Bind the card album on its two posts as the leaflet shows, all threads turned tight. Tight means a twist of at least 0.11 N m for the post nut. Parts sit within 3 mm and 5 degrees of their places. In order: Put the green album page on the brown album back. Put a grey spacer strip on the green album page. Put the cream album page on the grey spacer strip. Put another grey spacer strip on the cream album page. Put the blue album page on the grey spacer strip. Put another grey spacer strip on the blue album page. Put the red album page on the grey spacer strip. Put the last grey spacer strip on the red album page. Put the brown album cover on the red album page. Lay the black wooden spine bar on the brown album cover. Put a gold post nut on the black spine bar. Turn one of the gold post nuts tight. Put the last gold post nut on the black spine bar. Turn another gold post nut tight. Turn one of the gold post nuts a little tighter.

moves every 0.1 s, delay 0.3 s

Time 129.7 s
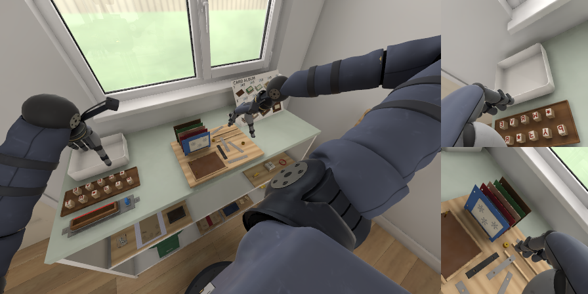C545 R524596374500600500425500566096t515488623i521606624m504606625r487607622l472604602e598515312 L405587332500600500575500434096t515512623i521394624m504394625r487393622l472396602e405578247 E452545

hold
E509501
E533504
E566507
E599510
E621513
E630514
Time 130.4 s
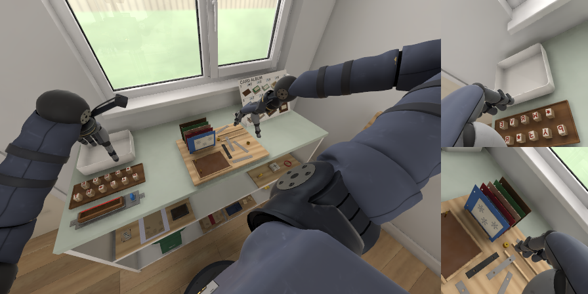C545 R540596370500600500433500575096t515488623i521606624m504606625r487607622l472604602e607514301 L418587342500600500567500425096t515512623i521394624m504394625r487393622l472396602e407578258 E458545

E623513
E601511
E566507
hold
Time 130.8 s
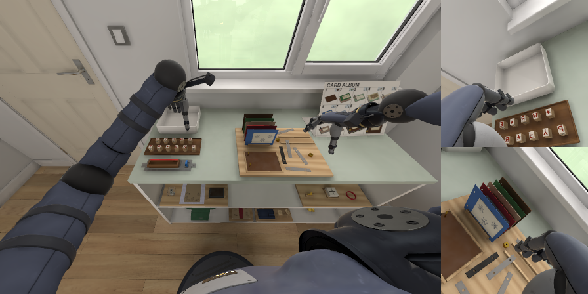C549 R606594332500600500481500598096t515488623i521606624m504606625r487607622l472604602e628513238 L486586370500600500519500402096t515512623i521394624m504394625r487393622l472396602e435577303 E489549

hold
hold
hold
hold
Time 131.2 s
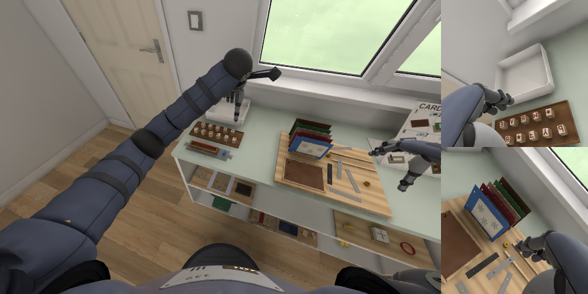C550 R626594307500600500503500600096t515488623i521606624m504606625r487607622l472604602e627513210 L517585371500600500497500400096t515512623i521394624m504394625r487393622l472396602e452577316 E502550

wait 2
B500500498
B500500493
B500500486
B500500478
R501500499 B500500472
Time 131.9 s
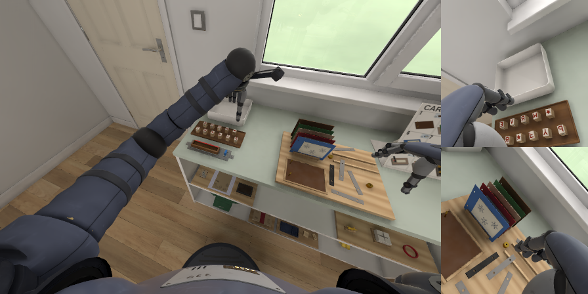C550 R626594306500600500504500600096t515488623i521606624m504606625r487607622l472604602e627513209 L518585370500600500496500400096t515512623i521394624m504394625r487393622l472396602e453577317 E502550

B500500466
L501500499 B500500460
R500500499 B500500454
B500500448
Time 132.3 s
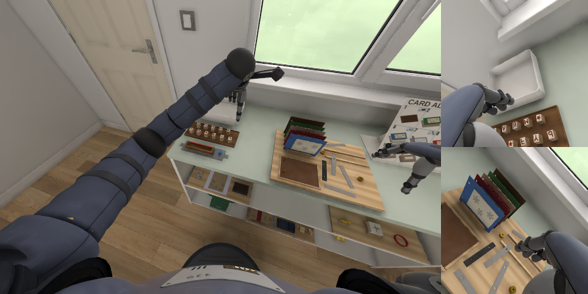C550 R627594306500600500503500600096t515488623i521606624m504606625r487607622l472604602e627513209 L518585370500600500496500400096t515512623i521394624m504394625r487393622l472396602e453577317 E502550

L501499500 B500500443
B500500438
B500500434
R500499499 B500500430
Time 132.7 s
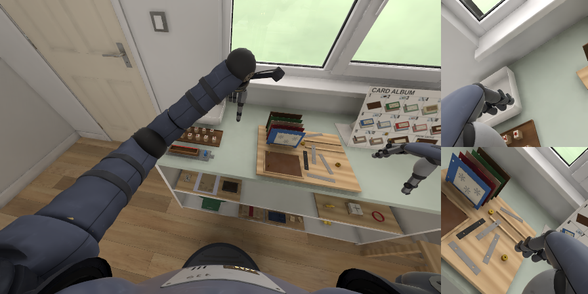C550 R627594306500600500504500600096t515488623i521606624m504606625r487607622l472604602e626513209 L519586370500600500496500400096t515512623i521394624m504394625r487393622l472396602e453577317 E502550

L500500499 B500500427
B500500423
B500500421
B500500419
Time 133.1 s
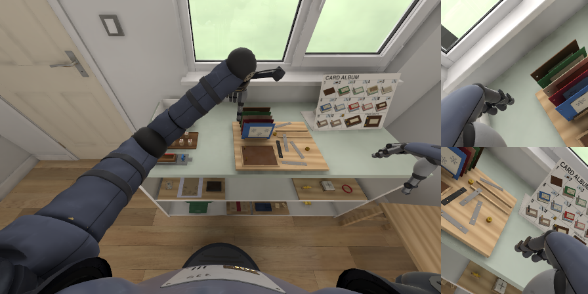C550 R627594306500600500504500600096t515488623i521606624m504606625r487607622l472604602e626513209 L519585370500600500496500400096t515512623i521394624m504394625r487393622l472396602e453576317 E502550

B500500417
R500500499 B500500415
B500500415
B500500415
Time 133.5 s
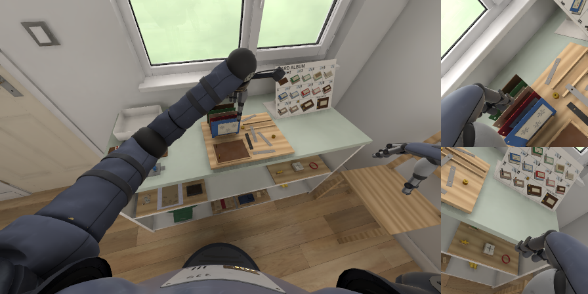C550 R627594306500600500504500600096t515488623i521606624m504606625r487607622l472604602e626513205 L519585370500600500496500400096t515512623i521394624m504394625r487393622l472396602e457576318 E502550

B500500416
B500500417
B500500419
B500500421
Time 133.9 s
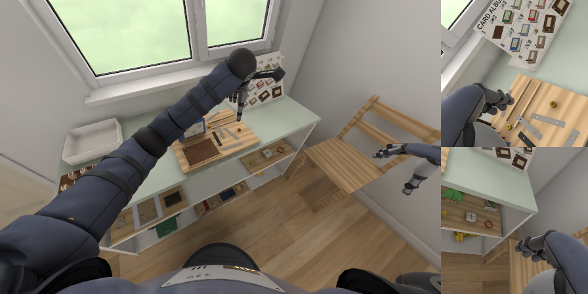C550 R627594305500600500504500600096t515488623i521606624m504606625r487607622l472604602e626513205 L519585370500600500496500400096t515512623i521394624m504394625r487393622l472396602e456576318 E502550

B500500423
B500500427
B500500431
B500500435
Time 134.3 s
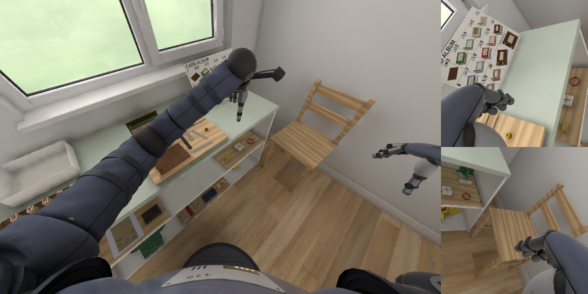C550 R627594305500600500504500600096t515488623i521606624m504606625r487607622l472604602e626513209 L519585370500600500496500400096t515512623i521394624m504394625r487393622l472396602e453576317 E502550

R499499501 B500500439
B500500444
L499500500 B500500450
B500500456
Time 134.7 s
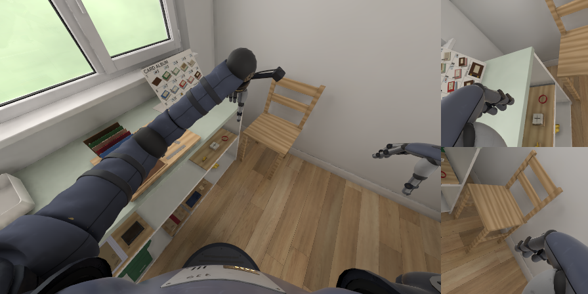C550 R627594305500600500504500600096t515488623i521606624m504606625r487607622l472604602e626513209 L519585370500600500496500400096t515512623i521394624m504394625r487393622l472396602e453576317 E502550

R499500500 B500500462
B500500467
L499500500 B500500474
R499500501 B500500480
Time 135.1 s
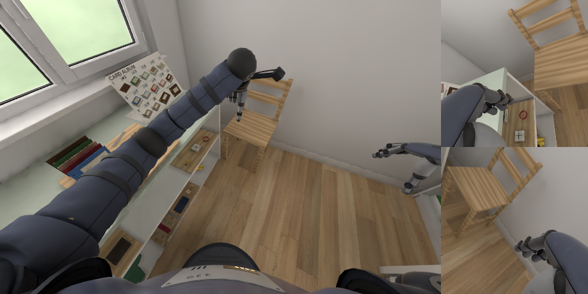C550 R627594306500600500503500600096t515488623i521606624m504606625r487607622l472604602e626513209 L519585370500600500496500400096t515512623i521394624m504394625r487393622l472396602e453576317 E502550

L498500501 B500500487
B500500494
hold
hold
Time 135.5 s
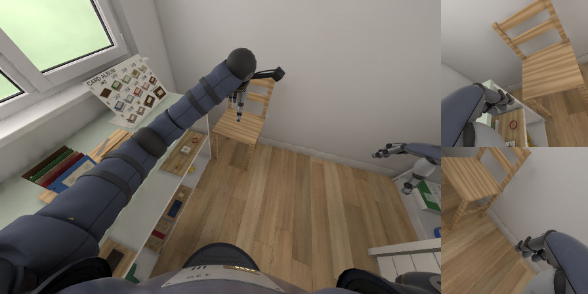C550 R626594306500600500503500600096t515488623i521606624m504606625r487607622l472604602e626513209 L519585370500600500496500400096t515512623i521394624m504394625r487393622l472396602e453577317 E502550

B501500500
B507500502
B517500504
B528500507
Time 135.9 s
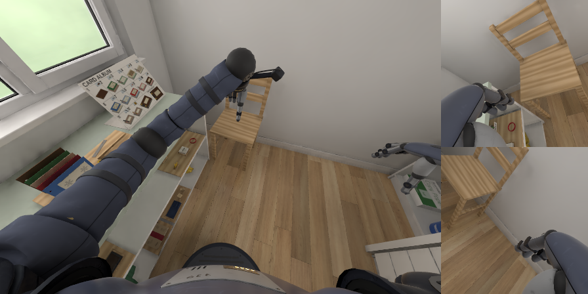C550 R627594306500600500504500600096t515488623i521606624m504606625r487607622l472604602e627513209 L518585371500600500497500400096t515512623i521394624m504394625r487393622l472396602e453577317 E502550

B538500510
B547501513
B554501515
B560501514
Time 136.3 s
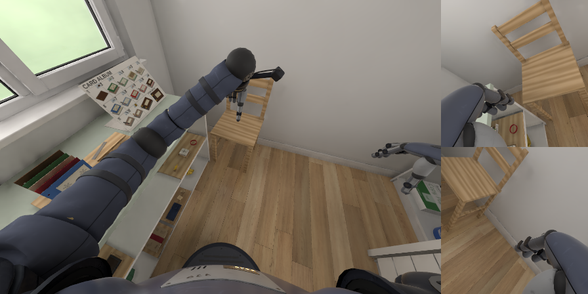C550 R627594306500600500504500600096t515488623i521606624m504606625r487607622l472604602e627513213 L518585371500600500496500400096t515512623i521394624m504394625r487393622l472396602e453577320 E502550

B564501515
B567501517
B567501517
B566501516
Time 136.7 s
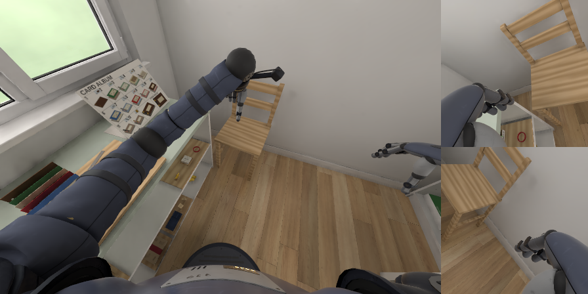C550 R627594306500600500504500600096t515488623i521606624m504606625r487607622l472604602e627513214 L518585371500600500497500400096t515512623i521394624m504394625r487393622l472396602e453577320 E502550

B563501516
B558501514
B551501512
B543500510
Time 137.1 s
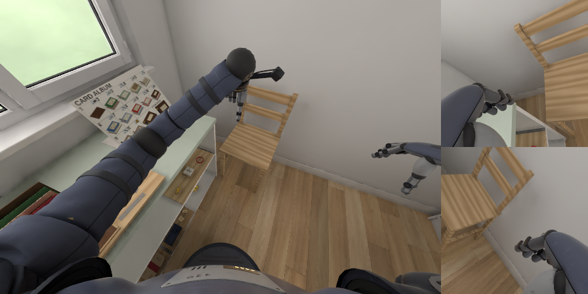C550 R626594306500600500504500600096t515488623i521606624m504606625r487607622l472604602e626513209 L518586370500600500497500400096t515512623i521394624m504394625r487393622l472396602e453577316 E502550

B534500508
B524500507
B514500504
B505500503
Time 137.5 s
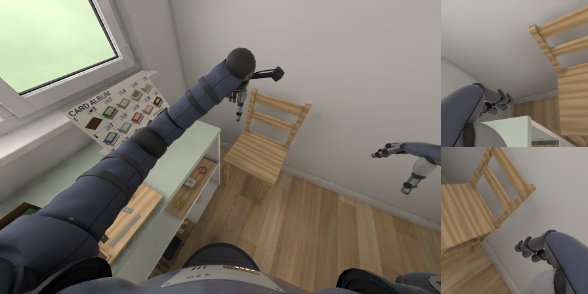C550 R627594306500600500503500600096t515488623i521606624m504606625r487607622l472604602e627513210 L519586370500600500496500400096t515512623i521394624m504394625r487393622l472396602e453576317 E502550

B500500507
B499500516
B499500526
R498500502 L498501502 B500500535
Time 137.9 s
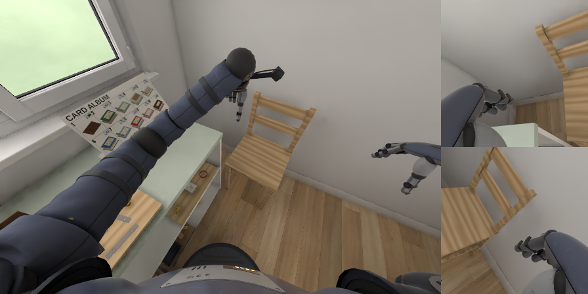C550 R627594306500600500503500600096t515488623i521606624m504606625r487607622l472604602e627513209 L519586370500600500496500400096t515512623i521394624m504394625r487393622l472396602e453576316 E502550

R498500502 B500500543
L498500500 B500500551
B500500557
R499499500 B500500563
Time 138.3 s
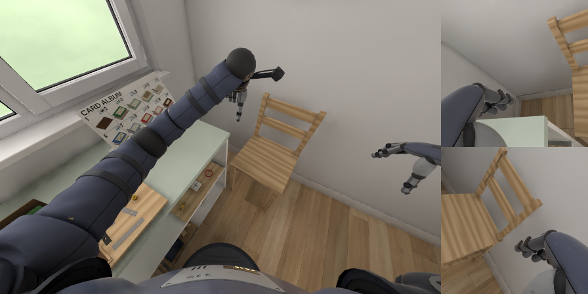C550 R626594306500600500504500600096t515488623i521606624m504606625r487607622l472604602e626513209 L518585371500600500497500400096t515512623i521394624m504394625r487393622l472396602e453577317 E502550

B500500569
R499500501 L499500501 B500500574
B500500577
B500500579
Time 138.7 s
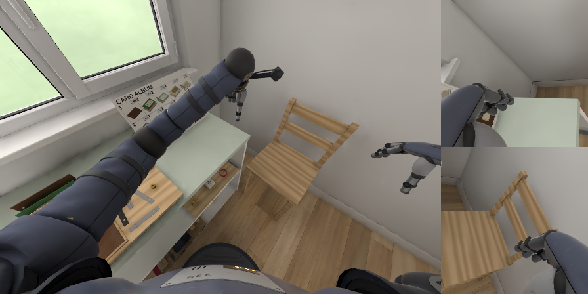C550 R626594306500600500504500600096t515488623i521606624m504606625r487607622l472604602e626513210 L518585371500600500497500400096t515512623i521394624m504394625r487393622l472396602e453577317 E502550

L499500499 B500500581
B500500582
B500500582
B500500580
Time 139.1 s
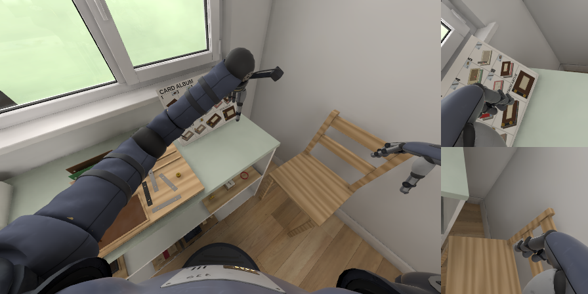C550 R626594306500600500503500600096t515488623i521606624m504606625r487607622l472604602e627513214 L518585371500600500496500400096t515512623i521394624m504394625r487393622l472396602e450577315 E502550

B500500577
B500500574
B500500570
B500500564
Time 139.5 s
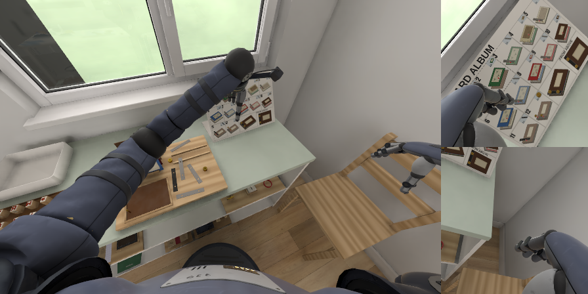C550 R626594306500600500503500600096t515488623i521606624m504606625r487607622l472604602e627513213 L518586371500600500497500400096t515512623i521394624m504394625r487393622l472396602e450577315 E502550

B500500557
L501499499 B500500551
R501500499 B500500543
B500500535
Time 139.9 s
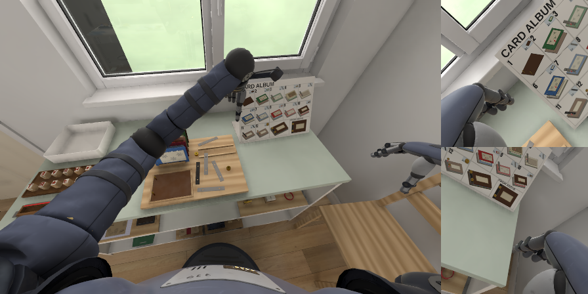C550 R626594306500600500503500600096t515488623i521606624m504606625r487607622l472604602e627513210 L518586371500600500496500400096t515512623i521394624m504394625r487393622l472396602e453577317 E502550

L501500500 B500500526
R500500499 B500500518
R501500498 B500500508
L501500499
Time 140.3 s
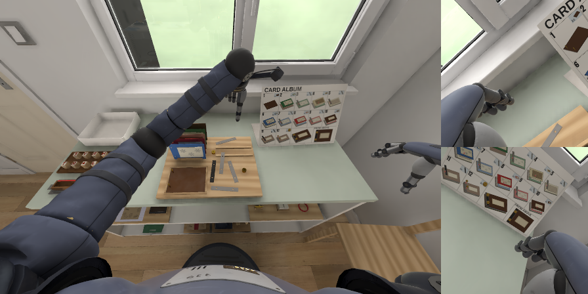C550 R626594306500600500504500600096t515488623i521606624m504606625r487607622l472604602e627513210 L518585370500600500496500400096t515512623i521394624m504394625r487393622l472396602e453577317 E502550

hold
hold
hold
hold
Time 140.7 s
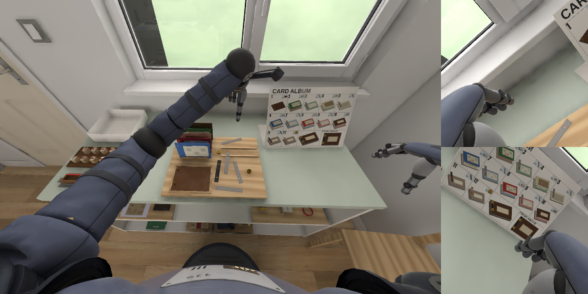C550 R627594306500600500503500600096t515488623i521606624m504606625r487607622l472604602e627513209 L518586370500600500496500400096t515512623i521394624m504394625r487393622l472396602e453577317 E502550

hold
Rr500497501
Ri501500500m501500500r500476499l501488505
Ri502500500m502500500r501442481l505457504
Ri502500500r502441455l507438480
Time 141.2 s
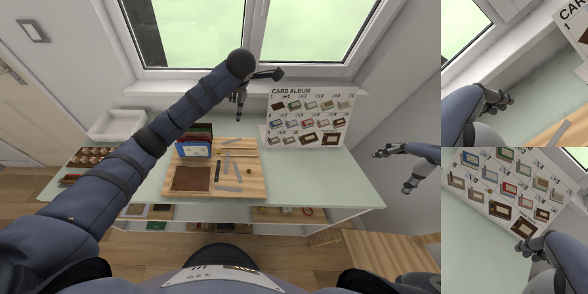C550 R627594306500600500504500600096t515488623i521606624m504606625r487607622l472604602e626513209 L519586370500600500496500400096t515512623i521394624m504394625r487393622l472396602e453577317 E502550

Rr503464451l505451456
Rl503480459
hold
Rl500501492
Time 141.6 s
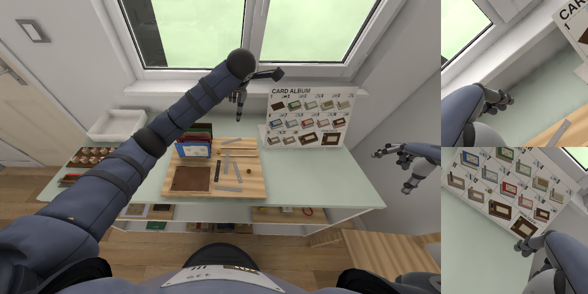C550 R627594306500600500504500600096t515488623i523605624m506606625r489543590l478547595e626513209 L519586370500600500496500400096t515512623i521394624m504394625r487393622l472396602e453577317 E502550

Rr500500498
Rr500501496l500500497 Li499500500m500510500r500504501
Rr500500498 Li497500500m500534493r500524499l501512505
Rr500500498 Li495500500m501554471r501557481l505543504
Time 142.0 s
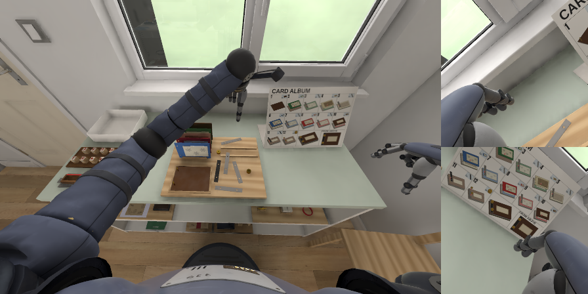C550 R627594306500600500504500600096t515488623i523606624m506606625r490540570l479539562e626513209 L518586370500600500496500400096t515512623i521394624m504394625r487393622l472396602e453577317 E502550

Li495500500m502548457r502559455l507562480
Lm502525462r502536452l505549456
Lm501507481r501510469l502520460
Lm500502493l500501479
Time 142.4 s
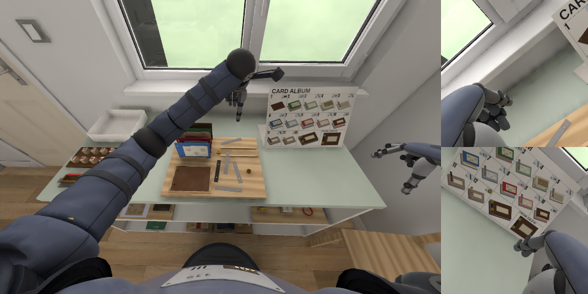C550 R627594306500600500504500600096t515488623i523606624m506606625r490540567l479539560e626513209 L518586370500600500497500400075t515512623i516395624m505449598r489450601l476441604e453577317 E502550

Lm500501495r501500498l501500494
Lr501500498l501500498
Lr500500498l501500498
Lr500500498
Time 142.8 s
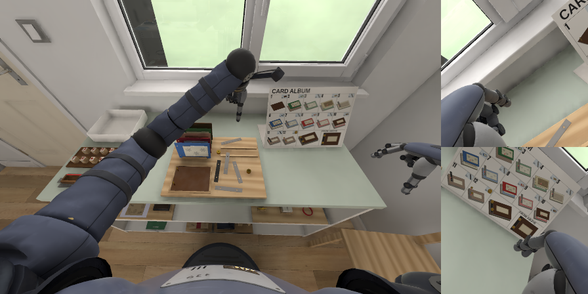C550 R627594306500600500504500600096t515488623i523606624m506606625r490540567l479539560e626513209 L518586370500600500497500400072t515512623i515395624m506456578r490460571l478461564e453577317 E502550

Lr500500498l500500498
Lr500500498
Lr500500498
Ll500499499
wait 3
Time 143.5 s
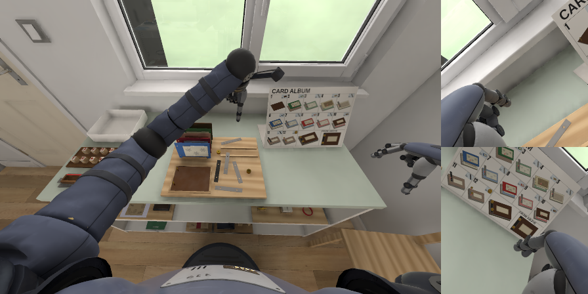C550 R627594306500600500504500600096t515488623i523606624m506606625r490540567l479539560e626513209 L518586370500600500496500400072t515512623i515395624m506457574r490460566l479461560e453577317 E502550

R494501503500500502500t500504501i500493501m500496500 L494502497500502500500t500496501i500509502e489500501
R487503508500500504500t500512501i500485501m500488500 L486505493500504500500t500488502i500517499e475498502
R476506514500500508500i501486501m500488500 L476509487500507500500t500489501i500516497e460500500
R468508519501501511500t500513500i501489500m500488500 L467513483500510500500t500489499i500512489e447500497
R462510522501501512500t500512500i500489500m500488500 L461516480499512500500t500490493i501512484e441504491
R460510524501500513500t500513500i500489500m500488500 L459516478499513499500t500489487i501511487e444510485
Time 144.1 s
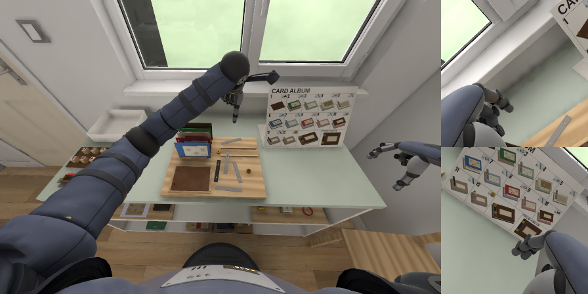C550 R622595308495600500504500600085t515496624i523594626m506598625r490540567l479539560e627514211 L514587368500600500492500400056t515504625i515409624m506457574r490460566l479461560e448576317 E502550

R459510524501500514500t500513500i500489500m501488500 L459517477499514500500t500489484i501510494
R460511524501501514500t500511500i500488500m501488500 L458517477499514500500t501488488i501509499
R460511524502501514500t500510500i500487500m500488500 L458517478499514500500t501488494i501505500
R459511524502501514500t500509500i500487500m500488500 L458517478500513500500t501490498i501505500e453514466
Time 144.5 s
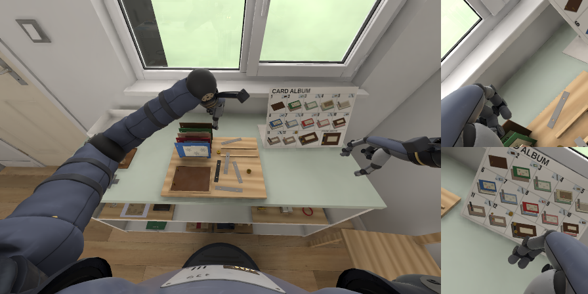C550 R606599318477597501504500600056t515511624i524580626m506583625r490540567l479539560e633520220 L498594359500600501475501403034t516489615i516425608m506457574r490460566l479461560e425578314 E502550

R459511525501501513500t500509500i500494500m500488500 L458517477500513500500t500496500i500502500
R460512525501500513500t500510500i500493500m500492500 L458517477499513500500t500498499i501507498m500500498r500499498l500500499
R460512524502500514500t500509500m500494500 L458516478499513500500t501500500i500502500m500499500r500499500l500501500
R459511524502501514500t500502499i499495499m500497499r500500499 L458516478499513500500t501497500m500500501
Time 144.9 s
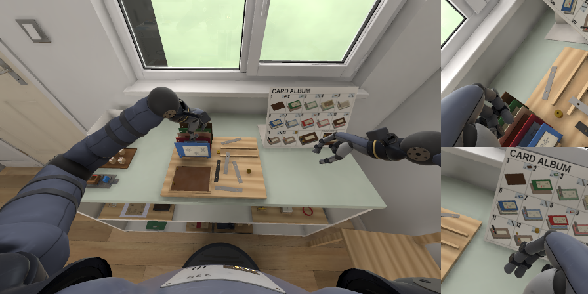C550 R585604330455589503506500600025t515525624i524564626m507566626r490540567l479539560e641546234 L478602348500600501453501412016t517475607i517433608m506457574r490460566l479461560e398586297 E502550

R458511524501501513500t501511496i499493497m499492497r500500497l500501498 L458517478499514500500t500499500i500501500m500500501
R458511525501501513500t500501499i500499499m500499499r500500499l500501500e479551528 L458517478500514500500t500493498i501506497m500500498r500500498l500499498
R459512525501501514500t500507498i500497499m500497499r500501499l500500499 L458517478500513499500t500498500i500499500m500499500r500501500l500499500
R459512524502501514500t501511497i499496499m500496498r500500497l500500497 L459517478499513499500m500500501
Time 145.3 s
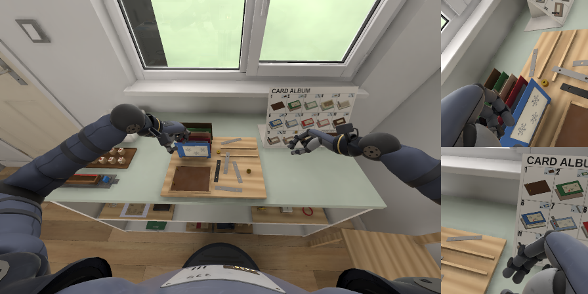C550 R566609341437578505506499600009t515534623i523557625m506558624r490540566l479539559e636577245 L459609339500600500436500423013t517474606i518435608m506457574r490459566l478461560e379582277 E502550

R459512523502501514500t501514496i499494498m500494498l501500497 L461516479499512500500r500500501
R459512524501501514500t501508498i499497499m500497499r500500497 L465514481500511500500
R459513525501501513500t499490504i501506502m500506503r500501503l501499502 L473511486500509500500
R459513525501501513500 L482507491500506500500
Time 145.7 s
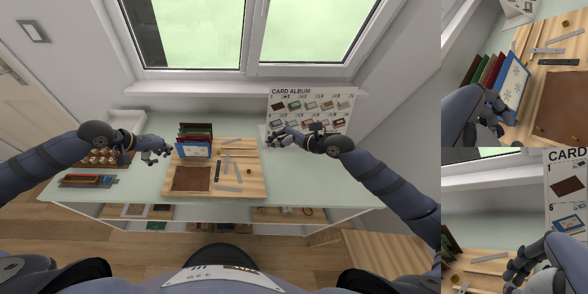C550 R550614351424565506507499600000t516543621i523553623m506554623r490540563l478539557e628592254 L444616330500600500424500435010t517471606i518435607m506456574r490460566l478461559e369573261 E502550

R459513524501501514500l500500502 L492504496
R459512524501501514500r500500502l500500501 L498501499
R459512524502501513500l500500501
R459513524502501513500l500500501
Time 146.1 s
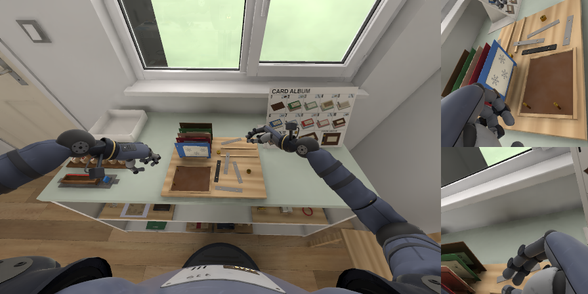C550 R531618361413548507508500600008t515536624i524559625m506559625r490541565l479538558e614606264 L433620325500600501417501444011t517472606i518434608m506457574r490460566l478460560e365562251 E502550

R462512523501501513500
R466512521501501512500
R474509516501501509500
R483505510500501505500 L500500499
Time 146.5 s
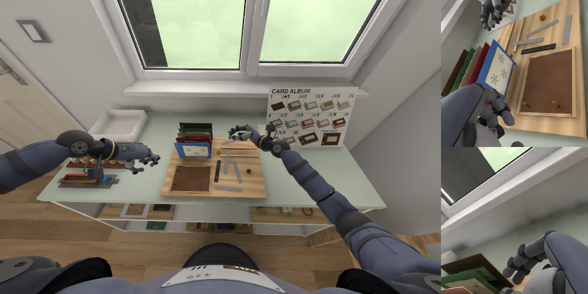C550 R513623372405529508509499600010t515534624i524559625m506559625r490541566l479539559e596615272 L433620325500600500417500444011t517472606i518434608m506457574r490460566l478460560e365561250 E502550

R493502505500501502500
hold
R501501500
hold
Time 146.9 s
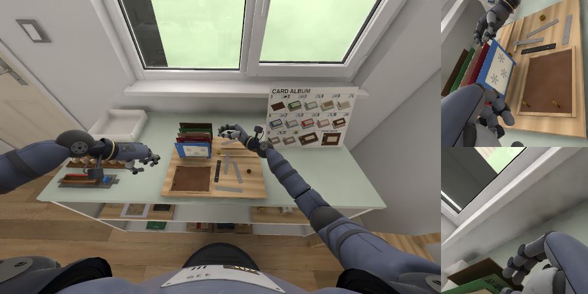C550 R502626378402518509509500600010t515534624i524559625m506559625r490541566l479539559e581619277 L433620324500600500417500444011t517472606i518434608m506457574r490460566l478460560e365561250 E502550

R499501500
R497502500
R494504500
R489507500
R484509500
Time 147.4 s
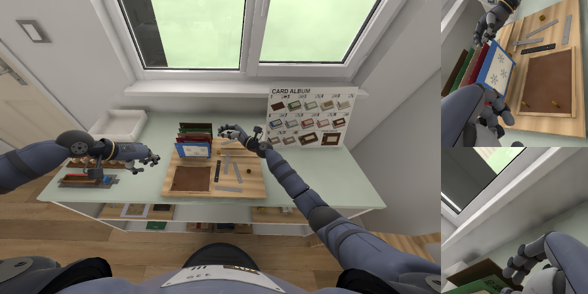C550 R502626378402518510510500600010t515534624i524559625m506559625r490541566l479539559e580620277 L433620324500600500417500444011t517472606i518434608m506457574r490460566l478460560e365561250 E502550

R482509500
R482508501
R484506501
R486503501
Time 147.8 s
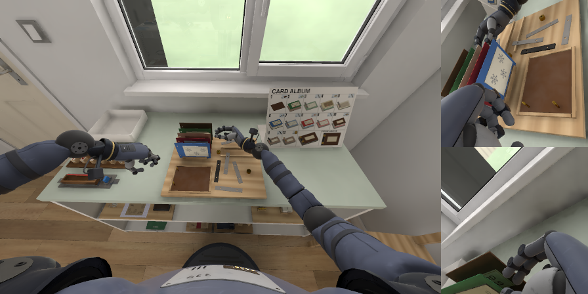C550 R498629378402518509510500600010t515534624i524559625m506559625r490541566l479539559e576621277 L433620324500600500417500444011t517472606i518434608m506457574r490460566l478460560e365561250 E502550

R490502501
R493501501
hold
hold
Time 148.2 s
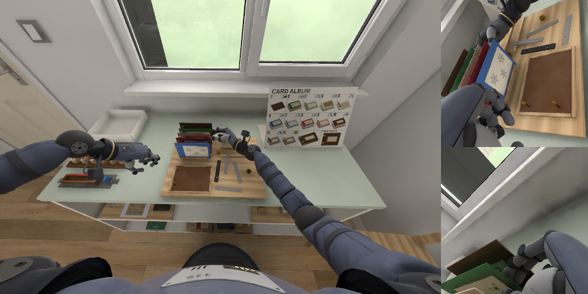C550 R490632379402518509510500600010t515534624i524559625m506559625r490541566l479539559e569621279 L433620324500600500417500444011t517472606i518434608m506457574r490460566l478460560e365561250 E502550

hold
Rt500504500i500496500m500497500
Rt500505500i500495500m500496500
Rt500505500i500494500m500496500
Rt500505500i500494500m500495500
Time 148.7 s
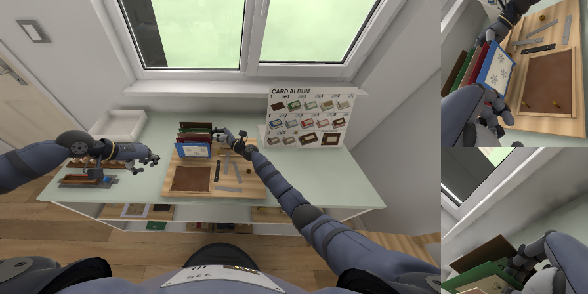C550 R489632379402518510510500600009t515535624i524559625m506558625r490541566l479539559e569621279 L433620324500600500417500444011t517472606i518434608m506457574r490460566l478460560e365561250 E502550

Rt500504499i499498499m500498499
Rt501511495i498496497m500496497r500500497l500501498
Rt502518492i498493496m499493495l501500497
Rl501500497
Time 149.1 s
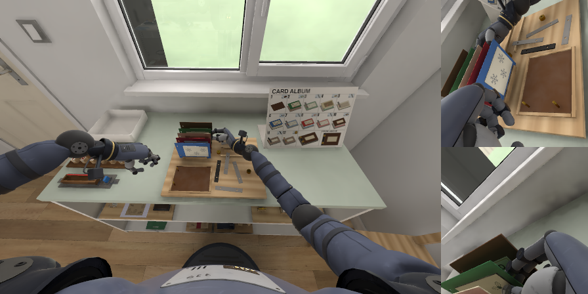C550 R489632379402518510510500600001t515539625i524554626m506555626r490541566l479539559e569621279 L433620324500600500417500444011t517472606i518434608m506457574r490460566l478460560e365561250 E502550

Rm499492496r499500497l501500497
Ri498492497
Rr500500497l500500498
Rr500500497l500500498
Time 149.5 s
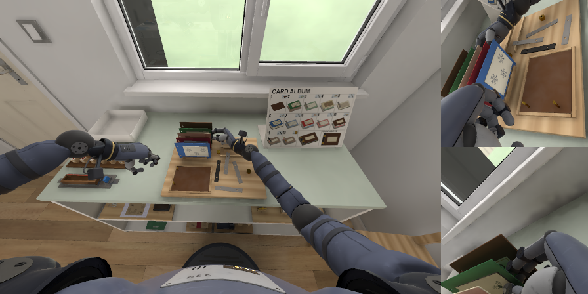C550 R489632379402518510510500600000t515541624i524554625m506555625r491541564l479539557e569621279 L433620324500600500417500444011t517472606i518434608m506457574r490460566l478460560e365561250 E502550

hold
Rr500501497l500501498
R500496500
R500490500
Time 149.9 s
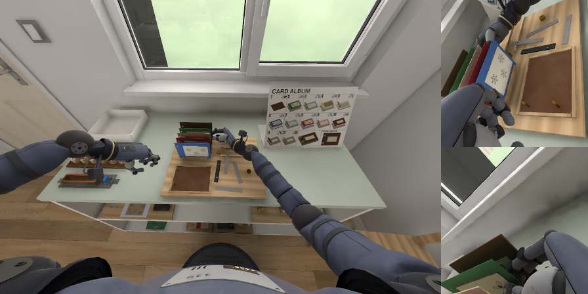C550 R489632379402518510510500600000t515541624i523554625m505555625r490540559l479539553e569621279 L433620324500600500417500444011t517472606i518434608m506457574r490460566l478460560e365561250 E502550

R500478500r500501498l500501499e517492508
R500467499
R501457500
R500452500r499501499l500501500
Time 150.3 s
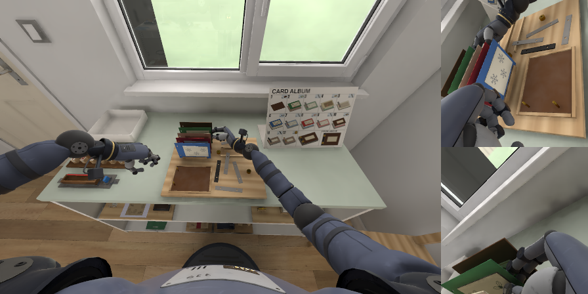C550 R489627379402518510510500600000t515541624i523554625m505555624r490541557l478540552e572619280 L433620324500600500417500444011t517472606i518434608m506457574r490460566l478460560e365561250 E502550

R500451500 L500500500
R500455500
R500466500
R500478500
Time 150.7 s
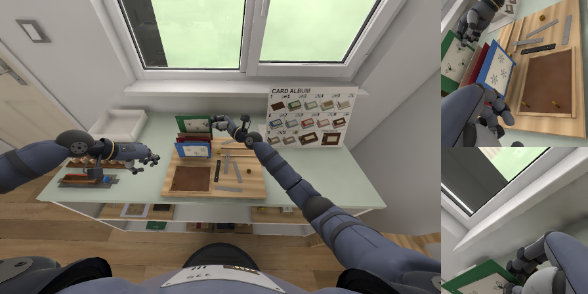C550 R489610379402518510510500600000t515541624i523554625m505554624r490542556l478542551e576616283 L433620324500600500417500444011t517472606i518434608m506457574r490460566l478460560e365561250 E502550

R500489500500500501500
hold
hold
hold
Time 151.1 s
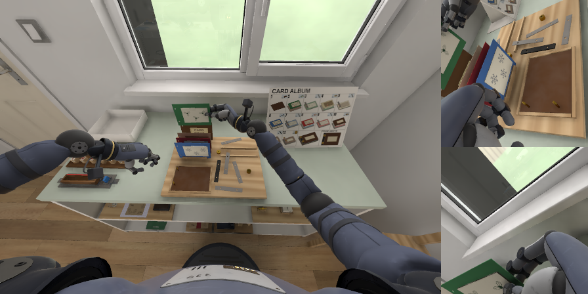C550 R489597379402518510510500600000t515541624i523554625m505554624r490543556l478542551e575615286 L433620325500600500417500444011t517472606i518434608m506457574r490460566l478460560e365561250 E502550

hold
R500496497499500500500
R500492494497500500500
R499492487493501499500
R499494479489501499500
R500497473485502499500e503506492
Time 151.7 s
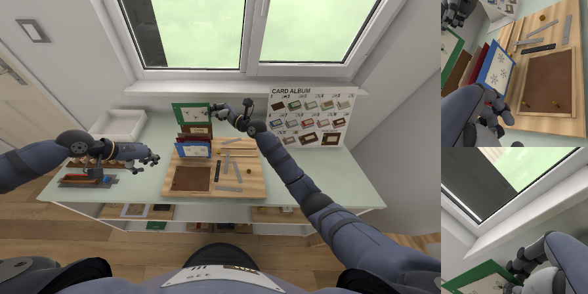C550 R489596378402517510510501600000t515541624i523554625m505554624r490543556l478542551e575615286 L433620325500600500417500444011t517472606i518434608m506457574r490460566l478460560e365561250 E502550

R500500469483502499500e509502494
R500503467482502499500e508503493
R499504466482502499500e503504493
R498503466482502498500
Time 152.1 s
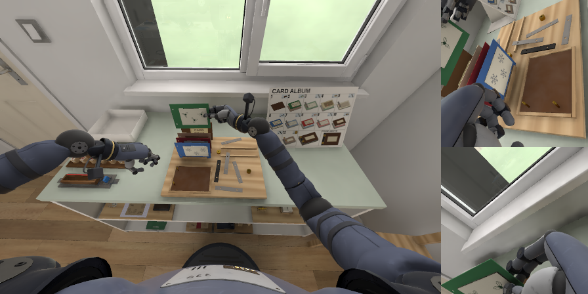C550 R488594370402520509512516598000t515541624i523554625m505554624r490543556l478542551e575617283 L433620325500600500417500444011t517472606i518434608m506457574r490460566l478460560e365561250 E502550

R498503466482501498500
R499504467482501499500
R499505469482501499500
R499509474481501499500
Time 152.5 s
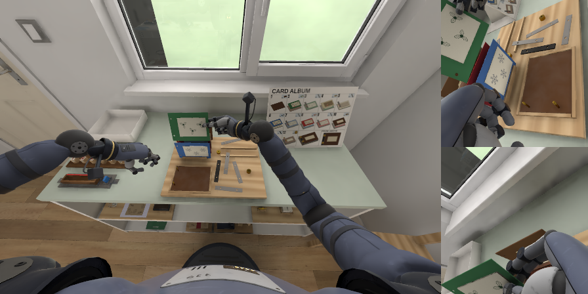C550 R488595354403524507517544588000t515541624i523554625m505554624r490543556l478542551e576619280 L433620325500600500417500444011t517472606i518434608m506457574r490460566l478460560e365561250 E502550

R499513480481501498500
R499517487482501498500e503497504
R500519492482502499500e509493507
R502521494482502499500e505496504
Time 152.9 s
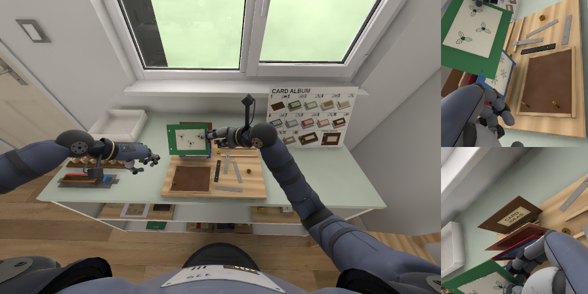C550 R488598343404526503520564575000t515541624i523554625m505554624r490543556l478542551e575620278 L433620325500600500417500444011t517472606i518434608m506457574r490460566l478460560e365561250 E502550

R502521494482502499500t501515494e498500501
R501521493482502499500
R500521493482502498500
R500521493482501498500e500497503
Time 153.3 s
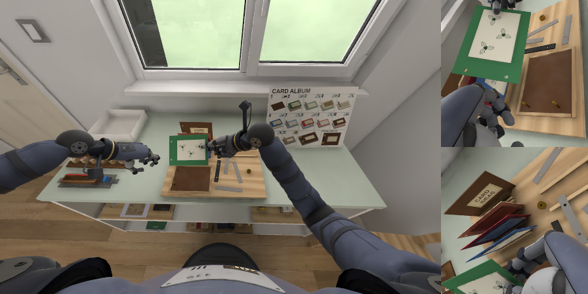C550 R488606338404528499523581554000t515541624i523554625m505554624r490543556l478542551e576619280 L433620325500600500417500444011t517472606i518434608m506457574r490460566l478460560e365561250 E502550

R501521494482502499500e506495505
R502521494482502499500e504497503
R502521494483502499500
R501521495486501499500
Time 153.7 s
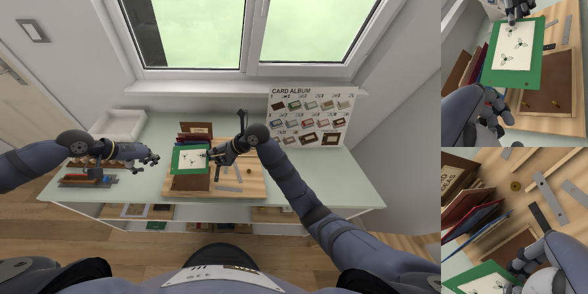C550 R488615335405529494526592529000t515541624i523554625m505554624r490543556l478542551e575619280 L433620325500600500417500444011t517472606i518434608m506457574r490460566l478460560e365561250 E502550

R501520496489501499500
R500515497494501499500
R500509499
R500504500499500500500
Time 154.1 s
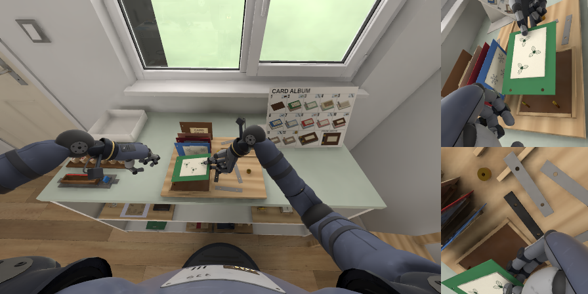C550 R489625332405528489528596505000t515541624i523554625m505554624r490543556l478542551e575619280 L433620325500600500417500444011t517472606i518434608m506457574r490460566l478460560e365561250 E502550

hold
R500500500
hold
hold
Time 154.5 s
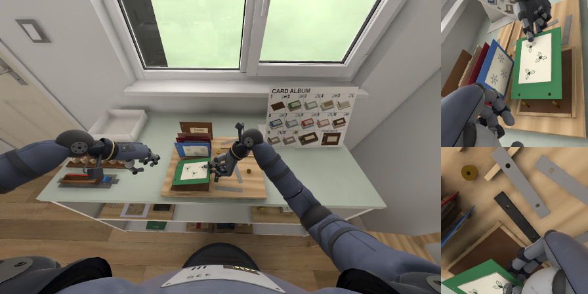C550 R489629332405528488529596499000t515541624i523554625m505554624r490543556l478542551e574620279 L433620325500600500417500444011t517472606i518434608m506457574r490460566l478460560e365561250 E502550

R499501500
R497503500500499501500
R496505500e500499501
R495506500499499501500e503497503
R496505500499499501500e504496504
R497504501e504497504
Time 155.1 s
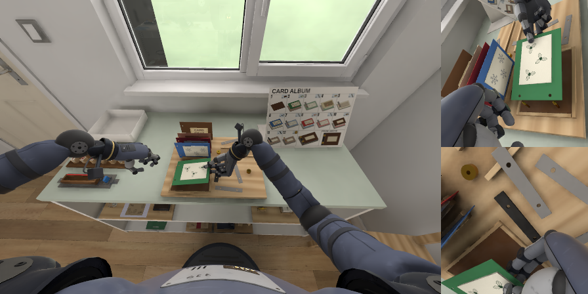C550 R488630332405528487528596499000t515541624i523554625m505554624r490543556l478542551e574620279 L433620325500600500417500444011t517472606i518434608m506457574r490460566l478460560e365561250 E502550

hold
R500502500
R500502499500499500500
R500502499
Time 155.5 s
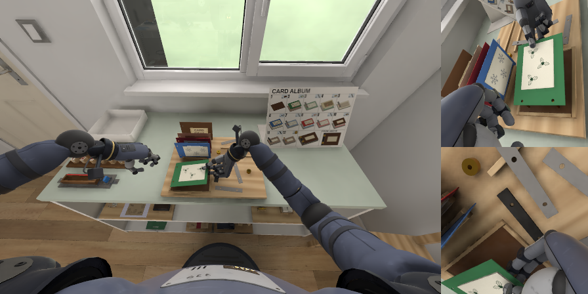C550 R486632332405527486527596498000t515541624i523554625m505554624r490543556l478542551e575619280 L433620325500600500417500444011t517472606i518434608m506457574r490460566l478460560e365561250 E502550

R500502499
hold
R501501500
R502501501
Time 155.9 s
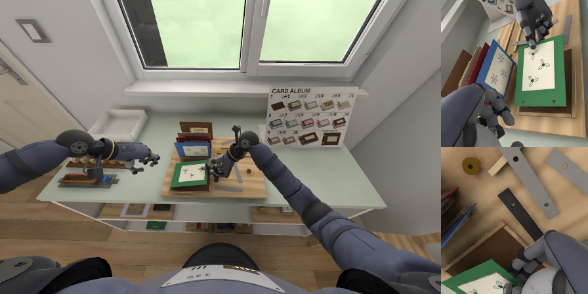C550 R486633332405527485527596499000t515541624i523554625m505554624r490543556l478542551e575619280 L433620325500600500417500444011t517472606i518434608m506457574r490460566l478460560e365561250 E502550

R501502501
R499503501
R499503500
R500502499
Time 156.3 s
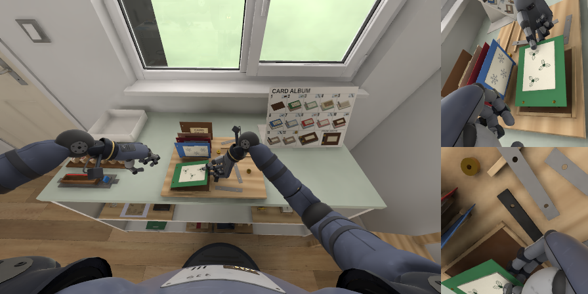C550 R487633332405527485527596498000t515541624i523554625m505554624r490543556l478542551e576619280 L433620325500600500417500444011t517472606i518434608m506457574r490460566l478460560e365561250 E502550

hold
hold
hold
R500502500500500499500
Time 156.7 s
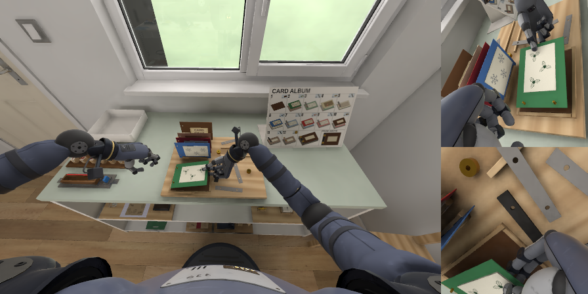C550 R486635332405527485527596498000t515541624i523554625m505554624r490543556l478542551e575619280 L433620325500600500417500444011t517472606i518434608m506457574r490460566l478460560e365561250 E502550

R499504500500501498500
R499505500500501497500
R499505500500500497500
R499503500
hold
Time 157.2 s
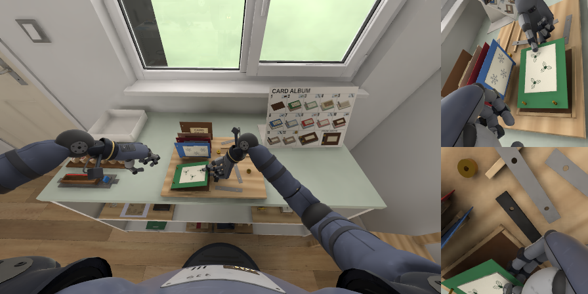C550 R486636332405528486529596498000t515541624i523554625m505554624r490543556l478542551e575619280 L433620325500600500417500444011t517472606i518434608m506457574r490460566l478460560e365561250 E502550

hold
Rt500511496i499493498m500494498
R501501500500500499500t500504499i500498499m500498499
R502501500500500497500t500499500i500501500m500501500
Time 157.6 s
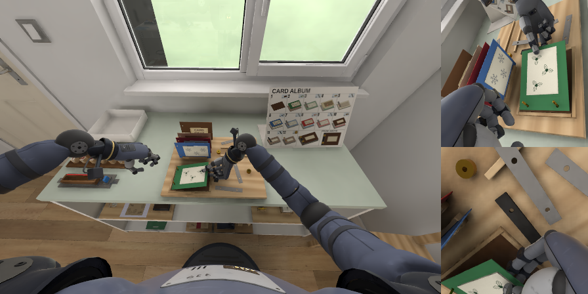C550 R486637332406531486531595498000t515541624i523554625m505554624r490543556l478542551e575619280 L433620325500600500417500444011t517472606i518434608m506457574r490460566l478460560e365561250 E502550

R503502500500500494500t500498500i500503500m500502500
R505503500500500491500t500498500i500503500m500503500
R507504500500500489500
R509503499499500490500
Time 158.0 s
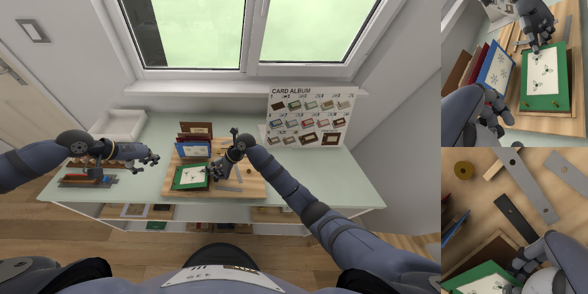C550 R487638332407534486534594498002t514539624i524555625m505556625r490543556l478542551e575619281 L433620325500600500417500444011t517472606i518434608m506457574r490460566l478460560e365561250 E502550

R512501499499500492500
R516498500500500495500
R518495499m500499500 L502500500
R520490498502500499500t500499500i500501500r500499502l500499501 L508502501500501500500
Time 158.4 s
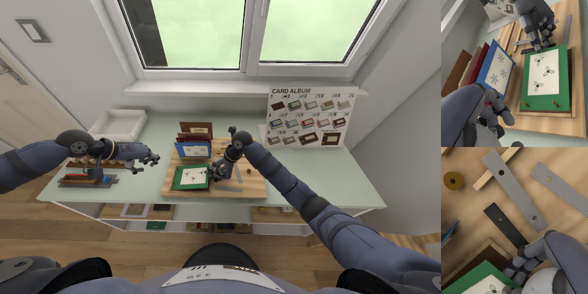C550 R491640331413548486549587497006t514537624i524558625m505558625r490543556l478542551e575616284 L433620325500600500417500444011t517472606i518434608m506457574r490460566l478460560e365561250 E502550

R520486498504499500500t500498500m500501500r501497503l501498505 L516504503500502500500
R518485497508497502500m501501500r500498506l500499503 L529506505500504500500
R516486495512496503500t501498500i500501500r500499504l501498503 L541509507500505500500
R515487493515496504500l501498503 L548511508500506501500
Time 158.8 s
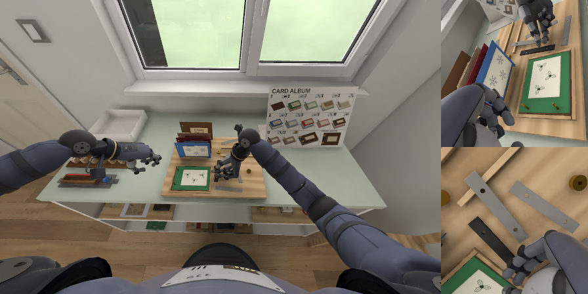C550 R498637331414550487551586500006t514537624i524558625m505558625r490542557l478541552e579615284 L435621325500600500416500445011t517472606i518434608m506457574r490460566l478460560e365563251 E502550

R514488493517495505500m500501500r500500502 L550510509500506501500
R513488493518495505500r500500502 L551510508500506500500
R512488492517495504500r500500502l500500502 L551511508500507500500e532529535
R512489492517495504500r500500502 L551512509501507500500e535525534
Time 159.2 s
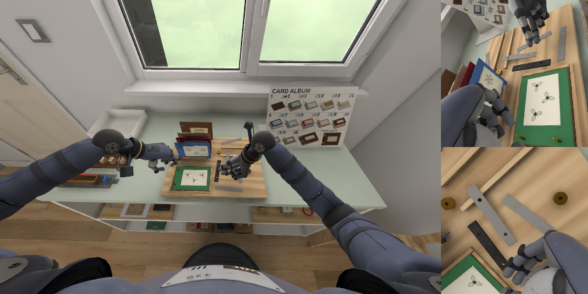C550 R505631329413548491546587519009t515535624i524559625m506559625r490540562l479538557e589615278 L453625328500600500412500452011t517472606i518434608m506457574r490460566l478460560e371578263 E502550

R513489493518495504500r500500502 L551511509501506500500
R513489493518495505500r500500502l500501501 L551511508500506500500
R513489492517495505500e526494474 L551511508500506500500
R513489493517496504500e525492474 L550512508501507500500
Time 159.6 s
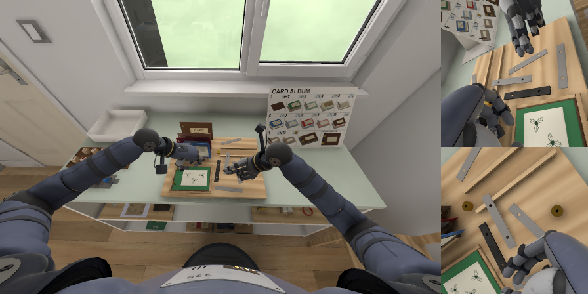C550 R510626326410544497538581545010t515535624i524559625m506559625r490540564l478538559e599615269 L475630332500600500408500461011t517472606i518434608m506457574r490460566l478460560e386592279 E502550

R512489493517496504500 L550511509501507499500
R512489493518495505500 L550511509500506499500
R513489493518495505500 L549512508500506500500
R513489493517495505500 L542513507501505500500
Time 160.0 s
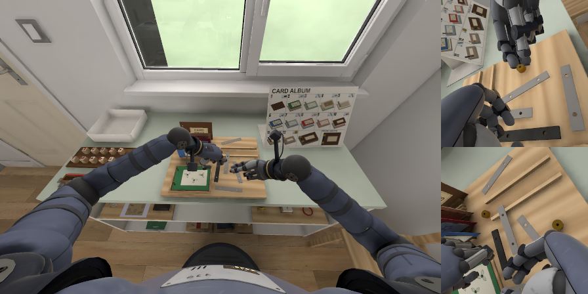C550 R516620323408539501530568567010t515535624i524559625m506559625r490540566l478539560e610613258 L497635336499600500405499470011t517472606i518434608m506457574r490460566l478460560e404600291 E502550

R513489493517495504500 L533513505501504499500
R512490493517496504500 L519512503
R510491494515496504500 L508509501501501500500
R507493495512497503500 L502505500
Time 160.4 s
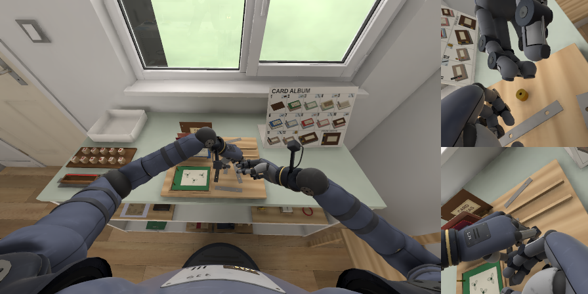C550 R521615320405532503520549585010t515535624i524559625m506560625r490540566l478539560e619607245 L517641339499600499402499478011t517472606i518434608m506457574r490460566l478460560e423603299 E502550

R505495497508498502500
hold
R501499500501500501500
hold
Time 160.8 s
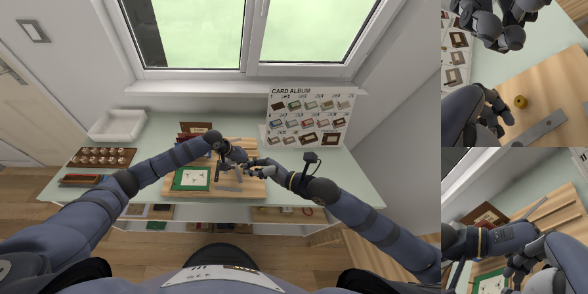C550 R525612318404527504513531594010t515535624i524559625m506559625r490540566l478539560e626600237 L521644340499600500402499480011t517472606i518434608m506457574r490460566l478460560e428605300 E502550

hold
L500503500
L499506500
L499510500499500499500
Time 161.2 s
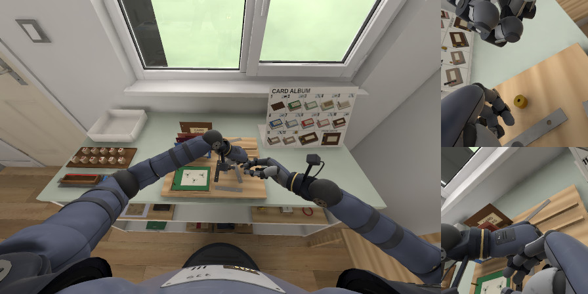C550 R526611318403526505512529595010t515535624i524559625m506560625r490540566l478539560e627599236 L521644340499600500402500480011t517472606i518434608m506457574r490460566l478460560e428605300 E502550

L499512501
L500510500
L500508500
L500505500
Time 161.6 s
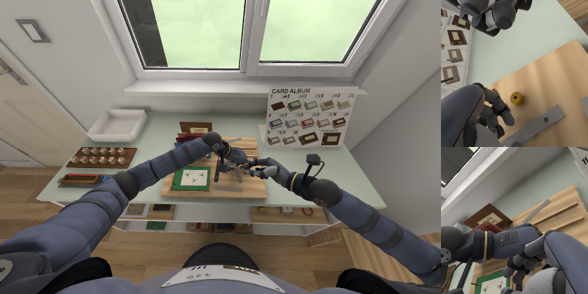C550 R526611318403526505512530595010t515535624i524559625m506560625r490540566l478539560e627599236 L521648340500600499402500480011t517472606i518434608m506457574r490460566l478460560e428606298 E502550

L500503500
hold
hold
hold
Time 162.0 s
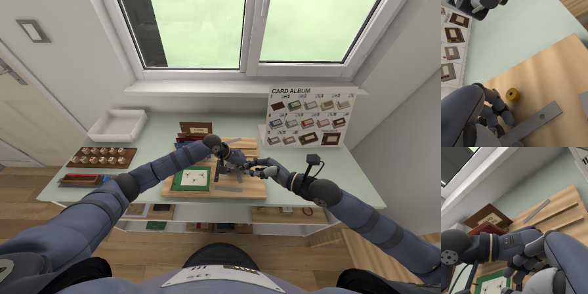C550 R526611318403526505512530595010t515535624i524559625m506560625r490540566l478539560e627599236 L521650340500600499402500480011t517472606i518435607m506457574r490460566l478460560e428607298 E502550

hold
Li499500501
hold
hold
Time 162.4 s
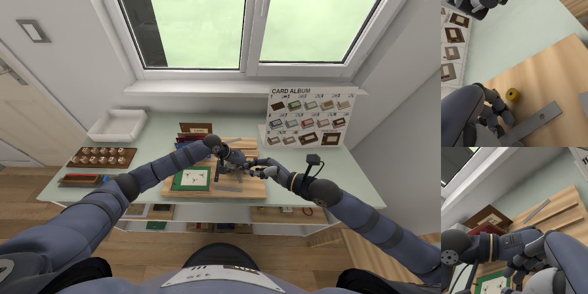C550 R526611318403526505512530595010t515535624i524559625m506560625r490540566l478539560e627599236 L521650340501600499402500480011t517471606i518435607m506457574r490460566l478460560e428607298 E502550

hold
Li499499502
Lt500495500i500504501
hold
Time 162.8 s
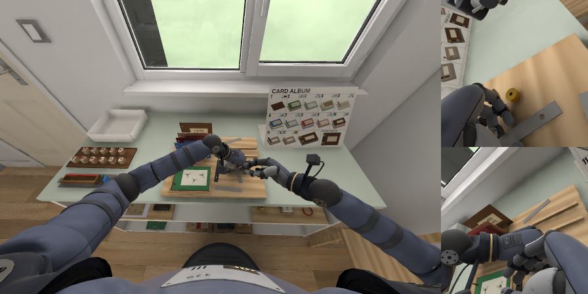C550 R526611318403526505512530595010t515535624i524559625m506560625r490540566l478539560e627599236 L521650340501600500402500480011t517471606i518435607m506457574r490460566l478460560e428607298 E502550

Li500505500
Lt500498500i500505500
Lt500502500i500501500
Lt500500499i500503499m500500498r500500498l501500498
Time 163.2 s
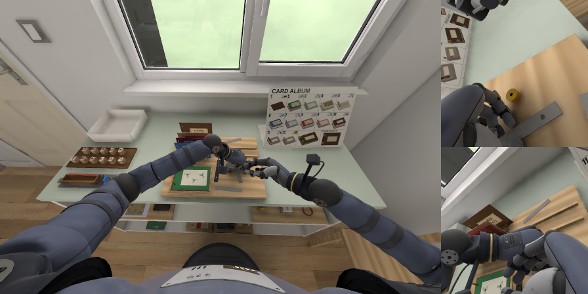C550 R526611318403526505512530595010t515535624i524559625m506560625r490540566l478539560e627599236 L521650340501600500402501480005t517468606i518438607m506457574r490460566l478460560e428607298 E502550

Lt501498498m500500497r500500497
Li501504499m500500497r500500497l501500497
Lt500497499m500500497r500500497
Lm500500497r500500497l500500498
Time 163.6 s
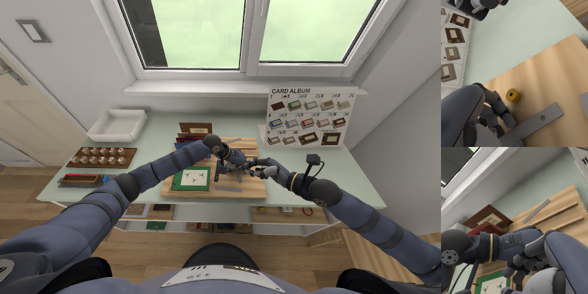C550 R526611318403526505512530595010t515535624i524559625m506560625r490540566l478539560e627599236 L521650340501600500402501480005t517468606i518439607m506457573r490460565l479460559e428607298 E502550

Lm500500497r500500497l500500498
Lm500500497r500500497l500500498
hold
Lm500500497r500499498l500499498
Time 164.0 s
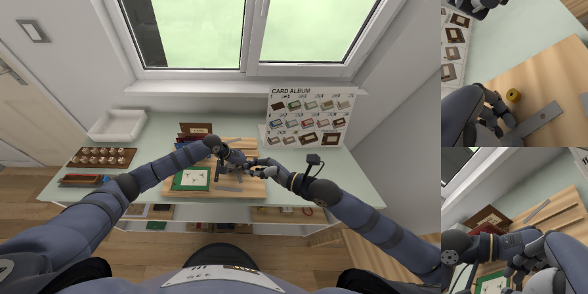C550 R526611318403526505512530595010t515535624i524559625m506560625r490540566l478539560e627599236 L521650340501600500402501480005t518468606i518439607m506457569r490460561l479460556e428607298 E502550

L499502499
L499500499
L499496500m500499499r499499499l500499499
L499489500
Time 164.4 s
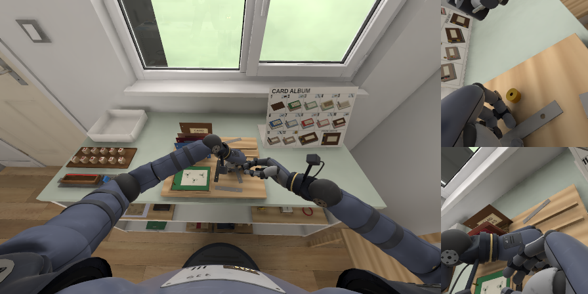C550 R526611318403526505512530595010t515535624i524559625m506560625r490540566l478539560e627599236 L521650340501600500402501480005t518468606i518439607m506457566r491459559l479460553e428607298 E502550

L496483499
L489481499500501500500
R498501503 L478484498500502500500
R494504510501499500500 L466489496500504500500
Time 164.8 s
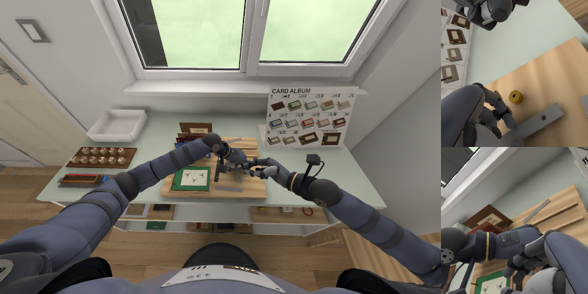C550 R526611318403526505512530595010t515535624i524559625m506560625r490540566l478539560e627599236 L520646340500600499402500480005t518468606i518439608m506456564r490458557l478458552e427605299 E502550

R489508520503499501500 L456493495500505500500
R484511531505499501500 L451496494499505500500
R479514539506498501500 L450497494499505500500
R477515544507498502500 L450497494499505500500
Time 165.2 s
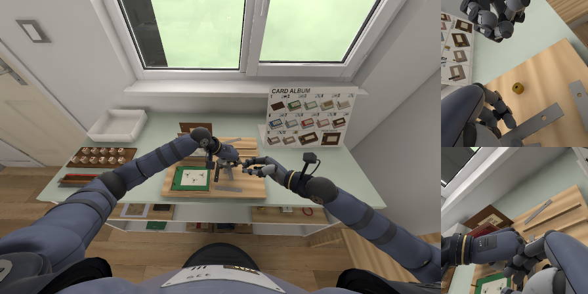C550 R524612321403525504511529595010t515535624i524559625m506559625r490540566l478539560e625600238 L509640339500600500401501484005t518468606i518439608m506456564r490458557l478458552e419603298 E502550

R477515545508498502500 L449498494499505500500
R477516545508498502500e478504542 L449498494499505500500
R479515542507499501500e481497542 L453498494500505500500
R481513537506499501500e485490542 L458498495500505500500
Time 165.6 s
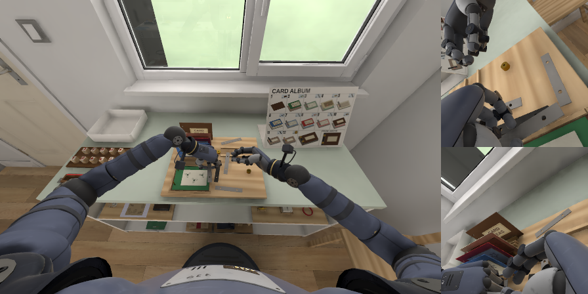C550 R515618338403522503508520598010t515535624i524559625m506560625r490540566l478539560e616609251 L487639336501600499400501491005t518468606i518439608m506456564r490458557l478458552e402600290 E502550

R482512533505499501500e489479545 L462498496499504500500
R486510529505500501500 L471499497499503500500
R491508524504500500500 L480501498499502500500
R494508520503500500500 L485502498499502500500
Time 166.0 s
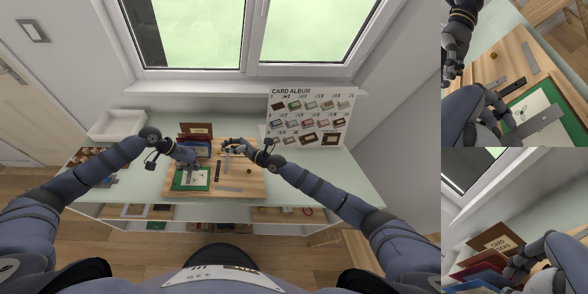C550 R505624355402519502504510599010t515535624i524559625m506560625r490540566l478539560e608608270 L468638333501600500400501499005t518468606i518439608m506456564r490458557l478458552e389594281 E502550

R494507518502500501500 L486502498
R492507517502499501500 L488503498500501501500
R492506517503499500500 L491504499500501501500
R493504514 L494504499
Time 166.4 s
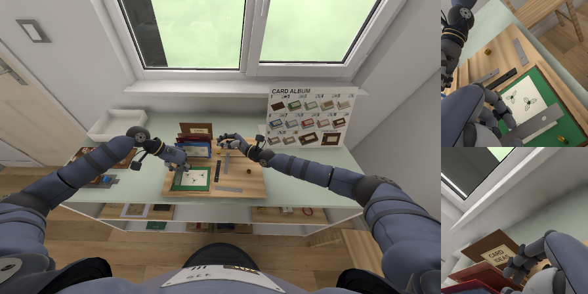C550 R500628366402518503504504600010t515535624i524559625m506560625r490540566l478539560e602593291 L458639332501600498400501502005t518468606i518439608m506456564r490458557l478458552e383591276 E502550

R497502507501500500500
hold
hold
hold
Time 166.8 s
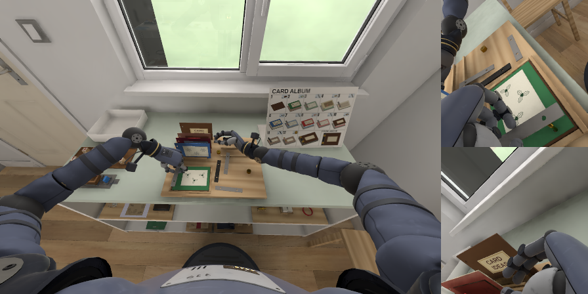C550 R498630371402517502502501600010t515535624i524559625m506560625r490540566l478539560e597590297 L455640332501600498400501503005t518468606i518439608m506456564r490458557l478458552e383591275 E502550

R496501500 L499501501500499499500
R491502500 L497503501
R487502499 L496503500499498499500
R485502499 L497503500499498499500
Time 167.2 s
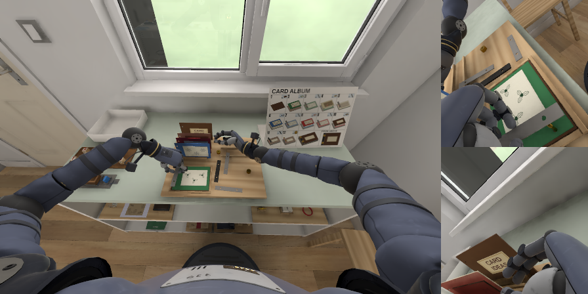C550 R497630371402517502502500600010t515535624i524559625m506560625r490540566l478539560e596590297 L455640332501600499400501502005t518468606i518439608m506456564r490458557l478458552e382591275 E502550

R485502500 L498503501
R486502500
R490502500 L500501500
R493501500 L500501499
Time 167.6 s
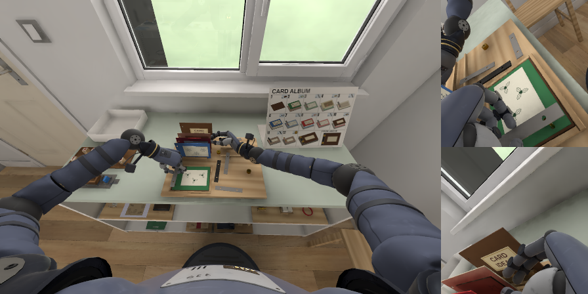C550 R492631371402517502502500600010t515535624i524559625m506560625r490540566l478539560e593593297 L454642332502600498400502500005t518468606i518439608m506456564r490458557l478458552e382591274 E502550

L501502499
R498500500
L501501500
Rt500498501 L501501500
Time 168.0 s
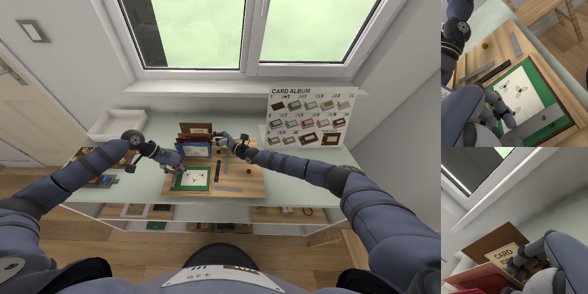C550 R488631371402517502502500600009t515536624i524559625m506560625r490540566l478539560e590595297 L454642332502600498400502500005t518468606i518439608m506456564r490458557l478458552e382591273 E502550

L500502500
L500503500
Rt500498500 L500503500
Rt500498500
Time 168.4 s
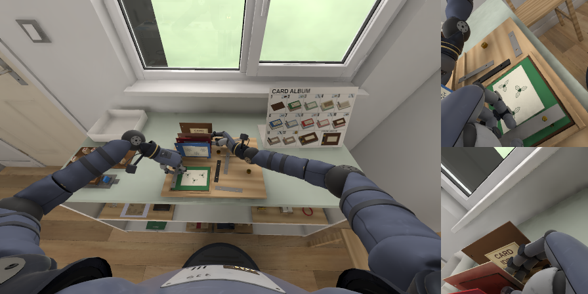C550 R488632371402517502502500600009t515535624i524559625m506560625r490540566l478539560e589595298 L454643332502600498400502500005t518468607i518439608m506456564r490458557l478458552e382591274 E502550

Rt500497500 L500501500
hold
hold
hold
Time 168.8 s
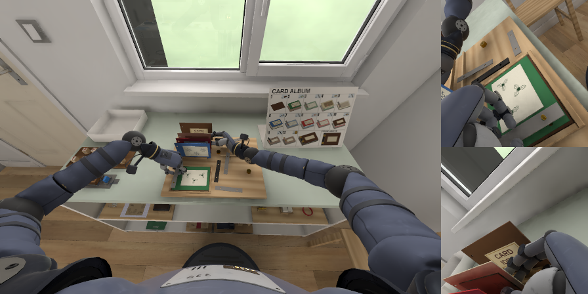C550 R488632371402517502502501600009t515535624i524559625m506560625r490540566l478539560e589595297 L454644332502600498400502500005t518468607i518439608m506456564r490458557l478458552e382592273 E502550

Rt500503500i500495500m500496500 L500502499
L500505499
Ri500495500m500496500 L500508500e500500501
Rt500503500i500495500m500496500 L500509500
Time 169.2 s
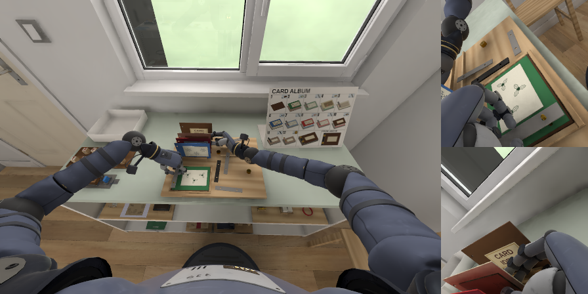C550 R488632371402517502502501600009t515535624i524559625m506559625r490540566l478539560e589595298 L454644332502600498400502500005t518468607i518439608m506456564r490458557l478458552e382592273 E502550

Ri500499500m500500501 L500507500
Rt500499500i499498499m500499500 L500505499
Rt500506498i498496498m500497498r500500499l501500499 L500503499
Rt501513495i498492497m499493496r500500497l501500497
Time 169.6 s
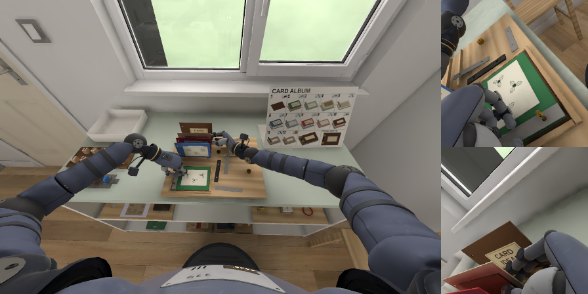C550 R488631371402517502502500600001t515538624i524554626m506555626r490540566l478539560e589595297 L454647332502600497400502500005t518468607i518439608m506456564r490458557l478458552e382592273 E502550

Rt502517493i498490496m499491495
Rr500500497l501500497
Rr500500497l501501498
Rl501501498
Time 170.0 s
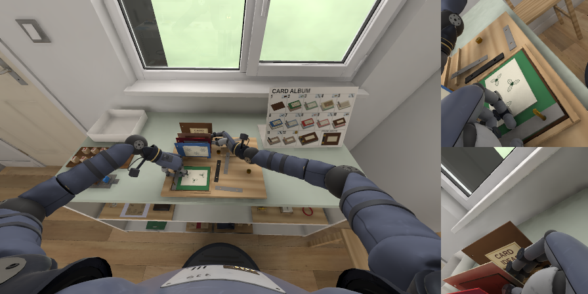C550 R488631371402517502502500600000t515540624i524553625m506554625r490540564l479539558e589595297 L454648332502600498400502500005t518468607i518439608m506456564r490458557l478458552e383592273 E502550

Rr500500497l500500498
Rl500500498
Rr500501497l500500498
hold
R501498500r500501498l500501498 Lt500498499i500503498
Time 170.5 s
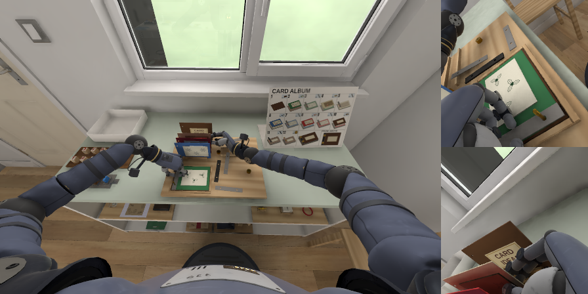C550 R487631371402517502502500600000t515540623i524553625m506554625r490540560l479540554e589596297 L454648332502600498400502500005t518468607i518439608m506456564r490458557l478458552e383592273 E502550

R501494500 L500500500t500499500i500501500
R501486500 Lt500501500i500499500
R500476499r499501499l500501499 L500499500t500503501i500497500
R499467499 L500497500t500504500i500496500
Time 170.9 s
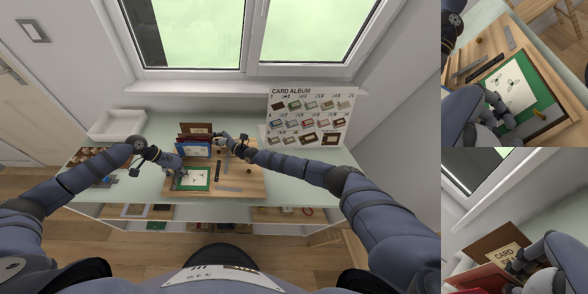C550 R488631371402517502502501600000t515540623i524553625m506554625r490541557l479541552e590596297 L454648332502600498400502500005t518468607i518439608m506456564r490458557l478458552e383592273 E502550

R498461499 L500493500i500496500m500501504r500501503l500502502
R500460499r500502499 L500490500i499498500m500500506r501503503l500501503
R501459500 L498484499500498500500m500501507r500501506l500500504
R501456501 L496478498500496500500m500500505r500500504l500500503
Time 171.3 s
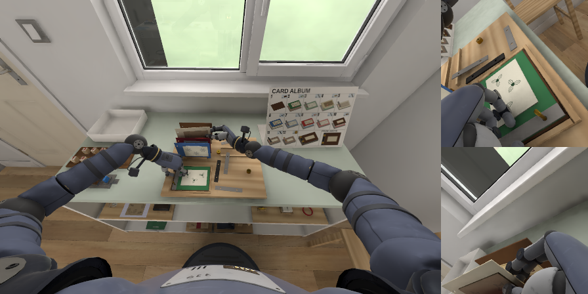C550 R487620371402517502502501600000t515540623i524553625m506554624r490542556l478542551e592597295 L454647332502600498400502500010t518471607i518436608m506456564r490459557l478459552e383592273 E502550

R501462500 L491476496500492500500m500500504r500500503l500500503
R500473500 L486478494500488501500r500500502
R499485500 L481480492500485501500r500500502
L479482491500483501500r500499502l501501502
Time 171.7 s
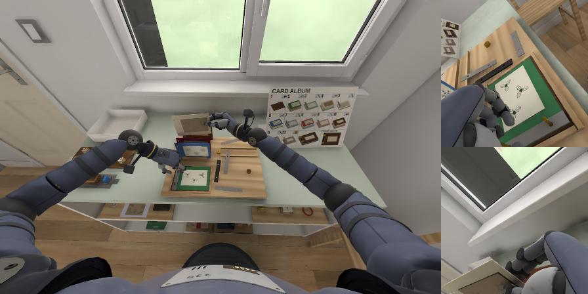C550 R488600371402518502502501600000t515540623i524553625m506554624r490543555l478542551e590606289 L452638331502600498400502494011t518472607i517435608m506457573r490460564l478460557e379588271 E502550

L478484491500482500500
L478484490500482500500
L479484491501482501500
L480485491501483501500
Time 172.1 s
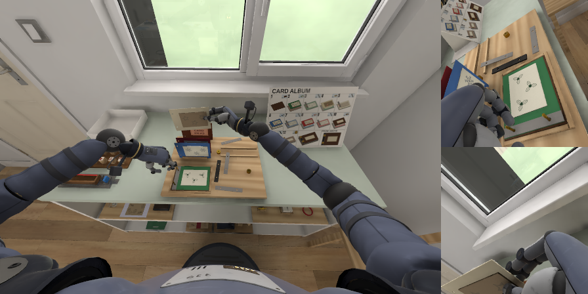C550 R488596371402517502502500600000t515540623i524553625m506554624r490543555l478542551e589605290 L443630328502600499405501469011t518472607i517435608m506457574r490460566l479460559e371577261 E502550

L484489493500487501500
L489492495500491501500
L495496498500495500500
hold
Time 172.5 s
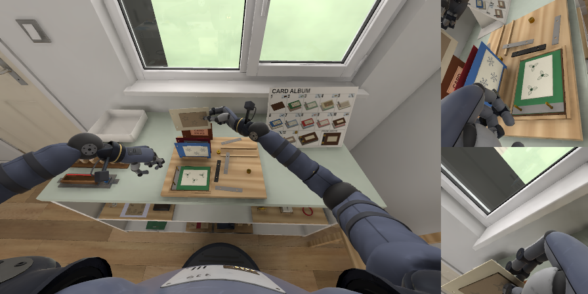C550 R488596371402517502502500600000t515540623i524553625m506554624r490543555l478542551e589605290 L435625324501600500414500449011t518472607i517435608m506457574r490460566l479461560e366566253 E502550

L500500500
hold
hold
R500497497
R500494494498501500500
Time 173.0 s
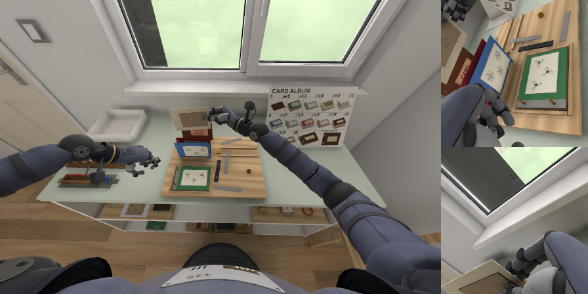C550 R488596371402517502502500600000t515540623i524553625m506554624r490543555l478542551e589605290 L433623323500600500418500443011t518472607i517435608m506457574r490460566l479461560e365561250 E502550

R500493486494501499500
R499494477490501499500
R499497467486502499500
R499501461483503498500
R499504459482503498500
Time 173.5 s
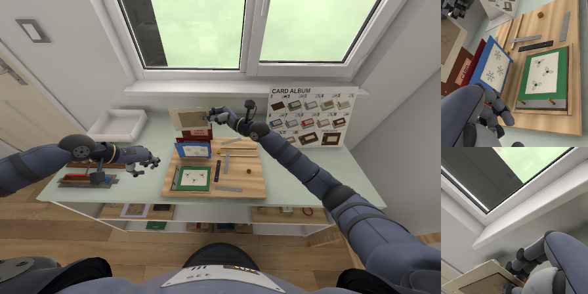C550 R488595368402518502503505600000t515540623i524553625m506554624r490543555l478542551e589607288 L433623323500600500417500444011t518472607i517435608m506457574r490460566l479461560e365561250 E502550

R499505459482503498500t501515494m500493497
R499507463482503498500e501506492
R499509470482502498500
R499512480481502499500
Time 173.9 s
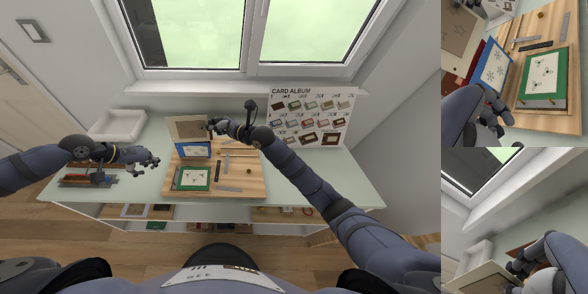C550 R487595350402521502509531595000t515540623i524553625m506554624r490543555l478542551e588615280 L433623324500600500417500444011t518472607i517435608m506457574r490460566l479461560e365561250 E502550

R500514488481502499500
R500516493481502498500
R500517495482502498500
R501517495482502498500
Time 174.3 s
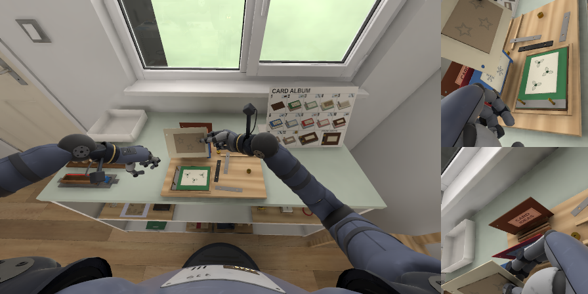C550 R487598340403523501513553584000t515540623i524553625m507554625r490543555l478542551e587616278 L433623324500600500417500444011t518472607i517435608m506457574r490460566l479461560e364561250 E502550

R501516496482503498500
R501516496482503498500
R501517496481503498500
R501517496481503498500
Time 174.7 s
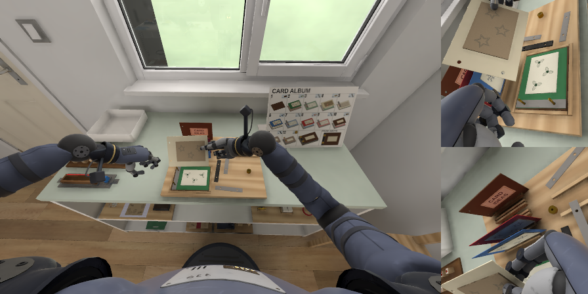C550 R487606337403525497517573566000t515540623i524553625m507554625r490543556l478542551e585616279 L433623324500600500417500444011t518472607i517435608m506457574r490460566l479461560e365561250 E502550

R501516496482502498500
R501516496482502498500
R501517496482503498500
R500517496482503498500
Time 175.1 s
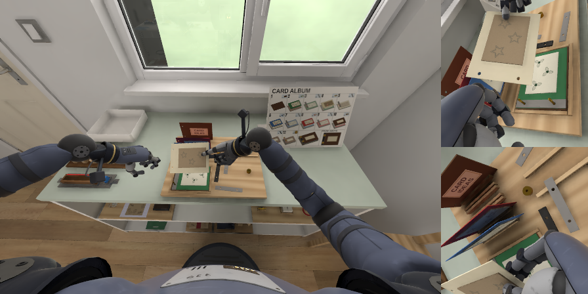C550 R488613335404527495522588542000t515540623i524553625m507554625r490543555l478542551e582617280 L433623324500600500417500444011t518472607i517435608m506457574r490460566l479461560e365561250 E502550

R500517495482503498500
R501517496485502498500
R501517497488502499500e498500500
R501514498492501499500
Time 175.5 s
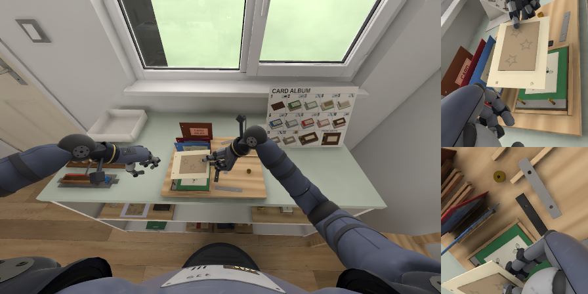C550 R488621333404528491526595515000t515540623i524553625m507554625r490543555l478542551e579617281 L433623324500600500417500444011t518472607i517435608m506457574r490460566l479461560e365561250 E502550

R501511499
R500506500499500500500
hold
R500500500
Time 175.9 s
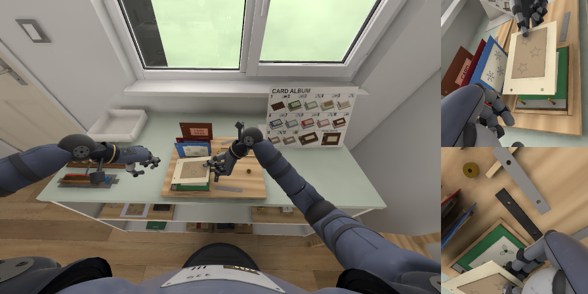C550 R488629332405528489528596496000t515540623i524553625m507554625r490543555l478542551e577618281 L433623324500600500417500444011t518472607i517435608m506457574r490460566l479461560e364561250 E502550

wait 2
R499501500
R498502500499499500500
R496504500
R495505501498498500500
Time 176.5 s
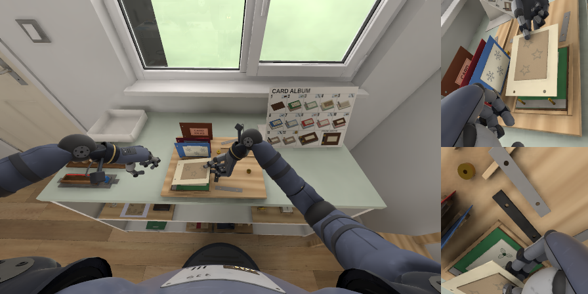C550 R488630332405528489528596496000t515540623i524553625m507554625r490543555l478542551e577618281 L433623324500600500417500444011t518472607i517435608m506457574r490460566l479461560e365561250 E502550

R495505500
R496504501499499500500
R498503500
R499502500
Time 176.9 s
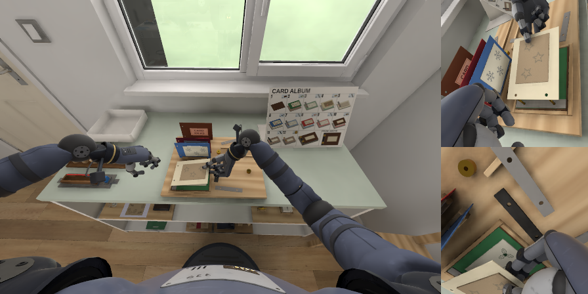C550 R487631332405527486528596495000t515540623i524553625m507554625r490543555l478542551e576618282 L433623324500600500417500444011t518472607i517435608m506457574r490460566l479461560e365561250 E502550

hold
R500502500
R500502499t502515495m499492496
R501502499
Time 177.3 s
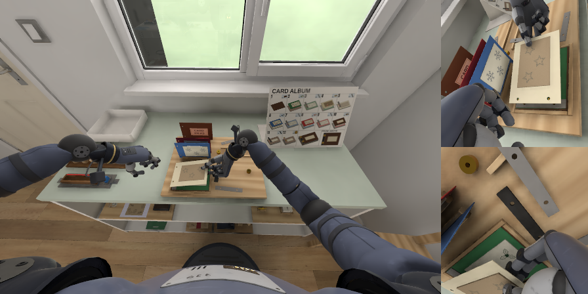C550 R486633332405527485528596494000t515540623i524553625m507554625r490543555l478542551e575618282 L433623324500600500417500444011t518472607i517435608m506457574r490460566l479461560e365561250 E502550

hold
R501501501
R500502501
R500502501
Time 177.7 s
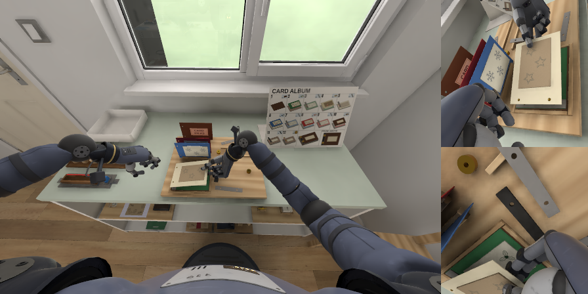C550 R486634331405527485528596494000t515540624i524553625m506554625r490543555l478542551e575618282 L433623324500600500417500444011t518472607i517435608m506457574r490460566l479461560e365561250 E502550

R499502500
R500502499
R500502499
hold
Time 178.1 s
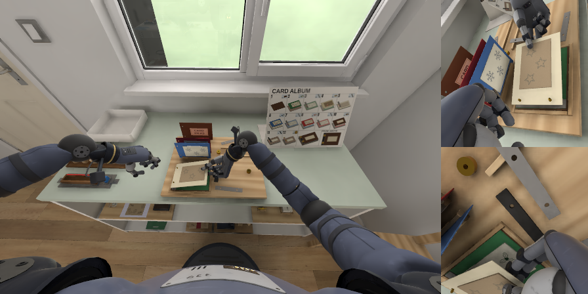C550 R486634332405527485528596494000t515540624i524553625m506554625r490543555l478542551e575618282 L433623324500600500417500444011t518472607i517435608m506457574r490460566l479461560e365561250 E502550

hold
R500501500
R500503500
R500505500
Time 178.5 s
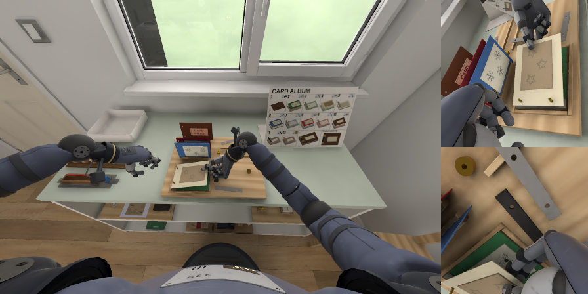C550 R486635332405527485528596494000t515540624i524553625m506554625r490543555l478542551e575618281 L433623324500600500417500444011t518472607i517435608m506457574r490460566l479461560e365561250 E502550

R500505500
hold
hold
hold
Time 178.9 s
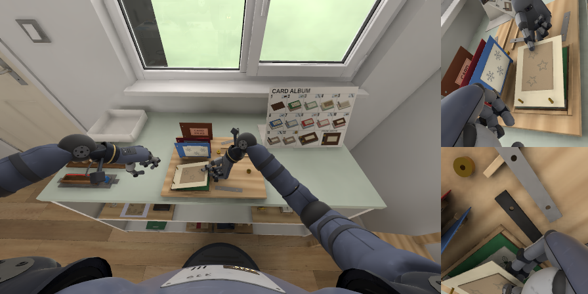C550 R486637332405527485528596494000t515540624i524553625m506554625r490543555l478542551e575619281 L433623324500600500417500444011t518472607i517435608m506457574r490460566l479461560e365561250 E502550

R500500500500500499500t501508497i499496498m500496498
Rt500501500i500499500m500499500
R501501500500500497500t500498500i500501500m500502500
R503502500500500494500t500497500i500503500m500503500
R504503500500500491500t500497500i500503500m500503500
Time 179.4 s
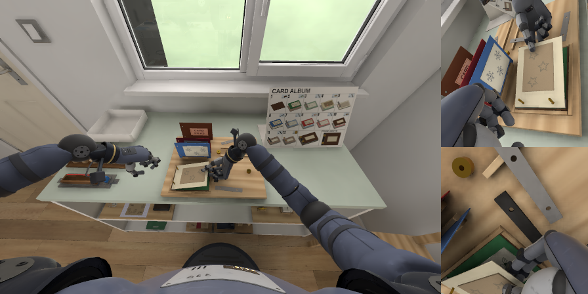C550 R486637332405528485529595494000t515539624i524553625m507554625r490543555l478542551e574619281 L433623324500600500417500444011t518472607i517435608m506457574r490460566l479461560e365561250 E502550

R506503499499500489500t500498500m500502500
R508503499499500488500t500499500
R510502500500500490500t500501500
R513500500500499493500t500501500
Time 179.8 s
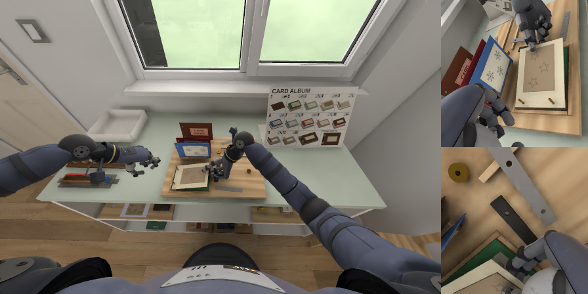C550 R487639332408537485539592494006t515536624i524556625m507558625r490543555l478542551e574617283 L433623324500600500417500444011t518472607i517435608m506457574r490460566l479461560e365561250 E502550

R516497500500499496500 L501500499
R518492500 L508501499500497500500
R519488500502500500500t500499500i500502500m500501500r500498502l500499502 L517503498500494500500
R517488502505499501500r500499504l500499503 L529507497500491500500
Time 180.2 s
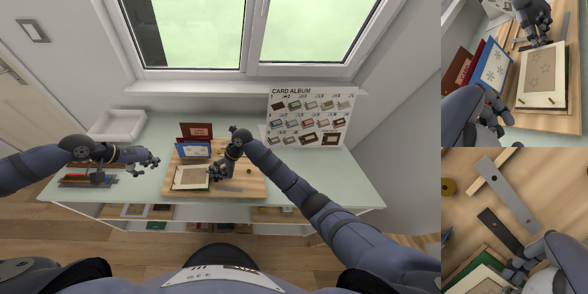C550 R492640332414549484550586494006t515536624i524557626m507558625r490543555l478542551e575615286 L433623324500600500417500444011t518472607i517435608m506457574r490460566l479461560e365561250 E502550

R514489505509498502500t500498500r500498507l501498506 L540509496500488501500
R509491507513497502500i499501500l500499504 L548510496500485501500
R507494508516496503500r500500504l500500502 L551510496500484500500
R506495509517495503500r500500502l500500502 L551511496500483500500
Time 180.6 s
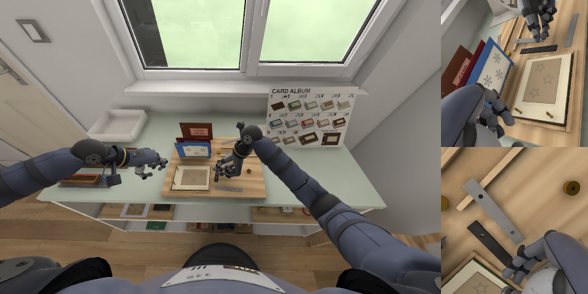C550 R500634333414549487550587501009t515535624i524559626m507559625r490541560l478540554e582613285 L445626322500600499425500433011t518472607i517435608m506457574r490460566l479461560e367570255 E502550

R506495509517496503500r500500502 L551511496501483500500
R506496509517496504500r500500502 L552511496501483500500e548553530
R506496509517496504500r500500502l501500502 L552511495500483500500
R505496509517496504500r500499501 L551511495500484501500
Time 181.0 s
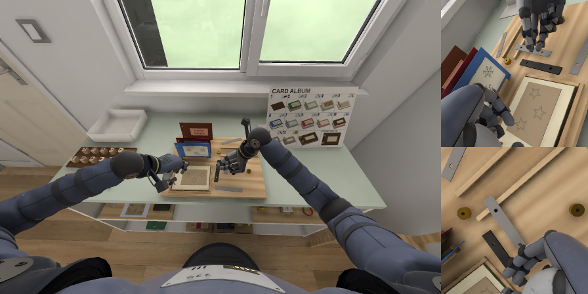C550 R503632336413549493546586522010t515534624i523559626m507559625r490541564l478540557e587614282 L464630321500600499441499419011t518472607i517435608m506457574r490460566l479461560e376588264 E502550

R506496509517496504500e514500488 L551511495500484501500
R506496509517497503500e514500488 L551511495501484501500
R506496509517497503500 L550511495501484500500
R505496509517496504500l500499500 L543512496500486500500
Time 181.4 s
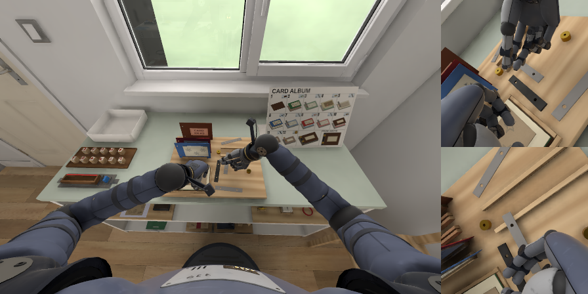C550 R505630341410544500538578549010t515534624i523559626m507559625r490540566l479540559e594614275 L489636318500600499466499406011t518472607i517435608m506457574r490460566l479461560e406613277 E502550

R505496510517496504500 L533513497500490500500
R506496510517496504500 L519513498500494500500
R505496509517496503500 L508510499
R505497509517497503500 L503505499
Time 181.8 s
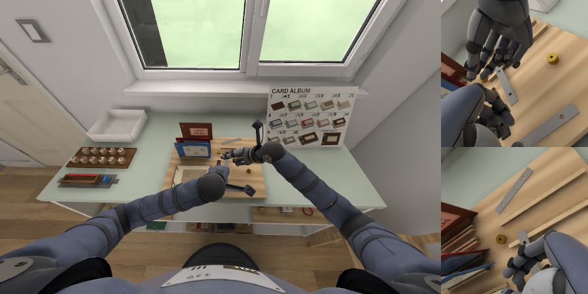C550 R507628345408540505532566568010t515534624i523559626m507559625r490540566l479539559e598615271 L506640317500600499485499401011t518472607i517435608m506457574r490460566l479461560e426621280 E502550

R505496510517497504500
R506497509516496504500
R506497508514497503500
R504498506511498502500
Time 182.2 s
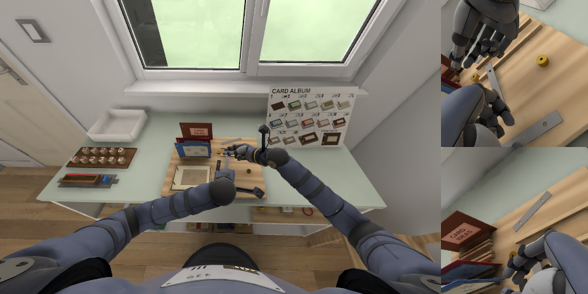C550 R509626349406533509525548584010t515534624i523559626m507559625r490540566l479539559e601615266 L510644316500600499488499401011t518472607i517435608m506457574r490460566l479461560e432623278 E502550

R502498504507499502500
R501499502503499501500
hold
hold
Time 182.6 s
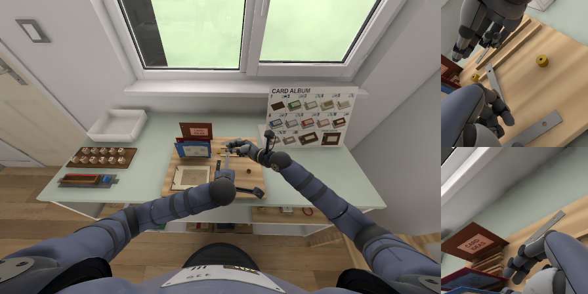C550 R511625353404528510519531593010t515534624i523559626m507559625r490540566l479539559e604615264 L510644316500600500488500401011t518472607i517435608m506457574r490460566l479461560e432623278 E502550

hold
hold
R499500500
R498500500
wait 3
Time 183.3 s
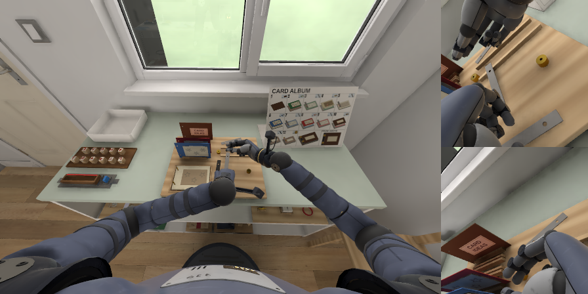C550 R511625353404527510518531593010t515534624i523559626m507559625r490540566l479539559e604614264 L510644316500600500488500401011t518472607i517435608m506457574r490460566l479461560e432623278 E502550

L500503501501499500500
L500506501
L499510500
L499512500
L500511500e497499499
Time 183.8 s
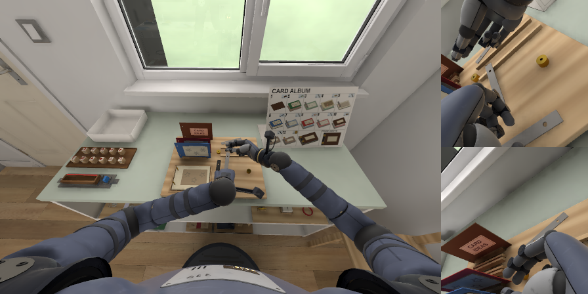C550 R511625353404527510518531593010t515534624i523559626m507559625r490540566l479539559e604614264 L510644317500600500489500401011t518472607i517435608m506457574r490460566l479461560e432623278 E502550

L500509500
L500505500
L500503500
hold
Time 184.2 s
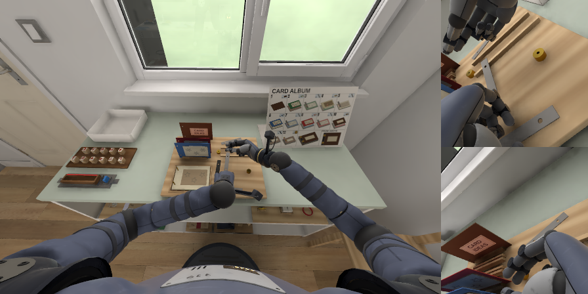C550 R511625353404527510518531593010t515534624i523559626m507559625r490540566l479539559e604614264 L510649317500600500489500401011t518472607i517435608m506457574r490460566l479461560e430624277 E502550

hold
Li500499501
R500500500 Lt500499500
R500500500501500500500 Lt500496500i500503501
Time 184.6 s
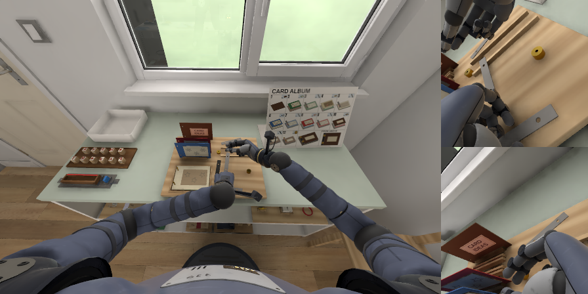C550 R511625353404527510518531593010t515534624i523559626m507559625r490540566l479539559e604614264 L510650317500600501489501401011t518472606i518435607m506457574r490460566l479461560e430624277 E502550

R497501500503499501500 Lt500495500i500504500
R492503501505499501500 Li500505500
R485506502510498502500 Li500504500
R480508503514497503500 Li500504501
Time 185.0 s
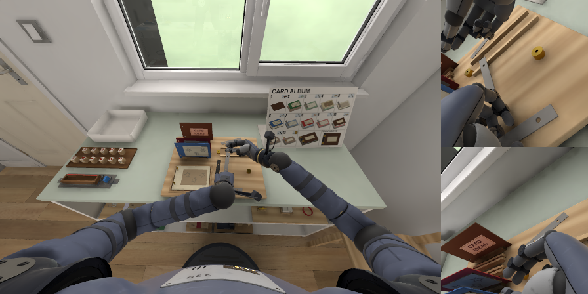C550 R511625353404527510518530594010t515534624i523559626m507559625r490540566l479539559e604615264 L510650317500600501489501401010t518471606i518435607m506457574r490460566l479461560e430624277 E502550

R479508503515496503500 Lt500501500i500501500r500500499
R479508503514496503500 Lt500499498i500503498m500500497r500500497l500500497
R484507503511497503500
R490504502508499502500 Lt501496499i501504499m500500497r500500497
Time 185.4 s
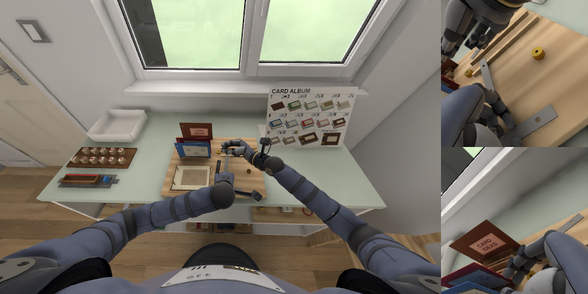C550 R505627354403523510514517597010t515534624i523559626m507559625r490540566l479539559e600617264 L510650317501600501489501401005t517468606i518439608m506457574r490460566l479461560e430624277 E502550

Lt500497499m500500497r500500497l501499498
Lm500500497r500500497l501499498
R500500500500500500500 L500501499m500500497r500500497l500499498
L500498499
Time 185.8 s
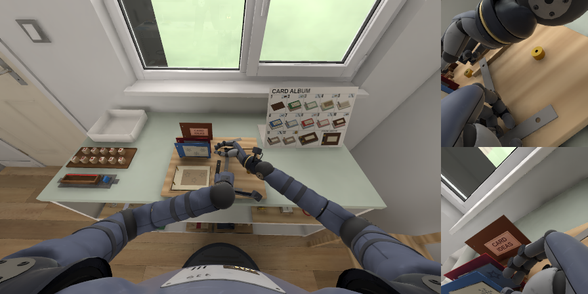C550 R498630355402518510510500600010t515534624i523559626m507559625r490540566l479539559e598617268 L510650317500600501489501401005t518468606i518439607m506456571r490460563l479461557e430624277 E502550

L500492499m500500497r500499498l500500498
L499486500
L497482501500502501500
L493482502500506501500m500499499r499499499l500499499
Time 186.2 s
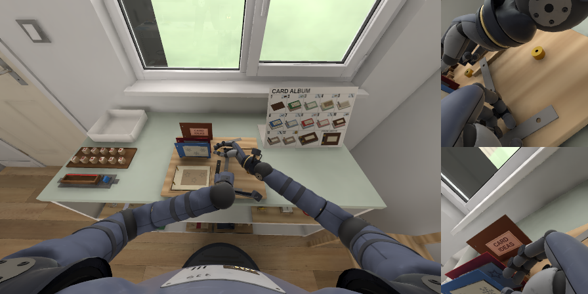C550 R498630355402517510510500600010t515534624i523559626m507559625r490540566l479539559e597617268 L510650317500600500489500401005t518468606i518439608m506456567r490460560l479459554e430624277 E502550

L487487503500510500500
L482492505500514500500
L479496505500516500500
L477498506500517499500
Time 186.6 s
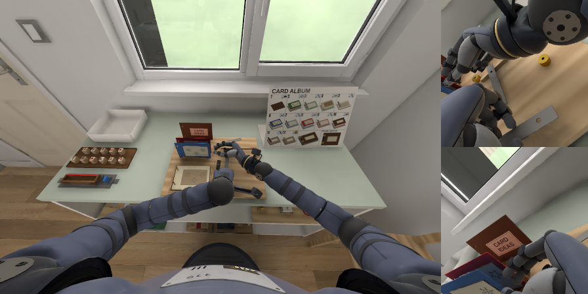C550 R498630355402517510510500600010t515534624i523559626m507559625r490540566l479539559e597617268 L508643317499600500485500401005t518468606i518439608m506456565r490459558l479459553e430622279 E502550

L477498506499518499500e458480500
L476498506500518500500e460477500
L477498505500518500500
L477499505500518500500
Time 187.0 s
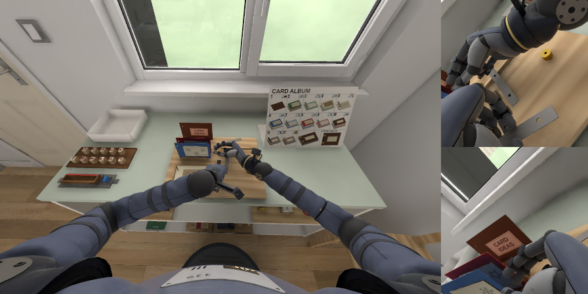C550 R498630355402517510510500600010t515534624i523559626m507559625r490540566l479539559e597617268 L499641320500600501460500408005t518468606i518439608m506455565r490458558l478459552e411615280 E502550

L477499506500518499500
L476499506499517499500
L476498506499517500500
L477498506500518500500
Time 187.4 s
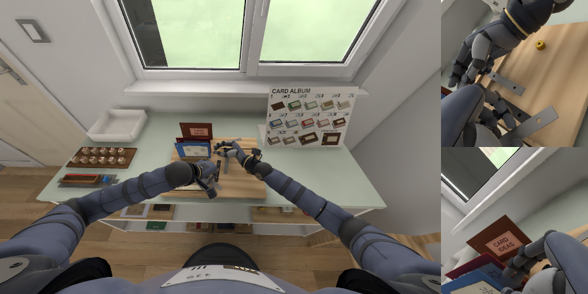C550 R498630355402517510510500600010t515534624i523559626m507559625r490540566l479539559e597617268 L490640322500600501439500421005t518468606i518439608m506455565r490458558l478459552e399607279 E502550

L477498506500518500500
L477499505500518499500
L477499505499518499500
L477498506499518500500
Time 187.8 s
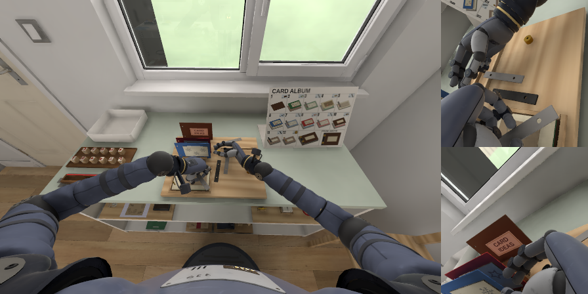C550 R498630355402517510510500600010t515534624i523559626m507559625r490540566l479539559e597617268 L480639324500600500420500440005t518468606i518439608m506455565r490458558l478459552e387596277 E502550

L477498506500518500500
L477499505500518500500
L477499505500518500500
L478499505500517500500
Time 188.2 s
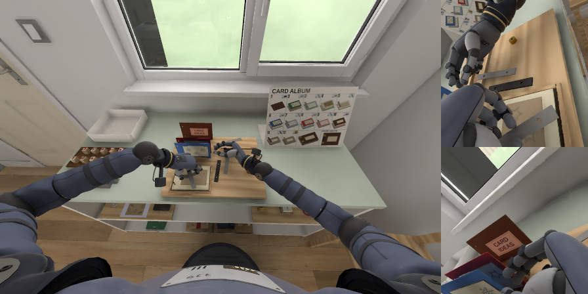C550 R498630355402517510510500600010t515534624i523559626m507559625r490540566l479539559e597617268 L470638327501600500407500463005t518468606i518439608m506455565r490458558l478459552e381587275 E502550

L481501505500515500500
L485503504500512500500
L491505502500508500500
L495505501500504500500
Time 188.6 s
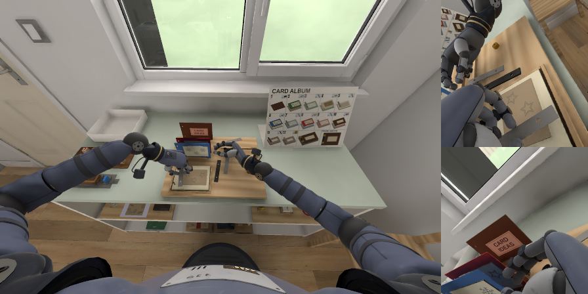C550 R498630355402517510510500600010t515534624i523559626m507559625r490540566l479539559e597617268 L460638329501600500401501489005t518468606i518439608m506455565r490458558l478459552e379584275 E502550

hold
L500501500
hold
hold
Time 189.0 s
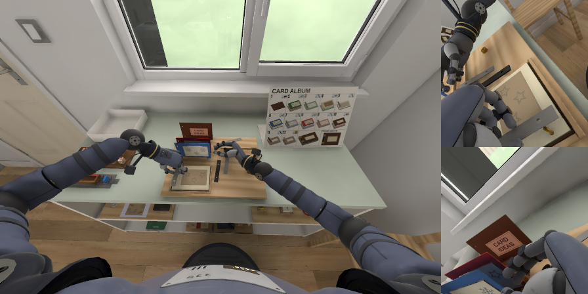C550 R498630355402517510510500600010t515534624i523559626m507559625r490540566l479539559e597617268 L455640330501600500400501502005t518468606i518439608m506455565r490458558l478459552e379584275 E502550

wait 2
R496500501 L498501500499499499500
R492501501 L497502500
R487502501 L496503500499499499500
R484502502 L496504500499499499500
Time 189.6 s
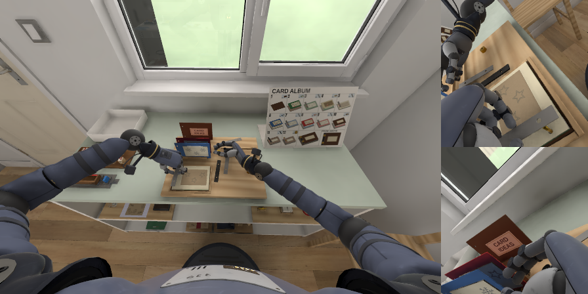C550 R498630355402517510510500600010t515534624i523559626m507559625r490540566l479539559e597617268 L455640330501600500400501502005t518468606i518439608m506455565r490458558l478459552e379584275 E502550

R484503502
R486503501 L499502500
R490502500 L500502500
R494501501
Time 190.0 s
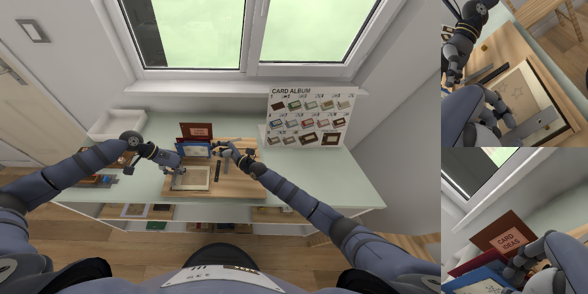C550 R492630355402517510510500600010t515534624i523559626m507559625r490540566l479539559e592619269 L453641330503600498400503500005t518468606i518439608m506455565r490458558l478459552e379584274 E502550

L501501499
R499500500500499500500 L501501499
L501502500
L501502501
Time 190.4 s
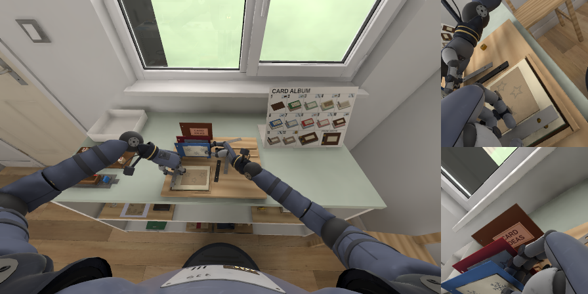C550 R488631356402517510510500600010t515534624i523559626m507559625r490540566l479539559e587622269 L453642330503600498400503500005t518468606i518439608m506455565r490458558l478459552e379585274 E502550

L500502501
L499502501
Rm499501501 L499502500
L500502499
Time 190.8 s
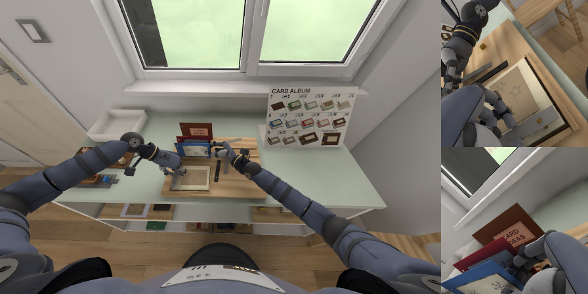C550 R488631356402517509509500600010t515534624i523559626m507559625r490540566l479539559e588621270 L454643330503600498400503500005t518468606i518439608m506455565r490458558l478459552e379585274 E502550

Rm500501500
hold
hold
hold
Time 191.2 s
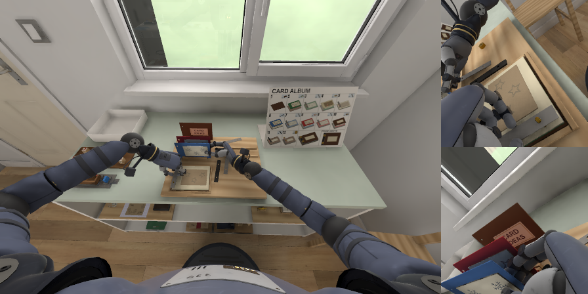C550 R488631356402517509509500600010t515534624i523559626m506559626r490540566l479539559e588621270 L453644330503600498400503500005t518468606i518439608m506455565r490458558l478459552e379585274 E502550

hold
R501500500 Lt501497499
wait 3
Rt500504500i500494500m500496500 L500502500
L500504500
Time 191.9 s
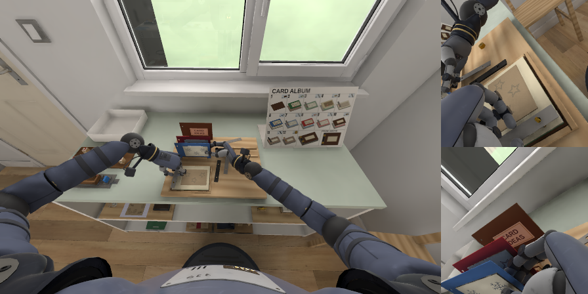C550 R488631356402517509509500600010t515534624i523559626m506559625r490540566l479539559e588621270 L453644330503600498400503500006t518468607i519439608m506455565r490458558l478459552e379585274 E502550

Rt500504500i500494499m500495500 L500507500
Rt500504500i500495499m500495500 L500508500
Rt500499500i500499500m500495500 L500507500
Rt500504499i499498499m500499499 L500505500
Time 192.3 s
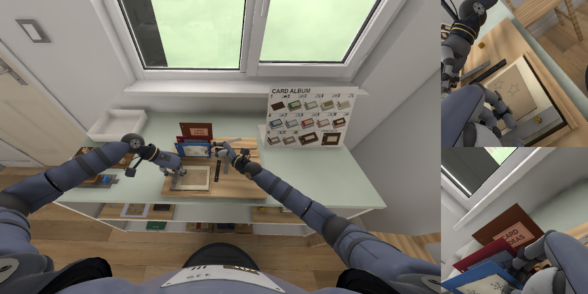C550 R488631356402517509509500600003t515538624i524554626m506556625r490540566l479539559e588621270 L453645330503600498400503500006t518468607i519439608m506455565r490458558l478459552e379586274 E502550

Rt501511496i498495498m499496497r500501498l500501498
Rt502518493i498492496m499493495r500500497l501500497
R500500500t502517493i498491496r500500497l501501497
Rm499492496r500500497l501501497
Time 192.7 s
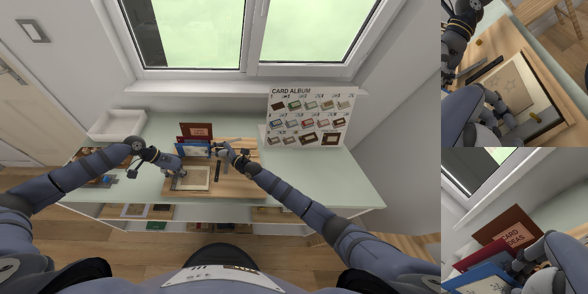C550 R488631356402517509509500600001t515538624i523553625m507554626r490540566l479539559e588621270 L453648330503600498400503500006t518468607i519439608m506455565r490458558l478459552e380587274 E502550

Ri498491497r500500497
Rt502516494r500500497l500500498
R500499500m500492496r500500497l500500498 Lt500498499i500503498
R500496500 Lt500499500i500501500
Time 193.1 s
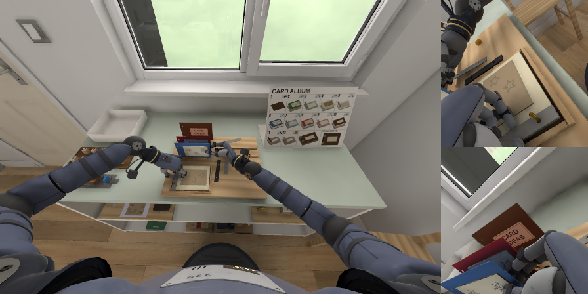C550 R488631356402517509509500600000t515540624i523553625m506554625r490540562l479540556e588621270 L453648330503600498400503500006t518468607i519439608m506455565r490458558l478459552e380587274 E502550

R500490500r500501498l500501498 Lt500501500i500499500
R500480500 Lt500502500i500498500
R500471499499500500500 L500499500t500504500i500496500
R500470496496501500500r500501499l500501499e495504495 L500494500m500501504r500501503l500502502
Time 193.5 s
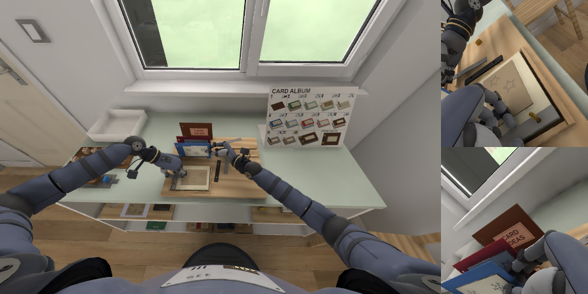C550 R488631356402517509509500600000t515540624i523552625m506554625r490540559l479540553e588621270 L453648330503600498400503500006t518468607i518439608m506455565r490458558l478459552e380587274 E502550

R500475493493501500500e494505494 L500488499i499497500m500500506r500501504l500502503
R500485489489501499500e493507492 L498482498500498500500t499500500m500500506l500501502
R499496486486501499500i498491496r499501499e492507491 L495477498500495500500m500500505r500500502l501500502
R499503484484502499500e493507491 L489476497500490500500m500501504r500500502
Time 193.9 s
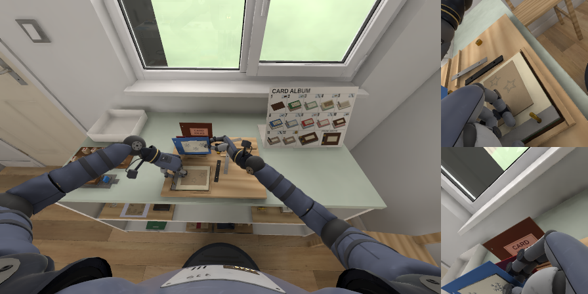C550 R488620355402518509509502600000t515540624i523553625m506554625r490541557l478541552e587622268 L453647330503600498400503500011t518472607i518436608m506456565r490459558l478459553e380587274 E502550

R500505483483502499500e494506492 L484479495501486501500l501500502
R500505484482502499500e494504494 L480482493500484501500r500500502
R499506485482502499500 L479483493500483501500r500500502l500500502
R499505487482501498500 L478484493500482501500r500500502
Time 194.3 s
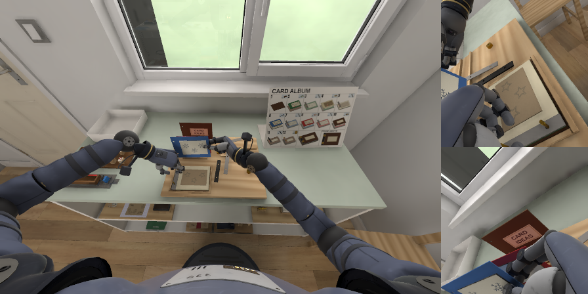C550 R488617349402521507512522597000t515540624i523552625m506554625r490542556l478542551e583625264 L451637330503600499400503492011t517472607i517434608m506456573r490459562l478460556e376581271 E502550

R500504490482501498500 L478484493500482501500l500500502
R501503492483501499500 L480484493500483501500r500501501
R501503494483502499500 L482486493500485501500
R501503494482502499500 L486489495500488500500l501501500
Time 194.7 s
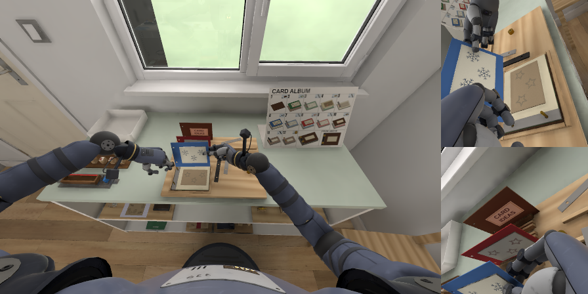C550 R488620343403524504515547587000t515540624i523552625m506554625r490542556l478542551e581627263 L442630327501600500406501467011t517472607i517434608m506457574r490459565l478460558e369571261 E502550

R501503495482501498500 L491493497500492500500
R501503495482501498500 L496497499
R501503495482501499500
R501503495482502499500 L500500500500500500500
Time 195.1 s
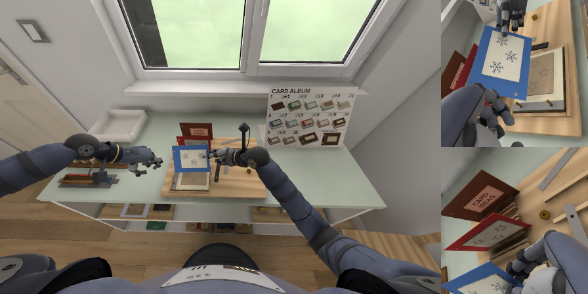C550 R488622340403526500518568571000t515540624i523552625m506554625r490542556l478542551e578626266 L434624324500600500416500446011t517472607i517434608m506457574r490460566l478461559e365561252 E502550

R501503495483502498500
R501502494483501498500e496494512
R500502494482501499500e502492515
R501503495482502499500e505490516
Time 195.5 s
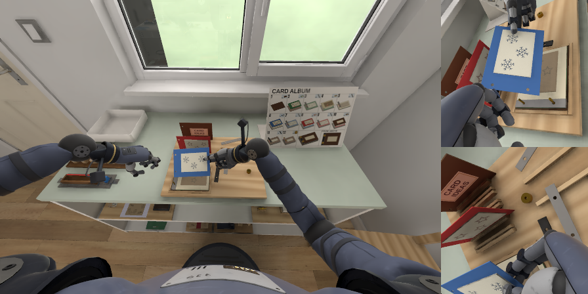C550 R489623337404527495521584549000t515540624i523552625m506554625r490542556l478542551e576625271 L433623324500600500417500444011t517472607i517434608m506457574r490460566l479461559e364559250 E502550

R502504495482502499500e501492513
R501504494483501499500e496494509
R501504494484501499500e499494510
R501506496486501499500e504492510
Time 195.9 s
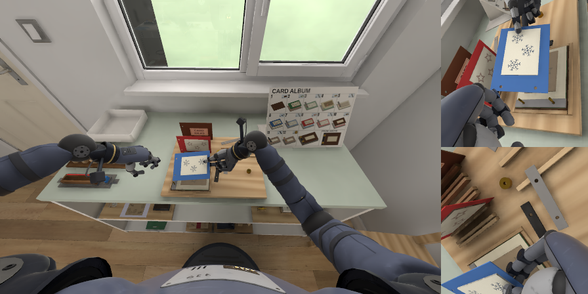C550 R489624335404527491524594525000t515540624i523552625m506554625r490542556l478542551e576621276 L433623324500600500417500444011t517472607i517434608m506457574r490460566l479461559e364559250 E502550

R501509498490501499500e503495506
R501508499494501499500
R500507498
R500504499
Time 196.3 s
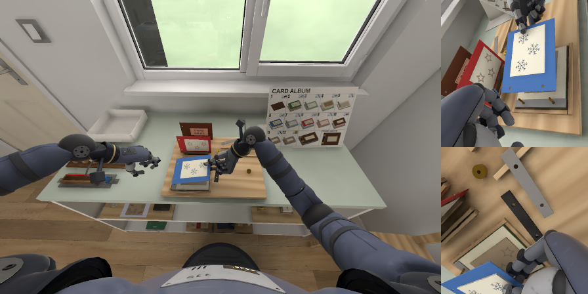C550 R489626332404526486526597501000t515540624i523552625m506554625r490542556l478542551e576619280 L433623324500600500417500444011t517472607i517434608m506457574r490460566l479461559e365559250 E502550

hold
hold
R499502500
R497503500
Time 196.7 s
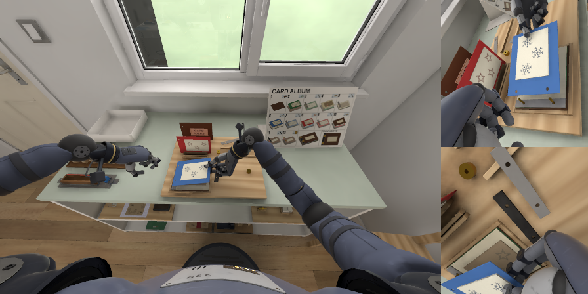C550 R489629332405526485527596496000t515540624i523552625m506554625r490542556l478542551e576619280 L433623324500600500417500444011t517472607i517434608m506457574r490460566l479461559e365559250 E502550

R495505500
R494506500499501500500
R495506500
R497504500
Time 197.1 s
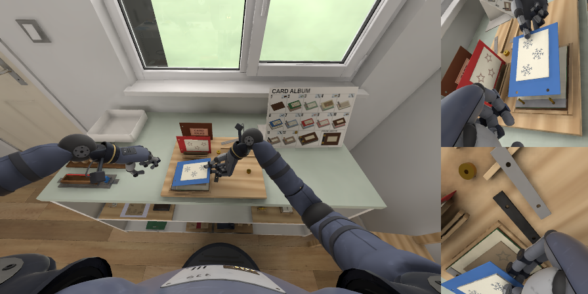C550 R489630332405526485527596496000t515540624i523552625m506554625r490542556l478542551e575619280 L433623324500600500417500444011t517472607i517434608m506457574r490460566l479461559e364559250 E502550

R499503500
R500502500
R499502499t501516494m500493497r500501499
R499502499
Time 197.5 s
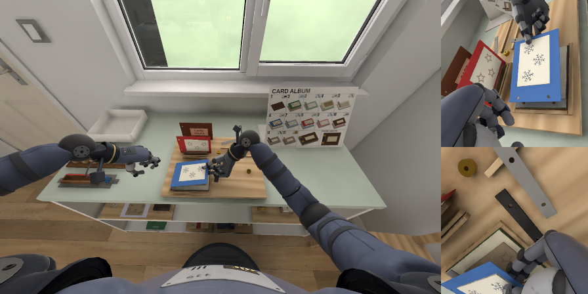C550 R487632332404526486527596495000t515540624i523552625m506554625r490542556l478542551e574619280 L433623324500600500417500444011t517472607i517434608m506457574r490460566l479461559e365559250 E502550

R500501499
R501501499
R502502500
R501502501
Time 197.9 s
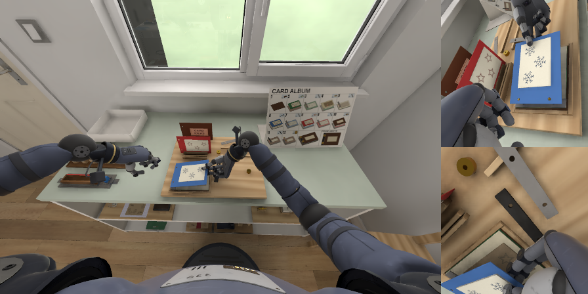C550 R486634332404526486527596495000t515540624i523552625m507554625r490543556l478542551e574620280 L433623324500600500417500444011t517472607i517434608m506457574r490460566l479461559e364559250 E502550

R500502501
R499502501
R500502500
R500502500
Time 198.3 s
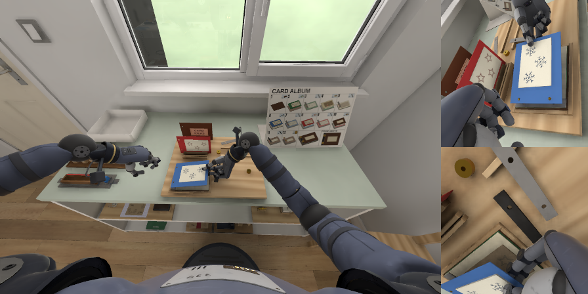C550 R487634332404526486527596495000t514539624i523552625m507554625r490543556l478542551e574620279 L433623324500600500417500444011t517472607i517434608m506457574r490460566l479461559e364559250 E502550

hold
hold
R500500499
hold
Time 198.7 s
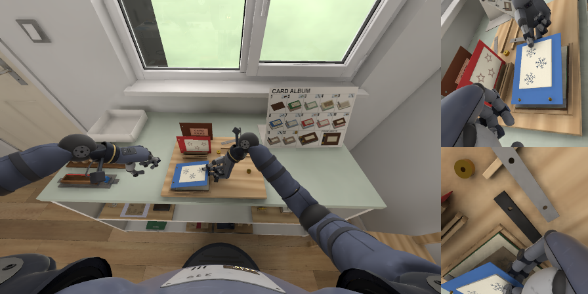C550 R487635332404526486527596495000t514539624i523552625m507554625r490543556l478542551e574620279 L433623324500600500417500444011t517472607i517434608m506457574r490460566l479461559e364559250 E502550

hold
hold
R500502500
R500504500499500499500
R500504500498500499500e502498503
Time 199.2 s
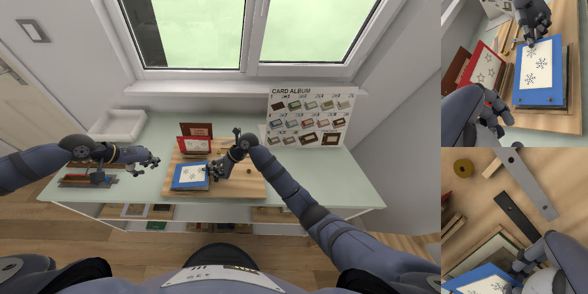C550 R487635332404526486527596495000t514539624i523552625m507554625r490543556l478542551e574620279 L433623324500600500417500444011t517472607i517434608m506457574r490460566l479461559e364559250 E502550

R500503500499500499500e504496505
Re503497503
R500501500
hold
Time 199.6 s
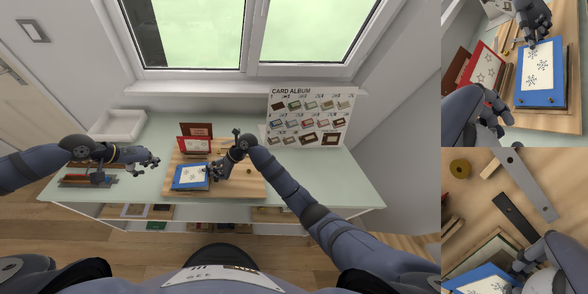C550 R487637332405527486528596493000t514539624i523552625m507554625r490543556l478542551e575619280 L433623324500600500417500444011t517472607i517434608m506457574r490460566l479461559e365559250 E502550

R500500500
Rt501513496i499494498m499494497
Rt500504499i500498499m500498499
R501500500499500499500t500499500i500501500m500501500 L501500500
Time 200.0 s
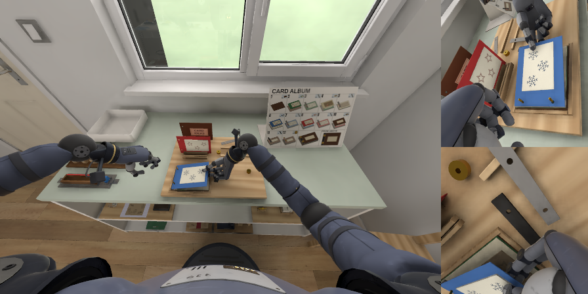C550 R487637332405527486528596493000t514539624i523552625m507554625r490543556l478542551e575619280 L433623324500600500417500444011t517472607i517434608m506457574r490460566l479461559e364559250 E502550

R501501500499500496500t500498500i500502500m500502500 L507501502501502500500
R502502500500500494500t500497500i500503500m500503500 L514503505501504501500
R505503500500500491500m500503500 L525505508501507501500
R507503500500500488500 L535507511501509501500
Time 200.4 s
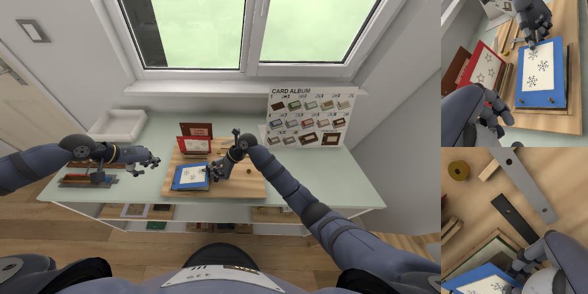C550 R487637332405528485530595493002t514538624i523554625m507555625r490543556l478542551e575619280 L433623324500600500417500444011t517472607i517434608m506457574r490460566l479461559e364560250 E502550

R508502500500500488500i499501500 L541508514501511501500e517531537
R510502500500500490500 L544509514501512501500
R514500500500500494500t500501500 L546508514502512502500
R517496499500500497500 L547509514502512502500
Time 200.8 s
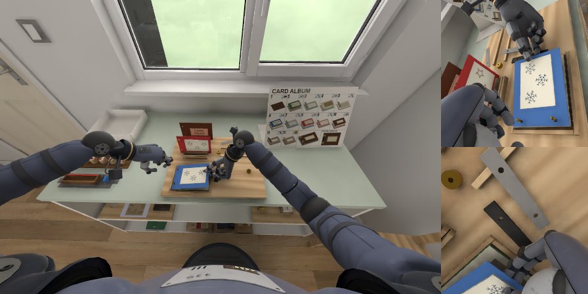C550 R489639332410542486543590493007t514535624i523556625m507558625r490543556l478542551e574617283 L445626328499600501411500454011t517472607i517434608m506457574r490460566l479461559e368569259 E502550

R518491498i500502500m500501500r500499501l500499501 L546509515502513501500
R519488498502499499500t500499500i501502500r500499502l500500503 L546509514502513501500
R516488497506498501500r500498506l500499504 L545508514502512501500
R512489496510497502500i501501500r500499504l501497504 L545509514502512501500
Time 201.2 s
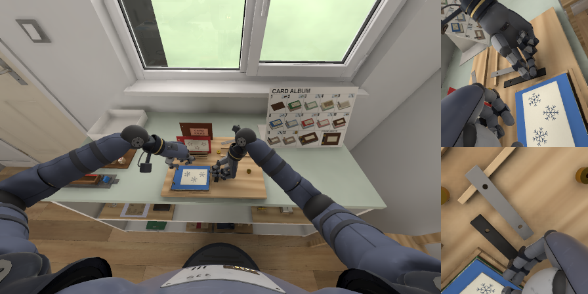C550 R496638331414549486551586493007t514536624i522557625m507559625r490543556l478542551e578615285 L468631335497600504403498474011t517472607i517434608m506457574r490460566l479461559e383585281 E502550

R508492495513496503500t501499500l501498505 L546509514502512501500
R506495494515496504500r500498503 L546509514502512501500
R505496493516496504500r500498503 L545509514502512501500e542503527
R505496493517495504500r500499503l500500502 L543509513502512501500
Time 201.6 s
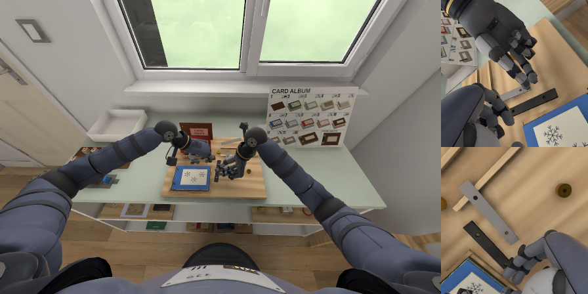C550 R502634330414549489549587504009t514535624i523559625m507559625r490541561l478539556e584615282 L485634341496600507401497490011t517472607i517434608m506457574r490460566l479461559e395590292 E502550

R504496493517495504500 L535510511502510501500
R504495493517495504500r500501501 L526512508501507500500
R504495493517495504500r500501501 L515510505501504500500
R504496494517496504500r500501501l501500500 L507508502501502500500
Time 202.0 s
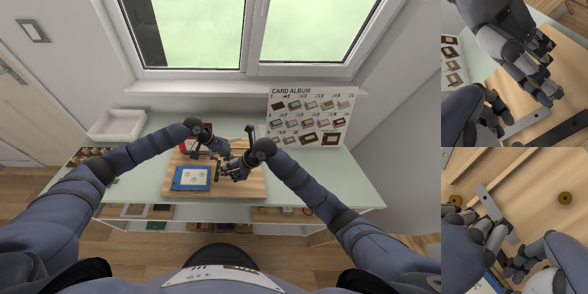C550 R504632328412547494543586529010t515535624i524559625m507559625r490539564l478539559e591616275 L504638347496599510400495508011t517472607i517434608m506457574r490460566l479461559e414592303 E502550

R505496494517496504500e519498478
R505496493517495504500r500500501
R505497493516495504500 L500500500
R504496493516496505500
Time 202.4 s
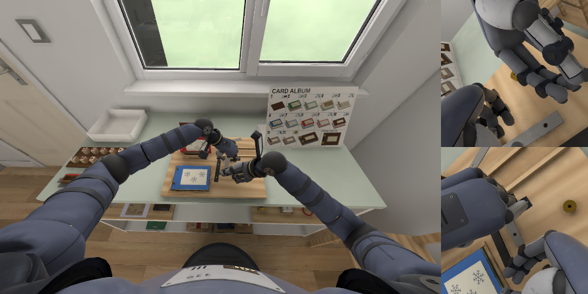C550 R506629325409542500535576555010t515535624i524559625m507559625r490540566l479539560e601617264 L510642349496599511401495514011t517472607i517434608m506457574r490460566l479461559e423594306 E502550

R504496494517496505500
R505497494517495504500
R505496493517495504500
R505496493517496504500
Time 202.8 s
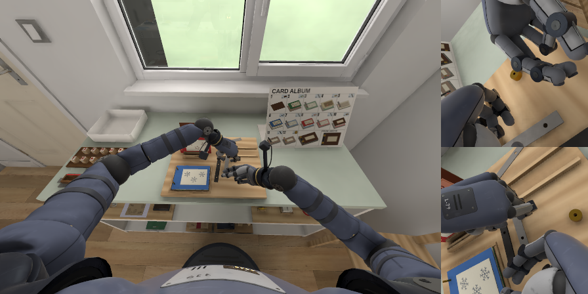C550 R507628322407536503527564573010t515535624i524559625m507559625r490540566l479539560e606616256 L510643349496599511401495514011t517472607i517434608m506457574r490460566l479461559e423594306 E502550

R504497494516496504500
R504497495514496504500
R503497496510497503500
R502499497507498502500
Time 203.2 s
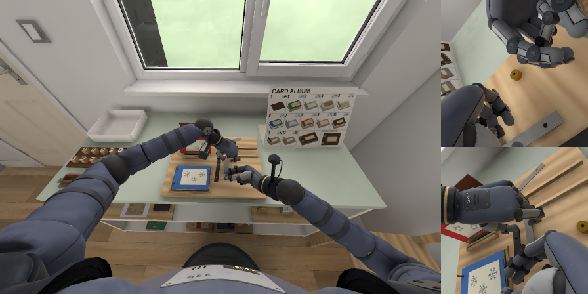C550 R510626319404529504517541589010t515535624i524559625m507559625r490540566l479539560e613614244 L510643349496599511401495513011t517472607i517434608m506457574r490460566l479461559e423594306 E502550

hold
R500500500501500500500
hold
hold
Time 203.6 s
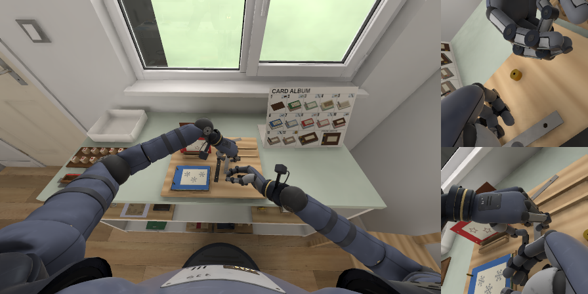C550 R510625318403526504512531594010t515535624i524559625m507559625r490540566l479539560e615612241 L510643349496599511401495513011t517472607i517434608m506457574r490460566l479461559e423594306 E502550

L499504501500500498500
L498508501500500496500
L498512502500500496500
L499513502500500497500
L501510501
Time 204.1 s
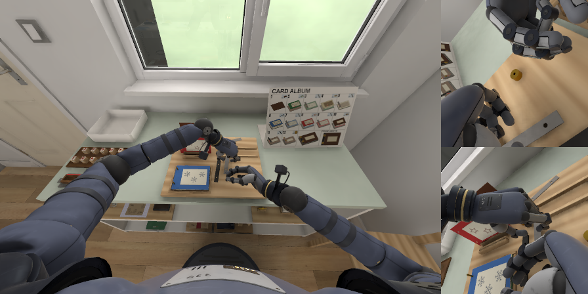C550 R510625318404526504513531594010t515535624i524559625m507559625r490540566l479539560e615612241 L510643349497599511401496514011t517472607i517434608m506457574r490460566l479461559e423594306 E502550

L501506500
hold
hold
hold
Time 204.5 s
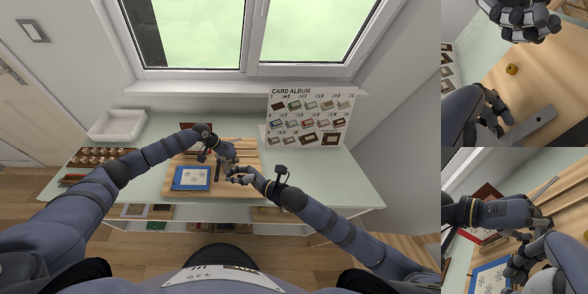C550 R510625318404526504513531594010t515535624i524559625m507559625r490540566l479539560e615612241 L510648350502599511401500513011t517472607i517434608m506457574r490460566l479461559e423597304 E502550

Lt500495500i500505500
hold
Li500505500
Lt500499500i500505500
Lt500501499i500502499
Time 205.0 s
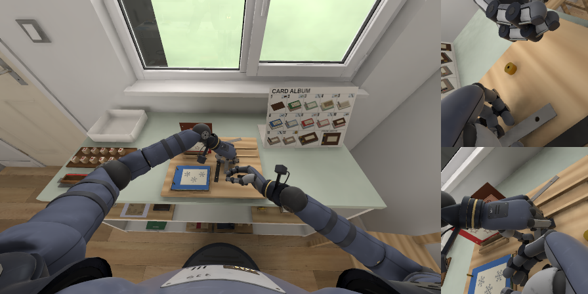C550 R510625318404526504513531594010t515535624i524559625m507559625r490540566l479539560e615612241 L510649350502599511401500513009t517471607i517435608m506457574r490460566l479461559e423597303 E502550

Lt501499498i501503498m500500497r500500497l500500498
Ll501500497
Lt501496499i501504499m500500497r500500497
Lt500497499m500500497r500500497l501499497
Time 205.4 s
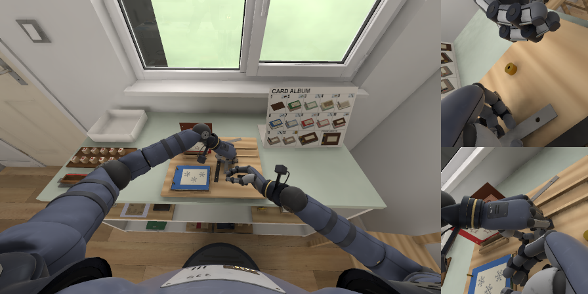C550 R510625318404526504513531594010t515535624i524559625m507559625r490540566l479539560e615612241 L510649350502599511401500513005t517469606i518440608m506457573r490460565l479461559e423597304 E502550

Lm500500497
Lm500500497r500500497l500500498
Li500504498m500500497r500499498l500499498
hold
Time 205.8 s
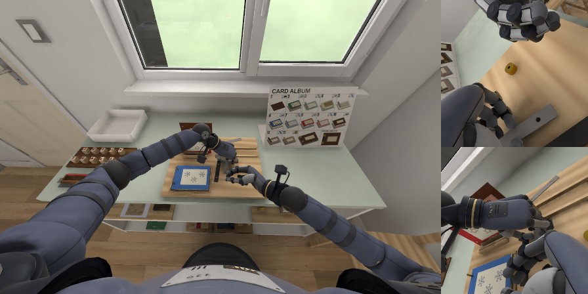C550 R510625318404526504513531594010t515535624i524559625m507559625r490540566l479539560e615612241 L510648350502599511401500513004t518468606i519440608m507457569r490461561l479461555e423597304 E502550

hold
L500500500m500499498r500499499l500499499
L500497499
L500493499
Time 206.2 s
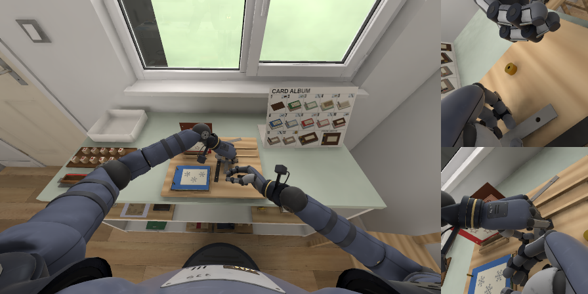C550 R510625318404526504513531594010t515535624i524559625m507559625r490540566l479539560e615612241 L510648350502599511401500514004t518468606i518440608m507457566r490460559l479459553e423597304 E502550

L500487500r500499499
L500483499
L500484499
L500489500
hold
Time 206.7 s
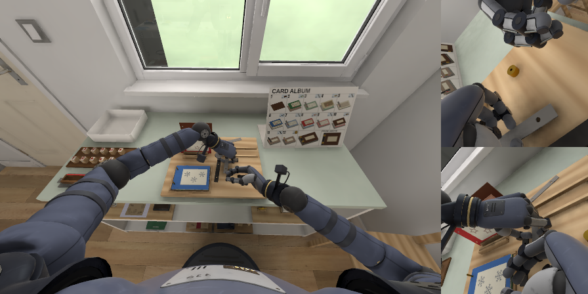C550 R510625318404526504513531594010t515535624i524559625m507559625r490540566l479539560e615612241 L510646349501599511401500513005t518468606i518440608m507456564r490459558l478459552e422596304 E502550

L500498500
hold
hold
L496498499
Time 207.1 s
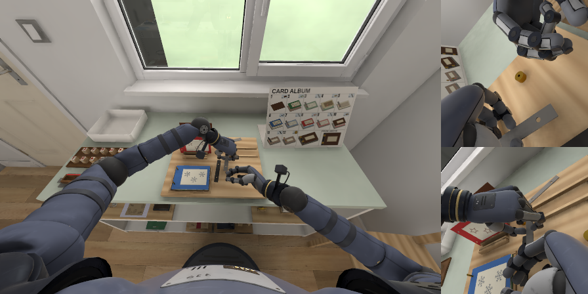C550 R510625318404526504513531594010t515535624i524559625m507559625r490540566l479539560e615612241 L510641349502599511401500514005t518468606i518440608m507456564r490458558l478459552e421595305 E502550

L491496498
L481495494499499500500
R500500501 L472495490498498499500
R498501506501500500500 L463497487497498499500
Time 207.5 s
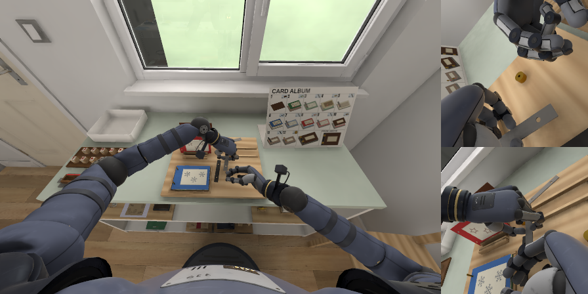C550 R510625318404526504513531594010t515535624i524559625m507559625r490540566l479539560e615612241 L508640349501599511401500513005t518468606i518440608m507456564r490458558l478459552e419594304 E502550

R495502514503499501500 L457499485497498499500
R492503526506498502500 L455500485497497499500e461493478
R489504536508498502500 L455499485497497499500
R488505543509498502500 L455499485496498499500
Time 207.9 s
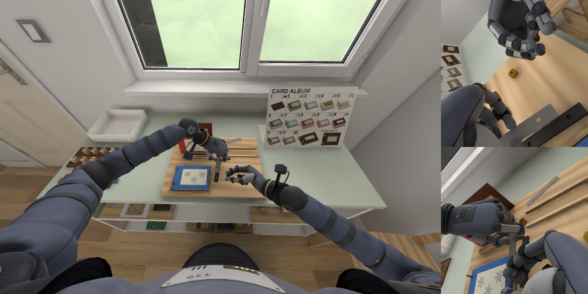C550 R510625319404526504513531594010t515535624i524559625m507559625r490540566l479539560e615612242 L498638345502600509401501511005t518468606i518440608m507456564r490458558l478459552e410594300 E502550

R487505546509498502500 L455499485496498499500
R487505548509498502500 L455500485497497500500
R487505547510498502500 L457500485497497500500
R487505544509498502500 L464502488497498499500
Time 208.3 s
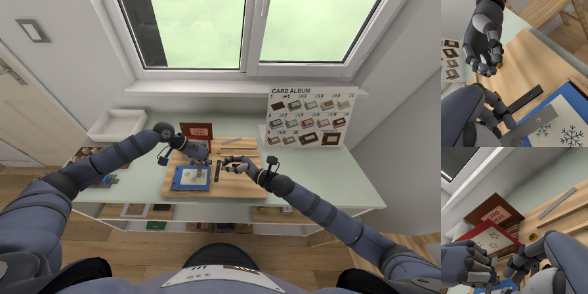C550 R506627334403522504509521597010t515535624i524559625m507559625r490540566l479539560e610614254 L478638338504600505400503507005t518468606i518440608m507456564r490458558l478459552e393591289 E502550

R488505540508498501500 L472504491
R492503531506499501500 L482505495499499500500
R496502520504499501500 L492505497
R499501509 L498503498499500500500
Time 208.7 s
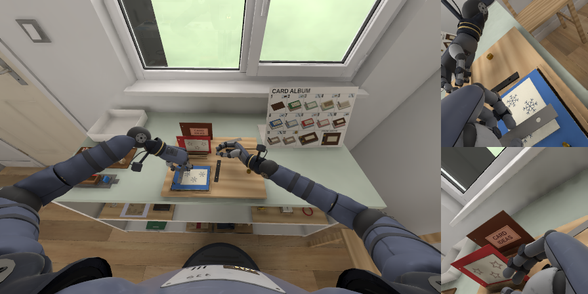C550 R500629354402518503504507600010t515535624i524559625m507559625r490540566l479539560e604608275 L460638332505600501400505503005t518468606i518440608m507456564r490458558l478459552e381586277 E502550

R500500503
L500500500
hold
R499500500
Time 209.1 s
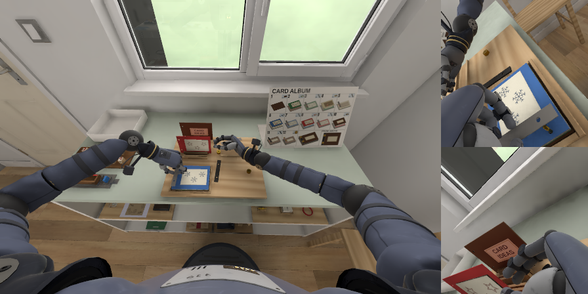C550 R497629363401517502502500600010t515535624i524559625m507559625r490540566l479539560e600602286 L455640330505600500400505502005t518468606i518440608m507456564r490458558l478459552e379585274 E502550

R496501501501500499500 L499501500500500501500
R493501502 L497503500501500501500
R488502503 L497504500501500501500
R484502504 L497504500501500501500
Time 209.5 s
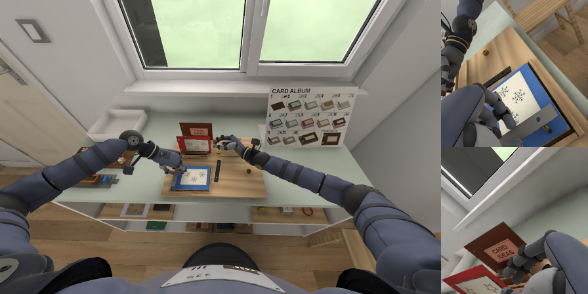C550 R497630363402517502502500600010t515535624i524559625m507559625r490540566l479539560e600602286 L455640330505600499400505502005t518468606i518440608m507456564r490458558l478459552e379585274 E502550

R484503503 L498503500
R486503501 L499502500
R490502500 L500502500
R493501500500501500500 L500502499
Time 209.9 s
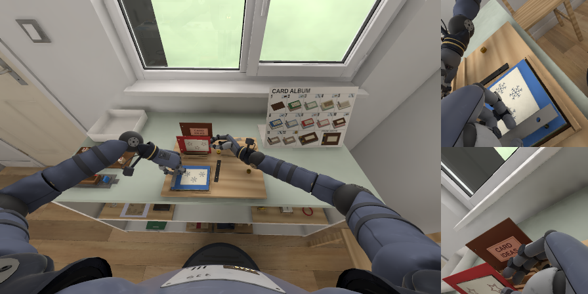C550 R491631365402518502502499600010t515535624i524559625m507559625r490540566l479539560e595604287 L454641331503600501400503502005t518468606i518440608m507456564r490458558l478459552e379585274 E502550

hold
L500501499
L501501500
L501502501
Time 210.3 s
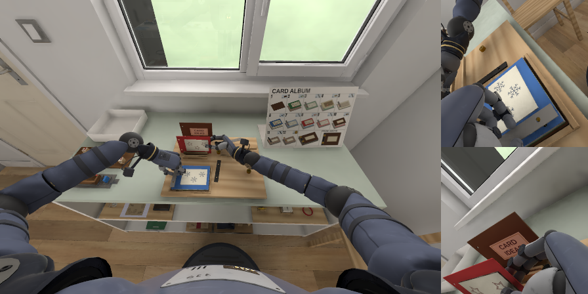C550 R487632365402518503503500600010t515535624i524559625m507559625r490540566l479539560e591607287 L453642330503600501400503502005t518468606i518440608m507456564r490458558l478459552e379585273 E502550

hold
L499502501
L499502500
L500502499
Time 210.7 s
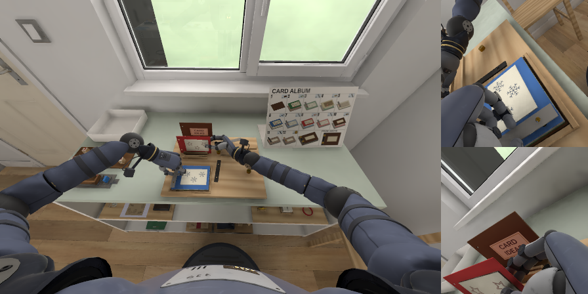C550 R487632365402518503503499600010t515535624i524559625m507559625r490540566l479539560e591607287 L454643331503600501400503502005t518468606i518440608m507456564r490458558l478459552e379586273 E502550

hold
hold
hold
hold
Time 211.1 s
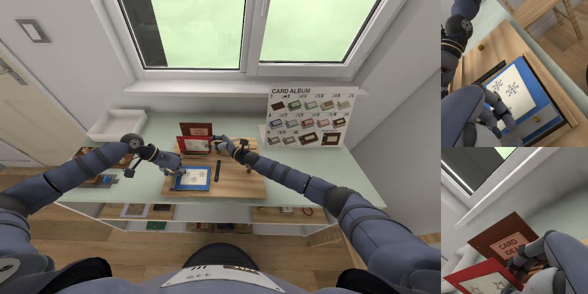C550 R487632365402518503503500600010t515535624i524559625m507559625r490540566l479539560e591607287 L453644330503600501400503502005t518468606i518440608m507456564r490458558l478459552e379586273 E502550

Rt500505500i500495500m500495500 L500501500
L500503500
Ri500495500m500494500 L501505500
Rt500501500i500495500m500495500 L501506500
Rt500506498i499497499m499497499r500500499l500500499 L500506500
Rt501514495i498495497m499495496r500500497l500500497 L500504500
Rt502520492i498493496m499494495 L500502500
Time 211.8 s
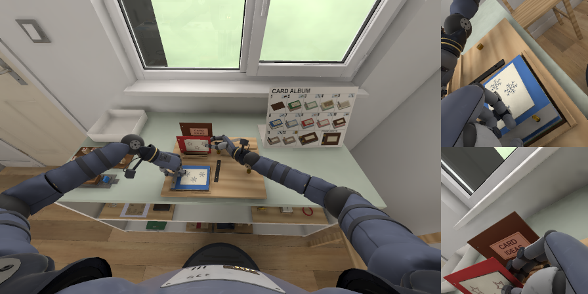C550 R487632365402518503503499600002t515538625i524555626m507554626r490540566l479539560e591607287 L453645331503600501400503502005t518468606i518440608m507456564r490458558l478459552e379587273 E502550

Rt502518493r500500497l501500497
R500500500i499491496m499492496r500500497l501501497
Ri498491497r500500497
Rr500500497l500500498
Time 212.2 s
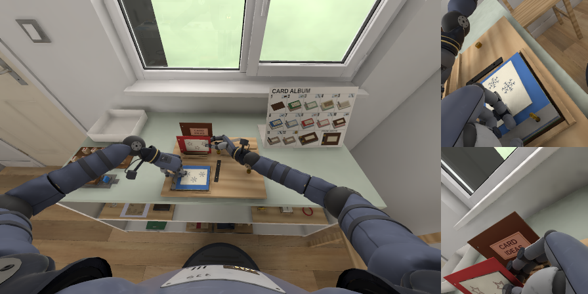C550 R487632365402518503503499600000t515540624i523554625m506553625r490540563l479539557e591607287 L453647331503600501400503502005t518468606i518440608m507456564r490458558l478459552e380587273 E502550

Rr500501497l500500498
R500499500 Lt500498499i501503498
R500496500r500501498l500501498 Lt500499500i500501500
R500490500 Lt500501500i500499500
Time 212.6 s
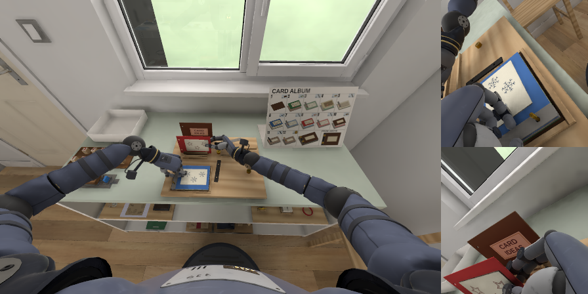C550 R487632365402518503503500600000t515540624i523554625m506553625r490540560l479540554e590607287 L453647331503600501400503502005t518468606i518440608m507456564r490458558l478459552e380587273 E502550

R500480500 L500500500t500503500i500498500
R500471499499500500500r499501499l500501499 L500499500t500504501i499496500
R500470494496500500500e506500496 L500494500t500504500
R500475489493500499500e506503493 L500488499500499500500t500502500i499497500m500500501
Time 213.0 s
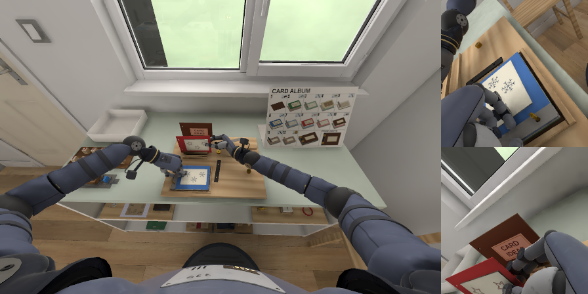C550 R487629365402518503503499600000t515540624i523554625m506553625r490541557l479541552e591607287 L453647331503600501400503502005t518468606i518440608m507456564r490458558l478459552e380587273 E502550

R500487483488501499500r500502499e503508488 L497482499500497500500i500498500m500501505r500502503l500500502
R499498478484502499500e501511486 L493478498500494500500m500500506r500503504l500502505
R499504475483502499500e501511486 L488477496500490501500m500500506r500501506
R499506475483502498500 L484480494500486501500m500500505l500500503
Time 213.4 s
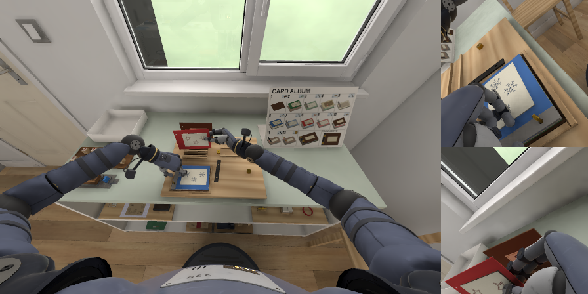C550 R487618363402519502503505600000t515540624i523554625m505553625r490542557l478542551e593608284 L453644330503600501400503502011t518472606i518436608m507456564r490458558l478459552e379586273 E502550

R499506476482501498500 L480482494499483501500r500499503l500500502
R499505479482501499500 L479484493499482501500
R500505484482502499500 L479484493500482501500r500500502
R501504487482502498500t501517493m500493497 L479484493499482500500m500500501l501500501
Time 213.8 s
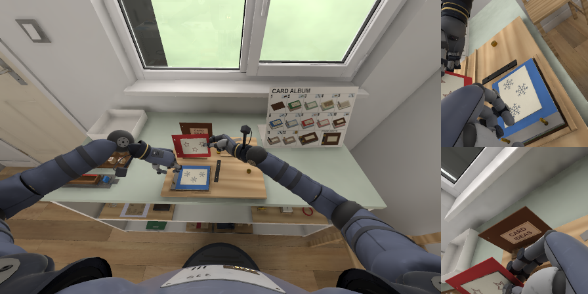C550 R487619353402521501507530595000t515540624i523554625m505553625r490543556l478542551e594613278 L449635329502600501401502487012t518472606i518434608m507456572r490460563l478460557e374579268 E502550

R501503489482501498500 L480485493499483500500
R500503491482501498500 L483486494500484501500l500501501
R500503492482501498500 L487489495500488501500
R501503492482501499500 L491493497500492500500
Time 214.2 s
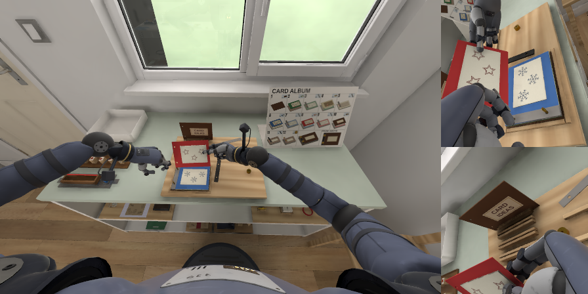C550 R487621345403523497511554583000t515540624i523554625m506553625r490543556l478542551e594614277 L439628326501600501408501461012t518472606i518434608m507457574r490460566l478460559e367568258 E502550

R502503492482502499500
R501504492482502498500e498494509 L499499500
R501504491482501498500
R501503492482501498500 L500500500
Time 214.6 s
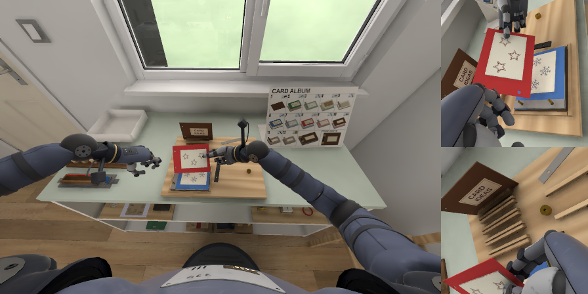C550 R487623340403524493514577563000t515540624i523554625m506553625r490543556l478542551e592612280 L433623324500600501417501444012t518472606i518434608m507457574r490460566l478461560e364560250 E502550

R501503492482502498500
R501503491482502498500
R501504491482501498500
R501505492483501499500
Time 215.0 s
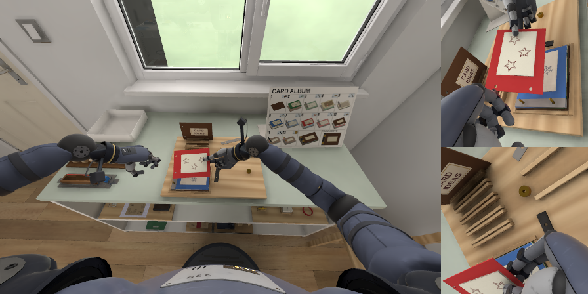C550 R488624337403524489517589542000t515540624i523554625m506553625r490543556l478542551e592610283 L433623324500600501417501444012t518472606i518434608m507457574r490460566l478461560e364560250 E502550

R501507493486501499500
R501509495489501499500
R500509497493501499500
R500508499
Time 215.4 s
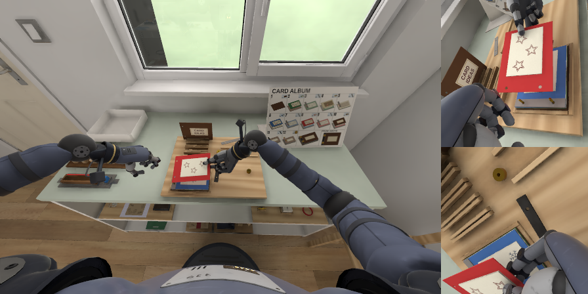C550 R488626333404523486520596516000t515540624i523554625m506553625r490543556l478542551e589610285 L433623324500600501417500444012t518472606i518434608m507457574r490460566l478461560e364560250 E502550

Rt502516494i498490496
hold
hold
R499502499
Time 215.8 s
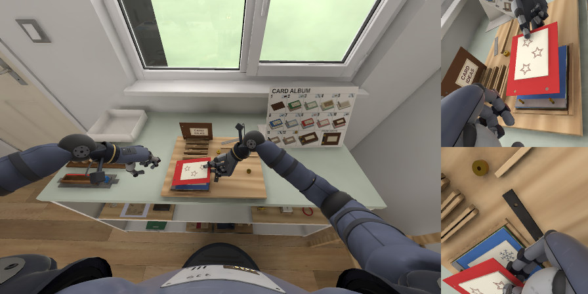C550 R488629332404522484522597505000t515540624i523554625m506553625r490543556l478542551e588610285 L433623324500600501417500444012t518472606i518434608m507457574r490460566l478461560e364560250 E502550

R498504499499500500500
R496507500498501500500
R495508500498502500500
R495507500498501500500
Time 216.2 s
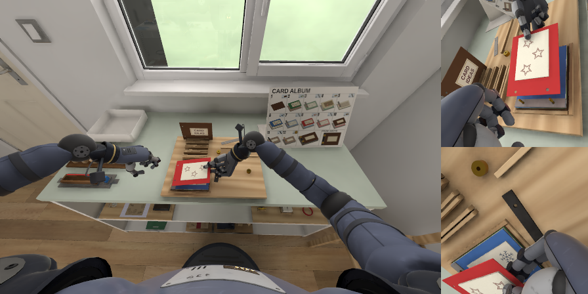C550 R488630331404522484522597506000t515540624i523553625m506553625r490543556l478542551e588611285 L433623324500600501417500444012t518472606i518434608m507457574r490460566l478461560e364560250 E502550

R497504500
R499503500499501500500
R500503500
R499502500
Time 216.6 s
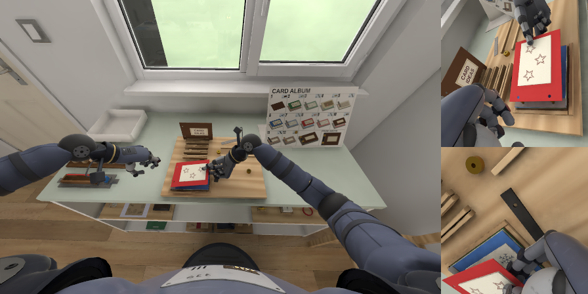C550 R486633331404522485522598502000t515540624i523553625m506553625r490543556l478542551e586612285 L433623324500600501417500444012t518472606i518434608m507457574r490460566l478461560e364560250 E502550

hold
R500501499
R501502499
R502502500
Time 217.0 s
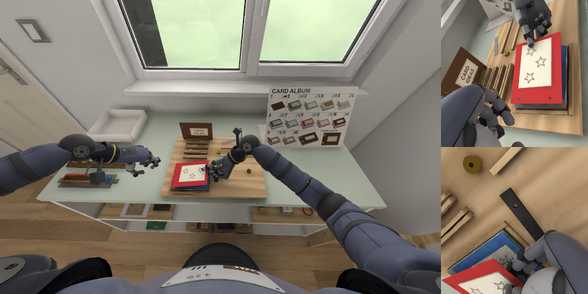C550 R486634331403522486522598501000t515540624i523553625m506553625r490543556l478542551e585612284 L433623324500600501417500444012t518472606i518434608m507457574r490460566l478461560e364560250 E502550

R502502501
R500502501
R499502501
R500502500
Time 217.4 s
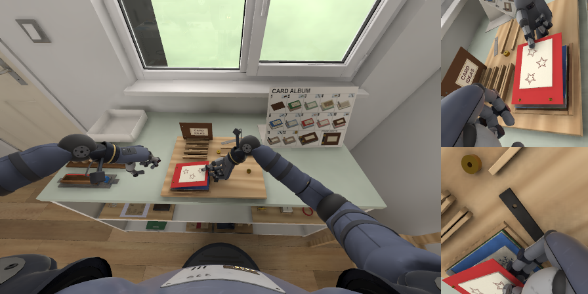C550 R486635331403522486522598501000t515540624i523553625m506553625r490543556l478542551e585612284 L433623324500600501417500444012t518472606i518434608m507457574r490460566l478461560e364560250 E502550

R500502499
hold
hold
hold
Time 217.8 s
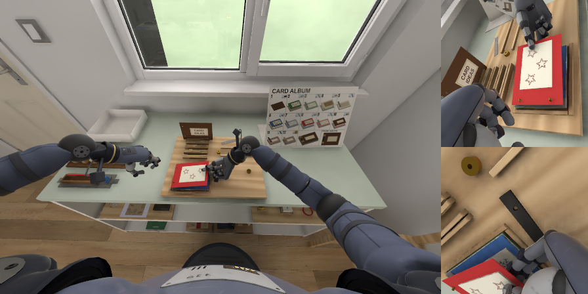C550 R486636332403522486522598501000t515540624i523553625m506553625r490543556l478542551e585613284 L433623324500600501417500444012t518472606i518434608m507457574r490460566l478461560e364560250 E502550

R500500500
R500500500500499499500
R500500500499499498500
R499501500499500498500
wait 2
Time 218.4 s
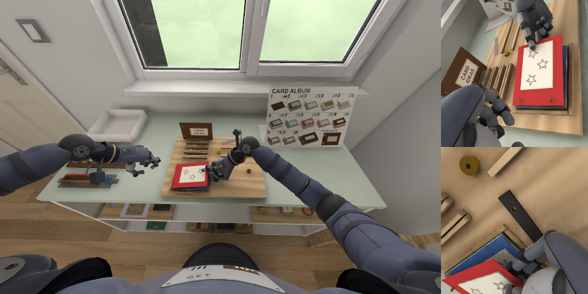C550 R486636331404523485523597501000t515540624i523553625m506553625r490543556l478542551e585613284 L433623324500600501417500444012t518472606i518434608m507457574r490460566l478461560e364560250 E502550

R500499500
hold
Rt501512496i499493497m500494497
R500500500500500499500t500504499i500498499m500498499
Rt500499500i500501500m500501500
R502501499500500496500t500498500i500502500m500502500
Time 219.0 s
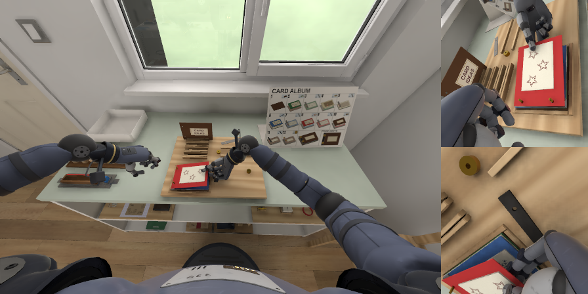C550 R486637332404524485524597500000t515540624i523553625m506553625r490543556l478542551e584612285 L433623324500600501417500444012t518472606i518434608m507457574r490460566l478461560e364560250 E502550

R503501499500500492500t500497500i500503500m500503500
R505502500500500488500i500503500m500503500
R506502500499500486500 L501500500500499500500
R509502500499500487500 L505501504500497500500
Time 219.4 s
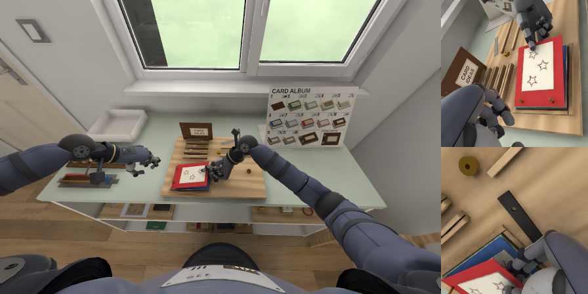C550 R486637331405527485527596500002t514538624i523555625m506555625r490543556l478542551e584612286 L433623324500600501417500444012t518472606i518434608m507457574r490460566l478461560e364560250 E502550

R512502500500500490500 L512503509500495500500
R516501500500500493500 L522505516499491501500
R518497500500500496500 L530506522500487501500e512529530
R519492500502499499500i500501500m500501500r500499501l500500501 L536506526500484500500
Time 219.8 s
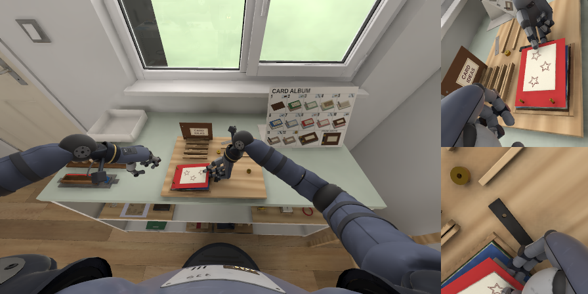C550 R489638331411544485544590500007t514535624i523558625m506558625r490543556l478542551e583608290 L434623324500600500418501442012t518472606i518434608m507457574r490460566l478461560e365561251 E502550

R519488500504499501500r500498503l501498503e519493496 L539506528501483500500
R515488500508498502500t501499500i500501500r500499503l501498505e520494494 L540507528501482500500
R511490500512496503500r500499506l500499503 L539508528501482500500
R508493501514495504500l500500502 L539509528500482500500
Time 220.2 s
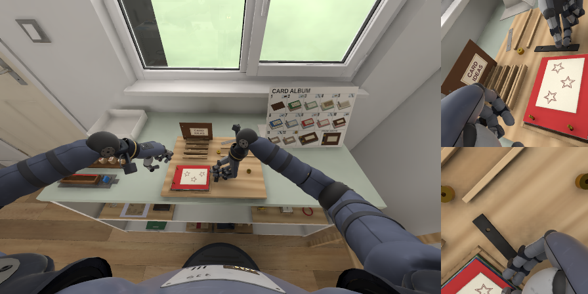C550 R498637331415550485550586502008t514536624i523558625m506558625r490543557l478542552e590605290 L448626335500600499432499427012t518472606i518434608m507457574r490460566l478461560e373577267 E502550

R506495502516496504500l500500502 L539508529500482500500
R506496502517496504500r500500502 L539507529501483501500
R506496501518495505500r500500502l500500502 L539508528501483501500
R506495501518495505500r500500502 L540509528500482500500
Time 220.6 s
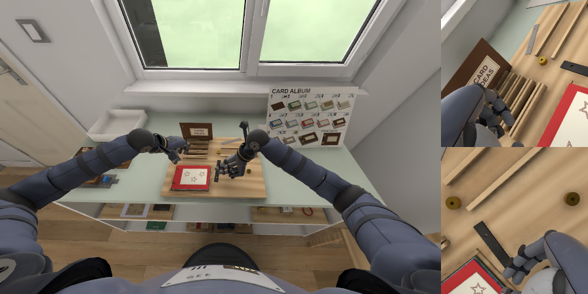C550 R502633332413549489546587517009t515535624i523559625m506559625r490541562l478540556e595604287 L463629345501600499451500413012t518472606i518434608m507457574r490460566l478461560e384588280 E502550

R506495501517496505500l501500502 L539509528500482500500
R506495502517496504500r500499501 L539508528500483501500
R506496502518495504500r500499501 L539508528500483501500e555503523
R505496501518495505500l500499501 L539509528501483501500e556499520
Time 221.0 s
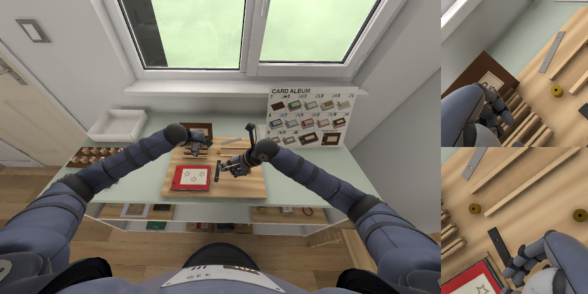C550 R504631333411545495539582543009t515535624i523559625m506559625r490541565l478540558e602605280 L480633358501600499476500403012t518472606i518434608m507457574r490460566l478461560e405598294 E502550

R505496501517496505500 L539509528501482500500e558496517
R506496502517496504500 L538509528500483500500
R506495502518495504500 L536509527500484500500
R506495502518495505500 L531511522501486501500
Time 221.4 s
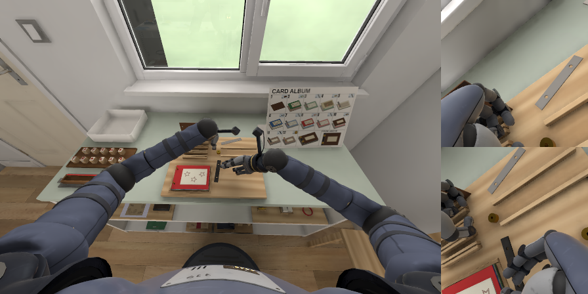C550 R506629334408540500530569566009t515535624i523559625m506559625r490540566l479539559e609606272 L497636370500600499501499400012t518472606i518434608m507457574r490460566l478461560e429600303 E502550

R506496501517496505500e511498486 L523512516501489501500e540482507
R505496501516496504500 L513511510500494500500e522484506
R504496502515496504500 L504508506500497499500e510492503
R503498501512497503500 L500506502e503498500
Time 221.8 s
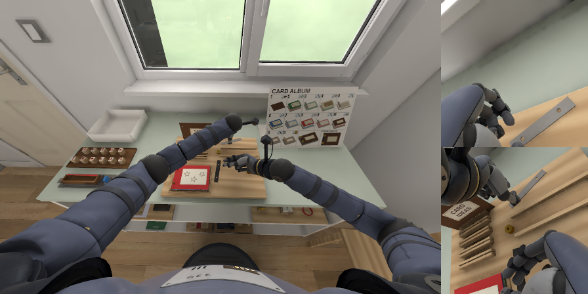C550 R509627335406533503520551584009t515535624i523559625m506559625r490540566l478539560e613606265 L513640382500600499525499403012t518472606i518434608m507457574r490460566l478461560e454596308 E502550

R502499501508498502500 L500502500e500499501
hold
hold
hold
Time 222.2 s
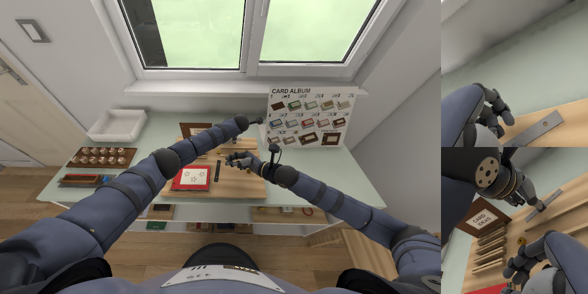C550 R511625335404527504513532594009t515535624i523559625m506559625r490540566l478539560e617605260 L516644385501600499531499405012t518472606i518434608m507457574r490460566l478461560e461591310 E502550

hold
L500503500500500501500
L500506501501500501500
L500509501e500498501
L499511500e500497502
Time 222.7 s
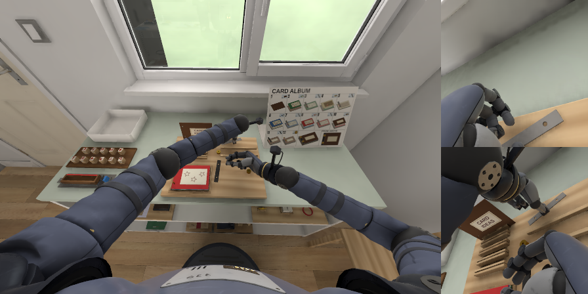C550 R511625336404526504512529595009t515535624i523559625m506559625r490540566l478539560e617605260 L516644385501600499531499405012t518472606i518434608m507457574r490460566l478461560e461591310 E502550

L498510500e501498502
L500509500e502499500
L501505500e501498501
L500503500e500497502
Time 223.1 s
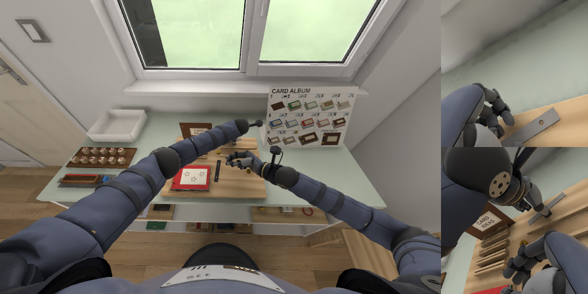C550 R511625336404526504512530595009t515535624i523559625m506559625r490540566l478539560e617605260 L516648385500600500531500405012t518472606i518434608m507457574r490460566l478461560e461590310 E502550

hold
hold
hold
Lt500495500i500504501
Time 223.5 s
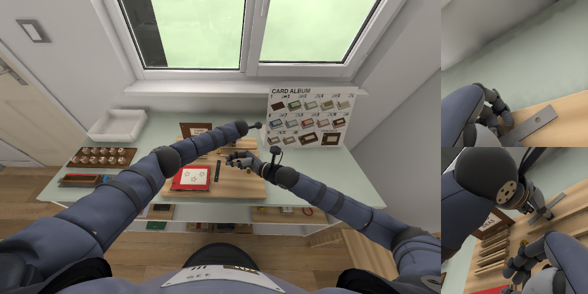C550 R511625336404526504512530595009t515535624i523559625m506559625r490540566l478539560e617605260 L516650385500600501531501405011t518472606i518434607m507457574r490460566l478461560e461589311 E502550

hold
Li500504500
Li501504500
Lt500499500i501504500
Lt500502500i500501500
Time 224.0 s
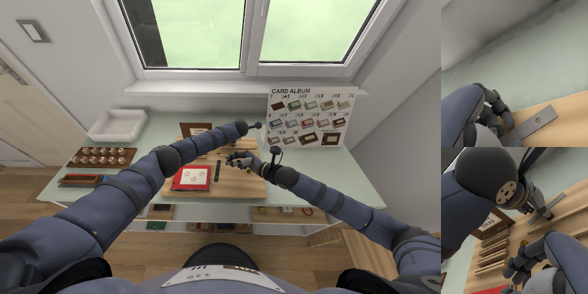C550 R511625336404526504512530595009t515535624i523559625m506559625r490540566l478539560e617605260 L516650385500600501531501405007t518469606i518437607m507457574r490460566l478461560e461589311 E502550

Lt500499499i500502499m500500497r500500498l501499498
Li500502499r500500497
Lt500497499i500503500m500500497l501499497
Lm500500497r500500497
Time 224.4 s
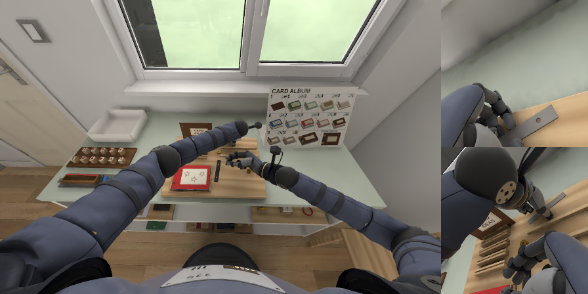C550 R511625336404526504512530595009t515535624i523559625m506559625r490540566l478539560e617605260 L516650385500600501531501405005t518468606i518439607m507457574r490460566l478461560e461589311 E502550

Lt500497499i500504499m500500497r500500497l500500498
Li501504499m500500497r500500497l500500498
hold
Lm500500497r500499497l500499498
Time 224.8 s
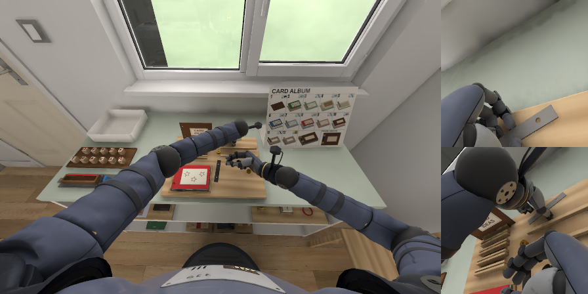C550 R511625336404526504512530595009t515535624i523559625m506559625r490540566l478539560e617605260 L516650385500600501531501405005t518468606i518439607m507457570r491460562l479460556e461589311 E502550

hold
hold
L500502499m500499498r499499499l500499499
L500500499
L500495499e498495503
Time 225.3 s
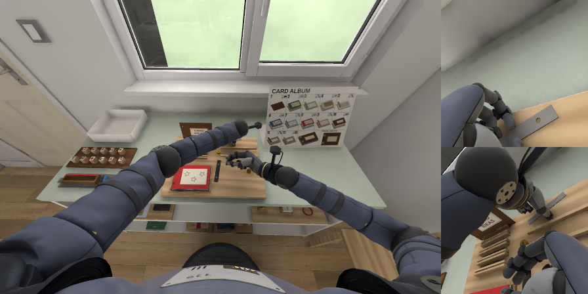C550 R511625336404526504512530595009t515535624i523559625m506559625r490540566l478539560e617605260 L516650385500600501531501405005t518468606i518439607m507456566r491459558l479459553e461589311 E502550

L500489500e496492504
L498484499500502500500
L495482495500504500500
L490483492500508500500
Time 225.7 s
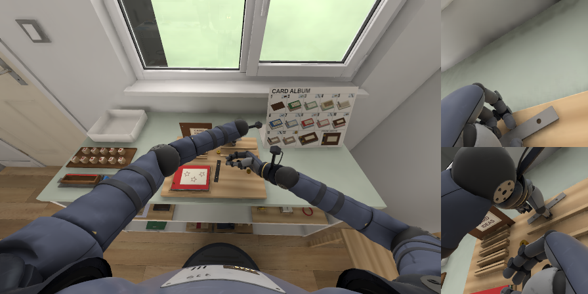C550 R511625336404526504512530595009t515535624i523559625m506559625r490540566l478539560e617605260 L516648385500600500531500405005t518468606i518439608m507456564r490458558l478458553e461588311 E502550

L486489488500512500500
L482495485499515500500
L481498483499517500500
L480499482500518500500
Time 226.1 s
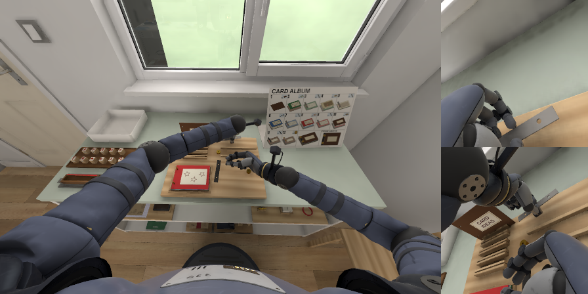C550 R511625336404526504512530595009t515535624i523559625m506559625r490540566l478539560e617605260 L513641382500600501522501403005t518468606i518439608m507456564r490458558l478458553e453587313 E502550

L480499482500518500500e457499494
L479499482499518500500e459496493
L480499482499518500500e461496491
R500500503501500500500 L480499482499518499500e463496489
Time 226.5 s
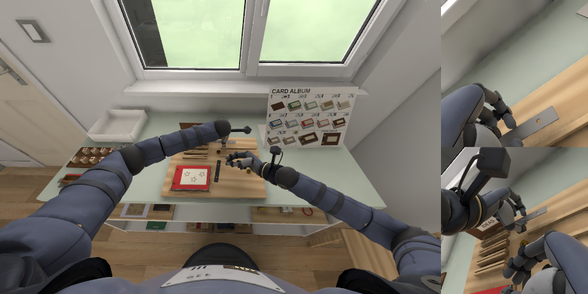C550 R511625336404526504512530595009t515535624i523559625m506559625r490540566l478539560e617605260 L504640374500600501494501400005t518468606i518439608m507455564r490458558l478458553e430588311 E502550

R498501509502500501500 L480499482500518499500e464494488
R495502518503499501500 L480498482500518500500
R493503529505499501500 L480499482499518500500
R493503537506499502500 L479499483499518500500
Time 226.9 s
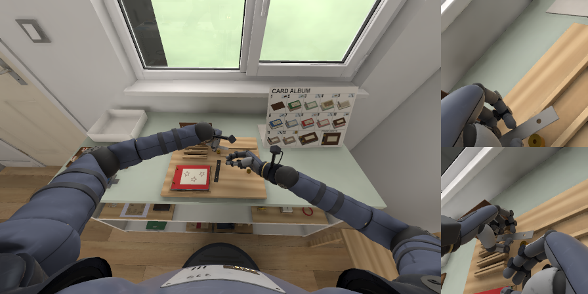C550 R511625337404526504512529595009t515535624i523559625m506559625r490540566l478539560e617605260 L496640367500600501470501405005t518468606i518439608m507455564r490458558l478458553e418587308 E502550

R491504542507498502500 L479499483500518500500
R490504544508498502500 L480499483500518499500
R490504545508498502500 L480499482499518499500
R490505545507498501500 L479499482499518500500t501496498i500504498r500499499
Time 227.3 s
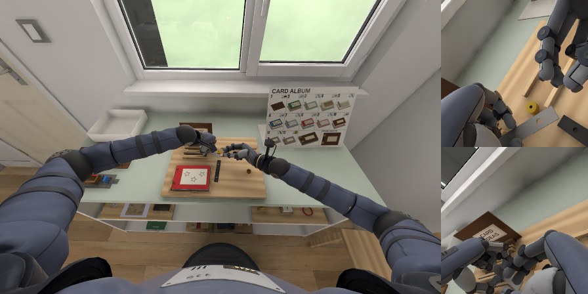C550 R508626350403523504509522597009t515535624i523559625m506559625r490540566l478539560e612604269 L487639359500600501445501416005t518468606i518439608m507455564r490458558l478458553e404583302 E502550

R491504546507499501500 L480499482499518500500
R492504544507499502500 L480499482500518500500
R492504540507499502500 L480499482500518500500
R493502532506499501500 L479499482499518500500
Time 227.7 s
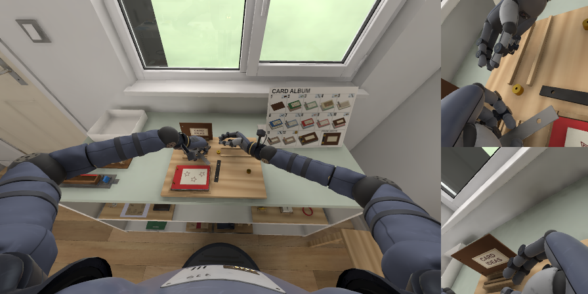C550 R503628370402520503505510599009t515535624i523559625m506559625r490540566l478539560e604595288 L478639351500600501425501434006t518468606i518439608m507455564r490458557l478458553e393579296 E502550

R495502522504499500500 L480499482499518500500
R498501513 L480499482500519500500
L480499482500519500500
R500501500500501500500 L480498482500518500500e489492488
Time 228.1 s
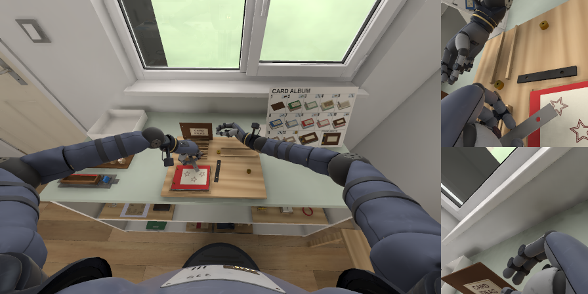C550 R500629385401517502502501600009t515535624i523559625m506559625r490540566l478539560e590587302 L470638343501600500410501457006t518468606i518439608m507455564r490458557l478458553e385574289 E502550

L480499482499518500500
L482500484500517500500
L485503487500514500500
L489505490500510500500
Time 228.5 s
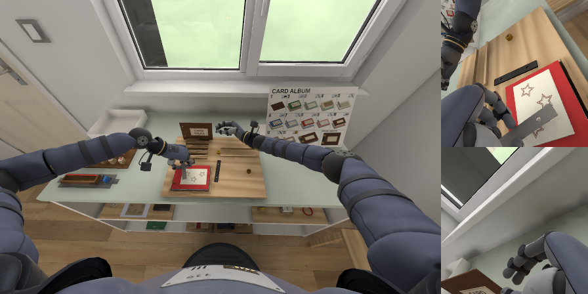C550 R499629387401517502502500600009t515535624i523559625m506559625r490540566l478539560e586587304 L461638336501600501402501483006t518468606i518439608m507455564r490458557l478458553e380571284 E502550

L494505494499506500500
L498504498
hold
hold
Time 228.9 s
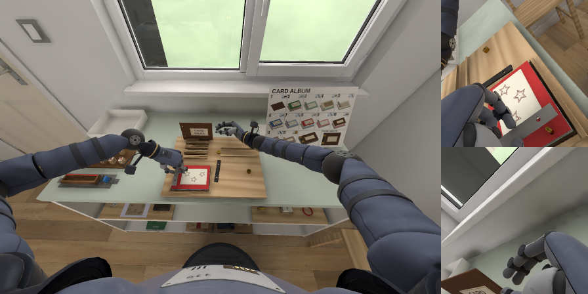C550 R499630387401517503503500600009t515535624i523559625m506559625r490540566l478539560e586587304 L455639330501600501400501501006t518468606i518439608m507455564r490458557l478458553e377571280 E502550

R500499500
hold
R498500500 L499501500
R495501500 L498502500500501500500
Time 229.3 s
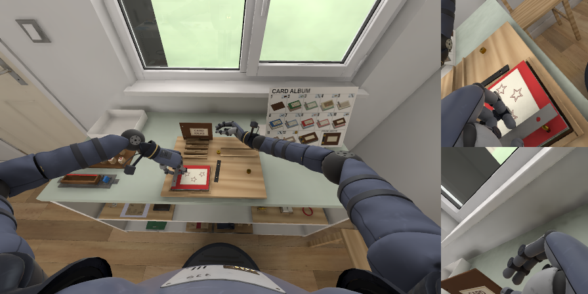C550 R499630387401517503503500600009t515535624i523559625m506559625r490540566l478539560e586587304 L455640330501600500400501502006t518468606i518439608m507455564r490458557l478458553e377571280 E502550

R490502500 L497503500500502499500
R486502500 L497504500499502499500
R484502500 L497503501499502500500
R485502500 L499502501
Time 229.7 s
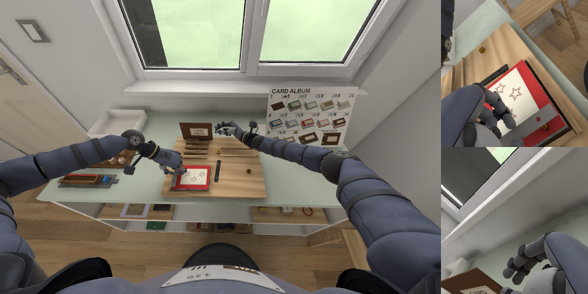C550 R497630388402517503503500600009t515535624i523559625m506559625r490540566l478539560e584588304 L454641330502600500400502504006t518468606i518439608m507455564r490458557l478458553e377572280 E502550

R487502500 L500502500
R491501500
R495501500 L499501499
L500501499
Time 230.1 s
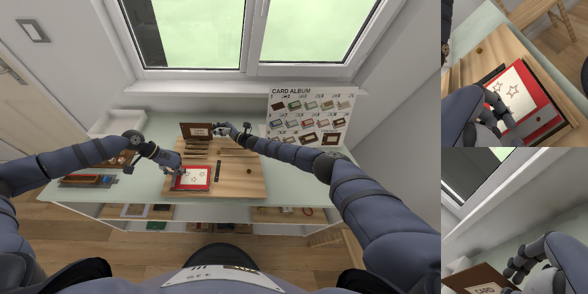C550 R491631387401517503503500600009t515535624i523559625m506559625r490540566l478539560e580589305 L453642330502600499400502506006t518468606i518439608m507455564r490458557l478458553e378572280 E502550

L501502500
hold
L500502501
hold
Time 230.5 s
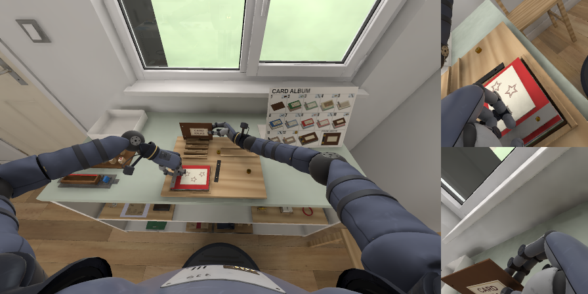C550 R489631388401517503503500600009t515535624i523559625m506559625r490540566l478539560e578590305 L453642330502600499400502506005t518468606i518439608m507455564r490458557l478458553e377573280 E502550

L500502500
L500502499
L500502499
hold
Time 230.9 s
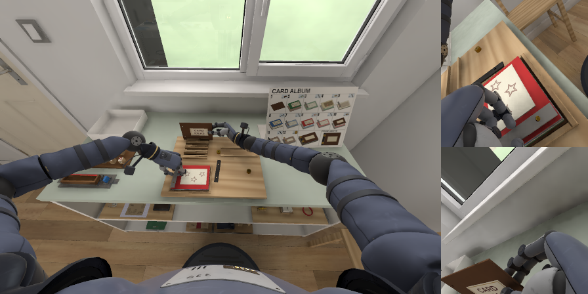C550 R489631388401517503503500600009t515535624i523559625m506559625r490540566l478539560e578590305 L453643331502600499400502506005t519468606i518439608m507455564r490458557l478458553e378573280 E502550

Lt499497499i501505498
hold
hold
Rt500505500i500495500m500495500 L500502500
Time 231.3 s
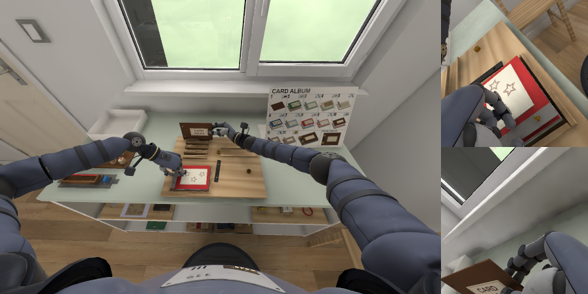C550 R489631388401517503503500600009t515535624i523559625m506559625r490540566l478539560e578590305 L453644330502600499400502506006t518468607i518439608m507455564r490458557l478458553e378573280 E502550

L500504500
Rt500505500i500495500m500494500 L500505500
Rt500504500i500495500m500495500 L500505500
Rt500504499i500498499m500498499l500500499
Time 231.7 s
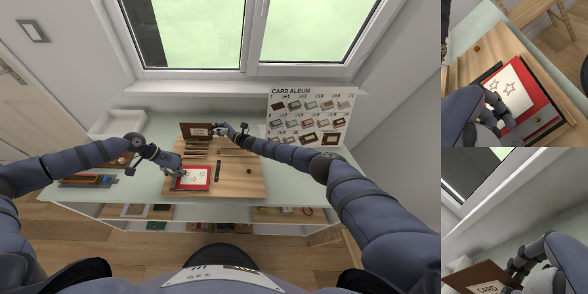C550 R489631388401517503503500600005t515537624i523557626m506556626r490540566l478539560e578590305 L453645330502600499400502506006t518468607i518440608m507455564r490458557l478458553e378573280 E502550

Rt501512495i499495497m499495496r500500498l501501498
Rt502519492i498493496m499493495r500500497l501500497
Rm499492495r500500497l501501497
Ri498491497m500491496r500500497
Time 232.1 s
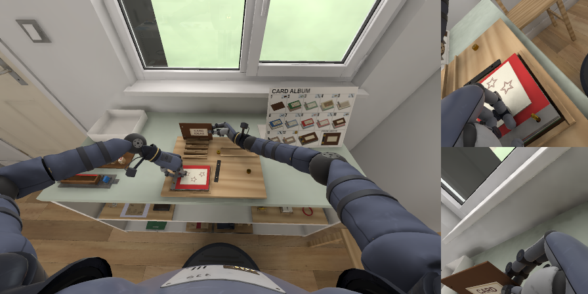C550 R489631388402517503503500600000t515538625i524553626m507554626r490540566l478539559e578590305 L453646330502600499400502506006t518468607i518440608m507455564r490458557l478458553e378574280 E502550

Rr500500497l501500498
Rr500500497l500500498
Rr500500497l500500498
R500499500 Lt500497499i501503498
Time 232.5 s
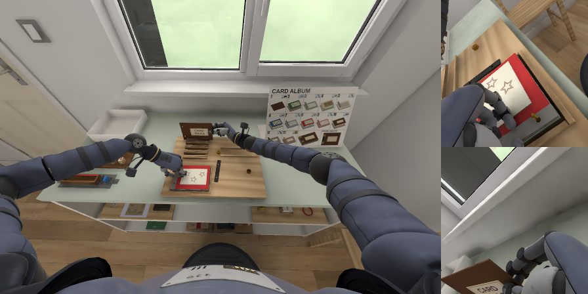C550 R489631388401517503503500600000t515540624i524553625m507553625r490540562l479540556e578590305 L453646330502600499400502506006t518468607i518440608m507455564r490458557l478458553e378574280 E502550

R500495500r500501497l500501498 Lt500499500i500501500
R500489500 Lt500501500i500499500
R500478500 L500500500t500503501i500498500
R500469498498500500500r499501499l500501498 L500499500t500504500i500496500
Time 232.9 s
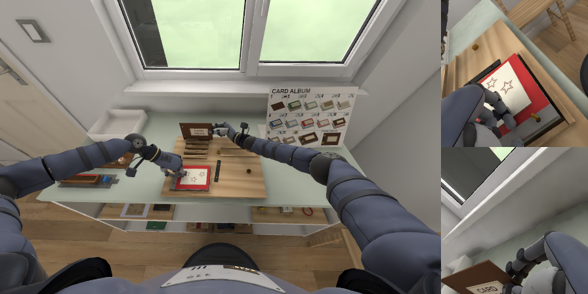C550 R489630388402517503503500600000t515540624i524553625m507553625r490540559l479540553e579590305 L453646330502600499400502506006t518468607i518439608m507455564r490458557l478458553e378574280 E502550

R501468494495500500500 L500493500i499496500
R500475488492500500500 L499487499500499500500i499497500m500500501r500500501
R499486481488500499500t502517493r500502499 L496482498500496500500m500501505r500500502l500502503
R499497475484501499500 L492479497500492500500t499500500m500501507r500503504l500501503
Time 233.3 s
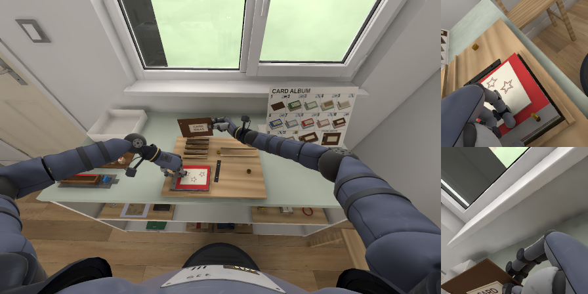C550 R490619386402517502503503600000t515540624i524553625m507553625r490541557l478541551e585585305 L453645330502600499400502506011t518472607i518436608m507455564r490458557l478458553e378574280 E502550

R499502472482501499500 L487479496501488500500m500501507r500502506l501502505
R499504471482501499500 L483482494501485500500m500500505l501501504
R499504471482501500500 L481484493500483501500r500499503l501501503
R499505471481501500500e511495496 L480485494500482501500r500500502
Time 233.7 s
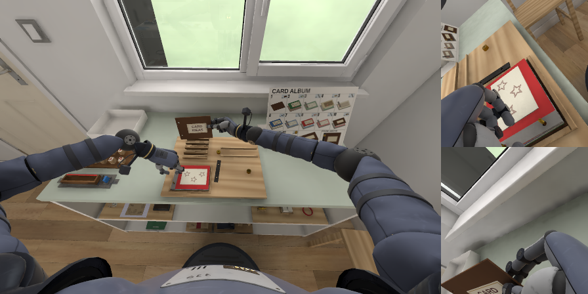C550 R489616378402519500505522597000t516540624i524553625m507553625r490543556l478542551e592583303 L451638329502600499400502497011t518472607i517435608m507457570r490460560l478460555e375571277 E502550

R499505472481501499500 L480484494500481500500r500500502l500500501
R500505473482501499500 L480485493500481500500
R499505473482500499500 L481485493500482501500
R500504476481500499500 L482486494500484501500
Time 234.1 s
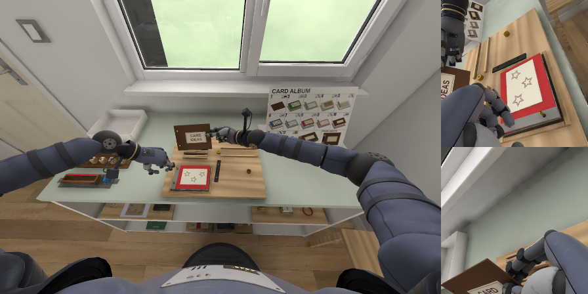C550 R489619364402519497507551586000t516540624i524553625m507553625r490543556l478542551e599583299 L441630327501600500405501468011t517472607i517435608m507457573r490460565l479461559e368563263 E502550

R501504479481501499500 L487490496500488500500m499500501
R501505480482501499500e503491502 L492494497500493500500
R501505481482501499500 L496497498500496500500
R501505482481501499500
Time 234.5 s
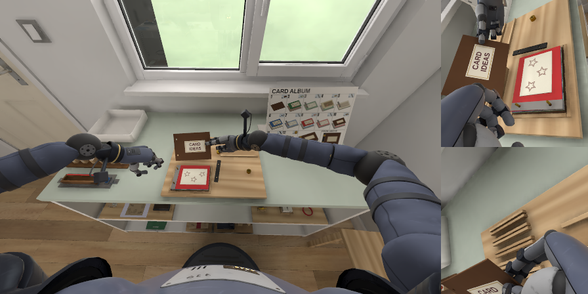C550 R489620355402519493509571570000t516540624i524553625m507553625r490543556l478542551e601581299 L434624324500600501415500448011t517472607i517435608m507457574r490460566l479461559e365558254 E502550

R502505481481501499500 L500500500
R502505481482501500500
R501505482482501500500
R501505482481500499500
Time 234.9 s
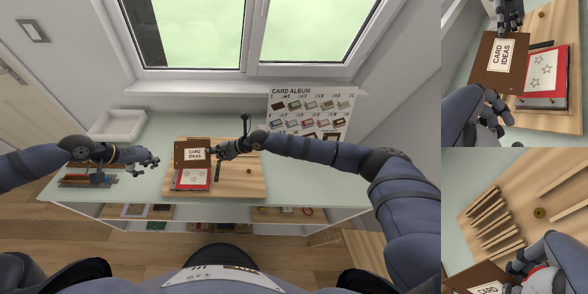C550 R490623346402518490512587548000t516540624i524553625m507553625r490543556l478542551e602578299 L433623324500600501418501443011t517472607i517435608m506457574r490460566l479461559e364556251 E502550

R501505481481500499500
R501506482483501499500
R501508485486501499500 L500500500
R501510489489500500500
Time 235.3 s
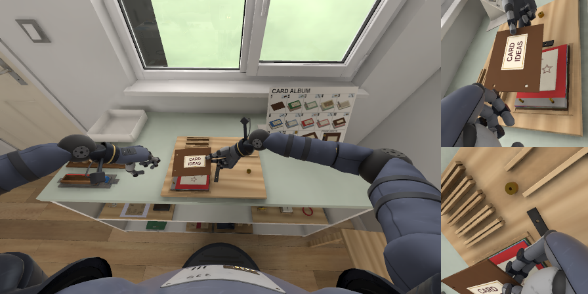C550 R490625338402516487513597521000t516540624i524553625m507553625r490543556l478542551e602578299 L433623324500600501418501443011t517472607i517435608m506457574r490460566l479461559e364556251 E502550

R500510493493500500500
R500508497497500500500e499501500
R501504499499500500500
hold
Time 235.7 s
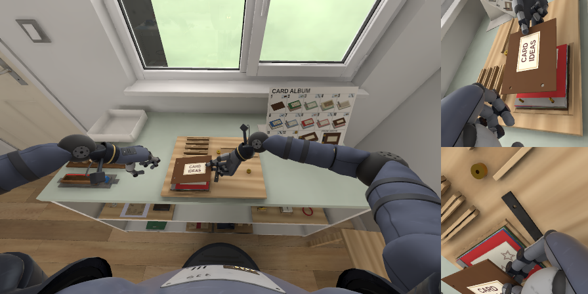C550 R490629332402514485514599501000t516540624i524553625m507553625r490543556l478542551e602581298 L433623324500600501418501443011t517472607i517435608m506457574r490460566l479461559e364556251 E502550

R500500500
hold
hold
R499501500
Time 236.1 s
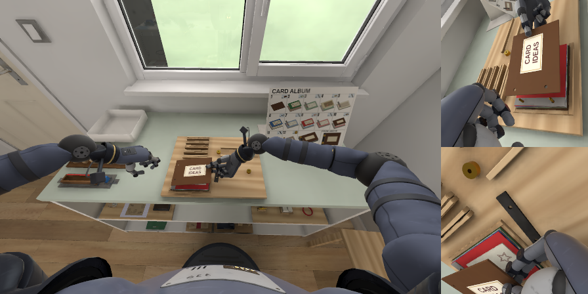C550 R491630332402514485514599500000t516540624i524553625m507553625r490543556l478542551e602581298 L433623324500600501418501443011t517472607i517435608m506457574r490460566l479461559e364556251 E502550

R498503499500501500500t503517493
R496505499
R495506499500501499500
R496506499
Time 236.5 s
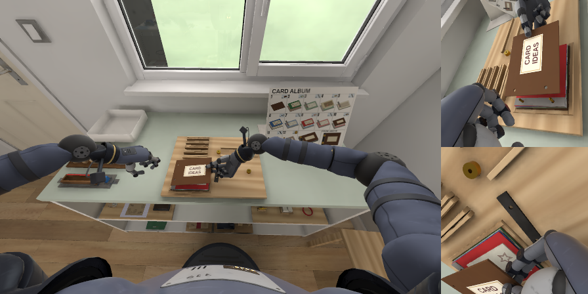C550 R490630332402514485514599500000t516540624i524553625m507553625r490543556l478542551e601581298 L433623324500600501418501443011t517472607i517435608m506457574r490460566l479461559e364556251 E502550

R497504499500501500500
R499502499500501500500
hold
hold
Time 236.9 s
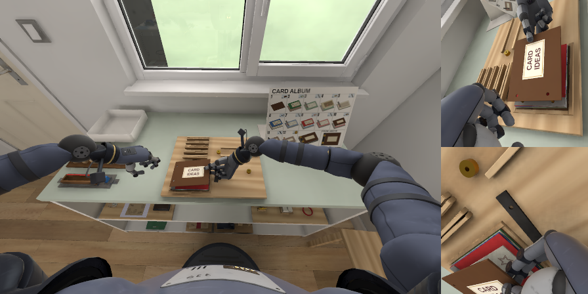C550 R489633331402515487515599500000t516540624i524553625m507553625r490543556l478542551e600582299 L433623324500600501418501443011t517472607i517435608m506457574r490460566l479461559e364556251 E502550

R500501500501500500500
R499502500
R499503500
R499503500
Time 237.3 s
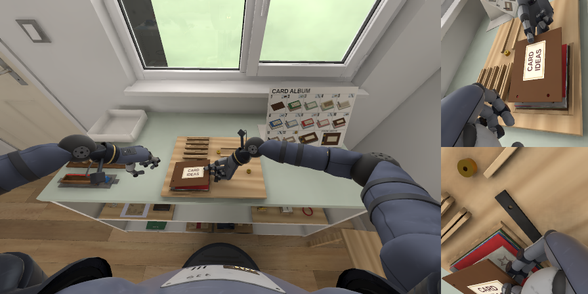C550 R488633331402515487515599500000t516540624i524553625m507553625r490543556l478542551e600582299 L433623324500600501418501443011t517472607i517435608m506457574r490460566l479461559e364556251 E502550

R499502500501500500500
R500502500
R500502499
R500502499
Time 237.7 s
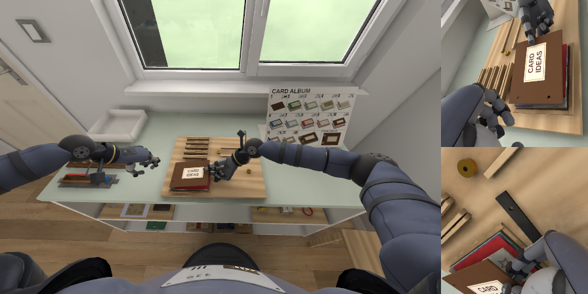C550 R488635331402515488515599501000t516540624i524553625m507553625r490543556l478542551e599583299 L433623324500600501418501443011t517472607i517435608m506457574r490460566l479461559e364556251 E502550

hold
R501501500
R501502500
R501502501
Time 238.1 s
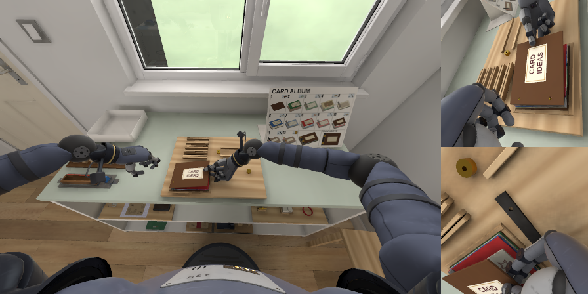C550 R488635331402515488515599502000t516540624i524553625m507553625r490543556l478542551e599583299 L433623324500600501418501443011t517472607i517435608m506457574r490460566l479461559e364556251 E502550

R500502501
hold
R500502500
R500503499
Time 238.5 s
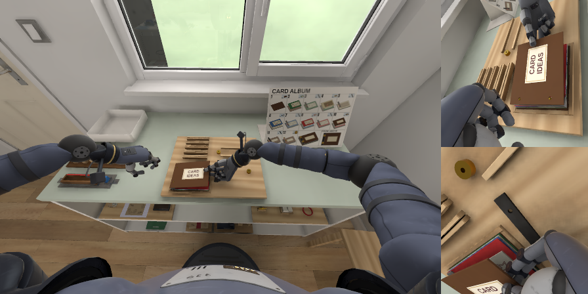C550 R488636331402515488515599502000t516540624i524553625m507553625r490543556l478542551e599584299 L433623324500600501418501443011t517472607i517435608m506457574r490460566l479461559e364556251 E502550

hold
hold
hold
R499498500500500498500
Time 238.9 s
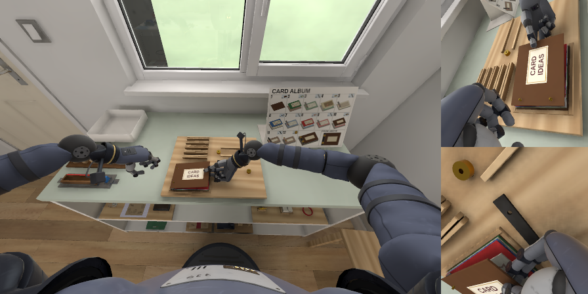C550 R488637331402515488515599502000t516540624i524553625m507553625r490543556l478542551e599585299 L433623324500600501418501443011t517472607i517435608m506457574r490460566l479461559e364556251 E502550

R499497500500500497500
R499496500500500496500
R499497499500500496500
R499498500500500497500
hold
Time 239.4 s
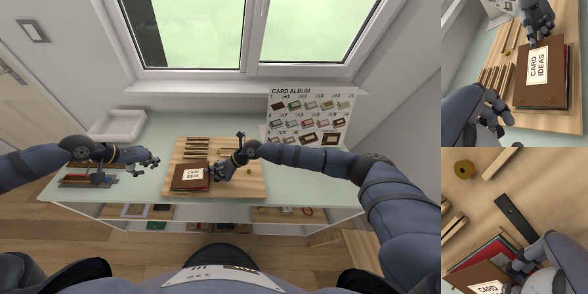C550 R488637331402518488518598502000t516540624i524553625m507553625r490543556l478542551e598583299 L433623324500600501418501443011t517472607i517435608m506457574r490460566l479461559e364556251 E502550

hold
Rt502513495i498494497m499494497 L505501501500503500500
Rt501504499i499498499m499498499 L511503503500506500500
R501500500500500497500t500499500i500501500m500501500 L520505506499511499500
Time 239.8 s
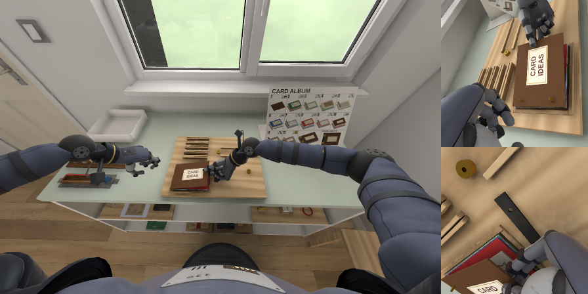C550 R487636331403522488522598501000t516540624i524553625m507553625r490543556l478542551e597581301 L433623324500600501418501443011t517472607i517435608m506457574r490460566l479461559e364556251 E502550

R502501500499500493500t500498500i500502500m500502500 L527507509499515499500
R504502500499500489500t500497500i500503500m501503500 L532508511500517498500e511513535
R506503500500500486500t500497500i500504500m500504500 L534508511500518498500
R507503500500500486500t500498500 L534507510500518498500
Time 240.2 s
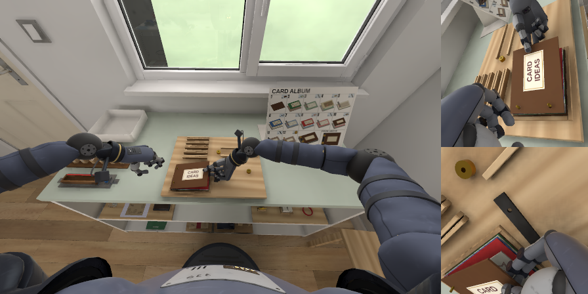C550 R488636331404525488525597501001t516538624i524555625m507554625r490543556l478542551e596580302 L439625326501600500411501454011t517472607i517435608m506457574r490460566l479461559e367561260 E502550

R509503500500500488500 L534508510500518498500
R511503499500500492500e499489504 L534509510500518498500
R514502499500500495500 L535508510500518498500
R517497499500500497500 L535508511501518498500e527513534
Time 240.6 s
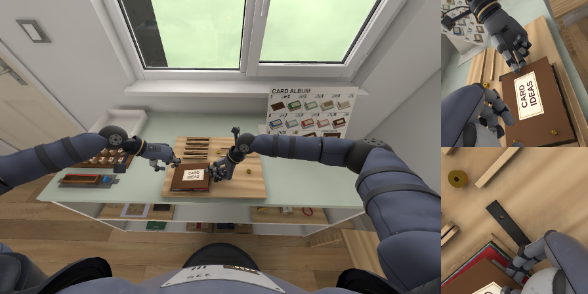C550 R490638331410541488541591501008t516536624i524558625m508558626r490543556l478542551e594575305 L452628330503600499403503476011t517472607i517435608m506457574r490460566l479461559e372566272 E502550

R520491497m500501500r500498504l500499504 L534508511501518498500e530511533
R522483491t499499500m499501500r500499503l500499503 L534508511500518498500
R522478485r500498506l501498505 L534508510500518498500
R522476479r500500504l500500503 L534508510500518498500
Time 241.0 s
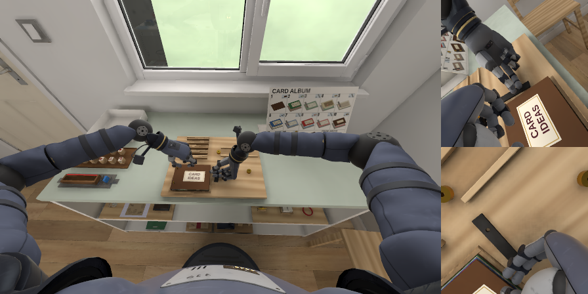C550 R496639331414549488549587501008t516536624i524559626m507559626r490543556l478542551e595571306 L467632334506600498400506504011t517472607i517435608m506457574r490460566l479461559e383572287 E502550

R520477476r500500504l500500503 L534508510500518498500
R515483479r500500502l500500503 L534508510500518498500
R510489485r500500502l500500502 L533509510500518499500
R505494493r500500502 L528511509501515499500e542504519
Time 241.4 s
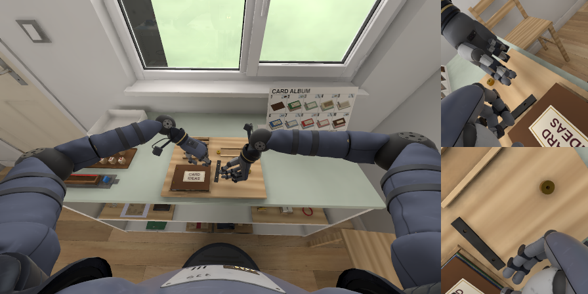C550 R507629324414549488549587501010t515535624i524559625m506560626r490541562l478540556e609565298 L484636339508600495406510534011t517472607i517435608m506457574r490460566l479461559e403579303 E502550

Rl501500501 L522512507501512499500e534503513
Rr500499501 L513511505500507499500e523504507
Rr500499501 L506508502500503499500
Rl500499501 L501505500
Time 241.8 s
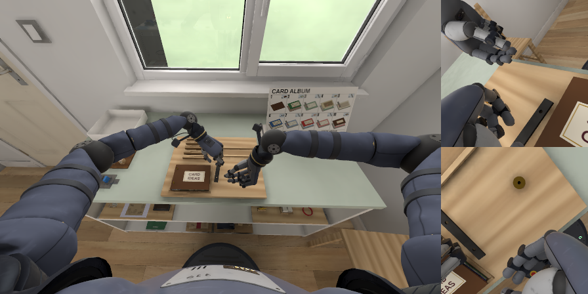C550 R510625318414549488549587501010t515535624i524559625m506560626r490541565l478540558e612563296 L496640343509599493417511554011t517472607i517435608m506457574r490460566l479461559e417582310 E502550

hold
L500500500
hold
L500500500
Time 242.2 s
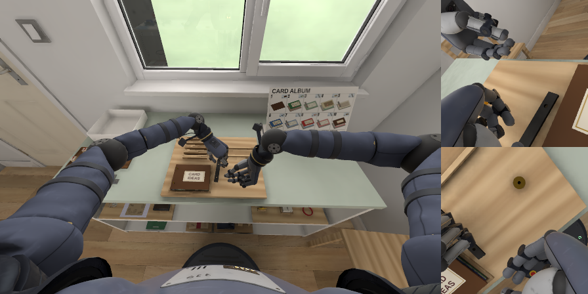C550 R510625318414549488549587501010t515535624i524559625m506560626r490540566l479540559e612563296 L500643344510599493421512560011t517472607i517435608m506457574r490460566l479461559e424583312 E502550

L500504500
L500508500
L500512500
L500513500
L501510500
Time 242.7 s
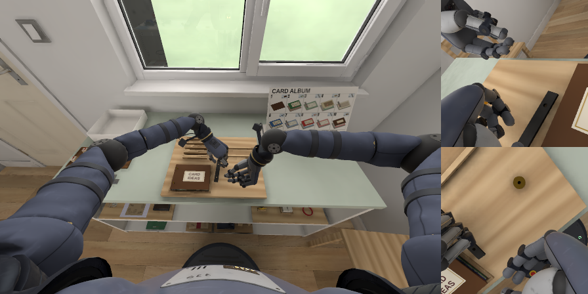C550 R510625318414549487549587501010t515535624i524559625m506560626r490540566l478539560e612563296 L500644344510599493421512560011t517472607i517435608m506457574r490460566l479461559e424583312 E502550

L502505500
L505501499
L508501499
L510501499
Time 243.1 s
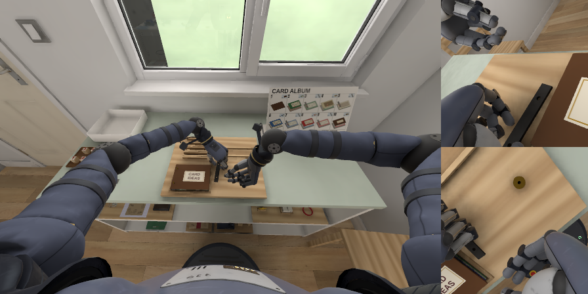C550 R510625318414549487549587501010t515535624i524559625m506560626r490540566l478539560e612563296 L500649344510599493421512560011t517472607i517435608m506457574r490460566l479461559e425586311 E502550

L510501499
L510501499
L510501499
L509500499
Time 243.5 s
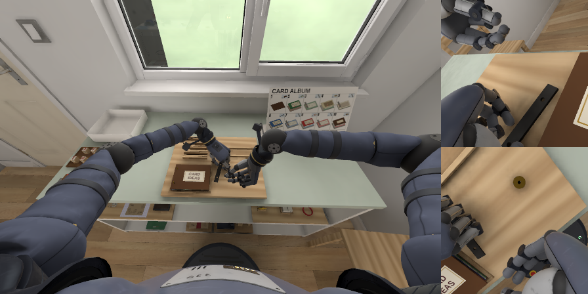C550 R510625318414549487549587501010t515535624i524559625m506560626r490540566l478539560e612563296 L503649344510599493421512560011t517472606i517435608m506457574r490460566l479461559e428586311 E502550

L508499498
L504495498500500500500
L500490498501500501500
L493488494503500504500e487489502
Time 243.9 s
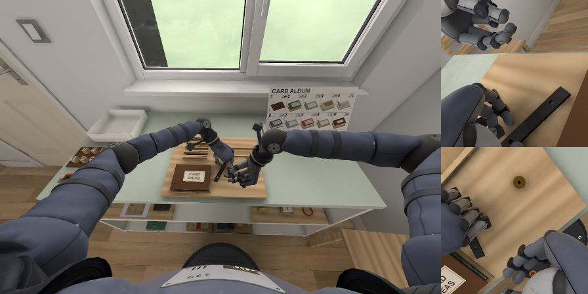C550 R510625318414549487549587501010t515535624i524559625m506560626r490540566l478539560e612563296 L507649344510599493421512560011t517472606i517435608m506457574r490460566l479461559e431587312 E502550

L489490490504501506500e483486502
L489493490504501506500
L492496491503500505500
L495498495502500503500
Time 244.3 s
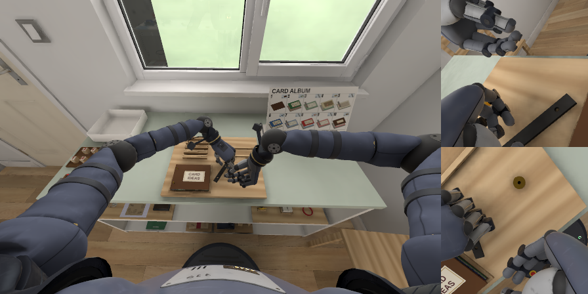C550 R510625318414549487549587501010t515535624i524559625m506560626r490540566l478539560e612563296 L507646342507600495420509560011t517472607i517435608m506457574r490460566l479461559e428584312 E502550

hold
hold
hold
L501502499500497500500
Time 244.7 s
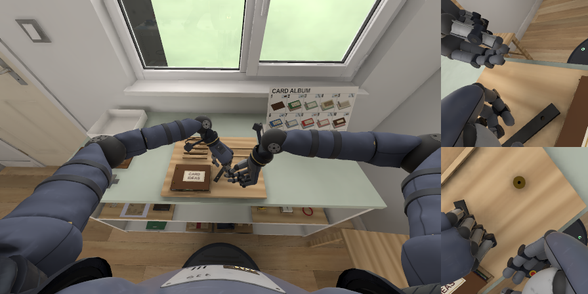C550 R510624318414549487549587501010t515535624i524559625m506560626r490540566l478539560e612563296 L503644339500600500421500561011t517472607i517435608m506457574r490460566l479461559e423580312 E502550

L502505498500494500500
L502509498500493500500
L502512498500493500500
L501512498500495500500
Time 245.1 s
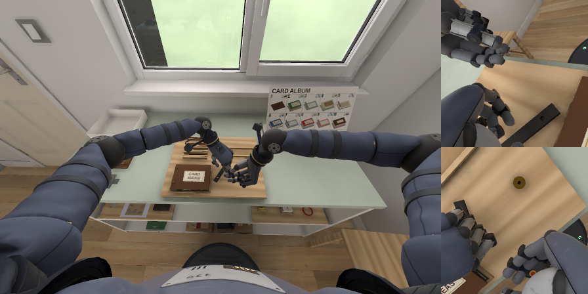C550 R510624318414549487549587501010t515535624i524559625m506560626r490540566l478539560e612563296 L503644339499600500419500558011t517472607i517435608m506457574r490460566l479461559e423581312 E502550

L500510499
L500506500
L500504500
hold
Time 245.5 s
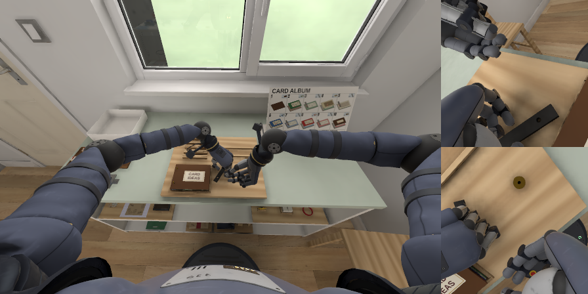C550 R510624318414549487549587501010t515535624i524559625m506560626r490540566l478539560e612563296 L504649338499600500414500551011t517472607i517435608m506457574r490460566l479461559e422583311 E502550

hold
Lt500495500i500504501
hold
R500500500
Li500504501
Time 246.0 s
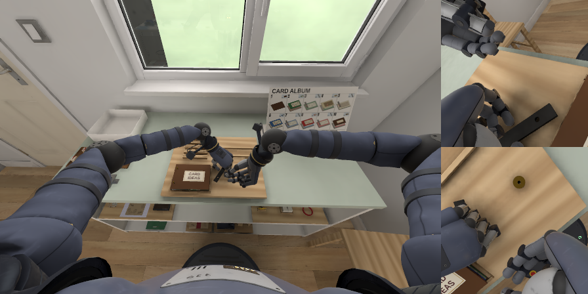C550 R510624318414549488549587501010t515535624i524559625m506560626r490540566l478539560e612563296 L504650338500600500414500551011t517472606i518435607m506457574r490460566l479461559e422584311 E502550

hold
Lt500502500i500501500
Lt501499499i501502499m500500498r500500498l500500498
Li501503499m501500497r500500497l501500497
L498503501t500497499m501500497r500500497
Lm500500497r500500497l501499497
Li500504499m500500497r500500497
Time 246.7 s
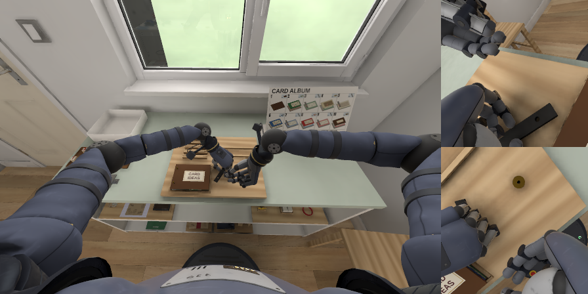C550 R510624318414549488549587501010t515535624i524559625m506560626r490540566l478539560e612563296 L504650338500600500414500551006t517468606i518438607m506457574r490460565l478461559e422584311 E502550

Lm500500497r500500497l500500498
Lm500500497r500500497l500500498
Lm500500497r500499498
hold
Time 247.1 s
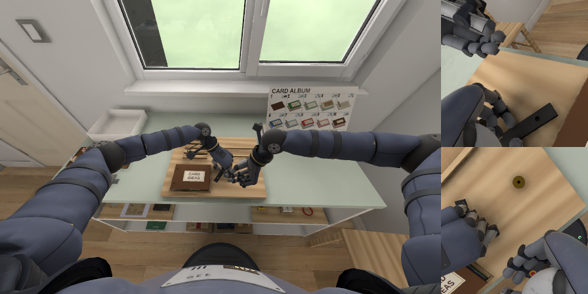C550 R510624318414549488549587501010t515535624i524559625m506560626r490540566l478539560e612563296 L504650338500600500414500551005t518467606i518438607m506457570r490460561l479460555e422584311 E502550

Lm500499498r500499499l500499499
L498502501
L498500501
L499495501t501497499r499499499
L499488501
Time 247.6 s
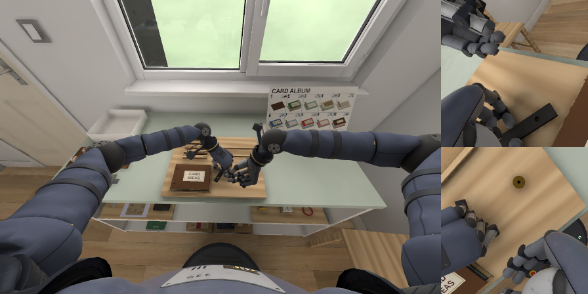C550 R510624318414549488549587501010t515535624i524559625m506560626r490540566l478539560e612563296 L504650338500600500414500551005t517468606i518438607m506456565r490459558l478459553e422584311 E502550

L500483500
L500484499
L500489499
L500495500e499493502
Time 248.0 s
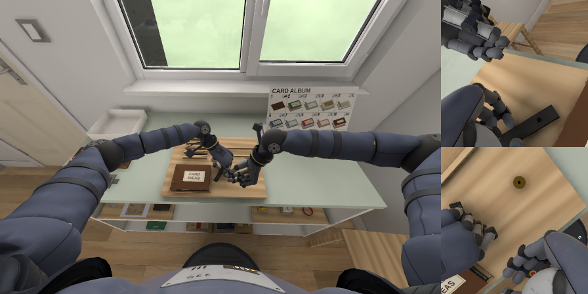C550 R510624318414549487549587501010t515535624i524559625m506560626r490540566l478539560e612563296 L504645338500600500414500551005t518468606i518439607m506456565r490458557l478459552e421582311 E502550

Le500496501
hold
hold
L497494500500499500500
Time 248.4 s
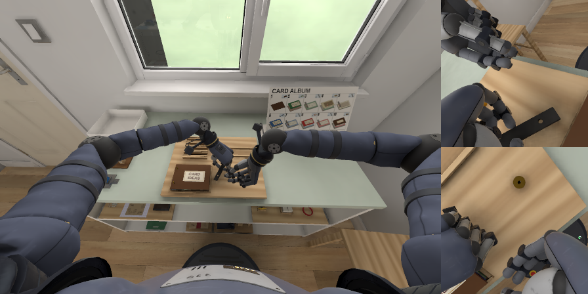C550 R510625318414549488549587501010t515535624i524559625m506560626r490540566l478539560e612563296 L504643338500600500414500551005t518468606i518439607m506456565r490458557l478459552e420580312 E502550

L493488499499497500500
L486479498497495501500
L478472497496493501500
L470469496495491501500
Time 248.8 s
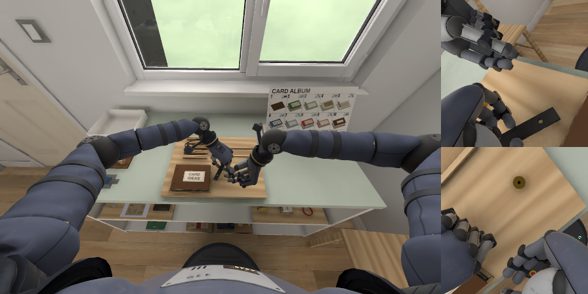C550 R510625318414549487549587501010t515535624i524559625m506560626r490540566l478539560e612563296 L503641338500600500414500550005t518468606i518439607m506456565r490458557l478459552e419580311 E502550

L464471495494490502500e467483488
L460478495493489502500e465484484
L457487494493489502500
L455497493493489502500
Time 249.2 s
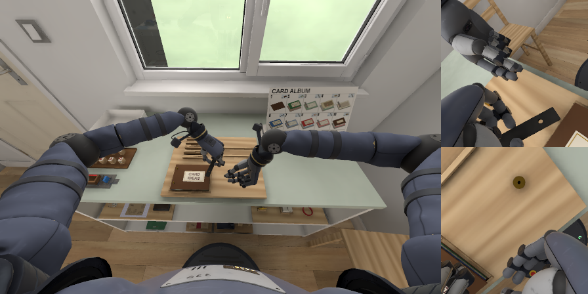C550 R510625318414549487549587501010t515535624i524559625m506560626r490540566l478539560e612563296 L492629336498600493408501540005t518468606i518439607m506456565r490458557l478459552e409575309 E502550

L455506493493489502500
L458516494494489501500
L462524495494490501500e480503479
L469528496495491502500
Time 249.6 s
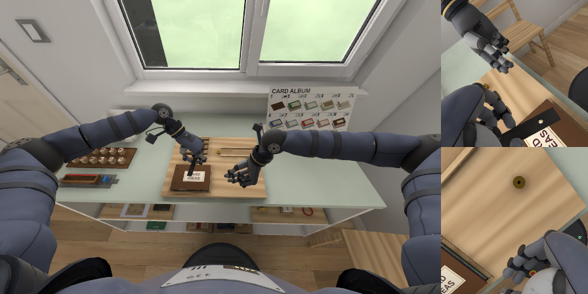C550 R510625318414549487549587501010t515535624i524559625m506560626r490540566l478539560e612563296 L473625333498599483403502524005t518468606i518439607m506456565r490458557l478459552e394570300 E502550

L476526497496493502500
L485520498497496501500
L493512499
L498505500
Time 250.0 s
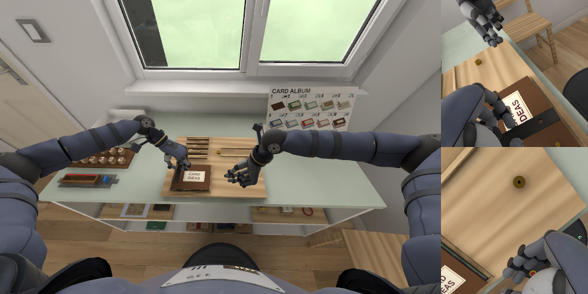C550 R510625318414549487549587501010t515535624i524559625m506560626r490540566l478539560e612563296 L458635331499597475400501509005t518468606i518439607m506456565r490458557l478459552e385572291 E502550

hold
L500500500
L500500500500499500500
hold
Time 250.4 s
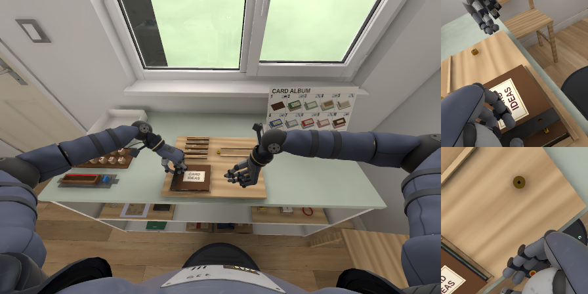C550 R510625318414549487549587501010t515535624i524559625m506560626r490540566l478539560e612563296 L455640330499596473400501507005t518468606i518439607m506456565r490458557l478459552e384574289 E502550

hold
L499501499
L498502499
L497503499501500501500
L497503499
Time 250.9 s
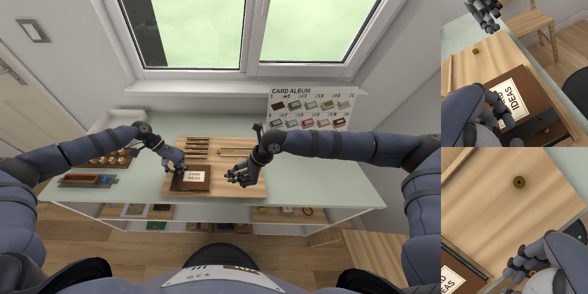C550 R510625318414549487549587501010t515535624i524559625m506560626r490540566l478539560e612563296 L455640330499596473400501506005t518468606i518439607m506456565r490458557l478459552e384574289 E502550

L498502499
L499502500t499496499i501504499
L499502500
hold
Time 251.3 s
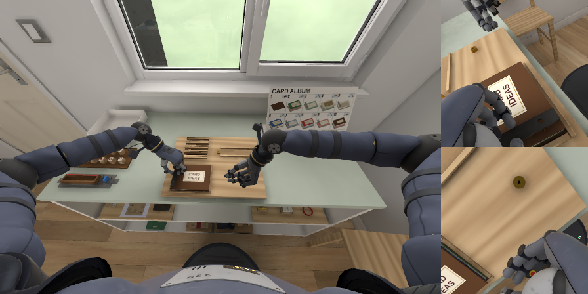C550 R510625318414549487549587501010t515535624i524559625m506560626r490540566l478539560e612563296 L454641330498597474400500506005t518468606i518439607m506456565r490458557l478459552e384574288 E502550

L500502499
L501502499
L501502500
L501502501
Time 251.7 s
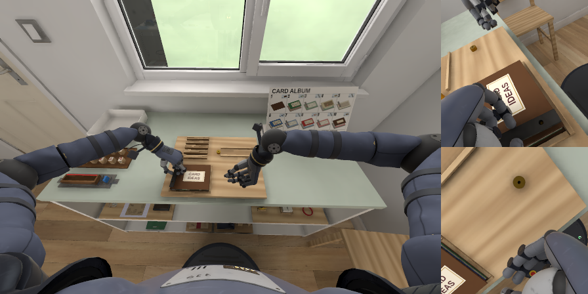C550 R510625318414549487549587501010t515535624i524559625m506560626r490540566l478539560e612563296 L453641330498597474400500506005t518468607i518439608m506456565r490458557l478459552e384574288 E502550

L500502501
L499502500
L499503500
L500504500
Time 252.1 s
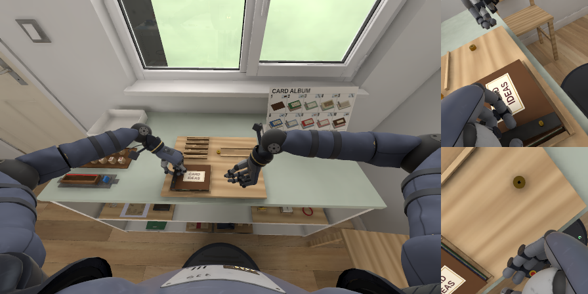C550 R510625318414549487549587501010t515535624i524559625m506560626r490540566l478539560e612563296 L454642330498597474400500506005t517468607i519439608m506456565r490458557l478459552e384574288 E502550

hold
hold
hold
L499501500496499500500
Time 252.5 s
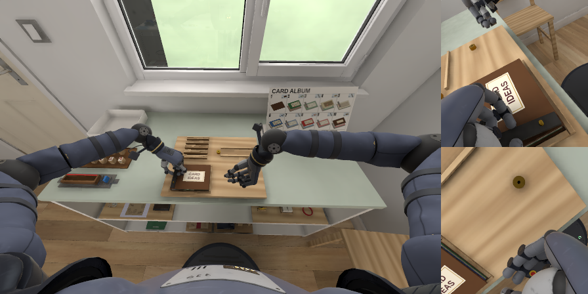C550 R510625318414549488549587501010t515535624i524559625m506560626r490540566l478539560e612563296 L454643330498597474400500506005t517468607i519439608m506456565r490458557l478459552e384575288 E502550

L499499500493498500500
L499498500492497500500
L499497500492497500500
hold
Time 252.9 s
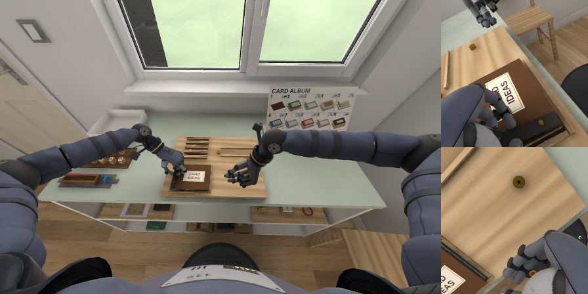C550 R510625318414549488549587501010t515535624i524559625m506560626r490540566l478539560e612563296 L454643330499596472400500505005t517468606i519439608m506456565r490458557l478459552e384575289 E502550

L500500500
L500502500
hold
L501502500
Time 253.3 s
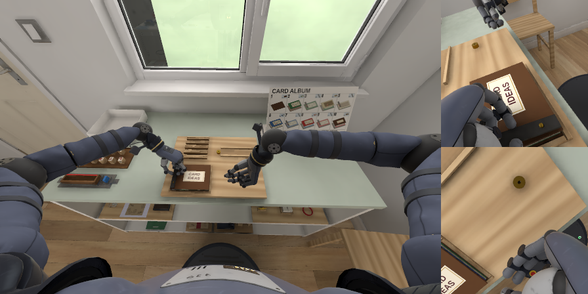C550 R510625318414549487549587501010t515535624i524559625m506560626r490540566l478539560e612563296 L453642330500593462400501502005t517468607i519439608m506456565r490458557l478459552e386576290 E502550

L500502501
hold
L499501500
L499502499t501496498
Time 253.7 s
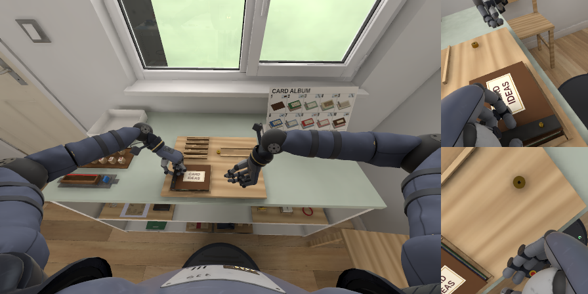C550 R510625318414549487549587501010t515535624i524559625m506560626r490540566l478539560e612563296 L454643330500593462400501502005t517468607i519439608m506456565r490458557l478459552e386576290 E502550

L499502499
L500502499
L500502500
hold
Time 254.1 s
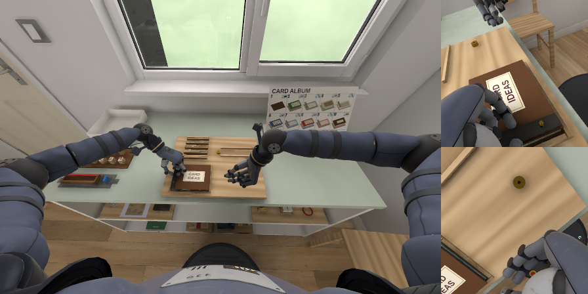C550 R510625318414549487549587501010t515535624i524559625m506560626r490540566l478539560e612563296 L453643330500593462400501502005t517468607i519439608m506456565r490458557l478459552e386576290 E502550

hold
hold
L501501500
hold
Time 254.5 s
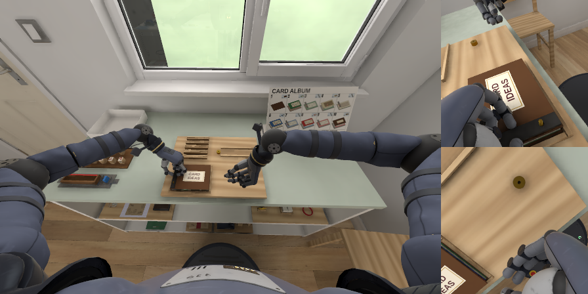C550 R510625318414549487549587501010t515535624i524559625m506560626r490540566l478539560e612563296 L453644330500593462400500502005t517468607i518439608m506456565r490458557l478459552e387577290 E502550

hold
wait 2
R505498504 Lt501498499i500502499
R510496509 Lt501500500i500501500
R518493516 Lt500502500i500498500
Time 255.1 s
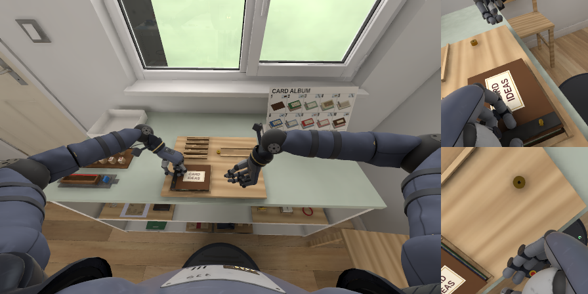C550 R510625318414549487549587501010t515535624i524559625m506560626r490540566l478539560e612563296 L453644330500593462400500502005t517468607i518439608m506456565r490458557l478459552e387577290 E502550

R524491522e510490492 L500499500500499500500t500503500i500497500
R530490526 L500495499504495500500t499505501i499495500
R532489528 L503491499508490501500t499505500i499494500m500501504r500501504l500501502e484488486
R533487529 L511488499510483502500m500500506l501502503e483486484
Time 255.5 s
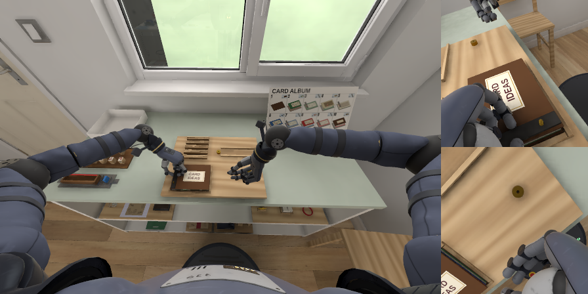C550 R515623322414549487549587501010t515535624i524559625m506560626r490540566l478539560e614562294 L453644330500593462400501502006t518468607i518439608m506456565r490458557l478459552e387577290 E502550

R533487529 L522488500510478502500m500501507l501502503e486488486
R533488529 L534492501510476502500m500500505r500500502l501502503
R532489529 L543496503510477503500m500500503r500500502l500500502
R528491525 L545498503509479503500m500500502r500500502l500500502
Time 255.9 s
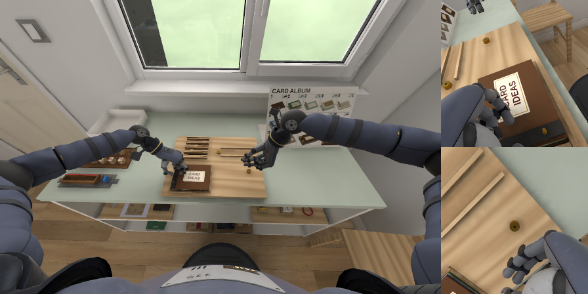C550 R528618334414549487549587501010t515535624i524559625m506560626r490540566l478539560e619558290 L456641330503596472401499487014t517474607i517432608m506456568r490459560l478460554e382573286 E502550

R523492521 L544499502508480503500r500500502
R519493517 L544500502507479504500r500500502l500500502
R514494513 L548500503507477506500r500500502
R509496509 L552499505507475505500
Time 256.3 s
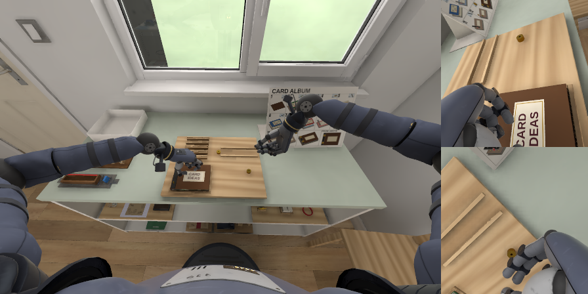C550 R542613346414549487549587501010t515535624i524559625m506560626r490540566l478539560e620557289 L472639331506599487411499455015t517474607i517432608m506457574r490459563l479461557e382571287 E502550

R505499505 L553499506505475503500
L552499506502475501500e560526526
L551500505500475501500e564522523
L551500505500475501500e568520517
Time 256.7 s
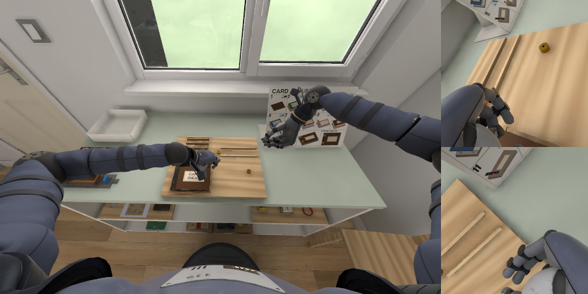C550 R549611352414549487549587501010t515535624i524559625m506560626r490540566l478539560e620556289 L496639333501600499434500425015t517474607i517432608m506457574r490459565l478461559e403584301 E502550

L551500504500475500500e570517511
L547502504501475500500e568513506
R500500499 L538506503501475501500
L527507502500478501500
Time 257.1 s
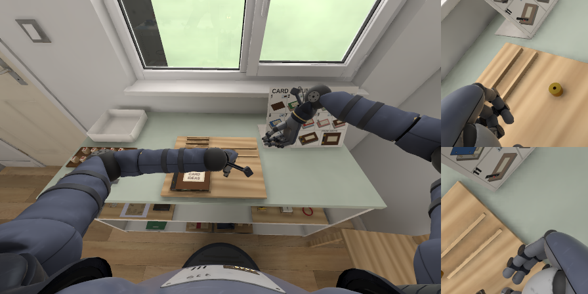C550 R549611352414549487549587501010t515535624i524559625m506560626r490540566l478539560e620556289 L515639335501600499461500408015t517474607i517432608m506457574r490459565l478461559e424591308 E502550

L514507501500483500500
L505506500500489500500
hold
L500501500500499500500
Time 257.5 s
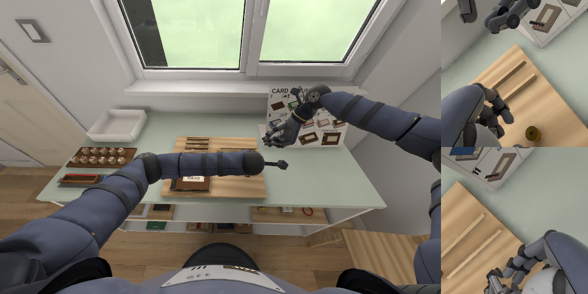C550 R549611352414549487549587501010t515535624i524559625m506560626r490540566l478539560e620556289 L533641337500600500499500400015t517474607i517432608m506457574r490459565l478461559e452596308 E502550

hold
L500500500
L500501500
L500503500
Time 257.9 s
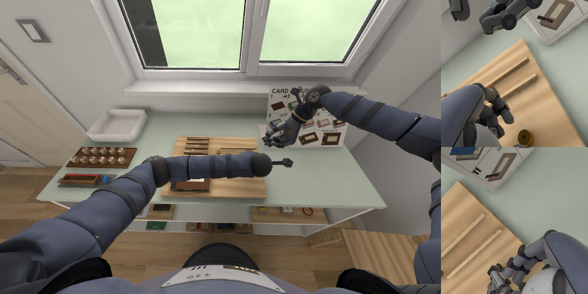C550 R549611352414549487549587501010t515535624i524559625m506560626r490540566l478539560e620556289 L534642337500600500506500400015t517474607i517432608m506457574r490459565l478461559e454597307 E502550

L500507501
L500511501501500500500
L499513501
L499512500
L499509500
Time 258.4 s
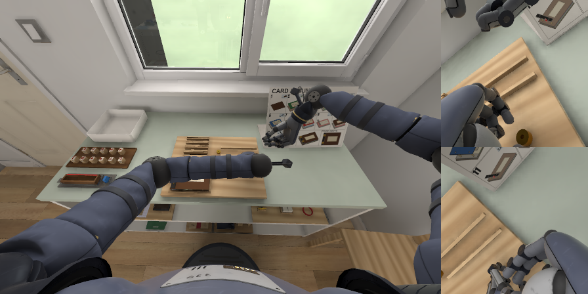C550 R549611352414549487549587501010t515535624i524559625m506560626r490540566l478539560e620556289 L534644337500600500506500400015t517474607i517432608m506457574r490459565l478461559e454598307 E502550

L500505500
L500503500
hold
hold
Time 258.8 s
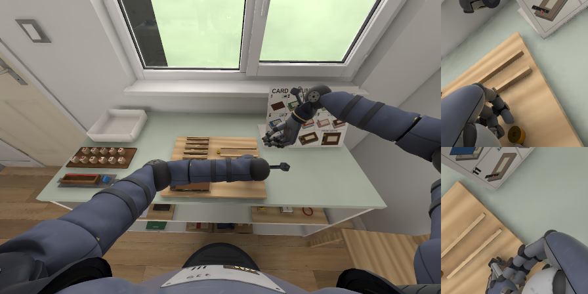C550 R549611352414549487549587501010t515535624i524559625m506560626r490540566l478539560e620556289 L533649338500600500506500400015t517474607i517432608m506457574r490459565l478461559e454600305 E502550

Lt501496500i500503500
Lt501495500i500505500
Li500505500
Li501505500
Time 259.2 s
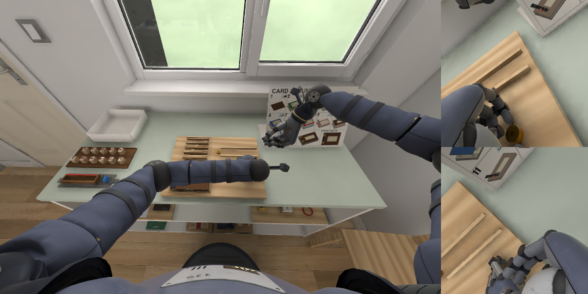C550 R549611352414549487549587501010t515535624i524559625m506560626r490540566l478539560e620556289 L534649338500600501506501400015t517474607i517432608m506457574r490459565l478461559e454600305 E502550

Lt500499500i501505500
Lt500498500i501505500
Lt500501499i500501499
Lt500498498i500503498m500500498r500500499l501499499
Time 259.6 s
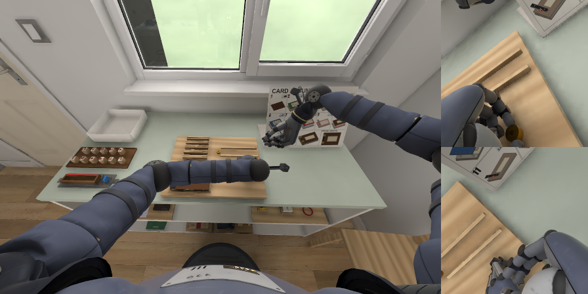C550 R549611352414549487549587501010t515535624i524559625m506560626r490540566l478539560e620556289 L534649338500600501506501400007t518470607i518438608m506457574r490459565l478461559e454600305 E502550

Lt501494497i501505497m500500497r500500497l501499497
Lm500500497
Lt500493498i501507497m500500497r500500497l501500497
Li501508497m500500497r500500497
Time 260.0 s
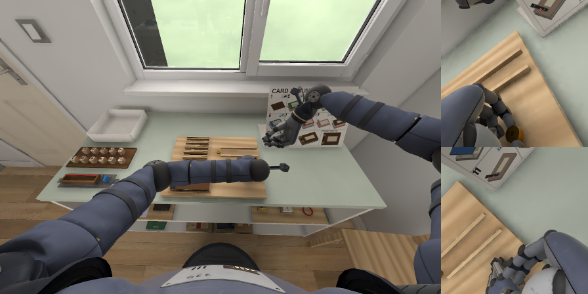C550 R549611352414549487549587501010t515535624i524559625m506560626r490540566l478539560e620556289 L534649338500600501506500400006t518470606i518439607m506457573r490459565l479461559e454600305 E502550

Lm500500497l500500498
L500498500m500500497r500500497l500500498
L500496500e500495503
L499490500m500500497r500499497l500499498
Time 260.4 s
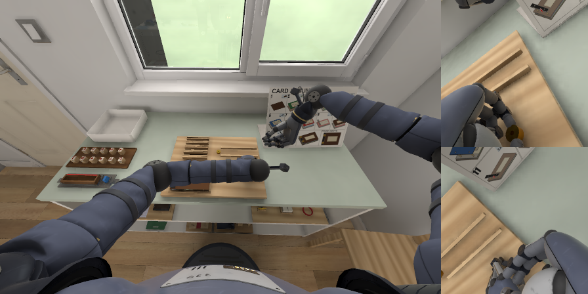C550 R549611352414549487549587501010t515535624i524559625m506560626r490540566l478539560e620556289 L534649338500600501506501400005t518469606i518439608m507457569r490459561l479461555e454600305 E502550

L498483500
L491480498500496501500
R499500500 L481482495500492501500m500499498r500499498l500499499
R494502498500500499500 L468487493500487500500
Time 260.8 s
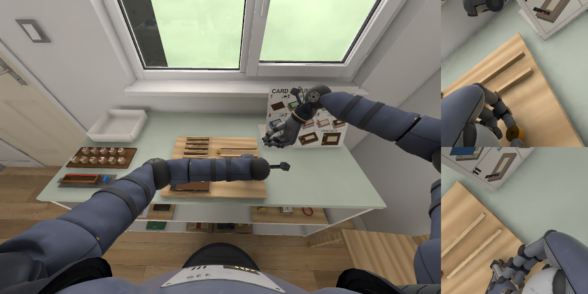C550 R549611352414549487549587501010t515535624i524559625m506560626r490540566l478539560e620556289 L533647338500600501506501400005t518468607i518439608m507457566r490459558l478460553e454599306 E502550

R488506494500501499500 L456492491500482500500e474505497
R478511489501502499500 L450495489499480500500e471507495
R470515485501502498500 L449496489499480500500e469506494
R464519482501503498500 L449497489500480500500e467486506
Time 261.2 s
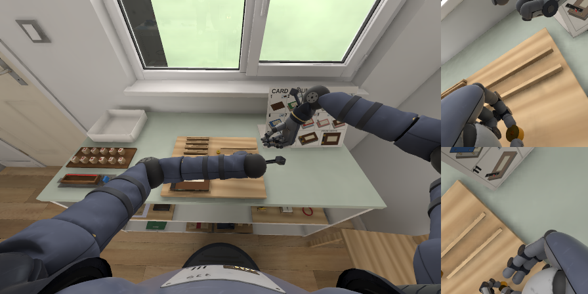C550 R547612352414550488550587501010t515535624i524559625m506560626r490540566l478539560e619556289 L523640335500600501521501402006t518468607i518439608m507456563r490458556l478459551e449598307 E502550

R461521481501503498500 L448497489500479501500e465462518
R460521480501503498500 L446497490499479501500e466454518
R460521480501503498500 L447497490499479501500e466460511
R460521480502503498500 L447497489499479501500e467469503
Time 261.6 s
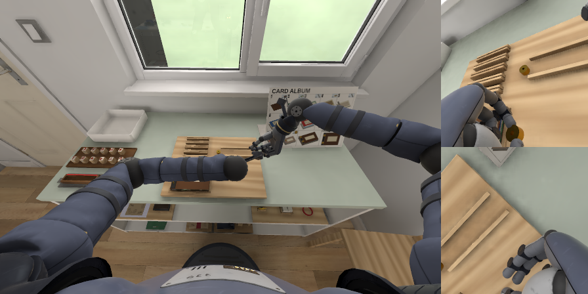C550 R532620344415552492552585500010t515535624i524559625m506560626r490540566l478539560e616559293 L498638330500600501553501415006t518468607i518439608m507456563r490458556l478459551e431593309 E502550

R460521480502503498500 L448496489499480501500e465475497
R460521481501503498500 L448496489499480500500e464478492
R462521482501503498500 L448498489499479500500e464482488
R469521484501503498500 L454500490499479500500e469487487
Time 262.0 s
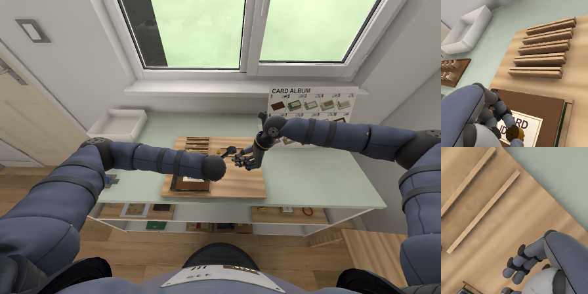C550 R516628337416555497555584499010t515535624i524559625m506560626r490540566l478539560e610562298 L478637326500600501573501432006t518468607i518439608m507456563r490458556l478459551e420581311 E502550

R477519488501502498500 L463502492499480501500e476494488
R488516493 L477504495499484501500e487497493
R495514497500501500500 L488505497500488501500e495499497
R499510500 L496503499500493500500
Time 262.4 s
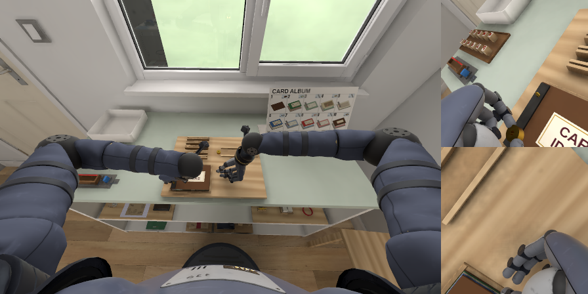C550 R501639329418558501558582498010t515535624i524559625m506560626r490540566l478539560e597568306 L456636321500600500592500460006t518468607i518439608m507456563r490458556l478459551e402573305 E502550

R501505500
hold
R500503500m500505502
Rm500506502
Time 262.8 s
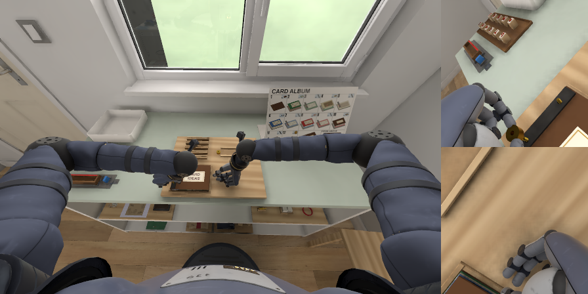C550 R499643329418558502558582498008t515535624i524559625m506556624r490540566l478539560e595570306 L452638320500600500596500471006t518468607i518439608m507456563r490458556l478459551e401573304 E502550

Rm500507502
Rm501508503
Rm501509503 L500503500
Rm501510503 L500505500e502496503
Rm501511503 L500508500e503494504
Rm500511504 L500509501500499500500e503497503
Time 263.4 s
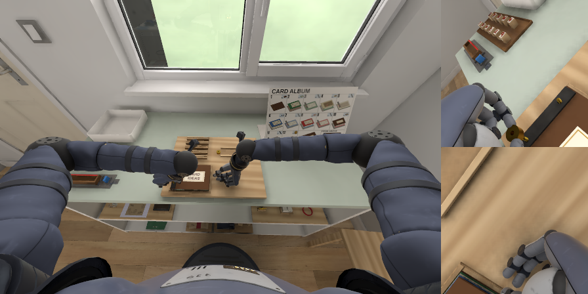C550 R499643329418558502558582498007t515535624i524559625m506555624r490540566l478539560e595570306 L453638320500600500596500471006t518468607i518439608m507456563r490458556l478459551e401573304 E502550

Rm500512504 L500509501e502499502
L500507500e501501501
Rm501512504 L500504500
Rm501513504 L500503500
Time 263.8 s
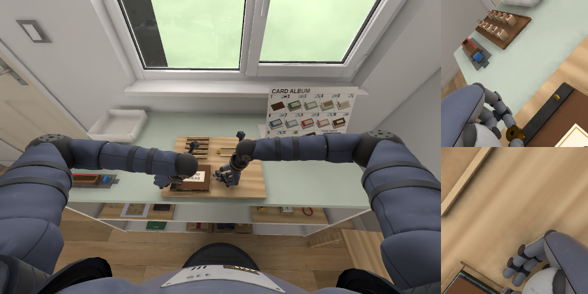C550 R499643329418558502558582498008t515535624i524559625m506556624r490540566l478539560e595570306 L453641320500600500596500472006t518468607i518439608m507456563r490458556l478459551e402572306 E502550

L500502501
Rm501513504
Rm501514504
hold
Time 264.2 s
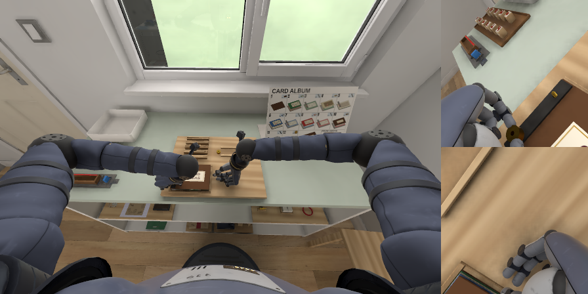C550 R499642329418558502558582498008t515535624i524559625m506557624r490540566l478539560e595570306 L453643320500600500596500472006t518468607i518439608m507456563r490458556l478459551e402572306 E502550

hold
Rm501514504
Rm501515504
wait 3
Rm501515504
hold
hold
Rm501516504
hold
hold
Rm500516504
hold
Lt501494497i502508495m500499499r500499500l500499499
hold
Rm501516504
L500501501500503500500
L499501502500521500500
L499500502500541500500i501509495
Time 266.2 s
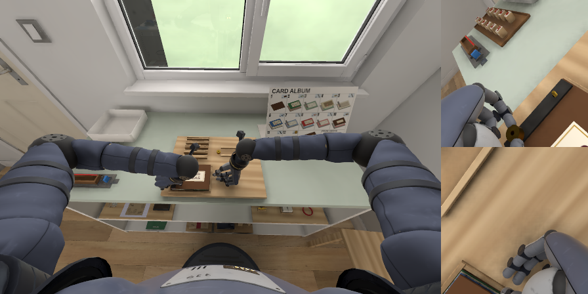C550 R499642329418558502558582498009t515535624i524559625m506559625r490540566l478539560e595570307 L453643321500600500596500472006t518468607i519439608m507455562r490457556l478458551e402572306 E502550

L499500502500552500500e476476487
L499501502500554500500
L500501502499554500500
Rm501516504 L500501502499554500500e457489457
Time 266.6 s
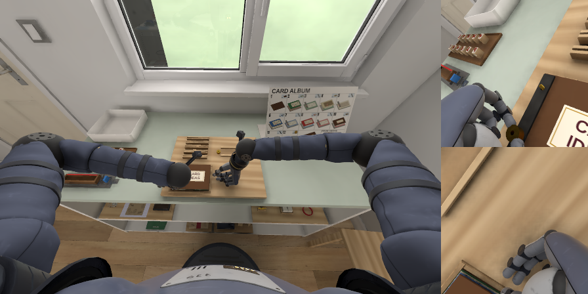C550 R499642329418558502558582498009t515535624i524559625m506559625r490540566l478539560e595570307 L452643321500600500577500436006t519468607i518439608m507455562r490457556l478458551e398569304 E502550

L500501501500553499500e458495449
L500501501500551499500e467494453
L500501501500547500500e478493464
L500501501500542500500
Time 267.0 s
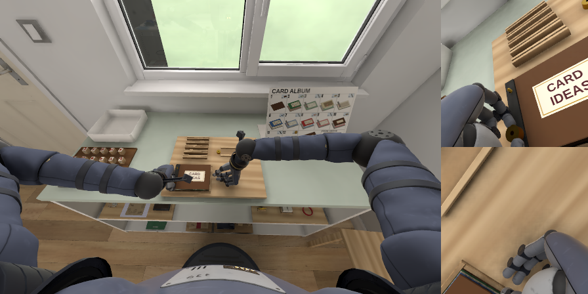C550 R499642329418558502558582498009t515535624i524559625m506559625r490540566l478539560e595569306 L452643321499600500506500400006t519469607i518439608m507455562r490457556l478458551e383560292 E502550

L500501501499536499500e492492486
L500501501499532499500e496495493
Rm501515504 L500501500499529499500e499492500
L501501500499526499500
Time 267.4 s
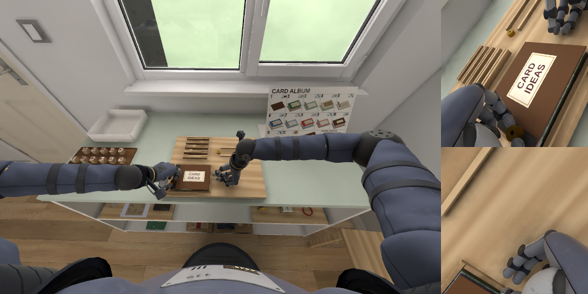C550 R499642329418558502558582498009t515535624i524559625m506559625r490540566l478539560e595570306 L452643322499600500437500422006t519468606i518439608m507455562r490457556l478458551e372556275 E502550

Re501501499 L501501500499523500500e508483515
L500501501500521500500e507491511
L500501501500522500500e502504505
L500501501500525500500
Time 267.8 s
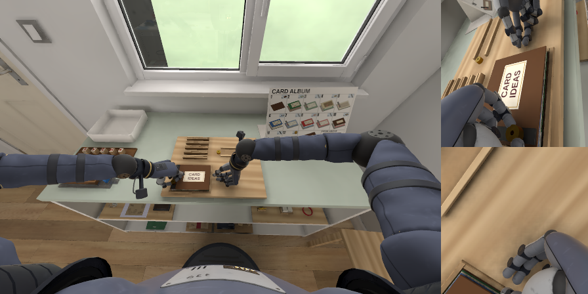C550 R499642329418558502558582498010t515535624i524559625m506559626r490540566l478539560e595570306 L453643322500600500414500450006t519468606i518439608m507455562r490457556l478458551e373553277 E502550

Re501502499 L500501500499530500500e503517505
L501501500500539500500
L501501500500546500500
L501501500500552500500
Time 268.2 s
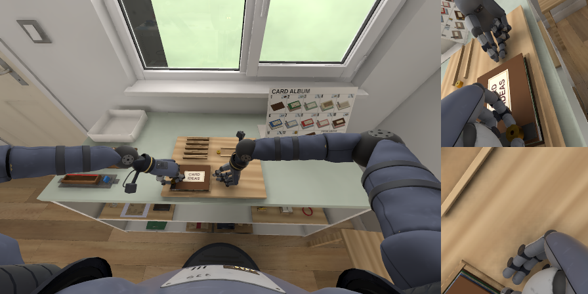C550 R499642329418558502558582498009t515535624i524559625m506559626r490540566l478539560e595569307 L453643322500600500401500489006t519468606i518439608m507455562r490457556l478458551e375555281 E502550

L501500500500554500500
L500500499499555500500e533505536
L500501499499555500500
L500501499500555500500e535498531
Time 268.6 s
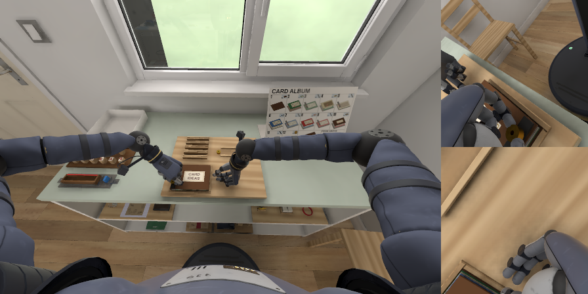C550 R499642329418558502558582498009t515535624i524559625m506559626r490540566l478539560e595569307 L453643322500600501419500559006t519468606i518439608m507455562r490457556l478458551e384560292 E502550

L500501499500555500500
L499500500500555501500e534497524
Rm501515503 L499500500500547501500t499494497
L499500501500527501500
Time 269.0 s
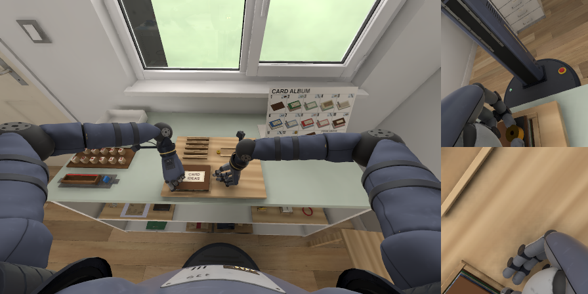C550 R499642329418558502558582498009t515535624i524559625m506559626r490540566l478539560e595569307 L454643321501600500479500598006t519468607i518439608m507455562r490457556l478458551e395561303 E502550

hold
hold
L500500501
hold
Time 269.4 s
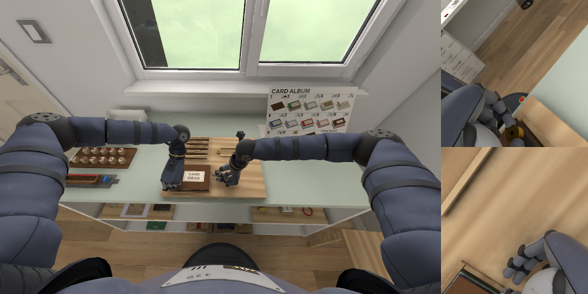C550 R499642329418558502558582498009t515535624i524559625m506559625r490540566l478539560e595569307 L453643321500600500533500594006t518468607i518439608m507455562r490457556l478458551e405560310 E502550

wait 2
L500500501500497499500t499497499i501505498
Rm501516504 L499500501500491499500t500499500i500501500e496498498
L499500501500473500500t500501500i500499500
L500501501500455500500t501503500i500497500
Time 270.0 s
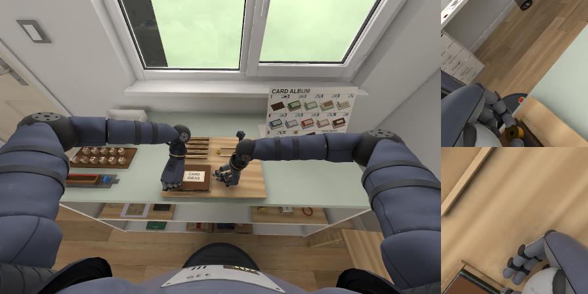C550 R499642329418558502558582498009t515535624i524559625m506559625r490540566l478539560e595569307 L453643321500600500533500594006t518468607i518439608m507455562r490457556l478458551e406560310 E502550

L500501501500446500500t501504501i500497500e469503478
L499501501500443500500i500498500
L499500502500443499500t500501499i500498499m500500501e463498468
L499500501500444499500m500501505r500500503l500501501
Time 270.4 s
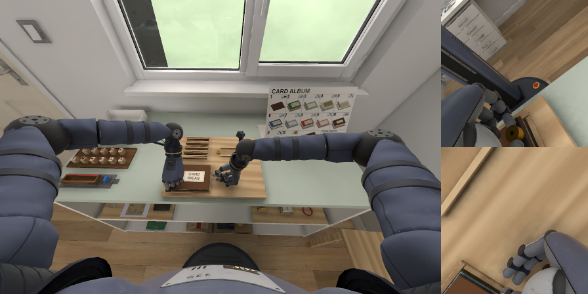C550 R498642329418558502558582498009t515535624i524559625m506559625r490540566l478539560e595569307 L453643321500600500496500600009t518470607i518437608m507455562r490457556l478458551e399561306 E502550

Rm501516505 L499500501500444500500t499499499m500501506r500501504l500502503
L499500501500445499500m500500506r500502507l501502505e470495462
L500500501501451499500m500500506r500501504l501503505
L500500501501459500500m500501505r499500503l501501505e485489478
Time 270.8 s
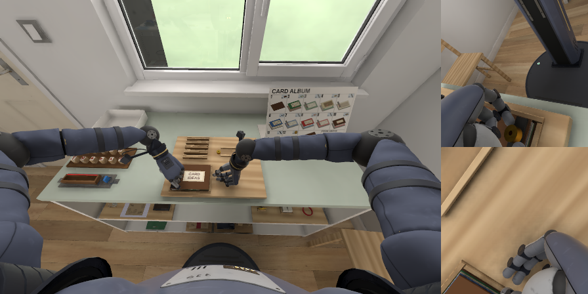C550 R499642329418558502558582498009t515535624i524559625m506559625r490540566l478539560e595569307 L453643322499600500423500564012t518472607i518435607m507455564r490457557l478458551e385560294 E502550

L500500501500464500500m500501504r500500502l501500504
Rm501515503 L500500501500468499500r500500502l501500502
Rm501515503 L500500500500472499500l500500501e493499487
L500500499500474499500r500501501e493508485
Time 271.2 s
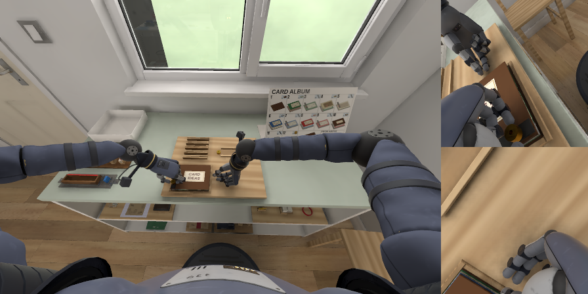C550 R499642329418558502558582498010t515535624i524559625m506560626r490540566l478539560e595569307 L453644322499600500400499496012t517472607i518434607m507456572r490459563l479461557e375557281 E502550

L500501500500473500500r500501501
L499500501500472500500
L499500501500471500500
L499501501500468501500r500500501
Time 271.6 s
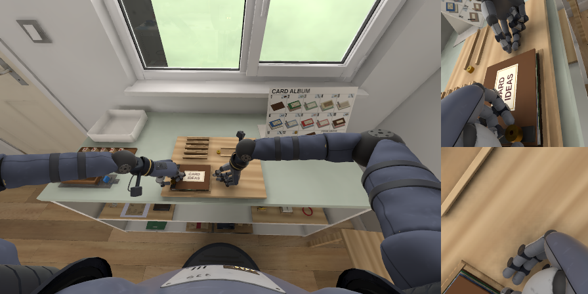C550 R499642329418558502558582498009t515535624i524559625m506559626r490540566l478539560e595569307 L453643322500600500411500454011t517472607i518434607m507457574r490459565l479461559e372556275 E502550

L500500501501463501500
Rm500515503 L500500501501458500500
L500500501501452500500
L500500501500446500500e525528533
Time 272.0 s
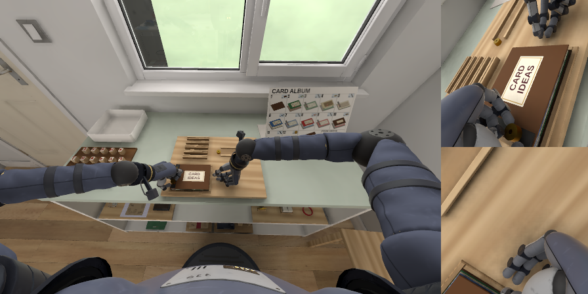C550 R499642329418558502558582498009t515535624i524559625m506559626r490540566l478539560e595569307 L452643321500600499439499421011t517472607i518434607m507457574r490460566l479461559e371563271 E502550

L501500500500444500500
L501501500500444501500
L501502499499444501500e542534533
Rm501516504 L502501498499446501500e541521533
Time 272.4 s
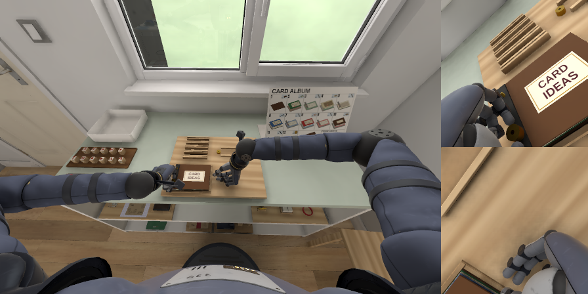C550 R499642329418558502558582498009t515535624i524559625m506559625r490540566l478539560e595569307 L452643321501600500506500400011t517472607i518434607m507457574r490460566l479461559e377573279 E502550

L502501499498450501500e538492540
L501500500499458502500e530475538
L500499501499475502500e518480523
hold
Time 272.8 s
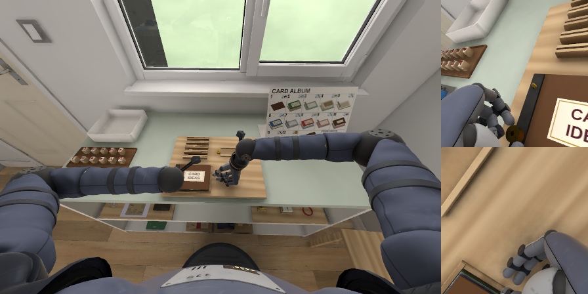C550 R499642329418558502558582498009t515535624i524559625m506559625r490540566l478539560e595569307 L452643321502600501577499437011t517472607i518434607m507457574r490460566l479461559e393586292 E502550

Rm501516505
hold
L500500501
Rm501515504
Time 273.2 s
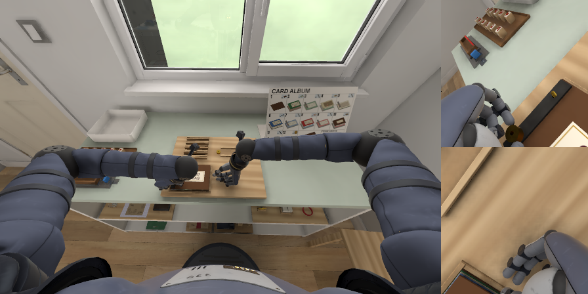C550 R499642329418558502558582498009t515535624i524559625m506559625r490540566l478539560e595569307 L452643321500600501596500472011t517472607i518434607m507457574r490460566l479461559e401579302 E502550

hold
L500501501
hold
Rm501515503
L500500501
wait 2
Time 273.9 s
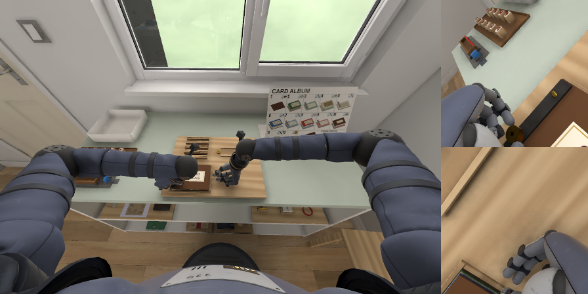C550 R499642329418558502558582498009t515535624i524559625m506559625r490540566l478539560e595569307 L452643321500600500596500472011t517472607i518434607m507457574r490460566l479461559e401579303 E502550

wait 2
L500501501500502500500t500497500i500502501
L500501501500504500500t500495500i500504501
L500500501500506500500i500505500
L499500501500512500500t500501500i500505500
L498500501500529500500i501505500
L498501502500547500500t500498498i500502498r500500499e475477488
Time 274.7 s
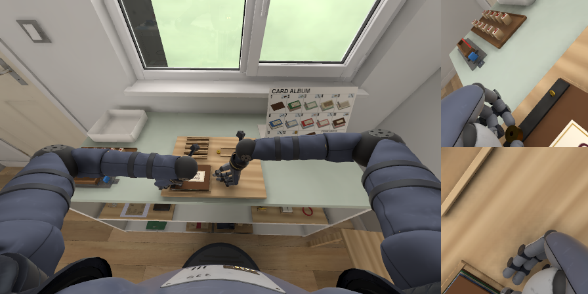C550 R499642329418558502558582498009t515535624i524559625m506559625r490540566l478539560e595569307 L452643321500600500594500467007t517469607i518438608m507457574r490460566l479461559e400578302 E502550

L499501502500556500500t500494497i501504497m500500497r500500497l500499498
L500500502500558500500t500491496i501505496l501500497e462470472
L499500502500558500500m500500497r500500497l501499497
L499500502500557500500i501506497m500500497r500500497l501499498
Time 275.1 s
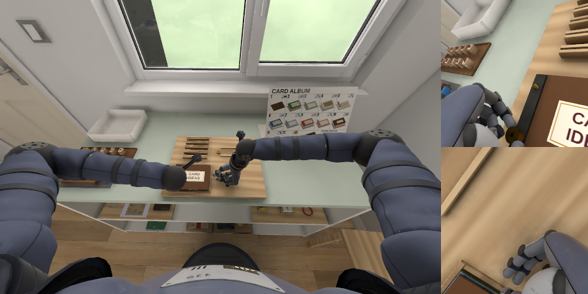C550 R499642329418558502558582498009t515535624i524559625m506559625r490540566l478539560e595569307 L452643321500600500566500425007t518470607i518440608m507457574r490460566l479461559e394573300 E502550

L500500502500554499500m500500497r500500497l500500498
L500500502500550499500t500494497m500500497r500500497l500500498e477485465
L500500502500545499500m500500497r500500497l500500498e486491475
L500500501499539499500e491492485
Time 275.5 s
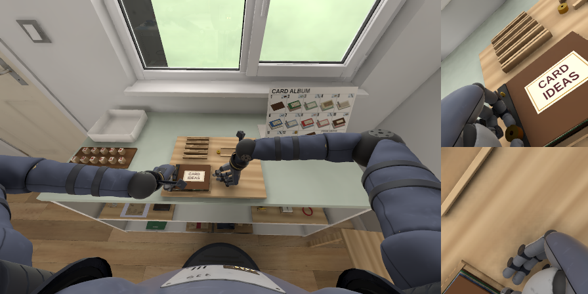C550 R499642329418558502558582498009t515535624i524559625m506559625r490540566l478539560e595569307 L452643322499600500487500401006t518469606i518439607m507456570r490460562l479460556e379562286 E502550

L500500501499533499500m500500497r500499497l500499498e497492495
L500500502500529499500
L501500502500525499500
L500500502500520499500m500499498r499499499l500499499
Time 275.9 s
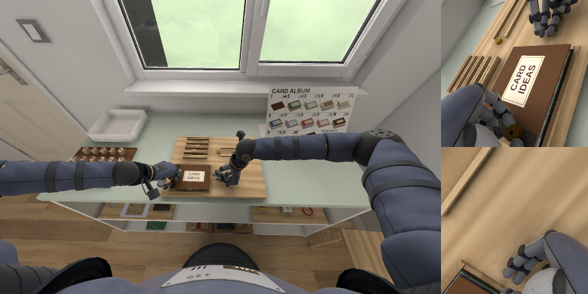C550 R499642329418558502558582498009t515535624i524559625m506559625r490540566l478539560e595569307 L452643322499600500431499428006t518468606i518439607m507456566r490460559l479460553e372556275 E502550

L500500502500518500500e510480516
L500500502500518500500t500496498m500499499r500499499e506498508
L500500502500519500500t500495497r500499499e499514499
L500500501499521500500e496522496
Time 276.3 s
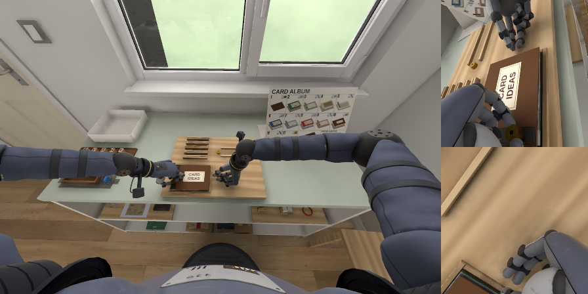C550 R499643329418558502558582498009t515535624i524559625m506559625r490540566l478539560e595570307 L453644322500600500410500456006t518468606i518439608m507456563r490458557l478458551e375549280 E502550

Rm500516504 L500501501499530500500
L501500501499540500500
L501500501499549500500
L501500500499555499500e526510533
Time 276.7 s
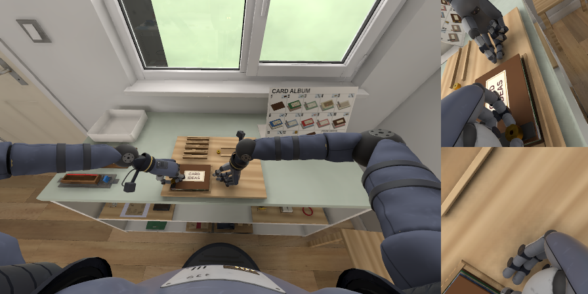C550 R499642329418558502558582498009t515535624i524559625m506559625r490540566l478539560e595569307 L453643322499600500401500486006t518468606i518438608m507455563r490457556l478458551e375551282 E502550

L501500500499557499500
Rm501516504 L501500499499558500500e536502537
L500500499500558501500
L500500499500558501500t500497498e537498530
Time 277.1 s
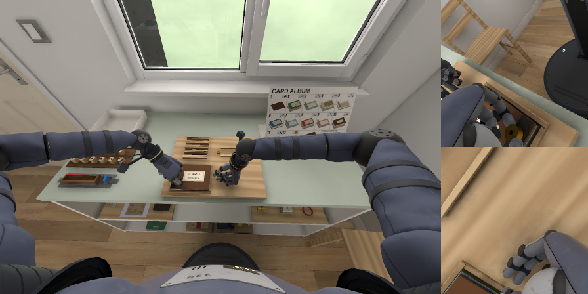C550 R499642329418558502558582498009t515535624i524559625m506559625r490540566l478539560e595569307 L453643322500600500418500557006t518468606i518438608m507455563r490457556l478458551e382557291 E502550

L500500499499558500500i501506497r500499500
L500500499499555501500i501507497e533496521
L500500500500536501500t500495497i501507496
Lt500496498i501507497
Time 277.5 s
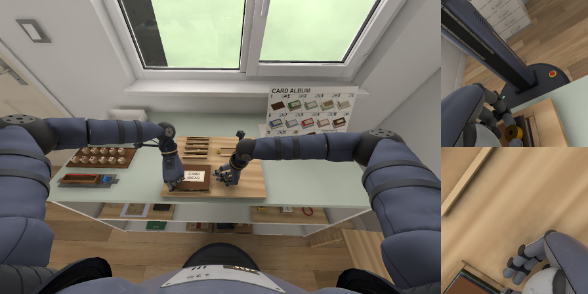C550 R499641329418558502558582498009t515535624i524559625m506559625r490540566l478539560e595569307 L453643321501600500502500600006t517468606i518439608m507455563r490457556l478458551e401557308 E502550

Lt500497498i501506497
Rm501516504 Lt500500499i501503498
Lt500499500i500503499
L500500501500498500500t500499500i500501500
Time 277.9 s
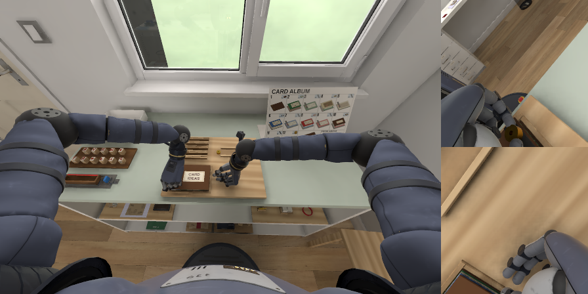C550 R499642329418558502558582498009t515535624i524559625m506559625r490540566l478539560e595569307 L453644321500600500533500594006t517468606i518439608m507455563r490457556l478458551e407557311 E502550

L500500501500492500500t500500499i500499500
Rm501515504 L500500501500474500500t500502500i500498500e486501492
L500501501500456499500t500504501i500497499
L500500502500447499500t500503501i500498500e468504478
L499500502500444500500t500501500i500498500m500500502r500501501l500501501
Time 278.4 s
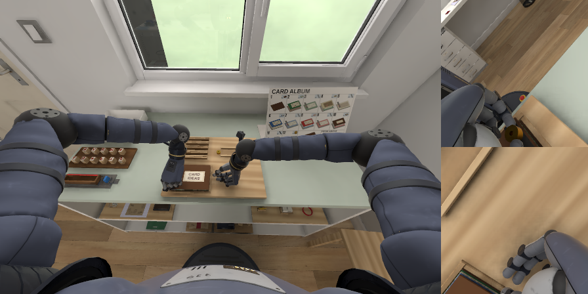C550 R499642329418558502558582498009t515535624i524559625m506559625r490540566l478539560e595569307 L453644321500600500528500596007t517469607i518438608m507455563r490457556l478458551e406558311 E502550

L500501501500443500500m500501506r500500503l500500503e463498469
L500501501500443499500r500502505l501502505
L499500502500444499500m500500506r500501503l500501503
L498500502500445499500m500500505r500503504l501502503e470492464
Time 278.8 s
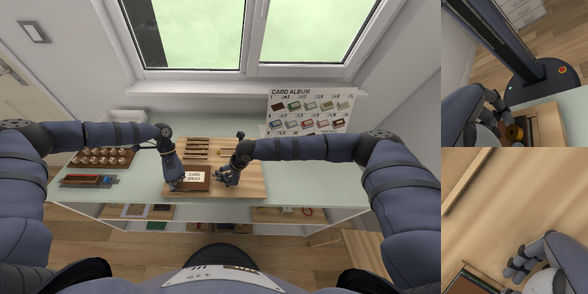C550 R499643329418558502558582498009t515535624i524559625m506559626r490540566l478539560e595570306 L453644322499600500457500590012t517472607i518435608m507455563r490457556l478458551e394559302 E502550

L499500501500451499500m500500504r500502504l501502503
L500500501501458500500m500500503l501501503
L500501500501463500500r500500502
L500500500500468499500r500500502l500500501
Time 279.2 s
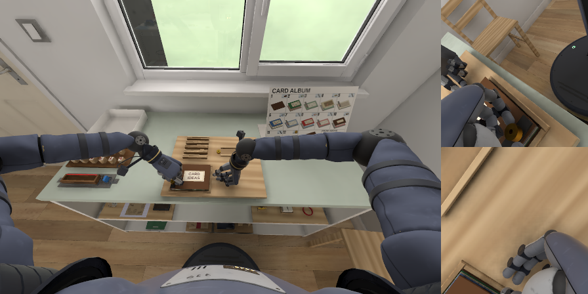C550 R499642329418558502558582498009t515535624i524559625m506559626r490540566l478539560e595569307 L453643322499600500404500528012t517472607i518434608m507456571r490459561l478460556e380556287 E502550

L500499500500473499500l500500501e493497490
Re500503499 L500500500500476500500r500499501e493508486
L500501500500475500500e492521481
L499501500500472500500
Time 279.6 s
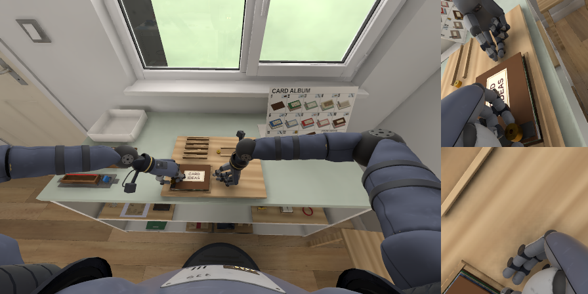C550 R499642329418558502558582498009t515535624i524559625m506559626r490540566l478539560e595569307 L452643322500600500404500472012t517472607i518434608m507456574r490460565l479461559e374552280 E502550

L498500501500470500500
L499500502500467500500
L500500502500463500500
L500500501501459500500
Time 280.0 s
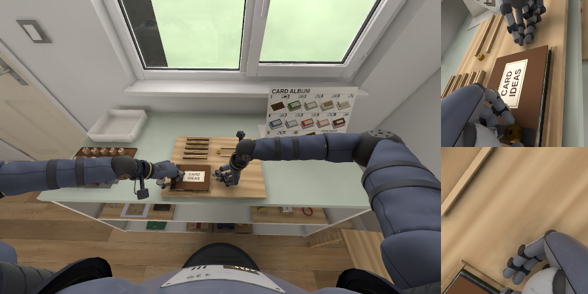C550 R499642329418558502558582498009t515535624i524559625m506559626r490540566l478539560e595570307 L452644321500600500425500434012t517472607i518434608m507456574r490460566l479461559e371561272 E502550

L500500500501453501500
L500500500500447501500
L501500500500444500500e532533537
L501501500500444501500
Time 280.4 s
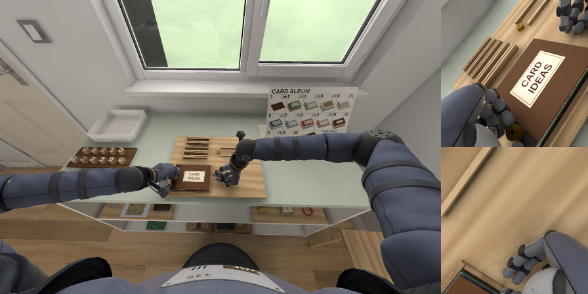C550 R499642329418558502558582498009t515535624i524559625m506559626r490540566l478539560e595570307 L452644322500600500464500407012t517472607i518434608m507456574r490460566l479461559e372567272 E502550

L501502499499444501500
L501502499499445501500e541525531
Rm501515503 L502501499498450501500e538493541
L502500500499457502500e532473542
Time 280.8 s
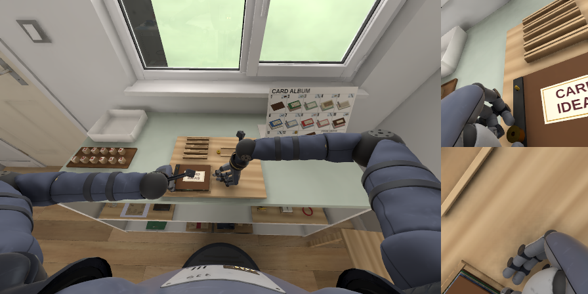C550 R499642329418558502558582498009t515535624i524559625m506559626r490540566l478539560e595569307 L452643321501600501544500410012t517472607i518434608m507456574r490460566l479461559e384581285 E502550

L500499501499473502500e520478526
hold
Rm501516504
hold
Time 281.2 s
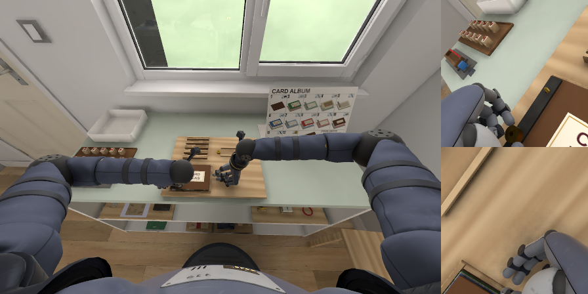C550 R499642329418558502558582498009t515535624i524559625m506559625r490540566l478539560e595569306 L452644321501600501593500463012t517472607i518434608m507456574r490460566l479461559e399581300 E502550

Lt500496499i500503500
L500500500499501500500t500495499i500505500
L500500500500503500500t500498500i500505500
L499501500500506500500t500501500i500505500
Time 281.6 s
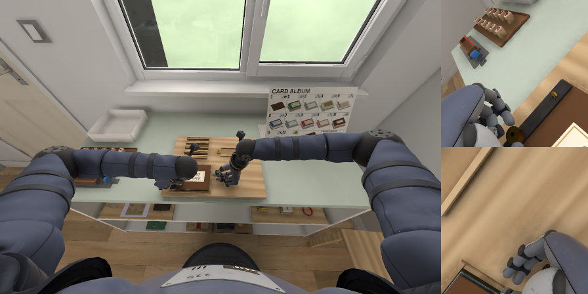C550 R499642329418558502558582498009t515535624i524559625m506559625r490540566l478539560e595569307 L452643321500600501596500472012t517472607i518434608m507456574r490460566l479461559e401579302 E502550

L499501501500511500500i500501500
Rm501516505 L499501501500528500500t500497498i500502498m500500499r500500499l500500499
L499500502500546500500t501493497i501504497m500500497r500500497l501500498e476476490
L499500502500555500500t500492496i501507496l501500497
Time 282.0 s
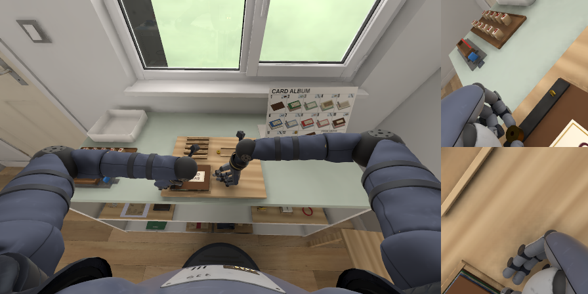C550 R499642329418558502558582498009t515535624i524559625m506559625r490540566l478539560e595570307 L452643321500600500594500467008t517471607i518439608m507456574r490460566l479461559e400579302 E502550

L499500502500558500500t500493497m500500497r500500497e462470472
L499500502500558500500t500492497i501508497m500500497r500500497l501500497
Rm501515503 L499500502500557500500m500500497r500500497
L500500502500555499500m500500497r500500497l500500498
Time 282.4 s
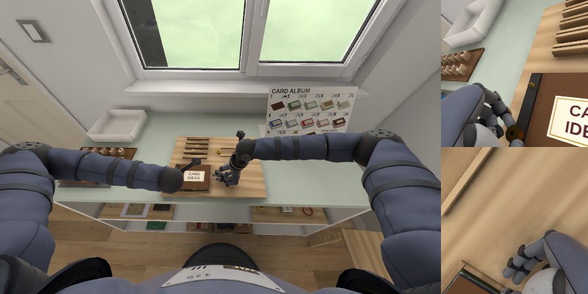C550 R499642329418558502558582498010t515535624i524559625m506559626r490540566l478539560e595569307 L452643321500600500551500414006t518469606i518439607m507456571r490460563l479461557e387567294 E502550

L500500501500551499500m500500497r500500497l500500498
L500501501500544499500e485489475
L500501501499539499500m500500497r499499498l500499498e491494484
L500500501499534499500e497494494
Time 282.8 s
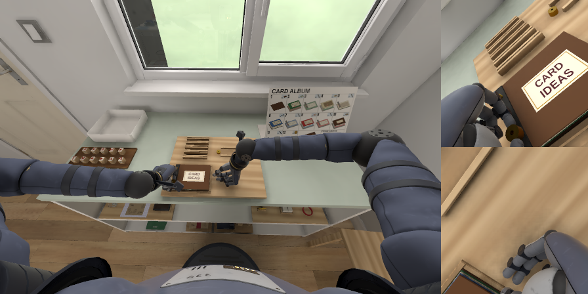C550 R499642329418558502558582498009t515535624i524559625m506559626r490540566l478539560e595569307 L452643322499600500479500402006t518469606i518439608m507456568r491460560l479461554e376560282 E502550

L500500501500530499500
L500500501500525499500m500499498r500499499l500499499
L500500501500520500500
L500501501500518500500e509482515
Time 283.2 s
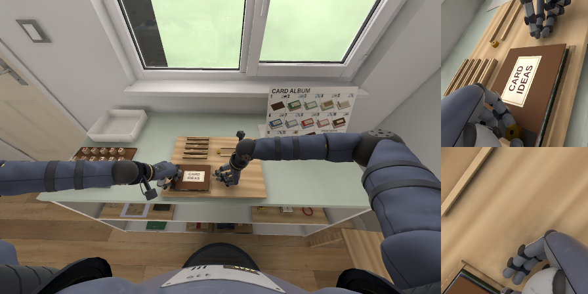C550 R499642329418558502558582498009t515535624i524559625m506559625r490540566l478539560e595569306 L452643322499600500427499431006t518468606i518439608m507456564r490459558l479460552e372556275 E502550

L499501502500518500500i502509495r500499499l500499499e505495508
L500501501499519500500e499511500
L500501501499520500500e496522497
L500501501499528500500
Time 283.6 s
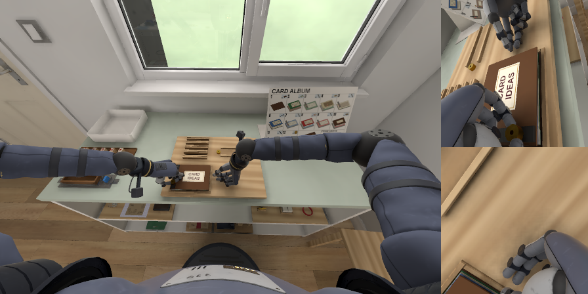C550 R499642329418558502558582498009t515535624i524559625m506559625r490540566l478539560e595569306 L452643322500600501409500459006t517468606i518439608m507455563r490458557l478459551e375547281 E502550

L500500500500539500500
L500500500500548500500
Rm500515504 L501500500499554500500
L501501500499558500500e532505538
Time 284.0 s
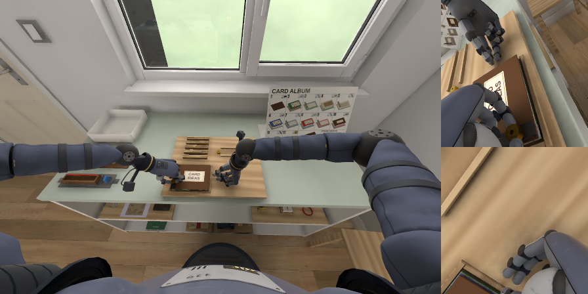C550 R499642329418558502558582498009t515535624i524559625m506559625r490540566l478539560e595569307 L453643322499600500400500499006t517468606i518439608m507455562r490458556l478458551e377555284 E502550

L500500499499559500500
L500500499500558500500e537501534
L500500499500557500500
L499500499500558501500e537496527
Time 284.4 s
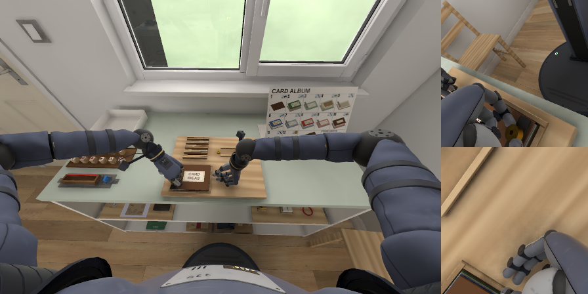C550 R499642329418558502558582498009t515535624i524559625m506559625r490540566l478539560e595569306 L453643322500600500423500564006t517468606i518439608m507455562r490458556l478458551e386558295 E502550

Rm501515503 L499500499500556501500
L499500500499538501500
L499500500499515500500
hold
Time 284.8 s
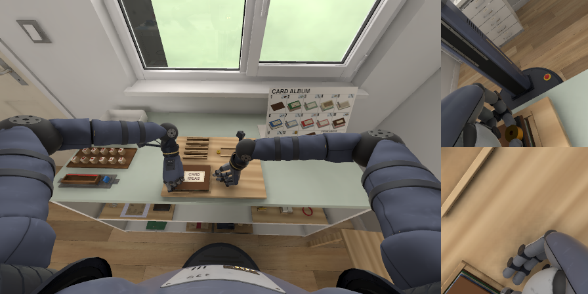C550 R499642329418558502558582498009t515535624i524559625m506559626r490540566l478539560e595569306 L453644321501600500500500600006t517468606i518439608m507455562r490458556l478458551e401558308 E502550

Rm502516504
L500500501500500500500
hold
hold
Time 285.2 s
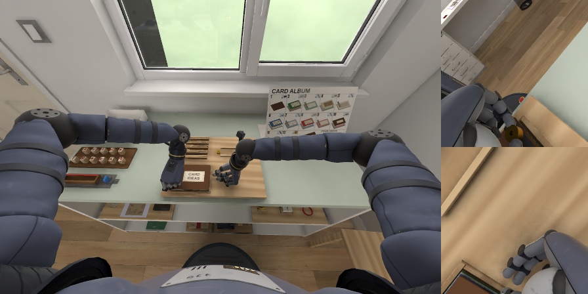C550 R499642329418558502558582498009t515535624i524559625m506559625r490540566l478539560e595569306 L453643321500600500534500594006t517468607i518439608m507455562r490458556l478458551e406558311 E502550

hold
Rm501516504 L500500501500499500500t501494498r500499500
L499500501500497500500t501497499i501504498
Rm501516505 L499500501500491500500t500501500i500499500r500501500
L500500501500472500500t500502500i500498500r500501500
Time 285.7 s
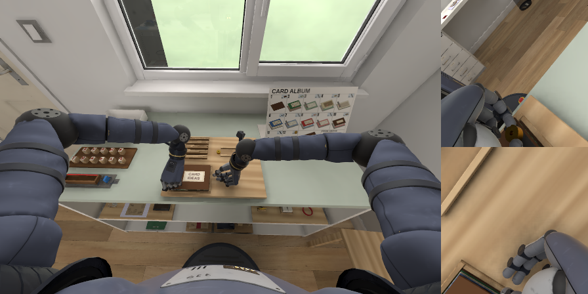C550 R499642329418558502558582498009t515535624i524559625m507559625r490540566l478539560e595569307 L453643321500600500534500594006t517468607i518439608m507455562r490458556l478458551e407558311 E502550

L500501501500454500500t500503500i499497500e475504484
Rm500516504 L500501502500446500500t500503501i499497500
L500500502500444500500t500502500i500498500e465502473
L500500502500443499500i500499500m500500501
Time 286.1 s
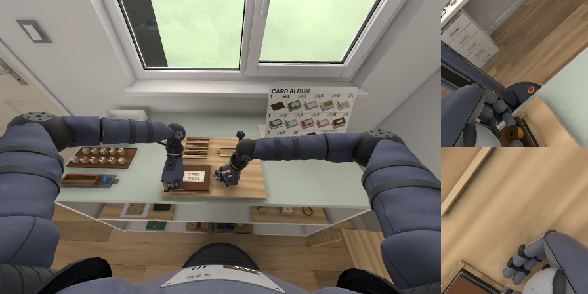C550 R499642329418558502558582498010t515535624i524559625m506559626r490540566l478539560e595569307 L453643321500600500505500600009t517470607i518437608m507455562r490458556l478458551e403559309 E502550

L499500502500443499500t500500499m500501505r500501502l500501503e463498464
Rm501515503 L499501501500443499500m500501506r500501506l501503504
L499500501501445500500t501499500m500500506r500501505l501502506e470493463
L499500501501452500500m499501505
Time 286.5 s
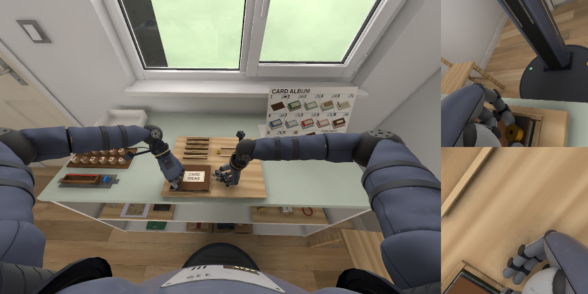C550 R499642329418558502558582498010t515535624i524559625m506560626r490540566l478539560e595570306 L453644322500600500430500571012t517472607i518435608m507455563r490458556l478459551e389560298 E502550

L500500501501459499500m499501504r500500502e484490477
L500500501500463499500r500500502l500500502
L500500501500469499500m500500501r500500502
L500500500500473499500r500500502e494500487
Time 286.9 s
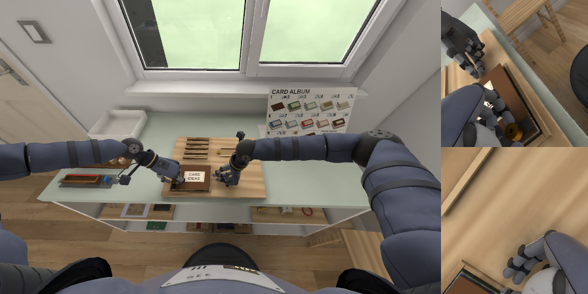C550 R499643329418558502558582498009t515535624i524559625m506559626r490540566l478539560e595570307 L452644322499600500400499503011t517472607i518435608m506456571r490459562l479461557e377558284 E502550

L501500499500475500500m500500501r500500502l500500501e492511484
L500500499500474500500
L499500501500472500500m500500502r500500501
L499500502500471500500r500500501
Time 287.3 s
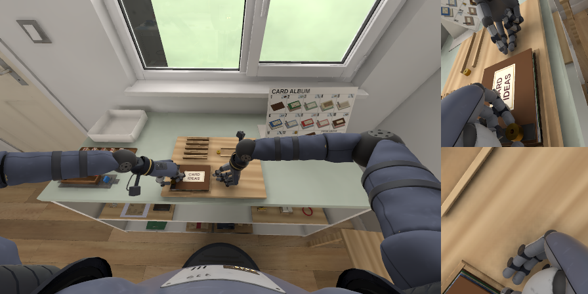C550 R499642329418558502558582498009t515535624i524559625m506559625r490540566l478539560e595570306 L452644322500600500409500459010t518471607i518435608m506457572r490459564l479461558e373554278 E502550

L499501501500467500500
L499500501501463500500
L499500501501458501500
L500500501500451500500
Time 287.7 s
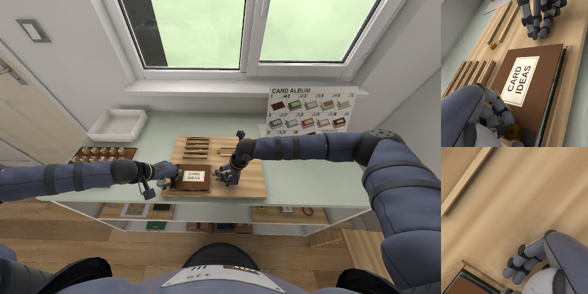C550 R499642329418558502558582498009t515535624i524559625m506559625r490540566l478539560e595569307 L452643322500600499434499425010t518471607i518435608m506457574r490459566l478461559e371560272 E502550

L501500500500446500500
L501501499500444501500e533532538
L501501499500444501500
L501501500500444501500
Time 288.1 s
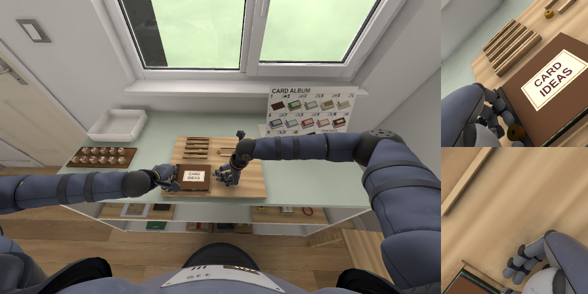C550 R499642329418558502558582498009t515535624i524559625m506559625r490540566l478539560e595569307 L452643322501600500495500400010t518471607i518435608m506457574r490459566l478461559e374570275 E502550

L502502499499446501500e541525531
L502501499498452501500e536493540
L501500500498459502500e530474540
L500499501499474502500e519479525
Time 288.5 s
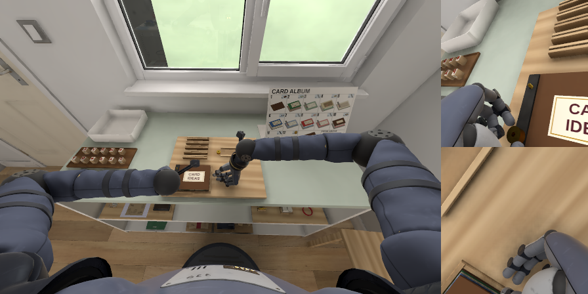C550 R499642329418558502558582498009t515535624i524559625m506559625r490540566l478539560e595570307 L452644321501600501571500429011t518472607i518435608m506457574r490459566l478461559e388585288 E502550

L500499501499490501500
hold
Rm501515503
Li500504500
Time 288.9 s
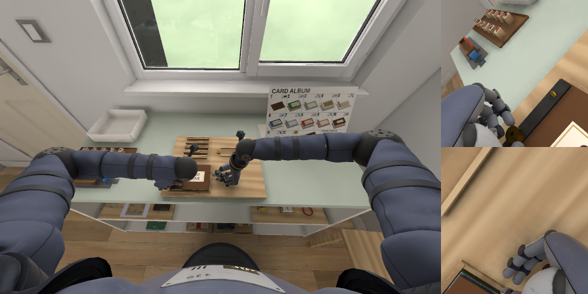C550 R498642329418558502558582498009t515535624i524559625m506559625r490540566l478539560e595569306 L452643320500600501596501472011t518472607i518435608m506457574r490459566l478461559e400580302 E502550

L501501500499502500500i501505500
L501501500499504500500i501505500
Rm501516504 L500501500499506500500i501506500
L500500500499510500500t500498499i500501499
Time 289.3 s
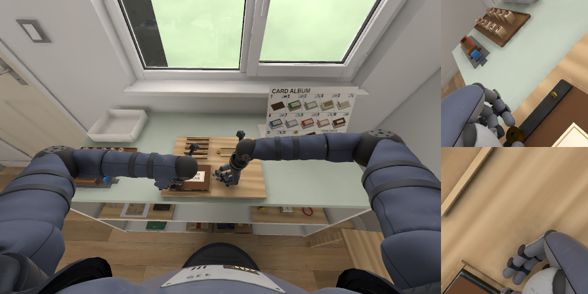C550 R499642329418558502558582498009t515535624i524559625m506559625r490540566l478539560e595569307 L452643321500600500596500472010t518472607i518437608m506457574r490459566l478461559e401579302 E502550

Rm501516505 L500500501500528500500t500496498i500503497m500499498r500500499
L499501502500547499500t500493497i500505496m500500497r500500497l501500497e476476489
L499500502500556499500t500493497i501508496m500500497
L499500502500557500500m500500497r500500497e463471473
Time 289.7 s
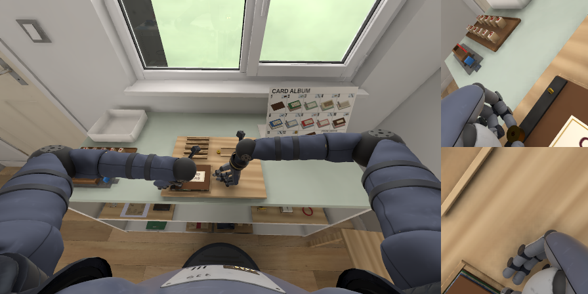C550 R499642329418558502558582498009t515535624i524559625m506559625r490540566l478539560e595569306 L452643320500600499591500458007t518471607i518439608m506457574r490459566l478461559e400578302 E502550

L500500502500557500500t500493497m500500497r500500497l501499498
L500500502500557500500m500500497l501499498e462472460
L500500501500555499500i502509496m500500497r500500497l500500498e468479458
Rm501514503 L500501501500551499500m500500497l500500498
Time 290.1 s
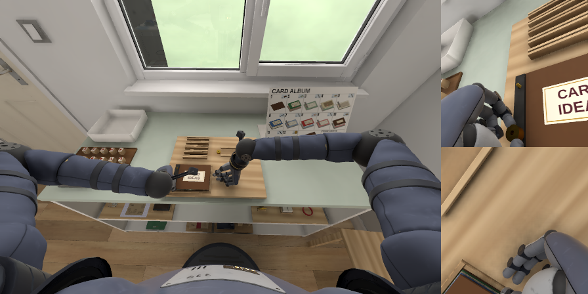C550 R499642329418558502558582498010t515535624i524559625m506560626r490540566l478539560e595569307 L452644321499600499531500405006t518469606i518439608m506456570r491460562l479461556e387567295 E502550

L500501501500544499500m500500497r499500497l500500498e485491474
L500501501499539499500e491494484
L500501500499533499500i501509496m500499497r500499498l500499499e496496492
L500501500500529499500e499494499
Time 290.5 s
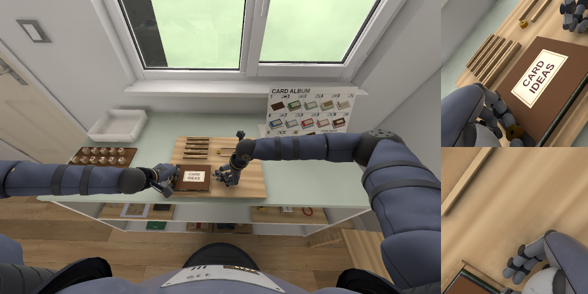C550 R499642329418558502558582498010t515535624i524559625m506559626r490540566l478539560e595569307 L452644322498600500454499411005t517468606i519439608m506456566r491460559l479460553e374558279 E502550

L501501500500526499500
L501501500499523500500m500499499r499499499l500499499e506486514
Rm501515504e501503499 L500501501499521500500e506492511
L500501501500522500500e503503506
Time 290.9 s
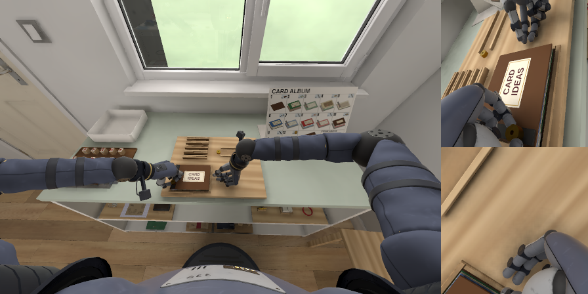C550 R499642329418558502558582498009t515535624i524559625m506559625r490540566l478539560e595570306 L453644322499600501415500447006t517468606i518439608m506455563r490459557l479459552e373554277 E502550

L500501500500524500500r500499499e502512502
L500501500500530500500e504518505
L501501500500537500500
L501501500500545500500
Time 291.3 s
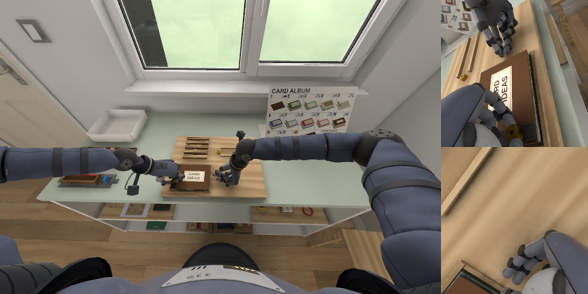C550 R499642329418558502558582498009t515535624i524559625m506559625r490540566l478539560e595569307 L453643322499600501404500473006t517468606i518439608m506455562r490458556l478458551e374552280 E502550

L501501499500553500500
L501501499500557500500
L501501499499558500500e534502538
L501501499500558501500
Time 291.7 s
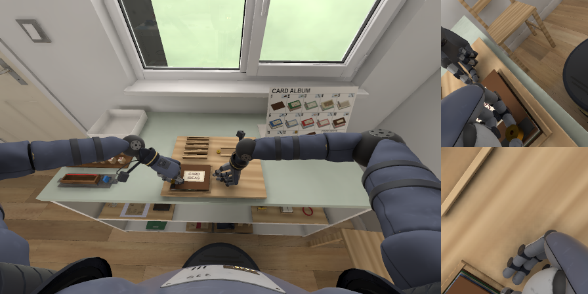C550 R499642329418558502558582498009t515535624i524559625m506559625r490540566l478539560e595569307 L453643322500600501405500532006t517468606i518439608m506455562r490457556l478458551e378558285 E502550

L500501498500558501500
Rm501516504 L499501498500558501500e535497527
L499501499500558501500
L499501499500543501500
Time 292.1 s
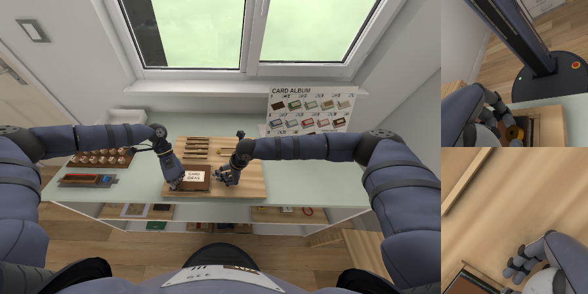C550 R499642329418558502558582498009t515535624i524559625m506559625r490540566l478539560e595569306 L454643321501600501463500593006t517468606i518439608m506455562r490457556l478458551e391561300 E502550

L499500500500520501500
hold
hold
L499501501501497500500t500495498i501506497
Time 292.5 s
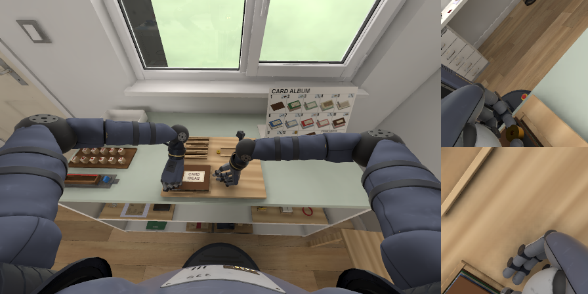C550 R498642329418558502558582498009t515535624i524559625m506559625r490540566l478539560e595569307 L453644321501600499532500595006t518469607i518440608m506455562r490457556l478458551e404560309 E502550

L499501501501491500500t500499499i500502499e496498498
L500501501501472500500t500501500i500499500
L500501502500454500500t501503500i500498500e474502483
L499501502500445500500t501504501i500496500
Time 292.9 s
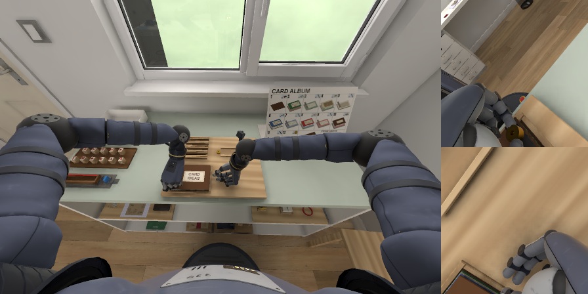C550 R499642329418558502558582498009t515535624i524559625m506559625r490540566l478539560e595569307 L453644321501600500529500596006t517469607i518439608m506455562r490457556l478458551e405560310 E502550

L499500502501443500500t500504501e464500472
L499500502501443499500t500502500i499497500
L499501502500443499500
L499501503500443500500t500501499e467495463
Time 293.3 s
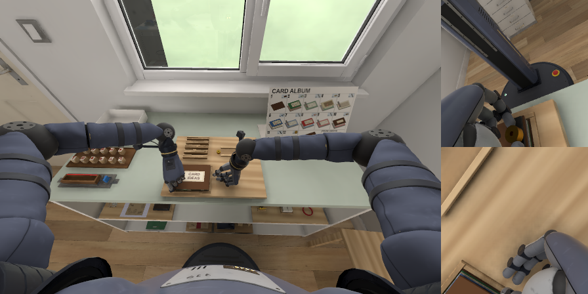C550 R499642329418558502558582498009t515535624i524559625m506559625r490540566l478539560e595569307 L454643321500600501456499590012t517472607i518436608m506455562r490457556l478458551e393560301 E502550

L499500503501444500500
L499500502501451499500t500499500i500499501m500501503r500501502l500501501
L499500501501459499500t500498500i500499500m500501506r500503503l501503503e484492476
L499499501501463500500r500502506l501502505
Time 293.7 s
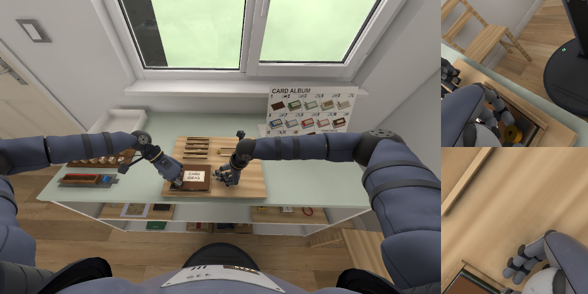C550 R499642329418558502558582498010t515535624i524559625m506559625r490540566l478539560e595569307 L453644322499600500407499537014t517474607i517435608m506455562r490457556l478458551e382560290 E502550

L500499501500467499500m500500506r500501504
L501500500500472499500i500501500m500500505r500500503l500500502e493503486
L500500500500473500500m500501505r500500502l500500502
L499500500500473500500r500500502
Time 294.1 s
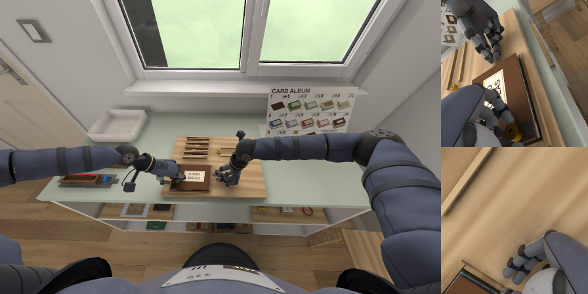C550 R499642329418558502558582498009t515535624i524559625m506559625r490540566l478539560e595569307 L452644322499600501403499477012t517472607i517434608m506456568r490460561l479461555e374556279 E502550

L500500501501472500500r500500502l500500502
L500501501500471500500r500500502
Rm500515504 L499500501500466500500r500500502l501500502
L499500501500461500500
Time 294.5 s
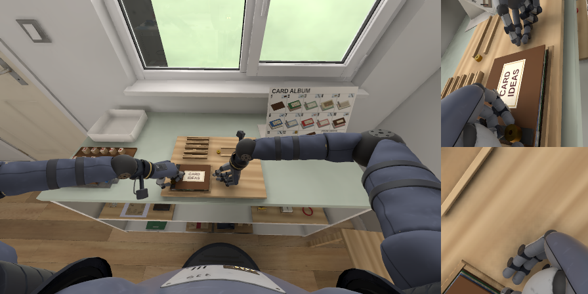C550 R499642329418558502558582498009t515535624i524559625m506559625r490540566l478539560e595569307 L452644321499600500423499436011t517472606i517435608m506457574r490460564l478461558e371560272 E502550

L500500501501456500500
L500501501501450501500
L500501501500445501500e527532533
L501501500500444500500
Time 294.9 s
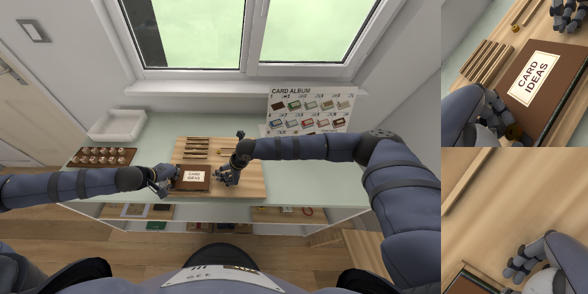C550 R499642329418558502558582498010t515535624i524559625m506559626r490540566l478539560e595569307 L452643321500600499469499405011t517472606i517435608m506457574r490460566l479461559e372568273 E502550

Rm501514504 L501501499500444501500e539533536
L501501499499444501500
L502501499499447501500e540515534
L502501499498452501500e535484542
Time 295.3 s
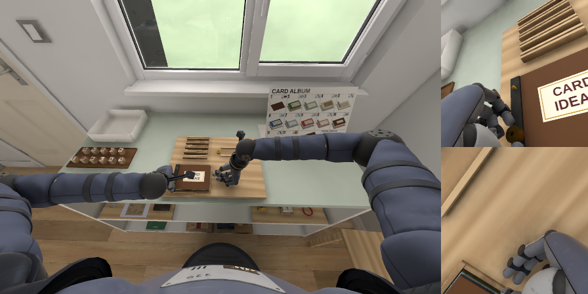C550 R499642329418558502558582498010t515535624i524559625m506559626r490540566l478539560e595569307 L452644321501600500540499408011t517472606i517435608m506457574r490460566l479461559e381579282 E502550

Rm501514503 L501500500499461502500i500499500e527473537
L499499501499478502500
hold
hold
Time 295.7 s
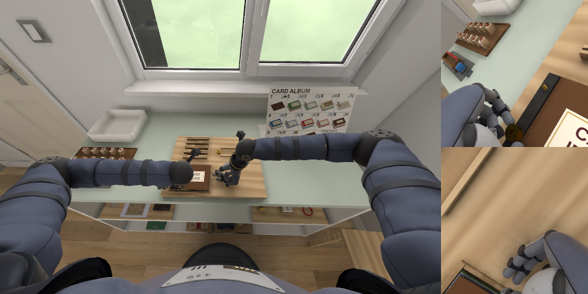C550 R499642329418558502558582498009t515535624i524559625m506559626r490540566l478539560e595569307 L452644321501600500592499460011t517472606i517435608m506457574r490460566l479461559e397584297 E502550

hold
L501501501499502500500t500495500i500505500
L501501501500504500500e499495502
Rm501515504 L500500500500506500500i500505500
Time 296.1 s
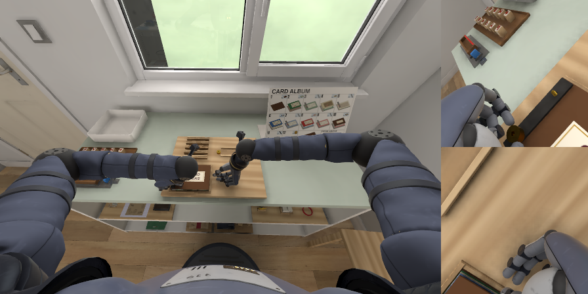C550 R499642329418558502558582498009t515535624i524559625m506559625r490540566l478539560e595570307 L452644320500600500596500472011t517472606i518434608m506457574r490460566l479461559e401581302 E502550

L499500501500512500500t500502500
L498501502500530500500t500499498i500503498
L499501502500547500500t500496497i501505497m500500497r500500498l500500498e475477489
L499500501499556500500t500493497i501506497r500500497
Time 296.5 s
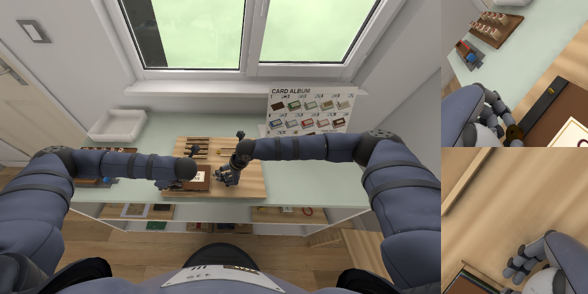C550 R499642329418558502558582498009t515535624i524559625m506559625r490540566l478539560e595570307 L452644320500600499593500464007t517469607i518438608m506457574r490460566l479461559e400579302 E502550

L499500502499558500500t500493497m500500497r500500497l501500497e462472471
L500500502500558499500m500500497r500500497
L500500502500557499500t500492497i501507497m500500497r500500497l501499497e463472460
Rm501515503 L500500501500554499500i501508497m500500497r500500497
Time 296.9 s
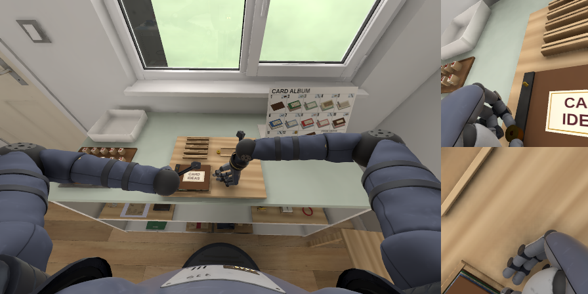C550 R499642329418558502558582498009t515535624i524559625m506559625r490540566l478539560e595569307 L452644321499600499548499413006t518469606i518439607m506457571r490460563l479461558e391571297 E502550

L500501501500550499500t500493497m500500497r500500497l500500498e478485466
L500501501500544499500m500500497r500499497l500500498e485492474
L500501500499539499500e492494485
L501501500499533499500m500499498l500499498e496494494
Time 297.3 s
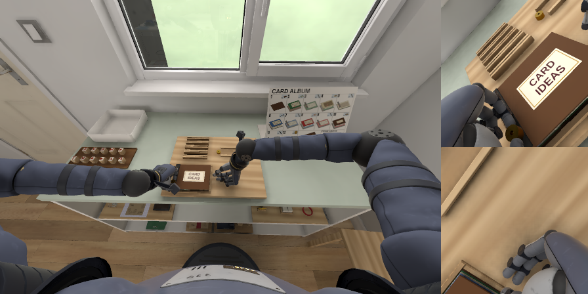C550 R499642329418558502558582498009t515535624i524559625m506559625r490540566l478539560e595569307 L452644321498600500469499405005t518468606i518439608m506457567r490460560l479460554e376559282 E502550

Rm501516504 L501501500500529499500e500494501
L501501500500525499500m500499498r499499499l500499499
L500501500499523500500e506486514
Rm501516505 L500501501499522500500e505493511
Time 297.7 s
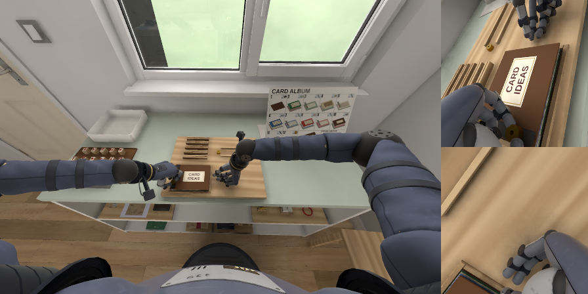C550 R499642329418558502558582498009t515535624i524559625m506558625r490540566l478539560e595569306 L452643322499600500423499436005t518468606i518439608m506456564r490459558l479460552e372556275 E502550

L500501501500522500500r500499499l500499499e503505505
L500501500500524500500
L500501500500531500500e504518505
L501501500499538500500
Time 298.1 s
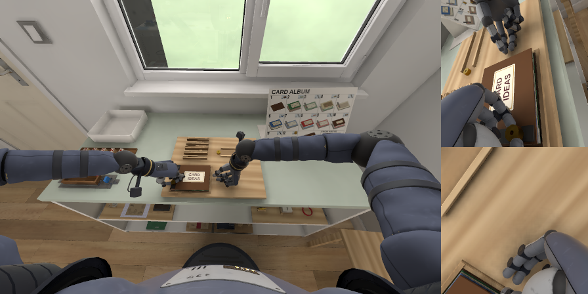C550 R499643329418558502558582498009t515535624i524559625m506559625r490540566l478539560e595570307 L452644322499600501406500466006t518468606i518439608m506455563r490458557l478459551e374552279 E502550

L501501500499546500500
L501501500500553500500
L501501499500557500500e530505537
L501501499500558500500t500494497m500499500r500499500
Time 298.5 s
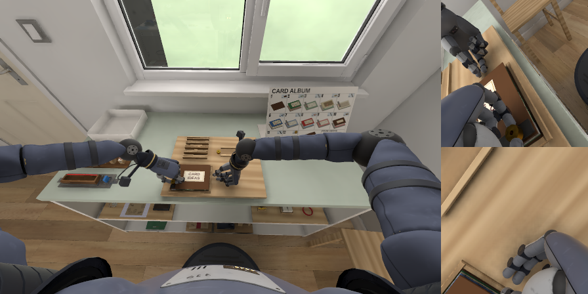C550 R499642329418558502558582498010t515535624i524559625m506559626r490540566l478539560e595569307 L453643322500600501403500524006t518468606i518439608m506455563r490458556l478458551e378559285 E502550

L500501498500559501500i502509495
Rm501516503 L497501496500559501500i502510494e536498531
L494501496500558502500t500494497i502509495e535495527
L492501497500557502500t501493497i502509495e532494522
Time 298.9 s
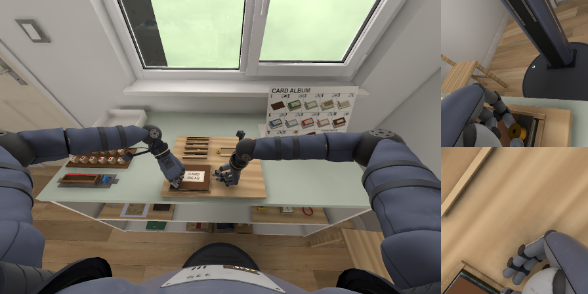C550 R498642329418558502558582498009t515535624i524559625m506559626r490540566l478539560e595569306 L454643322502600501445500584006t518468606i518438609m506455563r490457556l478458551e388561297 E502550

L492502499500541501500t501494498
L495503501
Li500504499
Lt500496500
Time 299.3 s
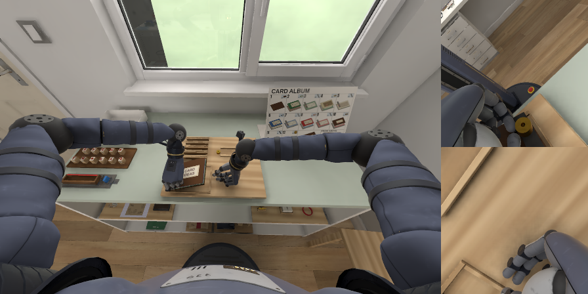C550 R498642329418557502557582498010t515535624i524559625m506560625r490540566l478539560e595570307 L454643320502600500530500595000t519462603i519446605m506455563r490457556l478458551e405560310 E502550

R499501501 L499501501500500500500i501504499
Rm500515504 Lt500496499i501504499
R500502501 Lt501495498i501504499
Rm500511503 Li500505499
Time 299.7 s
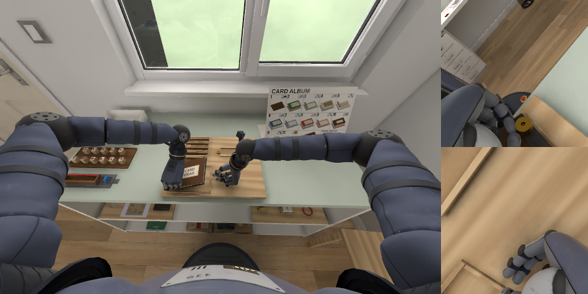C550 R498642329418558502558582498010t515535624i524559625m506561626r490540566l478539560e594569307 L454643320501600499533500594000t518461604i519447605m506455563r490457556l478458551e405560310 E502550

Lt500496499
Rm501509502 L497501502t500497499i500503499l500500501
Rm501508502 L497500502t500503501i499496501m500500502r500501502l501502502
L497498502t500508501i498487502m500501506r500502506l501503505
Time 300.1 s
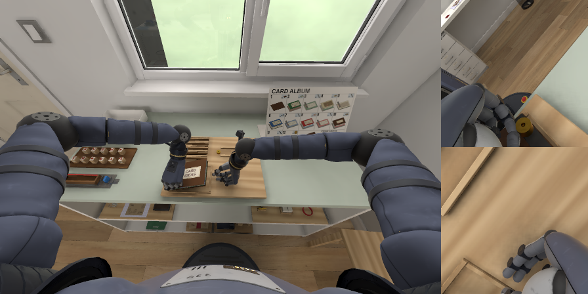C550 R498641329418558502558582498011t515535624i524559625m506563627r490540566l478539560e594569307 L455643320501600499533501594000t518460604i519449606m506455563r490457556l478458551e406560310 E502550

Rm501507502 L497497502t500512502i498484502m500501506r500502509l501502507
Rm501506502 L498497502t500511502i498486501m500501508l500501506
L499497501t500507502i499494500m500501506
Rm501506502 Lt500503500i500499500l500500502
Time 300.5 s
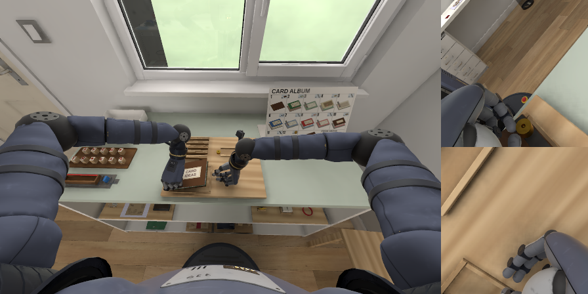C550 R498641329418558502558582498011t515535624i524559625m506563626r490540566l478539560e594569307 L454642320501600499533501594002t517465605i518441607m506455567r490459560l479461554e405559310 E502550

Rm500505501 Lt500500499m500500502
hold
Rm500504501
hold
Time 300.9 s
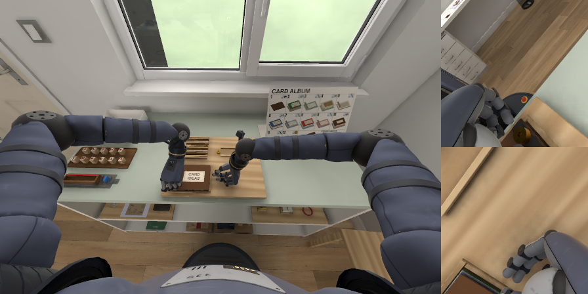C550 R498642329418558502558582498010t515535624i524559625m506561626r490540566l478539560e595569307 L454641320501600499533500595015t517474606i517432608m506456574r490459566l478461560e405559310 E502550

hold
Rm501504501
hold
Rm501503501
L500500500
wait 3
L499501500
Rm500503502 L498504501
L497506501500500501500
L498506501
Rm500503501 L499505501
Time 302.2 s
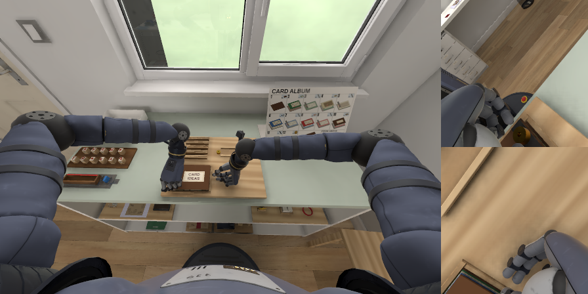C550 R498642329418558502558582498010t515535624i524559625m507560625r490540566l478539560e595569307 L454641320501600499533500595014t517474606i517432608m506456574r490459566l478461560e405559310 E502550

hold
hold
Rm500503500
hold
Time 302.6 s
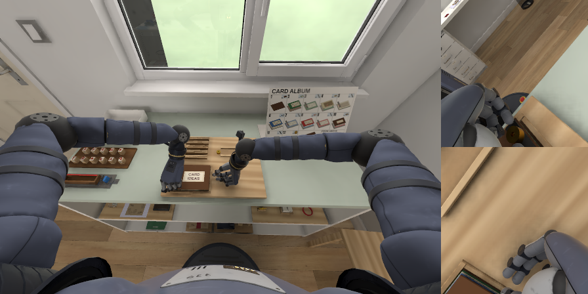C550 R498642329418558502558582498010t515535624i524559625m506560626r490540566l478539560e595569306 L453643320500600499532500595014t517474606i517432608m506456574r490459566l478461560e405560310 E502550

L500500500500496500500t500499500
L500500501501477500500t500497499i500503499m500500499l500500499
L500500501501456500500t500498500i500502500m499500500l501500500e477503485
L499501501500445500500t500498499i500502499m500500499l500500499
L500500502500443499500t500500501i500501501m500500501l501500500e465500473
L499500501500443499500t500499500i500502500m501500500
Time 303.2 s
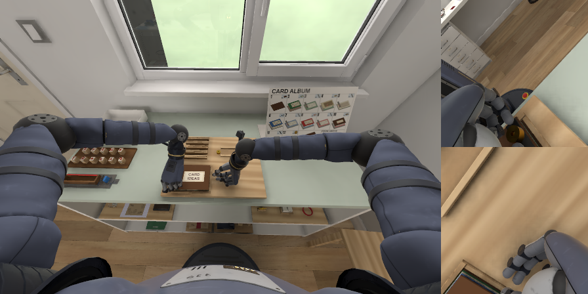C550 R498642329418558502558582498009t515535624i524559625m506559625r490540566l478539560e594569306 L453643321500600501510499600012t517472606i517434607m506456574r490459566l478461559e400561306 E502550

L499500501500443499500t500497499i501505499m500500497r500500497l500499498
L499500501500443500500t500501500i500499500m500500501r500501500l500500501e467497463
L499500501500445500500m500500501l500500501
L499499501501451499500m500500502r500500502e477490469
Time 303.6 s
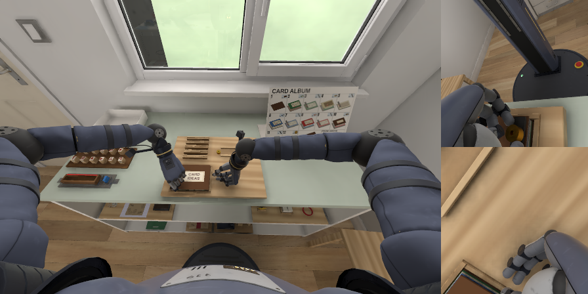C550 R498642329418558502558582498009t515535624i524559625m506559625r490540566l478539560e595569306 L453643321500600500440499580010t517471606i517435608m506457574r490459566l479461559e389561297 E502550

Rm501503502 L499500500501458499500
L499500500501462500500e489488483
L499500499500467500500
L500499499500472499500i500501500e493500486
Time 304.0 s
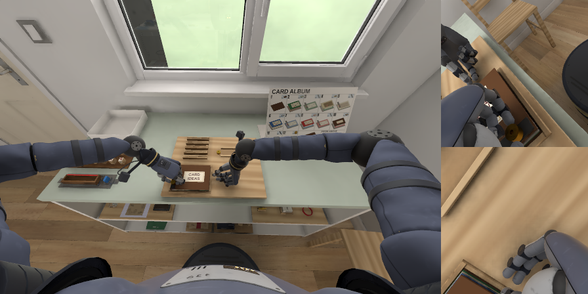C550 R499642329418558502558582498010t515535624i524559625m506559625r490540566l478539560e595569306 L453644322499600500401499512011t517472606i518434608m507457574r490460566l479461560e377559283 E502550

L500500499500473499500e492513482
Rm500503501 L500501500500472500500
L499500500500472500500
L499500501501470500500
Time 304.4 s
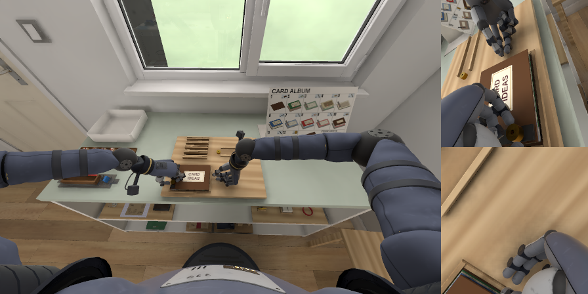C550 R498642329418558502558582498010t515535624i524559625m507559626r490540566l478539560e595569306 L452643322499600500407499463012t517472606i517434608m506457574r490460566l479461560e373556276 E502550

Rm500504500 L499500501501466500500
L499500500500463500500
L500500500500457500500
Rm500504501 L500500500501450501500e518525525
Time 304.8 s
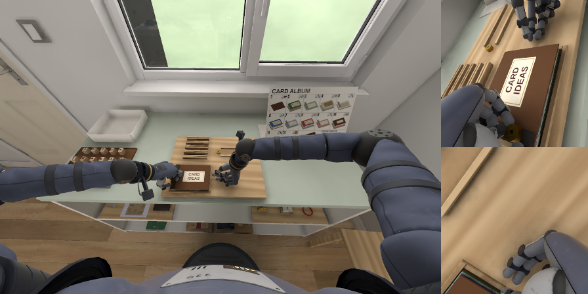C550 R498642329418558502558582498010t515535624i524559625m507559626r490540566l478539560e595569306 L452644321500600500430499428011t517472606i518435608m506457574r490460566l479461560e370562270 E502550

L500500500501445501500
L501500500500443501500
Rm500504502 L501500499499443501500e540535537
L501500498499444501500
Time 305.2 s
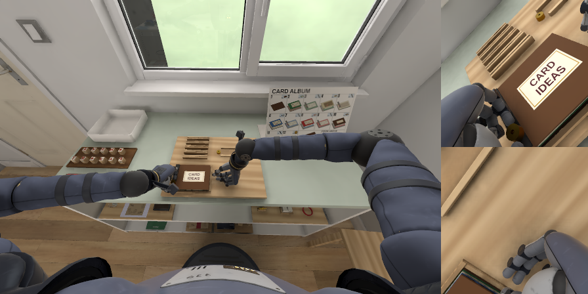C550 R498642329418558502558582498010t515535624i524559625m506559625r490540566l478539560e595569307 L452644321500600500487500401011t517472606i518435608m506457574r490460566l479461560e374571275 E502550

L502501498499447501500e540516534
L502501498499452501500e536485542
L500499500499461502500e528472538
L499499500499478502500
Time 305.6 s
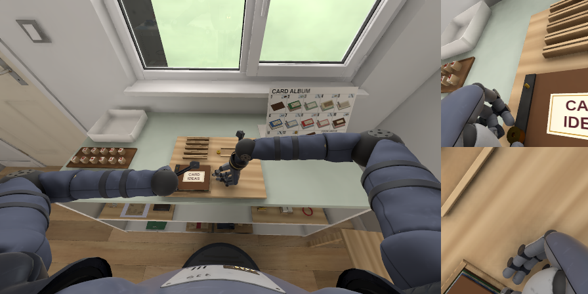C550 R498642329418558502558582498010t515535624i524559625m506559625r490540566l478539560e595569306 L452643321501600500566499425011t517472606i518435608m506457574r490460566l479461560e389586288 E502550

hold
L500500500499499500500
hold
Lt500495500i500505500
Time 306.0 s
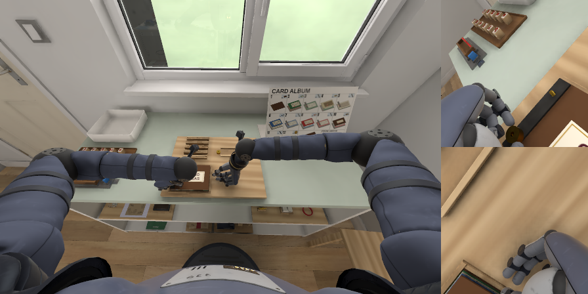C550 R498642329418558502558582498009t515535624i524559625m506559625r490540566l478539560e594569306 L452643320500600501596500471011t517472606i518435608m506457574r490460566l479461560e400580301 E502550

L500500500499503500500e500495502
L499500499500505500500i501505500
L499500499500507500500t500502500i500501500
L499500500500514500500t500499498i500503498m500500499r500500499l500500499
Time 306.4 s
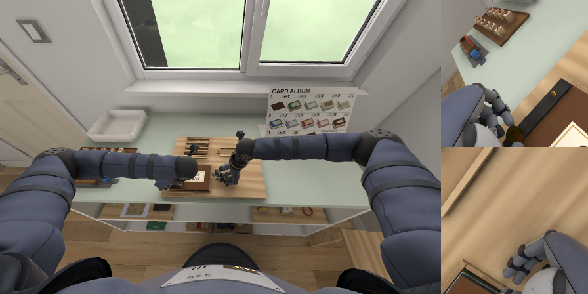C550 R498642329418558502558582498010t515535624i524559625m506559625r490540566l478539560e595569306 L452643320500600500596500472010t517471606i518436608m506457574r490460566l479461560e400580301 E502550

L499500501500533500500t500495497i501505497m500500497r500500497l500500497
L499500501500550500500t500492496i501507496l501500497e474475487
L499500501500557500500t500493497i501506497m500500497r500500497
L499500502500558500500t500493497i501508497m500500497r500500497l501499498e461471469
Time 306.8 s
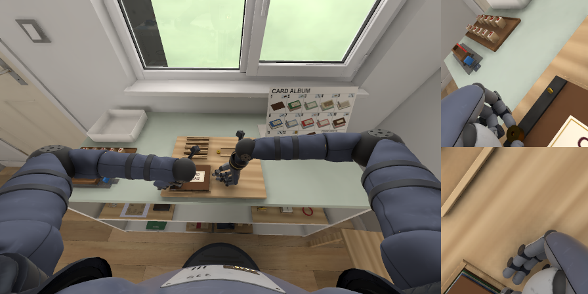C550 R498642329418558502558582498010t515535624i524559625m506559625r490540566l478539560e595569306 L452643320500600500589500454007t518470606i518439608m507457574r490460565l479461559e397576300 E502550

L499500501500558500500m500500497l500500498
L499500501500557500500m500500497r500500497l500500498
L500500501500553499500m500500497l500500498
L500500501500548499500m500500497r500499497l500499498e480485469
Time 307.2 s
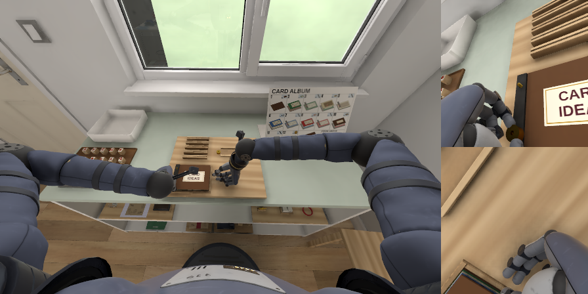C550 R498642329418558502558582498010t515535624i524559625m506559625r490540566l478539560e595570306 L452644321500600499535500406006t518469606i518439607m507456570r490460562l479461556e385567293 E502550

L500501500500543499500e487490478
L500501500499537499500m500500497r500499498l500499498e492493487
L500500500499531499500e497494495
L500500500500527499500e501494502
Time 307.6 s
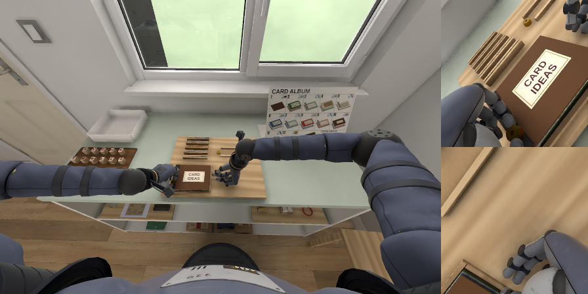C550 R498642329418558502558582498010t515535624i524559625m506559625r490540566l478539560e595570306 L452644321499600500457499410005t518468606i518439608m507456566r490460559l479460553e373558278 E502550

L500500500500524499500m500499499r499499499l500499499
L500500500500522500500
L500501501500521500500e506492511
Rm501504501 L500501500500522500500e502506505
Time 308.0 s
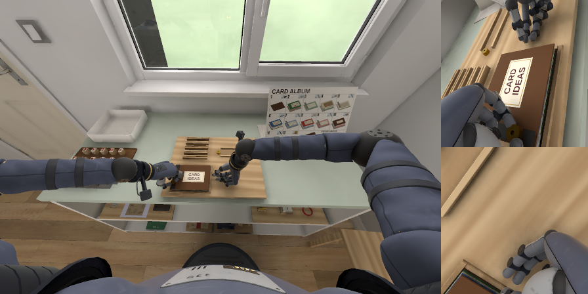C550 R498642329418558502558582498009t515535624i524559625m506559625r490540566l478539560e595569306 L452644321499600500419500441005t518468606i518439608m507456563r490459557l478459552e372555275 E502550

L500500500499524500500e501513501
L500501500499531500500e504518506
L500501500500540500500
L501500499500548500500
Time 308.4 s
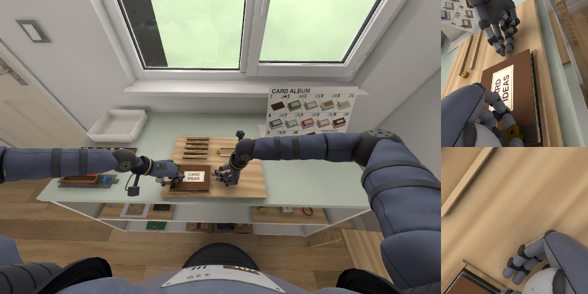C550 R498642329418558502558582498009t515535624i524559625m506559625r490540566l478539560e595569306 L452643322500600501403500474006t518468606i518439608m507455563r490458556l478458551e374554280 E502550

L501500499499555500500
Rm500505502 L501500499499558500500e531508537
L501500498500558500500e536504538
L500500498500558500500
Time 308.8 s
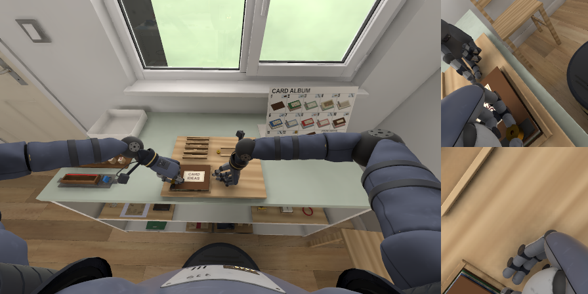C550 R498642329418558502558582498009t515535624i524559625m507559625r490540566l478539560e595569306 L453643322500600501407499536006t517468606i518439608m507455563r490458556l478458551e381559289 E502550

L500500498500558500500e536498531
L499500498500558501500
L499500498500556501500e532495522
L499500499500538501500
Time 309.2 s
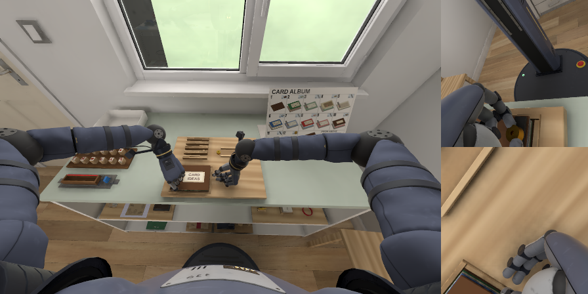C550 R498643329418558502558582498010t515535624i524559625m506559625r490540566l478539560e595570306 L453644321501600501458500591006t517468606i518439608m507455563r490458556l478458551e392562300 E502550

L499500499500515501500
hold
hold
Rm500505501
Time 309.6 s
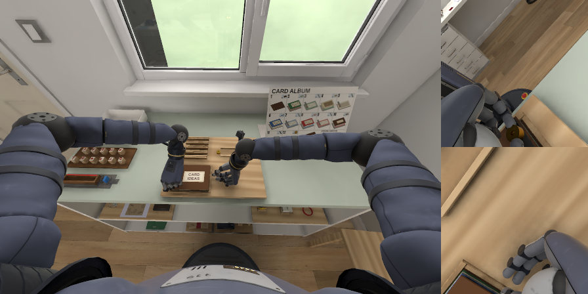C550 R498642329418558502557582498010t515535624i524559625m506559625r490540566l478539560e594569306 L453644320500600500533500594006t518468606i518439608m507455563r490458556l478458551e405559310 E502550

hold
hold
Lt500494497i502509495r500499499
hold
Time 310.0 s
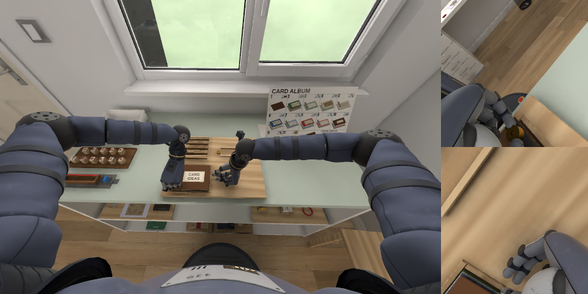C550 R498642329418558502558582498010t515535624i524559625m506559625r490540566l478539560e595569306 L453644320500600500534500594006t518468606i518439608m507455563r490458556l478458551e405559310 E502550

Rm500505502
hold
Lt500495498i501506497
L499500500500496500500t500499499i500502499
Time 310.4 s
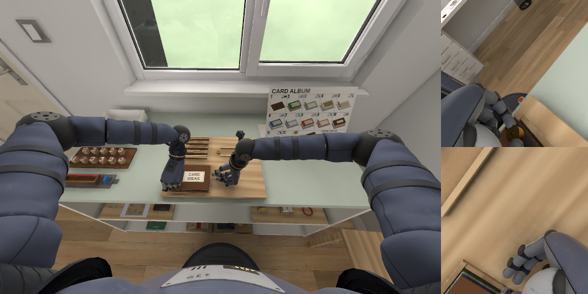C550 R498642329418558502558582498010t515535624i524559625m506559625r490540566l478539560e595569306 L453644320500600500534500594006t518468607i518439608m507455563r490457556l478458551e405559310 E502550

L499500500500489500500t500501500i500499500
L500500500500470499500t500503501i500498500e484503490
L500500501500452499500t500504500i500496500
L500500501500444500500e467503476
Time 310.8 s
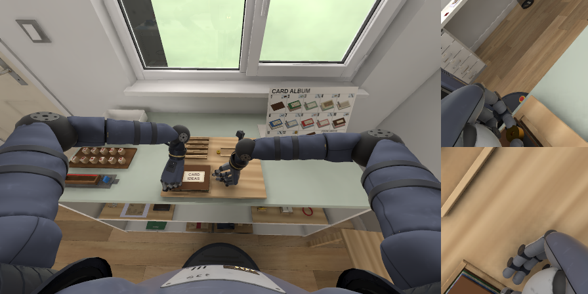C550 R498642329418558502558582498010t515535624i524559625m506559625r490540566l478539560e595569306 L453644320500600500527500596007t517469607i518439608m507455563r490457556l478458551e405560309 E502550

L499500501500443500500
L500500502501443499500t500499500i500498500m500500501r500501501l500500501e463499467
L500500502501442499500m500501506r500501504l500502504
Rm501504501 L499499502501442499500i499499500l500501503e466493462
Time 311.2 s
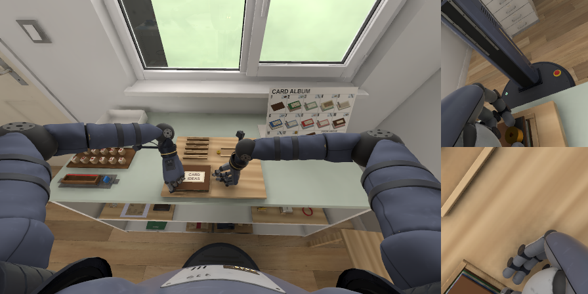C550 R498642329418558502558582498010t515535624i524559625m506560626r490540566l478539560e595570306 L453644321499600500464500593012t517473607i518435608m507455563r490457556l478458551e396561303 E502550

L499500502500444499500m500501505r500500503l500500502
L500499502500451499500m500500504r500500503l500500502
L499499501500459499500m500500504r500499503
L499499501501463499500m500500504r500500503l501502504
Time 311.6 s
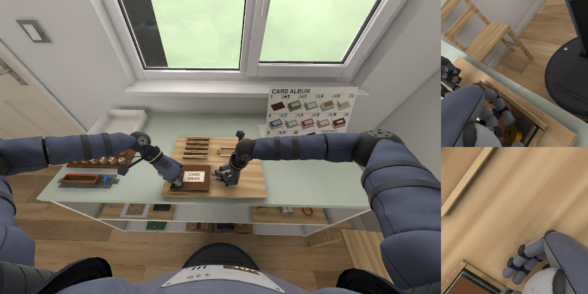C550 R498642329418558502558582498010t515535624i524559625m506559625r490540566l478539560e595569306 L453644321499600500406499535011t517472607i517434608m507457568r490458559l478459554e381560289 E502550

L500499500501467500500
L501499500500472499500r500500502l501501503e493500487
L500499500500473499500r500500502
Rm500504502 L499500500500473500500r500501501
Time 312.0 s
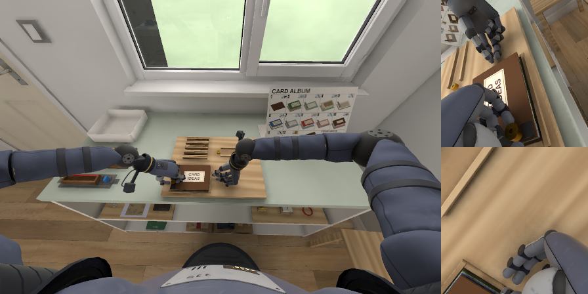C550 R498642329418558502558582498010t515535624i524559625m507559625r490540566l478539560e595569306 L452644321499600500404499471011t517472607i517434608m507457573r490458563l478461558e373556277 E502550

L499500500500472500500r500501501
L499500500500470500500
L500500501501467500500r500501501
Rm500504501 L500500501501463500500
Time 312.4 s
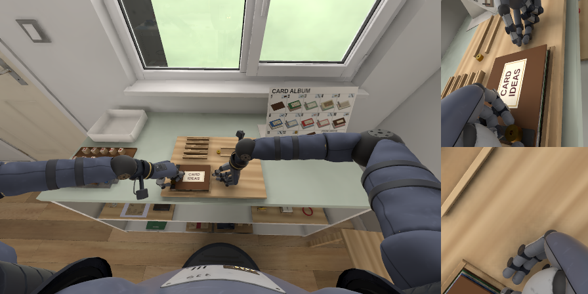C550 R498642329418558502558582498010t515535624i524559625m507559626r490540566l478539560e595569306 L452644321500600500420500440011t517472607i517434608m507457574r490459565l479461559e371558273 E502550

L500500500501457500500
L499500500500450501500
L500500500500445501500e527531534
L501500499500444500500
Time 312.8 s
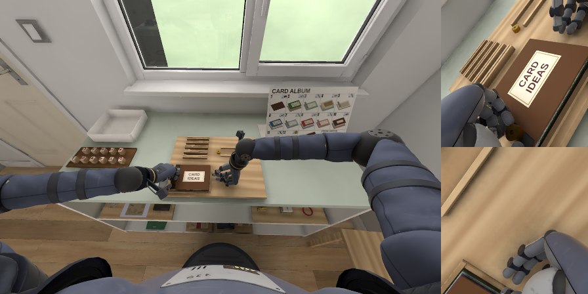C550 R498642329418558502558582498010t515535624i524559625m506559626r490540566l478539560e595569306 L452644321500600500461500408011t517472607i517434608m507457574r490460566l479461559e371566271 E502550

Rm500504501 L501500499500444501500e539534536
L500501498499444501500
Rm500504501 L502501499499447501500e540516534
L502501499499452501500e536485542
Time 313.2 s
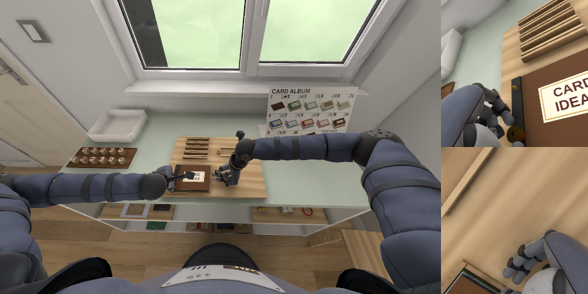C550 R498642329418558502558582498010t515535624i524559625m506559626r490540566l478539560e595569306 L452644321501600500540500408011t517472607i517434608m507457574r490460566l479461559e381578282 E502550

Rm500504501 L501499500499461502500e528472538
L500498500499478502500
hold
hold
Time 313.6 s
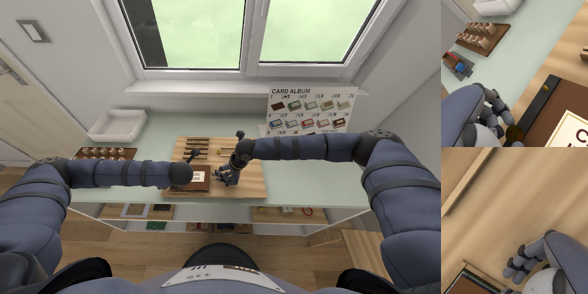C550 R498642329418558502558582498010t515535624i524559625m506559625r490540566l478539560e595570306 L452644320501600501592499460011t517472607i517434608m507457574r490460566l479461559e397584297 E502550

hold
L500501500499502500500t500495500i501505500
L500501500499504500500
L499500500500506500500t500497500i501505500
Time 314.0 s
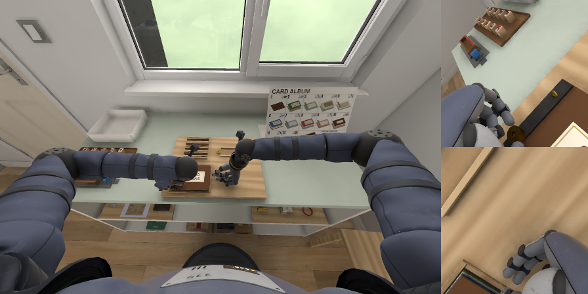C550 R498642329418558502558582498010t515535624i524559625m506559625r490540566l478539560e595570306 L452644320500600501596500472011t517472607i517434608m507457574r490460566l479461559e401580301 E502550

L499500500500511500500t500502499e496491501
L498500501500529500500t500499498i500503498r500500499
L499500501500546500500t500495497i500505497m500500497r500500497l500500498
L499500500500554500500t500491496i501507496l501500497e468474481
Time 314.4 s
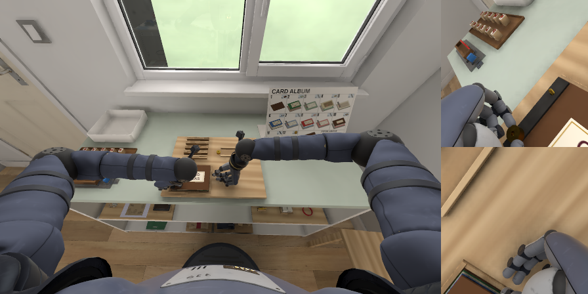C550 R498642329418558502558582498010t515535624i524559625m506559625r490540566l478539560e595570306 L452644320500600500594500465007t518469607i518438608m507457574r490460566l479461559e400580301 E502550

L499500501500556500500i501506497m500500497r500500497
Rm501505502 L500499501500556499500t500492497i501508497m500500497r500500497l501499497e463471466
L500499501500555499500m500500497r500500497
L500500501500553499500m500500497r500500497l500500498
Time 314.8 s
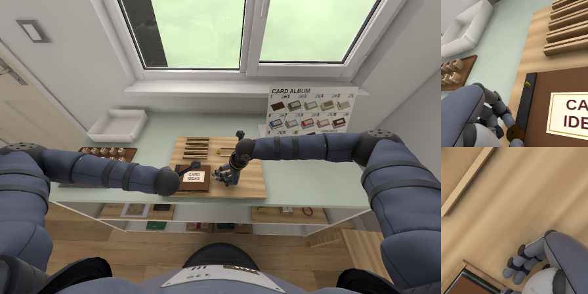C550 R498642329418558502558582498010t515535624i524559625m506559625r490540566l478539560e595569306 L452644321499600500551500414006t518469606i518439607m507457571r490460563l479461557e391571297 E502550

L500500501500550500500m500500497r500500497l500500498e476488463
L501500500500545500500e482492471
Rm500504501 L501501500499540499500m500500497r500499498l500499498e489493482
L501501500499534499500
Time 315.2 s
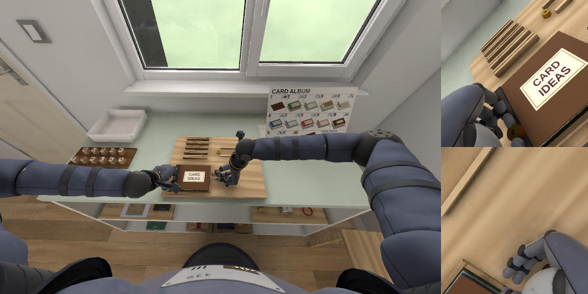C550 R498642329418558502558582498010t515535624i524559625m507560626r490540566l478539560e595570307 L452644321499600500474500403005t519468606i518439608m507457567r490460560l479460554e376560282 E502550

L501501499500530499500e500493500
L502501498500527499500t499494497i502509495m500499499r500499499l500499499
Re499501500 L502501497499525499500e507485513
L502501497499523500500e507487513
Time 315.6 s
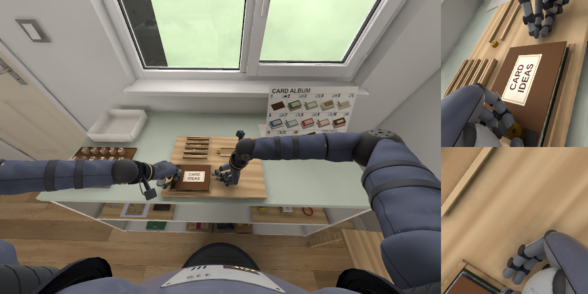C550 R498642329418558502558582498010t515535624i524559625m506559625r490540566l478539560e595569306 L452643322499600500427499432005t518467606i518439608m507457564r490459558l479460552e372556275 E502550

Rm500505502 L501501496499522500500t500495498m500499499r499499499e505499507
Re500501500 L501501496499524500500e502511503
L502502495499530500500
L501502495499537500500
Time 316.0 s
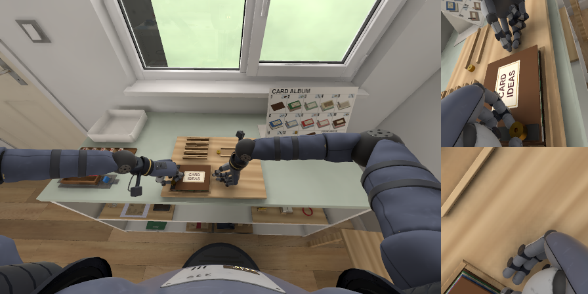C550 R498643329418558502558582498010t515535624i524559625m506559625r490540566l478539560e595570306 L452644322499600501408500462004t517467605i518439608m507456563r490458557l478459551e374551278 E502550

L501501496499546500500
L501501496499553500500e523511531
L501501495499556500500i502510495r500499499e529506536
L500501495499556500500t501496499e532503536
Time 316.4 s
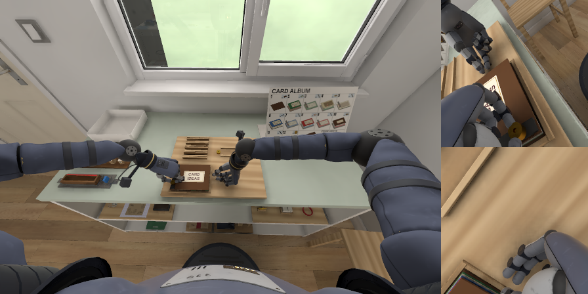C550 R498642329418558502558582498010t515535624i524559625m506559625r490540566l478539560e595569306 L453643322499600501400499509005t517467606i518438608m507455562r490458556l478459551e376556282 E502550

L500501496499556500500e535503534
L499501497499556501500e537501532
L499501498499556501500t501494497
L500500499500550500500e531498522
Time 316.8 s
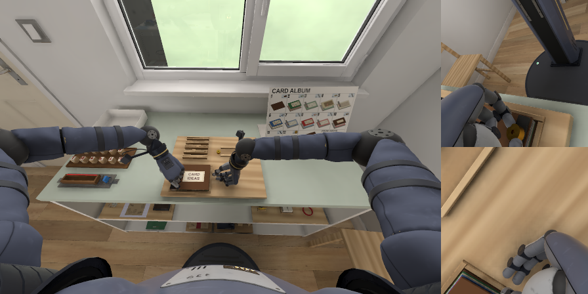C550 R498642329418558502558582498010t515535624i524559625m506559626r490540566l478539560e595569306 L453643321501600501448500585006t517468607i518439608m507455562r490457556l478459551e391559300 E502550

Rm501505501 L500500499500535500500
L501500500500521501500
Lt497493497
L501500500500502500500
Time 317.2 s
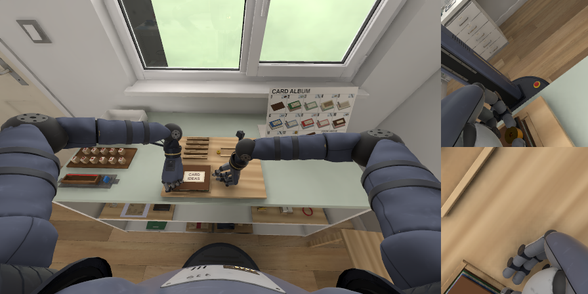C550 R498642329418558502558582498010t515535624i524559625m506559626r490540566l478539560e595569306 L453644320501600500511500599007t520469607i518439608m507455562r490457556l478459551e401559307 E502550

hold
Rm500505502
L502500500500499500500t498496498i501505497
R500502500 L502500500500496500500t500499500i500501500
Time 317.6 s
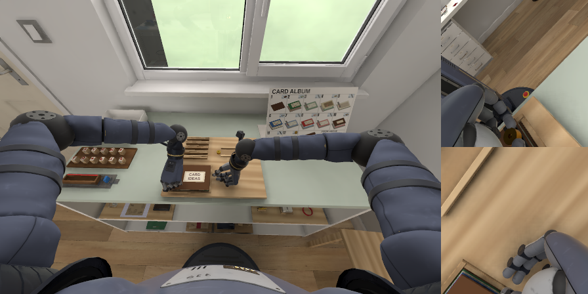C550 R499642329418558502558582498010t515535624i524559625m507559625r490540566l478539560e595569306 L453644321500600500524500597006t520469607i518440608m507455562r490457556l478459551e405558309 E502550

L503500500500485500500t500501500i500499500
R500502500 L503501501500465500500t500503500i500497500e480502487
L501501501500448500500t500505501i500496500
L499500502500442500500e463500472
L499500502500441499500t500502500
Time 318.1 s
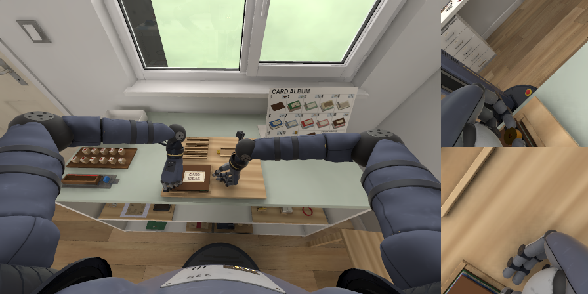C550 R498642329418558502558582498009t515535624i524559625m506559625r490540566l478539560e595569306 L453644320500600500515500599007t520469607i518439608m507455562r490457556l478459551e403559309 E502550

L499500502501441499500t500502500e462497463
L498500501501441500500
L498500501500442500500t500499500i499500500
L499500501500447499500e476492467
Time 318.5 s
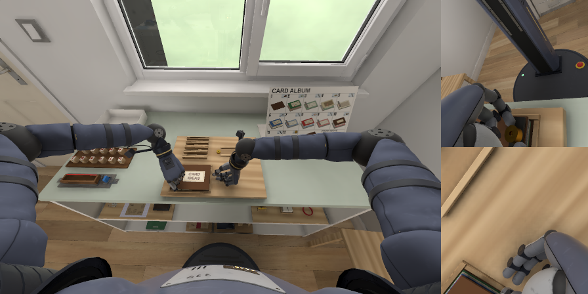C550 R498642329418558502558582498009t515535624i524559625m506559625r490540566l478539560e595569307 L453643321500600500430500572013t520474607i518436608m507455562r490457556l478459551e385558294 E502550

R500502500 L500499501501459499500
L500499501501469499500
Rm500506502 L499500500501474500500
L499500500500475500500
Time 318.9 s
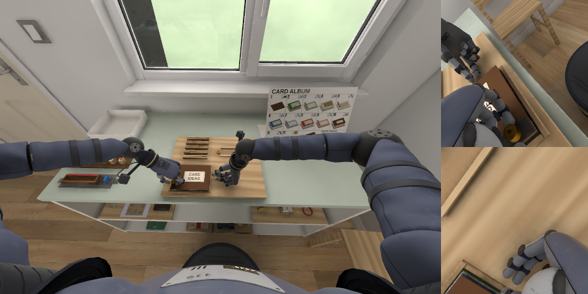C550 R499642329418558502558582498010t515535624i524559625m506559625r490540566l478539560e595570307 L452644322499600500400499507013t520473607i517435608m507455562r490457556l478459551e377557283 E502550

L500500499500475499500e494507486
L500501499500475499500e492518482
L499501500500477500500i500499500m500501502r500501501l500501501e493520483
L499500502500486500500
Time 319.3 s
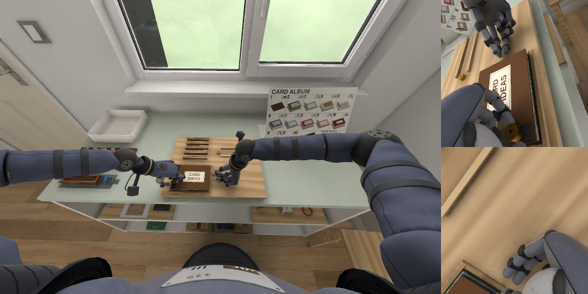C550 R498643329418558502558582498009t515535624i524559625m506559625r490540566l478539560e595570307 L452644322499600500406499465013t520473607i517435608m507455562r490457556l478459551e373554278 E502550

L499500502501495500500i500499500
L500500501
hold
Lt498495499i501504500m499500510r500502509l501501508
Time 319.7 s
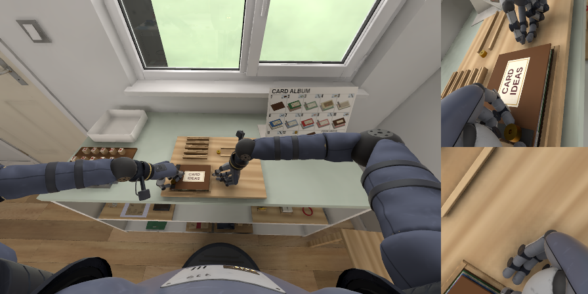C550 R498642329418558502558582498010t515535624i524559625m506559625r490540566l478539560e595569307 L452644321500600500421500438013t520473607i517434608m507456564r490458557l478459552e371560272 E502550

Lt498494499i501505500
Rm501507502 Li500503500l501501506
Lt499500500m500500502
Lt500496497i501507496m500500499r500499499l500500499
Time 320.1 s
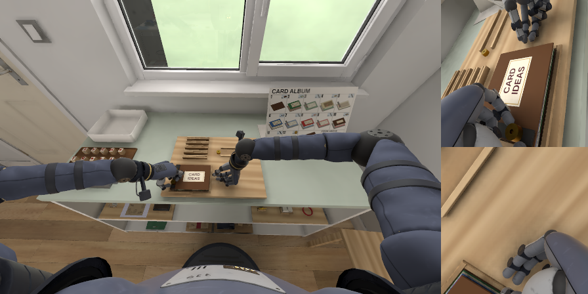C550 R498642329418558502558582498009t515535624i524559625m506559625r490540566l478539560e595569307 L452644322500600501422500438011t519472607i518435608m506456567r490459559l478460554e371560271 E502550

Lt501490494i502513493m500500497r500500497l500500497
L500501500499501500500t502485492i503516491l501500497
Rm500507502 L500500500499507500500m500500497r500500497l501499497
L501500501500514500500t502486494i503515493m500500497r500500497
L501500500500518500500t501489495i503513494m500500497l500500498
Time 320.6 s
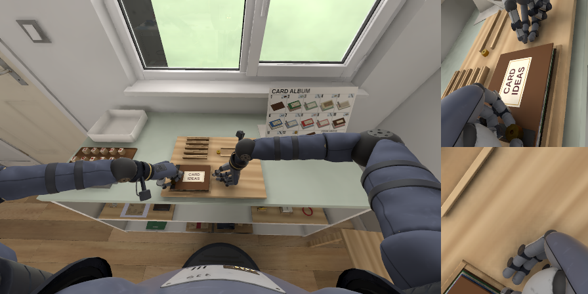C550 R498642329418558502558582498009t515535624i524559625m506559625r490540566l478539560e595569306 L452644321500600501421500438006t518468606i518438607m506456572r490460564l479461558e371560272 E502550

L501500500500518500500t500491496i502511495m500500497r500500497l500500498
L501500500500511500500t499494497i501508496m500500497l500500498
L500500500500504500500m501500497r500499497l500499498
Lm501500497l500499498
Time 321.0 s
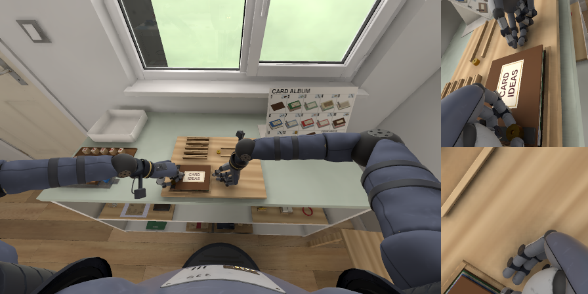C550 R498642329418558502558582498009t515535624i524559625m506559625r490540566l478539560e595569306 L452644322500600500412500453005t519468606i519438608m506456569r490460561l479460555e372558274 E502550

Ll500499498
L500500500500501500500i501508496m500499498r500499499
L500500500500508500500
L500500500500515500500
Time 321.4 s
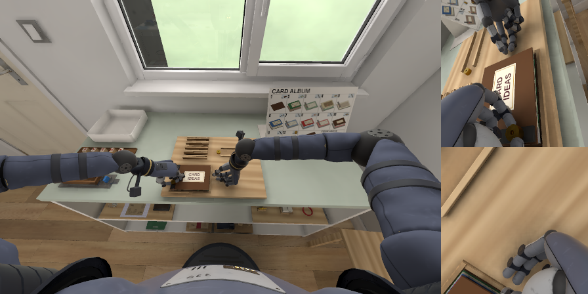C550 R498642329418558502558582498009t515535624i524559625m506559625r490540566l478539560e595569307 L453644322500600500408500462005t519468606i518438608m507456565r490459558l478459553e372557276 E502550

L500500500500518500500t499493496i502509495r499499499l500499499
L501500500500517500500t499491496i502511495
Rm501508502 L501500500500511500500r500498499
Lt499489495i502512494
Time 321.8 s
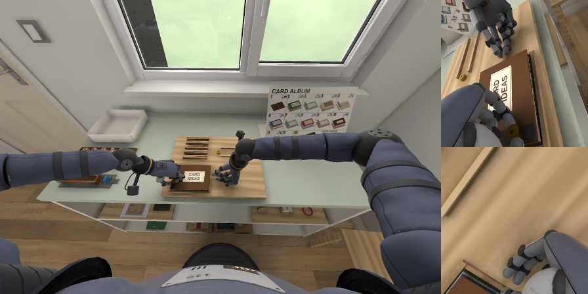C550 R498642329418558502558582498009t515535624i524559625m506559625r490540566l478539560e595569307 L453644322500600500404500472006t519468606i518438608m507455563r490459557l478459551e373557277 E502550

Lt499487493i503514492
Lt499485492i503515491
L500501500500502500500t500483491i504517489
L500501500500508500500
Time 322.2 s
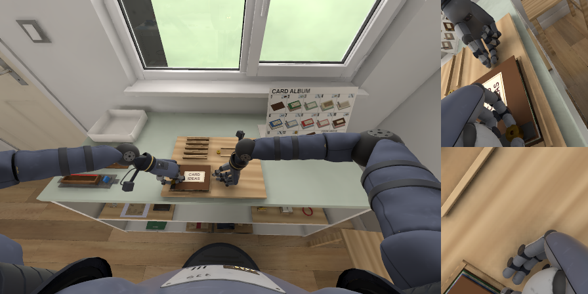C550 R498642329418558502558582498010t515535624i524559625m506559625r490540566l478539560e595569307 L453644322500600500401500488006t519468606i518439608m507455563r490457556l478458550e374558279 E502550

L500501500500515500500
L501501500500518500500
L501500500500518500500e507502511
L501500500500511500500
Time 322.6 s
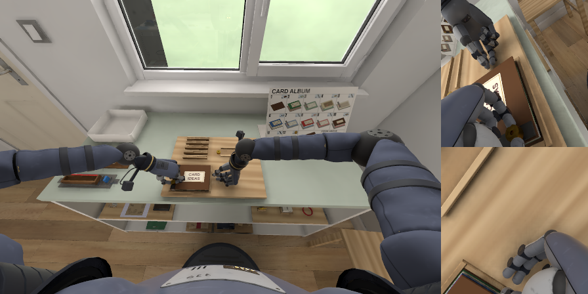C550 R498642329418558502558582498010t515535624i524559625m507559625r490540566l478539560e595569307 L453644322500600501400500493006t519468606i518439608m507455563r490457556l478458550e374558279 E502550

L501500500500504500500
Rm500507503
L500500500
L500500500499502500500
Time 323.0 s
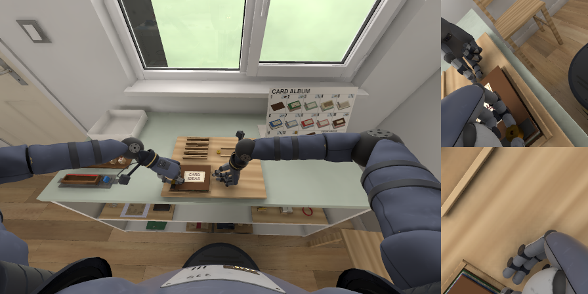C550 R498642329418558502558582498010t515535624i524559625m506559625r490540566l478539560e595569306 L453644322500600501401500516006t519468606i518439608m507455563r490457556l478458550e377560283 E502550

L500500500499508500500
L500500499500515500500
L501500499500518500500
L501500499500518500500
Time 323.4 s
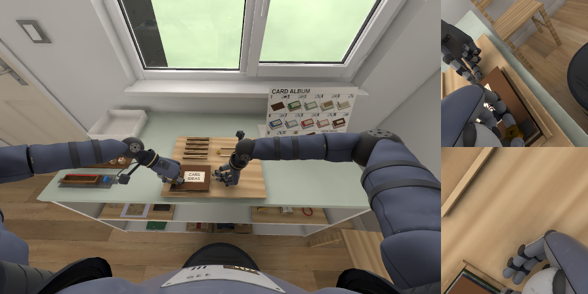C550 R498642329418558502558582498010t515535624i524559625m506559626r490540566l478539560e595569307 L453644322500600500401500517006t519468606i518439608m507455563r490457556l478458550e377560283 E502550

L500500499500512500500
Rm501507502
Lt498483491
hold
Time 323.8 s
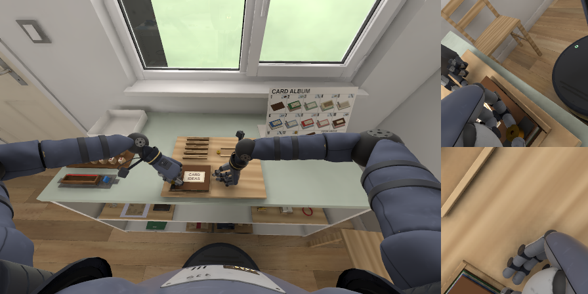C550 R498642329418558502558582498010t515535624i524559625m506559626r490540566l478539560e595569306 L453644321500600500409500541006t520468606i518439608m507455563r490457556l478458550e380561288 E502550

Rm500507501 L500501499500502500500e502498503
L500501499500508500500e505497507
L500500500500515500500
L500501500500518500500
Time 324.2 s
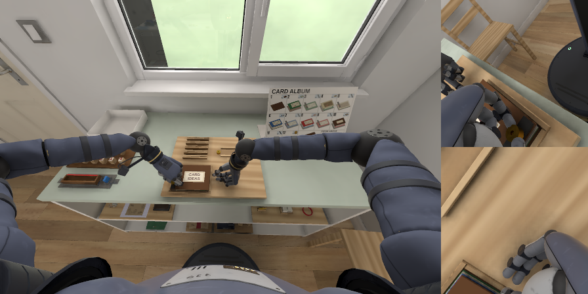C550 R498642329418558502558582498010t515535624i524559625m506559626r490540566l478539560e595569306 L453644322500600500410500543006t520468607i518439608m507455563r490457556l478458550e380561288 E502550

L500501500500517500500
Rm501508503 L500500500500511500500
hold
hold
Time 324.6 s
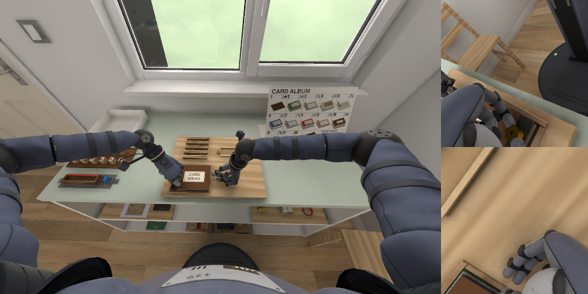C550 R498642329418558502558582498009t515535624i524559625m506559625r490540566l478539560e595569306 L453644321500600500419500558006t519468606i518439608m507455563r490457556l478458550e383561292 E502550

hold
hold
hold
hold
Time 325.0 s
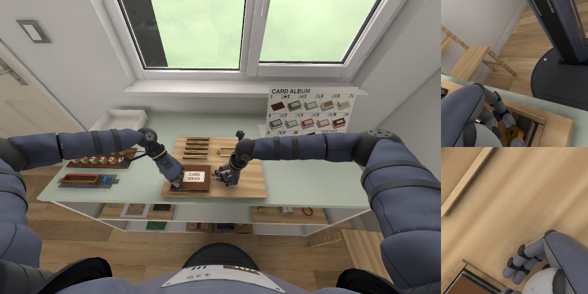C550 R498642329418558502558582498010t515535624i524559625m506559625r490540566l478539560e595569307 L453644321500600500424500566006t519468607i518439608m507455563r490457556l478458550e385562293 E502550

hold
L500500500500498500500t499490495i502511494
Rm500507503 L500500500500491500500t500498499i501502499
L500500500500474500500t500501500i500499500
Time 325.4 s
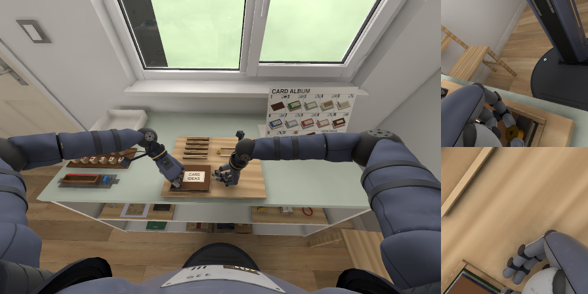C550 R498642329418558502558582498010t515535624i524559625m506559625r490540566l478539560e595569307 L453644321500600500424500566006t519468607i518439608m507455563r490457556l478458550e385562293 E502550

L499500501500458500500t501503500i500497500e478493473
L498500500500453500500t500504501i499496500
L499500501500455500500
L499500501500460500500t500501500
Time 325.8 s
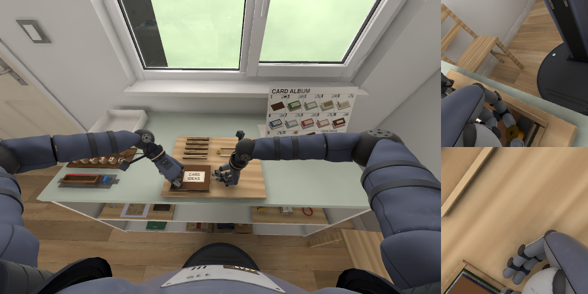C550 R498642329418558502558582498010t515535624i524559625m506559626r490540566l478539560e594569306 L453644321500600500414500550007t518469607i518439608m507455563r490457556l478458550e382561290 E502550

Rm500507501 L500500501501467500500t500500499i500499500m500501503r500501502l500501501
L500500500501471499500t499500499m500501506r500504504l501502505
Rm501507501 L500500499500472499500m500500506r500501505l500502504e492506484
L500500499500472500500t499500500m500500506r500501503l501501505e493517482
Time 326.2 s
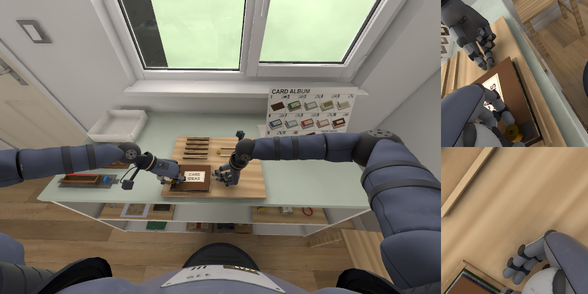C550 R498642329418558502558582498010t515535624i524559625m506559626r490540566l478539560e595569307 L453644322499600500401499487012t519472607i517435608m507455563r490457556l478458550e374558279 E502550

L499500501500476500500m499500505r500499504l501501504
L499500502500487500500m499500504l501501504
Rm500507503 L500500501500496500500r500500503l500500502
Ll500500501
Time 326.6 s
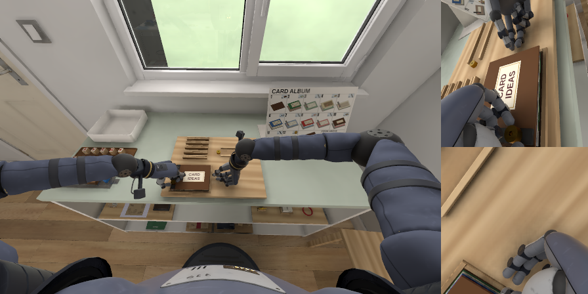C550 R498642329418558502558582498009t515535624i524559625m506559625r490540566l478539560e595569307 L453644321500600500415500447012t518472606i517434608m507456570r490459560l478460555e371560273 E502550

Lm500500501r500500502l500500501
Lr500501502
hold
hold
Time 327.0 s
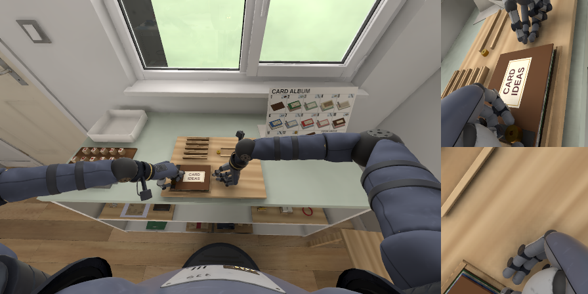C550 R498642329418558502558582498010t515535624i524559625m506559626r490540566l478539560e595569307 L453644321500600500422500437012t517472607i517434608m506456574r490459565l479461559e371562271 E502550

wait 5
Rm501506502 Lt500495500i501506500
hold
Li500506500
Lt500499499i500503498
Lt501493496i502509495m500500498r500500498l500500498
Rm500507502 L499501501t502486492i503514491m500500497r500500497l501500497
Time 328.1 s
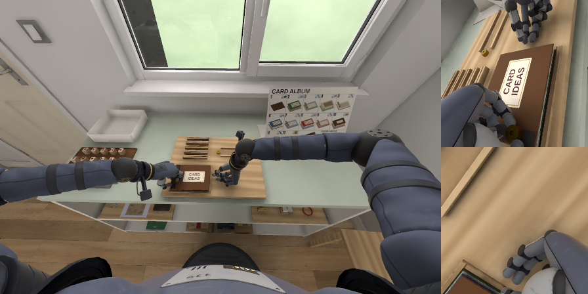C550 R498642329418558502558582498010t515535624i524559625m507559625r490540566l478539560e595569307 L453644321500600500422500438007t517469607i518438609m506456574r490460566l479461560e371562271 E502550

L500501501500504500500t502485492i503515491m500500497
L500500500500511500500t502483492i503517491m500500497r500500497l501499497
L500500500500516500500t501483492m500500497r500500497
L501501500500518500500m500500497l500500498
L500501500500515500500m500500497r500500497l500500498
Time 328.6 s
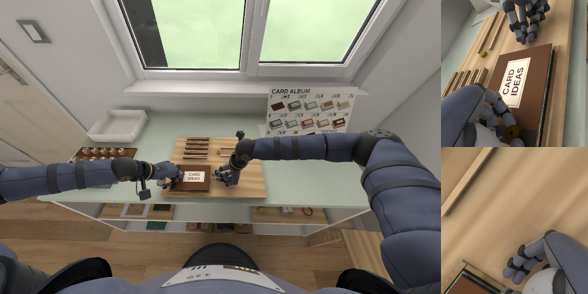C550 R498642329418558502558582498010t515535624i524559625m506559625r490540566l478539560e595569307 L453644322500600500419500441006t519468606i519438608m506456571r491460563l479461557e371562271 E502550

L500501500500508500500
Lt499485492i503516491m500500497r499499497l500499498
Li503516490m500500497l500499498
Lt500484491i502517489
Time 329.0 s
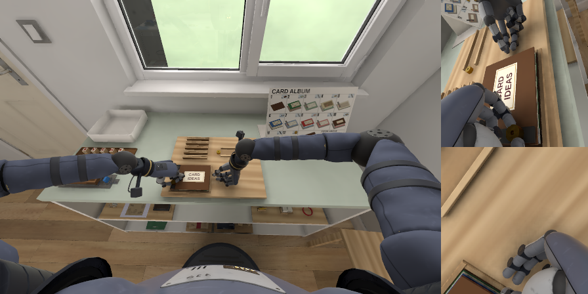C550 R498642329418558502558582498009t515535624i524559625m506559625r490540566l478539560e595569306 L453644322500600501408500461005t519468607i518439608m506456567r491460559l479460554e372559274 E502550

Li497515490m500499498r500499499l500499499
L500500501i498516490l500499499
hold
Lr500499499
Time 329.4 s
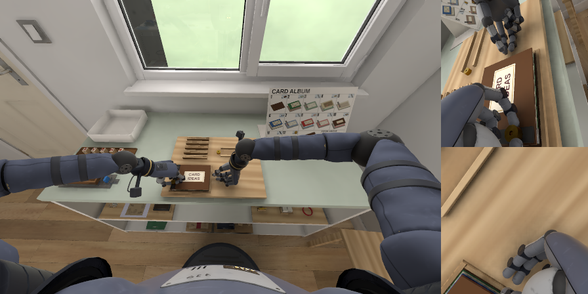C550 R498642329418558502558582498010t515535624i524559625m506559625r490540566l478539560e595569307 L453644321500600500408500461005t516468606i521439608m506456564r490459557l479459552e372559274 E502550

hold
hold
hold
hold
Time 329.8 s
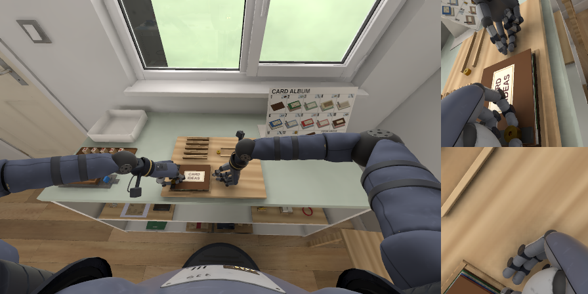C550 R498642329418558502558582498010t515535624i524559625m506559625r490540566l478539560e595569307 L453644321500600500408500461005t517468606i521439609m506455563r490458556l478458551e372559274 E502550

L500501501500508500500t504484491r500499500
L500501501500516500500
L500500501500518501500
L500500500500517500500
L500500500499511500500
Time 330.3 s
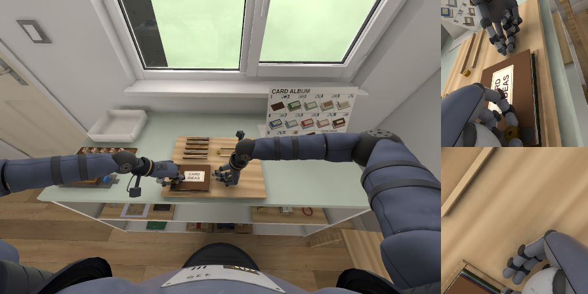C550 R498642329418558502558582498010t515535624i524559625m506559625r490540566l478539560e595569307 L453644322500600501406500466005t517468606i521439609m506455563r490458556l478458551e372559275 E502550

hold
hold
L500500500500508500500
L500500500500516500500
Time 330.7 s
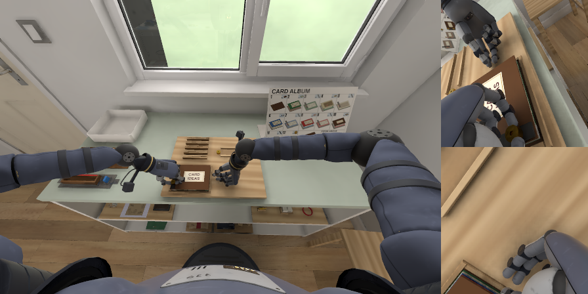C550 R498642329418558502558582498010t515535624i524559625m506559625r490540566l478539560e595569306 L453644322500600500401500488006t520468606i521439609m506455563r490457556l478458551e374560278 E502550

L500500501500519500500
L500501501500518500500
L500501501500511500500
hold
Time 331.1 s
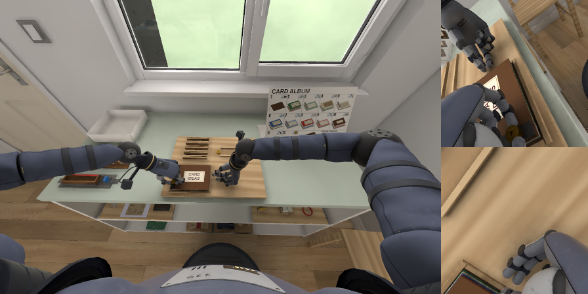C550 R498642329418558502558582498010t515535624i524559625m506559625r490540566l478539560e595569307 L453644322500600500400500503006t521468606i521439609m506455563r490457556l478458551e375562280 E502550

hold
hold
hold
hold
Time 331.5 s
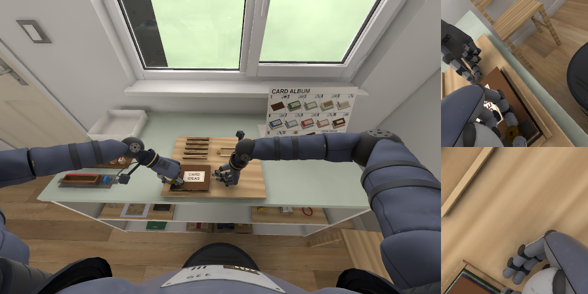C550 R498642329418558502558582498010t515535624i524559625m506559625r490540566l478539560e595569307 L453644322500600500401500516006t522468606i521439609m506455563r490457556l478458551e376562282 E502550

Rm501507501
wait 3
Rm500508503 Lt497484492i501517489
hold
hold
L500500501
hold
Rm500507503
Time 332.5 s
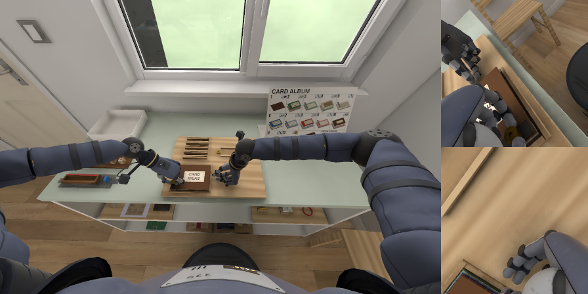C550 R498642329418558502558582498010t515535624i524559625m506560625r490540566l478539560e595570307 L453644321500600500401500516006t520468607i518439609m506455563r490457556l478458551e376562282 E502550

hold
L500500500
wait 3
L500500502500497500500t499485492i504515490
L499500503500492500500t499493497i501507496
Rm501506502 L498500503500480500500t500501500i500499500
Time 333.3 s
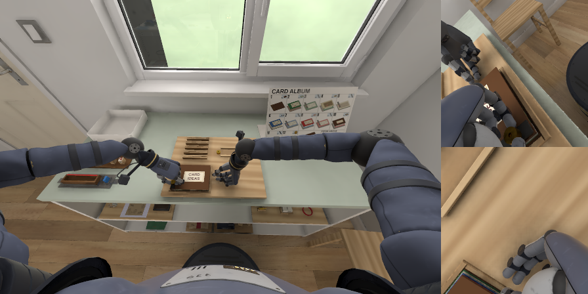C550 R498642329418558502558582498010t515535624i524559625m506559626r490540566l478539560e595569307 L453644321500600500401500516006t520468607i518439609m506455563r490457556l478458551e376562282 E502550

L498500503500467500500t501502500i500498500
L498500502501465500500t501504500i500497500
L499500500501468500500t500505501i499497500
Rm500506501 L500500500500471499500t500502500
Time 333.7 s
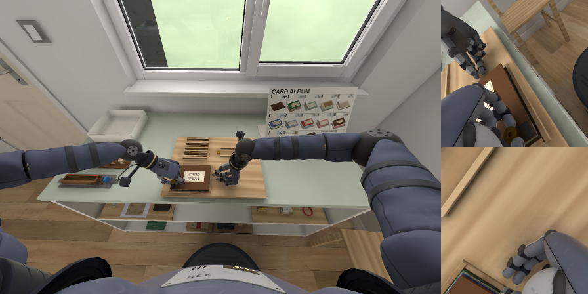C550 R498642329418558502558582498010t515535624i524559625m506559626r490540566l478539560e594569307 L453644321499600500400499495007t520468606i518438609m506455563r490457556l478458551e373561277 E502550

L500500500500472499500i500499500
L500501500500478500500t499499499i500499499m500501505r500502504l500500502
Rm500507502 L500500501500489500500t498500500l500500503
L499500501m500501505r500501504
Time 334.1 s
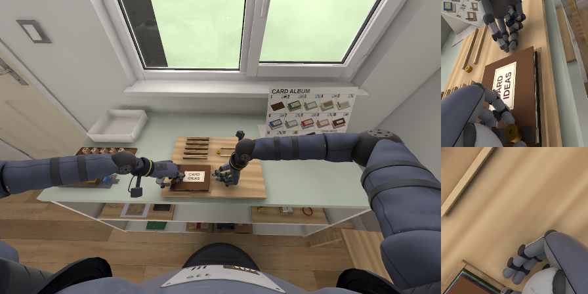C550 R498642329418558502558582498010t515535624i524559625m507559626r490540566l478539560e595569307 L452644322499600500411500455013t520473607i517434609m506455563r490457556l478458551e371560273 E502550

hold
Li500501500m500500503r500500502l501502503
Lt499500500m500500504r500501503
Lm500500504r500502503l500501502
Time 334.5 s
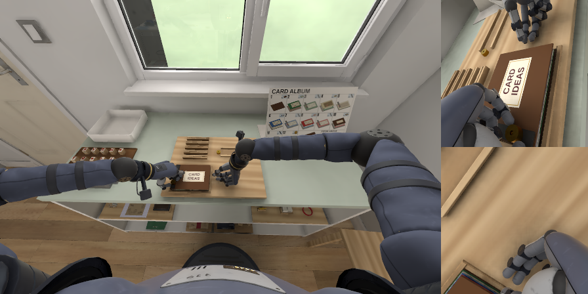C550 R498642329418558502558582498009t515535624i524559625m506559625r490540566l478539560e595569307 L452644322500600500422500438012t519472607i517433608m506457568r490459561l478458554e370562271 E502550

Lm500500503r500501503l500500502
Rm501507503
Ll500500502
Rm501508503 Lr500500501
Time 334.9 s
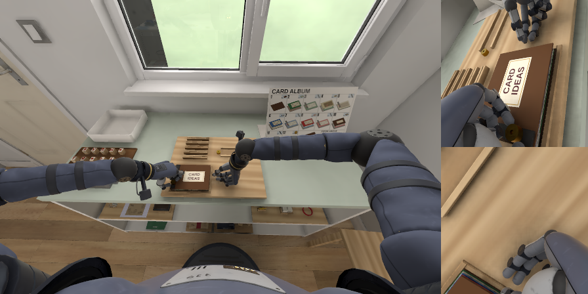C550 R498642329418558502558582498009t515535624i524559625m506559625r490540566l478539560e595569307 L452644322500600500422500438012t518472607i517434608m506457572r490460563l479460556e370562271 E502550

hold
Lt500497500i501504500m500500501l501501501
Rm500507502 Lt500495500i501505500
Li501506500
Li500500499
Lt500497498i501506497m500500499r500499499l500500499
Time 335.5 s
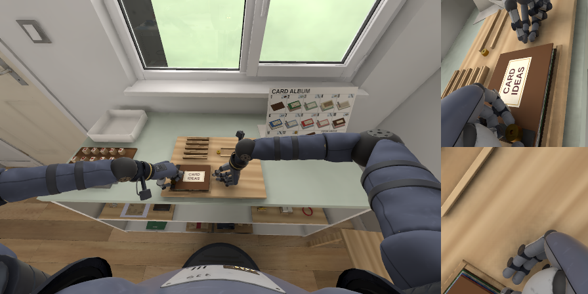C550 R498642329418558502558582498010t515535624i524559625m506559626r490540566l478539560e595569307 L452644322500600500422500438008t518470607i518436608m506457574r490460566l479461560e370562271 E502550

Lt501490494i502512493m500500497r500500497l500500498
Lt502485491i503517490l500500497
Rm501507501 L500500500500507500500i503516491m500500497r500500497
L500500500500514500500t501484492i502517491m500500497r500500497l501499497
L501500500500518500500i502517491m500500497r500500497
L501501500500518500500m500500497r500500497l501499498
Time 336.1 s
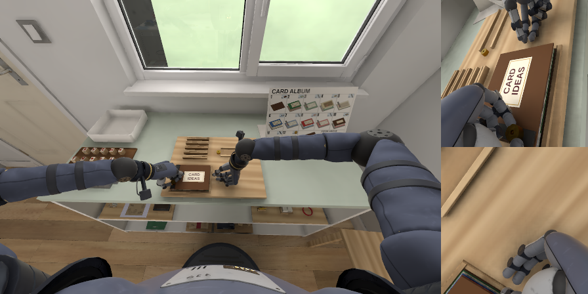C550 R498642329418558502558582498010t515535624i524559625m506559626r490540566l478539560e595569306 L452644322500600500421500439006t519468606i519438608m506457572r490460563l479461557e370562271 E502550

L500500500500512500500m500500497r500500497l500500498
Rm500507503
Li502517489m500500497r499499498l500500498
hold
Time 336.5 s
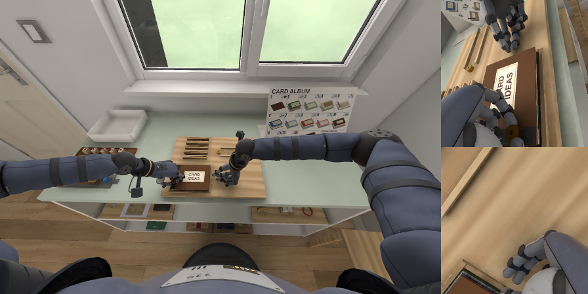C550 R498642329418558502558582498010t515535624i524559625m507559625r490540566l478539560e595569307 L453644322500600500408500460005t519468606i520438609m506457568r491460560l479460554e371560274 E502550

hold
Lm500499498r500499499l500499499
hold
hold
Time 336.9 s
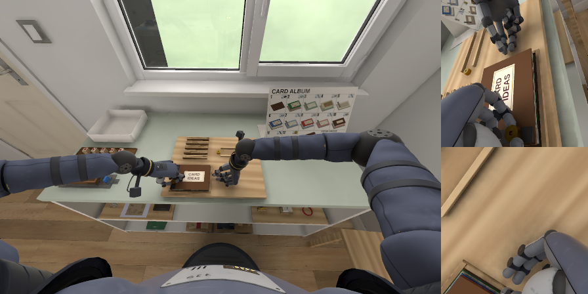C550 R498642329418558502558582498010t515535624i524559625m506559625r490540566l478539560e594569307 L453644321500600500408500462005t518468606i518438609m506457564r490460558l479460552e372560274 E502550

Lm500499500r500499499l500499499
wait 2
L500501501500508500500
L500501501500515500500
L500500501500518500500
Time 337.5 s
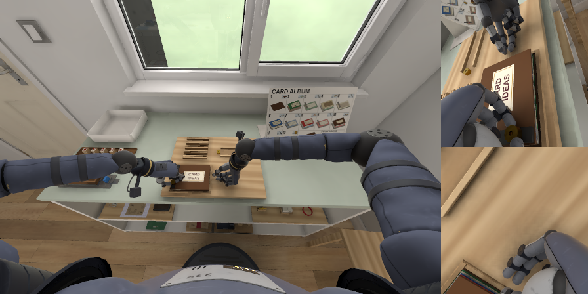C550 R498642329418558502558582498010t515535624i524559625m506559625r490540566l478539560e595569307 L453644321500600500408500462006t518468606i518438609m506455563r490458556l478458551e372560274 E502550

L500500500500517500500
L501500500500511500500
hold
L500500500
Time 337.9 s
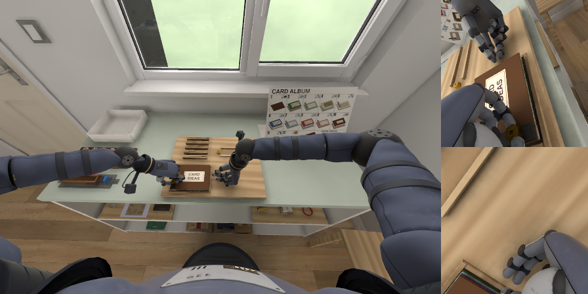C550 R498642329418558502558582498010t515535624i524559625m506559625r490540566l478539560e595569306 L453644322500600500402500482006t520467606i518439608m506455563r490458556l478458551e373560276 E502550

hold
L500500500500502500500
L500500500500508500500
L500500500500515500500
L500500500500518500500
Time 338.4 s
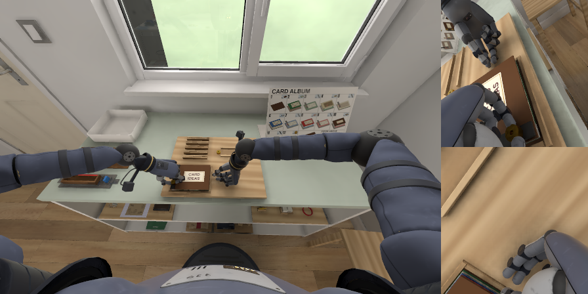C550 R498642329418558502558582498010t515535624i524559625m506559625r490540566l478539560e595569307 L453644322500600500401500488005t521467606i518439608m506455563r490458556l478458551e373561277 E502550

L501500500500518500500
L501500500500511500500t497485492i504517489r499499500
hold
hold
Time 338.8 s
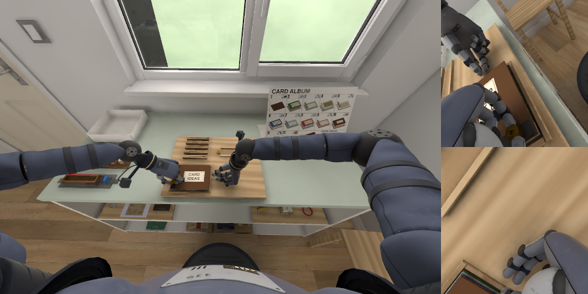C550 R498642329418558502558582498010t515535624i524559625m506559625r490540566l478539560e595569307 L453644322500600501400500506005t521467606i518439608m506455563r490458556l478458551e375562280 E502550

hold
L500500500500509500500
L500500500500516500500
L501500500499519500500
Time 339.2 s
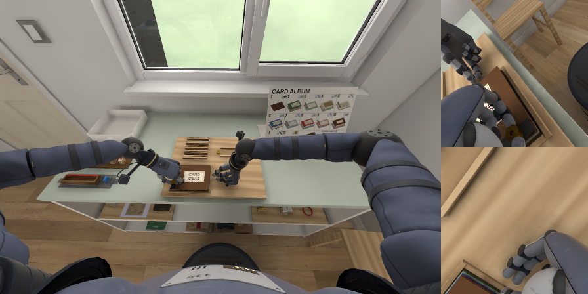C550 R498642329418558502558582498010t515535624i524559625m506559625r490540566l478539560e595569307 L453644322500600501401500515005t521467606i518439608m506455563r489457556l478458551e376563281 E502550

L501500500499518500500e510501514
Rm501507502 L500501500500511500500
Lt496485491
L500501500500501500500
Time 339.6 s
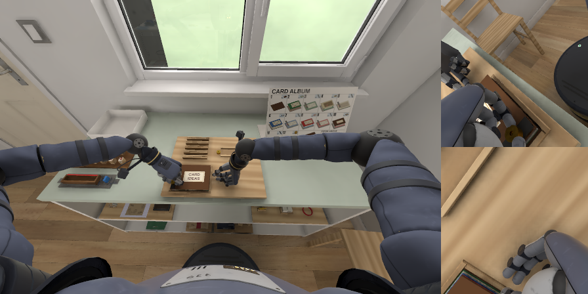C550 R498642329418558502558582498010t515535624i524559625m506559625r490540566l478539560e595569307 L453644321500600500408500540006t521468607i518439608m506455563r489457556l478458551e380564286 E502550

hold
hold
hold
hold
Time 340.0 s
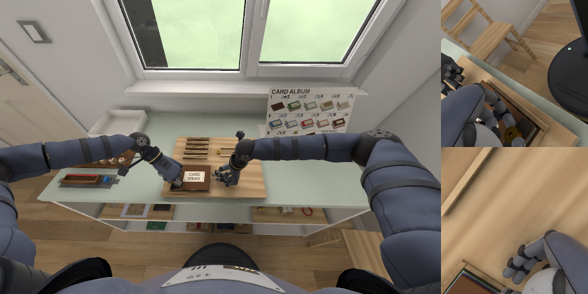C550 R498642329418558502558582498010t515535624i524559625m507559625r490540566l478539560e595570307 L453644321500600500409500543006t520468607i518439608m506455563r489457556l478458551e380564287 E502550

Rm500507502
hold
hold
hold
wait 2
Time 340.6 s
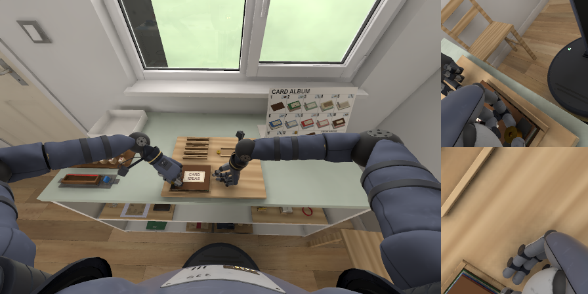C550 R498642329418558502558582498010t515535624i524559625m506559625r490540566l478539560e595570307 L453644321500600500409500542006t520468607i518439608m506455563r489457556l478458551e380564287 E502550

L500500502500508500500
L501500502500516500500t496485491
L501501502500519500500
L501501502500518500500
L501500502500511500500
L501500502500505500500
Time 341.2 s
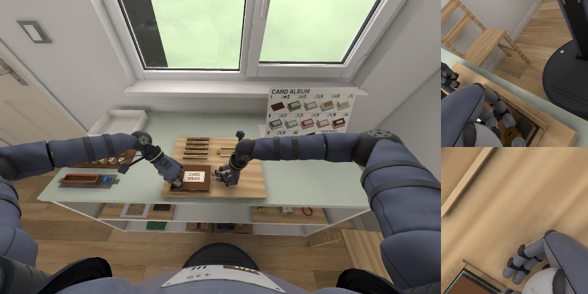C550 R498642329418558502558582498010t515535624i524559625m506559625r490540566l478539560e595570307 L453644321500600500415500552006t521468607i518439608m506455563r489457556l478458551e382565289 E502550

hold
L502500504
hold
hold
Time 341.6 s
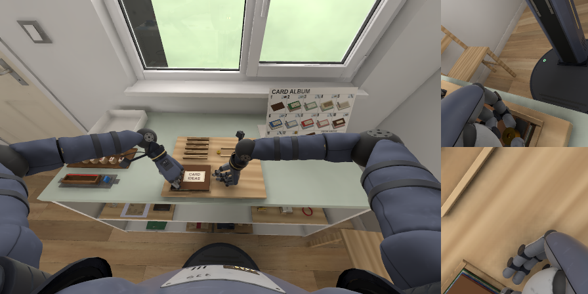C550 R499642329418558502558582498010t515535624i524559625m506559625r490540566l478539560e595570307 L453644321500600500425500566006t520468606i518439608m506455563r489457556l478458551e384565292 E502550

hold
hold
L500500501500500500500
Lt495485492i504517489
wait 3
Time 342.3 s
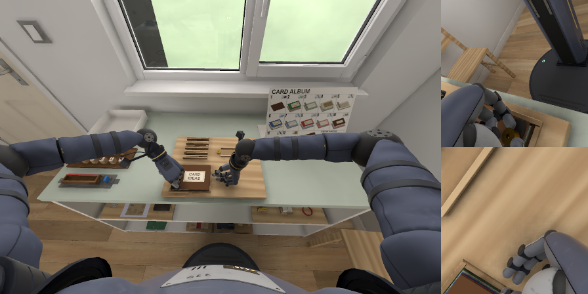C550 R498642329418558502558582498010t515535624i524559625m506559625r490540566l478539560e595570307 L453644320500600500425500566005t518468606i518440608m506455563r489457556l478458551e384565292 E502550

Rm500506502 L503500504500497500500t498492496i502510495
L504499506500491500500t500499500i500501500
L504499506501474500500t501501500i500499500
L502500506501458500500t500503500i499497500
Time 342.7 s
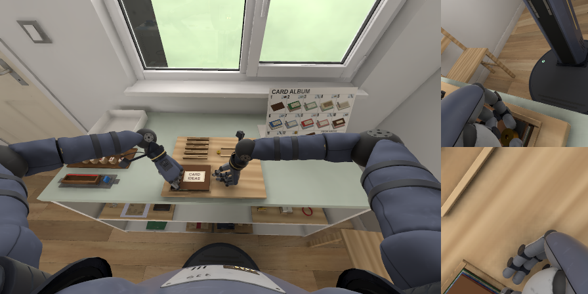C550 R498642329418558502558582498010t515535624i524559625m506559625r490540566l478539560e595570307 L453644320500600500425500566005t517468606i518440608m506455563r489457556l478458551e384565292 E502550

L500500504500452500500t499504499i500497499e478492470
L498500501500453500500e481490472
L499500500501459500500t500501500i500498500
L499500499501465500500m500501502r500501501l500501501
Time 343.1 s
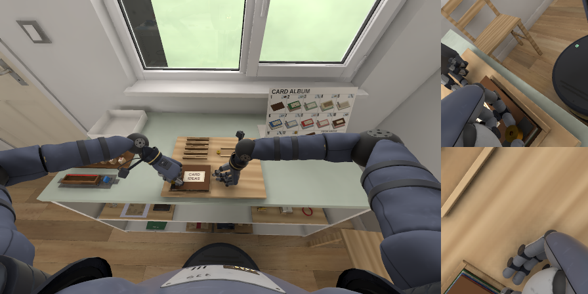C550 R498642329418558502558582498009t515535624i524559625m506559625r490540566l478539560e594570306 L453644322499600500404499527009t518470607i518437608m506455563r489457556l478458551e379565285 E502550

L500500499500469499500r500501502
L500500499500470499500m500501505r500500504l501501504e493505484
L500501499500471500500m500500506r500501503l501501503e495516483
L499500501500479500500m500500506r500501507l501501505
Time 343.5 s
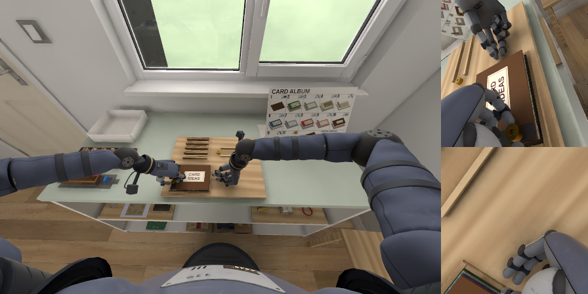C550 R498642329418558502558582498009t515535624i524559625m506559625r490540566l478539560e595570307 L452644322499600500407499464011t518472606i518435608m506456565r490458557l478459551e372561274 E502550

L499500502501490500500m500500505l500500503
Ll500500503
Rm501507502 L500500500500500500500m500500502r500500502
L500500500l500500501
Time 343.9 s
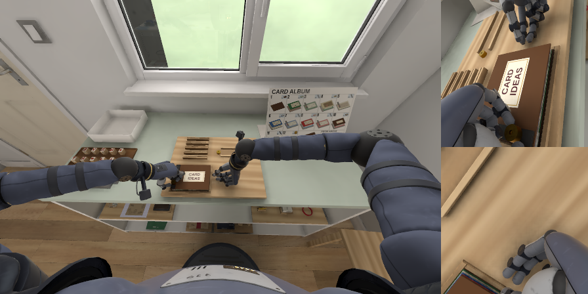C550 R498642329418558502558582498009t515535624i524559625m506559625r490540566l478539560e595570307 L452644322500600500422500438011t518472606i518435608m506456572r490459564l478460557e370565269 E502550

Lm500500501l500500501
Lt500498500i500502500l501501502
Lt500495500i501505500
hold
Li501505500
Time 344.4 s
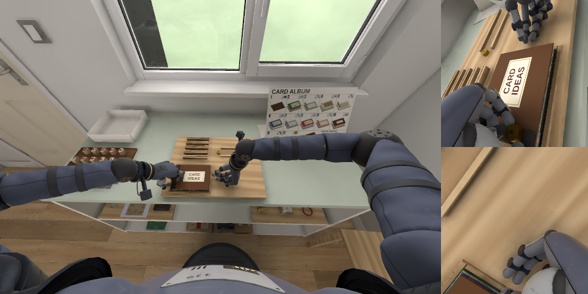C550 R498642329418558502558582498009t515535624i524559625m507559625r490540566l478539560e595570307 L452644322500600500422500438011t518472606i518434608m506456574r490459566l478460558e370566269 E502550

Lt500499498i500504498l500500499
Lt501492495i501509494m500500497r500500497l500500498
Lt502486492i503514491l501500497
Lt502485492i503515491m500500497r500500497
Lt501484492i502516491m500500497r500500497l501499497
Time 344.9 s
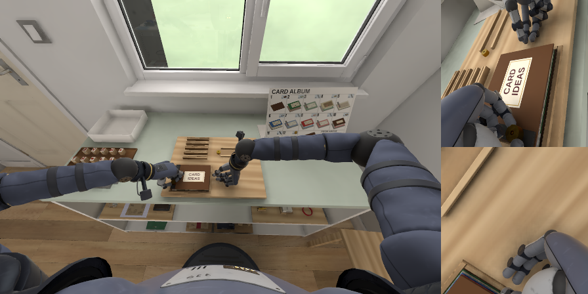C550 R498643329418558502558582498009t515535624i524559625m507559625r490540566l478539560e595570307 L452644322500600500422500438006t518469606i518439608m506456574r490460566l479461559e370565269 E502550

Rm500508502 L501500500500506500500t501484492m500500497
L501500500500514500500m500500497r500500497l500500498
L500500501500518500500i503517490m500500497r500499497l500500498
Rm500507502 L500500501500519500500
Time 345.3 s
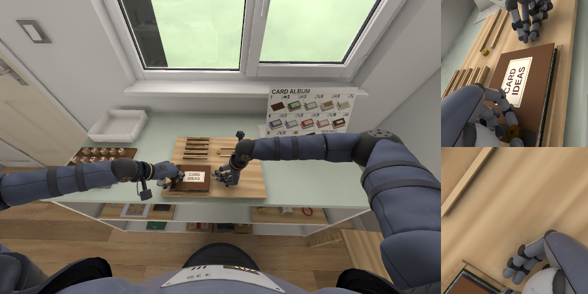C550 R498642329418558502558582498009t515535624i524559625m507559625r490540566l478539560e595570307 L453644322500600500421500438005t517468606i520439608m506456569r490460562l479460556e370566269 E502550

L501500500500519500500m500500497r500499497l500499498
L501500499500520500500
L501500499500514500500
L501500500500506500500m500499498r500499499l500499499
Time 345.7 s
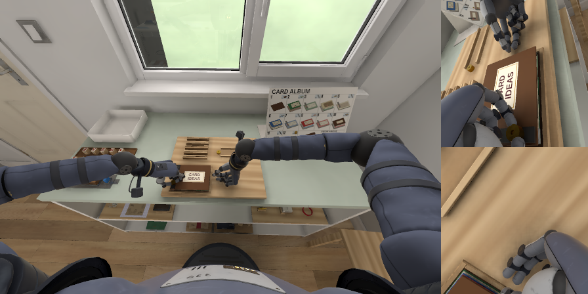C550 R498642329418558502558582498010t515535624i524559625m506559625r490540566l478539560e595570306 L453644322500600501408500461005t520468606i520439608m506456566r490459559l479460553e371564271 E502550

hold
hold
Rm501507503 L500501499500506500500
L500501499500512500500
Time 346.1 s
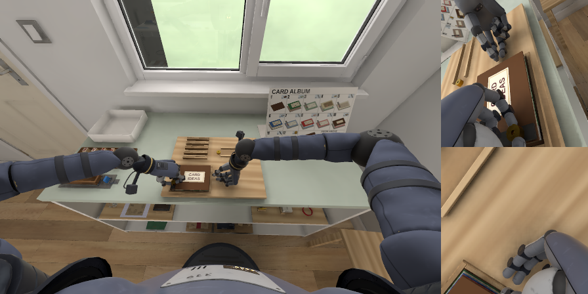C550 R498642329418558502558582498010t515535624i524559625m506559625r490540566l478539560e595570306 L453644322500600501403500476006t521468606i520439608m506456563r490458557l478459552e372564274 E502550

L500501499499514500500
L500501500499512500500
L500501500500507500500
L500500500500503500500
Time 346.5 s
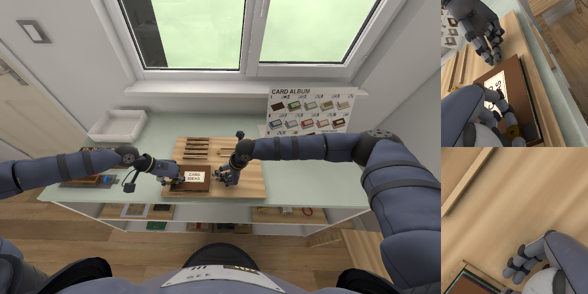C550 R498642329418558502558582498010t515535624i524559625m506559626r490540566l478539560e594570307 L453644322500600501401500486006t521468606i520439609m506455563r490458557l478458551e373564275 E502550

Rm500507502
hold
L500501501500501500500
L500501501500505500500
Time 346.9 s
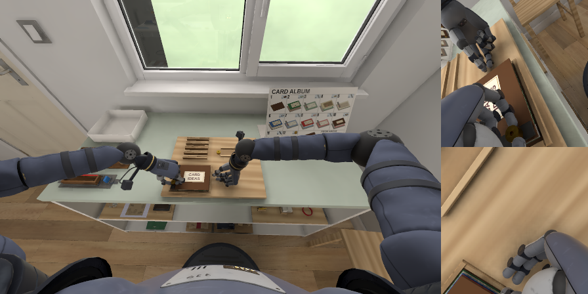C550 R498642329418558502558582498010t515535624i524559625m506559626r490540566l478539560e595570307 L453644322500600500400500495006t521468607i521439609m506455563r490458557l478458551e374565276 E502550

L500501500500510500500
Rm500507501 L500501500500513500500
L500501501500512500500
L500500502500507500500t498483491i501517489r500499499
L500500502500503500500
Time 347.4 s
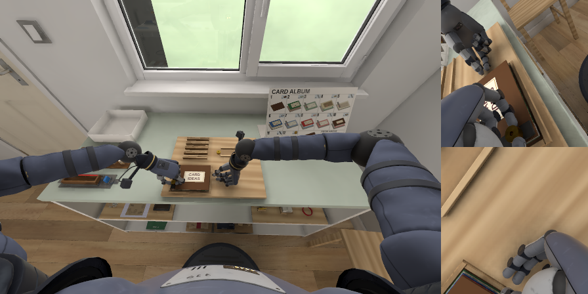C550 R498642329418558502558582498010t515535624i524559625m506559626r490540566l478539560e595570307 L453644322500600500400500503006t521468606i521439609m506455563r490458557l478458551e374566278 E502550

hold
hold
Rm501507503
hold
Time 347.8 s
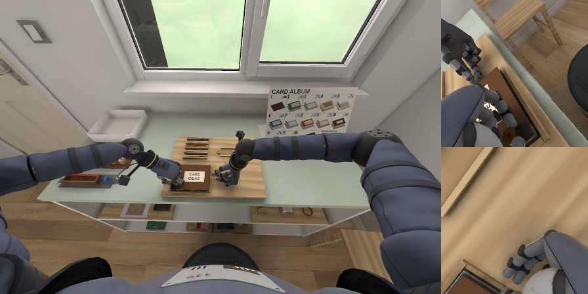C550 R498642329418558502558582498010t515535624i524559625m506559625r490540566l478539560e595570307 L453644321500600500401500515005t520467606i518440608m506455563r490457556l478458551e375567280 E502550

L500500504501501500500
L500500505501505500500
R500503500 L500500505500510500500
Rm500506502 L500500505500512500500
L500500505500511500500
hold
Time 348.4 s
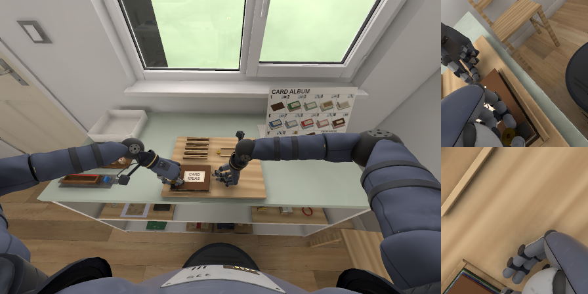C550 R498642329418558502558582498010t515535624i524559625m507560626r490540566l478539560e595570307 L453644321500600500402500521004t521467606i518440608m506455563r490457556l478458551e377567281 E502550

R500503500 L500500504501502500500t495484491
hold
hold
hold
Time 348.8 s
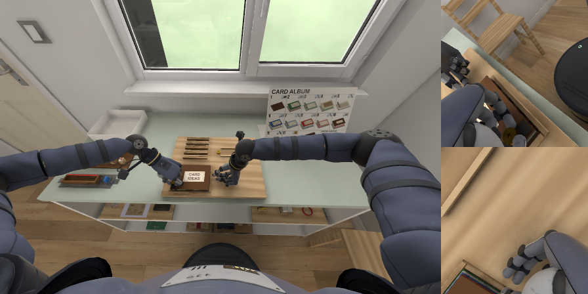C550 R498642329418558502558582498010t515535624i524559625m506559626r490540566l478539560e594570307 L453644321500600499406500533004t523466606i518440608m506455563r490457556l478458551e378568283 E502550

hold
Rm500507502
hold
hold
hold
Lt494485491
hold
hold
hold
Lt493485491i504518488
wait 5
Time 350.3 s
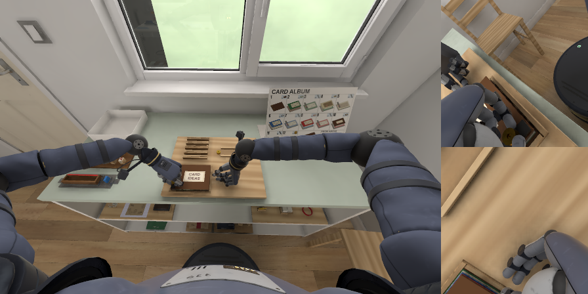C550 R498643329418558502558582498009t515535624i524559625m506559625r490540566l478539560e595570307 L453644321500600500406500533004t521466607i518440608m506455563r490457556l478458551e378568283 E502550

hold
hold
Rm500507501
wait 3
Rm500508503 Lt493485491
hold
hold
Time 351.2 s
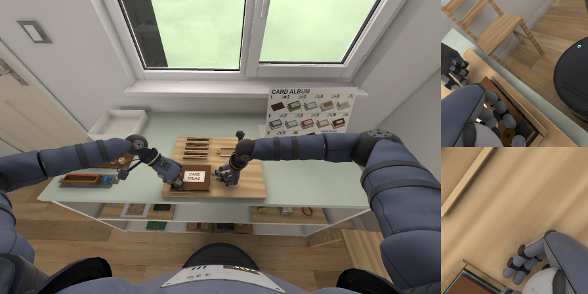C550 R498643329418558502558582498009t515535624i524559625m506559624r490540566l478539560e595570307 L453644321500600500406500533004t521466607i518440608m506455563r490457556l478458551e378568283 E502550

hold
hold
Rm500507503
hold
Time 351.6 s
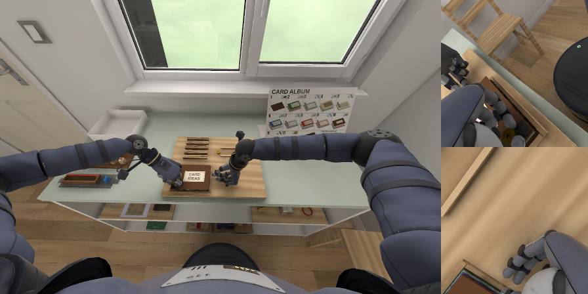C550 R498642329418558502558582498010t515535624i524559625m506559625r490540566l478539560e595570307 L453644321500600500406500533004t521466607i518440608m506455563r490457556l478458551e378568283 E502550

Lt495488493i503515491
R500500500 L500500503t498496498i501505498
R501496499 L500500501t500501500i499499500
R504490498 L500500501500500500500t500502500i498497500
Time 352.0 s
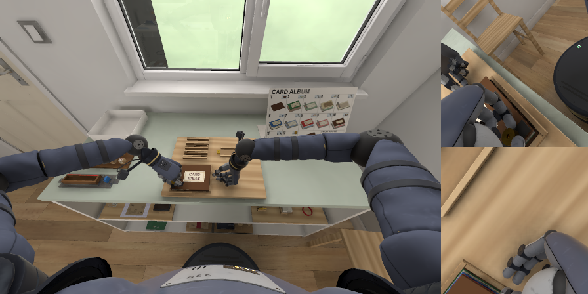C550 R498642329418558502558582498010t515535624i524559625m506559626r490540566l478539560e595570307 L453644321500600500406500533004t521466607i518440608m506455563r490457556l478458551e378568283 E502550

R509484497 L500499501500499500500t501504501i499496500e501497502
R518481494m500496499 L501496501500494500500t499505501i499495500e497495497
R526481490m500494498 L501492500500486500500t498507500i499494500m500501505r500502504l500501501e493493491
R533482486 L504487503500478500500t497505499m500502507r500501504l501502505
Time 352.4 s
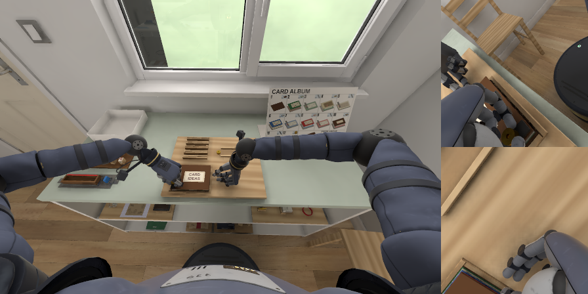C550 R500639328418558502558582498013t515535624i524559625m506566628r490540566l478539560e597567305 L453644320500600500406500533006t521468607i518438608m506455563r490457556l478458551e378567282 E502550

R538483484 L508484508500472500500m500501509r500502507l500501504
R537485485m500499499 L517487517500469500500m500500506l500501502
R533487487e530488474 L526492525500469500500t499500500m500499504r500500503l500500502
R524491491e522489480 L532497531500469500500i500500499r500500502
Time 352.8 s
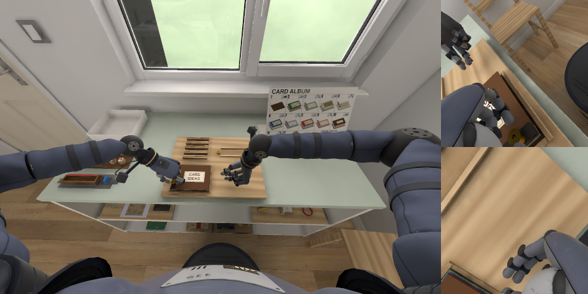C550 R510632324418558502558582498010t515535624i524559625m506561626r490540566l478539560e607563300 L454641321500600500401500514015t519474607i517432608m506457567r490459559l478460553e375565279 E502550

R516494495 L536501535500469500500r500500502e522511529
R507498497 L537503537501469500500m500500501l500500502e527519530
R502500499 L537503537501468500500r500500501
L538501537501468500500
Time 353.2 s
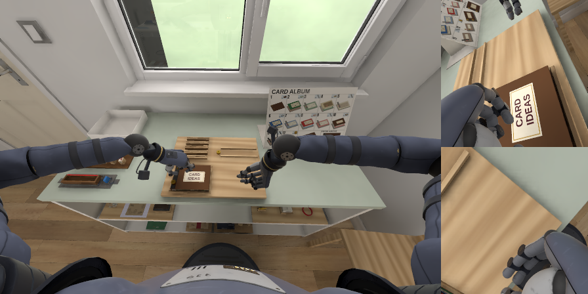C550 R524627319418557502557582498010t515535624i524559625m506560625r490540566l478539560e619559290 L463637331500600500405500469016t517475607i517431608m506456573r490459564l478460557e378563284 E502550

R500500500 L538502537501468500500l501500501
L537503537501468501500
L536504536501468501500
L531505530501468501500l500501501
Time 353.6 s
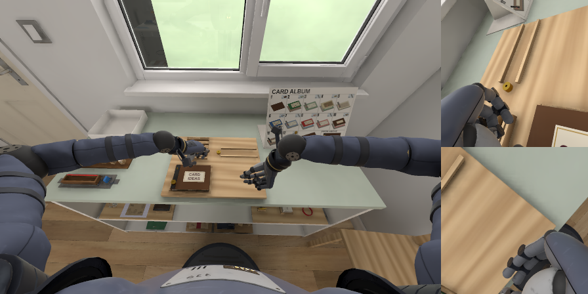C550 R526626318418558502558582498010t515535624i524559625m506560625r490540566l478539560e621558288 L480638347500600499429500429016t517475607i517431607m506456574r490459566l478460558e391572297 E502550

L524508523501469501500e546515516
L514509514501475500500e535511510
L506508506501482500500e522509504
L501505501500490501500
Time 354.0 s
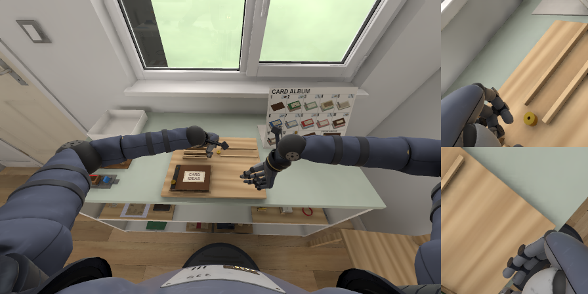C550 R525626318418558502558582498010t515535624i524559625m506560625r490540566l478539560e621558288 L495640361500600499469499405016t517475607i517431607m506456574r490460566l479461559e412581308 E502550

L500502500500496501500
hold
hold
L500503500
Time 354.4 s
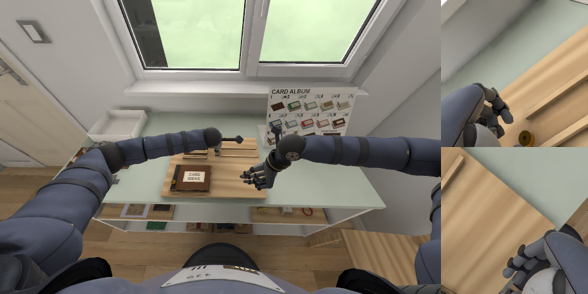C550 R525626318418558502558582498010t515535624i524559625m506560625r490540566l478539560e621558288 L499643365500600500497500400016t517475607i517431607m506456574r490460566l479461560e423584311 E502550

L500506500
L500511500
L500513500
L500513500
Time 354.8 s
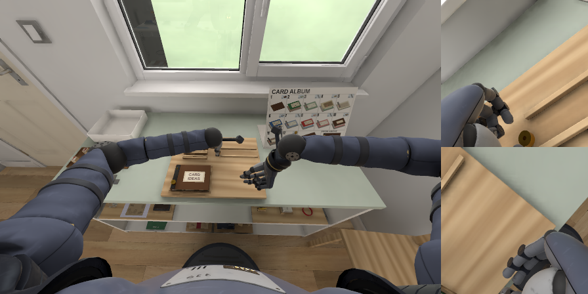C550 R525626318418558502558582498010t515535624i524559625m506560625r490540566l478539560e621558288 L499644366500600500498500400016t517475607i517431607m506456574r490460566l479461560e423585311 E502550

L500510500
L500507499
L500504499
L500502500
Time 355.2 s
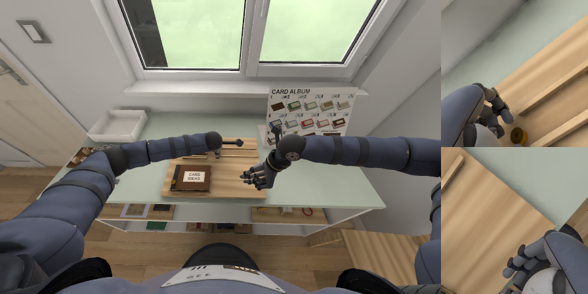C550 R525626318418558502558582498010t515535624i524559625m506560625r490540566l478539560e621558288 L499648366500600500498500400016t517475607i517431607m506456574r490460566l479461560e424587310 E502550

hold
hold
Li500500501
Lt500496500i500504501
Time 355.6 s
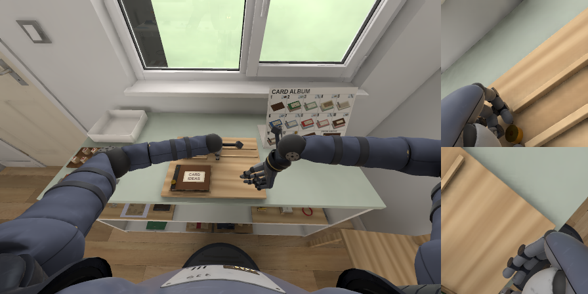C550 R526626318418558502558582498010t515535624i524559625m506560625r490540566l478539560e621558288 L499650366500600500498500400016t517475607i517432607m506456574r490460566l479461560e424588309 E502550

Lt500495500
Li500505500
Li500505500
Lt500498500i500505500
Li500505500
Lt500502500i500501500
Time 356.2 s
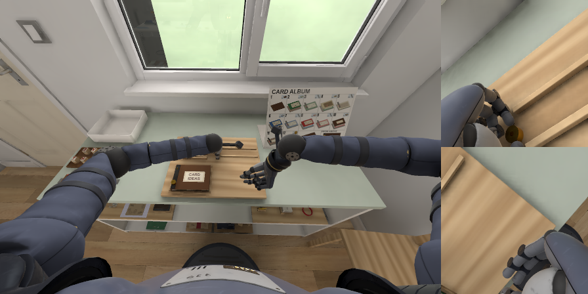C550 R526626318418558502558582498010t515535624i524559625m506560625r490540566l478539560e621558288 L499650366500600500498500400009t517470607i518436608m506456574r490460566l479461560e424588309 E502550

Lt500499498i500502498m500500499r500500499l500500499
Lt501495497i501504497m500500497r500500497l501500497
Lt501493497i501505497
Lt501495498i501505498m500500497r500500497l501499497
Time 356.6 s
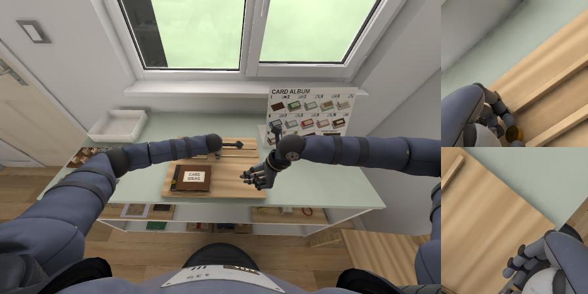C550 R526626318418558502558582498010t515535624i524559625m506560625r490540566l478539560e621558288 L499650366500600500498500400008t517471607i518439608m506456574r490460566l479461560e424588309 E502550

Lt500494498i501507498m500500497r500500497l501500497
Lm500500497l500500498
L500498500m500500497r500500497l500500498
L499496500
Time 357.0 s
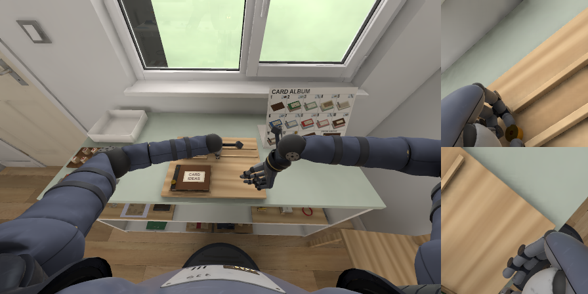C550 R526626318418558502558582498010t515535624i524559625m506560625r490540566l478539560e621558288 L499650366500600500498500400006t518468606i518439607m506456570r491460562l479461556e424588309 E502550

L499490500m500500497r499499497l500499498
R499500500 L499485499500499500500
R494503502 L494482496500493500500m500500497l500499498e496491503
R486506505 L486482492500486500500
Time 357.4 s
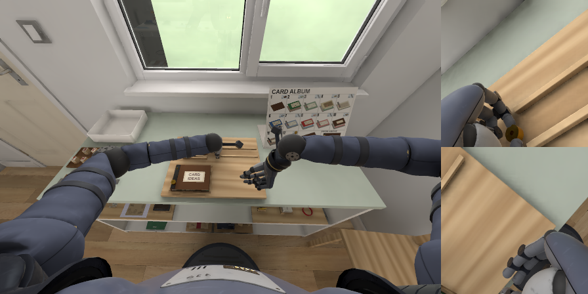C550 R525626318418558502558582498010t515535624i524559625m506560625r490540566l478539560e621558288 L499649365499600500498500400006t518468606i518439608m506456567r491460559l479461554e424588309 E502550

R475511510 L475485486500478500500m500499498r500499499l500499499
R466516514501500500500 L467490480500471500500
R460519516 L461493477500467500500
R460519516 L458495475500467500500r500499499e485506491
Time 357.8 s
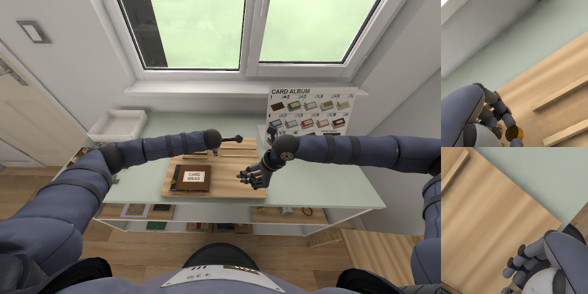C550 R519629320418558502557582498010t515535624i524559625m506560625r490540566l478539560e615560293 L493641362500600500518500402006t518468606i518439608m506456564r490459557l478459552e420585310 E502550

R466519513 L457496474499467501500e484506490
R475519510 L457496474499467501500e485506490
R486517506 L458496474499467501500e483496493
R494514502 L459496475499467501500e481477501
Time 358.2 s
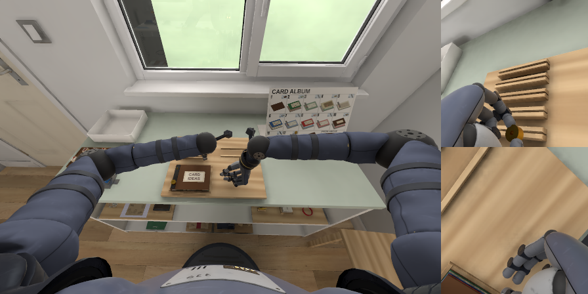C550 R505636326418558502558582498010t515535624i524559625m506560625r490540566l478539560e604565302 L477638353500600501557500418006t518468606i518439608m506455563r490458556l478459551e416588306 E502550

R499509500 L465498478499467501500e485466508
R500505500 L472501483500468501500e490469508
Rm500504502 L482504490499473500500e498481506
R500503500m500505502 L491505496499480500500e503491505
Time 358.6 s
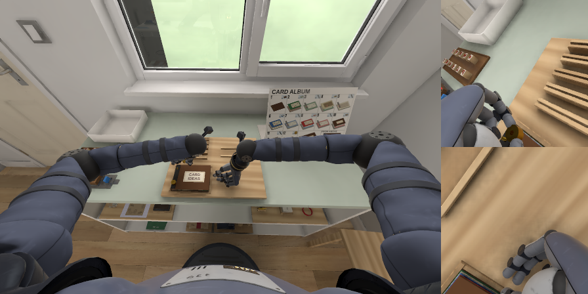C550 R499643329418558502557582498008t515535624i524559625m506557624r490540566l478539560e596570306 L460637342500600500589500454006t518468606i518439608m506455563r490457556l478459551e408585304 E502550

Rm501506503 L497503499499489500500e502496503
R500503500500500501500m501508503
hold
Rm501509503
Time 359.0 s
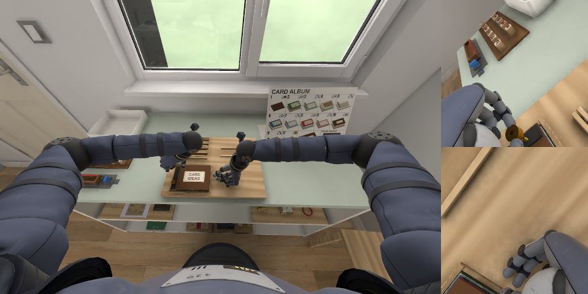C550 R499643329418558502558582499007t515535624i524559625m506555623r490540566l478539560e595571306 L453638338500600501599500488006t518468606i518439608m506455563r490457556l478459551e406576307 E502550

Rm501510504 L500501501
Rm501511504 L500503501
Rm501512504 L500506500t500495498i502508496e501496502
L500508500e502495503
Rm501513504 L500509501e502497502
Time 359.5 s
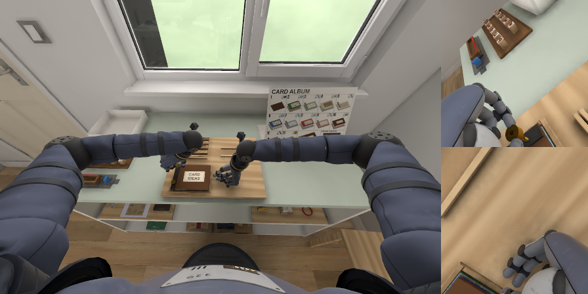C550 R499643329418558502558582498007t515535624i524559625m506555624r490540566l478539560e595571306 L453638338500600500599500489006t518468606i518439608m506455563r490457556l478459551e406576307 E502550

R500503500m501513504 L500509501e502500501
Rm501514504 L500508501
L500506500
Rm500514504
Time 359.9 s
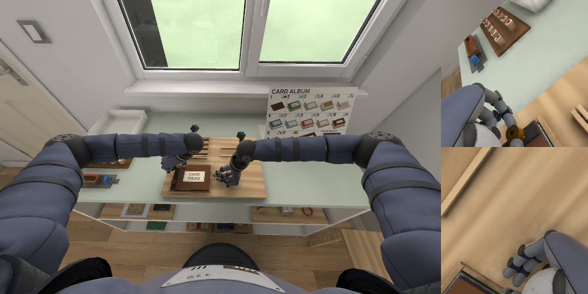C550 R499643329418557502557582498008t515535624i524559625m506556625r490540566l478539560e595571306 L453641338500600500599500489006t518468606i519439608m506455563r490457556l478459551e407574308 E502550

Rm500514504
Rm500515503 L501502501
hold
Rm501515504
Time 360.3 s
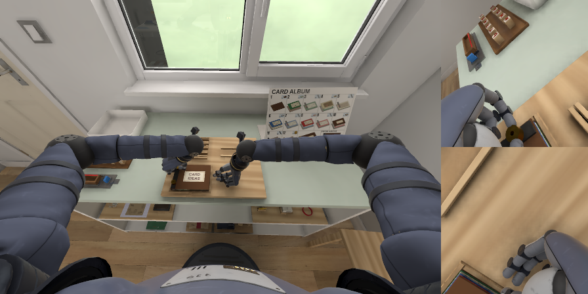C550 R499643329418557502557582499009t515535624i524559625m506557625r490540566l478539560e596571306 L453643338500600500599500489006t517468607i519439608m506455563r490457556l478459551e408575308 E502550

L500501501500504500500
L500501501500524500500
Rm501515504 L499501502500545500500t501494497i501508496e478483492
L498501502500554500500
L499501502499556500500e466478481
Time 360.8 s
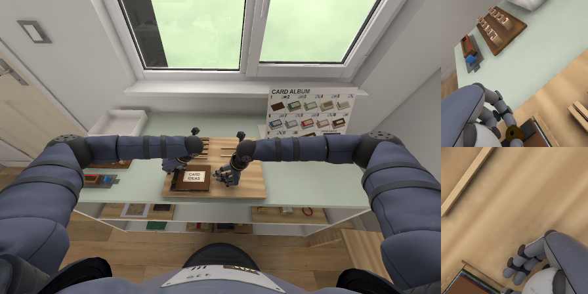C550 R499643329418557502557582499009t515535624i524559625m506558625r490540566l478539560e595571306 L453644338500600500597500474006t517468607i519439608m506455563r490457556l478459551e406574307 E502550

Rm501515504 L499501502499556500500t500494497
L499501502500556499500e463479470
Rm501516505 L500501502500555499500
L500501501500553500500e473481472
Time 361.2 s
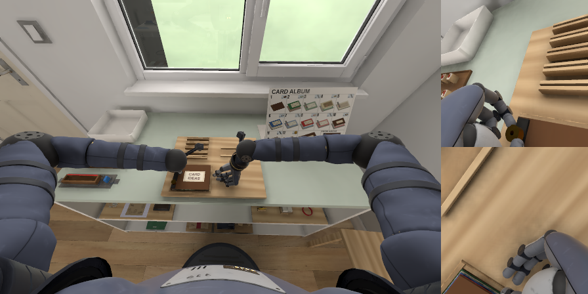C550 R499643329418557502557582499009t515535624i524559625m506558625r490540566l478539560e595571306 L453644339499600500555500417006t518468606i519439608m506455563r490457556l478459551e396567303 E502550

Re500499500 L500501501500549500500
L500502501499544499500e486487483
L500502501499538499500e492492490
L500502501500533499500e498491499
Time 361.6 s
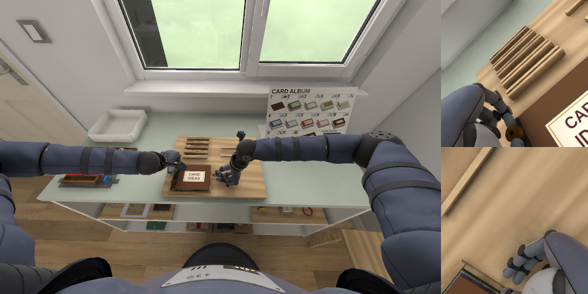C550 R499642329418557502557582499009t515535624i524559625m506559626r490540566l478539560e596570306 L453643339499600500478500403006t518468606i519439608m506455563r490457556l478459551e382558290 E502550

Rm501515503e501502499 L500502501499526500500e503489505
L500502500499521500500e508485509
Re501502499 L500501501500519500500e508486510
L500501501500518500500e505494506
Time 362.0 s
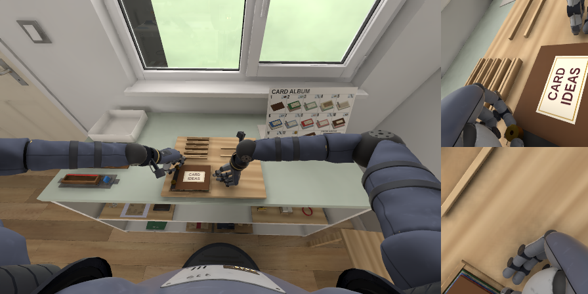C550 R499642329418557502557582499010t515535624i524559625m506559626r490540566l478539560e595570306 L453644339500600501430500429006t518468606i519439608m506455563r490457556l478459551e379553286 E502550

L500501501500517500500
L500502501500518500500
L500502501499524500500
L500501501499531500500
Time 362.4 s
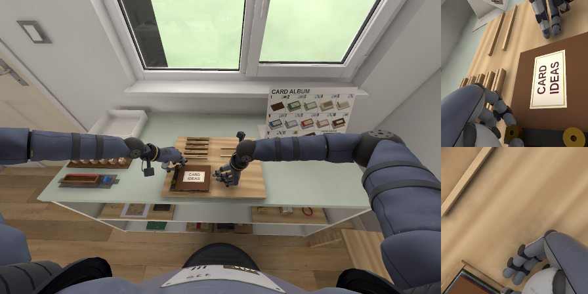C550 R499643329418557502557582499009t515535624i524559625m506559625r490540566l478539560e595570306 L453644340500600501413500451006t518468606i519439608m506455563r490457556l478459551e381548290 E502550

L500501501500540500500
L501501500500547500500
L501501500500552500500e529511530
L501501500500555500500
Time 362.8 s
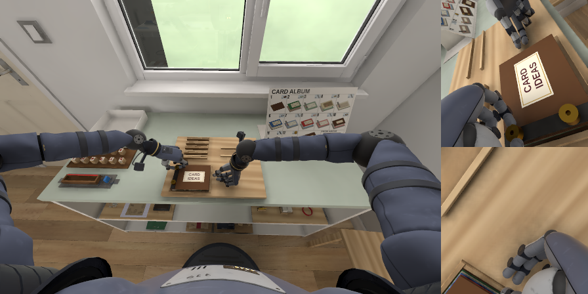C550 R499643329418557502557582499009t515535624i524559625m506559625r490540566l478539560e595570306 L453644340500600500401500488006t518468606i519439608m506455563r490457556l478459551e381556290 E502550

L501501500500557500500
L501501500500557500500e540504530
L500501500500556501500
L500501500500556501500e539495523
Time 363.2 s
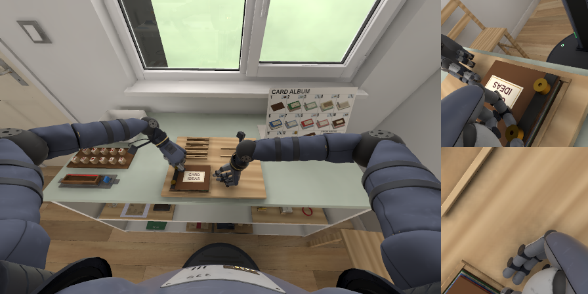C550 R499643329418557502557582499009t515535624i524559625m506559625r490540566l478539560e595570306 L454644339501600500422500562006t518468606i519439608m506455563r490457556l478459551e392562300 E502550

L500501500500556501500
L499501500501552501500
L499501500501533501500e514494507
hold
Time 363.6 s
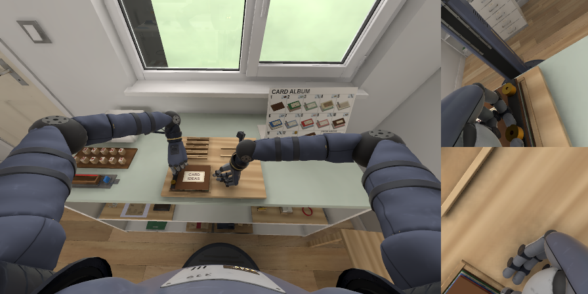C550 R499643329418557502557582499009t515535624i524559625m506559625r490540566l478539560e595570306 L454644339501600499494501600006t518468606i519439608m506455563r490457556l478459551e408563311 E502550

L500501501500502501500
hold
Lt500496498i501507496
Rm501515504 L500501501500497500500t500499500i500502499
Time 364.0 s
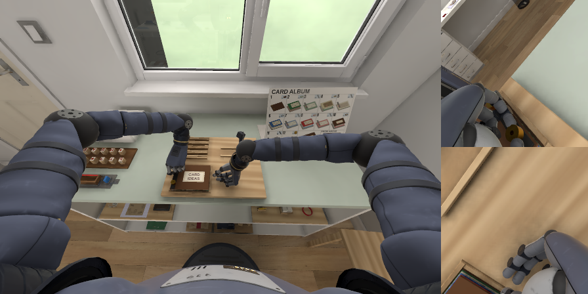C550 R499643329418557502557582499009t515535624i524559625m506559625r490540566l478539560e595570306 L454644338501600500533500594006t518468606i519439608m506455563r490457556l478459551e415561315 E502550

L500501502500491500500t500501500i500499500
L500501502500472500500t500503500i500498500
L500501502500453500500t500504500i500497500e477505489
L499500502500445500500
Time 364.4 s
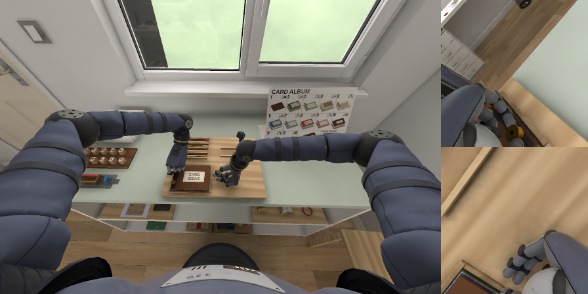C550 R499643329418557502557582499009t515535624i524559625m506559625r490540566l478539560e595570306 L454644338500600500530500595006t518468607i519439608m506455563r490457556l478459551e415561315 E502550

L499500502500443500500i500498500e464501480
L499500502500443499500t499500500m500501503r500501502l500501502
L499500502501442499500i499499500m500501507r500501504l501503503
L498500502501442500500m500502507r500503505l501502505e459494466
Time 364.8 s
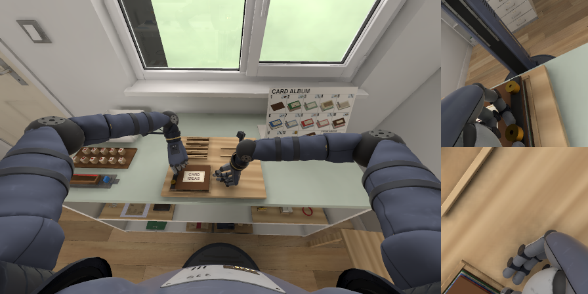C550 R499642329418557502557582499009t515535624i524559625m506559625r490540566l478539560e595569306 L454644339500600500464500593012t518472607i519436608m506455563r490457556l478459551e407563310 E502550

L498500501500444500500m500500506r500501506
L499500501500450499500m500500505l500500503e472488472
L500500501501456499500r500499503
L500500501501462500500r500500502l500500502
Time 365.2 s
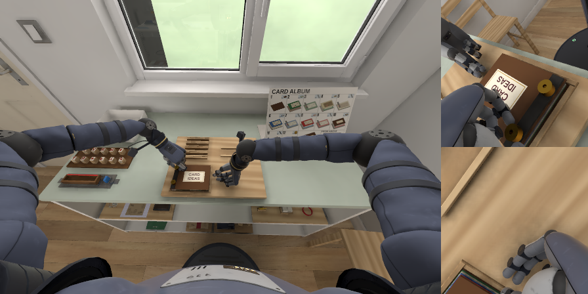C550 R499643329418557502557582499010t515535624i524559625m506559626r490540566l478539560e595570306 L453644340499600500406499533011t517472607i518434608m506457570r490460561l479461555e390562298 E502550

L500500500501471499500r500500502
L500500500500478499500l500500502e498483499
L499500500500480500500
Rm501514504 L500500500500481500500e500490500
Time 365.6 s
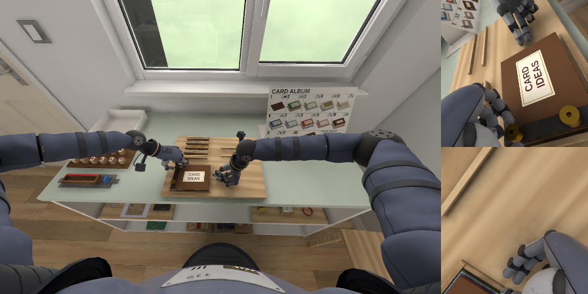C550 R499642329418557502557582499009t515535624i524559625m506559626r490540566l478539560e595569306 L453644340500600500405500468012t517472607i518434608m506457574r490460565l478461558e380555288 E502550

L501501500500481500500e493508492
L500501500499479500500
L499500501500478500500e491524485
L499500502500476500500
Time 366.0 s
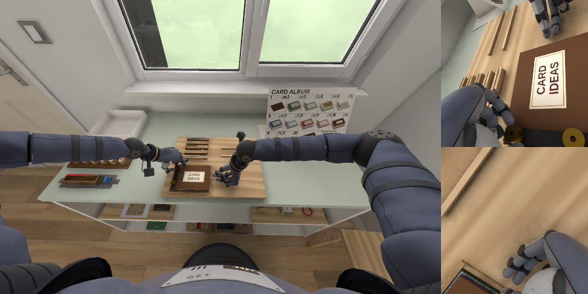C550 R499643329418557502557582499009t515535624i524559625m506559625r490540566l478539560e595570306 L453644339500600500416500445012t517472607i518434608m506457574r490460566l478461560e380550289 E502550

L498501501500470500500
L499501501500464500500
Rm501514503 L499500501501458501500
L500500500501450501500e517520519
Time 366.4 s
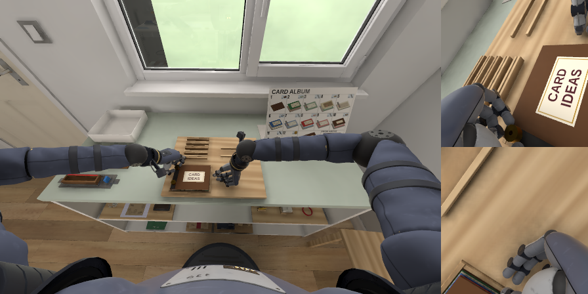C550 R499643329418557502557582499009t515535624i524559625m506559626r490540566l478539560e595570306 L453644339500600499440499420012t517472607i518434608m506457574r490460566l478461560e377559283 E502550

L501500500500445500500
L501500500500443500500
L501502499500442501500e539527532
L502502499499443501500
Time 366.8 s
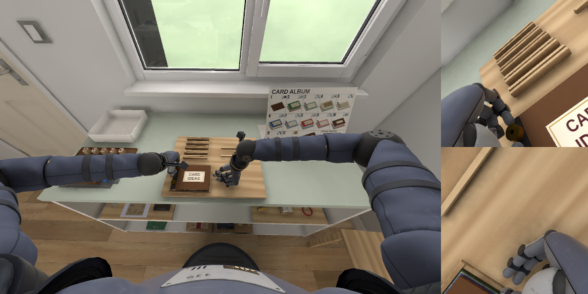C550 R499643329418557502557582499009t515535624i524559625m506559625r490540566l478539560e595570306 L452644339500600500504500400012t517472607i518434608m506457574r490460566l478461560e380568285 E502550

Rm500515503 L502501499499443501500e542523525
L502501499498443501500e539508526
L502501499498452501500e532492525
L502500500499474501500
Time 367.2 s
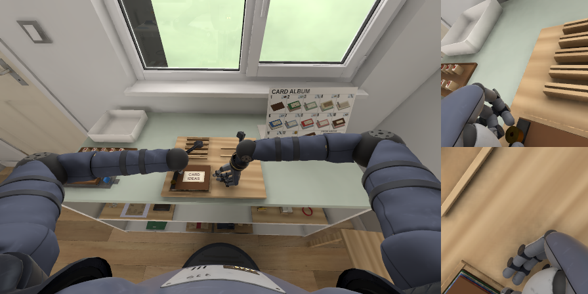C550 R499643329418557502557582499009t515535624i524559625m506559625r490540566l478539560e595570306 L453644338501600501578500438012t517472607i518434608m506457574r490460566l478461560e394580297 E502550

Rm501516504 L501500501499492501500
hold
Rm501516505
L500500501500501500500t500495500i500505500
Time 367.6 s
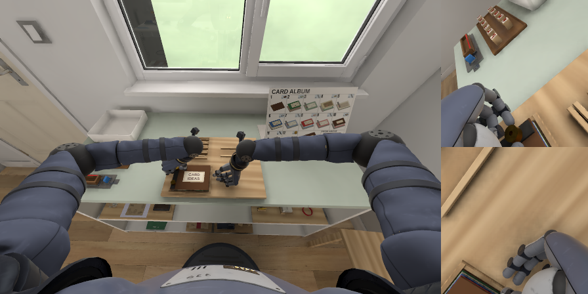C550 R499643329418557502557582499009t515535624i524559625m506558624r490540566l478539560e595570306 L453644338500600501599500488012t517472607i518434608m506457574r490460566l478461560e406580305 E502550

L499500500500503500500
Rm501515504 L498500500500505500500i501505500
L499501500500507500500t500502499i500501499
L499501501500516500500t500498498i500503498m500500499r500500499l501500499
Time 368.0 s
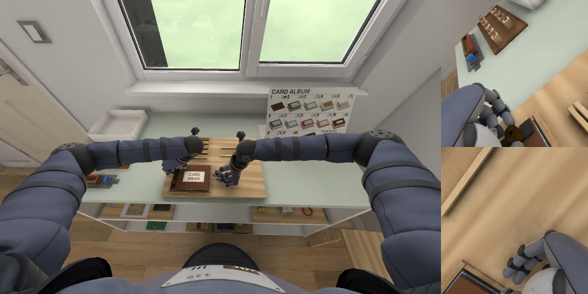C550 R499643329418557502557582499009t515535624i524559625m506559625r490540566l478539560e595570306 L453644338500600500599500487008t517470607i518437608m506457574r490460566l478461560e407580306 E502550

L499501502500534500500t501494497i501505497m500500497r500500497l501500497e482485494
Rm502515504 L499500502500548500500t501493497i501507497
L498500502500554500500m500500497r500500497l501500497
L498500502499555500500t500492497i501507497m500500497r500500497l501499497e463476477
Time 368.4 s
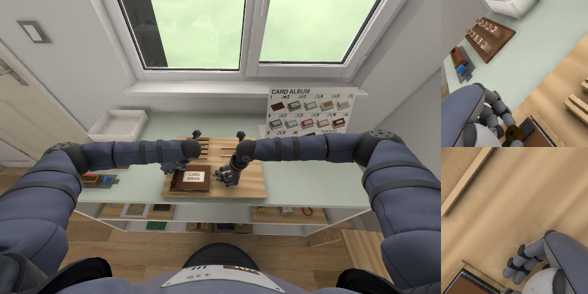C550 R499643329418557502557582499009t515535624i524559625m506559625r490540566l478539560e595570306 L453644338500600500595500467007t518470606i518439607m506457573r490460565l479461559e405579305 E502550

Rm501515504 L499500502499555500500m500500497
L499500502500555499500m500500497r500500497l500500498e466478469
L500501502500554499500i501508497m500500497l500500498
L500501501500550499500m500500497r500499497l500500498
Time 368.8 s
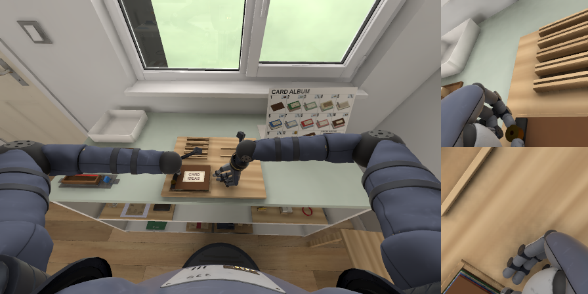C550 R499643329418557502557582499009t515535624i524559625m507559626r490540566l478539560e595570307 L452644339499600500542500409005t519469606i518439607m507457569r490460561l479461555e391570298 E502550

L500501501500545499500e487480485
L500501501500540499500m500499498l500499499
Rm501514503 L500501501499534499500m500499498r499499498l500499499e499480501
L500501501499529499500e502485505
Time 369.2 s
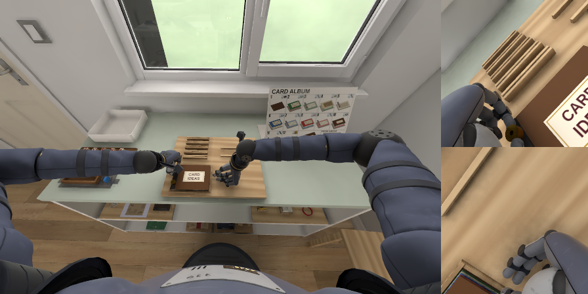C550 R499642329418557502557582499010t515535624i524559625m506559626r490540566l478539560e595570307 L453644339499600500467500406005t518468606i518439608m507457565r490459558l479460553e379561287 E502550

L500501501500524499500
L500501501500519500500m500499499r500499499l500499499e509484511
L499501501500517500500e508491509
L499501501500517500500
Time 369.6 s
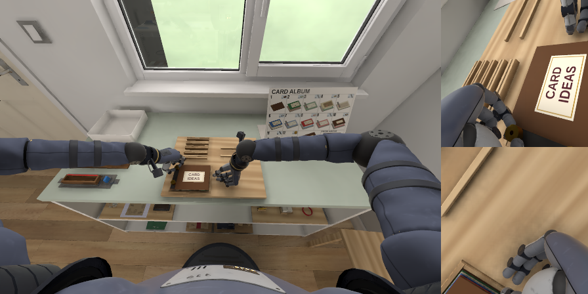C550 R499643329418557502557582499009t515535624i524559625m506559625r490540566l478539560e595570306 L453644339500600500427500432006t518468606i518439608m507456563r490458556l479459551e378553286 E502550

L500501501500517500500e497515498
L500501501499520500500
L500501501499527500500
L500501501500536500500
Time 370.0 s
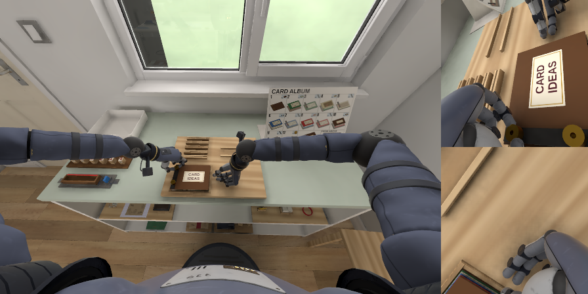C550 R499642329418557502557582499009t515535624i524559625m506559625r490540566l478539560e595570306 L453644339500600501411500454006t518468606i518439608m507455562r490457556l478458551e381548290 E502550

Rm500515504 L500501501500545500500
L501501500499551500500e524515525
L501501500499554500500e532508532
L501501500499555500500
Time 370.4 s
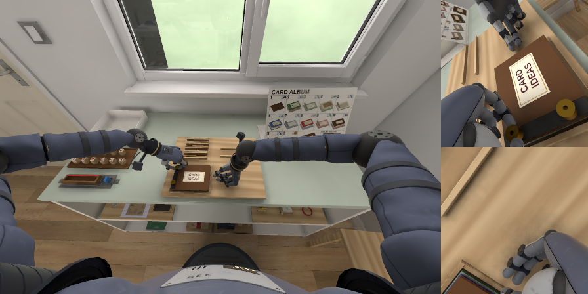C550 R499643329418557502557582499009t515535624i524559625m506559625r490540566l478539560e595570306 L453644340499600501400499507006t518468606i518439608m507455562r490457556l478458551e383560292 E502550

L500501500500555500500e538504530
L500501499500555500500
Rm501515504 L500501499500555501500e538498524
L500501499500555501500
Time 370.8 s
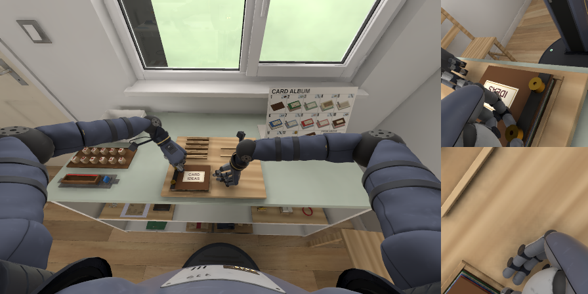C550 R499642329418557502557582499009t515535624i524559625m506559625r490540566l478539560e595569306 L454644339500600500429500570006t518468606i518439608m507455562r490457556l478458551e394563302 E502550

L499501499500555501500e530494516
Rm502515504 L499500499499544500500
L499500500499522500500
L499501501500506500500
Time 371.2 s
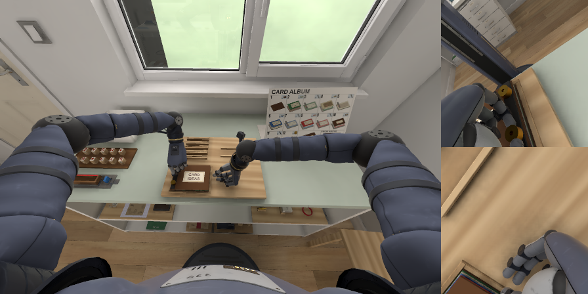C550 R499643329418557502557582499009t515535624i524559625m506559625r490540566l478539560e595570306 L454644338500600501504499600006t518468607i518439608m507455562r490457556l478458551e409563312 E502550

hold
Rm501516504
L500501501500498500500t500496498i501505498
L500501501500496500500t500499500i500501500
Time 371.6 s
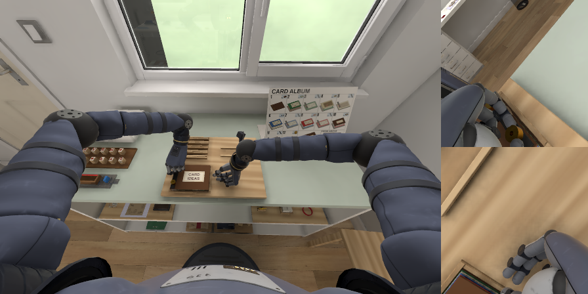C550 R499642329418557502557582499009t515535624i524559625m507559625r490540566l478539560e595570307 L454644338500600500534500594006t518468607i518439608m507455562r490457556l478458551e415561315 E502550

L500501501500485500500t500502500i500499500
L500501501500464500500t500503501i500497500e485503493
L500501502500448500500t500504500i500496500
L500500502500443500500e466503481
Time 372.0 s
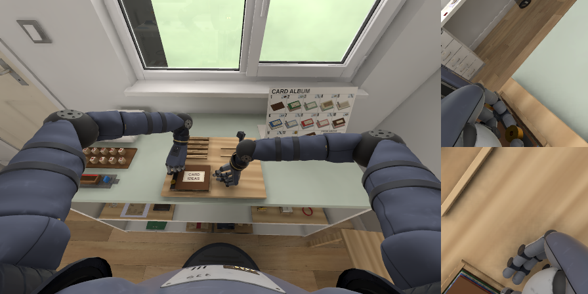C550 R499642329418557502557582499009t515535624i524559625m506559625r490540566l478539560e595570306 L454644338500600500530500596007t518469607i518439609m507455562r490457556l478458551e415561315 E502550

L499501502500442499500t500501499i499497499m500500501r500500501l500500501
L499500503501442499500t500499499i499499499m500501505r500500503l500501503e459499473
Rm501515504 L499500502500442499500m500502507r500501503
L500499502500442499500m500501507r500503504l501503503e461494466
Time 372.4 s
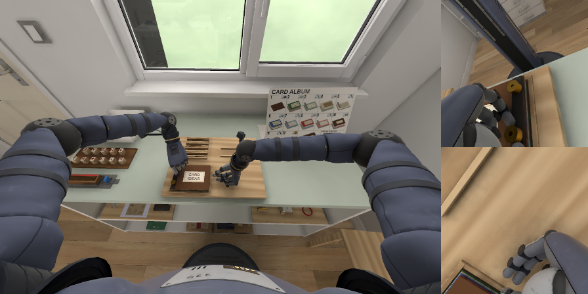C550 R499643329418557502557582499009t515535624i524559625m506559625r490540566l478539560e595570306 L454644339499600500447500585013t517473607i518435608m507455563r490457556l478458551e401564307 E502550

L499499502501445499500m500500505r500502505l501502503
L499499501501451499500m500500504r500501505l501501503e474487473
L500500501500456500500
L500500502500464500500m500500502r500500502l500500502
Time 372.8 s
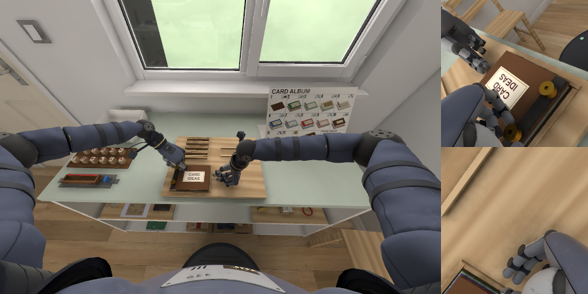C550 R499643329418557502557582499010t515535624i524559625m506559626r490540566l478539560e595570306 L453644339499600500404499526011t517472606i517434608m507457570r490460560l478461554e388562297 E502550

L500500501501474499500r500500502l500500502
L500500500501479499500
L500500500500480500500l500500502
Rm500515504 L500500500500480500500e497495497
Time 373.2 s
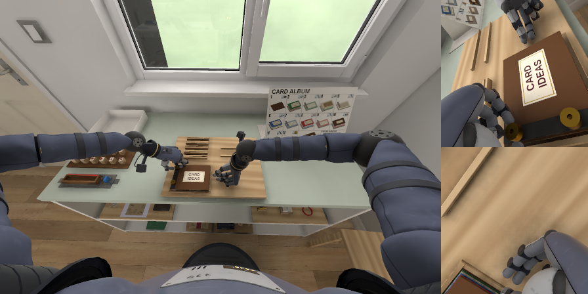C550 R499642329418557502557582499009t515535624i524559625m506559626r490540566l478539560e595570306 L453644340499600500407500464011t517472606i517434608m507457574r490460565l479461558e380555288 E502550

Re500503499 L501500500500480500500e492513489
L500501500500478500500
L498501501500477500500
L499501501500473500500
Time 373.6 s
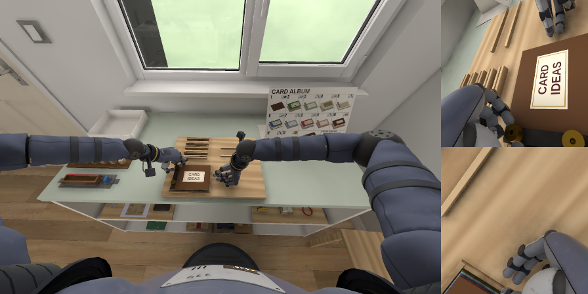C550 R499643329418557502557582499009t515535624i524559625m506559626r490540566l478539560e595570306 L453644339500600500419500441011t517472606i517434608m507457574r490460566l478461560e379551288 E502550

Rm501514503 L500500501500466500500
L499500501500461500500
L500500501501454500500
L500500500501447500500e522523523
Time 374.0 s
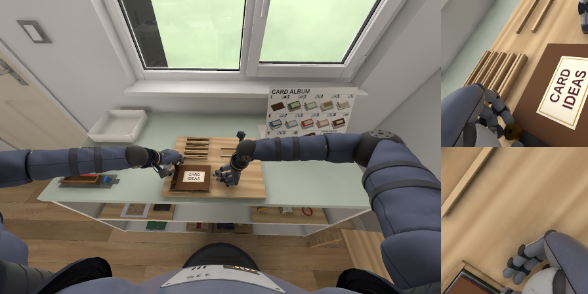C550 R499643329418557502557582499010t515535624i524559625m506559626r490540566l478539560e595570306 L452644339500600499453499412011t517472606i517434608m507457574r490460566l478461560e376563282 E502550

L501500500500443500500
L501501500499442501500
L501502499499442501500e542525532
Rm501515504 L501501499499443501500
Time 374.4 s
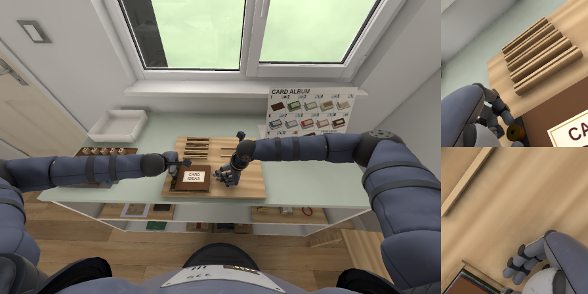C550 R499643329418557502557582499009t515535624i524559625m506559625r490540566l478539560e595570306 L452644339501600501527500404011t517472606i517434608m507457574r490460566l478461560e384573290 E502550

L502501499499443501500e540517524
L502501499498445501500e536504524
L502500500499464501500e523496517
L501500501499487501500
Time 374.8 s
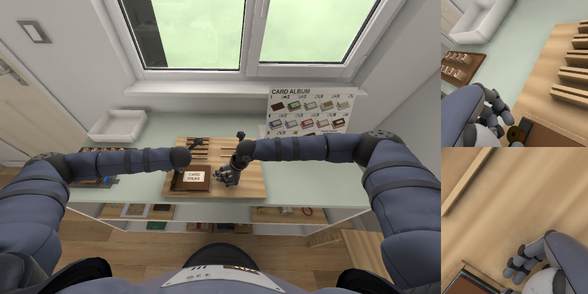C550 R499643329418557502557582499009t515535624i524559625m506559625r490540566l478539560e595570306 L452644338501600501586499448011t517472606i517434608m507457574r490460566l478461560e397581298 E502550

hold
L500501500499500500500
Lt500497500i500503500
L501500501500502500500t500495500i501505500
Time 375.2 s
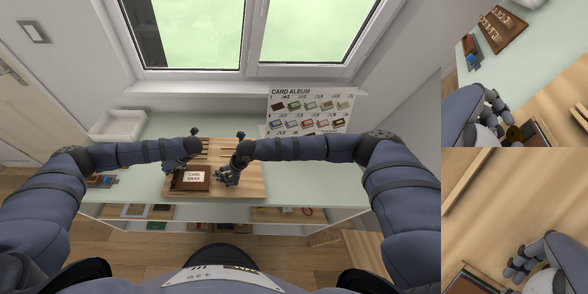C550 R499643329418557502557582499009t515535624i524559625m506559625r490540566l478539560e595570306 L452644338500600501599500488011t517472606i517434608m507457574r490460566l478461560e406582305 E502550

L500500502500505500500i501505500
L499501502500507500500t500502500i501505500
L499501501499510500500t500501499i500501499
L499501501499526500500t501497498i500503498m500500499r500500499l501499499
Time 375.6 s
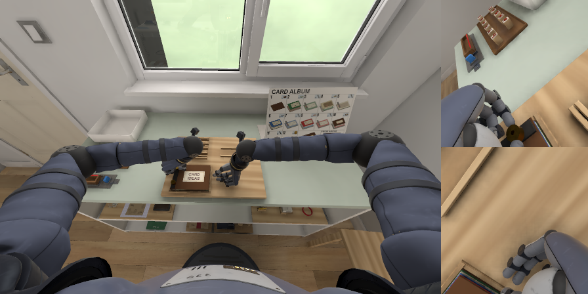C550 R499643329418557502557582499009t515535624i524559625m506559625r490540566l478539560e595570306 L453644338500600500599500486007t517469607i518437608m507457574r490460566l478461560e406582305 E502550

Rm502515503 L499501502500544500500t501492497i501505497m500500497r500500497l501500497e475480491
L499500501500553500500i501506497l501500497
L499500502500555500500t500492497i501507497m500500497r500500497l501500497
Rm501515504 L499500502500555499500m500500497r500500497l501500497e462477473
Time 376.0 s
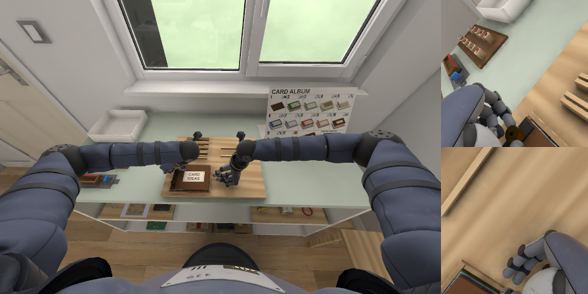C550 R499643329418557502557582499009t515535624i524559625m506559625r490540566l478539560e595570306 L452644338500600500590500457006t518470606i518439607m507456573r490460565l479461559e403580304 E502550

L499500502500555499500m500500497
L499501502500554500500m500500497r500500497l500500498e469478470
L500501502500552500500m500500497l500500498
L500501502500547499500m500500497r500499497
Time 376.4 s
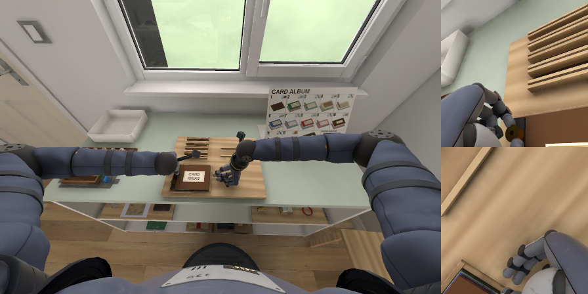C550 R499642329418557502557582499009t515535624i524559625m507559625r490540566l478539560e595570306 L452644339500600500531500405006t518468606i518439607m507456569r490460561l479461555e389569296 E502550

L500501501499542499500m500500497l500499498e490479490
L500501501499536499500
L500501501500531499500e502480505
Rm501515504 L500501501500526499500m500499499r499499499l500499499e504484508
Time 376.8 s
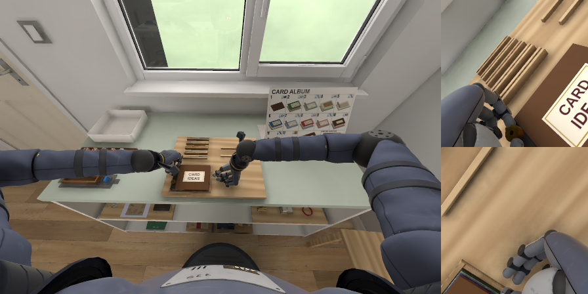C550 R499643329418557502557582499009t515535624i524559625m506559625r490540566l478539560e595570307 L453644339499600500451499413005t518468606i518439608m507456565r491460558l479461552e378559285 E502550

Re501502499 L500501501500521499500e506486509
L500501501500519500500e506492507
L500501502500519501500r500498499l500499500e502502503
L500501502500519500500
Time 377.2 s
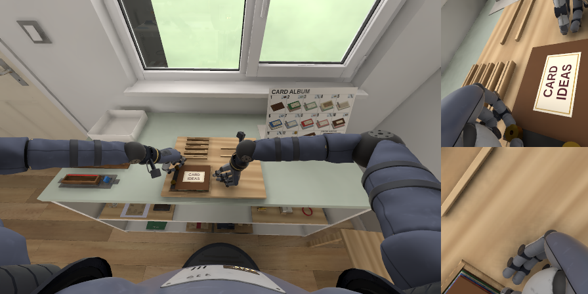C550 R499643329418557502557582499009t515535624i524559625m506559625r490540566l478539560e595570306 L453644339500600500423500436006t518468606i518439608m507456563r490459557l479459551e379553287 E502550

L500501501500523500500
Rm500515504 L500501501499529500500
L500501501499537500500
L501501500500545500500
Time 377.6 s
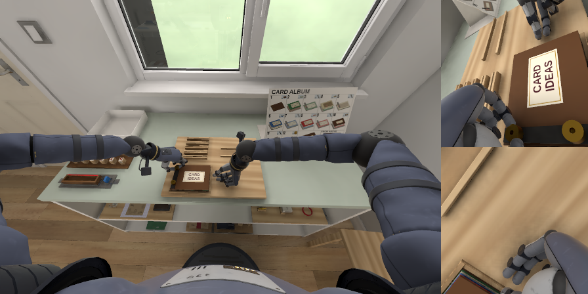C550 R499643329418557502557582499009t515535624i524559625m506559625r490540566l478539560e595570307 L453644340500600501408500460006t518468606i518439608m507455563r490457556l478458551e380553288 E502550

L501501500500551500500
L501501500499554500500e532510531
Rm501515504 L501501500499555500500
L500501499500556500500e538503530
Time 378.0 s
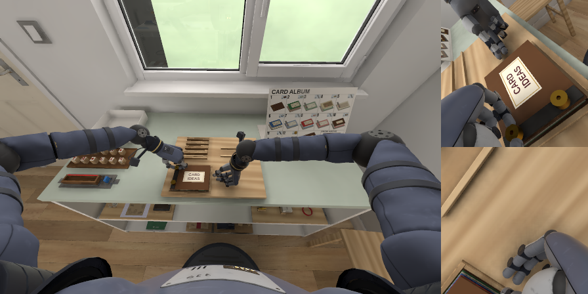C550 R499643329418557502557582499009t515535624i524559625m506559625r490540566l478539560e595570306 L453644339500600501404500528006t518468606i518439608m507455563r490457556l478458551e386563295 E502550

L500501499500556500500
L500501499500555501500e537498524
Rm501514504 L499501499500554501500
L499501499500555501500e530493516
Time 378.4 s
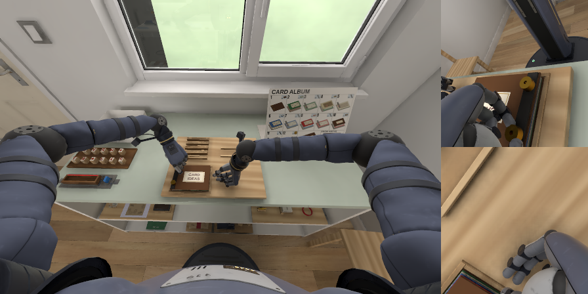C550 R499643329418557502557582499009t515535624i524559625m506559626r490540566l478539560e595570306 L454644339501600501456500590006t517468606i518439608m507455563r490457556l478458551e402565307 E502550

L499500500499543501500
L499500500499520501500
L499500500500505500500
hold
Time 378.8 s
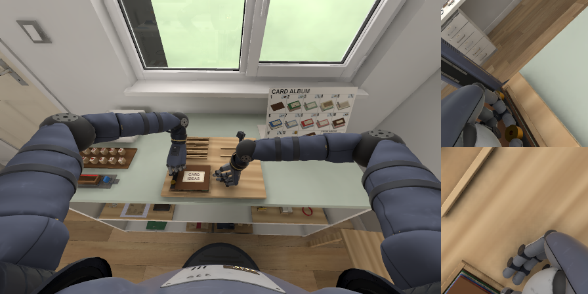C550 R499643329418557502557582499009t515535624i524559625m506559626r490540566l478539560e595570306 L454644338500600500525500597006t517468606i518439608m507455563r490457556l478458551e412563313 E502550

Rm502515504
L500500501500500500500
hold
Rm501515503
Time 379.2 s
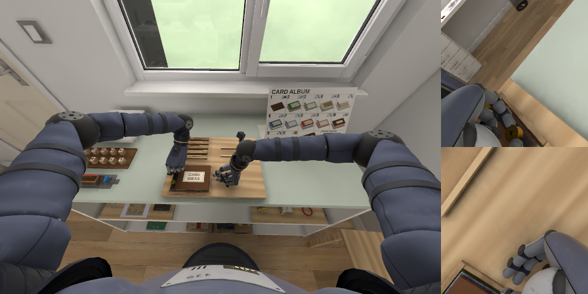C550 R499643329418557502557582499009t515535624i524559625m506559626r490540566l478539560e595570306 L454644338500600500535500594006t517468606i518439608m507455563r490457556l478458551e415562314 E502550

hold
L500501501500500500500
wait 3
L499500500500497500500t500495498i501506497
L499500500500491500500t500499499i500502499
L499501500500472500500t500501500i500499500
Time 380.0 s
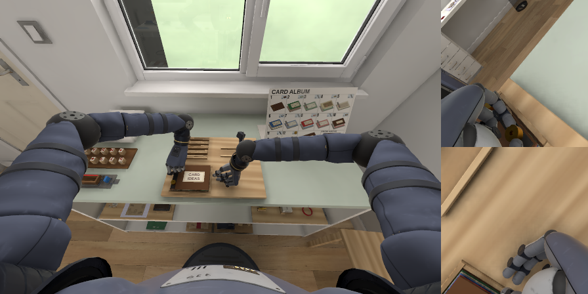C550 R499643329418557502557582499009t515535624i524559625m506559625r490540566l478539560e595570306 L454644338500600500535500594006t517468606i518439608m507455563r490457556l478458551e415562315 E502550

L500501501500453500500t501503501i500497500e477505488
L500501501500444499500t500504500i499496500
L499500502500442499500e463502479
L499500502500442500500i500499500
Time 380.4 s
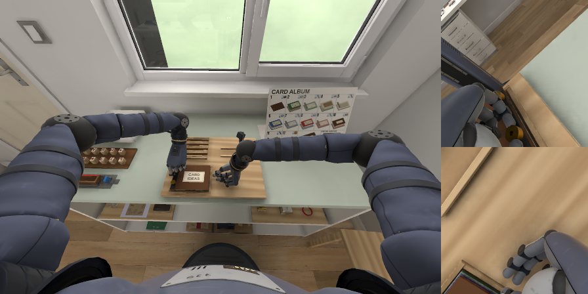C550 R499643329418557502557582499009t515535624i524559625m506559625r490540566l478539560e595570306 L454644338500600500506500600007t517469607i518438608m507455563r490457556l478458551e412563313 E502550

L500500502500442500500t500500499i500499500m500501504r500501504l501502502e459499469
L499501501500442499500t500499500m500500506l501502503e461495468
L498500502501443499500m500500506r500503504l500502505
L499499501501449499500m500500506r500501505l500501504
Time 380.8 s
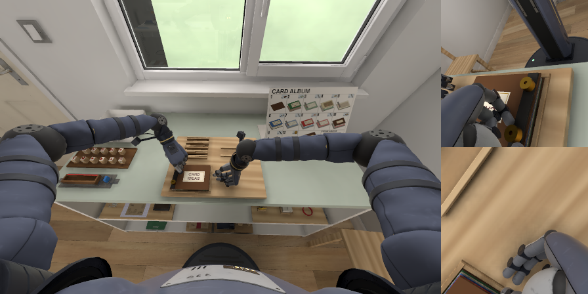C550 R499643329418557502557582499009t515535624i524559625m506559625r490540566l478539560e595570306 L454644339499600500422499562012t517473606i517435608m507456564r490458557l478459552e394564301 E502550

Rm500516504 L500500501501456499500m500501505r500501505e479488477
L500500501500461499500r500500504l501500502
L500500501500469499500e493481493
Rm501515504 L500500500500477500500r500500502l500500502
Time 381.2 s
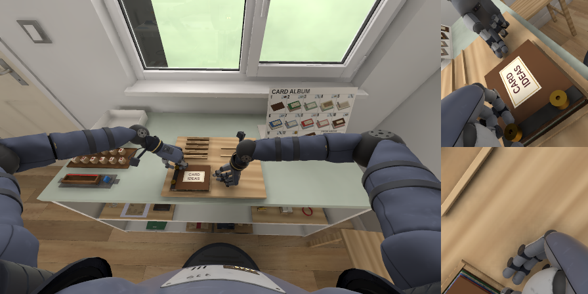C550 R499643329418557502557582499009t515535624i524559625m506559625r490540566l478539560e595570307 L453644339499600500400499499012t517472607i517434608m507456571r490460562l478461556e383561292 E502550

L500500500500480500500r500500501l500500502
L500501500500479500500e497495497
Re502504498 L500501500500479500500e493510490
L500500500500478500500e490523484
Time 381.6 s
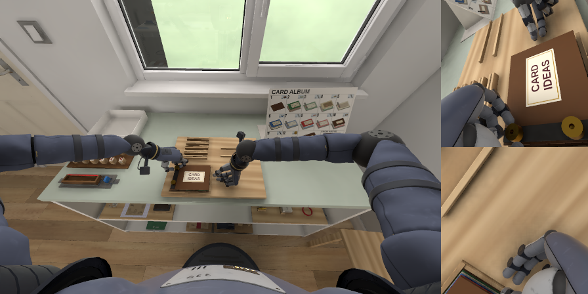C550 R499643329418557502557582499009t515535624i524559625m506559625r490540566l478539560e595570306 L453644339500600500410500457011t517472607i517434608m507457574r490460566l479461559e380554288 E502550

L499500501500477500500m500500501
L498501501500473500500
Rm501515504 L499500502500467500500
L500500501501462500500
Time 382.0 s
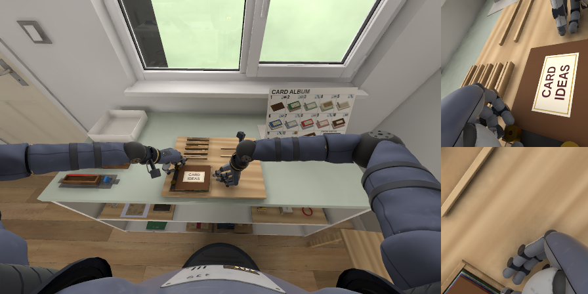C550 R499643329418557502557582499009t515535624i524559625m506559625r490540566l478539560e595570306 L453644339500600500431500428011t517472607i517434608m507457574r490460566l479461560e377559283 E502550

L500500501501455501500
L500501501500448501500
L501501500500444500500e529525529
L501501499500442500500
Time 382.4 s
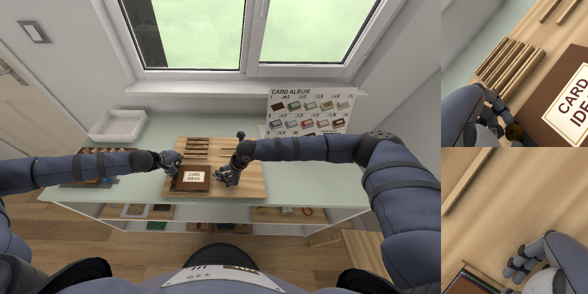C550 R499643329418557502557582499010t515535624i524559625m506559626r490540566l478539560e595570306 L452644339500600500472500404011t517472607i517434608m507457574r490460566l479461560e377566281 E502550

L500501499500442501500e540525531
L501501499499443501500t501500500
Rm501514504 L502501499498443501500e541517526
L502501499498443501500e538500528
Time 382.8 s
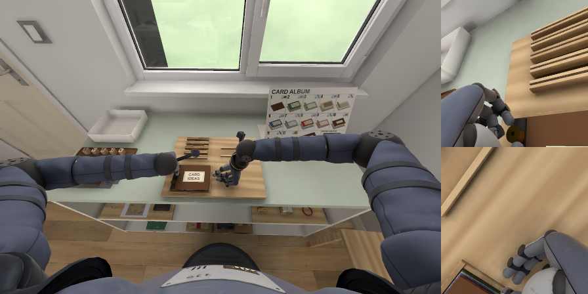C550 R499643329418557502557582499010t515535624i524559625m506559626r490540566l478539560e595570306 L452644339501600501561500421011t517472607i517434608m507457574r490460566l479461560e391580294 E502550

L502500501499460502500e526491522
Rm501514503 L501500501499483501500
L500500500499496500500
hold
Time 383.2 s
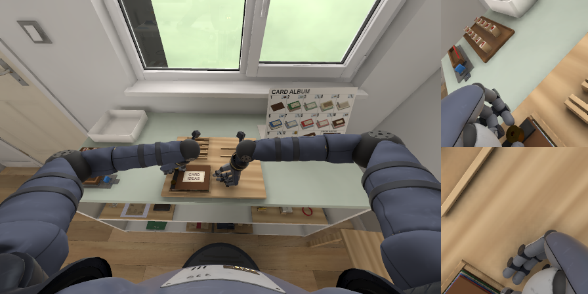C550 R499643329418557502557582499010t515535624i524559625m506559626r490540566l478539560e595570306 L452644338501600501598500481011t518472607i517434608m507457574r490460566l479461560e404584302 E502550

hold
hold
hold
hold
hold
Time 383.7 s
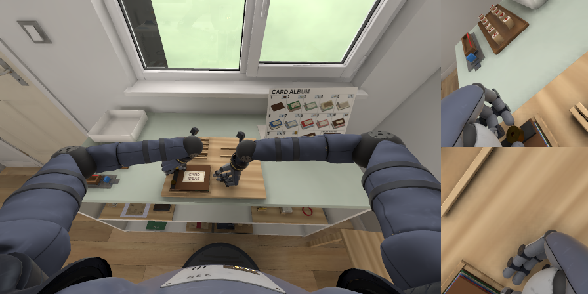C550 R499643329418557502557582499009t515535624i524559625m506559625r490540566l478539560e595570306 L453644338500600500599500489011t518472607i517434608m507457574r490460566l479461560e406582305 E502550

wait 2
L500501501500502500500t500495500i501505500
L500501501500504500500
L500501501499507500500t500497500i501505500
L499500501499512500500t500502499i500505500
Rm501515503 L499500501500528500500t500500499i500502499e485487496
L499501501500545500500t500496497i501504497m500500498r500500498l500500498
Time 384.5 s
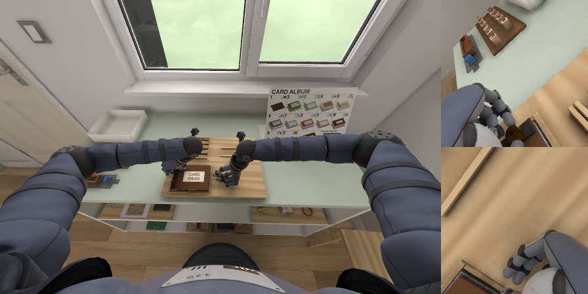C550 R499643329418557502557582499009t515535624i524559625m506559625r490540566l478539560e595570306 L453644338500600500599500485007t518469607i518438608m507457574r490460566l479461560e406582305 E502550

Rm501516504 L499501501500553500500t500492497i501506496m500500497r500500497l501500497e467477484
L499500502500555500500t500493497m500500497r500500497
L499500502500555499500t500492497i501508497m500500497r500500497l501499497
L499500502500555499500m500500497r500500497e465477470
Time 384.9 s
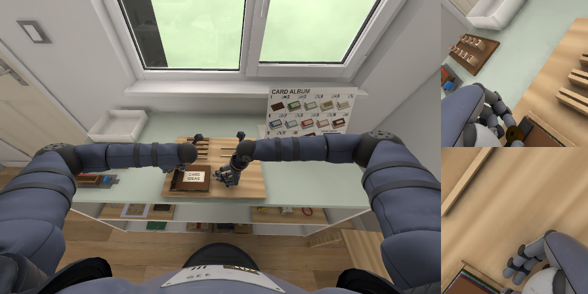C550 R499643329418557502557582499009t515535624i524559625m506558625r490540566l478539560e595570306 L452644338500600500585500447007t518470606i518440608m507457574r490460566l479461559e400577303 E502550

L500500502500554499500m500500497r500500497l500500498
L500501502500551499500m500500497r500500497l500500498
L500501502500546499500e483479482
L500501501500542499500i502509496m500500497r500499497l500499498
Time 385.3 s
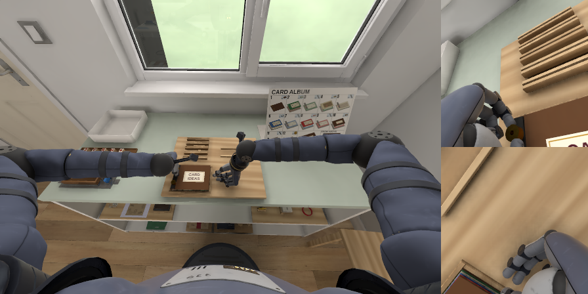C550 R499643329418557502557582499009t515535624i524559625m506559625r490540566l478539560e595570306 L452644339499600500519500402005t518469606i518439608m507457570r490460562l479460555e385567292 E502550

L500501501500536499500
L500501501499530499500m500500497l500499498e503481506
L500501501499525500500m500499498r499499499e505485509
Re501503499 L500501500500521500500e506487509
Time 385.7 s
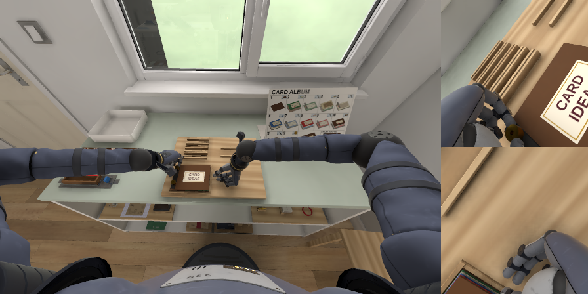C550 R499643329418557502557582499009t515535624i524559625m506559625r490540566l478539560e595570306 L453644339499600500450500413005t518468606i518439608m507457566r490460558l479460553e378558285 E502550

Rm501516505 L500501501500519500500e506491507
L500501501500518500500i501509495m500499499r500498499l500499500e502503503
L500501501499518500500
L500501501499522500500
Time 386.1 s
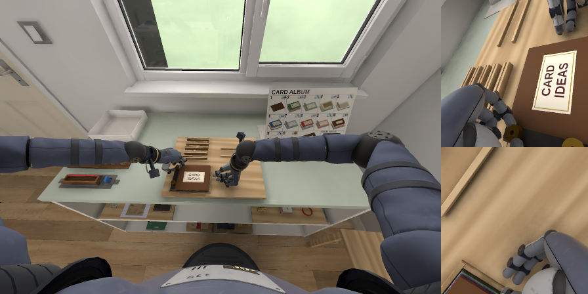C550 R499643329418557502557582499009t515535624i524559625m506559625r490540566l478539560e595570306 L453644339500600500420500439005t518468606i519439608m507456563r490459557l478459551e379551288 E502550

Rm501514503 L500501501500529500500
L500501501500537500500
L501501500500545500500
L501501500499551499500
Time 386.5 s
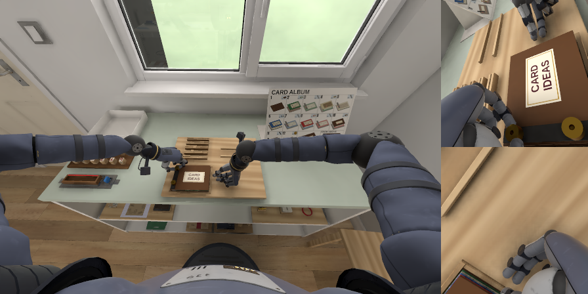C550 R499643329418557502557582499010t515535624i524559625m506560626r490540566l478539560e595570306 L453645340499600500406499465006t518468606i518439608m507455563r490457556l478458551e380555289 E502550

L501500500499554500500e531509530
L501500499500555500500
L501500499500556500500e538503530
L500500499500555500500
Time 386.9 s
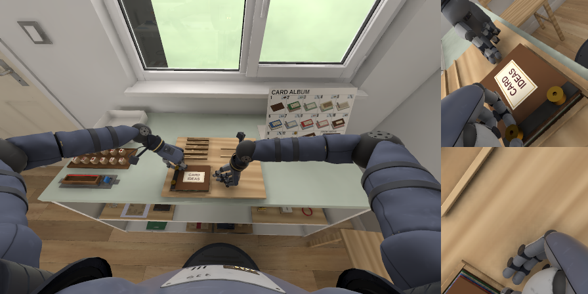C550 R499643329418557502557582499009t515535624i524559625m506559626r490540566l478539560e595570306 L453645339500600500407500537006t517468606i518439608m507455563r490457556l478458551e390564298 E502550

L500501499500555501500e538497524
L499501499500555501500
L499500499500555501500e531493517
L499500499500542501500
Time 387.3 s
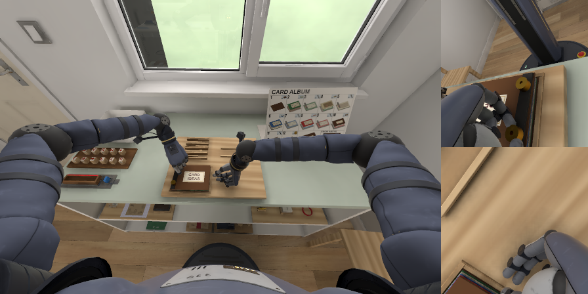C550 R499643329418557502557582499009t515535624i524559625m506559626r490540566l478539560e595570306 L454644339501600500456500590006t517468607i518439608m507455563r490457556l478458551e402565307 E502550

Rm501515503 L499500500499520501500
L499500501499505500500
hold
hold
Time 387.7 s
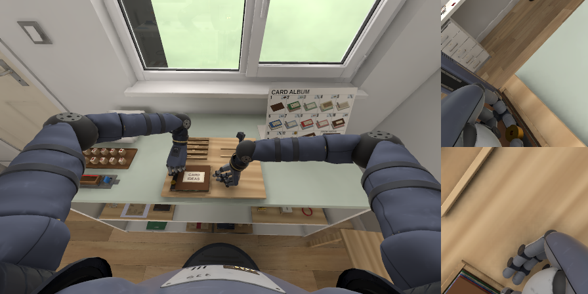C550 R499643329418557502557582499009t515535624i524559625m506559626r490540566l478539560e595570306 L454645338500600500529500596006t518468607i518439608m507455563r490457556l478458551e414562314 E502550

hold
hold
hold
L499500500501497500500t500496498i501506497
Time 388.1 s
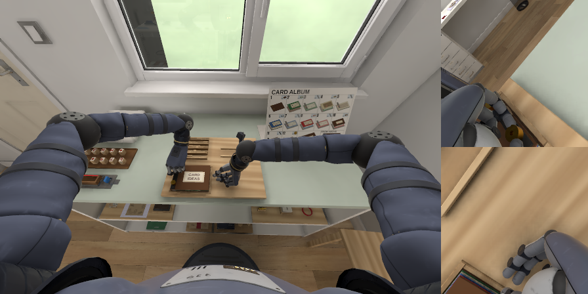C550 R499643329418557502557582499009t515535624i524559625m506559625r490540566l478539560e595570306 L454645338500600499534501594006t517468607i518439608m507455563r490457556l478458551e415563314 E502550

L499500500501491500500t500499500i500501500
L499500501500472500500t500501500i500499500
Rm501516504 L500501501500453500500t501503500i500497500e478505489
L500501502500443499500t500504501i499496500
L500500502500441499500t500503501e462502478
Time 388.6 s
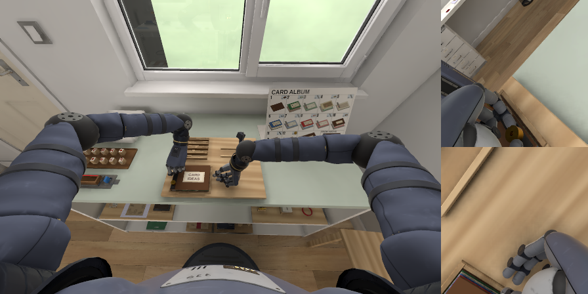C550 R499643329418557502557582499009t515535624i524559625m506559625r490540566l478539560e595570306 L454645338500600500525500597007t517469607i518439608m507455563r490457556l478458551e414563314 E502550

L499500502500441499500t500501499i500498500
L499501502500441500500e458497469
Rm501516505 L499500502500440499500
L500500503501442499500e464492467
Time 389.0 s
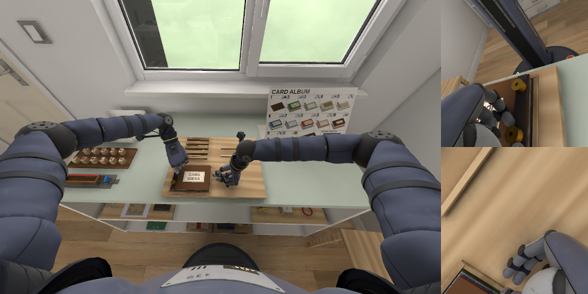C550 R499643329418557502557582499009t515535624i524559625m506559625r490540566l478539560e595570306 L454644339500600500447500585013t517473608i517435608m507455563r490457556l478458551e403564308 E502550

L499500502500448499500m500501502r500501501l500501501
L499499502500454499500t500499500m500501506r500500503l500500503
L499499502501460499500r500502506l500501504e484484482
Rm501515503 L500499501501469499500m500500506r500501503
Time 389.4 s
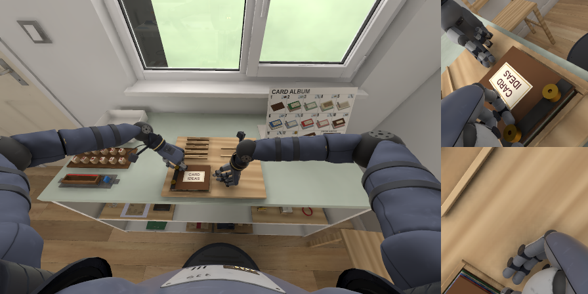C550 R499642329418557502557582499010t515535624i524559625m506560626r490540566l478539560e596570306 L453645339499600500401499517013t517472606i518435608m507455563r490457556l478458551e386562295 E502550

L501500501501477499500m500500505r500500502e498479500
Rm501514503 L500501501500480499500r500500502l500500502e501482502
L500500501500480500500m499500503e498493499
Re501502499 L500500499499480500500r500500502e494506492
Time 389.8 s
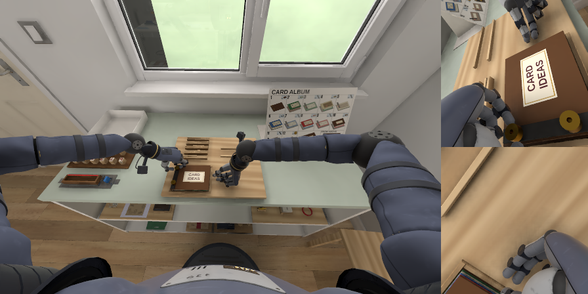C550 R499643329418557502557582499010t515535624i524559625m506559626r490540566l478539560e595570306 L453645339499600500407500464011t517472606i518434608m507456570r490459561l478459555e380556288 E502550

L500500500500479500500r500500502l501500501
L499501501500477500500m500500501r500500502
L499500502500475500500
L499501501500470500500r500501501l500501501
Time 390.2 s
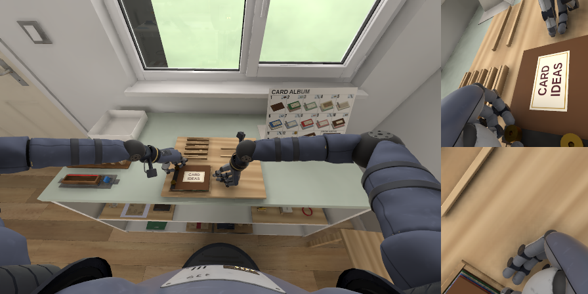C550 R499643329418557502557582499009t515535624i524559625m506559625r490540566l478539560e595570306 L453644339500600500421500439011t517471606i518434608m506456574r490458563l478459557e379553287 E502550

L499501501500464500500r500501501
L499500501501457500500
L500500501501449501500l501500501e516522518
L501501500500444501500r500500501
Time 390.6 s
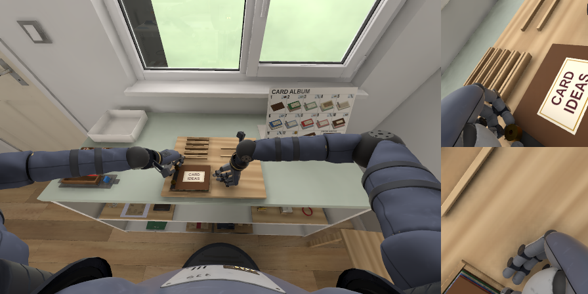C550 R499643329418557502557582499009t515535624i524559625m506559625r490540566l478539560e595570306 L453644339500600499452499412011t517471606i518435608m506456574r490459565l478460558e376561282 E502550

L501501500500443500500l500501501e534524532
L501501499500443500500l500501501
L501501500499443501500
L501502499498442501500e542524525
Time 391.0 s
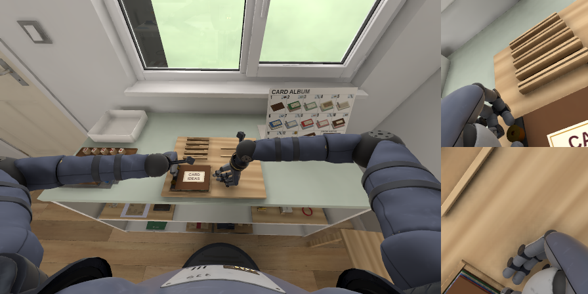C550 R499643329418557502557582499009t515535624i524559625m506559625r490540566l478539560e595570306 L452644339501600500527500404011t517471606i518434608m506456574r490460566l479460559e383572288 E502550

L502501499498442501500e539506527
L502500500499454501500e530492524
Rm500515503 L501500501499476501500t501500500
hold
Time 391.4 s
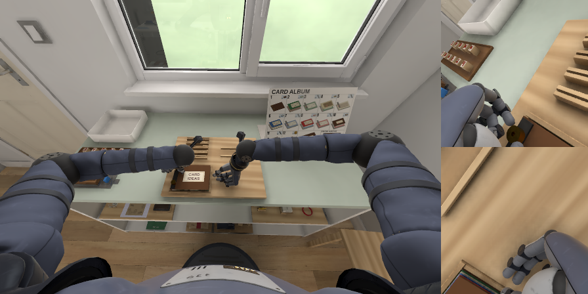C550 R499643329418557502557582499009t515535624i524559625m506559625r490540566l478539560e595570306 L452644338501600501595499468011t517472606i518434608m506456574r490460566l479461560e403582302 E502550

hold
Rm501515504
hold
hold
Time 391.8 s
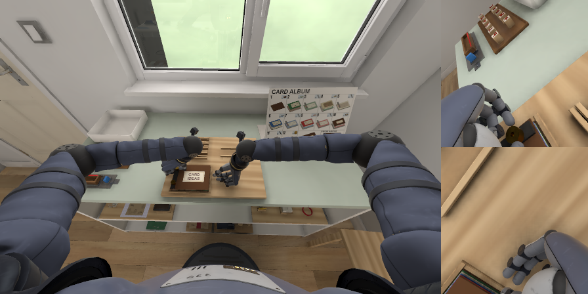C550 R499643329418557502557582499009t515535624i524559625m506559625r490540566l478539560e595570306 L453644338500600500599500489011t518472606i518434608m506456574r490460566l479461560e406581305 E502550

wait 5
Rm501515505
hold
hold
hold
L501500500500502501500t500496500i500504500
Rm501514503 L501500500499504501500t500495500i501506500
L501501501499506500500
L500501501500511500500t500502500i500501499
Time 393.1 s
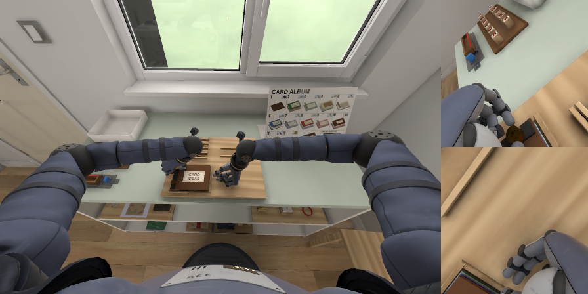C550 R499643329418557502557582499010t515535624i524559625m506559626r490540566l478539560e595570306 L453644338500600500599500487010t518471606i518435608m506456574r490460566l479461560e407581306 E502550

L499500502500528500500t500499499i500503498m500500499r500500499l500500499e485486496
L499501502500546499500t500496497i500506496m500500497r500500497l501500497
L499500502500554499500t500493496i501508496e467477484
L499500501500555500500m500500497r500500497l501499497
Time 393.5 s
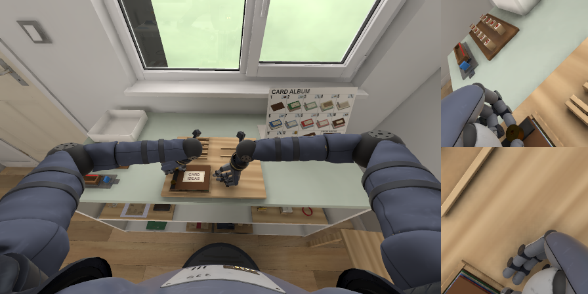C550 R499643329418557502557582499009t515535624i524559625m506559626r490540566l478539560e595570306 L453644338499600499594501465007t518470607i518438608m506456574r490460566l479461560e404578305 E502550

L499500502500555500500t500493497i501508497m500500497r500500497l501500497e464478474
L500500502500555500500m500500497r500500497l500500498
L500500502500553499500m500500497r500500497l500500498e469479470
L500500501500551499500m500500497r500500497l500500498
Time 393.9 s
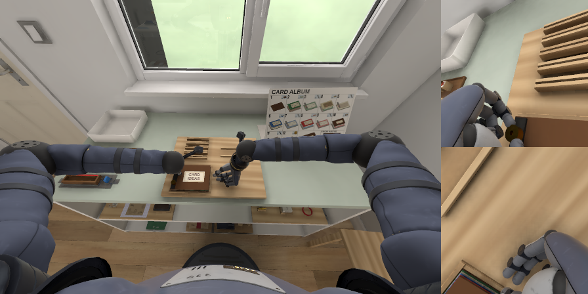C550 R499643329418557502557582499009t515535624i524559625m506559626r490540566l478539560e595570306 L453644338499600500548500412006t518469606i518439607m506456571r490460563l479460556e393571299 E502550

L500500501500547499500e484479482
Rm501515503 L501501501500542499500m500500497r500499497l500499498
L500501501499536499500
Rm501515503 L500501501499531499500e502483504
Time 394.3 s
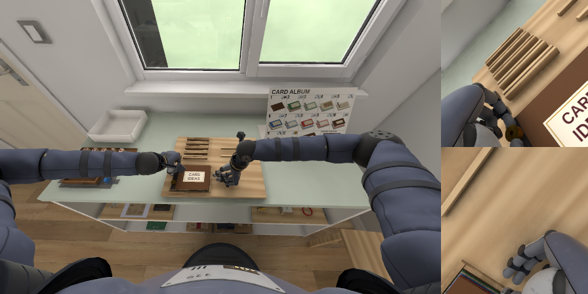C550 R499643329418557502557582499009t515535624i524559625m506559626r490540566l478539560e595570306 L453644339499600500472500404006t518468606i518439608m506456567r490460559l479461553e380562288 E502550

Re501501499 L501501501500525499500m500499498r499499499l500499499e504487506
L501501500500520499500
L500501501500517500500e511481513
L500500501500516501500r500498499l500499500e506491507
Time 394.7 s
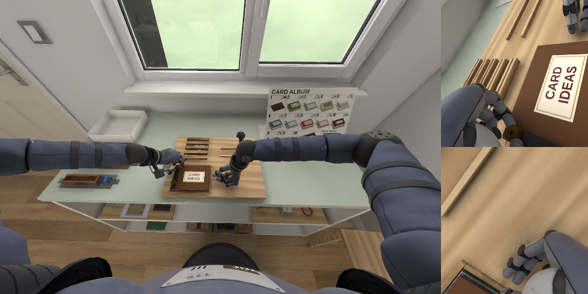C550 R499643329418557502557582499009t515535624i524559625m506559625r490540566l478539560e595570306 L453645339500600500428500430005t517468606i518439608m506456564r490459557l479459552e379554286 E502550

Rm501516504 L500500501500516501500
L500501501500516500500
Rm501516505e501503499 L500501501500521500500e493530492
L501501501500529500500
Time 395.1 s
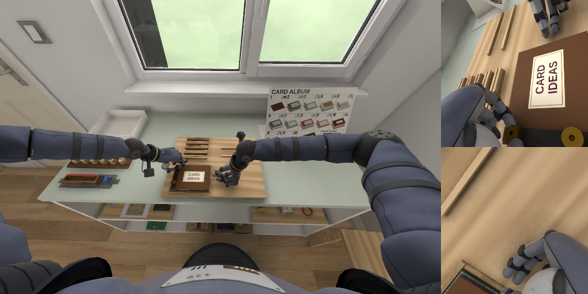C550 R499643329418557502557582499009t515535624i524559625m506559625r490540566l478539560e595570306 L453644339500600501413500451006t517468606i518439608m506455563r490457556l478458551e382547291 E502550

L501501500499538500500
L501501500500547500500
L502501500500552499500e527513528
Rm501515504 L502500500500554500500
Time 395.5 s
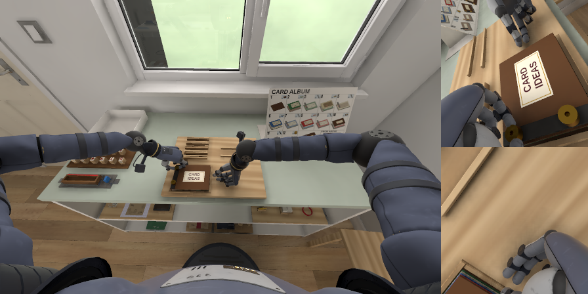C550 R499643329418557502557582499010t515535624i524559625m506560626r490540566l478539560e595570307 L453644339500600501401500485006t517468606i518439608m506455563r490457556l478458551e381557289 E502550

L501500500500555500500
L501501499500556501500e539503530
Rm501515504 L501501499500556501500
L500500499500555501500e538496524
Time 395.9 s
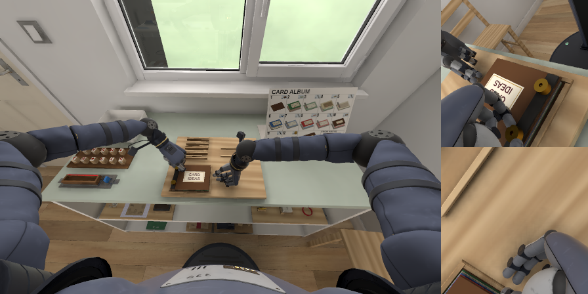C550 R499643329418557502557582499009t515535624i524559625m506559626r490540566l478539560e595570306 L454644339501600501426501567006t517468606i518439608m506455563r490457556l478458551e394564302 E502550

L500500499500555501500
Rm501514503 L499501499501555502500e530493516
L499500500501539502500
L499500500500517501500
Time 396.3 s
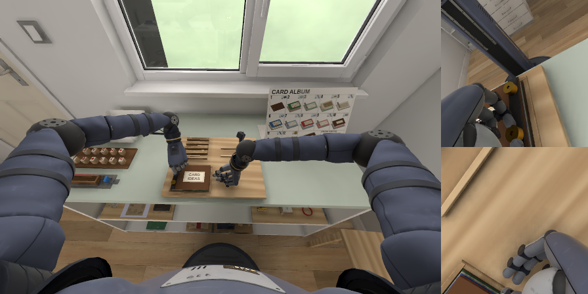C550 R499643329418557502557582499010t515535624i524559625m506559626r490540566l478539560e595570306 L454644338502600500488501599006t518468607i518439608m506455563r490457556l478458551e407564310 E502550

hold
hold
Rm501515504
hold
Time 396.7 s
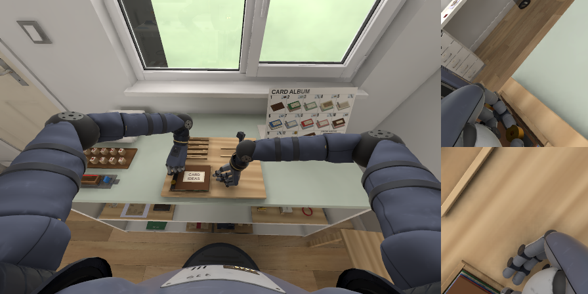C550 R499643329418557502557582499009t515535624i524559625m506559625r490540566l478539560e595570306 L454644338501600499533501594006t518469607i518439608m506455563r490457556l478458551e415562314 E502550

hold
hold
Rm501516504
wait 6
L500500501501497501500t500493497i501507497
L500500501501491501500t500497499i501503499
L500500501501472501500t500501500i500499500
Rm502516504 L500500501501453501500t500502500i500498500e477503489
L499500502501445500500t500504501i499497500
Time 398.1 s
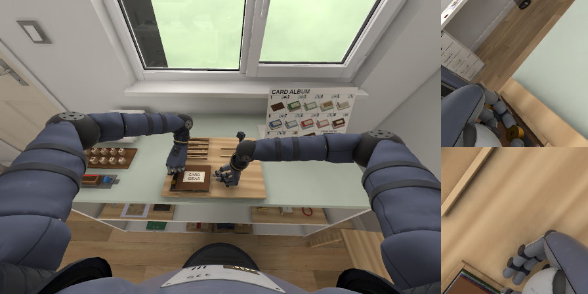C550 R499643329418557502557582499009t515535624i524559625m506559625r490540566l478539560e595570306 L454644338501600499532501595006t518469607i518440608m506455563r490457556l478458551e415562314 E502550

L498500503501443500500t500503500i499497500e463501479
Rm501517504 L498501502500442500500t500502499
L498501502500442500500i500498500m500500501r500501501l500500501e459497470
L498501502501442500500t500499499m500501505r500502504l501502503
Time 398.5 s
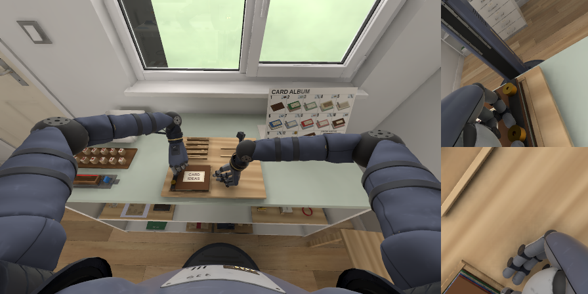C550 R499643329418557502557582499009t515535624i524559625m506559625r490540566l478539560e595570306 L454644338500600500474500597010t517471607i518437608m506455563r490457556l478458551e406564310 E502550

L498500502501443500500m500501506r500501503l501503504e464491467
L498500501501449499500m500500506r500502506l500501504
L499500501501456499500m500500506r500500504l500500502
L499500501501462500500m500500505r500500504l500500502e487482486
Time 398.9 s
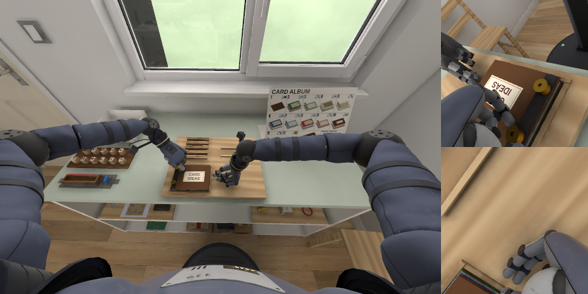C550 R499643329418557502557582499009t515535624i524559625m506559625r490540566l478539560e595570306 L454644339499600500410499543013t518473606i517435608m506456564r490458557l478458552e390563298 E502550

L500500501501469500500r500500502
Rm501516504 L500500501501476499500i500500499m500500502r500500502l500500502
L500500500500479499500r500500502e498489499
L500500500500479500500l501500502e497496497
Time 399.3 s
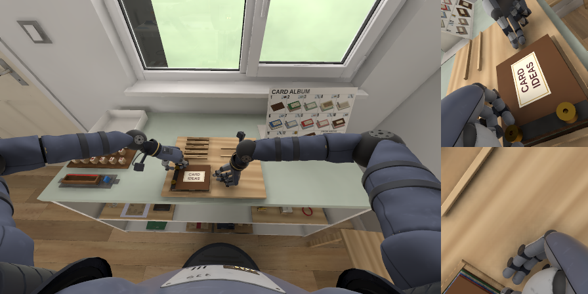C550 R499643329418557502557582499009t515535624i524559625m506559625r490540566l478539560e595570307 L453644339499600500403499477012t518472606i518434608m506456572r490459563l478460556e380557289 E502550

L500500500500480500500r500501501
L500501500500480500500
L499501501500479500500l500501501
L499501501500477500500
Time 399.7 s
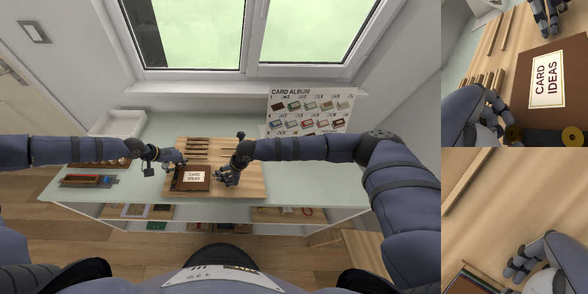C550 R499642329418557502557582499009t515535624i524559625m506559625r490540566l478539560e595570306 L453644339500600501416500445012t518472606i518434607m506456574r490459565l478460558e379552287 E502550

L499500501500470500500e499518495
L499500501500462500500
L500500501500455500500
Rm501515504 L500501500500449500500e519522520
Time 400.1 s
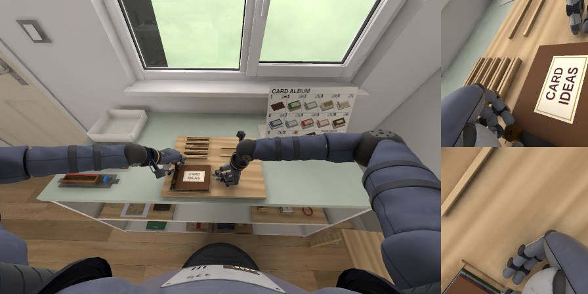C550 R499642329418557502557582499010t515535624i524559625m506559625r490540566l478539560e595569306 L453644339500600500442500419012t518472606i518434607m506456574r490460566l478461560e377561283 E502550

L501501500500444500500
L501500500500443501500
L501501499499443501500e540525532
L501501499499443501500
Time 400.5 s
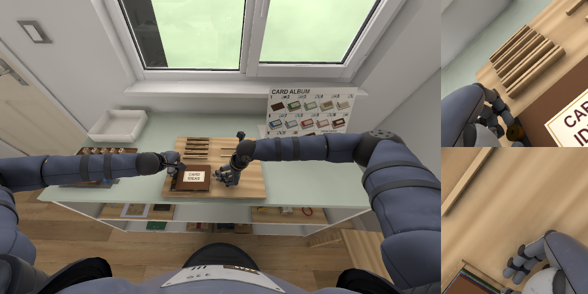C550 R499643329418557502557582499010t515535624i524559625m506560626r490540566l478539560e595570307 L452644339501600500508500400012t518472606i518434607m506456574r490460566l478461560e384571289 E502550

L502501499499443501500e541522524
L502502499498443501500e539507525
L502501499498455501500e529493522
Rm500515504 L502500500499478501500
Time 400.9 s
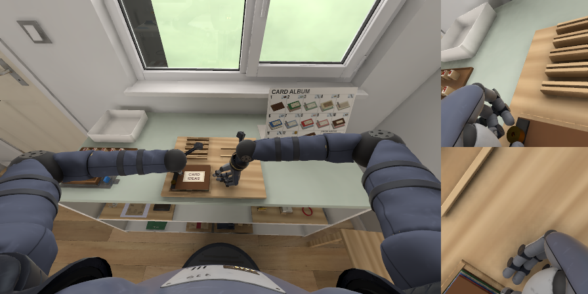C550 R499643329418557502557582499009t515535624i524559625m506559626r490540566l478539560e595570306 L452644338501600501574500433012t518472606i518434607m506456574r490460566l478461560e395579298 E502550

hold
hold
Rm501515504 L500500501
L500500501
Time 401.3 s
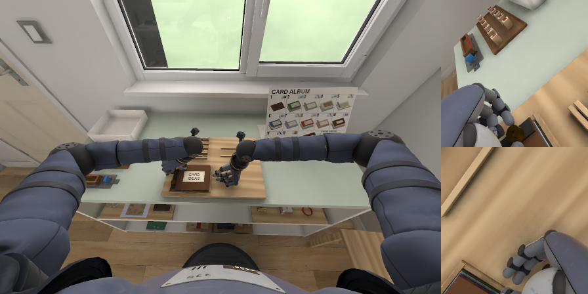C550 R499643329418557502557582499009t515535624i524559625m506559626r490540566l478539560e595570306 L453644338500600500599500488012t518472606i518434607m506456574r490460566l478461560e407580306 E502550

hold
Rm501514503 L500500502
hold
hold
hold
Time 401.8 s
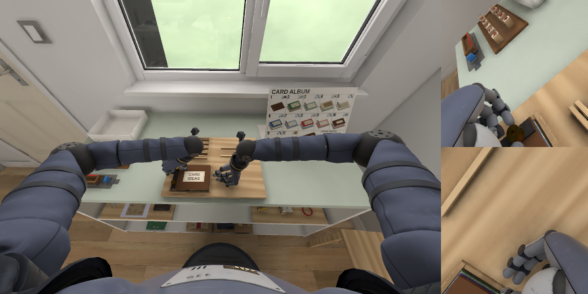C550 R499643329418557502557582499010t515535624i524559625m506559626r490540566l478539560e595570306 L453644338500600500599500488012t518472606i518434607m506456574r490460566l478461560e407580306 E502550

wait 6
Rm501515504
hold
hold
hold
hold
hold
L500501501500502500500t500495500i500505500
L500501501500504500500
L500500500500507500500
L499500500500512500500t500502500i500501500
L499500501500528500500t500500499i501503499m500500499r500500499l501500499e485486496
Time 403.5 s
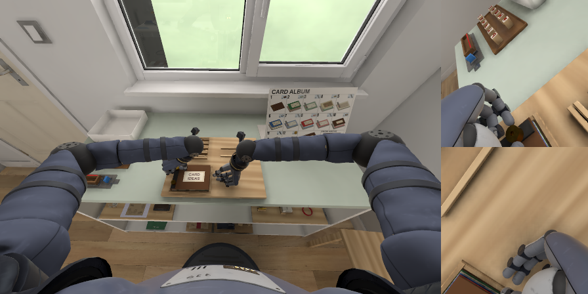C550 R499643329418557502557582499009t515535624i524559625m506559625r490540566l478539560e595570306 L453644338500600500599500487010t518471606i518435608m506456574r490460566l478461560e407580306 E502550

L499501502500545500500t500496497i501506497m500500497r500500497l501500497
L499501502500553500500t500493497i501507496e469478485
L499500501500555500500m500500497r500500497l501500497
L499500501500555500500t500492497i501508497m500500497r500500497l501499497e463477474
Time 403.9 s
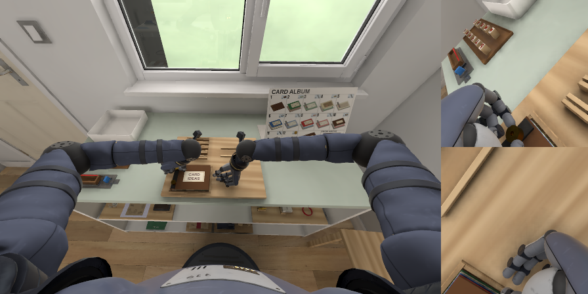C550 R499643329418557502557582499009t515535624i524559625m506559625r490540566l478539560e595570306 L453644338500600500593500464008t518470606i518438608m506456574r490460566l479461560e403577305 E502550

L499500502500554500500m500500497
L499501502500553500500m500500497r500500497l500500498e467479469
L499501502500552499500m500500497l500500498
Rm501515504 L499501502500547499500m500500497r500499497l500500498
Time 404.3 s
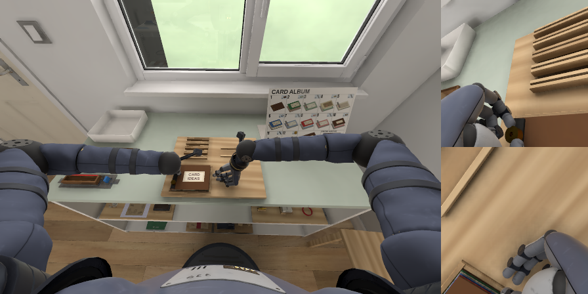C550 R499643329418557502557582499009t515535624i524559625m506559625r490540566l478539560e595570306 L453644339499600500538500408006t518469606i518439608m506456570r490460562l479461556e389567297 E502550

L499501502499541499500e492478492
L499501502499535500500m500500497l500499499e498482499
L500501502500530500500e501486503
Re501502499 L500501502500525499500m500499498r499499499l500499499e504488505
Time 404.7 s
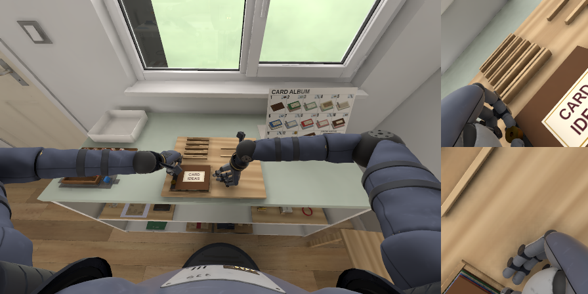C550 R499643329418557502557582499009t515535624i524559625m506559625r490540566l478539560e595570307 L453644339499600501464500407006t519469606i518439608m506456566r490460559l479460553e379559286 E502550

Re501502499 L500501502499521499500e506487509
Re501502499 L499501502499519500500e507490509
L499501503500518500500r500499499l500499499
L500501503500518500500e498512499
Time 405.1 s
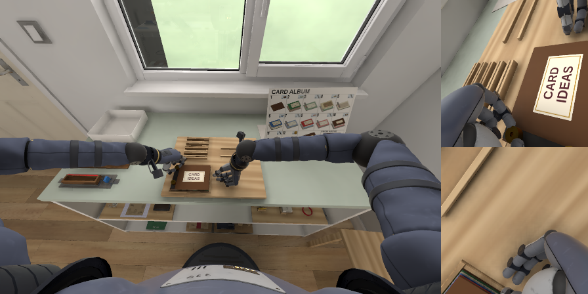C550 R499643329418557502557582499009t515535624i524559625m506559626r490540566l478539560e595570307 L453644339499600501425500433006t519469606i518439608m506456563r490459557l479459552e379552287 E502550

L500501502500521500500e497525495
L500501502500528500500
Rm501515503 L501501501500536500500
L501501501499544500500
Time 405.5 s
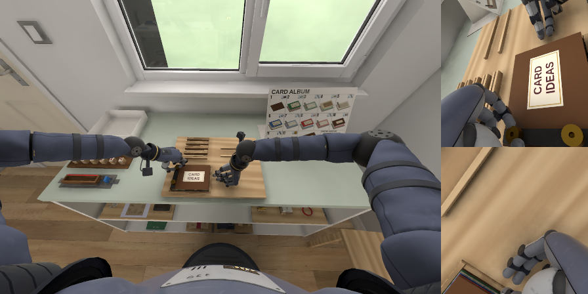C550 R499643329418557502557582499009t515535624i524559625m506559626r490540566l478539560e595569307 L453644340500600501410500456007t519469607i518439608m506455563r490458556l478458551e380551289 E502550

L501501501499551500500
L502501501499554500500
L502501501499555500500e538507534
L502501500500556500500
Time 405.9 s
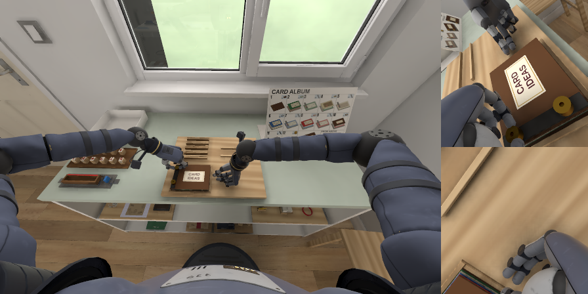C550 R499643329418557502557582499009t515535624i524559625m506559625r490540566l478539560e595569307 L454644339500600501401500516007t519469606i518439608m506455563r490458556l478458551e386563294 E502550

L501501500500556501500e540501529
L501501500499556502500
Rm500515504 L501501499499556502500e537497521
L501501499500555501500e533490518
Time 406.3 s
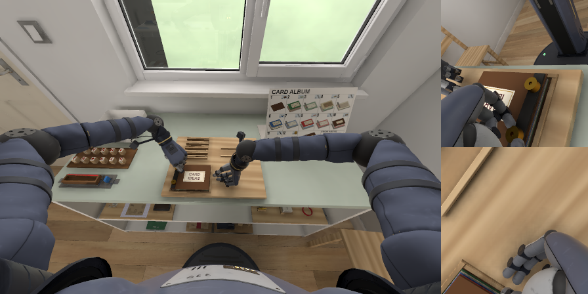C550 R499643329418557502557582499009t515535624i524559625m506559625r490540566l478539560e595570307 L454644339502600501436500577007t519469606i518439608m506455563r490458556l478458551e397565304 E502550

L500501499500545501500
L500501500500524501500
hold
Rm501515504 Lt498493497i502508496r500499500
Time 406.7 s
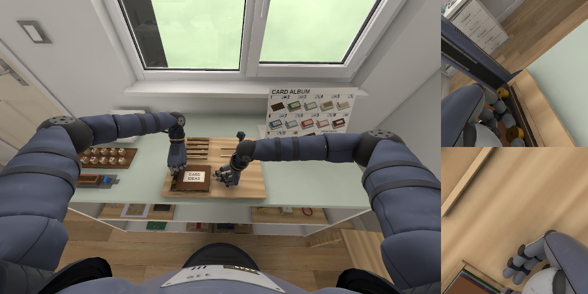C550 R499643329418557502557582499009t515535624i524559625m506559625r490540566l478539560e595570306 L454644338502600500513500599007t519469606i518439608m506455563r490458556l478458551e412563313 E502550

Rm501515505 L500500501500500501500
hold
hold
Rm501515504
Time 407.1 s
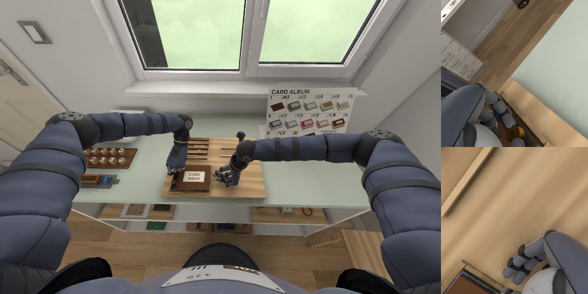C550 R499643329418557502557582499009t515535624i524559625m506559625r490540566l478539560e595570306 L454644338501600500533500594006t519468606i518439608m506455563r490458556l478458551e415562314 E502550

hold
Rm501515503
hold
hold
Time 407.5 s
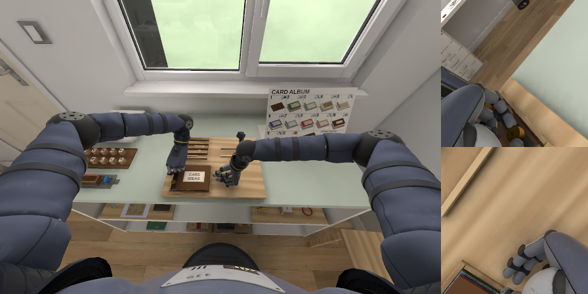C550 R499643329418557502557582499009t515535624i524559625m506559626r490540566l478539560e595570306 L454644338500600500533500594006t518468606i519439608m506455563r490457556l478458551e415562314 E502550

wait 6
L500501501500497500500t500496498i500505497
L500501501500491500500t500499500i500501500
L500501502500474500500t500501500i500499500e491501496
L500501502500456500500t500503500i500498500
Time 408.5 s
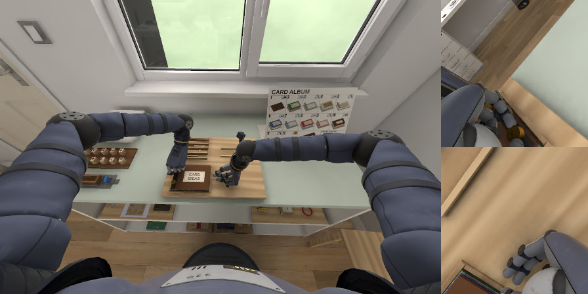C550 R499643329418557502557582499009t515535624i524559625m506559625r490540566l478539560e595570306 L454644338500600500532500595006t518468606i518439608m506455563r490457556l478458551e415563314 E502550

L500501502500448500500t500504501i500497500
L499501502500446500500e465502480
L499500501500446499500t500501500i500498500m500500502r500501501l500501501
L499500501500446499500m500501505r500500503e460496472
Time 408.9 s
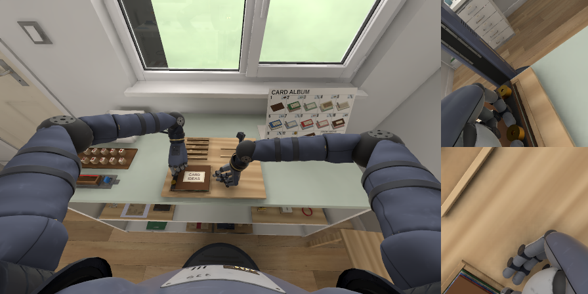C550 R499643329418557502557582499009t515535624i524559625m506559625r490540566l478539560e595570306 L454645339500600500476500597010t517471607i518436608m506455563r490457556l478458551e407565310 E502550

L499500501500446500500m500500506r500501504l501502505
L499500502501447500500i499500499m500500506
L499501501501448499500m500500505r500503504e469491470
Rm502516503 L498501500501450499500m500501504r500502504l500500502
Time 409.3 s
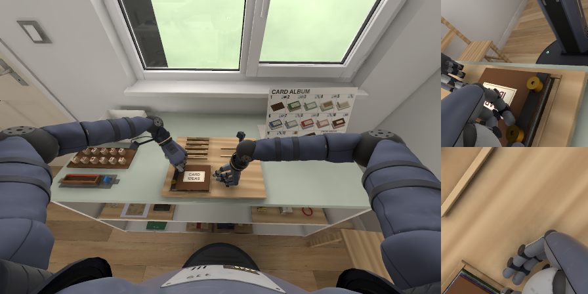C550 R499643329418557502557582499009t515535624i524559625m506559625r490540566l478539560e595569306 L454644339499600500413500550012t517472607i518434608m506456567r490458559l478460553e391563300 E502550

L499500500501459500500m500501503l500500502
L500499500501470499500m500500502r500500502
Rm501516504 L500500501500475499500r500500502l500500502e497482498
L500501501500476500500e502480503
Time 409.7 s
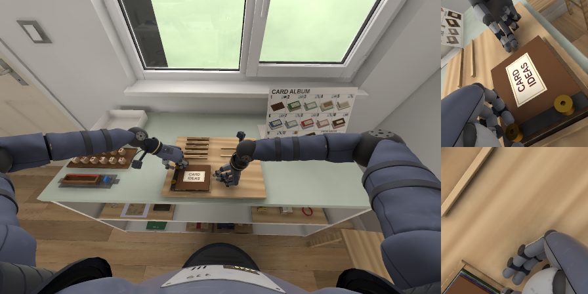C550 R499643329418557502557582499009t515535624i524559625m507559625r490540566l478539560e595569307 L453644340499600500402499480012t517472607i517434607m506457573r490460563l478461557e381558289 E502550

L500500500500478500500e500489500
Re500503499 L501500499500481500500r500499501l501500501e495503494
L500501500500481500500
L500501501500477500500e490526484
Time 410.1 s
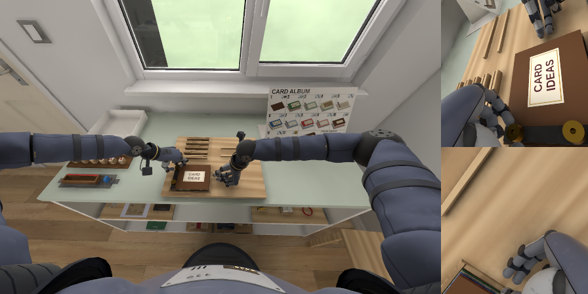C550 R499642329418557502557582499009t515535624i524559625m506559625r490540566l478539560e595569306 L453644340500600501413500451012t517472607i517434607m506456574r490460565l478461559e380552289 E502550

L499501501500470500500e491537481
Rm501516505 L498500501500462500500
L498500501500454500500
L500500501501449501500
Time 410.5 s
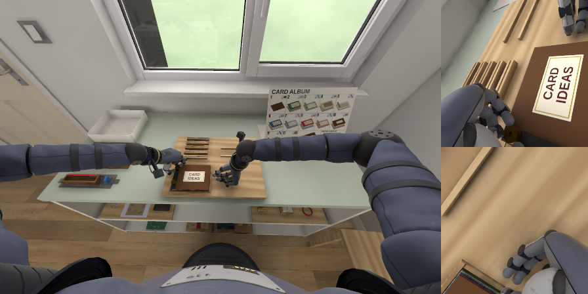C550 R499643329418557502557582499009t515535624i524559625m506559625r490540566l478539560e595570306 L453644339500600500433500426012t517472607i517434607m506456574r490460566l479461559e377558284 E502550

Rm500515504 L501500501501446501500
L501500500500449500500
L501501499500468501500
L500501500
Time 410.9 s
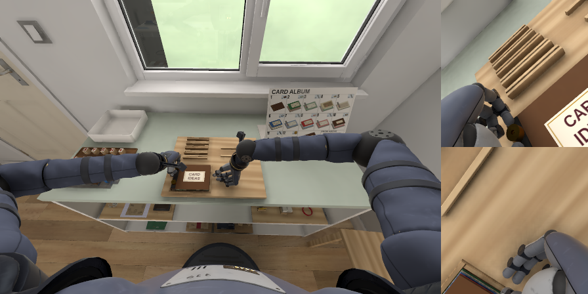C550 R499643329418557502557582499010t515535624i524559625m506560626r490540566l478539560e595570307 L453644339500600500497500400012t517472607i517434607m506456574r490460566l479461559e379571283 E502550

Rm501515503
hold
hold
hold
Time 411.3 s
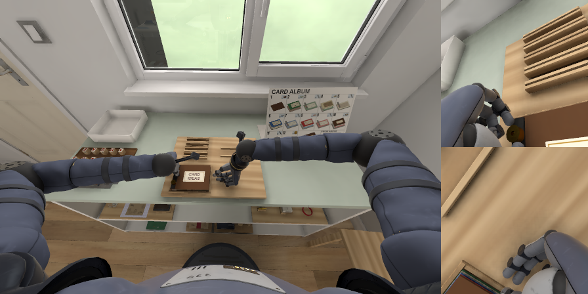C550 R499643329418557502557582499010t515535624i524559625m506559626r490540566l478539560e595569306 L452644339499600501535501406012t517472607i517434607m506456574r490460566l479461559e386578290 E502550

L501501500
Rm501515504
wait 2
L501501501500502500500t500495499i500505500
L501501501500504500500
L500500501500507500500
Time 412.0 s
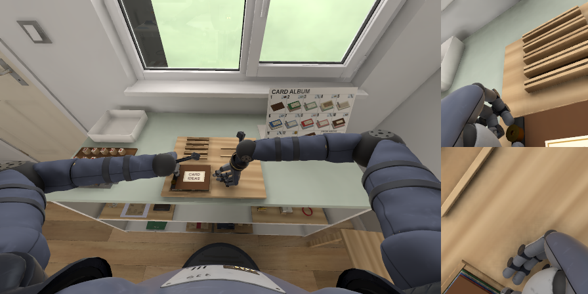C550 R499643329418557502557582499009t515535624i524559625m506559625r490540566l478539560e595570306 L453644339499600500534501406012t517472607i517434607m506456574r490460566l479461559e387578290 E502550

L500500501500512500500t500501500i500501500
L500501502499529500500t500499499i500503498m500500499r500500499
L500501502499546500500t500496498i501506497m500500497r500500497l500500497e476475479
L499501501500550499500t500493497i501507496
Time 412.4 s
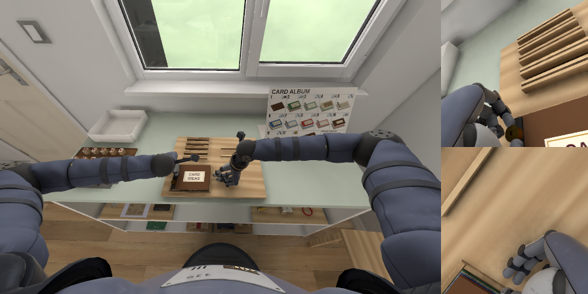C550 R499643329418557502557582499009t515535624i524559625m506559625r490540566l478539560e595570306 L453644339499600500526501404007t518469606i518438608m506456574r490460566l479461559e386578289 E502550

L499501501500546499500t500494497i501507497m500500497r500500497
Rm501515504 L499500501500540499500t499493497i501508497m500500497r500500497l501500498
L500500502500535499500m500500497l501499498
L500500502500528499500m500500497r500500497l500499498
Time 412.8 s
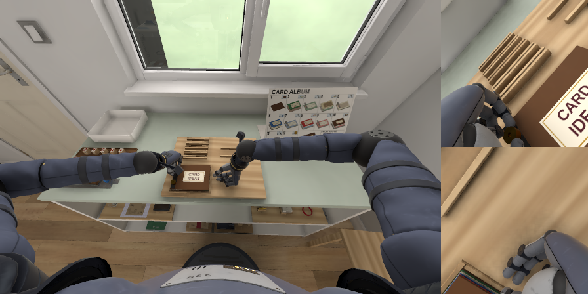C550 R499643329418557502557582499009t515535624i524559625m506559625r490540566l478539560e595570307 L453645339499600500464500407006t519469606i518438607m506456571r490460563l479460557e378570282 E502550

L500500503500520499500m500500497r500500497l500500498e503485508
L500500503500511500500
Lm500500497r500499497l500499498
hold
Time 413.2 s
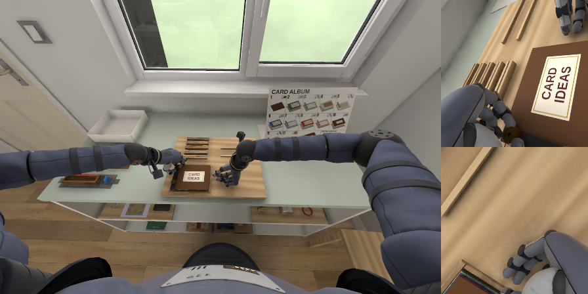C550 R499643329418557502557582499009t515535624i524559625m506559626r490540566l478539560e595570307 L453644339500600501425500434006t519468606i518439608m507456567r490460560l479460554e376562282 E502550

hold
Lm500499499r499499499l500499499
Lt499496498i501504498r500499500
Lt500500499i500501500m500500501r500500501l500500501
Lt500502500i500498500m500501501r500501501l500501501
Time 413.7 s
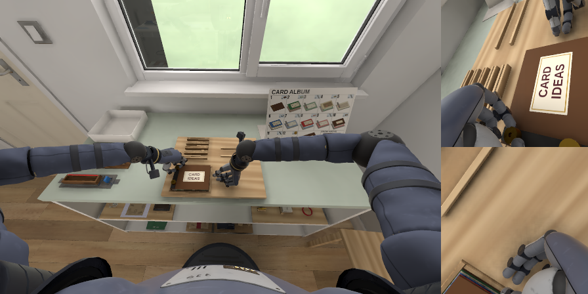C550 R499643329418557502557582499009t515535624i524559625m506559626r490540566l478539560e595570307 L453645339500600501421500438006t519468606i518439608m507456563r490458557l478458552e377560283 E502550

L500501502t500503500i500497500r500501500
Lt499503500i499496500
L500502501
Rm501514503 Li500499500
Lt499500500i500499500m500500504r500500503l501501502
hold
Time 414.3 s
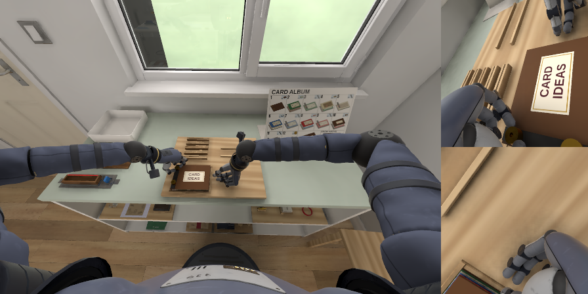C550 R499643329418557502557582499009t515535624i524559625m506559626r490540566l478539560e595570306 L453645340500600501421501438010t519472606i518436608m507456564r490459557l478459552e377560283 E502550

Li500499500r500500503l501501502
Rm501515504
Lm500500502r500500502l500500502
L500500501m500500504l500500503
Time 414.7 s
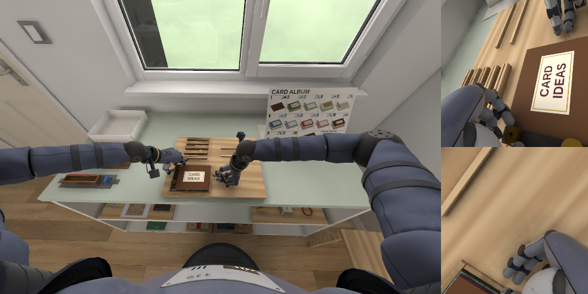C550 R499643329418557502557582499009t515535624i524559625m506559625r490540566l478539560e595570306 L453645340500600501421500438012t518472606i517434608m507456568r491459560l479460554e377560283 E502550

Lm500500504r500500504l500501503
Lt499499500m500500503r500500502
Lm500500502r499500502l500500502
Lr499500502
Lt500498500i500503500m500500501
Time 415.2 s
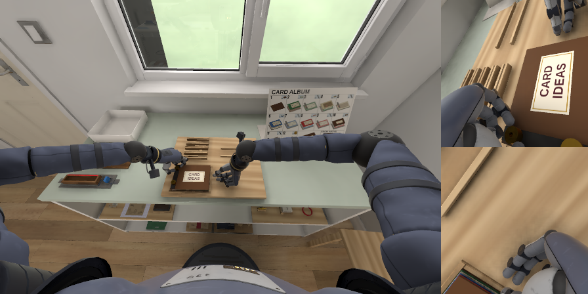C550 R499643329418557502557582499009t515535624i524559625m506559625r490540566l478539560e595570306 L453645340500600501421500438012t518472606i518434608m507457572r491459563l479461557e377560283 E502550

Lt500495500i500505500r500500501
Li500505500
Lt500501500i501505500
Li501505500
Rm501516504 Lt501497498i501504498
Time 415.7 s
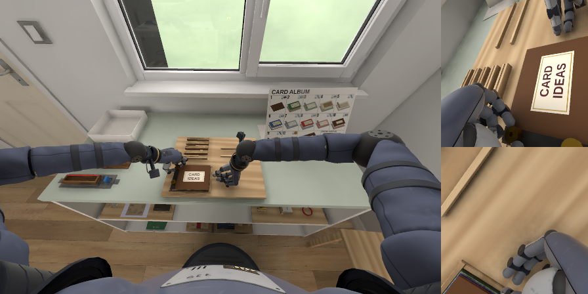C550 R499643329418557502557582499009t515535624i524559625m506559625r490540566l478539560e595570306 L453645340500600501421500438009t517470607i518436608m507457574r490460566l478461559e377560283 E502550

Lt501488494i501509494m500500497r500500497l501500498
Lt502482491i503513491
Li503514491m500500497r500500497l501500497
Lt501483491i501516490m500500497r500500497
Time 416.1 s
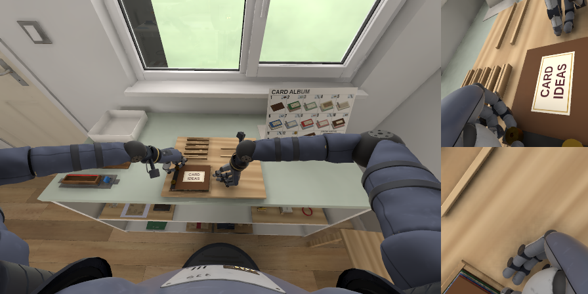C550 R499643329418557502557582499009t515535624i524559625m506559625r490540566l478539560e595570306 L453645340500600501421500438006t518470607i518440608m507457574r490460566l478461559e377560283 E502550

Lm500500497l501500498
L500501501499506500500i498517490m500500497r500500497l500500498
L499501502499512500500t504483491m500500497l500500498
L499501502500516500500m500500497r500499497l500500498
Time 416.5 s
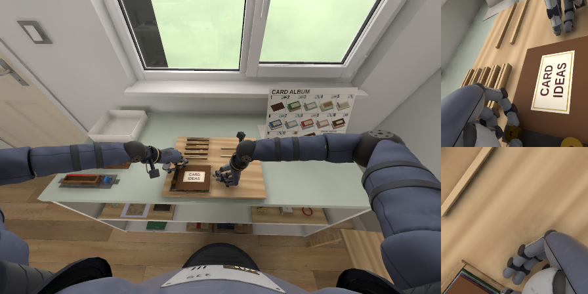C550 R499643329418557502557582499009t515535624i524559625m506559625r490540566l478539560e595570306 L453645339500600501421500438005t516468606i521440608m507457569r490460562l479461556e377560283 E502550

Rm500516504 L500501501500517500500
L500501501500517500500m500499497r500499498l500499498
L500501501500517500500
L501501501500512500500e503503504
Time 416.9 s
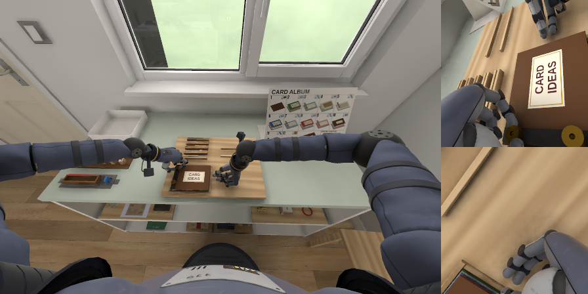C550 R499643329418557502557582499009t515535624i524559625m506559625r490540566l478539560e595570306 L453645340500600501410500456005t518468607i521440609m507457565r490459558l479460553e378559285 E502550

Lm500499499r500499499l500499499
Rm501516504
hold
Li501517489r499499499
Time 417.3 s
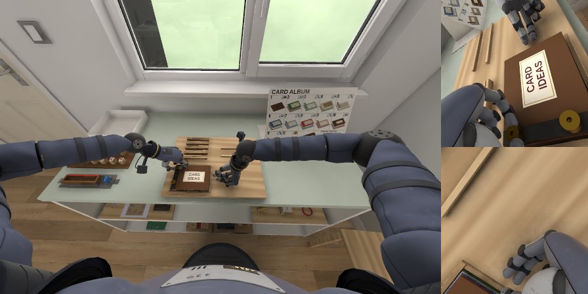C550 R499643329418557502557582499009t515535624i524559625m506559625r490540566l478539560e595570306 L453644340500600501404500472006t518468607i521440609m507455563r490459557l478459552e379560286 E502550

L500501501500506500500
L501501501500512500500
Rm501515504 L501501502500515500500
L501501502500516500500
L501501501500511500500
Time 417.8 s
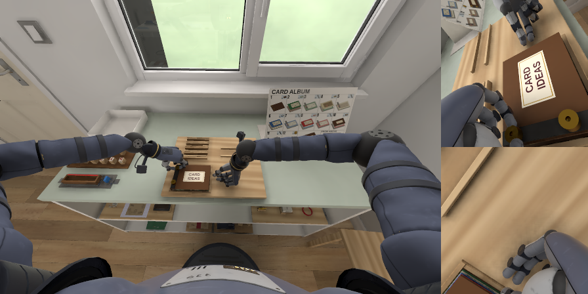C550 R499643329418557502557582499009t515535624i524559625m506559625r490540566l478539560e595570307 L453644340500600501403500475006t517468607i518439609m507455563r490457556l478459551e379561287 E502550

L501501501
hold
hold
hold
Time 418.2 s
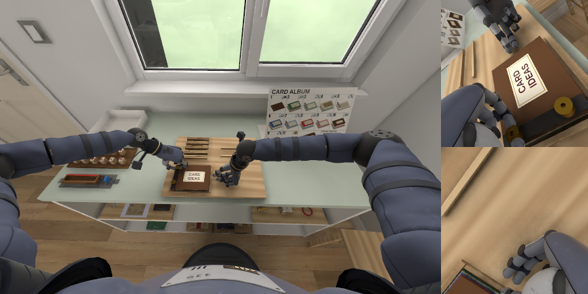C550 R499643329418557502557582499009t515535624i524559625m506559626r490540566l478539560e595570306 L454644340500600501400500495006t520468607i518439609m507455563r490457556l478459551e381563289 E502550

hold
hold
hold
hold
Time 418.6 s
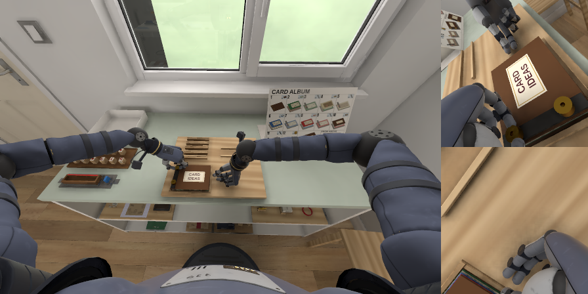C550 R499643329418557502557582499009t515535624i524559625m506559626r490540566l478539560e595570307 L454644340500600501400500495006t519468607i518439609m507455563r490457556l478459551e381563289 E502550

hold
hold
hold
hold
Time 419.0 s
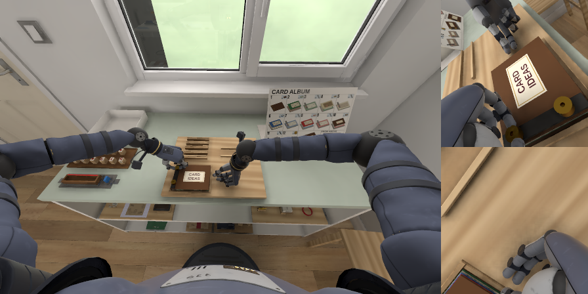C550 R499643329418557502557582499009t515535624i524559625m506559626r490540566l478539560e595570307 L454644340500600501400500495006t519468607i518440609m507455563r490457556l478459551e381563289 E502550

L501501501500507500500
Rm501514504 L501501501500514500500
L501501501499517500500e509503510
L501501501499516500500
L501501501500510500500t499483491i504518488
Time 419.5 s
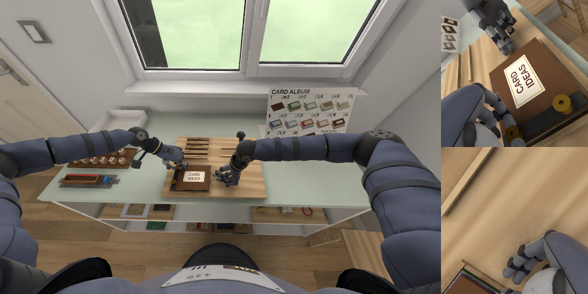C550 R499643329418557502557582499009t515535624i524559625m506559626r490540566l478539560e595570307 L454644340500600501400500502006t520468607i518439609m507455563r490457556l478459551e382564289 E502550

hold
hold
Rm501514503
hold
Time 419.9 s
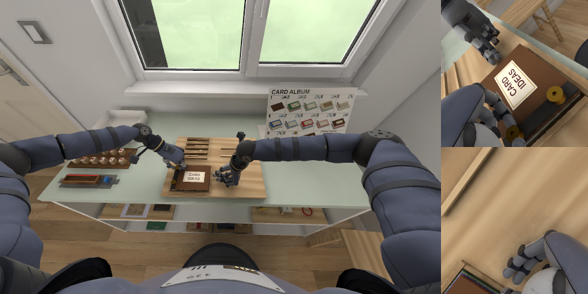C550 R499643329418557502557582499009t515535624i524559625m506559626r490540566l478539560e595570306 L454645340500600501402500520006t521469607i518440609m507455563r490457556l478459551e385565293 E502550

hold
hold
hold
hold
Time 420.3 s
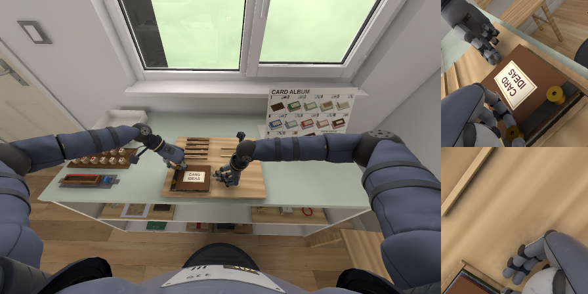C550 R499643329418557502557582499009t515535624i524559625m506559625r490540566l478539560e595570306 L454645340500600501402500520006t520469607i518440609m507455563r490457556l478459551e385565293 E502550

hold
L501501501499507500500
L501501501499514500500
Rm500515504 L501501500500516500500t497484491
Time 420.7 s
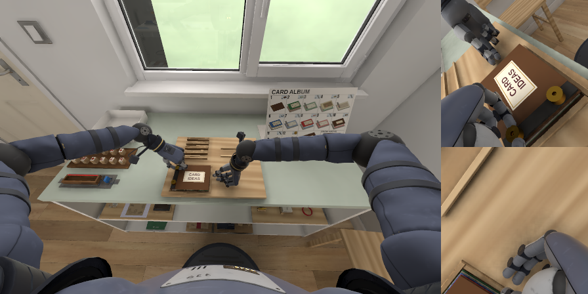C550 R499643329418557502557582499009t515535624i524559625m506559625r490540566l478539560e595570306 L454645340500600501402500520006t520469607i518440609m507455563r490457556l478459551e385565293 E502550

L501501500500516500500e509500509
L501501500500510500500
L500501500499504500500
hold
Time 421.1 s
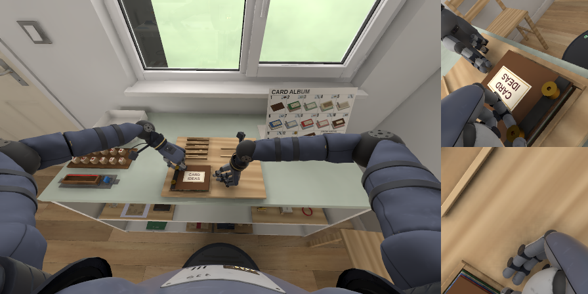C550 R499643329418557502557582499009t515535624i524559625m506559625r490540566l478539560e595570306 L454644340500600501408500540007t522469607i518439609m507455563r490457556l478459551e388566296 E502550

Rm501515504 L501501501
hold
hold
hold
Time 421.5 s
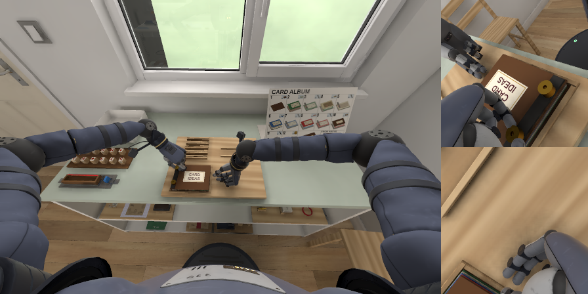C550 R499643329418557502557582499009t515535624i524559625m506559625r490540566l478539560e595570306 L454644339500600500410500543006t519469607i518440608m507455563r490457556l478459551e389566297 E502550

hold
hold
hold
hold
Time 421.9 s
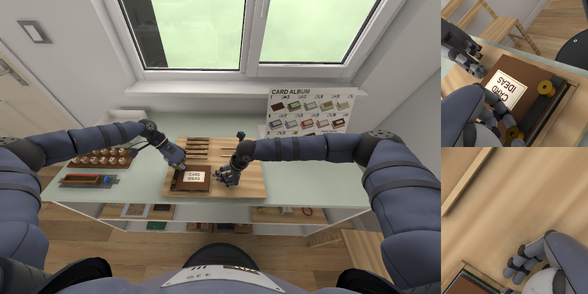C550 R499643329418557502557582499009t515535624i524559625m506559626r490540566l478539560e595570306 L454644339500600500410500543006t519469607i518440608m507455563r490457556l478459551e389566297 E502550

Rm501515503
hold
hold
hold
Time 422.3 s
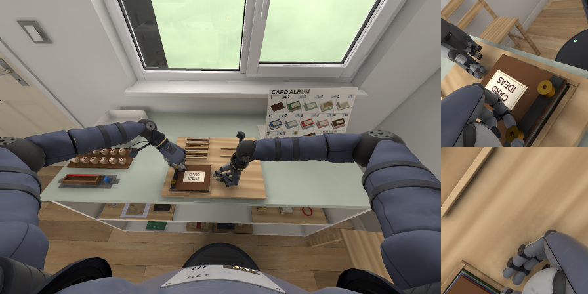C550 R499643329418557502557582499009t515535624i524559625m506559625r490540566l478539560e595570307 L454644339500600500410500543006t519469607i518440608m507455563r490457556l478459551e389566297 E502550

hold
hold
Rm501516504
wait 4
Lt498484491i504518487
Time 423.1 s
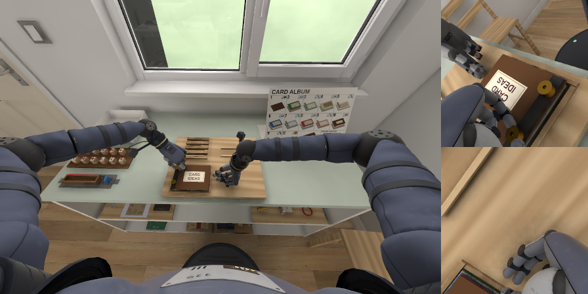C550 R499643329418557502557582499009t515535624i524559625m506559625r490540566l478539560e595570307 L454644339500600500410500543006t519469607i518440608m507455563r490457556l478459551e389566297 E502550

Rm501516505
hold
hold
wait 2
Rm501515503
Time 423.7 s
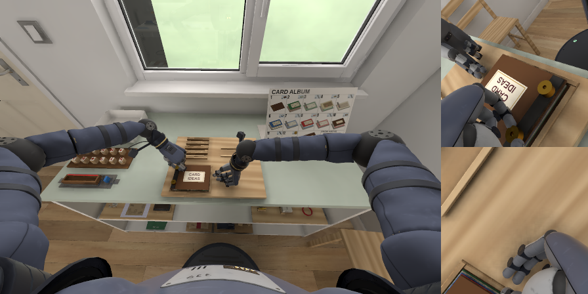C550 R499643329418557502557582499010t515535624i524559625m506560626r490540566l478539560e595570307 L454644339500600500410500543006t519469607i518440608m507455563r490457556l478459551e389566297 E502550

Rm501514503
hold
hold
hold
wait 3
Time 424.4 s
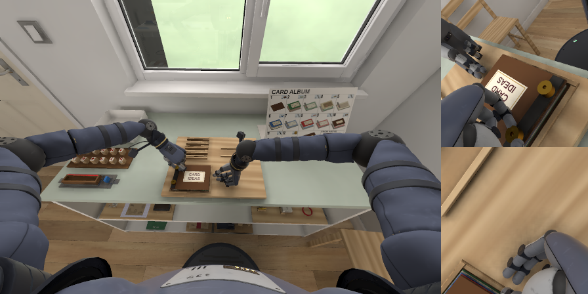C550 R499643329418557502557582499010t515535624i524559625m506559626r490540566l478539560e595570307 L454644339500600500410500543006t518469607i518440608m507455563r490457556l478459551e389566297 E502550

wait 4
Rm500514503
hold
hold
hold
Rm501514504
hold
hold
hold
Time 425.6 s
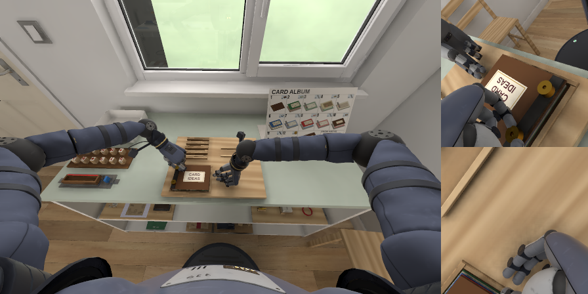C550 R499643329418557502557582499009t515535624i524559625m506559625r490540566l478539560e595570307 L454644339500600500410500543006t518469607i518440608m507455563r490457556l478459551e389566297 E502550

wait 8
L501501502500506500500
L501501502500511500500
Rm501514504 L501501502500513500500
L501501501500512500500
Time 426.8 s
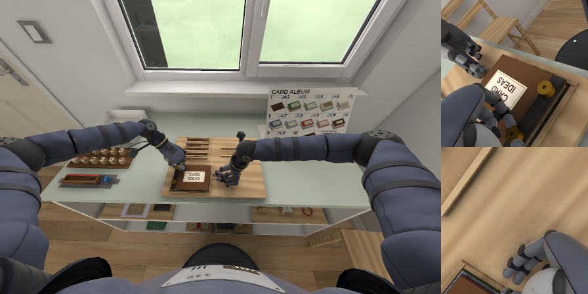C550 R499643329418557502557582499009t515535624i524559625m506559625r490540566l478539560e595570307 L454644339500600500411500546006t518469607i518440608m507455563r490457556l478459551e390566298 E502550

L501501502500508500500
hold
hold
Lt497484492
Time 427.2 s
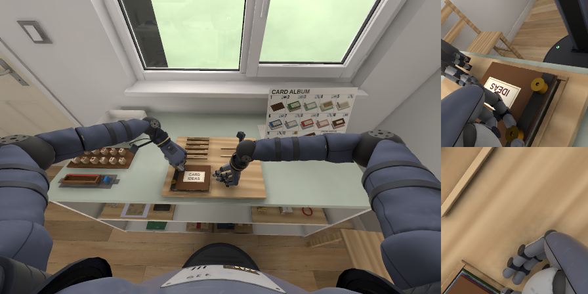C550 R499643329418557502557582499009t515535624i524559625m506559625r490540566l478539560e595570307 L454644339500600500419500559006t519469607i518440608m507455563r490457556l478459551e392567300 E502550

hold
hold
L501501502
hold
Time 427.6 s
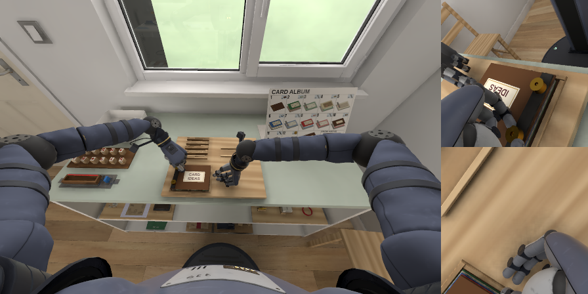C550 R499643329418557502557582499009t515535624i524559625m506559626r490540566l478539560e595570307 L454644339500600500420500560006t518469607i518440608m507455563r490457556l478459551e393567300 E502550

hold
Rm500514503
hold
hold
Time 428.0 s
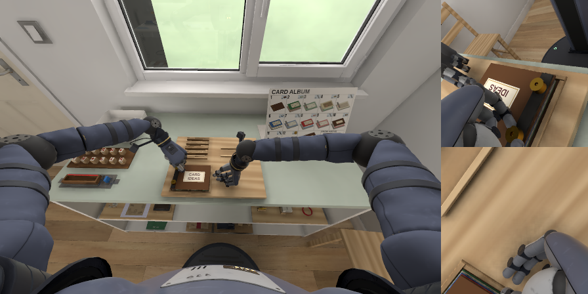C550 R499643329418557502557582499009t515535624i524559625m506559626r490540566l478539560e595570307 L454644339500600500420500560006t518469607i518440608m507455563r490457556l478459551e393567300 E502550

L501501502500505500500
L501501502500511500500
L501501502500513500500e510499508
L501501501500512500500
L501501502500508500500
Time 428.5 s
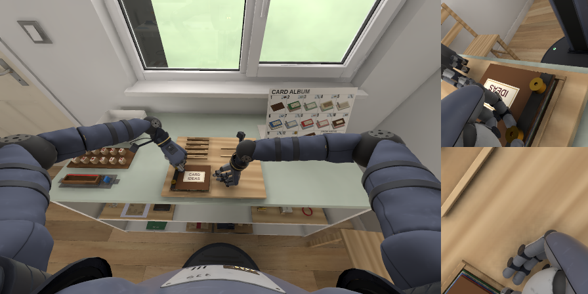C550 R499643329418557502557582499009t515535624i524559625m506559625r490540566l478539560e595570307 L454644339500600500423500564006t518469607i518440608m507455563r490457556l478459551e394567301 E502550

Rm501515504 L501501502
hold
hold
hold
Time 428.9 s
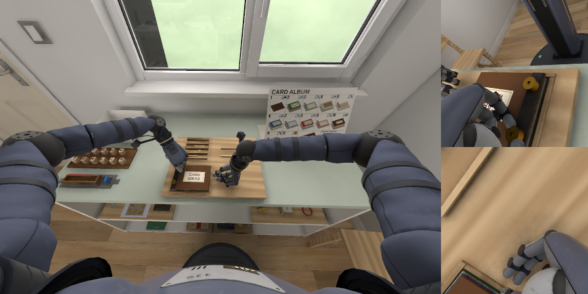C550 R499643329418557502557582499009t515535624i524559625m506559625r490540566l478539560e595570306 L454645339500600500432500573006t518469607i518440608m507455563r490457556l478459551e396567303 E502550

hold
hold
Rm501515504
hold
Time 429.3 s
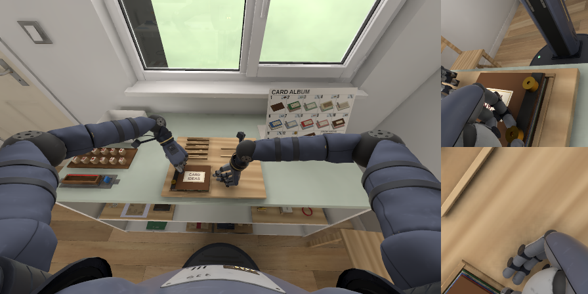C550 R499643329418557502557582499009t515535624i524559625m506559625r490540566l478539560e595570307 L454645339500600500432500574006t518469607i518440608m507455563r490457556l478459551e397567303 E502550

hold
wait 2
L501501502500506500500
L501501502500511500500
L501501502500513500500
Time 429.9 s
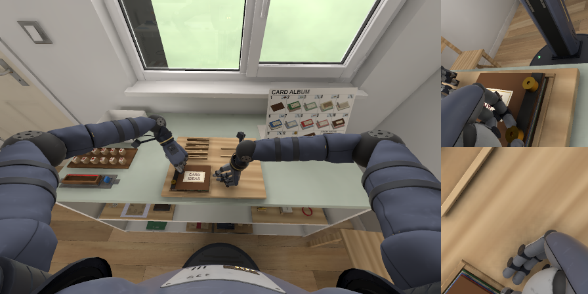C550 R499643329418557502557582499009t515535624i524559625m506559625r490540566l478539560e595570307 L454645339500600500432500574006t518469607i518440608m507455563r490457556l478459551e397567303 E502550

L501501502500512500500
L501501502500508500500
hold
hold
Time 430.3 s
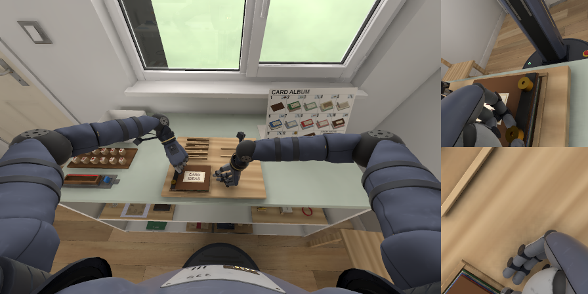C550 R499643329418557502557582499009t515535624i524559625m506559625r490540566l478539560e595570307 L454645339500600500444500583006t519469607i518440608m507455563r490457556l478459551e399567305 E502550

hold
hold
hold
hold
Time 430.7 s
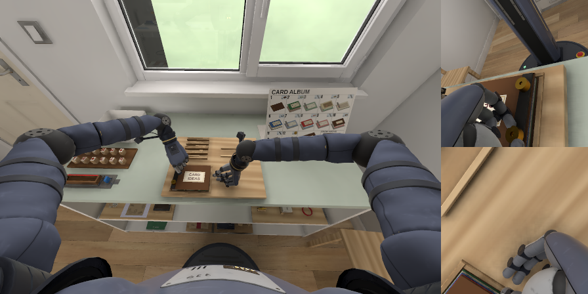C550 R499643329418557502557582499009t515535624i524559625m506559625r490540566l478539560e595570307 L454645339500600500447500585006t518469607i518440608m507455563r490457556l478459551e400568306 E502550

hold
hold
hold
hold
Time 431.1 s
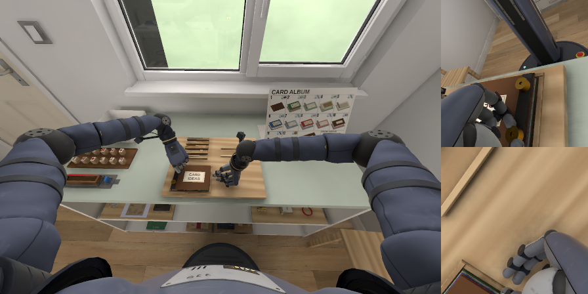C550 R499643329418557502557582499009t515535624i524559625m506559625r490540566l478539560e595570307 L454645339500600500447500585006t518469607i518440608m507455563r490457556l478459551e400568306 E502550

L501501502500506500500e505497504
L501501502500511500500
L501501502499513500500
L501501502500512500500
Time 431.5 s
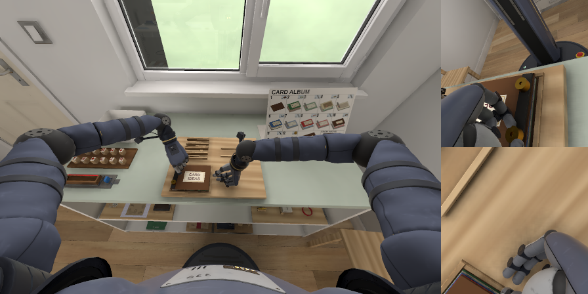C550 R499643329418557502557582499009t515535624i524559625m506559625r490540566l478539560e595570307 L454645339500600500448500586006t518469607i518440608m507455563r490457556l478459551e400568306 E502550

L501501502500508500500
hold
Lt496484491
hold
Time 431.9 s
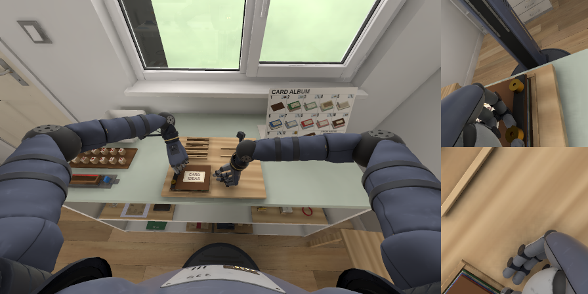C550 R499643329418557502557582499009t515535624i524559625m506559625r490540566l478539560e595570307 L454644339500600500463500593006t518469607i518440608m507455563r490457556l478459551e403567308 E502550

hold
Rm500514504
hold
hold
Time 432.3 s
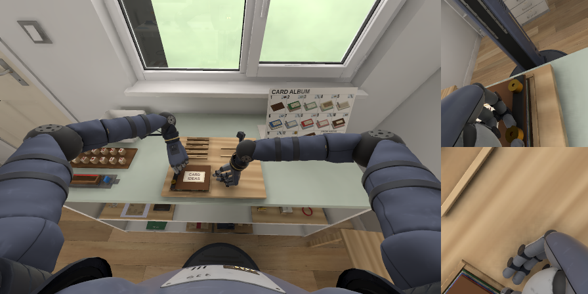C550 R499643329418557502557582499009t515535624i524559625m506559625r490540566l478539560e595570307 L454644339500600500464500593006t518469607i518440608m507455563r490457556l478459551e404567308 E502550

hold
hold
Rm501514504
hold
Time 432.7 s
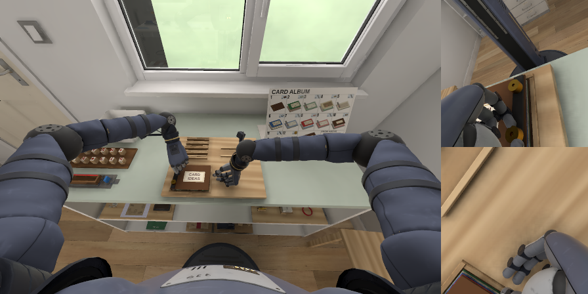C550 R499643329418557502557582499009t515535624i524559625m506559626r490540566l478539560e595570307 L454644339500600500465500593006t518469607i518440608m507455563r490457556l478459551e404567308 E502550

hold
hold
hold
hold
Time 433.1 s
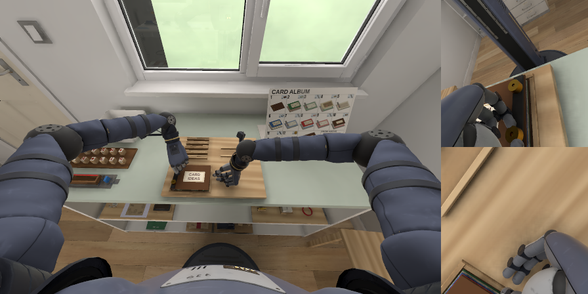C550 R499643329418557502557582499010t515535624i524559625m506559626r490540566l478539560e595570307 L454644339500600500465500594006t518469607i518440608m507455563r490457556l478459551e404567308 E502550

hold
hold
Rm501513503
hold
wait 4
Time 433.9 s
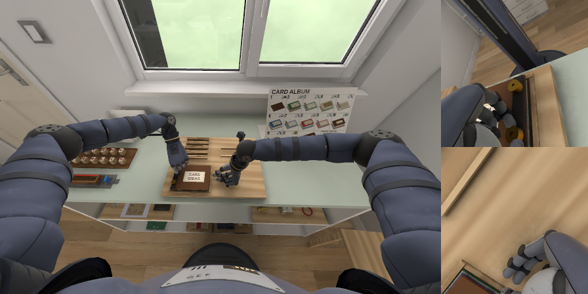C550 R499643329418557502557582499009t515535624i524559625m506559626r490540566l478539560e595570307 L454644339500600500465500594006t518469607i518440608m507455563r490457556l478459551e404567308 E502550

hold
hold
Rm500513503
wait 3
Rm501514504
hold
L502501502
hold
hold
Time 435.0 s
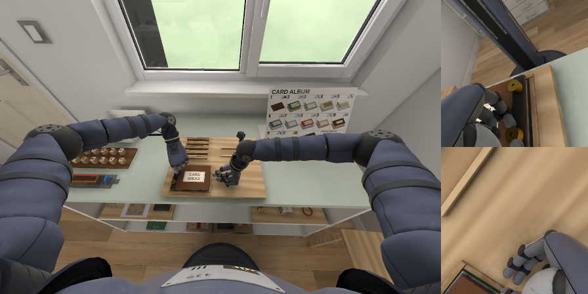C550 R499643329418557502557582499009t515535624i524559625m506559625r490540566l478539560e595570307 L454644339500600500465500594006t517469607i518440608m507455563r490457556l478459551e404567308 E502550

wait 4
Rm500514504
hold
L502501502500503500500
L502501502500508500500
L502501501500513500500
L502501501500514500500
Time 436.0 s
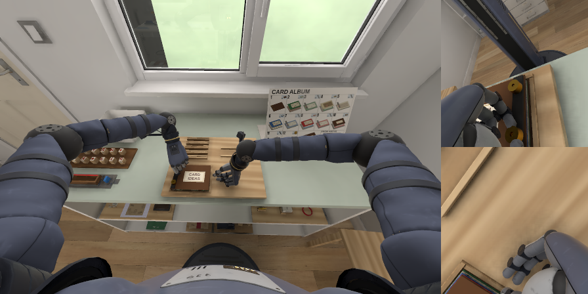C550 R499643329418557502557582499009t515535624i524559625m506559626r490540566l478539560e595570307 L454644339500600500466500594006t517469607i518440608m507455563r490457556l478459551e405567309 E502550

Rm501514503 L502501501500512500500
hold
hold
hold
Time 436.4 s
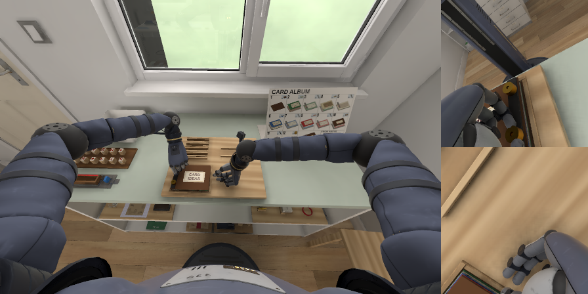C550 R499643329418557502557582499009t515535624i524559625m506559626r490540566l478539560e595570306 L454644339500600500481500598006t518469607i518440608m507455563r490457556l478459551e407567310 E502550

L502501501500507500500e506496504
Rm501515504 L502501501500513500500
L502501501500515500500
L501501501500514500500
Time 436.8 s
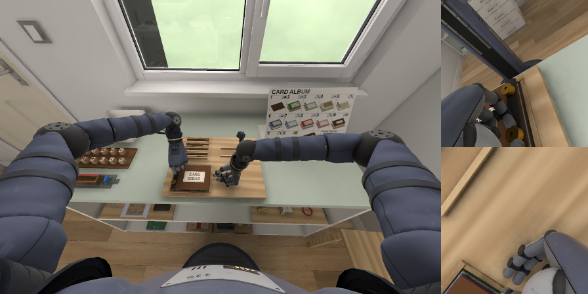C550 R499643329418557502557582499009t515535624i524559625m506559625r490540566l478539560e595570307 L454644339500600500488500599006t518469607i518440608m507455563r490457556l478459551e408566311 E502550

L501501501500509500500
L501501501499504500500
hold
hold
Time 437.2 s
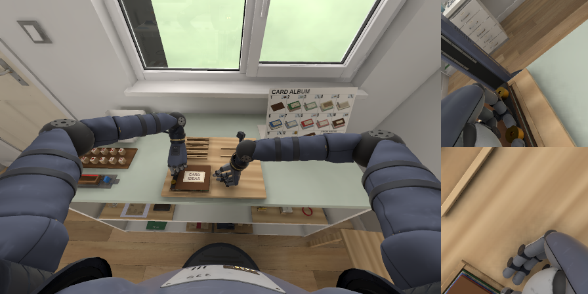C550 R499643329418557502557582499009t515535624i524559625m506559625r490540566l478539560e595570307 L454644339500600500504500600007t519469607i518440608m507455563r490457556l478459551e410566312 E502550

L502501501t497491496i502510494
Lt500500501i500501500
Lt500502500i500499500
Lt500504501i500497500
Lt499504500i499496500
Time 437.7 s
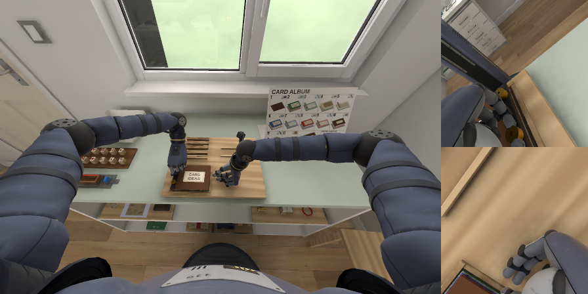C550 R499643329418557502557582499009t515535624i524559625m506559625r490540566l478539560e595570306 L454644339500600500505500600007t519469607i518439608m507455563r490457556l478459551e411566312 E502550

Lt498505500i499493500m500501503r500501502l500501501
Rm501516504 Lt498505499m500501506r501503503l500501504
Lt498504499i500496499r500502506l500501503
Lt499500499m500500506r500501504l501501505
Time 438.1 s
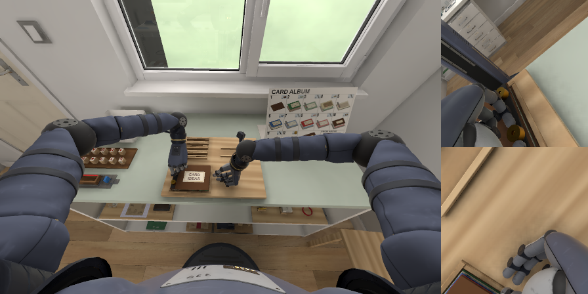C550 R499643329418557502557582499009t515535624i524559625m506559625r490540566l478539560e595570306 L455644339501600500506500600011t520472607i518437608m507455563r490457556l478459551e411566312 E502550

Lt500498500m500500505r500500503l501501504
Rm501516505 L500500501501500501500t500497500i500501500m500501505r500500502l501501504
Lr500500502
L500497501500500500500r500500502
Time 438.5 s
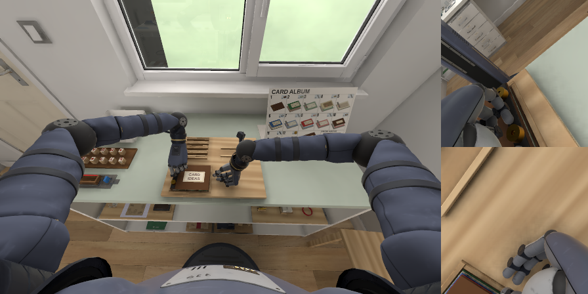C550 R499643329418557502557582499009t515535624i524559625m506559625r490540566l478539560e595570306 L454645339500600499506500600017t517476606i517431607m507456570r490460562l478460556e411566312 E502550

L500492500r500500502
Rm501515503 L500490498500496500500r500500502
L499493495500488500500
L499497491500478500500e481498490
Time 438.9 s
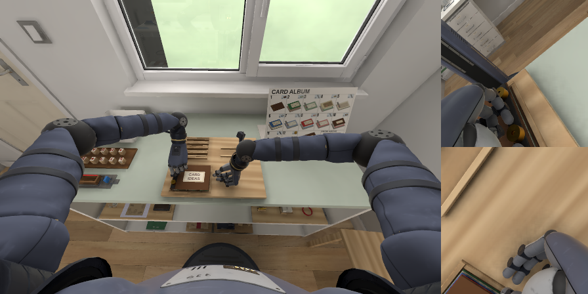C550 R499643329418557502557582499010t515535624i524559625m506560626r490540566l478539560e595570306 L454644339500600500506500600014t517474606i517432607m507457574r490460564l479461559e411566312 E502550

L499499488499468500500e473499484
L499499487499462499500e468499480
L499500487500461499500e465499475
L499500486500461500500e465498472
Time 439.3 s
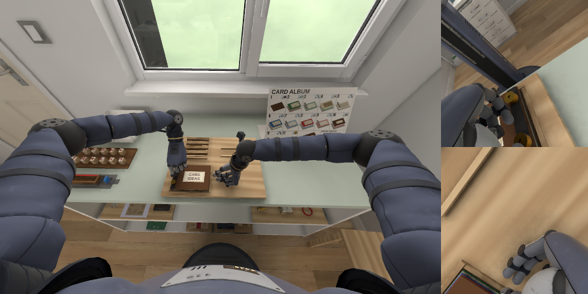C550 R499643329418557502557582499009t515535624i524559625m506559626r490540566l478539560e595570306 L454641336500600501488499599014t517473606i517432607m507457574r490460566l479461559e406564310 E502550

L499500485500461500500e466499469
L498501486500461499500e467497467
L498501487500461499500e469493466
L499501488500461500500
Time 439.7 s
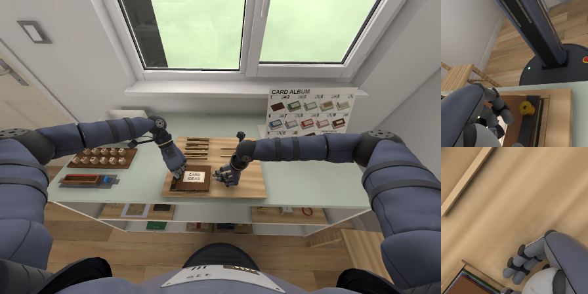C550 R499643329418557502557582499009t515535624i524559625m506559626r490540566l478539560e595570306 L454641330499600500436500577014t517473606i517432607m507457574r490460566l479461559e392563300 E502550

L500501492500461500500
Rm500515503 L500504494500465499500
L500506496500473499500
L500506499500483499500
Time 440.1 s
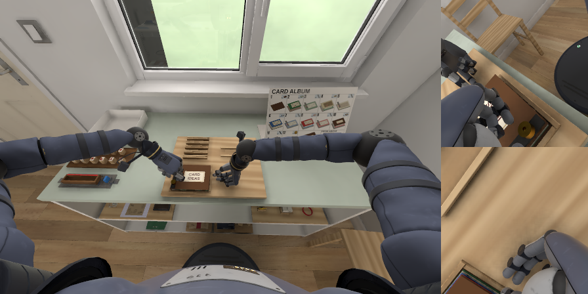C550 R499642329418557502557582499009t515535624i524559625m506559626r490540566l478539560e595569306 L453640324499600500404499528014t517473606i517432607m507457574r490460566l479461559e379561286 E502550

L500506500500493500500
Rm501515504 L500506500
L501506501
L500504501500500500500
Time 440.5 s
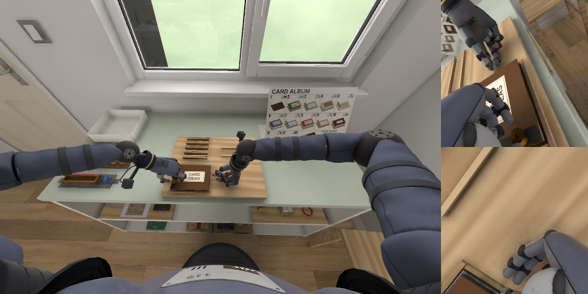C550 R499642329418557502557582499009t515535624i524559625m506559625r490540566l478539560e595569306 L453642322500600500401500487014t517473606i517432607m507457574r490460566l479461559e374560278 E502550

hold
hold
hold
hold
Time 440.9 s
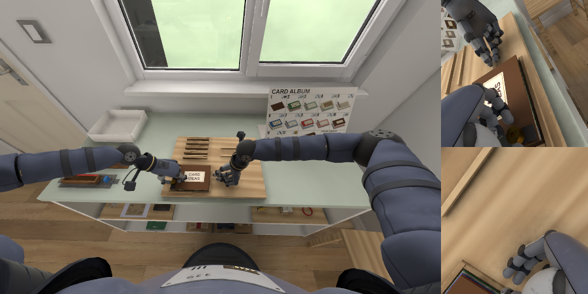C550 R499642329418557502557582499009t515535624i524559625m506559625r490540566l478539560e595569306 L453644322500600500401500486014t517473606i517432607m507457574r490460566l479461559e374561278 E502550

hold
hold
Rm501515505
hold
hold
hold
hold
Rm501515503
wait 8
Rm501515503
hold
hold
hold
hold
hold
hold
hold
Rm501516504
hold
hold
hold
hold
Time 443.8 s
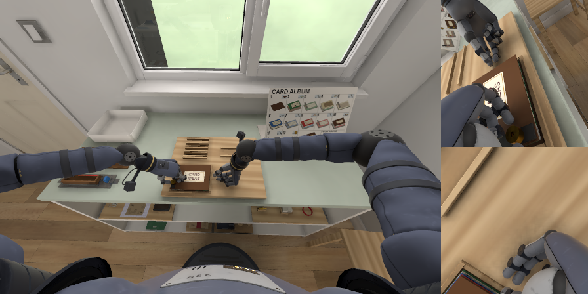C550 R499642329418557502557582499009t515535624i524559625m506559626r490540566l478539560e595569306 L453644322500600500401500486014t517473606i517432607m507457574r490460566l479461559e374561278 E502550

hold
Rm501516505
hold
hold
hold
hold
hold
Rm500515503
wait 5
Rm501515503
hold
hold
hold
Rm501516504
hold
hold
Rm501516505
hold
hold
hold
hold
Lt500496500i500504500
Rm501515503 L499500501500501500500t500495500
Li500505500
Lt500502500i500505500
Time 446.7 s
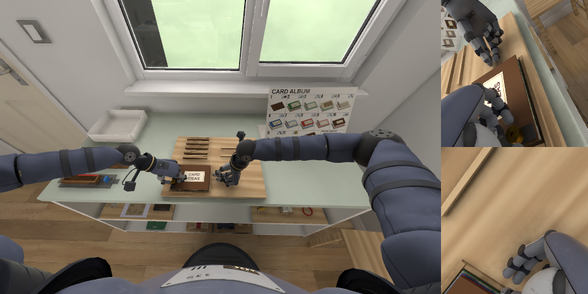C550 R499642329418557502557582499010t515535624i524559625m506560626r490540566l478539560e595569306 L453644322500600500401500486014t517473606i517432607m507457574r490460566l479461559e374561278 E502550

Rm501515504
L500500500500501500500t500500499i500502499
L500500500500506500500t501493497i501506497m500500498r500499498l500499498
L500501500500512500500t501488495i502510494m500500497r500500497l501500497
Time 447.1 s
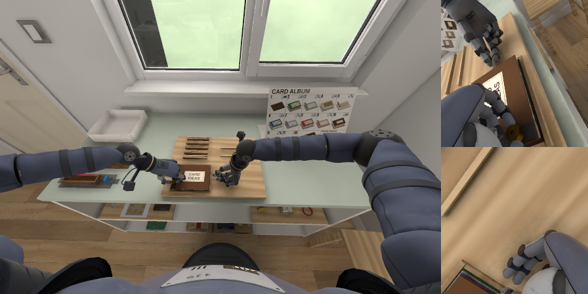C550 R499642329418557502557582499009t515535624i524559625m506559625r490540566l478539560e595569306 L453644322500600500401500487009t517471607i518438608m507457574r490460566l479461559e374561278 E502550

L500501501499515500500t501493497i502507496m500500497r500500497l501500497e506501510
L501500501499515500500t500492497i501508496m500500497r500500497l501499498
L501500500500515500500t500491496i502510495m500500497r500500497l500500498
L501500500500515500500t500491496i502511495m500500497r500500497l500500498
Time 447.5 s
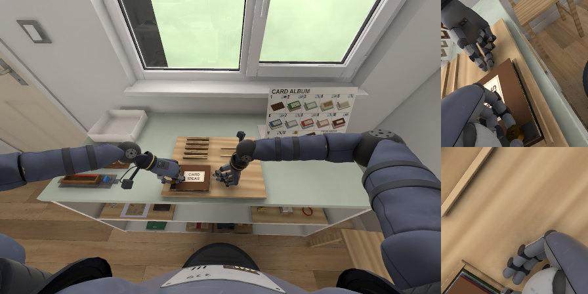C550 R499642329418557502557582499009t515535624i524559625m506559626r490540566l478539560e595569306 L453644322500600500400500499006t518469605i518439607m507457572r490460563l479461557e374562279 E502550

L501501500500515500500t500490496i502512495m500500497r500500497l500500498
Rm501514503 L500501500500514500500t500489495i503513494m500500497r500499497l500499498
L500501499500509501500t500488494i503513493m500500497l500499498
Lt500486493i503515491m500500497r500499498l500499498
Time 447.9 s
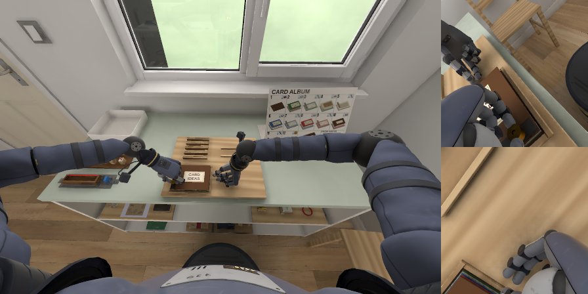C550 R499643329418557502557582499009t515535624i524559625m506559626r490540566l478539560e595570306 L453644322500600500402500521005t519468606i518439608m507457568r490460560l479460554e377563283 E502550

Rm501515504 Lt500485492i501516490m500499498
Lt501484492i502517490r500499499l500499499
Lt501487493i503515491m500499499
L500501501t501485492i502516490m500499499r499499499
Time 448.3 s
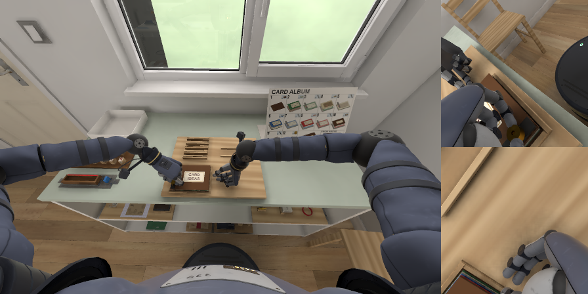C550 R499643329418557502557582499009t515535624i524559625m506559625r490540566l478539560e595570306 L453644322500600500405500532005t517468606i518439608m507457564r490459557l478459552e379564285 E502550

Li502517489r499499499
hold
Lt501484492
Lt501488494i501514492r500499499
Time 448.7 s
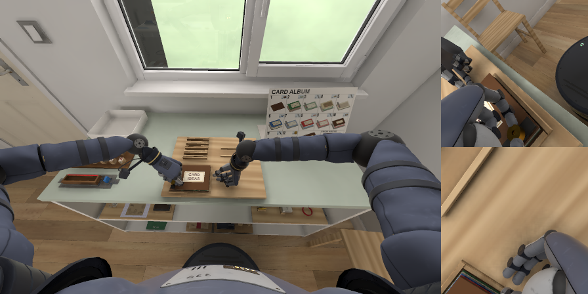C550 R499643329418557502557582499009t515535624i524559625m506559625r490540566l478539560e595570306 L453644322500600500405500532006t518468606i520439608m507455563r490458556l478458551e379564285 E502550

Rm501515504 Lt501491496i501511494
Lt502489495i503513493
Lt502489494i503513492
Lt502487493i503515491
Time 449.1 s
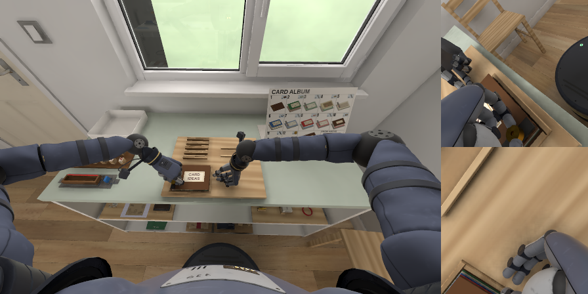C550 R499643329418557502557582499009t515535624i524559625m506559625r490540566l478539560e595570307 L453644322500600500405500532006t517468606i518439608m507455563r490457556l478458551e379564286 E502550

Lt501487493
L500501500500505500500t501490495i502512493
L500501500500510500500
L500501500499513500500t500494497i502509495e507499510
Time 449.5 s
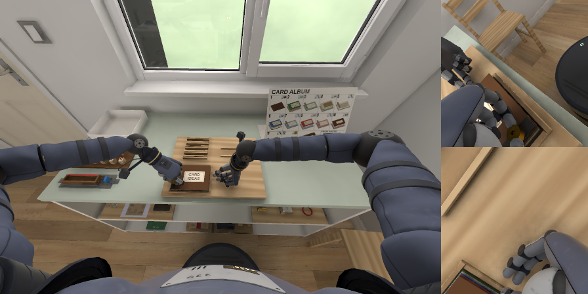C550 R499643329418557502557582499009t515535624i524559625m506559625r490540566l478539560e595570306 L453644322500600500405500532006t518468606i518439608m507455563r490457555l478458551e379564286 E502550

L500501500499514500500t499492496i502510494
Rm501516504 L500501500500510500500t499490495i502512493
Lt499488494i502513492
Lt499487493i502515491
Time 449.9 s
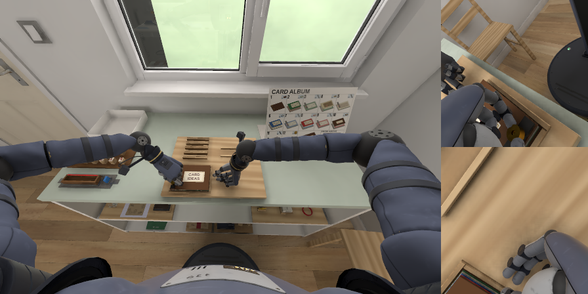C550 R499643329418557502557582499009t515535624i524559625m506559625r490540566l478539560e595569306 L453644322500600500411500545006t519468606i519439608m507455563r490457555l478458551e381563288 E502550

Lt499485492i503516490
Lt500484492i501517489
hold
hold
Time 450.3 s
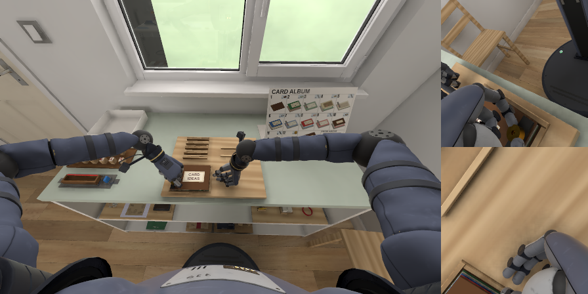C550 R499643329418557502557582499009t515535624i524559625m506559625r490540566l478539560e595569306 L453644322500600500414500551006t519468606i524440608m507455563r490457555l478458551e382564290 E502550

Rm500515504
hold
hold
hold
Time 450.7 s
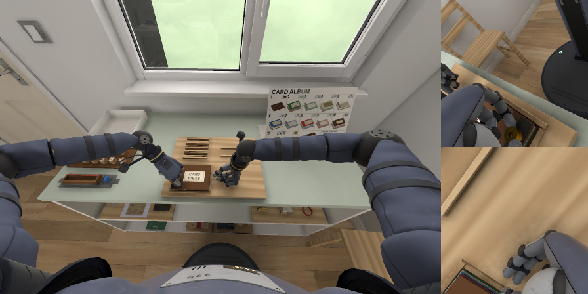C550 R499643329418557502557582499009t515535624i524559625m506559625r490540566l478539560e595570307 L453644322500600500414500551006t515468607i519439608m507455563r490457555l478458551e382564290 E502550

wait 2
Rm501515504
hold
L501501502500504500500t504484491
L500501502500510500500
L500501501500513500500
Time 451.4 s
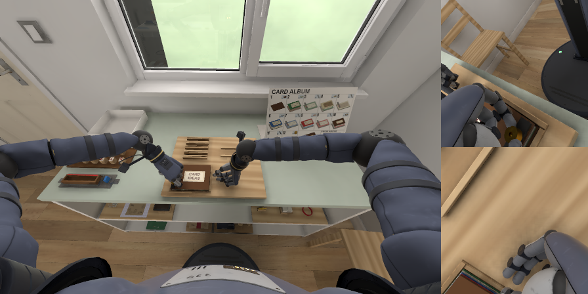C550 R499642329418557502557582499010t515535624i524559625m506559626r490540566l478539560e595569307 L453644322500600500414500551006t516468607i518439608m507455563r490457555l478458551e382564290 E502550

Rm501514504 L500501501499513500500
L500501501499509500500
L500501501500504500500
hold
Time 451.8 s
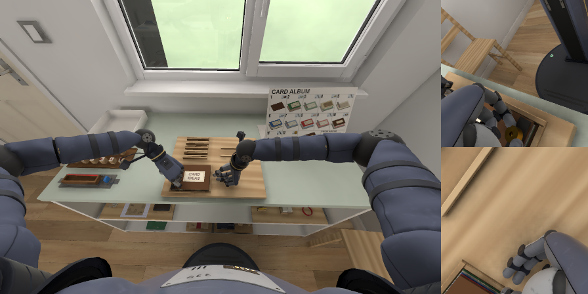C550 R499642329418557502557582499010t515535624i524559625m506559626r490540566l478539560e595569307 L453644322500600501421500561006t517468607i518439608m507455563r490457555l478458551e384564292 E502550

Rm501514503
hold
hold
hold
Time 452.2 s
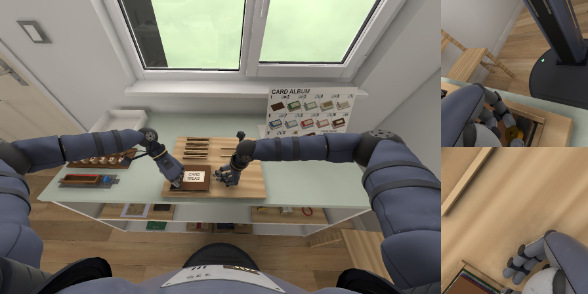C550 R499643329418557502557582499009t515535624i524559625m506559626r490540566l478539560e595569307 L453644322500600501426500567006t518468607i518439608m507455563r490457555l478458551e385564293 E502550

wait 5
Rm500515503
hold
Rm500515504
hold
L501501501500505500500
Rm501515504 L501501501499511500500
L501501501499514500500
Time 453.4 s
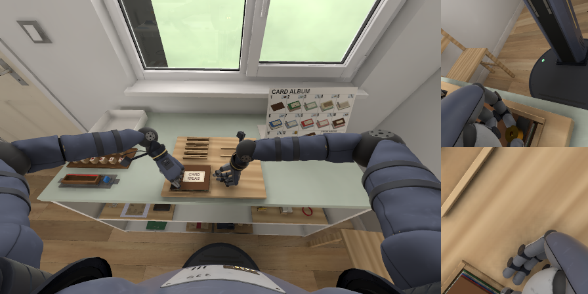C550 R499643329418557502557582499009t515535624i524559625m506559625r490540566l478539560e595570306 L453644322500600500426500567006t518468607i518439608m507455563r490457555l478458551e385564293 E502550

L501501501500514500500e510499510
L501501501500509500500
hold
L500501501
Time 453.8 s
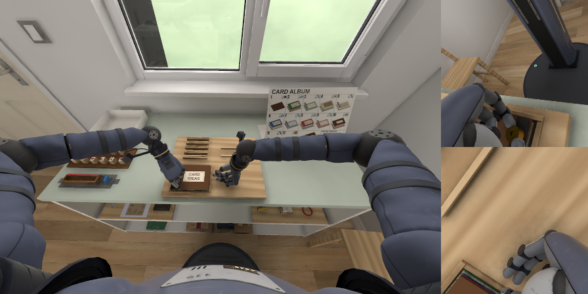C550 R499643329418557502557582499009t515535624i524559625m506559625r490540566l478539560e595569306 L454644322500600500435500576007t520469607i518439609m507455563r490457555l478458551e387565296 E502550

hold
Lt498484491
hold
hold
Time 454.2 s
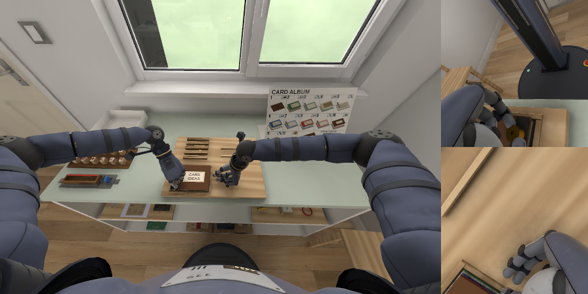C550 R499643329418557502557582499009t515535624i524559625m506559625r490540566l478539560e595570307 L454645322500600500441500581007t521469607i518439609m507455563r490457555l478458551e389565297 E502550

hold
hold
hold
hold
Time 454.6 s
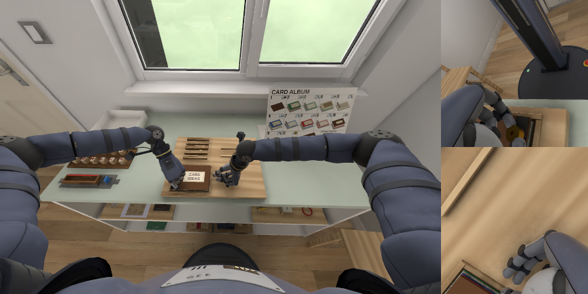C550 R499643329418557502557582499009t515535624i524559625m506559625r490540566l478539560e595570307 L454645322500600500441500581007t521469607i518439609m507455563r490457555l478458551e389565297 E502550

Lt497484491i504518488
hold
hold
hold
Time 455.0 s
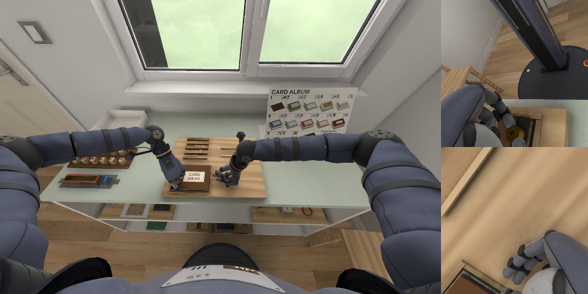C550 R499643329418557502557582499009t515535624i524559625m506559625r490540566l478539560e595570307 L454645322500600500441500581007t520469607i518439608m507455563r490457555l478458551e389565297 E502550

hold
hold
hold
hold
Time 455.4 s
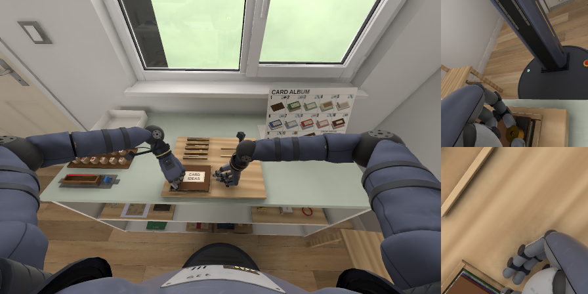C550 R499643329418557502557582499009t515535624i524559625m506559625r490540566l478539560e595570307 L454645322500600500441500581007t520469607i518439608m507455563r490457555l478458551e389565297 E502550

hold
hold
hold
hold
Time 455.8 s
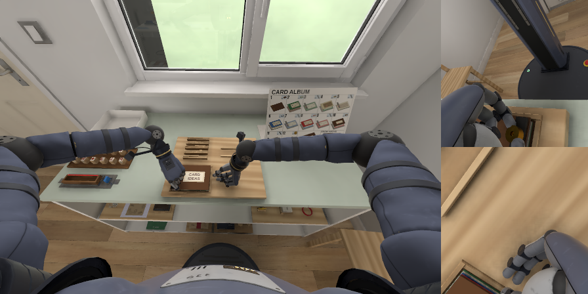C550 R499643329418557502557582499009t515535624i524559625m506559625r490540566l478539560e595570307 L454645322500600500441500581006t519469607i518439608m507455563r490457555l478458551e389565297 E502550

Rm501514504
hold
hold
hold
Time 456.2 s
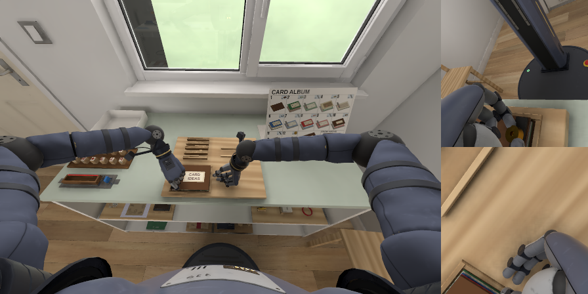C550 R499643329418557502557582499009t515535624i524559625m506559625r490540566l478539560e595570307 L454645322500600500441500581006t519469607i518439608m507455563r490457555l478458551e389565297 E502550

hold
hold
Lt498484492
hold
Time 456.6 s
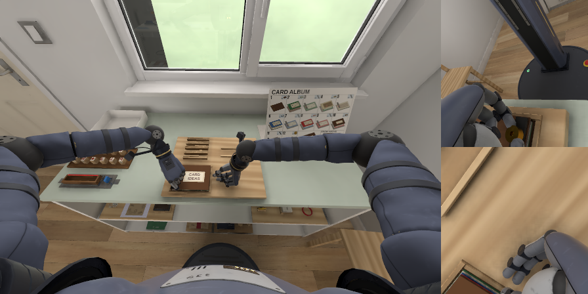C550 R499643329418557502557582499009t515535624i524559625m506559626r490540566l478539560e595570307 L454645322500600500441500581006t519469607i518439608m507455563r490457555l478458551e389565297 E502550

hold
hold
hold
hold
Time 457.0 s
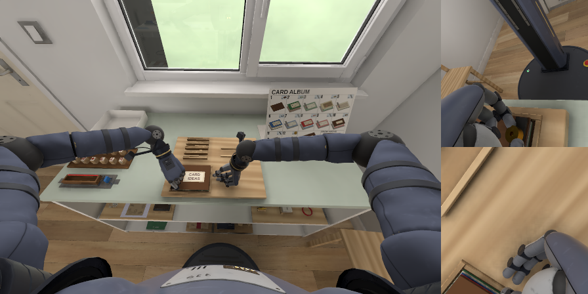C550 R499643329418557502557582499009t515535624i524559625m506559626r490540566l478539560e595570307 L454645322500600500441500581006t518469607i518439608m507455563r490457555l478458551e389565297 E502550

hold
hold
hold
hold
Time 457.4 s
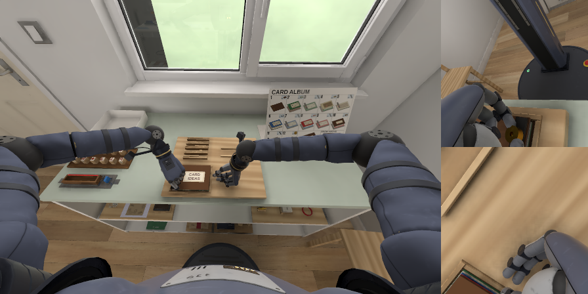C550 R499643329418557502557582499009t515535624i524559625m506559626r490540566l478539560e595570307 L454645322500600500441500581006t518469607i518439608m507455563r490457555l478458551e389565297 E502550

hold
hold
hold
hold
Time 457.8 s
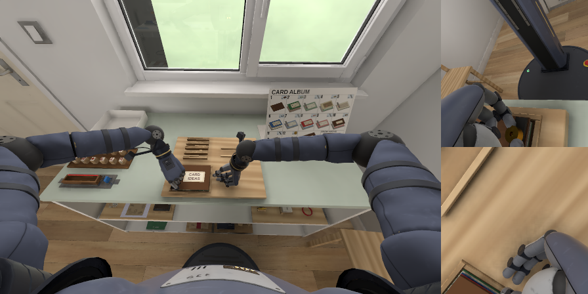C550 R499643329418557502557582499009t515535624i524559625m506559626r490540566l478539560e595570307 L454645322500600500441500581006t518468607i518439608m507455563r490457555l478458551e389565297 E502550

hold
hold
hold
hold
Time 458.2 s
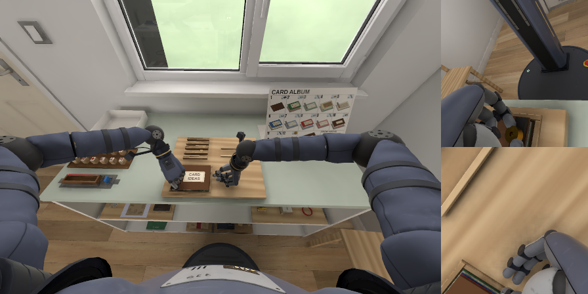C550 R499643329418557502557582499009t515535624i524559625m506559626r490540566l478539560e595570307 L453645322500600500441500581006t517468607i518439608m507455563r490457555l478458551e389565297 E502550

Rm500513503
hold
hold
L501501502500501500500
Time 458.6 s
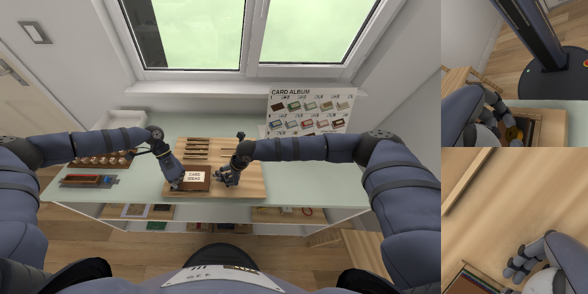C550 R499643329418557502557582499009t515535624i524559625m506559626r490540566l478539560e595570307 L453645322500600500441500581006t517468607i518439608m507455563r490457555l478458551e389565297 E502550

hold
hold
Rm501514504
hold
L501501502500502500500
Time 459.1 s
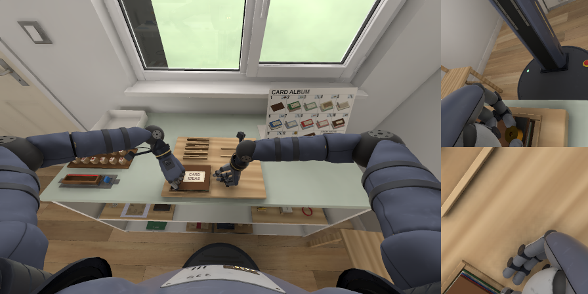C550 R499643329418557502557582499009t515535624i524559625m506559625r490540566l478539560e595570307 L453645322500600500442500581006t517468607i518439608m507455563r490457555l478458551e389565297 E502550

L501501502500507500500
L501501501500512500500
L501501501500514500500
L501501501499513501500
L501501501499508501500
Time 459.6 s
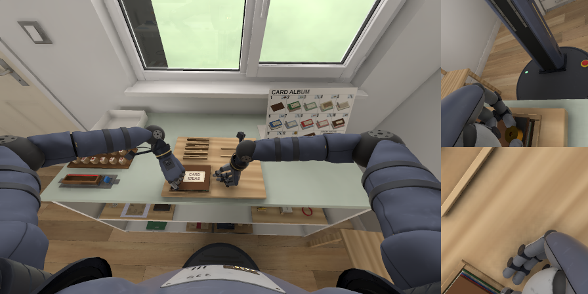C550 R499643329418557502557582499009t515535624i524559625m506559625r490540566l478539560e595570307 L454645322500600501447500585006t517468607i518439608m507455563r490457555l478458551e390565299 E502550

hold
L500501501500501500500
hold
hold
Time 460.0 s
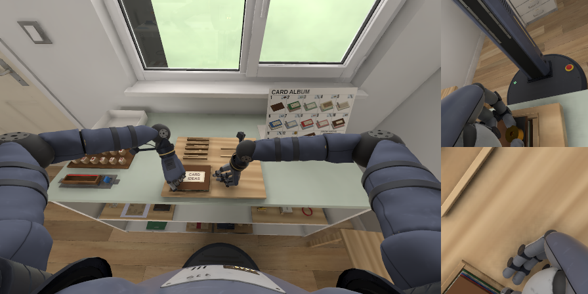C550 R499643329418557502557582499009t515535624i524559625m506559625r490540566l478539560e595570306 L454645321500600500459500591006t518469607i518439608m507455563r490457555l478458551e393565300 E502550

hold
hold
hold
L501501501500506500500
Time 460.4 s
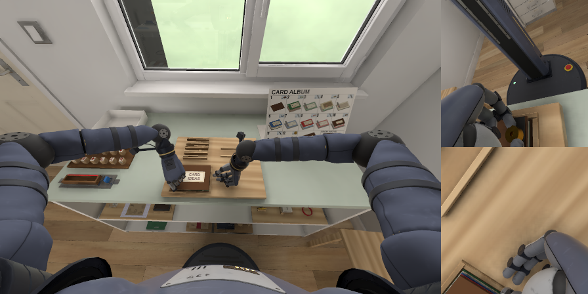C550 R499643329418557502557582499009t515535624i524559625m506559625r490540566l478539560e595570307 L454645322500600500460500591006t518469607i518439608m507455563r490457555l478458551e393565300 E502550

L501501501500512500500e509498508
L501501501500515500500
L500501501499514500500
L500501501499509500500
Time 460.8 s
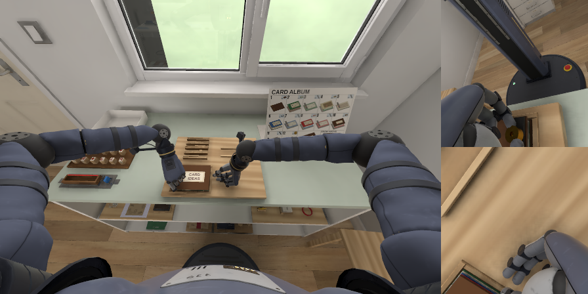C550 R499643329418557502557582499009t515535624i524559625m506559625r490540566l478539560e595570307 L454645322500600501462499593006t518469607i518439608m507455563r490457555l478458551e393565301 E502550

hold
hold
hold
hold
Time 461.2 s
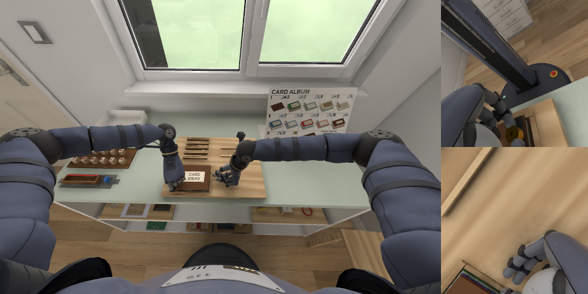C550 R499643329418557502557582499009t515535624i524559625m506559625r490540566l478539560e595570306 L454645321500600500479500598007t519469607i518439608m507455563r490457555l478458551e396565303 E502550

Lt497484491
hold
L501501501500501500500
L501501501500506500500
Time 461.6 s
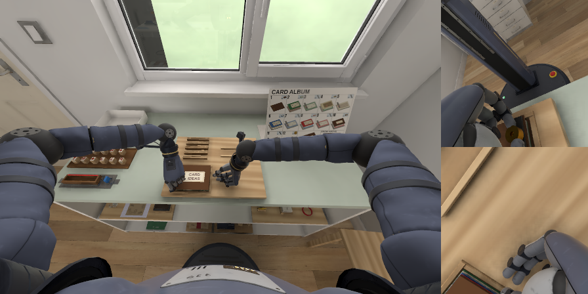C550 R499643329418557502557582499009t515535624i524559625m506559625r490540566l478539560e595570307 L454645321500600500480500598007t519469607i518439608m507455563r490457555l478458551e396565304 E502550

L501501501500511500500
L500501501500514501500
L500501501500514501500
L500501501500509500500
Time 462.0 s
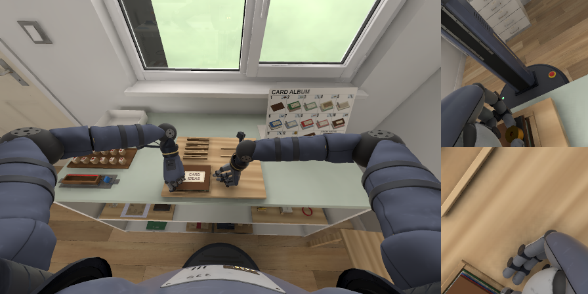C550 R499643329418557502557582499009t515535624i524559625m506559625r490540566l478539560e595570307 L454645321500600500483500598007t518469607i518439608m507455563r490457555l478458551e397565304 E502550

hold
hold
hold
hold
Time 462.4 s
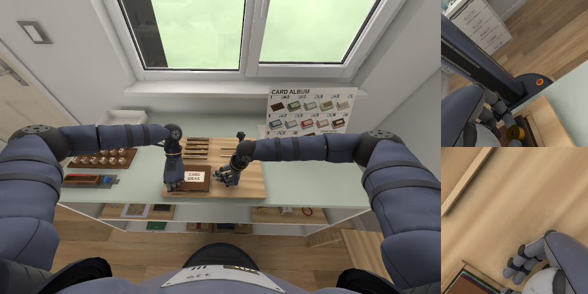C550 R499643329418557502557582499009t515535624i524559625m506559625r490540566l478539560e595570307 L454645321500600500500500600006t515468607i518439608m507455563r490457555l478458551e400565306 E502550

hold
hold
hold
hold
hold
Rm501515503
hold
hold
Rm501515504
hold
hold
Lt502485492
hold
hold
hold
Rm501515505
hold
hold
hold
hold
hold
Rm500514503
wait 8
Rm501515503
hold
Lt503485492
hold
hold
hold
hold
hold
hold
hold
Rm501515504
hold
hold
R501503500t500498500i500502500m501517504 Lt503486493i503516490
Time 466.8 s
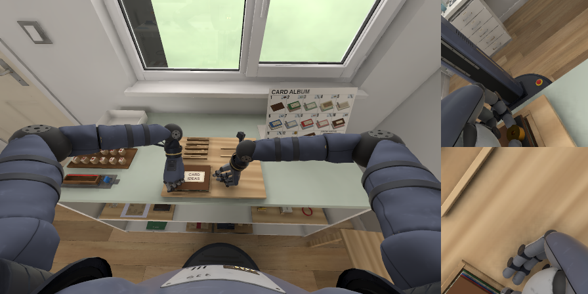C550 R499643329418557502557582499009t515535624i524559625m506559625r490540566l478539560e595570307 L454645321500600500501500600006t515468607i518439608m507455563r490457555l478458551e400565306 E502550

R500501500t500493500i500507500m501524503 Lt501493497i501508496
R501501500t500493500i500507500m501524502 Lt499500500i499500500
R502502500m500522501 L498500501t499502500i499498500
R504501500m500520501 L500497501t500504502i500497500
R505497500m500519502 L500494500t500505501i500496500e498493500
R510492499 L499486499t500508501i498492499m500501504r500501502l500501501
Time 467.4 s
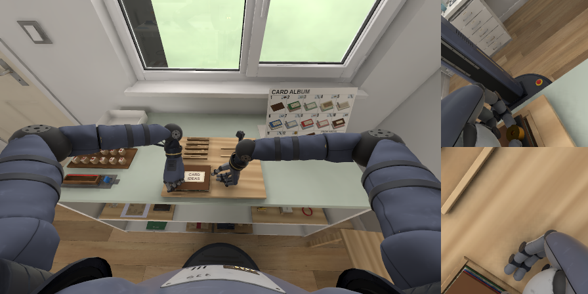C550 R498642329418557502557582499023t515528624i524566625m506566625r490540566l478539560e595569307 L454645321500600500500500600007t515469607i518438608m507455563r490457555l478458551e400565306 E502550

R515486497 L496479497t501505500m500502507r500502506l501502505
R522482495m500505501 L490473494t501503499i499496500m500502507r500501504l500501504
R529479493m500490500 L484471491t501500498i500499500m500500506r500501507l501502504
R533479492m500484499e533484480 L479470488m500499505l501502503
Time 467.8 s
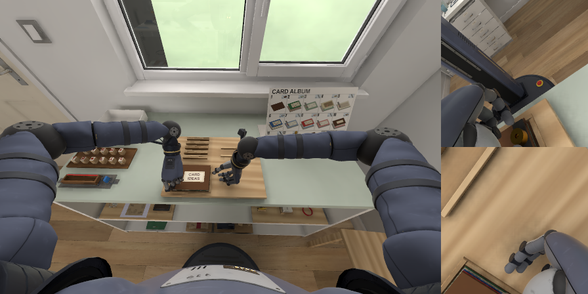C550 R500638328418557502557582498031t515527624i524566625m506581627r490540566l478539560e597568306 L453640321500600500501500600017t515476608i517432608m507456565r490458557l478459552e399562305 E502550

R535480492m500486498e532482478 L475471486r500501505l501501503
R534481493 L475473487r500500502
R531483494m500497499 L477476488r500500501l500500501
R523488495 L483482491l500500501
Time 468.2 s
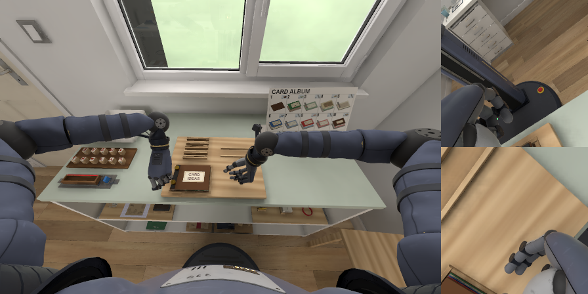C550 R515629325418557503557582499026t515527624i524566625m506569626r490540566l478539560e611560297 L444626316500600501500499600019t516477606i517429608m507456573r490460565l479462558e388555297 E502550

R515492497 L489488494
R507496499
L498499500
R500501500
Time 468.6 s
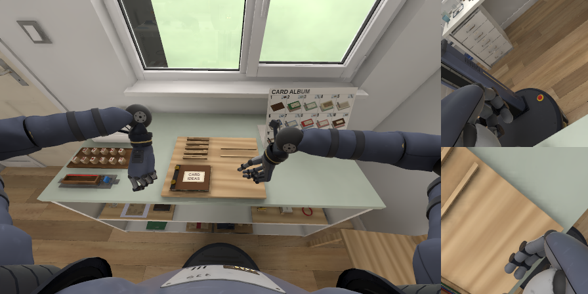C550 R526623323418557503557582499024t515527624i524566625m506567625r490540566l478539560e620557289 L436617312500600501501499600019t516477606i517429608m507456574r490460566l479461559e381552290 E502550

L500500500
hold
R500500500
L500500499
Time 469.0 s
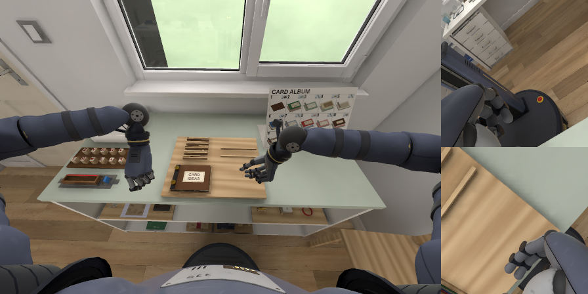C550 R526623323418557502557582499024t515527624i524566625m506567625r490540566l478539560e621557288 L436617312500600500501500600019t516477606i517429608m507456574r490460566l479461559e381552289 E502550

hold
hold
hold
hold
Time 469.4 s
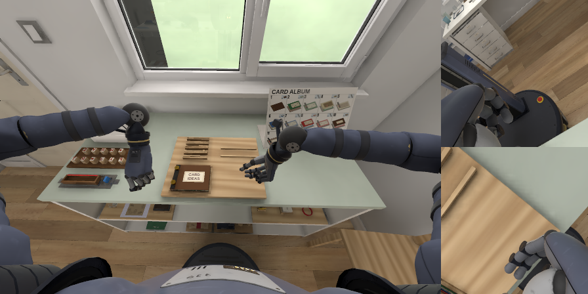C550 R526623323418557502557582499024t515527624i524566625m506567625r490540566l478539560e621557288 L436617311500600500501500600019t516477606i517429608m507456574r490460566l479461559e381552289 E502550

hold
hold
hold
hold
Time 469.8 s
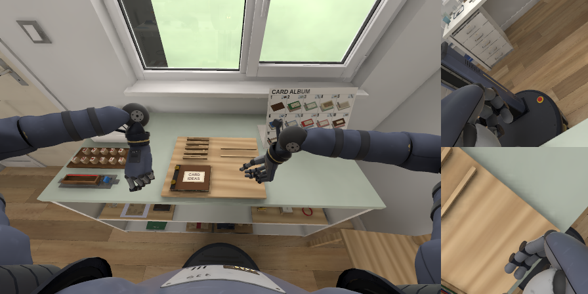C550 R526623323418557502557582499024t515527624i524566625m506567625r490540566l478539560e621557288 L436617311500600500501500600019t516477606i517429608m507456574r490460566l479461559e381552289 E502550

done
